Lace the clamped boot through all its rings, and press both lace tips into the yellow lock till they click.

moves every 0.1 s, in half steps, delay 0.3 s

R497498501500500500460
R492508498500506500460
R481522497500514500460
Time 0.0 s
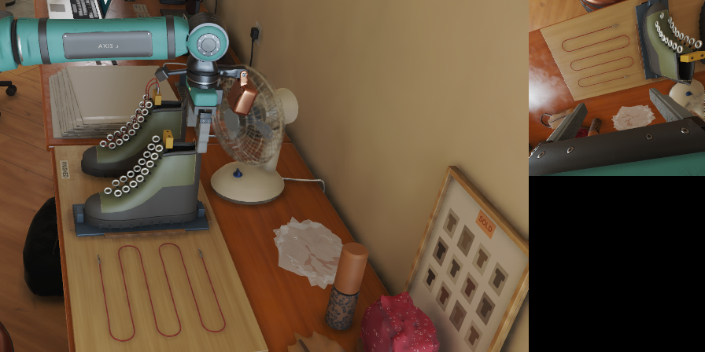C530 R489693610500600500474500597110

R463552493500530500460
R442586491500550500460
R426616488500566500469
R415632487500576500500
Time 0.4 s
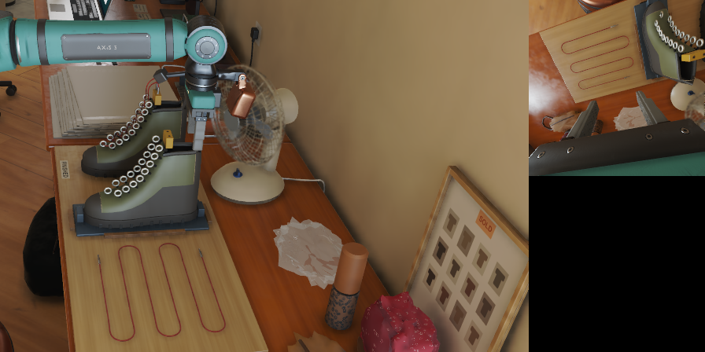C530 R487695610500600500479500598057

R409640486500578500500
R409642486500580500500
R407644485498580499500
R410644484498582499500
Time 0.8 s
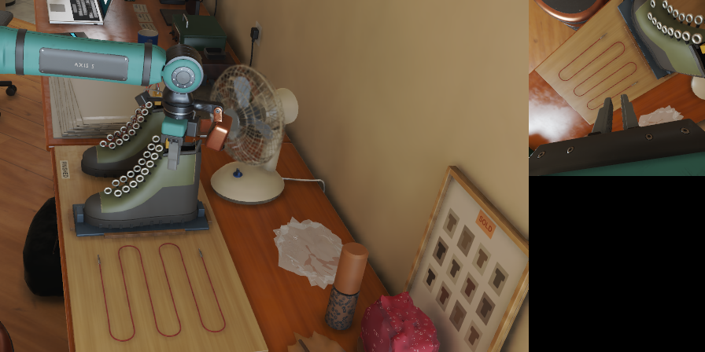C530 R476714608500600500515500599016

R407644485498582499500
R409642486501582498500
R409642486501580498500
R411640485500576500500
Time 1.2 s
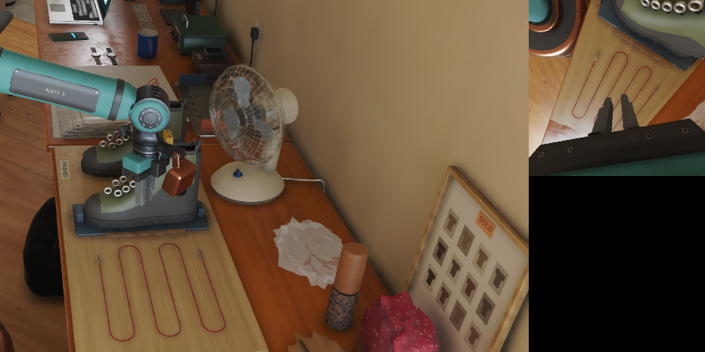C530 R463735606500600500553500585016

R424630487500566500500
R443614490500550500500
R463588493500532500500
R481560497
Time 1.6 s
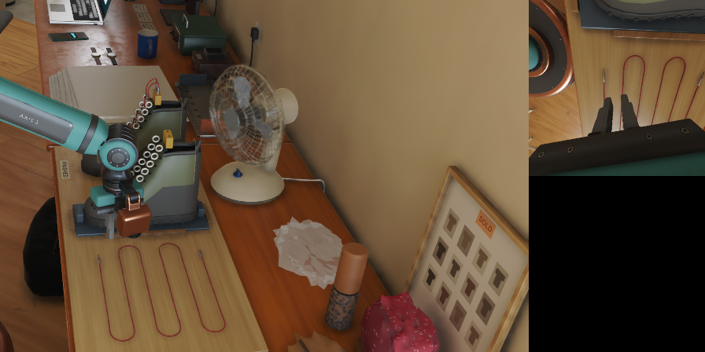C530 R446762603500600500588500548016

R491534500
hold
hold
R498498499
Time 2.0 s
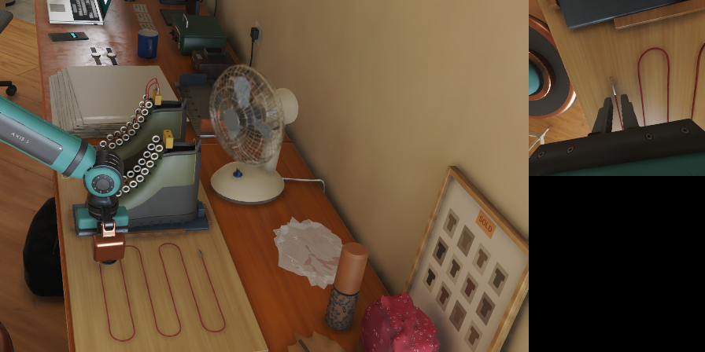C530 R441776602500600500595500531016

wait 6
R497496501
hold
hold
hold
R498498499
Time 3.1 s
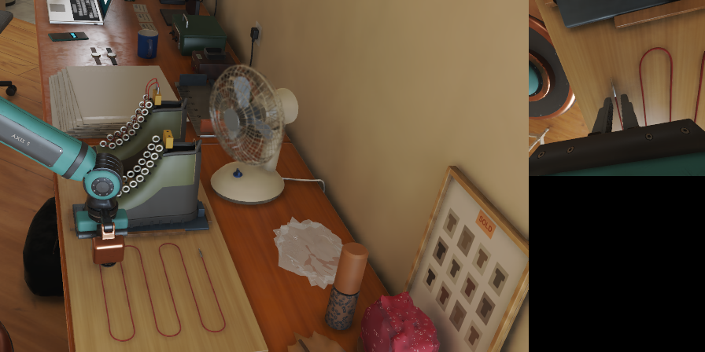C530 R440778602500600500595500531016

R498500499500502500500
R496504498
R496508498500504500500
R496512498500504500500
R496512498
R498510499
R497508501
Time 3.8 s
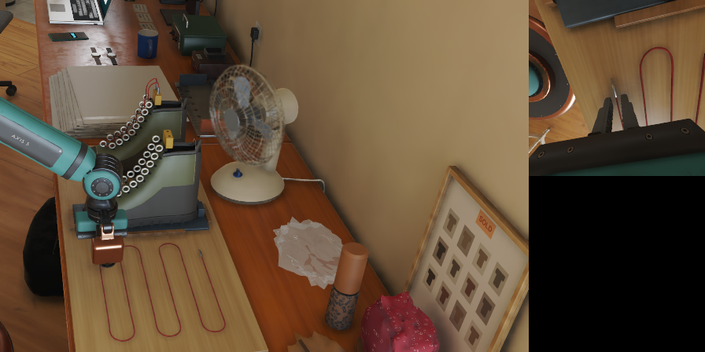C530 R440779602500600500595500530016

R497508501
R497508501
R498508499
R498498499
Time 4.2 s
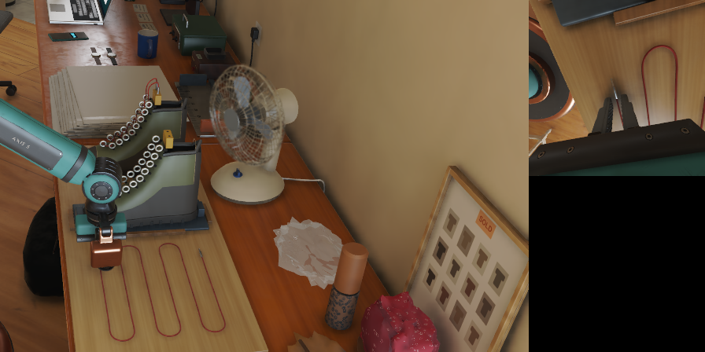C530 R440781602500600500596500529016

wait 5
R500498500500500500484
hold
hold
hold
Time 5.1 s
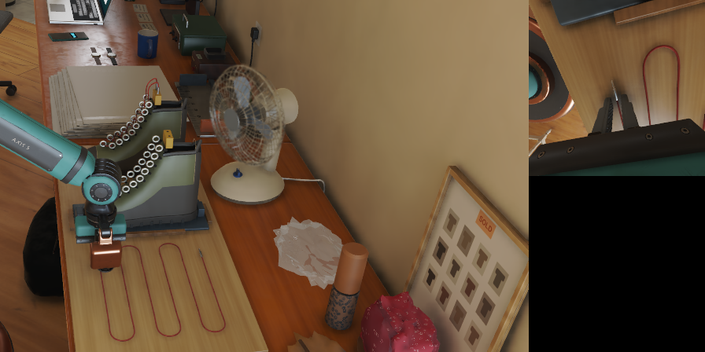C530 R440782602500600500596500529016

hold
R497494501
R497486501499502497500
R497470510500500491500
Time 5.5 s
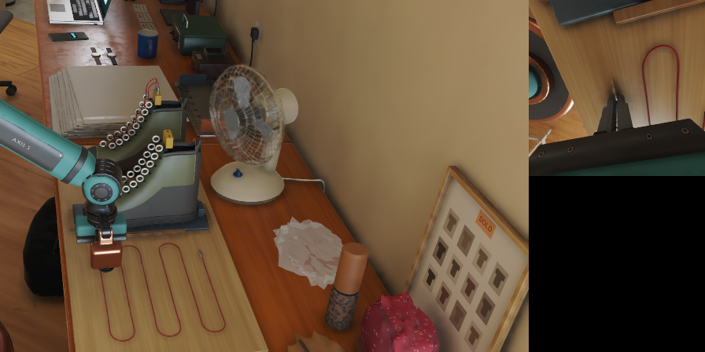C530 R440782602500600500596500529004

R497452525501500480500
R495434542502498465500
R493422559502496450500
R491414572503496439500
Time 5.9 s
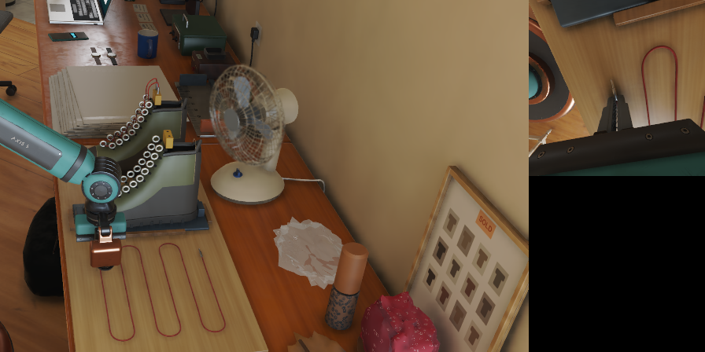C530 R440780602501600500596499528004

R491412578505494436500
R491416581505496436500
R492422579505494436500
R493440581505496440500
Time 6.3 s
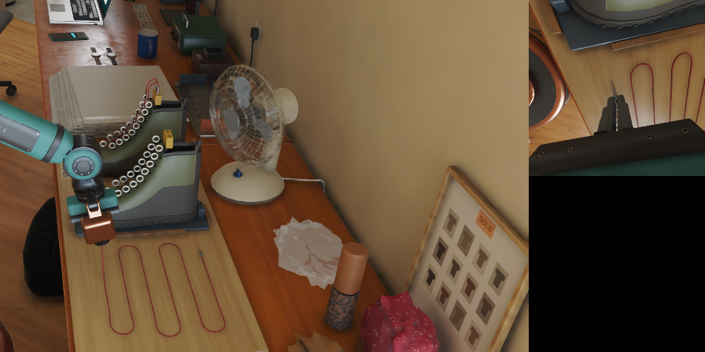C530 R439768611525597500592476530004

R495462582506494447500
R497486579505494458500
R499500569504494469500
R501508552503496479500
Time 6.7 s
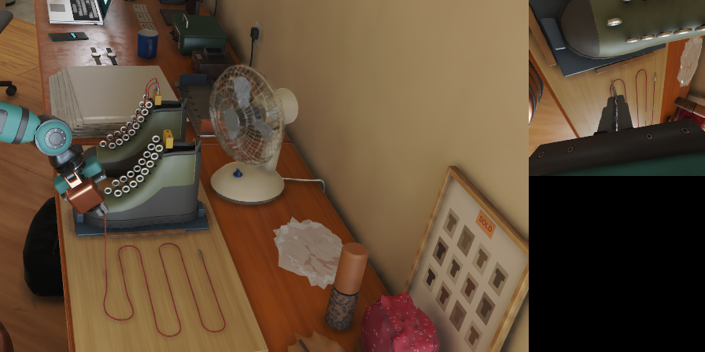C530 R438756624557582503577445531004

R502508532
R501506516
hold
hold
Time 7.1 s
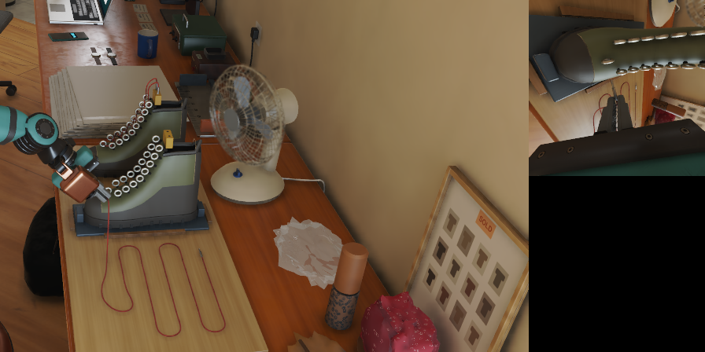C530 R438755635573568506564430532004

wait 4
R499502502500502500500
R502506505
R502510510
R500510513
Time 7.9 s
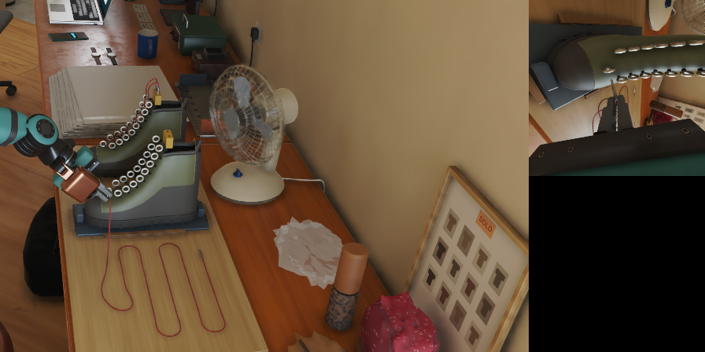C530 R438756637574567507562428532004

R497506516
R496504518
R494502517498498499500
R496502518497494501500
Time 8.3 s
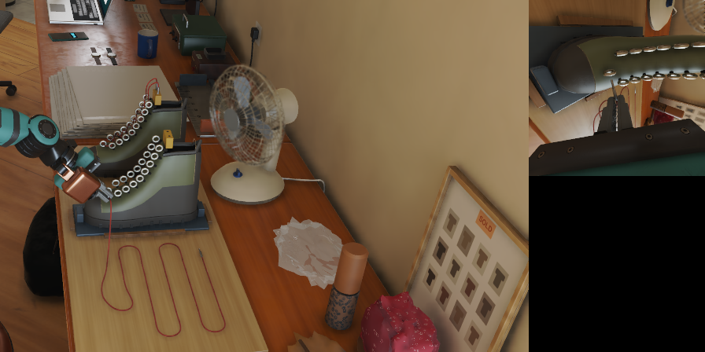C530 R439757639574567506563428531004

R496500518497492501500
R495500520497490501500
R493502519498492499500
R491502518498494499500
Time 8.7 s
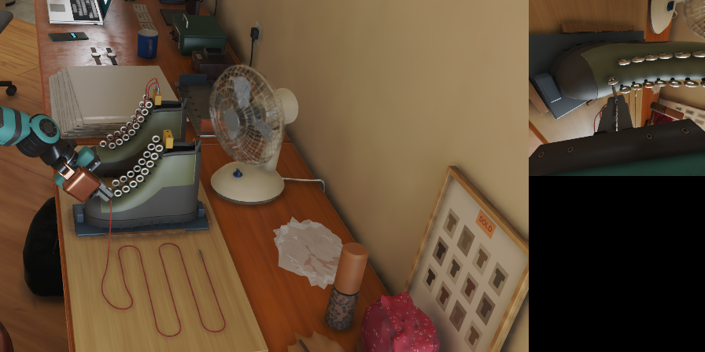C530 R438758642574567506562429532004

R494502513
hold
R496500503
R497498501500500500510
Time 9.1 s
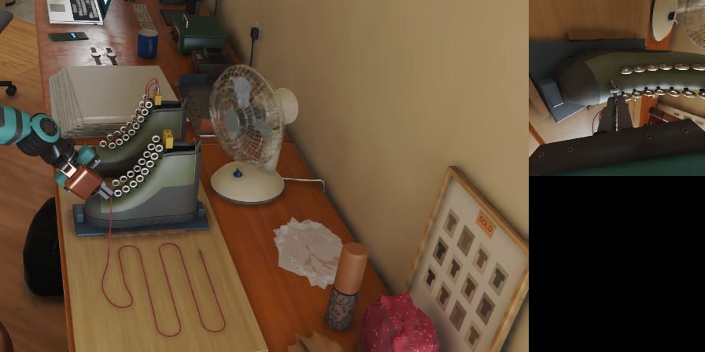C530 R438758644573567509561429536004

R497498501500500500505
hold
R494496499
R490490497
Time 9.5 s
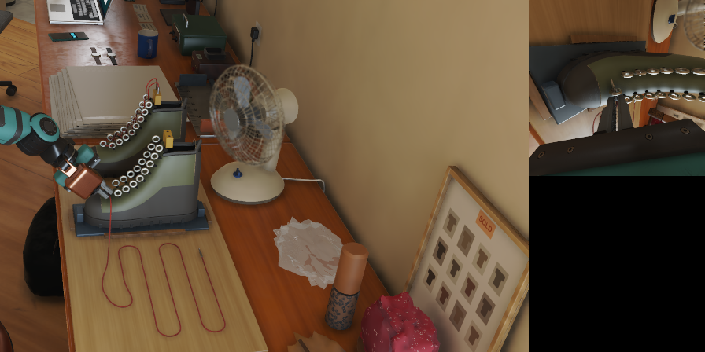C530 R437759646573567509561429537014

R478478496
R470470494499500502506
R469468500500504509500
R476474508497506519500
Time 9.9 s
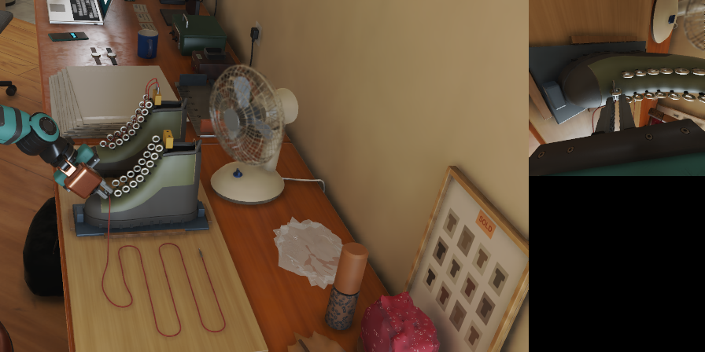C530 R437759646573568509561429537009

R488484521498512530500
R497492530496514540496
R500498536498516546500
R502500537497516547500
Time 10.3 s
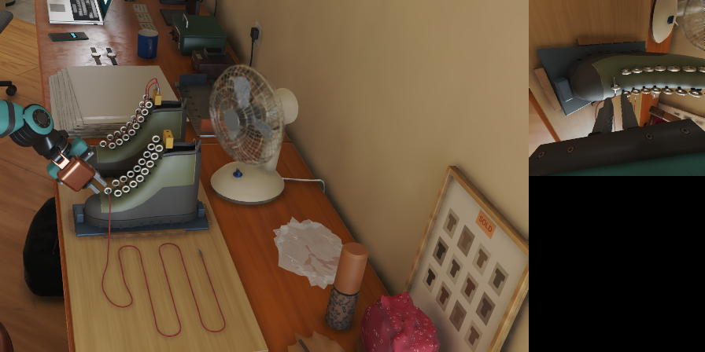C530 R432754646571570507564432536015

R502500532498516541500
R503498526497512532500
hold
hold
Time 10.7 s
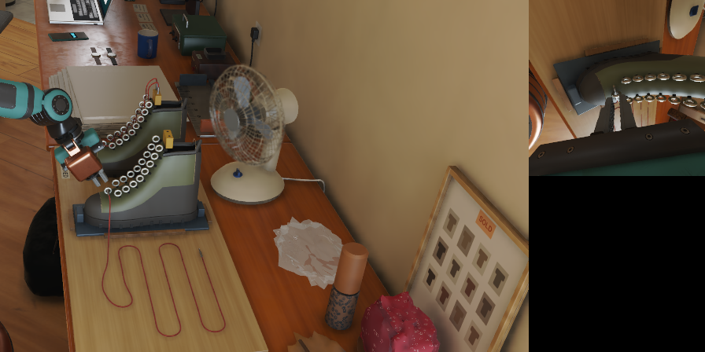C530 R432753651552585501581450531011

hold
hold
hold
hold
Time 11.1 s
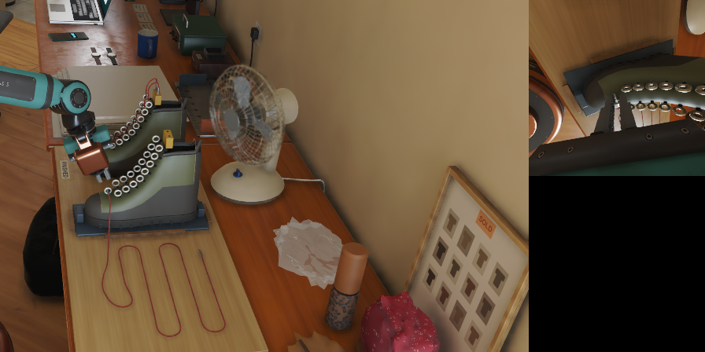C530 R433754654540592497589462527011

hold
R499504497501494503500
R501512498501486503500
R502522496504474506500
R504528497504468504500
R504528497504472504500
R505524498503480504500
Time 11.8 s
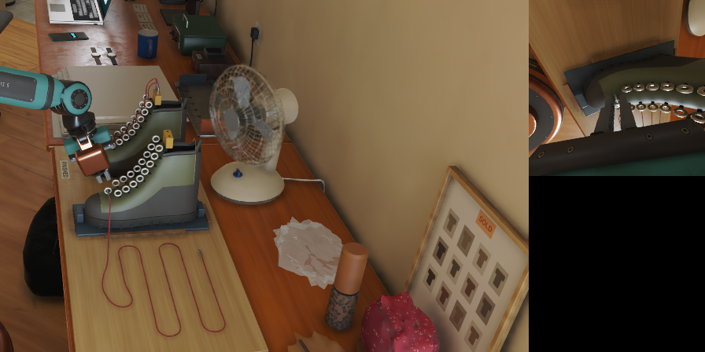C530 R433754654539592498588463528011

R504518500
R503512499
R500506500
R498502499501500498489
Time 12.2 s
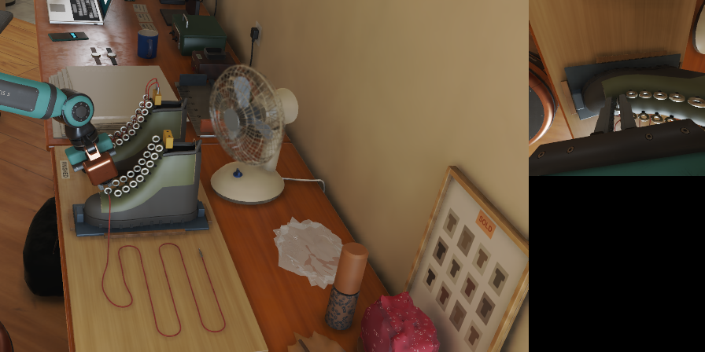C530 R434759654536593506584465542011

hold
hold
hold
hold
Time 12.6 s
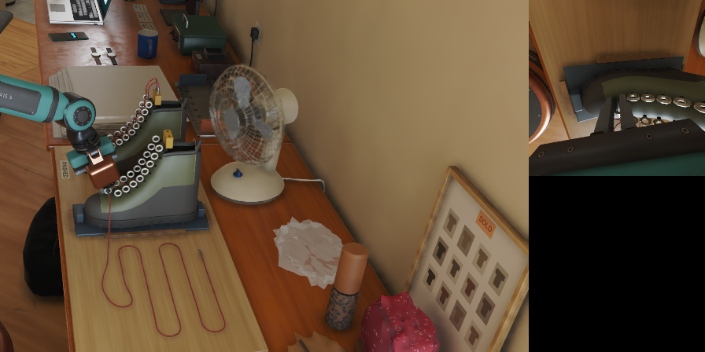C530 R434761654535593507583465543011

R498496504502502501500
R496496509504504502500
R491494518507506504500
R489494526511508505500
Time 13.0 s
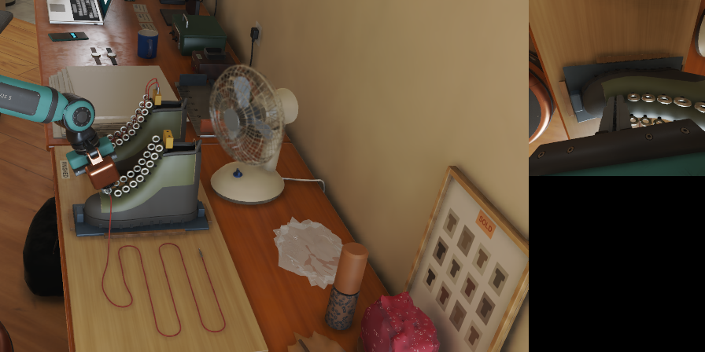C530 R434761654536593507583465543002

R486490538517512506500
R486486551522514509500
R482480567526516511500
R477478578523512512500
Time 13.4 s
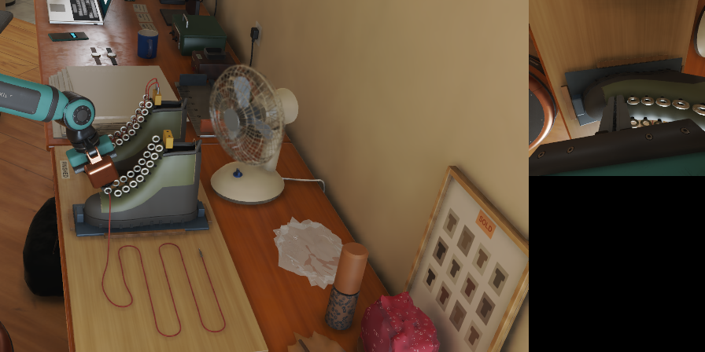C530 R433761656535593509585465540002

R465482581513496511500
R451490576502474510500
R439498566489450508500
R431504555483434507500
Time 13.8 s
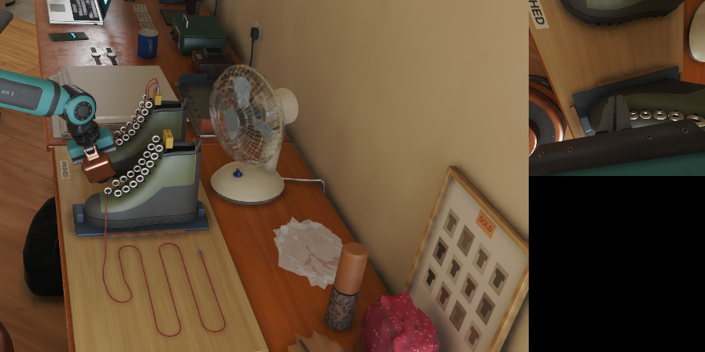C530 R431759664531593517589465529002

R427510544479424507500
R425512539476422508500
R421520533475420510500
R420530523473420509500
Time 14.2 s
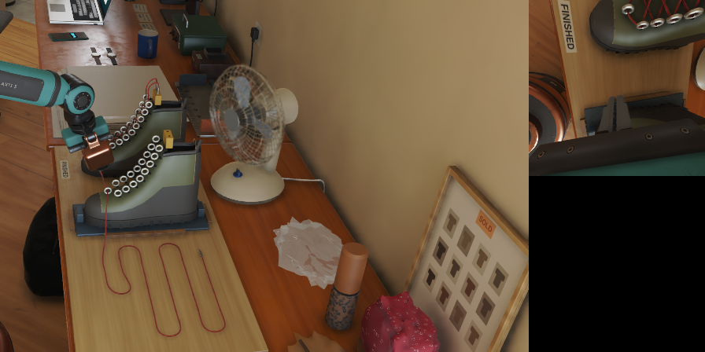C530 R422758678522595521583470547002

R416546508476420508500
R414558493476422508500
R425566485479430507500
R444566479480440508500
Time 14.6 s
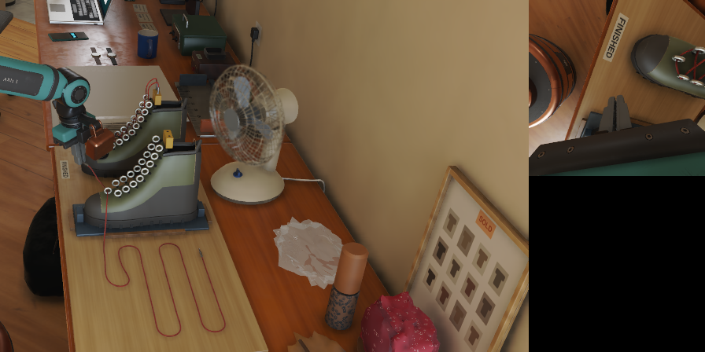C530 R409761684509599514554483582002

R484558479487458505500
R517548479492476503500
R534538481
R534532486
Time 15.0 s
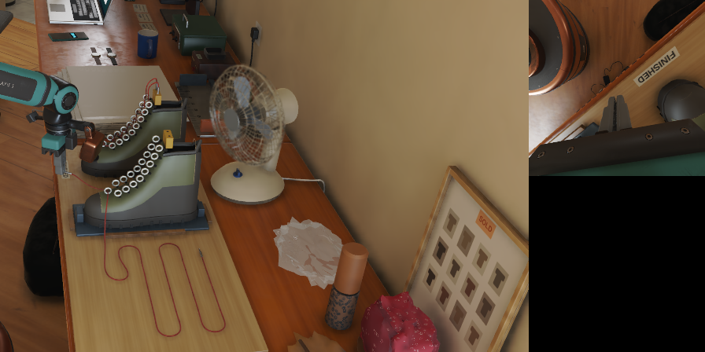C530 R398770683502600504520495598002

R521524490
R509516495
hold
R501502498500500500514
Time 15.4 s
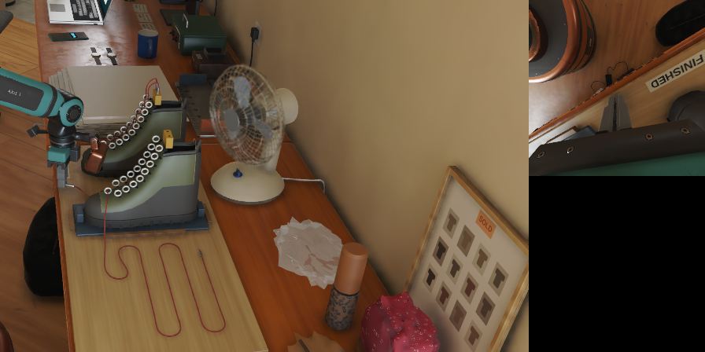C530 R401779680500600499506501600002

hold
hold
hold
hold
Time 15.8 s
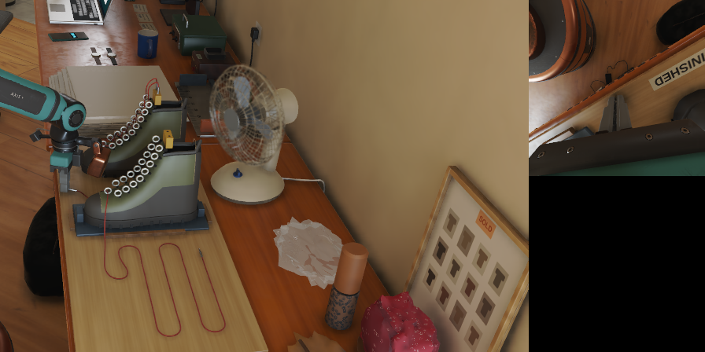C530 R402781679500600499506501600002

hold
hold
hold
hold
hold
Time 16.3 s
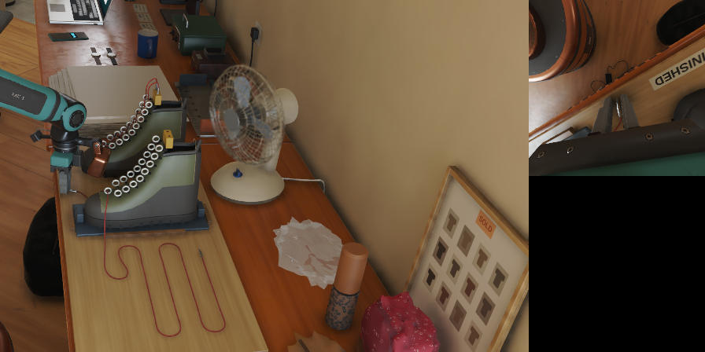C530 R402781679500600499506501600016

R499494497502500501500
R502488496
R513484497503500499500
R524484496
R535486497
R540488495
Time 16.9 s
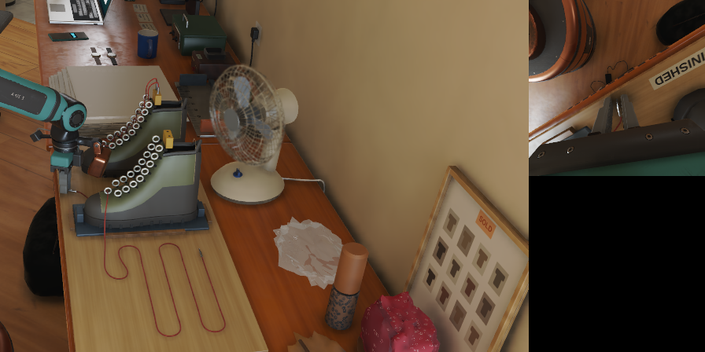C530 R402781679500600500506500600016

R538490496
R529492496
hold
R505496498
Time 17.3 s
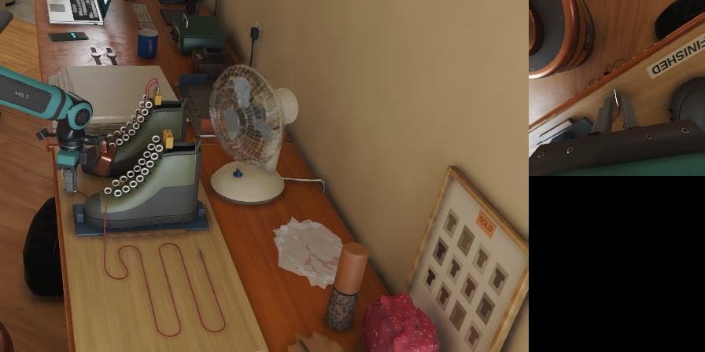C530 R406779679500600500506500600016

hold
hold
hold
hold
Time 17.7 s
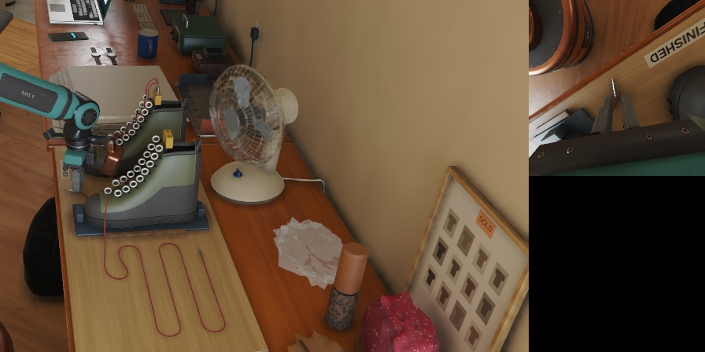C530 R411778678500600500506500600016

hold
R499502497500502500500
R499508497
R498514499500504500500
R498516499500504500500
R498514499
R499510497
hold
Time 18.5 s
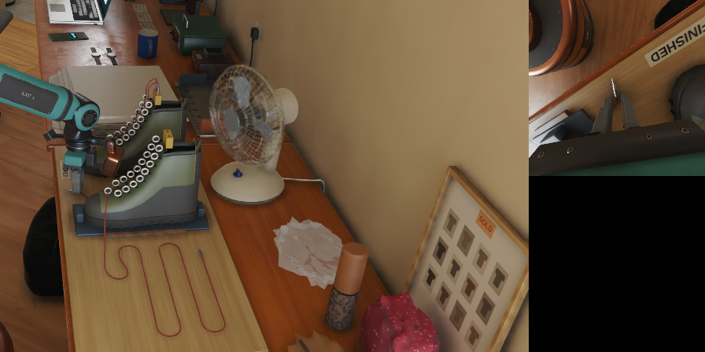C530 R411779678500600500506500600016

R498500499500502500484
hold
hold
hold
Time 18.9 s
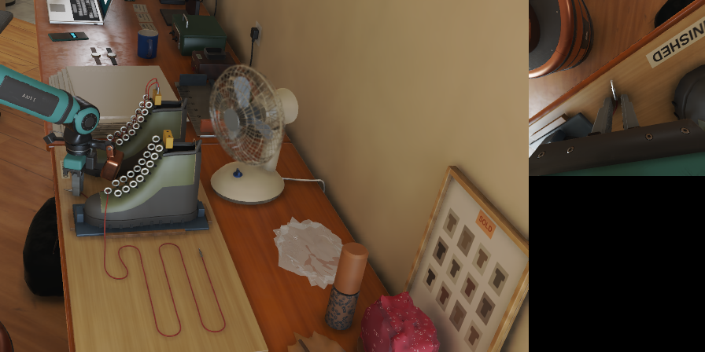C530 R411782678500600500508500600016

R499498497
R499492497500498500500
R499482497500494500500
R501468494502482496500
R503456490505468494500
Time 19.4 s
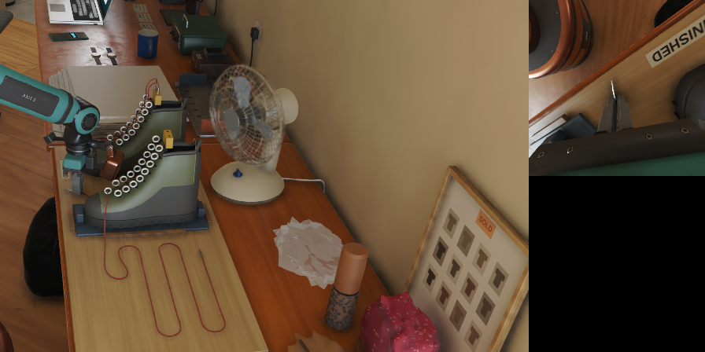C530 R411782678500600500509500600004

R503448484508450488500
R505444480510436485500
R504444478511428483500
R504446478511424483500
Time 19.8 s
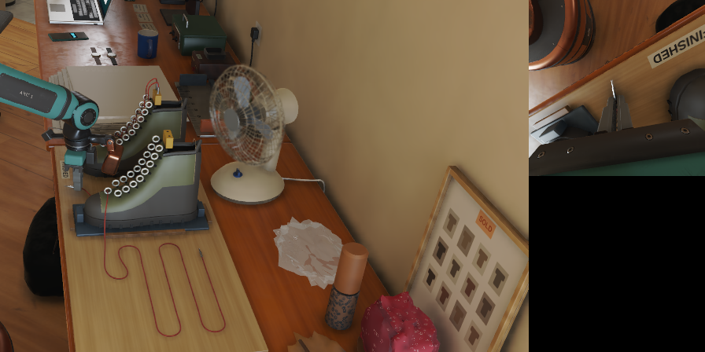C530 R411777678502600501497499600004

R504446478511424483500
R506446479512422481500
R507444477512422481500
R507444477512422481500
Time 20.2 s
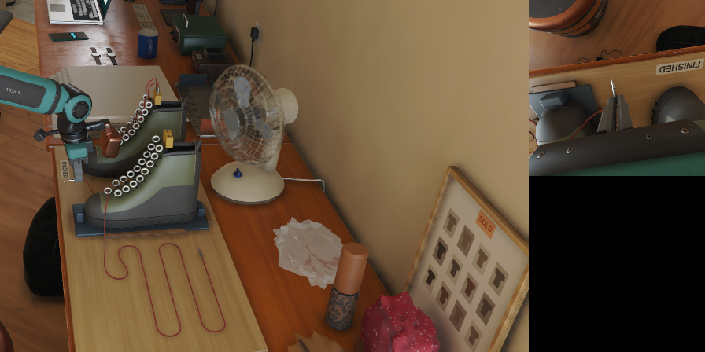C530 R412768674509599510457495590004

R506444479511422483500
R506446479511422483500
R504446478511422483500
R507448477511422483500
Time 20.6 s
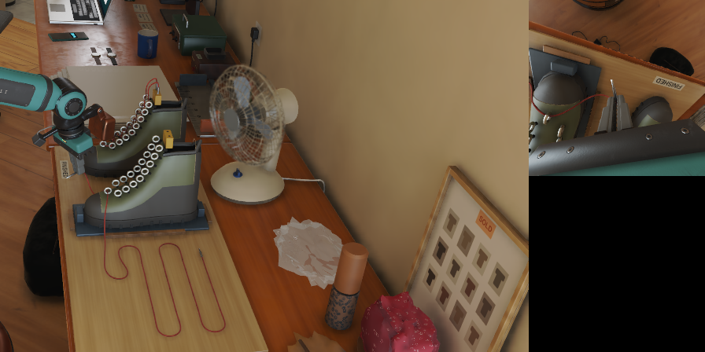C530 R413759671512597521422496563004

R514456471512422481500
R526466466509422482500
R540480460509422482500
R551490456509422482500
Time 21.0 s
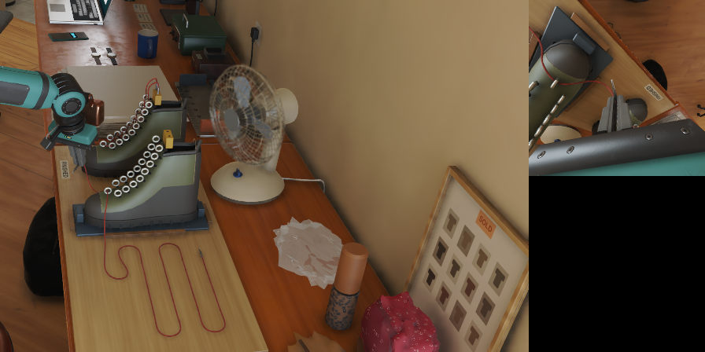C530 R415751667510594532403502523004

R559498453511424483500
R561504454511428483500
R559510462509438487500
R554516473506452487500
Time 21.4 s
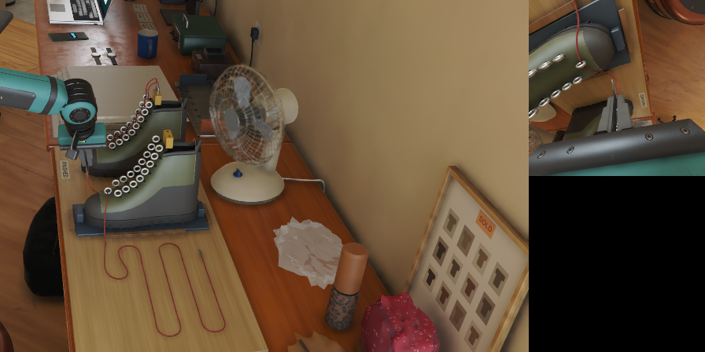C530 R421747661503592540403512479004

R545522486504468491500
R535524493503480495500
R523520498
R514512498
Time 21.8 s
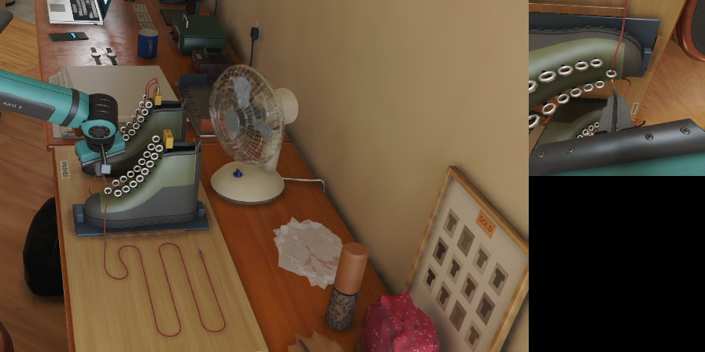C530 R430749655496589544415520451004

hold
hold
hold
hold
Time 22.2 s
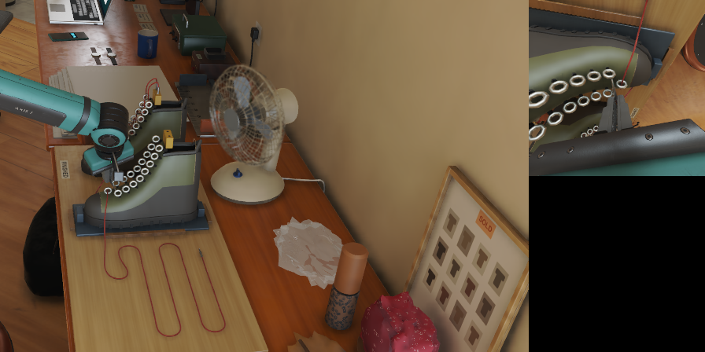C530 R435753654494589545420523444004

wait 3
R501500498500498500500
R504502496
R508504493
R510506489
R511506487501504498500
R512506488499512497500
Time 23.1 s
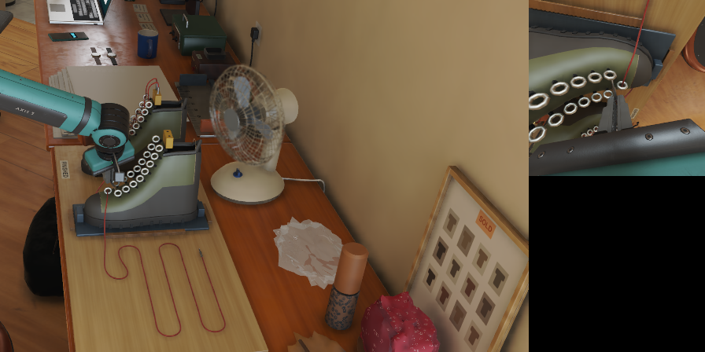C530 R436753654494589545421523444004

R513504491497524496500
R514504494496534496500
R513502497494542495500
R510502498490544493500
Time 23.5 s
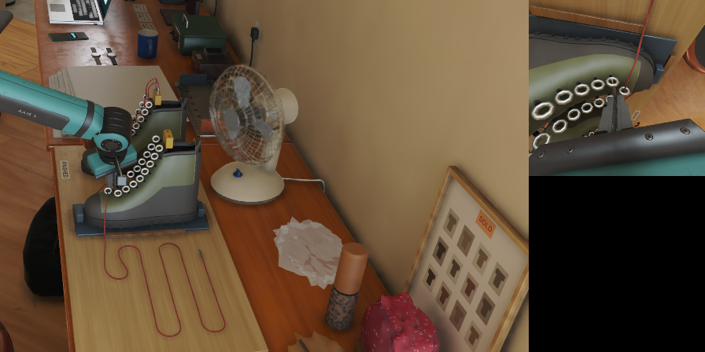C530 R438755652495589545420523445004

R509502500482544491500
R507504499476540490500
R507506499470534489500
R505508498465526489500
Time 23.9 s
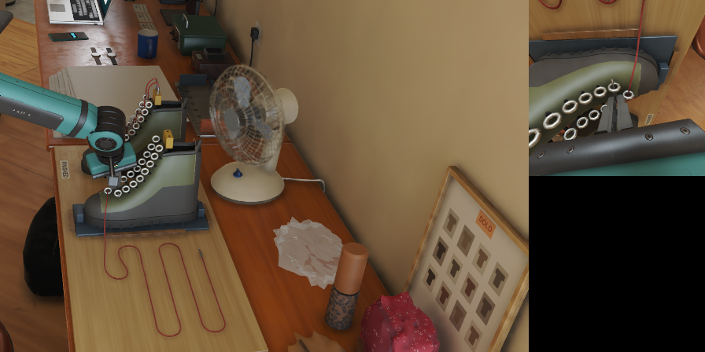C530 R440756652506591542410523463004

R504506497461520489500
R504506497460514491500
R504502497468510493500
R504500497478506496500
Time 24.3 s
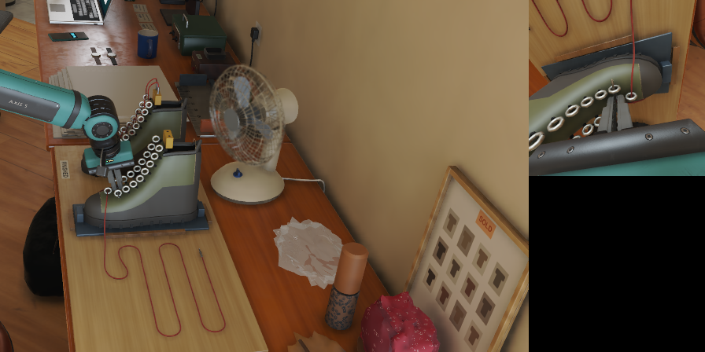C530 R441757652518595524405524478004

R501498498488504496500
R499498497495502497510
R498498499498500499505
hold
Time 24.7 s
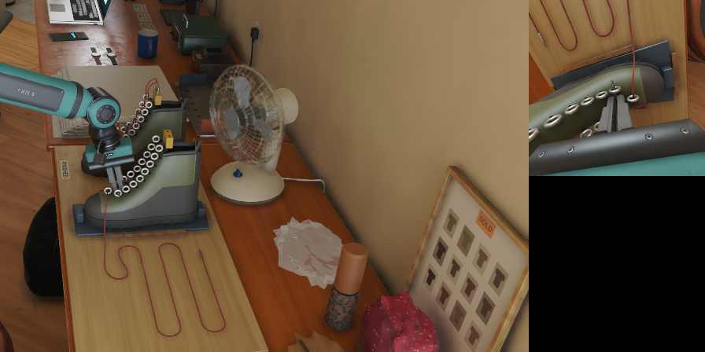C530 R442758651523597504405524480004

R496494498
R496486498
R492470498
R487458498503500499506
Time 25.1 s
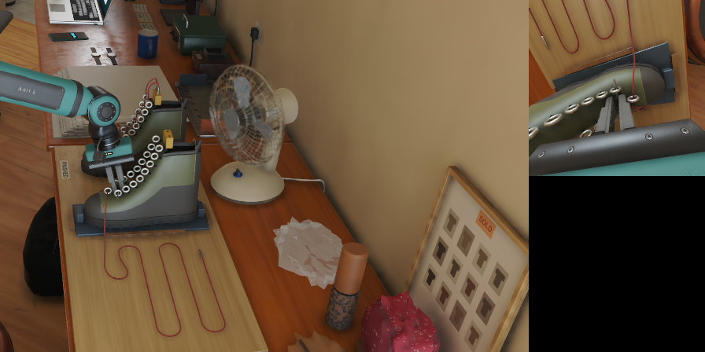C530 R442758651524597502405524480009

R488458488508496497500
R492468476513490495500
R496486458519484494500
R501500449524480492500
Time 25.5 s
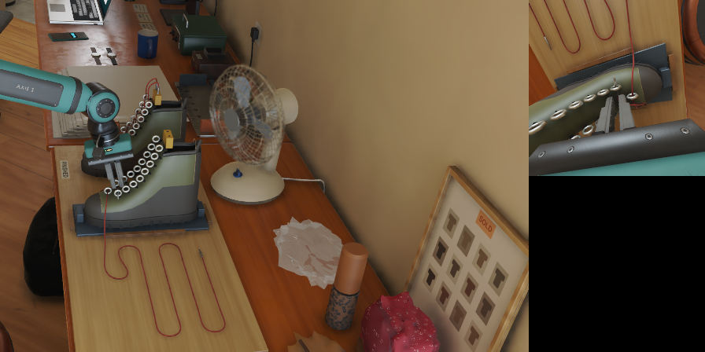C530 R441754651524597502405524480012

R502506450524482492500
R502506459520486492500
R502502474512492495500
hold
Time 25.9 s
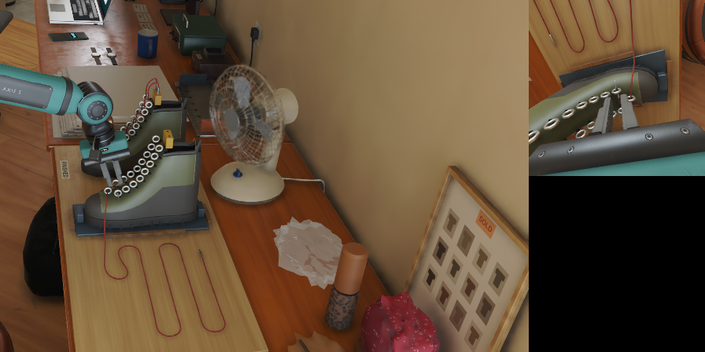C530 R441751646526596513407529475015

R500498496
hold
hold
hold
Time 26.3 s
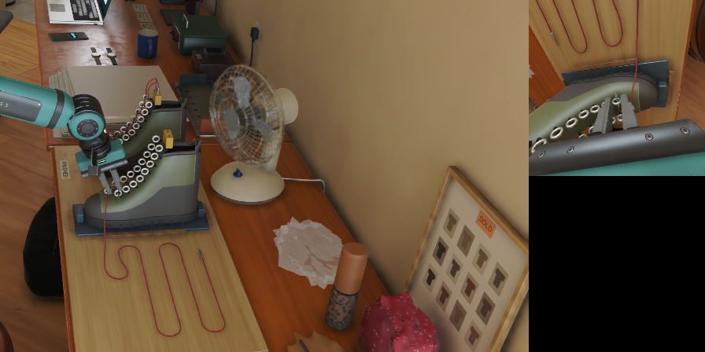C530 R441752641528593523410534472015

hold
hold
hold
hold
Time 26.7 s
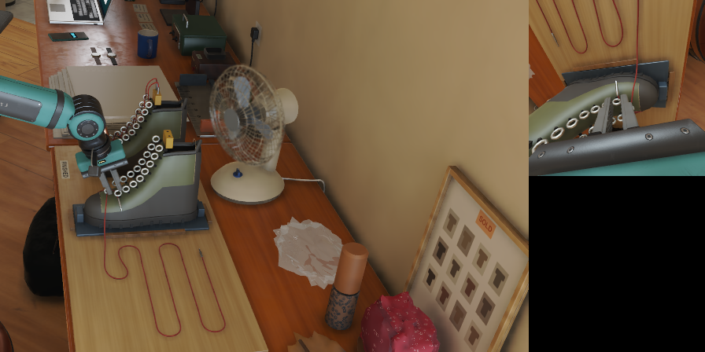C530 R441752641528593523410534472015

hold
R497500496507500504497
R497502492517502511500
R496506485531504520500
R494508481542506528500
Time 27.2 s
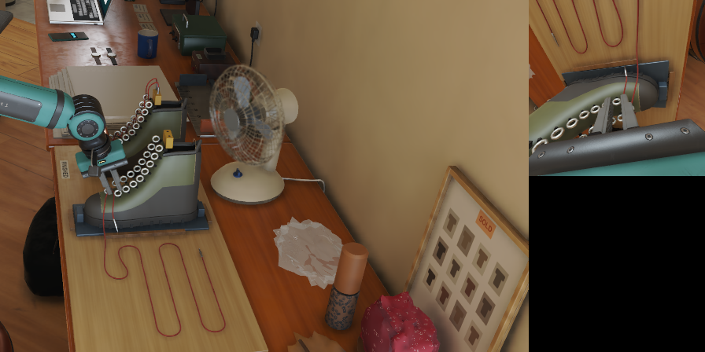C530 R441752641528593523410534472015

R494508477550508534500
R495508478554508536500
R497510483555508534500
R497516492551508532500
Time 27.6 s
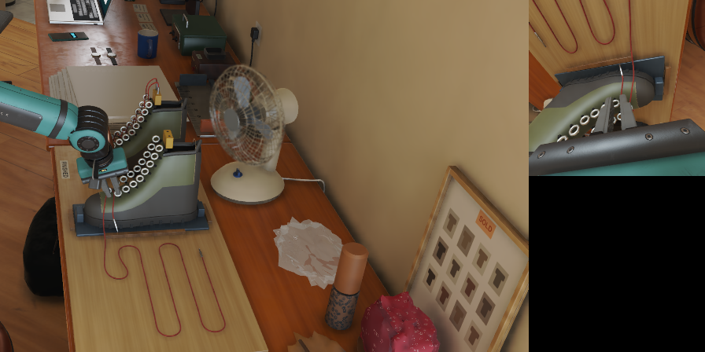C530 R441753638518590538406528480012

R499526502548508530500
R499532511542506528500
R500530513532506520500
R499522511524504514500
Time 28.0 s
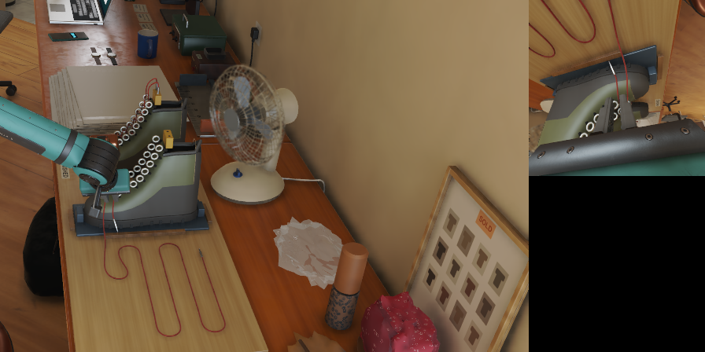C530 R440756636504577564401513491012

hold
hold
R499500502502500501500
hold
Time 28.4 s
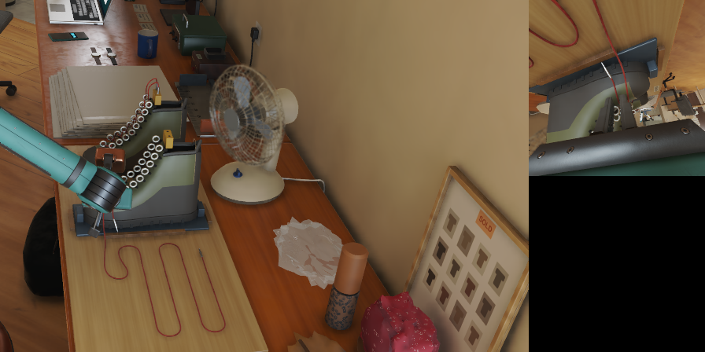C530 R440761638498564577400503495012

hold
hold
hold
hold
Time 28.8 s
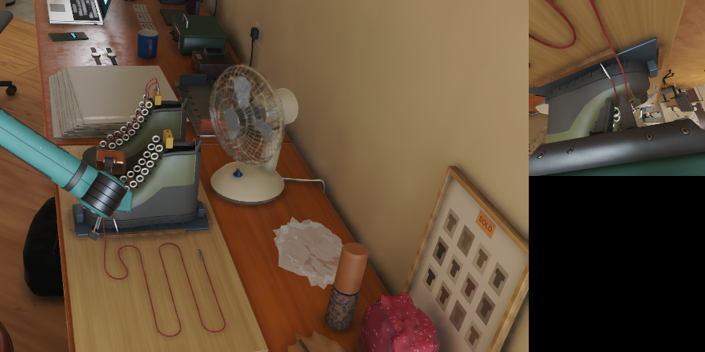C530 R440761638498563578400502495012

hold
hold
R497500501
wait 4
R498500504
R499502506
R498504508
R497506510
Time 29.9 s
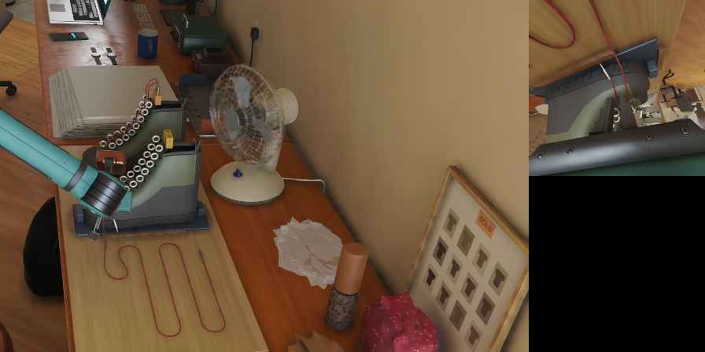C530 R440761638498563578400502495012

R497506510
R497506510
R499506511
R497506510
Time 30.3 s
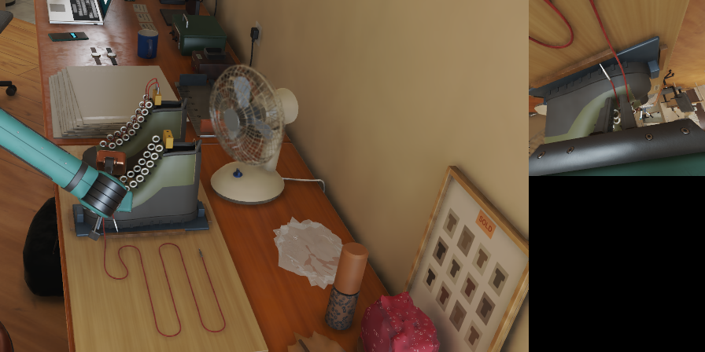C530 R440763640498563578400502495012

R497506510
R497504510
R499504511
R499504511
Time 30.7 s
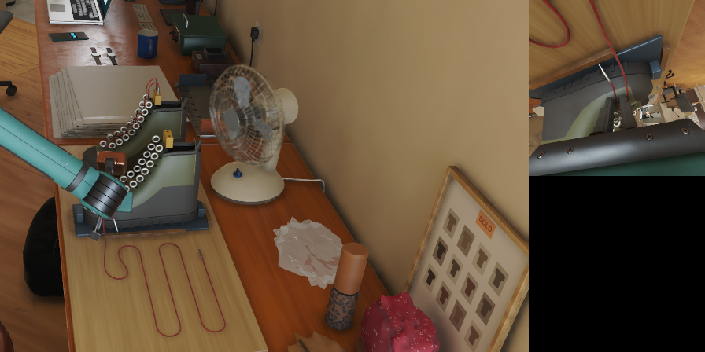C530 R440764641498563578400502495012

R498498499
R498498499
hold
hold
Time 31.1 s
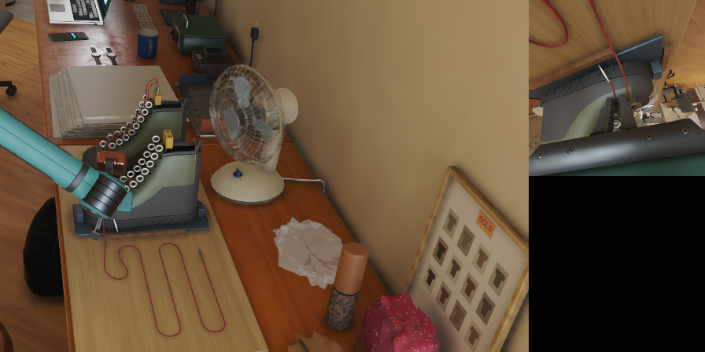C530 R440764642498563578400502496011

hold
hold
hold
R499498502
hold
R499498502500500500488
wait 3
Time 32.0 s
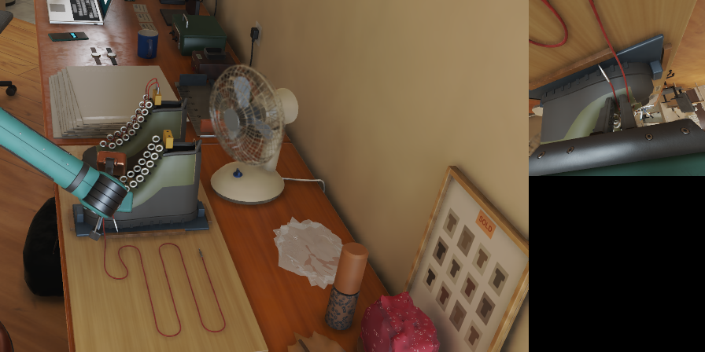C530 R440764642498563578400502495012

hold
R497494496
R496488494
R495476487498506504500
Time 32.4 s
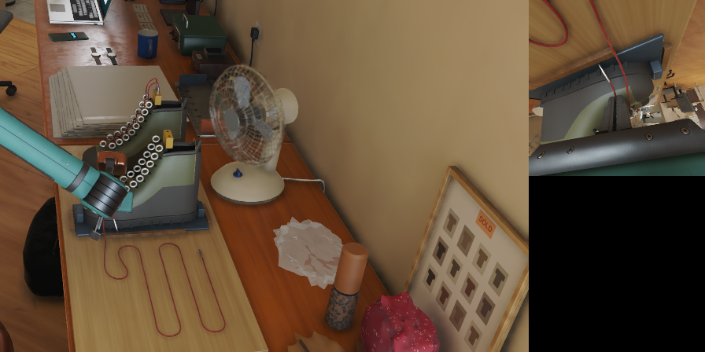C530 R440764642498563578400502495002

R493464483495514506500
R487452485487530513500
R480446490480544519500
R476440495474556525500
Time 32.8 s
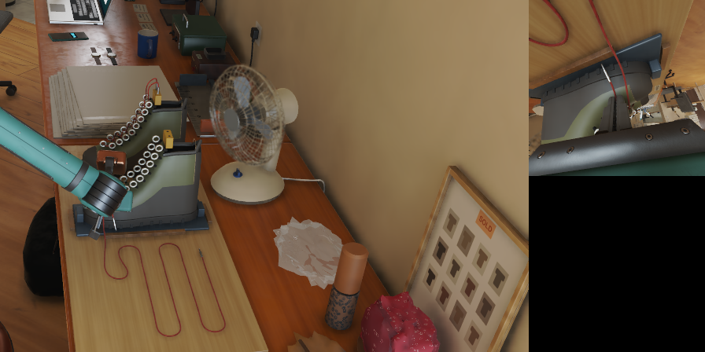C530 R440763641498563578400501496002

R472438497472564529500
R470438501472566531500
R468442506470568530500
R463450517471568528500
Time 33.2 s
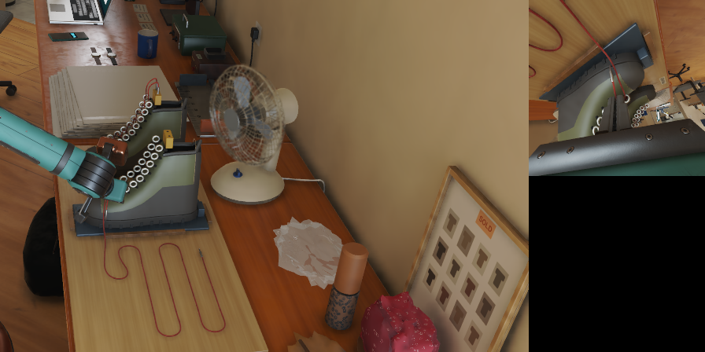C530 R438755639507570571402492517002

R457456528471568528500
R452464539472566529500
R451466545472566529500
R449470549472564529500
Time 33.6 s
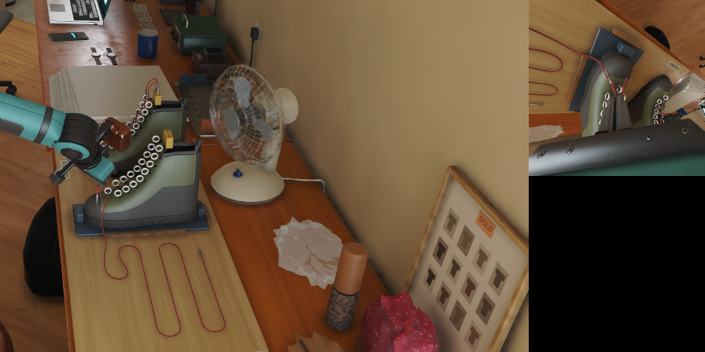C530 R433747640516582555415483550002

R449470549472562529500
R455476540479552525500
R465482530484540519500
R479488516490524511500
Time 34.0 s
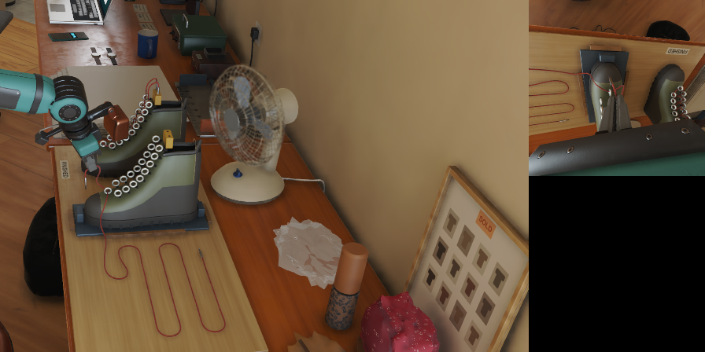C530 R426741646518592534443482580002

hold
hold
R497498501500502500500
hold
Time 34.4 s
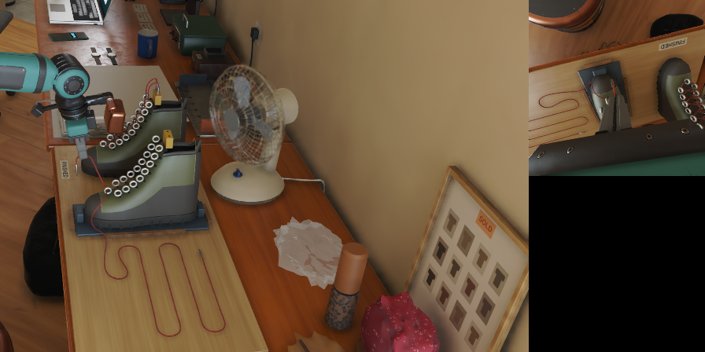C530 R419737653513598517471487595002

hold
hold
hold
hold
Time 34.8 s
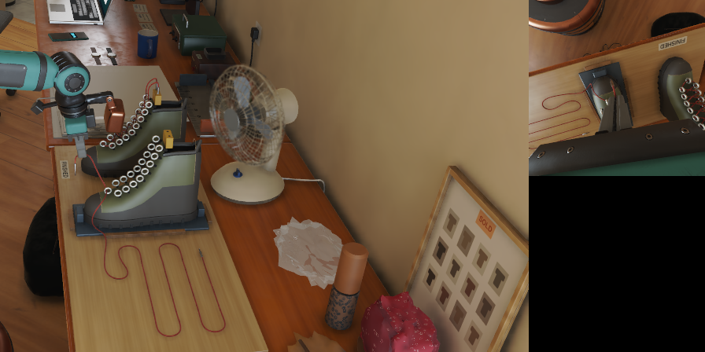C530 R418737653513598516473488596002

R494508513498506504500
R487520531494514508500
R479542561488528514500
R472558584484536519500
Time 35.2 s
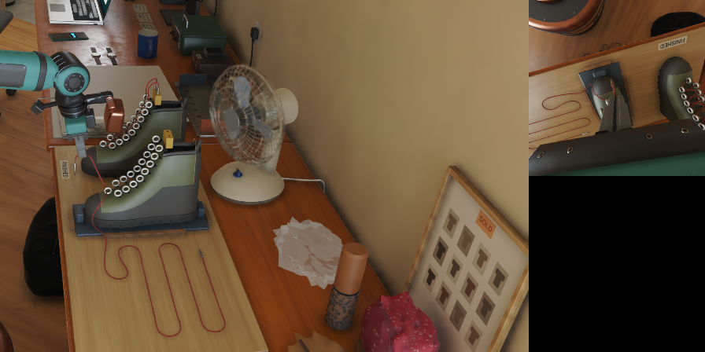C530 R418737653513598516473488596002

R466570597483540521500
R463574598484538519500
R465574585489528513500
R470574570494518508500
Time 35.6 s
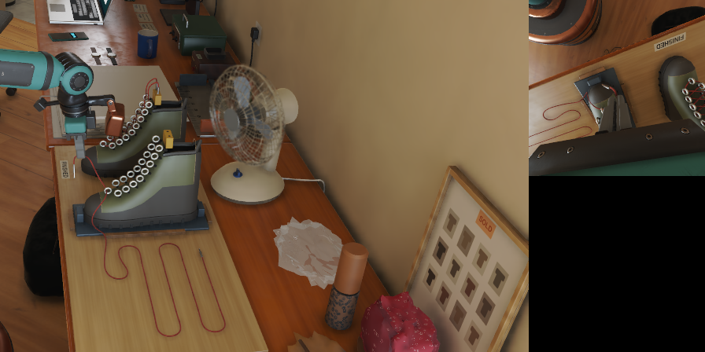C530 R416743661508599509486492599002

R476570553
R482566540
R492556525
R501548512
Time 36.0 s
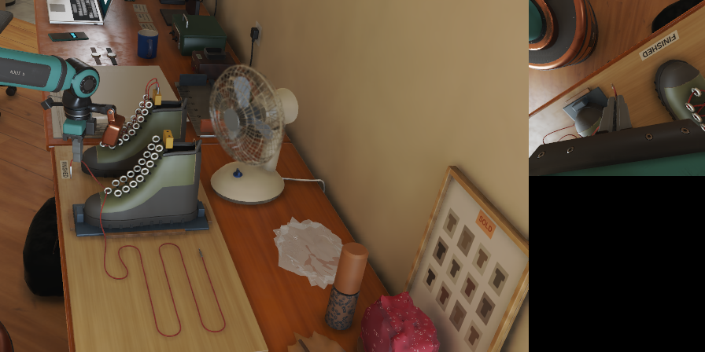C530 R411755676500600500505499600002

R514538503
R526532497
R533528496
R535528497
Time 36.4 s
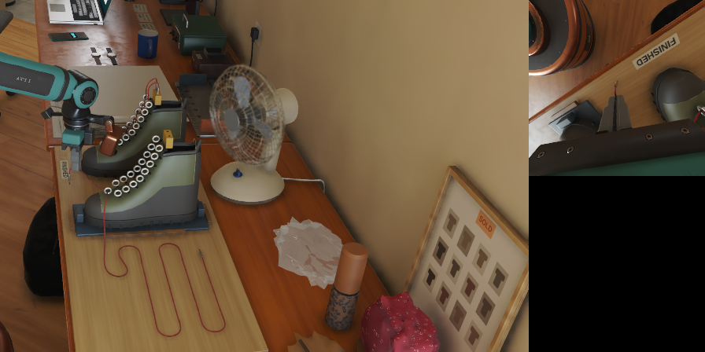C530 R409765681500600500506500600002

R530530497
R528534498
R522536495
R518536495
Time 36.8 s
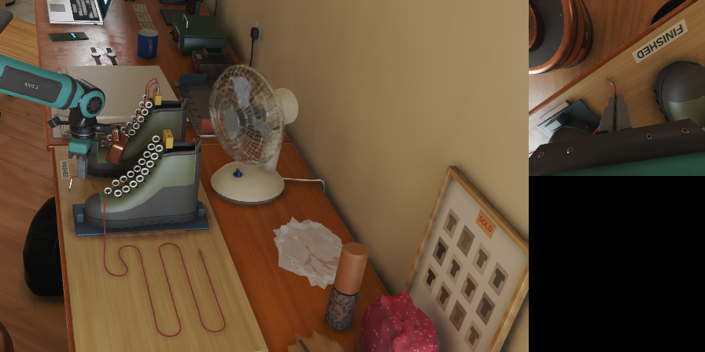C530 R413771681499600501506499600002

R513532497
R508524497
R505512498
R503502499500500500514
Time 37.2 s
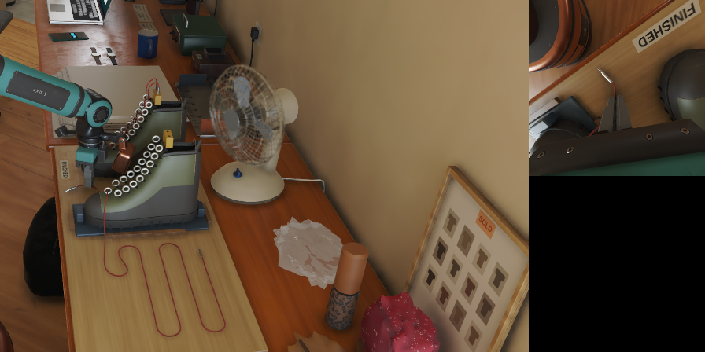C530 R418777681500600501506499600002

R501498498
hold
hold
hold
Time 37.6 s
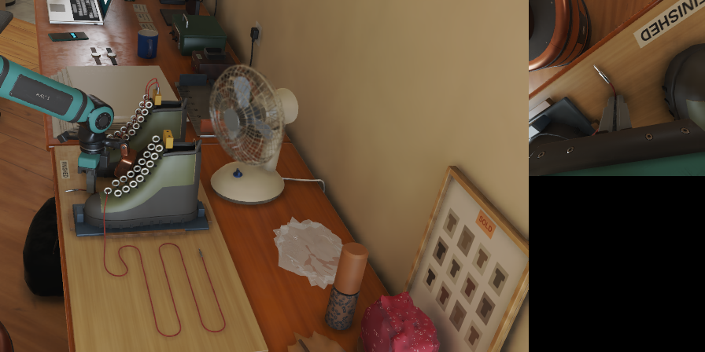C530 R419781681500600500506500600010

R498494499
R496490498
R487486498
R478484500
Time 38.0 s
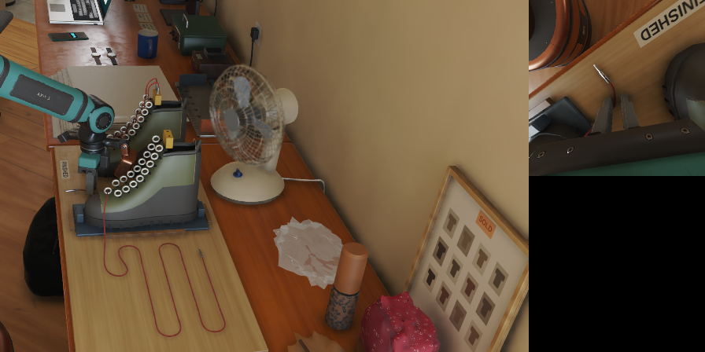C530 R419781681499600500506500600016

R466484501
R462488501
R464492500
R471496499
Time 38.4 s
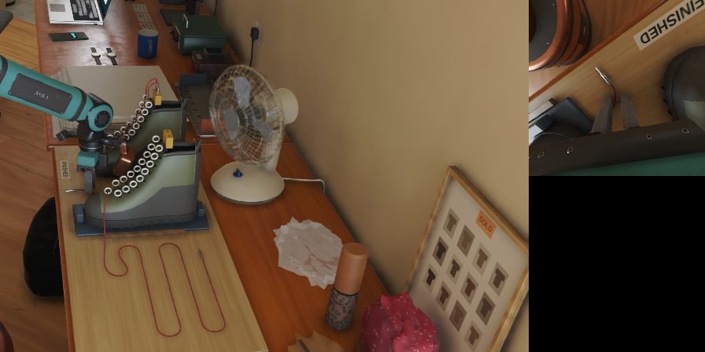C530 R418779681499600500506500600016

R483496498
hold
hold
hold
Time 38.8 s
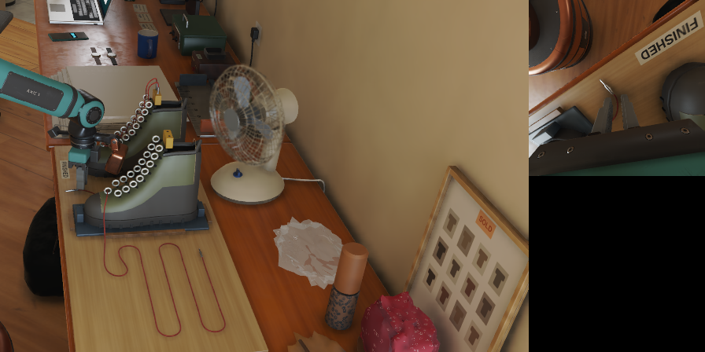C530 R413778682500600500506500600016

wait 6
R499496497
hold
hold
R499500497500492500500
R499502497501482498500
R497504496501470498500
R497504496501460498500
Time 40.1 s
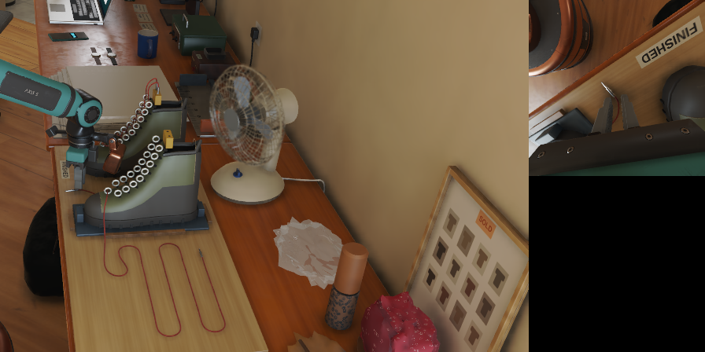C530 R411778681499600500506500600016

R499506497500454500500
R499508497500452500500
R499508497500456500500
R499508497501462498500
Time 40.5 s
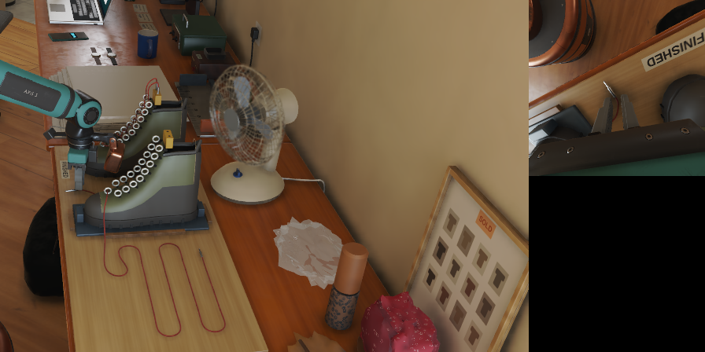C530 R411779681500600500492500600016

R499508497501476498500
R499508497
R499504497500496500500
R499500497500498500484
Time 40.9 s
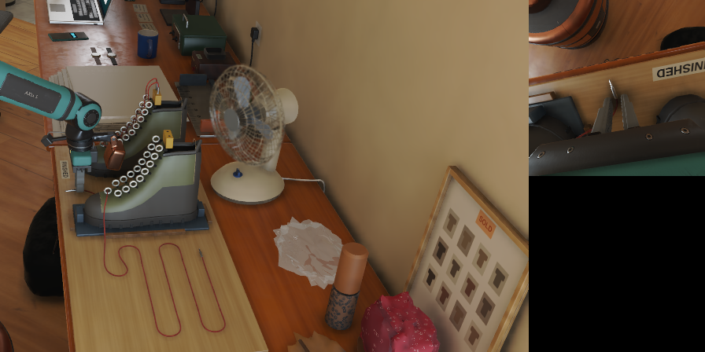C530 R411780681500600500467500594016

hold
hold
hold
hold
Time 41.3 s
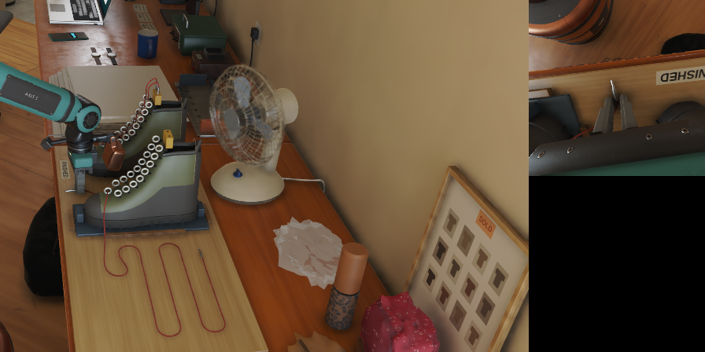C530 R411781681500600500461500592005

R498492499
R500482500501496498500
R503466499504484497500
R505452498508468493500
R510444498512450490500
R513440500513436487500
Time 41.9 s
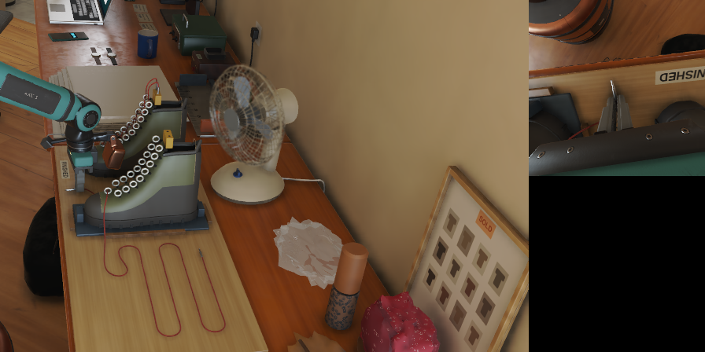C530 R411780681501600500460500592004

R515440501514428485500
R516440499517426484500
R516440499518424482500
R516438499518424482500
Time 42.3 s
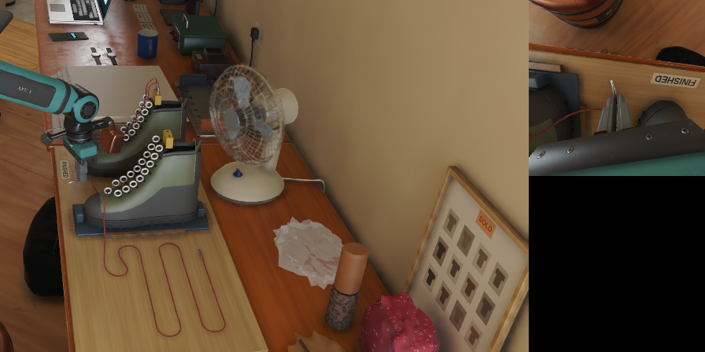C530 R413771681505600507436498577004

R515438501518422482500
R515438501517422484500
R515440501517422484500
R516442495515424483500
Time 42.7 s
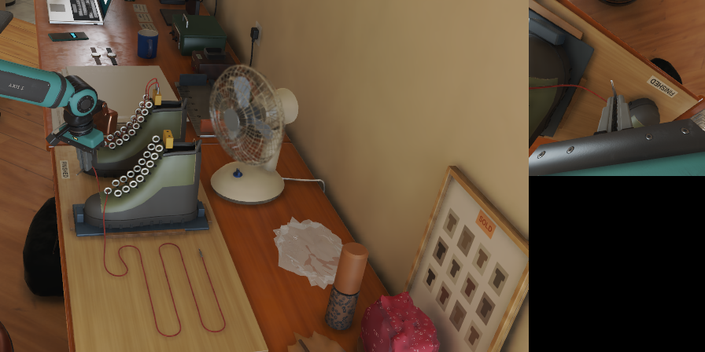C530 R416762681509598520409500542004

R520450478515428483500
R524460456514432485500
R529472427513438487500
R534484405512444488500
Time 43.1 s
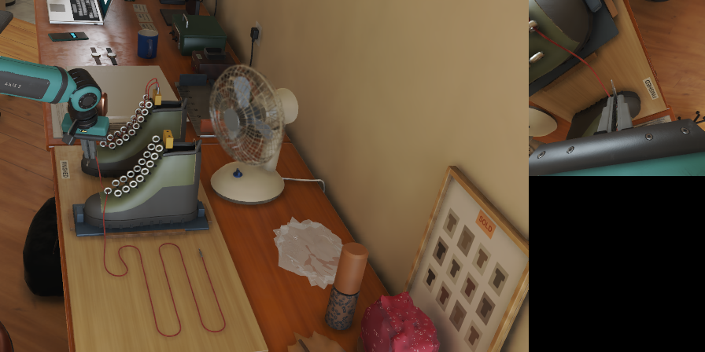C530 R418753681507595531400505505004

R538492392510448489500
R540498392510452489500
R541506413507460490500
R542516438506468492500
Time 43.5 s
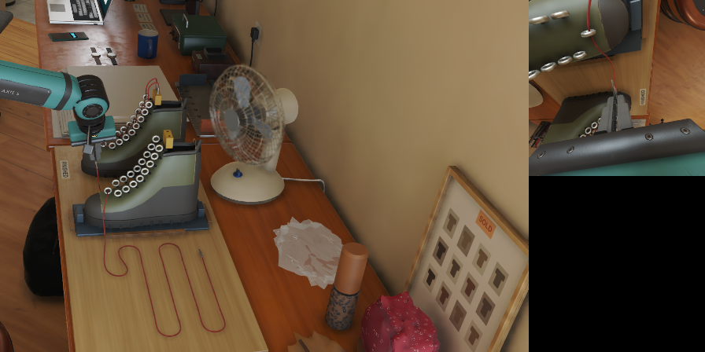C530 R424748670500591541407515466004

R539522466503478495500
R533526483501486498500
R523520494
R513514497
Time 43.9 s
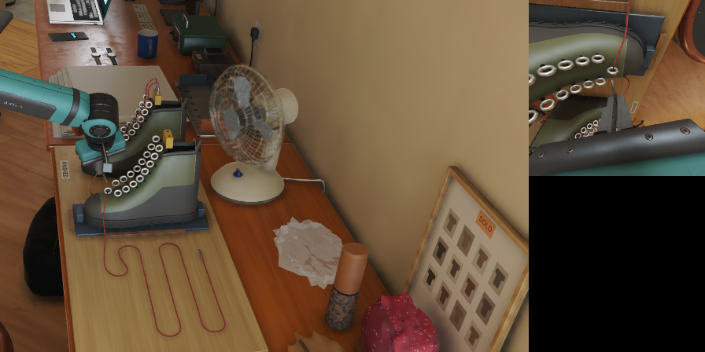C530 R430749657496589545417522449004

R505504498499498497500
hold
hold
R498498499500500500500
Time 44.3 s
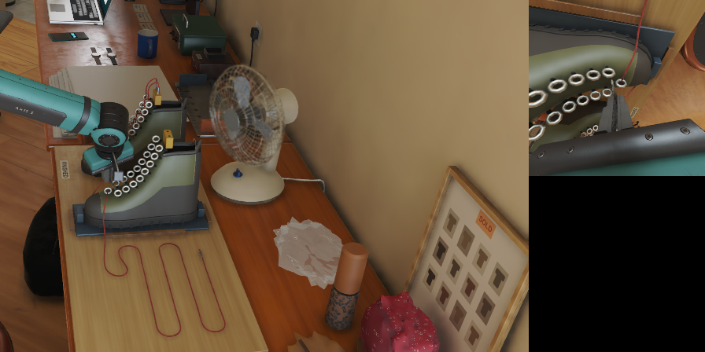C530 R435753655493589545420523444004

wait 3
R501500498
R504502497
R508504493
R510504489
R511504487500502500500
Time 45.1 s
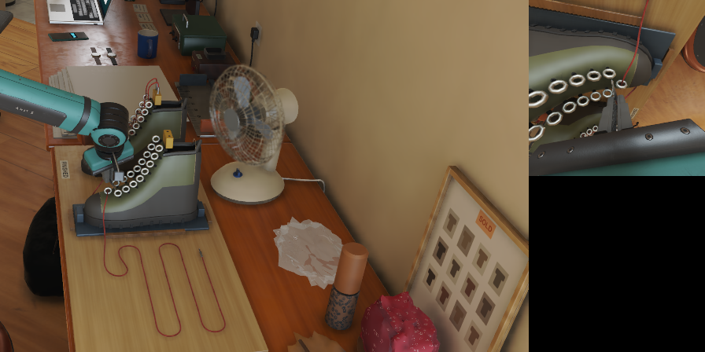C530 R435753655494589545421523443004

R511504487500506500500
R512504490501514498500
R511504492499524497500
R512504495497532496500
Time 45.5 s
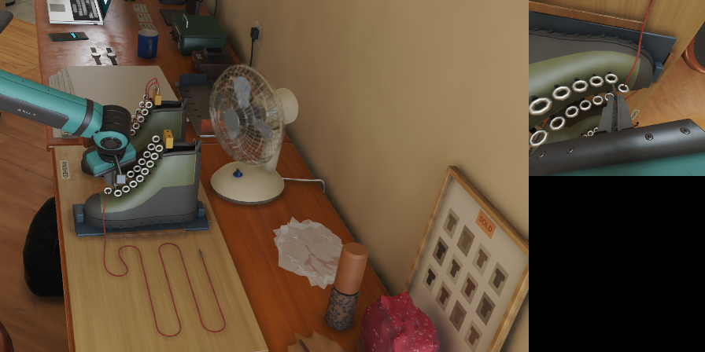C530 R436754654494589545421523443004

R510502498496538496500
R511502501490540493500
R509502500486540493500
R507504499479538492500
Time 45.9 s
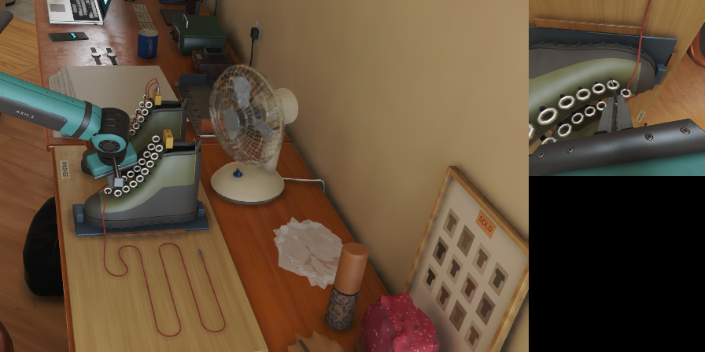C530 R438755652498589545416523451004

R507504499475534492500
R505506498470528489500
R505506498465522489500
R504506497462516490500
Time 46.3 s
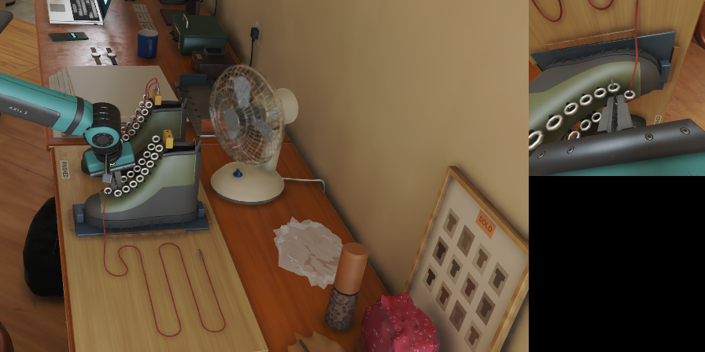C530 R440756652512592537407523471004

R504504497464512491500
R502502496470508492500
R501500498480506495500
hold
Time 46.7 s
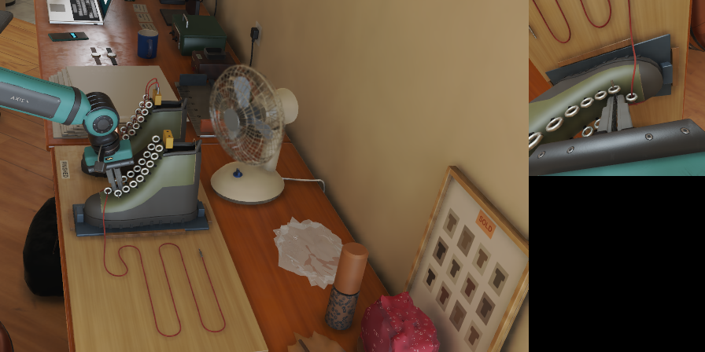C530 R442757652521596517405524480004

hold
hold
hold
hold
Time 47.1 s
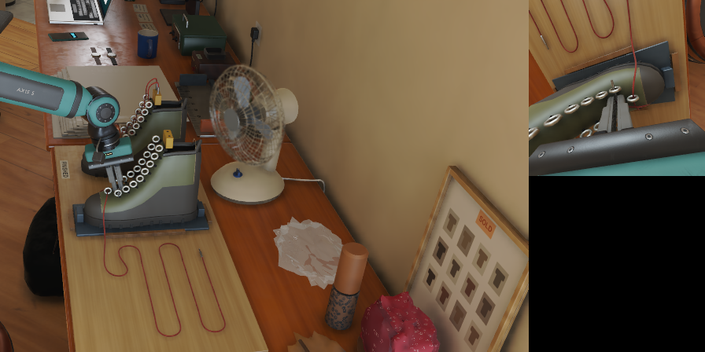C530 R442758651524597503405524481004

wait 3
R497498501
R498498504
R497498505
hold
R498498504
hold
R498498499500500500510
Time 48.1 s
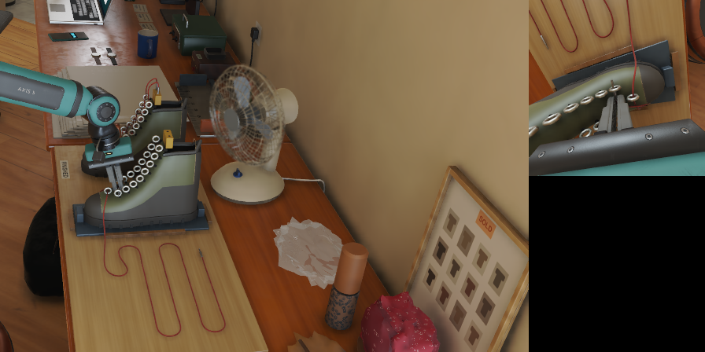C530 R442758652524597502405524481004

R498498499500500500505
hold
R496494498
R496486498
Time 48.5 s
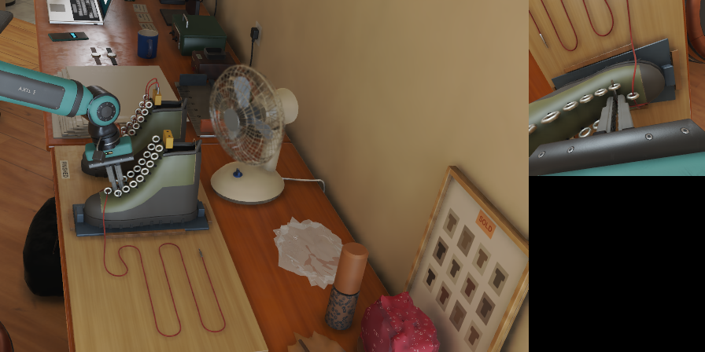C530 R442758653524597502405524481014

R492470498
R488456496503498499506
R489456486506494496500
R492468471513490495500
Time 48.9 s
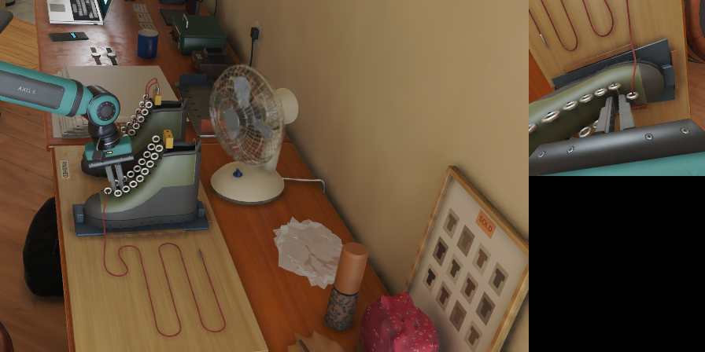C530 R442758653524597502405524481009

R497486456519484494500
R502500445524482492500
R503504448523482494500
R503506457519486494500
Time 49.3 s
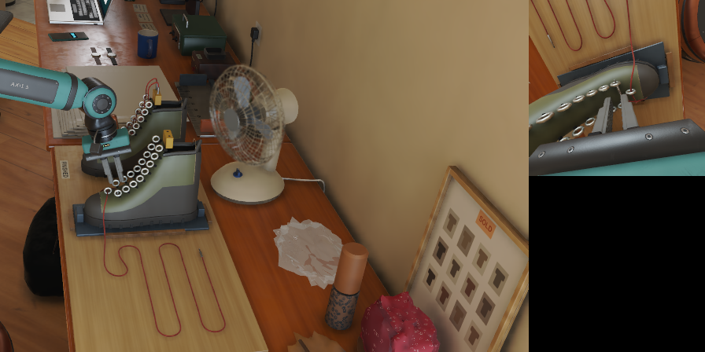C530 R440751651525597506406526479015

R502502474
R500502487506496496500
hold
hold
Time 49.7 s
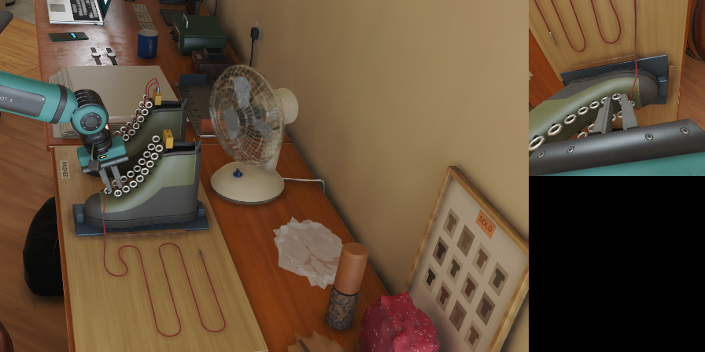C530 R441752643527594521409532473015

hold
hold
hold
R502502501494502499500
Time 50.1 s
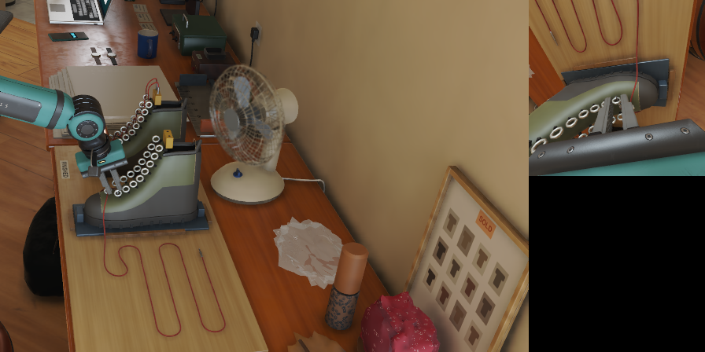C530 R441752641528593524410534473015

R504508502490504497500
R508518506485506495500
R508524506485506495500
R508524506487504496500
R506520505
R503514504
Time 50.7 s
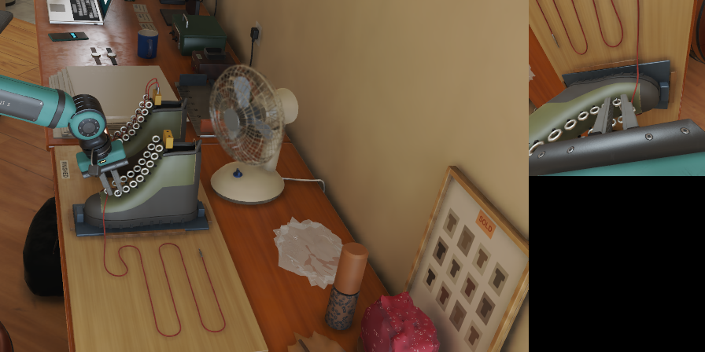C530 R442754642530594519410534473015

R501510503
R501506503
hold
hold
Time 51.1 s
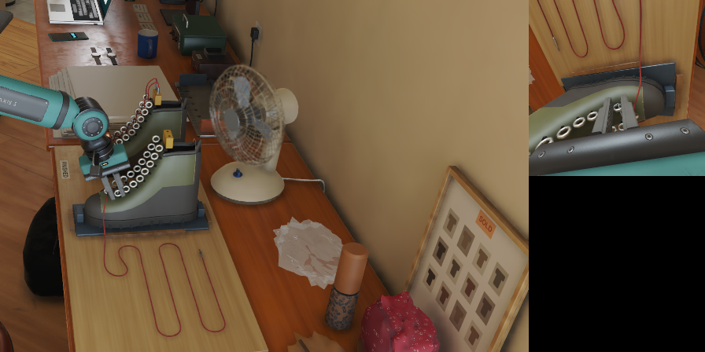C530 R443758643532594513410534472015

R498500499
R498500499500500500485
hold
hold
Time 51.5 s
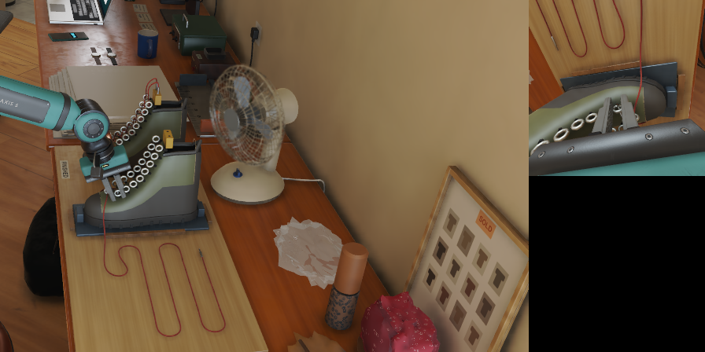C530 R443759643532594513410534472015

hold
hold
R499496497
R501496494
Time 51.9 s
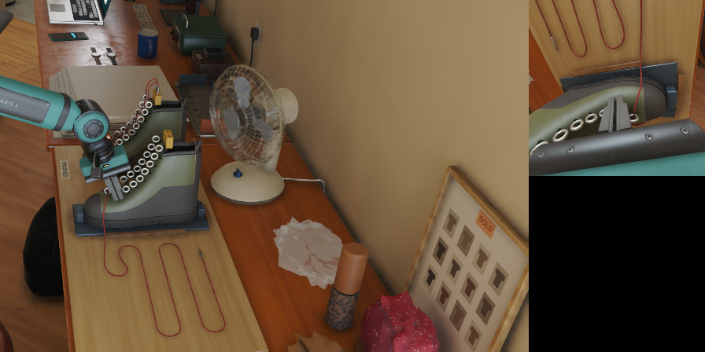C530 R443759643532594513410534472002

R502496492
R503496490
R501494489
R501494489
R502494487
hold
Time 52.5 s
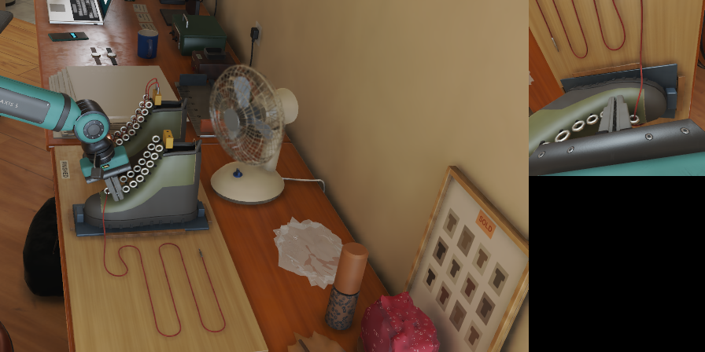C530 R444759642532594513410534472002

hold
hold
hold
hold
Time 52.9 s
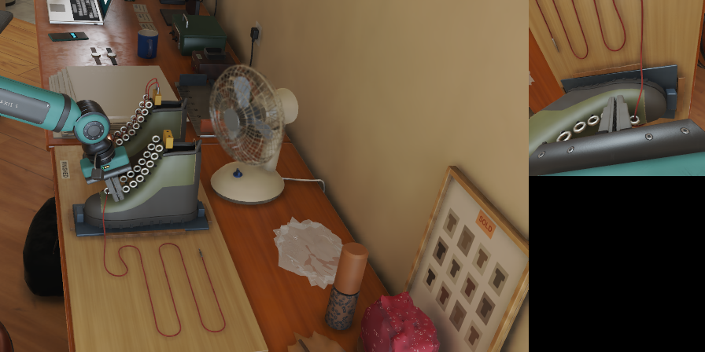C530 R444758642531594514410534472002

R499498497
hold
R498498499
hold
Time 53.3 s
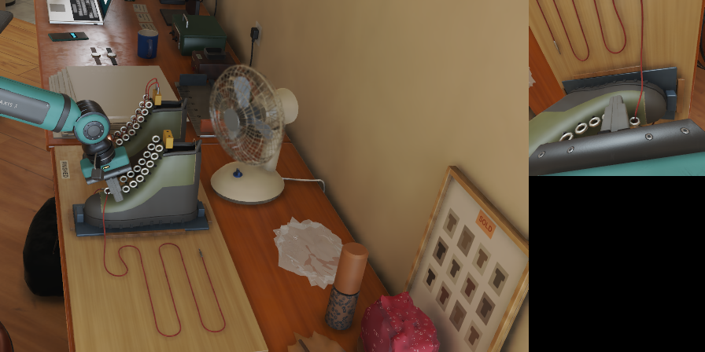C530 R444758640532594513410534472000

hold
hold
hold
R497490496500500500512
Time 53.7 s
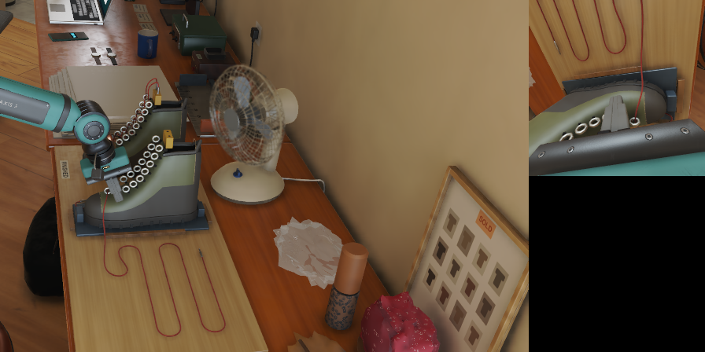C530 R444758640532594513410534472000

R494482495500502500500
R487468491502508501500
R478460491503518504500
R469458496505538509500
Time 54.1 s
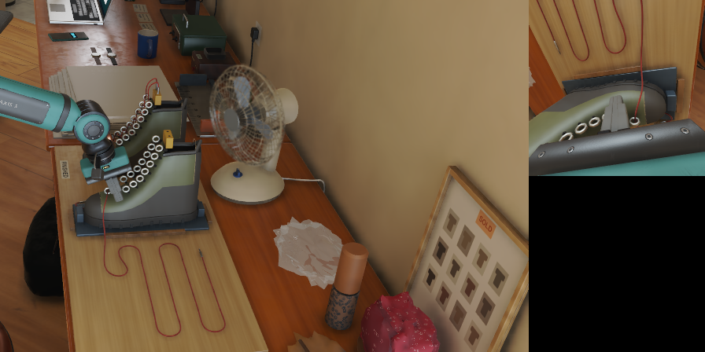C530 R444758640532594513410534472000

R462464501505558513500
R457472506507574517500
R454476506506582519500
R452478507508584520500
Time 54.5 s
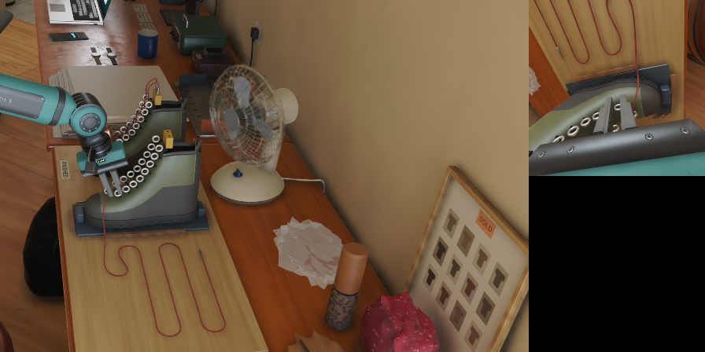C530 R441753639531594511407533481012

R452478507508586520500
R453480510509586518500
R454482511509586518500
R457492515508586515500
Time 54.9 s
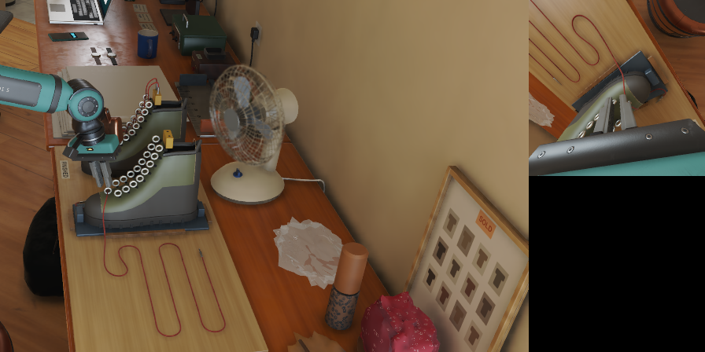C530 R434748640524597503406523524012

R463502517507586512500
R467514522506588510500
R470522525505588507500
R472528526506588505500
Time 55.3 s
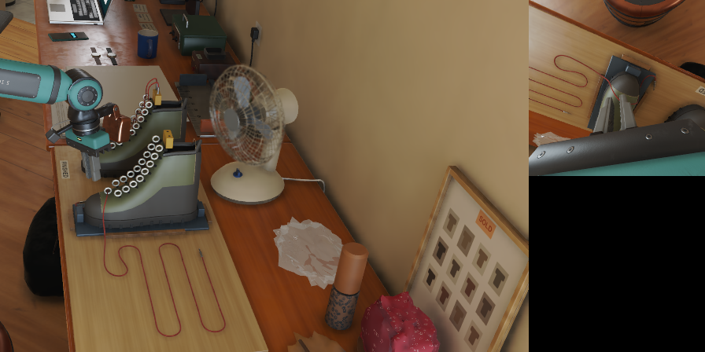C530 R427746642514599498427512567012

R472530526504588504500
R473530527504588504500
R473530527504588504500
R473530527504588504500
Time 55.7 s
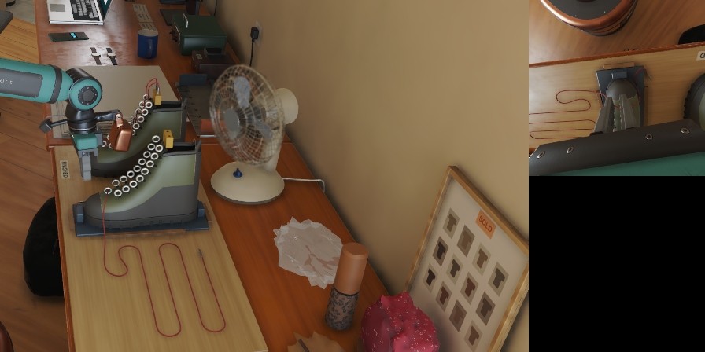C530 R422749646508600496468506594012

R473528527504588504500
R473528527504588504500
R473530527504588504500
R477538524504584504500
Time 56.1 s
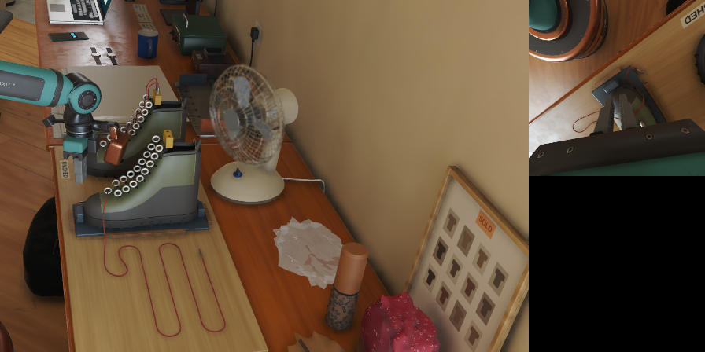C530 R418754651504600496517504598012

R482548522503578504500
R488560519503568504500
R494566517502558501500
R496558512500544500500
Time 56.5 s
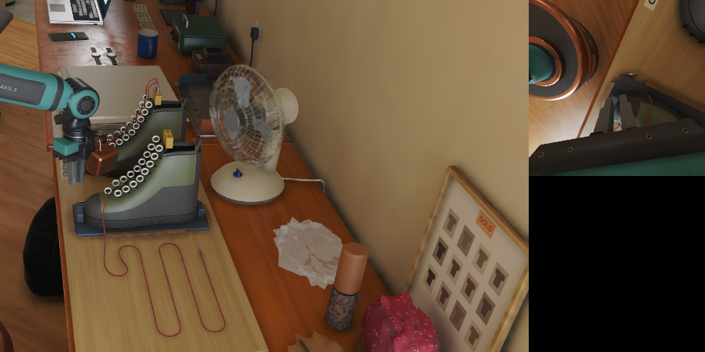C530 R414760655499600497563502578012

R498542508500530500500
R499522502500516500500
hold
R498502499500502500500
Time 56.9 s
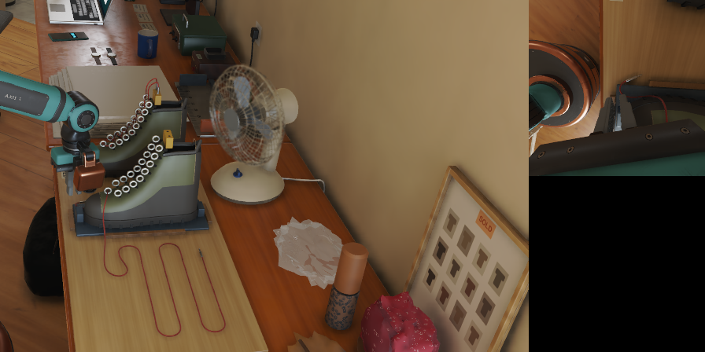C530 R413770658498600499586503551012

R498498499
hold
hold
hold
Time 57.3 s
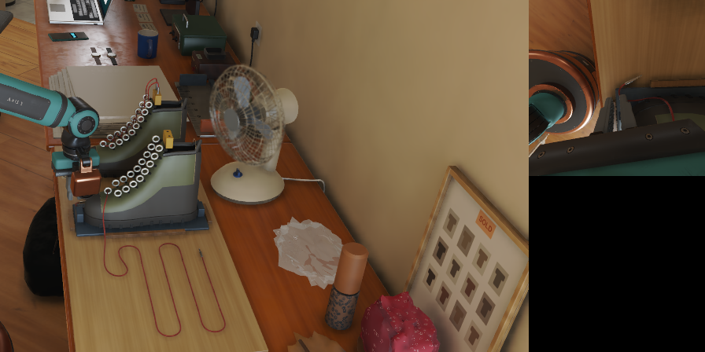C530 R412773659497600499589503545012

R500500500
R502504501
R504508502
R504510500
R504512500
R504512500
R504512502
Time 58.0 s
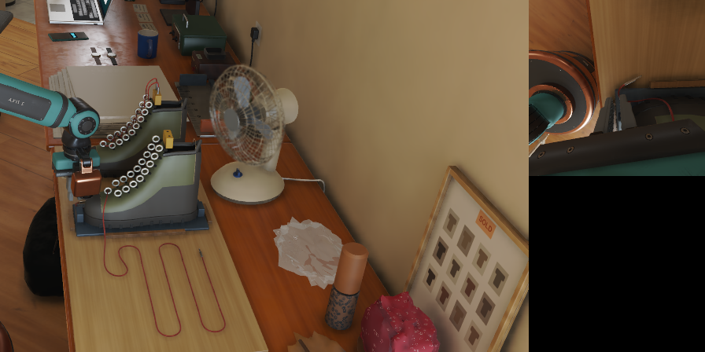C530 R413774659497600499589503545012

R502510501
R500510500
R498510499
R498512499
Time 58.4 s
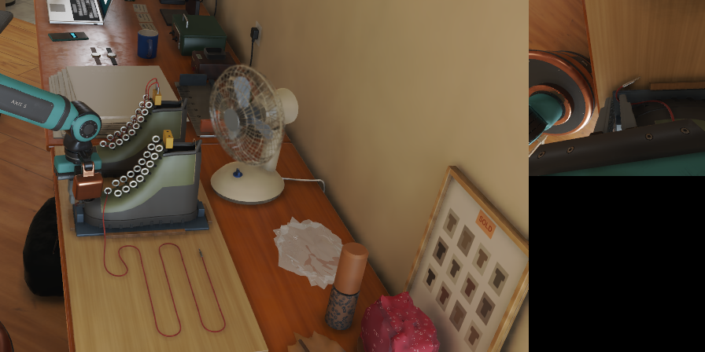C530 R414776659497600499589503545012

R498512499
R498512499
R498512499
R498498499
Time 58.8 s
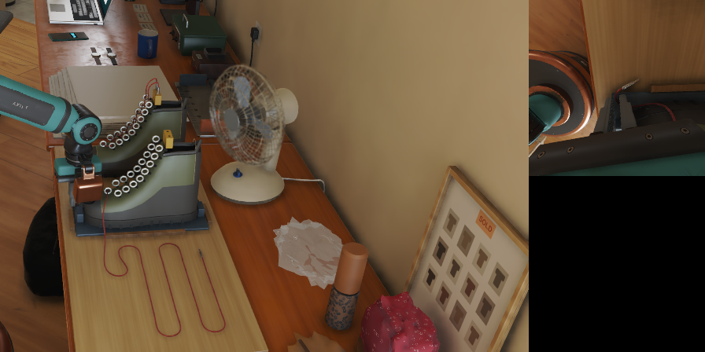C530 R414778659497600499589503545012

hold
hold
hold
hold
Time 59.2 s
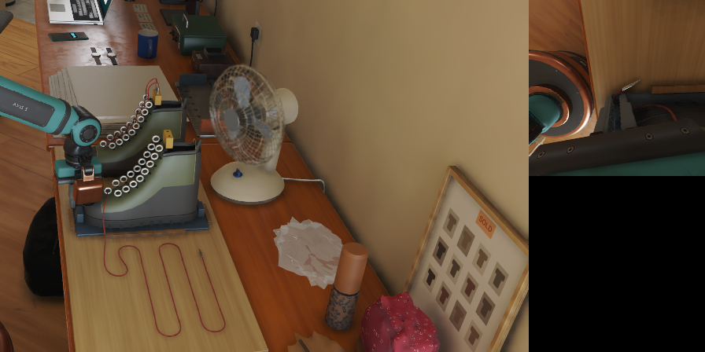C530 R414779659498600499589503545012

hold
R499498497
hold
hold
hold
R498498499500500500488
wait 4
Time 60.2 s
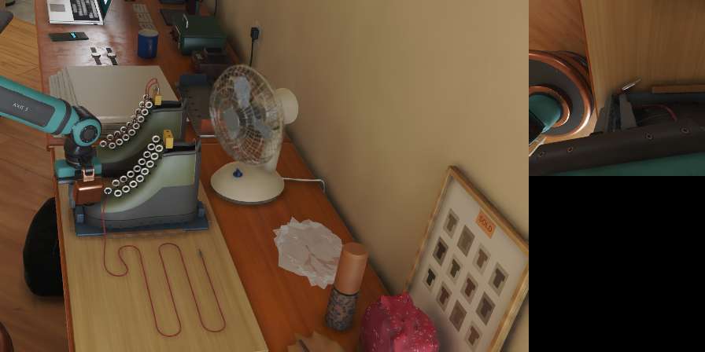C530 R414779659497600499589503545012

R498492499
R497482501
R496464503500496500500
R496452507500490500500
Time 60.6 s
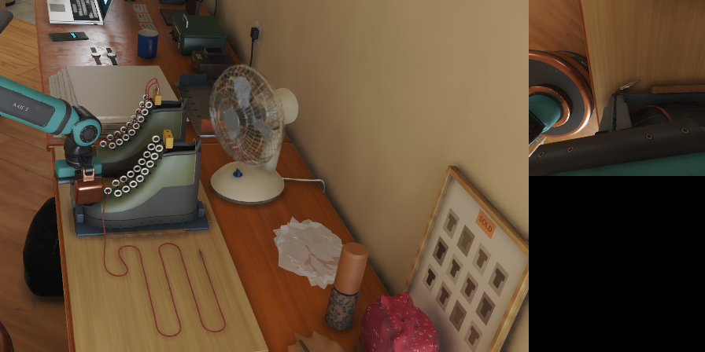C530 R414779659497600499589503545002

R496446513501472498500
R492446521503456499500
R489450526503438499500
R489452532503430499500
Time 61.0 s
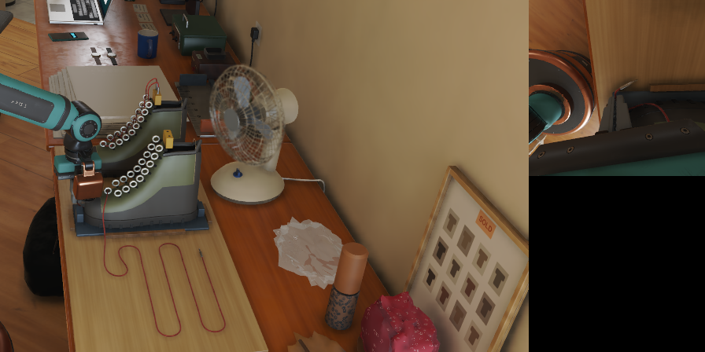C530 R414775660497600499588503547002

R489456532503424499500
R489456532503424499500
R489456532503424499500
R488460530501428498500
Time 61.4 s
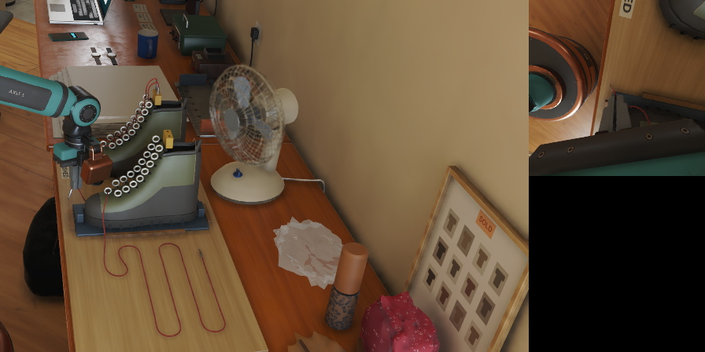C530 R412767664498600499571502571002

R490466524501442498500
R492476516500458500500
R496486509502478501500
R498492504502490501500
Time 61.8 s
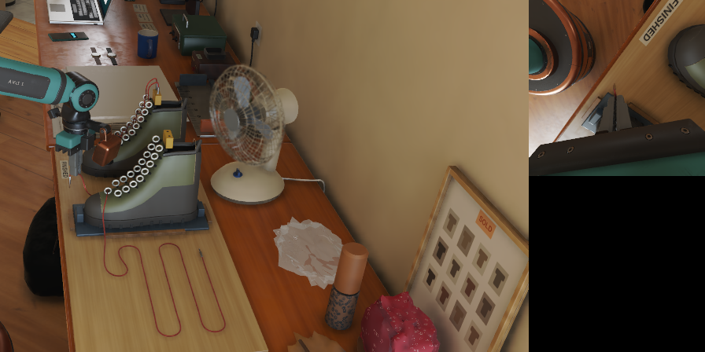C530 R411761669499600499539501592002

hold
hold
hold
hold
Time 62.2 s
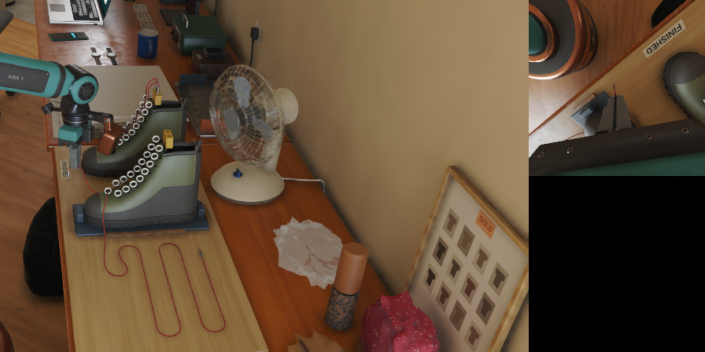C530 R410757672499600500516500599002

hold
R495506506500498500500
R489516517501494498500
R482532536501488498500
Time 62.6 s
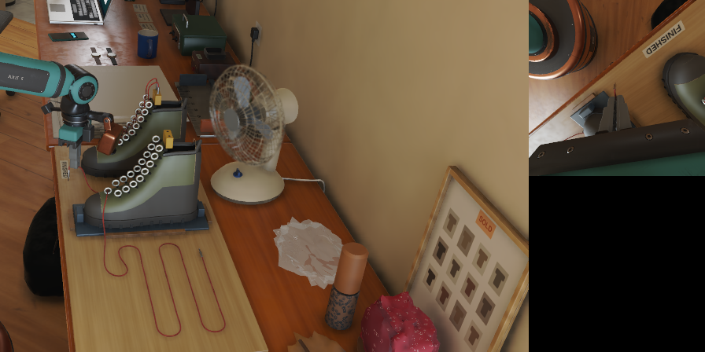C530 R410757672499600500516500599002

R476542548501484498500
R479550548500486500500
R485550535500488500500
R499544520
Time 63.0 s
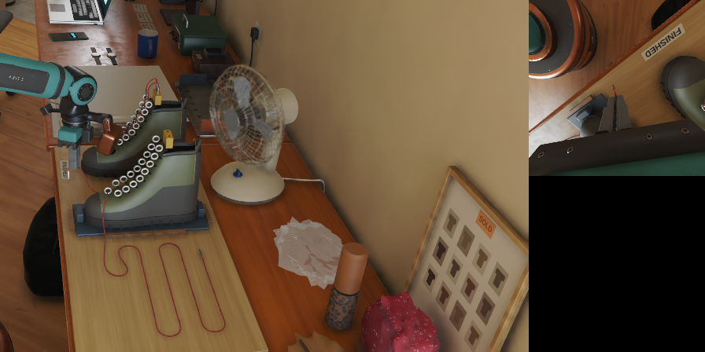C530 R409759673500600500514500599002

R514536507
R527528500
R535524497
R536526495
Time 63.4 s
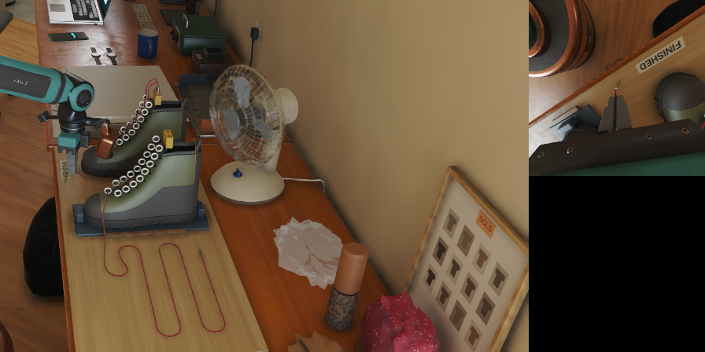C530 R406768681500600499506501600002

R533528496
R529534496
R523536498
R517532497
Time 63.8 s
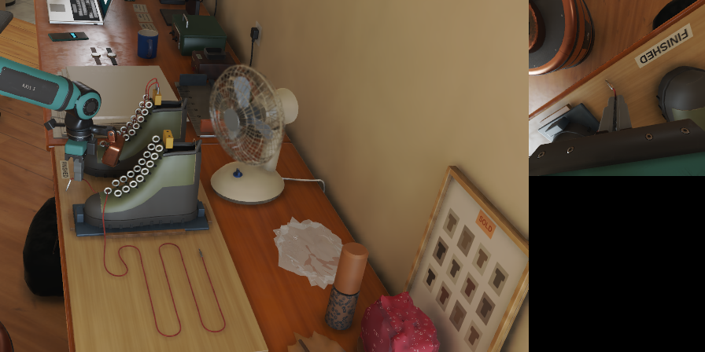C530 R411772681500600500505500600002

R510524498
R504514497
R501506498501500498514
R499500497
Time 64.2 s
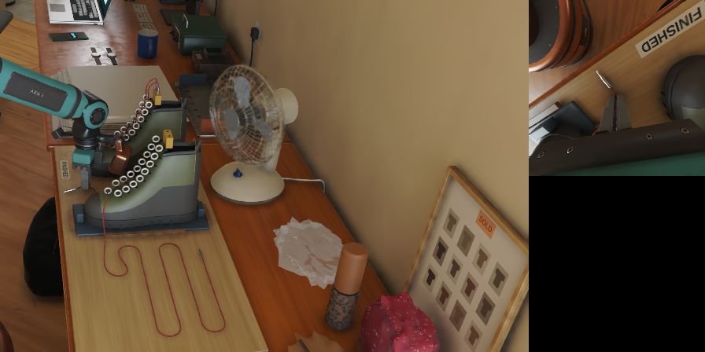C530 R416779681500600500505500600002

hold
hold
hold
R496492498
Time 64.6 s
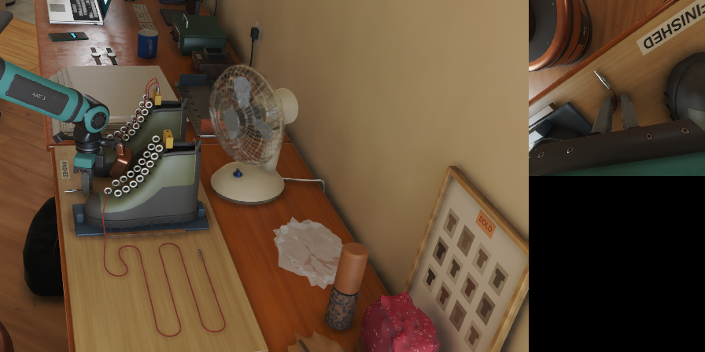C530 R417781681501600500505500600016

R494488499
R482482500
R473482500
R469484500
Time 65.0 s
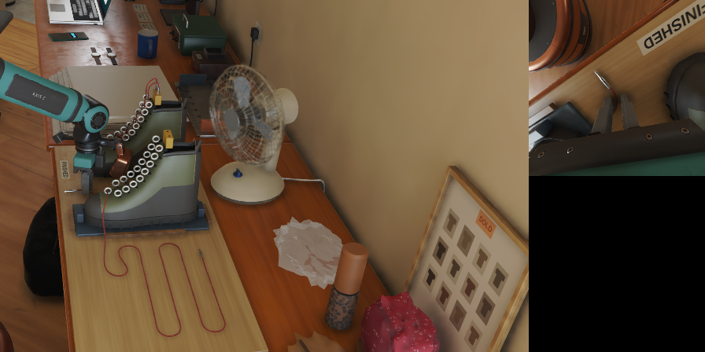C530 R416781681501600500505500600016

R471488499
R480492499
hold
hold
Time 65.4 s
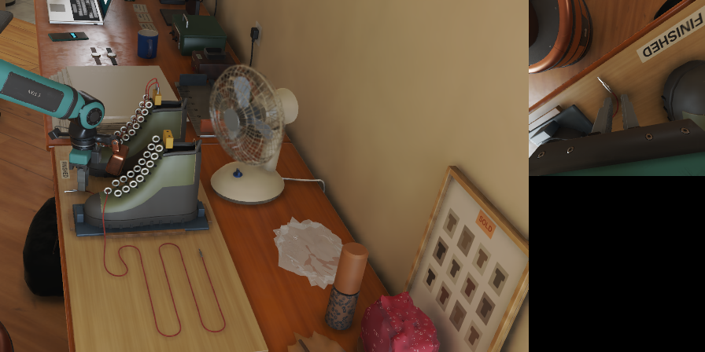C530 R414779681501600500505500600016

hold
hold
hold
hold
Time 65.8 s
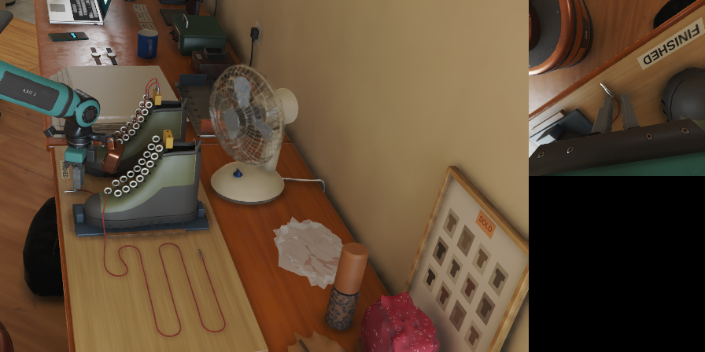C530 R411778681501600500505500600016

hold
hold
hold
hold
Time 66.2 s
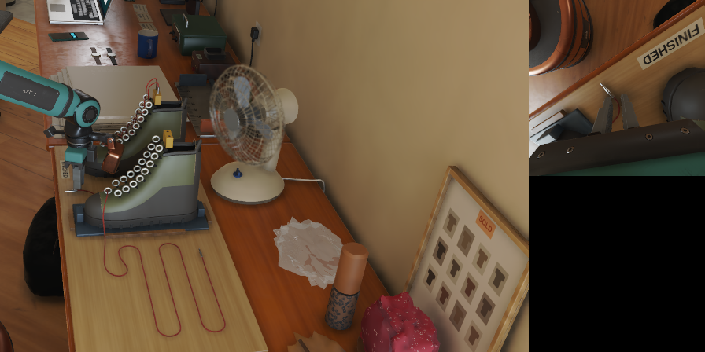C530 R411778681501600500505500600016

hold
hold
hold
hold
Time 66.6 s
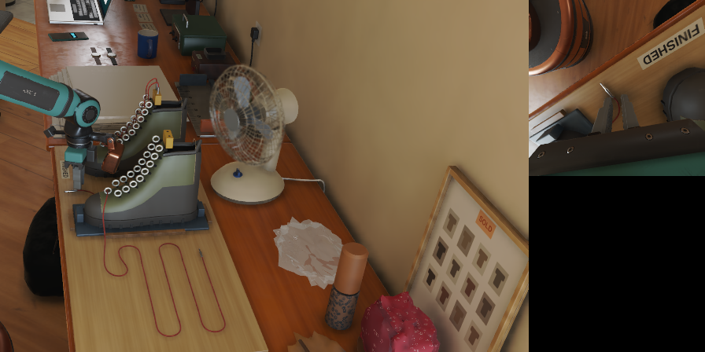C530 R411778681501600500505500600016

hold
hold
hold
hold
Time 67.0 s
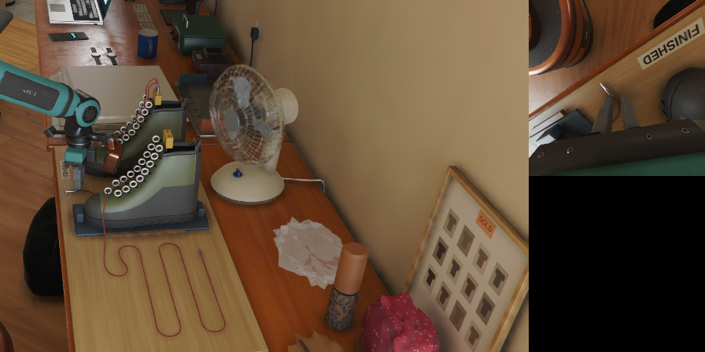C530 R411778681501600500505500600016

hold
hold
hold
hold
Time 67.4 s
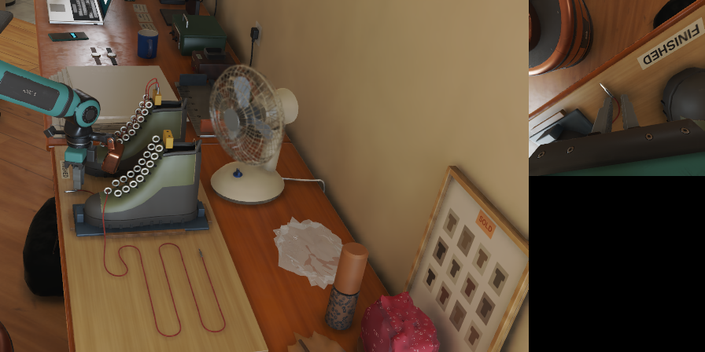C530 R411778681501600500505500600016

hold
hold
hold
hold
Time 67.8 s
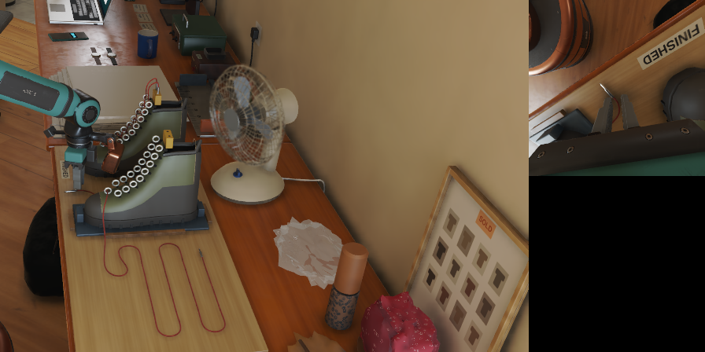C530 R411778681501600500505500600016

hold
hold
hold
hold
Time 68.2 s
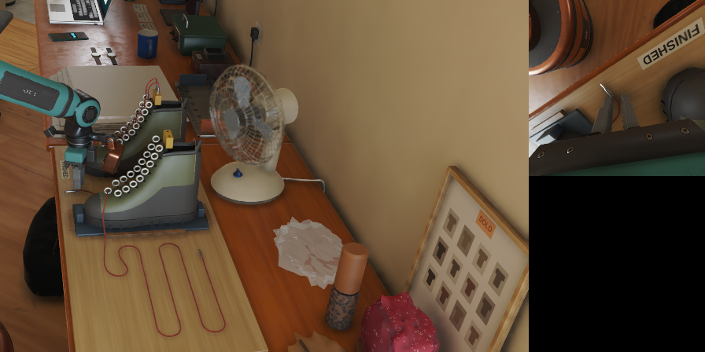C530 R411778681501600500505500600016

hold
hold
hold
R499498497500494500500
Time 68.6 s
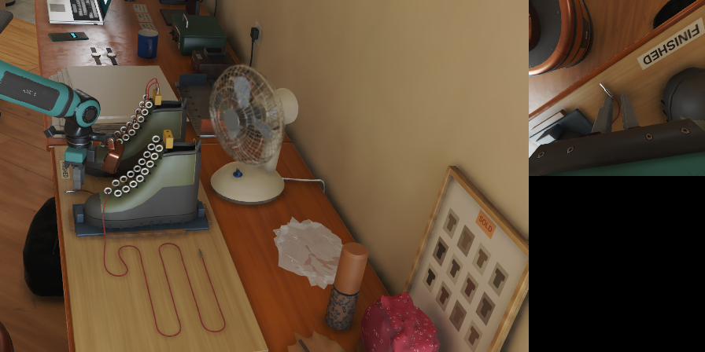C530 R411778681501600500505500600016

R499498497500484500500
R500500496500472500500
R500500496500464500500
R501500494501458503500
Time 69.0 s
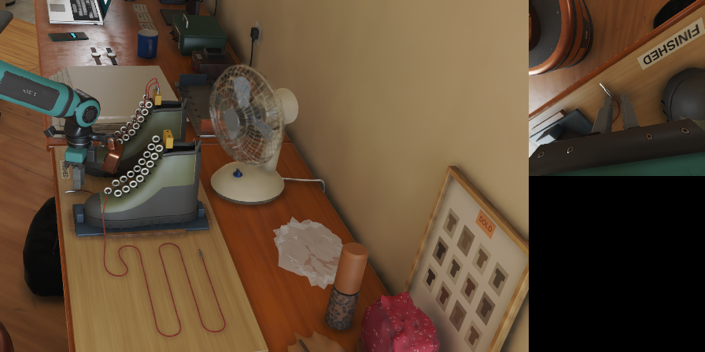C530 R411778681501600500505500600016

R499500493501456503500
R499502493502458501500
R498504495500460500500
R500510496500472500500
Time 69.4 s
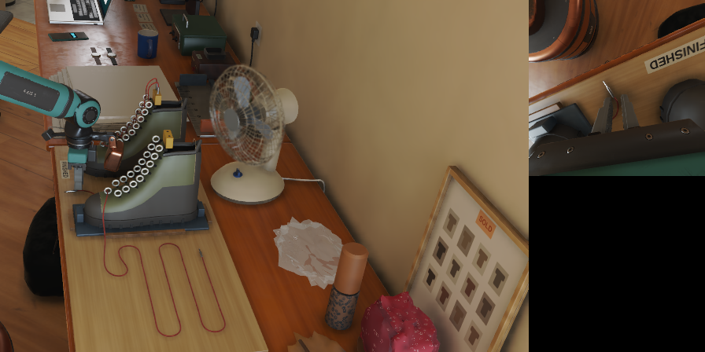C530 R411778681500600500487500599016

R499514497500482500500
R499514497
R498508499
R498504499
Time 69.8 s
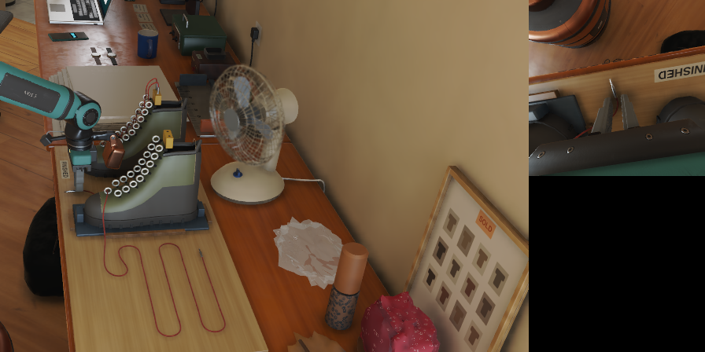C530 R411779680500600500465500593016

R498500499500500500484
hold
R499498497
hold
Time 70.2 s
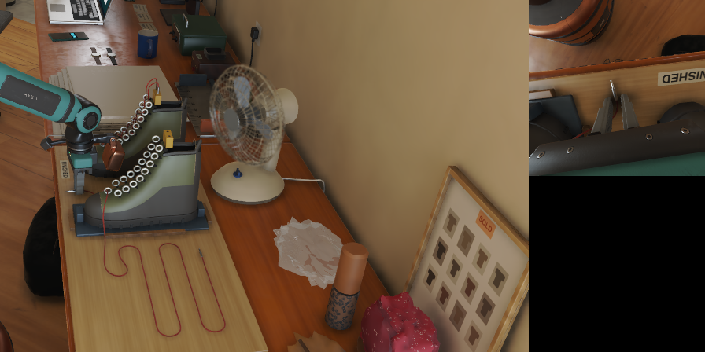C530 R411781680500600500461500592016

R499496497
R499488497
R501474498
R504442497502498496500
R508406497503496495500
R513370495504494491500
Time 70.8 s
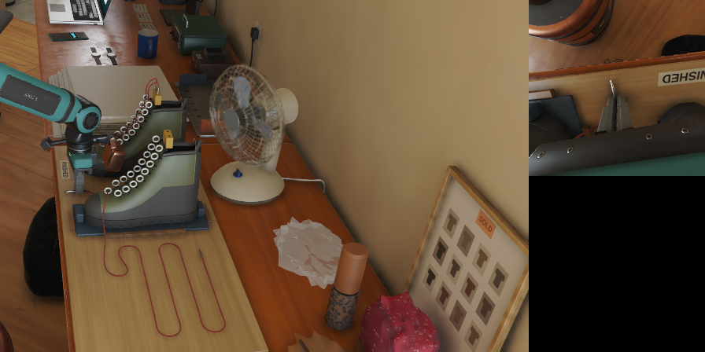C530 R411781680499600500461500592004

R516346495503492490500
R519332494504492488500
R521326495504492488500
R521324495504490488500
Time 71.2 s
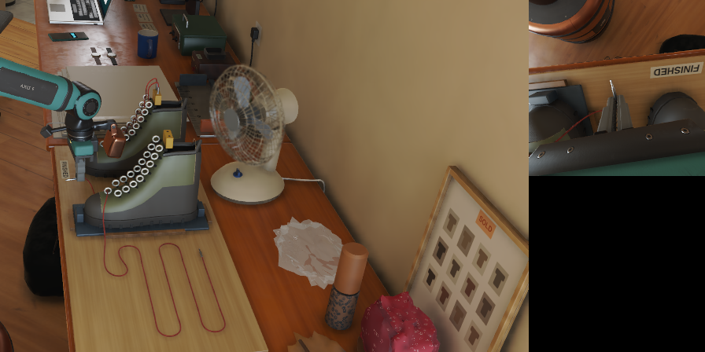C530 R412769680502600501460500592004

R520324496504490488500
R519324498504488488500
R517324502504488488500
R516324503504486488500
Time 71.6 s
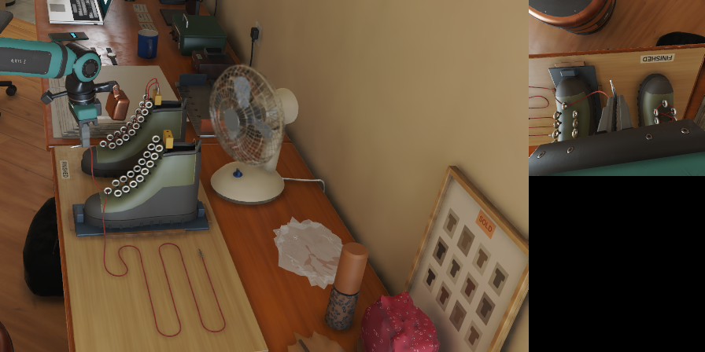C530 R416741679508600504455500589004

R516324503504486488500
R517324506504486488500
R517326506504486488500
R517330506504486488500
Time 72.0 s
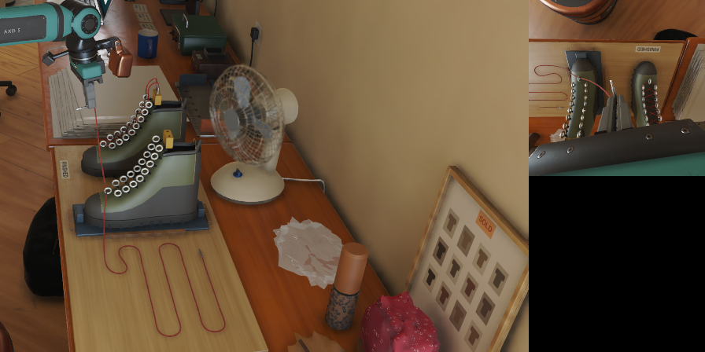C530 R418716679514599506450501587004

R515340505504486488500
R512370504503490490500
R510406503502492492500
R504446500
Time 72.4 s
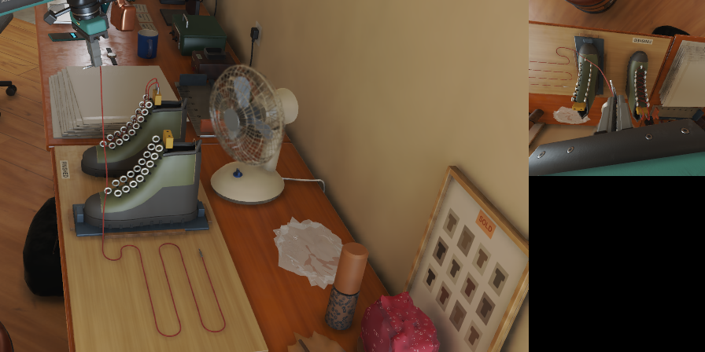C530 R421687680519598510444503582004

R502474501
hold
hold
hold
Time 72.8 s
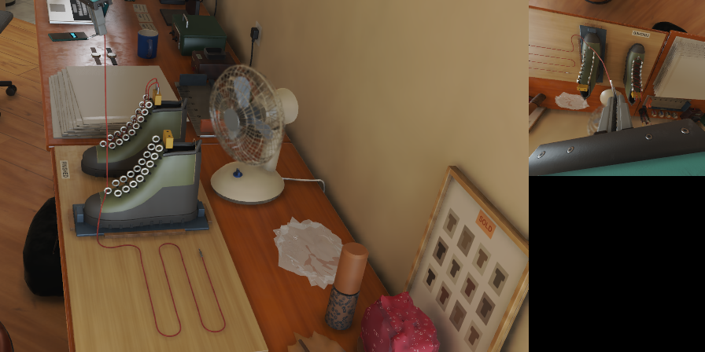C530 R423666681524596512439505579004

hold
R498518504499496502500
R499540511499490502500
R499582524499480506500
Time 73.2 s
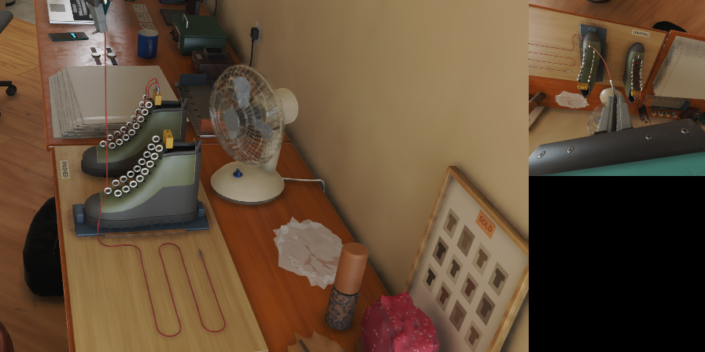C530 R424665681524596512438505579004

R500616536500472509500
R500646545499466511500
R500660549499462511500
R499666547500458509500
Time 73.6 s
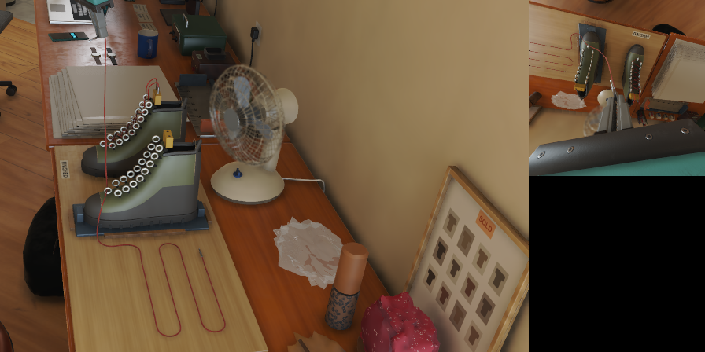C530 R424671683523597513435505576004

R499664542501454507500
R500660531504448502500
R500656518509442495500
R503654508512438490500
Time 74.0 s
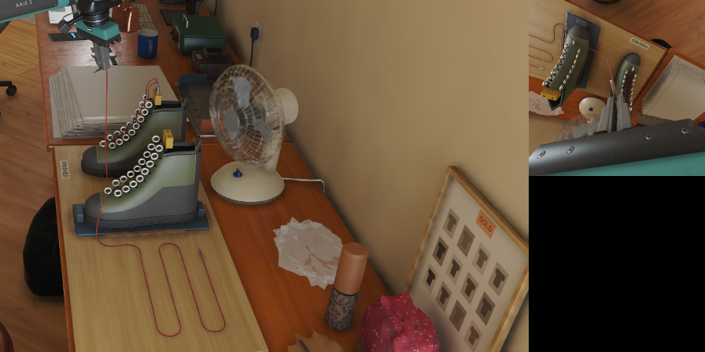C530 R424696691514598516420501560004

R503650499515434487500
R503634484516432486500
R504614464517430484500
R505582431517426484500
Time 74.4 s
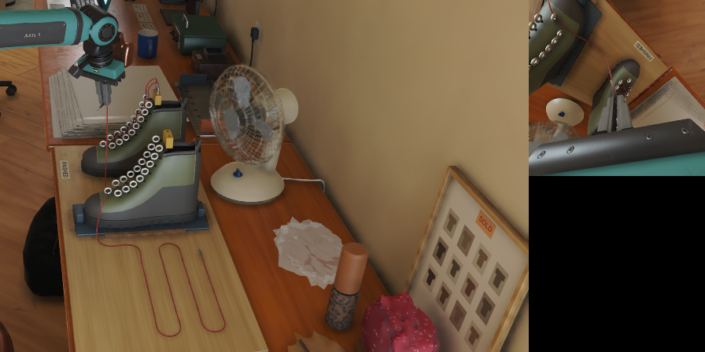C530 R425723696508597522405501532004

R508554403515426483500
R510532385514430485500
R511518378513440487500
R516508378510450489500
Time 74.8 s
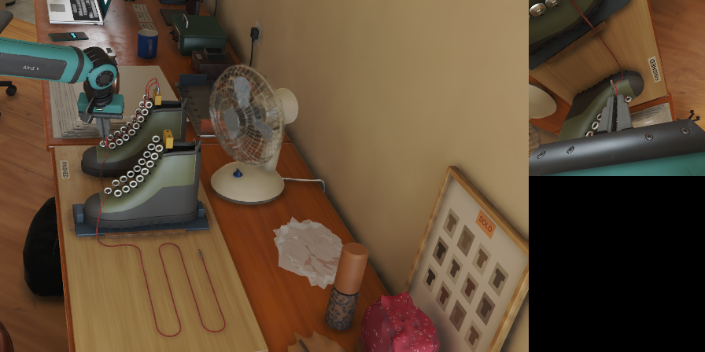C530 R425742693506594532400507499004

R520504383507460490500
R525504396504468493500
R527510413503474495500
R529516441502480496500
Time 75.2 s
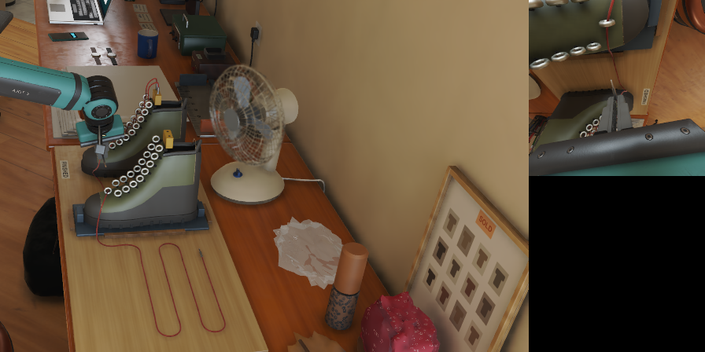C530 R427748672499590543410518460004

R528522462
R520518481501492498500
R512512493
hold
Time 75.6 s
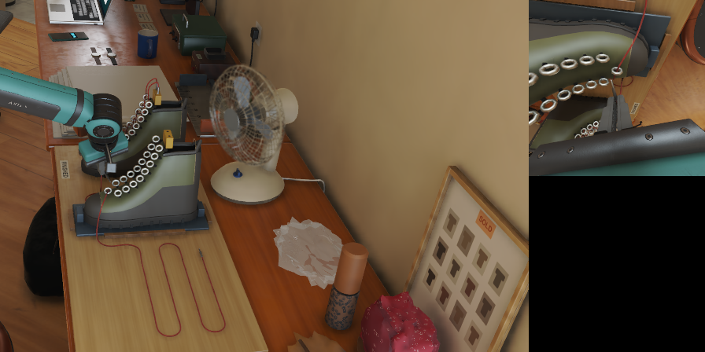C530 R432750657495589545419522446004

hold
hold
hold
hold
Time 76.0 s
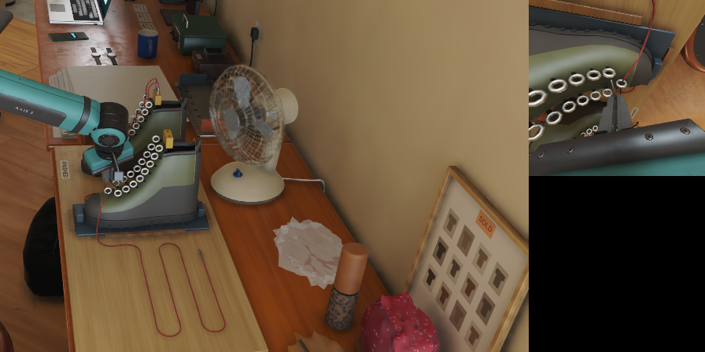C530 R435753655494589545421523443004

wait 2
R502500496
R503502495500502500500
R507504490
R508504488
R511504487500502500500
R511504487500506500500
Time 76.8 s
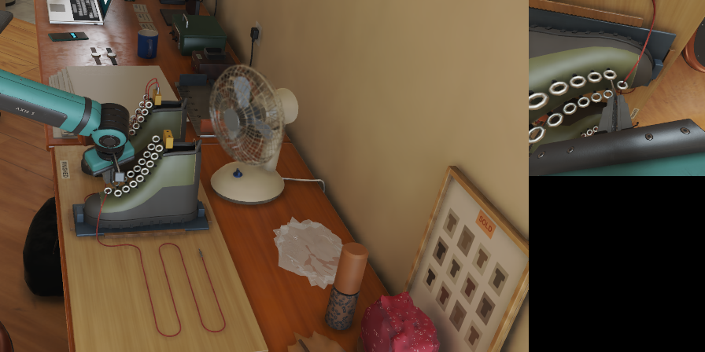C530 R435753654494589545421523444004

R512504490499516497500
R512504493499526497500
R512504495496536496500
R510502498494540495500
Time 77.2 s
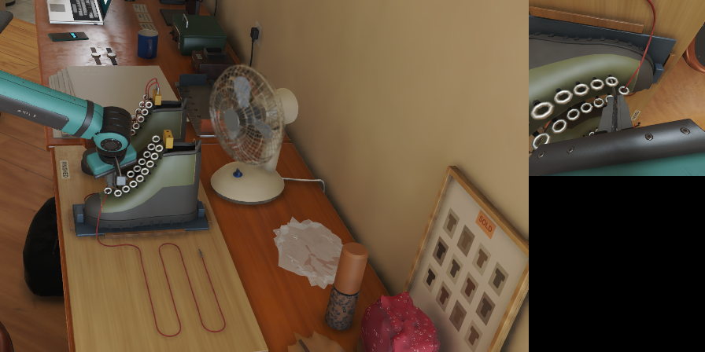C530 R437754652495589545419523445004

R509502500488542492500
R509502500484540492500
R507504499478536491500
R507506499473532491500
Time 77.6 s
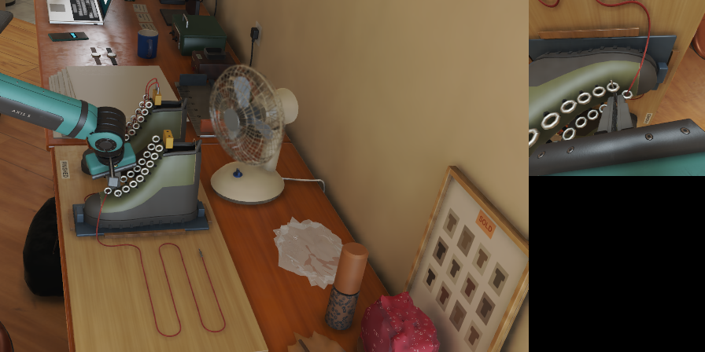C530 R439756652505590543411523462004

R505506498467526490500
R504506497462520490500
R502506496461514489500
R503504495464510491500
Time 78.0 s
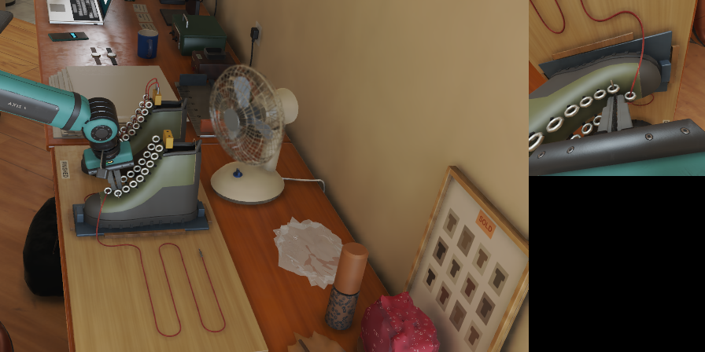C530 R441757652517594528405524478004

R503500495474504494500
R501498494
R500498496
R499498497498500499500
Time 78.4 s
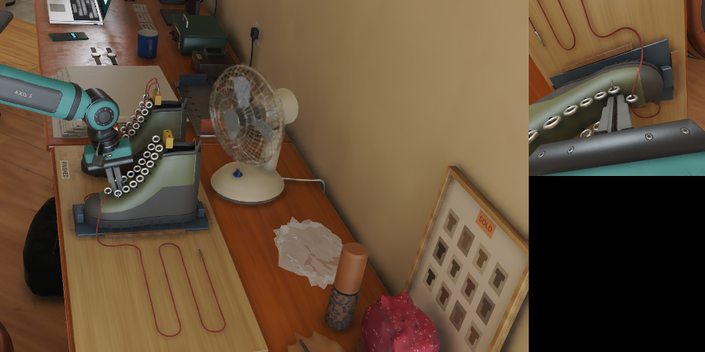C530 R442758651523597506405524480004

hold
hold
hold
hold
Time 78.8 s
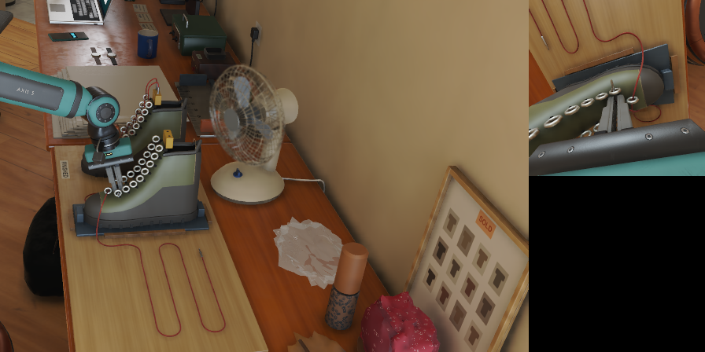C530 R442758651524597502405524479004

hold
R498498499500500500510
R498498499500500500505
hold
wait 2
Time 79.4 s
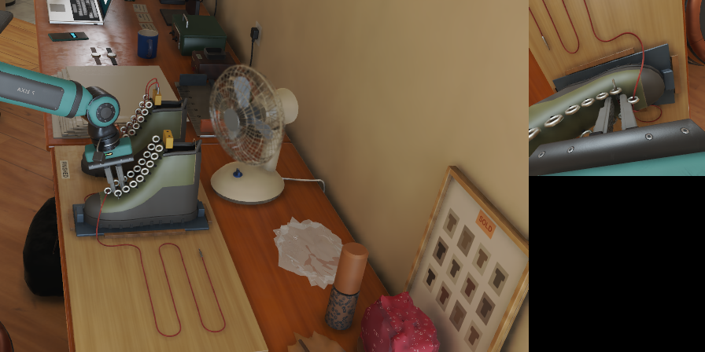C530 R442758651524597502405524479013

hold
R498496499
R496492498
R494480499
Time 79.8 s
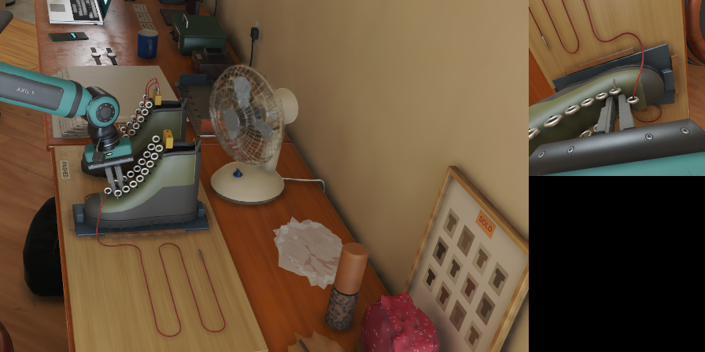C530 R442758651524597502405524479008

R489464499
R487456494503498499506
R490460484508494497500
R494476471516488495500
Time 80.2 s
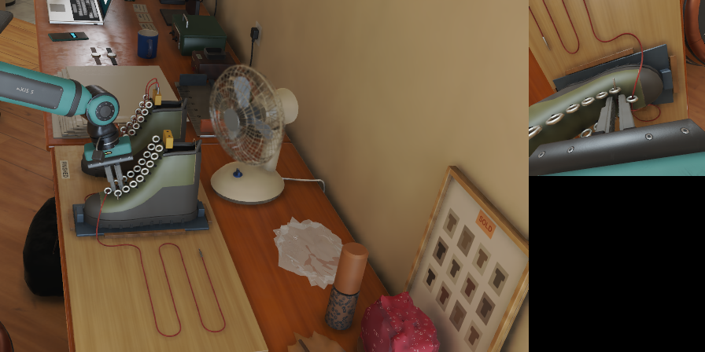C530 R441756651524597502405524479008

R500492455524484492500
R504502451527482491500
R504506455524484492500
R504504469516488495500
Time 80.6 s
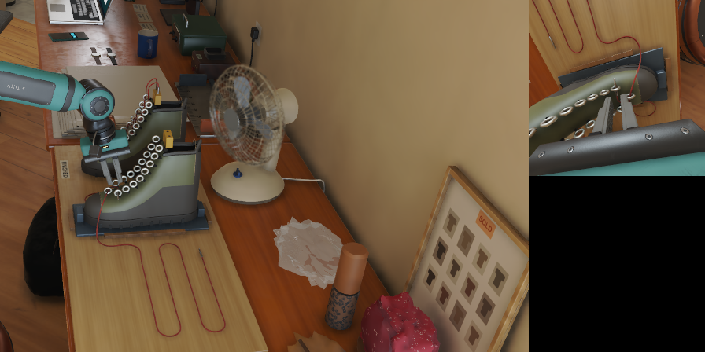C530 R440751648526596508406527477014

hold
hold
hold
hold
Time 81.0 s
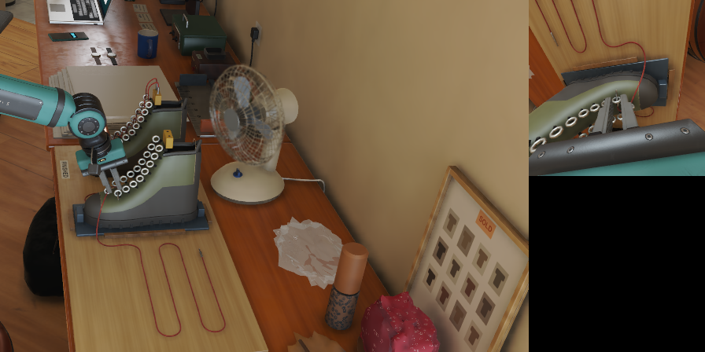C530 R441752642528594522410533473014

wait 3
R500506500506500501500
R504514500512500504500
R508524502520502505500
R512532504523502507500
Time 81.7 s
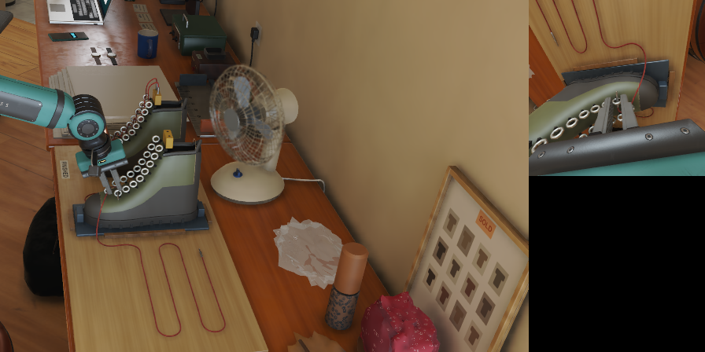C530 R441752641528593523410534472014

R511532505521502506500
R511528505
R506518505508500502500
R503512504
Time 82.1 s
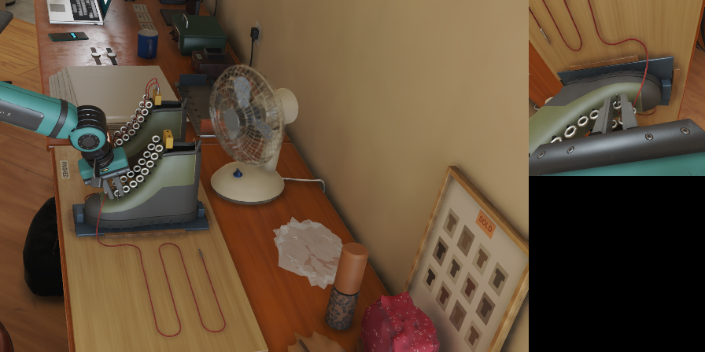C530 R443757641525591533409534477014

hold
R499502502
hold
R498500499500500500485
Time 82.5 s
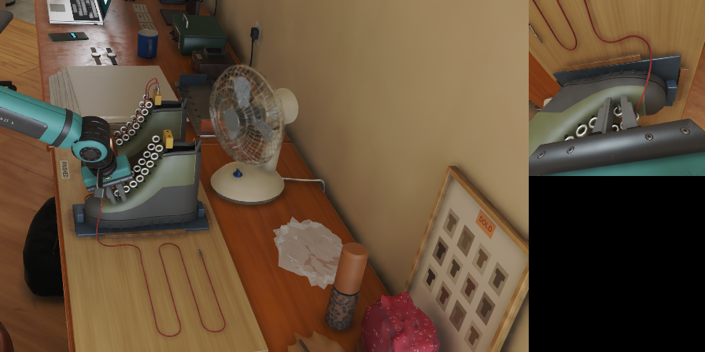C530 R444760642524590537408534478014

R498498499
hold
hold
hold
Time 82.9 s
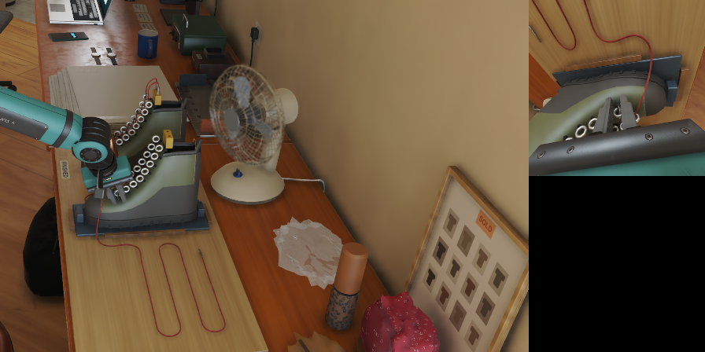C530 R444760642524590537408533478004

hold
R500498496496498498500
R503498490495496497500
R507498481491494496500
R511498472489492495500
R519498461485488490500
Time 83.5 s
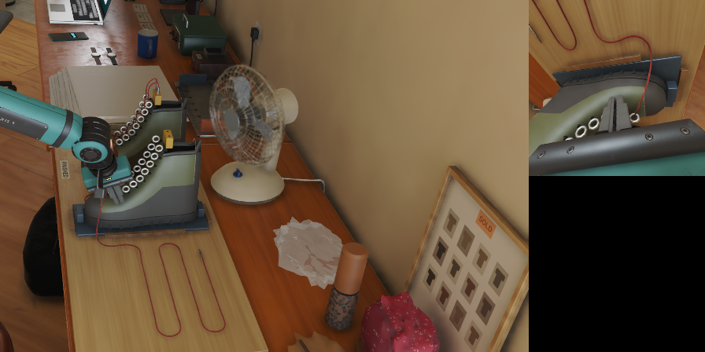C530 R444760642524590536409534477002

R529496450479484488500
R538492436478484487500
R544484428481488488500
R541454431488504492500
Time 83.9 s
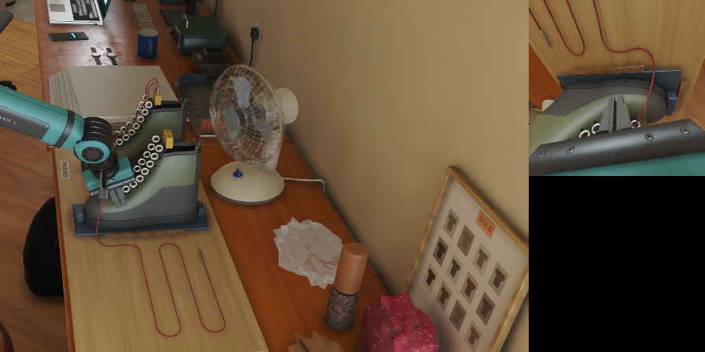C530 R446760639525591533411535472002

R535418439496520496500
R525378454501536498500
R519352467506546501500
R516340477508554502500
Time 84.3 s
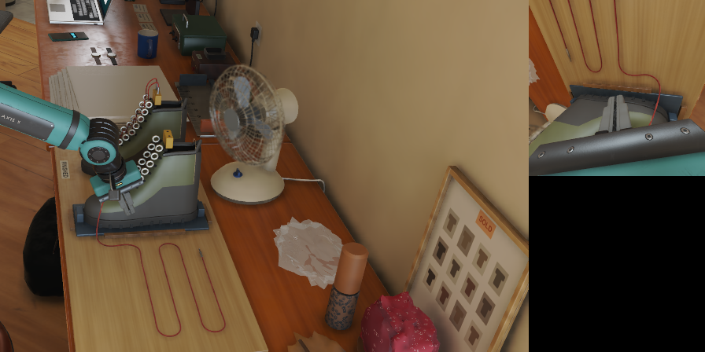C530 R453758628529592525415537462002

R513336482512558504500
R510334489514564507500
R506332496518570509500
R505332503519574512500
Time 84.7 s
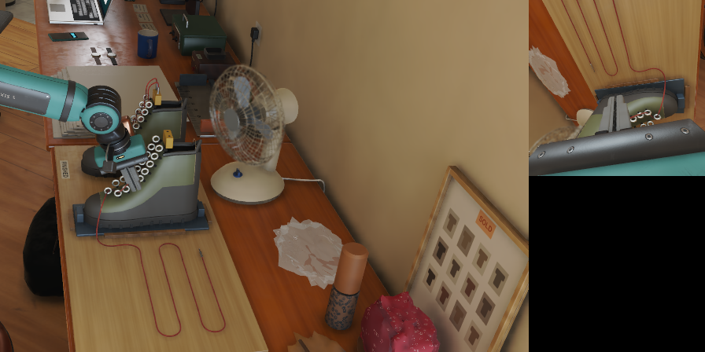C530 R457733621535592519408537488002

R505332507521576512500
R505332507520578514500
R505332507522578515500
R504332506522578515500
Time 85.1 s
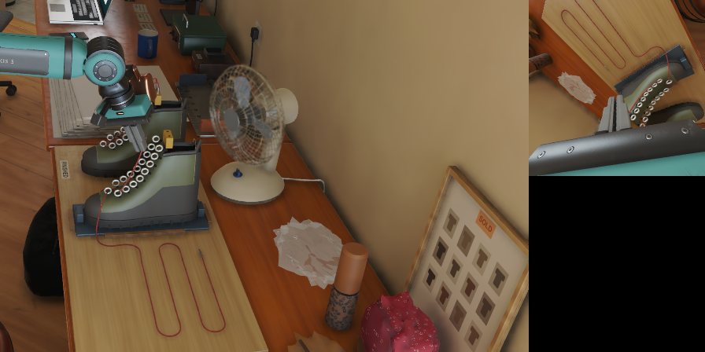C530 R459706620536592514409531528002

R505338509522578513500
R505362513520580514500
R508400524520582514500
R512474539519584516500
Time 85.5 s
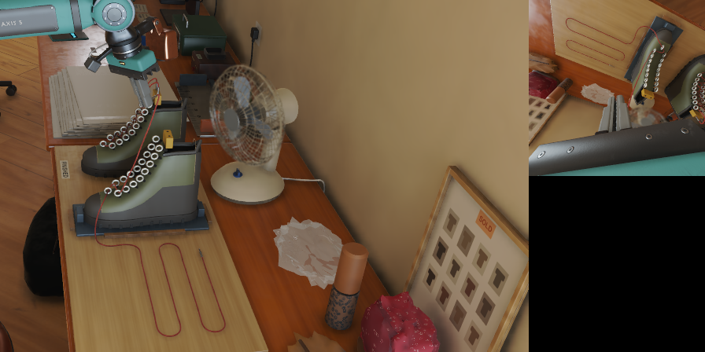C530 R460682621534594510425520564002

R516544553519588516500
R520598563516590517500
R522622569516592517500
R522630569516592517500
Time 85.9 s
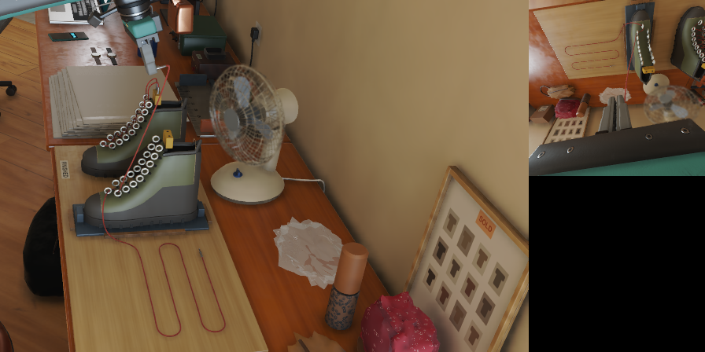C530 R461664624530595506462506592002

R521634571517592515500
R521632571517592515500
R521630571516592517500
R519622570516592517500
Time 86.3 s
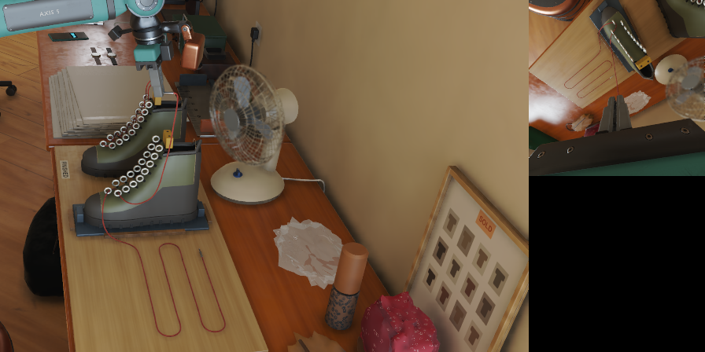C530 R465682635522598501512496599002

R514608571514592518500
R506576574509588518500
R499546573504582520500
R496522563500568518500
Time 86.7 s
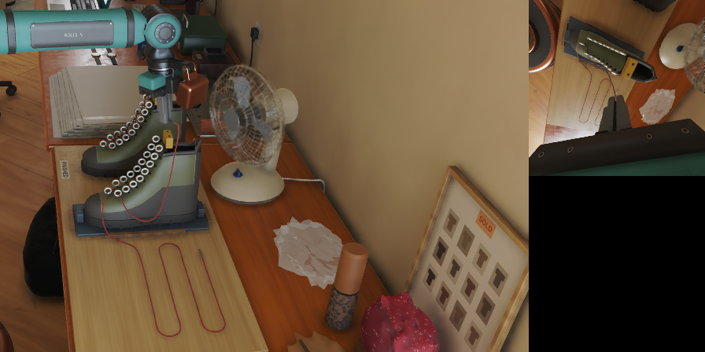C530 R469706648512599501566491574002

R495508547500550513500
R496502527500530509500
hold
hold
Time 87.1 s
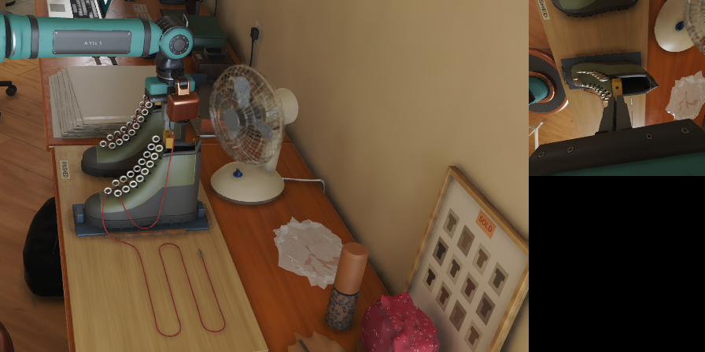C530 R470714660502600500593498538002

R498496499
hold
hold
hold
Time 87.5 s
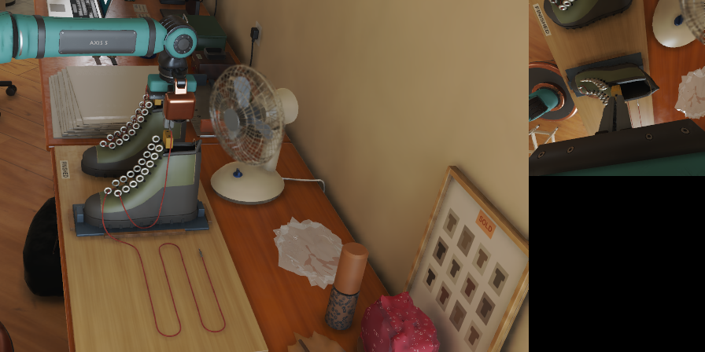C530 R469715662499600500596500529002

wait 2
R499502497
R499506497
R500512496
R500514496
R498514495499500497500
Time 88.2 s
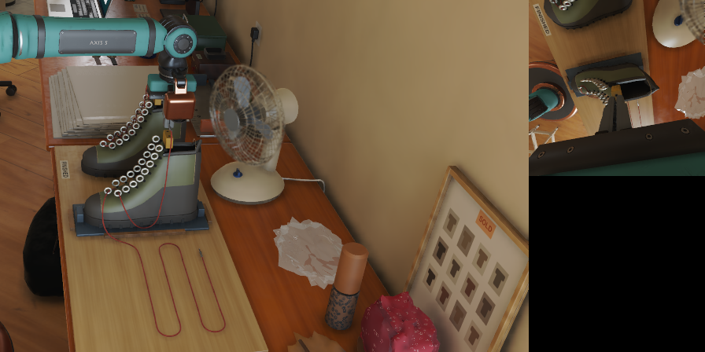C530 R469715662500600500596500529002

R498512495
hold
R499502497500500500510
R498500499500500500509
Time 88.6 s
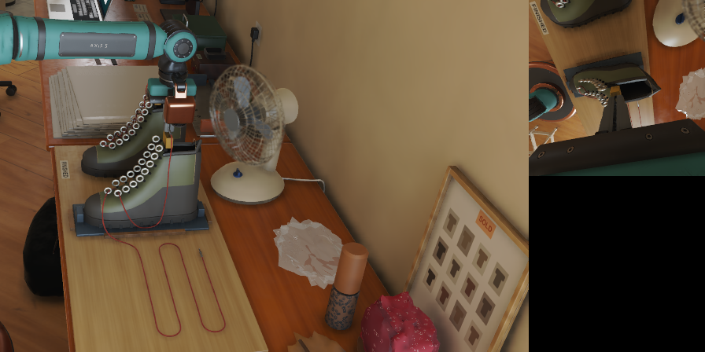C530 R469717662500600500596500529002

R498498499
hold
R499496497
R502498492
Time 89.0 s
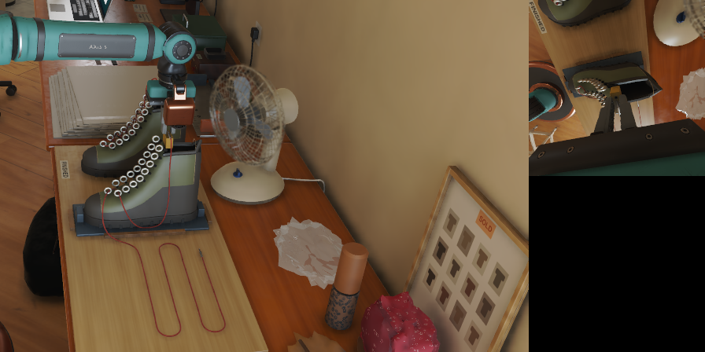C530 R469718662500600500596500529011

R503498484
R506498474
R508496466
R510496462
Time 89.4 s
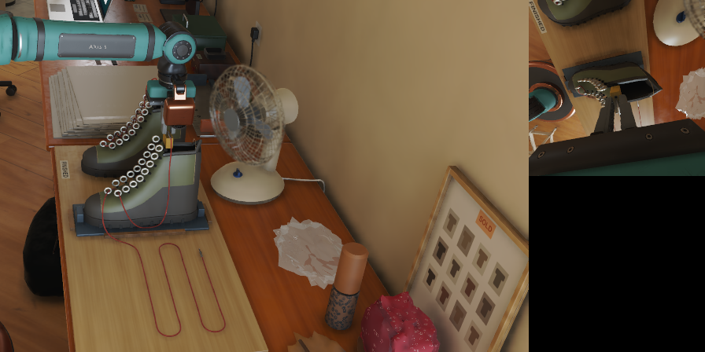C530 R469718662500600500596500529011

R509498464
R507500472
R503500481
hold
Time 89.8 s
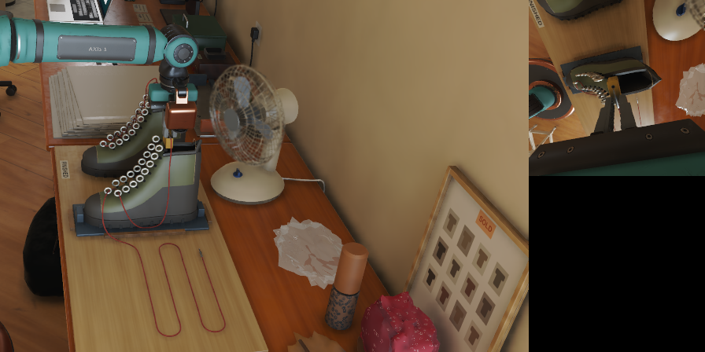C530 R471718656500600500596500529011

hold
hold
R498498499500500500489
hold
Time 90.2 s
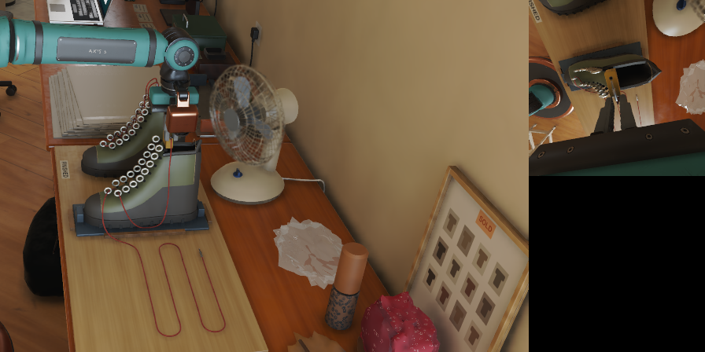C530 R472719653500600500596500529011

hold
hold
R499496497
R499490497
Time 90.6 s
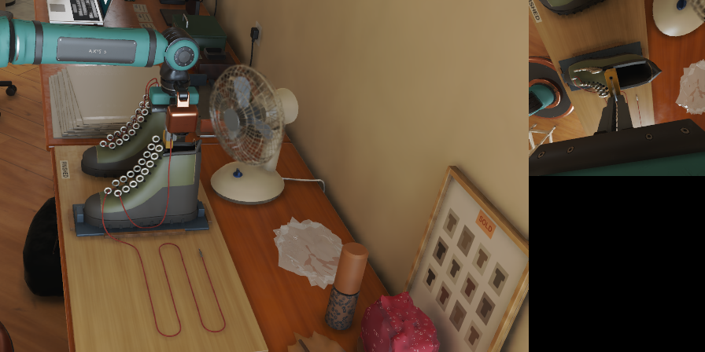C530 R472719653500600500596500529004

R491484491500502496500
R477476484498504490500
R458480477495506482500
R437496473492508476500
R426526474488510470500
R418560477486512464500
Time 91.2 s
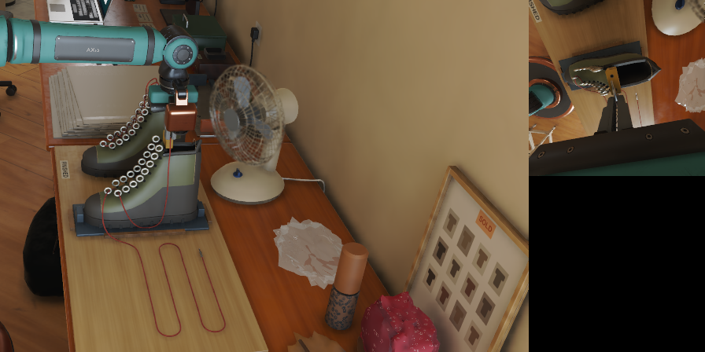C530 R472717653501600500596499529004

R415584483487514462500
R414598484487514462500
R415600487487514462500
R417600488487512462500
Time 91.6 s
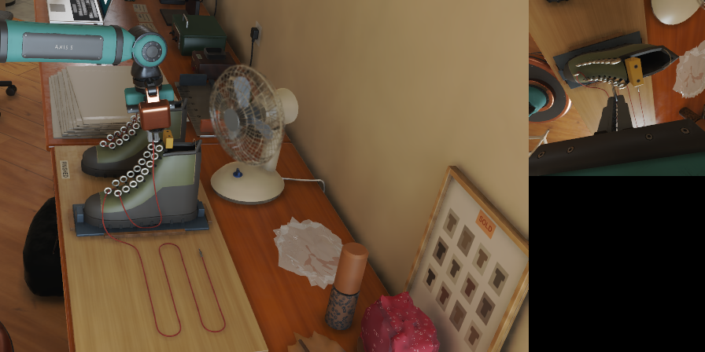C530 R462718649515599494596487524004

R431592490488510465500
R457580497492508471500
R486564502494506481500
R508548506496504489500
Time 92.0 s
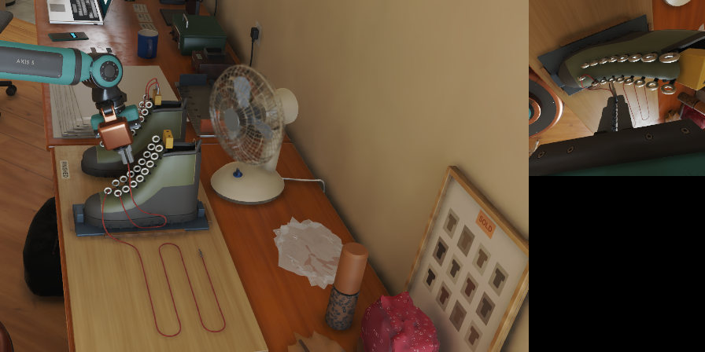C530 R446736646537591483592465518004

R514534507
R513520504499502497500
R508510502
hold
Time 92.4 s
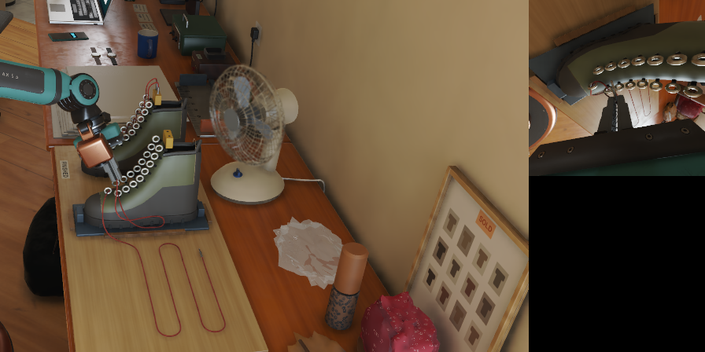C530 R442749646548585478587454516004

hold
hold
hold
hold
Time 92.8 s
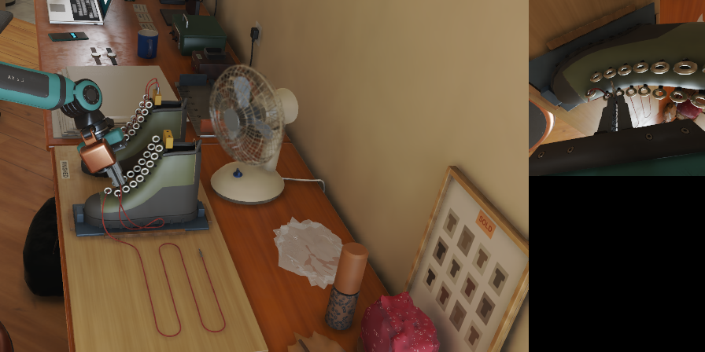C530 R444751647549584477587453516004

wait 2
R499498502
R499500506
R499502511502498501500
R498504513504498500500
R498504513508496502500
R500506513514494503500
R501508512522492504500
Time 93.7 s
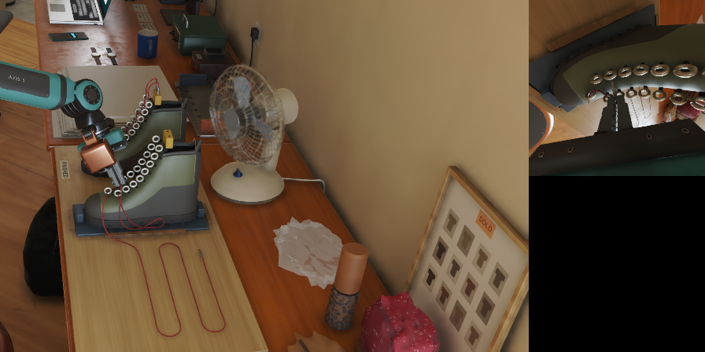C530 R444752648549584477587453516004

R501508512529488505500
R501508512533486505500
R501506512536486504500
R501504512534488503500
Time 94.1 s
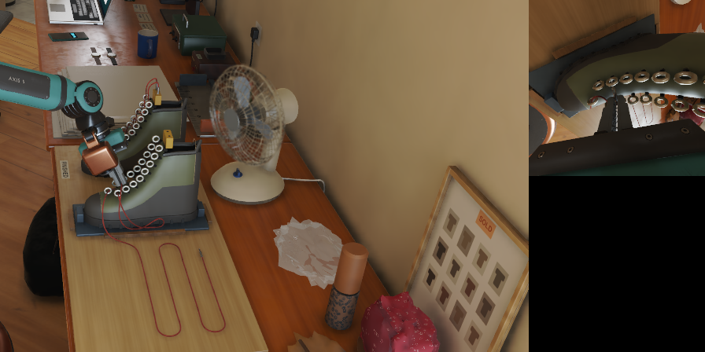C530 R444753650548586484587454515004

R500502513528490503500
R498500513519492503500
R497500510
R497498505
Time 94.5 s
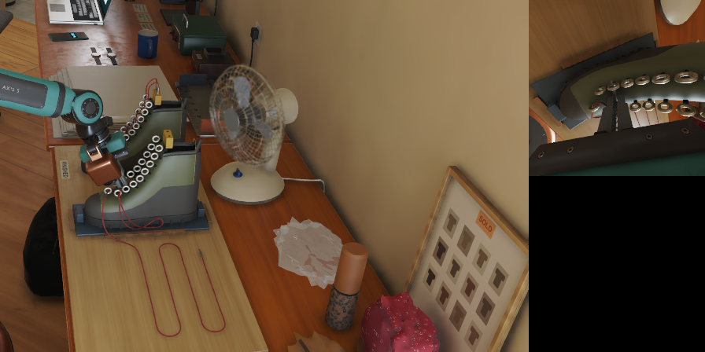C530 R445755652546589505588454513004

R496498503502500501510
R497498501500500500507
hold
hold
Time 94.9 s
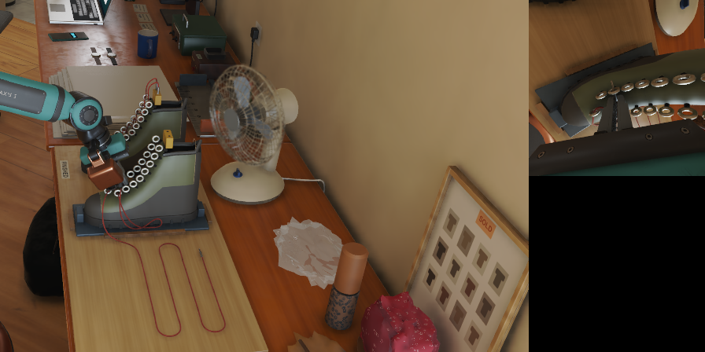C530 R445755654545588513588454512004

hold
R496494498
R495488497
R487474494
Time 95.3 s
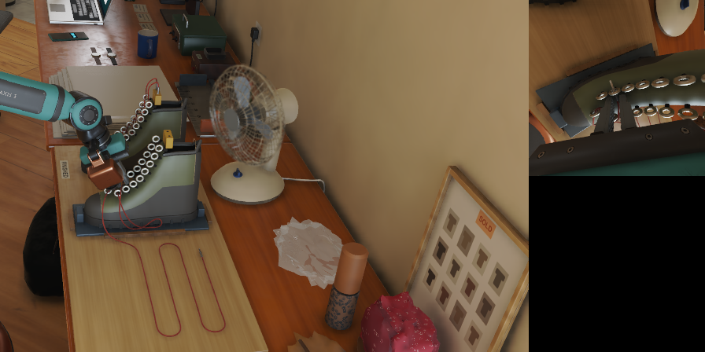C530 R445755654545588514588454512011

R481464493500500500504
R478460500496498498500
R480466513490496497500
R485480530480494495500
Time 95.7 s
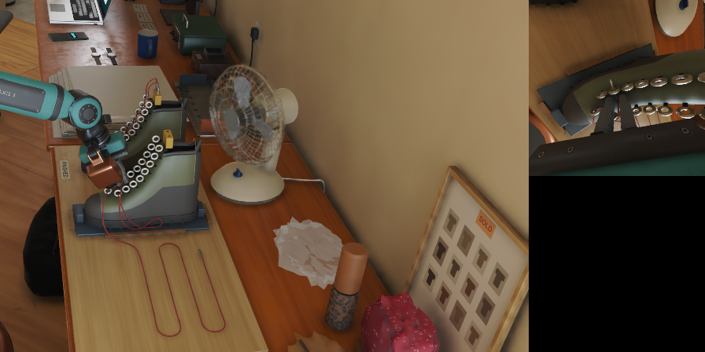C530 R444754654545588513588454512011

R492494543475492492500
R494500544475492492500
R495502538480494495500
R497500525488496496500
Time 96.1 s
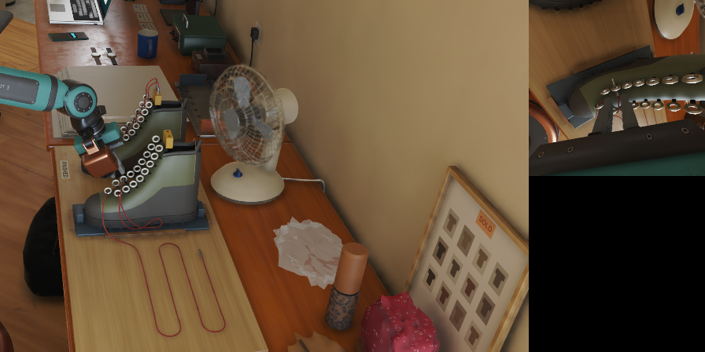C530 R441748655546588510587453516015

hold
hold
hold
hold
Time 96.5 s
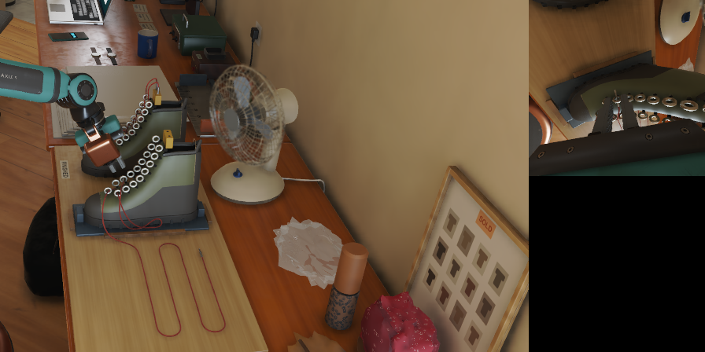C530 R440749662548588501585453524015

hold
hold
hold
hold
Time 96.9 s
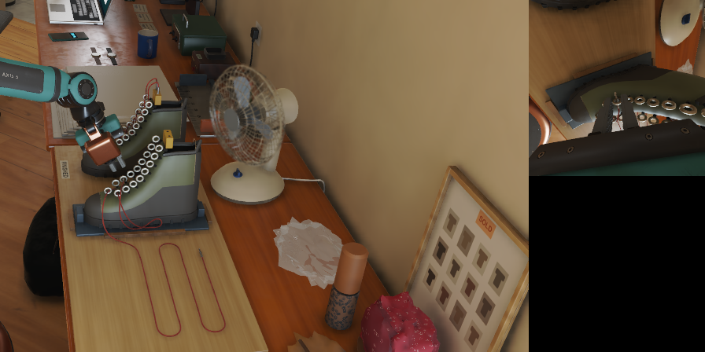C530 R440749663549587500584453525015

hold
R501506498494504499500
R505514498490510497500
R511526501482516496500
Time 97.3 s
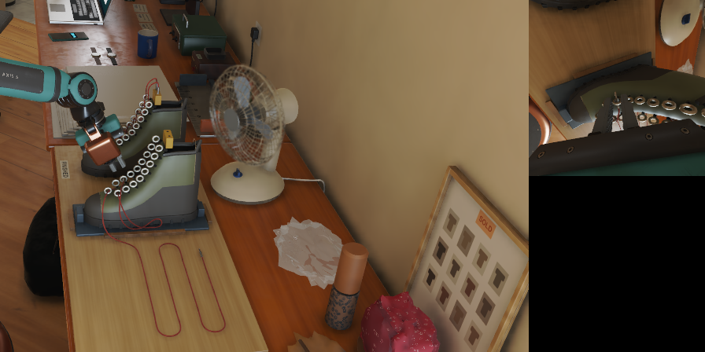C530 R440749663549587500584453525015

R513532502479520492500
R515532501479516492500
R514526498486512493500
R511518496
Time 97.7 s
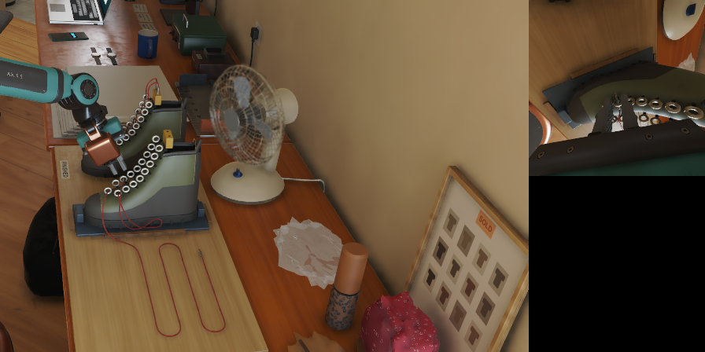C530 R441752663550586492585453523015

R506512496
hold
R501502498500500500485
hold
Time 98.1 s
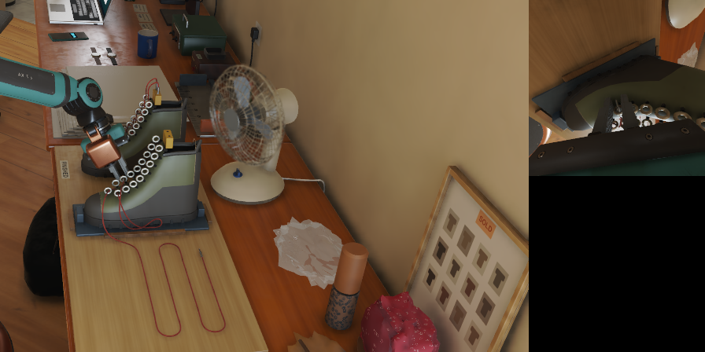C530 R444756663552584482585452522015

hold
hold
hold
R498498504502500501500
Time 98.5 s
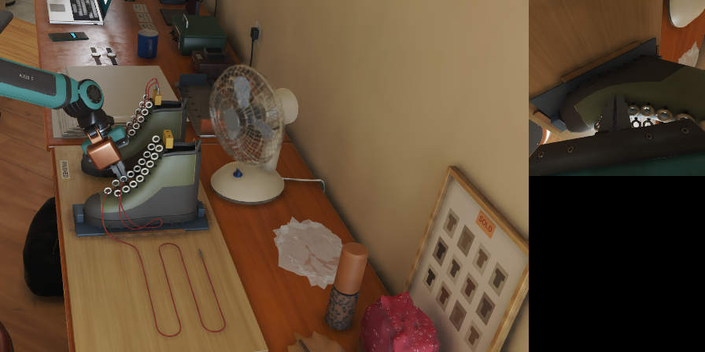C530 R444757663552583482585452522002

R498498508506500501500
R496498518511500501500
R496496527517502502500
R494492539524502501500
R495490551530502502500
R494486566534502503500
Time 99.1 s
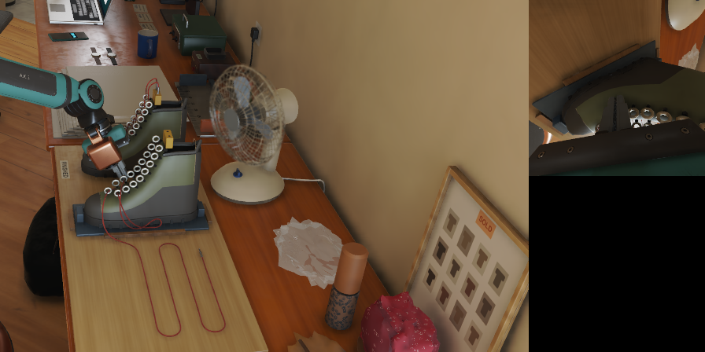C530 R444757664552584484585452520002

R492478579534498503500
R491456582521484502500
R491428578507468499500
R487394563492446498500
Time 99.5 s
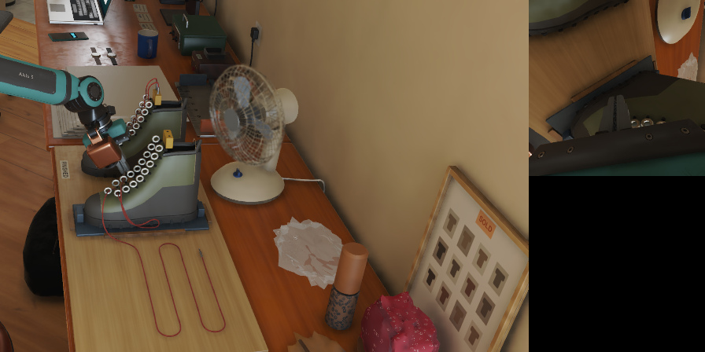C530 R443756672551586496586450512002

R488370547484430497500
R491362527477420497500
R494368513470416498500
R496378503465414498500
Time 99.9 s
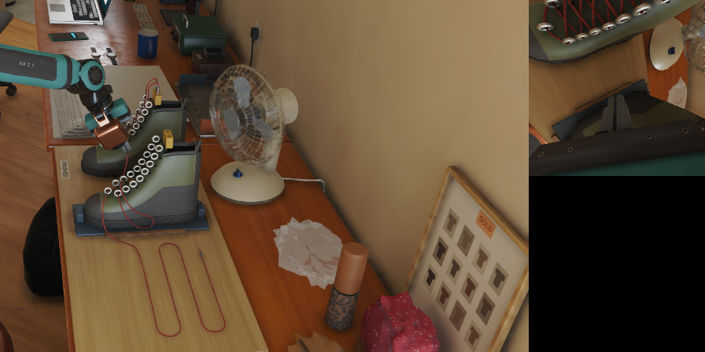C530 R442744686549587510583450526002

R499384497462414499500
R499388493462416499500
R500388491462416499500
R500388491462416501500
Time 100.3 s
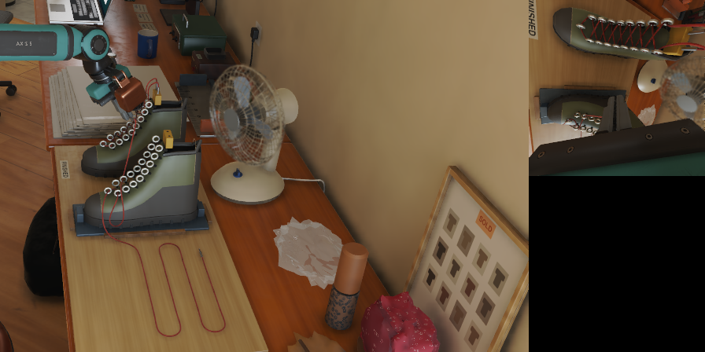C530 R441723689543589517560458568002

R500392491462414501500
R508412488464414500500
R517438479467414499500
R531478469470412501500
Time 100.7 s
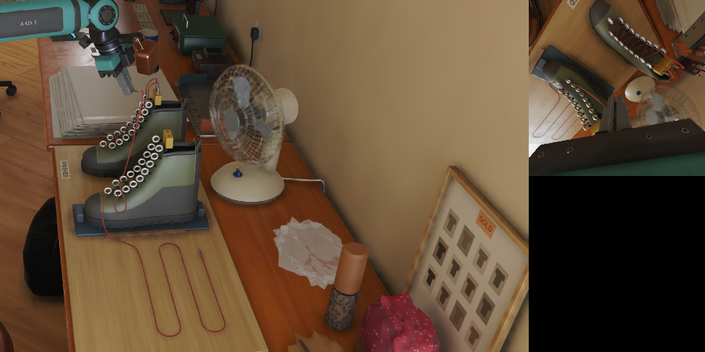C530 R441705687534593516519476595002

R544512461472412502500
R553534457476410504500
R554544453476412504500
R555546451476412504500
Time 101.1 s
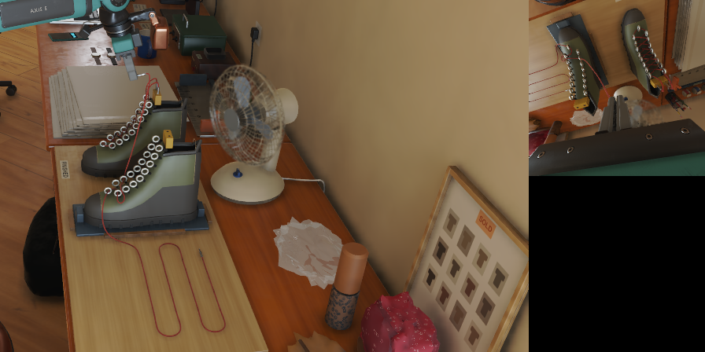C530 R444696684527596513471495595002

R557546452476410504500
R557546452476410504500
R557546452478410505500
R554542449478410505500
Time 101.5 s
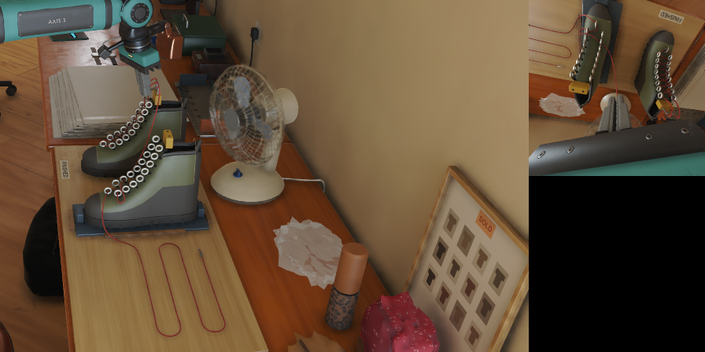C530 R454703677518598511428506569002

R552536445481412506500
R545528440484414510500
R540518437487420513500
R529510445489434513500
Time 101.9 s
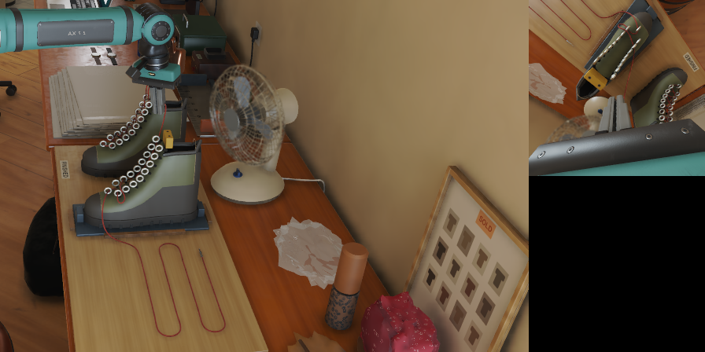C530 R463711669511599506403509523002

R520504459492452512500
R511500474495472506500
R504500487498486504500
hold
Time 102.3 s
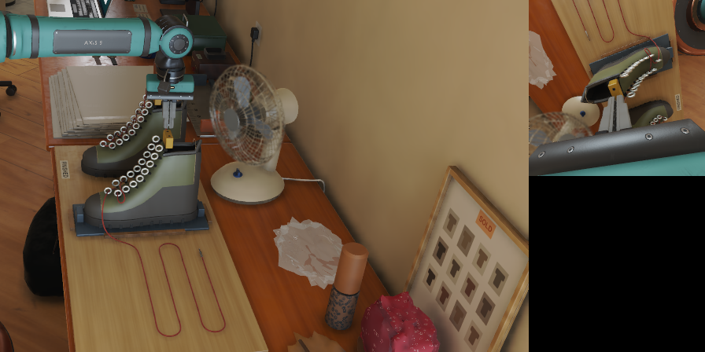C530 R470714660503600501402503480002

hold
R498496499
hold
hold
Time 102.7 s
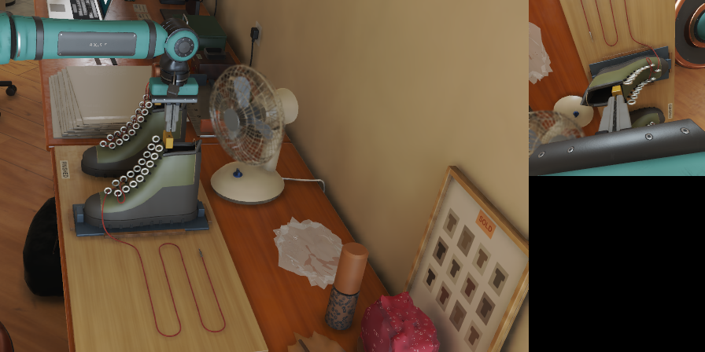C530 R471715658500600500404500471002

hold
R498498499
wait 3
R498502499
R497506501
R496512503
R494514504
R495514502
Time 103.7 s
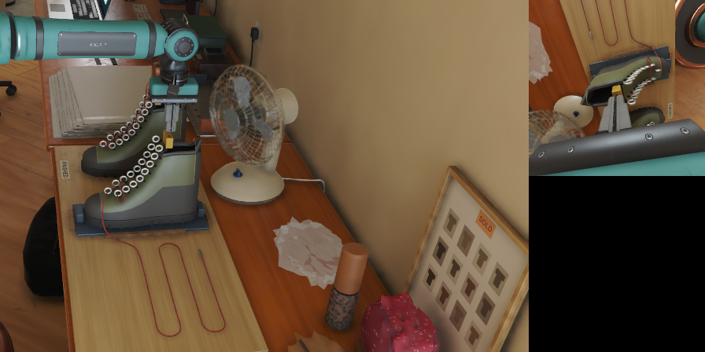C530 R471715658500600500404500471002

R495512502
hold
R497502501500500500510
R498498499500500500509
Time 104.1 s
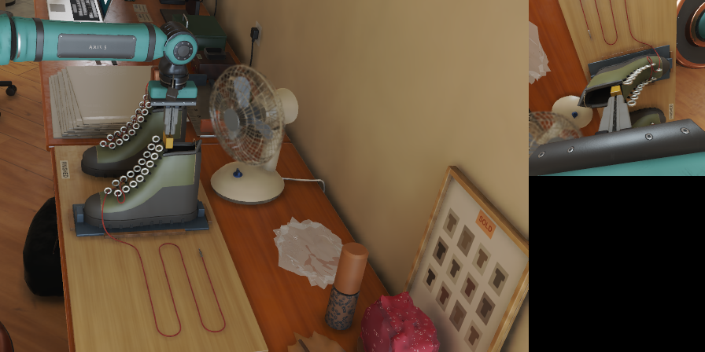C530 R470717659500600500404500471002

hold
hold
R498498499
R497498505
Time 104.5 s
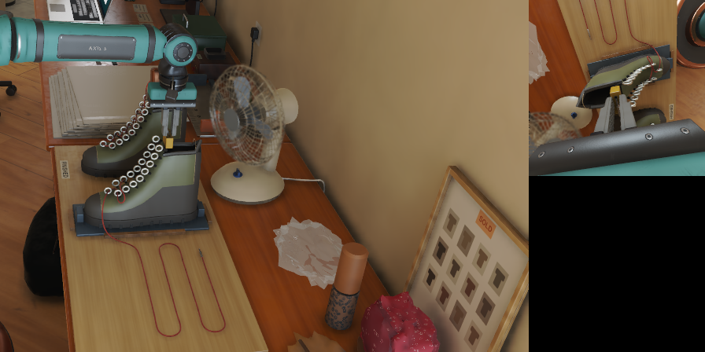C530 R470718659500600500404500471011

R494498513
R490498524
R489498532
R488498534
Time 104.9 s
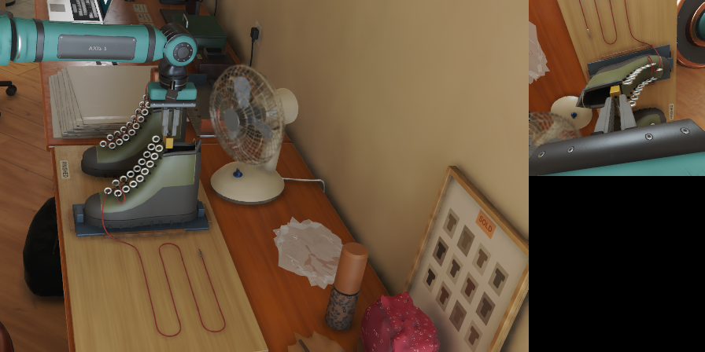C530 R470718659500600500404500471011

R489498532
R490498524
R492498516
hold
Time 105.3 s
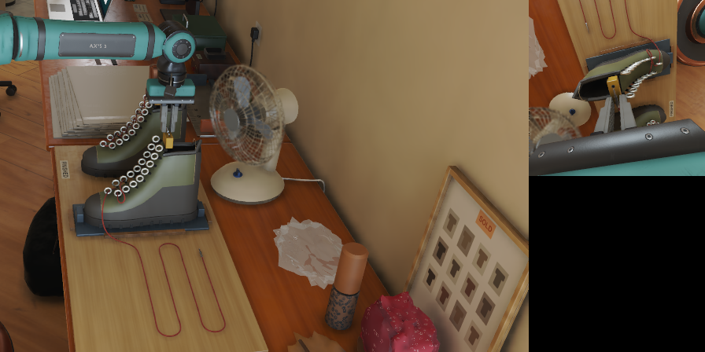C530 R469718664500600500404500471011

R497498501500500500489
hold
hold
hold
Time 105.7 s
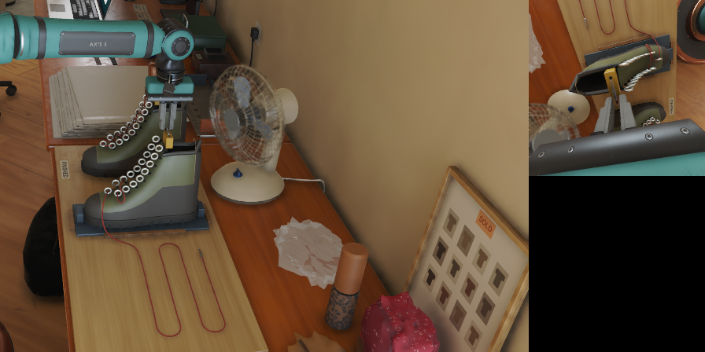C530 R468718667500600500404500471011

hold
R498494499
R493488501503500499500
R478478500508496493500
R458476495513494487500
R436494486522490478500
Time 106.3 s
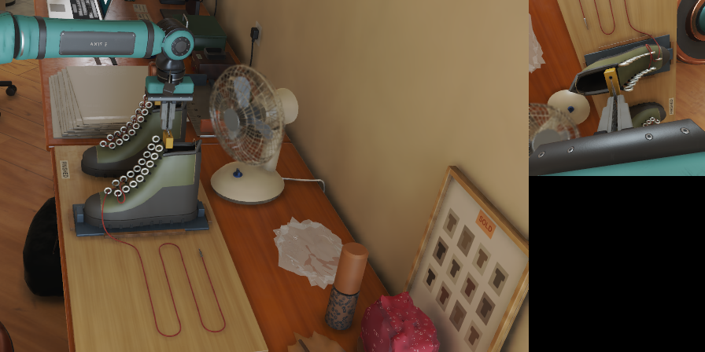C530 R468718667500600500404500471004

R423524480530486470500
R418562471537484465500
R417590466541482462500
R418606462542482460500
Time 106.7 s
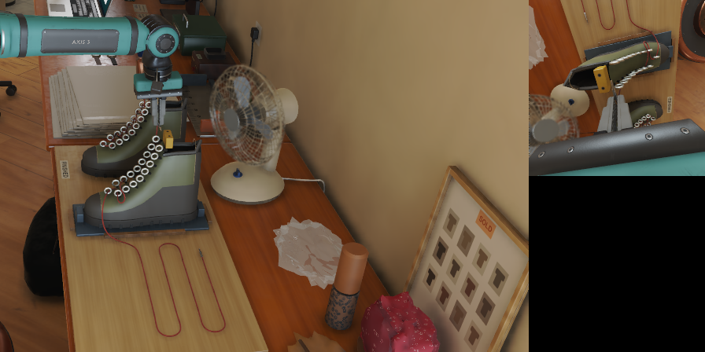C530 R461716667508599508406510468004

R421610461540484460500
R441602466536486464500
R466588474529488472500
R495566488520492481500
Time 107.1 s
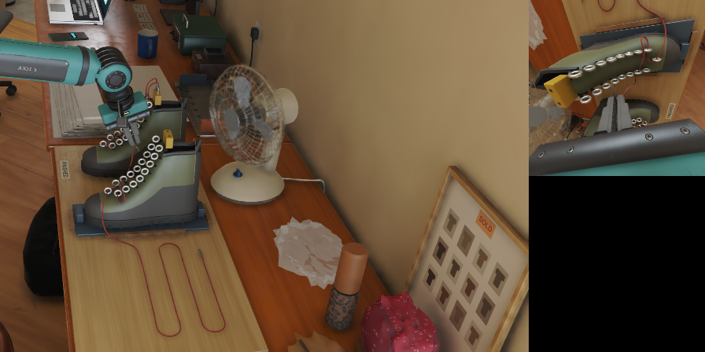C530 R449729662524593529413534464004

R514546498
R519526503504498496500
R516514503
hold
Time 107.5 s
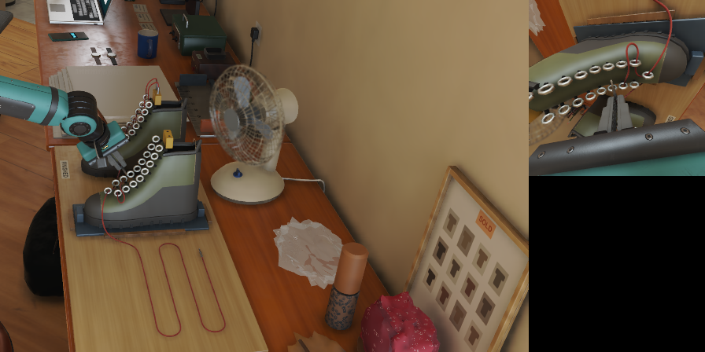C530 R442745658537580548424556466004

hold
hold
hold
hold
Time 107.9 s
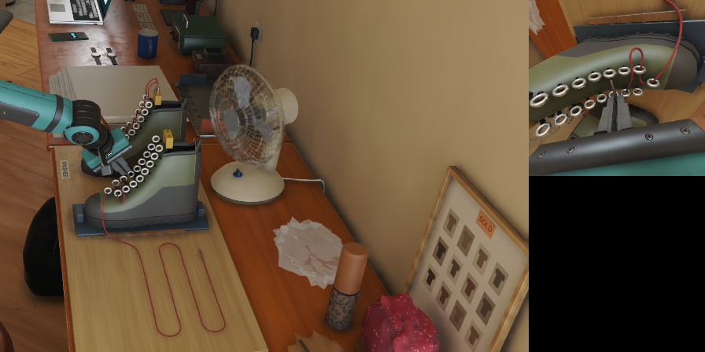C530 R445748659538579549425557467004

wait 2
R499498497
R503500495501500498500
R504502491
R506504487499500497500
R506506487493504496500
R508506488487508494500
R509508491479512492500
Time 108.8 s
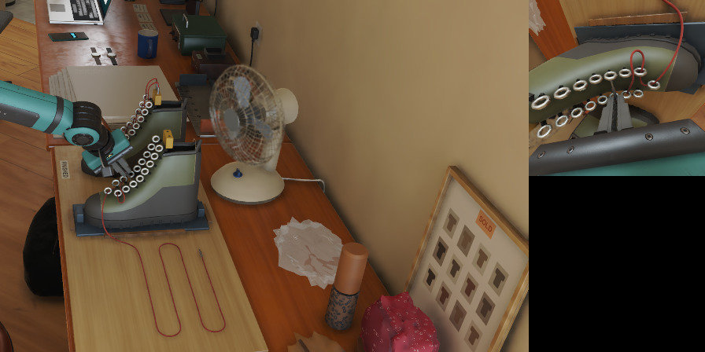C530 R446748658538578549425557467004

R509508491474516489500
R509508491471518486500
R509506491470518485500
R509502491474516485500
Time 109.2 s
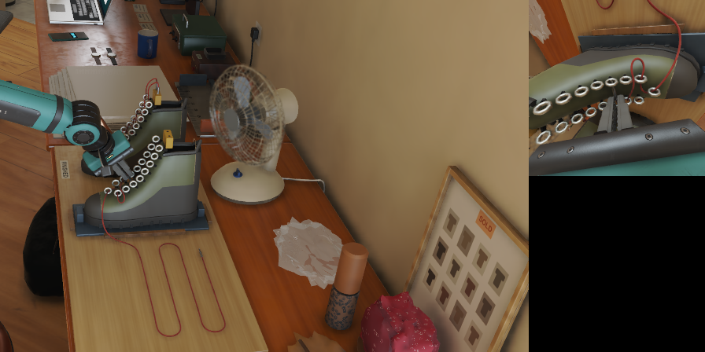C530 R447750656542581541425557466004

R509500491478514487500
R507500490485510490500
R503498490491506496500
R502498492
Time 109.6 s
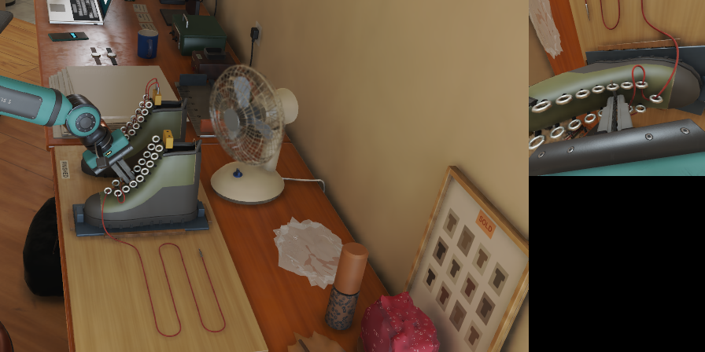C530 R449752655552582523426557464004

R500498496498502499510
R499498497500500500506
hold
hold
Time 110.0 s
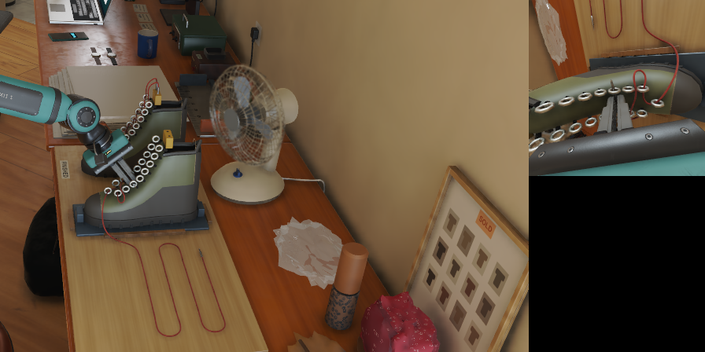C530 R450752653555582517427557463004

hold
R496494498
R492488498
R482476496
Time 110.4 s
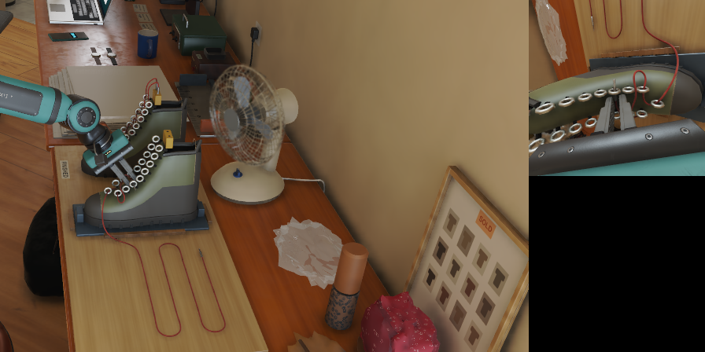C530 R450752653555582517427557463010

R477466493500500500504
R478464485505502503500
R485470477512502504500
R498484463519504507500
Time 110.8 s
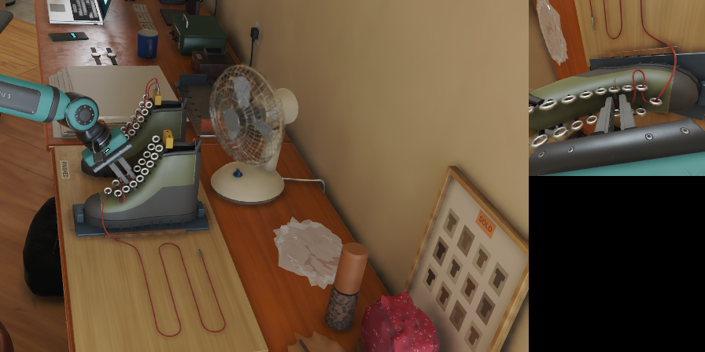C530 R448750653555582517427557463012

R509496455525504508500
R515504456524504510500
R513504464521504506500
R509502478
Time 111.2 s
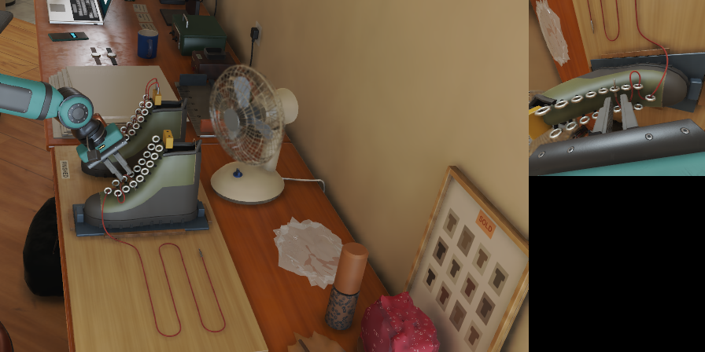C530 R446746649553582522425558468014

hold
hold
hold
hold
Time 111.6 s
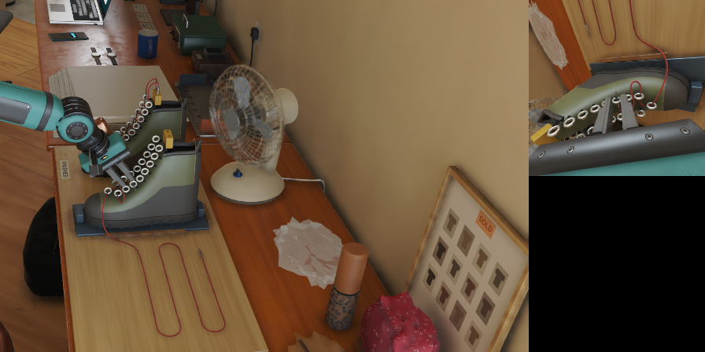C530 R449746643551581530422558476014

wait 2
R502504501505496503500
R508510502512488504500
R515522505521480503500
R523528507525476503500
R522526509523478503500
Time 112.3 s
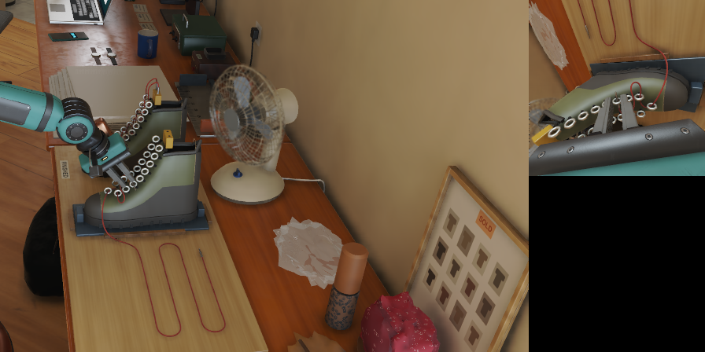C530 R449747643550581531422558476014

R520520510517486502500
R512514508509492500500
R507510508
hold
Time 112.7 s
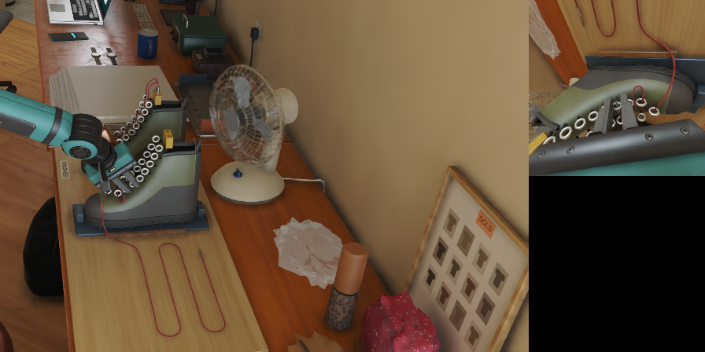C530 R452751644544577546423559474014

R501502503500500500485
hold
R498498499
hold
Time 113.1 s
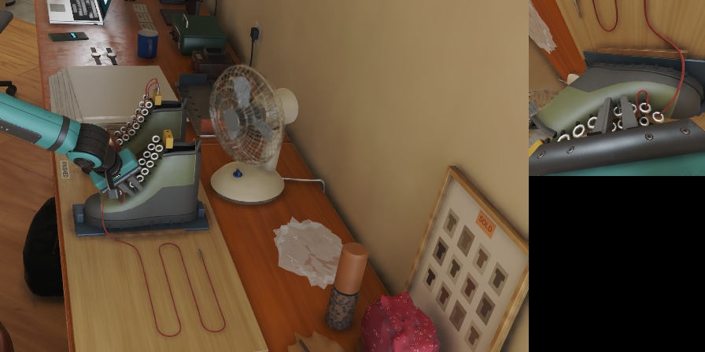C530 R454753646542576550424560474014

hold
R500498496498500499500
R503498490496500496500
R509498482490502493500
R513498473483502489500
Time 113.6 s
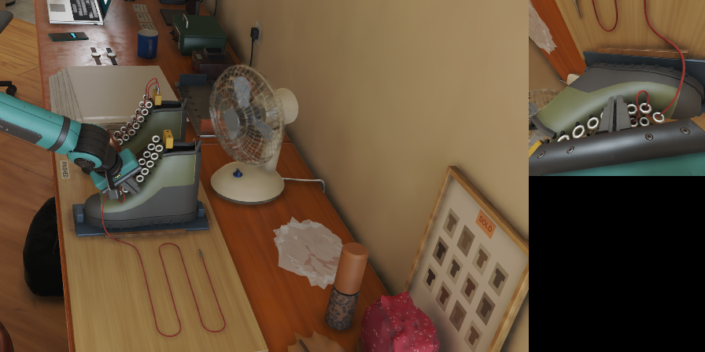C530 R454753646542576550424560474002

R519494462476504486500
R523488453469506482500
R530480439467506481500
R535470428469510482500
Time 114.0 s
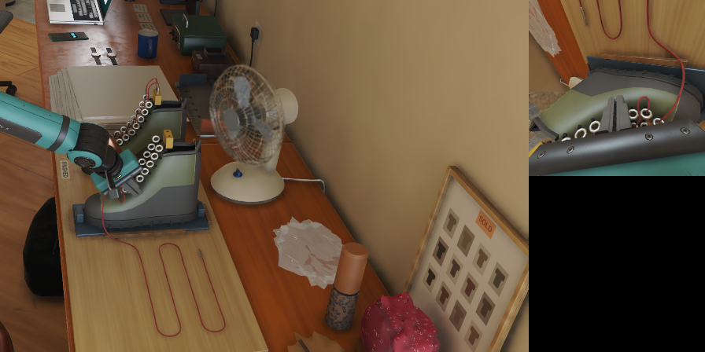C530 R456754643545577545426561470002

R534450423480522490500
R527424427494538499500
R516392436510556507500
R507370450521572512500
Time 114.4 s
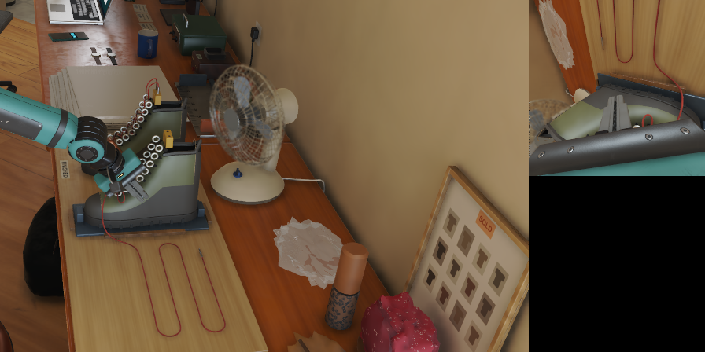C530 R461751633554579529431562462002

R499364466527580518500
R494370481531582522500
R493380492532582525500
R491388500536582527500
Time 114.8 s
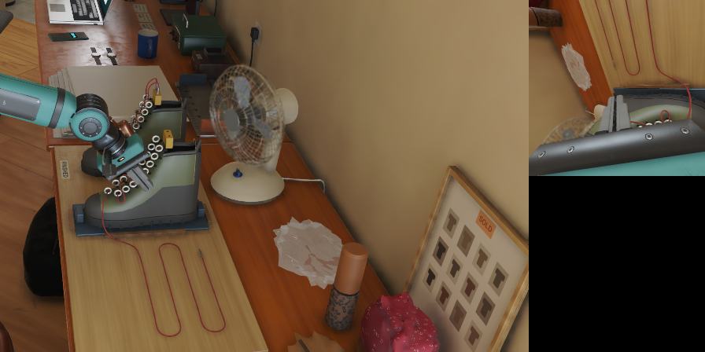C530 R464734623558580516420560489002

R489390504536582527500
R487392503536582527500
R487392503536580527500
R489396504536580527500
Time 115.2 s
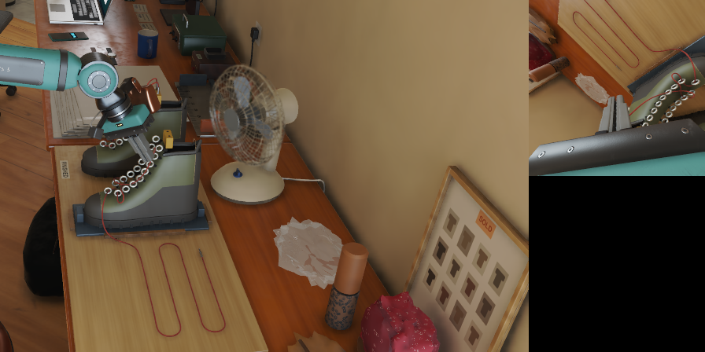C530 R463716621552585506418548532002

R492414512534582526500
R497440523532584525500
R506484541528586520500
R514518554524588519500
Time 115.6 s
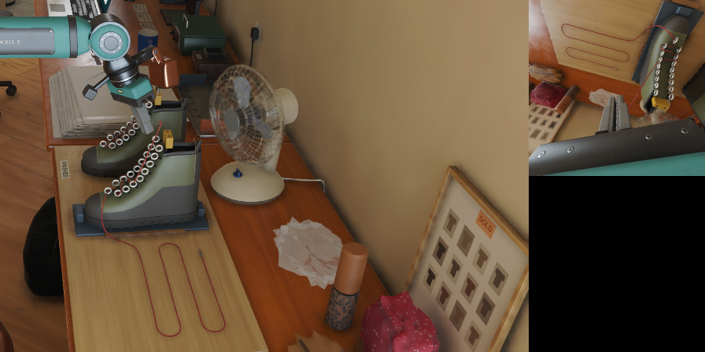C530 R461697622539592503441522578002

R520544563521588517500
R520552568519588516500
R522556569519588516500
R519556570518590518500
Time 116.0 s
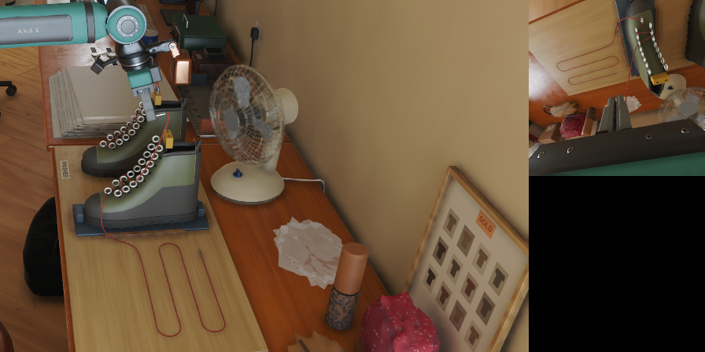C530 R462693627530595502478504598002

R520556568518590518500
R520554568518590518500
R517552569516588517500
R512544571514586516500
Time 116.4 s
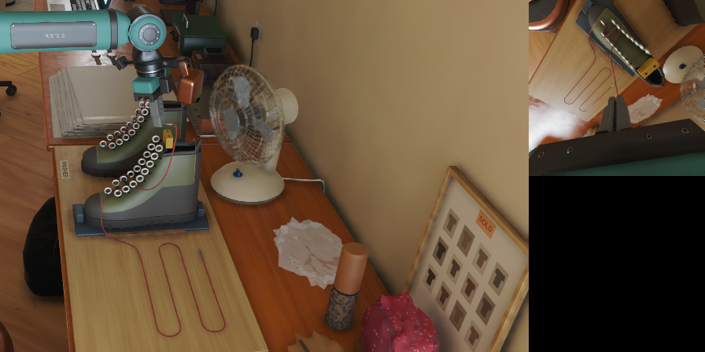C530 R466704640519598500535493593002

R507534572509584518500
R500520572505580518500
R494510562501566516500
R495506547500550513500
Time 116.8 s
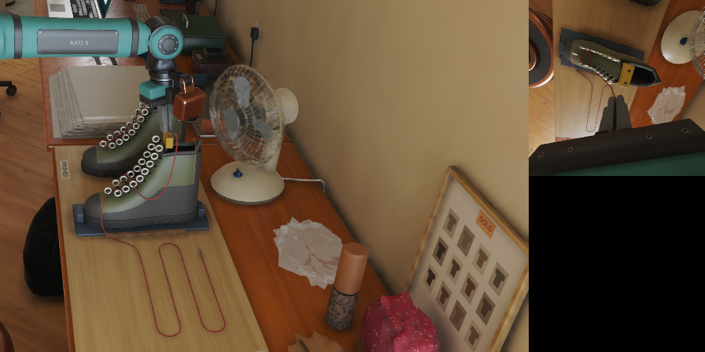C530 R469712652510599501576492564002

R494500526
R497500510500514504500
hold
hold
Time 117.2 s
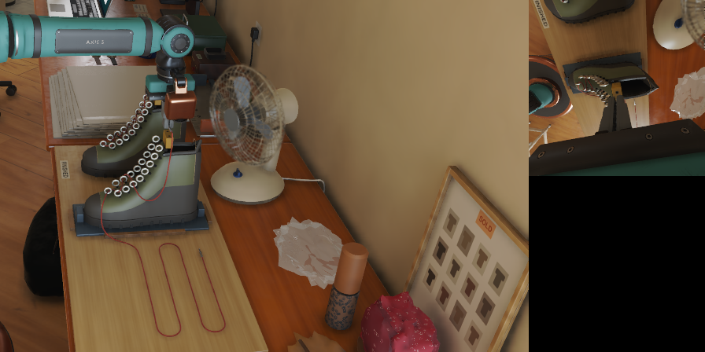C530 R469714662501600500595499532002

hold
hold
hold
hold
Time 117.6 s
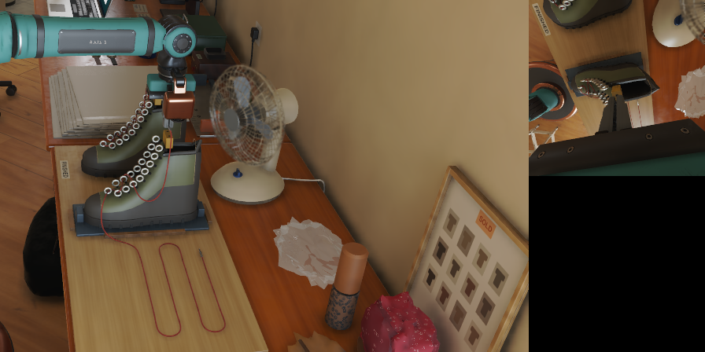C530 R469715663500600500596500529002

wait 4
R498500499
R499504497
R500512496
R501516494
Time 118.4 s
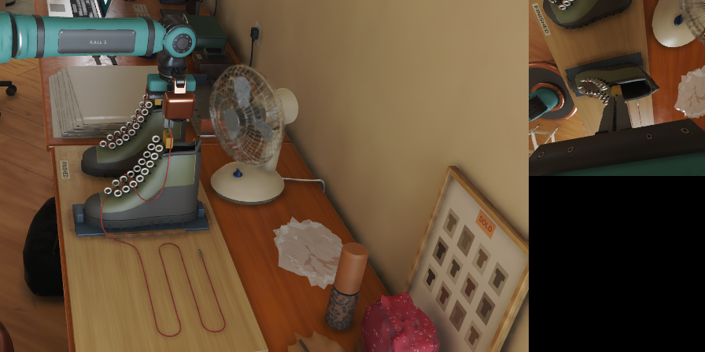C530 R469715663500600500596500529002

R501516494502500501500
R500512496
hold
R499502497500500500510
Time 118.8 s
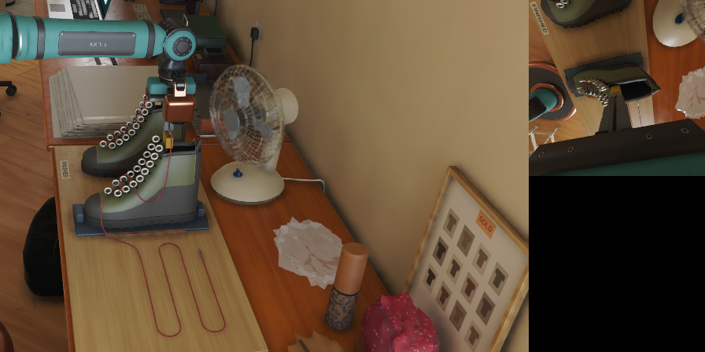C530 R469717662500600500596500529002

R499498497501500498509
hold
hold
hold
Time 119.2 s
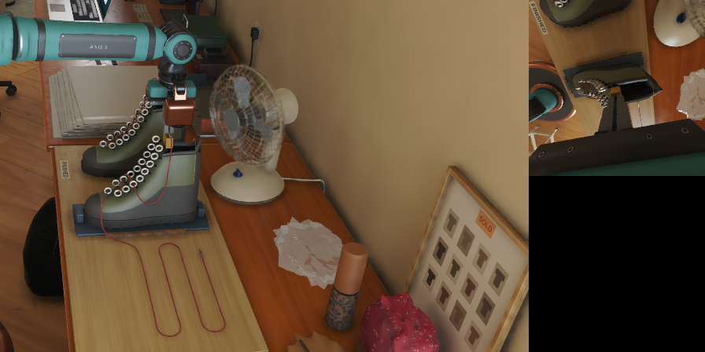C530 R469718662500600500596500529011

R499498493
R503498486
R506498474
R508498466
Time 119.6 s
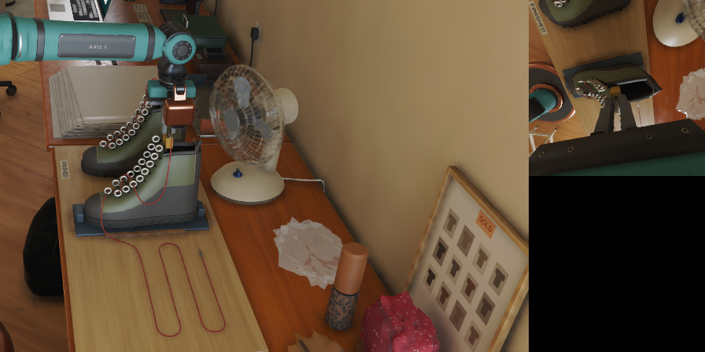C530 R469718662500600501596500529011

R510498462
R509498464
R507498472
R503498481
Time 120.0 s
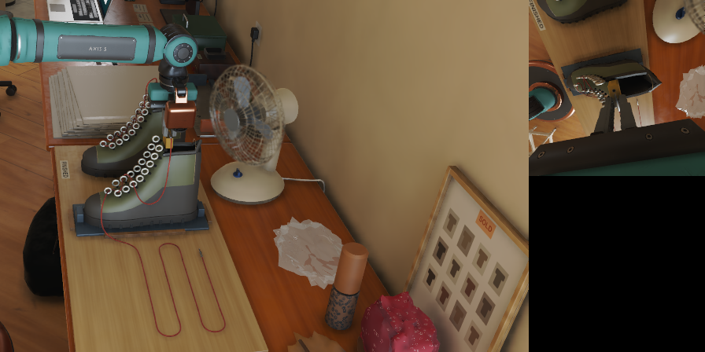C530 R471718658500600501596500529011

R501498489
R498498495500500500489
hold
hold
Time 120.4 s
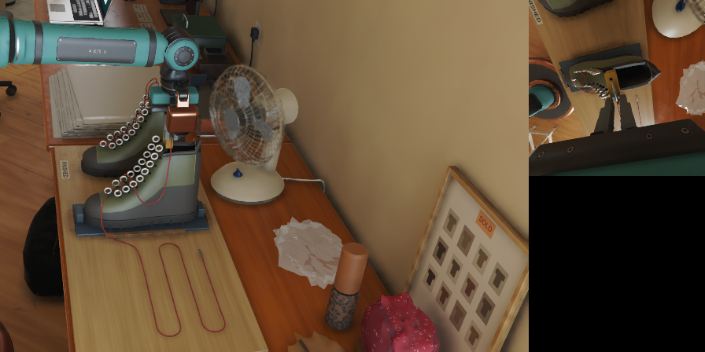C530 R472718654500600501596500529011

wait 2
R499494497
R496488496499502497500
R484480488497504492500
R468476480497506483500
R446492473495510469500
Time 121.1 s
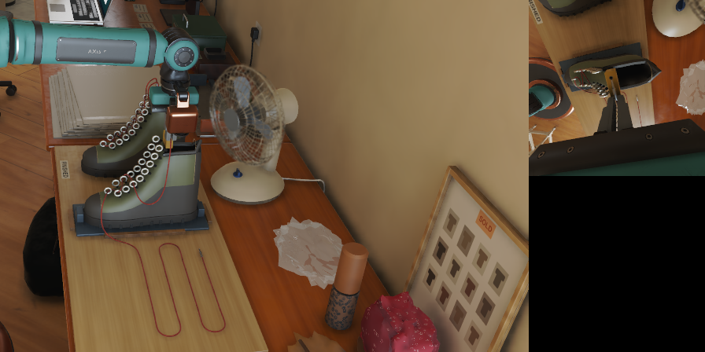C530 R472718653500600501596500529004

R431514473494512454500
R421550479492516445500
R419578484491518437500
R420600490490520435500
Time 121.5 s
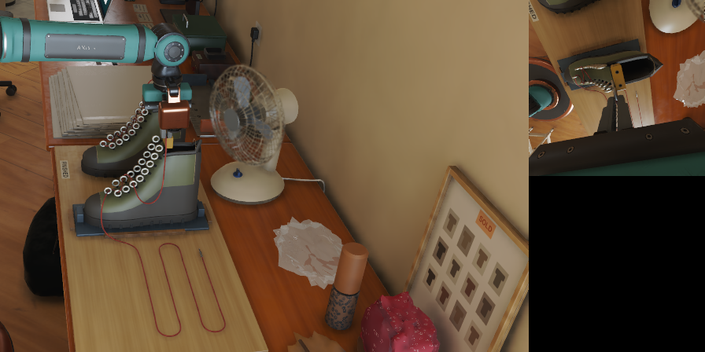C530 R468716651508600499596492526004

R424606491492520436500
R443594498493516443500
R467578504495512455500
R496556509497508470500
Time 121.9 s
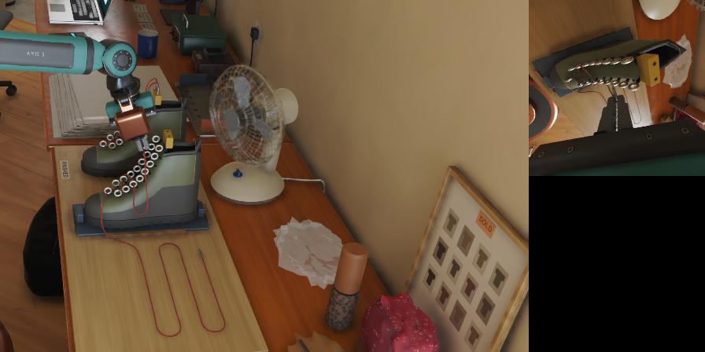C530 R455727648540591491591462517004

R515540510
R519522507499502493500
R514512503499502497500
R506504501
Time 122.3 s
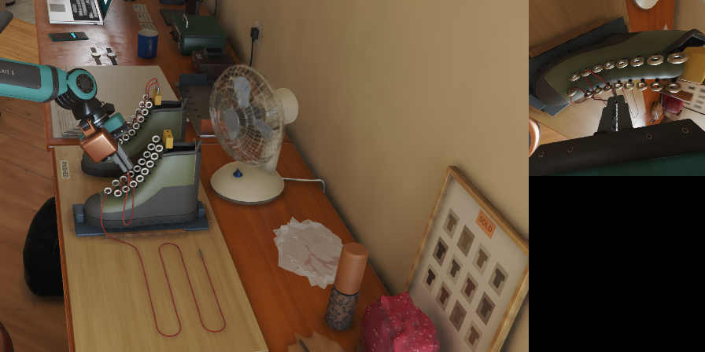C530 R448740648561577484579440513004

hold
hold
hold
hold
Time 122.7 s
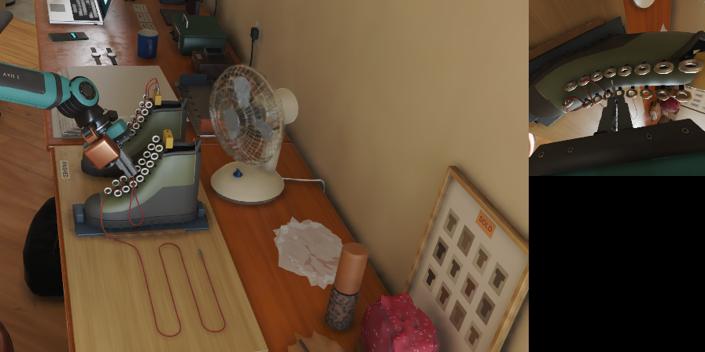C530 R451744649565574482576436512004

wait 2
R499498502
R500500504
R500502509
R500502513502498501500
R499504515506494501500
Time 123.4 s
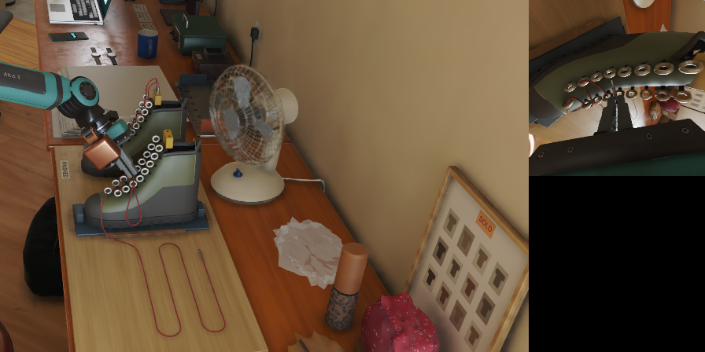C530 R451745649565574482576436512004

R502506514513490502500
R503506513519486503500
R503508513527482504500
R503506513531480504500
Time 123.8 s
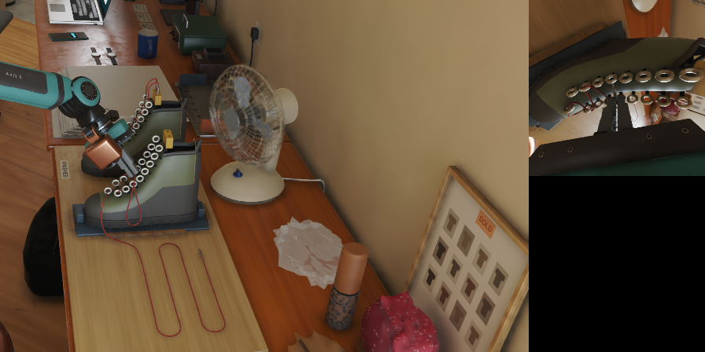C530 R452746652565574485576436512004

R503504513531480504500
R503502513528480503500
R501502512523484503500
R499500511517488502500
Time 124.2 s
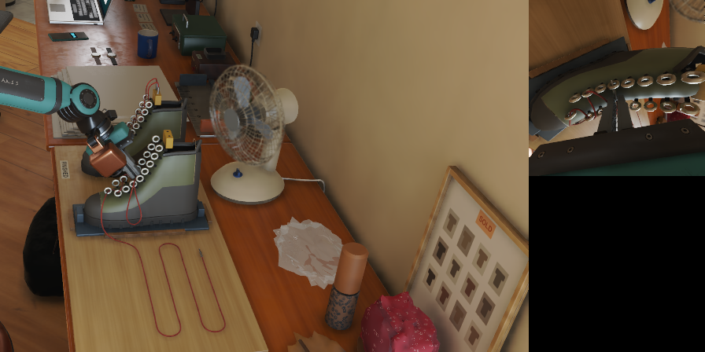C530 R453747654564577502577437510004

R497498510511494501500
hold
R498498504503500499510
R498498499500500500506
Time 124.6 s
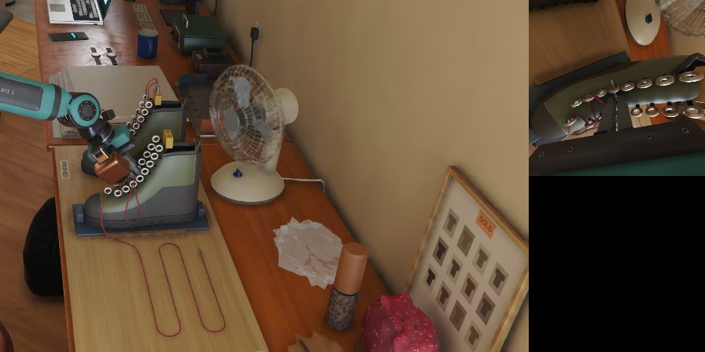C530 R453748656562577517577437509004

R498496499
R496494498
R492488498
R483478494
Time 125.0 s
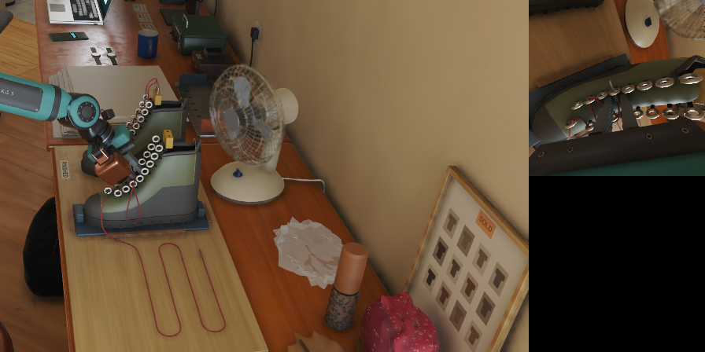C530 R453748657562577519577436508011

R473468491500500500504
R470464498495500497500
R473470509488498496500
R483482530480498495500
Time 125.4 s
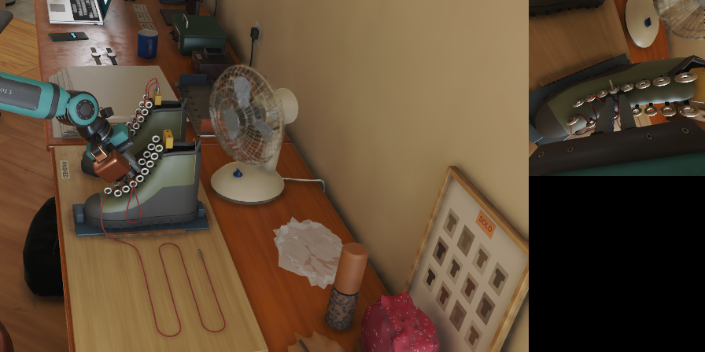C530 R451746656561577518577436509010

R490494542474498494500
R495500547474498494500
R497500538479498494500
R497498523
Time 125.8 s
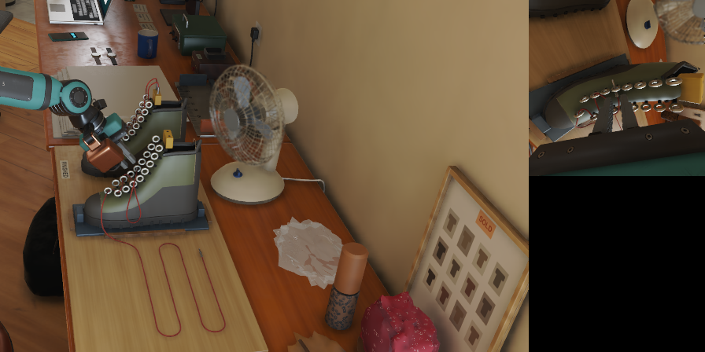C530 R448742658563577513575436514014

hold
hold
hold
hold
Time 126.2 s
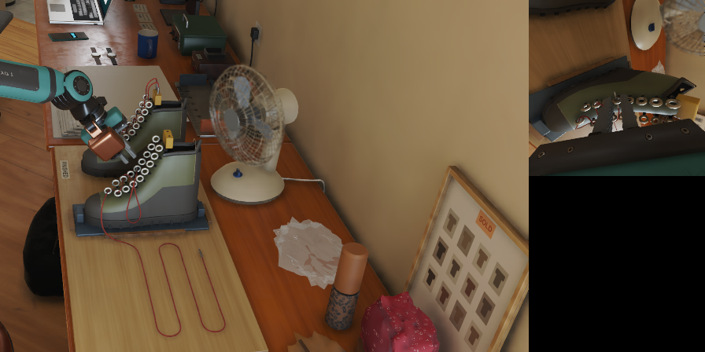C530 R447742664565576505573436522014

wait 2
R502506501494506499500
R506512501487512500500
R513524504478522500500
R520530505473528500500
R521532503476524499500
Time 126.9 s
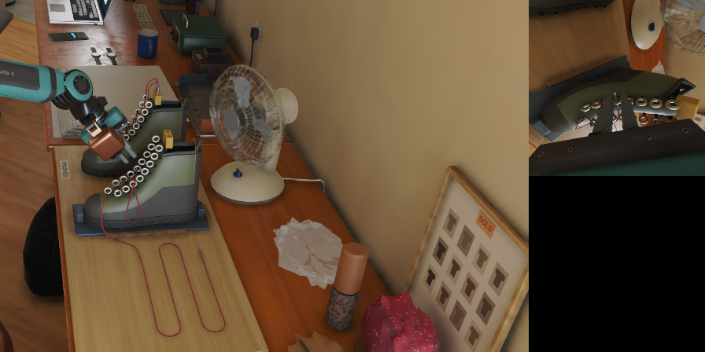C530 R447743665565576503574436522014

R518526500482518500500
R513516495
R509510495
hold
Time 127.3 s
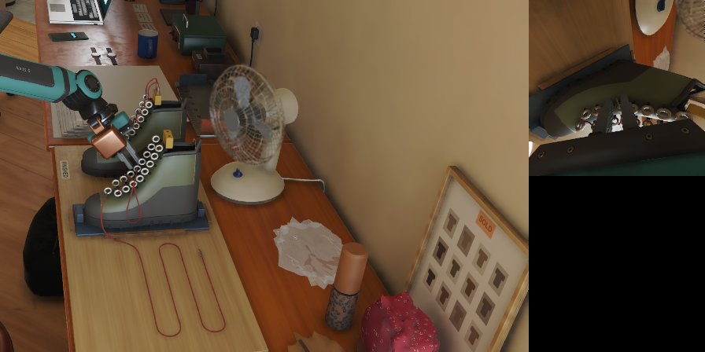C530 R451748666564575484577439520014

R501502498500500500485
hold
hold
hold
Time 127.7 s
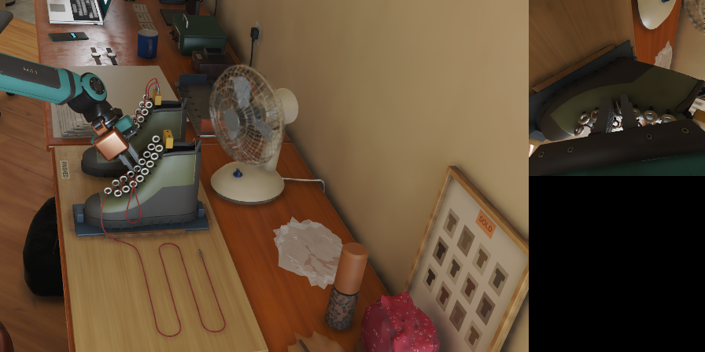C530 R452750665564575480577440520014

hold
hold
hold
hold
hold
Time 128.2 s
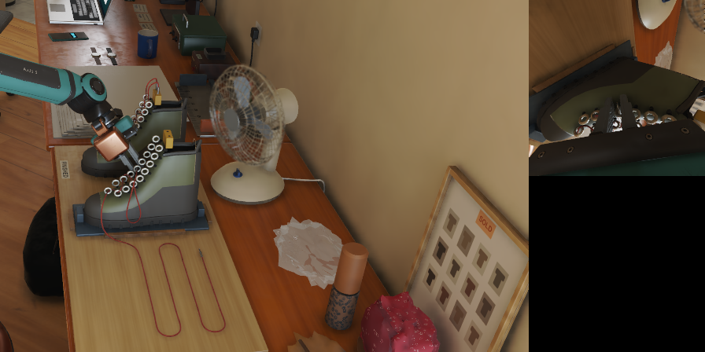C530 R452750665564575480577440520003

R499498502503500499500
R498498508507500499500
R498498517513498500500
R498496526520496501500
R497492538528494503500
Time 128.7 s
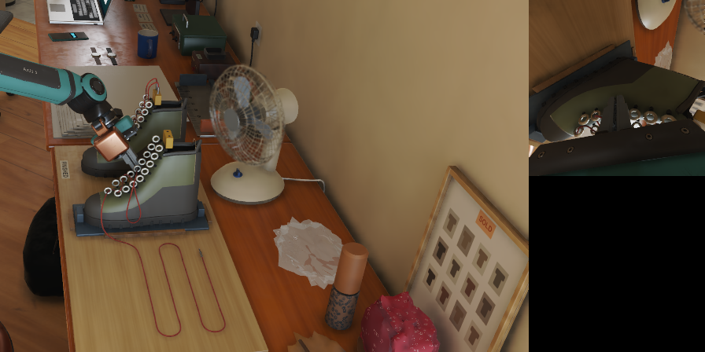C530 R452750665564575480577439520002

R494486548536492504500
R491478563543490503500
R489470573545488504500
R485452580532480503500
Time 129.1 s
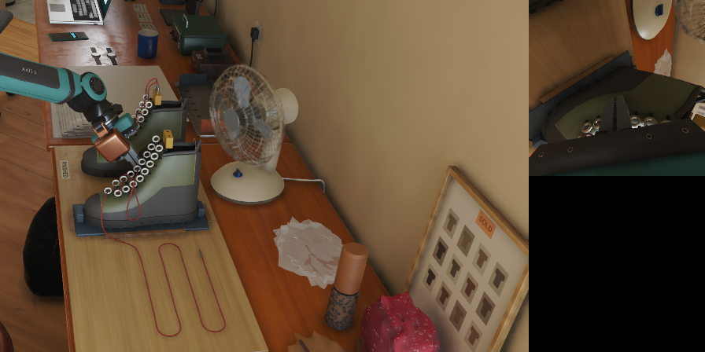C530 R452750670563577491577438514002

R481430580514468503500
R478400567494450499500
R476376548479434498500
R480366528470422498500
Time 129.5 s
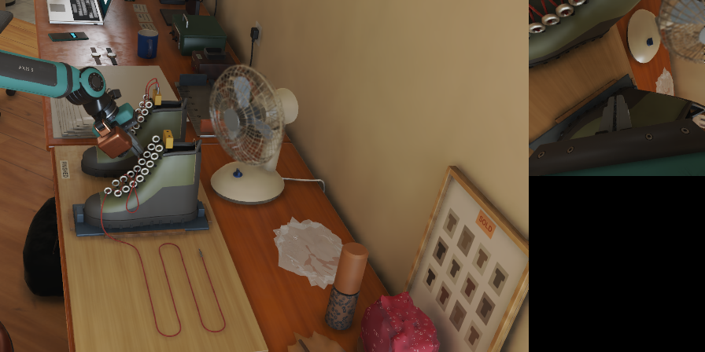C530 R451745682561578512578438507002

R482368514462418499500
R486378502458418499500
R489386495455418500500
R491390491453418501500
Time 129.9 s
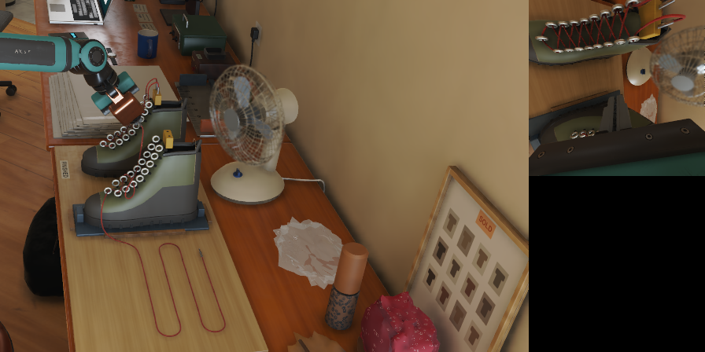C530 R447725690555580524569441541002

R492392489453418501500
R490392488453418501500
R490394488453418501500
R496410485453418499500
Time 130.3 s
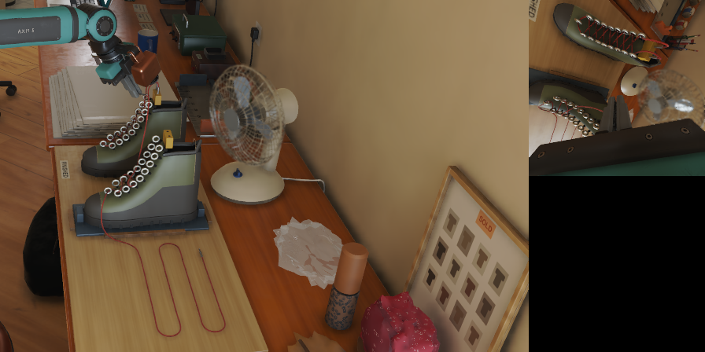C530 R446707690542587525540457581002

R505432480457416501500
R521476470463414502500
R536516460468412502500
R544548451472410502500
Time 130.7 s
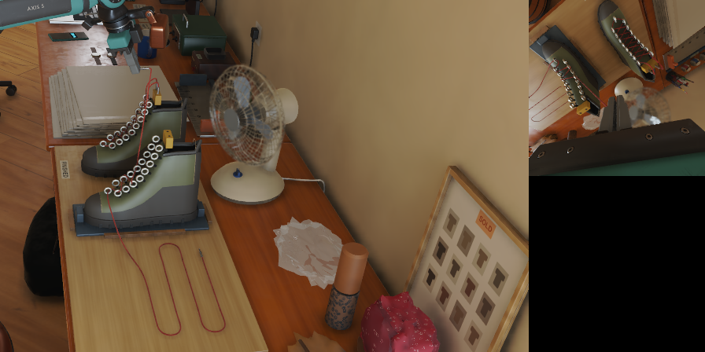C530 R445692688533593519503479598002

R548560448474410503500
R550564449476410504500
R550564449476410504500
R552566450476410504500
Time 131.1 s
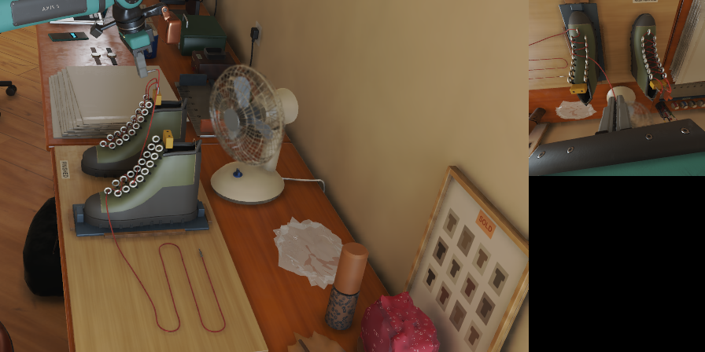C530 R451693682522596514449499586002

R550566449474410503500
R549560446476410504500
R548554443478410505500
R544538439482412509500
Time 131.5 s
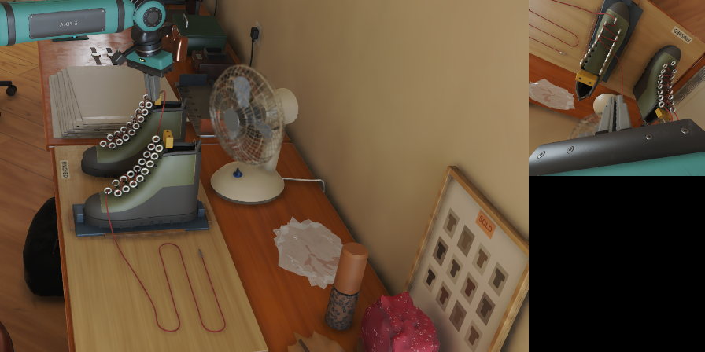C530 R458703675515598510417507555002

R538526436487418513500
R530514444488432514500
R522506455492450512500
R511502472496470507500
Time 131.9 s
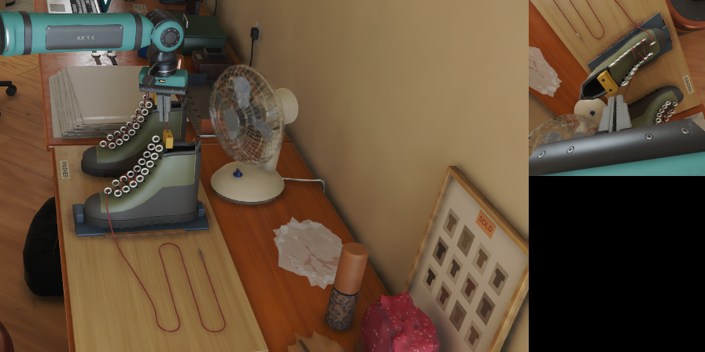C530 R466712666508600504401508506002

R504498487498484504500
hold
R499496497
hold
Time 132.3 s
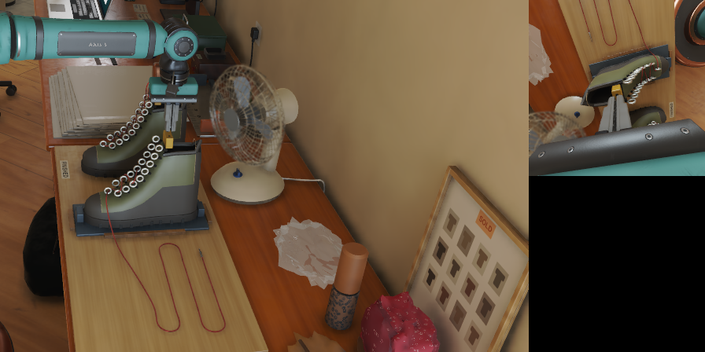C530 R471715658500600500404500472002

hold
hold
hold
hold
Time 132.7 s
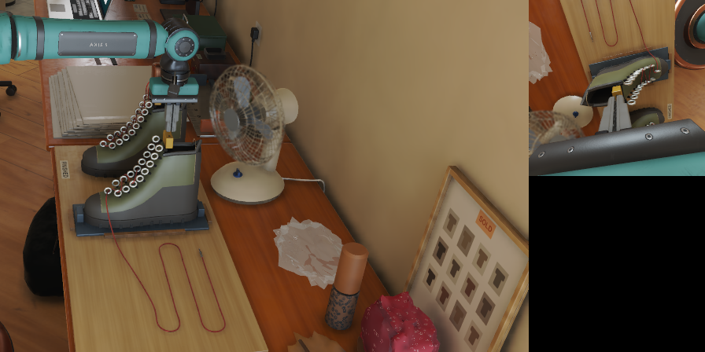C530 R471715658500600500404500471002

hold
hold
R498502499
R497506501
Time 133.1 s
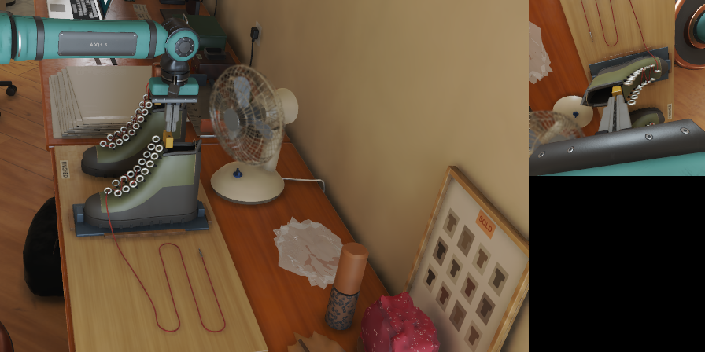C530 R471715658500600500404500471002

R496512503
R495516502
R495516502500502500500
R495512502
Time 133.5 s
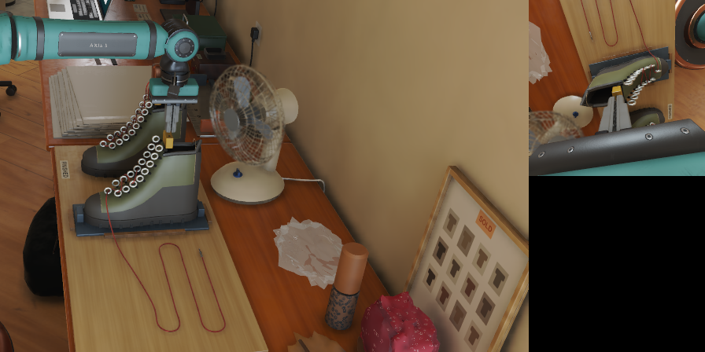C530 R471715658500600500404500471002

R497506501
R498502499502500501510
R498500499503500499509
hold
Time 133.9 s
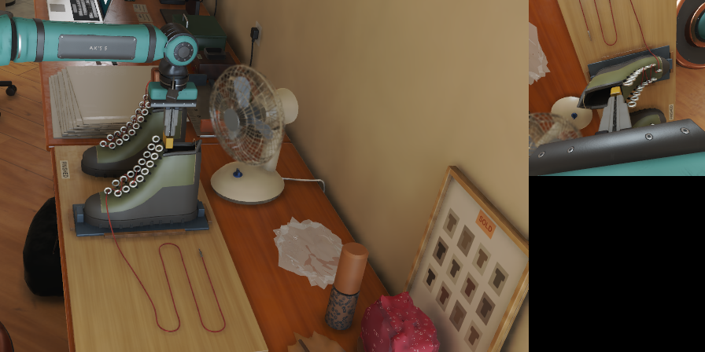C530 R470718658500600500404500471002

hold
R498496499500500500500
R497496505
R494496513
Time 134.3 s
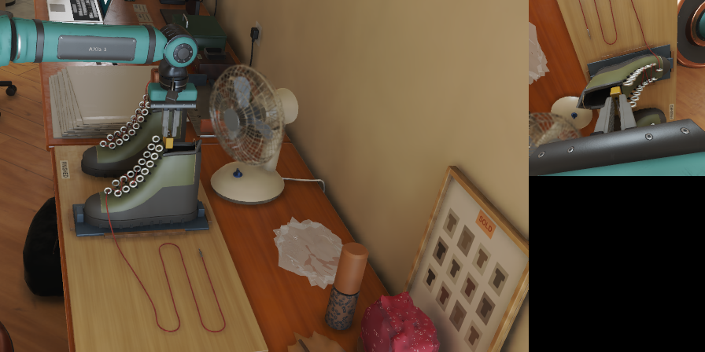C530 R470718658500600501404500471011

R490498524
R489498532
R487498536
R488498534
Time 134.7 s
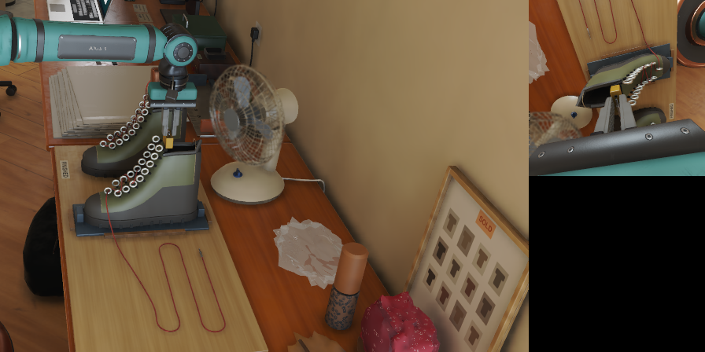C530 R470718660500600501404500471011

R489498526
R491500518
hold
R497498501500500500489
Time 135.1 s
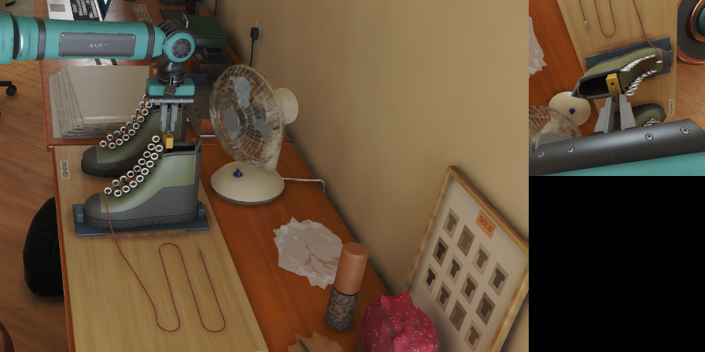C530 R468718666500600500404500471011

hold
hold
R498498499
hold
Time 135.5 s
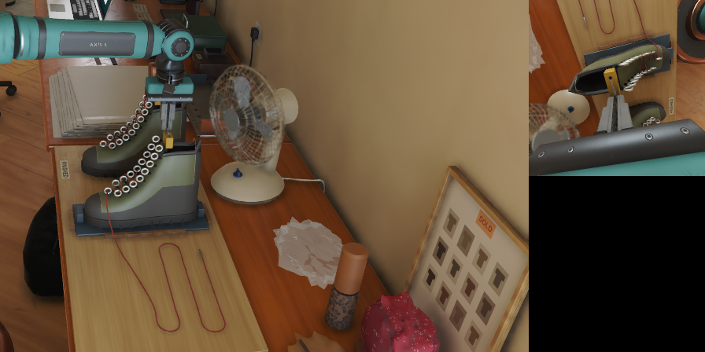C530 R468719667500600500404500471005

R498494499
R494488499501500498500
R480478499506498492500
R463476497513494487500
R444486490523490476500
R435506483530486466500
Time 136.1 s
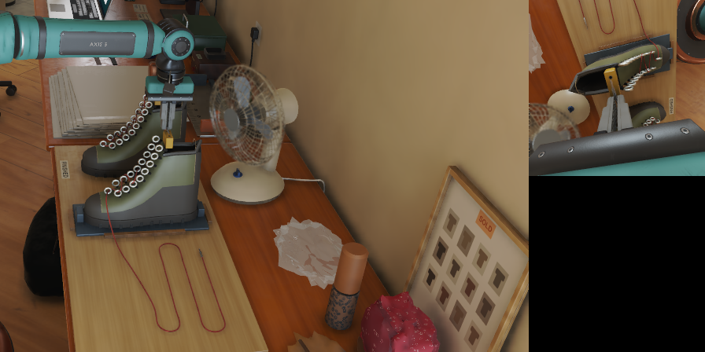C530 R468718667500600500404500471004

R432538475536482458500
R435562470541480453500
R438580467544480452500
R444584468544480452500
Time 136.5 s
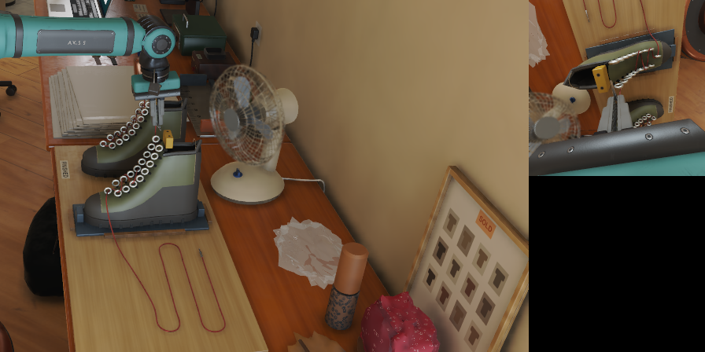C530 R460716667511599511406514468004

R460578473539484457500
R481566480533486465500
R504550491520492477500
R519536498512496486500
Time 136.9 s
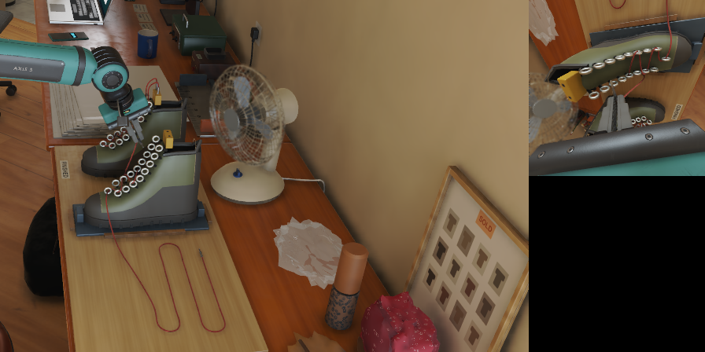C530 R450728662533587536418545465004

R521522503
R514512503
hold
hold
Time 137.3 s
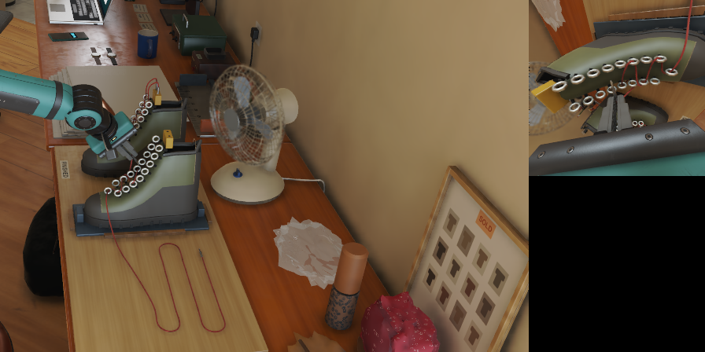C530 R449737660543575550429562468004

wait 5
R501500498
R503500495
R504502491
R506504487498500499500
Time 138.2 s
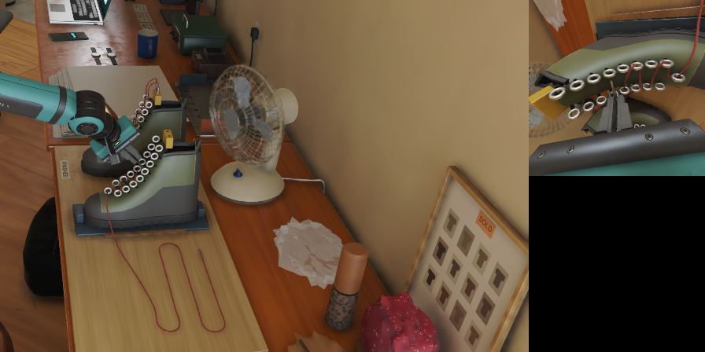C530 R451739661544574551430564468004

R507506486495504497500
R509506487489508495500
R510506489482514491500
R509506491477518488500
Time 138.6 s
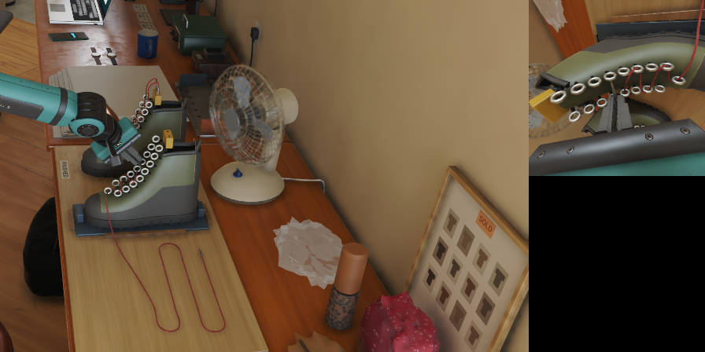C530 R452740660544574551430564468004

R511506492473520487500
R509506491471520486500
R510502489475520488500
R508500488478516489500
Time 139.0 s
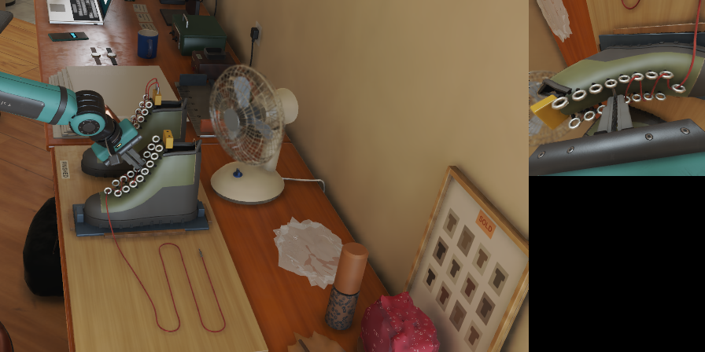C530 R454742657550576541430564467004

R508498488486512493500
R504498491491506496500
R502498492
R500498496498502499510
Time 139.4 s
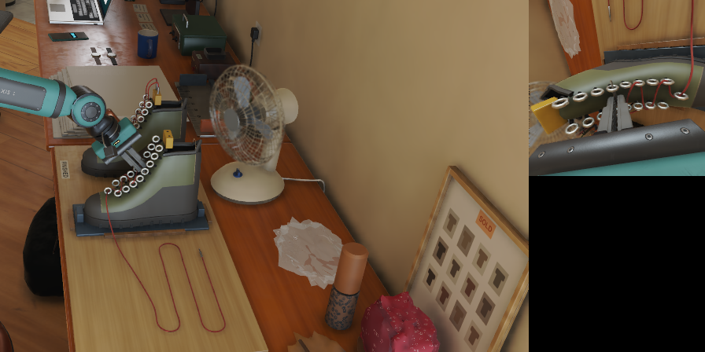C530 R456743656559577524431564465004

R499498497500500500506
hold
hold
hold
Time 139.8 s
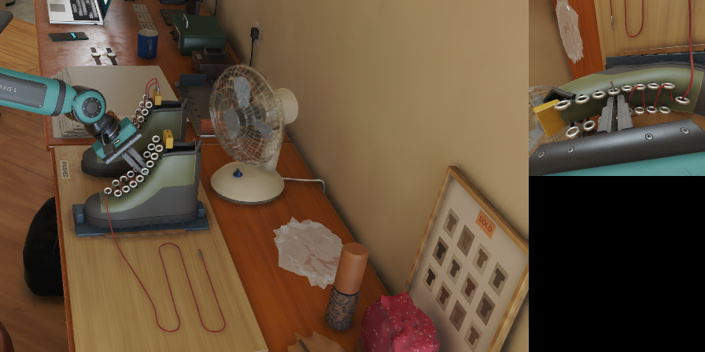C530 R456743655561577519431563465005

R495494497
R491490496
R480478495
R475468492501500498504
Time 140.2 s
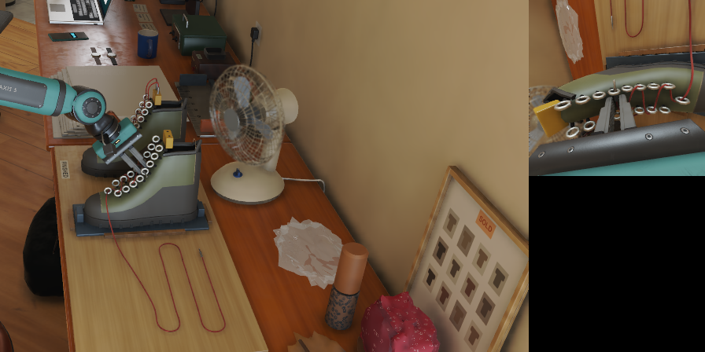C530 R456743655561577519431563465010

R474466485504500500500
R483472476512502504500
R497486465519502507500
R510496458524502510500
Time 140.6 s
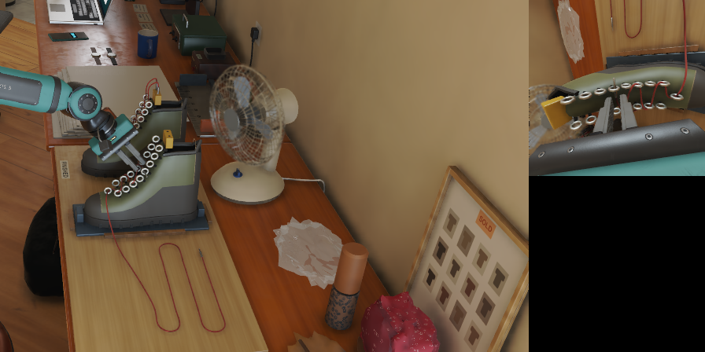C530 R454739654561577520431564465014

R516502459524502510500
R515502465521502506500
R509500478
R504500488506502501500
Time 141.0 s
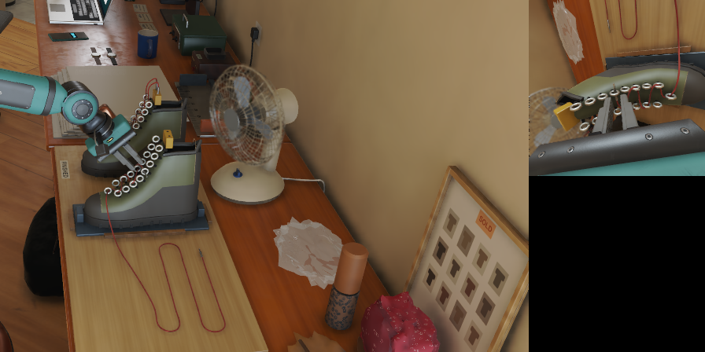C530 R453737648558577527428564472014

R500498496
hold
hold
hold
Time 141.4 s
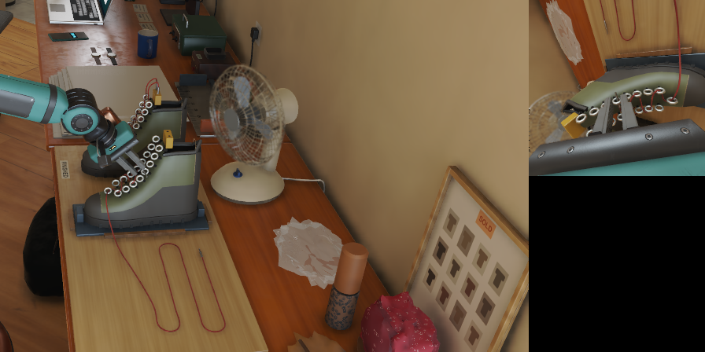C530 R455738645557576532427564478014

hold
R504504502504496502500
R509510504506492505500
R517518506510486507500
R521524508513482509500
R521524508513484506500
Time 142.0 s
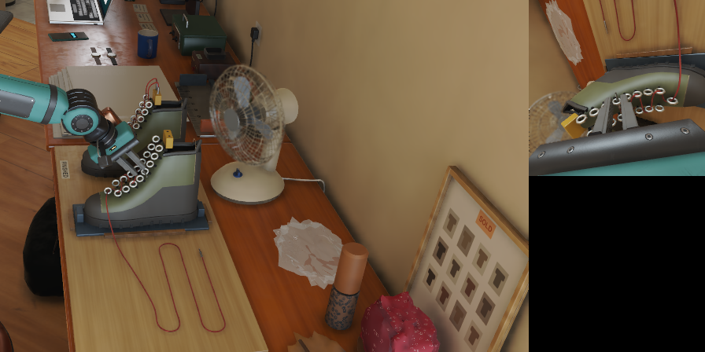C530 R455738645556576533427564478014

R518520509509488504500
R512514508
R506508505
R503504504
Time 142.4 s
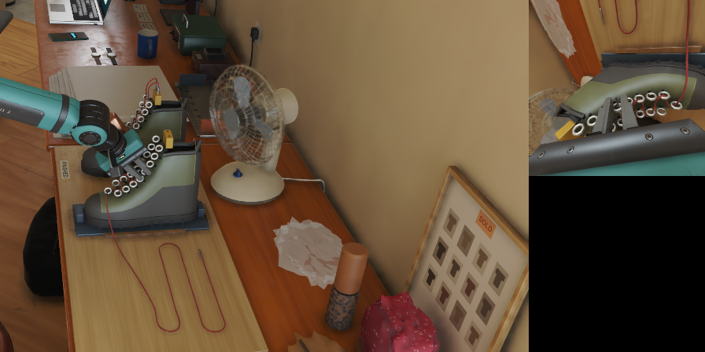C530 R458742646550576542426562476014

R500502500500500500485
R500500500
hold
hold
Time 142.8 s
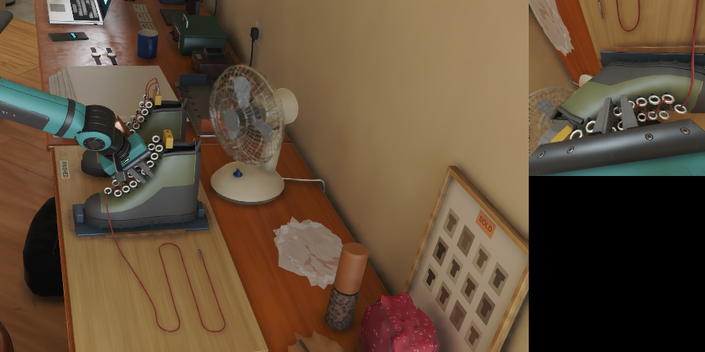C530 R460744647548575545426562475014

hold
R500498496498500499500
R503498490495500497500
R509496482489502495500
R512494475485502490500
R518490464478502487500
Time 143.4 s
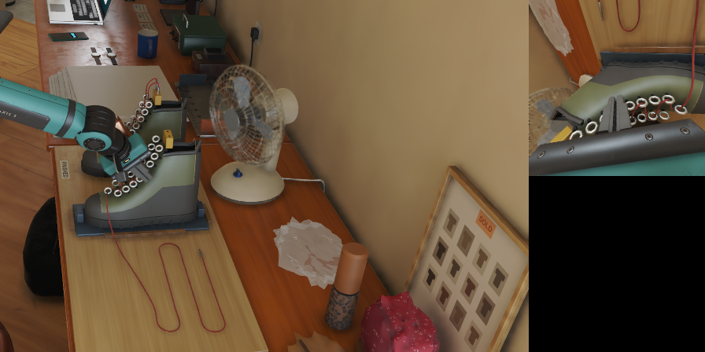C530 R460744647548576545426562475002

R523484453470502483500
R529478436466504483500
R534470421466504483500
R530454399469508491500
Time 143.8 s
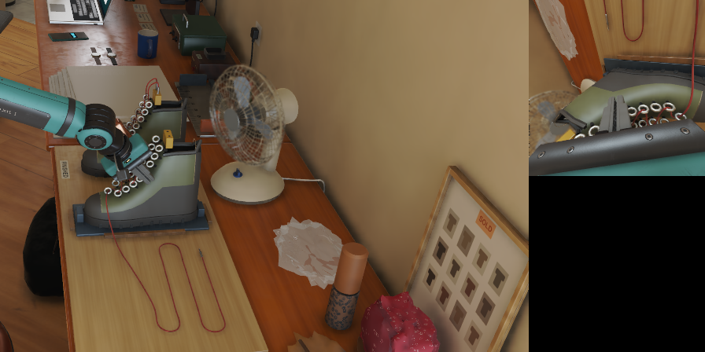C530 R462744644551576540428563471002

R524436380473514500500
R508416361474522512500
R498400350475528519500
R492390344473530522500
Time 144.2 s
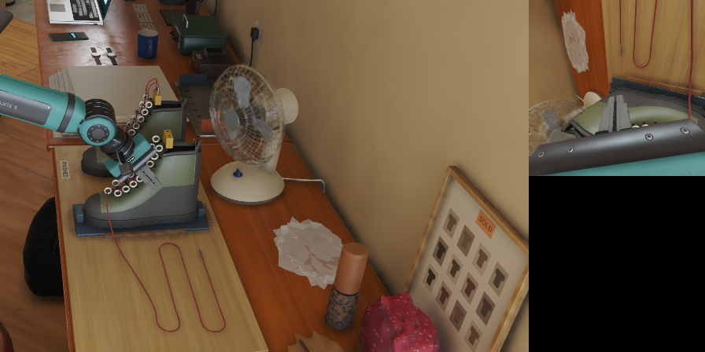C530 R468740632559578523433563460002

R488384343473532522500
R485382345474530521500
R484378347477528520500
R480374352480522517500
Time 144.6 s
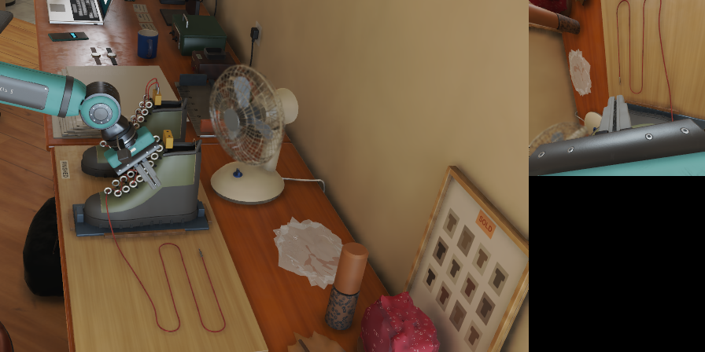C530 R469725609554584505424551461002

R479370353484518514500
R475368356486516511500
R474368358488514510500
R474368358488514510500
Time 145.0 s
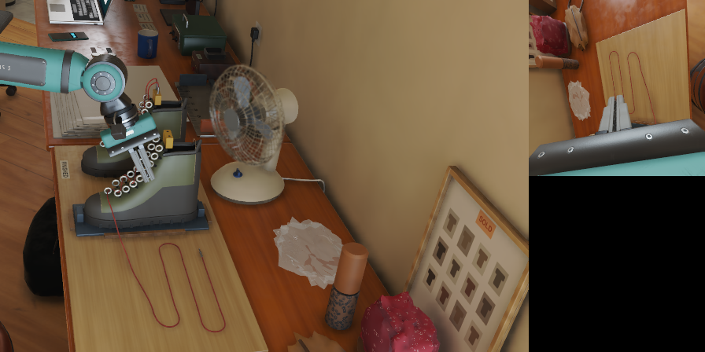C530 R467706584543589486413537467002

R474370358488512510500
R474370358487512509500
R475370361487512509500
R475370361487514509500
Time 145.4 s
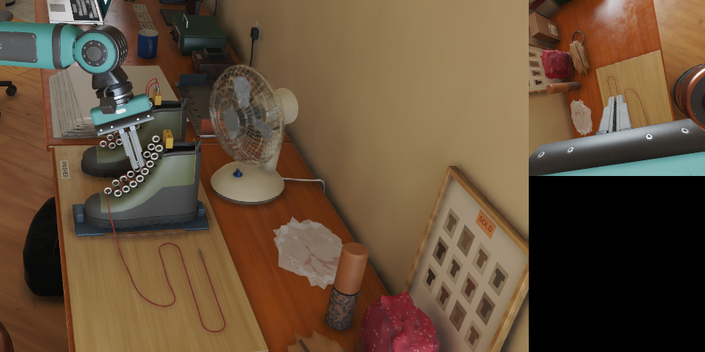C530 R463685561536590477409530472002

R475368361488514510500
R475370361489514508500
R475376365489512508500
R479398389490510506500
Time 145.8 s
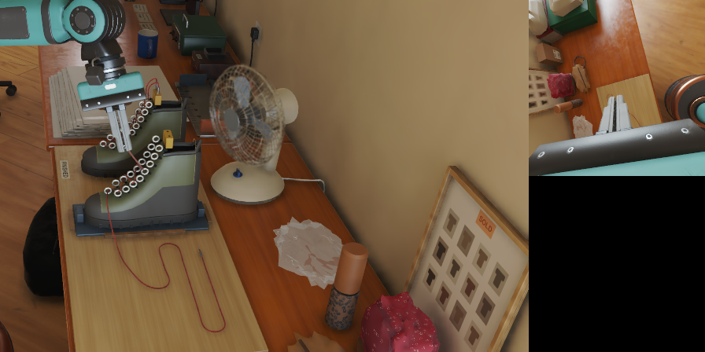C530 R459664538530590470406523476002

R483422418490508506500
R490454453
R493476479
hold
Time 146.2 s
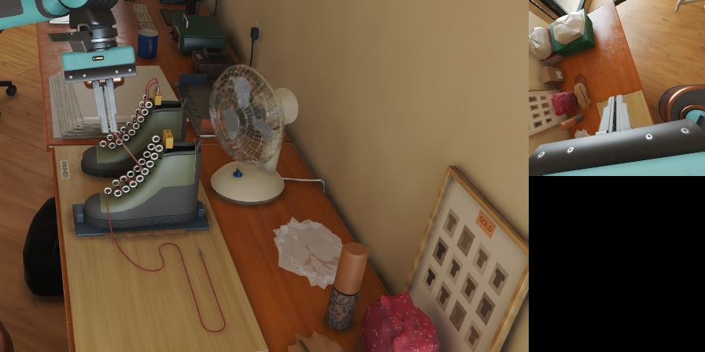C530 R456644516523590463403518482002

hold
hold
hold
hold
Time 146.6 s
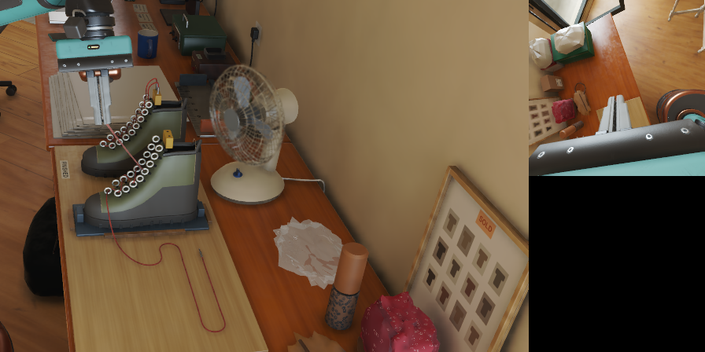C530 R455638510521589460403515484002

hold
R497498505
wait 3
R496496503
hold
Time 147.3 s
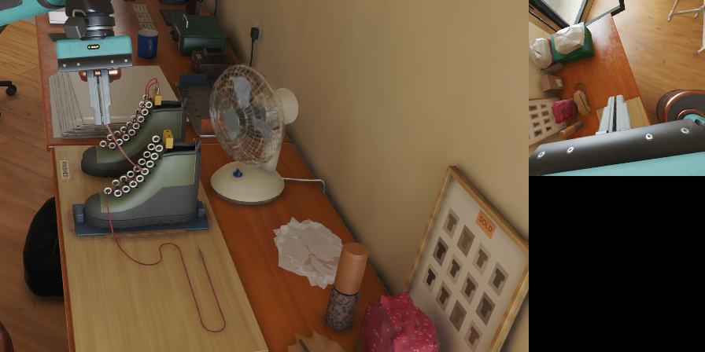C530 R455638510521589460403515484002

hold
R497506523504510496500
R500518549512522495500
R505536594523540489500
R508552629533556487500
R511564655539568484500
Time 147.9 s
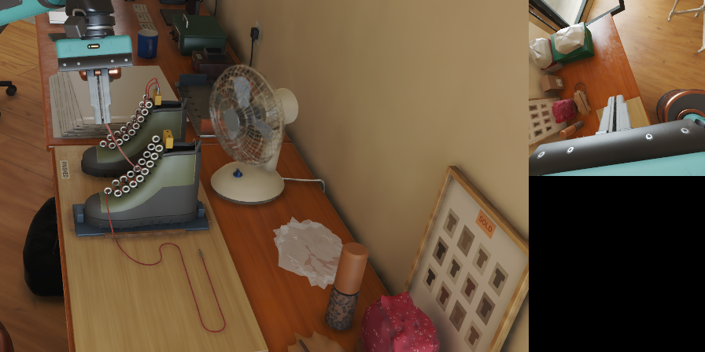C530 R455639511521590461402516485002

R512568666542574483500
R512570671545574482500
R511570673545574482500
R511572673546574480500
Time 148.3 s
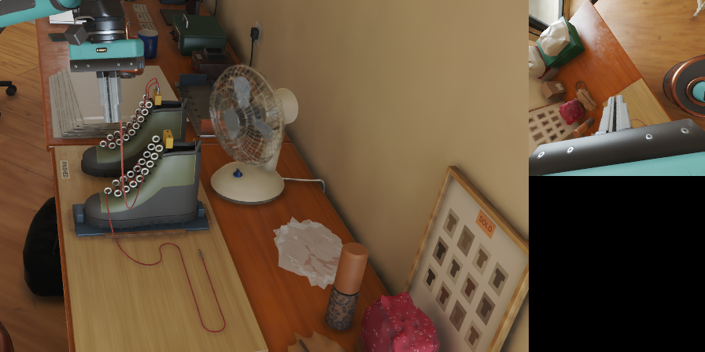C530 R457646528517593469404523515002

R513572672546576480500
R513572672545576482500
R514572670544576484500
R514576665537580489500
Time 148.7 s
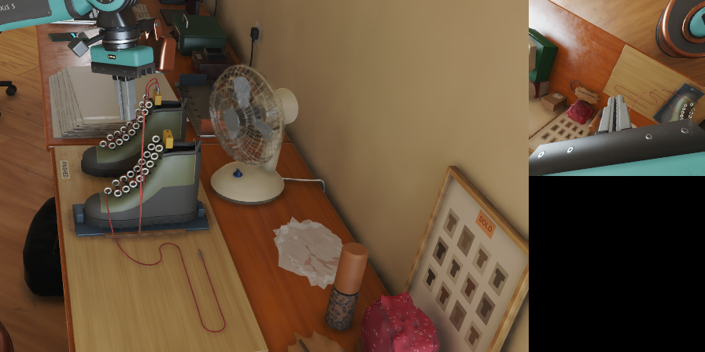C530 R459657553517597483419524553002

R513582658529582494500
R516586653523586503500
R516590648519588507500
R517590647518588509500
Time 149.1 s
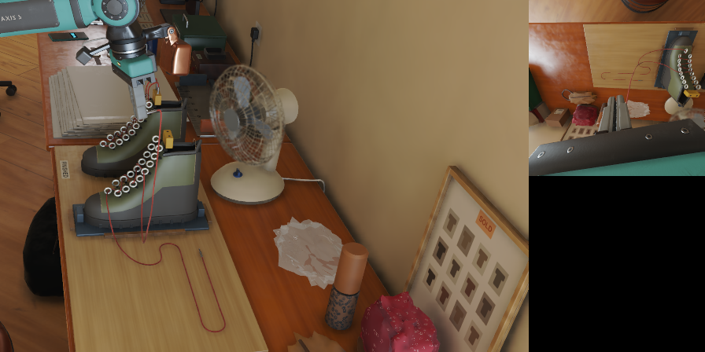C530 R462669580522597497452513587002

R517592647517588511500
R517590647517588511500
R516590644516588512500
R516590644516588512500
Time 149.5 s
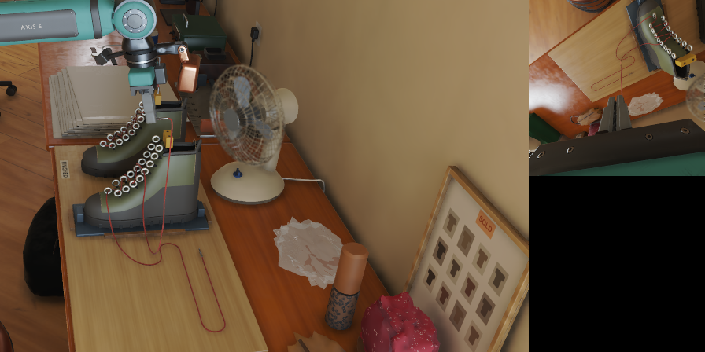C530 R465685608520598499505500600002

R517588642514588512500
R511578635513584511500
R506564623510580512500
R498542604506572514500
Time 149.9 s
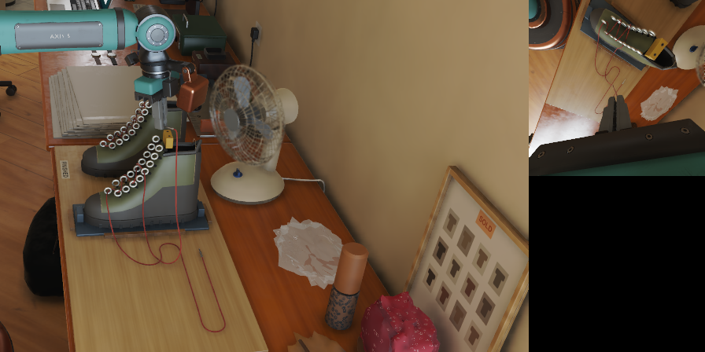C530 R468699629514599499547494588002

R494526589502564514500
R492514565500550513500
R493506546500536509500
R495502524
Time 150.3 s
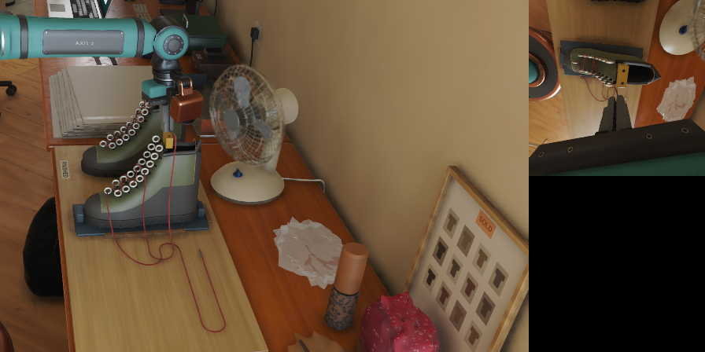C530 R470712653506600501585494552002

hold
hold
hold
R498498499
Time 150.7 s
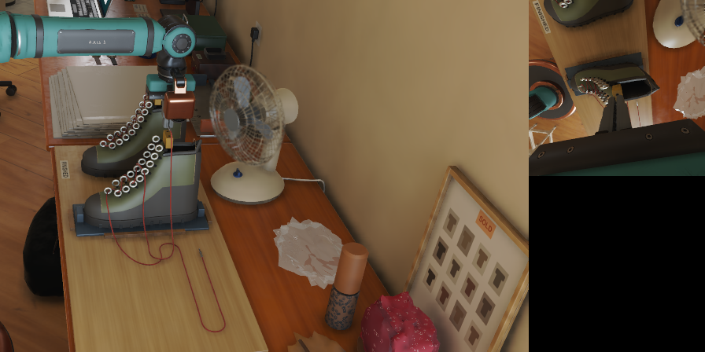C530 R469715663500600500595500530002

hold
hold
hold
hold
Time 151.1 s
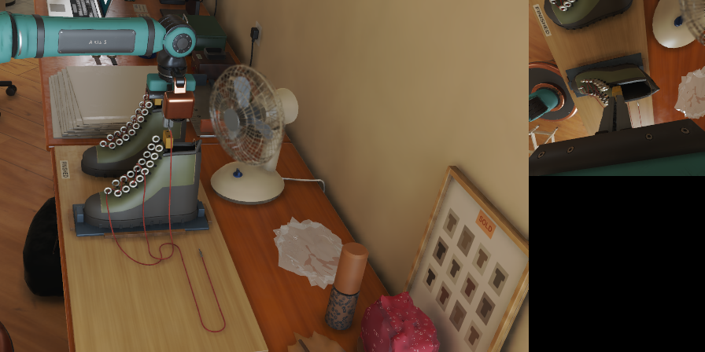C530 R469715663500600500596500529002

R500496496
hold
hold
hold
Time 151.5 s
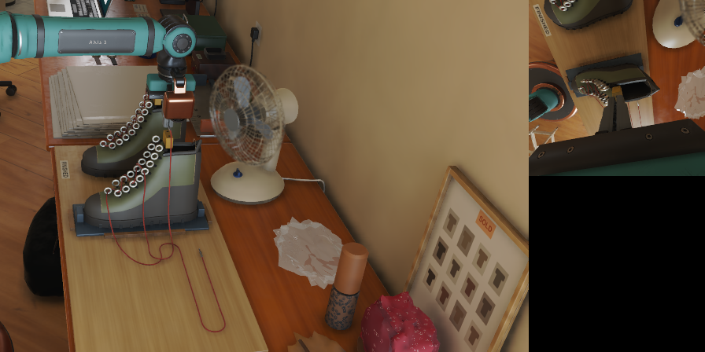C530 R469715663500600500596500529002

hold
R499502497
R500506496
R500512496500502500500
R501514494
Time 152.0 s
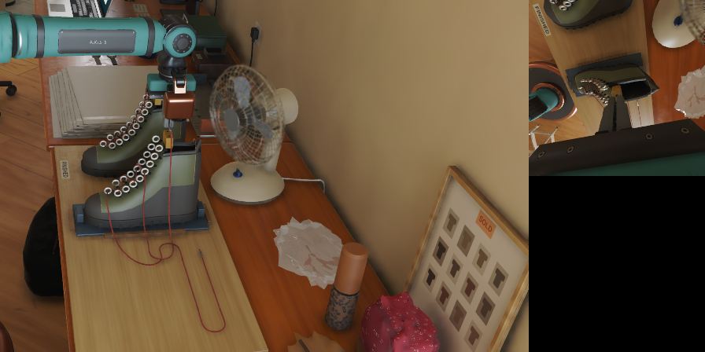C530 R469715663500600500596500529002

R501514494
R499512493
R498508495
R499502497500500500510
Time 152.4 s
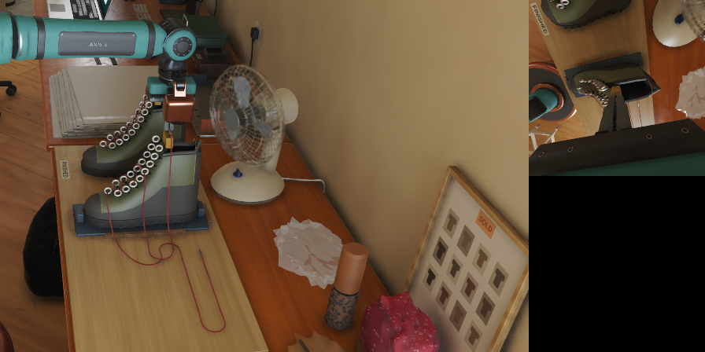C530 R469717662500600500596500528002

R498498499500500500509
hold
R498498499
R499498497
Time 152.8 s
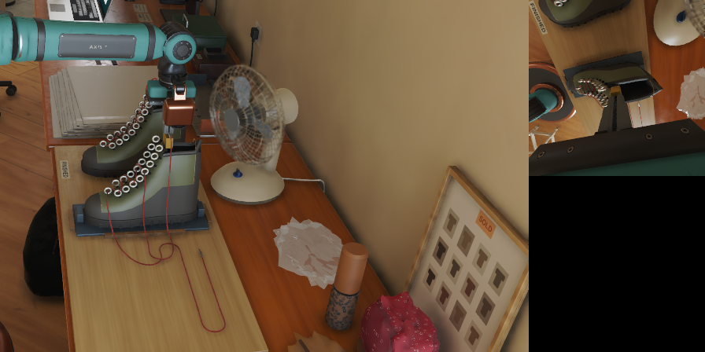C530 R469718662500600500596500528003

R500498491
R503498484
R506496474
R508496466
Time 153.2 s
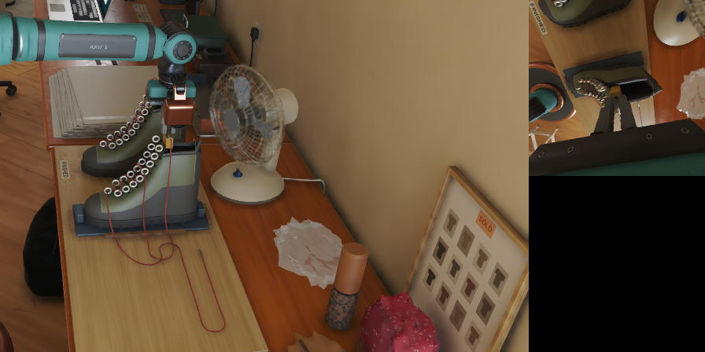C530 R469718662500600500596500528011

R510498462
R509498464
R507500472
R503500481
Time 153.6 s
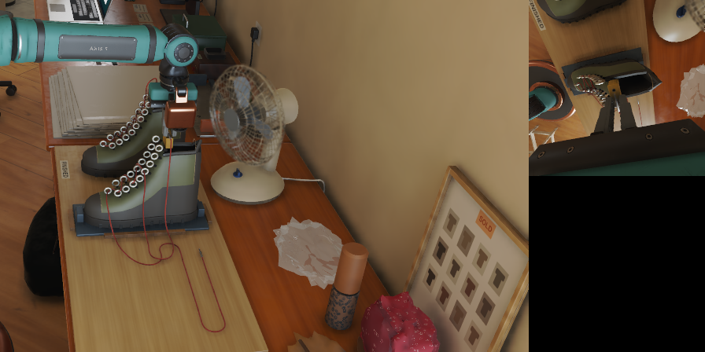C530 R470718658500600500596500528011

hold
R498498495500500500489
hold
hold
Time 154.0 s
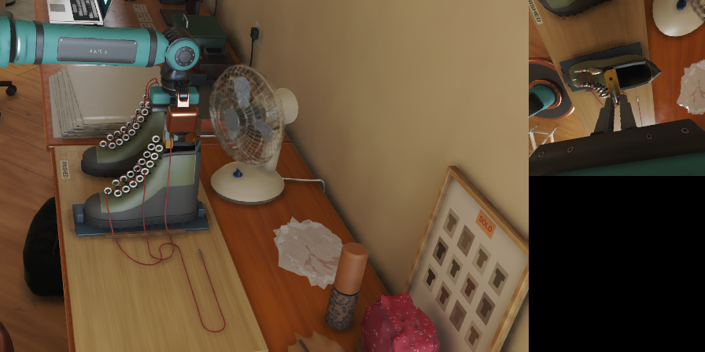C530 R472719653500600500596500528011

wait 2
R499492497
R497488496499500497500
R489480490499504488500
R475478483496506476500
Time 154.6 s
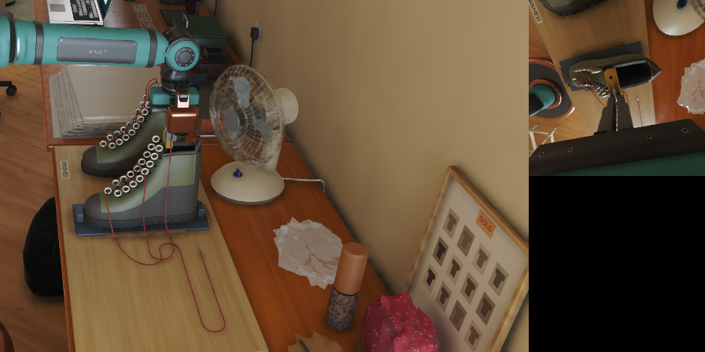C530 R472719653500600500596500528004

R458480477494512462500
R445492475492516449500
R438518481491518442500
R435542488491518437500
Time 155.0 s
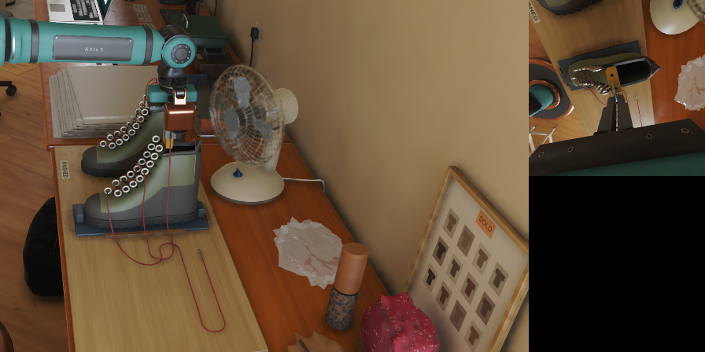C530 R471717652503600499596498527004

R434562494491518437500
R438570499492518440500
R456566503494514448500
R479556507495512460500
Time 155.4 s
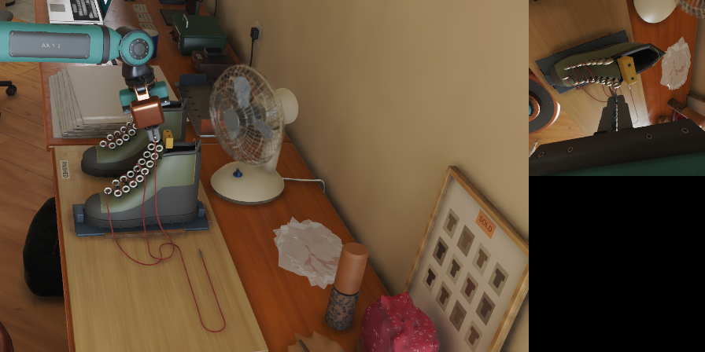C530 R462718649534594492593468519004

R504542511497508474500
R517530511498504486500
R519518507499502493500
R513512504
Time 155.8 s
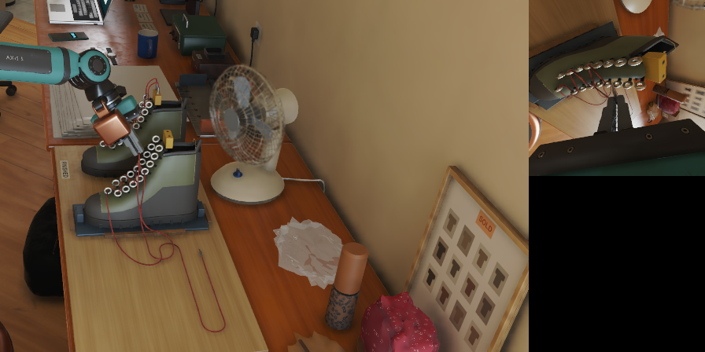C530 R454729649560578484580441513004

hold
hold
hold
hold
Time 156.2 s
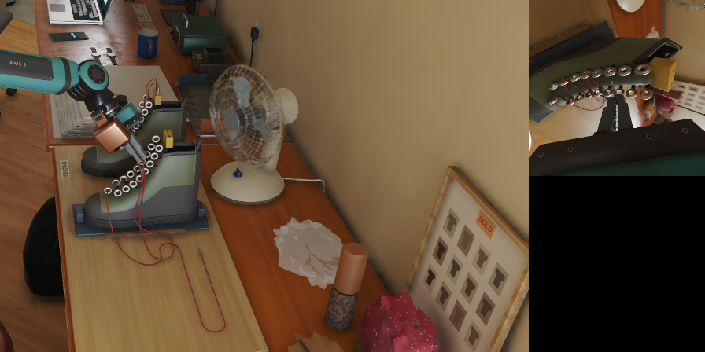C530 R457734651565574482576436512004

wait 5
R499498502
R500500504502498501500
R500500509503498499500
R500502513504496500500
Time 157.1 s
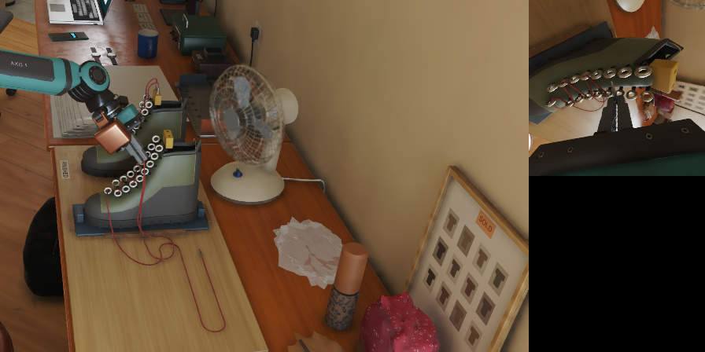C530 R457734651565574482576436512004

R501502516507494499500
R501504516511490501500
R502506514519486503500
R503508513527482504500
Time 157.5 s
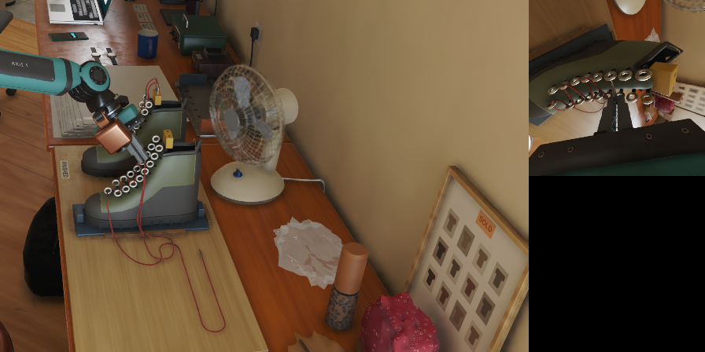C530 R457735652565574483576436512004

R503508513531480504500
R502506514533478505500
R502502514530480503500
R499500515523484503500
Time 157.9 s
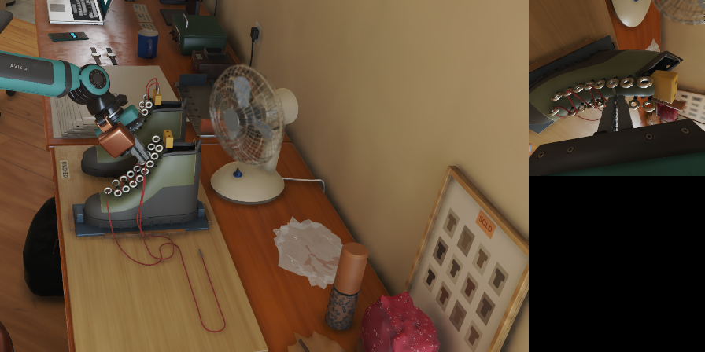C530 R458736655565576492576436512004

R498498513515490501500
R497498510
hold
R498498504500500500510
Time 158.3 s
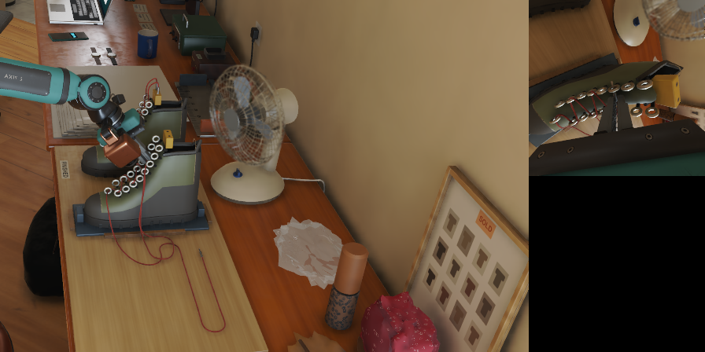C530 R458737657562577515577437509004

R499498502500500500506
hold
hold
hold
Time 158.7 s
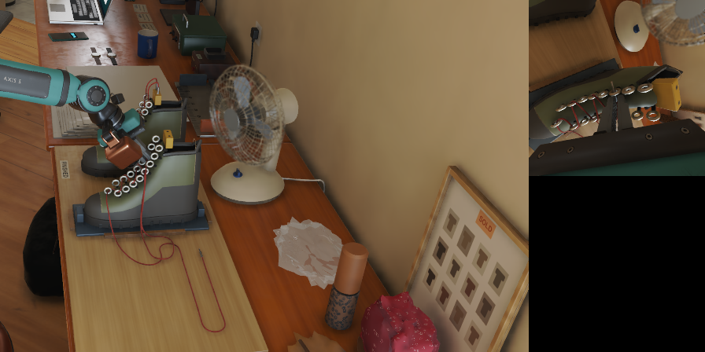C530 R458737659561577519577436509014

R495494497
R491488496
R483478494
R475468492500500500504
R472466497496500498500
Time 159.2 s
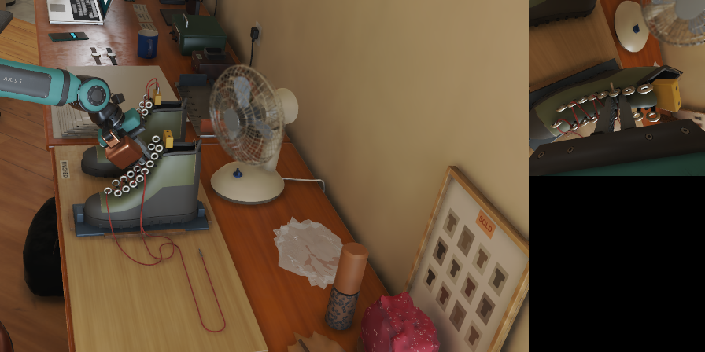C530 R458737659561577518577437509010

R472470506490498497500
R480482526480498495500
R489494541474498494500
R496500545474498494500
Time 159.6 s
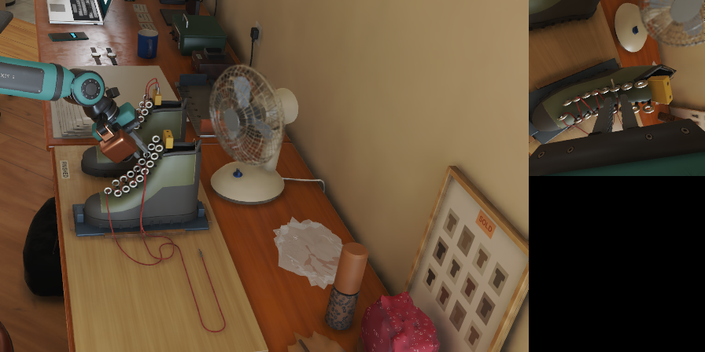C530 R454733658562577518576436509014

R497500537479498494500
R497498521487498496500
R497498510
hold
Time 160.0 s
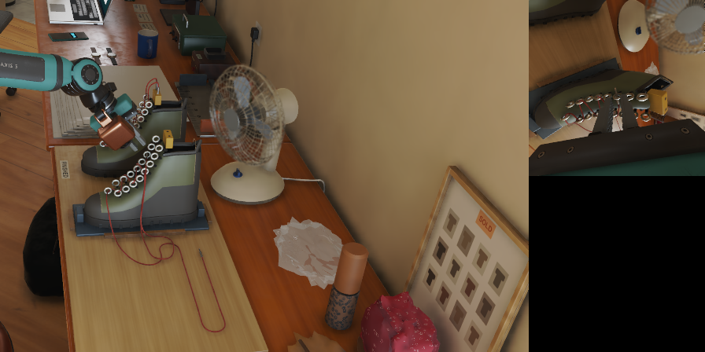C530 R453732664564576508574436519014

hold
hold
hold
hold
R503504499497504501500
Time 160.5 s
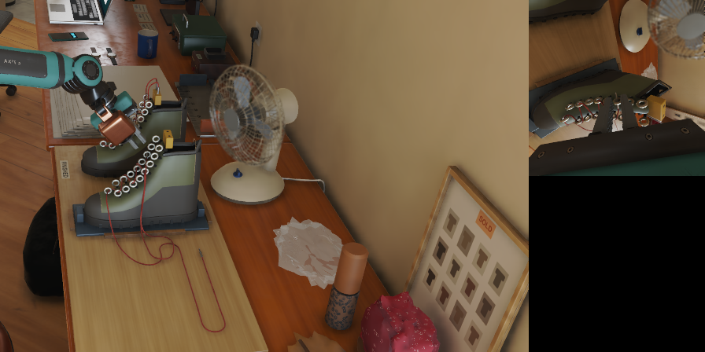C530 R453732666565576505573436522014

R507510499496506500500
R514520503491510500500
R519528503489512499500
R519528503491512500500
R516524499
R512514499
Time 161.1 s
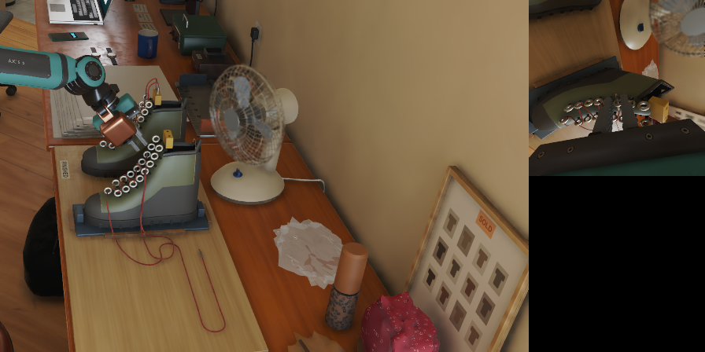C530 R454733666565576502574436522014

R508510497498502499500
hold
R501502498500500500485
R499498497500500500500
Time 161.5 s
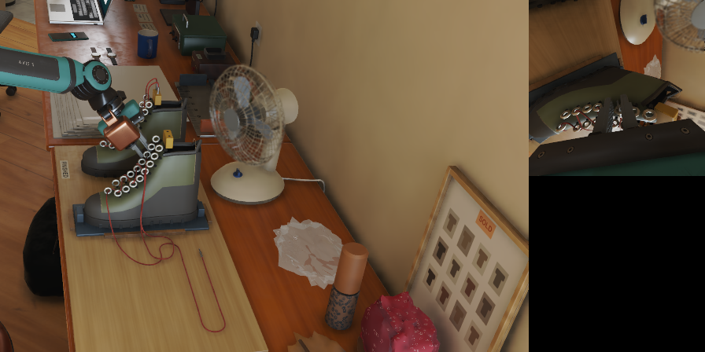C530 R457738667565576495575437520014

hold
hold
R498498499
R498498504502500501500
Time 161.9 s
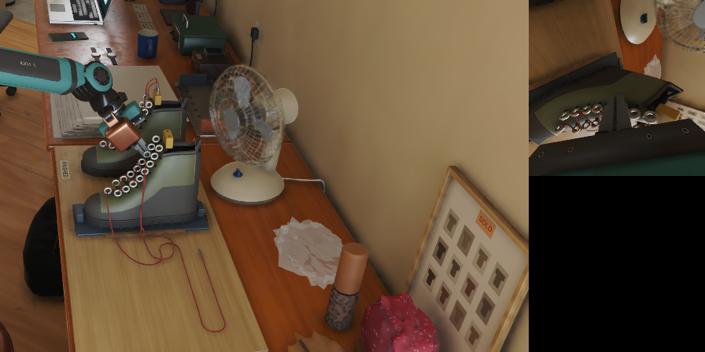C530 R457739667565576495575437520002

R497496510506500501500
R497496519511500501500
R496494527515500501500
R495490538521500502500
R493486546528500503500
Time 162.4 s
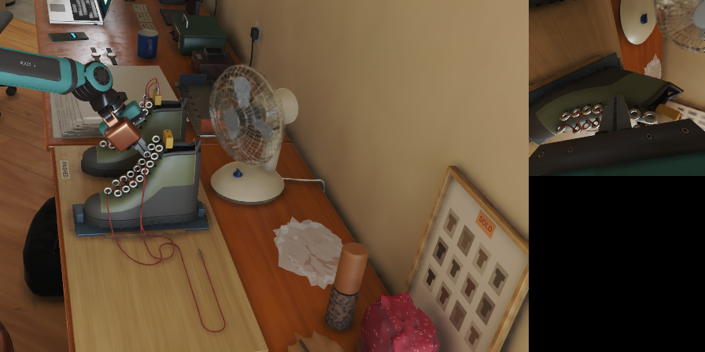C530 R457739667565576495575437520002

R491480563534500503500
R488474574535498506500
R484454581522486504500
R482430578508470502500
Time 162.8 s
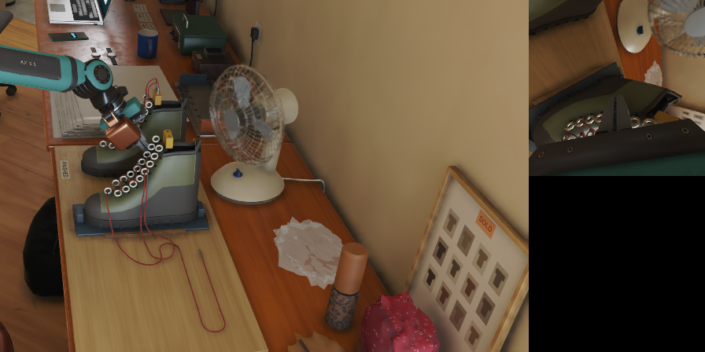C530 R457738673564577503576436513002

R480396564489448499500
R479372548475432497500
R480364528466422497500
R483370512459418498500
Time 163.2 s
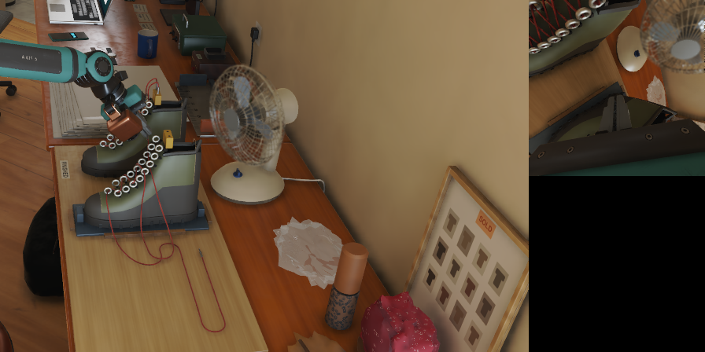C530 R455732686561577518577437508002

R488380501456418498500
R491388496453418499500
R491392491451420500500
R492394489451420500500
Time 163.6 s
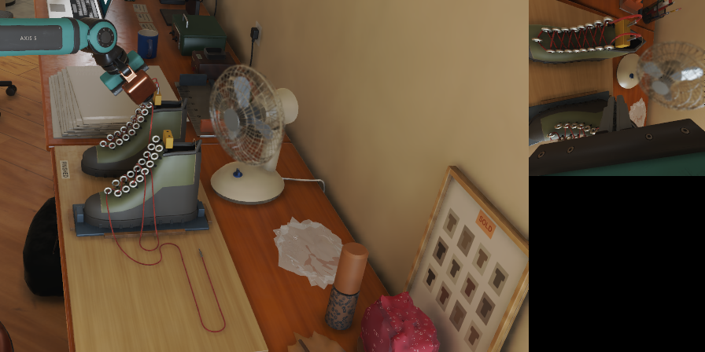C530 R452714692554580527567440542002

R493392488451420500500
R493398488451420500500
R497418483453418499500
R504448478458418499500
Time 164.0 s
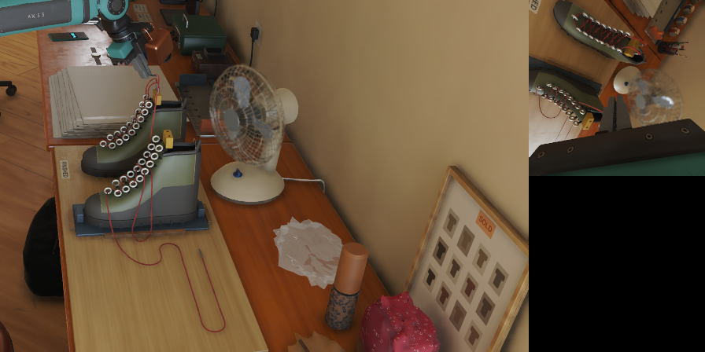C530 R451693691540588526533460585002

R517496466464414500500
R526540457469412500500
R534570450472412502500
R536584446474412503500
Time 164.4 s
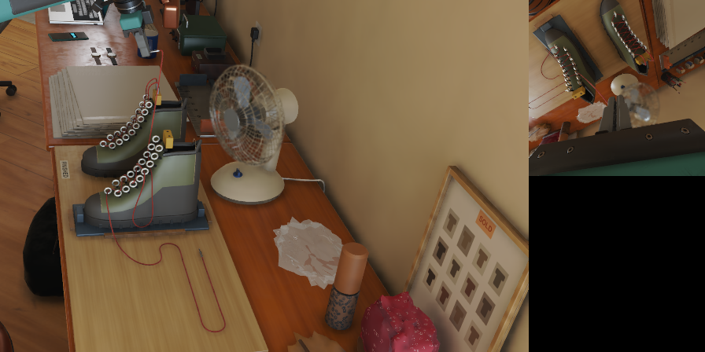C530 R450680689531593518495482598002

R536588444476410504500
R536590444476410504500
R536590444474410503500
R536588444474410503500
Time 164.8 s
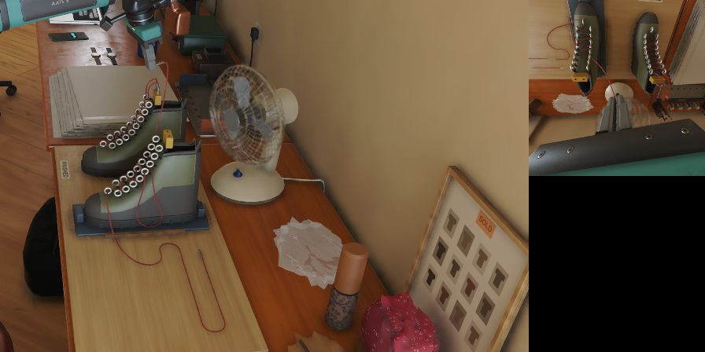C530 R455688682521597514443501582002

R537582443476410504500
R536572440479412507500
R535550437484414510500
R535532435487418513500
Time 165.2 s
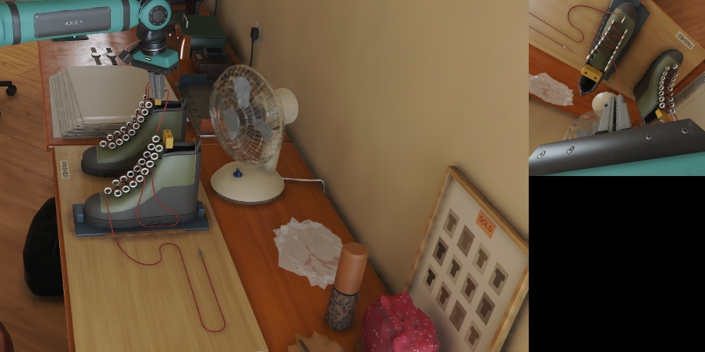C530 R462703673513599509410508543002

R528514443489432513500
R521506457493450510500
R511502474495472506500
hold
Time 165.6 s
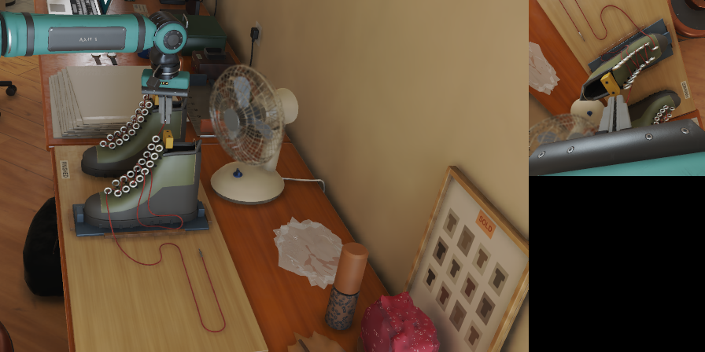C530 R467713664507600503400507500002

R500498496499496502500
R499496497
hold
hold
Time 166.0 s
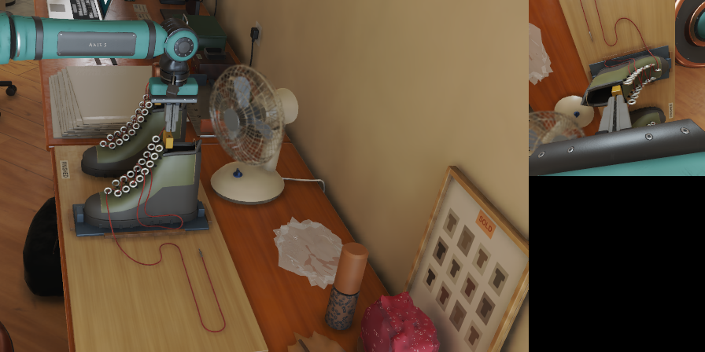C530 R471715658500600500404500472002

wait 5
R497502501
R497506501
R496512503
R496516503
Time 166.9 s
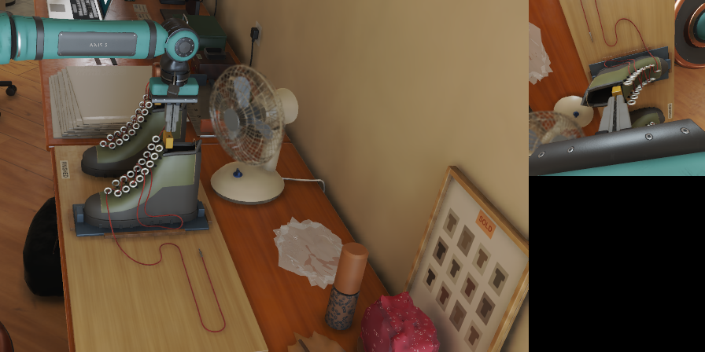C530 R471714657500600500404500471002

R494516504
R495514502
hold
R498502499500500500510
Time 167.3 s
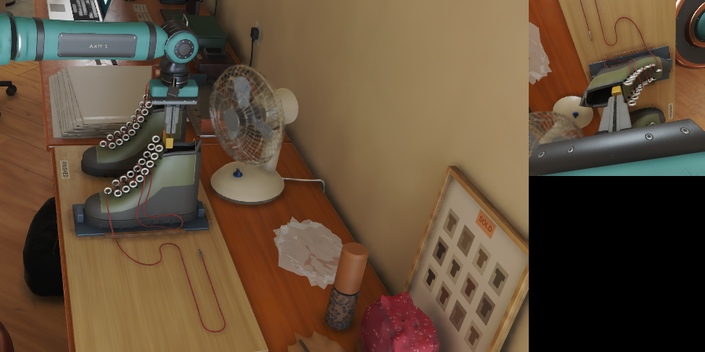C530 R471716658500600500404500471002

R498498499500500500509
hold
hold
R497498501
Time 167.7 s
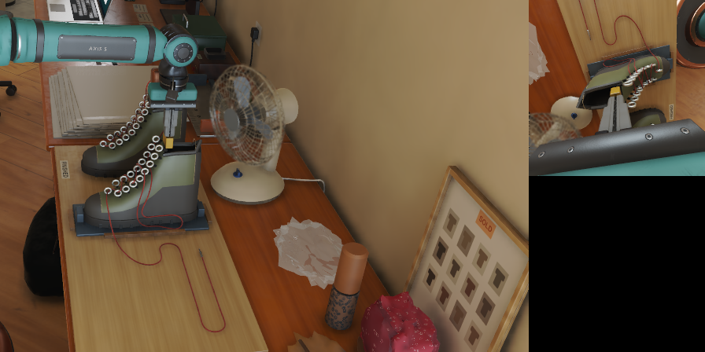C530 R470718658500600500404500471002

R497498505
R496498513
R490496524
R489496532
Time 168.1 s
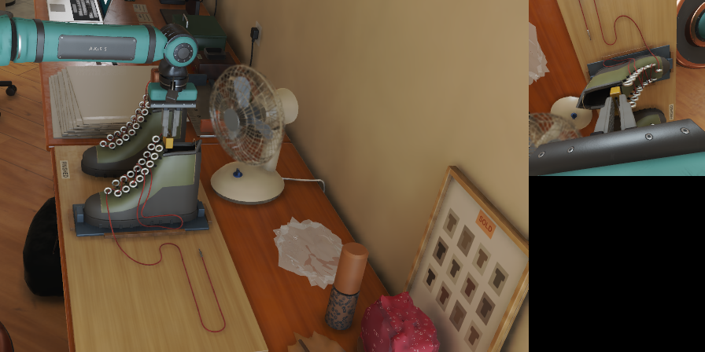C530 R470718658500600500404500471011

R487496536
R488498534
R489500526
R492500516
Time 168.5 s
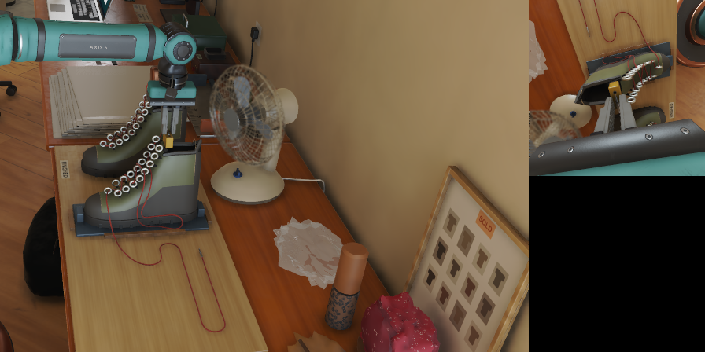C530 R469718662500600500404500471011

hold
R497498501500500500489
R498498499
hold
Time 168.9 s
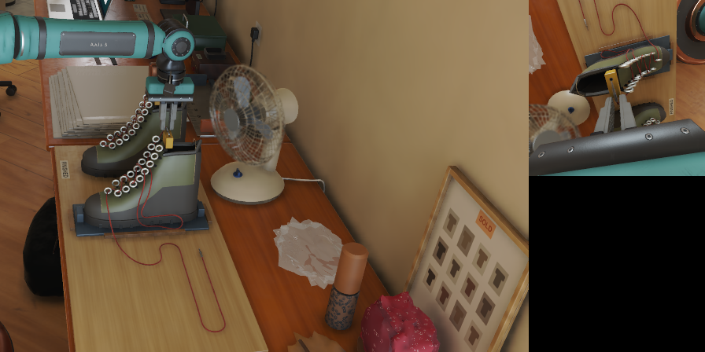C530 R468718667500600500404500471011

hold
hold
R498494499
R496488500504498497500
R485480499509496491500
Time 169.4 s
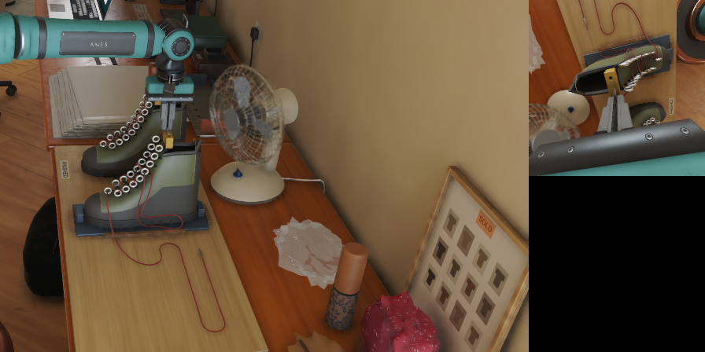C530 R468719667500600500404500471004

R471476499516492481500
R456478494526488470500
R445486489535484461500
R444504481539482457500
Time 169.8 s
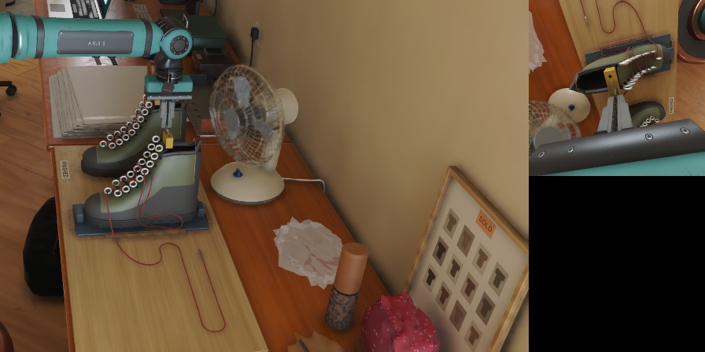C530 R467717668502600502405503470004

R447524476543482454500
R453540473543482454500
R459546471543482454500
R474544476536484460500
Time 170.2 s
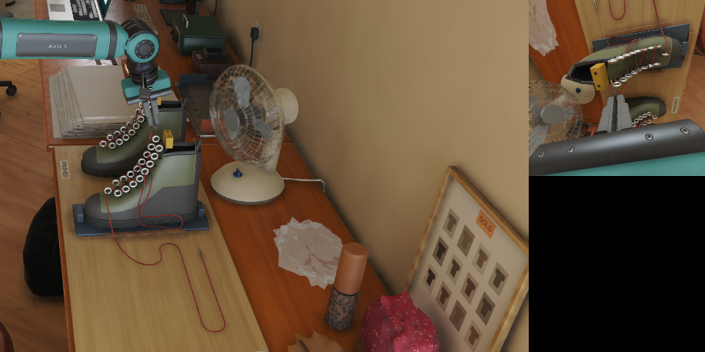C530 R458716666522595522411528465004

R491540482529488468500
R511534492517492479500
R521528499511496487500
R521518503
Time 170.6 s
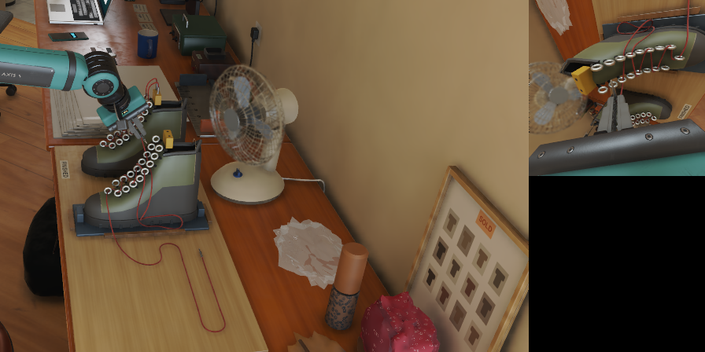C530 R453723662540580545425557466004

R514512503
hold
hold
hold
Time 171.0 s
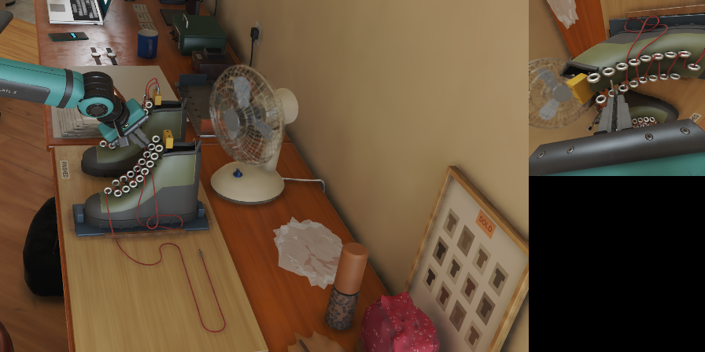C530 R456728662544574551430564468004

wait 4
R501498498
R503500495
R504500491
R506502487498502499500
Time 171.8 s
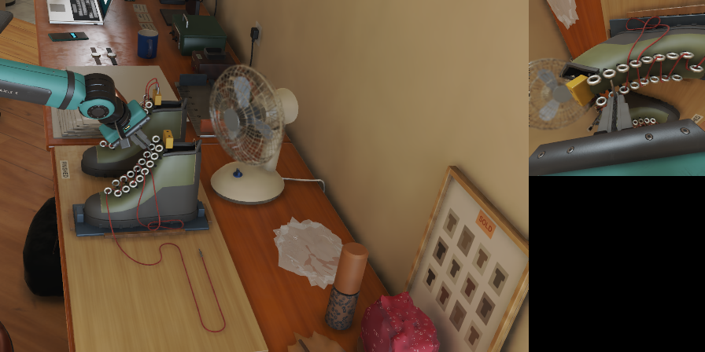C530 R456729662544574551430564468004

R509504487492504498500
R511506487487508496500
R510508489481514493500
R509508491477518488500
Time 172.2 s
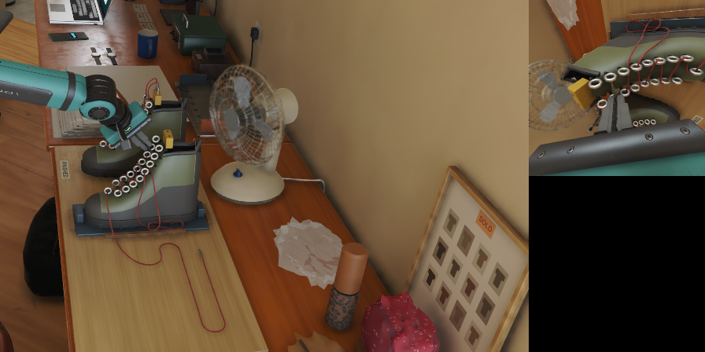C530 R457729661545574551430564468004

R509506491473520487500
R508504493471520486500
R509502491475520488500
R508502488479516488500
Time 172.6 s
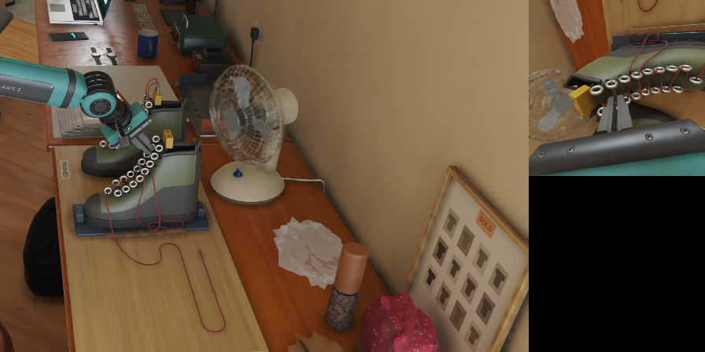C530 R459731659551577539430563467004

R508500488487512491500
R504498488
hold
R500498496498500499510
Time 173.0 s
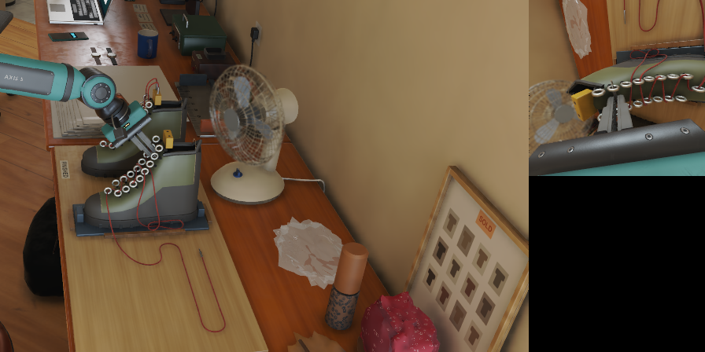C530 R461732657560577522431564465004

R499498497498500499506
hold
R496494498
R490490497
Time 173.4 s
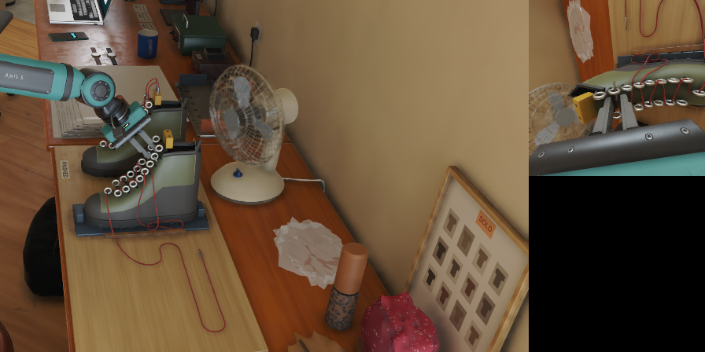C530 R461732656561577519431564465014

R482478496
R473468491502500501504
R474466485505500503500
R481470475512502504500
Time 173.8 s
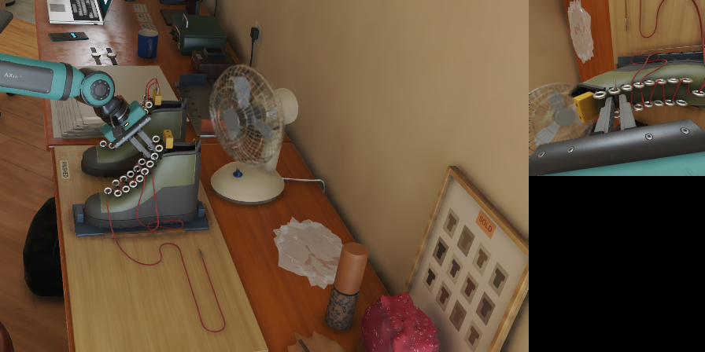C530 R461731656561577519432564464010

R497484465519502507500
R511496456524502510500
R515504456524502510500
R513504464521502506500
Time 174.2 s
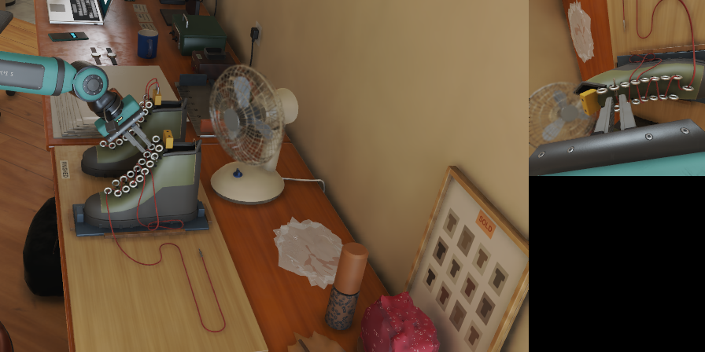C530 R457726654560577521430564467014

R507500477514502503500
R504498488
hold
hold
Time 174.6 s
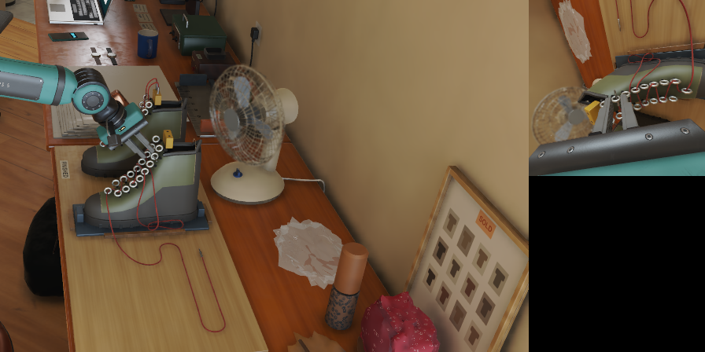C530 R460727647557576531427564476014

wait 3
R504504502502496501500
R507510504505494503500
R517518506509490504500
R521524508509486504500
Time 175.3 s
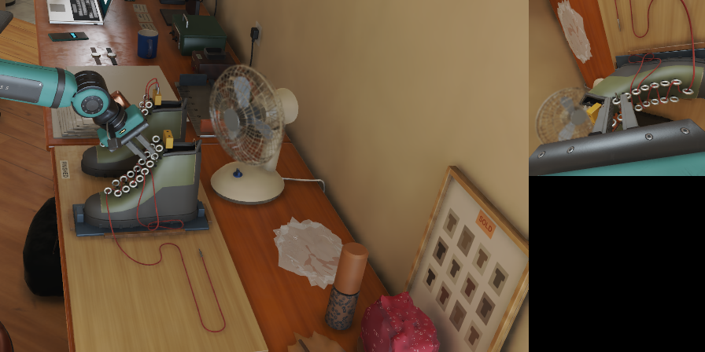C530 R460727646557576532427564478014

R521524508507488504500
R516522508505492503500
R510514507
R506510505
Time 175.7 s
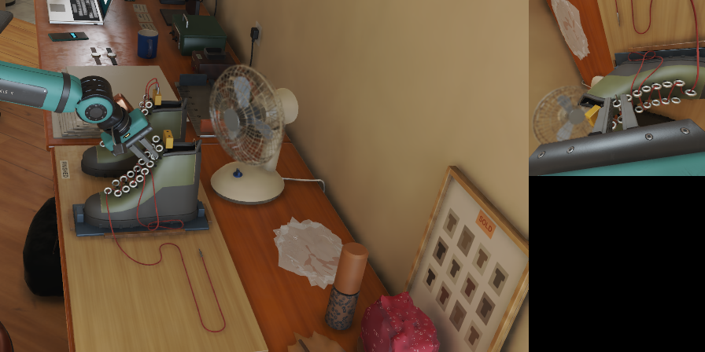C530 R462729647554576537427564477014

hold
R502500501500500500485
hold
R498498499
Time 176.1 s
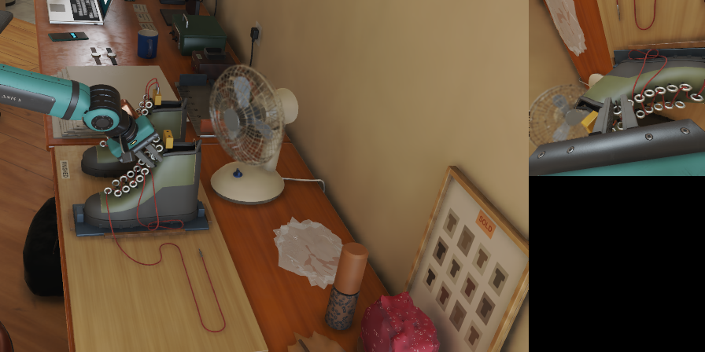C530 R465733649551575541427563475014

hold
hold
hold
R498498499
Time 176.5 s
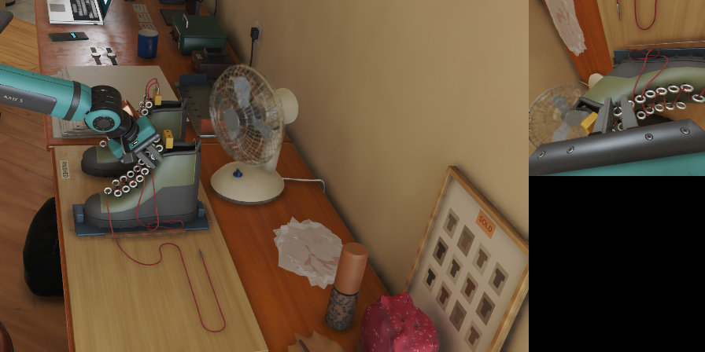C530 R465733649551575541427563475014

R500498496498500499500
R503498490495500497500
R507496481491500496500
R512494475486500493500
R518488464479500488500
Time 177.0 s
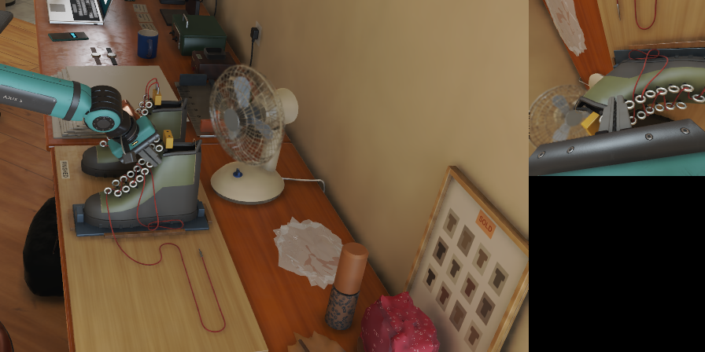C530 R465733649551575541427564476002

R522484455472502484500
R527478442468502484500
R530470430468506484500
R531450424480516490500
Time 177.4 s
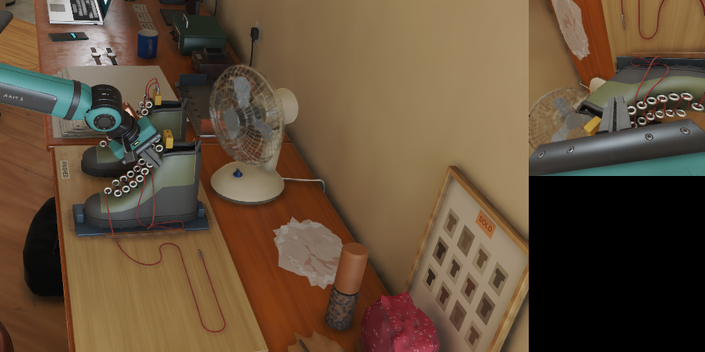C530 R467733646553576537428564472002

R526426424495532497500
R518394436513552506500
R508374448522570513500
R500366464531578518500
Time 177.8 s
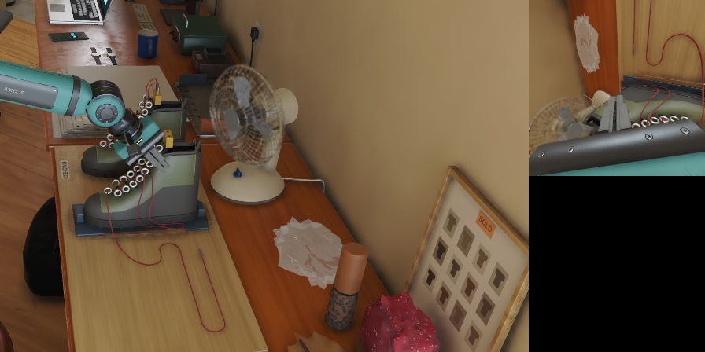C530 R472729635561576522433564462002

R495372479536582522500
R491382491539582524500
R489390499540580527500
R487392503540580527500
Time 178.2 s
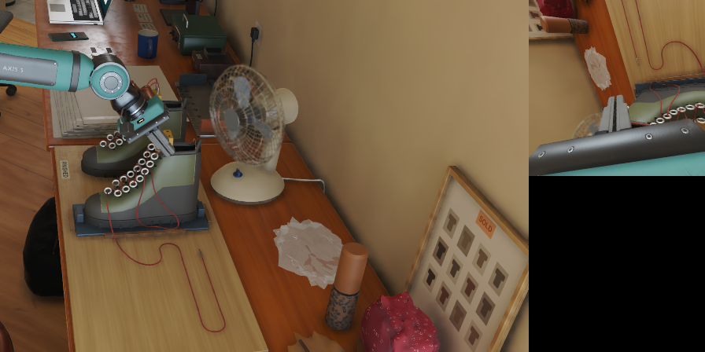C530 R475710626562578508422562493002

R487394503540578527500
R489394504540578527500
R488400505540578527500
R490422511539580526500
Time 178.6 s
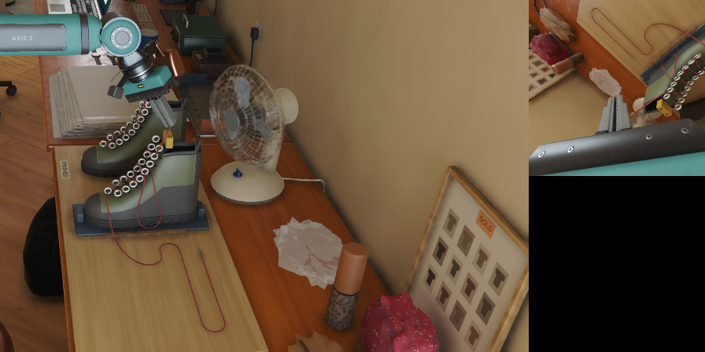C530 R473691625551586501422546543002

R490454520537582525500
R492506534531584520500
R494552548527586518500
R494584557521588517500
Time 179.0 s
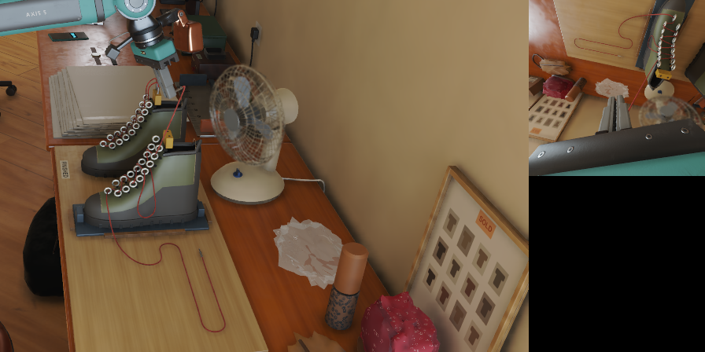C530 R472677625540592501442524577002

R495598560521590517500
R495602560519590516500
R494604562521590517500
R494602562521590517500
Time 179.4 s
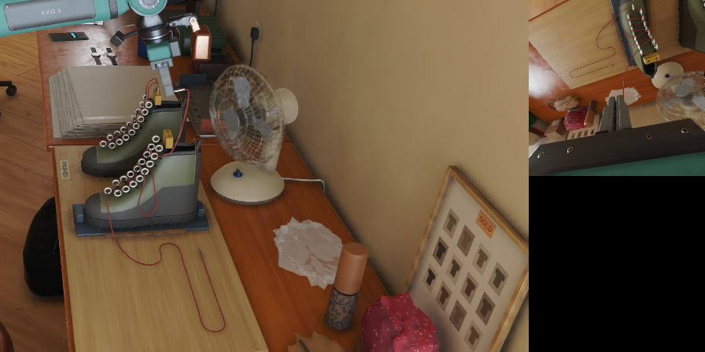C530 R471680632528596501490502599002

R496600563519590516500
R496594563516590517500
R494582566514588518500
R492558570511586519500
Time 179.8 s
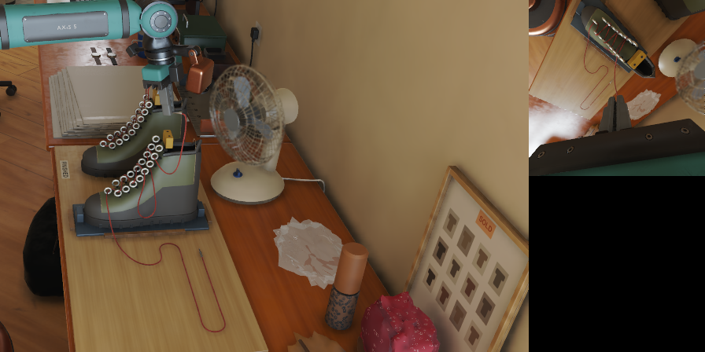C530 R470698643519598500541493591002

R492536570506580519500
R490516560501566516500
R493506546500548513500
R494500526500528509500
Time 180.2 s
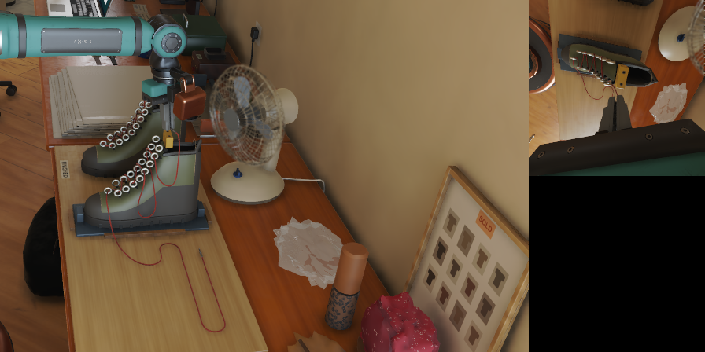C530 R470712653509600501580492559002

R497500510500514504500
hold
hold
hold
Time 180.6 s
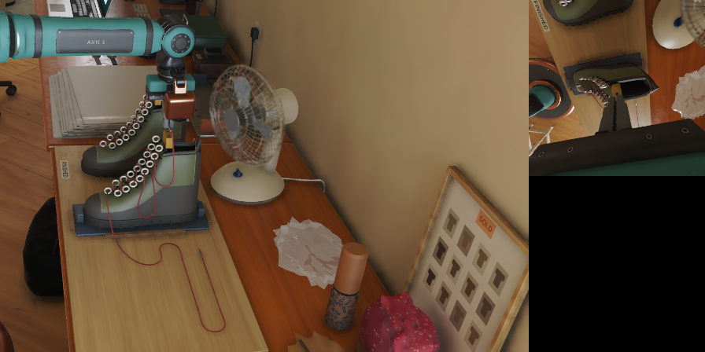C530 R469715662501600500595499531002

hold
hold
hold
hold
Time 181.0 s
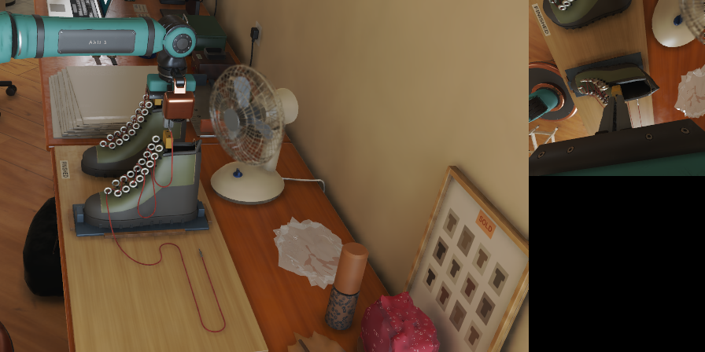C530 R469715663500600500596500529002

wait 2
R498500499
R499504497
R500512496
R501516494
R500516496
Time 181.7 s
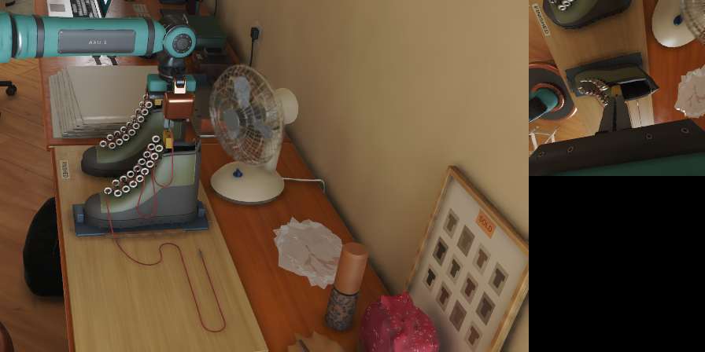C530 R469715663500600500596500529002

R500512496
hold
R499502497502498501510
R499498497502498501509
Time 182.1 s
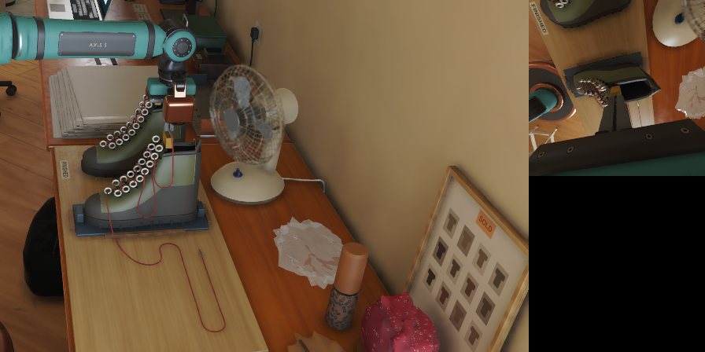C530 R469717662500600500596500529002

hold
R498498499500500500500
R496498498
R499498493
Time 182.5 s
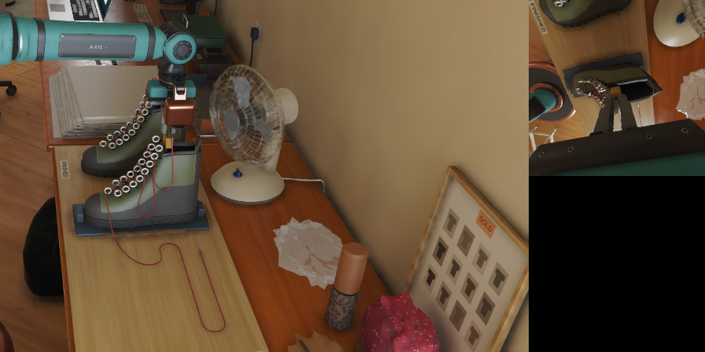C530 R469718662500600500596500529012

R502496483
R507496472
R508496466
R510498462
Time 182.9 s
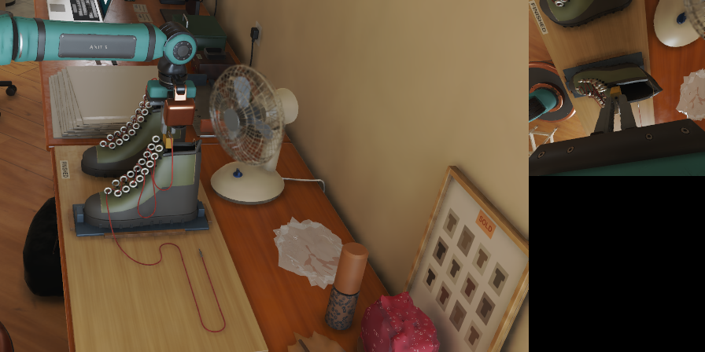C530 R469718662500600500596500529011

R509498464
R507500472
R503500481
hold
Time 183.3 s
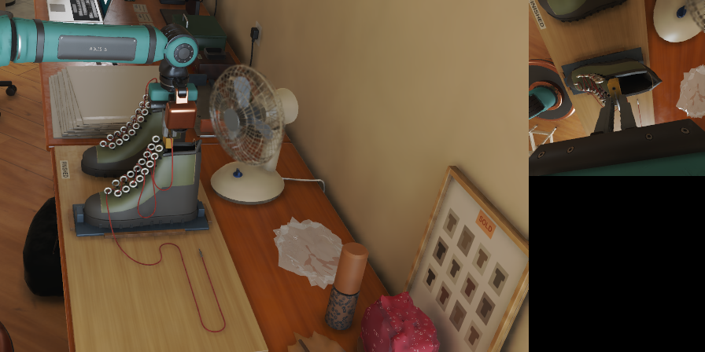C530 R471718657500600500596500529011

R500498496500500500489
hold
hold
hold
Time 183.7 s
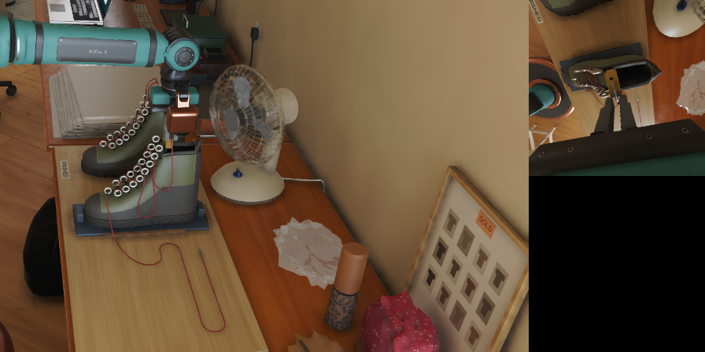C530 R472719653500600500596500529011

hold
R497492496
R496488496499502497500
R487480489499504488500
R477476484496508476500
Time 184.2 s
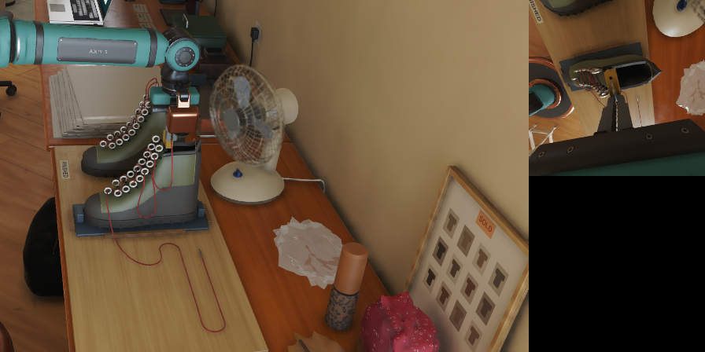C530 R472719653500600500596500529004

R460478478494512462500
R449484477492514449500
R446496482491516442500
R451506491491518437500
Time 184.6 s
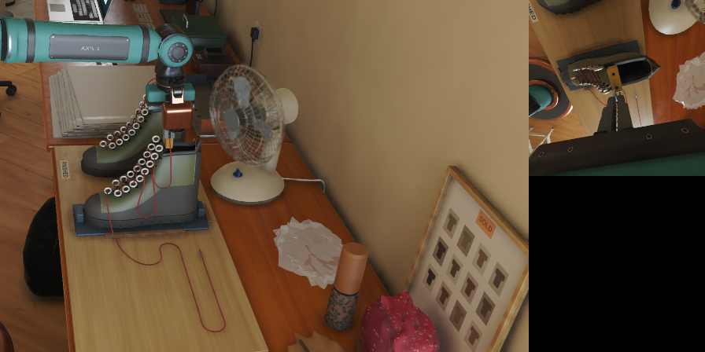C530 R470716652507600499596493527004

R456516498491520437500
R461522503492518440500
R474524507494514448500
R492524512496512458500
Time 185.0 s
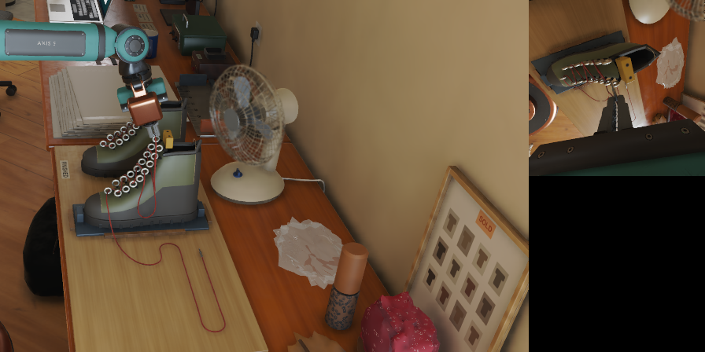C530 R462716649538592491591464518004

R509524513496508471500
R519522512
R518516509499502493500
R514510503
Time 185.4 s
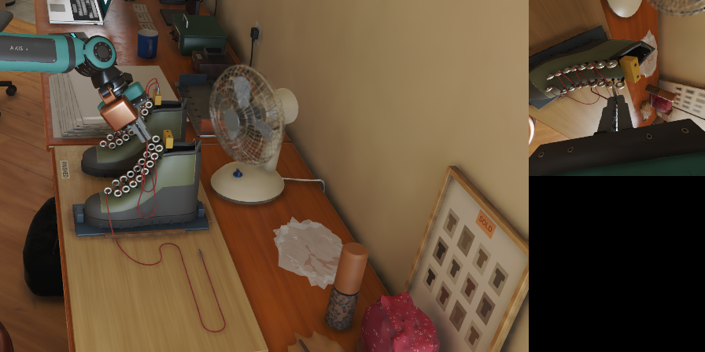C530 R458720650562577484579440513004

hold
hold
hold
R498498499
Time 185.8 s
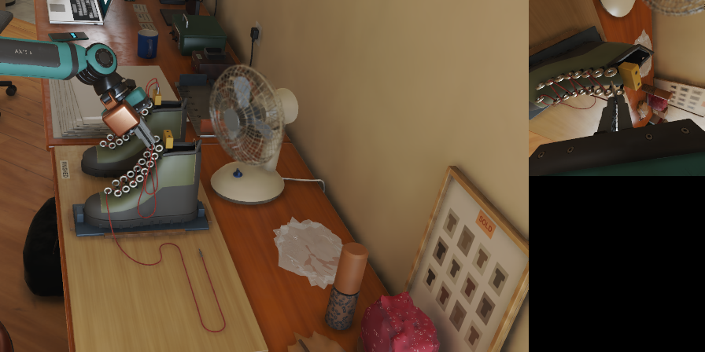C530 R461723652565574482576436512004

hold
hold
hold
hold
hold
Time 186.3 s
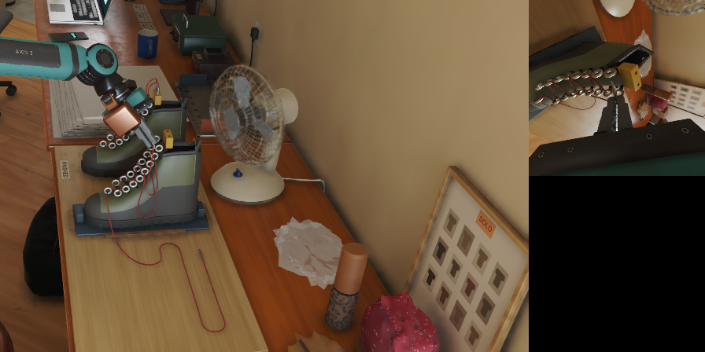C530 R462723652565574482576436512004

R499498502
R500500504
R500502509502498501500
R500502513
R501502516506496501500
R501504516511492501500
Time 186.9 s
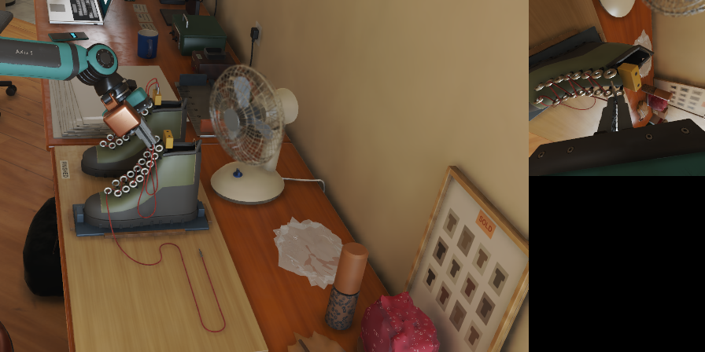C530 R462723652565574482576436512004

R502506514519488503500
R503508513525482503500
R503508513531480504500
R503506513531478504500
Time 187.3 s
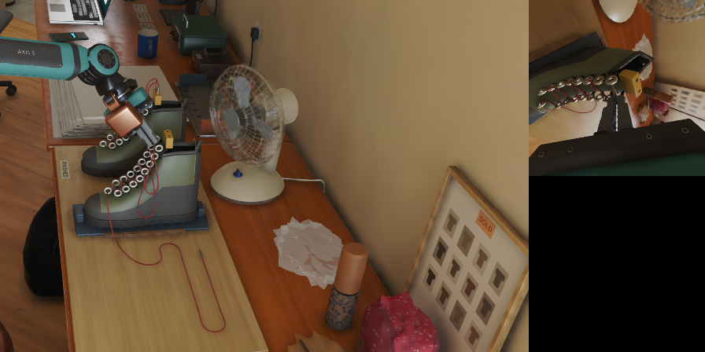C530 R462724655565575486576436512004

R500502513530480503500
R500500513525484503500
R498500513517490502500
R497498510511494501500
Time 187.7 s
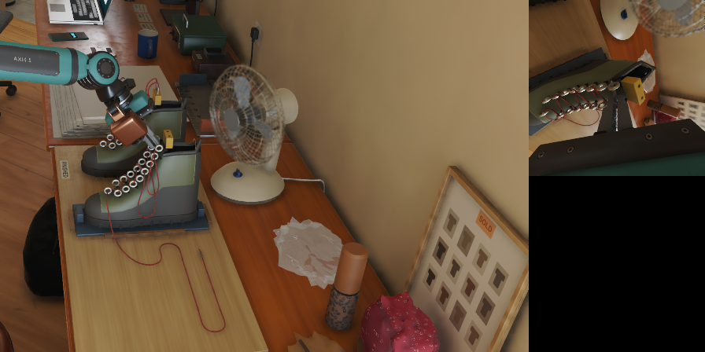C530 R463726657563577504577437510004

hold
R498496504502498501510
R497498501500500500506
hold
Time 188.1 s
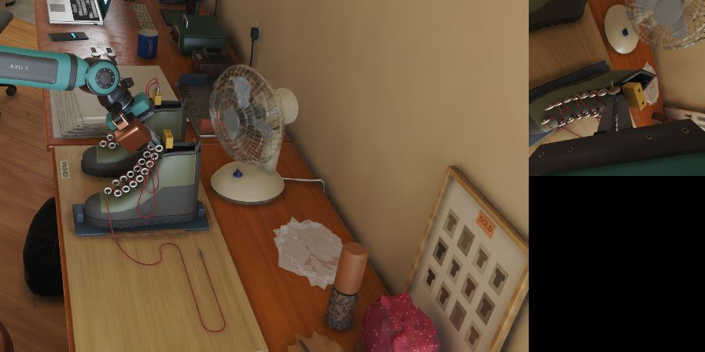C530 R463726660562577518577437509004

R498498499
hold
R496494498
R493490496
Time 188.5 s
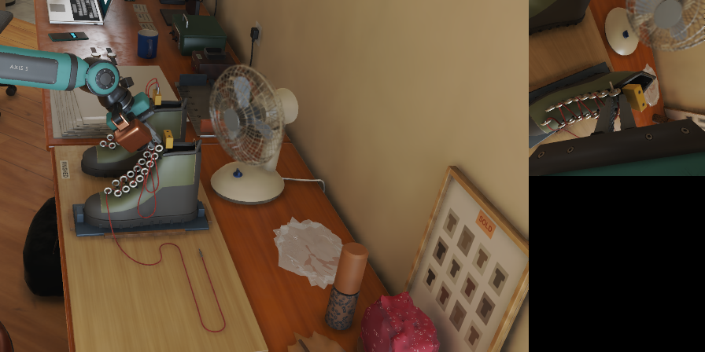C530 R463726660561577518577437509010

R483478494
R475468492500500500504
R470464497495500497500
R473470509488498496500
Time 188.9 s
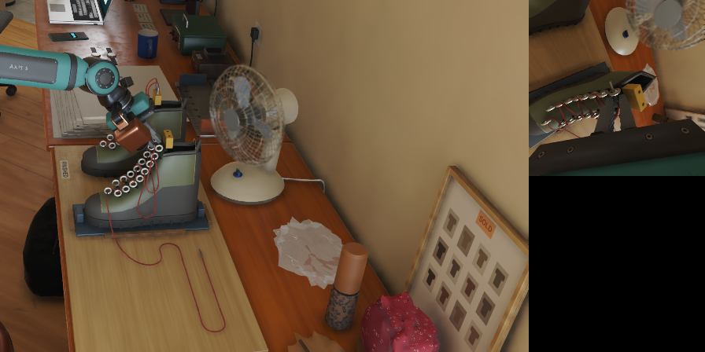C530 R463726660561577518577437509010

R480482526480498495500
R489492541474498494500
R494498544474498494500
R497500538479498494500
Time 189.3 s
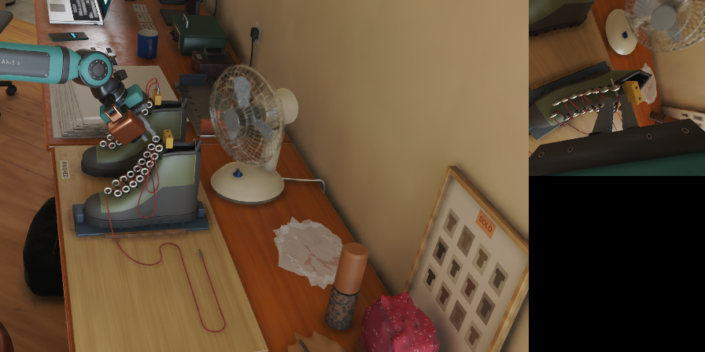C530 R459721660562577517576436510014

hold
R497498510
hold
hold
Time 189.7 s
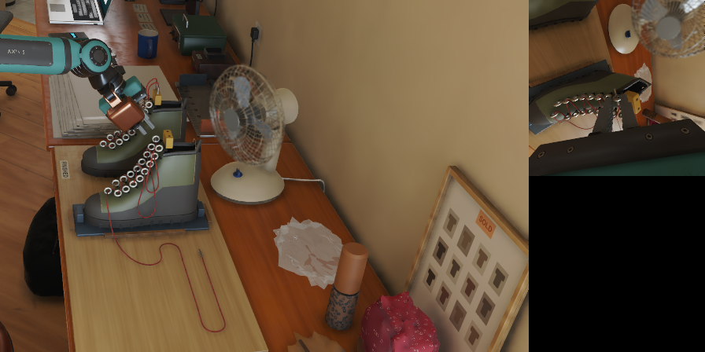C530 R457720666564576507574436520014

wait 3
R503504499496504500500
R507512499494506499500
R514522503490512497500
R519528503488514496500
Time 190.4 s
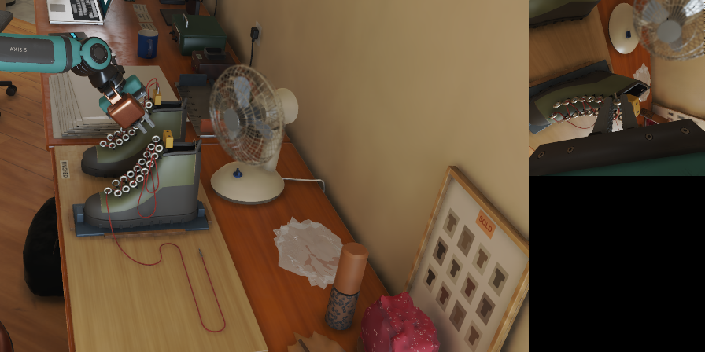C530 R457721668565576505573436522014

R519528503490514497500
R518524500
R512516499
R508510497
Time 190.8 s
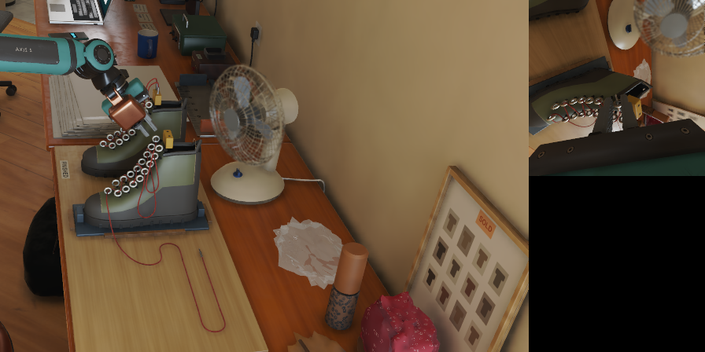C530 R459724668566575498574436521014

hold
R501502498500500500485
hold
hold
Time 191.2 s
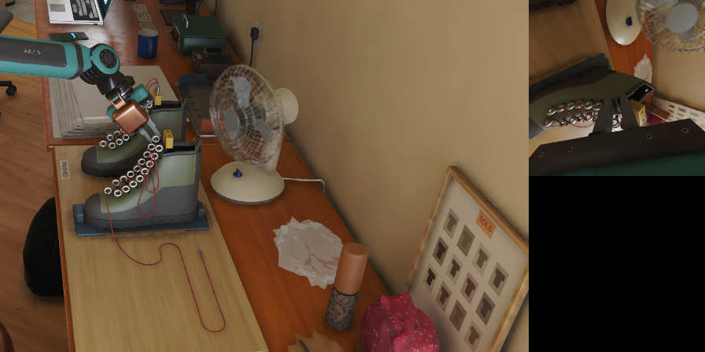C530 R462727668566575494574436520014

hold
R498498499
R498498504502500501500
R498498508506500501500
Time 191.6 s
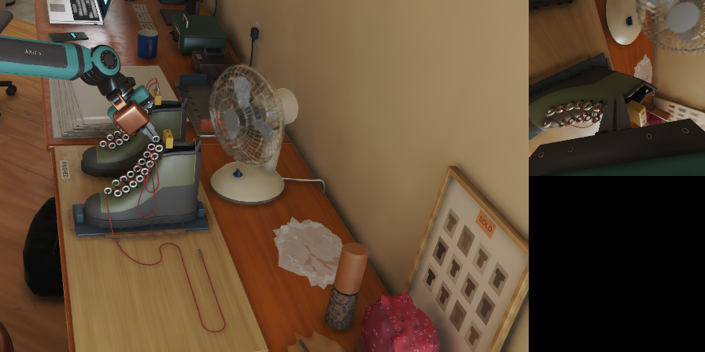C530 R462728668566575493574436520002

R497496519511500501500
R496494527517498502500
R494488539525498503500
R491482549534498503500
R490474566538496505500
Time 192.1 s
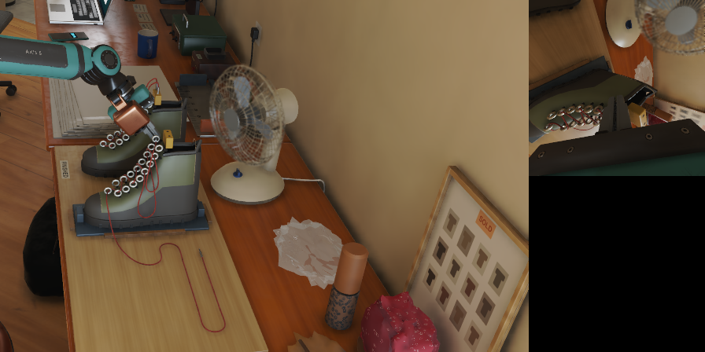C530 R462728670566575495575436518002

R483466579538494505500
R470442583527484509500
R453414577516474512500
R435376564507460517500
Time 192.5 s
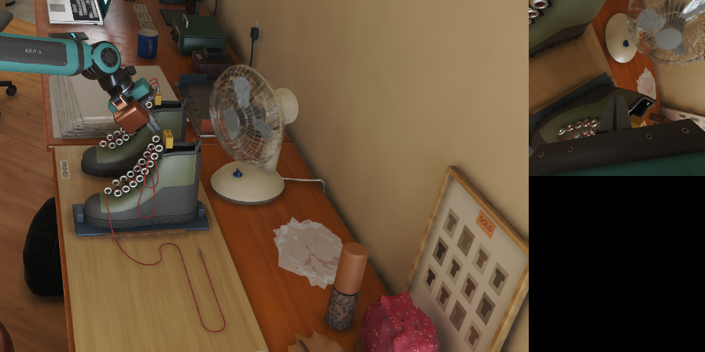C530 R461726677564576508576435509002

R422352550501450521500
R417334537498446521500
R414328525497450519500
R416322512498458517500
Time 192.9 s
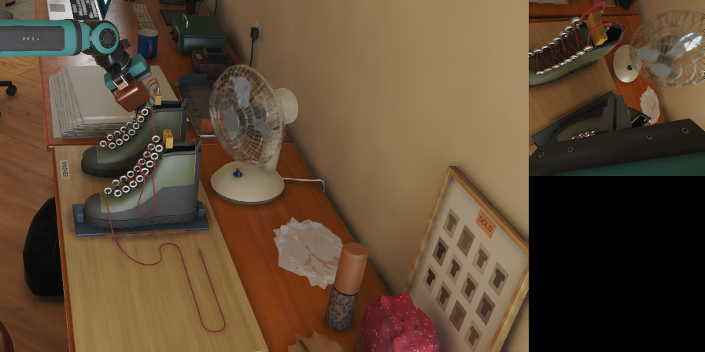C530 R454711691555579526579440513002

R417320501498466513500
R419318493499472511500
R420320490499476511500
R420320490499476511500
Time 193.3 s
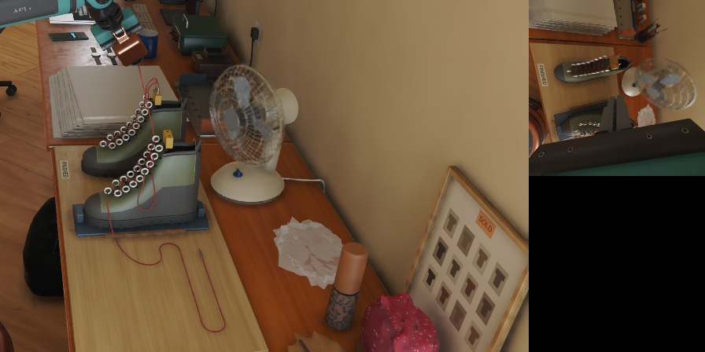C530 R440683696538584538579449535002

R422320491499476511500
R422322491498476508500
R425328490498478508500
R436356489499482506500
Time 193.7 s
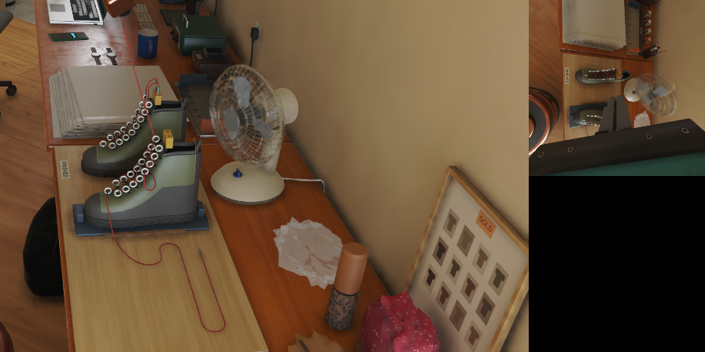C530 R429658695529586541576453545002

R453394490499486506500
R470436492
hold
hold
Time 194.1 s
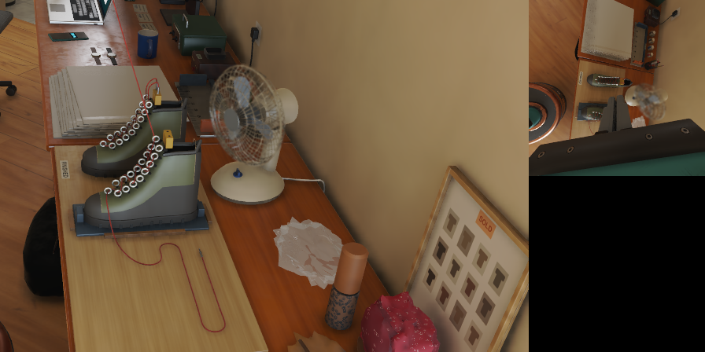C530 R416628694519588544572457555003

R493488496
hold
hold
R506516496499494497500
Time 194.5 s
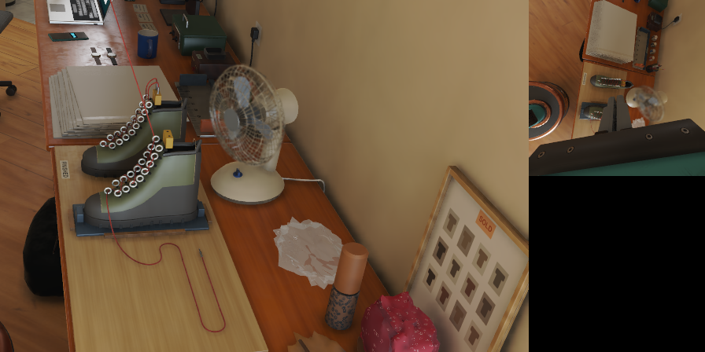C530 R414623693516588544571459557003

R518542495496486496500
R538586492488474492500
R556624490483464489500
R569654487477458488500
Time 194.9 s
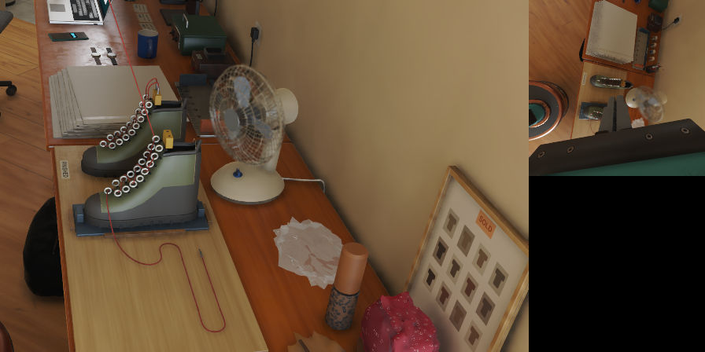C530 R414624693516588544569458558002

R571664486475454488500
R571666486475452488500
R571666486476452486500
R571666486476452486500
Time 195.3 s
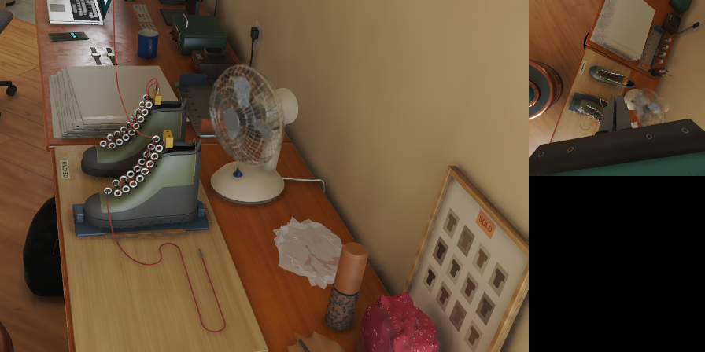C530 R423644692513592538554461575002

R571666486476452486500
R571664486476452486500
R570664485476452486500
R556662485477456488500
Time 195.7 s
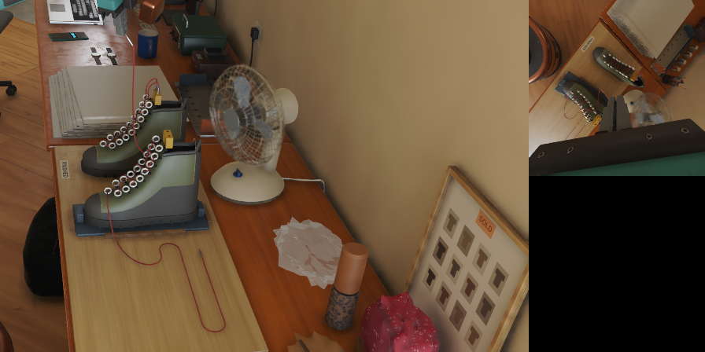C530 R436672690510595528528470591002

R537662483478460491500
R501656480482468496500
R465652476486474502500
R436648475487480505500
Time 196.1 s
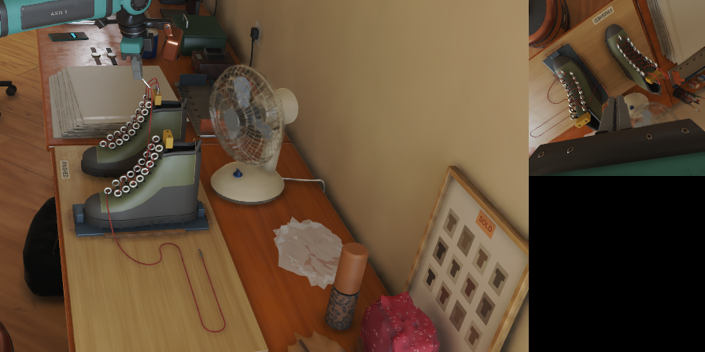C530 R447700689510598518500482598002

R424648474488482507500
R419648474489484508500
R419648474489484508500
R419648474489486508500
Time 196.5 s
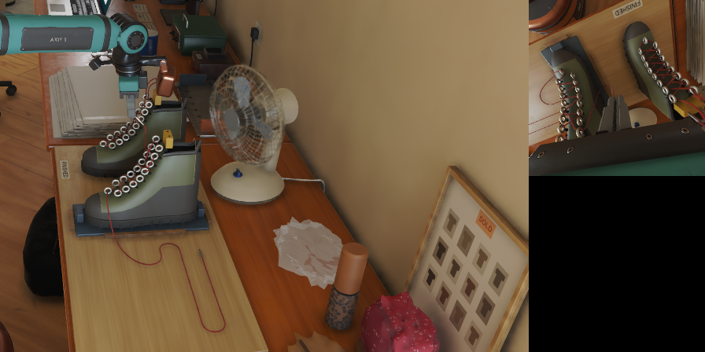C530 R442725685508599510485491598002

R419644474489486508500
R423634475490488506500
R425616476493488505500
R431590477
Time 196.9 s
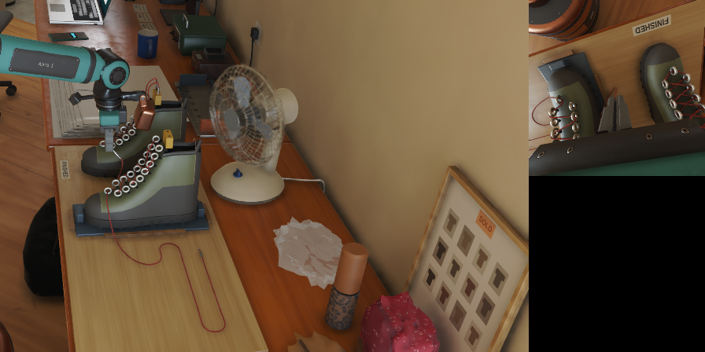C530 R429750681503600504477496597002

R435570477
R439556479
R443548481
R453542486
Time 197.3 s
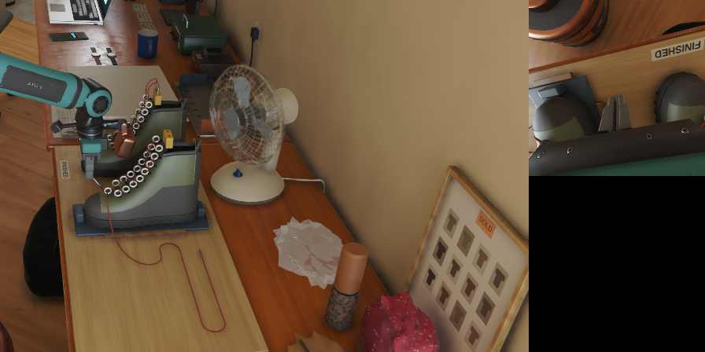C530 R418768678500600500471500596002

R465536489
R481526493
R491516496
R496508498
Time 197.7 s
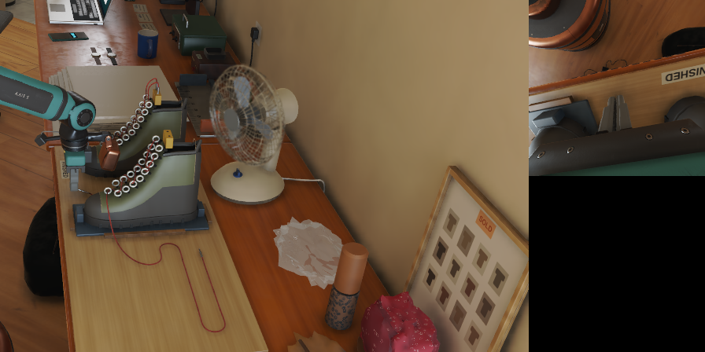C530 R408778675500600501471499596002

hold
hold
hold
hold
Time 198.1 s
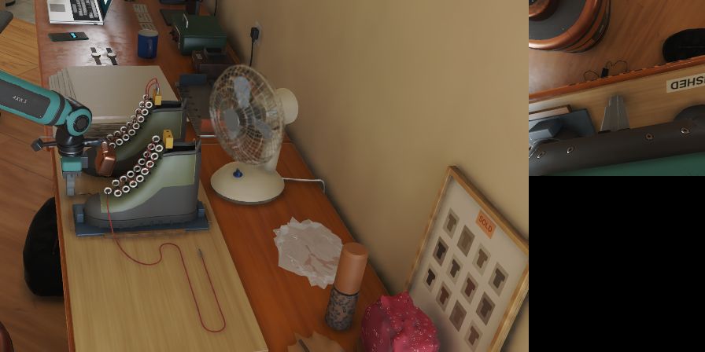C530 R406781674500600501471499596000

hold
R498490499
R499480497
R499456493
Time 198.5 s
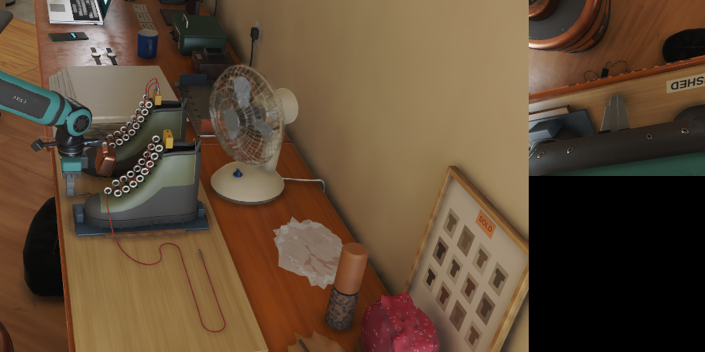C530 R406781674500600501471499596000

R502430487500502500500
R504398473500506500500
R507376459500512500516
R513372437500518500500
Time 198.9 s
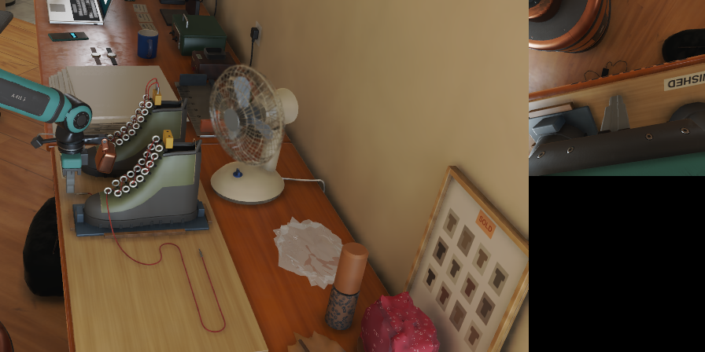C530 R407777674500600501471499596000

R518384418500526500500
R529412392500534500500
R535436375500542500500
R542456360498548499500
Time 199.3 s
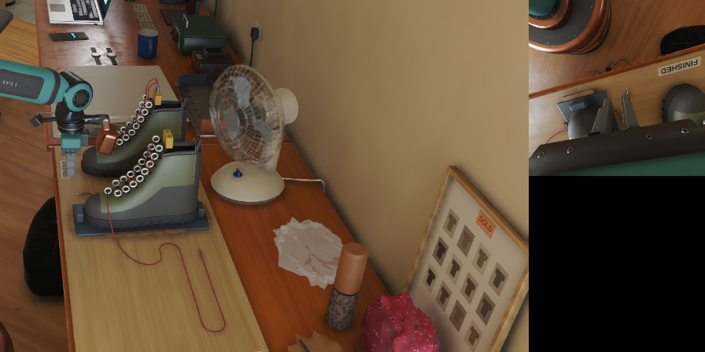C530 R408758667500600501478499598016

R548468358498552499500
R565484365498558499500
R583500376497566501500
R605516387497574501500
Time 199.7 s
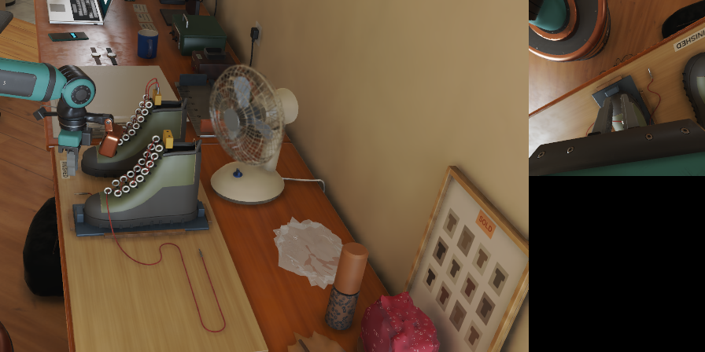C530 R414748647500600502502498600016

R620530397496578500500
R628536403496580498500
R632540409496580498500
R636542427498574499500
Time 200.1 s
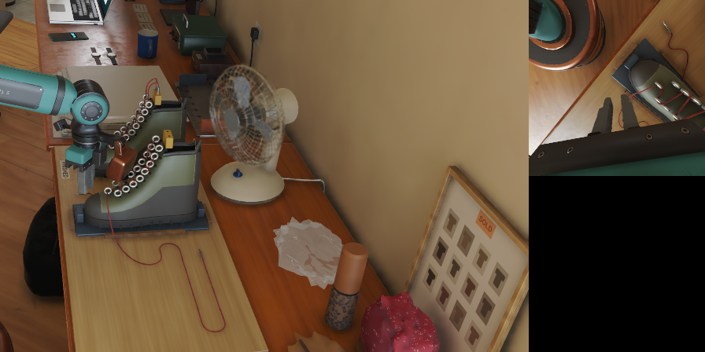C530 R428747627499600502538499592016

R640544451498564499500
R647548483498552499500
R651552510498540499500
R653554529498534499500
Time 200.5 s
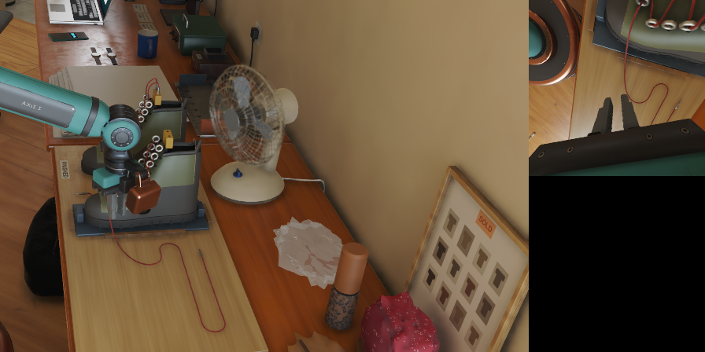C530 R450754613500600501574500567016

R652554535498530499500
R649554538499528497500
R639554535499526497500
R610556530501520498500
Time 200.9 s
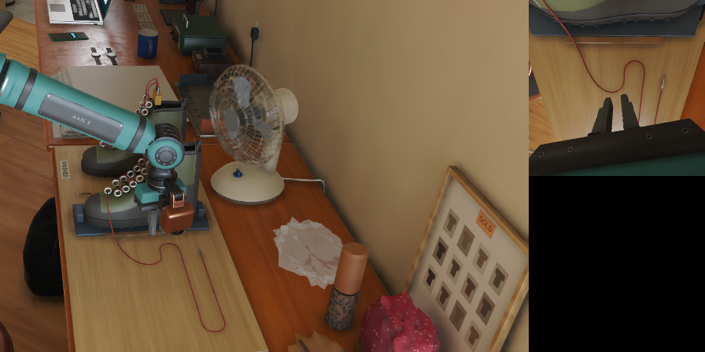C530 R471761614499600500587500550016

R577556520501514498500
R541548511
R518536504
R505520503
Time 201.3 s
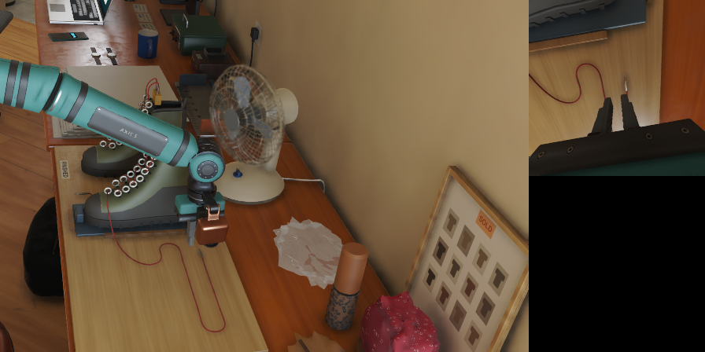C530 R496771620500600500594500535016

hold
hold
hold
hold
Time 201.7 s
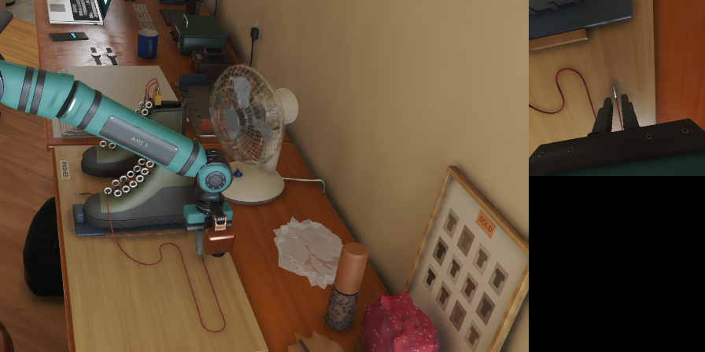C530 R500777621500600500594500533016

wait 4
R497498501
hold
hold
R497502496500504500500
R498508495499508502500
R497514492499508502500
R498518495500506500500
R497516496500504500500
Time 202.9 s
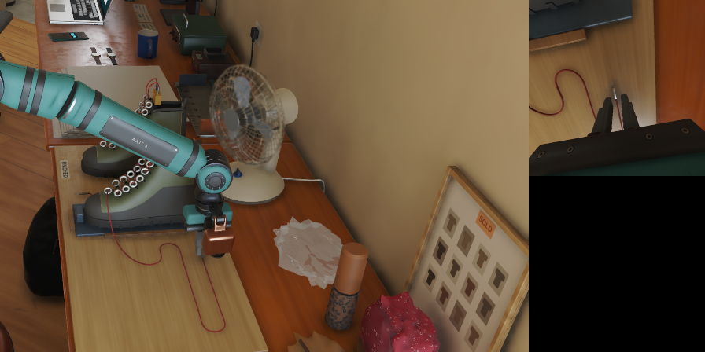C530 R500778621500600500595500532016

R498510499
hold
R498500499500500500484
hold
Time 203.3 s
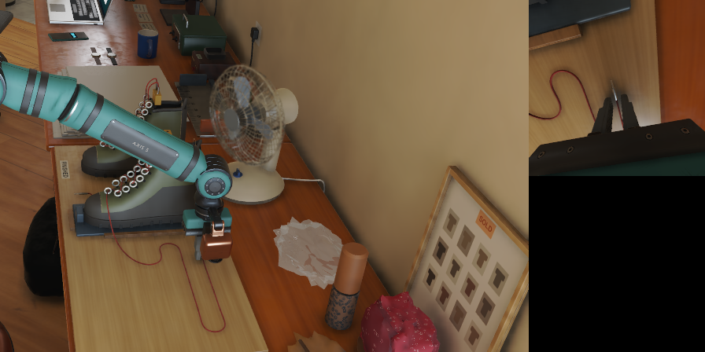C530 R500781620500600500596500529016

hold
hold
hold
R496492500
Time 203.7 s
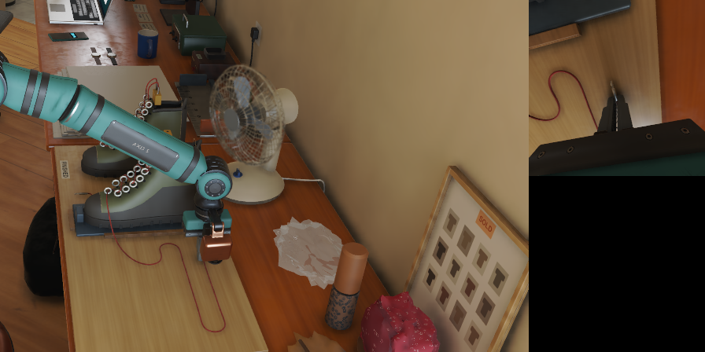C530 R500781620500600500596500529004

R487484498
R462472490
R431464482498502499500
R393464472
R366464465497502496500
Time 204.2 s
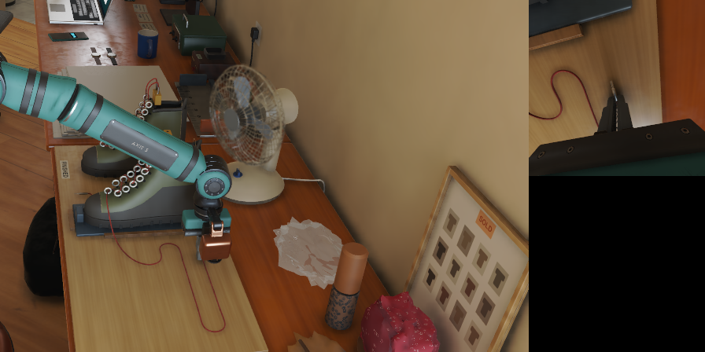C530 R499780620500600500596500529004

R348470460496502498500
R340470459496502498500
R340472459496504498500
R339472461496504498500
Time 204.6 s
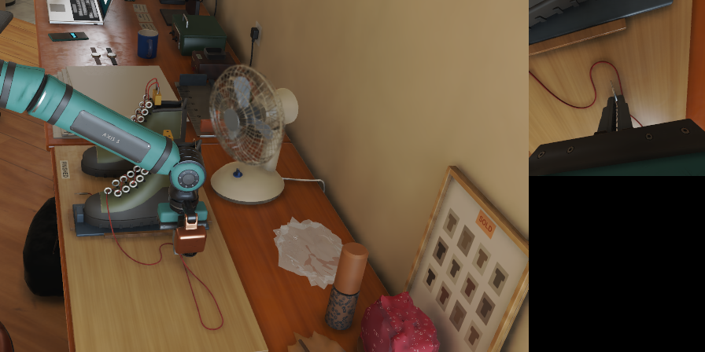C530 R482775615501600499596499527004

R339474469495506497500
R337478482493506496500
R338486503487510494500
R346488522485512490500
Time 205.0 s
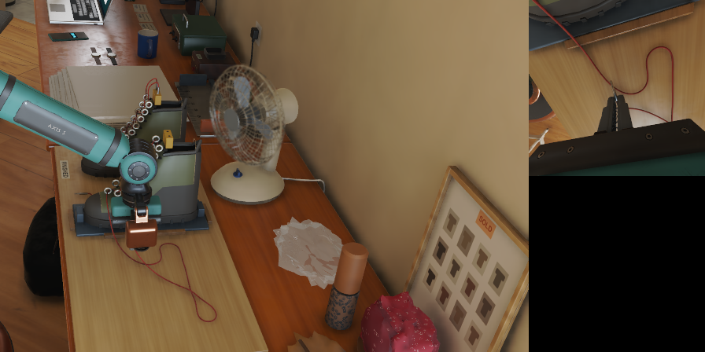C530 R459771609502600497597498526004

R377476537482516487500
R418456549480520486500
R480428559477524484500
R529406568475526483500
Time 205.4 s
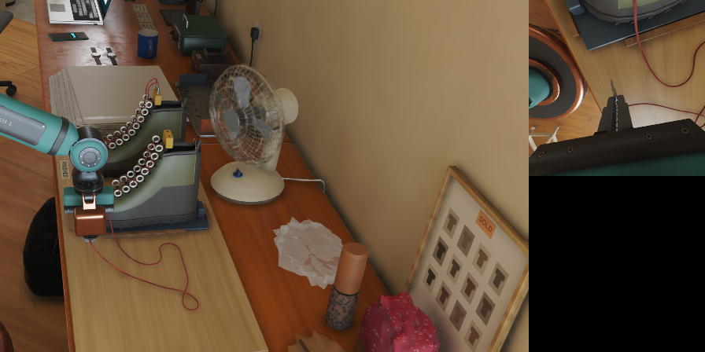C530 R430768609507599490598495520004

R554404580476524481500
R555416592478522482500
R540444604481520484500
R527470612484516488500
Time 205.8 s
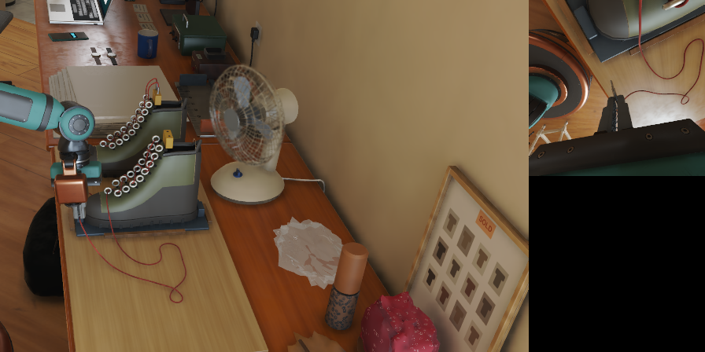C530 R426757619514596475599488508004

R523496603487512491500
R523512585492508494500
R524522559496506496500
R524524537
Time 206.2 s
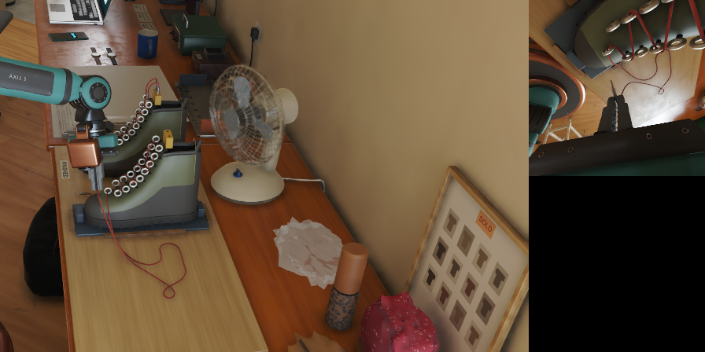C530 R433748635519591463598480499004

R520520519
R513512509
hold
hold
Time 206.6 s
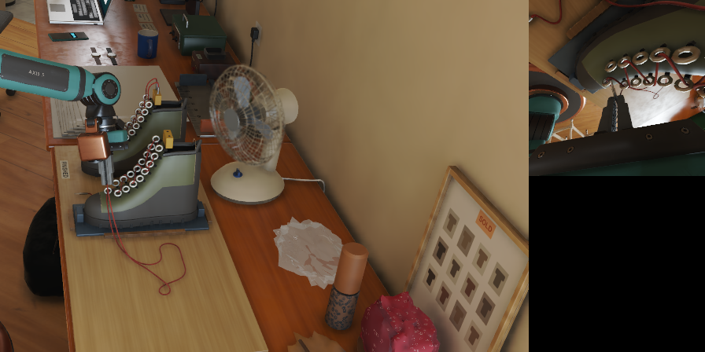C530 R436751645519589459597478497004

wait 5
R499500502
R500502504
R499504511498500499500
R500504513
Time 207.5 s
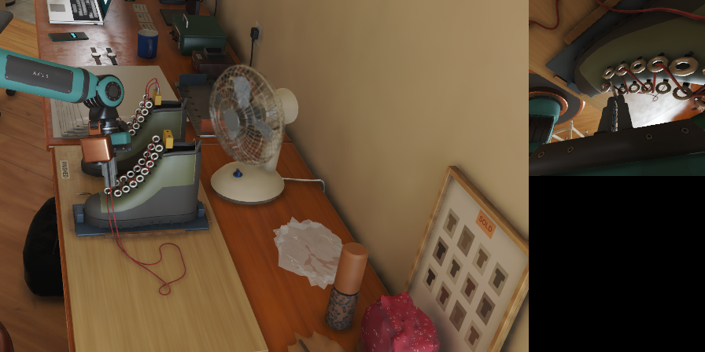C530 R438753646519589460597477497004

R499506515498498499500
R501506516500494500500
R504506515503486499500
R506504514503476499500
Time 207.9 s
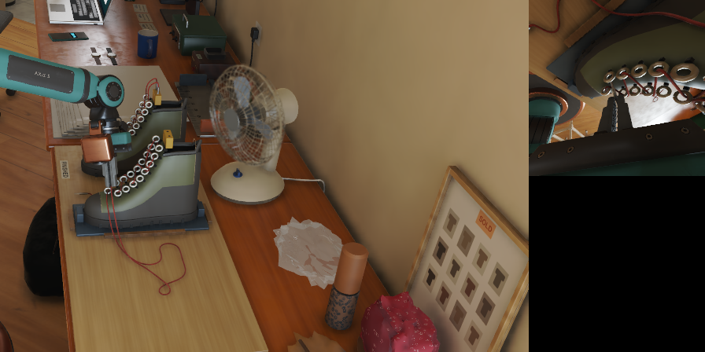C530 R438754647520589459597477497004

R507502508505466498500
R508502506508460497500
R507502504513458500500
R507504504519458503500
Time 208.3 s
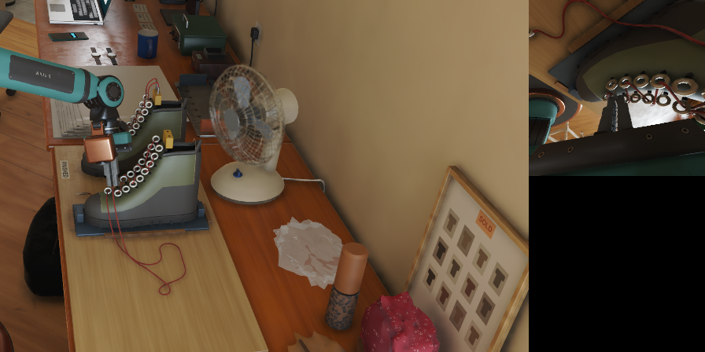C530 R439755650522589460597477501004

R507504504524462505500
R505504503530466508500
R503506504535472511500
R503506504539480512500
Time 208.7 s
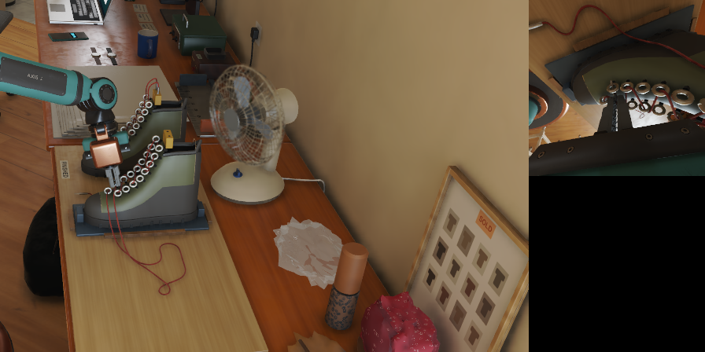C530 R440756651530591470595476521004

R500504504538486514500
R499502506534490512500
R499502506524492510500
R498500504513496504500
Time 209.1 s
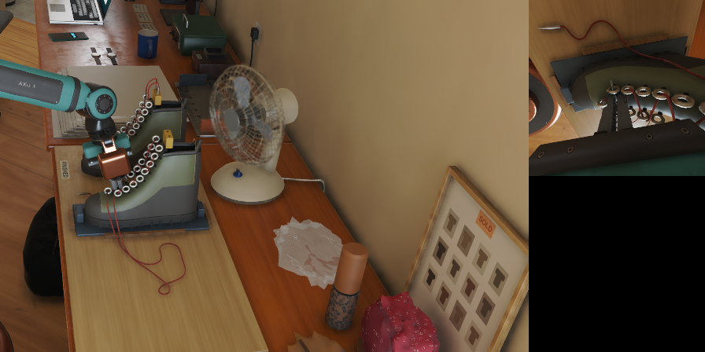C530 R441757652528596491591476535004

hold
R497498501
hold
hold
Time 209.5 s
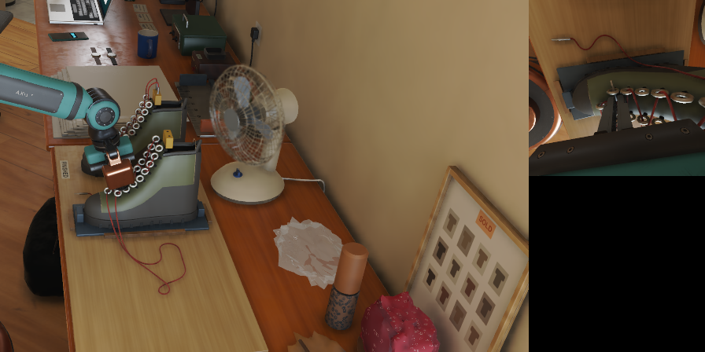C530 R441758653522597510590476536004

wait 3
R498498499500500500510
R498498499500500500505
hold
hold
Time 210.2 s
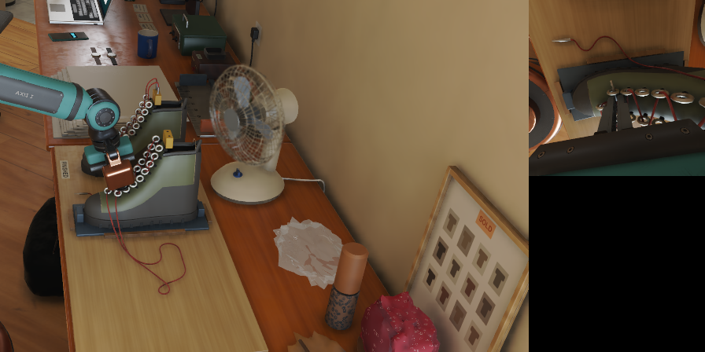C530 R441758653521597511590476536004

hold
hold
R498496499
R496492498
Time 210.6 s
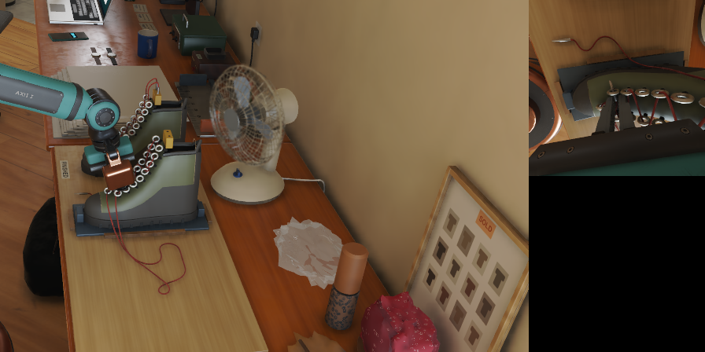C530 R441758653521597511590476536008

R496480496
R492464494
R488456496499502497506
R486458506496506494500
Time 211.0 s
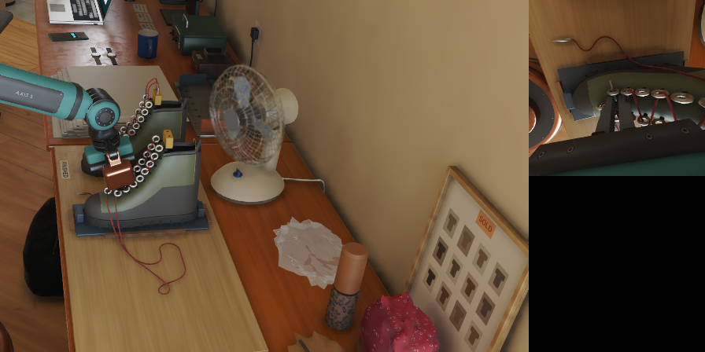C530 R441758653521597511590476536008

R483472521491512487500
R481490538485518481500
R481502544484518479500
R484506541486516482500
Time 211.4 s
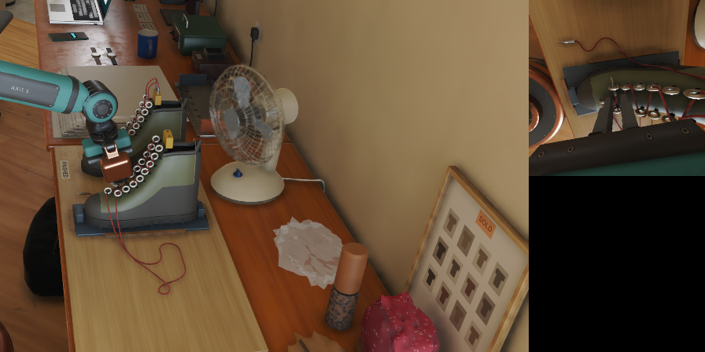C530 R440753653522597511590475536014

R489504528491512487500
hold
hold
R497498501
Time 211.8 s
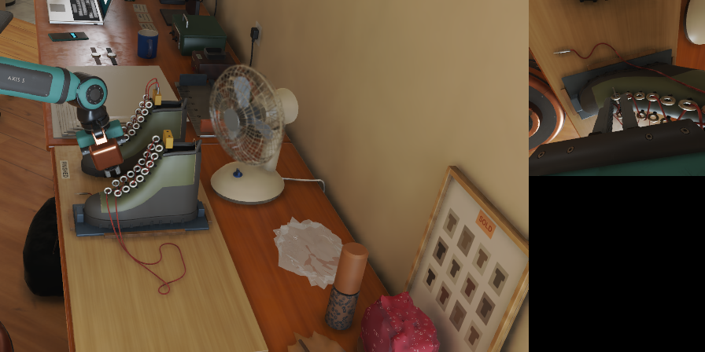C530 R437751658532595501590469530014

hold
hold
hold
hold
R501504498498500499500
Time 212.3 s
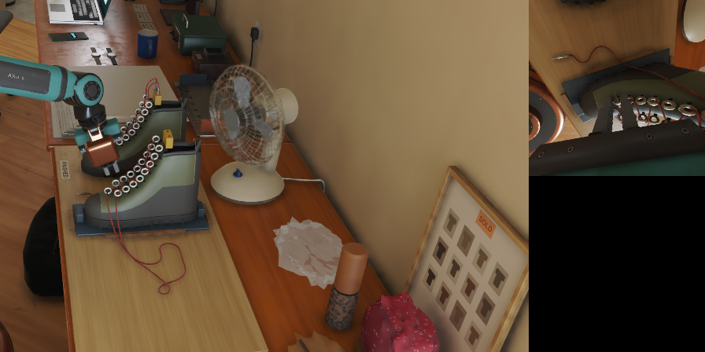C530 R436752661536593497590466527014

R503512499495500497500
R504524500490498497500
R506532501488498496500
R507532499490498497500
R508528497
R506520496496500498500
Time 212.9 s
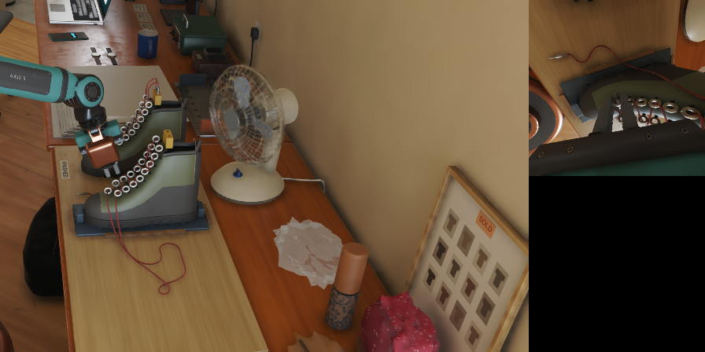C530 R437753661537593495590466528014

R504512497
hold
R501500498500500500485
hold
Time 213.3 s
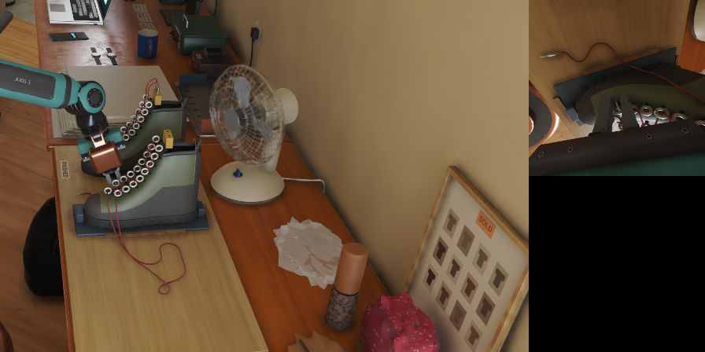C530 R438759661538592491589466530014

hold
hold
R498498499
R498498504503502499500
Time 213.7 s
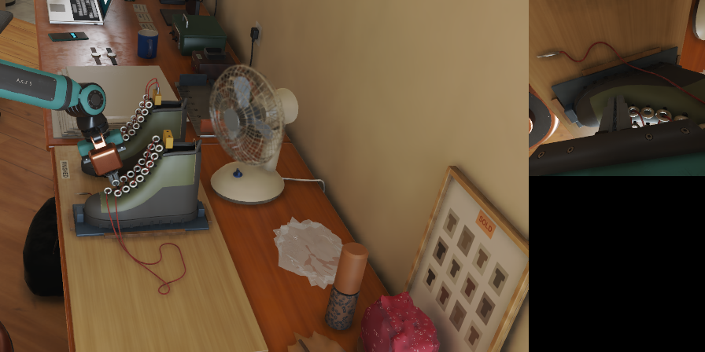C530 R439760661538592490589466530002

R497498510503504499500
R495498520504506500500
R495498529507508499500
R495498542512512499500
R497498556515518501500
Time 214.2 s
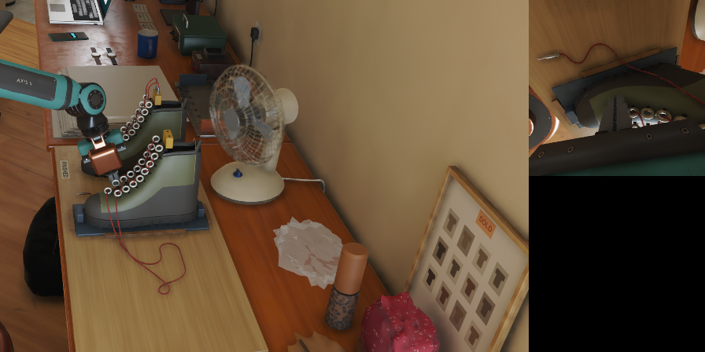C530 R439760662538592491589466529002

R497496574515516501500
R495488587513510500500
R495454587507488499500
R496418576501464498500
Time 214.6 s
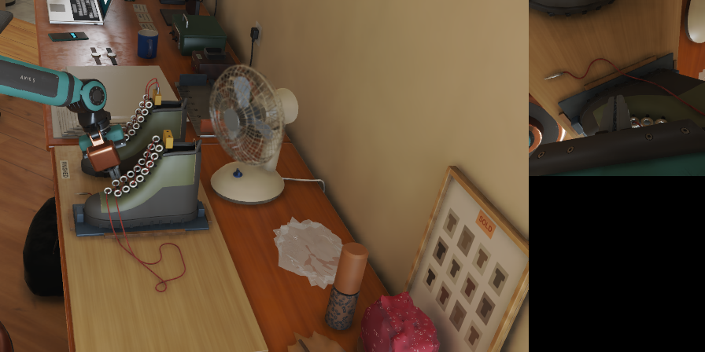C530 R438760670538592493591464520002

R498378559493438496500
R499358542488422496500
R504354524481414497500
R505362512477410497500
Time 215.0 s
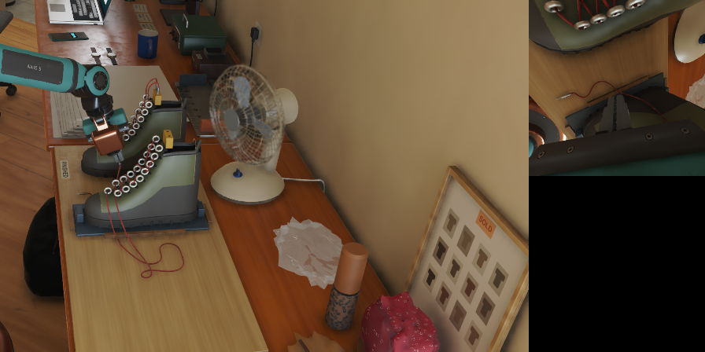C530 R438752684538592499589463526002

R508370502474408498500
R508372497471406499500
R510372494471406499500
R510376494470406498500
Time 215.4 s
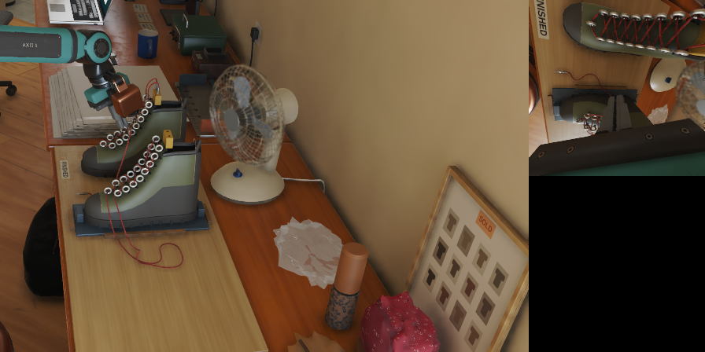C530 R438729688537592508565468569002

R513384491470406498500
R518400486471406499500
R529438478472406502500
R540478468474406503500
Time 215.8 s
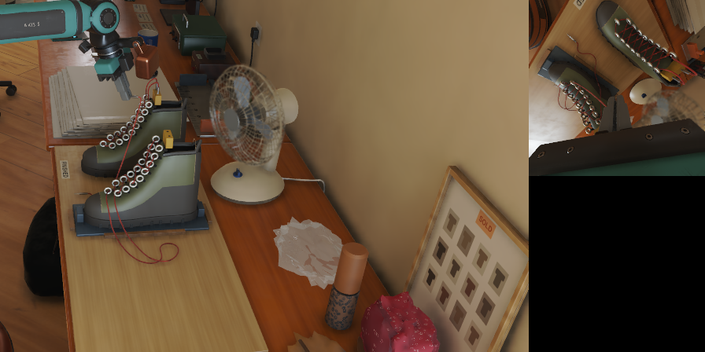C530 R440709687533594511520482596002

R552512459476406504500
R557530452476406504500
R558536451478404505500
R558540451475404505500
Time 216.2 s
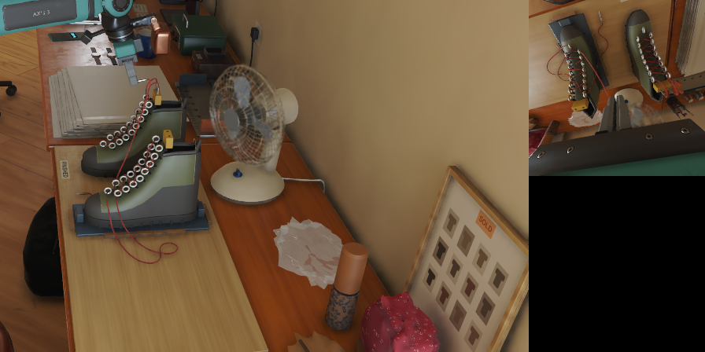C530 R445699684525596511467498594002

R559540449477404506500
R561540450476406504500
R560538447477406506500
R556534445479406507500
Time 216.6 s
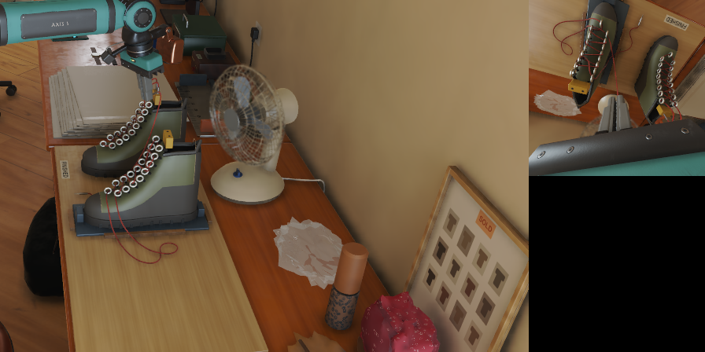C530 R454705677518598510427506568002

R550528440483410512500
R544518434487414513500
R531510442491430513500
R522504455492448512500
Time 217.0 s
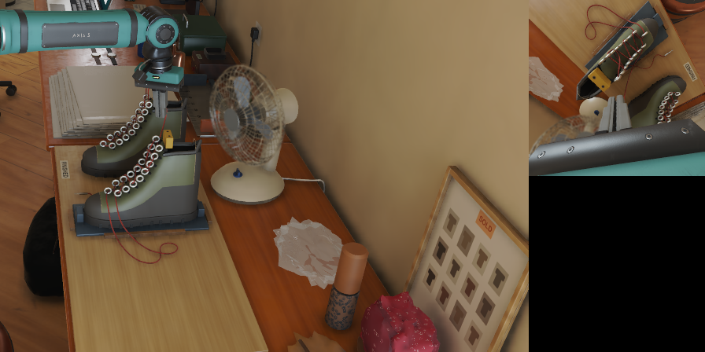C530 R465712668509600504401508513002

R511502472495470506500
hold
hold
hold
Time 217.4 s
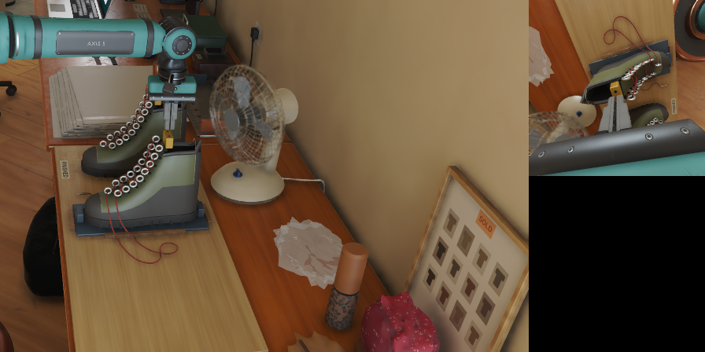C530 R470714660501600501403502477002

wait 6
R498500499502498501500
R497506501
R496512500
R495516502
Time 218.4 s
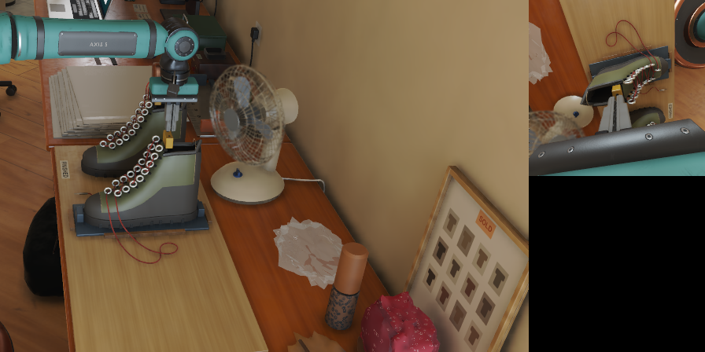C530 R471715658500600500404500471002

R495514502
R496512500
hold
R498502499500500500510
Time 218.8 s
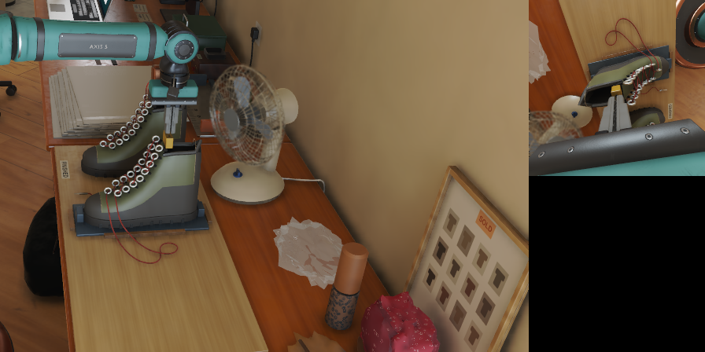C530 R471716659500600500404500471002

R498500499500500500509
hold
R498498499
hold
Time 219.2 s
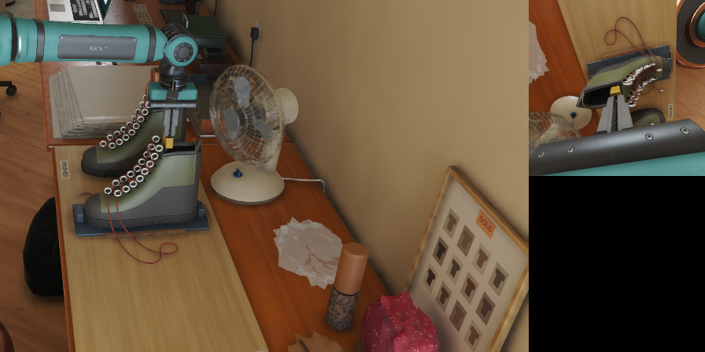C530 R470718659500600500404500471012

R497496505
R494496513
R490496524
R489498532
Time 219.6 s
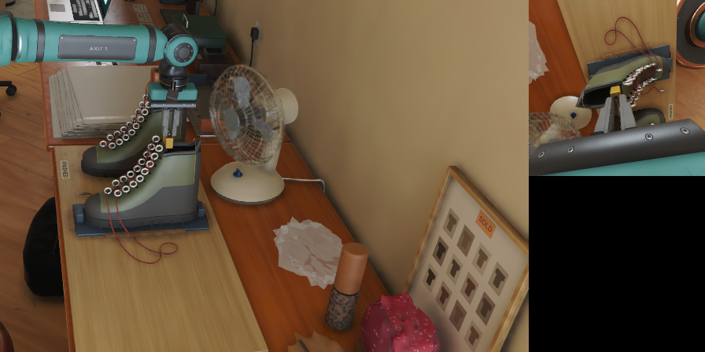C530 R470718659499600500404500471011

R487498536
R489498532
R490498524
R493500514
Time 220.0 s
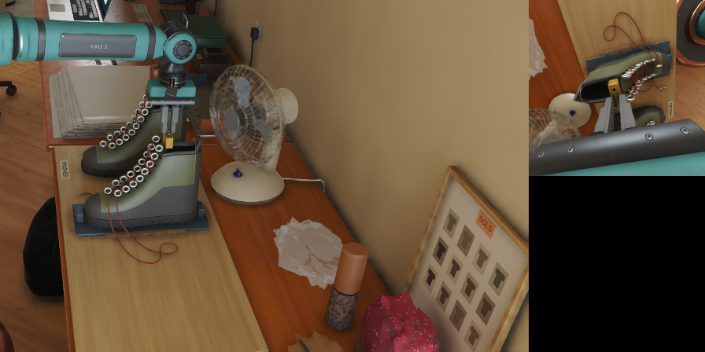C530 R469718663500600500404500471011

R496500507
hold
R498498499
R498498499500500500489
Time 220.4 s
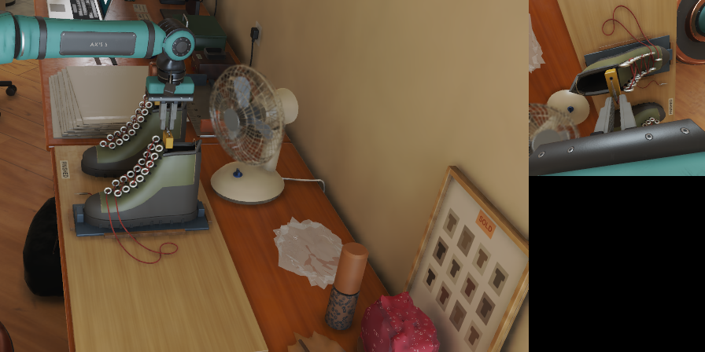C530 R468718667500600500404500471011

hold
hold
hold
R496494498
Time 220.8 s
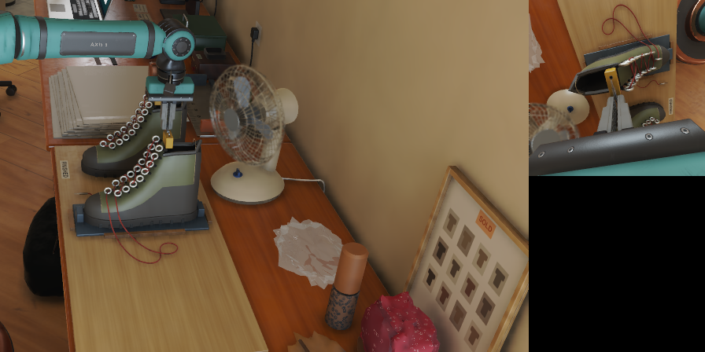C530 R468719667500600500404500471004

R496490498
R487484498504498497500
R474476498510496494500
R454482493517494488500
R436496486522492482500
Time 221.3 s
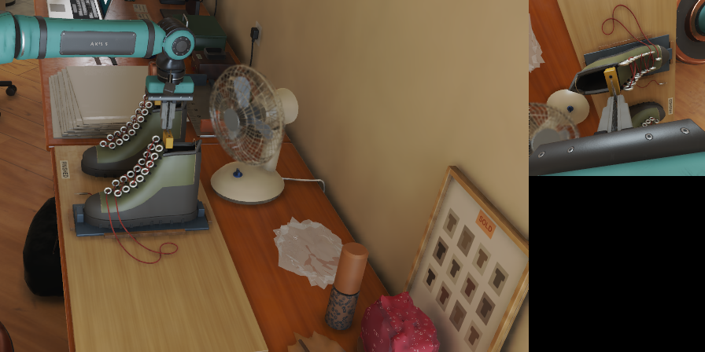C530 R467718668500600500404500471004

R424528478528490480500
R420560472529488477500
R420584467532486476500
R421596466532486476500
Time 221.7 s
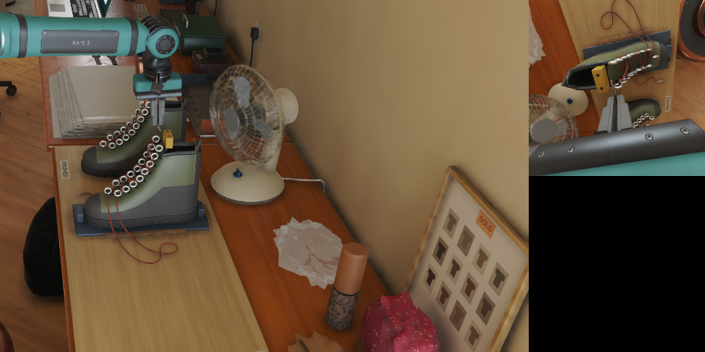C530 R460716667506599509406509468004

R422600464532486476500
R424600465532488476500
R437592469529488478500
R462580477522490482500
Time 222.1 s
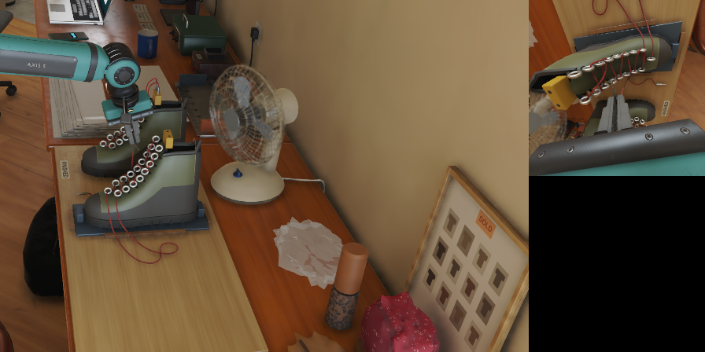C530 R449728662516595525410525464004

R490564488515494487500
R513548497510496494500
R516532503506498496500
R514518503
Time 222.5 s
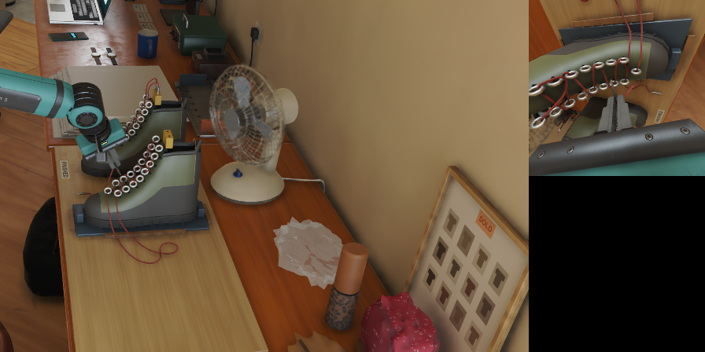C530 R438744657526587542417542463004

R508510502
hold
hold
hold
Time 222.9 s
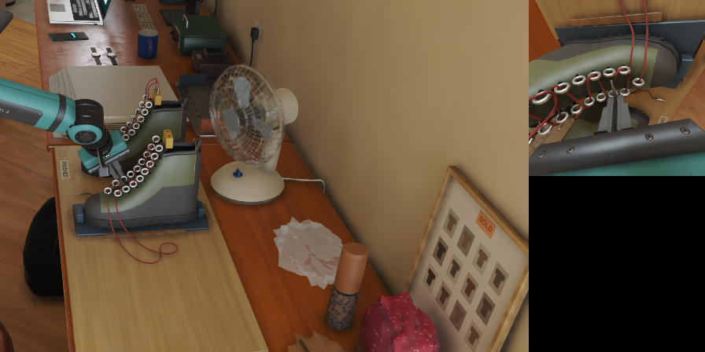C530 R441751657527584547419546464004

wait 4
R499498497
R501500494
R503502490500502500500
R506504487498502499500
R506506487493504496500
R508506488486506493500
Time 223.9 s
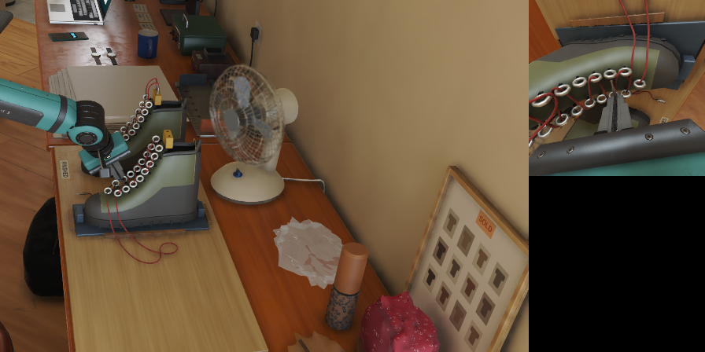C530 R441751657528584547419547464004

R507508490478510491500
R507508490472512489500
R507508490470514485500
R506506492470514485500
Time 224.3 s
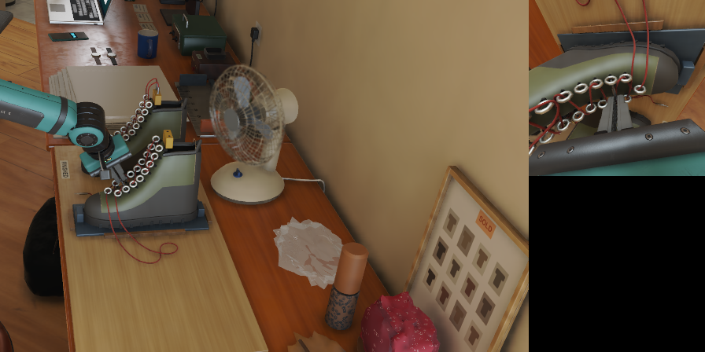C530 R442753655530585543419547464004

R507504490471514486500
R507502490475512488500
R507502490482508491500
R504500491
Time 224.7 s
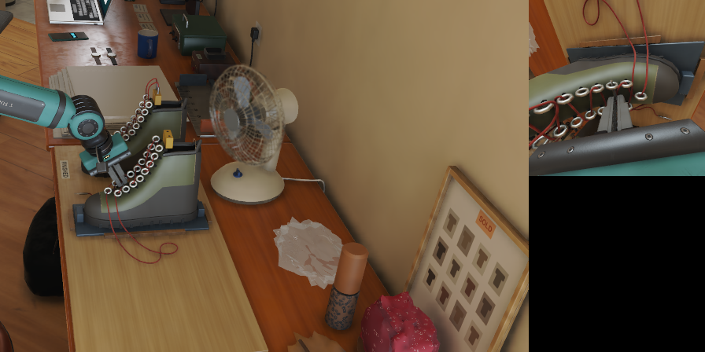C530 R444754654537588529420546463004

hold
R500498496498502499510
R499498497500500500507
hold
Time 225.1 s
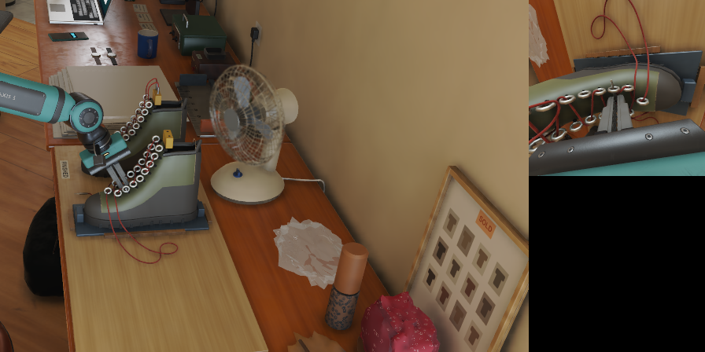C530 R445755653544588515420546461004

hold
hold
hold
hold
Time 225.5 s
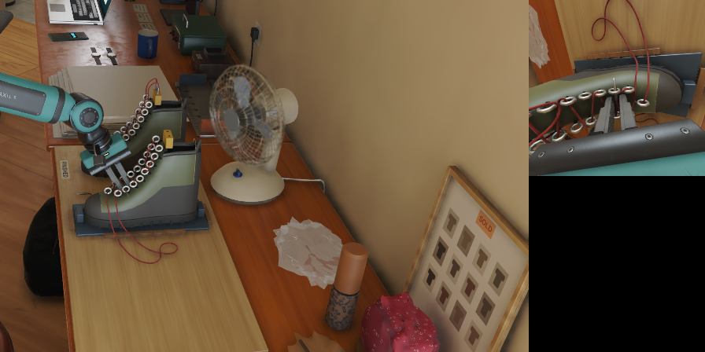C530 R445755652545588513420546461011

hold
hold
hold
hold
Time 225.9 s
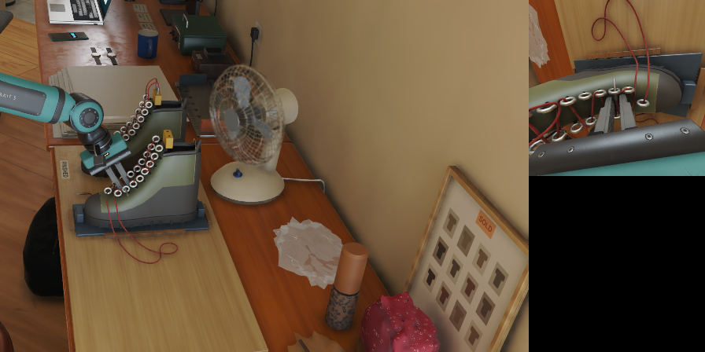C530 R445755652545588514420546461011

hold
hold
hold
hold
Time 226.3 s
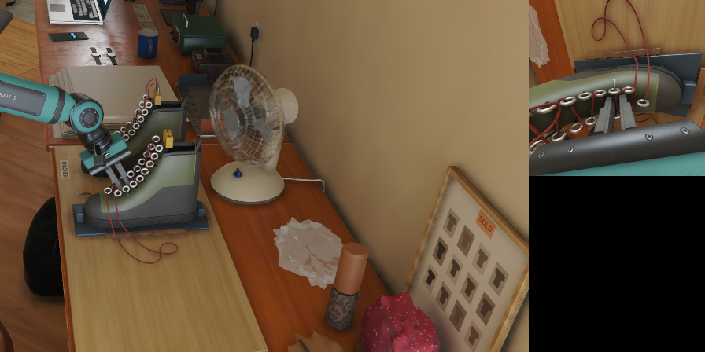C530 R445755652545588514420546461011

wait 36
R496494498
R493488496
R487474496
R480462495501502498504
R482460487506502501500
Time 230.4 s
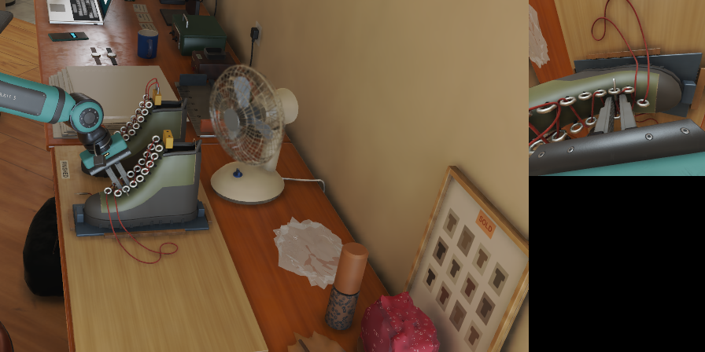C530 R445755652545588514420546461011

R486468478512504504500
R500484464519506507500
R509496455522508509500
R513504455522508509500
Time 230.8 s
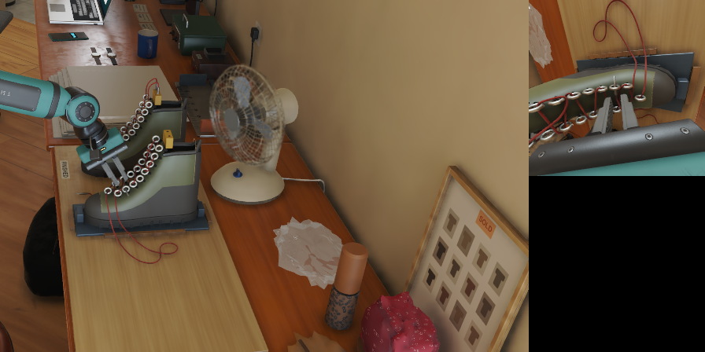C530 R443751651545588514420547462015

R513506464519506507500
R509502478512504504500
R504500488506502501500
R500498496
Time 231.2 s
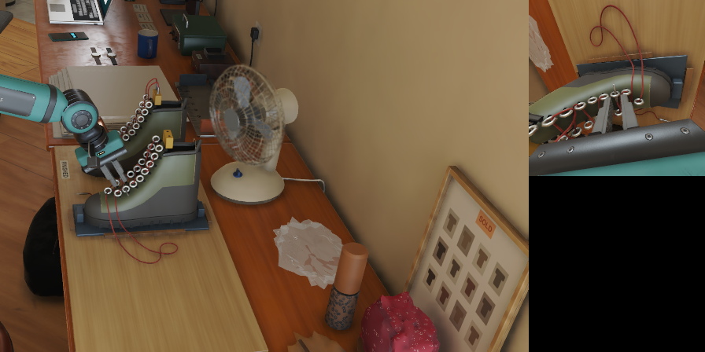C530 R444749645541588523417547471015

hold
hold
hold
hold
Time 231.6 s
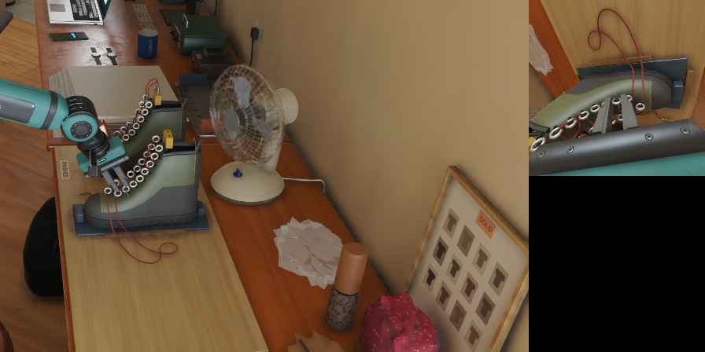C530 R445750642540588527415547474015

R502502501506496501500
R504508502513490502500
R510516503522484504500
R513522504530478506500
R516526503535476506500
R517524506534478503500
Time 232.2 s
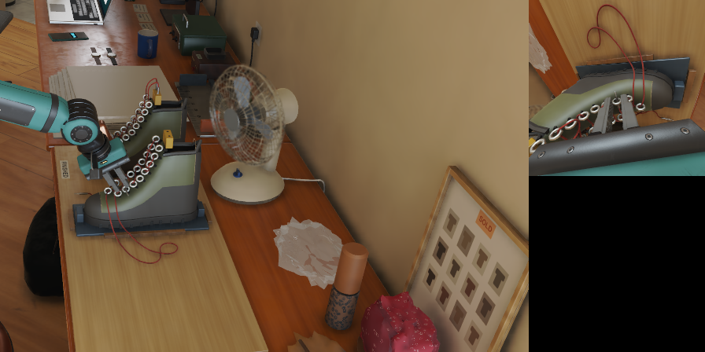C530 R446751642539587532416547474015

R514520507526484502500
R512516508515490501500
R505512507
R504510506503498499500
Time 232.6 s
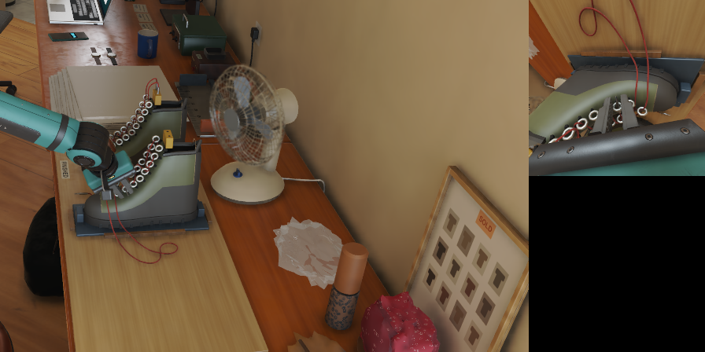C530 R448755643531580551418550472015

hold
hold
hold
hold
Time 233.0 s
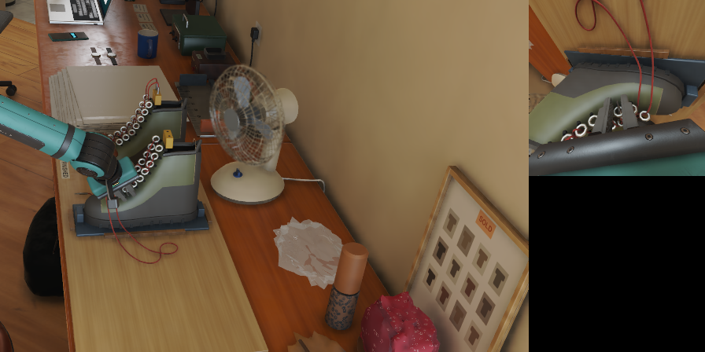C530 R450757644529578556419551472015

R498498499500500500485
hold
hold
hold
hold
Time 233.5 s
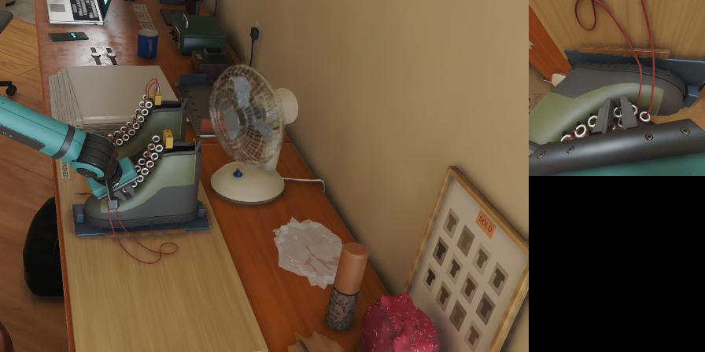C530 R450758645529577556419551472014

hold
R500498496498500499500
R504498493495502497500
R508498484487502494500
R514498476481504488500
R518494464470504483500
R524490452461506479500
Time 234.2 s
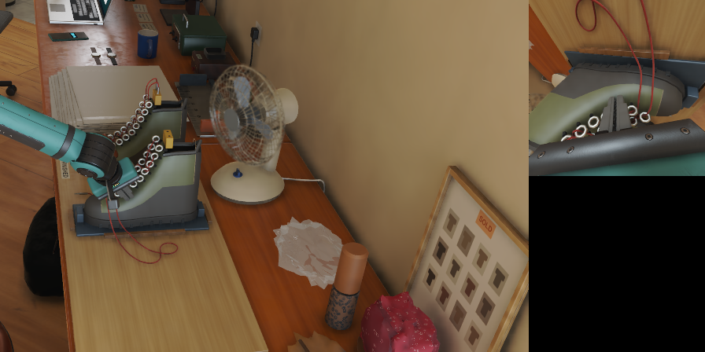C530 R450758644529578555419551472002

R530482439458508477500
R537474429462510477500
R539452426476522486500
R534426427489536495500
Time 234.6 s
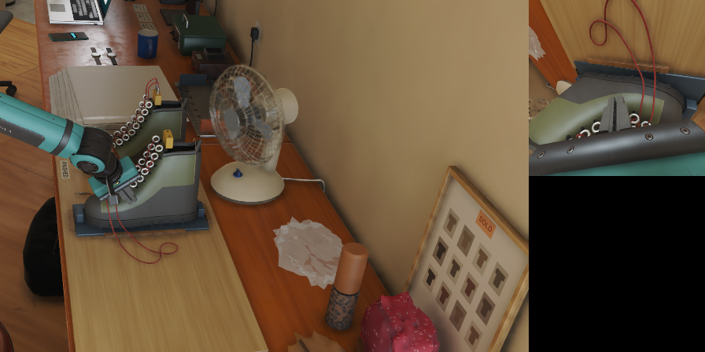C530 R453757639537582543422553466002

R524394438505556503500
R517370453514572507500
R509364469522580513500
R504368482527584518500
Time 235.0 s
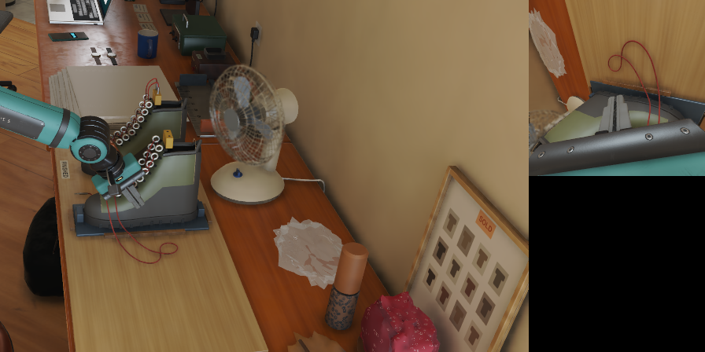C530 R458753629547584527424554463002

R499378493530584521500
R496384500531584522500
R496388504531584522500
R496388504533584523500
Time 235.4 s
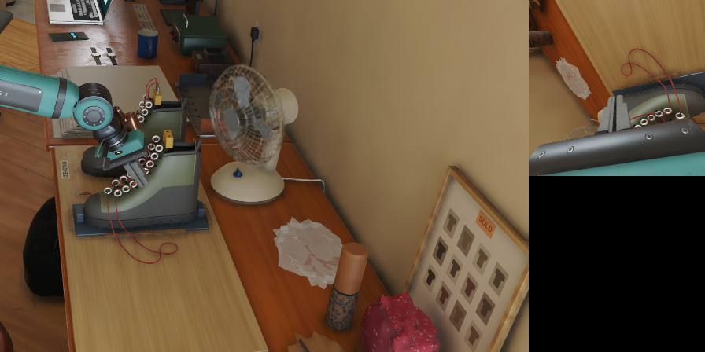C530 R461730621550586513413550506002

R496390504532584525500
R496392507532584525500
R499410515531586522500
R503436526528586520500
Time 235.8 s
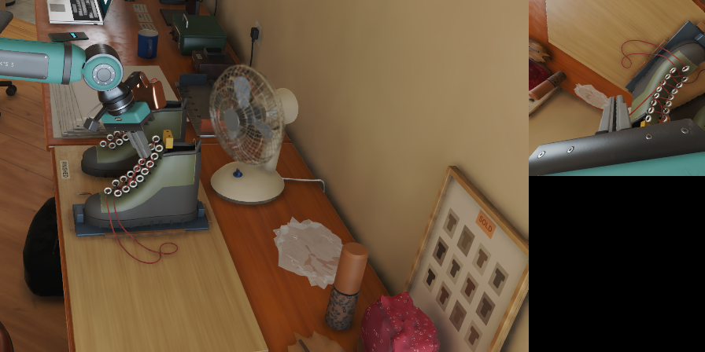C530 R461711621543590507422533554002

R509478540524588519500
R514512554521588517500
R518536563519588516500
R520544568519588516500
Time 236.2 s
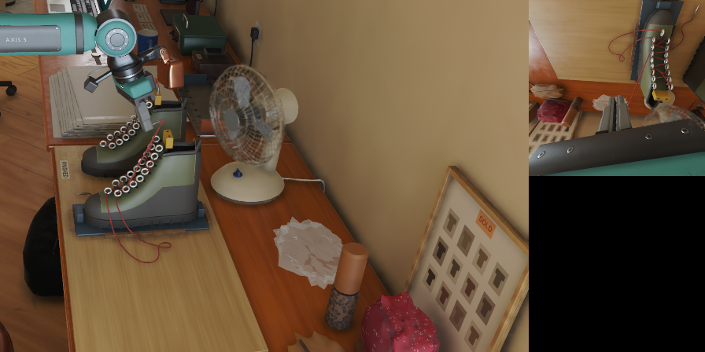C530 R461697623534594505450514585002

R520546568518588518500
R522548569518590518500
R520548568518590518500
R520546568516590517500
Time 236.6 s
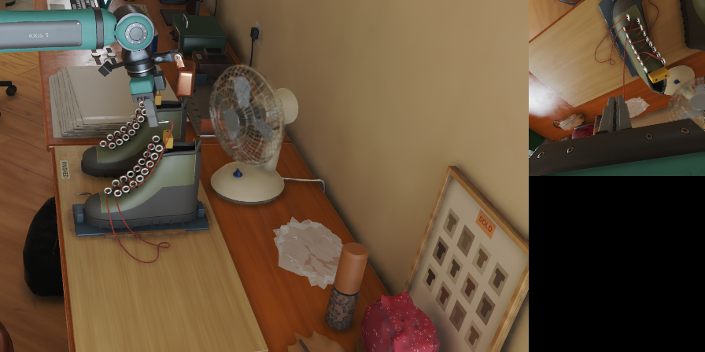C530 R464700633525597501503498600002

R517542569516588517500
R514538571514588518500
R507528572509586518500
R499518573505580518500
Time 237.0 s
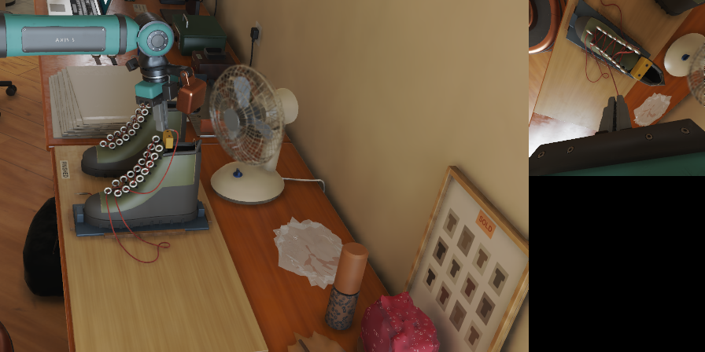C530 R468708644516599500552492585002

R494510562501566516500
R493504546500548513500
R494500526498528508500
hold
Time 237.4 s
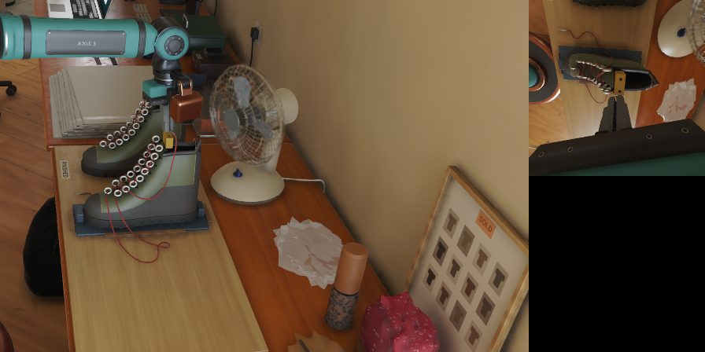C530 R470713655507600501584494554002

hold
hold
hold
hold
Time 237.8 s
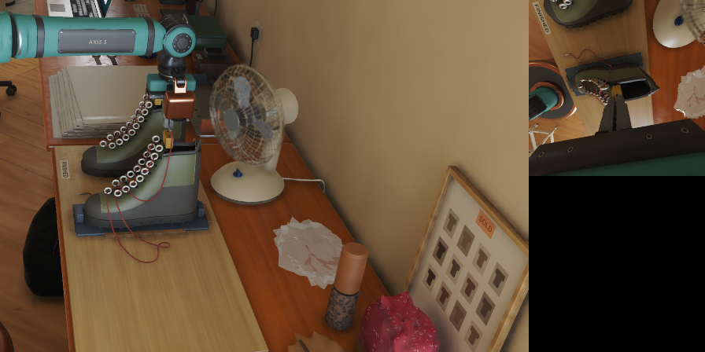C530 R469715663500600499596500530002

hold
hold
R499498497500502500500
hold
hold
R497498496
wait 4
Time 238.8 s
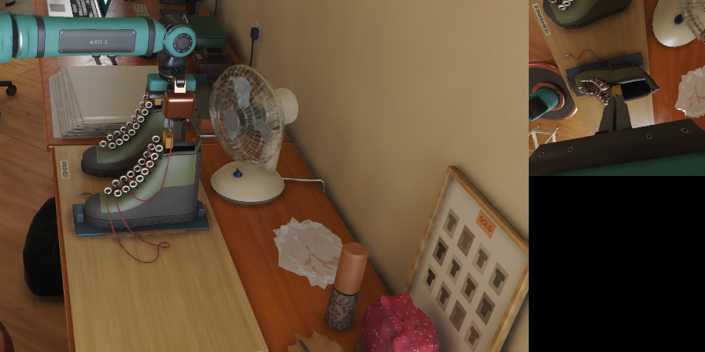C530 R469715663500600499596500528002

R499500497
R499504497503500499500
R500512496
R501516494
R501516494
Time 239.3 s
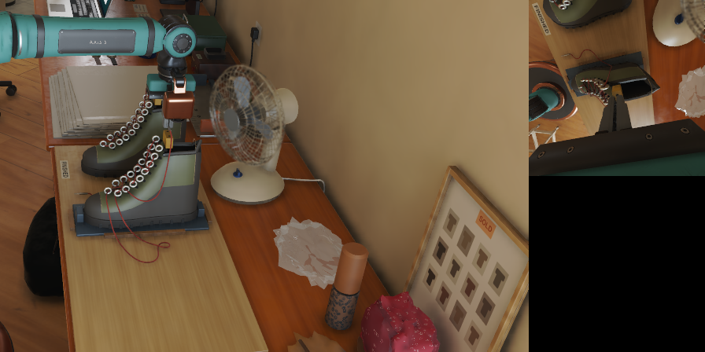C530 R469715662500600499596500528002

R500512496500498500500
R499506497
R499502497500498500510
R499498497500500500509
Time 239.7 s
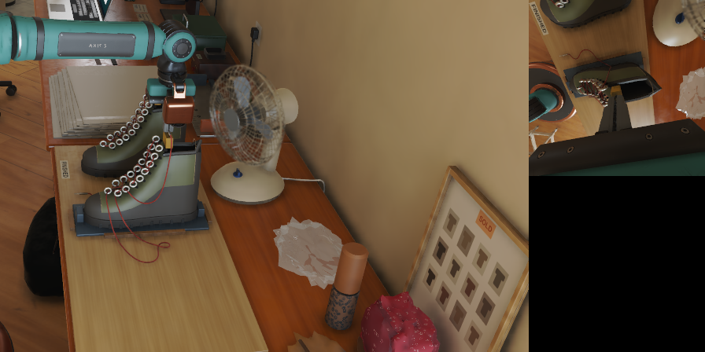C530 R469718662500600500596500528002

hold
hold
R499498497
R502498492
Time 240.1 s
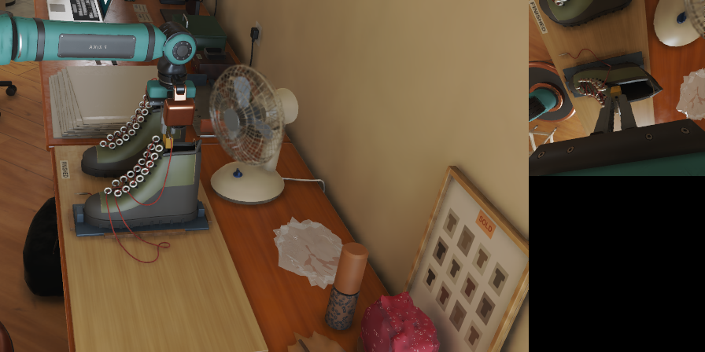C530 R469718662500600500596500529011

R503498486
R506498474
R508496466
R510496462
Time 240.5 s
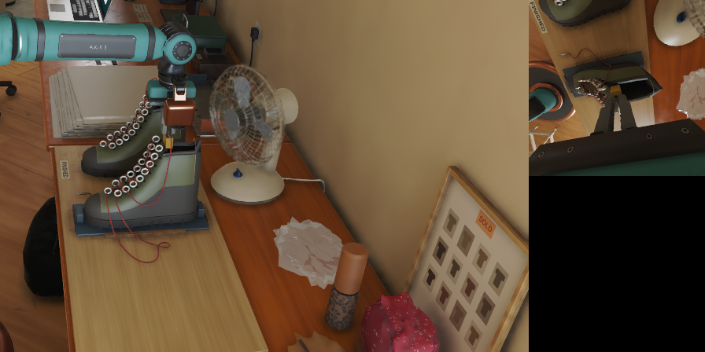C530 R470718661500600500596500529011

R509498464
R507500472
R503500481
hold
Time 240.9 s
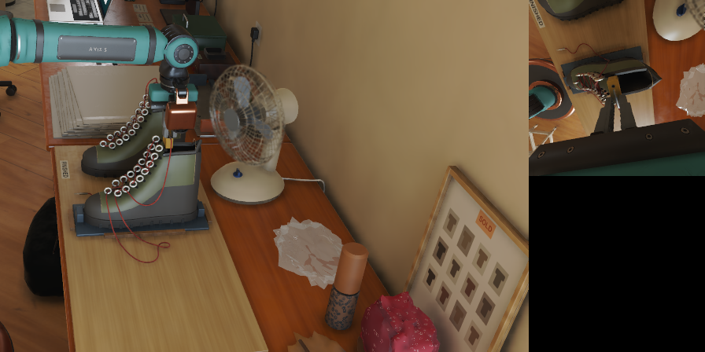C530 R471718656500600500596500529011

R500498496500500500489
R499498497
hold
hold
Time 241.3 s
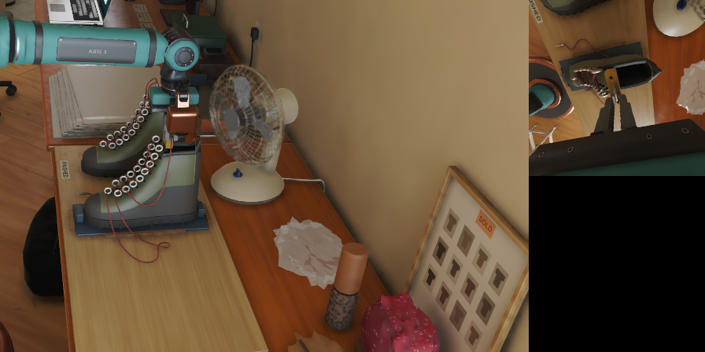C530 R472718653500600500596500529011

hold
R499494497
R496488496501500498500
R485480490499502493500
R470476483498504486500
R452486476495508475500
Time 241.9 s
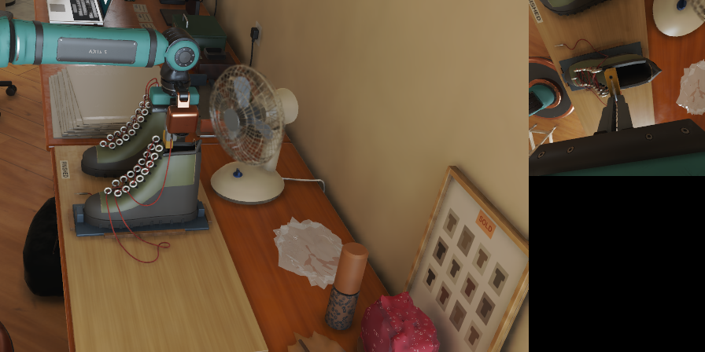C530 R472718653500600500596500529004

R437504473493510465500
R427536477492514458500
R422566482491514455500
R422588486490516453500
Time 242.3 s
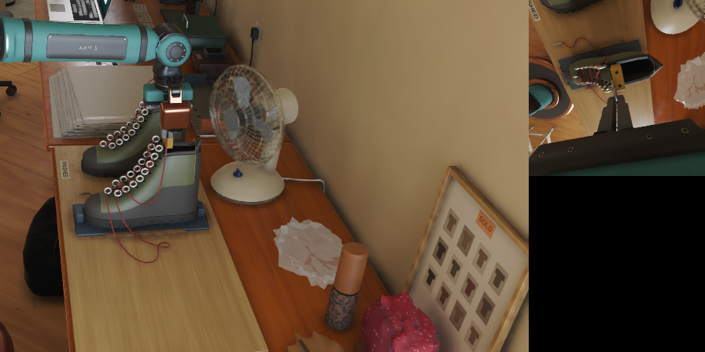C530 R468716651506600499596494527004

R423596489490514453500
R425598490490514453500
R430594492491514455500
R454580498492512462500
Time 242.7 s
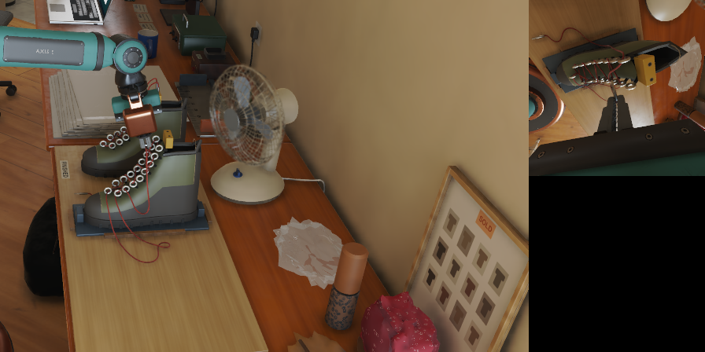C530 R456725648530595492594472520004

R480564504494508471500
R505548509497506483500
R515534510498504490500
R517520506
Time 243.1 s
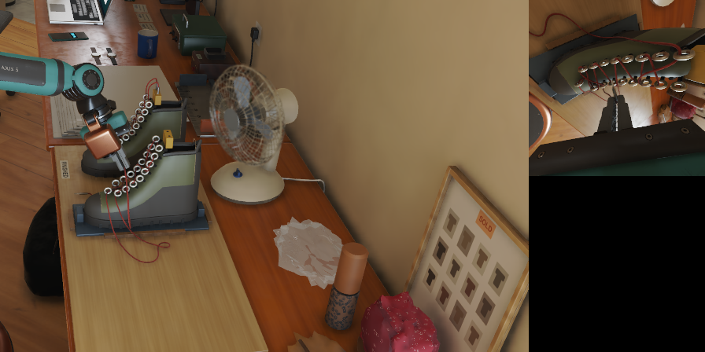C530 R445740646553583483585450515004

R513512502
hold
hold
hold
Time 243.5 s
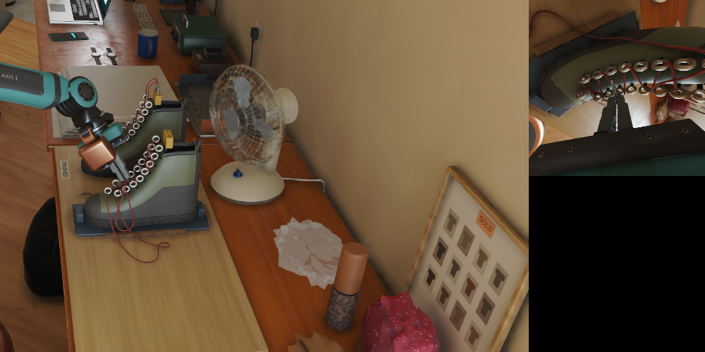C530 R447748648558579480581443514004

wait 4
R498498504
R499500506
R499502511502500501500
R500504513503498499500
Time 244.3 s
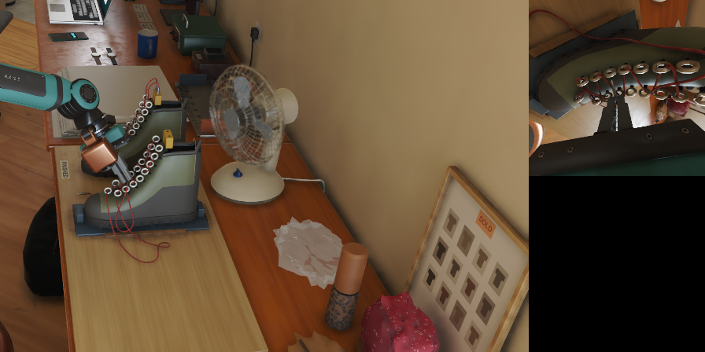C530 R448748648559579480581443514004

R499504515506496501500
R499506515513492502500
R502506514521488503500
R504508511527484504500
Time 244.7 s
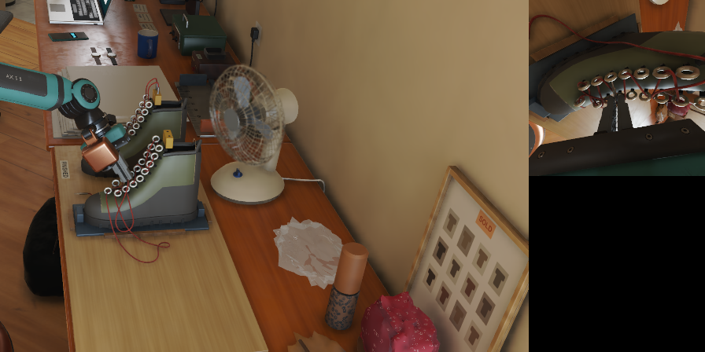C530 R448749650559579481581443514004

R504508511531482504500
R501506512533482505500
R501502512531484504500
R500502513528486503500
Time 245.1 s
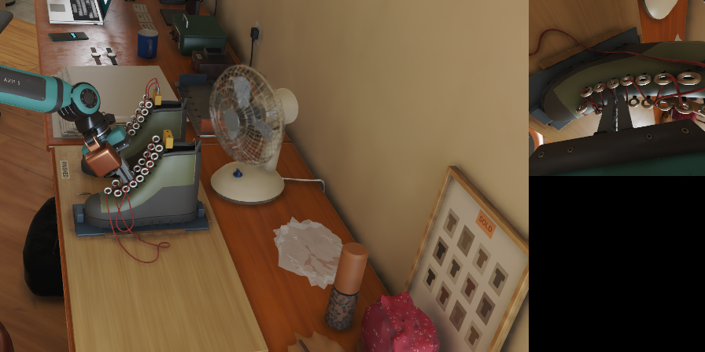C530 R449750652558581492581443513004

R498500513520490501500
R497498510
hold
R498498504502500501510
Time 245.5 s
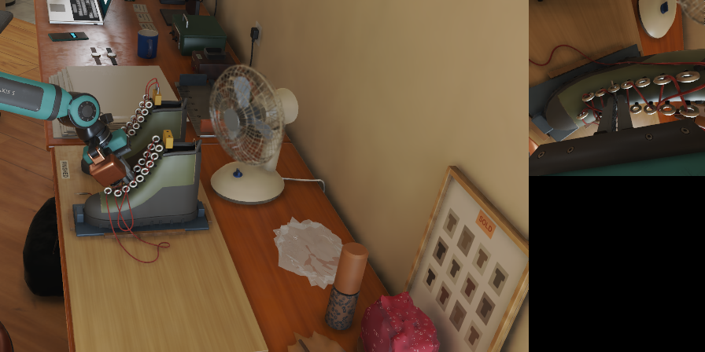C530 R449752654555582513582443510004

R499498502500500500506
hold
R496494498
R493488496
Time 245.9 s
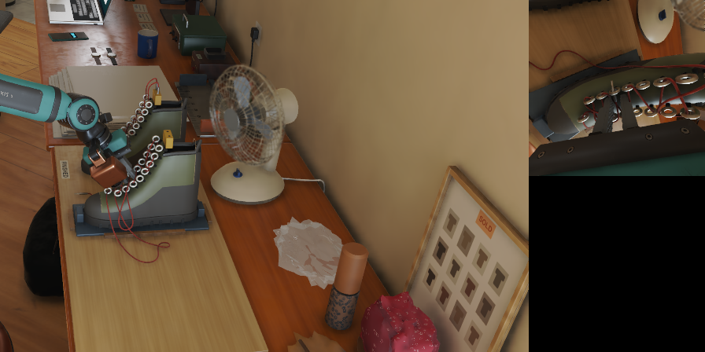C530 R449752656555582517582443510014

R483476494
R477466493500500500504
R474464498496498500500
R477470511488498496500
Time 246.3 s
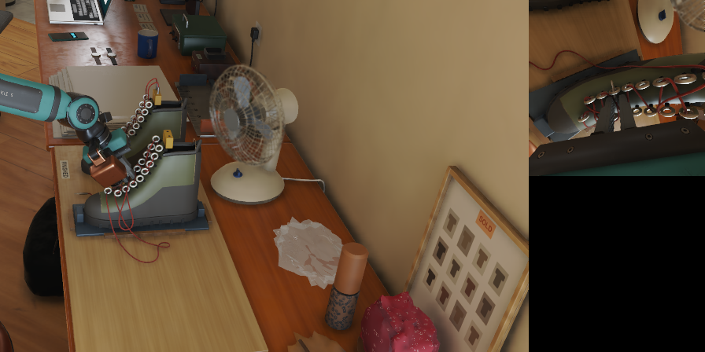C530 R449751656555582517582443510010

R483482530480496495500
R489492544474496494500
R494498544474496494500
R497500538479496494500
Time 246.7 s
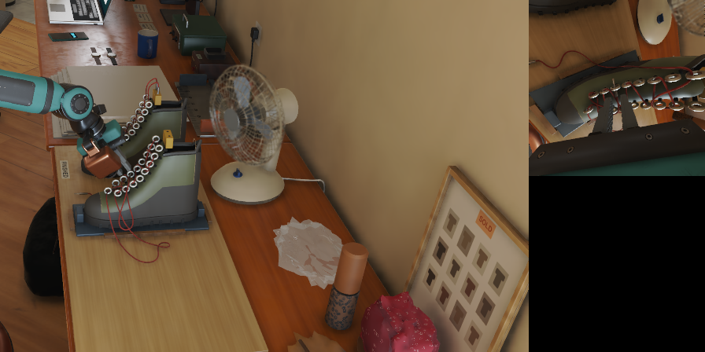C530 R445746656556582514581443513014

R497500523
hold
hold
hold
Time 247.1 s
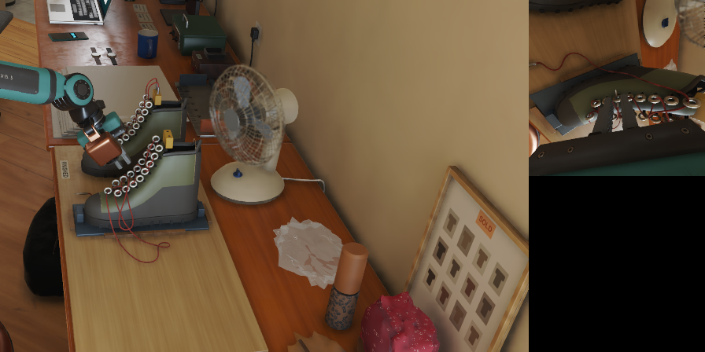C530 R444746662558581505579443522014

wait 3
R501502498495504497500
R504508500489510495500
R510518503483518489500
R513524504478522485500
R514526503477524484500
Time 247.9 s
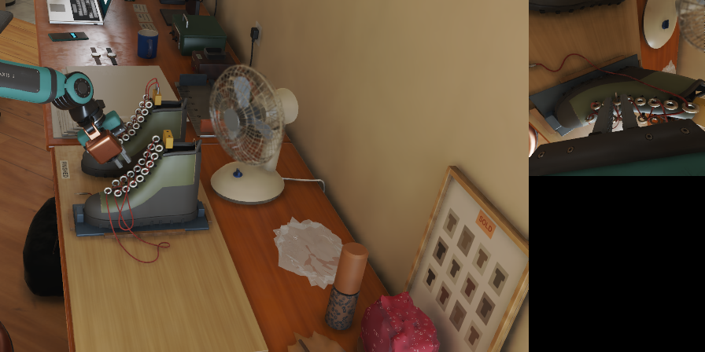C530 R444746664559581503578442523014

R515524501478522485500
R514520498486516488500
R513516497490510493500
R509510495
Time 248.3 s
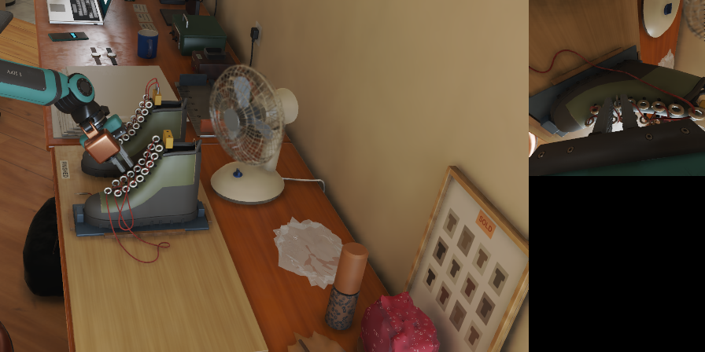C530 R446749664563577490577440522014

R506506496
R504502496
hold
hold
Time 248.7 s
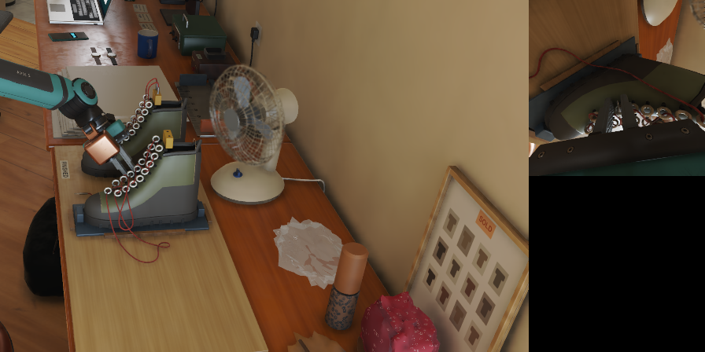C530 R448753664566572477575437520014

hold
R498498499500500500485
hold
hold
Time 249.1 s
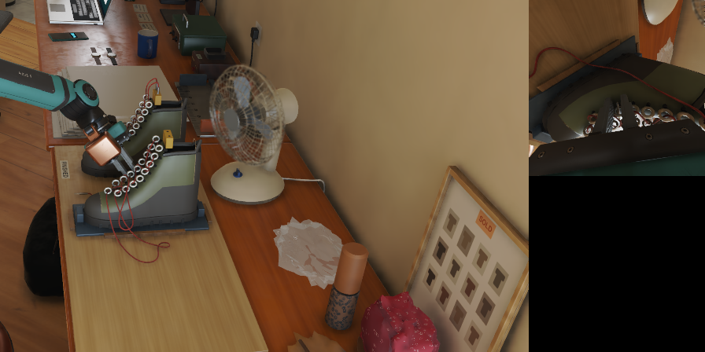C530 R449754664566572477575437520014

hold
hold
hold
R499498502504500500500
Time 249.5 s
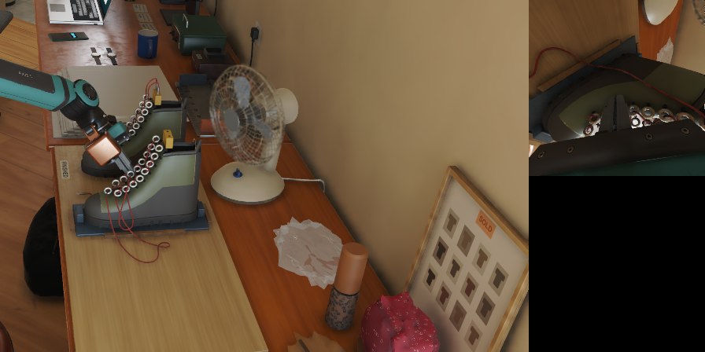C530 R449754664566572477575437520002

R498498508509498500500
R498498517513498500500
R497498528520496501500
R497494538526494502500
R494490548535492502500
R492482561541490502500
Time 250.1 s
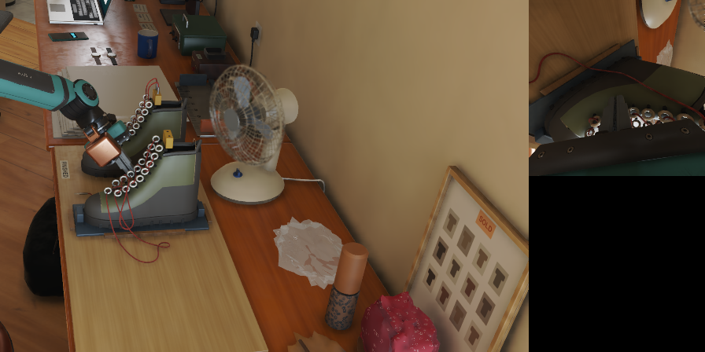C530 R449754666566573481575436518002

R489474573543488503500
R487456581531480504500
R484434581514468503500
R480404568495450502500
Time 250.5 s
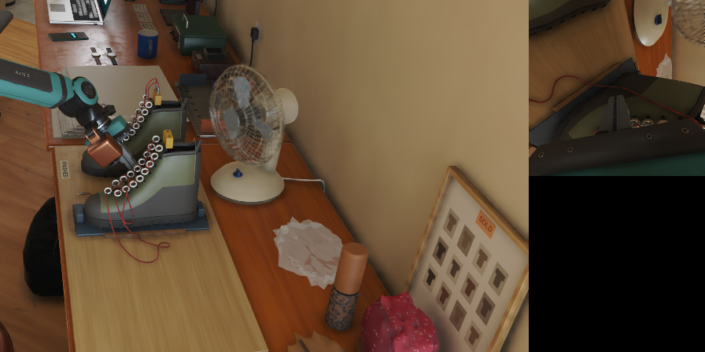C530 R448752674566575498575435509002

R478378549480436499500
R479370530470426501500
R484372514466424501500
R487382503461422503500
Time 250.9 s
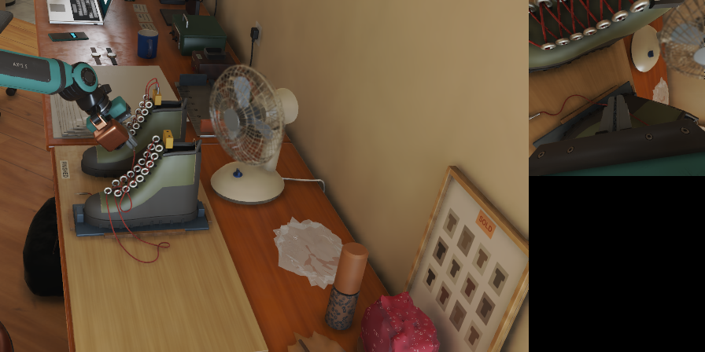C530 R446742687562577515574436519002

R491388496456420503500
R490388493454418504500
R491390491451418505500
R492390489451418505500
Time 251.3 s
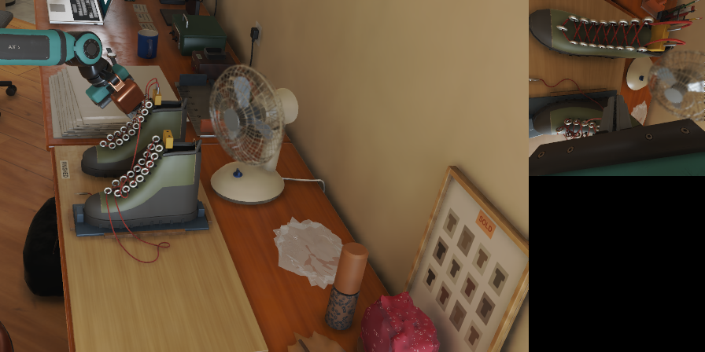C530 R443723690554581524561443555002

R492392489451418505500
R496402485454418504500
R503420479456418503500
R520460472461416503500
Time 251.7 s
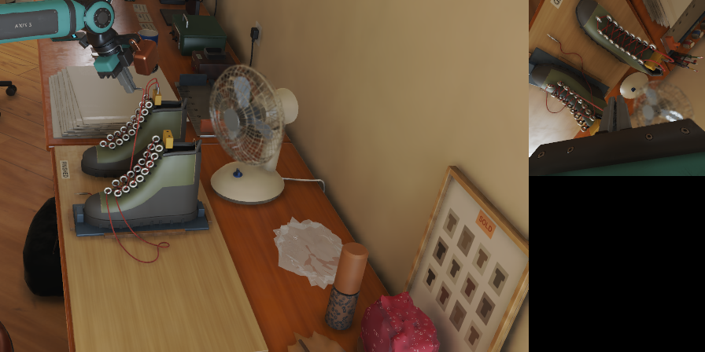C530 R442705688541588523528464589002

R536500464467412504500
R548534457471410504500
R555550451474410503500
R557554448474410503500
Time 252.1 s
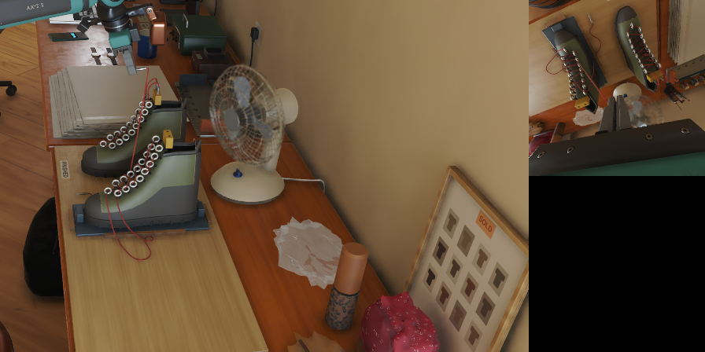C530 R443692686530594516483489598002

R559556449474408503500
R558556451474408503500
R556556450475408505500
R554554449475410505500
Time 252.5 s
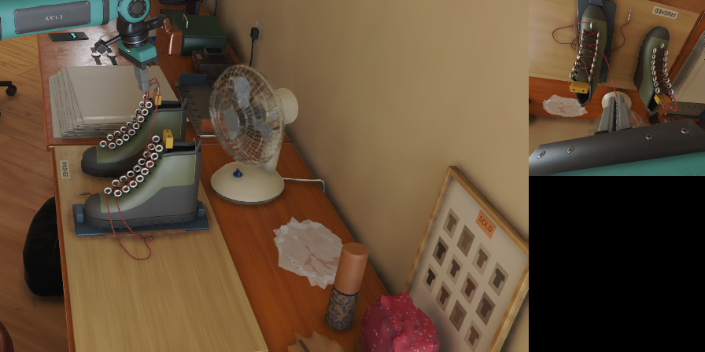C530 R453700678519597513432504573002

R553548446477410506500
R549538442480412508500
R544524434485416513500
R534514441488428514500
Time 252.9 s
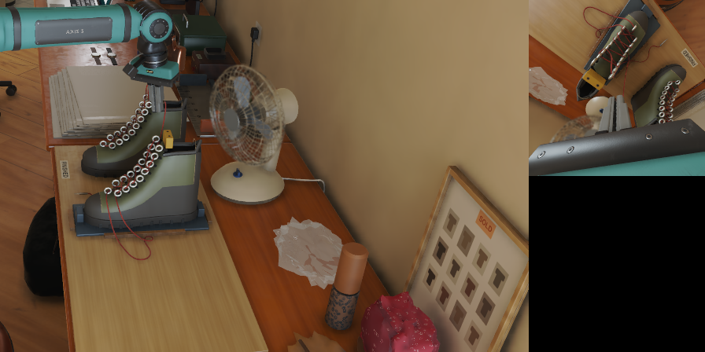C530 R461708671512599507407509535002

R525506450492446512500
R513502469496466509500
hold
R501498494
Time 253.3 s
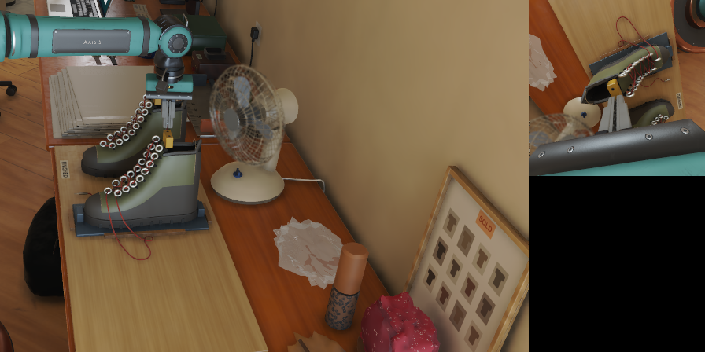C530 R469714660503600501402503482002

R499496497500498500500
hold
hold
hold
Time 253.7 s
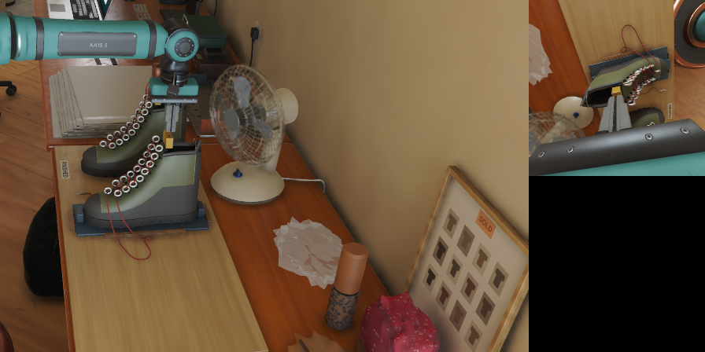C530 R471715657500600500404500472002

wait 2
R498502499
R497506501
R496512503
R496516504
R496516503
R496514503
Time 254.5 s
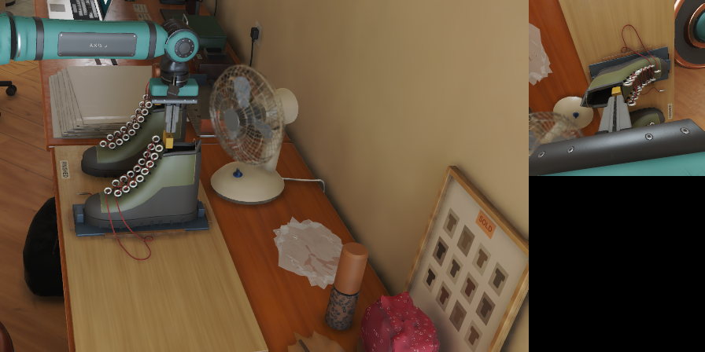C530 R471715657500600500404500472002

hold
R497502501501498498510
R498498499501498498509
hold
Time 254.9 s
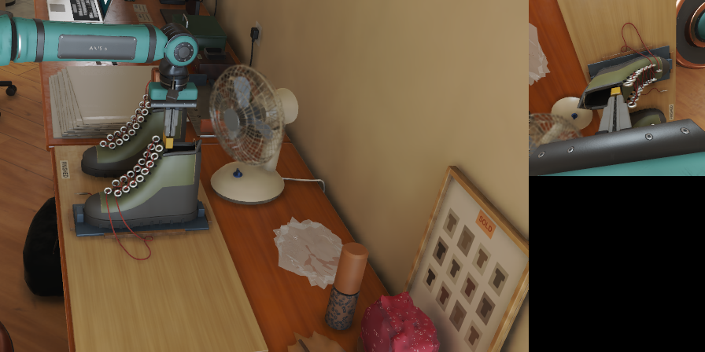C530 R470718658500600500404500472002

hold
R500498500
R497498505
R494498513
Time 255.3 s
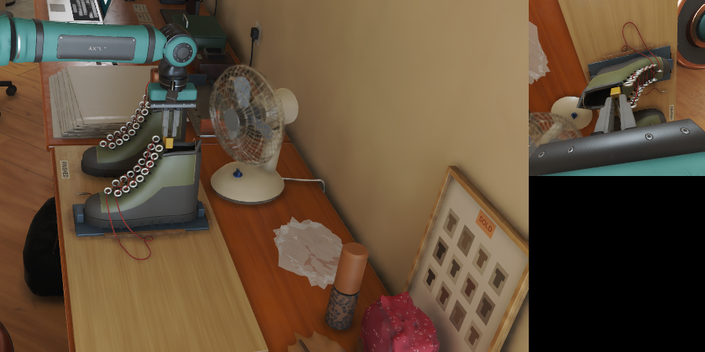C530 R470718658500600500404500471011

R490498524
R488496534
R486498538
R487498536
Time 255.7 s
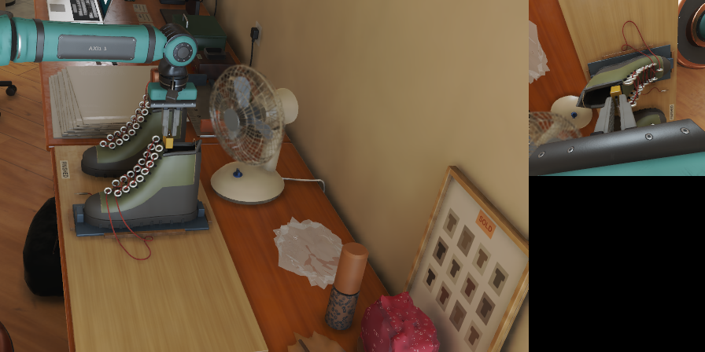C530 R470718659500600500404500471011

R489498526
R494498517
R496500507
R496500503500500500489
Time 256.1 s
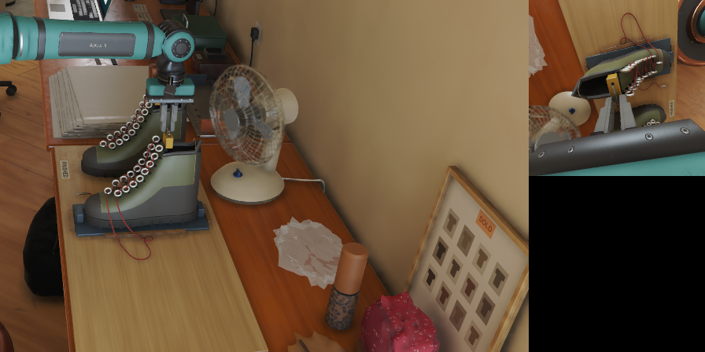C530 R468718665501600500404500471011

hold
hold
hold
R499496497
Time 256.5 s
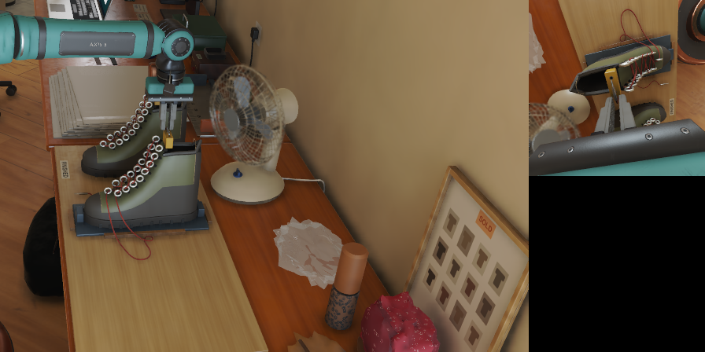C530 R468719667501600500404500471010

R498492499
R494486499503500499500
R480480499507498495500
R462476497513494487500
R443490490521490475500
R428514482530486466500
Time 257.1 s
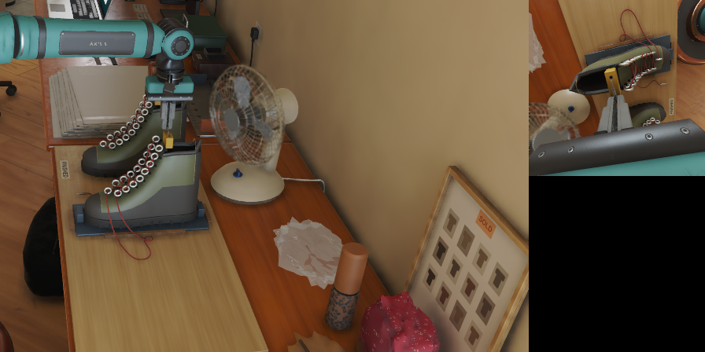C530 R468718667501600500404501471004

R426552474538484459500
R425580467543482454500
R428600465544480451500
R433604465544480451500
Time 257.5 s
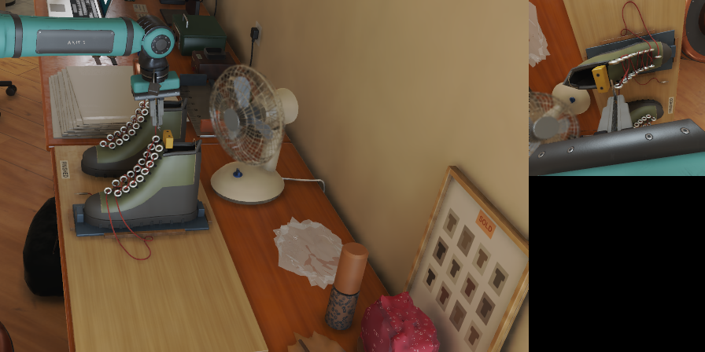C530 R462716667509599508406511468004

R450594471539482457500
R476578477530488466500
R502558487520492477500
R520540496
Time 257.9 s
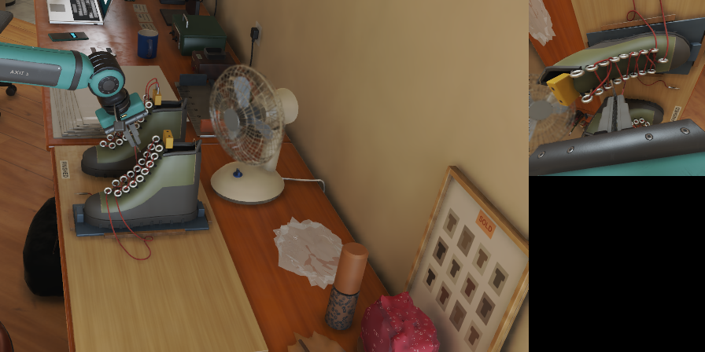C530 R448731662533587536419546464004

R521524502505498494500
R514512503
R506504501
hold
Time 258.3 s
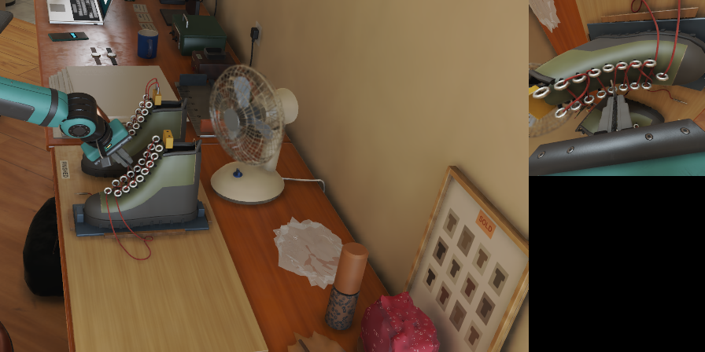C530 R447743659544575550429563468004

hold
hold
hold
hold
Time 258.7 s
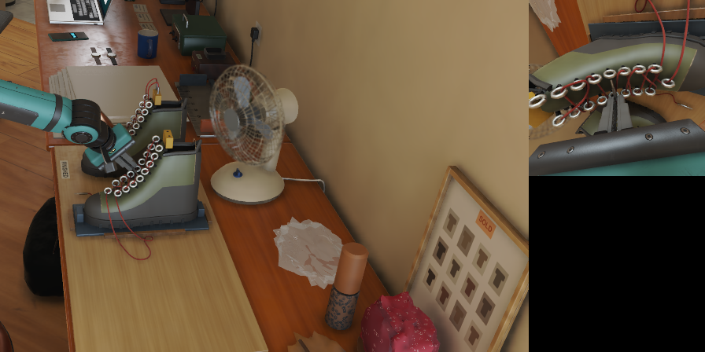C530 R449745660544574551430564468004

hold
hold
hold
R499498497
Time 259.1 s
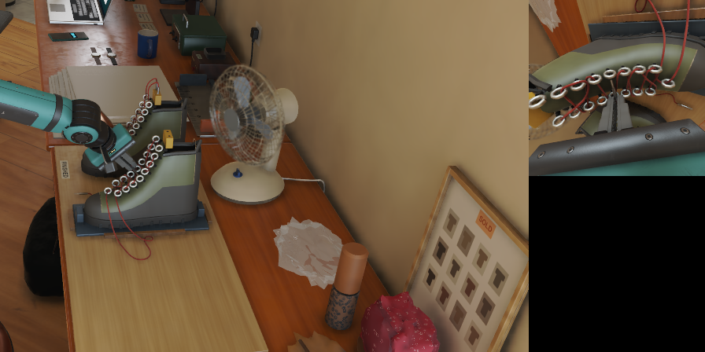C530 R449745660544574551430564468004

R502500496
R504500491
R506502487498502499500
R509504487495504497500
R508506488487508494500
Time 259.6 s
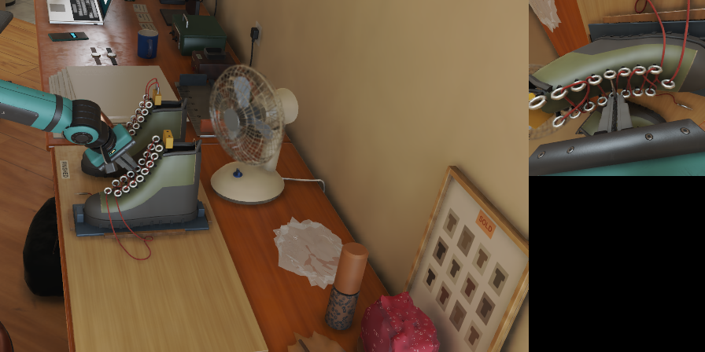C530 R449745659544574551430564468004

R509508491481514493500
R509508491476518490500
R511506492473520487500
R511504492471522486500
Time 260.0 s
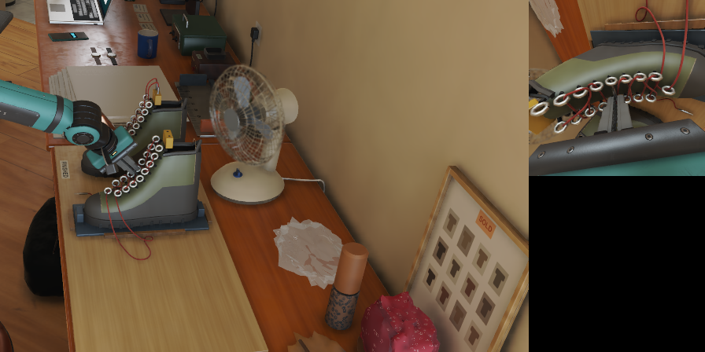C530 R450746657547575547430564467004

R509502491476520486500
R507500490479516488500
R505500489487510491500
R504498491491506496500
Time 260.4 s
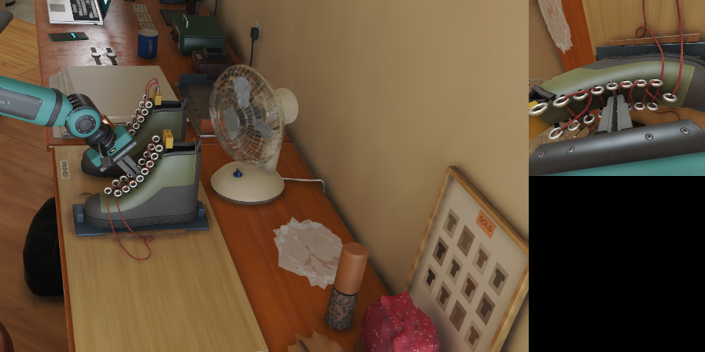C530 R452747656556577529431563466004

R504498493
R500498496498502499510
R499498497500502500507
hold
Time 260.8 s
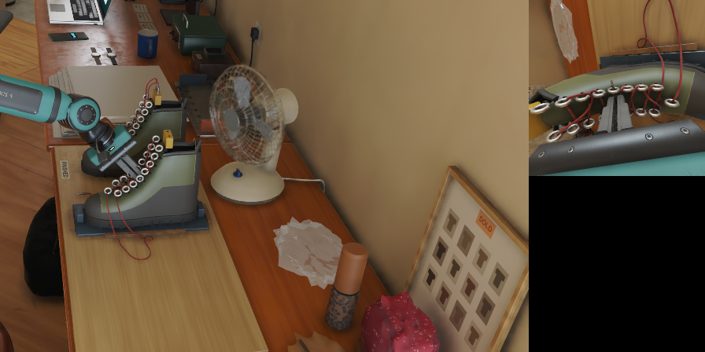C530 R453748655561577520431564465004

R499498497500500500500
hold
hold
R498496499
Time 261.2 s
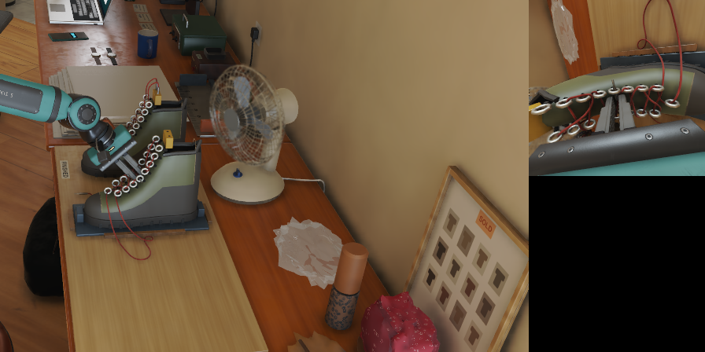C530 R454748654561577519431564465009

R496494498
R493490496
R483478494
R473468491500500500504
R474466485504500500500
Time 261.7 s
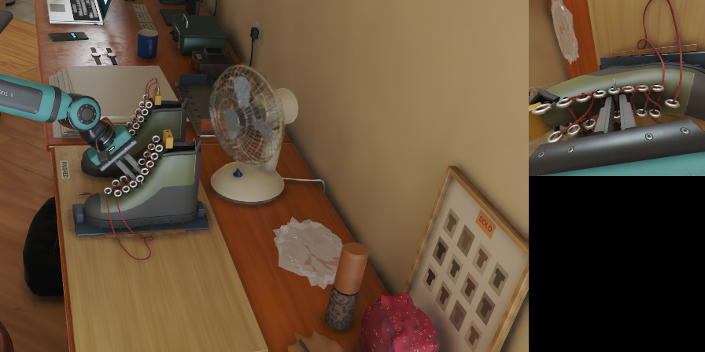C530 R453748654561577519431564465011

R483472476512502504500
R498486463519502507500
R509498455524502510500
R514502458525502508500
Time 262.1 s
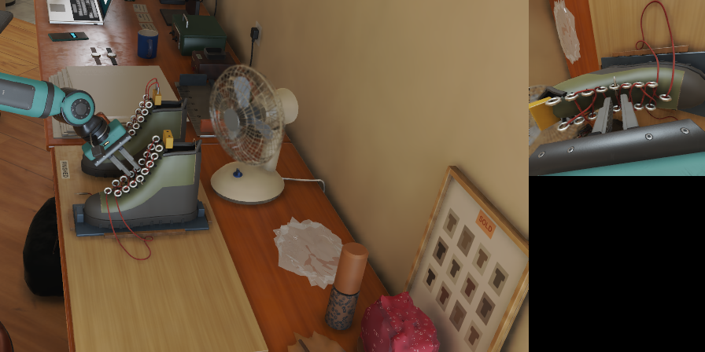C530 R450743653561576520431564466015

R513502464521502506500
R509500478
hold
hold
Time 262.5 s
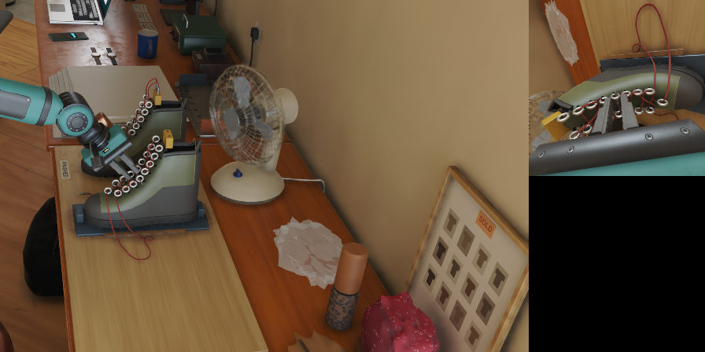C530 R451743646558576529428564475015

hold
hold
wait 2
R500504500505496503500
R506508501510490507500
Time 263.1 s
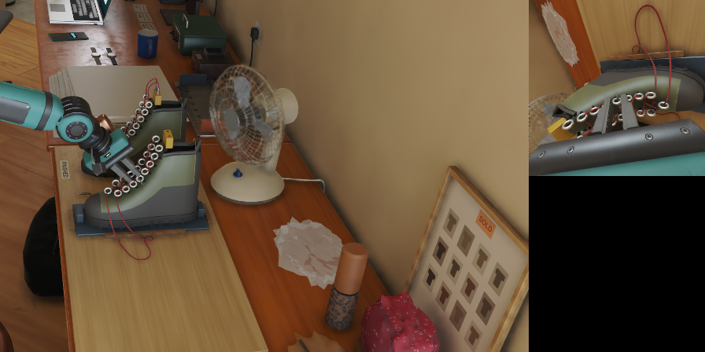C530 R452743644557576532427564478015

R513516502515482510500
R518518504521476512500
R519520507522474513500
R519520507522474513500
R516516508516480508500
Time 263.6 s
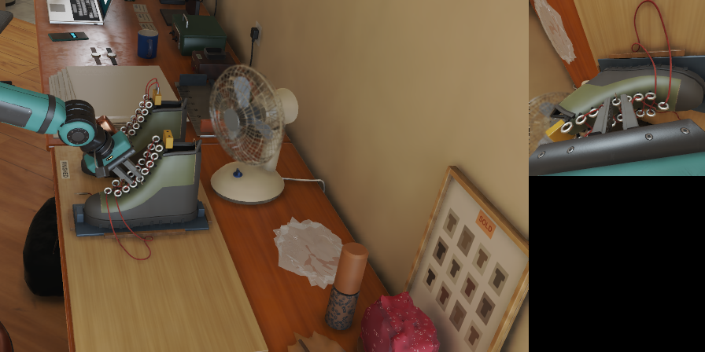C530 R453744644553576537426563477015

R512514508
R507510508
R503506508
hold
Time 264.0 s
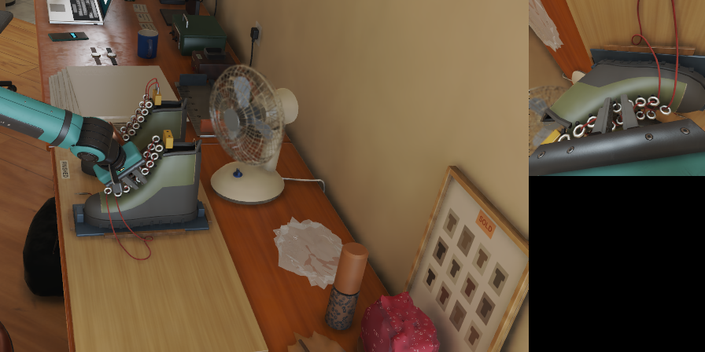C530 R456748645542574552425561474015

R499500502
hold
R498498499502500501485
hold
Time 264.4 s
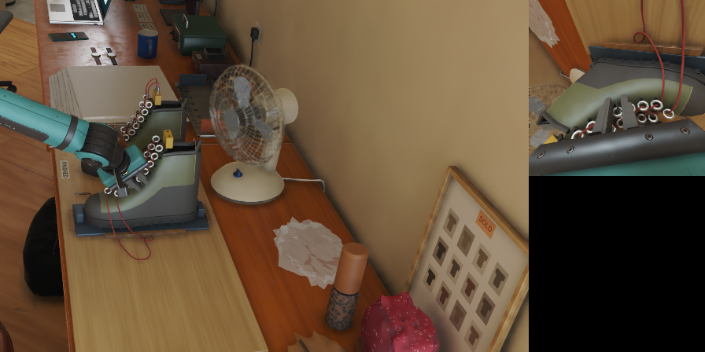C530 R458750647540573555425561473015

hold
hold
hold
hold
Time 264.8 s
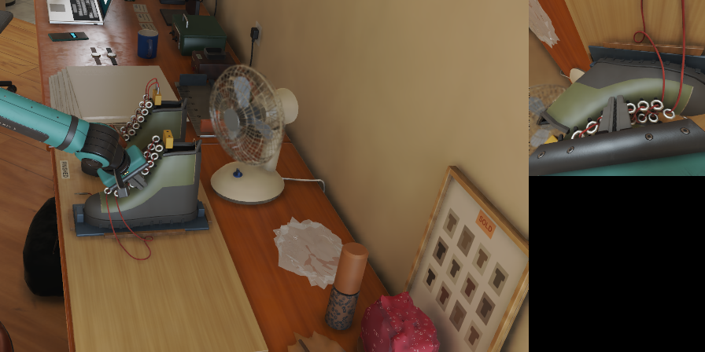C530 R458750647540573555425561473002

R502498496495500497500
R504498491491502496500
R511498483486504493500
R514496476481506488500
R518492464472508484500
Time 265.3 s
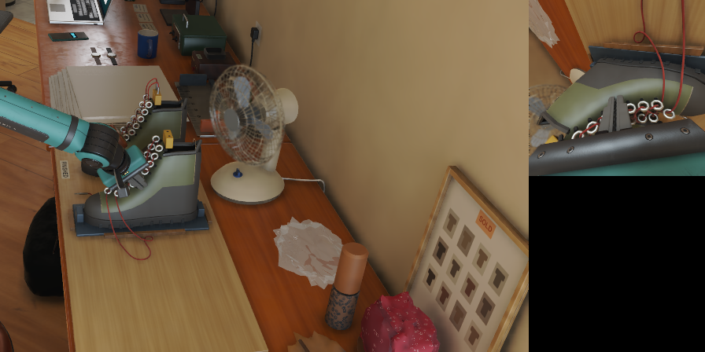C530 R458750647540574555425561473002

R520486454465510480500
R527478440460512478500
R530470430461514479500
R531452424472524484500
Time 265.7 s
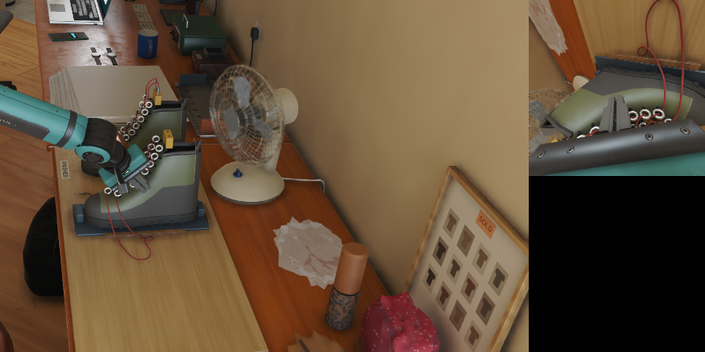C530 R460750642546577544428562468002

R529428423487536494500
R518396433505554503500
R509372446519570512500
R498364463530580517500
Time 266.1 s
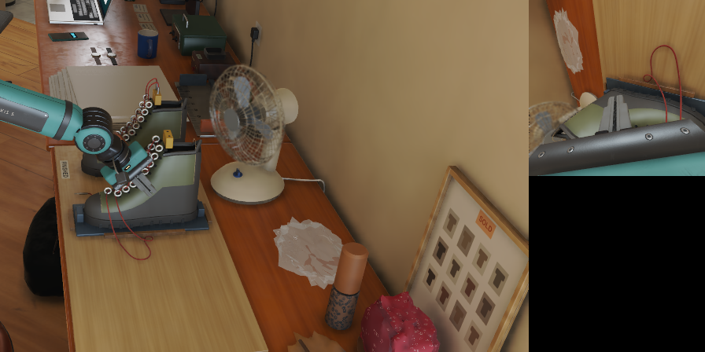C530 R465744631558578524431562463002

R494368477534584521500
R489380490535582524500
R489386499537582525500
R487392503538582528500
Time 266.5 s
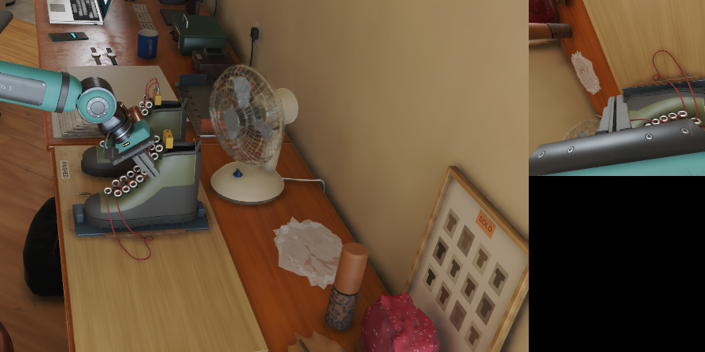C530 R467727623559580511421560492002

R487392503539582528500
R487392503540580527500
R487396505539580526500
R490414511537582525500
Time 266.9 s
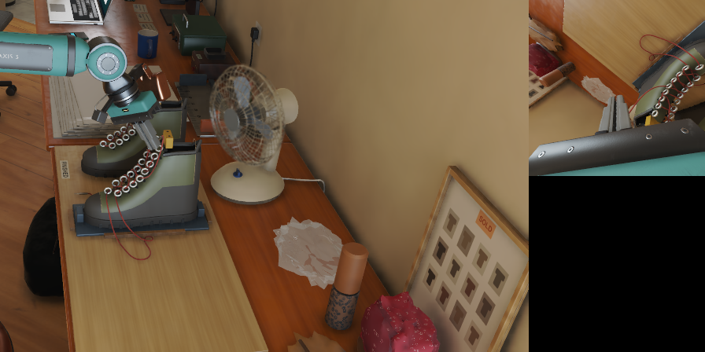C530 R466706623549587502423542547002

R495438520533584523500
R502482537530586521500
R508520551524588519500
R512550562521588517500
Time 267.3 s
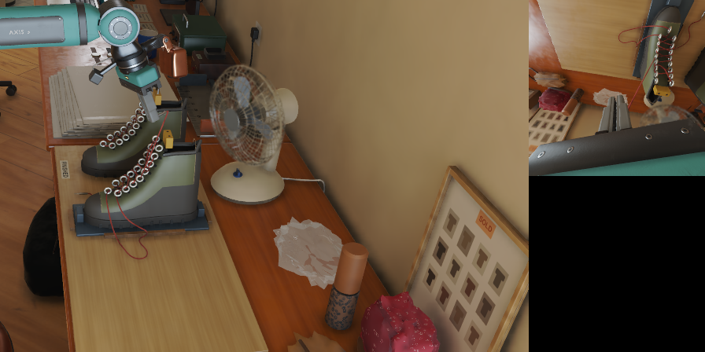C530 R464690624536593502449518584002

R512562566519588516500
R513566569519590516500
R513566569521590517500
R513566569521590517500
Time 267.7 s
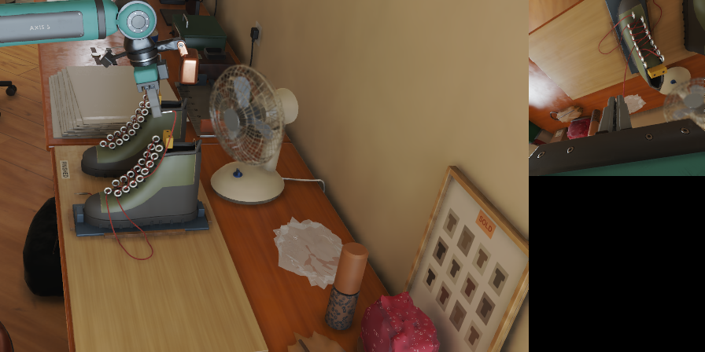C530 R465693632526596500496501600002

R514564567519590516500
R511560568516590517500
R508552571514588518500
R502538572509586518500
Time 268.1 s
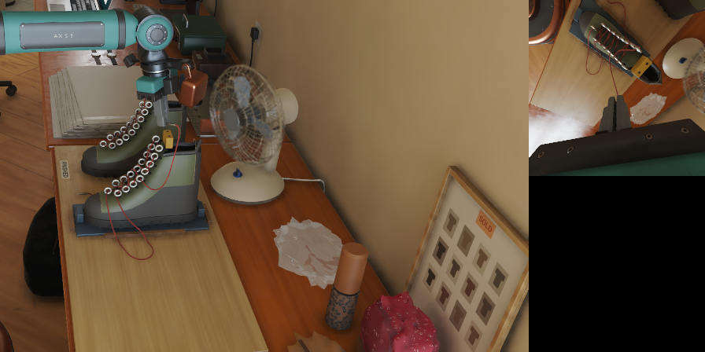C530 R468705643517599500546492589002

R498524572505582518500
R494514562503568517500
R495506547500550513500
R495502524500528509500
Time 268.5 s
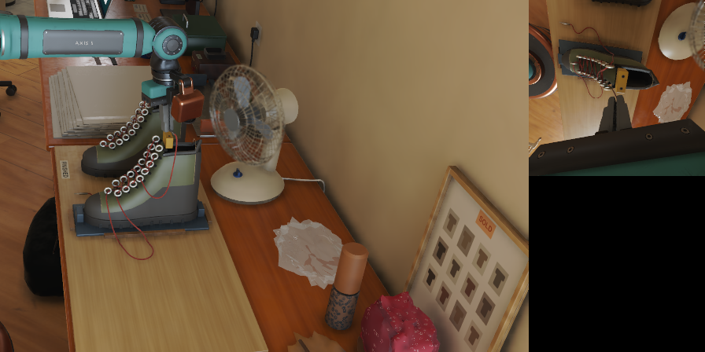C530 R469713655507600501583493555002

hold
R497498501
R498496499
hold
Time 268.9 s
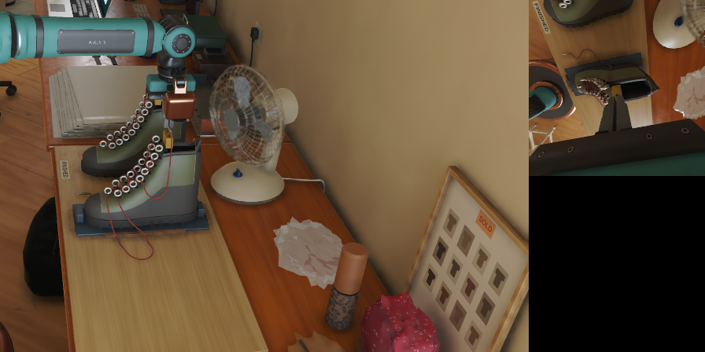C530 R469715663500600500595500530002

hold
hold
hold
R499500497
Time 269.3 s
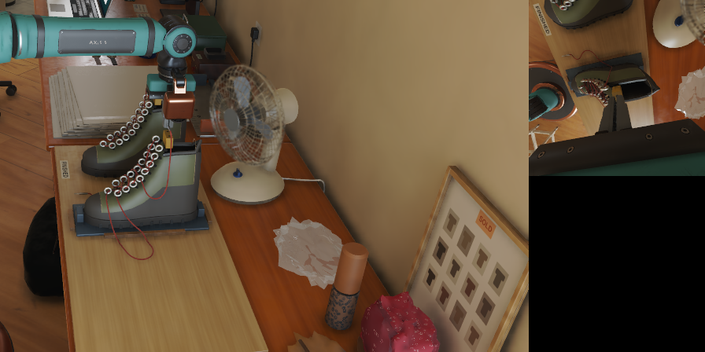C530 R469715663500600500596500529002

R499504497
R502512496
R502516496501502498500
R503516495
R500512496
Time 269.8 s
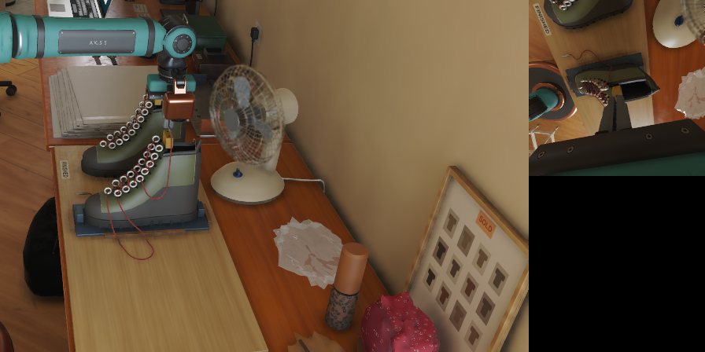C530 R469715663500600500596500529002

hold
R499502497500500500510
R499498497500500500509
hold
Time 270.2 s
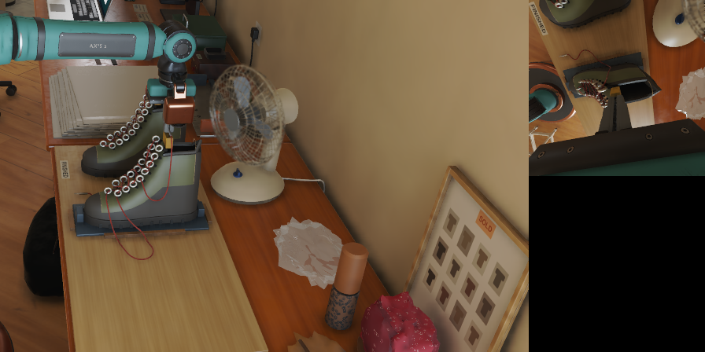C530 R469718662500600500596500529002

hold
hold
R499498493
R501498485
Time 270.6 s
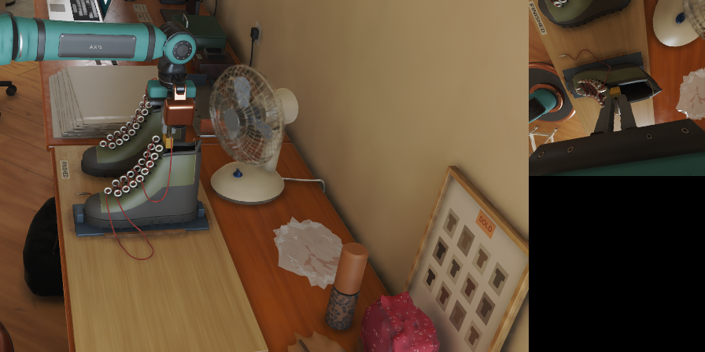C530 R469718662500600500596500529011

R506496474
R509496464
R511496461
R510498462
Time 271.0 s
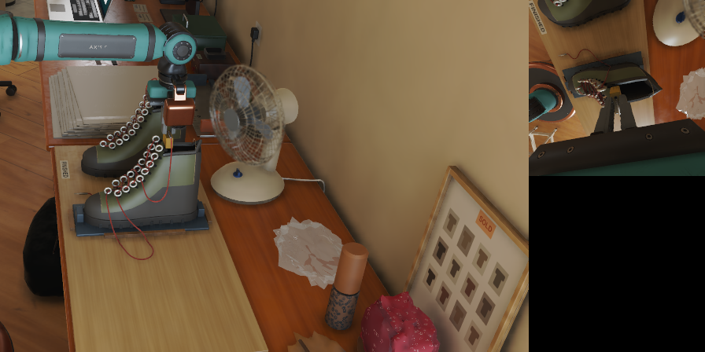C530 R470718661500600500596500529011

R506500470
R503500481
R500500491
R500498496500500500489
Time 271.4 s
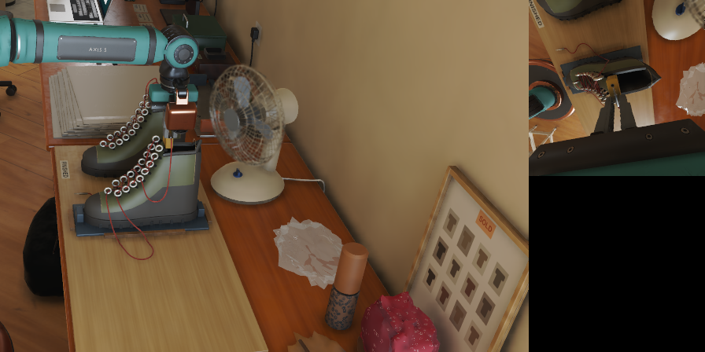C530 R471718656500600500596500529011

hold
hold
R498498499
hold
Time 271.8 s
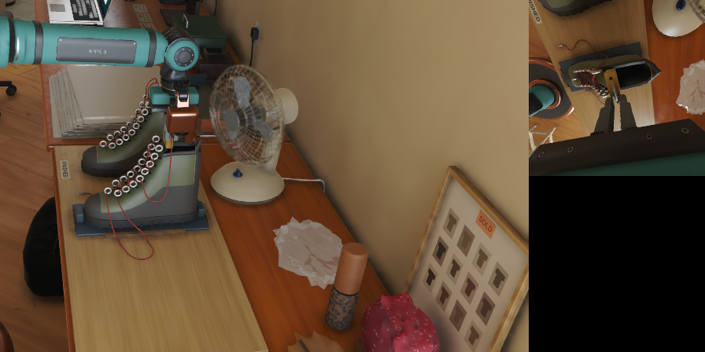C530 R472719653500600500596500529011

R498494499
R496488496499500497500
R484480488498502490500
R468476480498506481500
R448486474495510469500
R435506474494514457500
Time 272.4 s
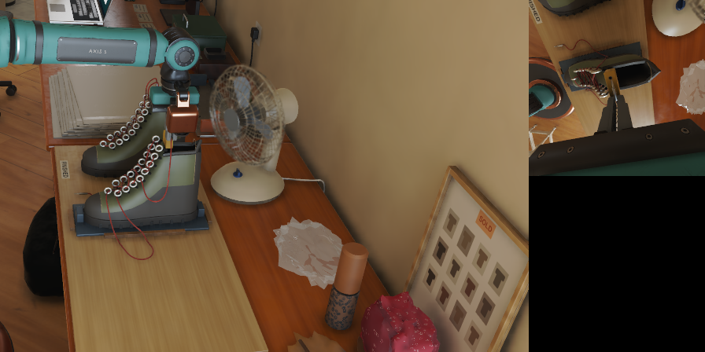C530 R472718653500600500596500529004

R427538480491516446500
R428562487490518439500
R430580492490518435500
R436584495492518436500
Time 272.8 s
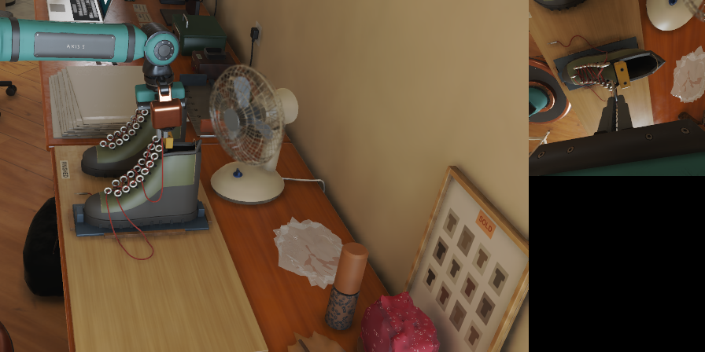C530 R465716650515599497596486524004

R452578498493516443500
R471566504494514453500
R498550508497510470500
R515536510498506481500
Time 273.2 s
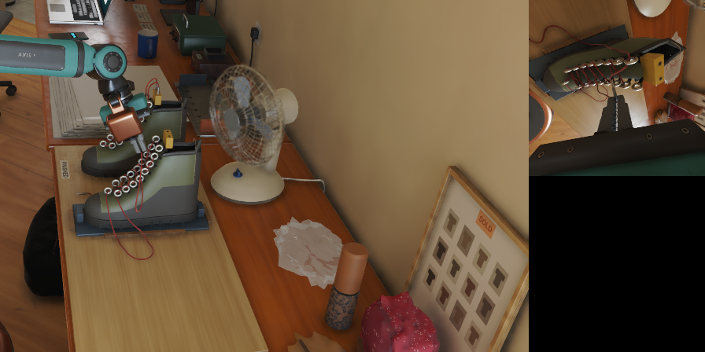C530 R454728648548587488588454516004

R521522508
R515510505
hold
R502500501
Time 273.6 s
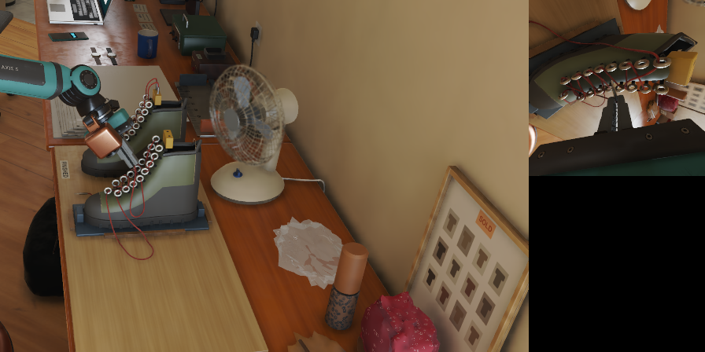C530 R452738649564575482577437512004

hold
hold
hold
hold
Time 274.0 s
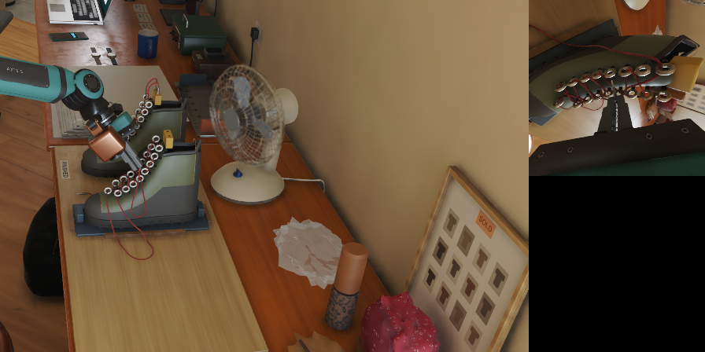C530 R454739650565574482576436512004

hold
R497498501
R498498504
R500500509502498501500
R500502513
R501504516507496504500
R502506514512492504500
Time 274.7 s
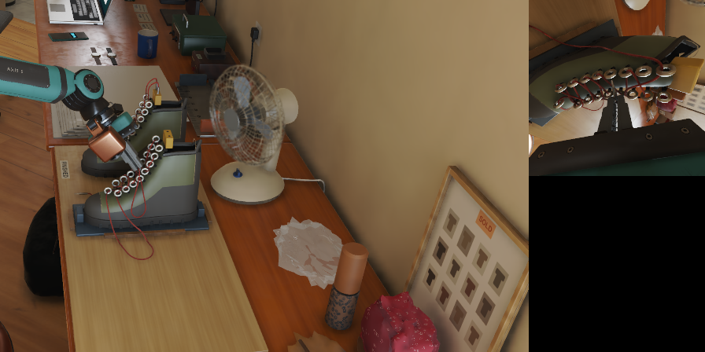C530 R454740650565574482576436512004

R503506513521486503500
R503506513525482503500
R501506512530478503500
R502506510531478504500
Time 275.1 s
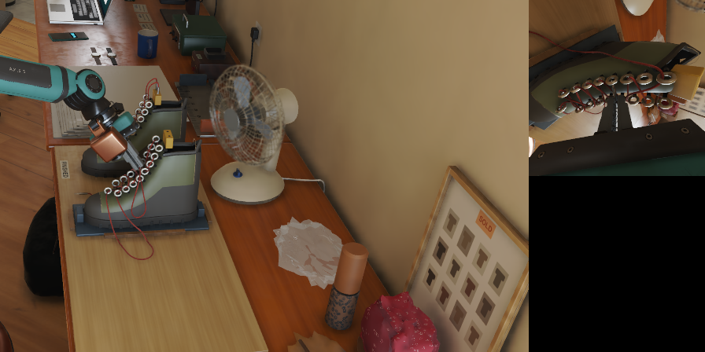C530 R455741653564575485576437512004

R501504512530480503500
R501500512526484502500
R500498513518490500500
R499498511511494501500
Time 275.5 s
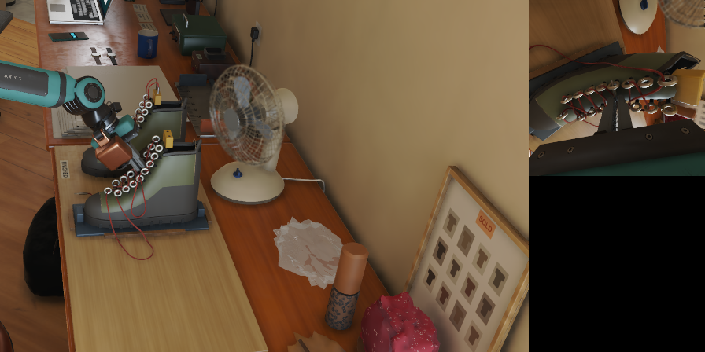C530 R455742655563577504577437511004

hold
R497498501502498501510
R497498501500500500507
hold
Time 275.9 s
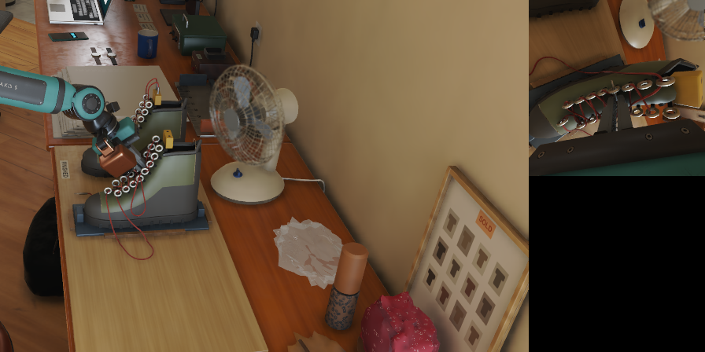C530 R456743657562577518577436508004

hold
R498498499
R496496498
R491490496
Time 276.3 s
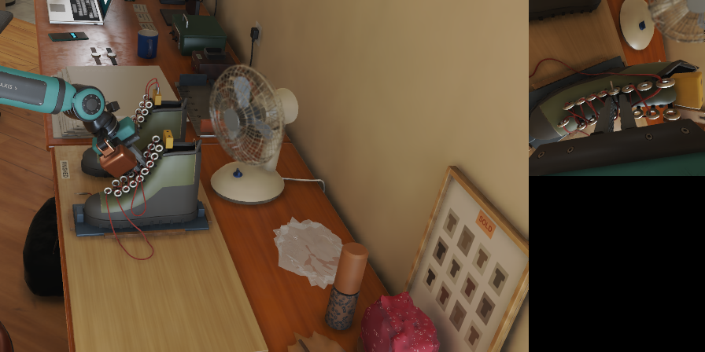C530 R455743657561577519577437508011

R481478493
R473466491500500500504
R471464499495498497500
R475470510488498496500
R483484530480498495500
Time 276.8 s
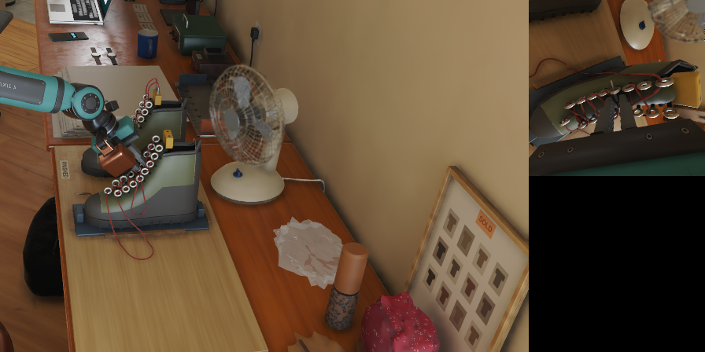C530 R454742657561577519577437508011

R489492544474498494500
R495498547474498494500
R497500538479498494500
R497498523
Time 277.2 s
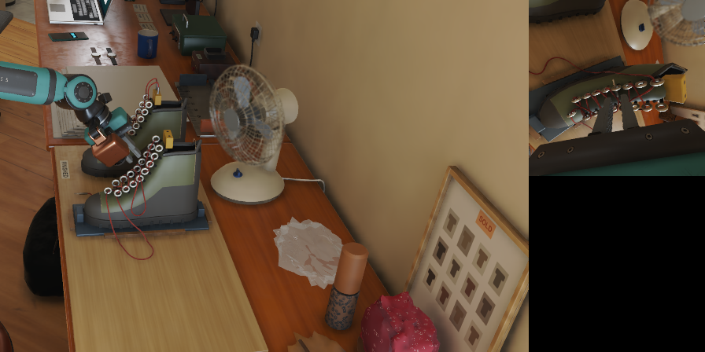C530 R451737658562577516576436511015

hold
hold
hold
hold
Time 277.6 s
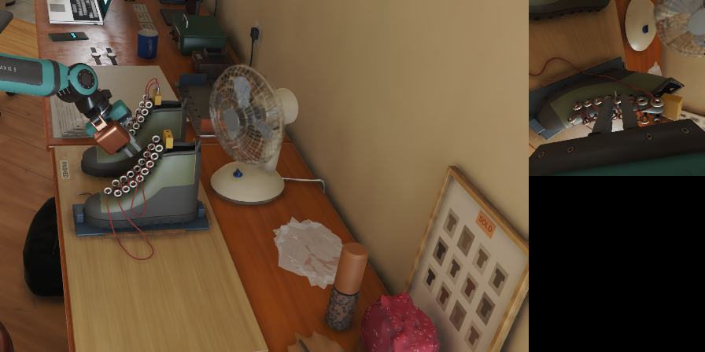C530 R450737665565576506574436521015

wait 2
R503504499494504499500
R506512501489510499500
R514524503481518497500
R518530504478524496500
R519530503480520495500
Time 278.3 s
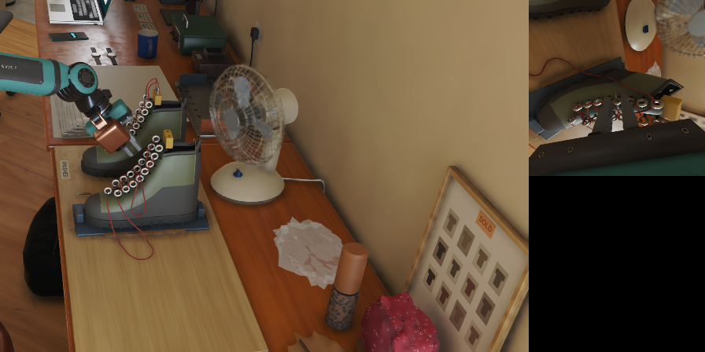C530 R450737665565576505573436522015

R518524500488514496500
R513514497495508497500
R508508497
R505504498
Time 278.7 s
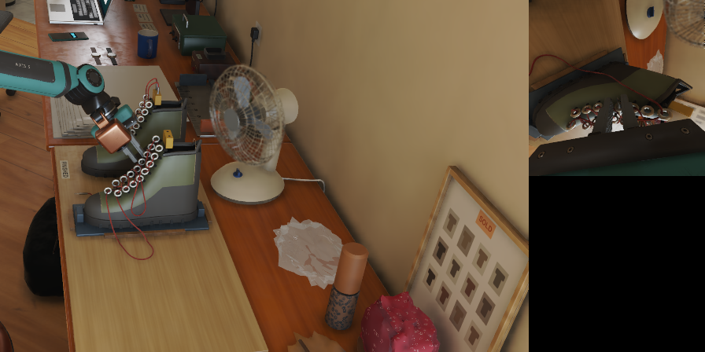C530 R453742666566574489575437521015

R501500498500500500485
hold
hold
R499498497
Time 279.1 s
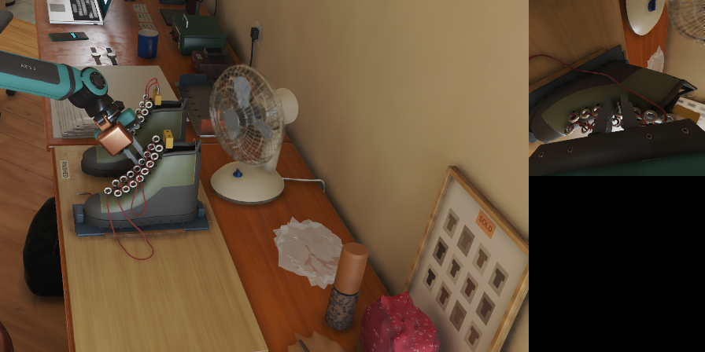C530 R455744666566573485575437520015

R498498499
R498498504502500501500
R498498508506498501500
R498498517511498501500
R498496526517498502500
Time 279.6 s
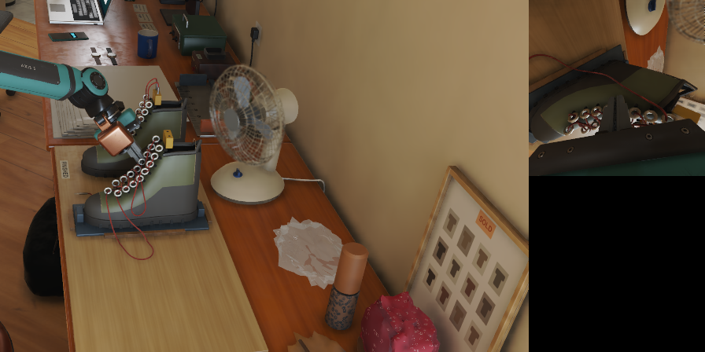C530 R455744666566574485575437520002

R495490538524496501500
R493486546532494503500
R490478560538494503500
R489472573542492505500
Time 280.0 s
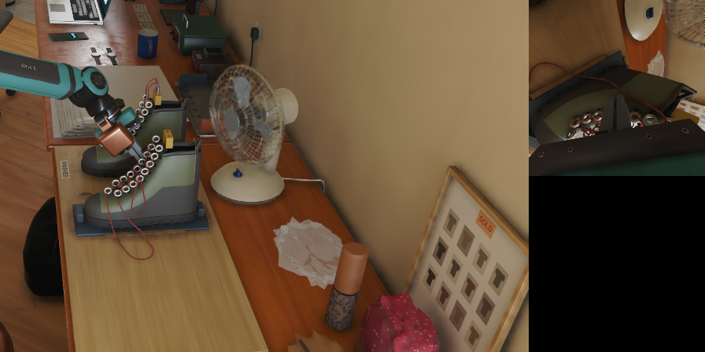C530 R455744669566575491575436517002

R485456580531484504500
R483436581514470503500
R478404567494452499500
R478380549479436498500
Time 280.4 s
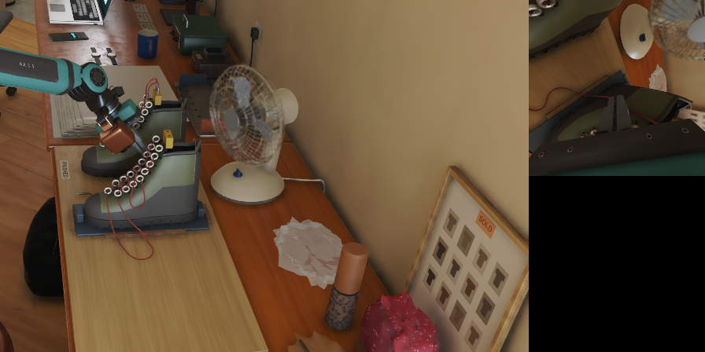C530 R453741679564576509576435506002

R481368529468424497500
R484368514462418499500
R487376503457418501500
R488384496453418501500
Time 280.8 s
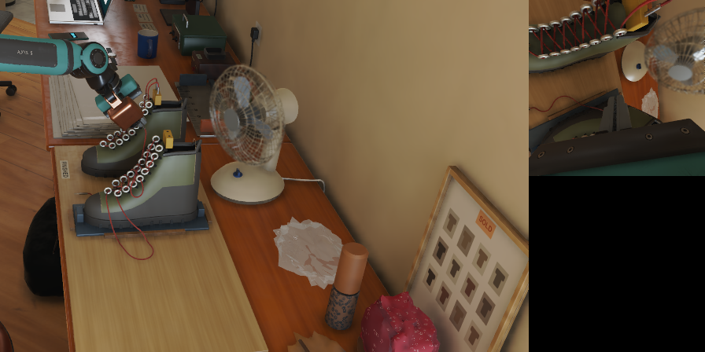C530 R451729690560577521573436523002

R491390491451418500500
R490392488451418500500
R490394488450420502500
R493396488450420502500
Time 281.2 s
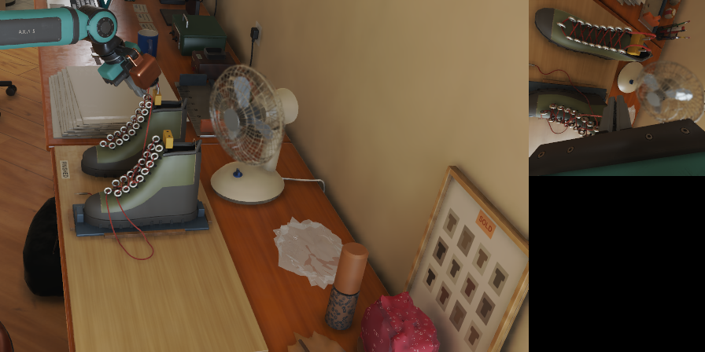C530 R448706691547584527549450571002

R496410485453418501500
R504432478455416500500
R518476469462414499500
R529520459469412500500
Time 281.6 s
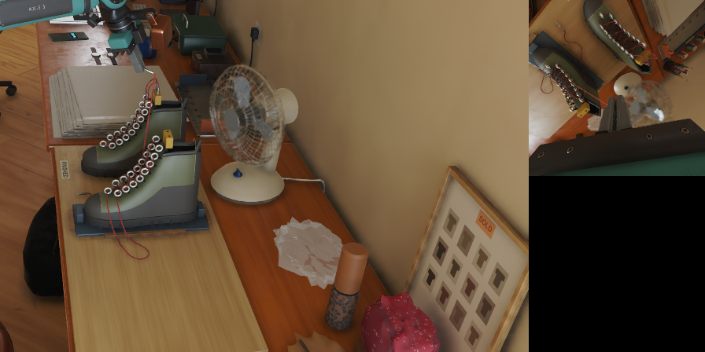C530 R447691690536591522515471595003

R539556452472410502500
R544572448474410503500
R544578446474410503500
R544580446474410503500
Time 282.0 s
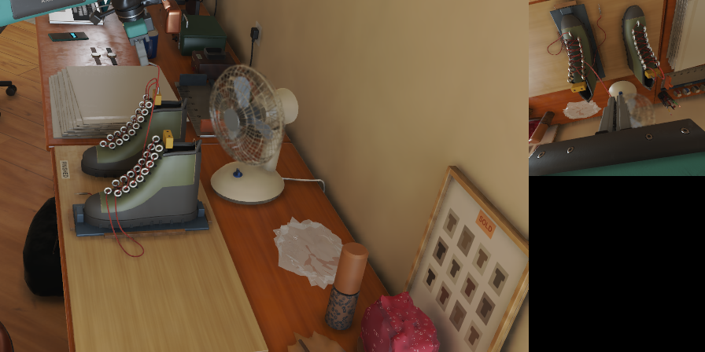C530 R450685686526595515468494594002

R544578446474410503500
R544576446474408503500
R545572444476408504500
R544564442477410506500
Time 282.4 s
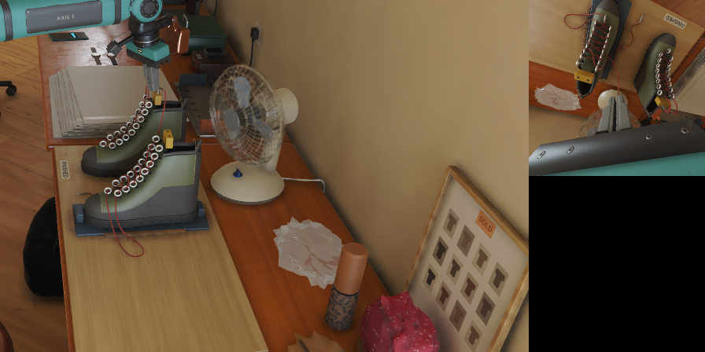C530 R458699676516598512421506561002

R540548437481414511500
R536530435485418513500
R528514443489432513500
R520506454493448510500
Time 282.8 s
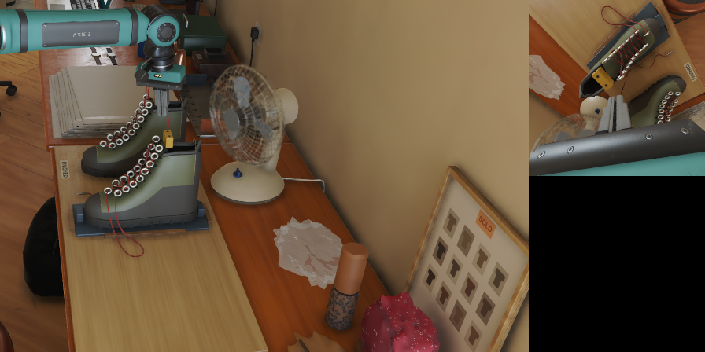C530 R466711667509599505401509513002

R512502470496468507500
hold
hold
hold
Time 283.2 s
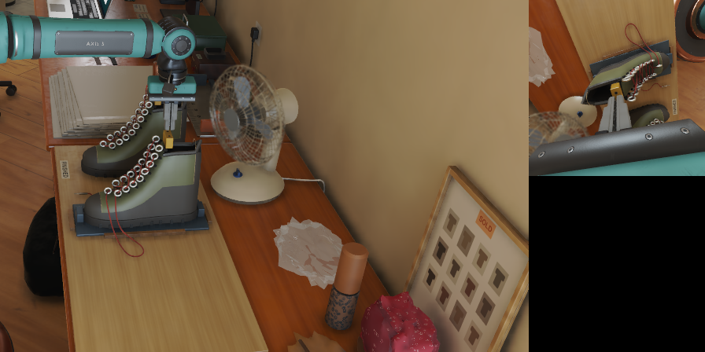C530 R471714658502600501403502475002

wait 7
R498500499
R496506500
R496512500499500502500
R495516502
R495518502
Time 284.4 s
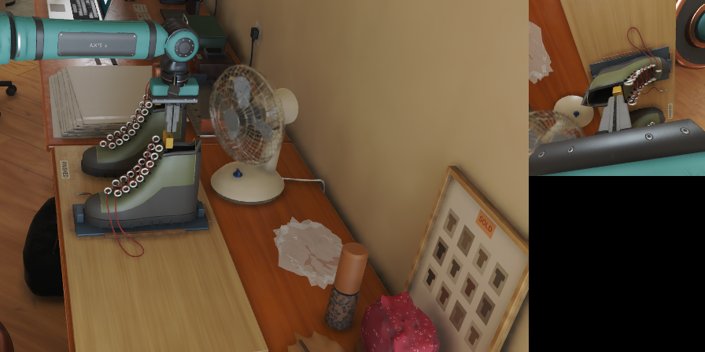C530 R471715657500600501404500471002

R495514502
R496508500
R496502498500500500510
R498500499500500500509
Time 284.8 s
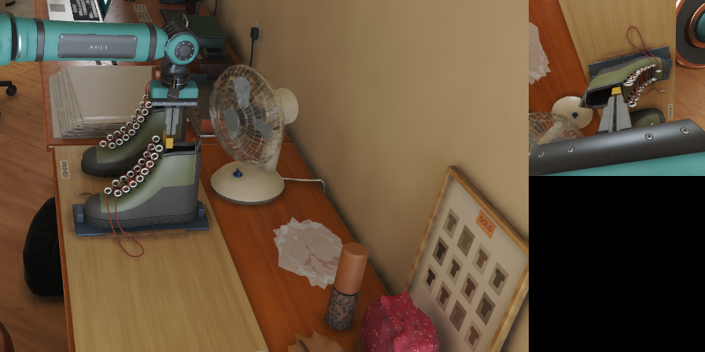C530 R471717658500600500404500471002

hold
hold
hold
R499490497
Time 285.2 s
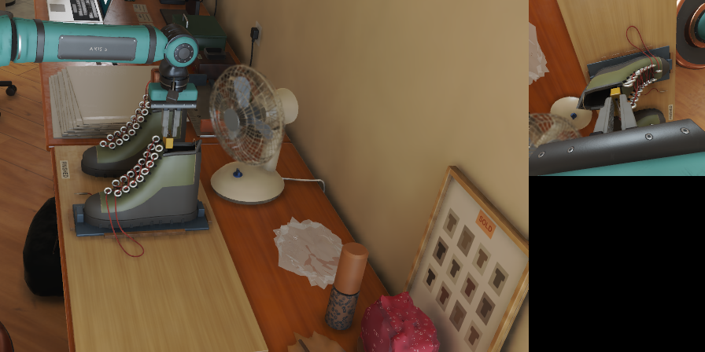C530 R470718658499600500404499471011

R496484498501502498500
R490476497505508494500
R482474496512516486500
R470478494519528476500
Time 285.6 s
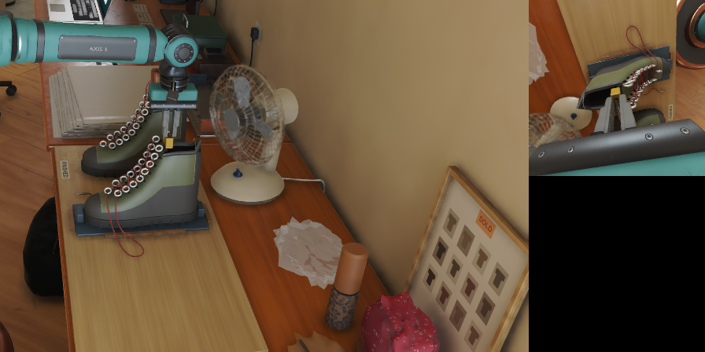C530 R470718658499600500404499471011

R459486493525538468500
R451496491530544461500
R451504491534546459500
R451518491534546459500
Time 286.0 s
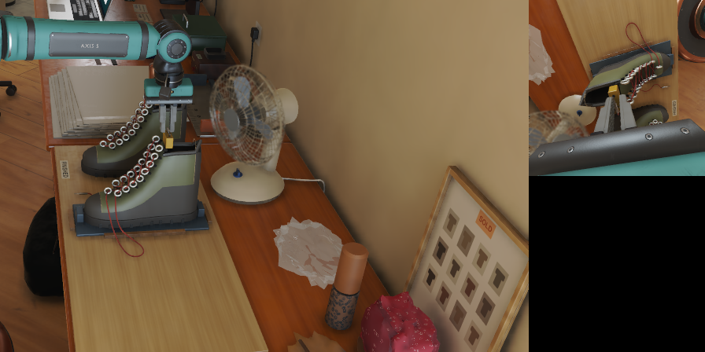C530 R468715658506600505403507478011

R453530492534548459500
R455544491534548459500
R456550489534548459500
R458552490534546459500
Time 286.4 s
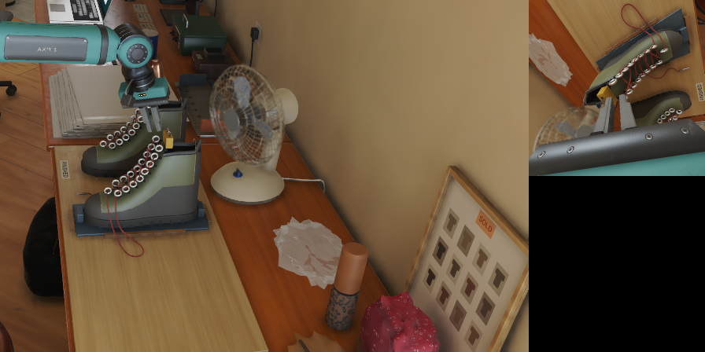C530 R462715657527595516404527503011

R464552491533544460500
R479548497528538465500
R499542502522530473500
R511532505516522481500
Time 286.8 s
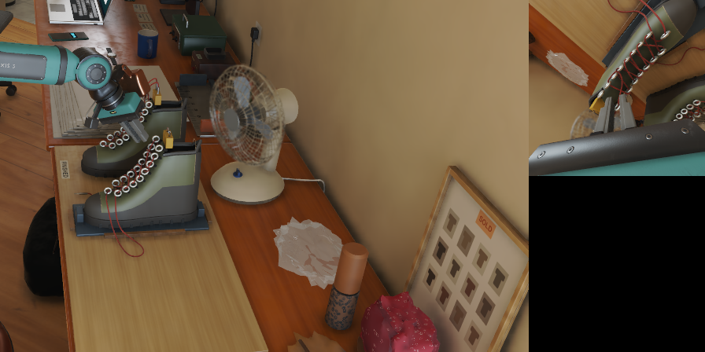C530 R454723655556580521420546539011

R514522507512514488500
R509510504
hold
hold
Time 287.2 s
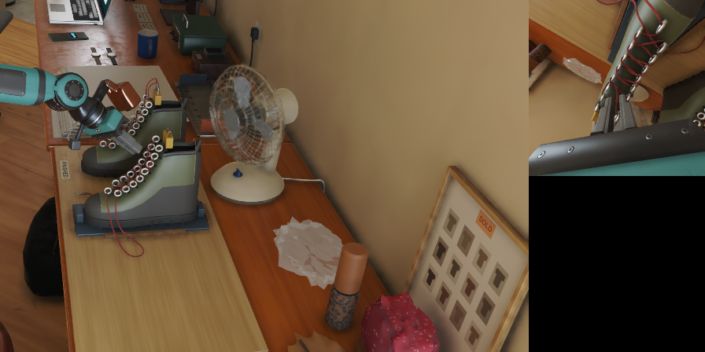C530 R452730654572567519437551558011

hold
hold
hold
hold
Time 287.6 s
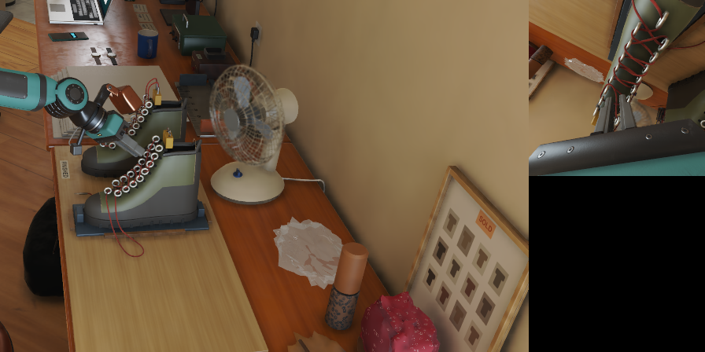C530 R454732655575563519441551563011

R503502499
R507506499
R513510502
R514512503
R514510503
R513508502
R508506502
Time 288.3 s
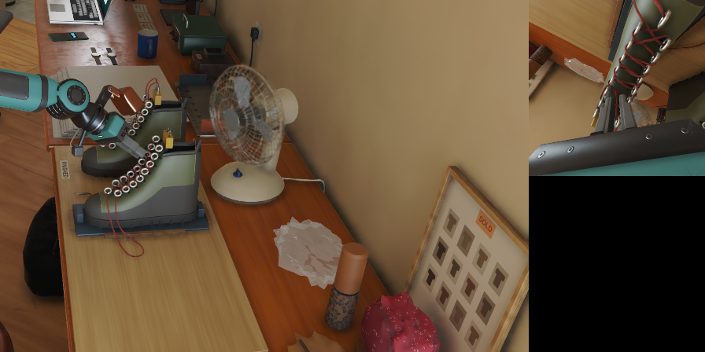C530 R455733655575564519441551563011

R504504500
R502502501
R500498500498500499489
hold
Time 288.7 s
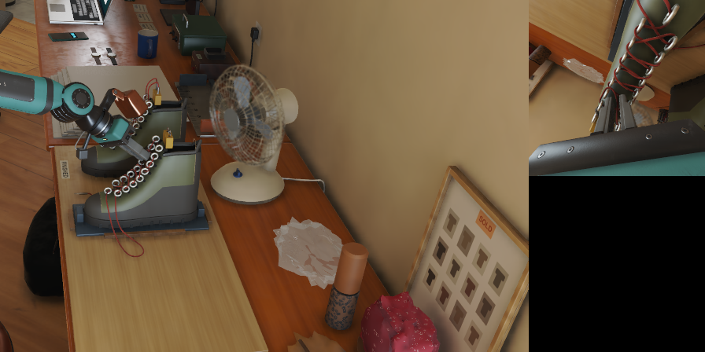C530 R458735656575564519441551563011

hold
R498498499
hold
R496498496
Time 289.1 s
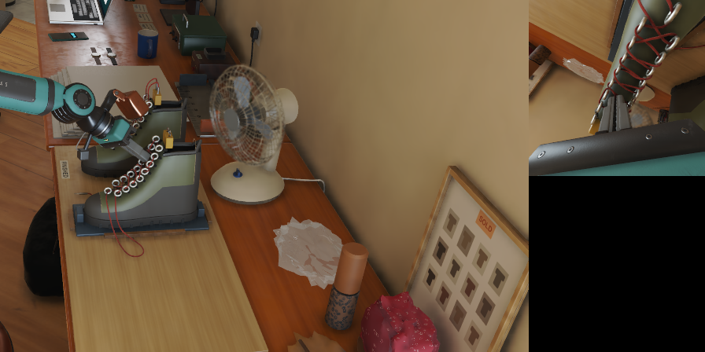C530 R458736656575564518441551563002

R490494493
R484488488498494499500
R481482484492484498500
R483476485485472499500
R491470491478460500500
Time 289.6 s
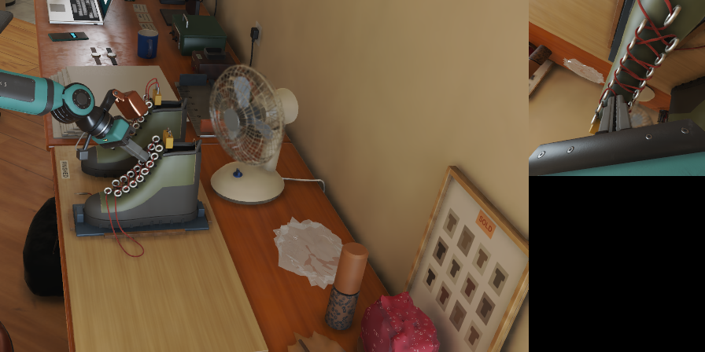C530 R457735656575563518441552562002

R502462501473452500500
R511458510470448501500
R516460517470448501500
R516466521471450499500
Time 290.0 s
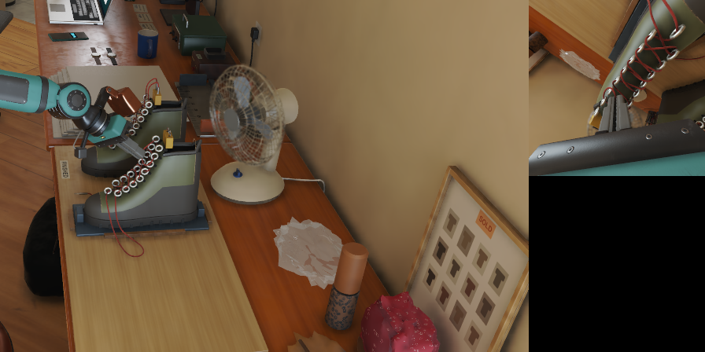C530 R455732653572565524432557547002

R513472520478458500500
R510480516483468498500
R505488509491480500500
hold
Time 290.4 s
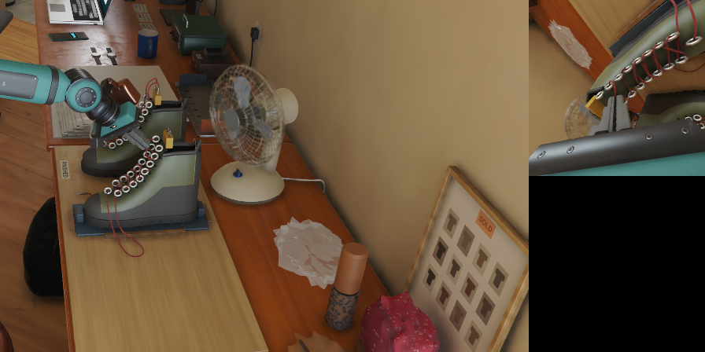C530 R457727656564570532423561520002

hold
hold
hold
hold
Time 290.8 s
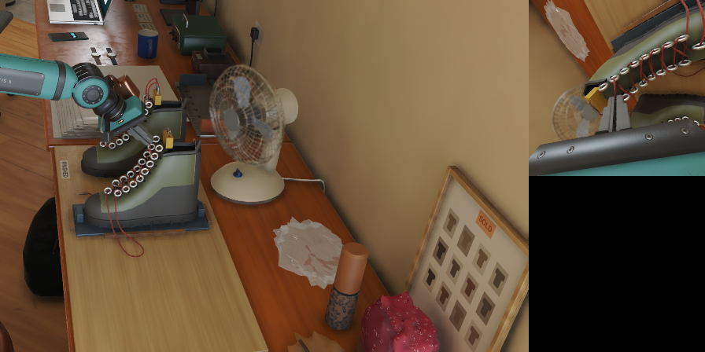C530 R459724658559572536422562504002

hold
R503500499498500499500
R506502501
R508506502
R507506504
hold
R502500501500500500510
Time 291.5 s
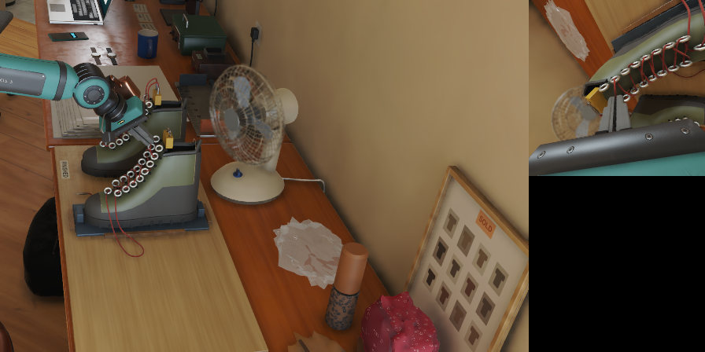C530 R460725658559572535422562503002

R500498500500500500509
hold
hold
hold
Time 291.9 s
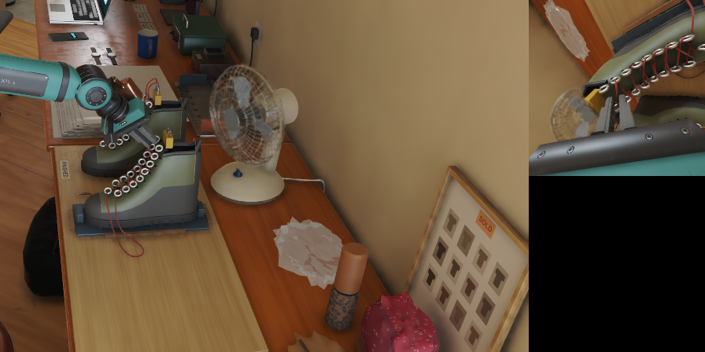C530 R461726658559572535422562503010

R493492496
R489486495499500502500
R487474496494498508500
R489464499487494518500
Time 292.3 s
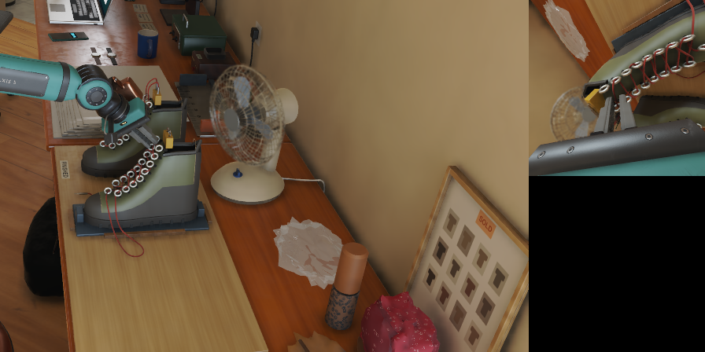C530 R461726659559572535422562503011

R496454507478490531500
R505452516467486544500
R515456523461484552500
R526466528459484556500
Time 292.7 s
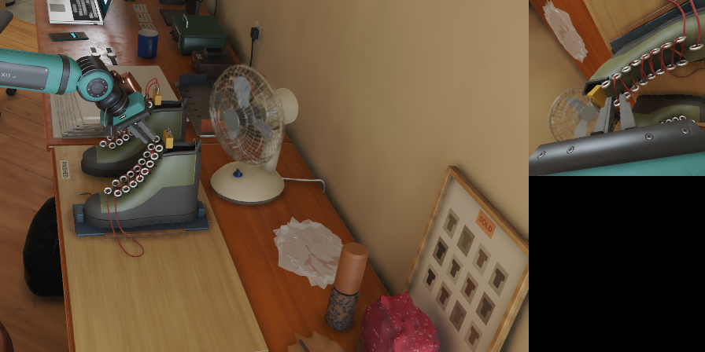C530 R459722658556576534420559501011

R536478531459484556500
R542488532460484554500
R538494528466486546500
R530498521474490534500
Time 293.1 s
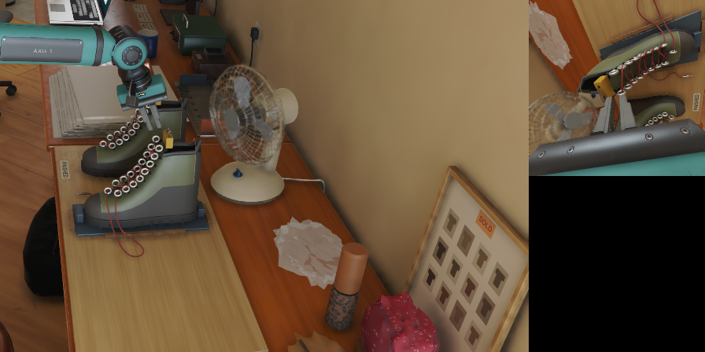C530 R462715662528594519407531482011

R516498512485494522500
hold
hold
hold
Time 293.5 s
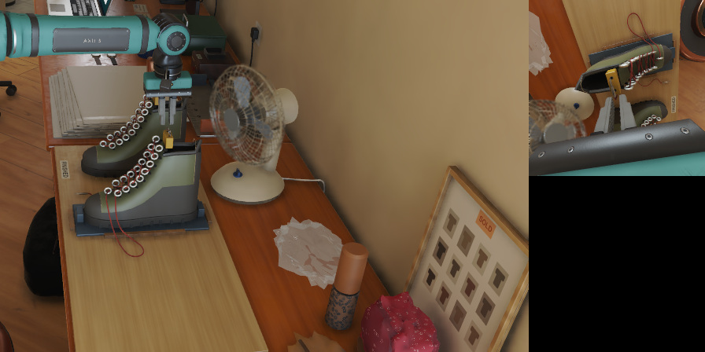C530 R468714666503600502404503472011

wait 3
R499502497
R499508497
R497516496
R497520496
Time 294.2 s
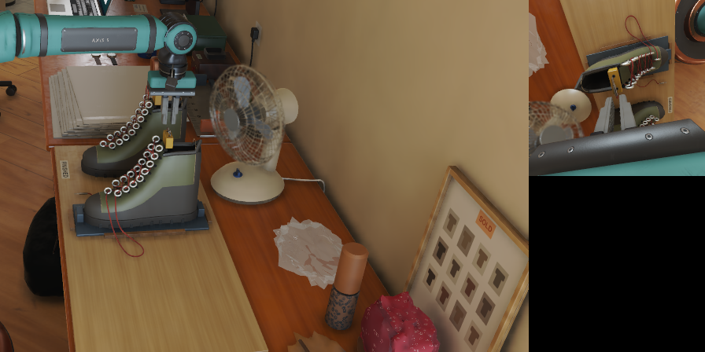C530 R469714667500600500404500471011

R497516496
R499510497
hold
R498502499501500498489
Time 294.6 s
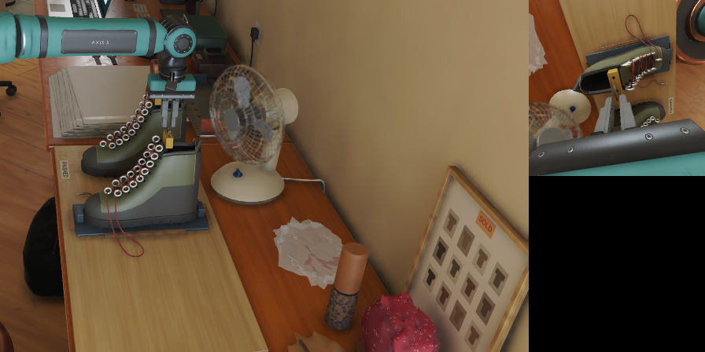C530 R469716667500600500404500471011

hold
hold
hold
R498498499
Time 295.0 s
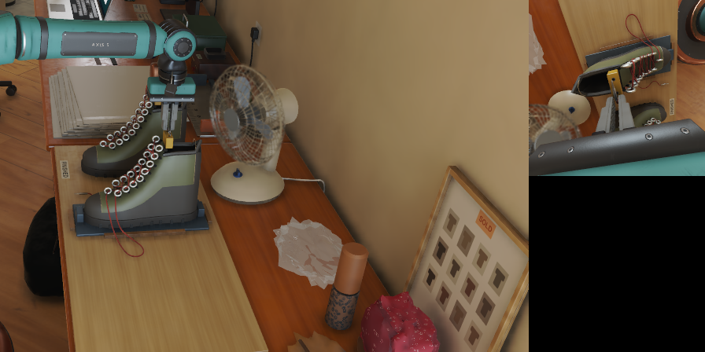C530 R469718667500600500404500471005

R498494499
R496488500501498498500
R485480499508496493500
R470476497515492483500
R451480491528488471500
R439490488535484461500
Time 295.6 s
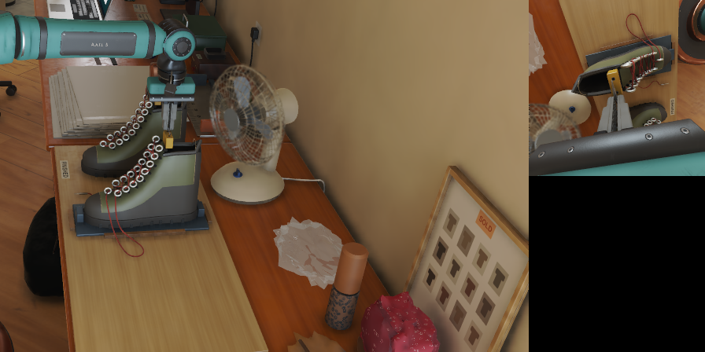C530 R469718667501600500404501471004

R434516481540482455500
R436542475543482454500
R441562471544482452500
R447570472541482453500
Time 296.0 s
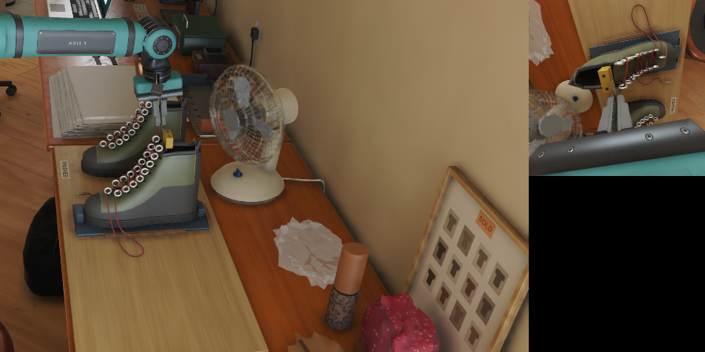C530 R464716667510599510406513467004

R465566476536484460500
R486558484527488469500
R508544493519492480500
R521532499510496489500
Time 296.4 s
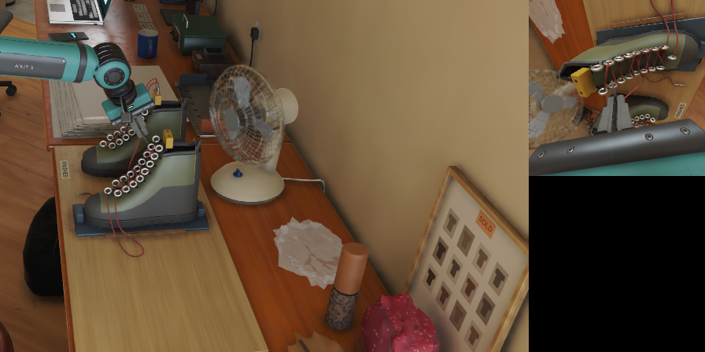C530 R453724662535586538420548465004

R519520503
R514510503
R505504503501500498500
hold
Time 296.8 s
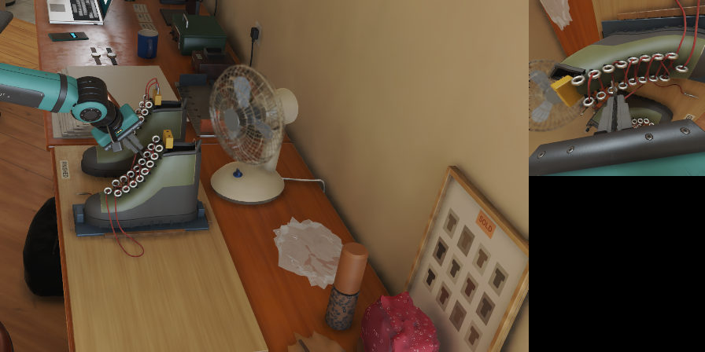C530 R452732661544574550430563468004

R498498499
hold
hold
hold
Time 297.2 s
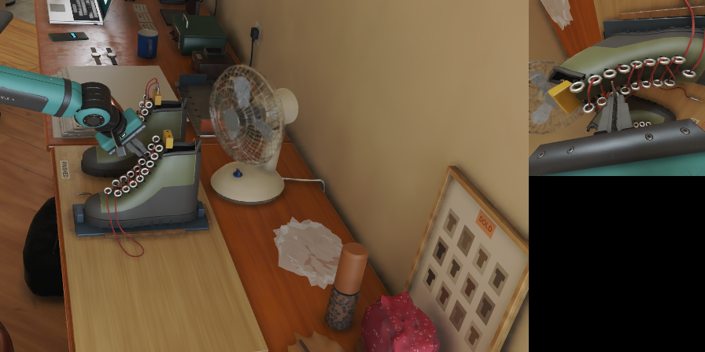C530 R454734661544574551430564468004

hold
R499498497
R503500495
R504500491498502499500
R508502488496504498500
R508504488492506498500
R509504487488508496500
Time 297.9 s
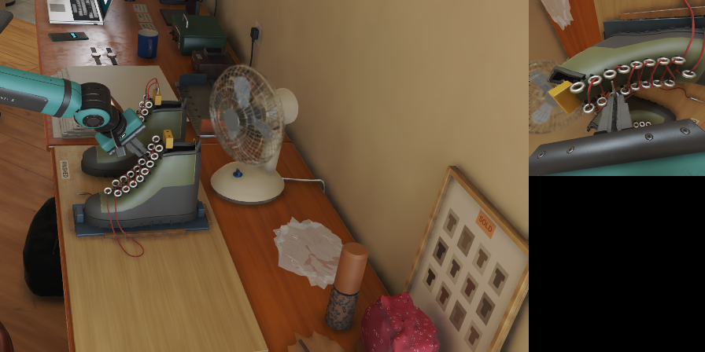C530 R454734661545574551430564468004

R510506489481512493500
R510506489477516488500
R509506491473520487500
R509506491473522487500
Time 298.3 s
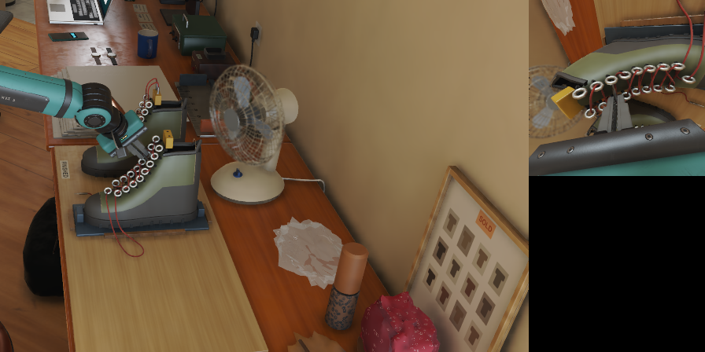C530 R456735659546575547430564468004

R510502489476520486500
R511500487479516488500
R508498488487510491500
R505498489491506496500
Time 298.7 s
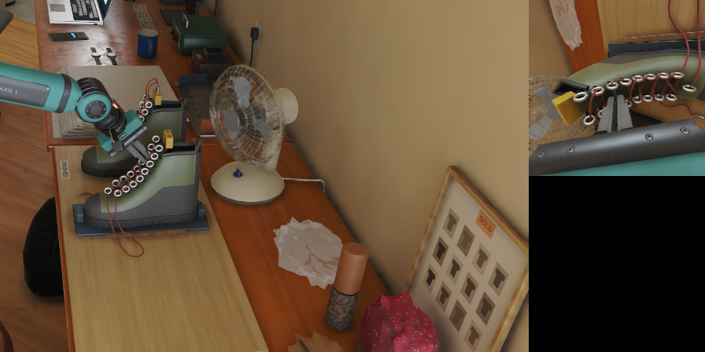C530 R458737658555577531431563466004

hold
R500498496498502499510
R497498496500500500506
hold
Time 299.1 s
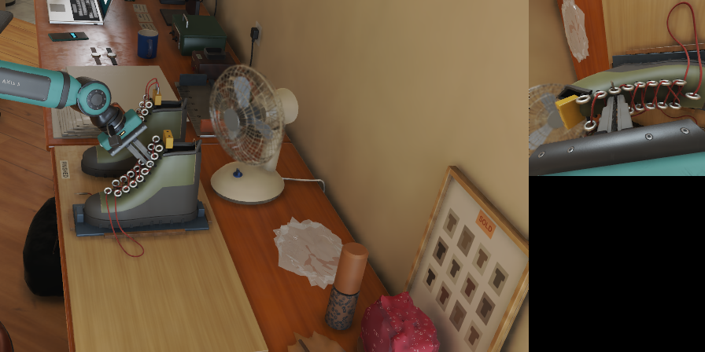C530 R459737656561577520432564465004

R498498499
R498498499
R496496500
R492490498
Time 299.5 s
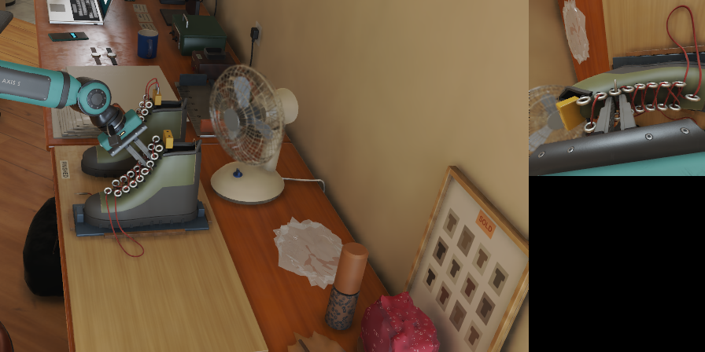C530 R459737655562577519432564465010

R482478496
R475468492502500501504
R474466485506500501500
R480472477512502504500
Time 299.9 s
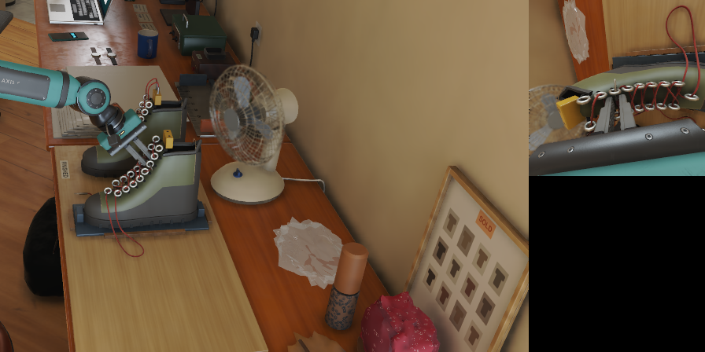C530 R459737655561577519431564465010

R495486464519502507500
R508498457524502510500
R514502458524502510500
R513502464521502506500
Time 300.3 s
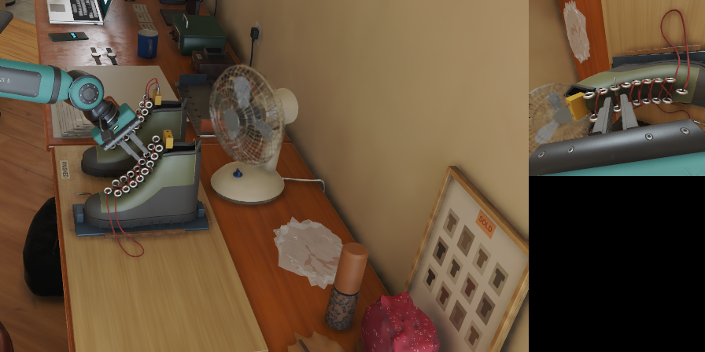C530 R455732653561577522431564467014

R509500478
hold
R500500496
hold
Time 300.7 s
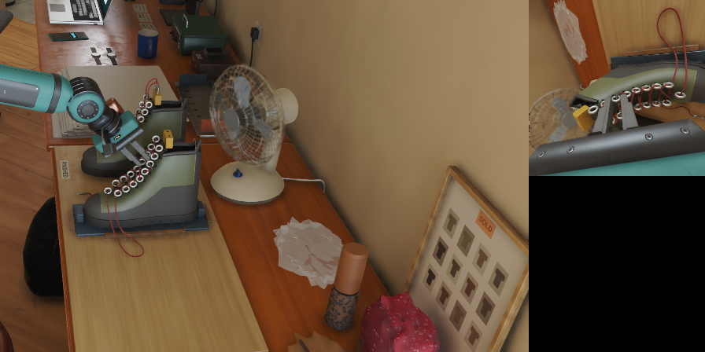C530 R457732646557576531427564477014

hold
hold
hold
R502504501505494503500
R508510502509488504500
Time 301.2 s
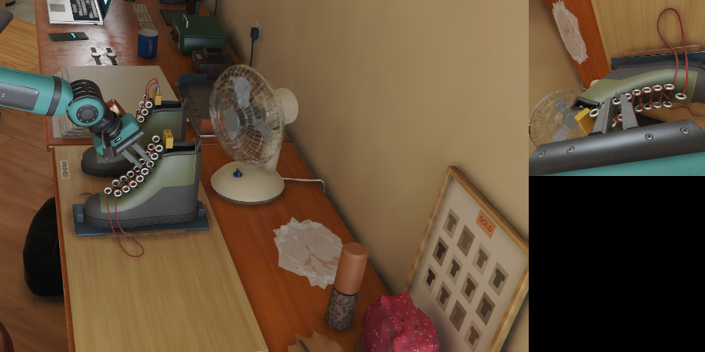C530 R458733646557576532427565478014

R518520504516478508500
R523526507520472510500
R524524510519476507500
R520520510513482504500
R512514508
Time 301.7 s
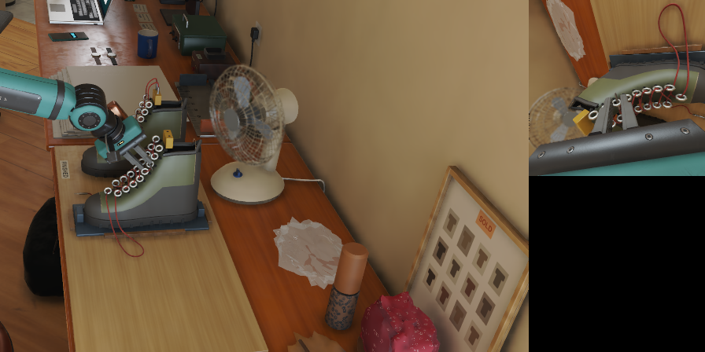C530 R459734646553576538427564476014

R505510507
hold
R501500503500500500485
hold
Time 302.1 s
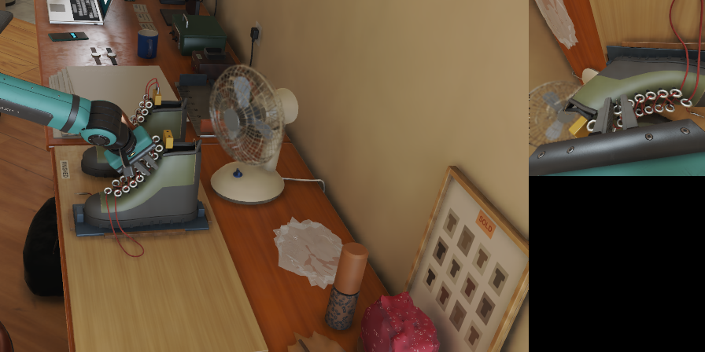C530 R463738647545574550427563473014

hold
hold
hold
R500498496498500499500
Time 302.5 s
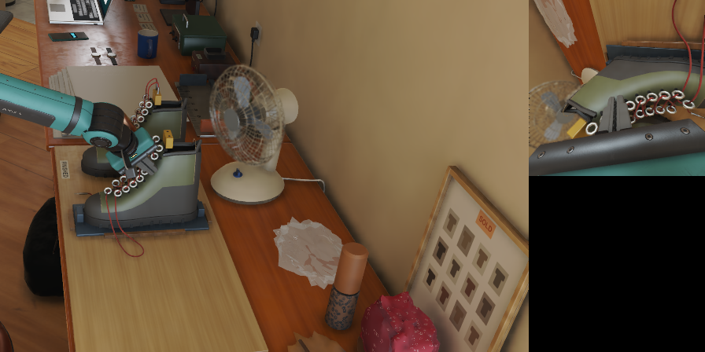C530 R463739648545573551428563473002

R503498490495502497500
R509498482487504494500
R512496475480506490500
R518490464472508484500
R521482452465510480500
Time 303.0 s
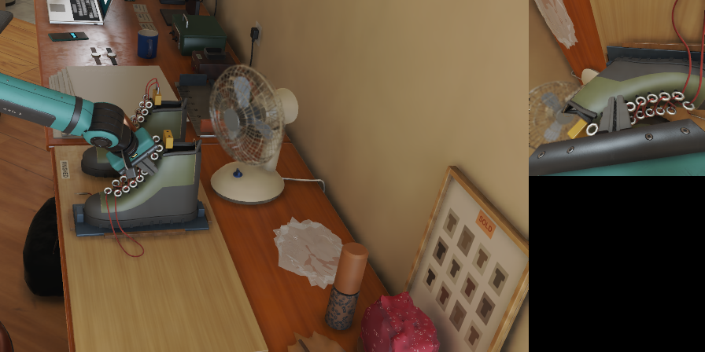C530 R464739647546574549428563472002

R527474437463512480500
R530468421463512480500
R528454402467514490500
R523440382470518501500
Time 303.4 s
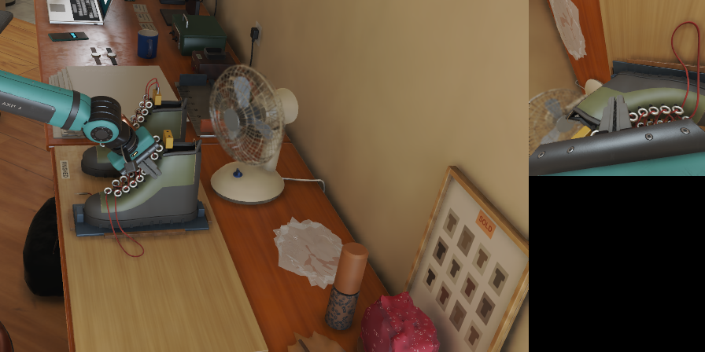C530 R467738641554576535432564465002

R509418364473524514500
R498404354472530520500
R490392348472534524500
R487388346472534526500
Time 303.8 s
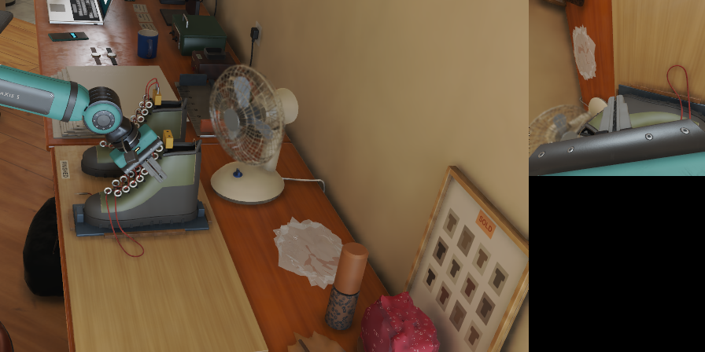C530 R471732628560578519433562459002

R485384350472532524500
R481380353476528522500
R478374355480522517500
R475370356484518514500
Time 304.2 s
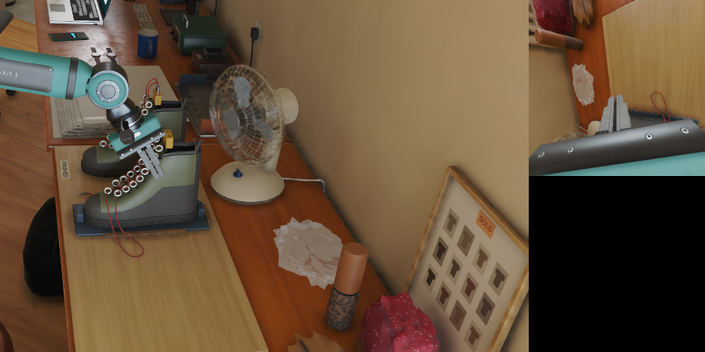C530 R470714601550587495418545464002

R473370360486516511500
R472368361486516511500
R472368361486516511500
R472368361486514511500
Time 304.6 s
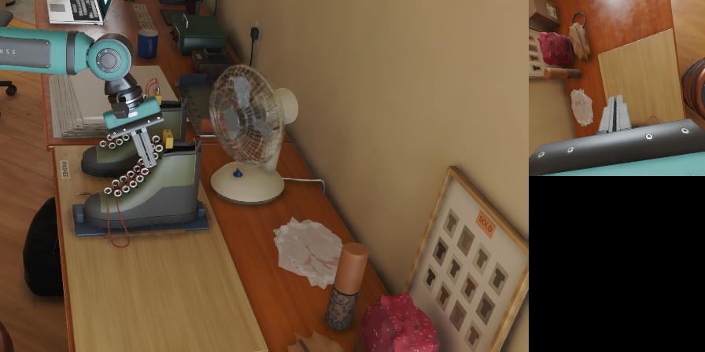C530 R468697581541590482411534470002

R472370361488514512500
R472368361488514512500
R472368361488514512500
R474374367486514511500
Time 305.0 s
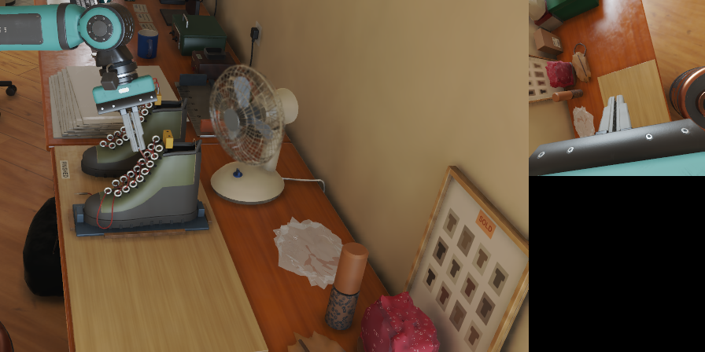C530 R464676559533590472407527475002

R477396388488512510500
R483422418490508506500
R488454452494506504500
hold
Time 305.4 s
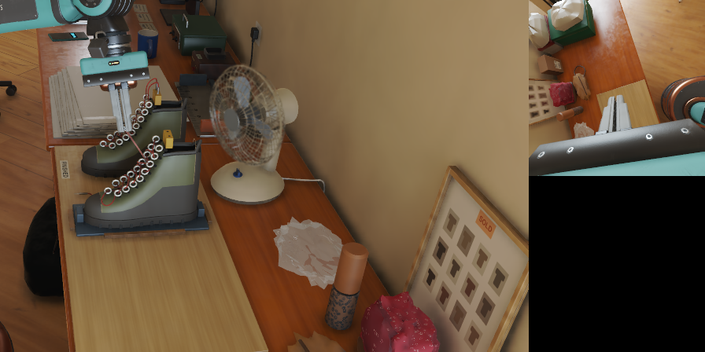C530 R460652534524590464403518482002

hold
R497494501
hold
R497496501
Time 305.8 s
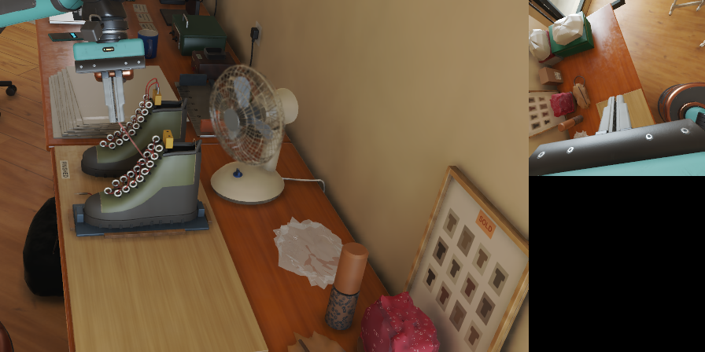C530 R458645526521589460402516484002

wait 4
R496496504
hold
hold
hold
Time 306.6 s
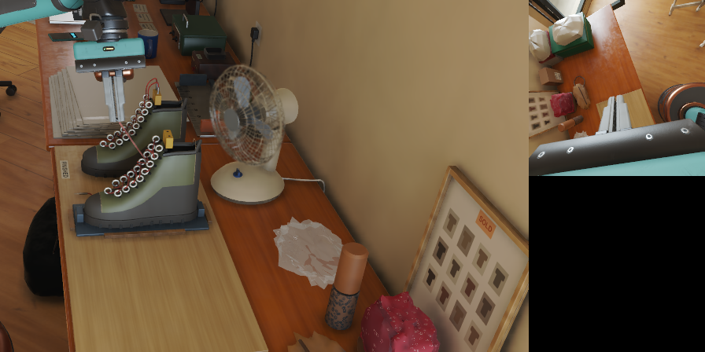C530 R458645526521589460402516484002

hold
R498508521505510498500
R500518549513522495500
R504538591525544490500
R508554629537562485500
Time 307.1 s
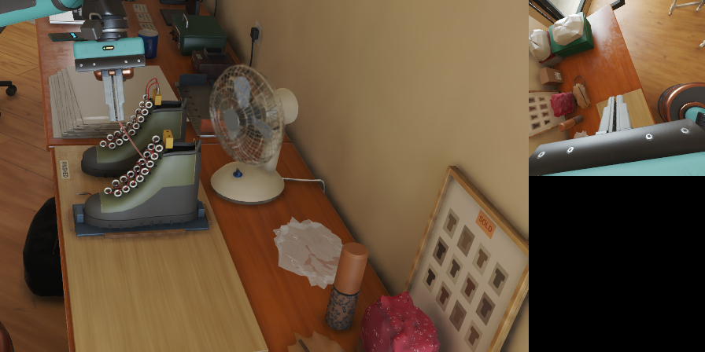C530 R458645526521589460402516484002

R509566654545574482500
R510568665547580481500
R509570667550582480500
R511570668550582480500
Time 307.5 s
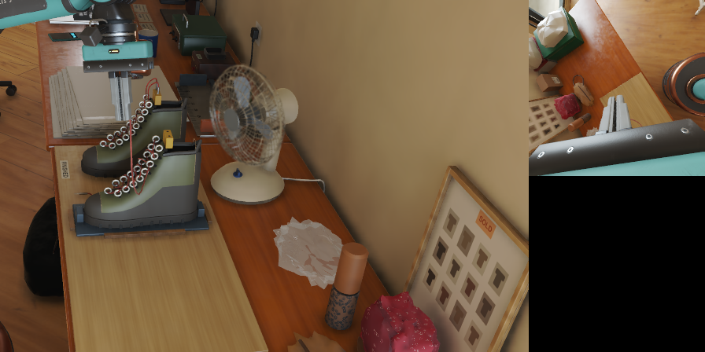C530 R459651541517593468403522512002

R511570668550582480500
R511572668550582480500
R511574664546584483500
R511576659540588486500
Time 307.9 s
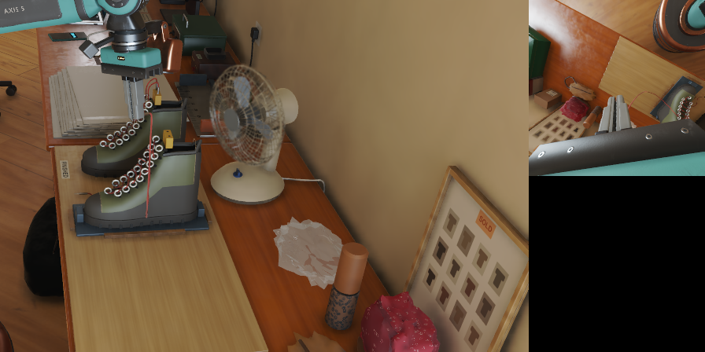C530 R461663568517597486423522560002

R512580651531590495500
R515586646525594503500
R515590641521594508500
R514592639517596511500
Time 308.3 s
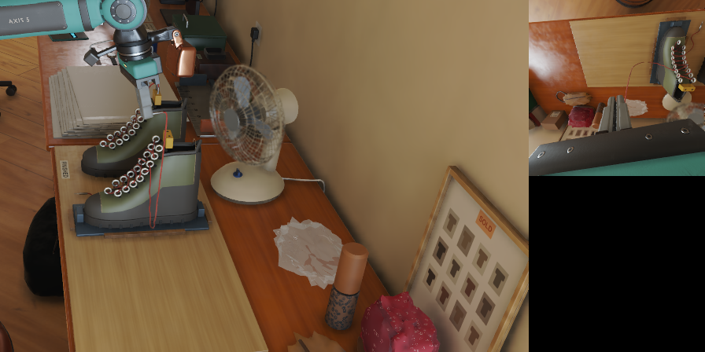C530 R463674591523597499456511589002

R513590636516594512500
R514590634516596512500
R516590635516596512500
R514588634517596511500
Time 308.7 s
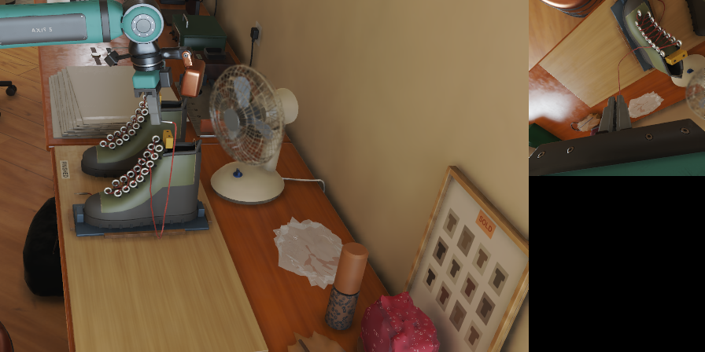C530 R466689615519598499508499600002

R510578630514590512500
R505566621512586512500
R499546606506578514500
R493530590504568515500
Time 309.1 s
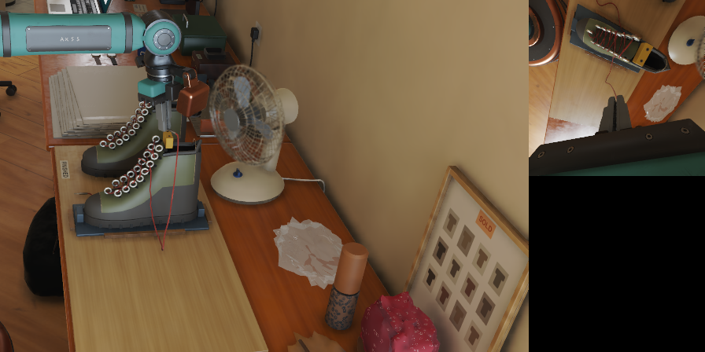C530 R469706640511599500565493576002

R490516569502552514500
R492508547502538510500
R496502527499522506500
hold
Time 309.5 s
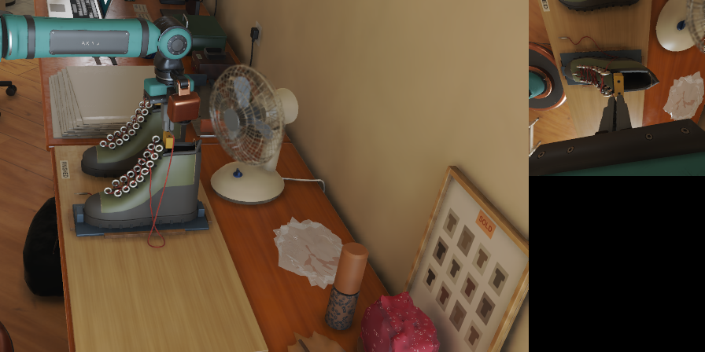C530 R470713656505600500589496545002

hold
hold
hold
hold
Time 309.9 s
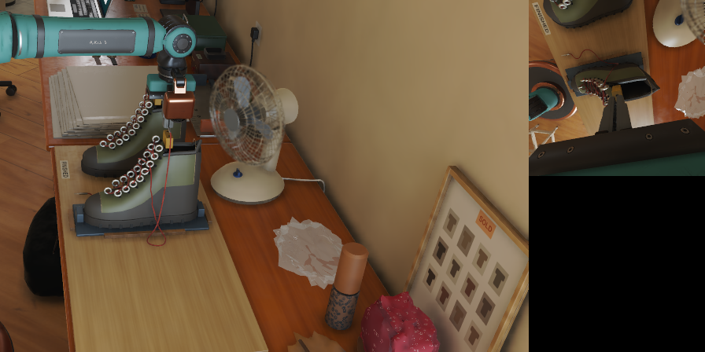C530 R469715663500600499596500529002

hold
hold
hold
R498498495
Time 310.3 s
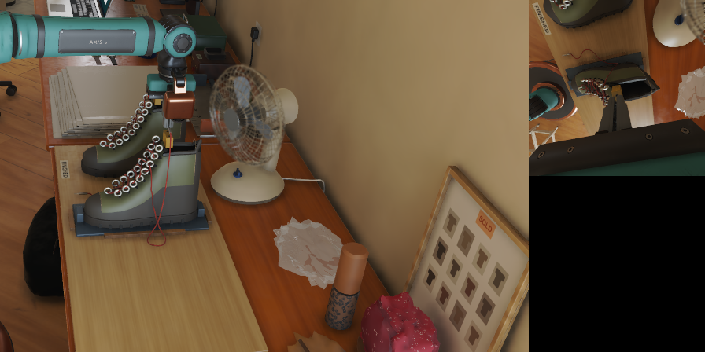C530 R469715663500600499596500529002

hold
hold
hold
hold
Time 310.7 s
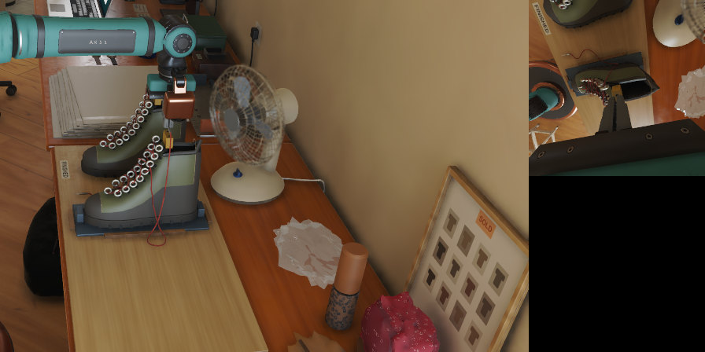C530 R469715662500600499596500529002

hold
hold
hold
R499500497
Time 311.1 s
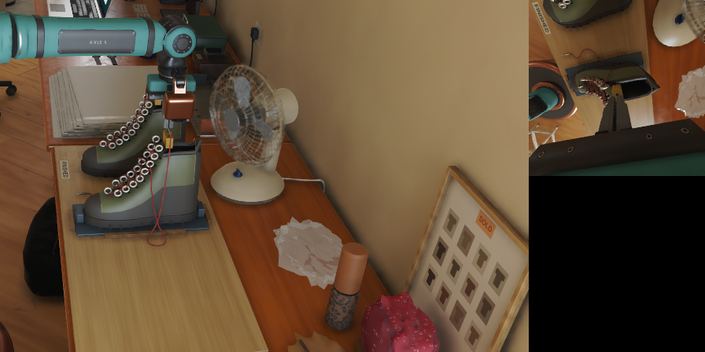C530 R469715662500600499596500529002

R501506498503500499500
R501512498
R502516496
R500514496
R500512496
hold
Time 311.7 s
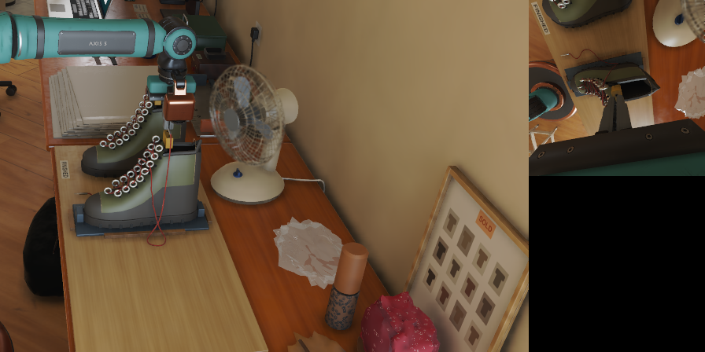C530 R469716662500600500596500529002

R498502499500500500510
R498498499500500500509
hold
hold
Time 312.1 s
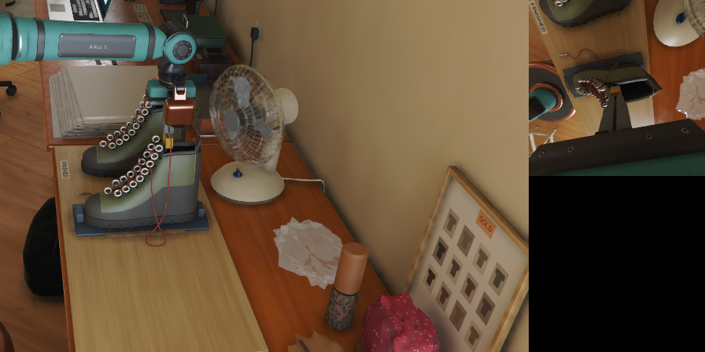C530 R469718662500600500596500529002

R499498497
R500498491
R503498484
R506496474
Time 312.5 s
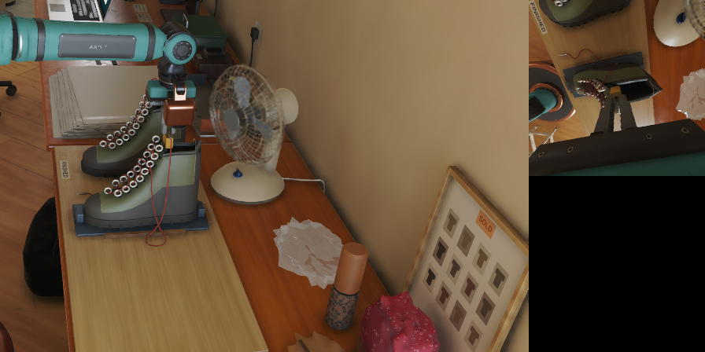C530 R469718662500600500596500529011

R508496466
R509498464
R509498464
R507500472
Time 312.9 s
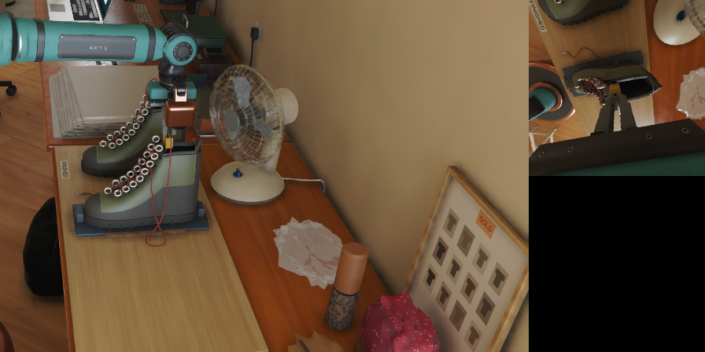C530 R470718660500600500596500529011

R504500482
R500500491
R498498495500500500489
hold
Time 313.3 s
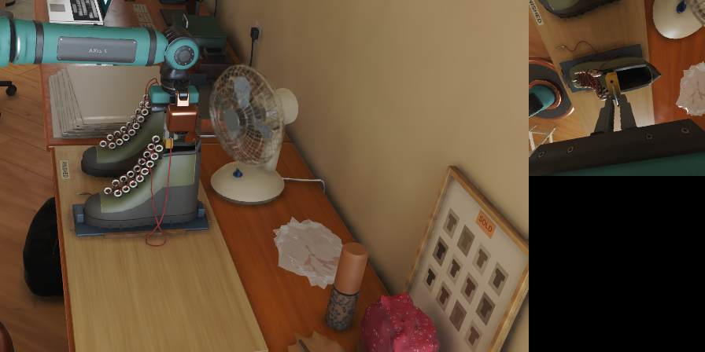C530 R472718654500600500596500529011

hold
hold
hold
R499494497
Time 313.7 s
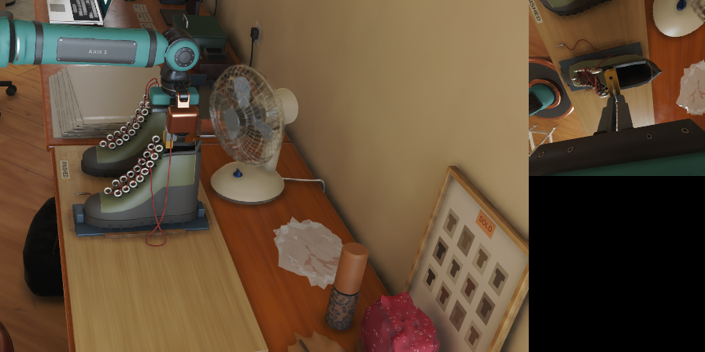C530 R472719653500600500596500529005

R497488496499502497500
R489480490499504488500
R476476486498508477500
R459478480495512460500
R447488476492516449500
R443506481491518442500
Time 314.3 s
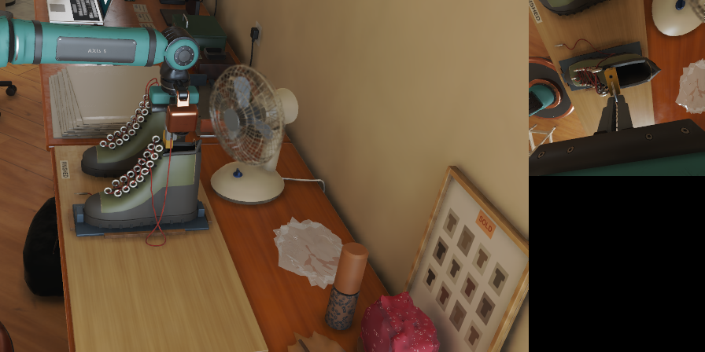C530 R472718653501600500596499528004

R444526488490518439500
R445540495491518437500
R449546499492518440500
R464544505494514448500
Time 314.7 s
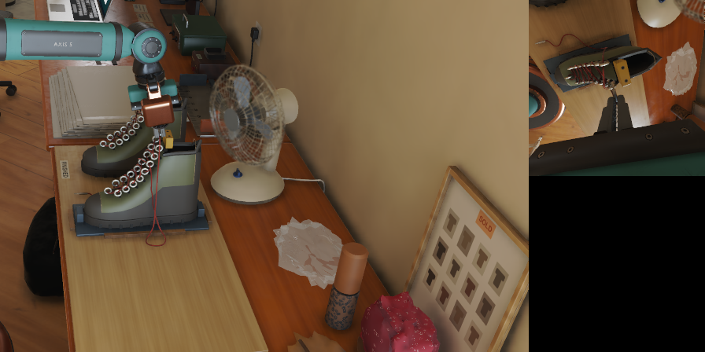C530 R464716649526596495595476521004

R485540508495512460500
R505534512496508471500
R519526512
R519518507
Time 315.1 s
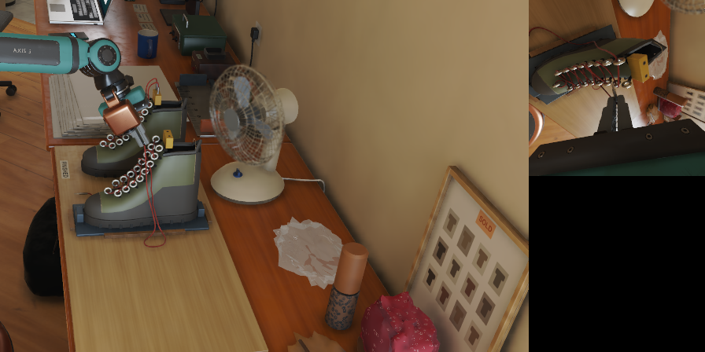C530 R456723649556582486583446514004

R514510503
R506504501
hold
hold
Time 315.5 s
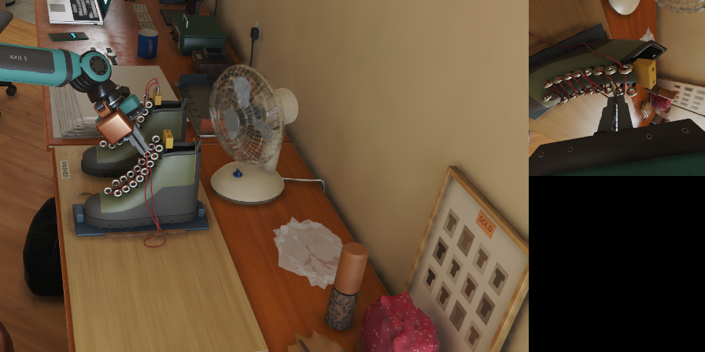C530 R458728651565574483576436512004

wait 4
R499498502
R500500504
R500500509503498499500
R500502513
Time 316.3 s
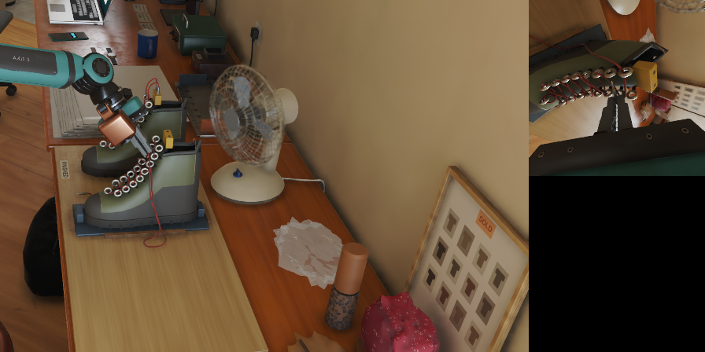C530 R459729651565574482576436512004

R501502516506496501500
R501504516509494500500
R502506514517488502500
R503508513523482503500
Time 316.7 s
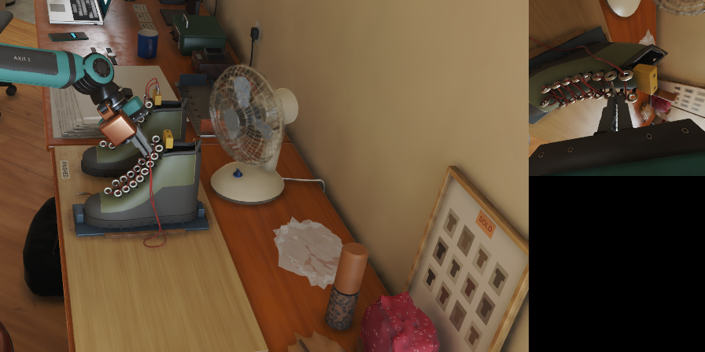C530 R460729652565574483576436512004

R503506513529478505500
R502506514530476503500
R502504514530478503500
R501502516525480503500
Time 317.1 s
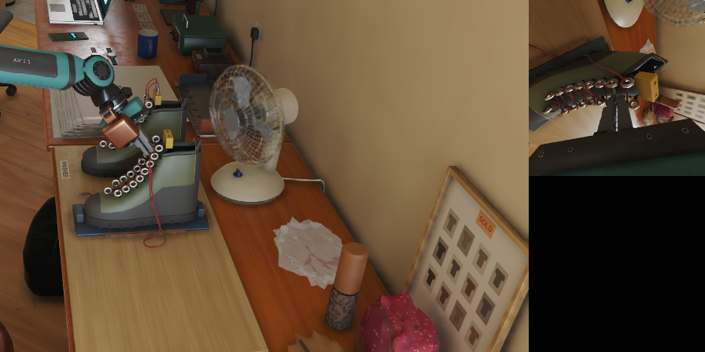C530 R460731655565576493576436511004

R500498513517488502500
R497498510511492501500
R497498505
R496498503502498501510
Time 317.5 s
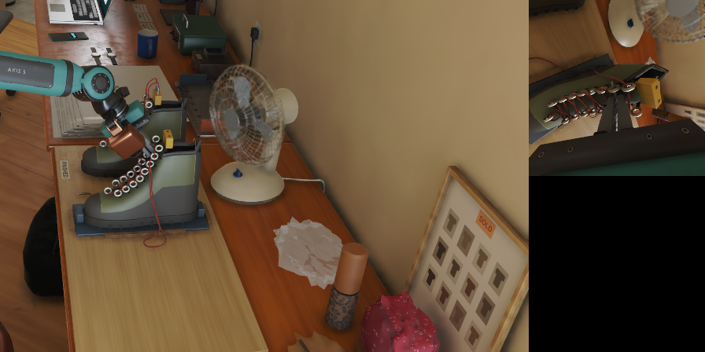C530 R461732658563577513576436511004

R497498501500500500506
hold
hold
hold
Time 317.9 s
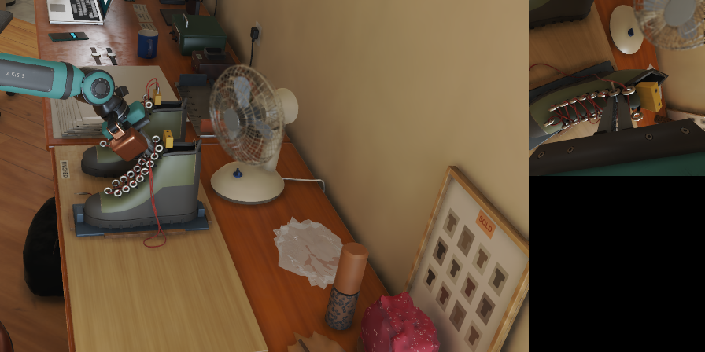C530 R461732659562576519576436510010

R496494498
R493490496
R483478494
R475468492500500500504
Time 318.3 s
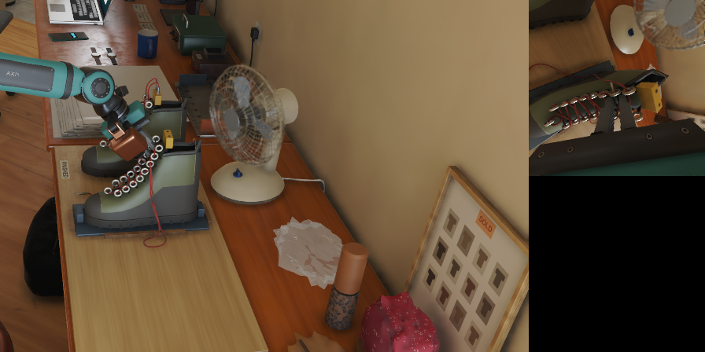C530 R461732659562576519576436510010

R470464497496500498500
R474470507490500497500
R481482524482500496500
R489492539476500495500
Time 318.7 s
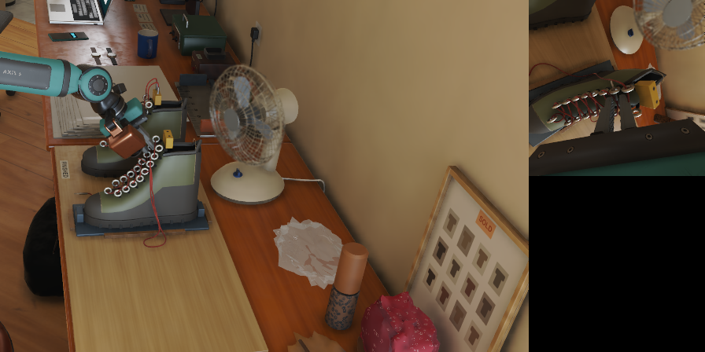C530 R459729659562576519576436510014

R494498544474500494500
R497500538479500494500
R497498523
hold
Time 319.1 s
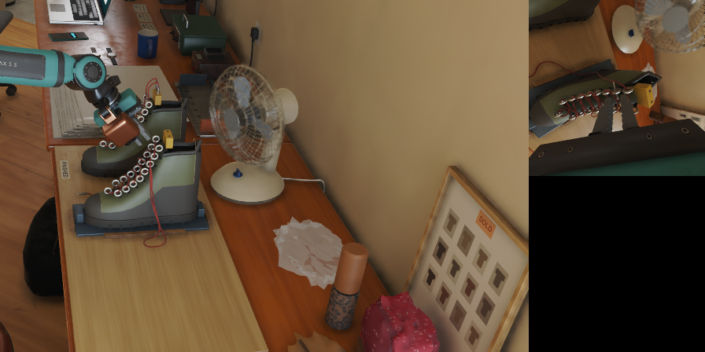C530 R455726662563576512575435516014

hold
hold
hold
hold
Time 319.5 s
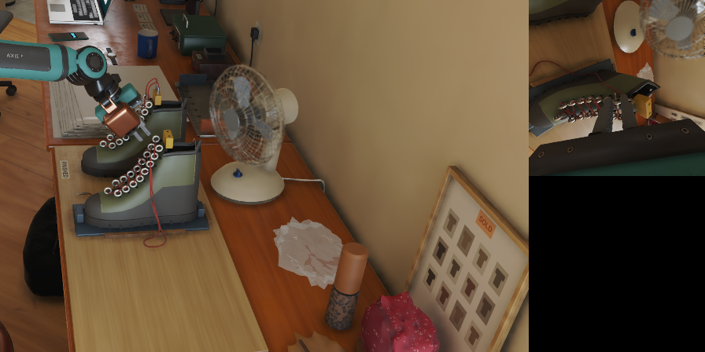C530 R455726667565576505573435522014

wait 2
R503504499497502501500
R506512501496504500500
R513522502493506501500
R517528502493508501500
R517528502495508502500
R515522501
R512516499
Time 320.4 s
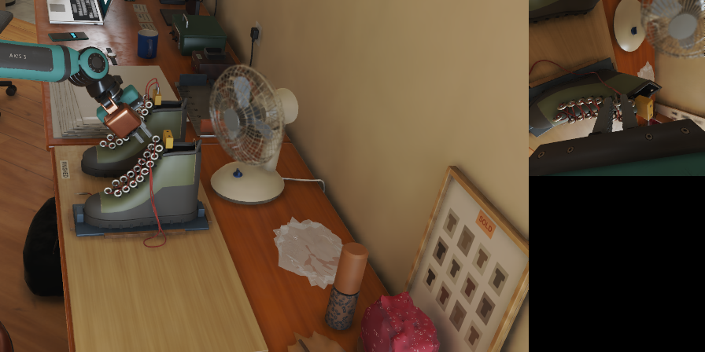C530 R456727667565576503574436522014

R508510497
hold
R501500498498500499485
hold
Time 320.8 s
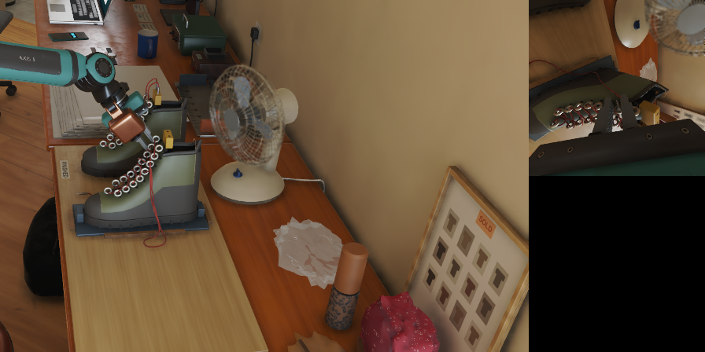C530 R459732667565576499575437521014

hold
hold
R498498499
R498498504503500499500
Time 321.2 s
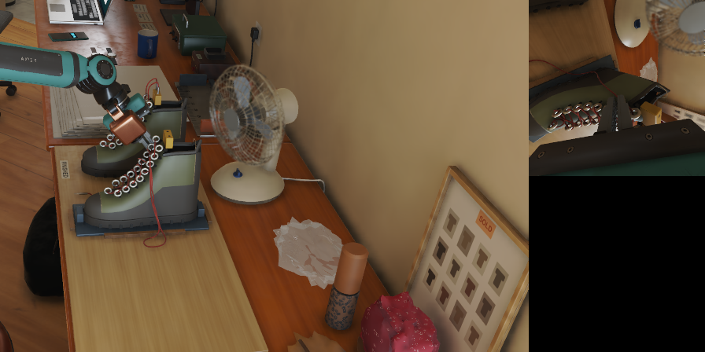C530 R460733667565576498575437521002

R497496510506500501500
R496496518511500501500
R494494526514502503500
R493492537521502503500
R492486547527502504500
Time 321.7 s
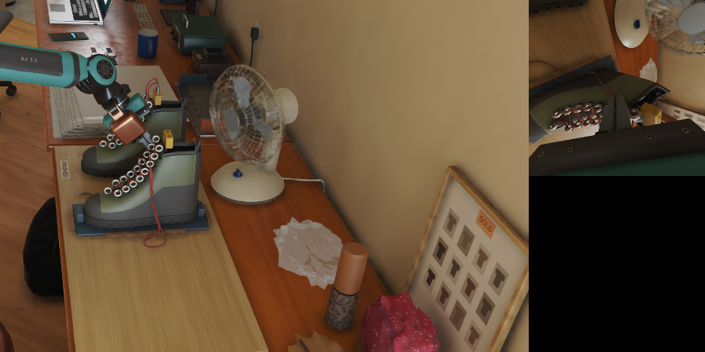C530 R460733668565576498575437521002

R491480563531502504500
R489472573533498505500
R487452581523488503500
R484430577506472501500
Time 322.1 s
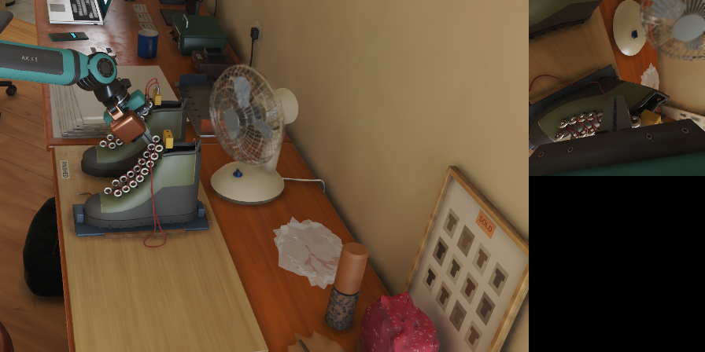C530 R459732673563577506576436513002

R479398565489450499500
R478374549475432497500
R480364528466422497500
R483370512459418498500
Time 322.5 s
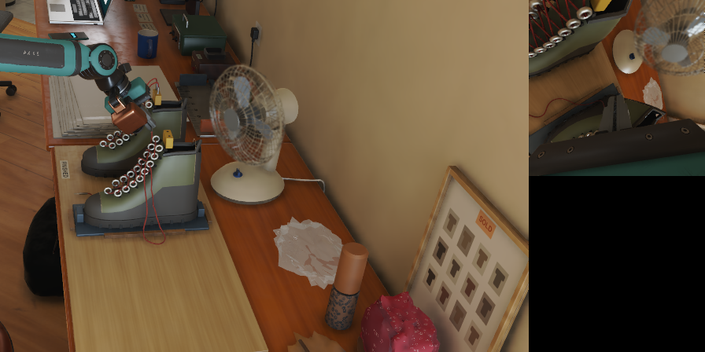C530 R457726686561577519577437509002

R488380501454418498500
R491388496452420498500
R491392491452420498500
R492394489451420500500
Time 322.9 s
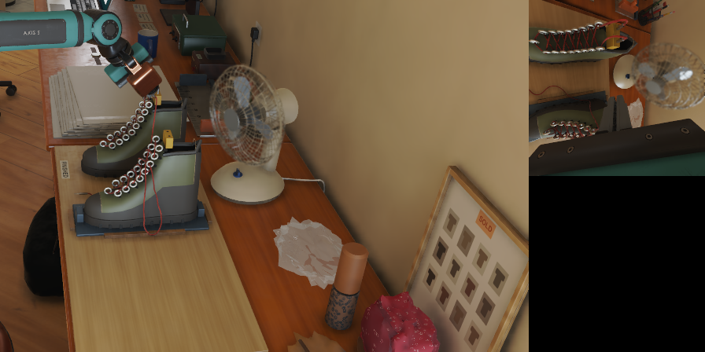C530 R454708692554580528567440543002

R493394488451420500500
R493398488451420500500
R497420483453420499500
R503450477458418499500
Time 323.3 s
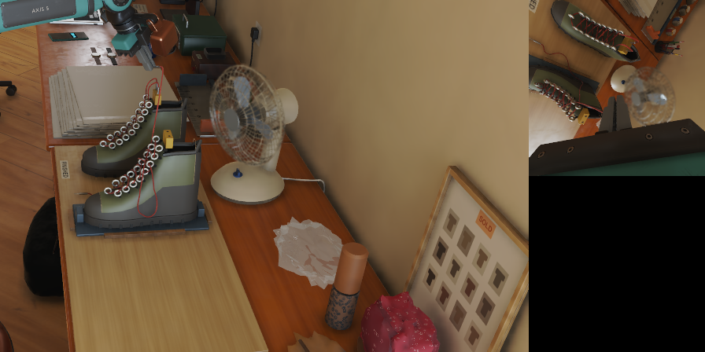C530 R453690692541587527538457582002

R513502464464414500500
R522548455469412500500
R528584447472410502500
R532598444474410503500
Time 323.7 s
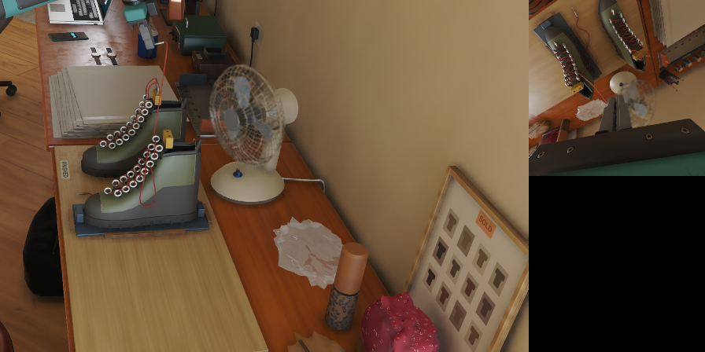C530 R453674690530594517489485598002

R532602444476410504500
R532602444476410504500
R532602444474410503500
R531600442474410503500
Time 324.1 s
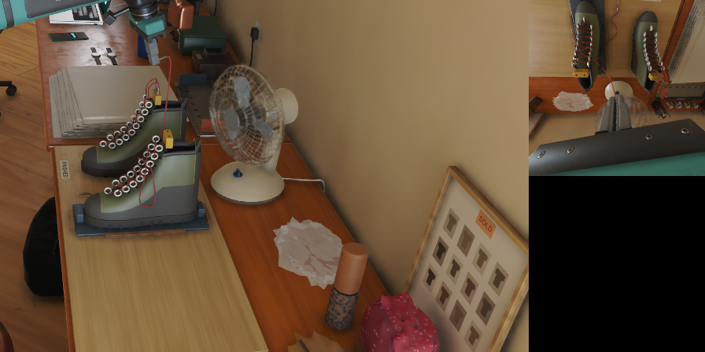C530 R457684682521597514442501582002

R531592442476412504500
R532582440479412505500
R534558436484414510500
R533536434487418513500
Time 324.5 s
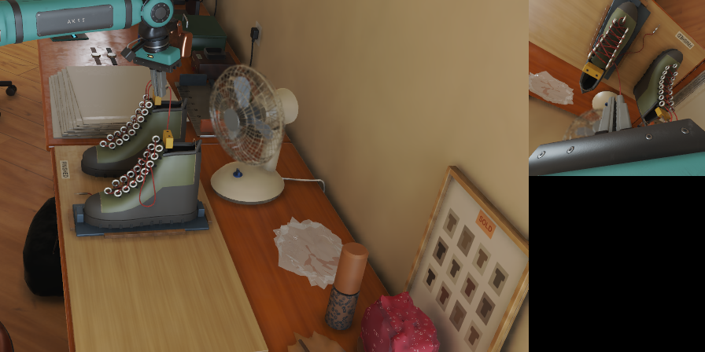C530 R463702673513599508410508542002

R528516443488434514500
R519506456492450512500
R511502474
R504500488498486504500
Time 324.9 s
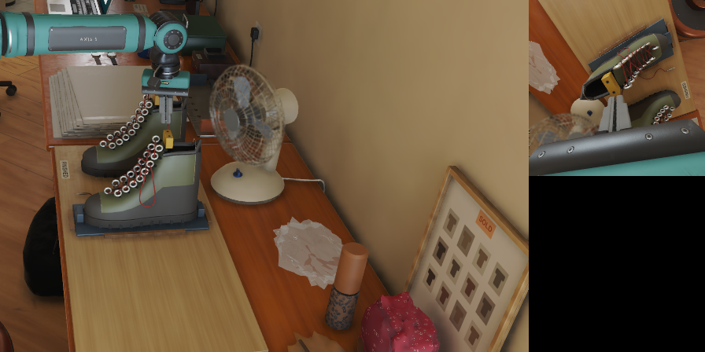C530 R468713663506600503400506493002

hold
hold
hold
hold
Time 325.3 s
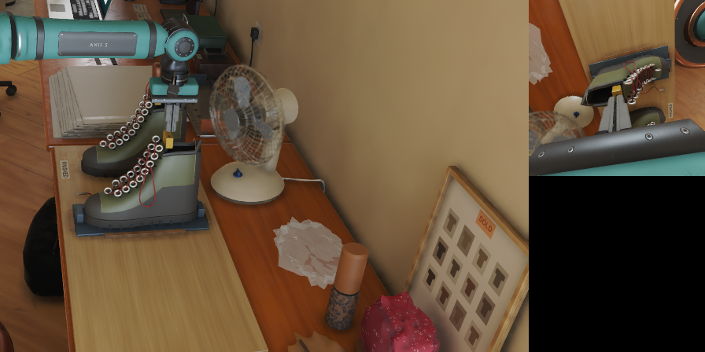C530 R471715658500600500404500471002

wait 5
R498500499
R496504500
R496510500
R495514502
R495516502
R495514502
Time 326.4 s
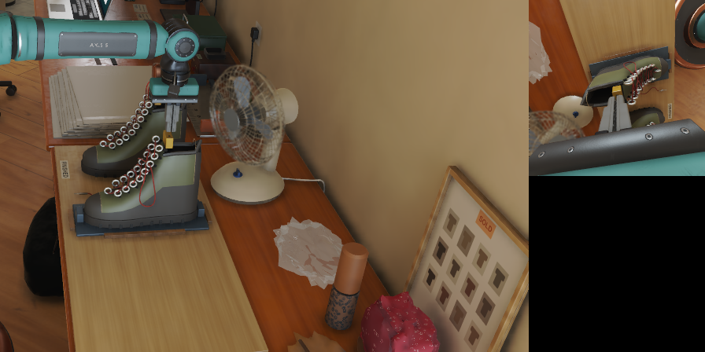C530 R471715658500600500404500471002

hold
R498502499501500498510
R498498499501500498509
hold
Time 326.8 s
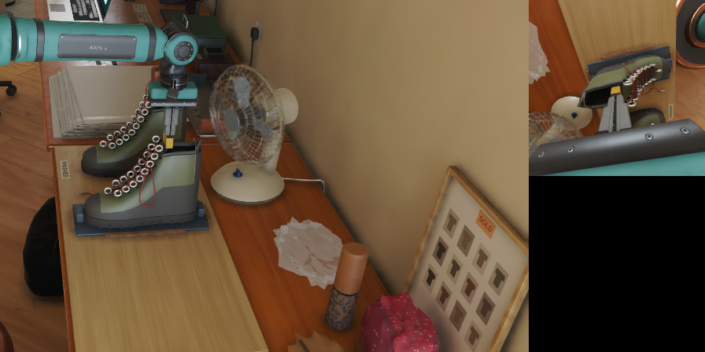C530 R470717658500600500404500471002

hold
hold
R497498505
R496498513
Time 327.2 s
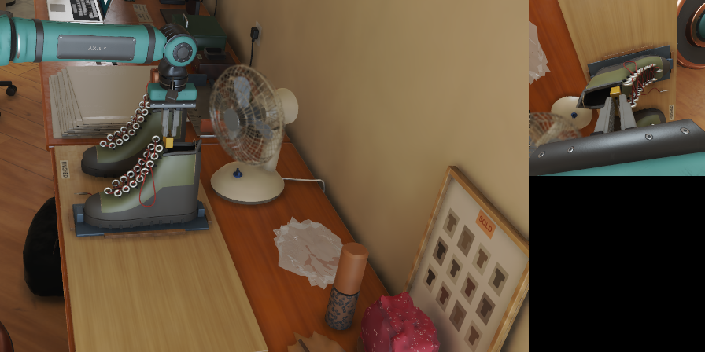C530 R470718658500600500404500471011

R490496524
R489496532
R487496536
R488498534
R489500526
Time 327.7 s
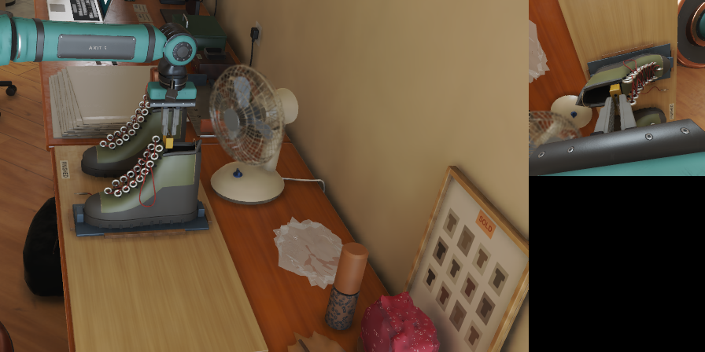C530 R470718660500600500404500471011

R492500516
hold
R497498501500500500489
R498498499
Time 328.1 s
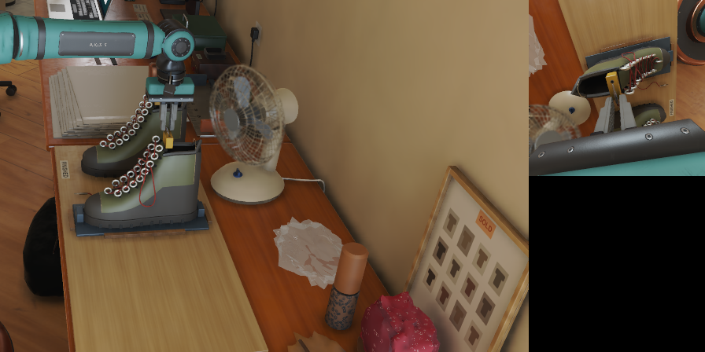C530 R468718666501600500404500471011

hold
hold
hold
R498494499
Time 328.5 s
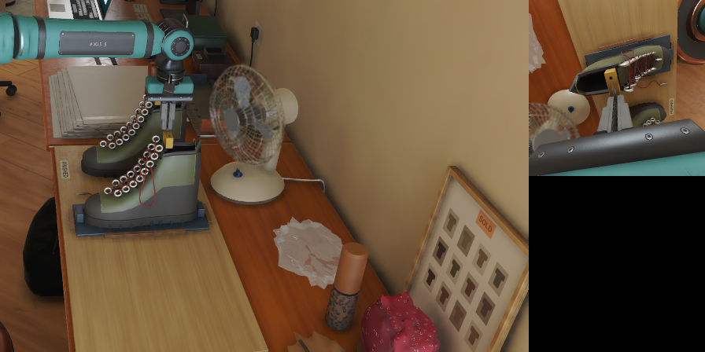C530 R468718667500600500404500471005

R496488500503500499500
R485480499509498491500
R472476497517494484500
R456476494526488470500
R447482490535484461500
R448494483540482455500
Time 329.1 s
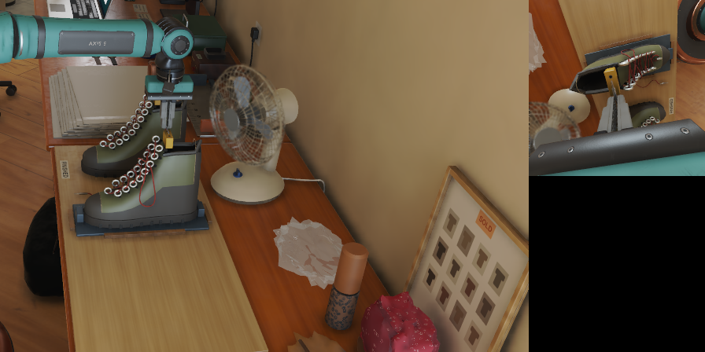C530 R467717668501600501404502471004

R455506478543482454500
R464516473543482454500
R470522474540482455500
R482524478536484460500
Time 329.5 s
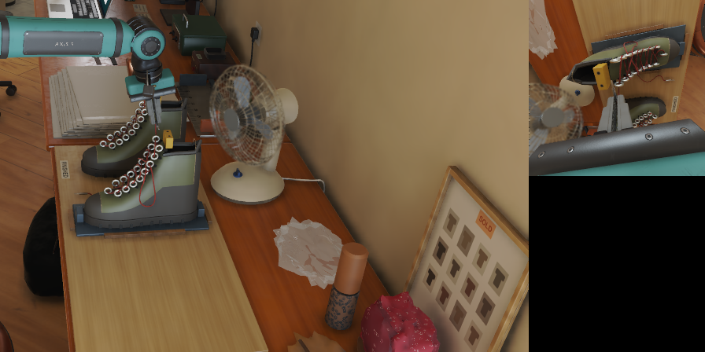C530 R461715667516597516408521466004

R498524486528486467500
R514524494520492478500
R524522501511496487500
R521516502
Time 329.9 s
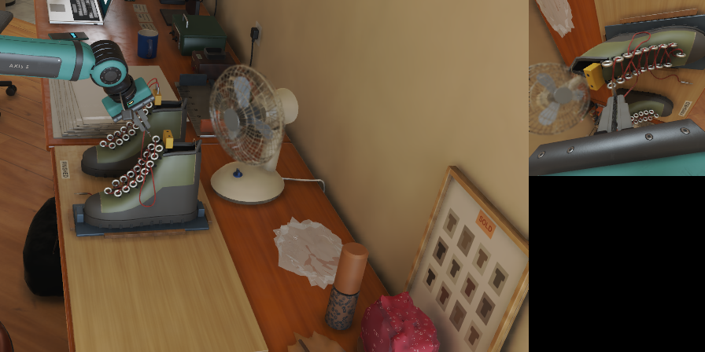C530 R455718663538582543423554466004

R514510503
hold
hold
hold
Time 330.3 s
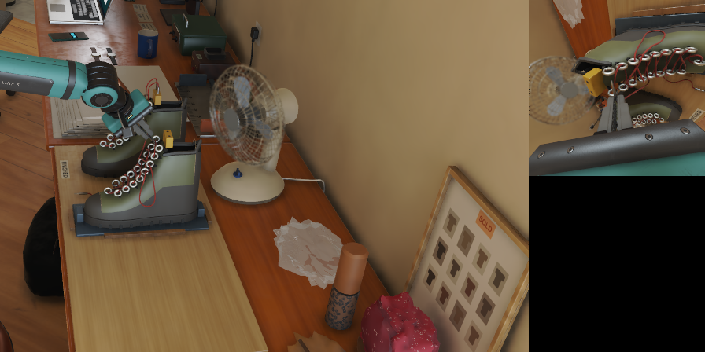C530 R458722662544574551430564468004

hold
hold
hold
hold
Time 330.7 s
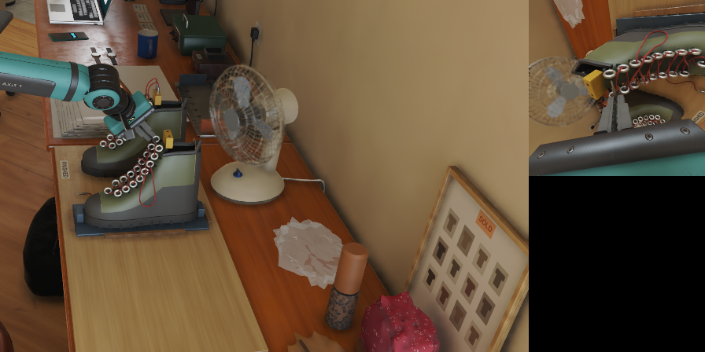C530 R459723662545574551430564468004

hold
hold
hold
hold
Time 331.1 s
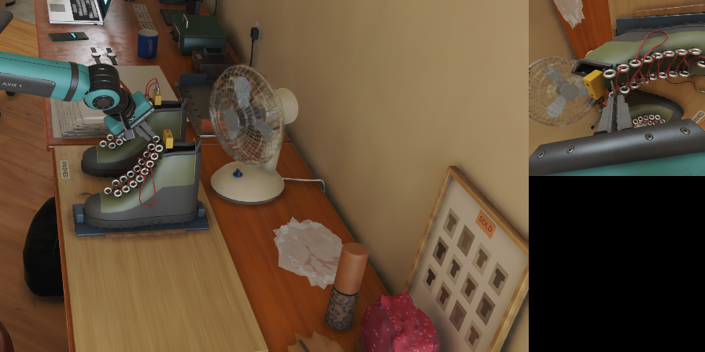C530 R459723662545574551430564468004

hold
hold
hold
hold
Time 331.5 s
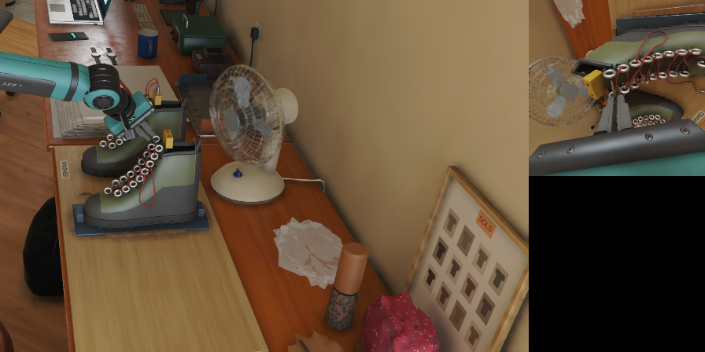C530 R459723662545574551430564468004

hold
hold
hold
hold
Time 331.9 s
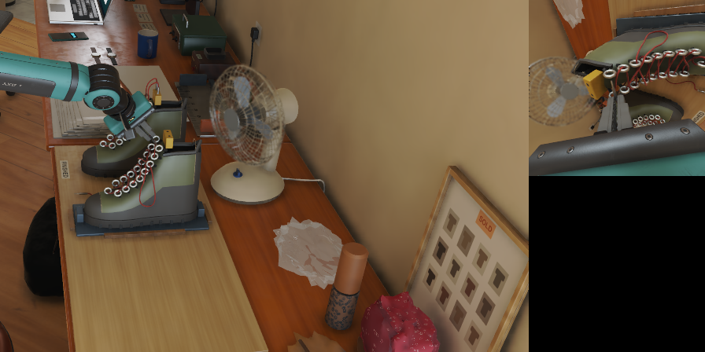C530 R459723662545574551430564468004

R499498497
R503500495
R506502492498500499500
R508504488496502498500
R508504488492506498500
R508504488488510496500
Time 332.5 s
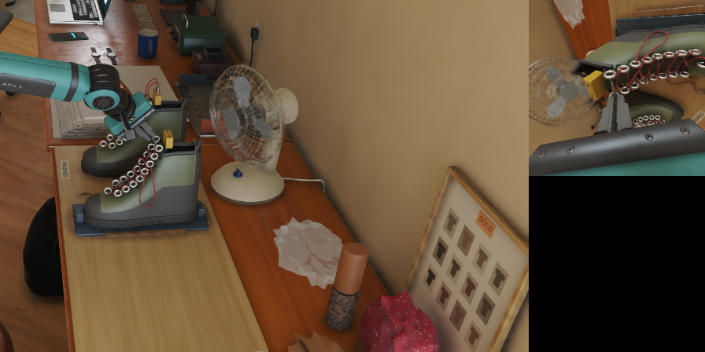C530 R459723662545574551430564468004

R509506491481514493500
R509508491477518488500
R509508491473520487500
R509506491473520487500
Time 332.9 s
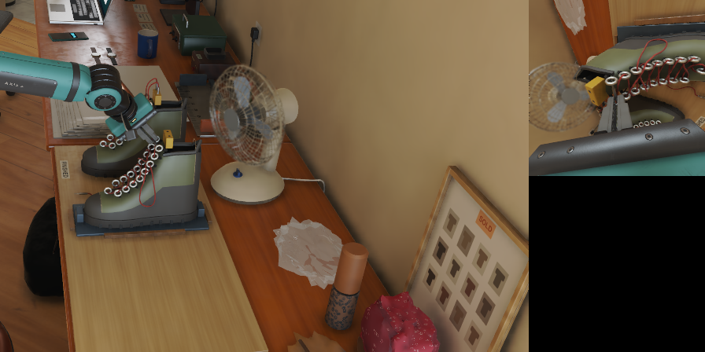C530 R461724660547575546430564468004

R508502488475518488500
R508500488478516489500
R506498487487510491500
R505498489492506494500
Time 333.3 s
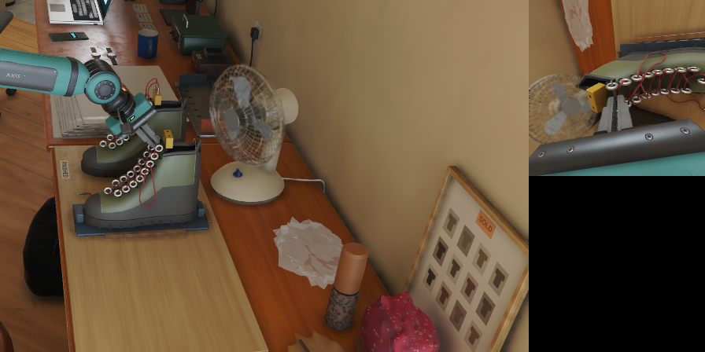C530 R462726659556577529431563466004

hold
R500498496498502499510
R498498499500500500506
hold
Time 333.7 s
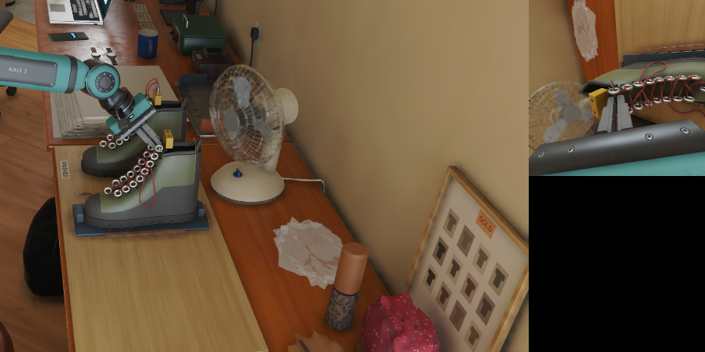C530 R464726657561577519432564465004

R498496499
hold
R495494497
R490490497
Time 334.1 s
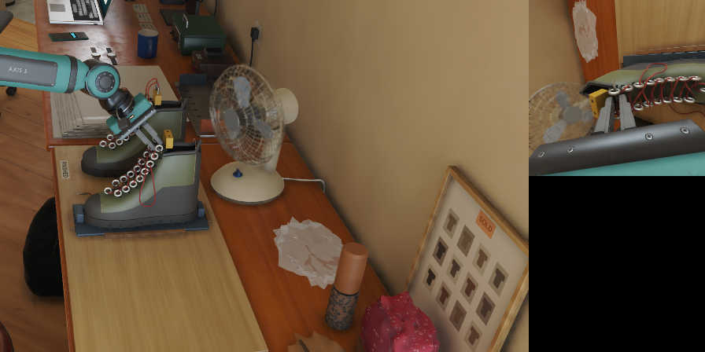C530 R464726657561577519432564465010

R482478496
R475468492502500501504
R474466485505502503500
R481472475511502505500
R495486464519502507500
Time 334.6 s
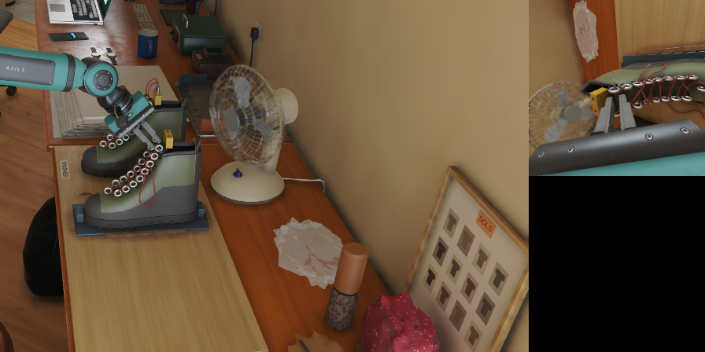C530 R462724657561577519432564465012

R509496455525502508500
R515504456525502508500
R515504465521502506500
R509502478
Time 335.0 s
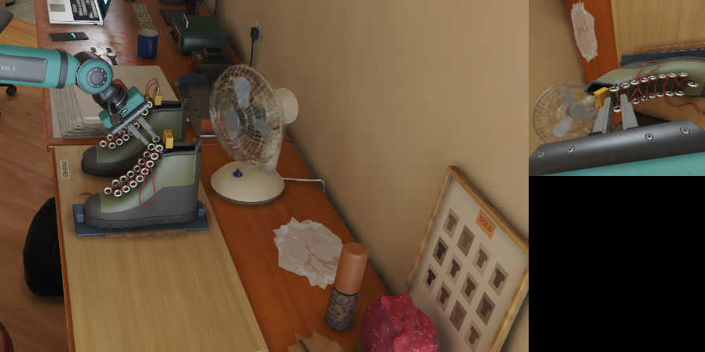C530 R460720653559577524429564470014

hold
hold
hold
hold
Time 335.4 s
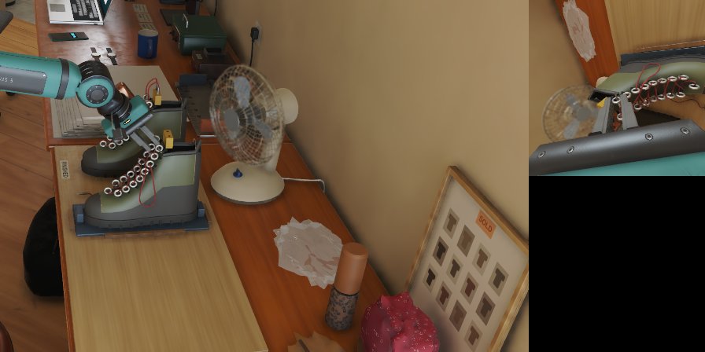C530 R462721647557576532427564478014

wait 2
R504502502502498501500
R507508504
R517516506504496502500
R521522508504494502500
R520524510
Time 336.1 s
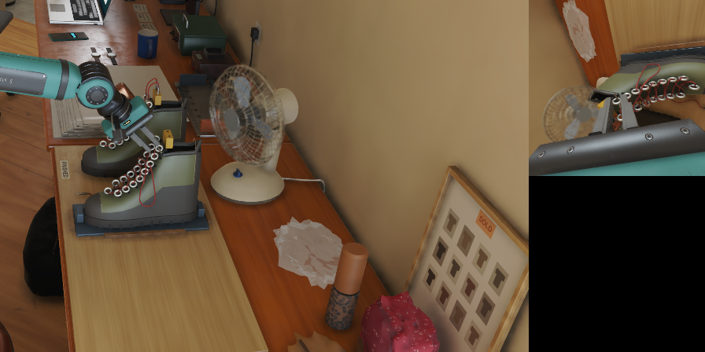C530 R462722647557576532427564478014

R516520508502496501500
R510514507
R507508504
hold
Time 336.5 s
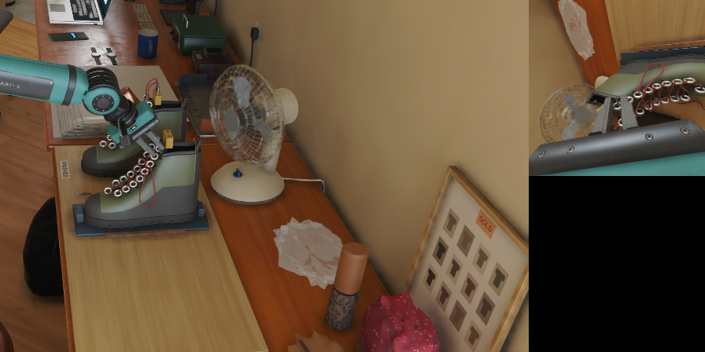C530 R465724648555576535427564477014

R500500500500500500485
hold
hold
hold
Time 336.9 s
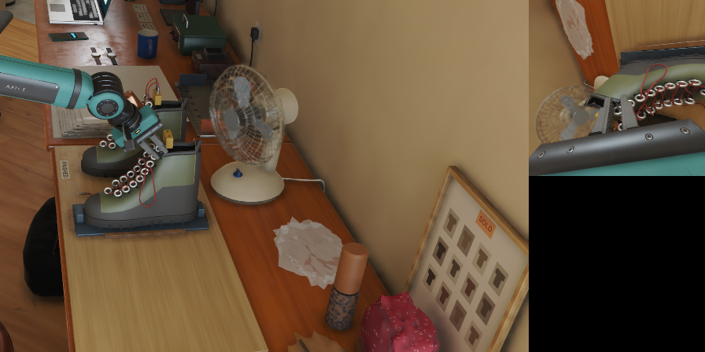C530 R468727649555576536427564476014

hold
R500498496498500499500
R503498490496500498500
R507496481491498496500
R511494472487498494500
R517488461480498490500
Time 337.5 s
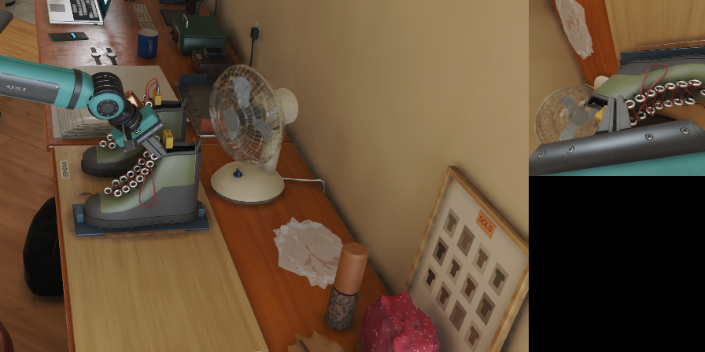C530 R468727649555576536427564476002

R522484451475498488500
R529478436469498487500
R533470420468500489500
R531452397470508498500
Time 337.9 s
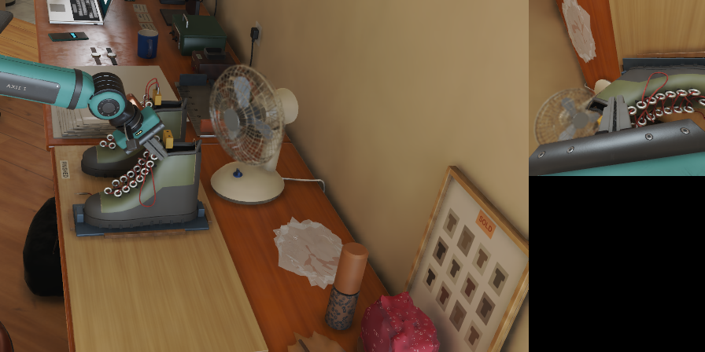C530 R469727645556576532429564471002

R521434376471518510500
R507414359469530523500
R495398348464538531500
R485384345466542532500
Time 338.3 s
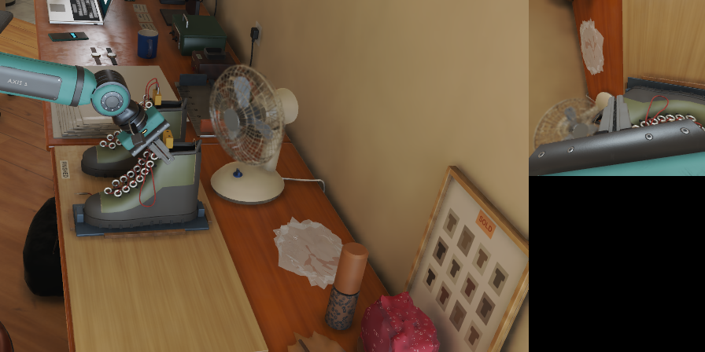C530 R475723633561577519433562460002

R477374348467538531500
R471368356472532524500
R466362361476528522500
R464360366480524517500
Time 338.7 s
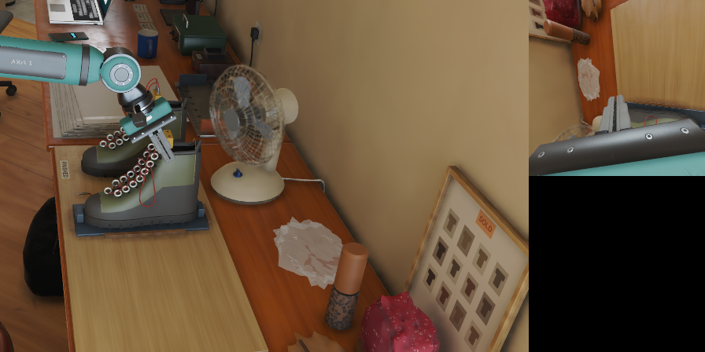C530 R476710613552585498421548462002

R463358368482522518500
R463360368482522518500
R464366373483520516500
R468388393485518513500
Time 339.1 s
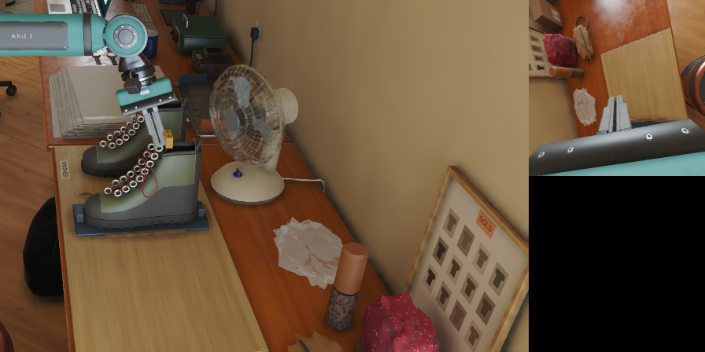C530 R471686587536590475408529473002

R475414421488514510500
R485448454
R491474478
hold
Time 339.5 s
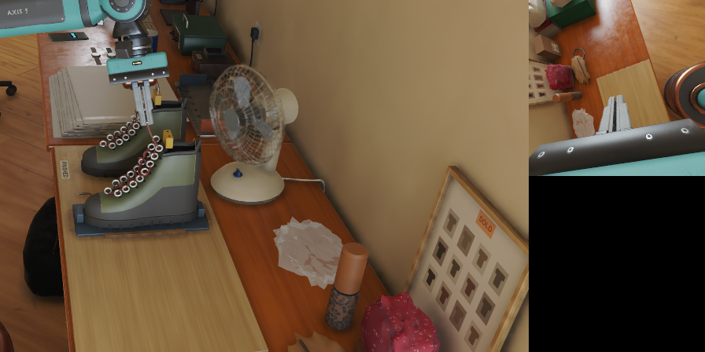C530 R465665566525590464404519481002

hold
hold
hold
hold
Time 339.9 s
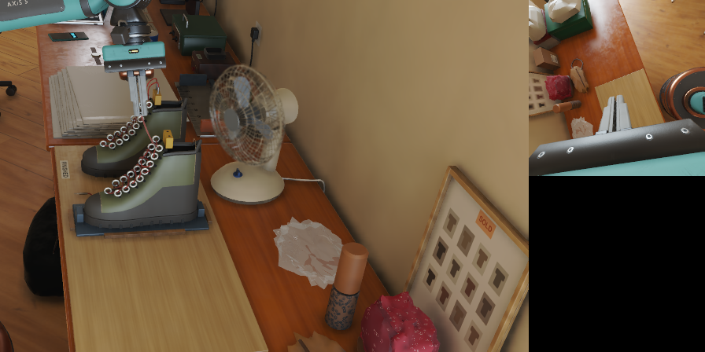C530 R464658560521589460403516484002

hold
hold
R498498504
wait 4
R496494496
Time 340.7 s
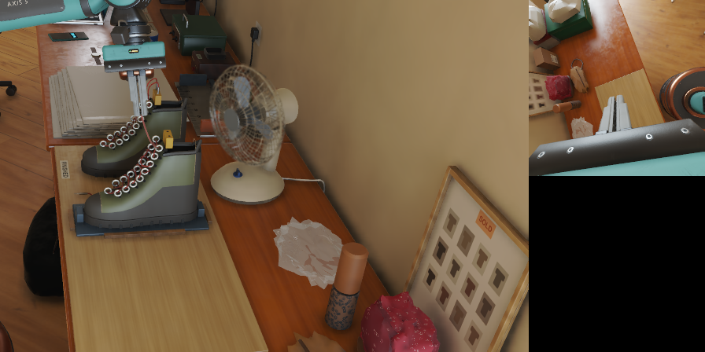C530 R464658560521589460403516484002

R496490489
R496486485
R497488487
R498496504505510498500
R499510529512522495500
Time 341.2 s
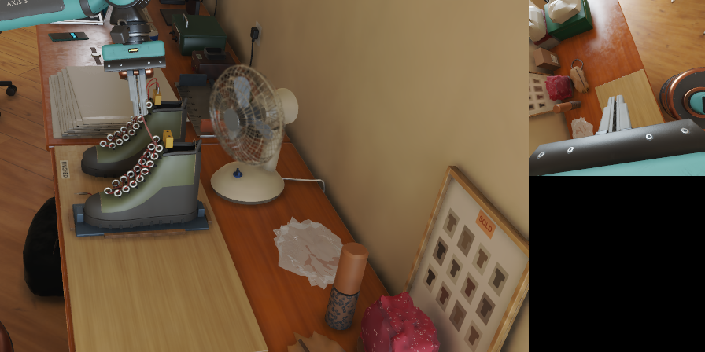C530 R464658560521589460403516484002

R501528565525544490500
R501542597536562486500
R502552617544574484500
R502554626547580481500
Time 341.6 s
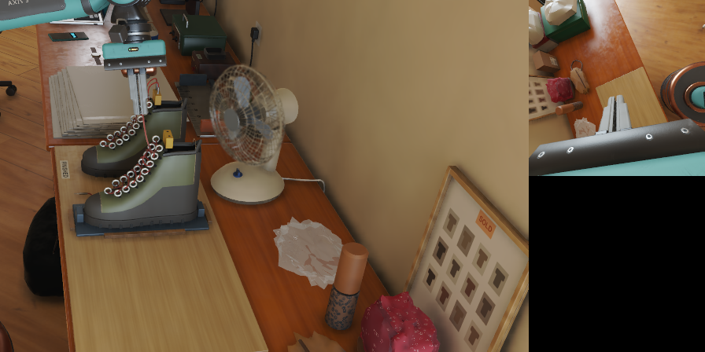C530 R464657560520590462402517489002

R502556631550582480500
R502556631550584480500
R502556631550584480500
R503556629549584482500
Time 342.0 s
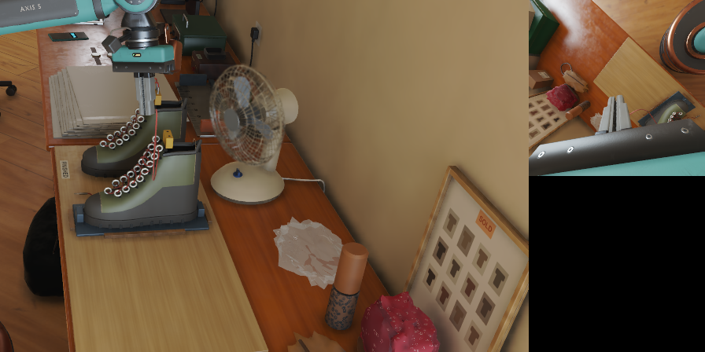C530 R465666579516596477410524536002

R504558627545584482500
R505562621540586486500
R506566614531590495500
R506570606523592503500
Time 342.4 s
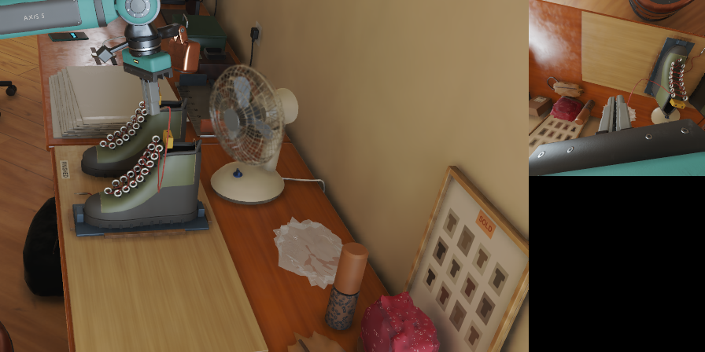C530 R466676601520598495441516579002

R508574602521594508500
R509576600517596511500
R507576599517596511500
R508576597516596512500
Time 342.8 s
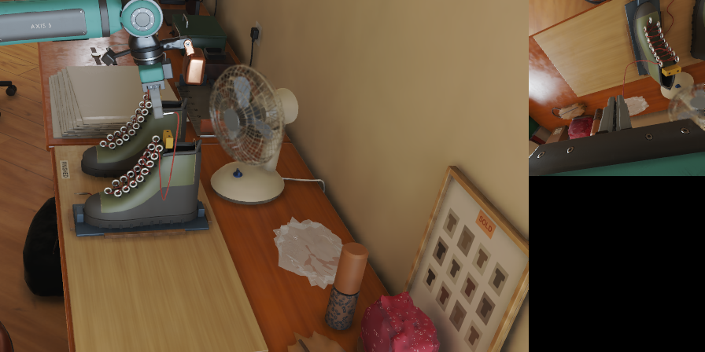C530 R467686617522598501481504598002

R506576597516596512500
R508574597516594512500
R504566596513592513500
R503556593512586512500
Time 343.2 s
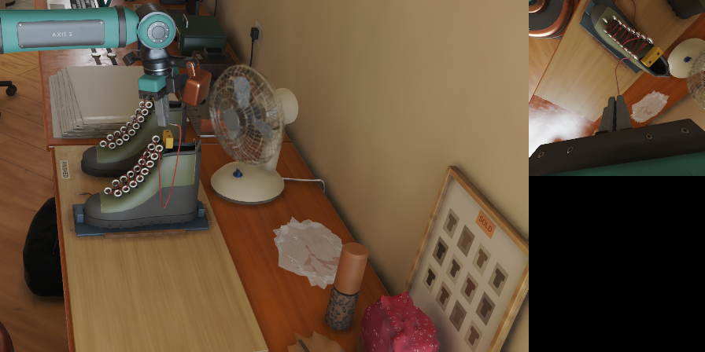C530 R469700635515599499541494591002

R497540588506578514500
R493526581504568515500
R490514566500552513500
R492508547499538511500
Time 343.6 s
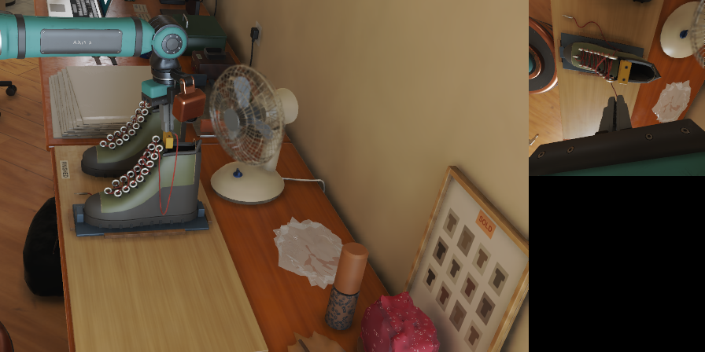C530 R470710649509600500578493562002

R493502528
R496500512501510503500
hold
hold
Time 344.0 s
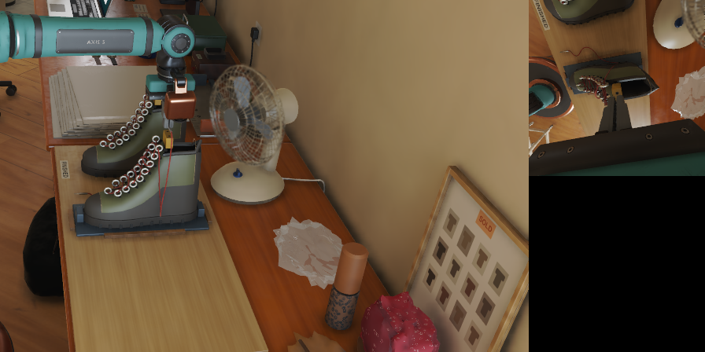C530 R469714661501600499594499533002

hold
hold
hold
hold
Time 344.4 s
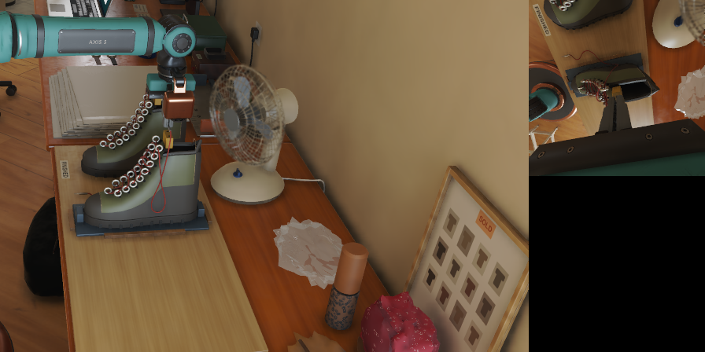C530 R469715663500600500596500529002

hold
R499496497
hold
hold
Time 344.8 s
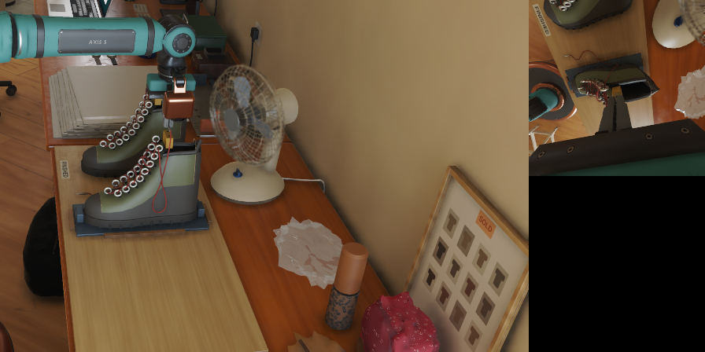C530 R469715663500600500596500529002

R497498496
hold
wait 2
R499500497
R500504496
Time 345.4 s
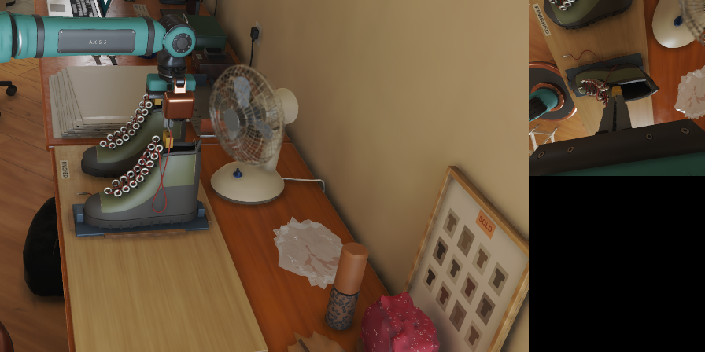C530 R469715663500600500596500529002

R501512494
R501516494
R501516494
R500512496
R500506496
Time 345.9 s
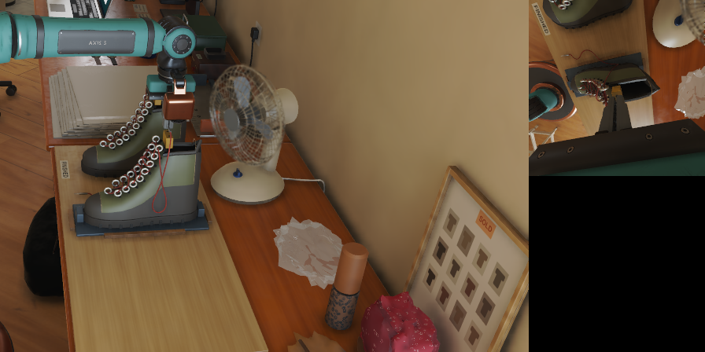C530 R469716662500600500596500529002

R499502497502502501510
R499498497502502501509
hold
R498498499500500500500
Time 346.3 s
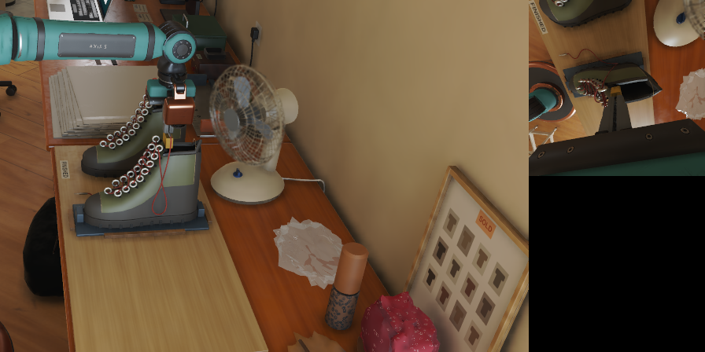C530 R469718662500600500596500529002

hold
hold
R497498496
R500496491
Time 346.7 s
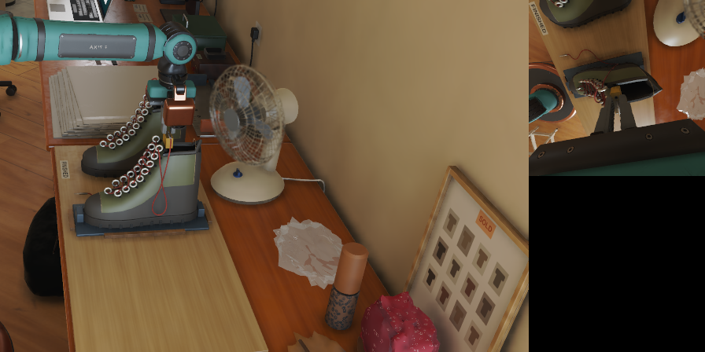C530 R469718662500600500596500528011

R502496483
R506496474
R508498466
R510498462
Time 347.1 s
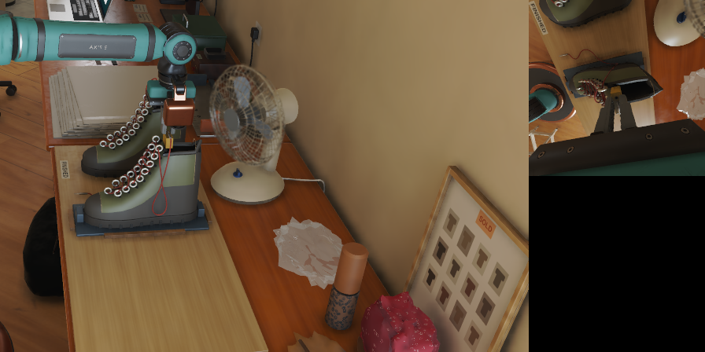C530 R469718662500600500596500529011

R510498462
R508498470
R503498481
R500500491
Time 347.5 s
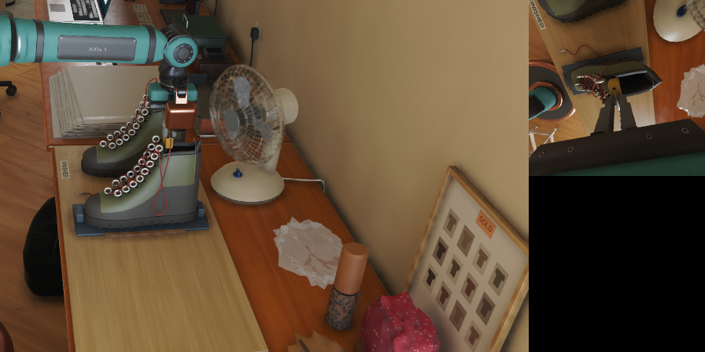C530 R471718657500600500596500529011

R500498496500500500489
R499498497
hold
hold
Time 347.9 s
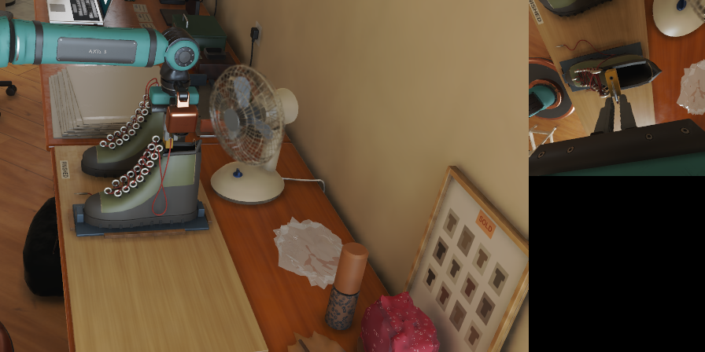C530 R472718653500600500596500529011

hold
R498492499
R498484499497498496500
R497472501488492488500
R496464503478486478500
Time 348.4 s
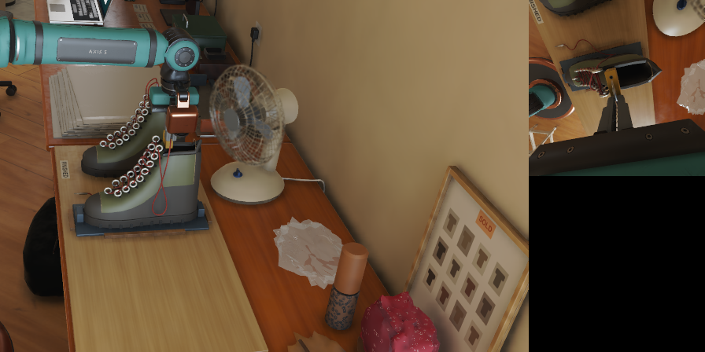C530 R472718653500600500596500529004

R497460505464476464500
R496462507453470455500
R496462509446466447500
R496462509443464443500
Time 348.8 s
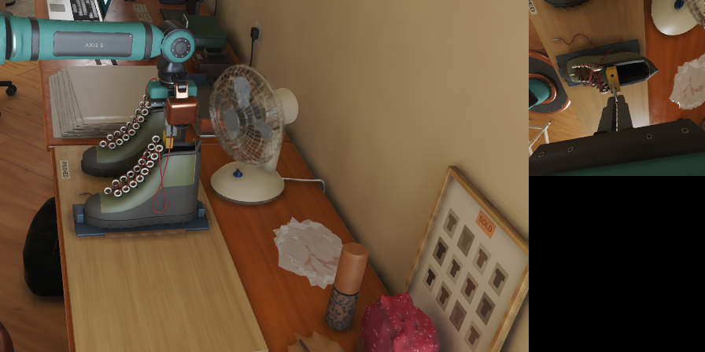C530 R472714653507600493594496533004

R496462509443462443500
R496464509443462443500
R496472507443462443500
R497482505442462442500
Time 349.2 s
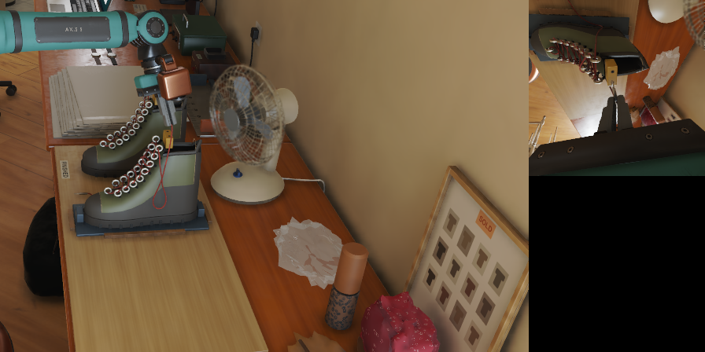C530 R471709655538587469582483554004

R498492504442462442500
R498498504442462442500
R498502504443462443500
R498504504444464446500
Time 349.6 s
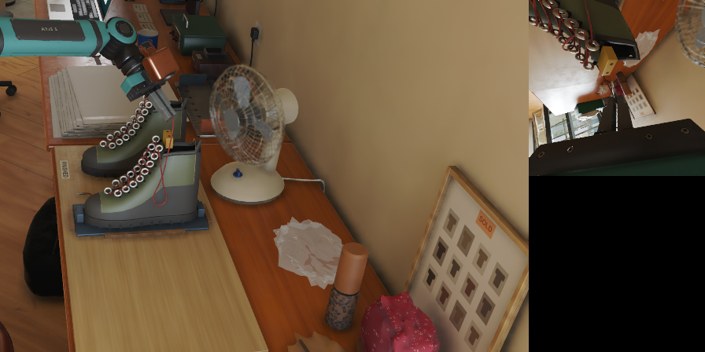C530 R471705656570556456562481576004

R498506504453468455500
R499510502464476464500
R499512502478484478500
R498512499
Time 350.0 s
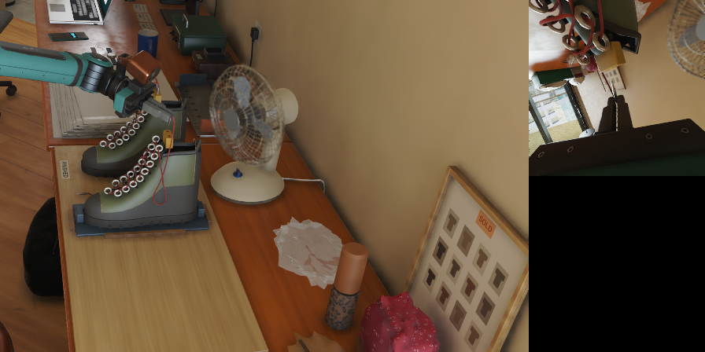C530 R471705657591517461540492591004

hold
hold
hold
hold
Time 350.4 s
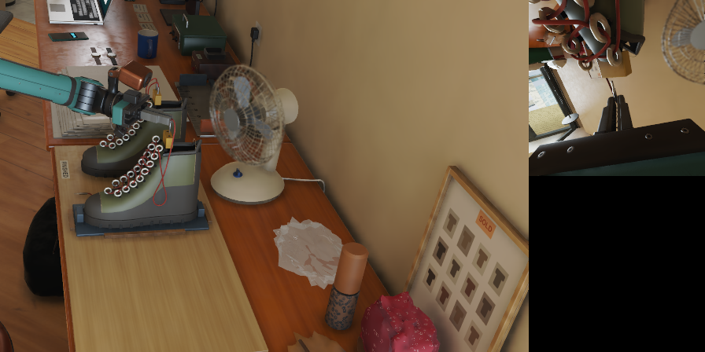C530 R471708657595500469531500595004

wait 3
R499500497
R499504497
R501506498
R501506498
R499506497
R499506497
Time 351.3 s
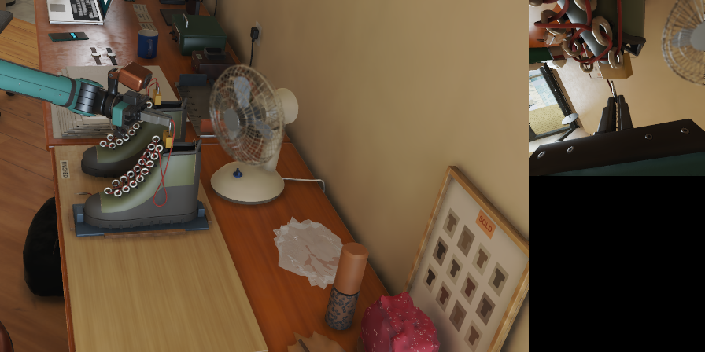C530 R471708657595500469531500595004

R496506498
R498508499
R498508499
R499508497
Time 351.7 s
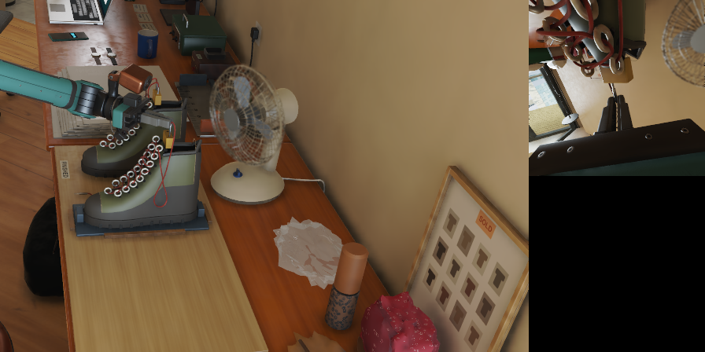C530 R471710657595500469531500595004

R499508497
R499506497
R499508497
R499510497
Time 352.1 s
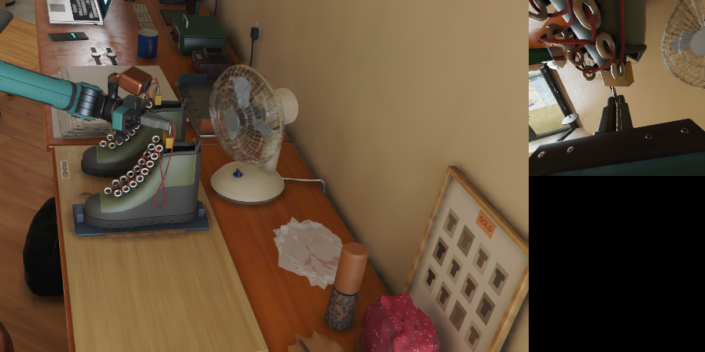C530 R471711657595500469531500595004

R499512497
R499514497
R499510497
R499510497
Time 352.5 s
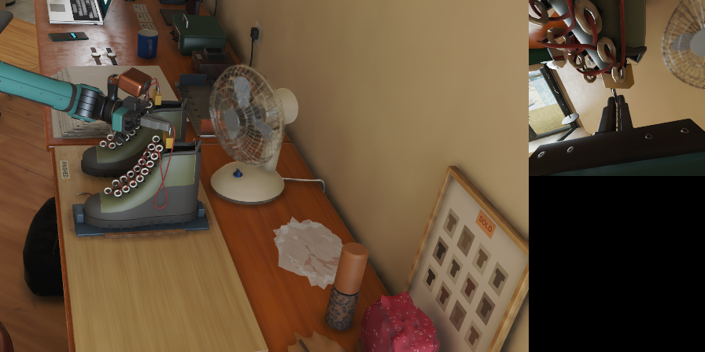C530 R471712657595499469531500595004

R499498497500500500500
R499498497501500503500
hold
hold
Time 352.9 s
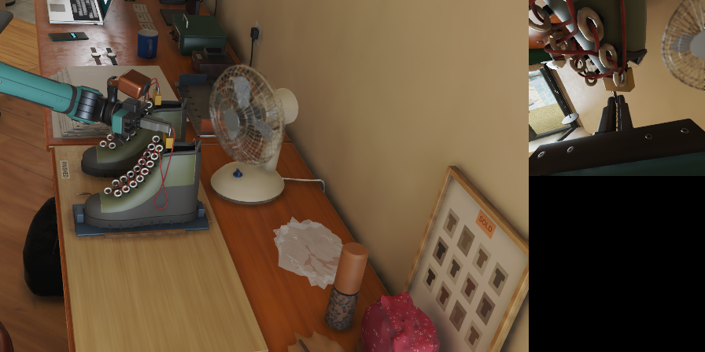C530 R471713657595499469531500595005

hold
hold
R499496497500500500510
hold
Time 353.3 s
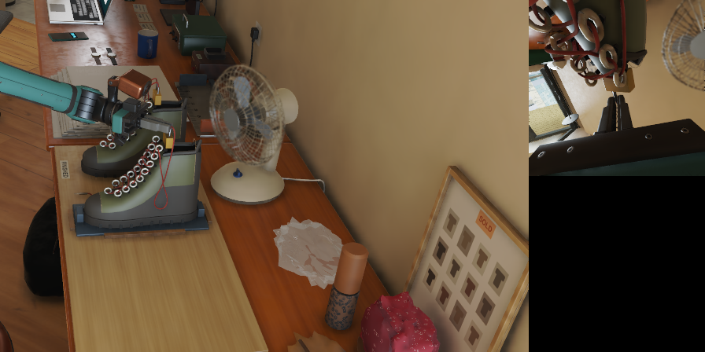C530 R471713657595500469531500595004

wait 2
R498498499
R494496499
R490496502
R478492505
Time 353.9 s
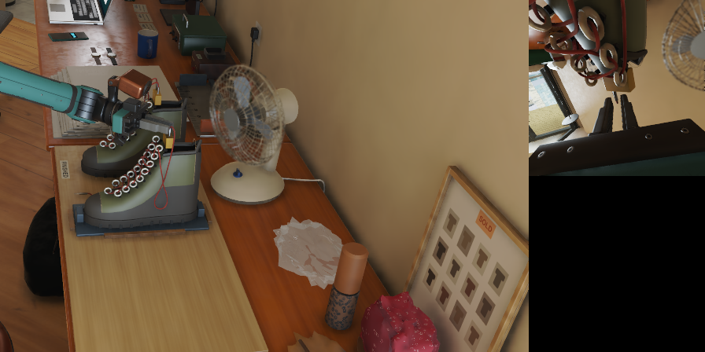C530 R471713657595500469531500595014

R464488509
R447482516500500504500
R430480524502498510500
R421494533503494526500
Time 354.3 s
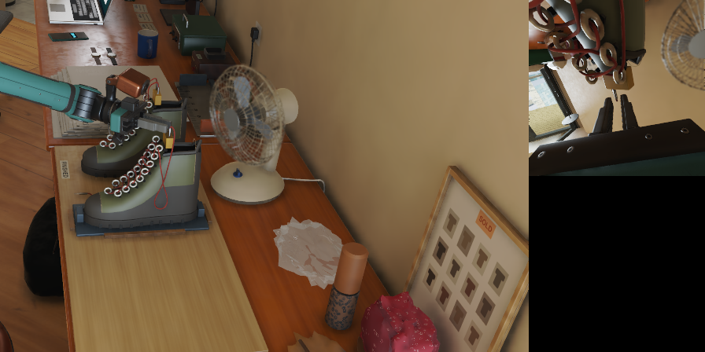C530 R470713658595500469531500595014

R415512541503488544500
R414532547503482562500
R413544551502480572500
R411550554504478578500
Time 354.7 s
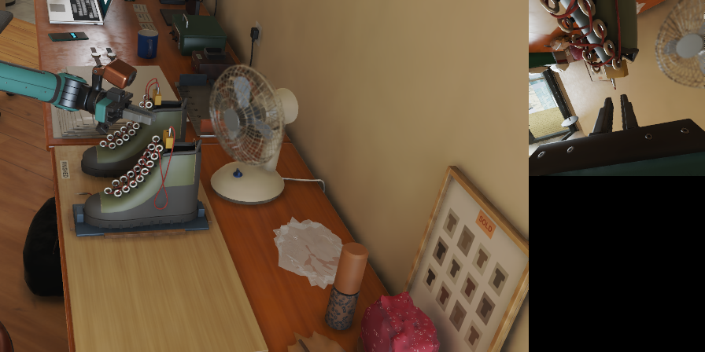C530 R460710661595505470530501595014

R410552556503478580500
R413558553505476580500
R417566546504478578500
R424588532505478576500
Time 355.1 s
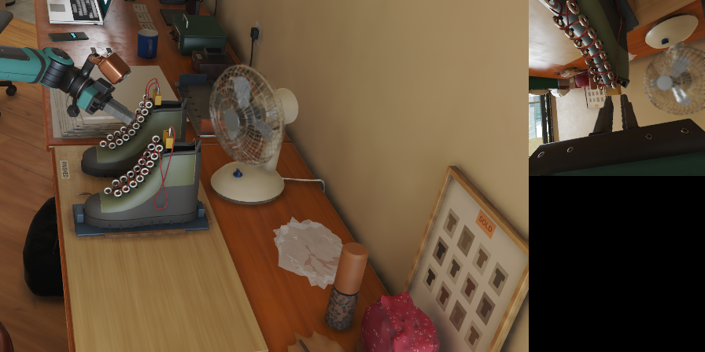C530 R444718670587545480517510598014

R434614516503480575500
R440636504504480573500
R445648498504480573500
R445652493504480573500
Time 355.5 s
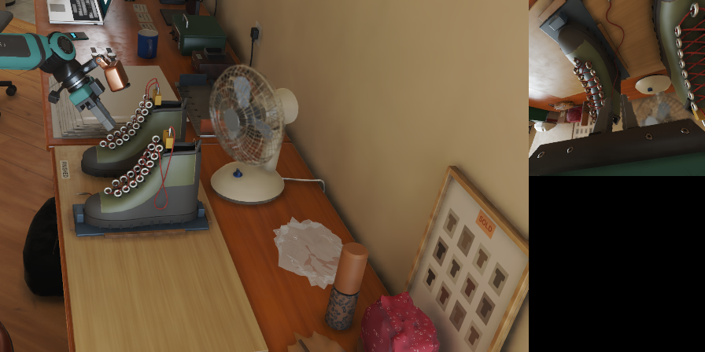C530 R433728677566575490501512599014

R448650492503482571500
R454640493504484560500
R465622494504488546500
R478592496502494528500
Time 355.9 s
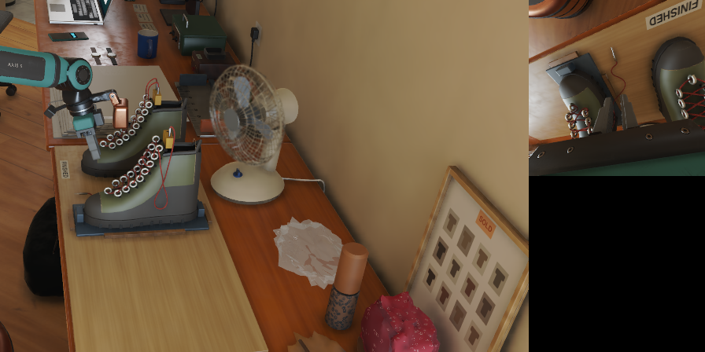C530 R422755678526597497483507598014

R488562496
R495532497500500504500
hold
hold
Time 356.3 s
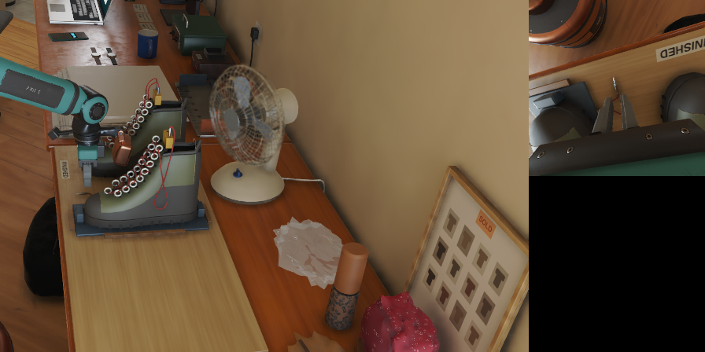C530 R417774677501600499476501597014

R499500497
hold
hold
hold
R500502500502498501500
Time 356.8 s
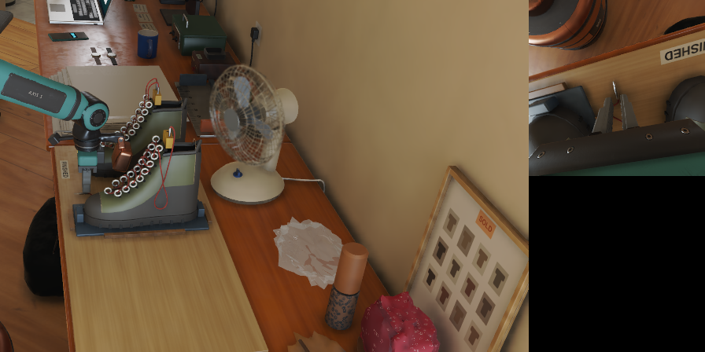C530 R417777677500600499476500597014

R502508501
R504514502
R504518502500498500500
R502516501
R500512500
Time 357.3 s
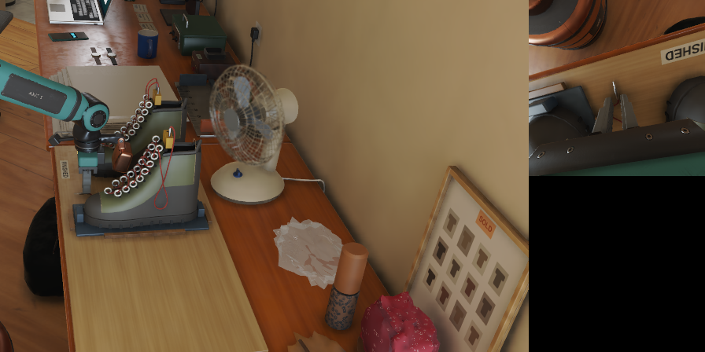C530 R417778677500600500476500597014

hold
R499500497501500498485
hold
hold
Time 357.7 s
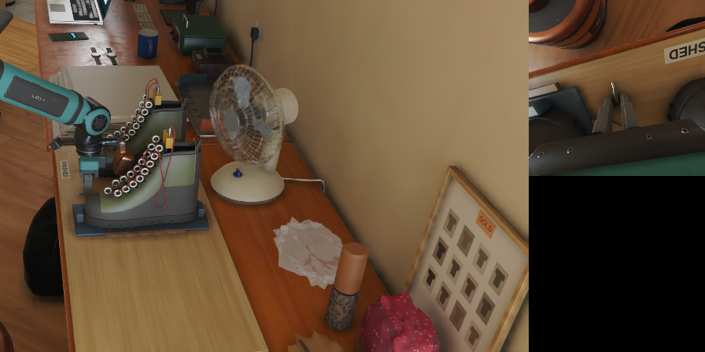C530 R417781677499600500475500597014

hold
hold
R500488500
R501474498501500498500
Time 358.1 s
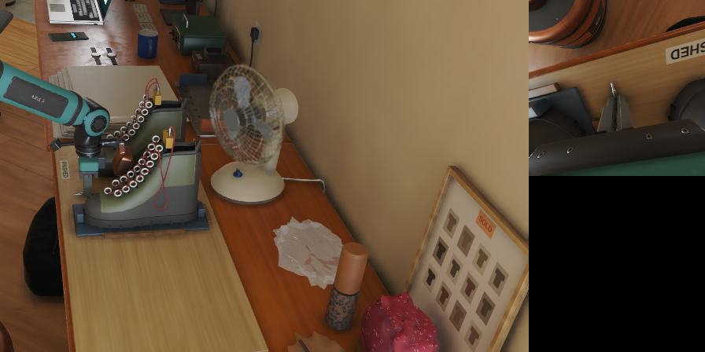C530 R417781677500600500475500597004

R505442498500504487500
R513408497500506473500
R520372496499512457500
R526348497499514448500
R530334497498516441500
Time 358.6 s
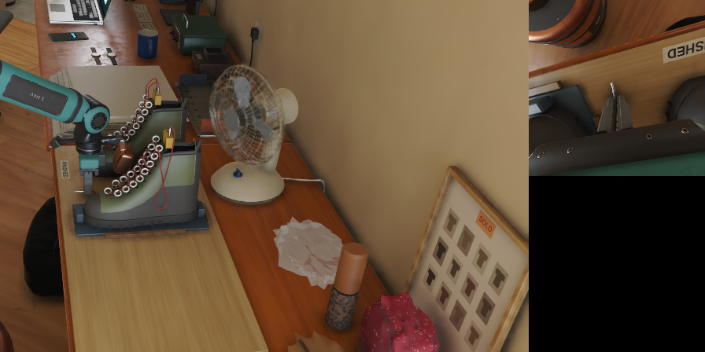C530 R418779677501600500475500597004

R536330495498518437500
R547338494498520432500
R563352491499520430500
R581370489498520428500
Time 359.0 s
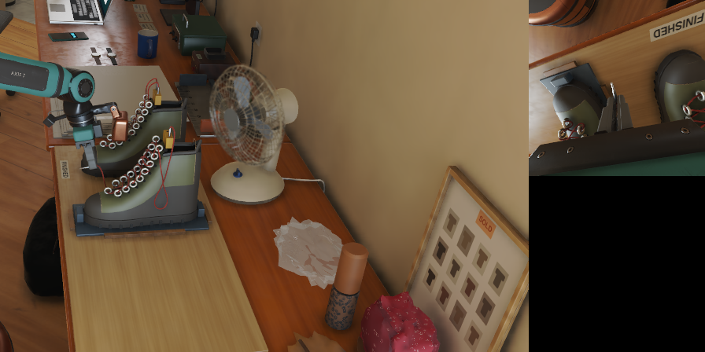C530 R421759677523597499482506598004

R598384486497520425500
R608394484497522420500
R614398482497522420500
R614400482497522420500
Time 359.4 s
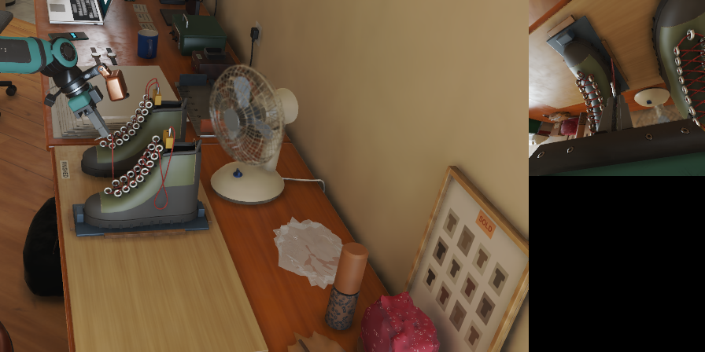C530 R429734676557582493496511599004

R610406481496520422500
R599424475497518429500
R586450466498516437500
R568480458498514450500
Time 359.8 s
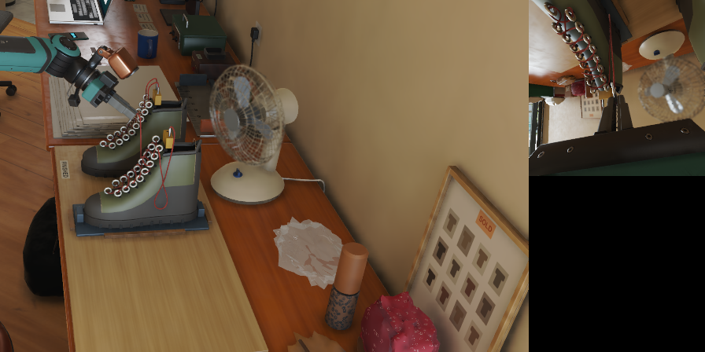C530 R449714673587546482515510598004

R550506453497512461500
R533518460497508474500
R519522471499504484500
R509520482
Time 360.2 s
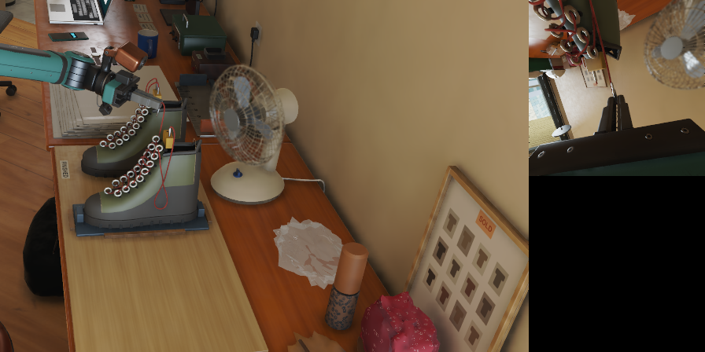C530 R464704669595512473527503596004

R504514488
hold
R500502496500502500500
hold
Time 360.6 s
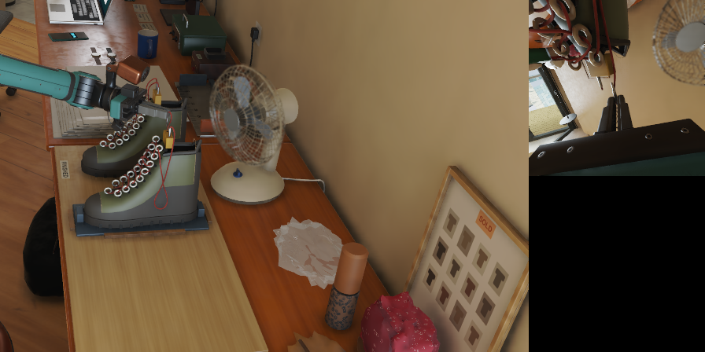C530 R469707664595501470530500595004

hold
hold
hold
hold
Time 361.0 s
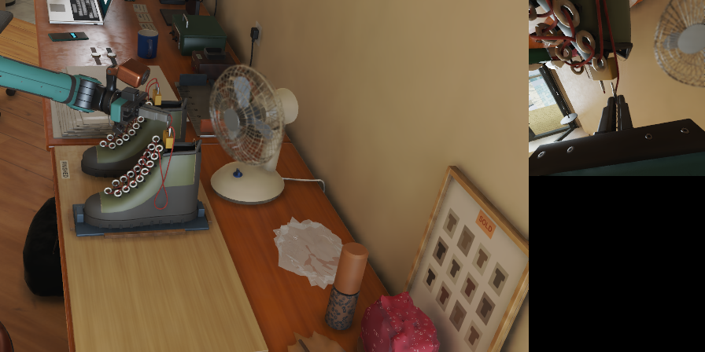C530 R469709663595500469531500595004

R498500499
R498504499
R498506499
R501506498
R501506498
R499506497
R498506499
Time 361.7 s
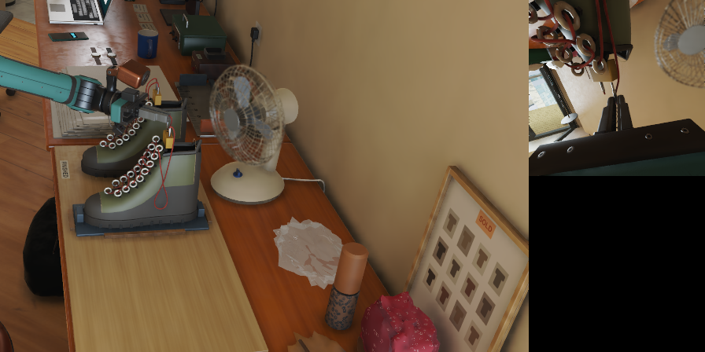C530 R469709663595500469531500595004

R498508499
R498508499
R498508499
R498508499
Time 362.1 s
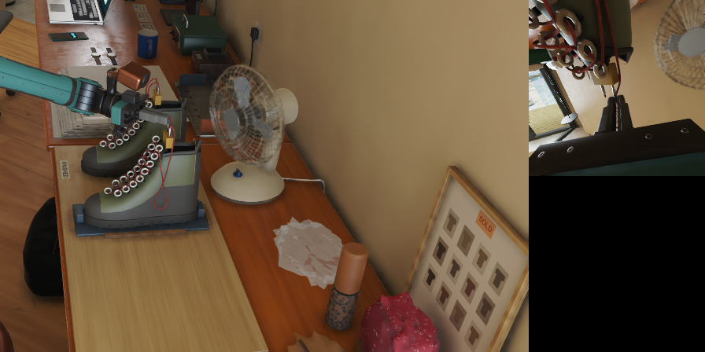C530 R469710663595500469531500595005

R498508499
R498508499
R498510499
R498510499
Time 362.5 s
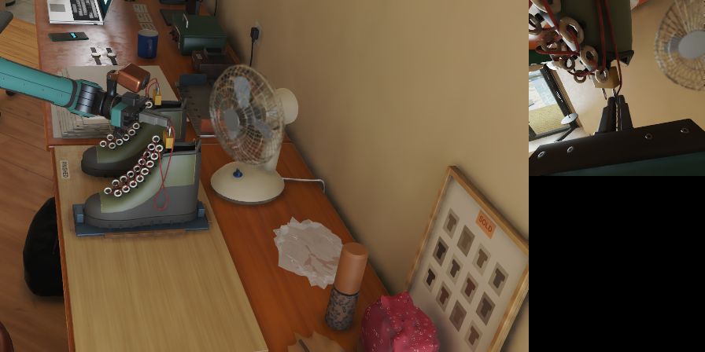C530 R469712663595500469531500595004

R498512499
R498512499
R498512499
R498512499
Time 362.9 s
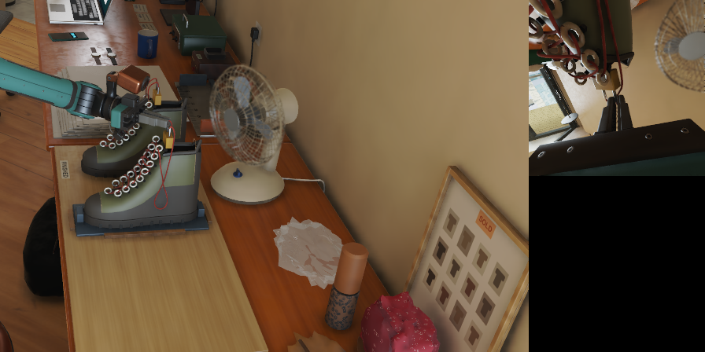C530 R469713663595499469531500595005

R498498499500500500500
R498496499501500503500
hold
hold
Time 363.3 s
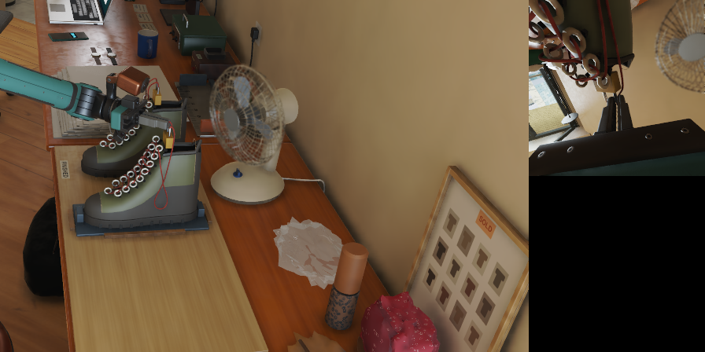C530 R469714663595499469531500595005

hold
hold
R498496499501498498510
R496496500500498500500
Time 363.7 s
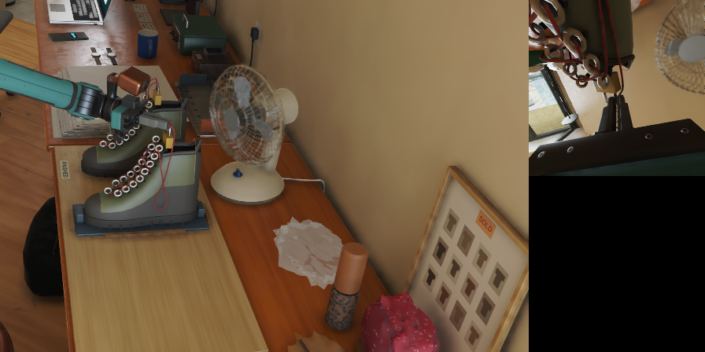C530 R470714663595500468532500595004

hold
R496496500
R493496501
R483492503
R472490506
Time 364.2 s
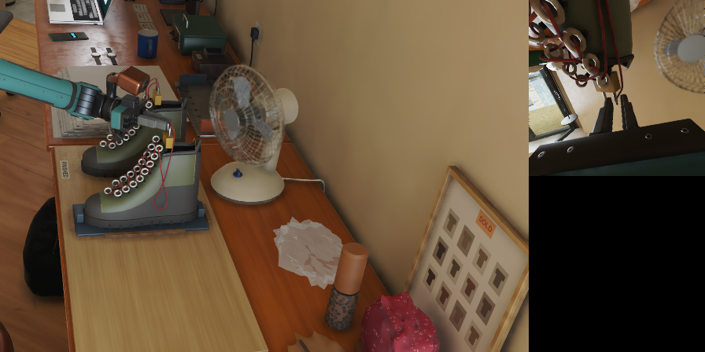C530 R469714663595500469531500595014

R454482511
R440472517
R425456521
R416440525
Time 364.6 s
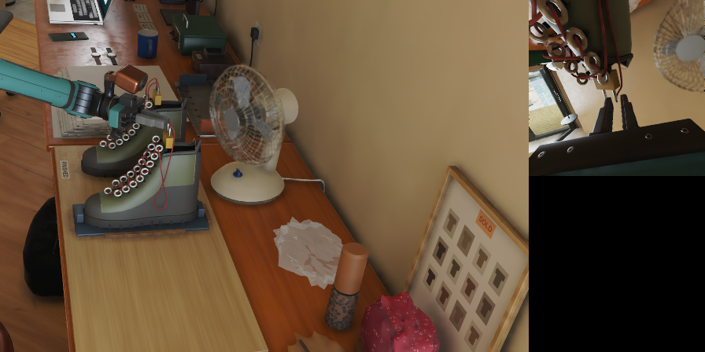C530 R467713664595500469531501595014

R411430527
R409424526
R421430524
R440444517
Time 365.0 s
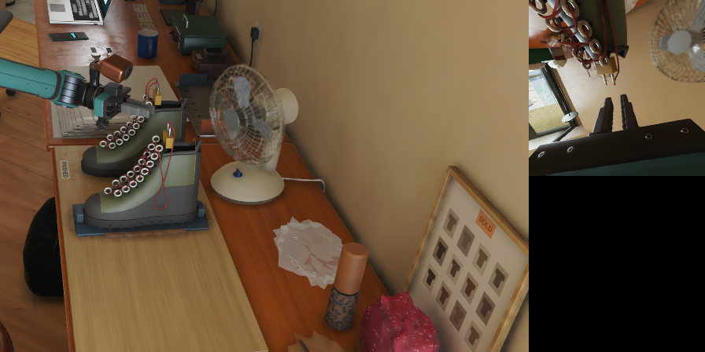C530 R456707668595500469531501595014

R463464511
R480482504
hold
R496496498
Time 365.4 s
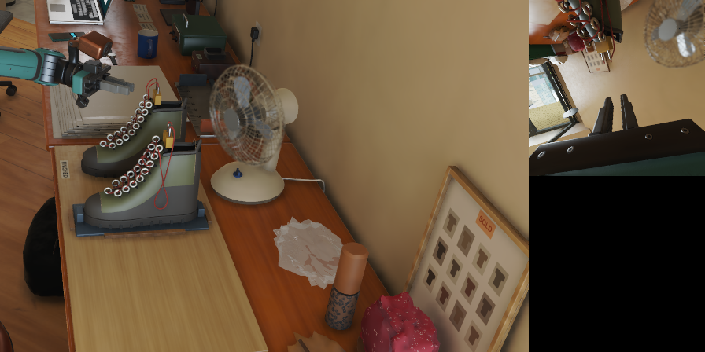C530 R443696672595500469531500595014

hold
hold
hold
hold
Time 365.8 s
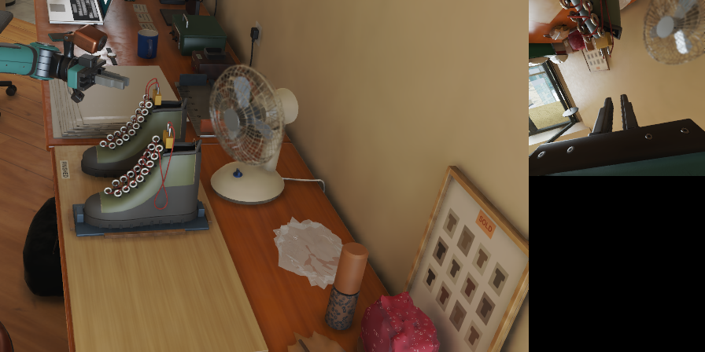C530 R441694673595500469531501595014

hold
hold
hold
hold
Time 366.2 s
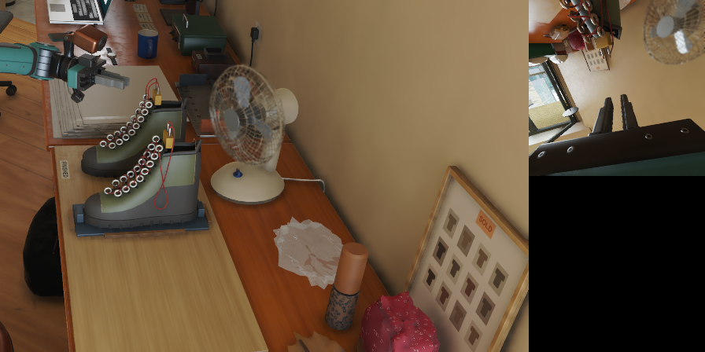C530 R441694673595500469531501595014

hold
hold
hold
hold
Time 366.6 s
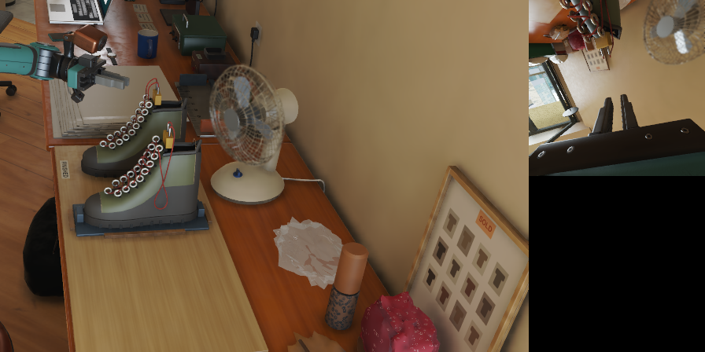C530 R441694673595500469531501595014

done
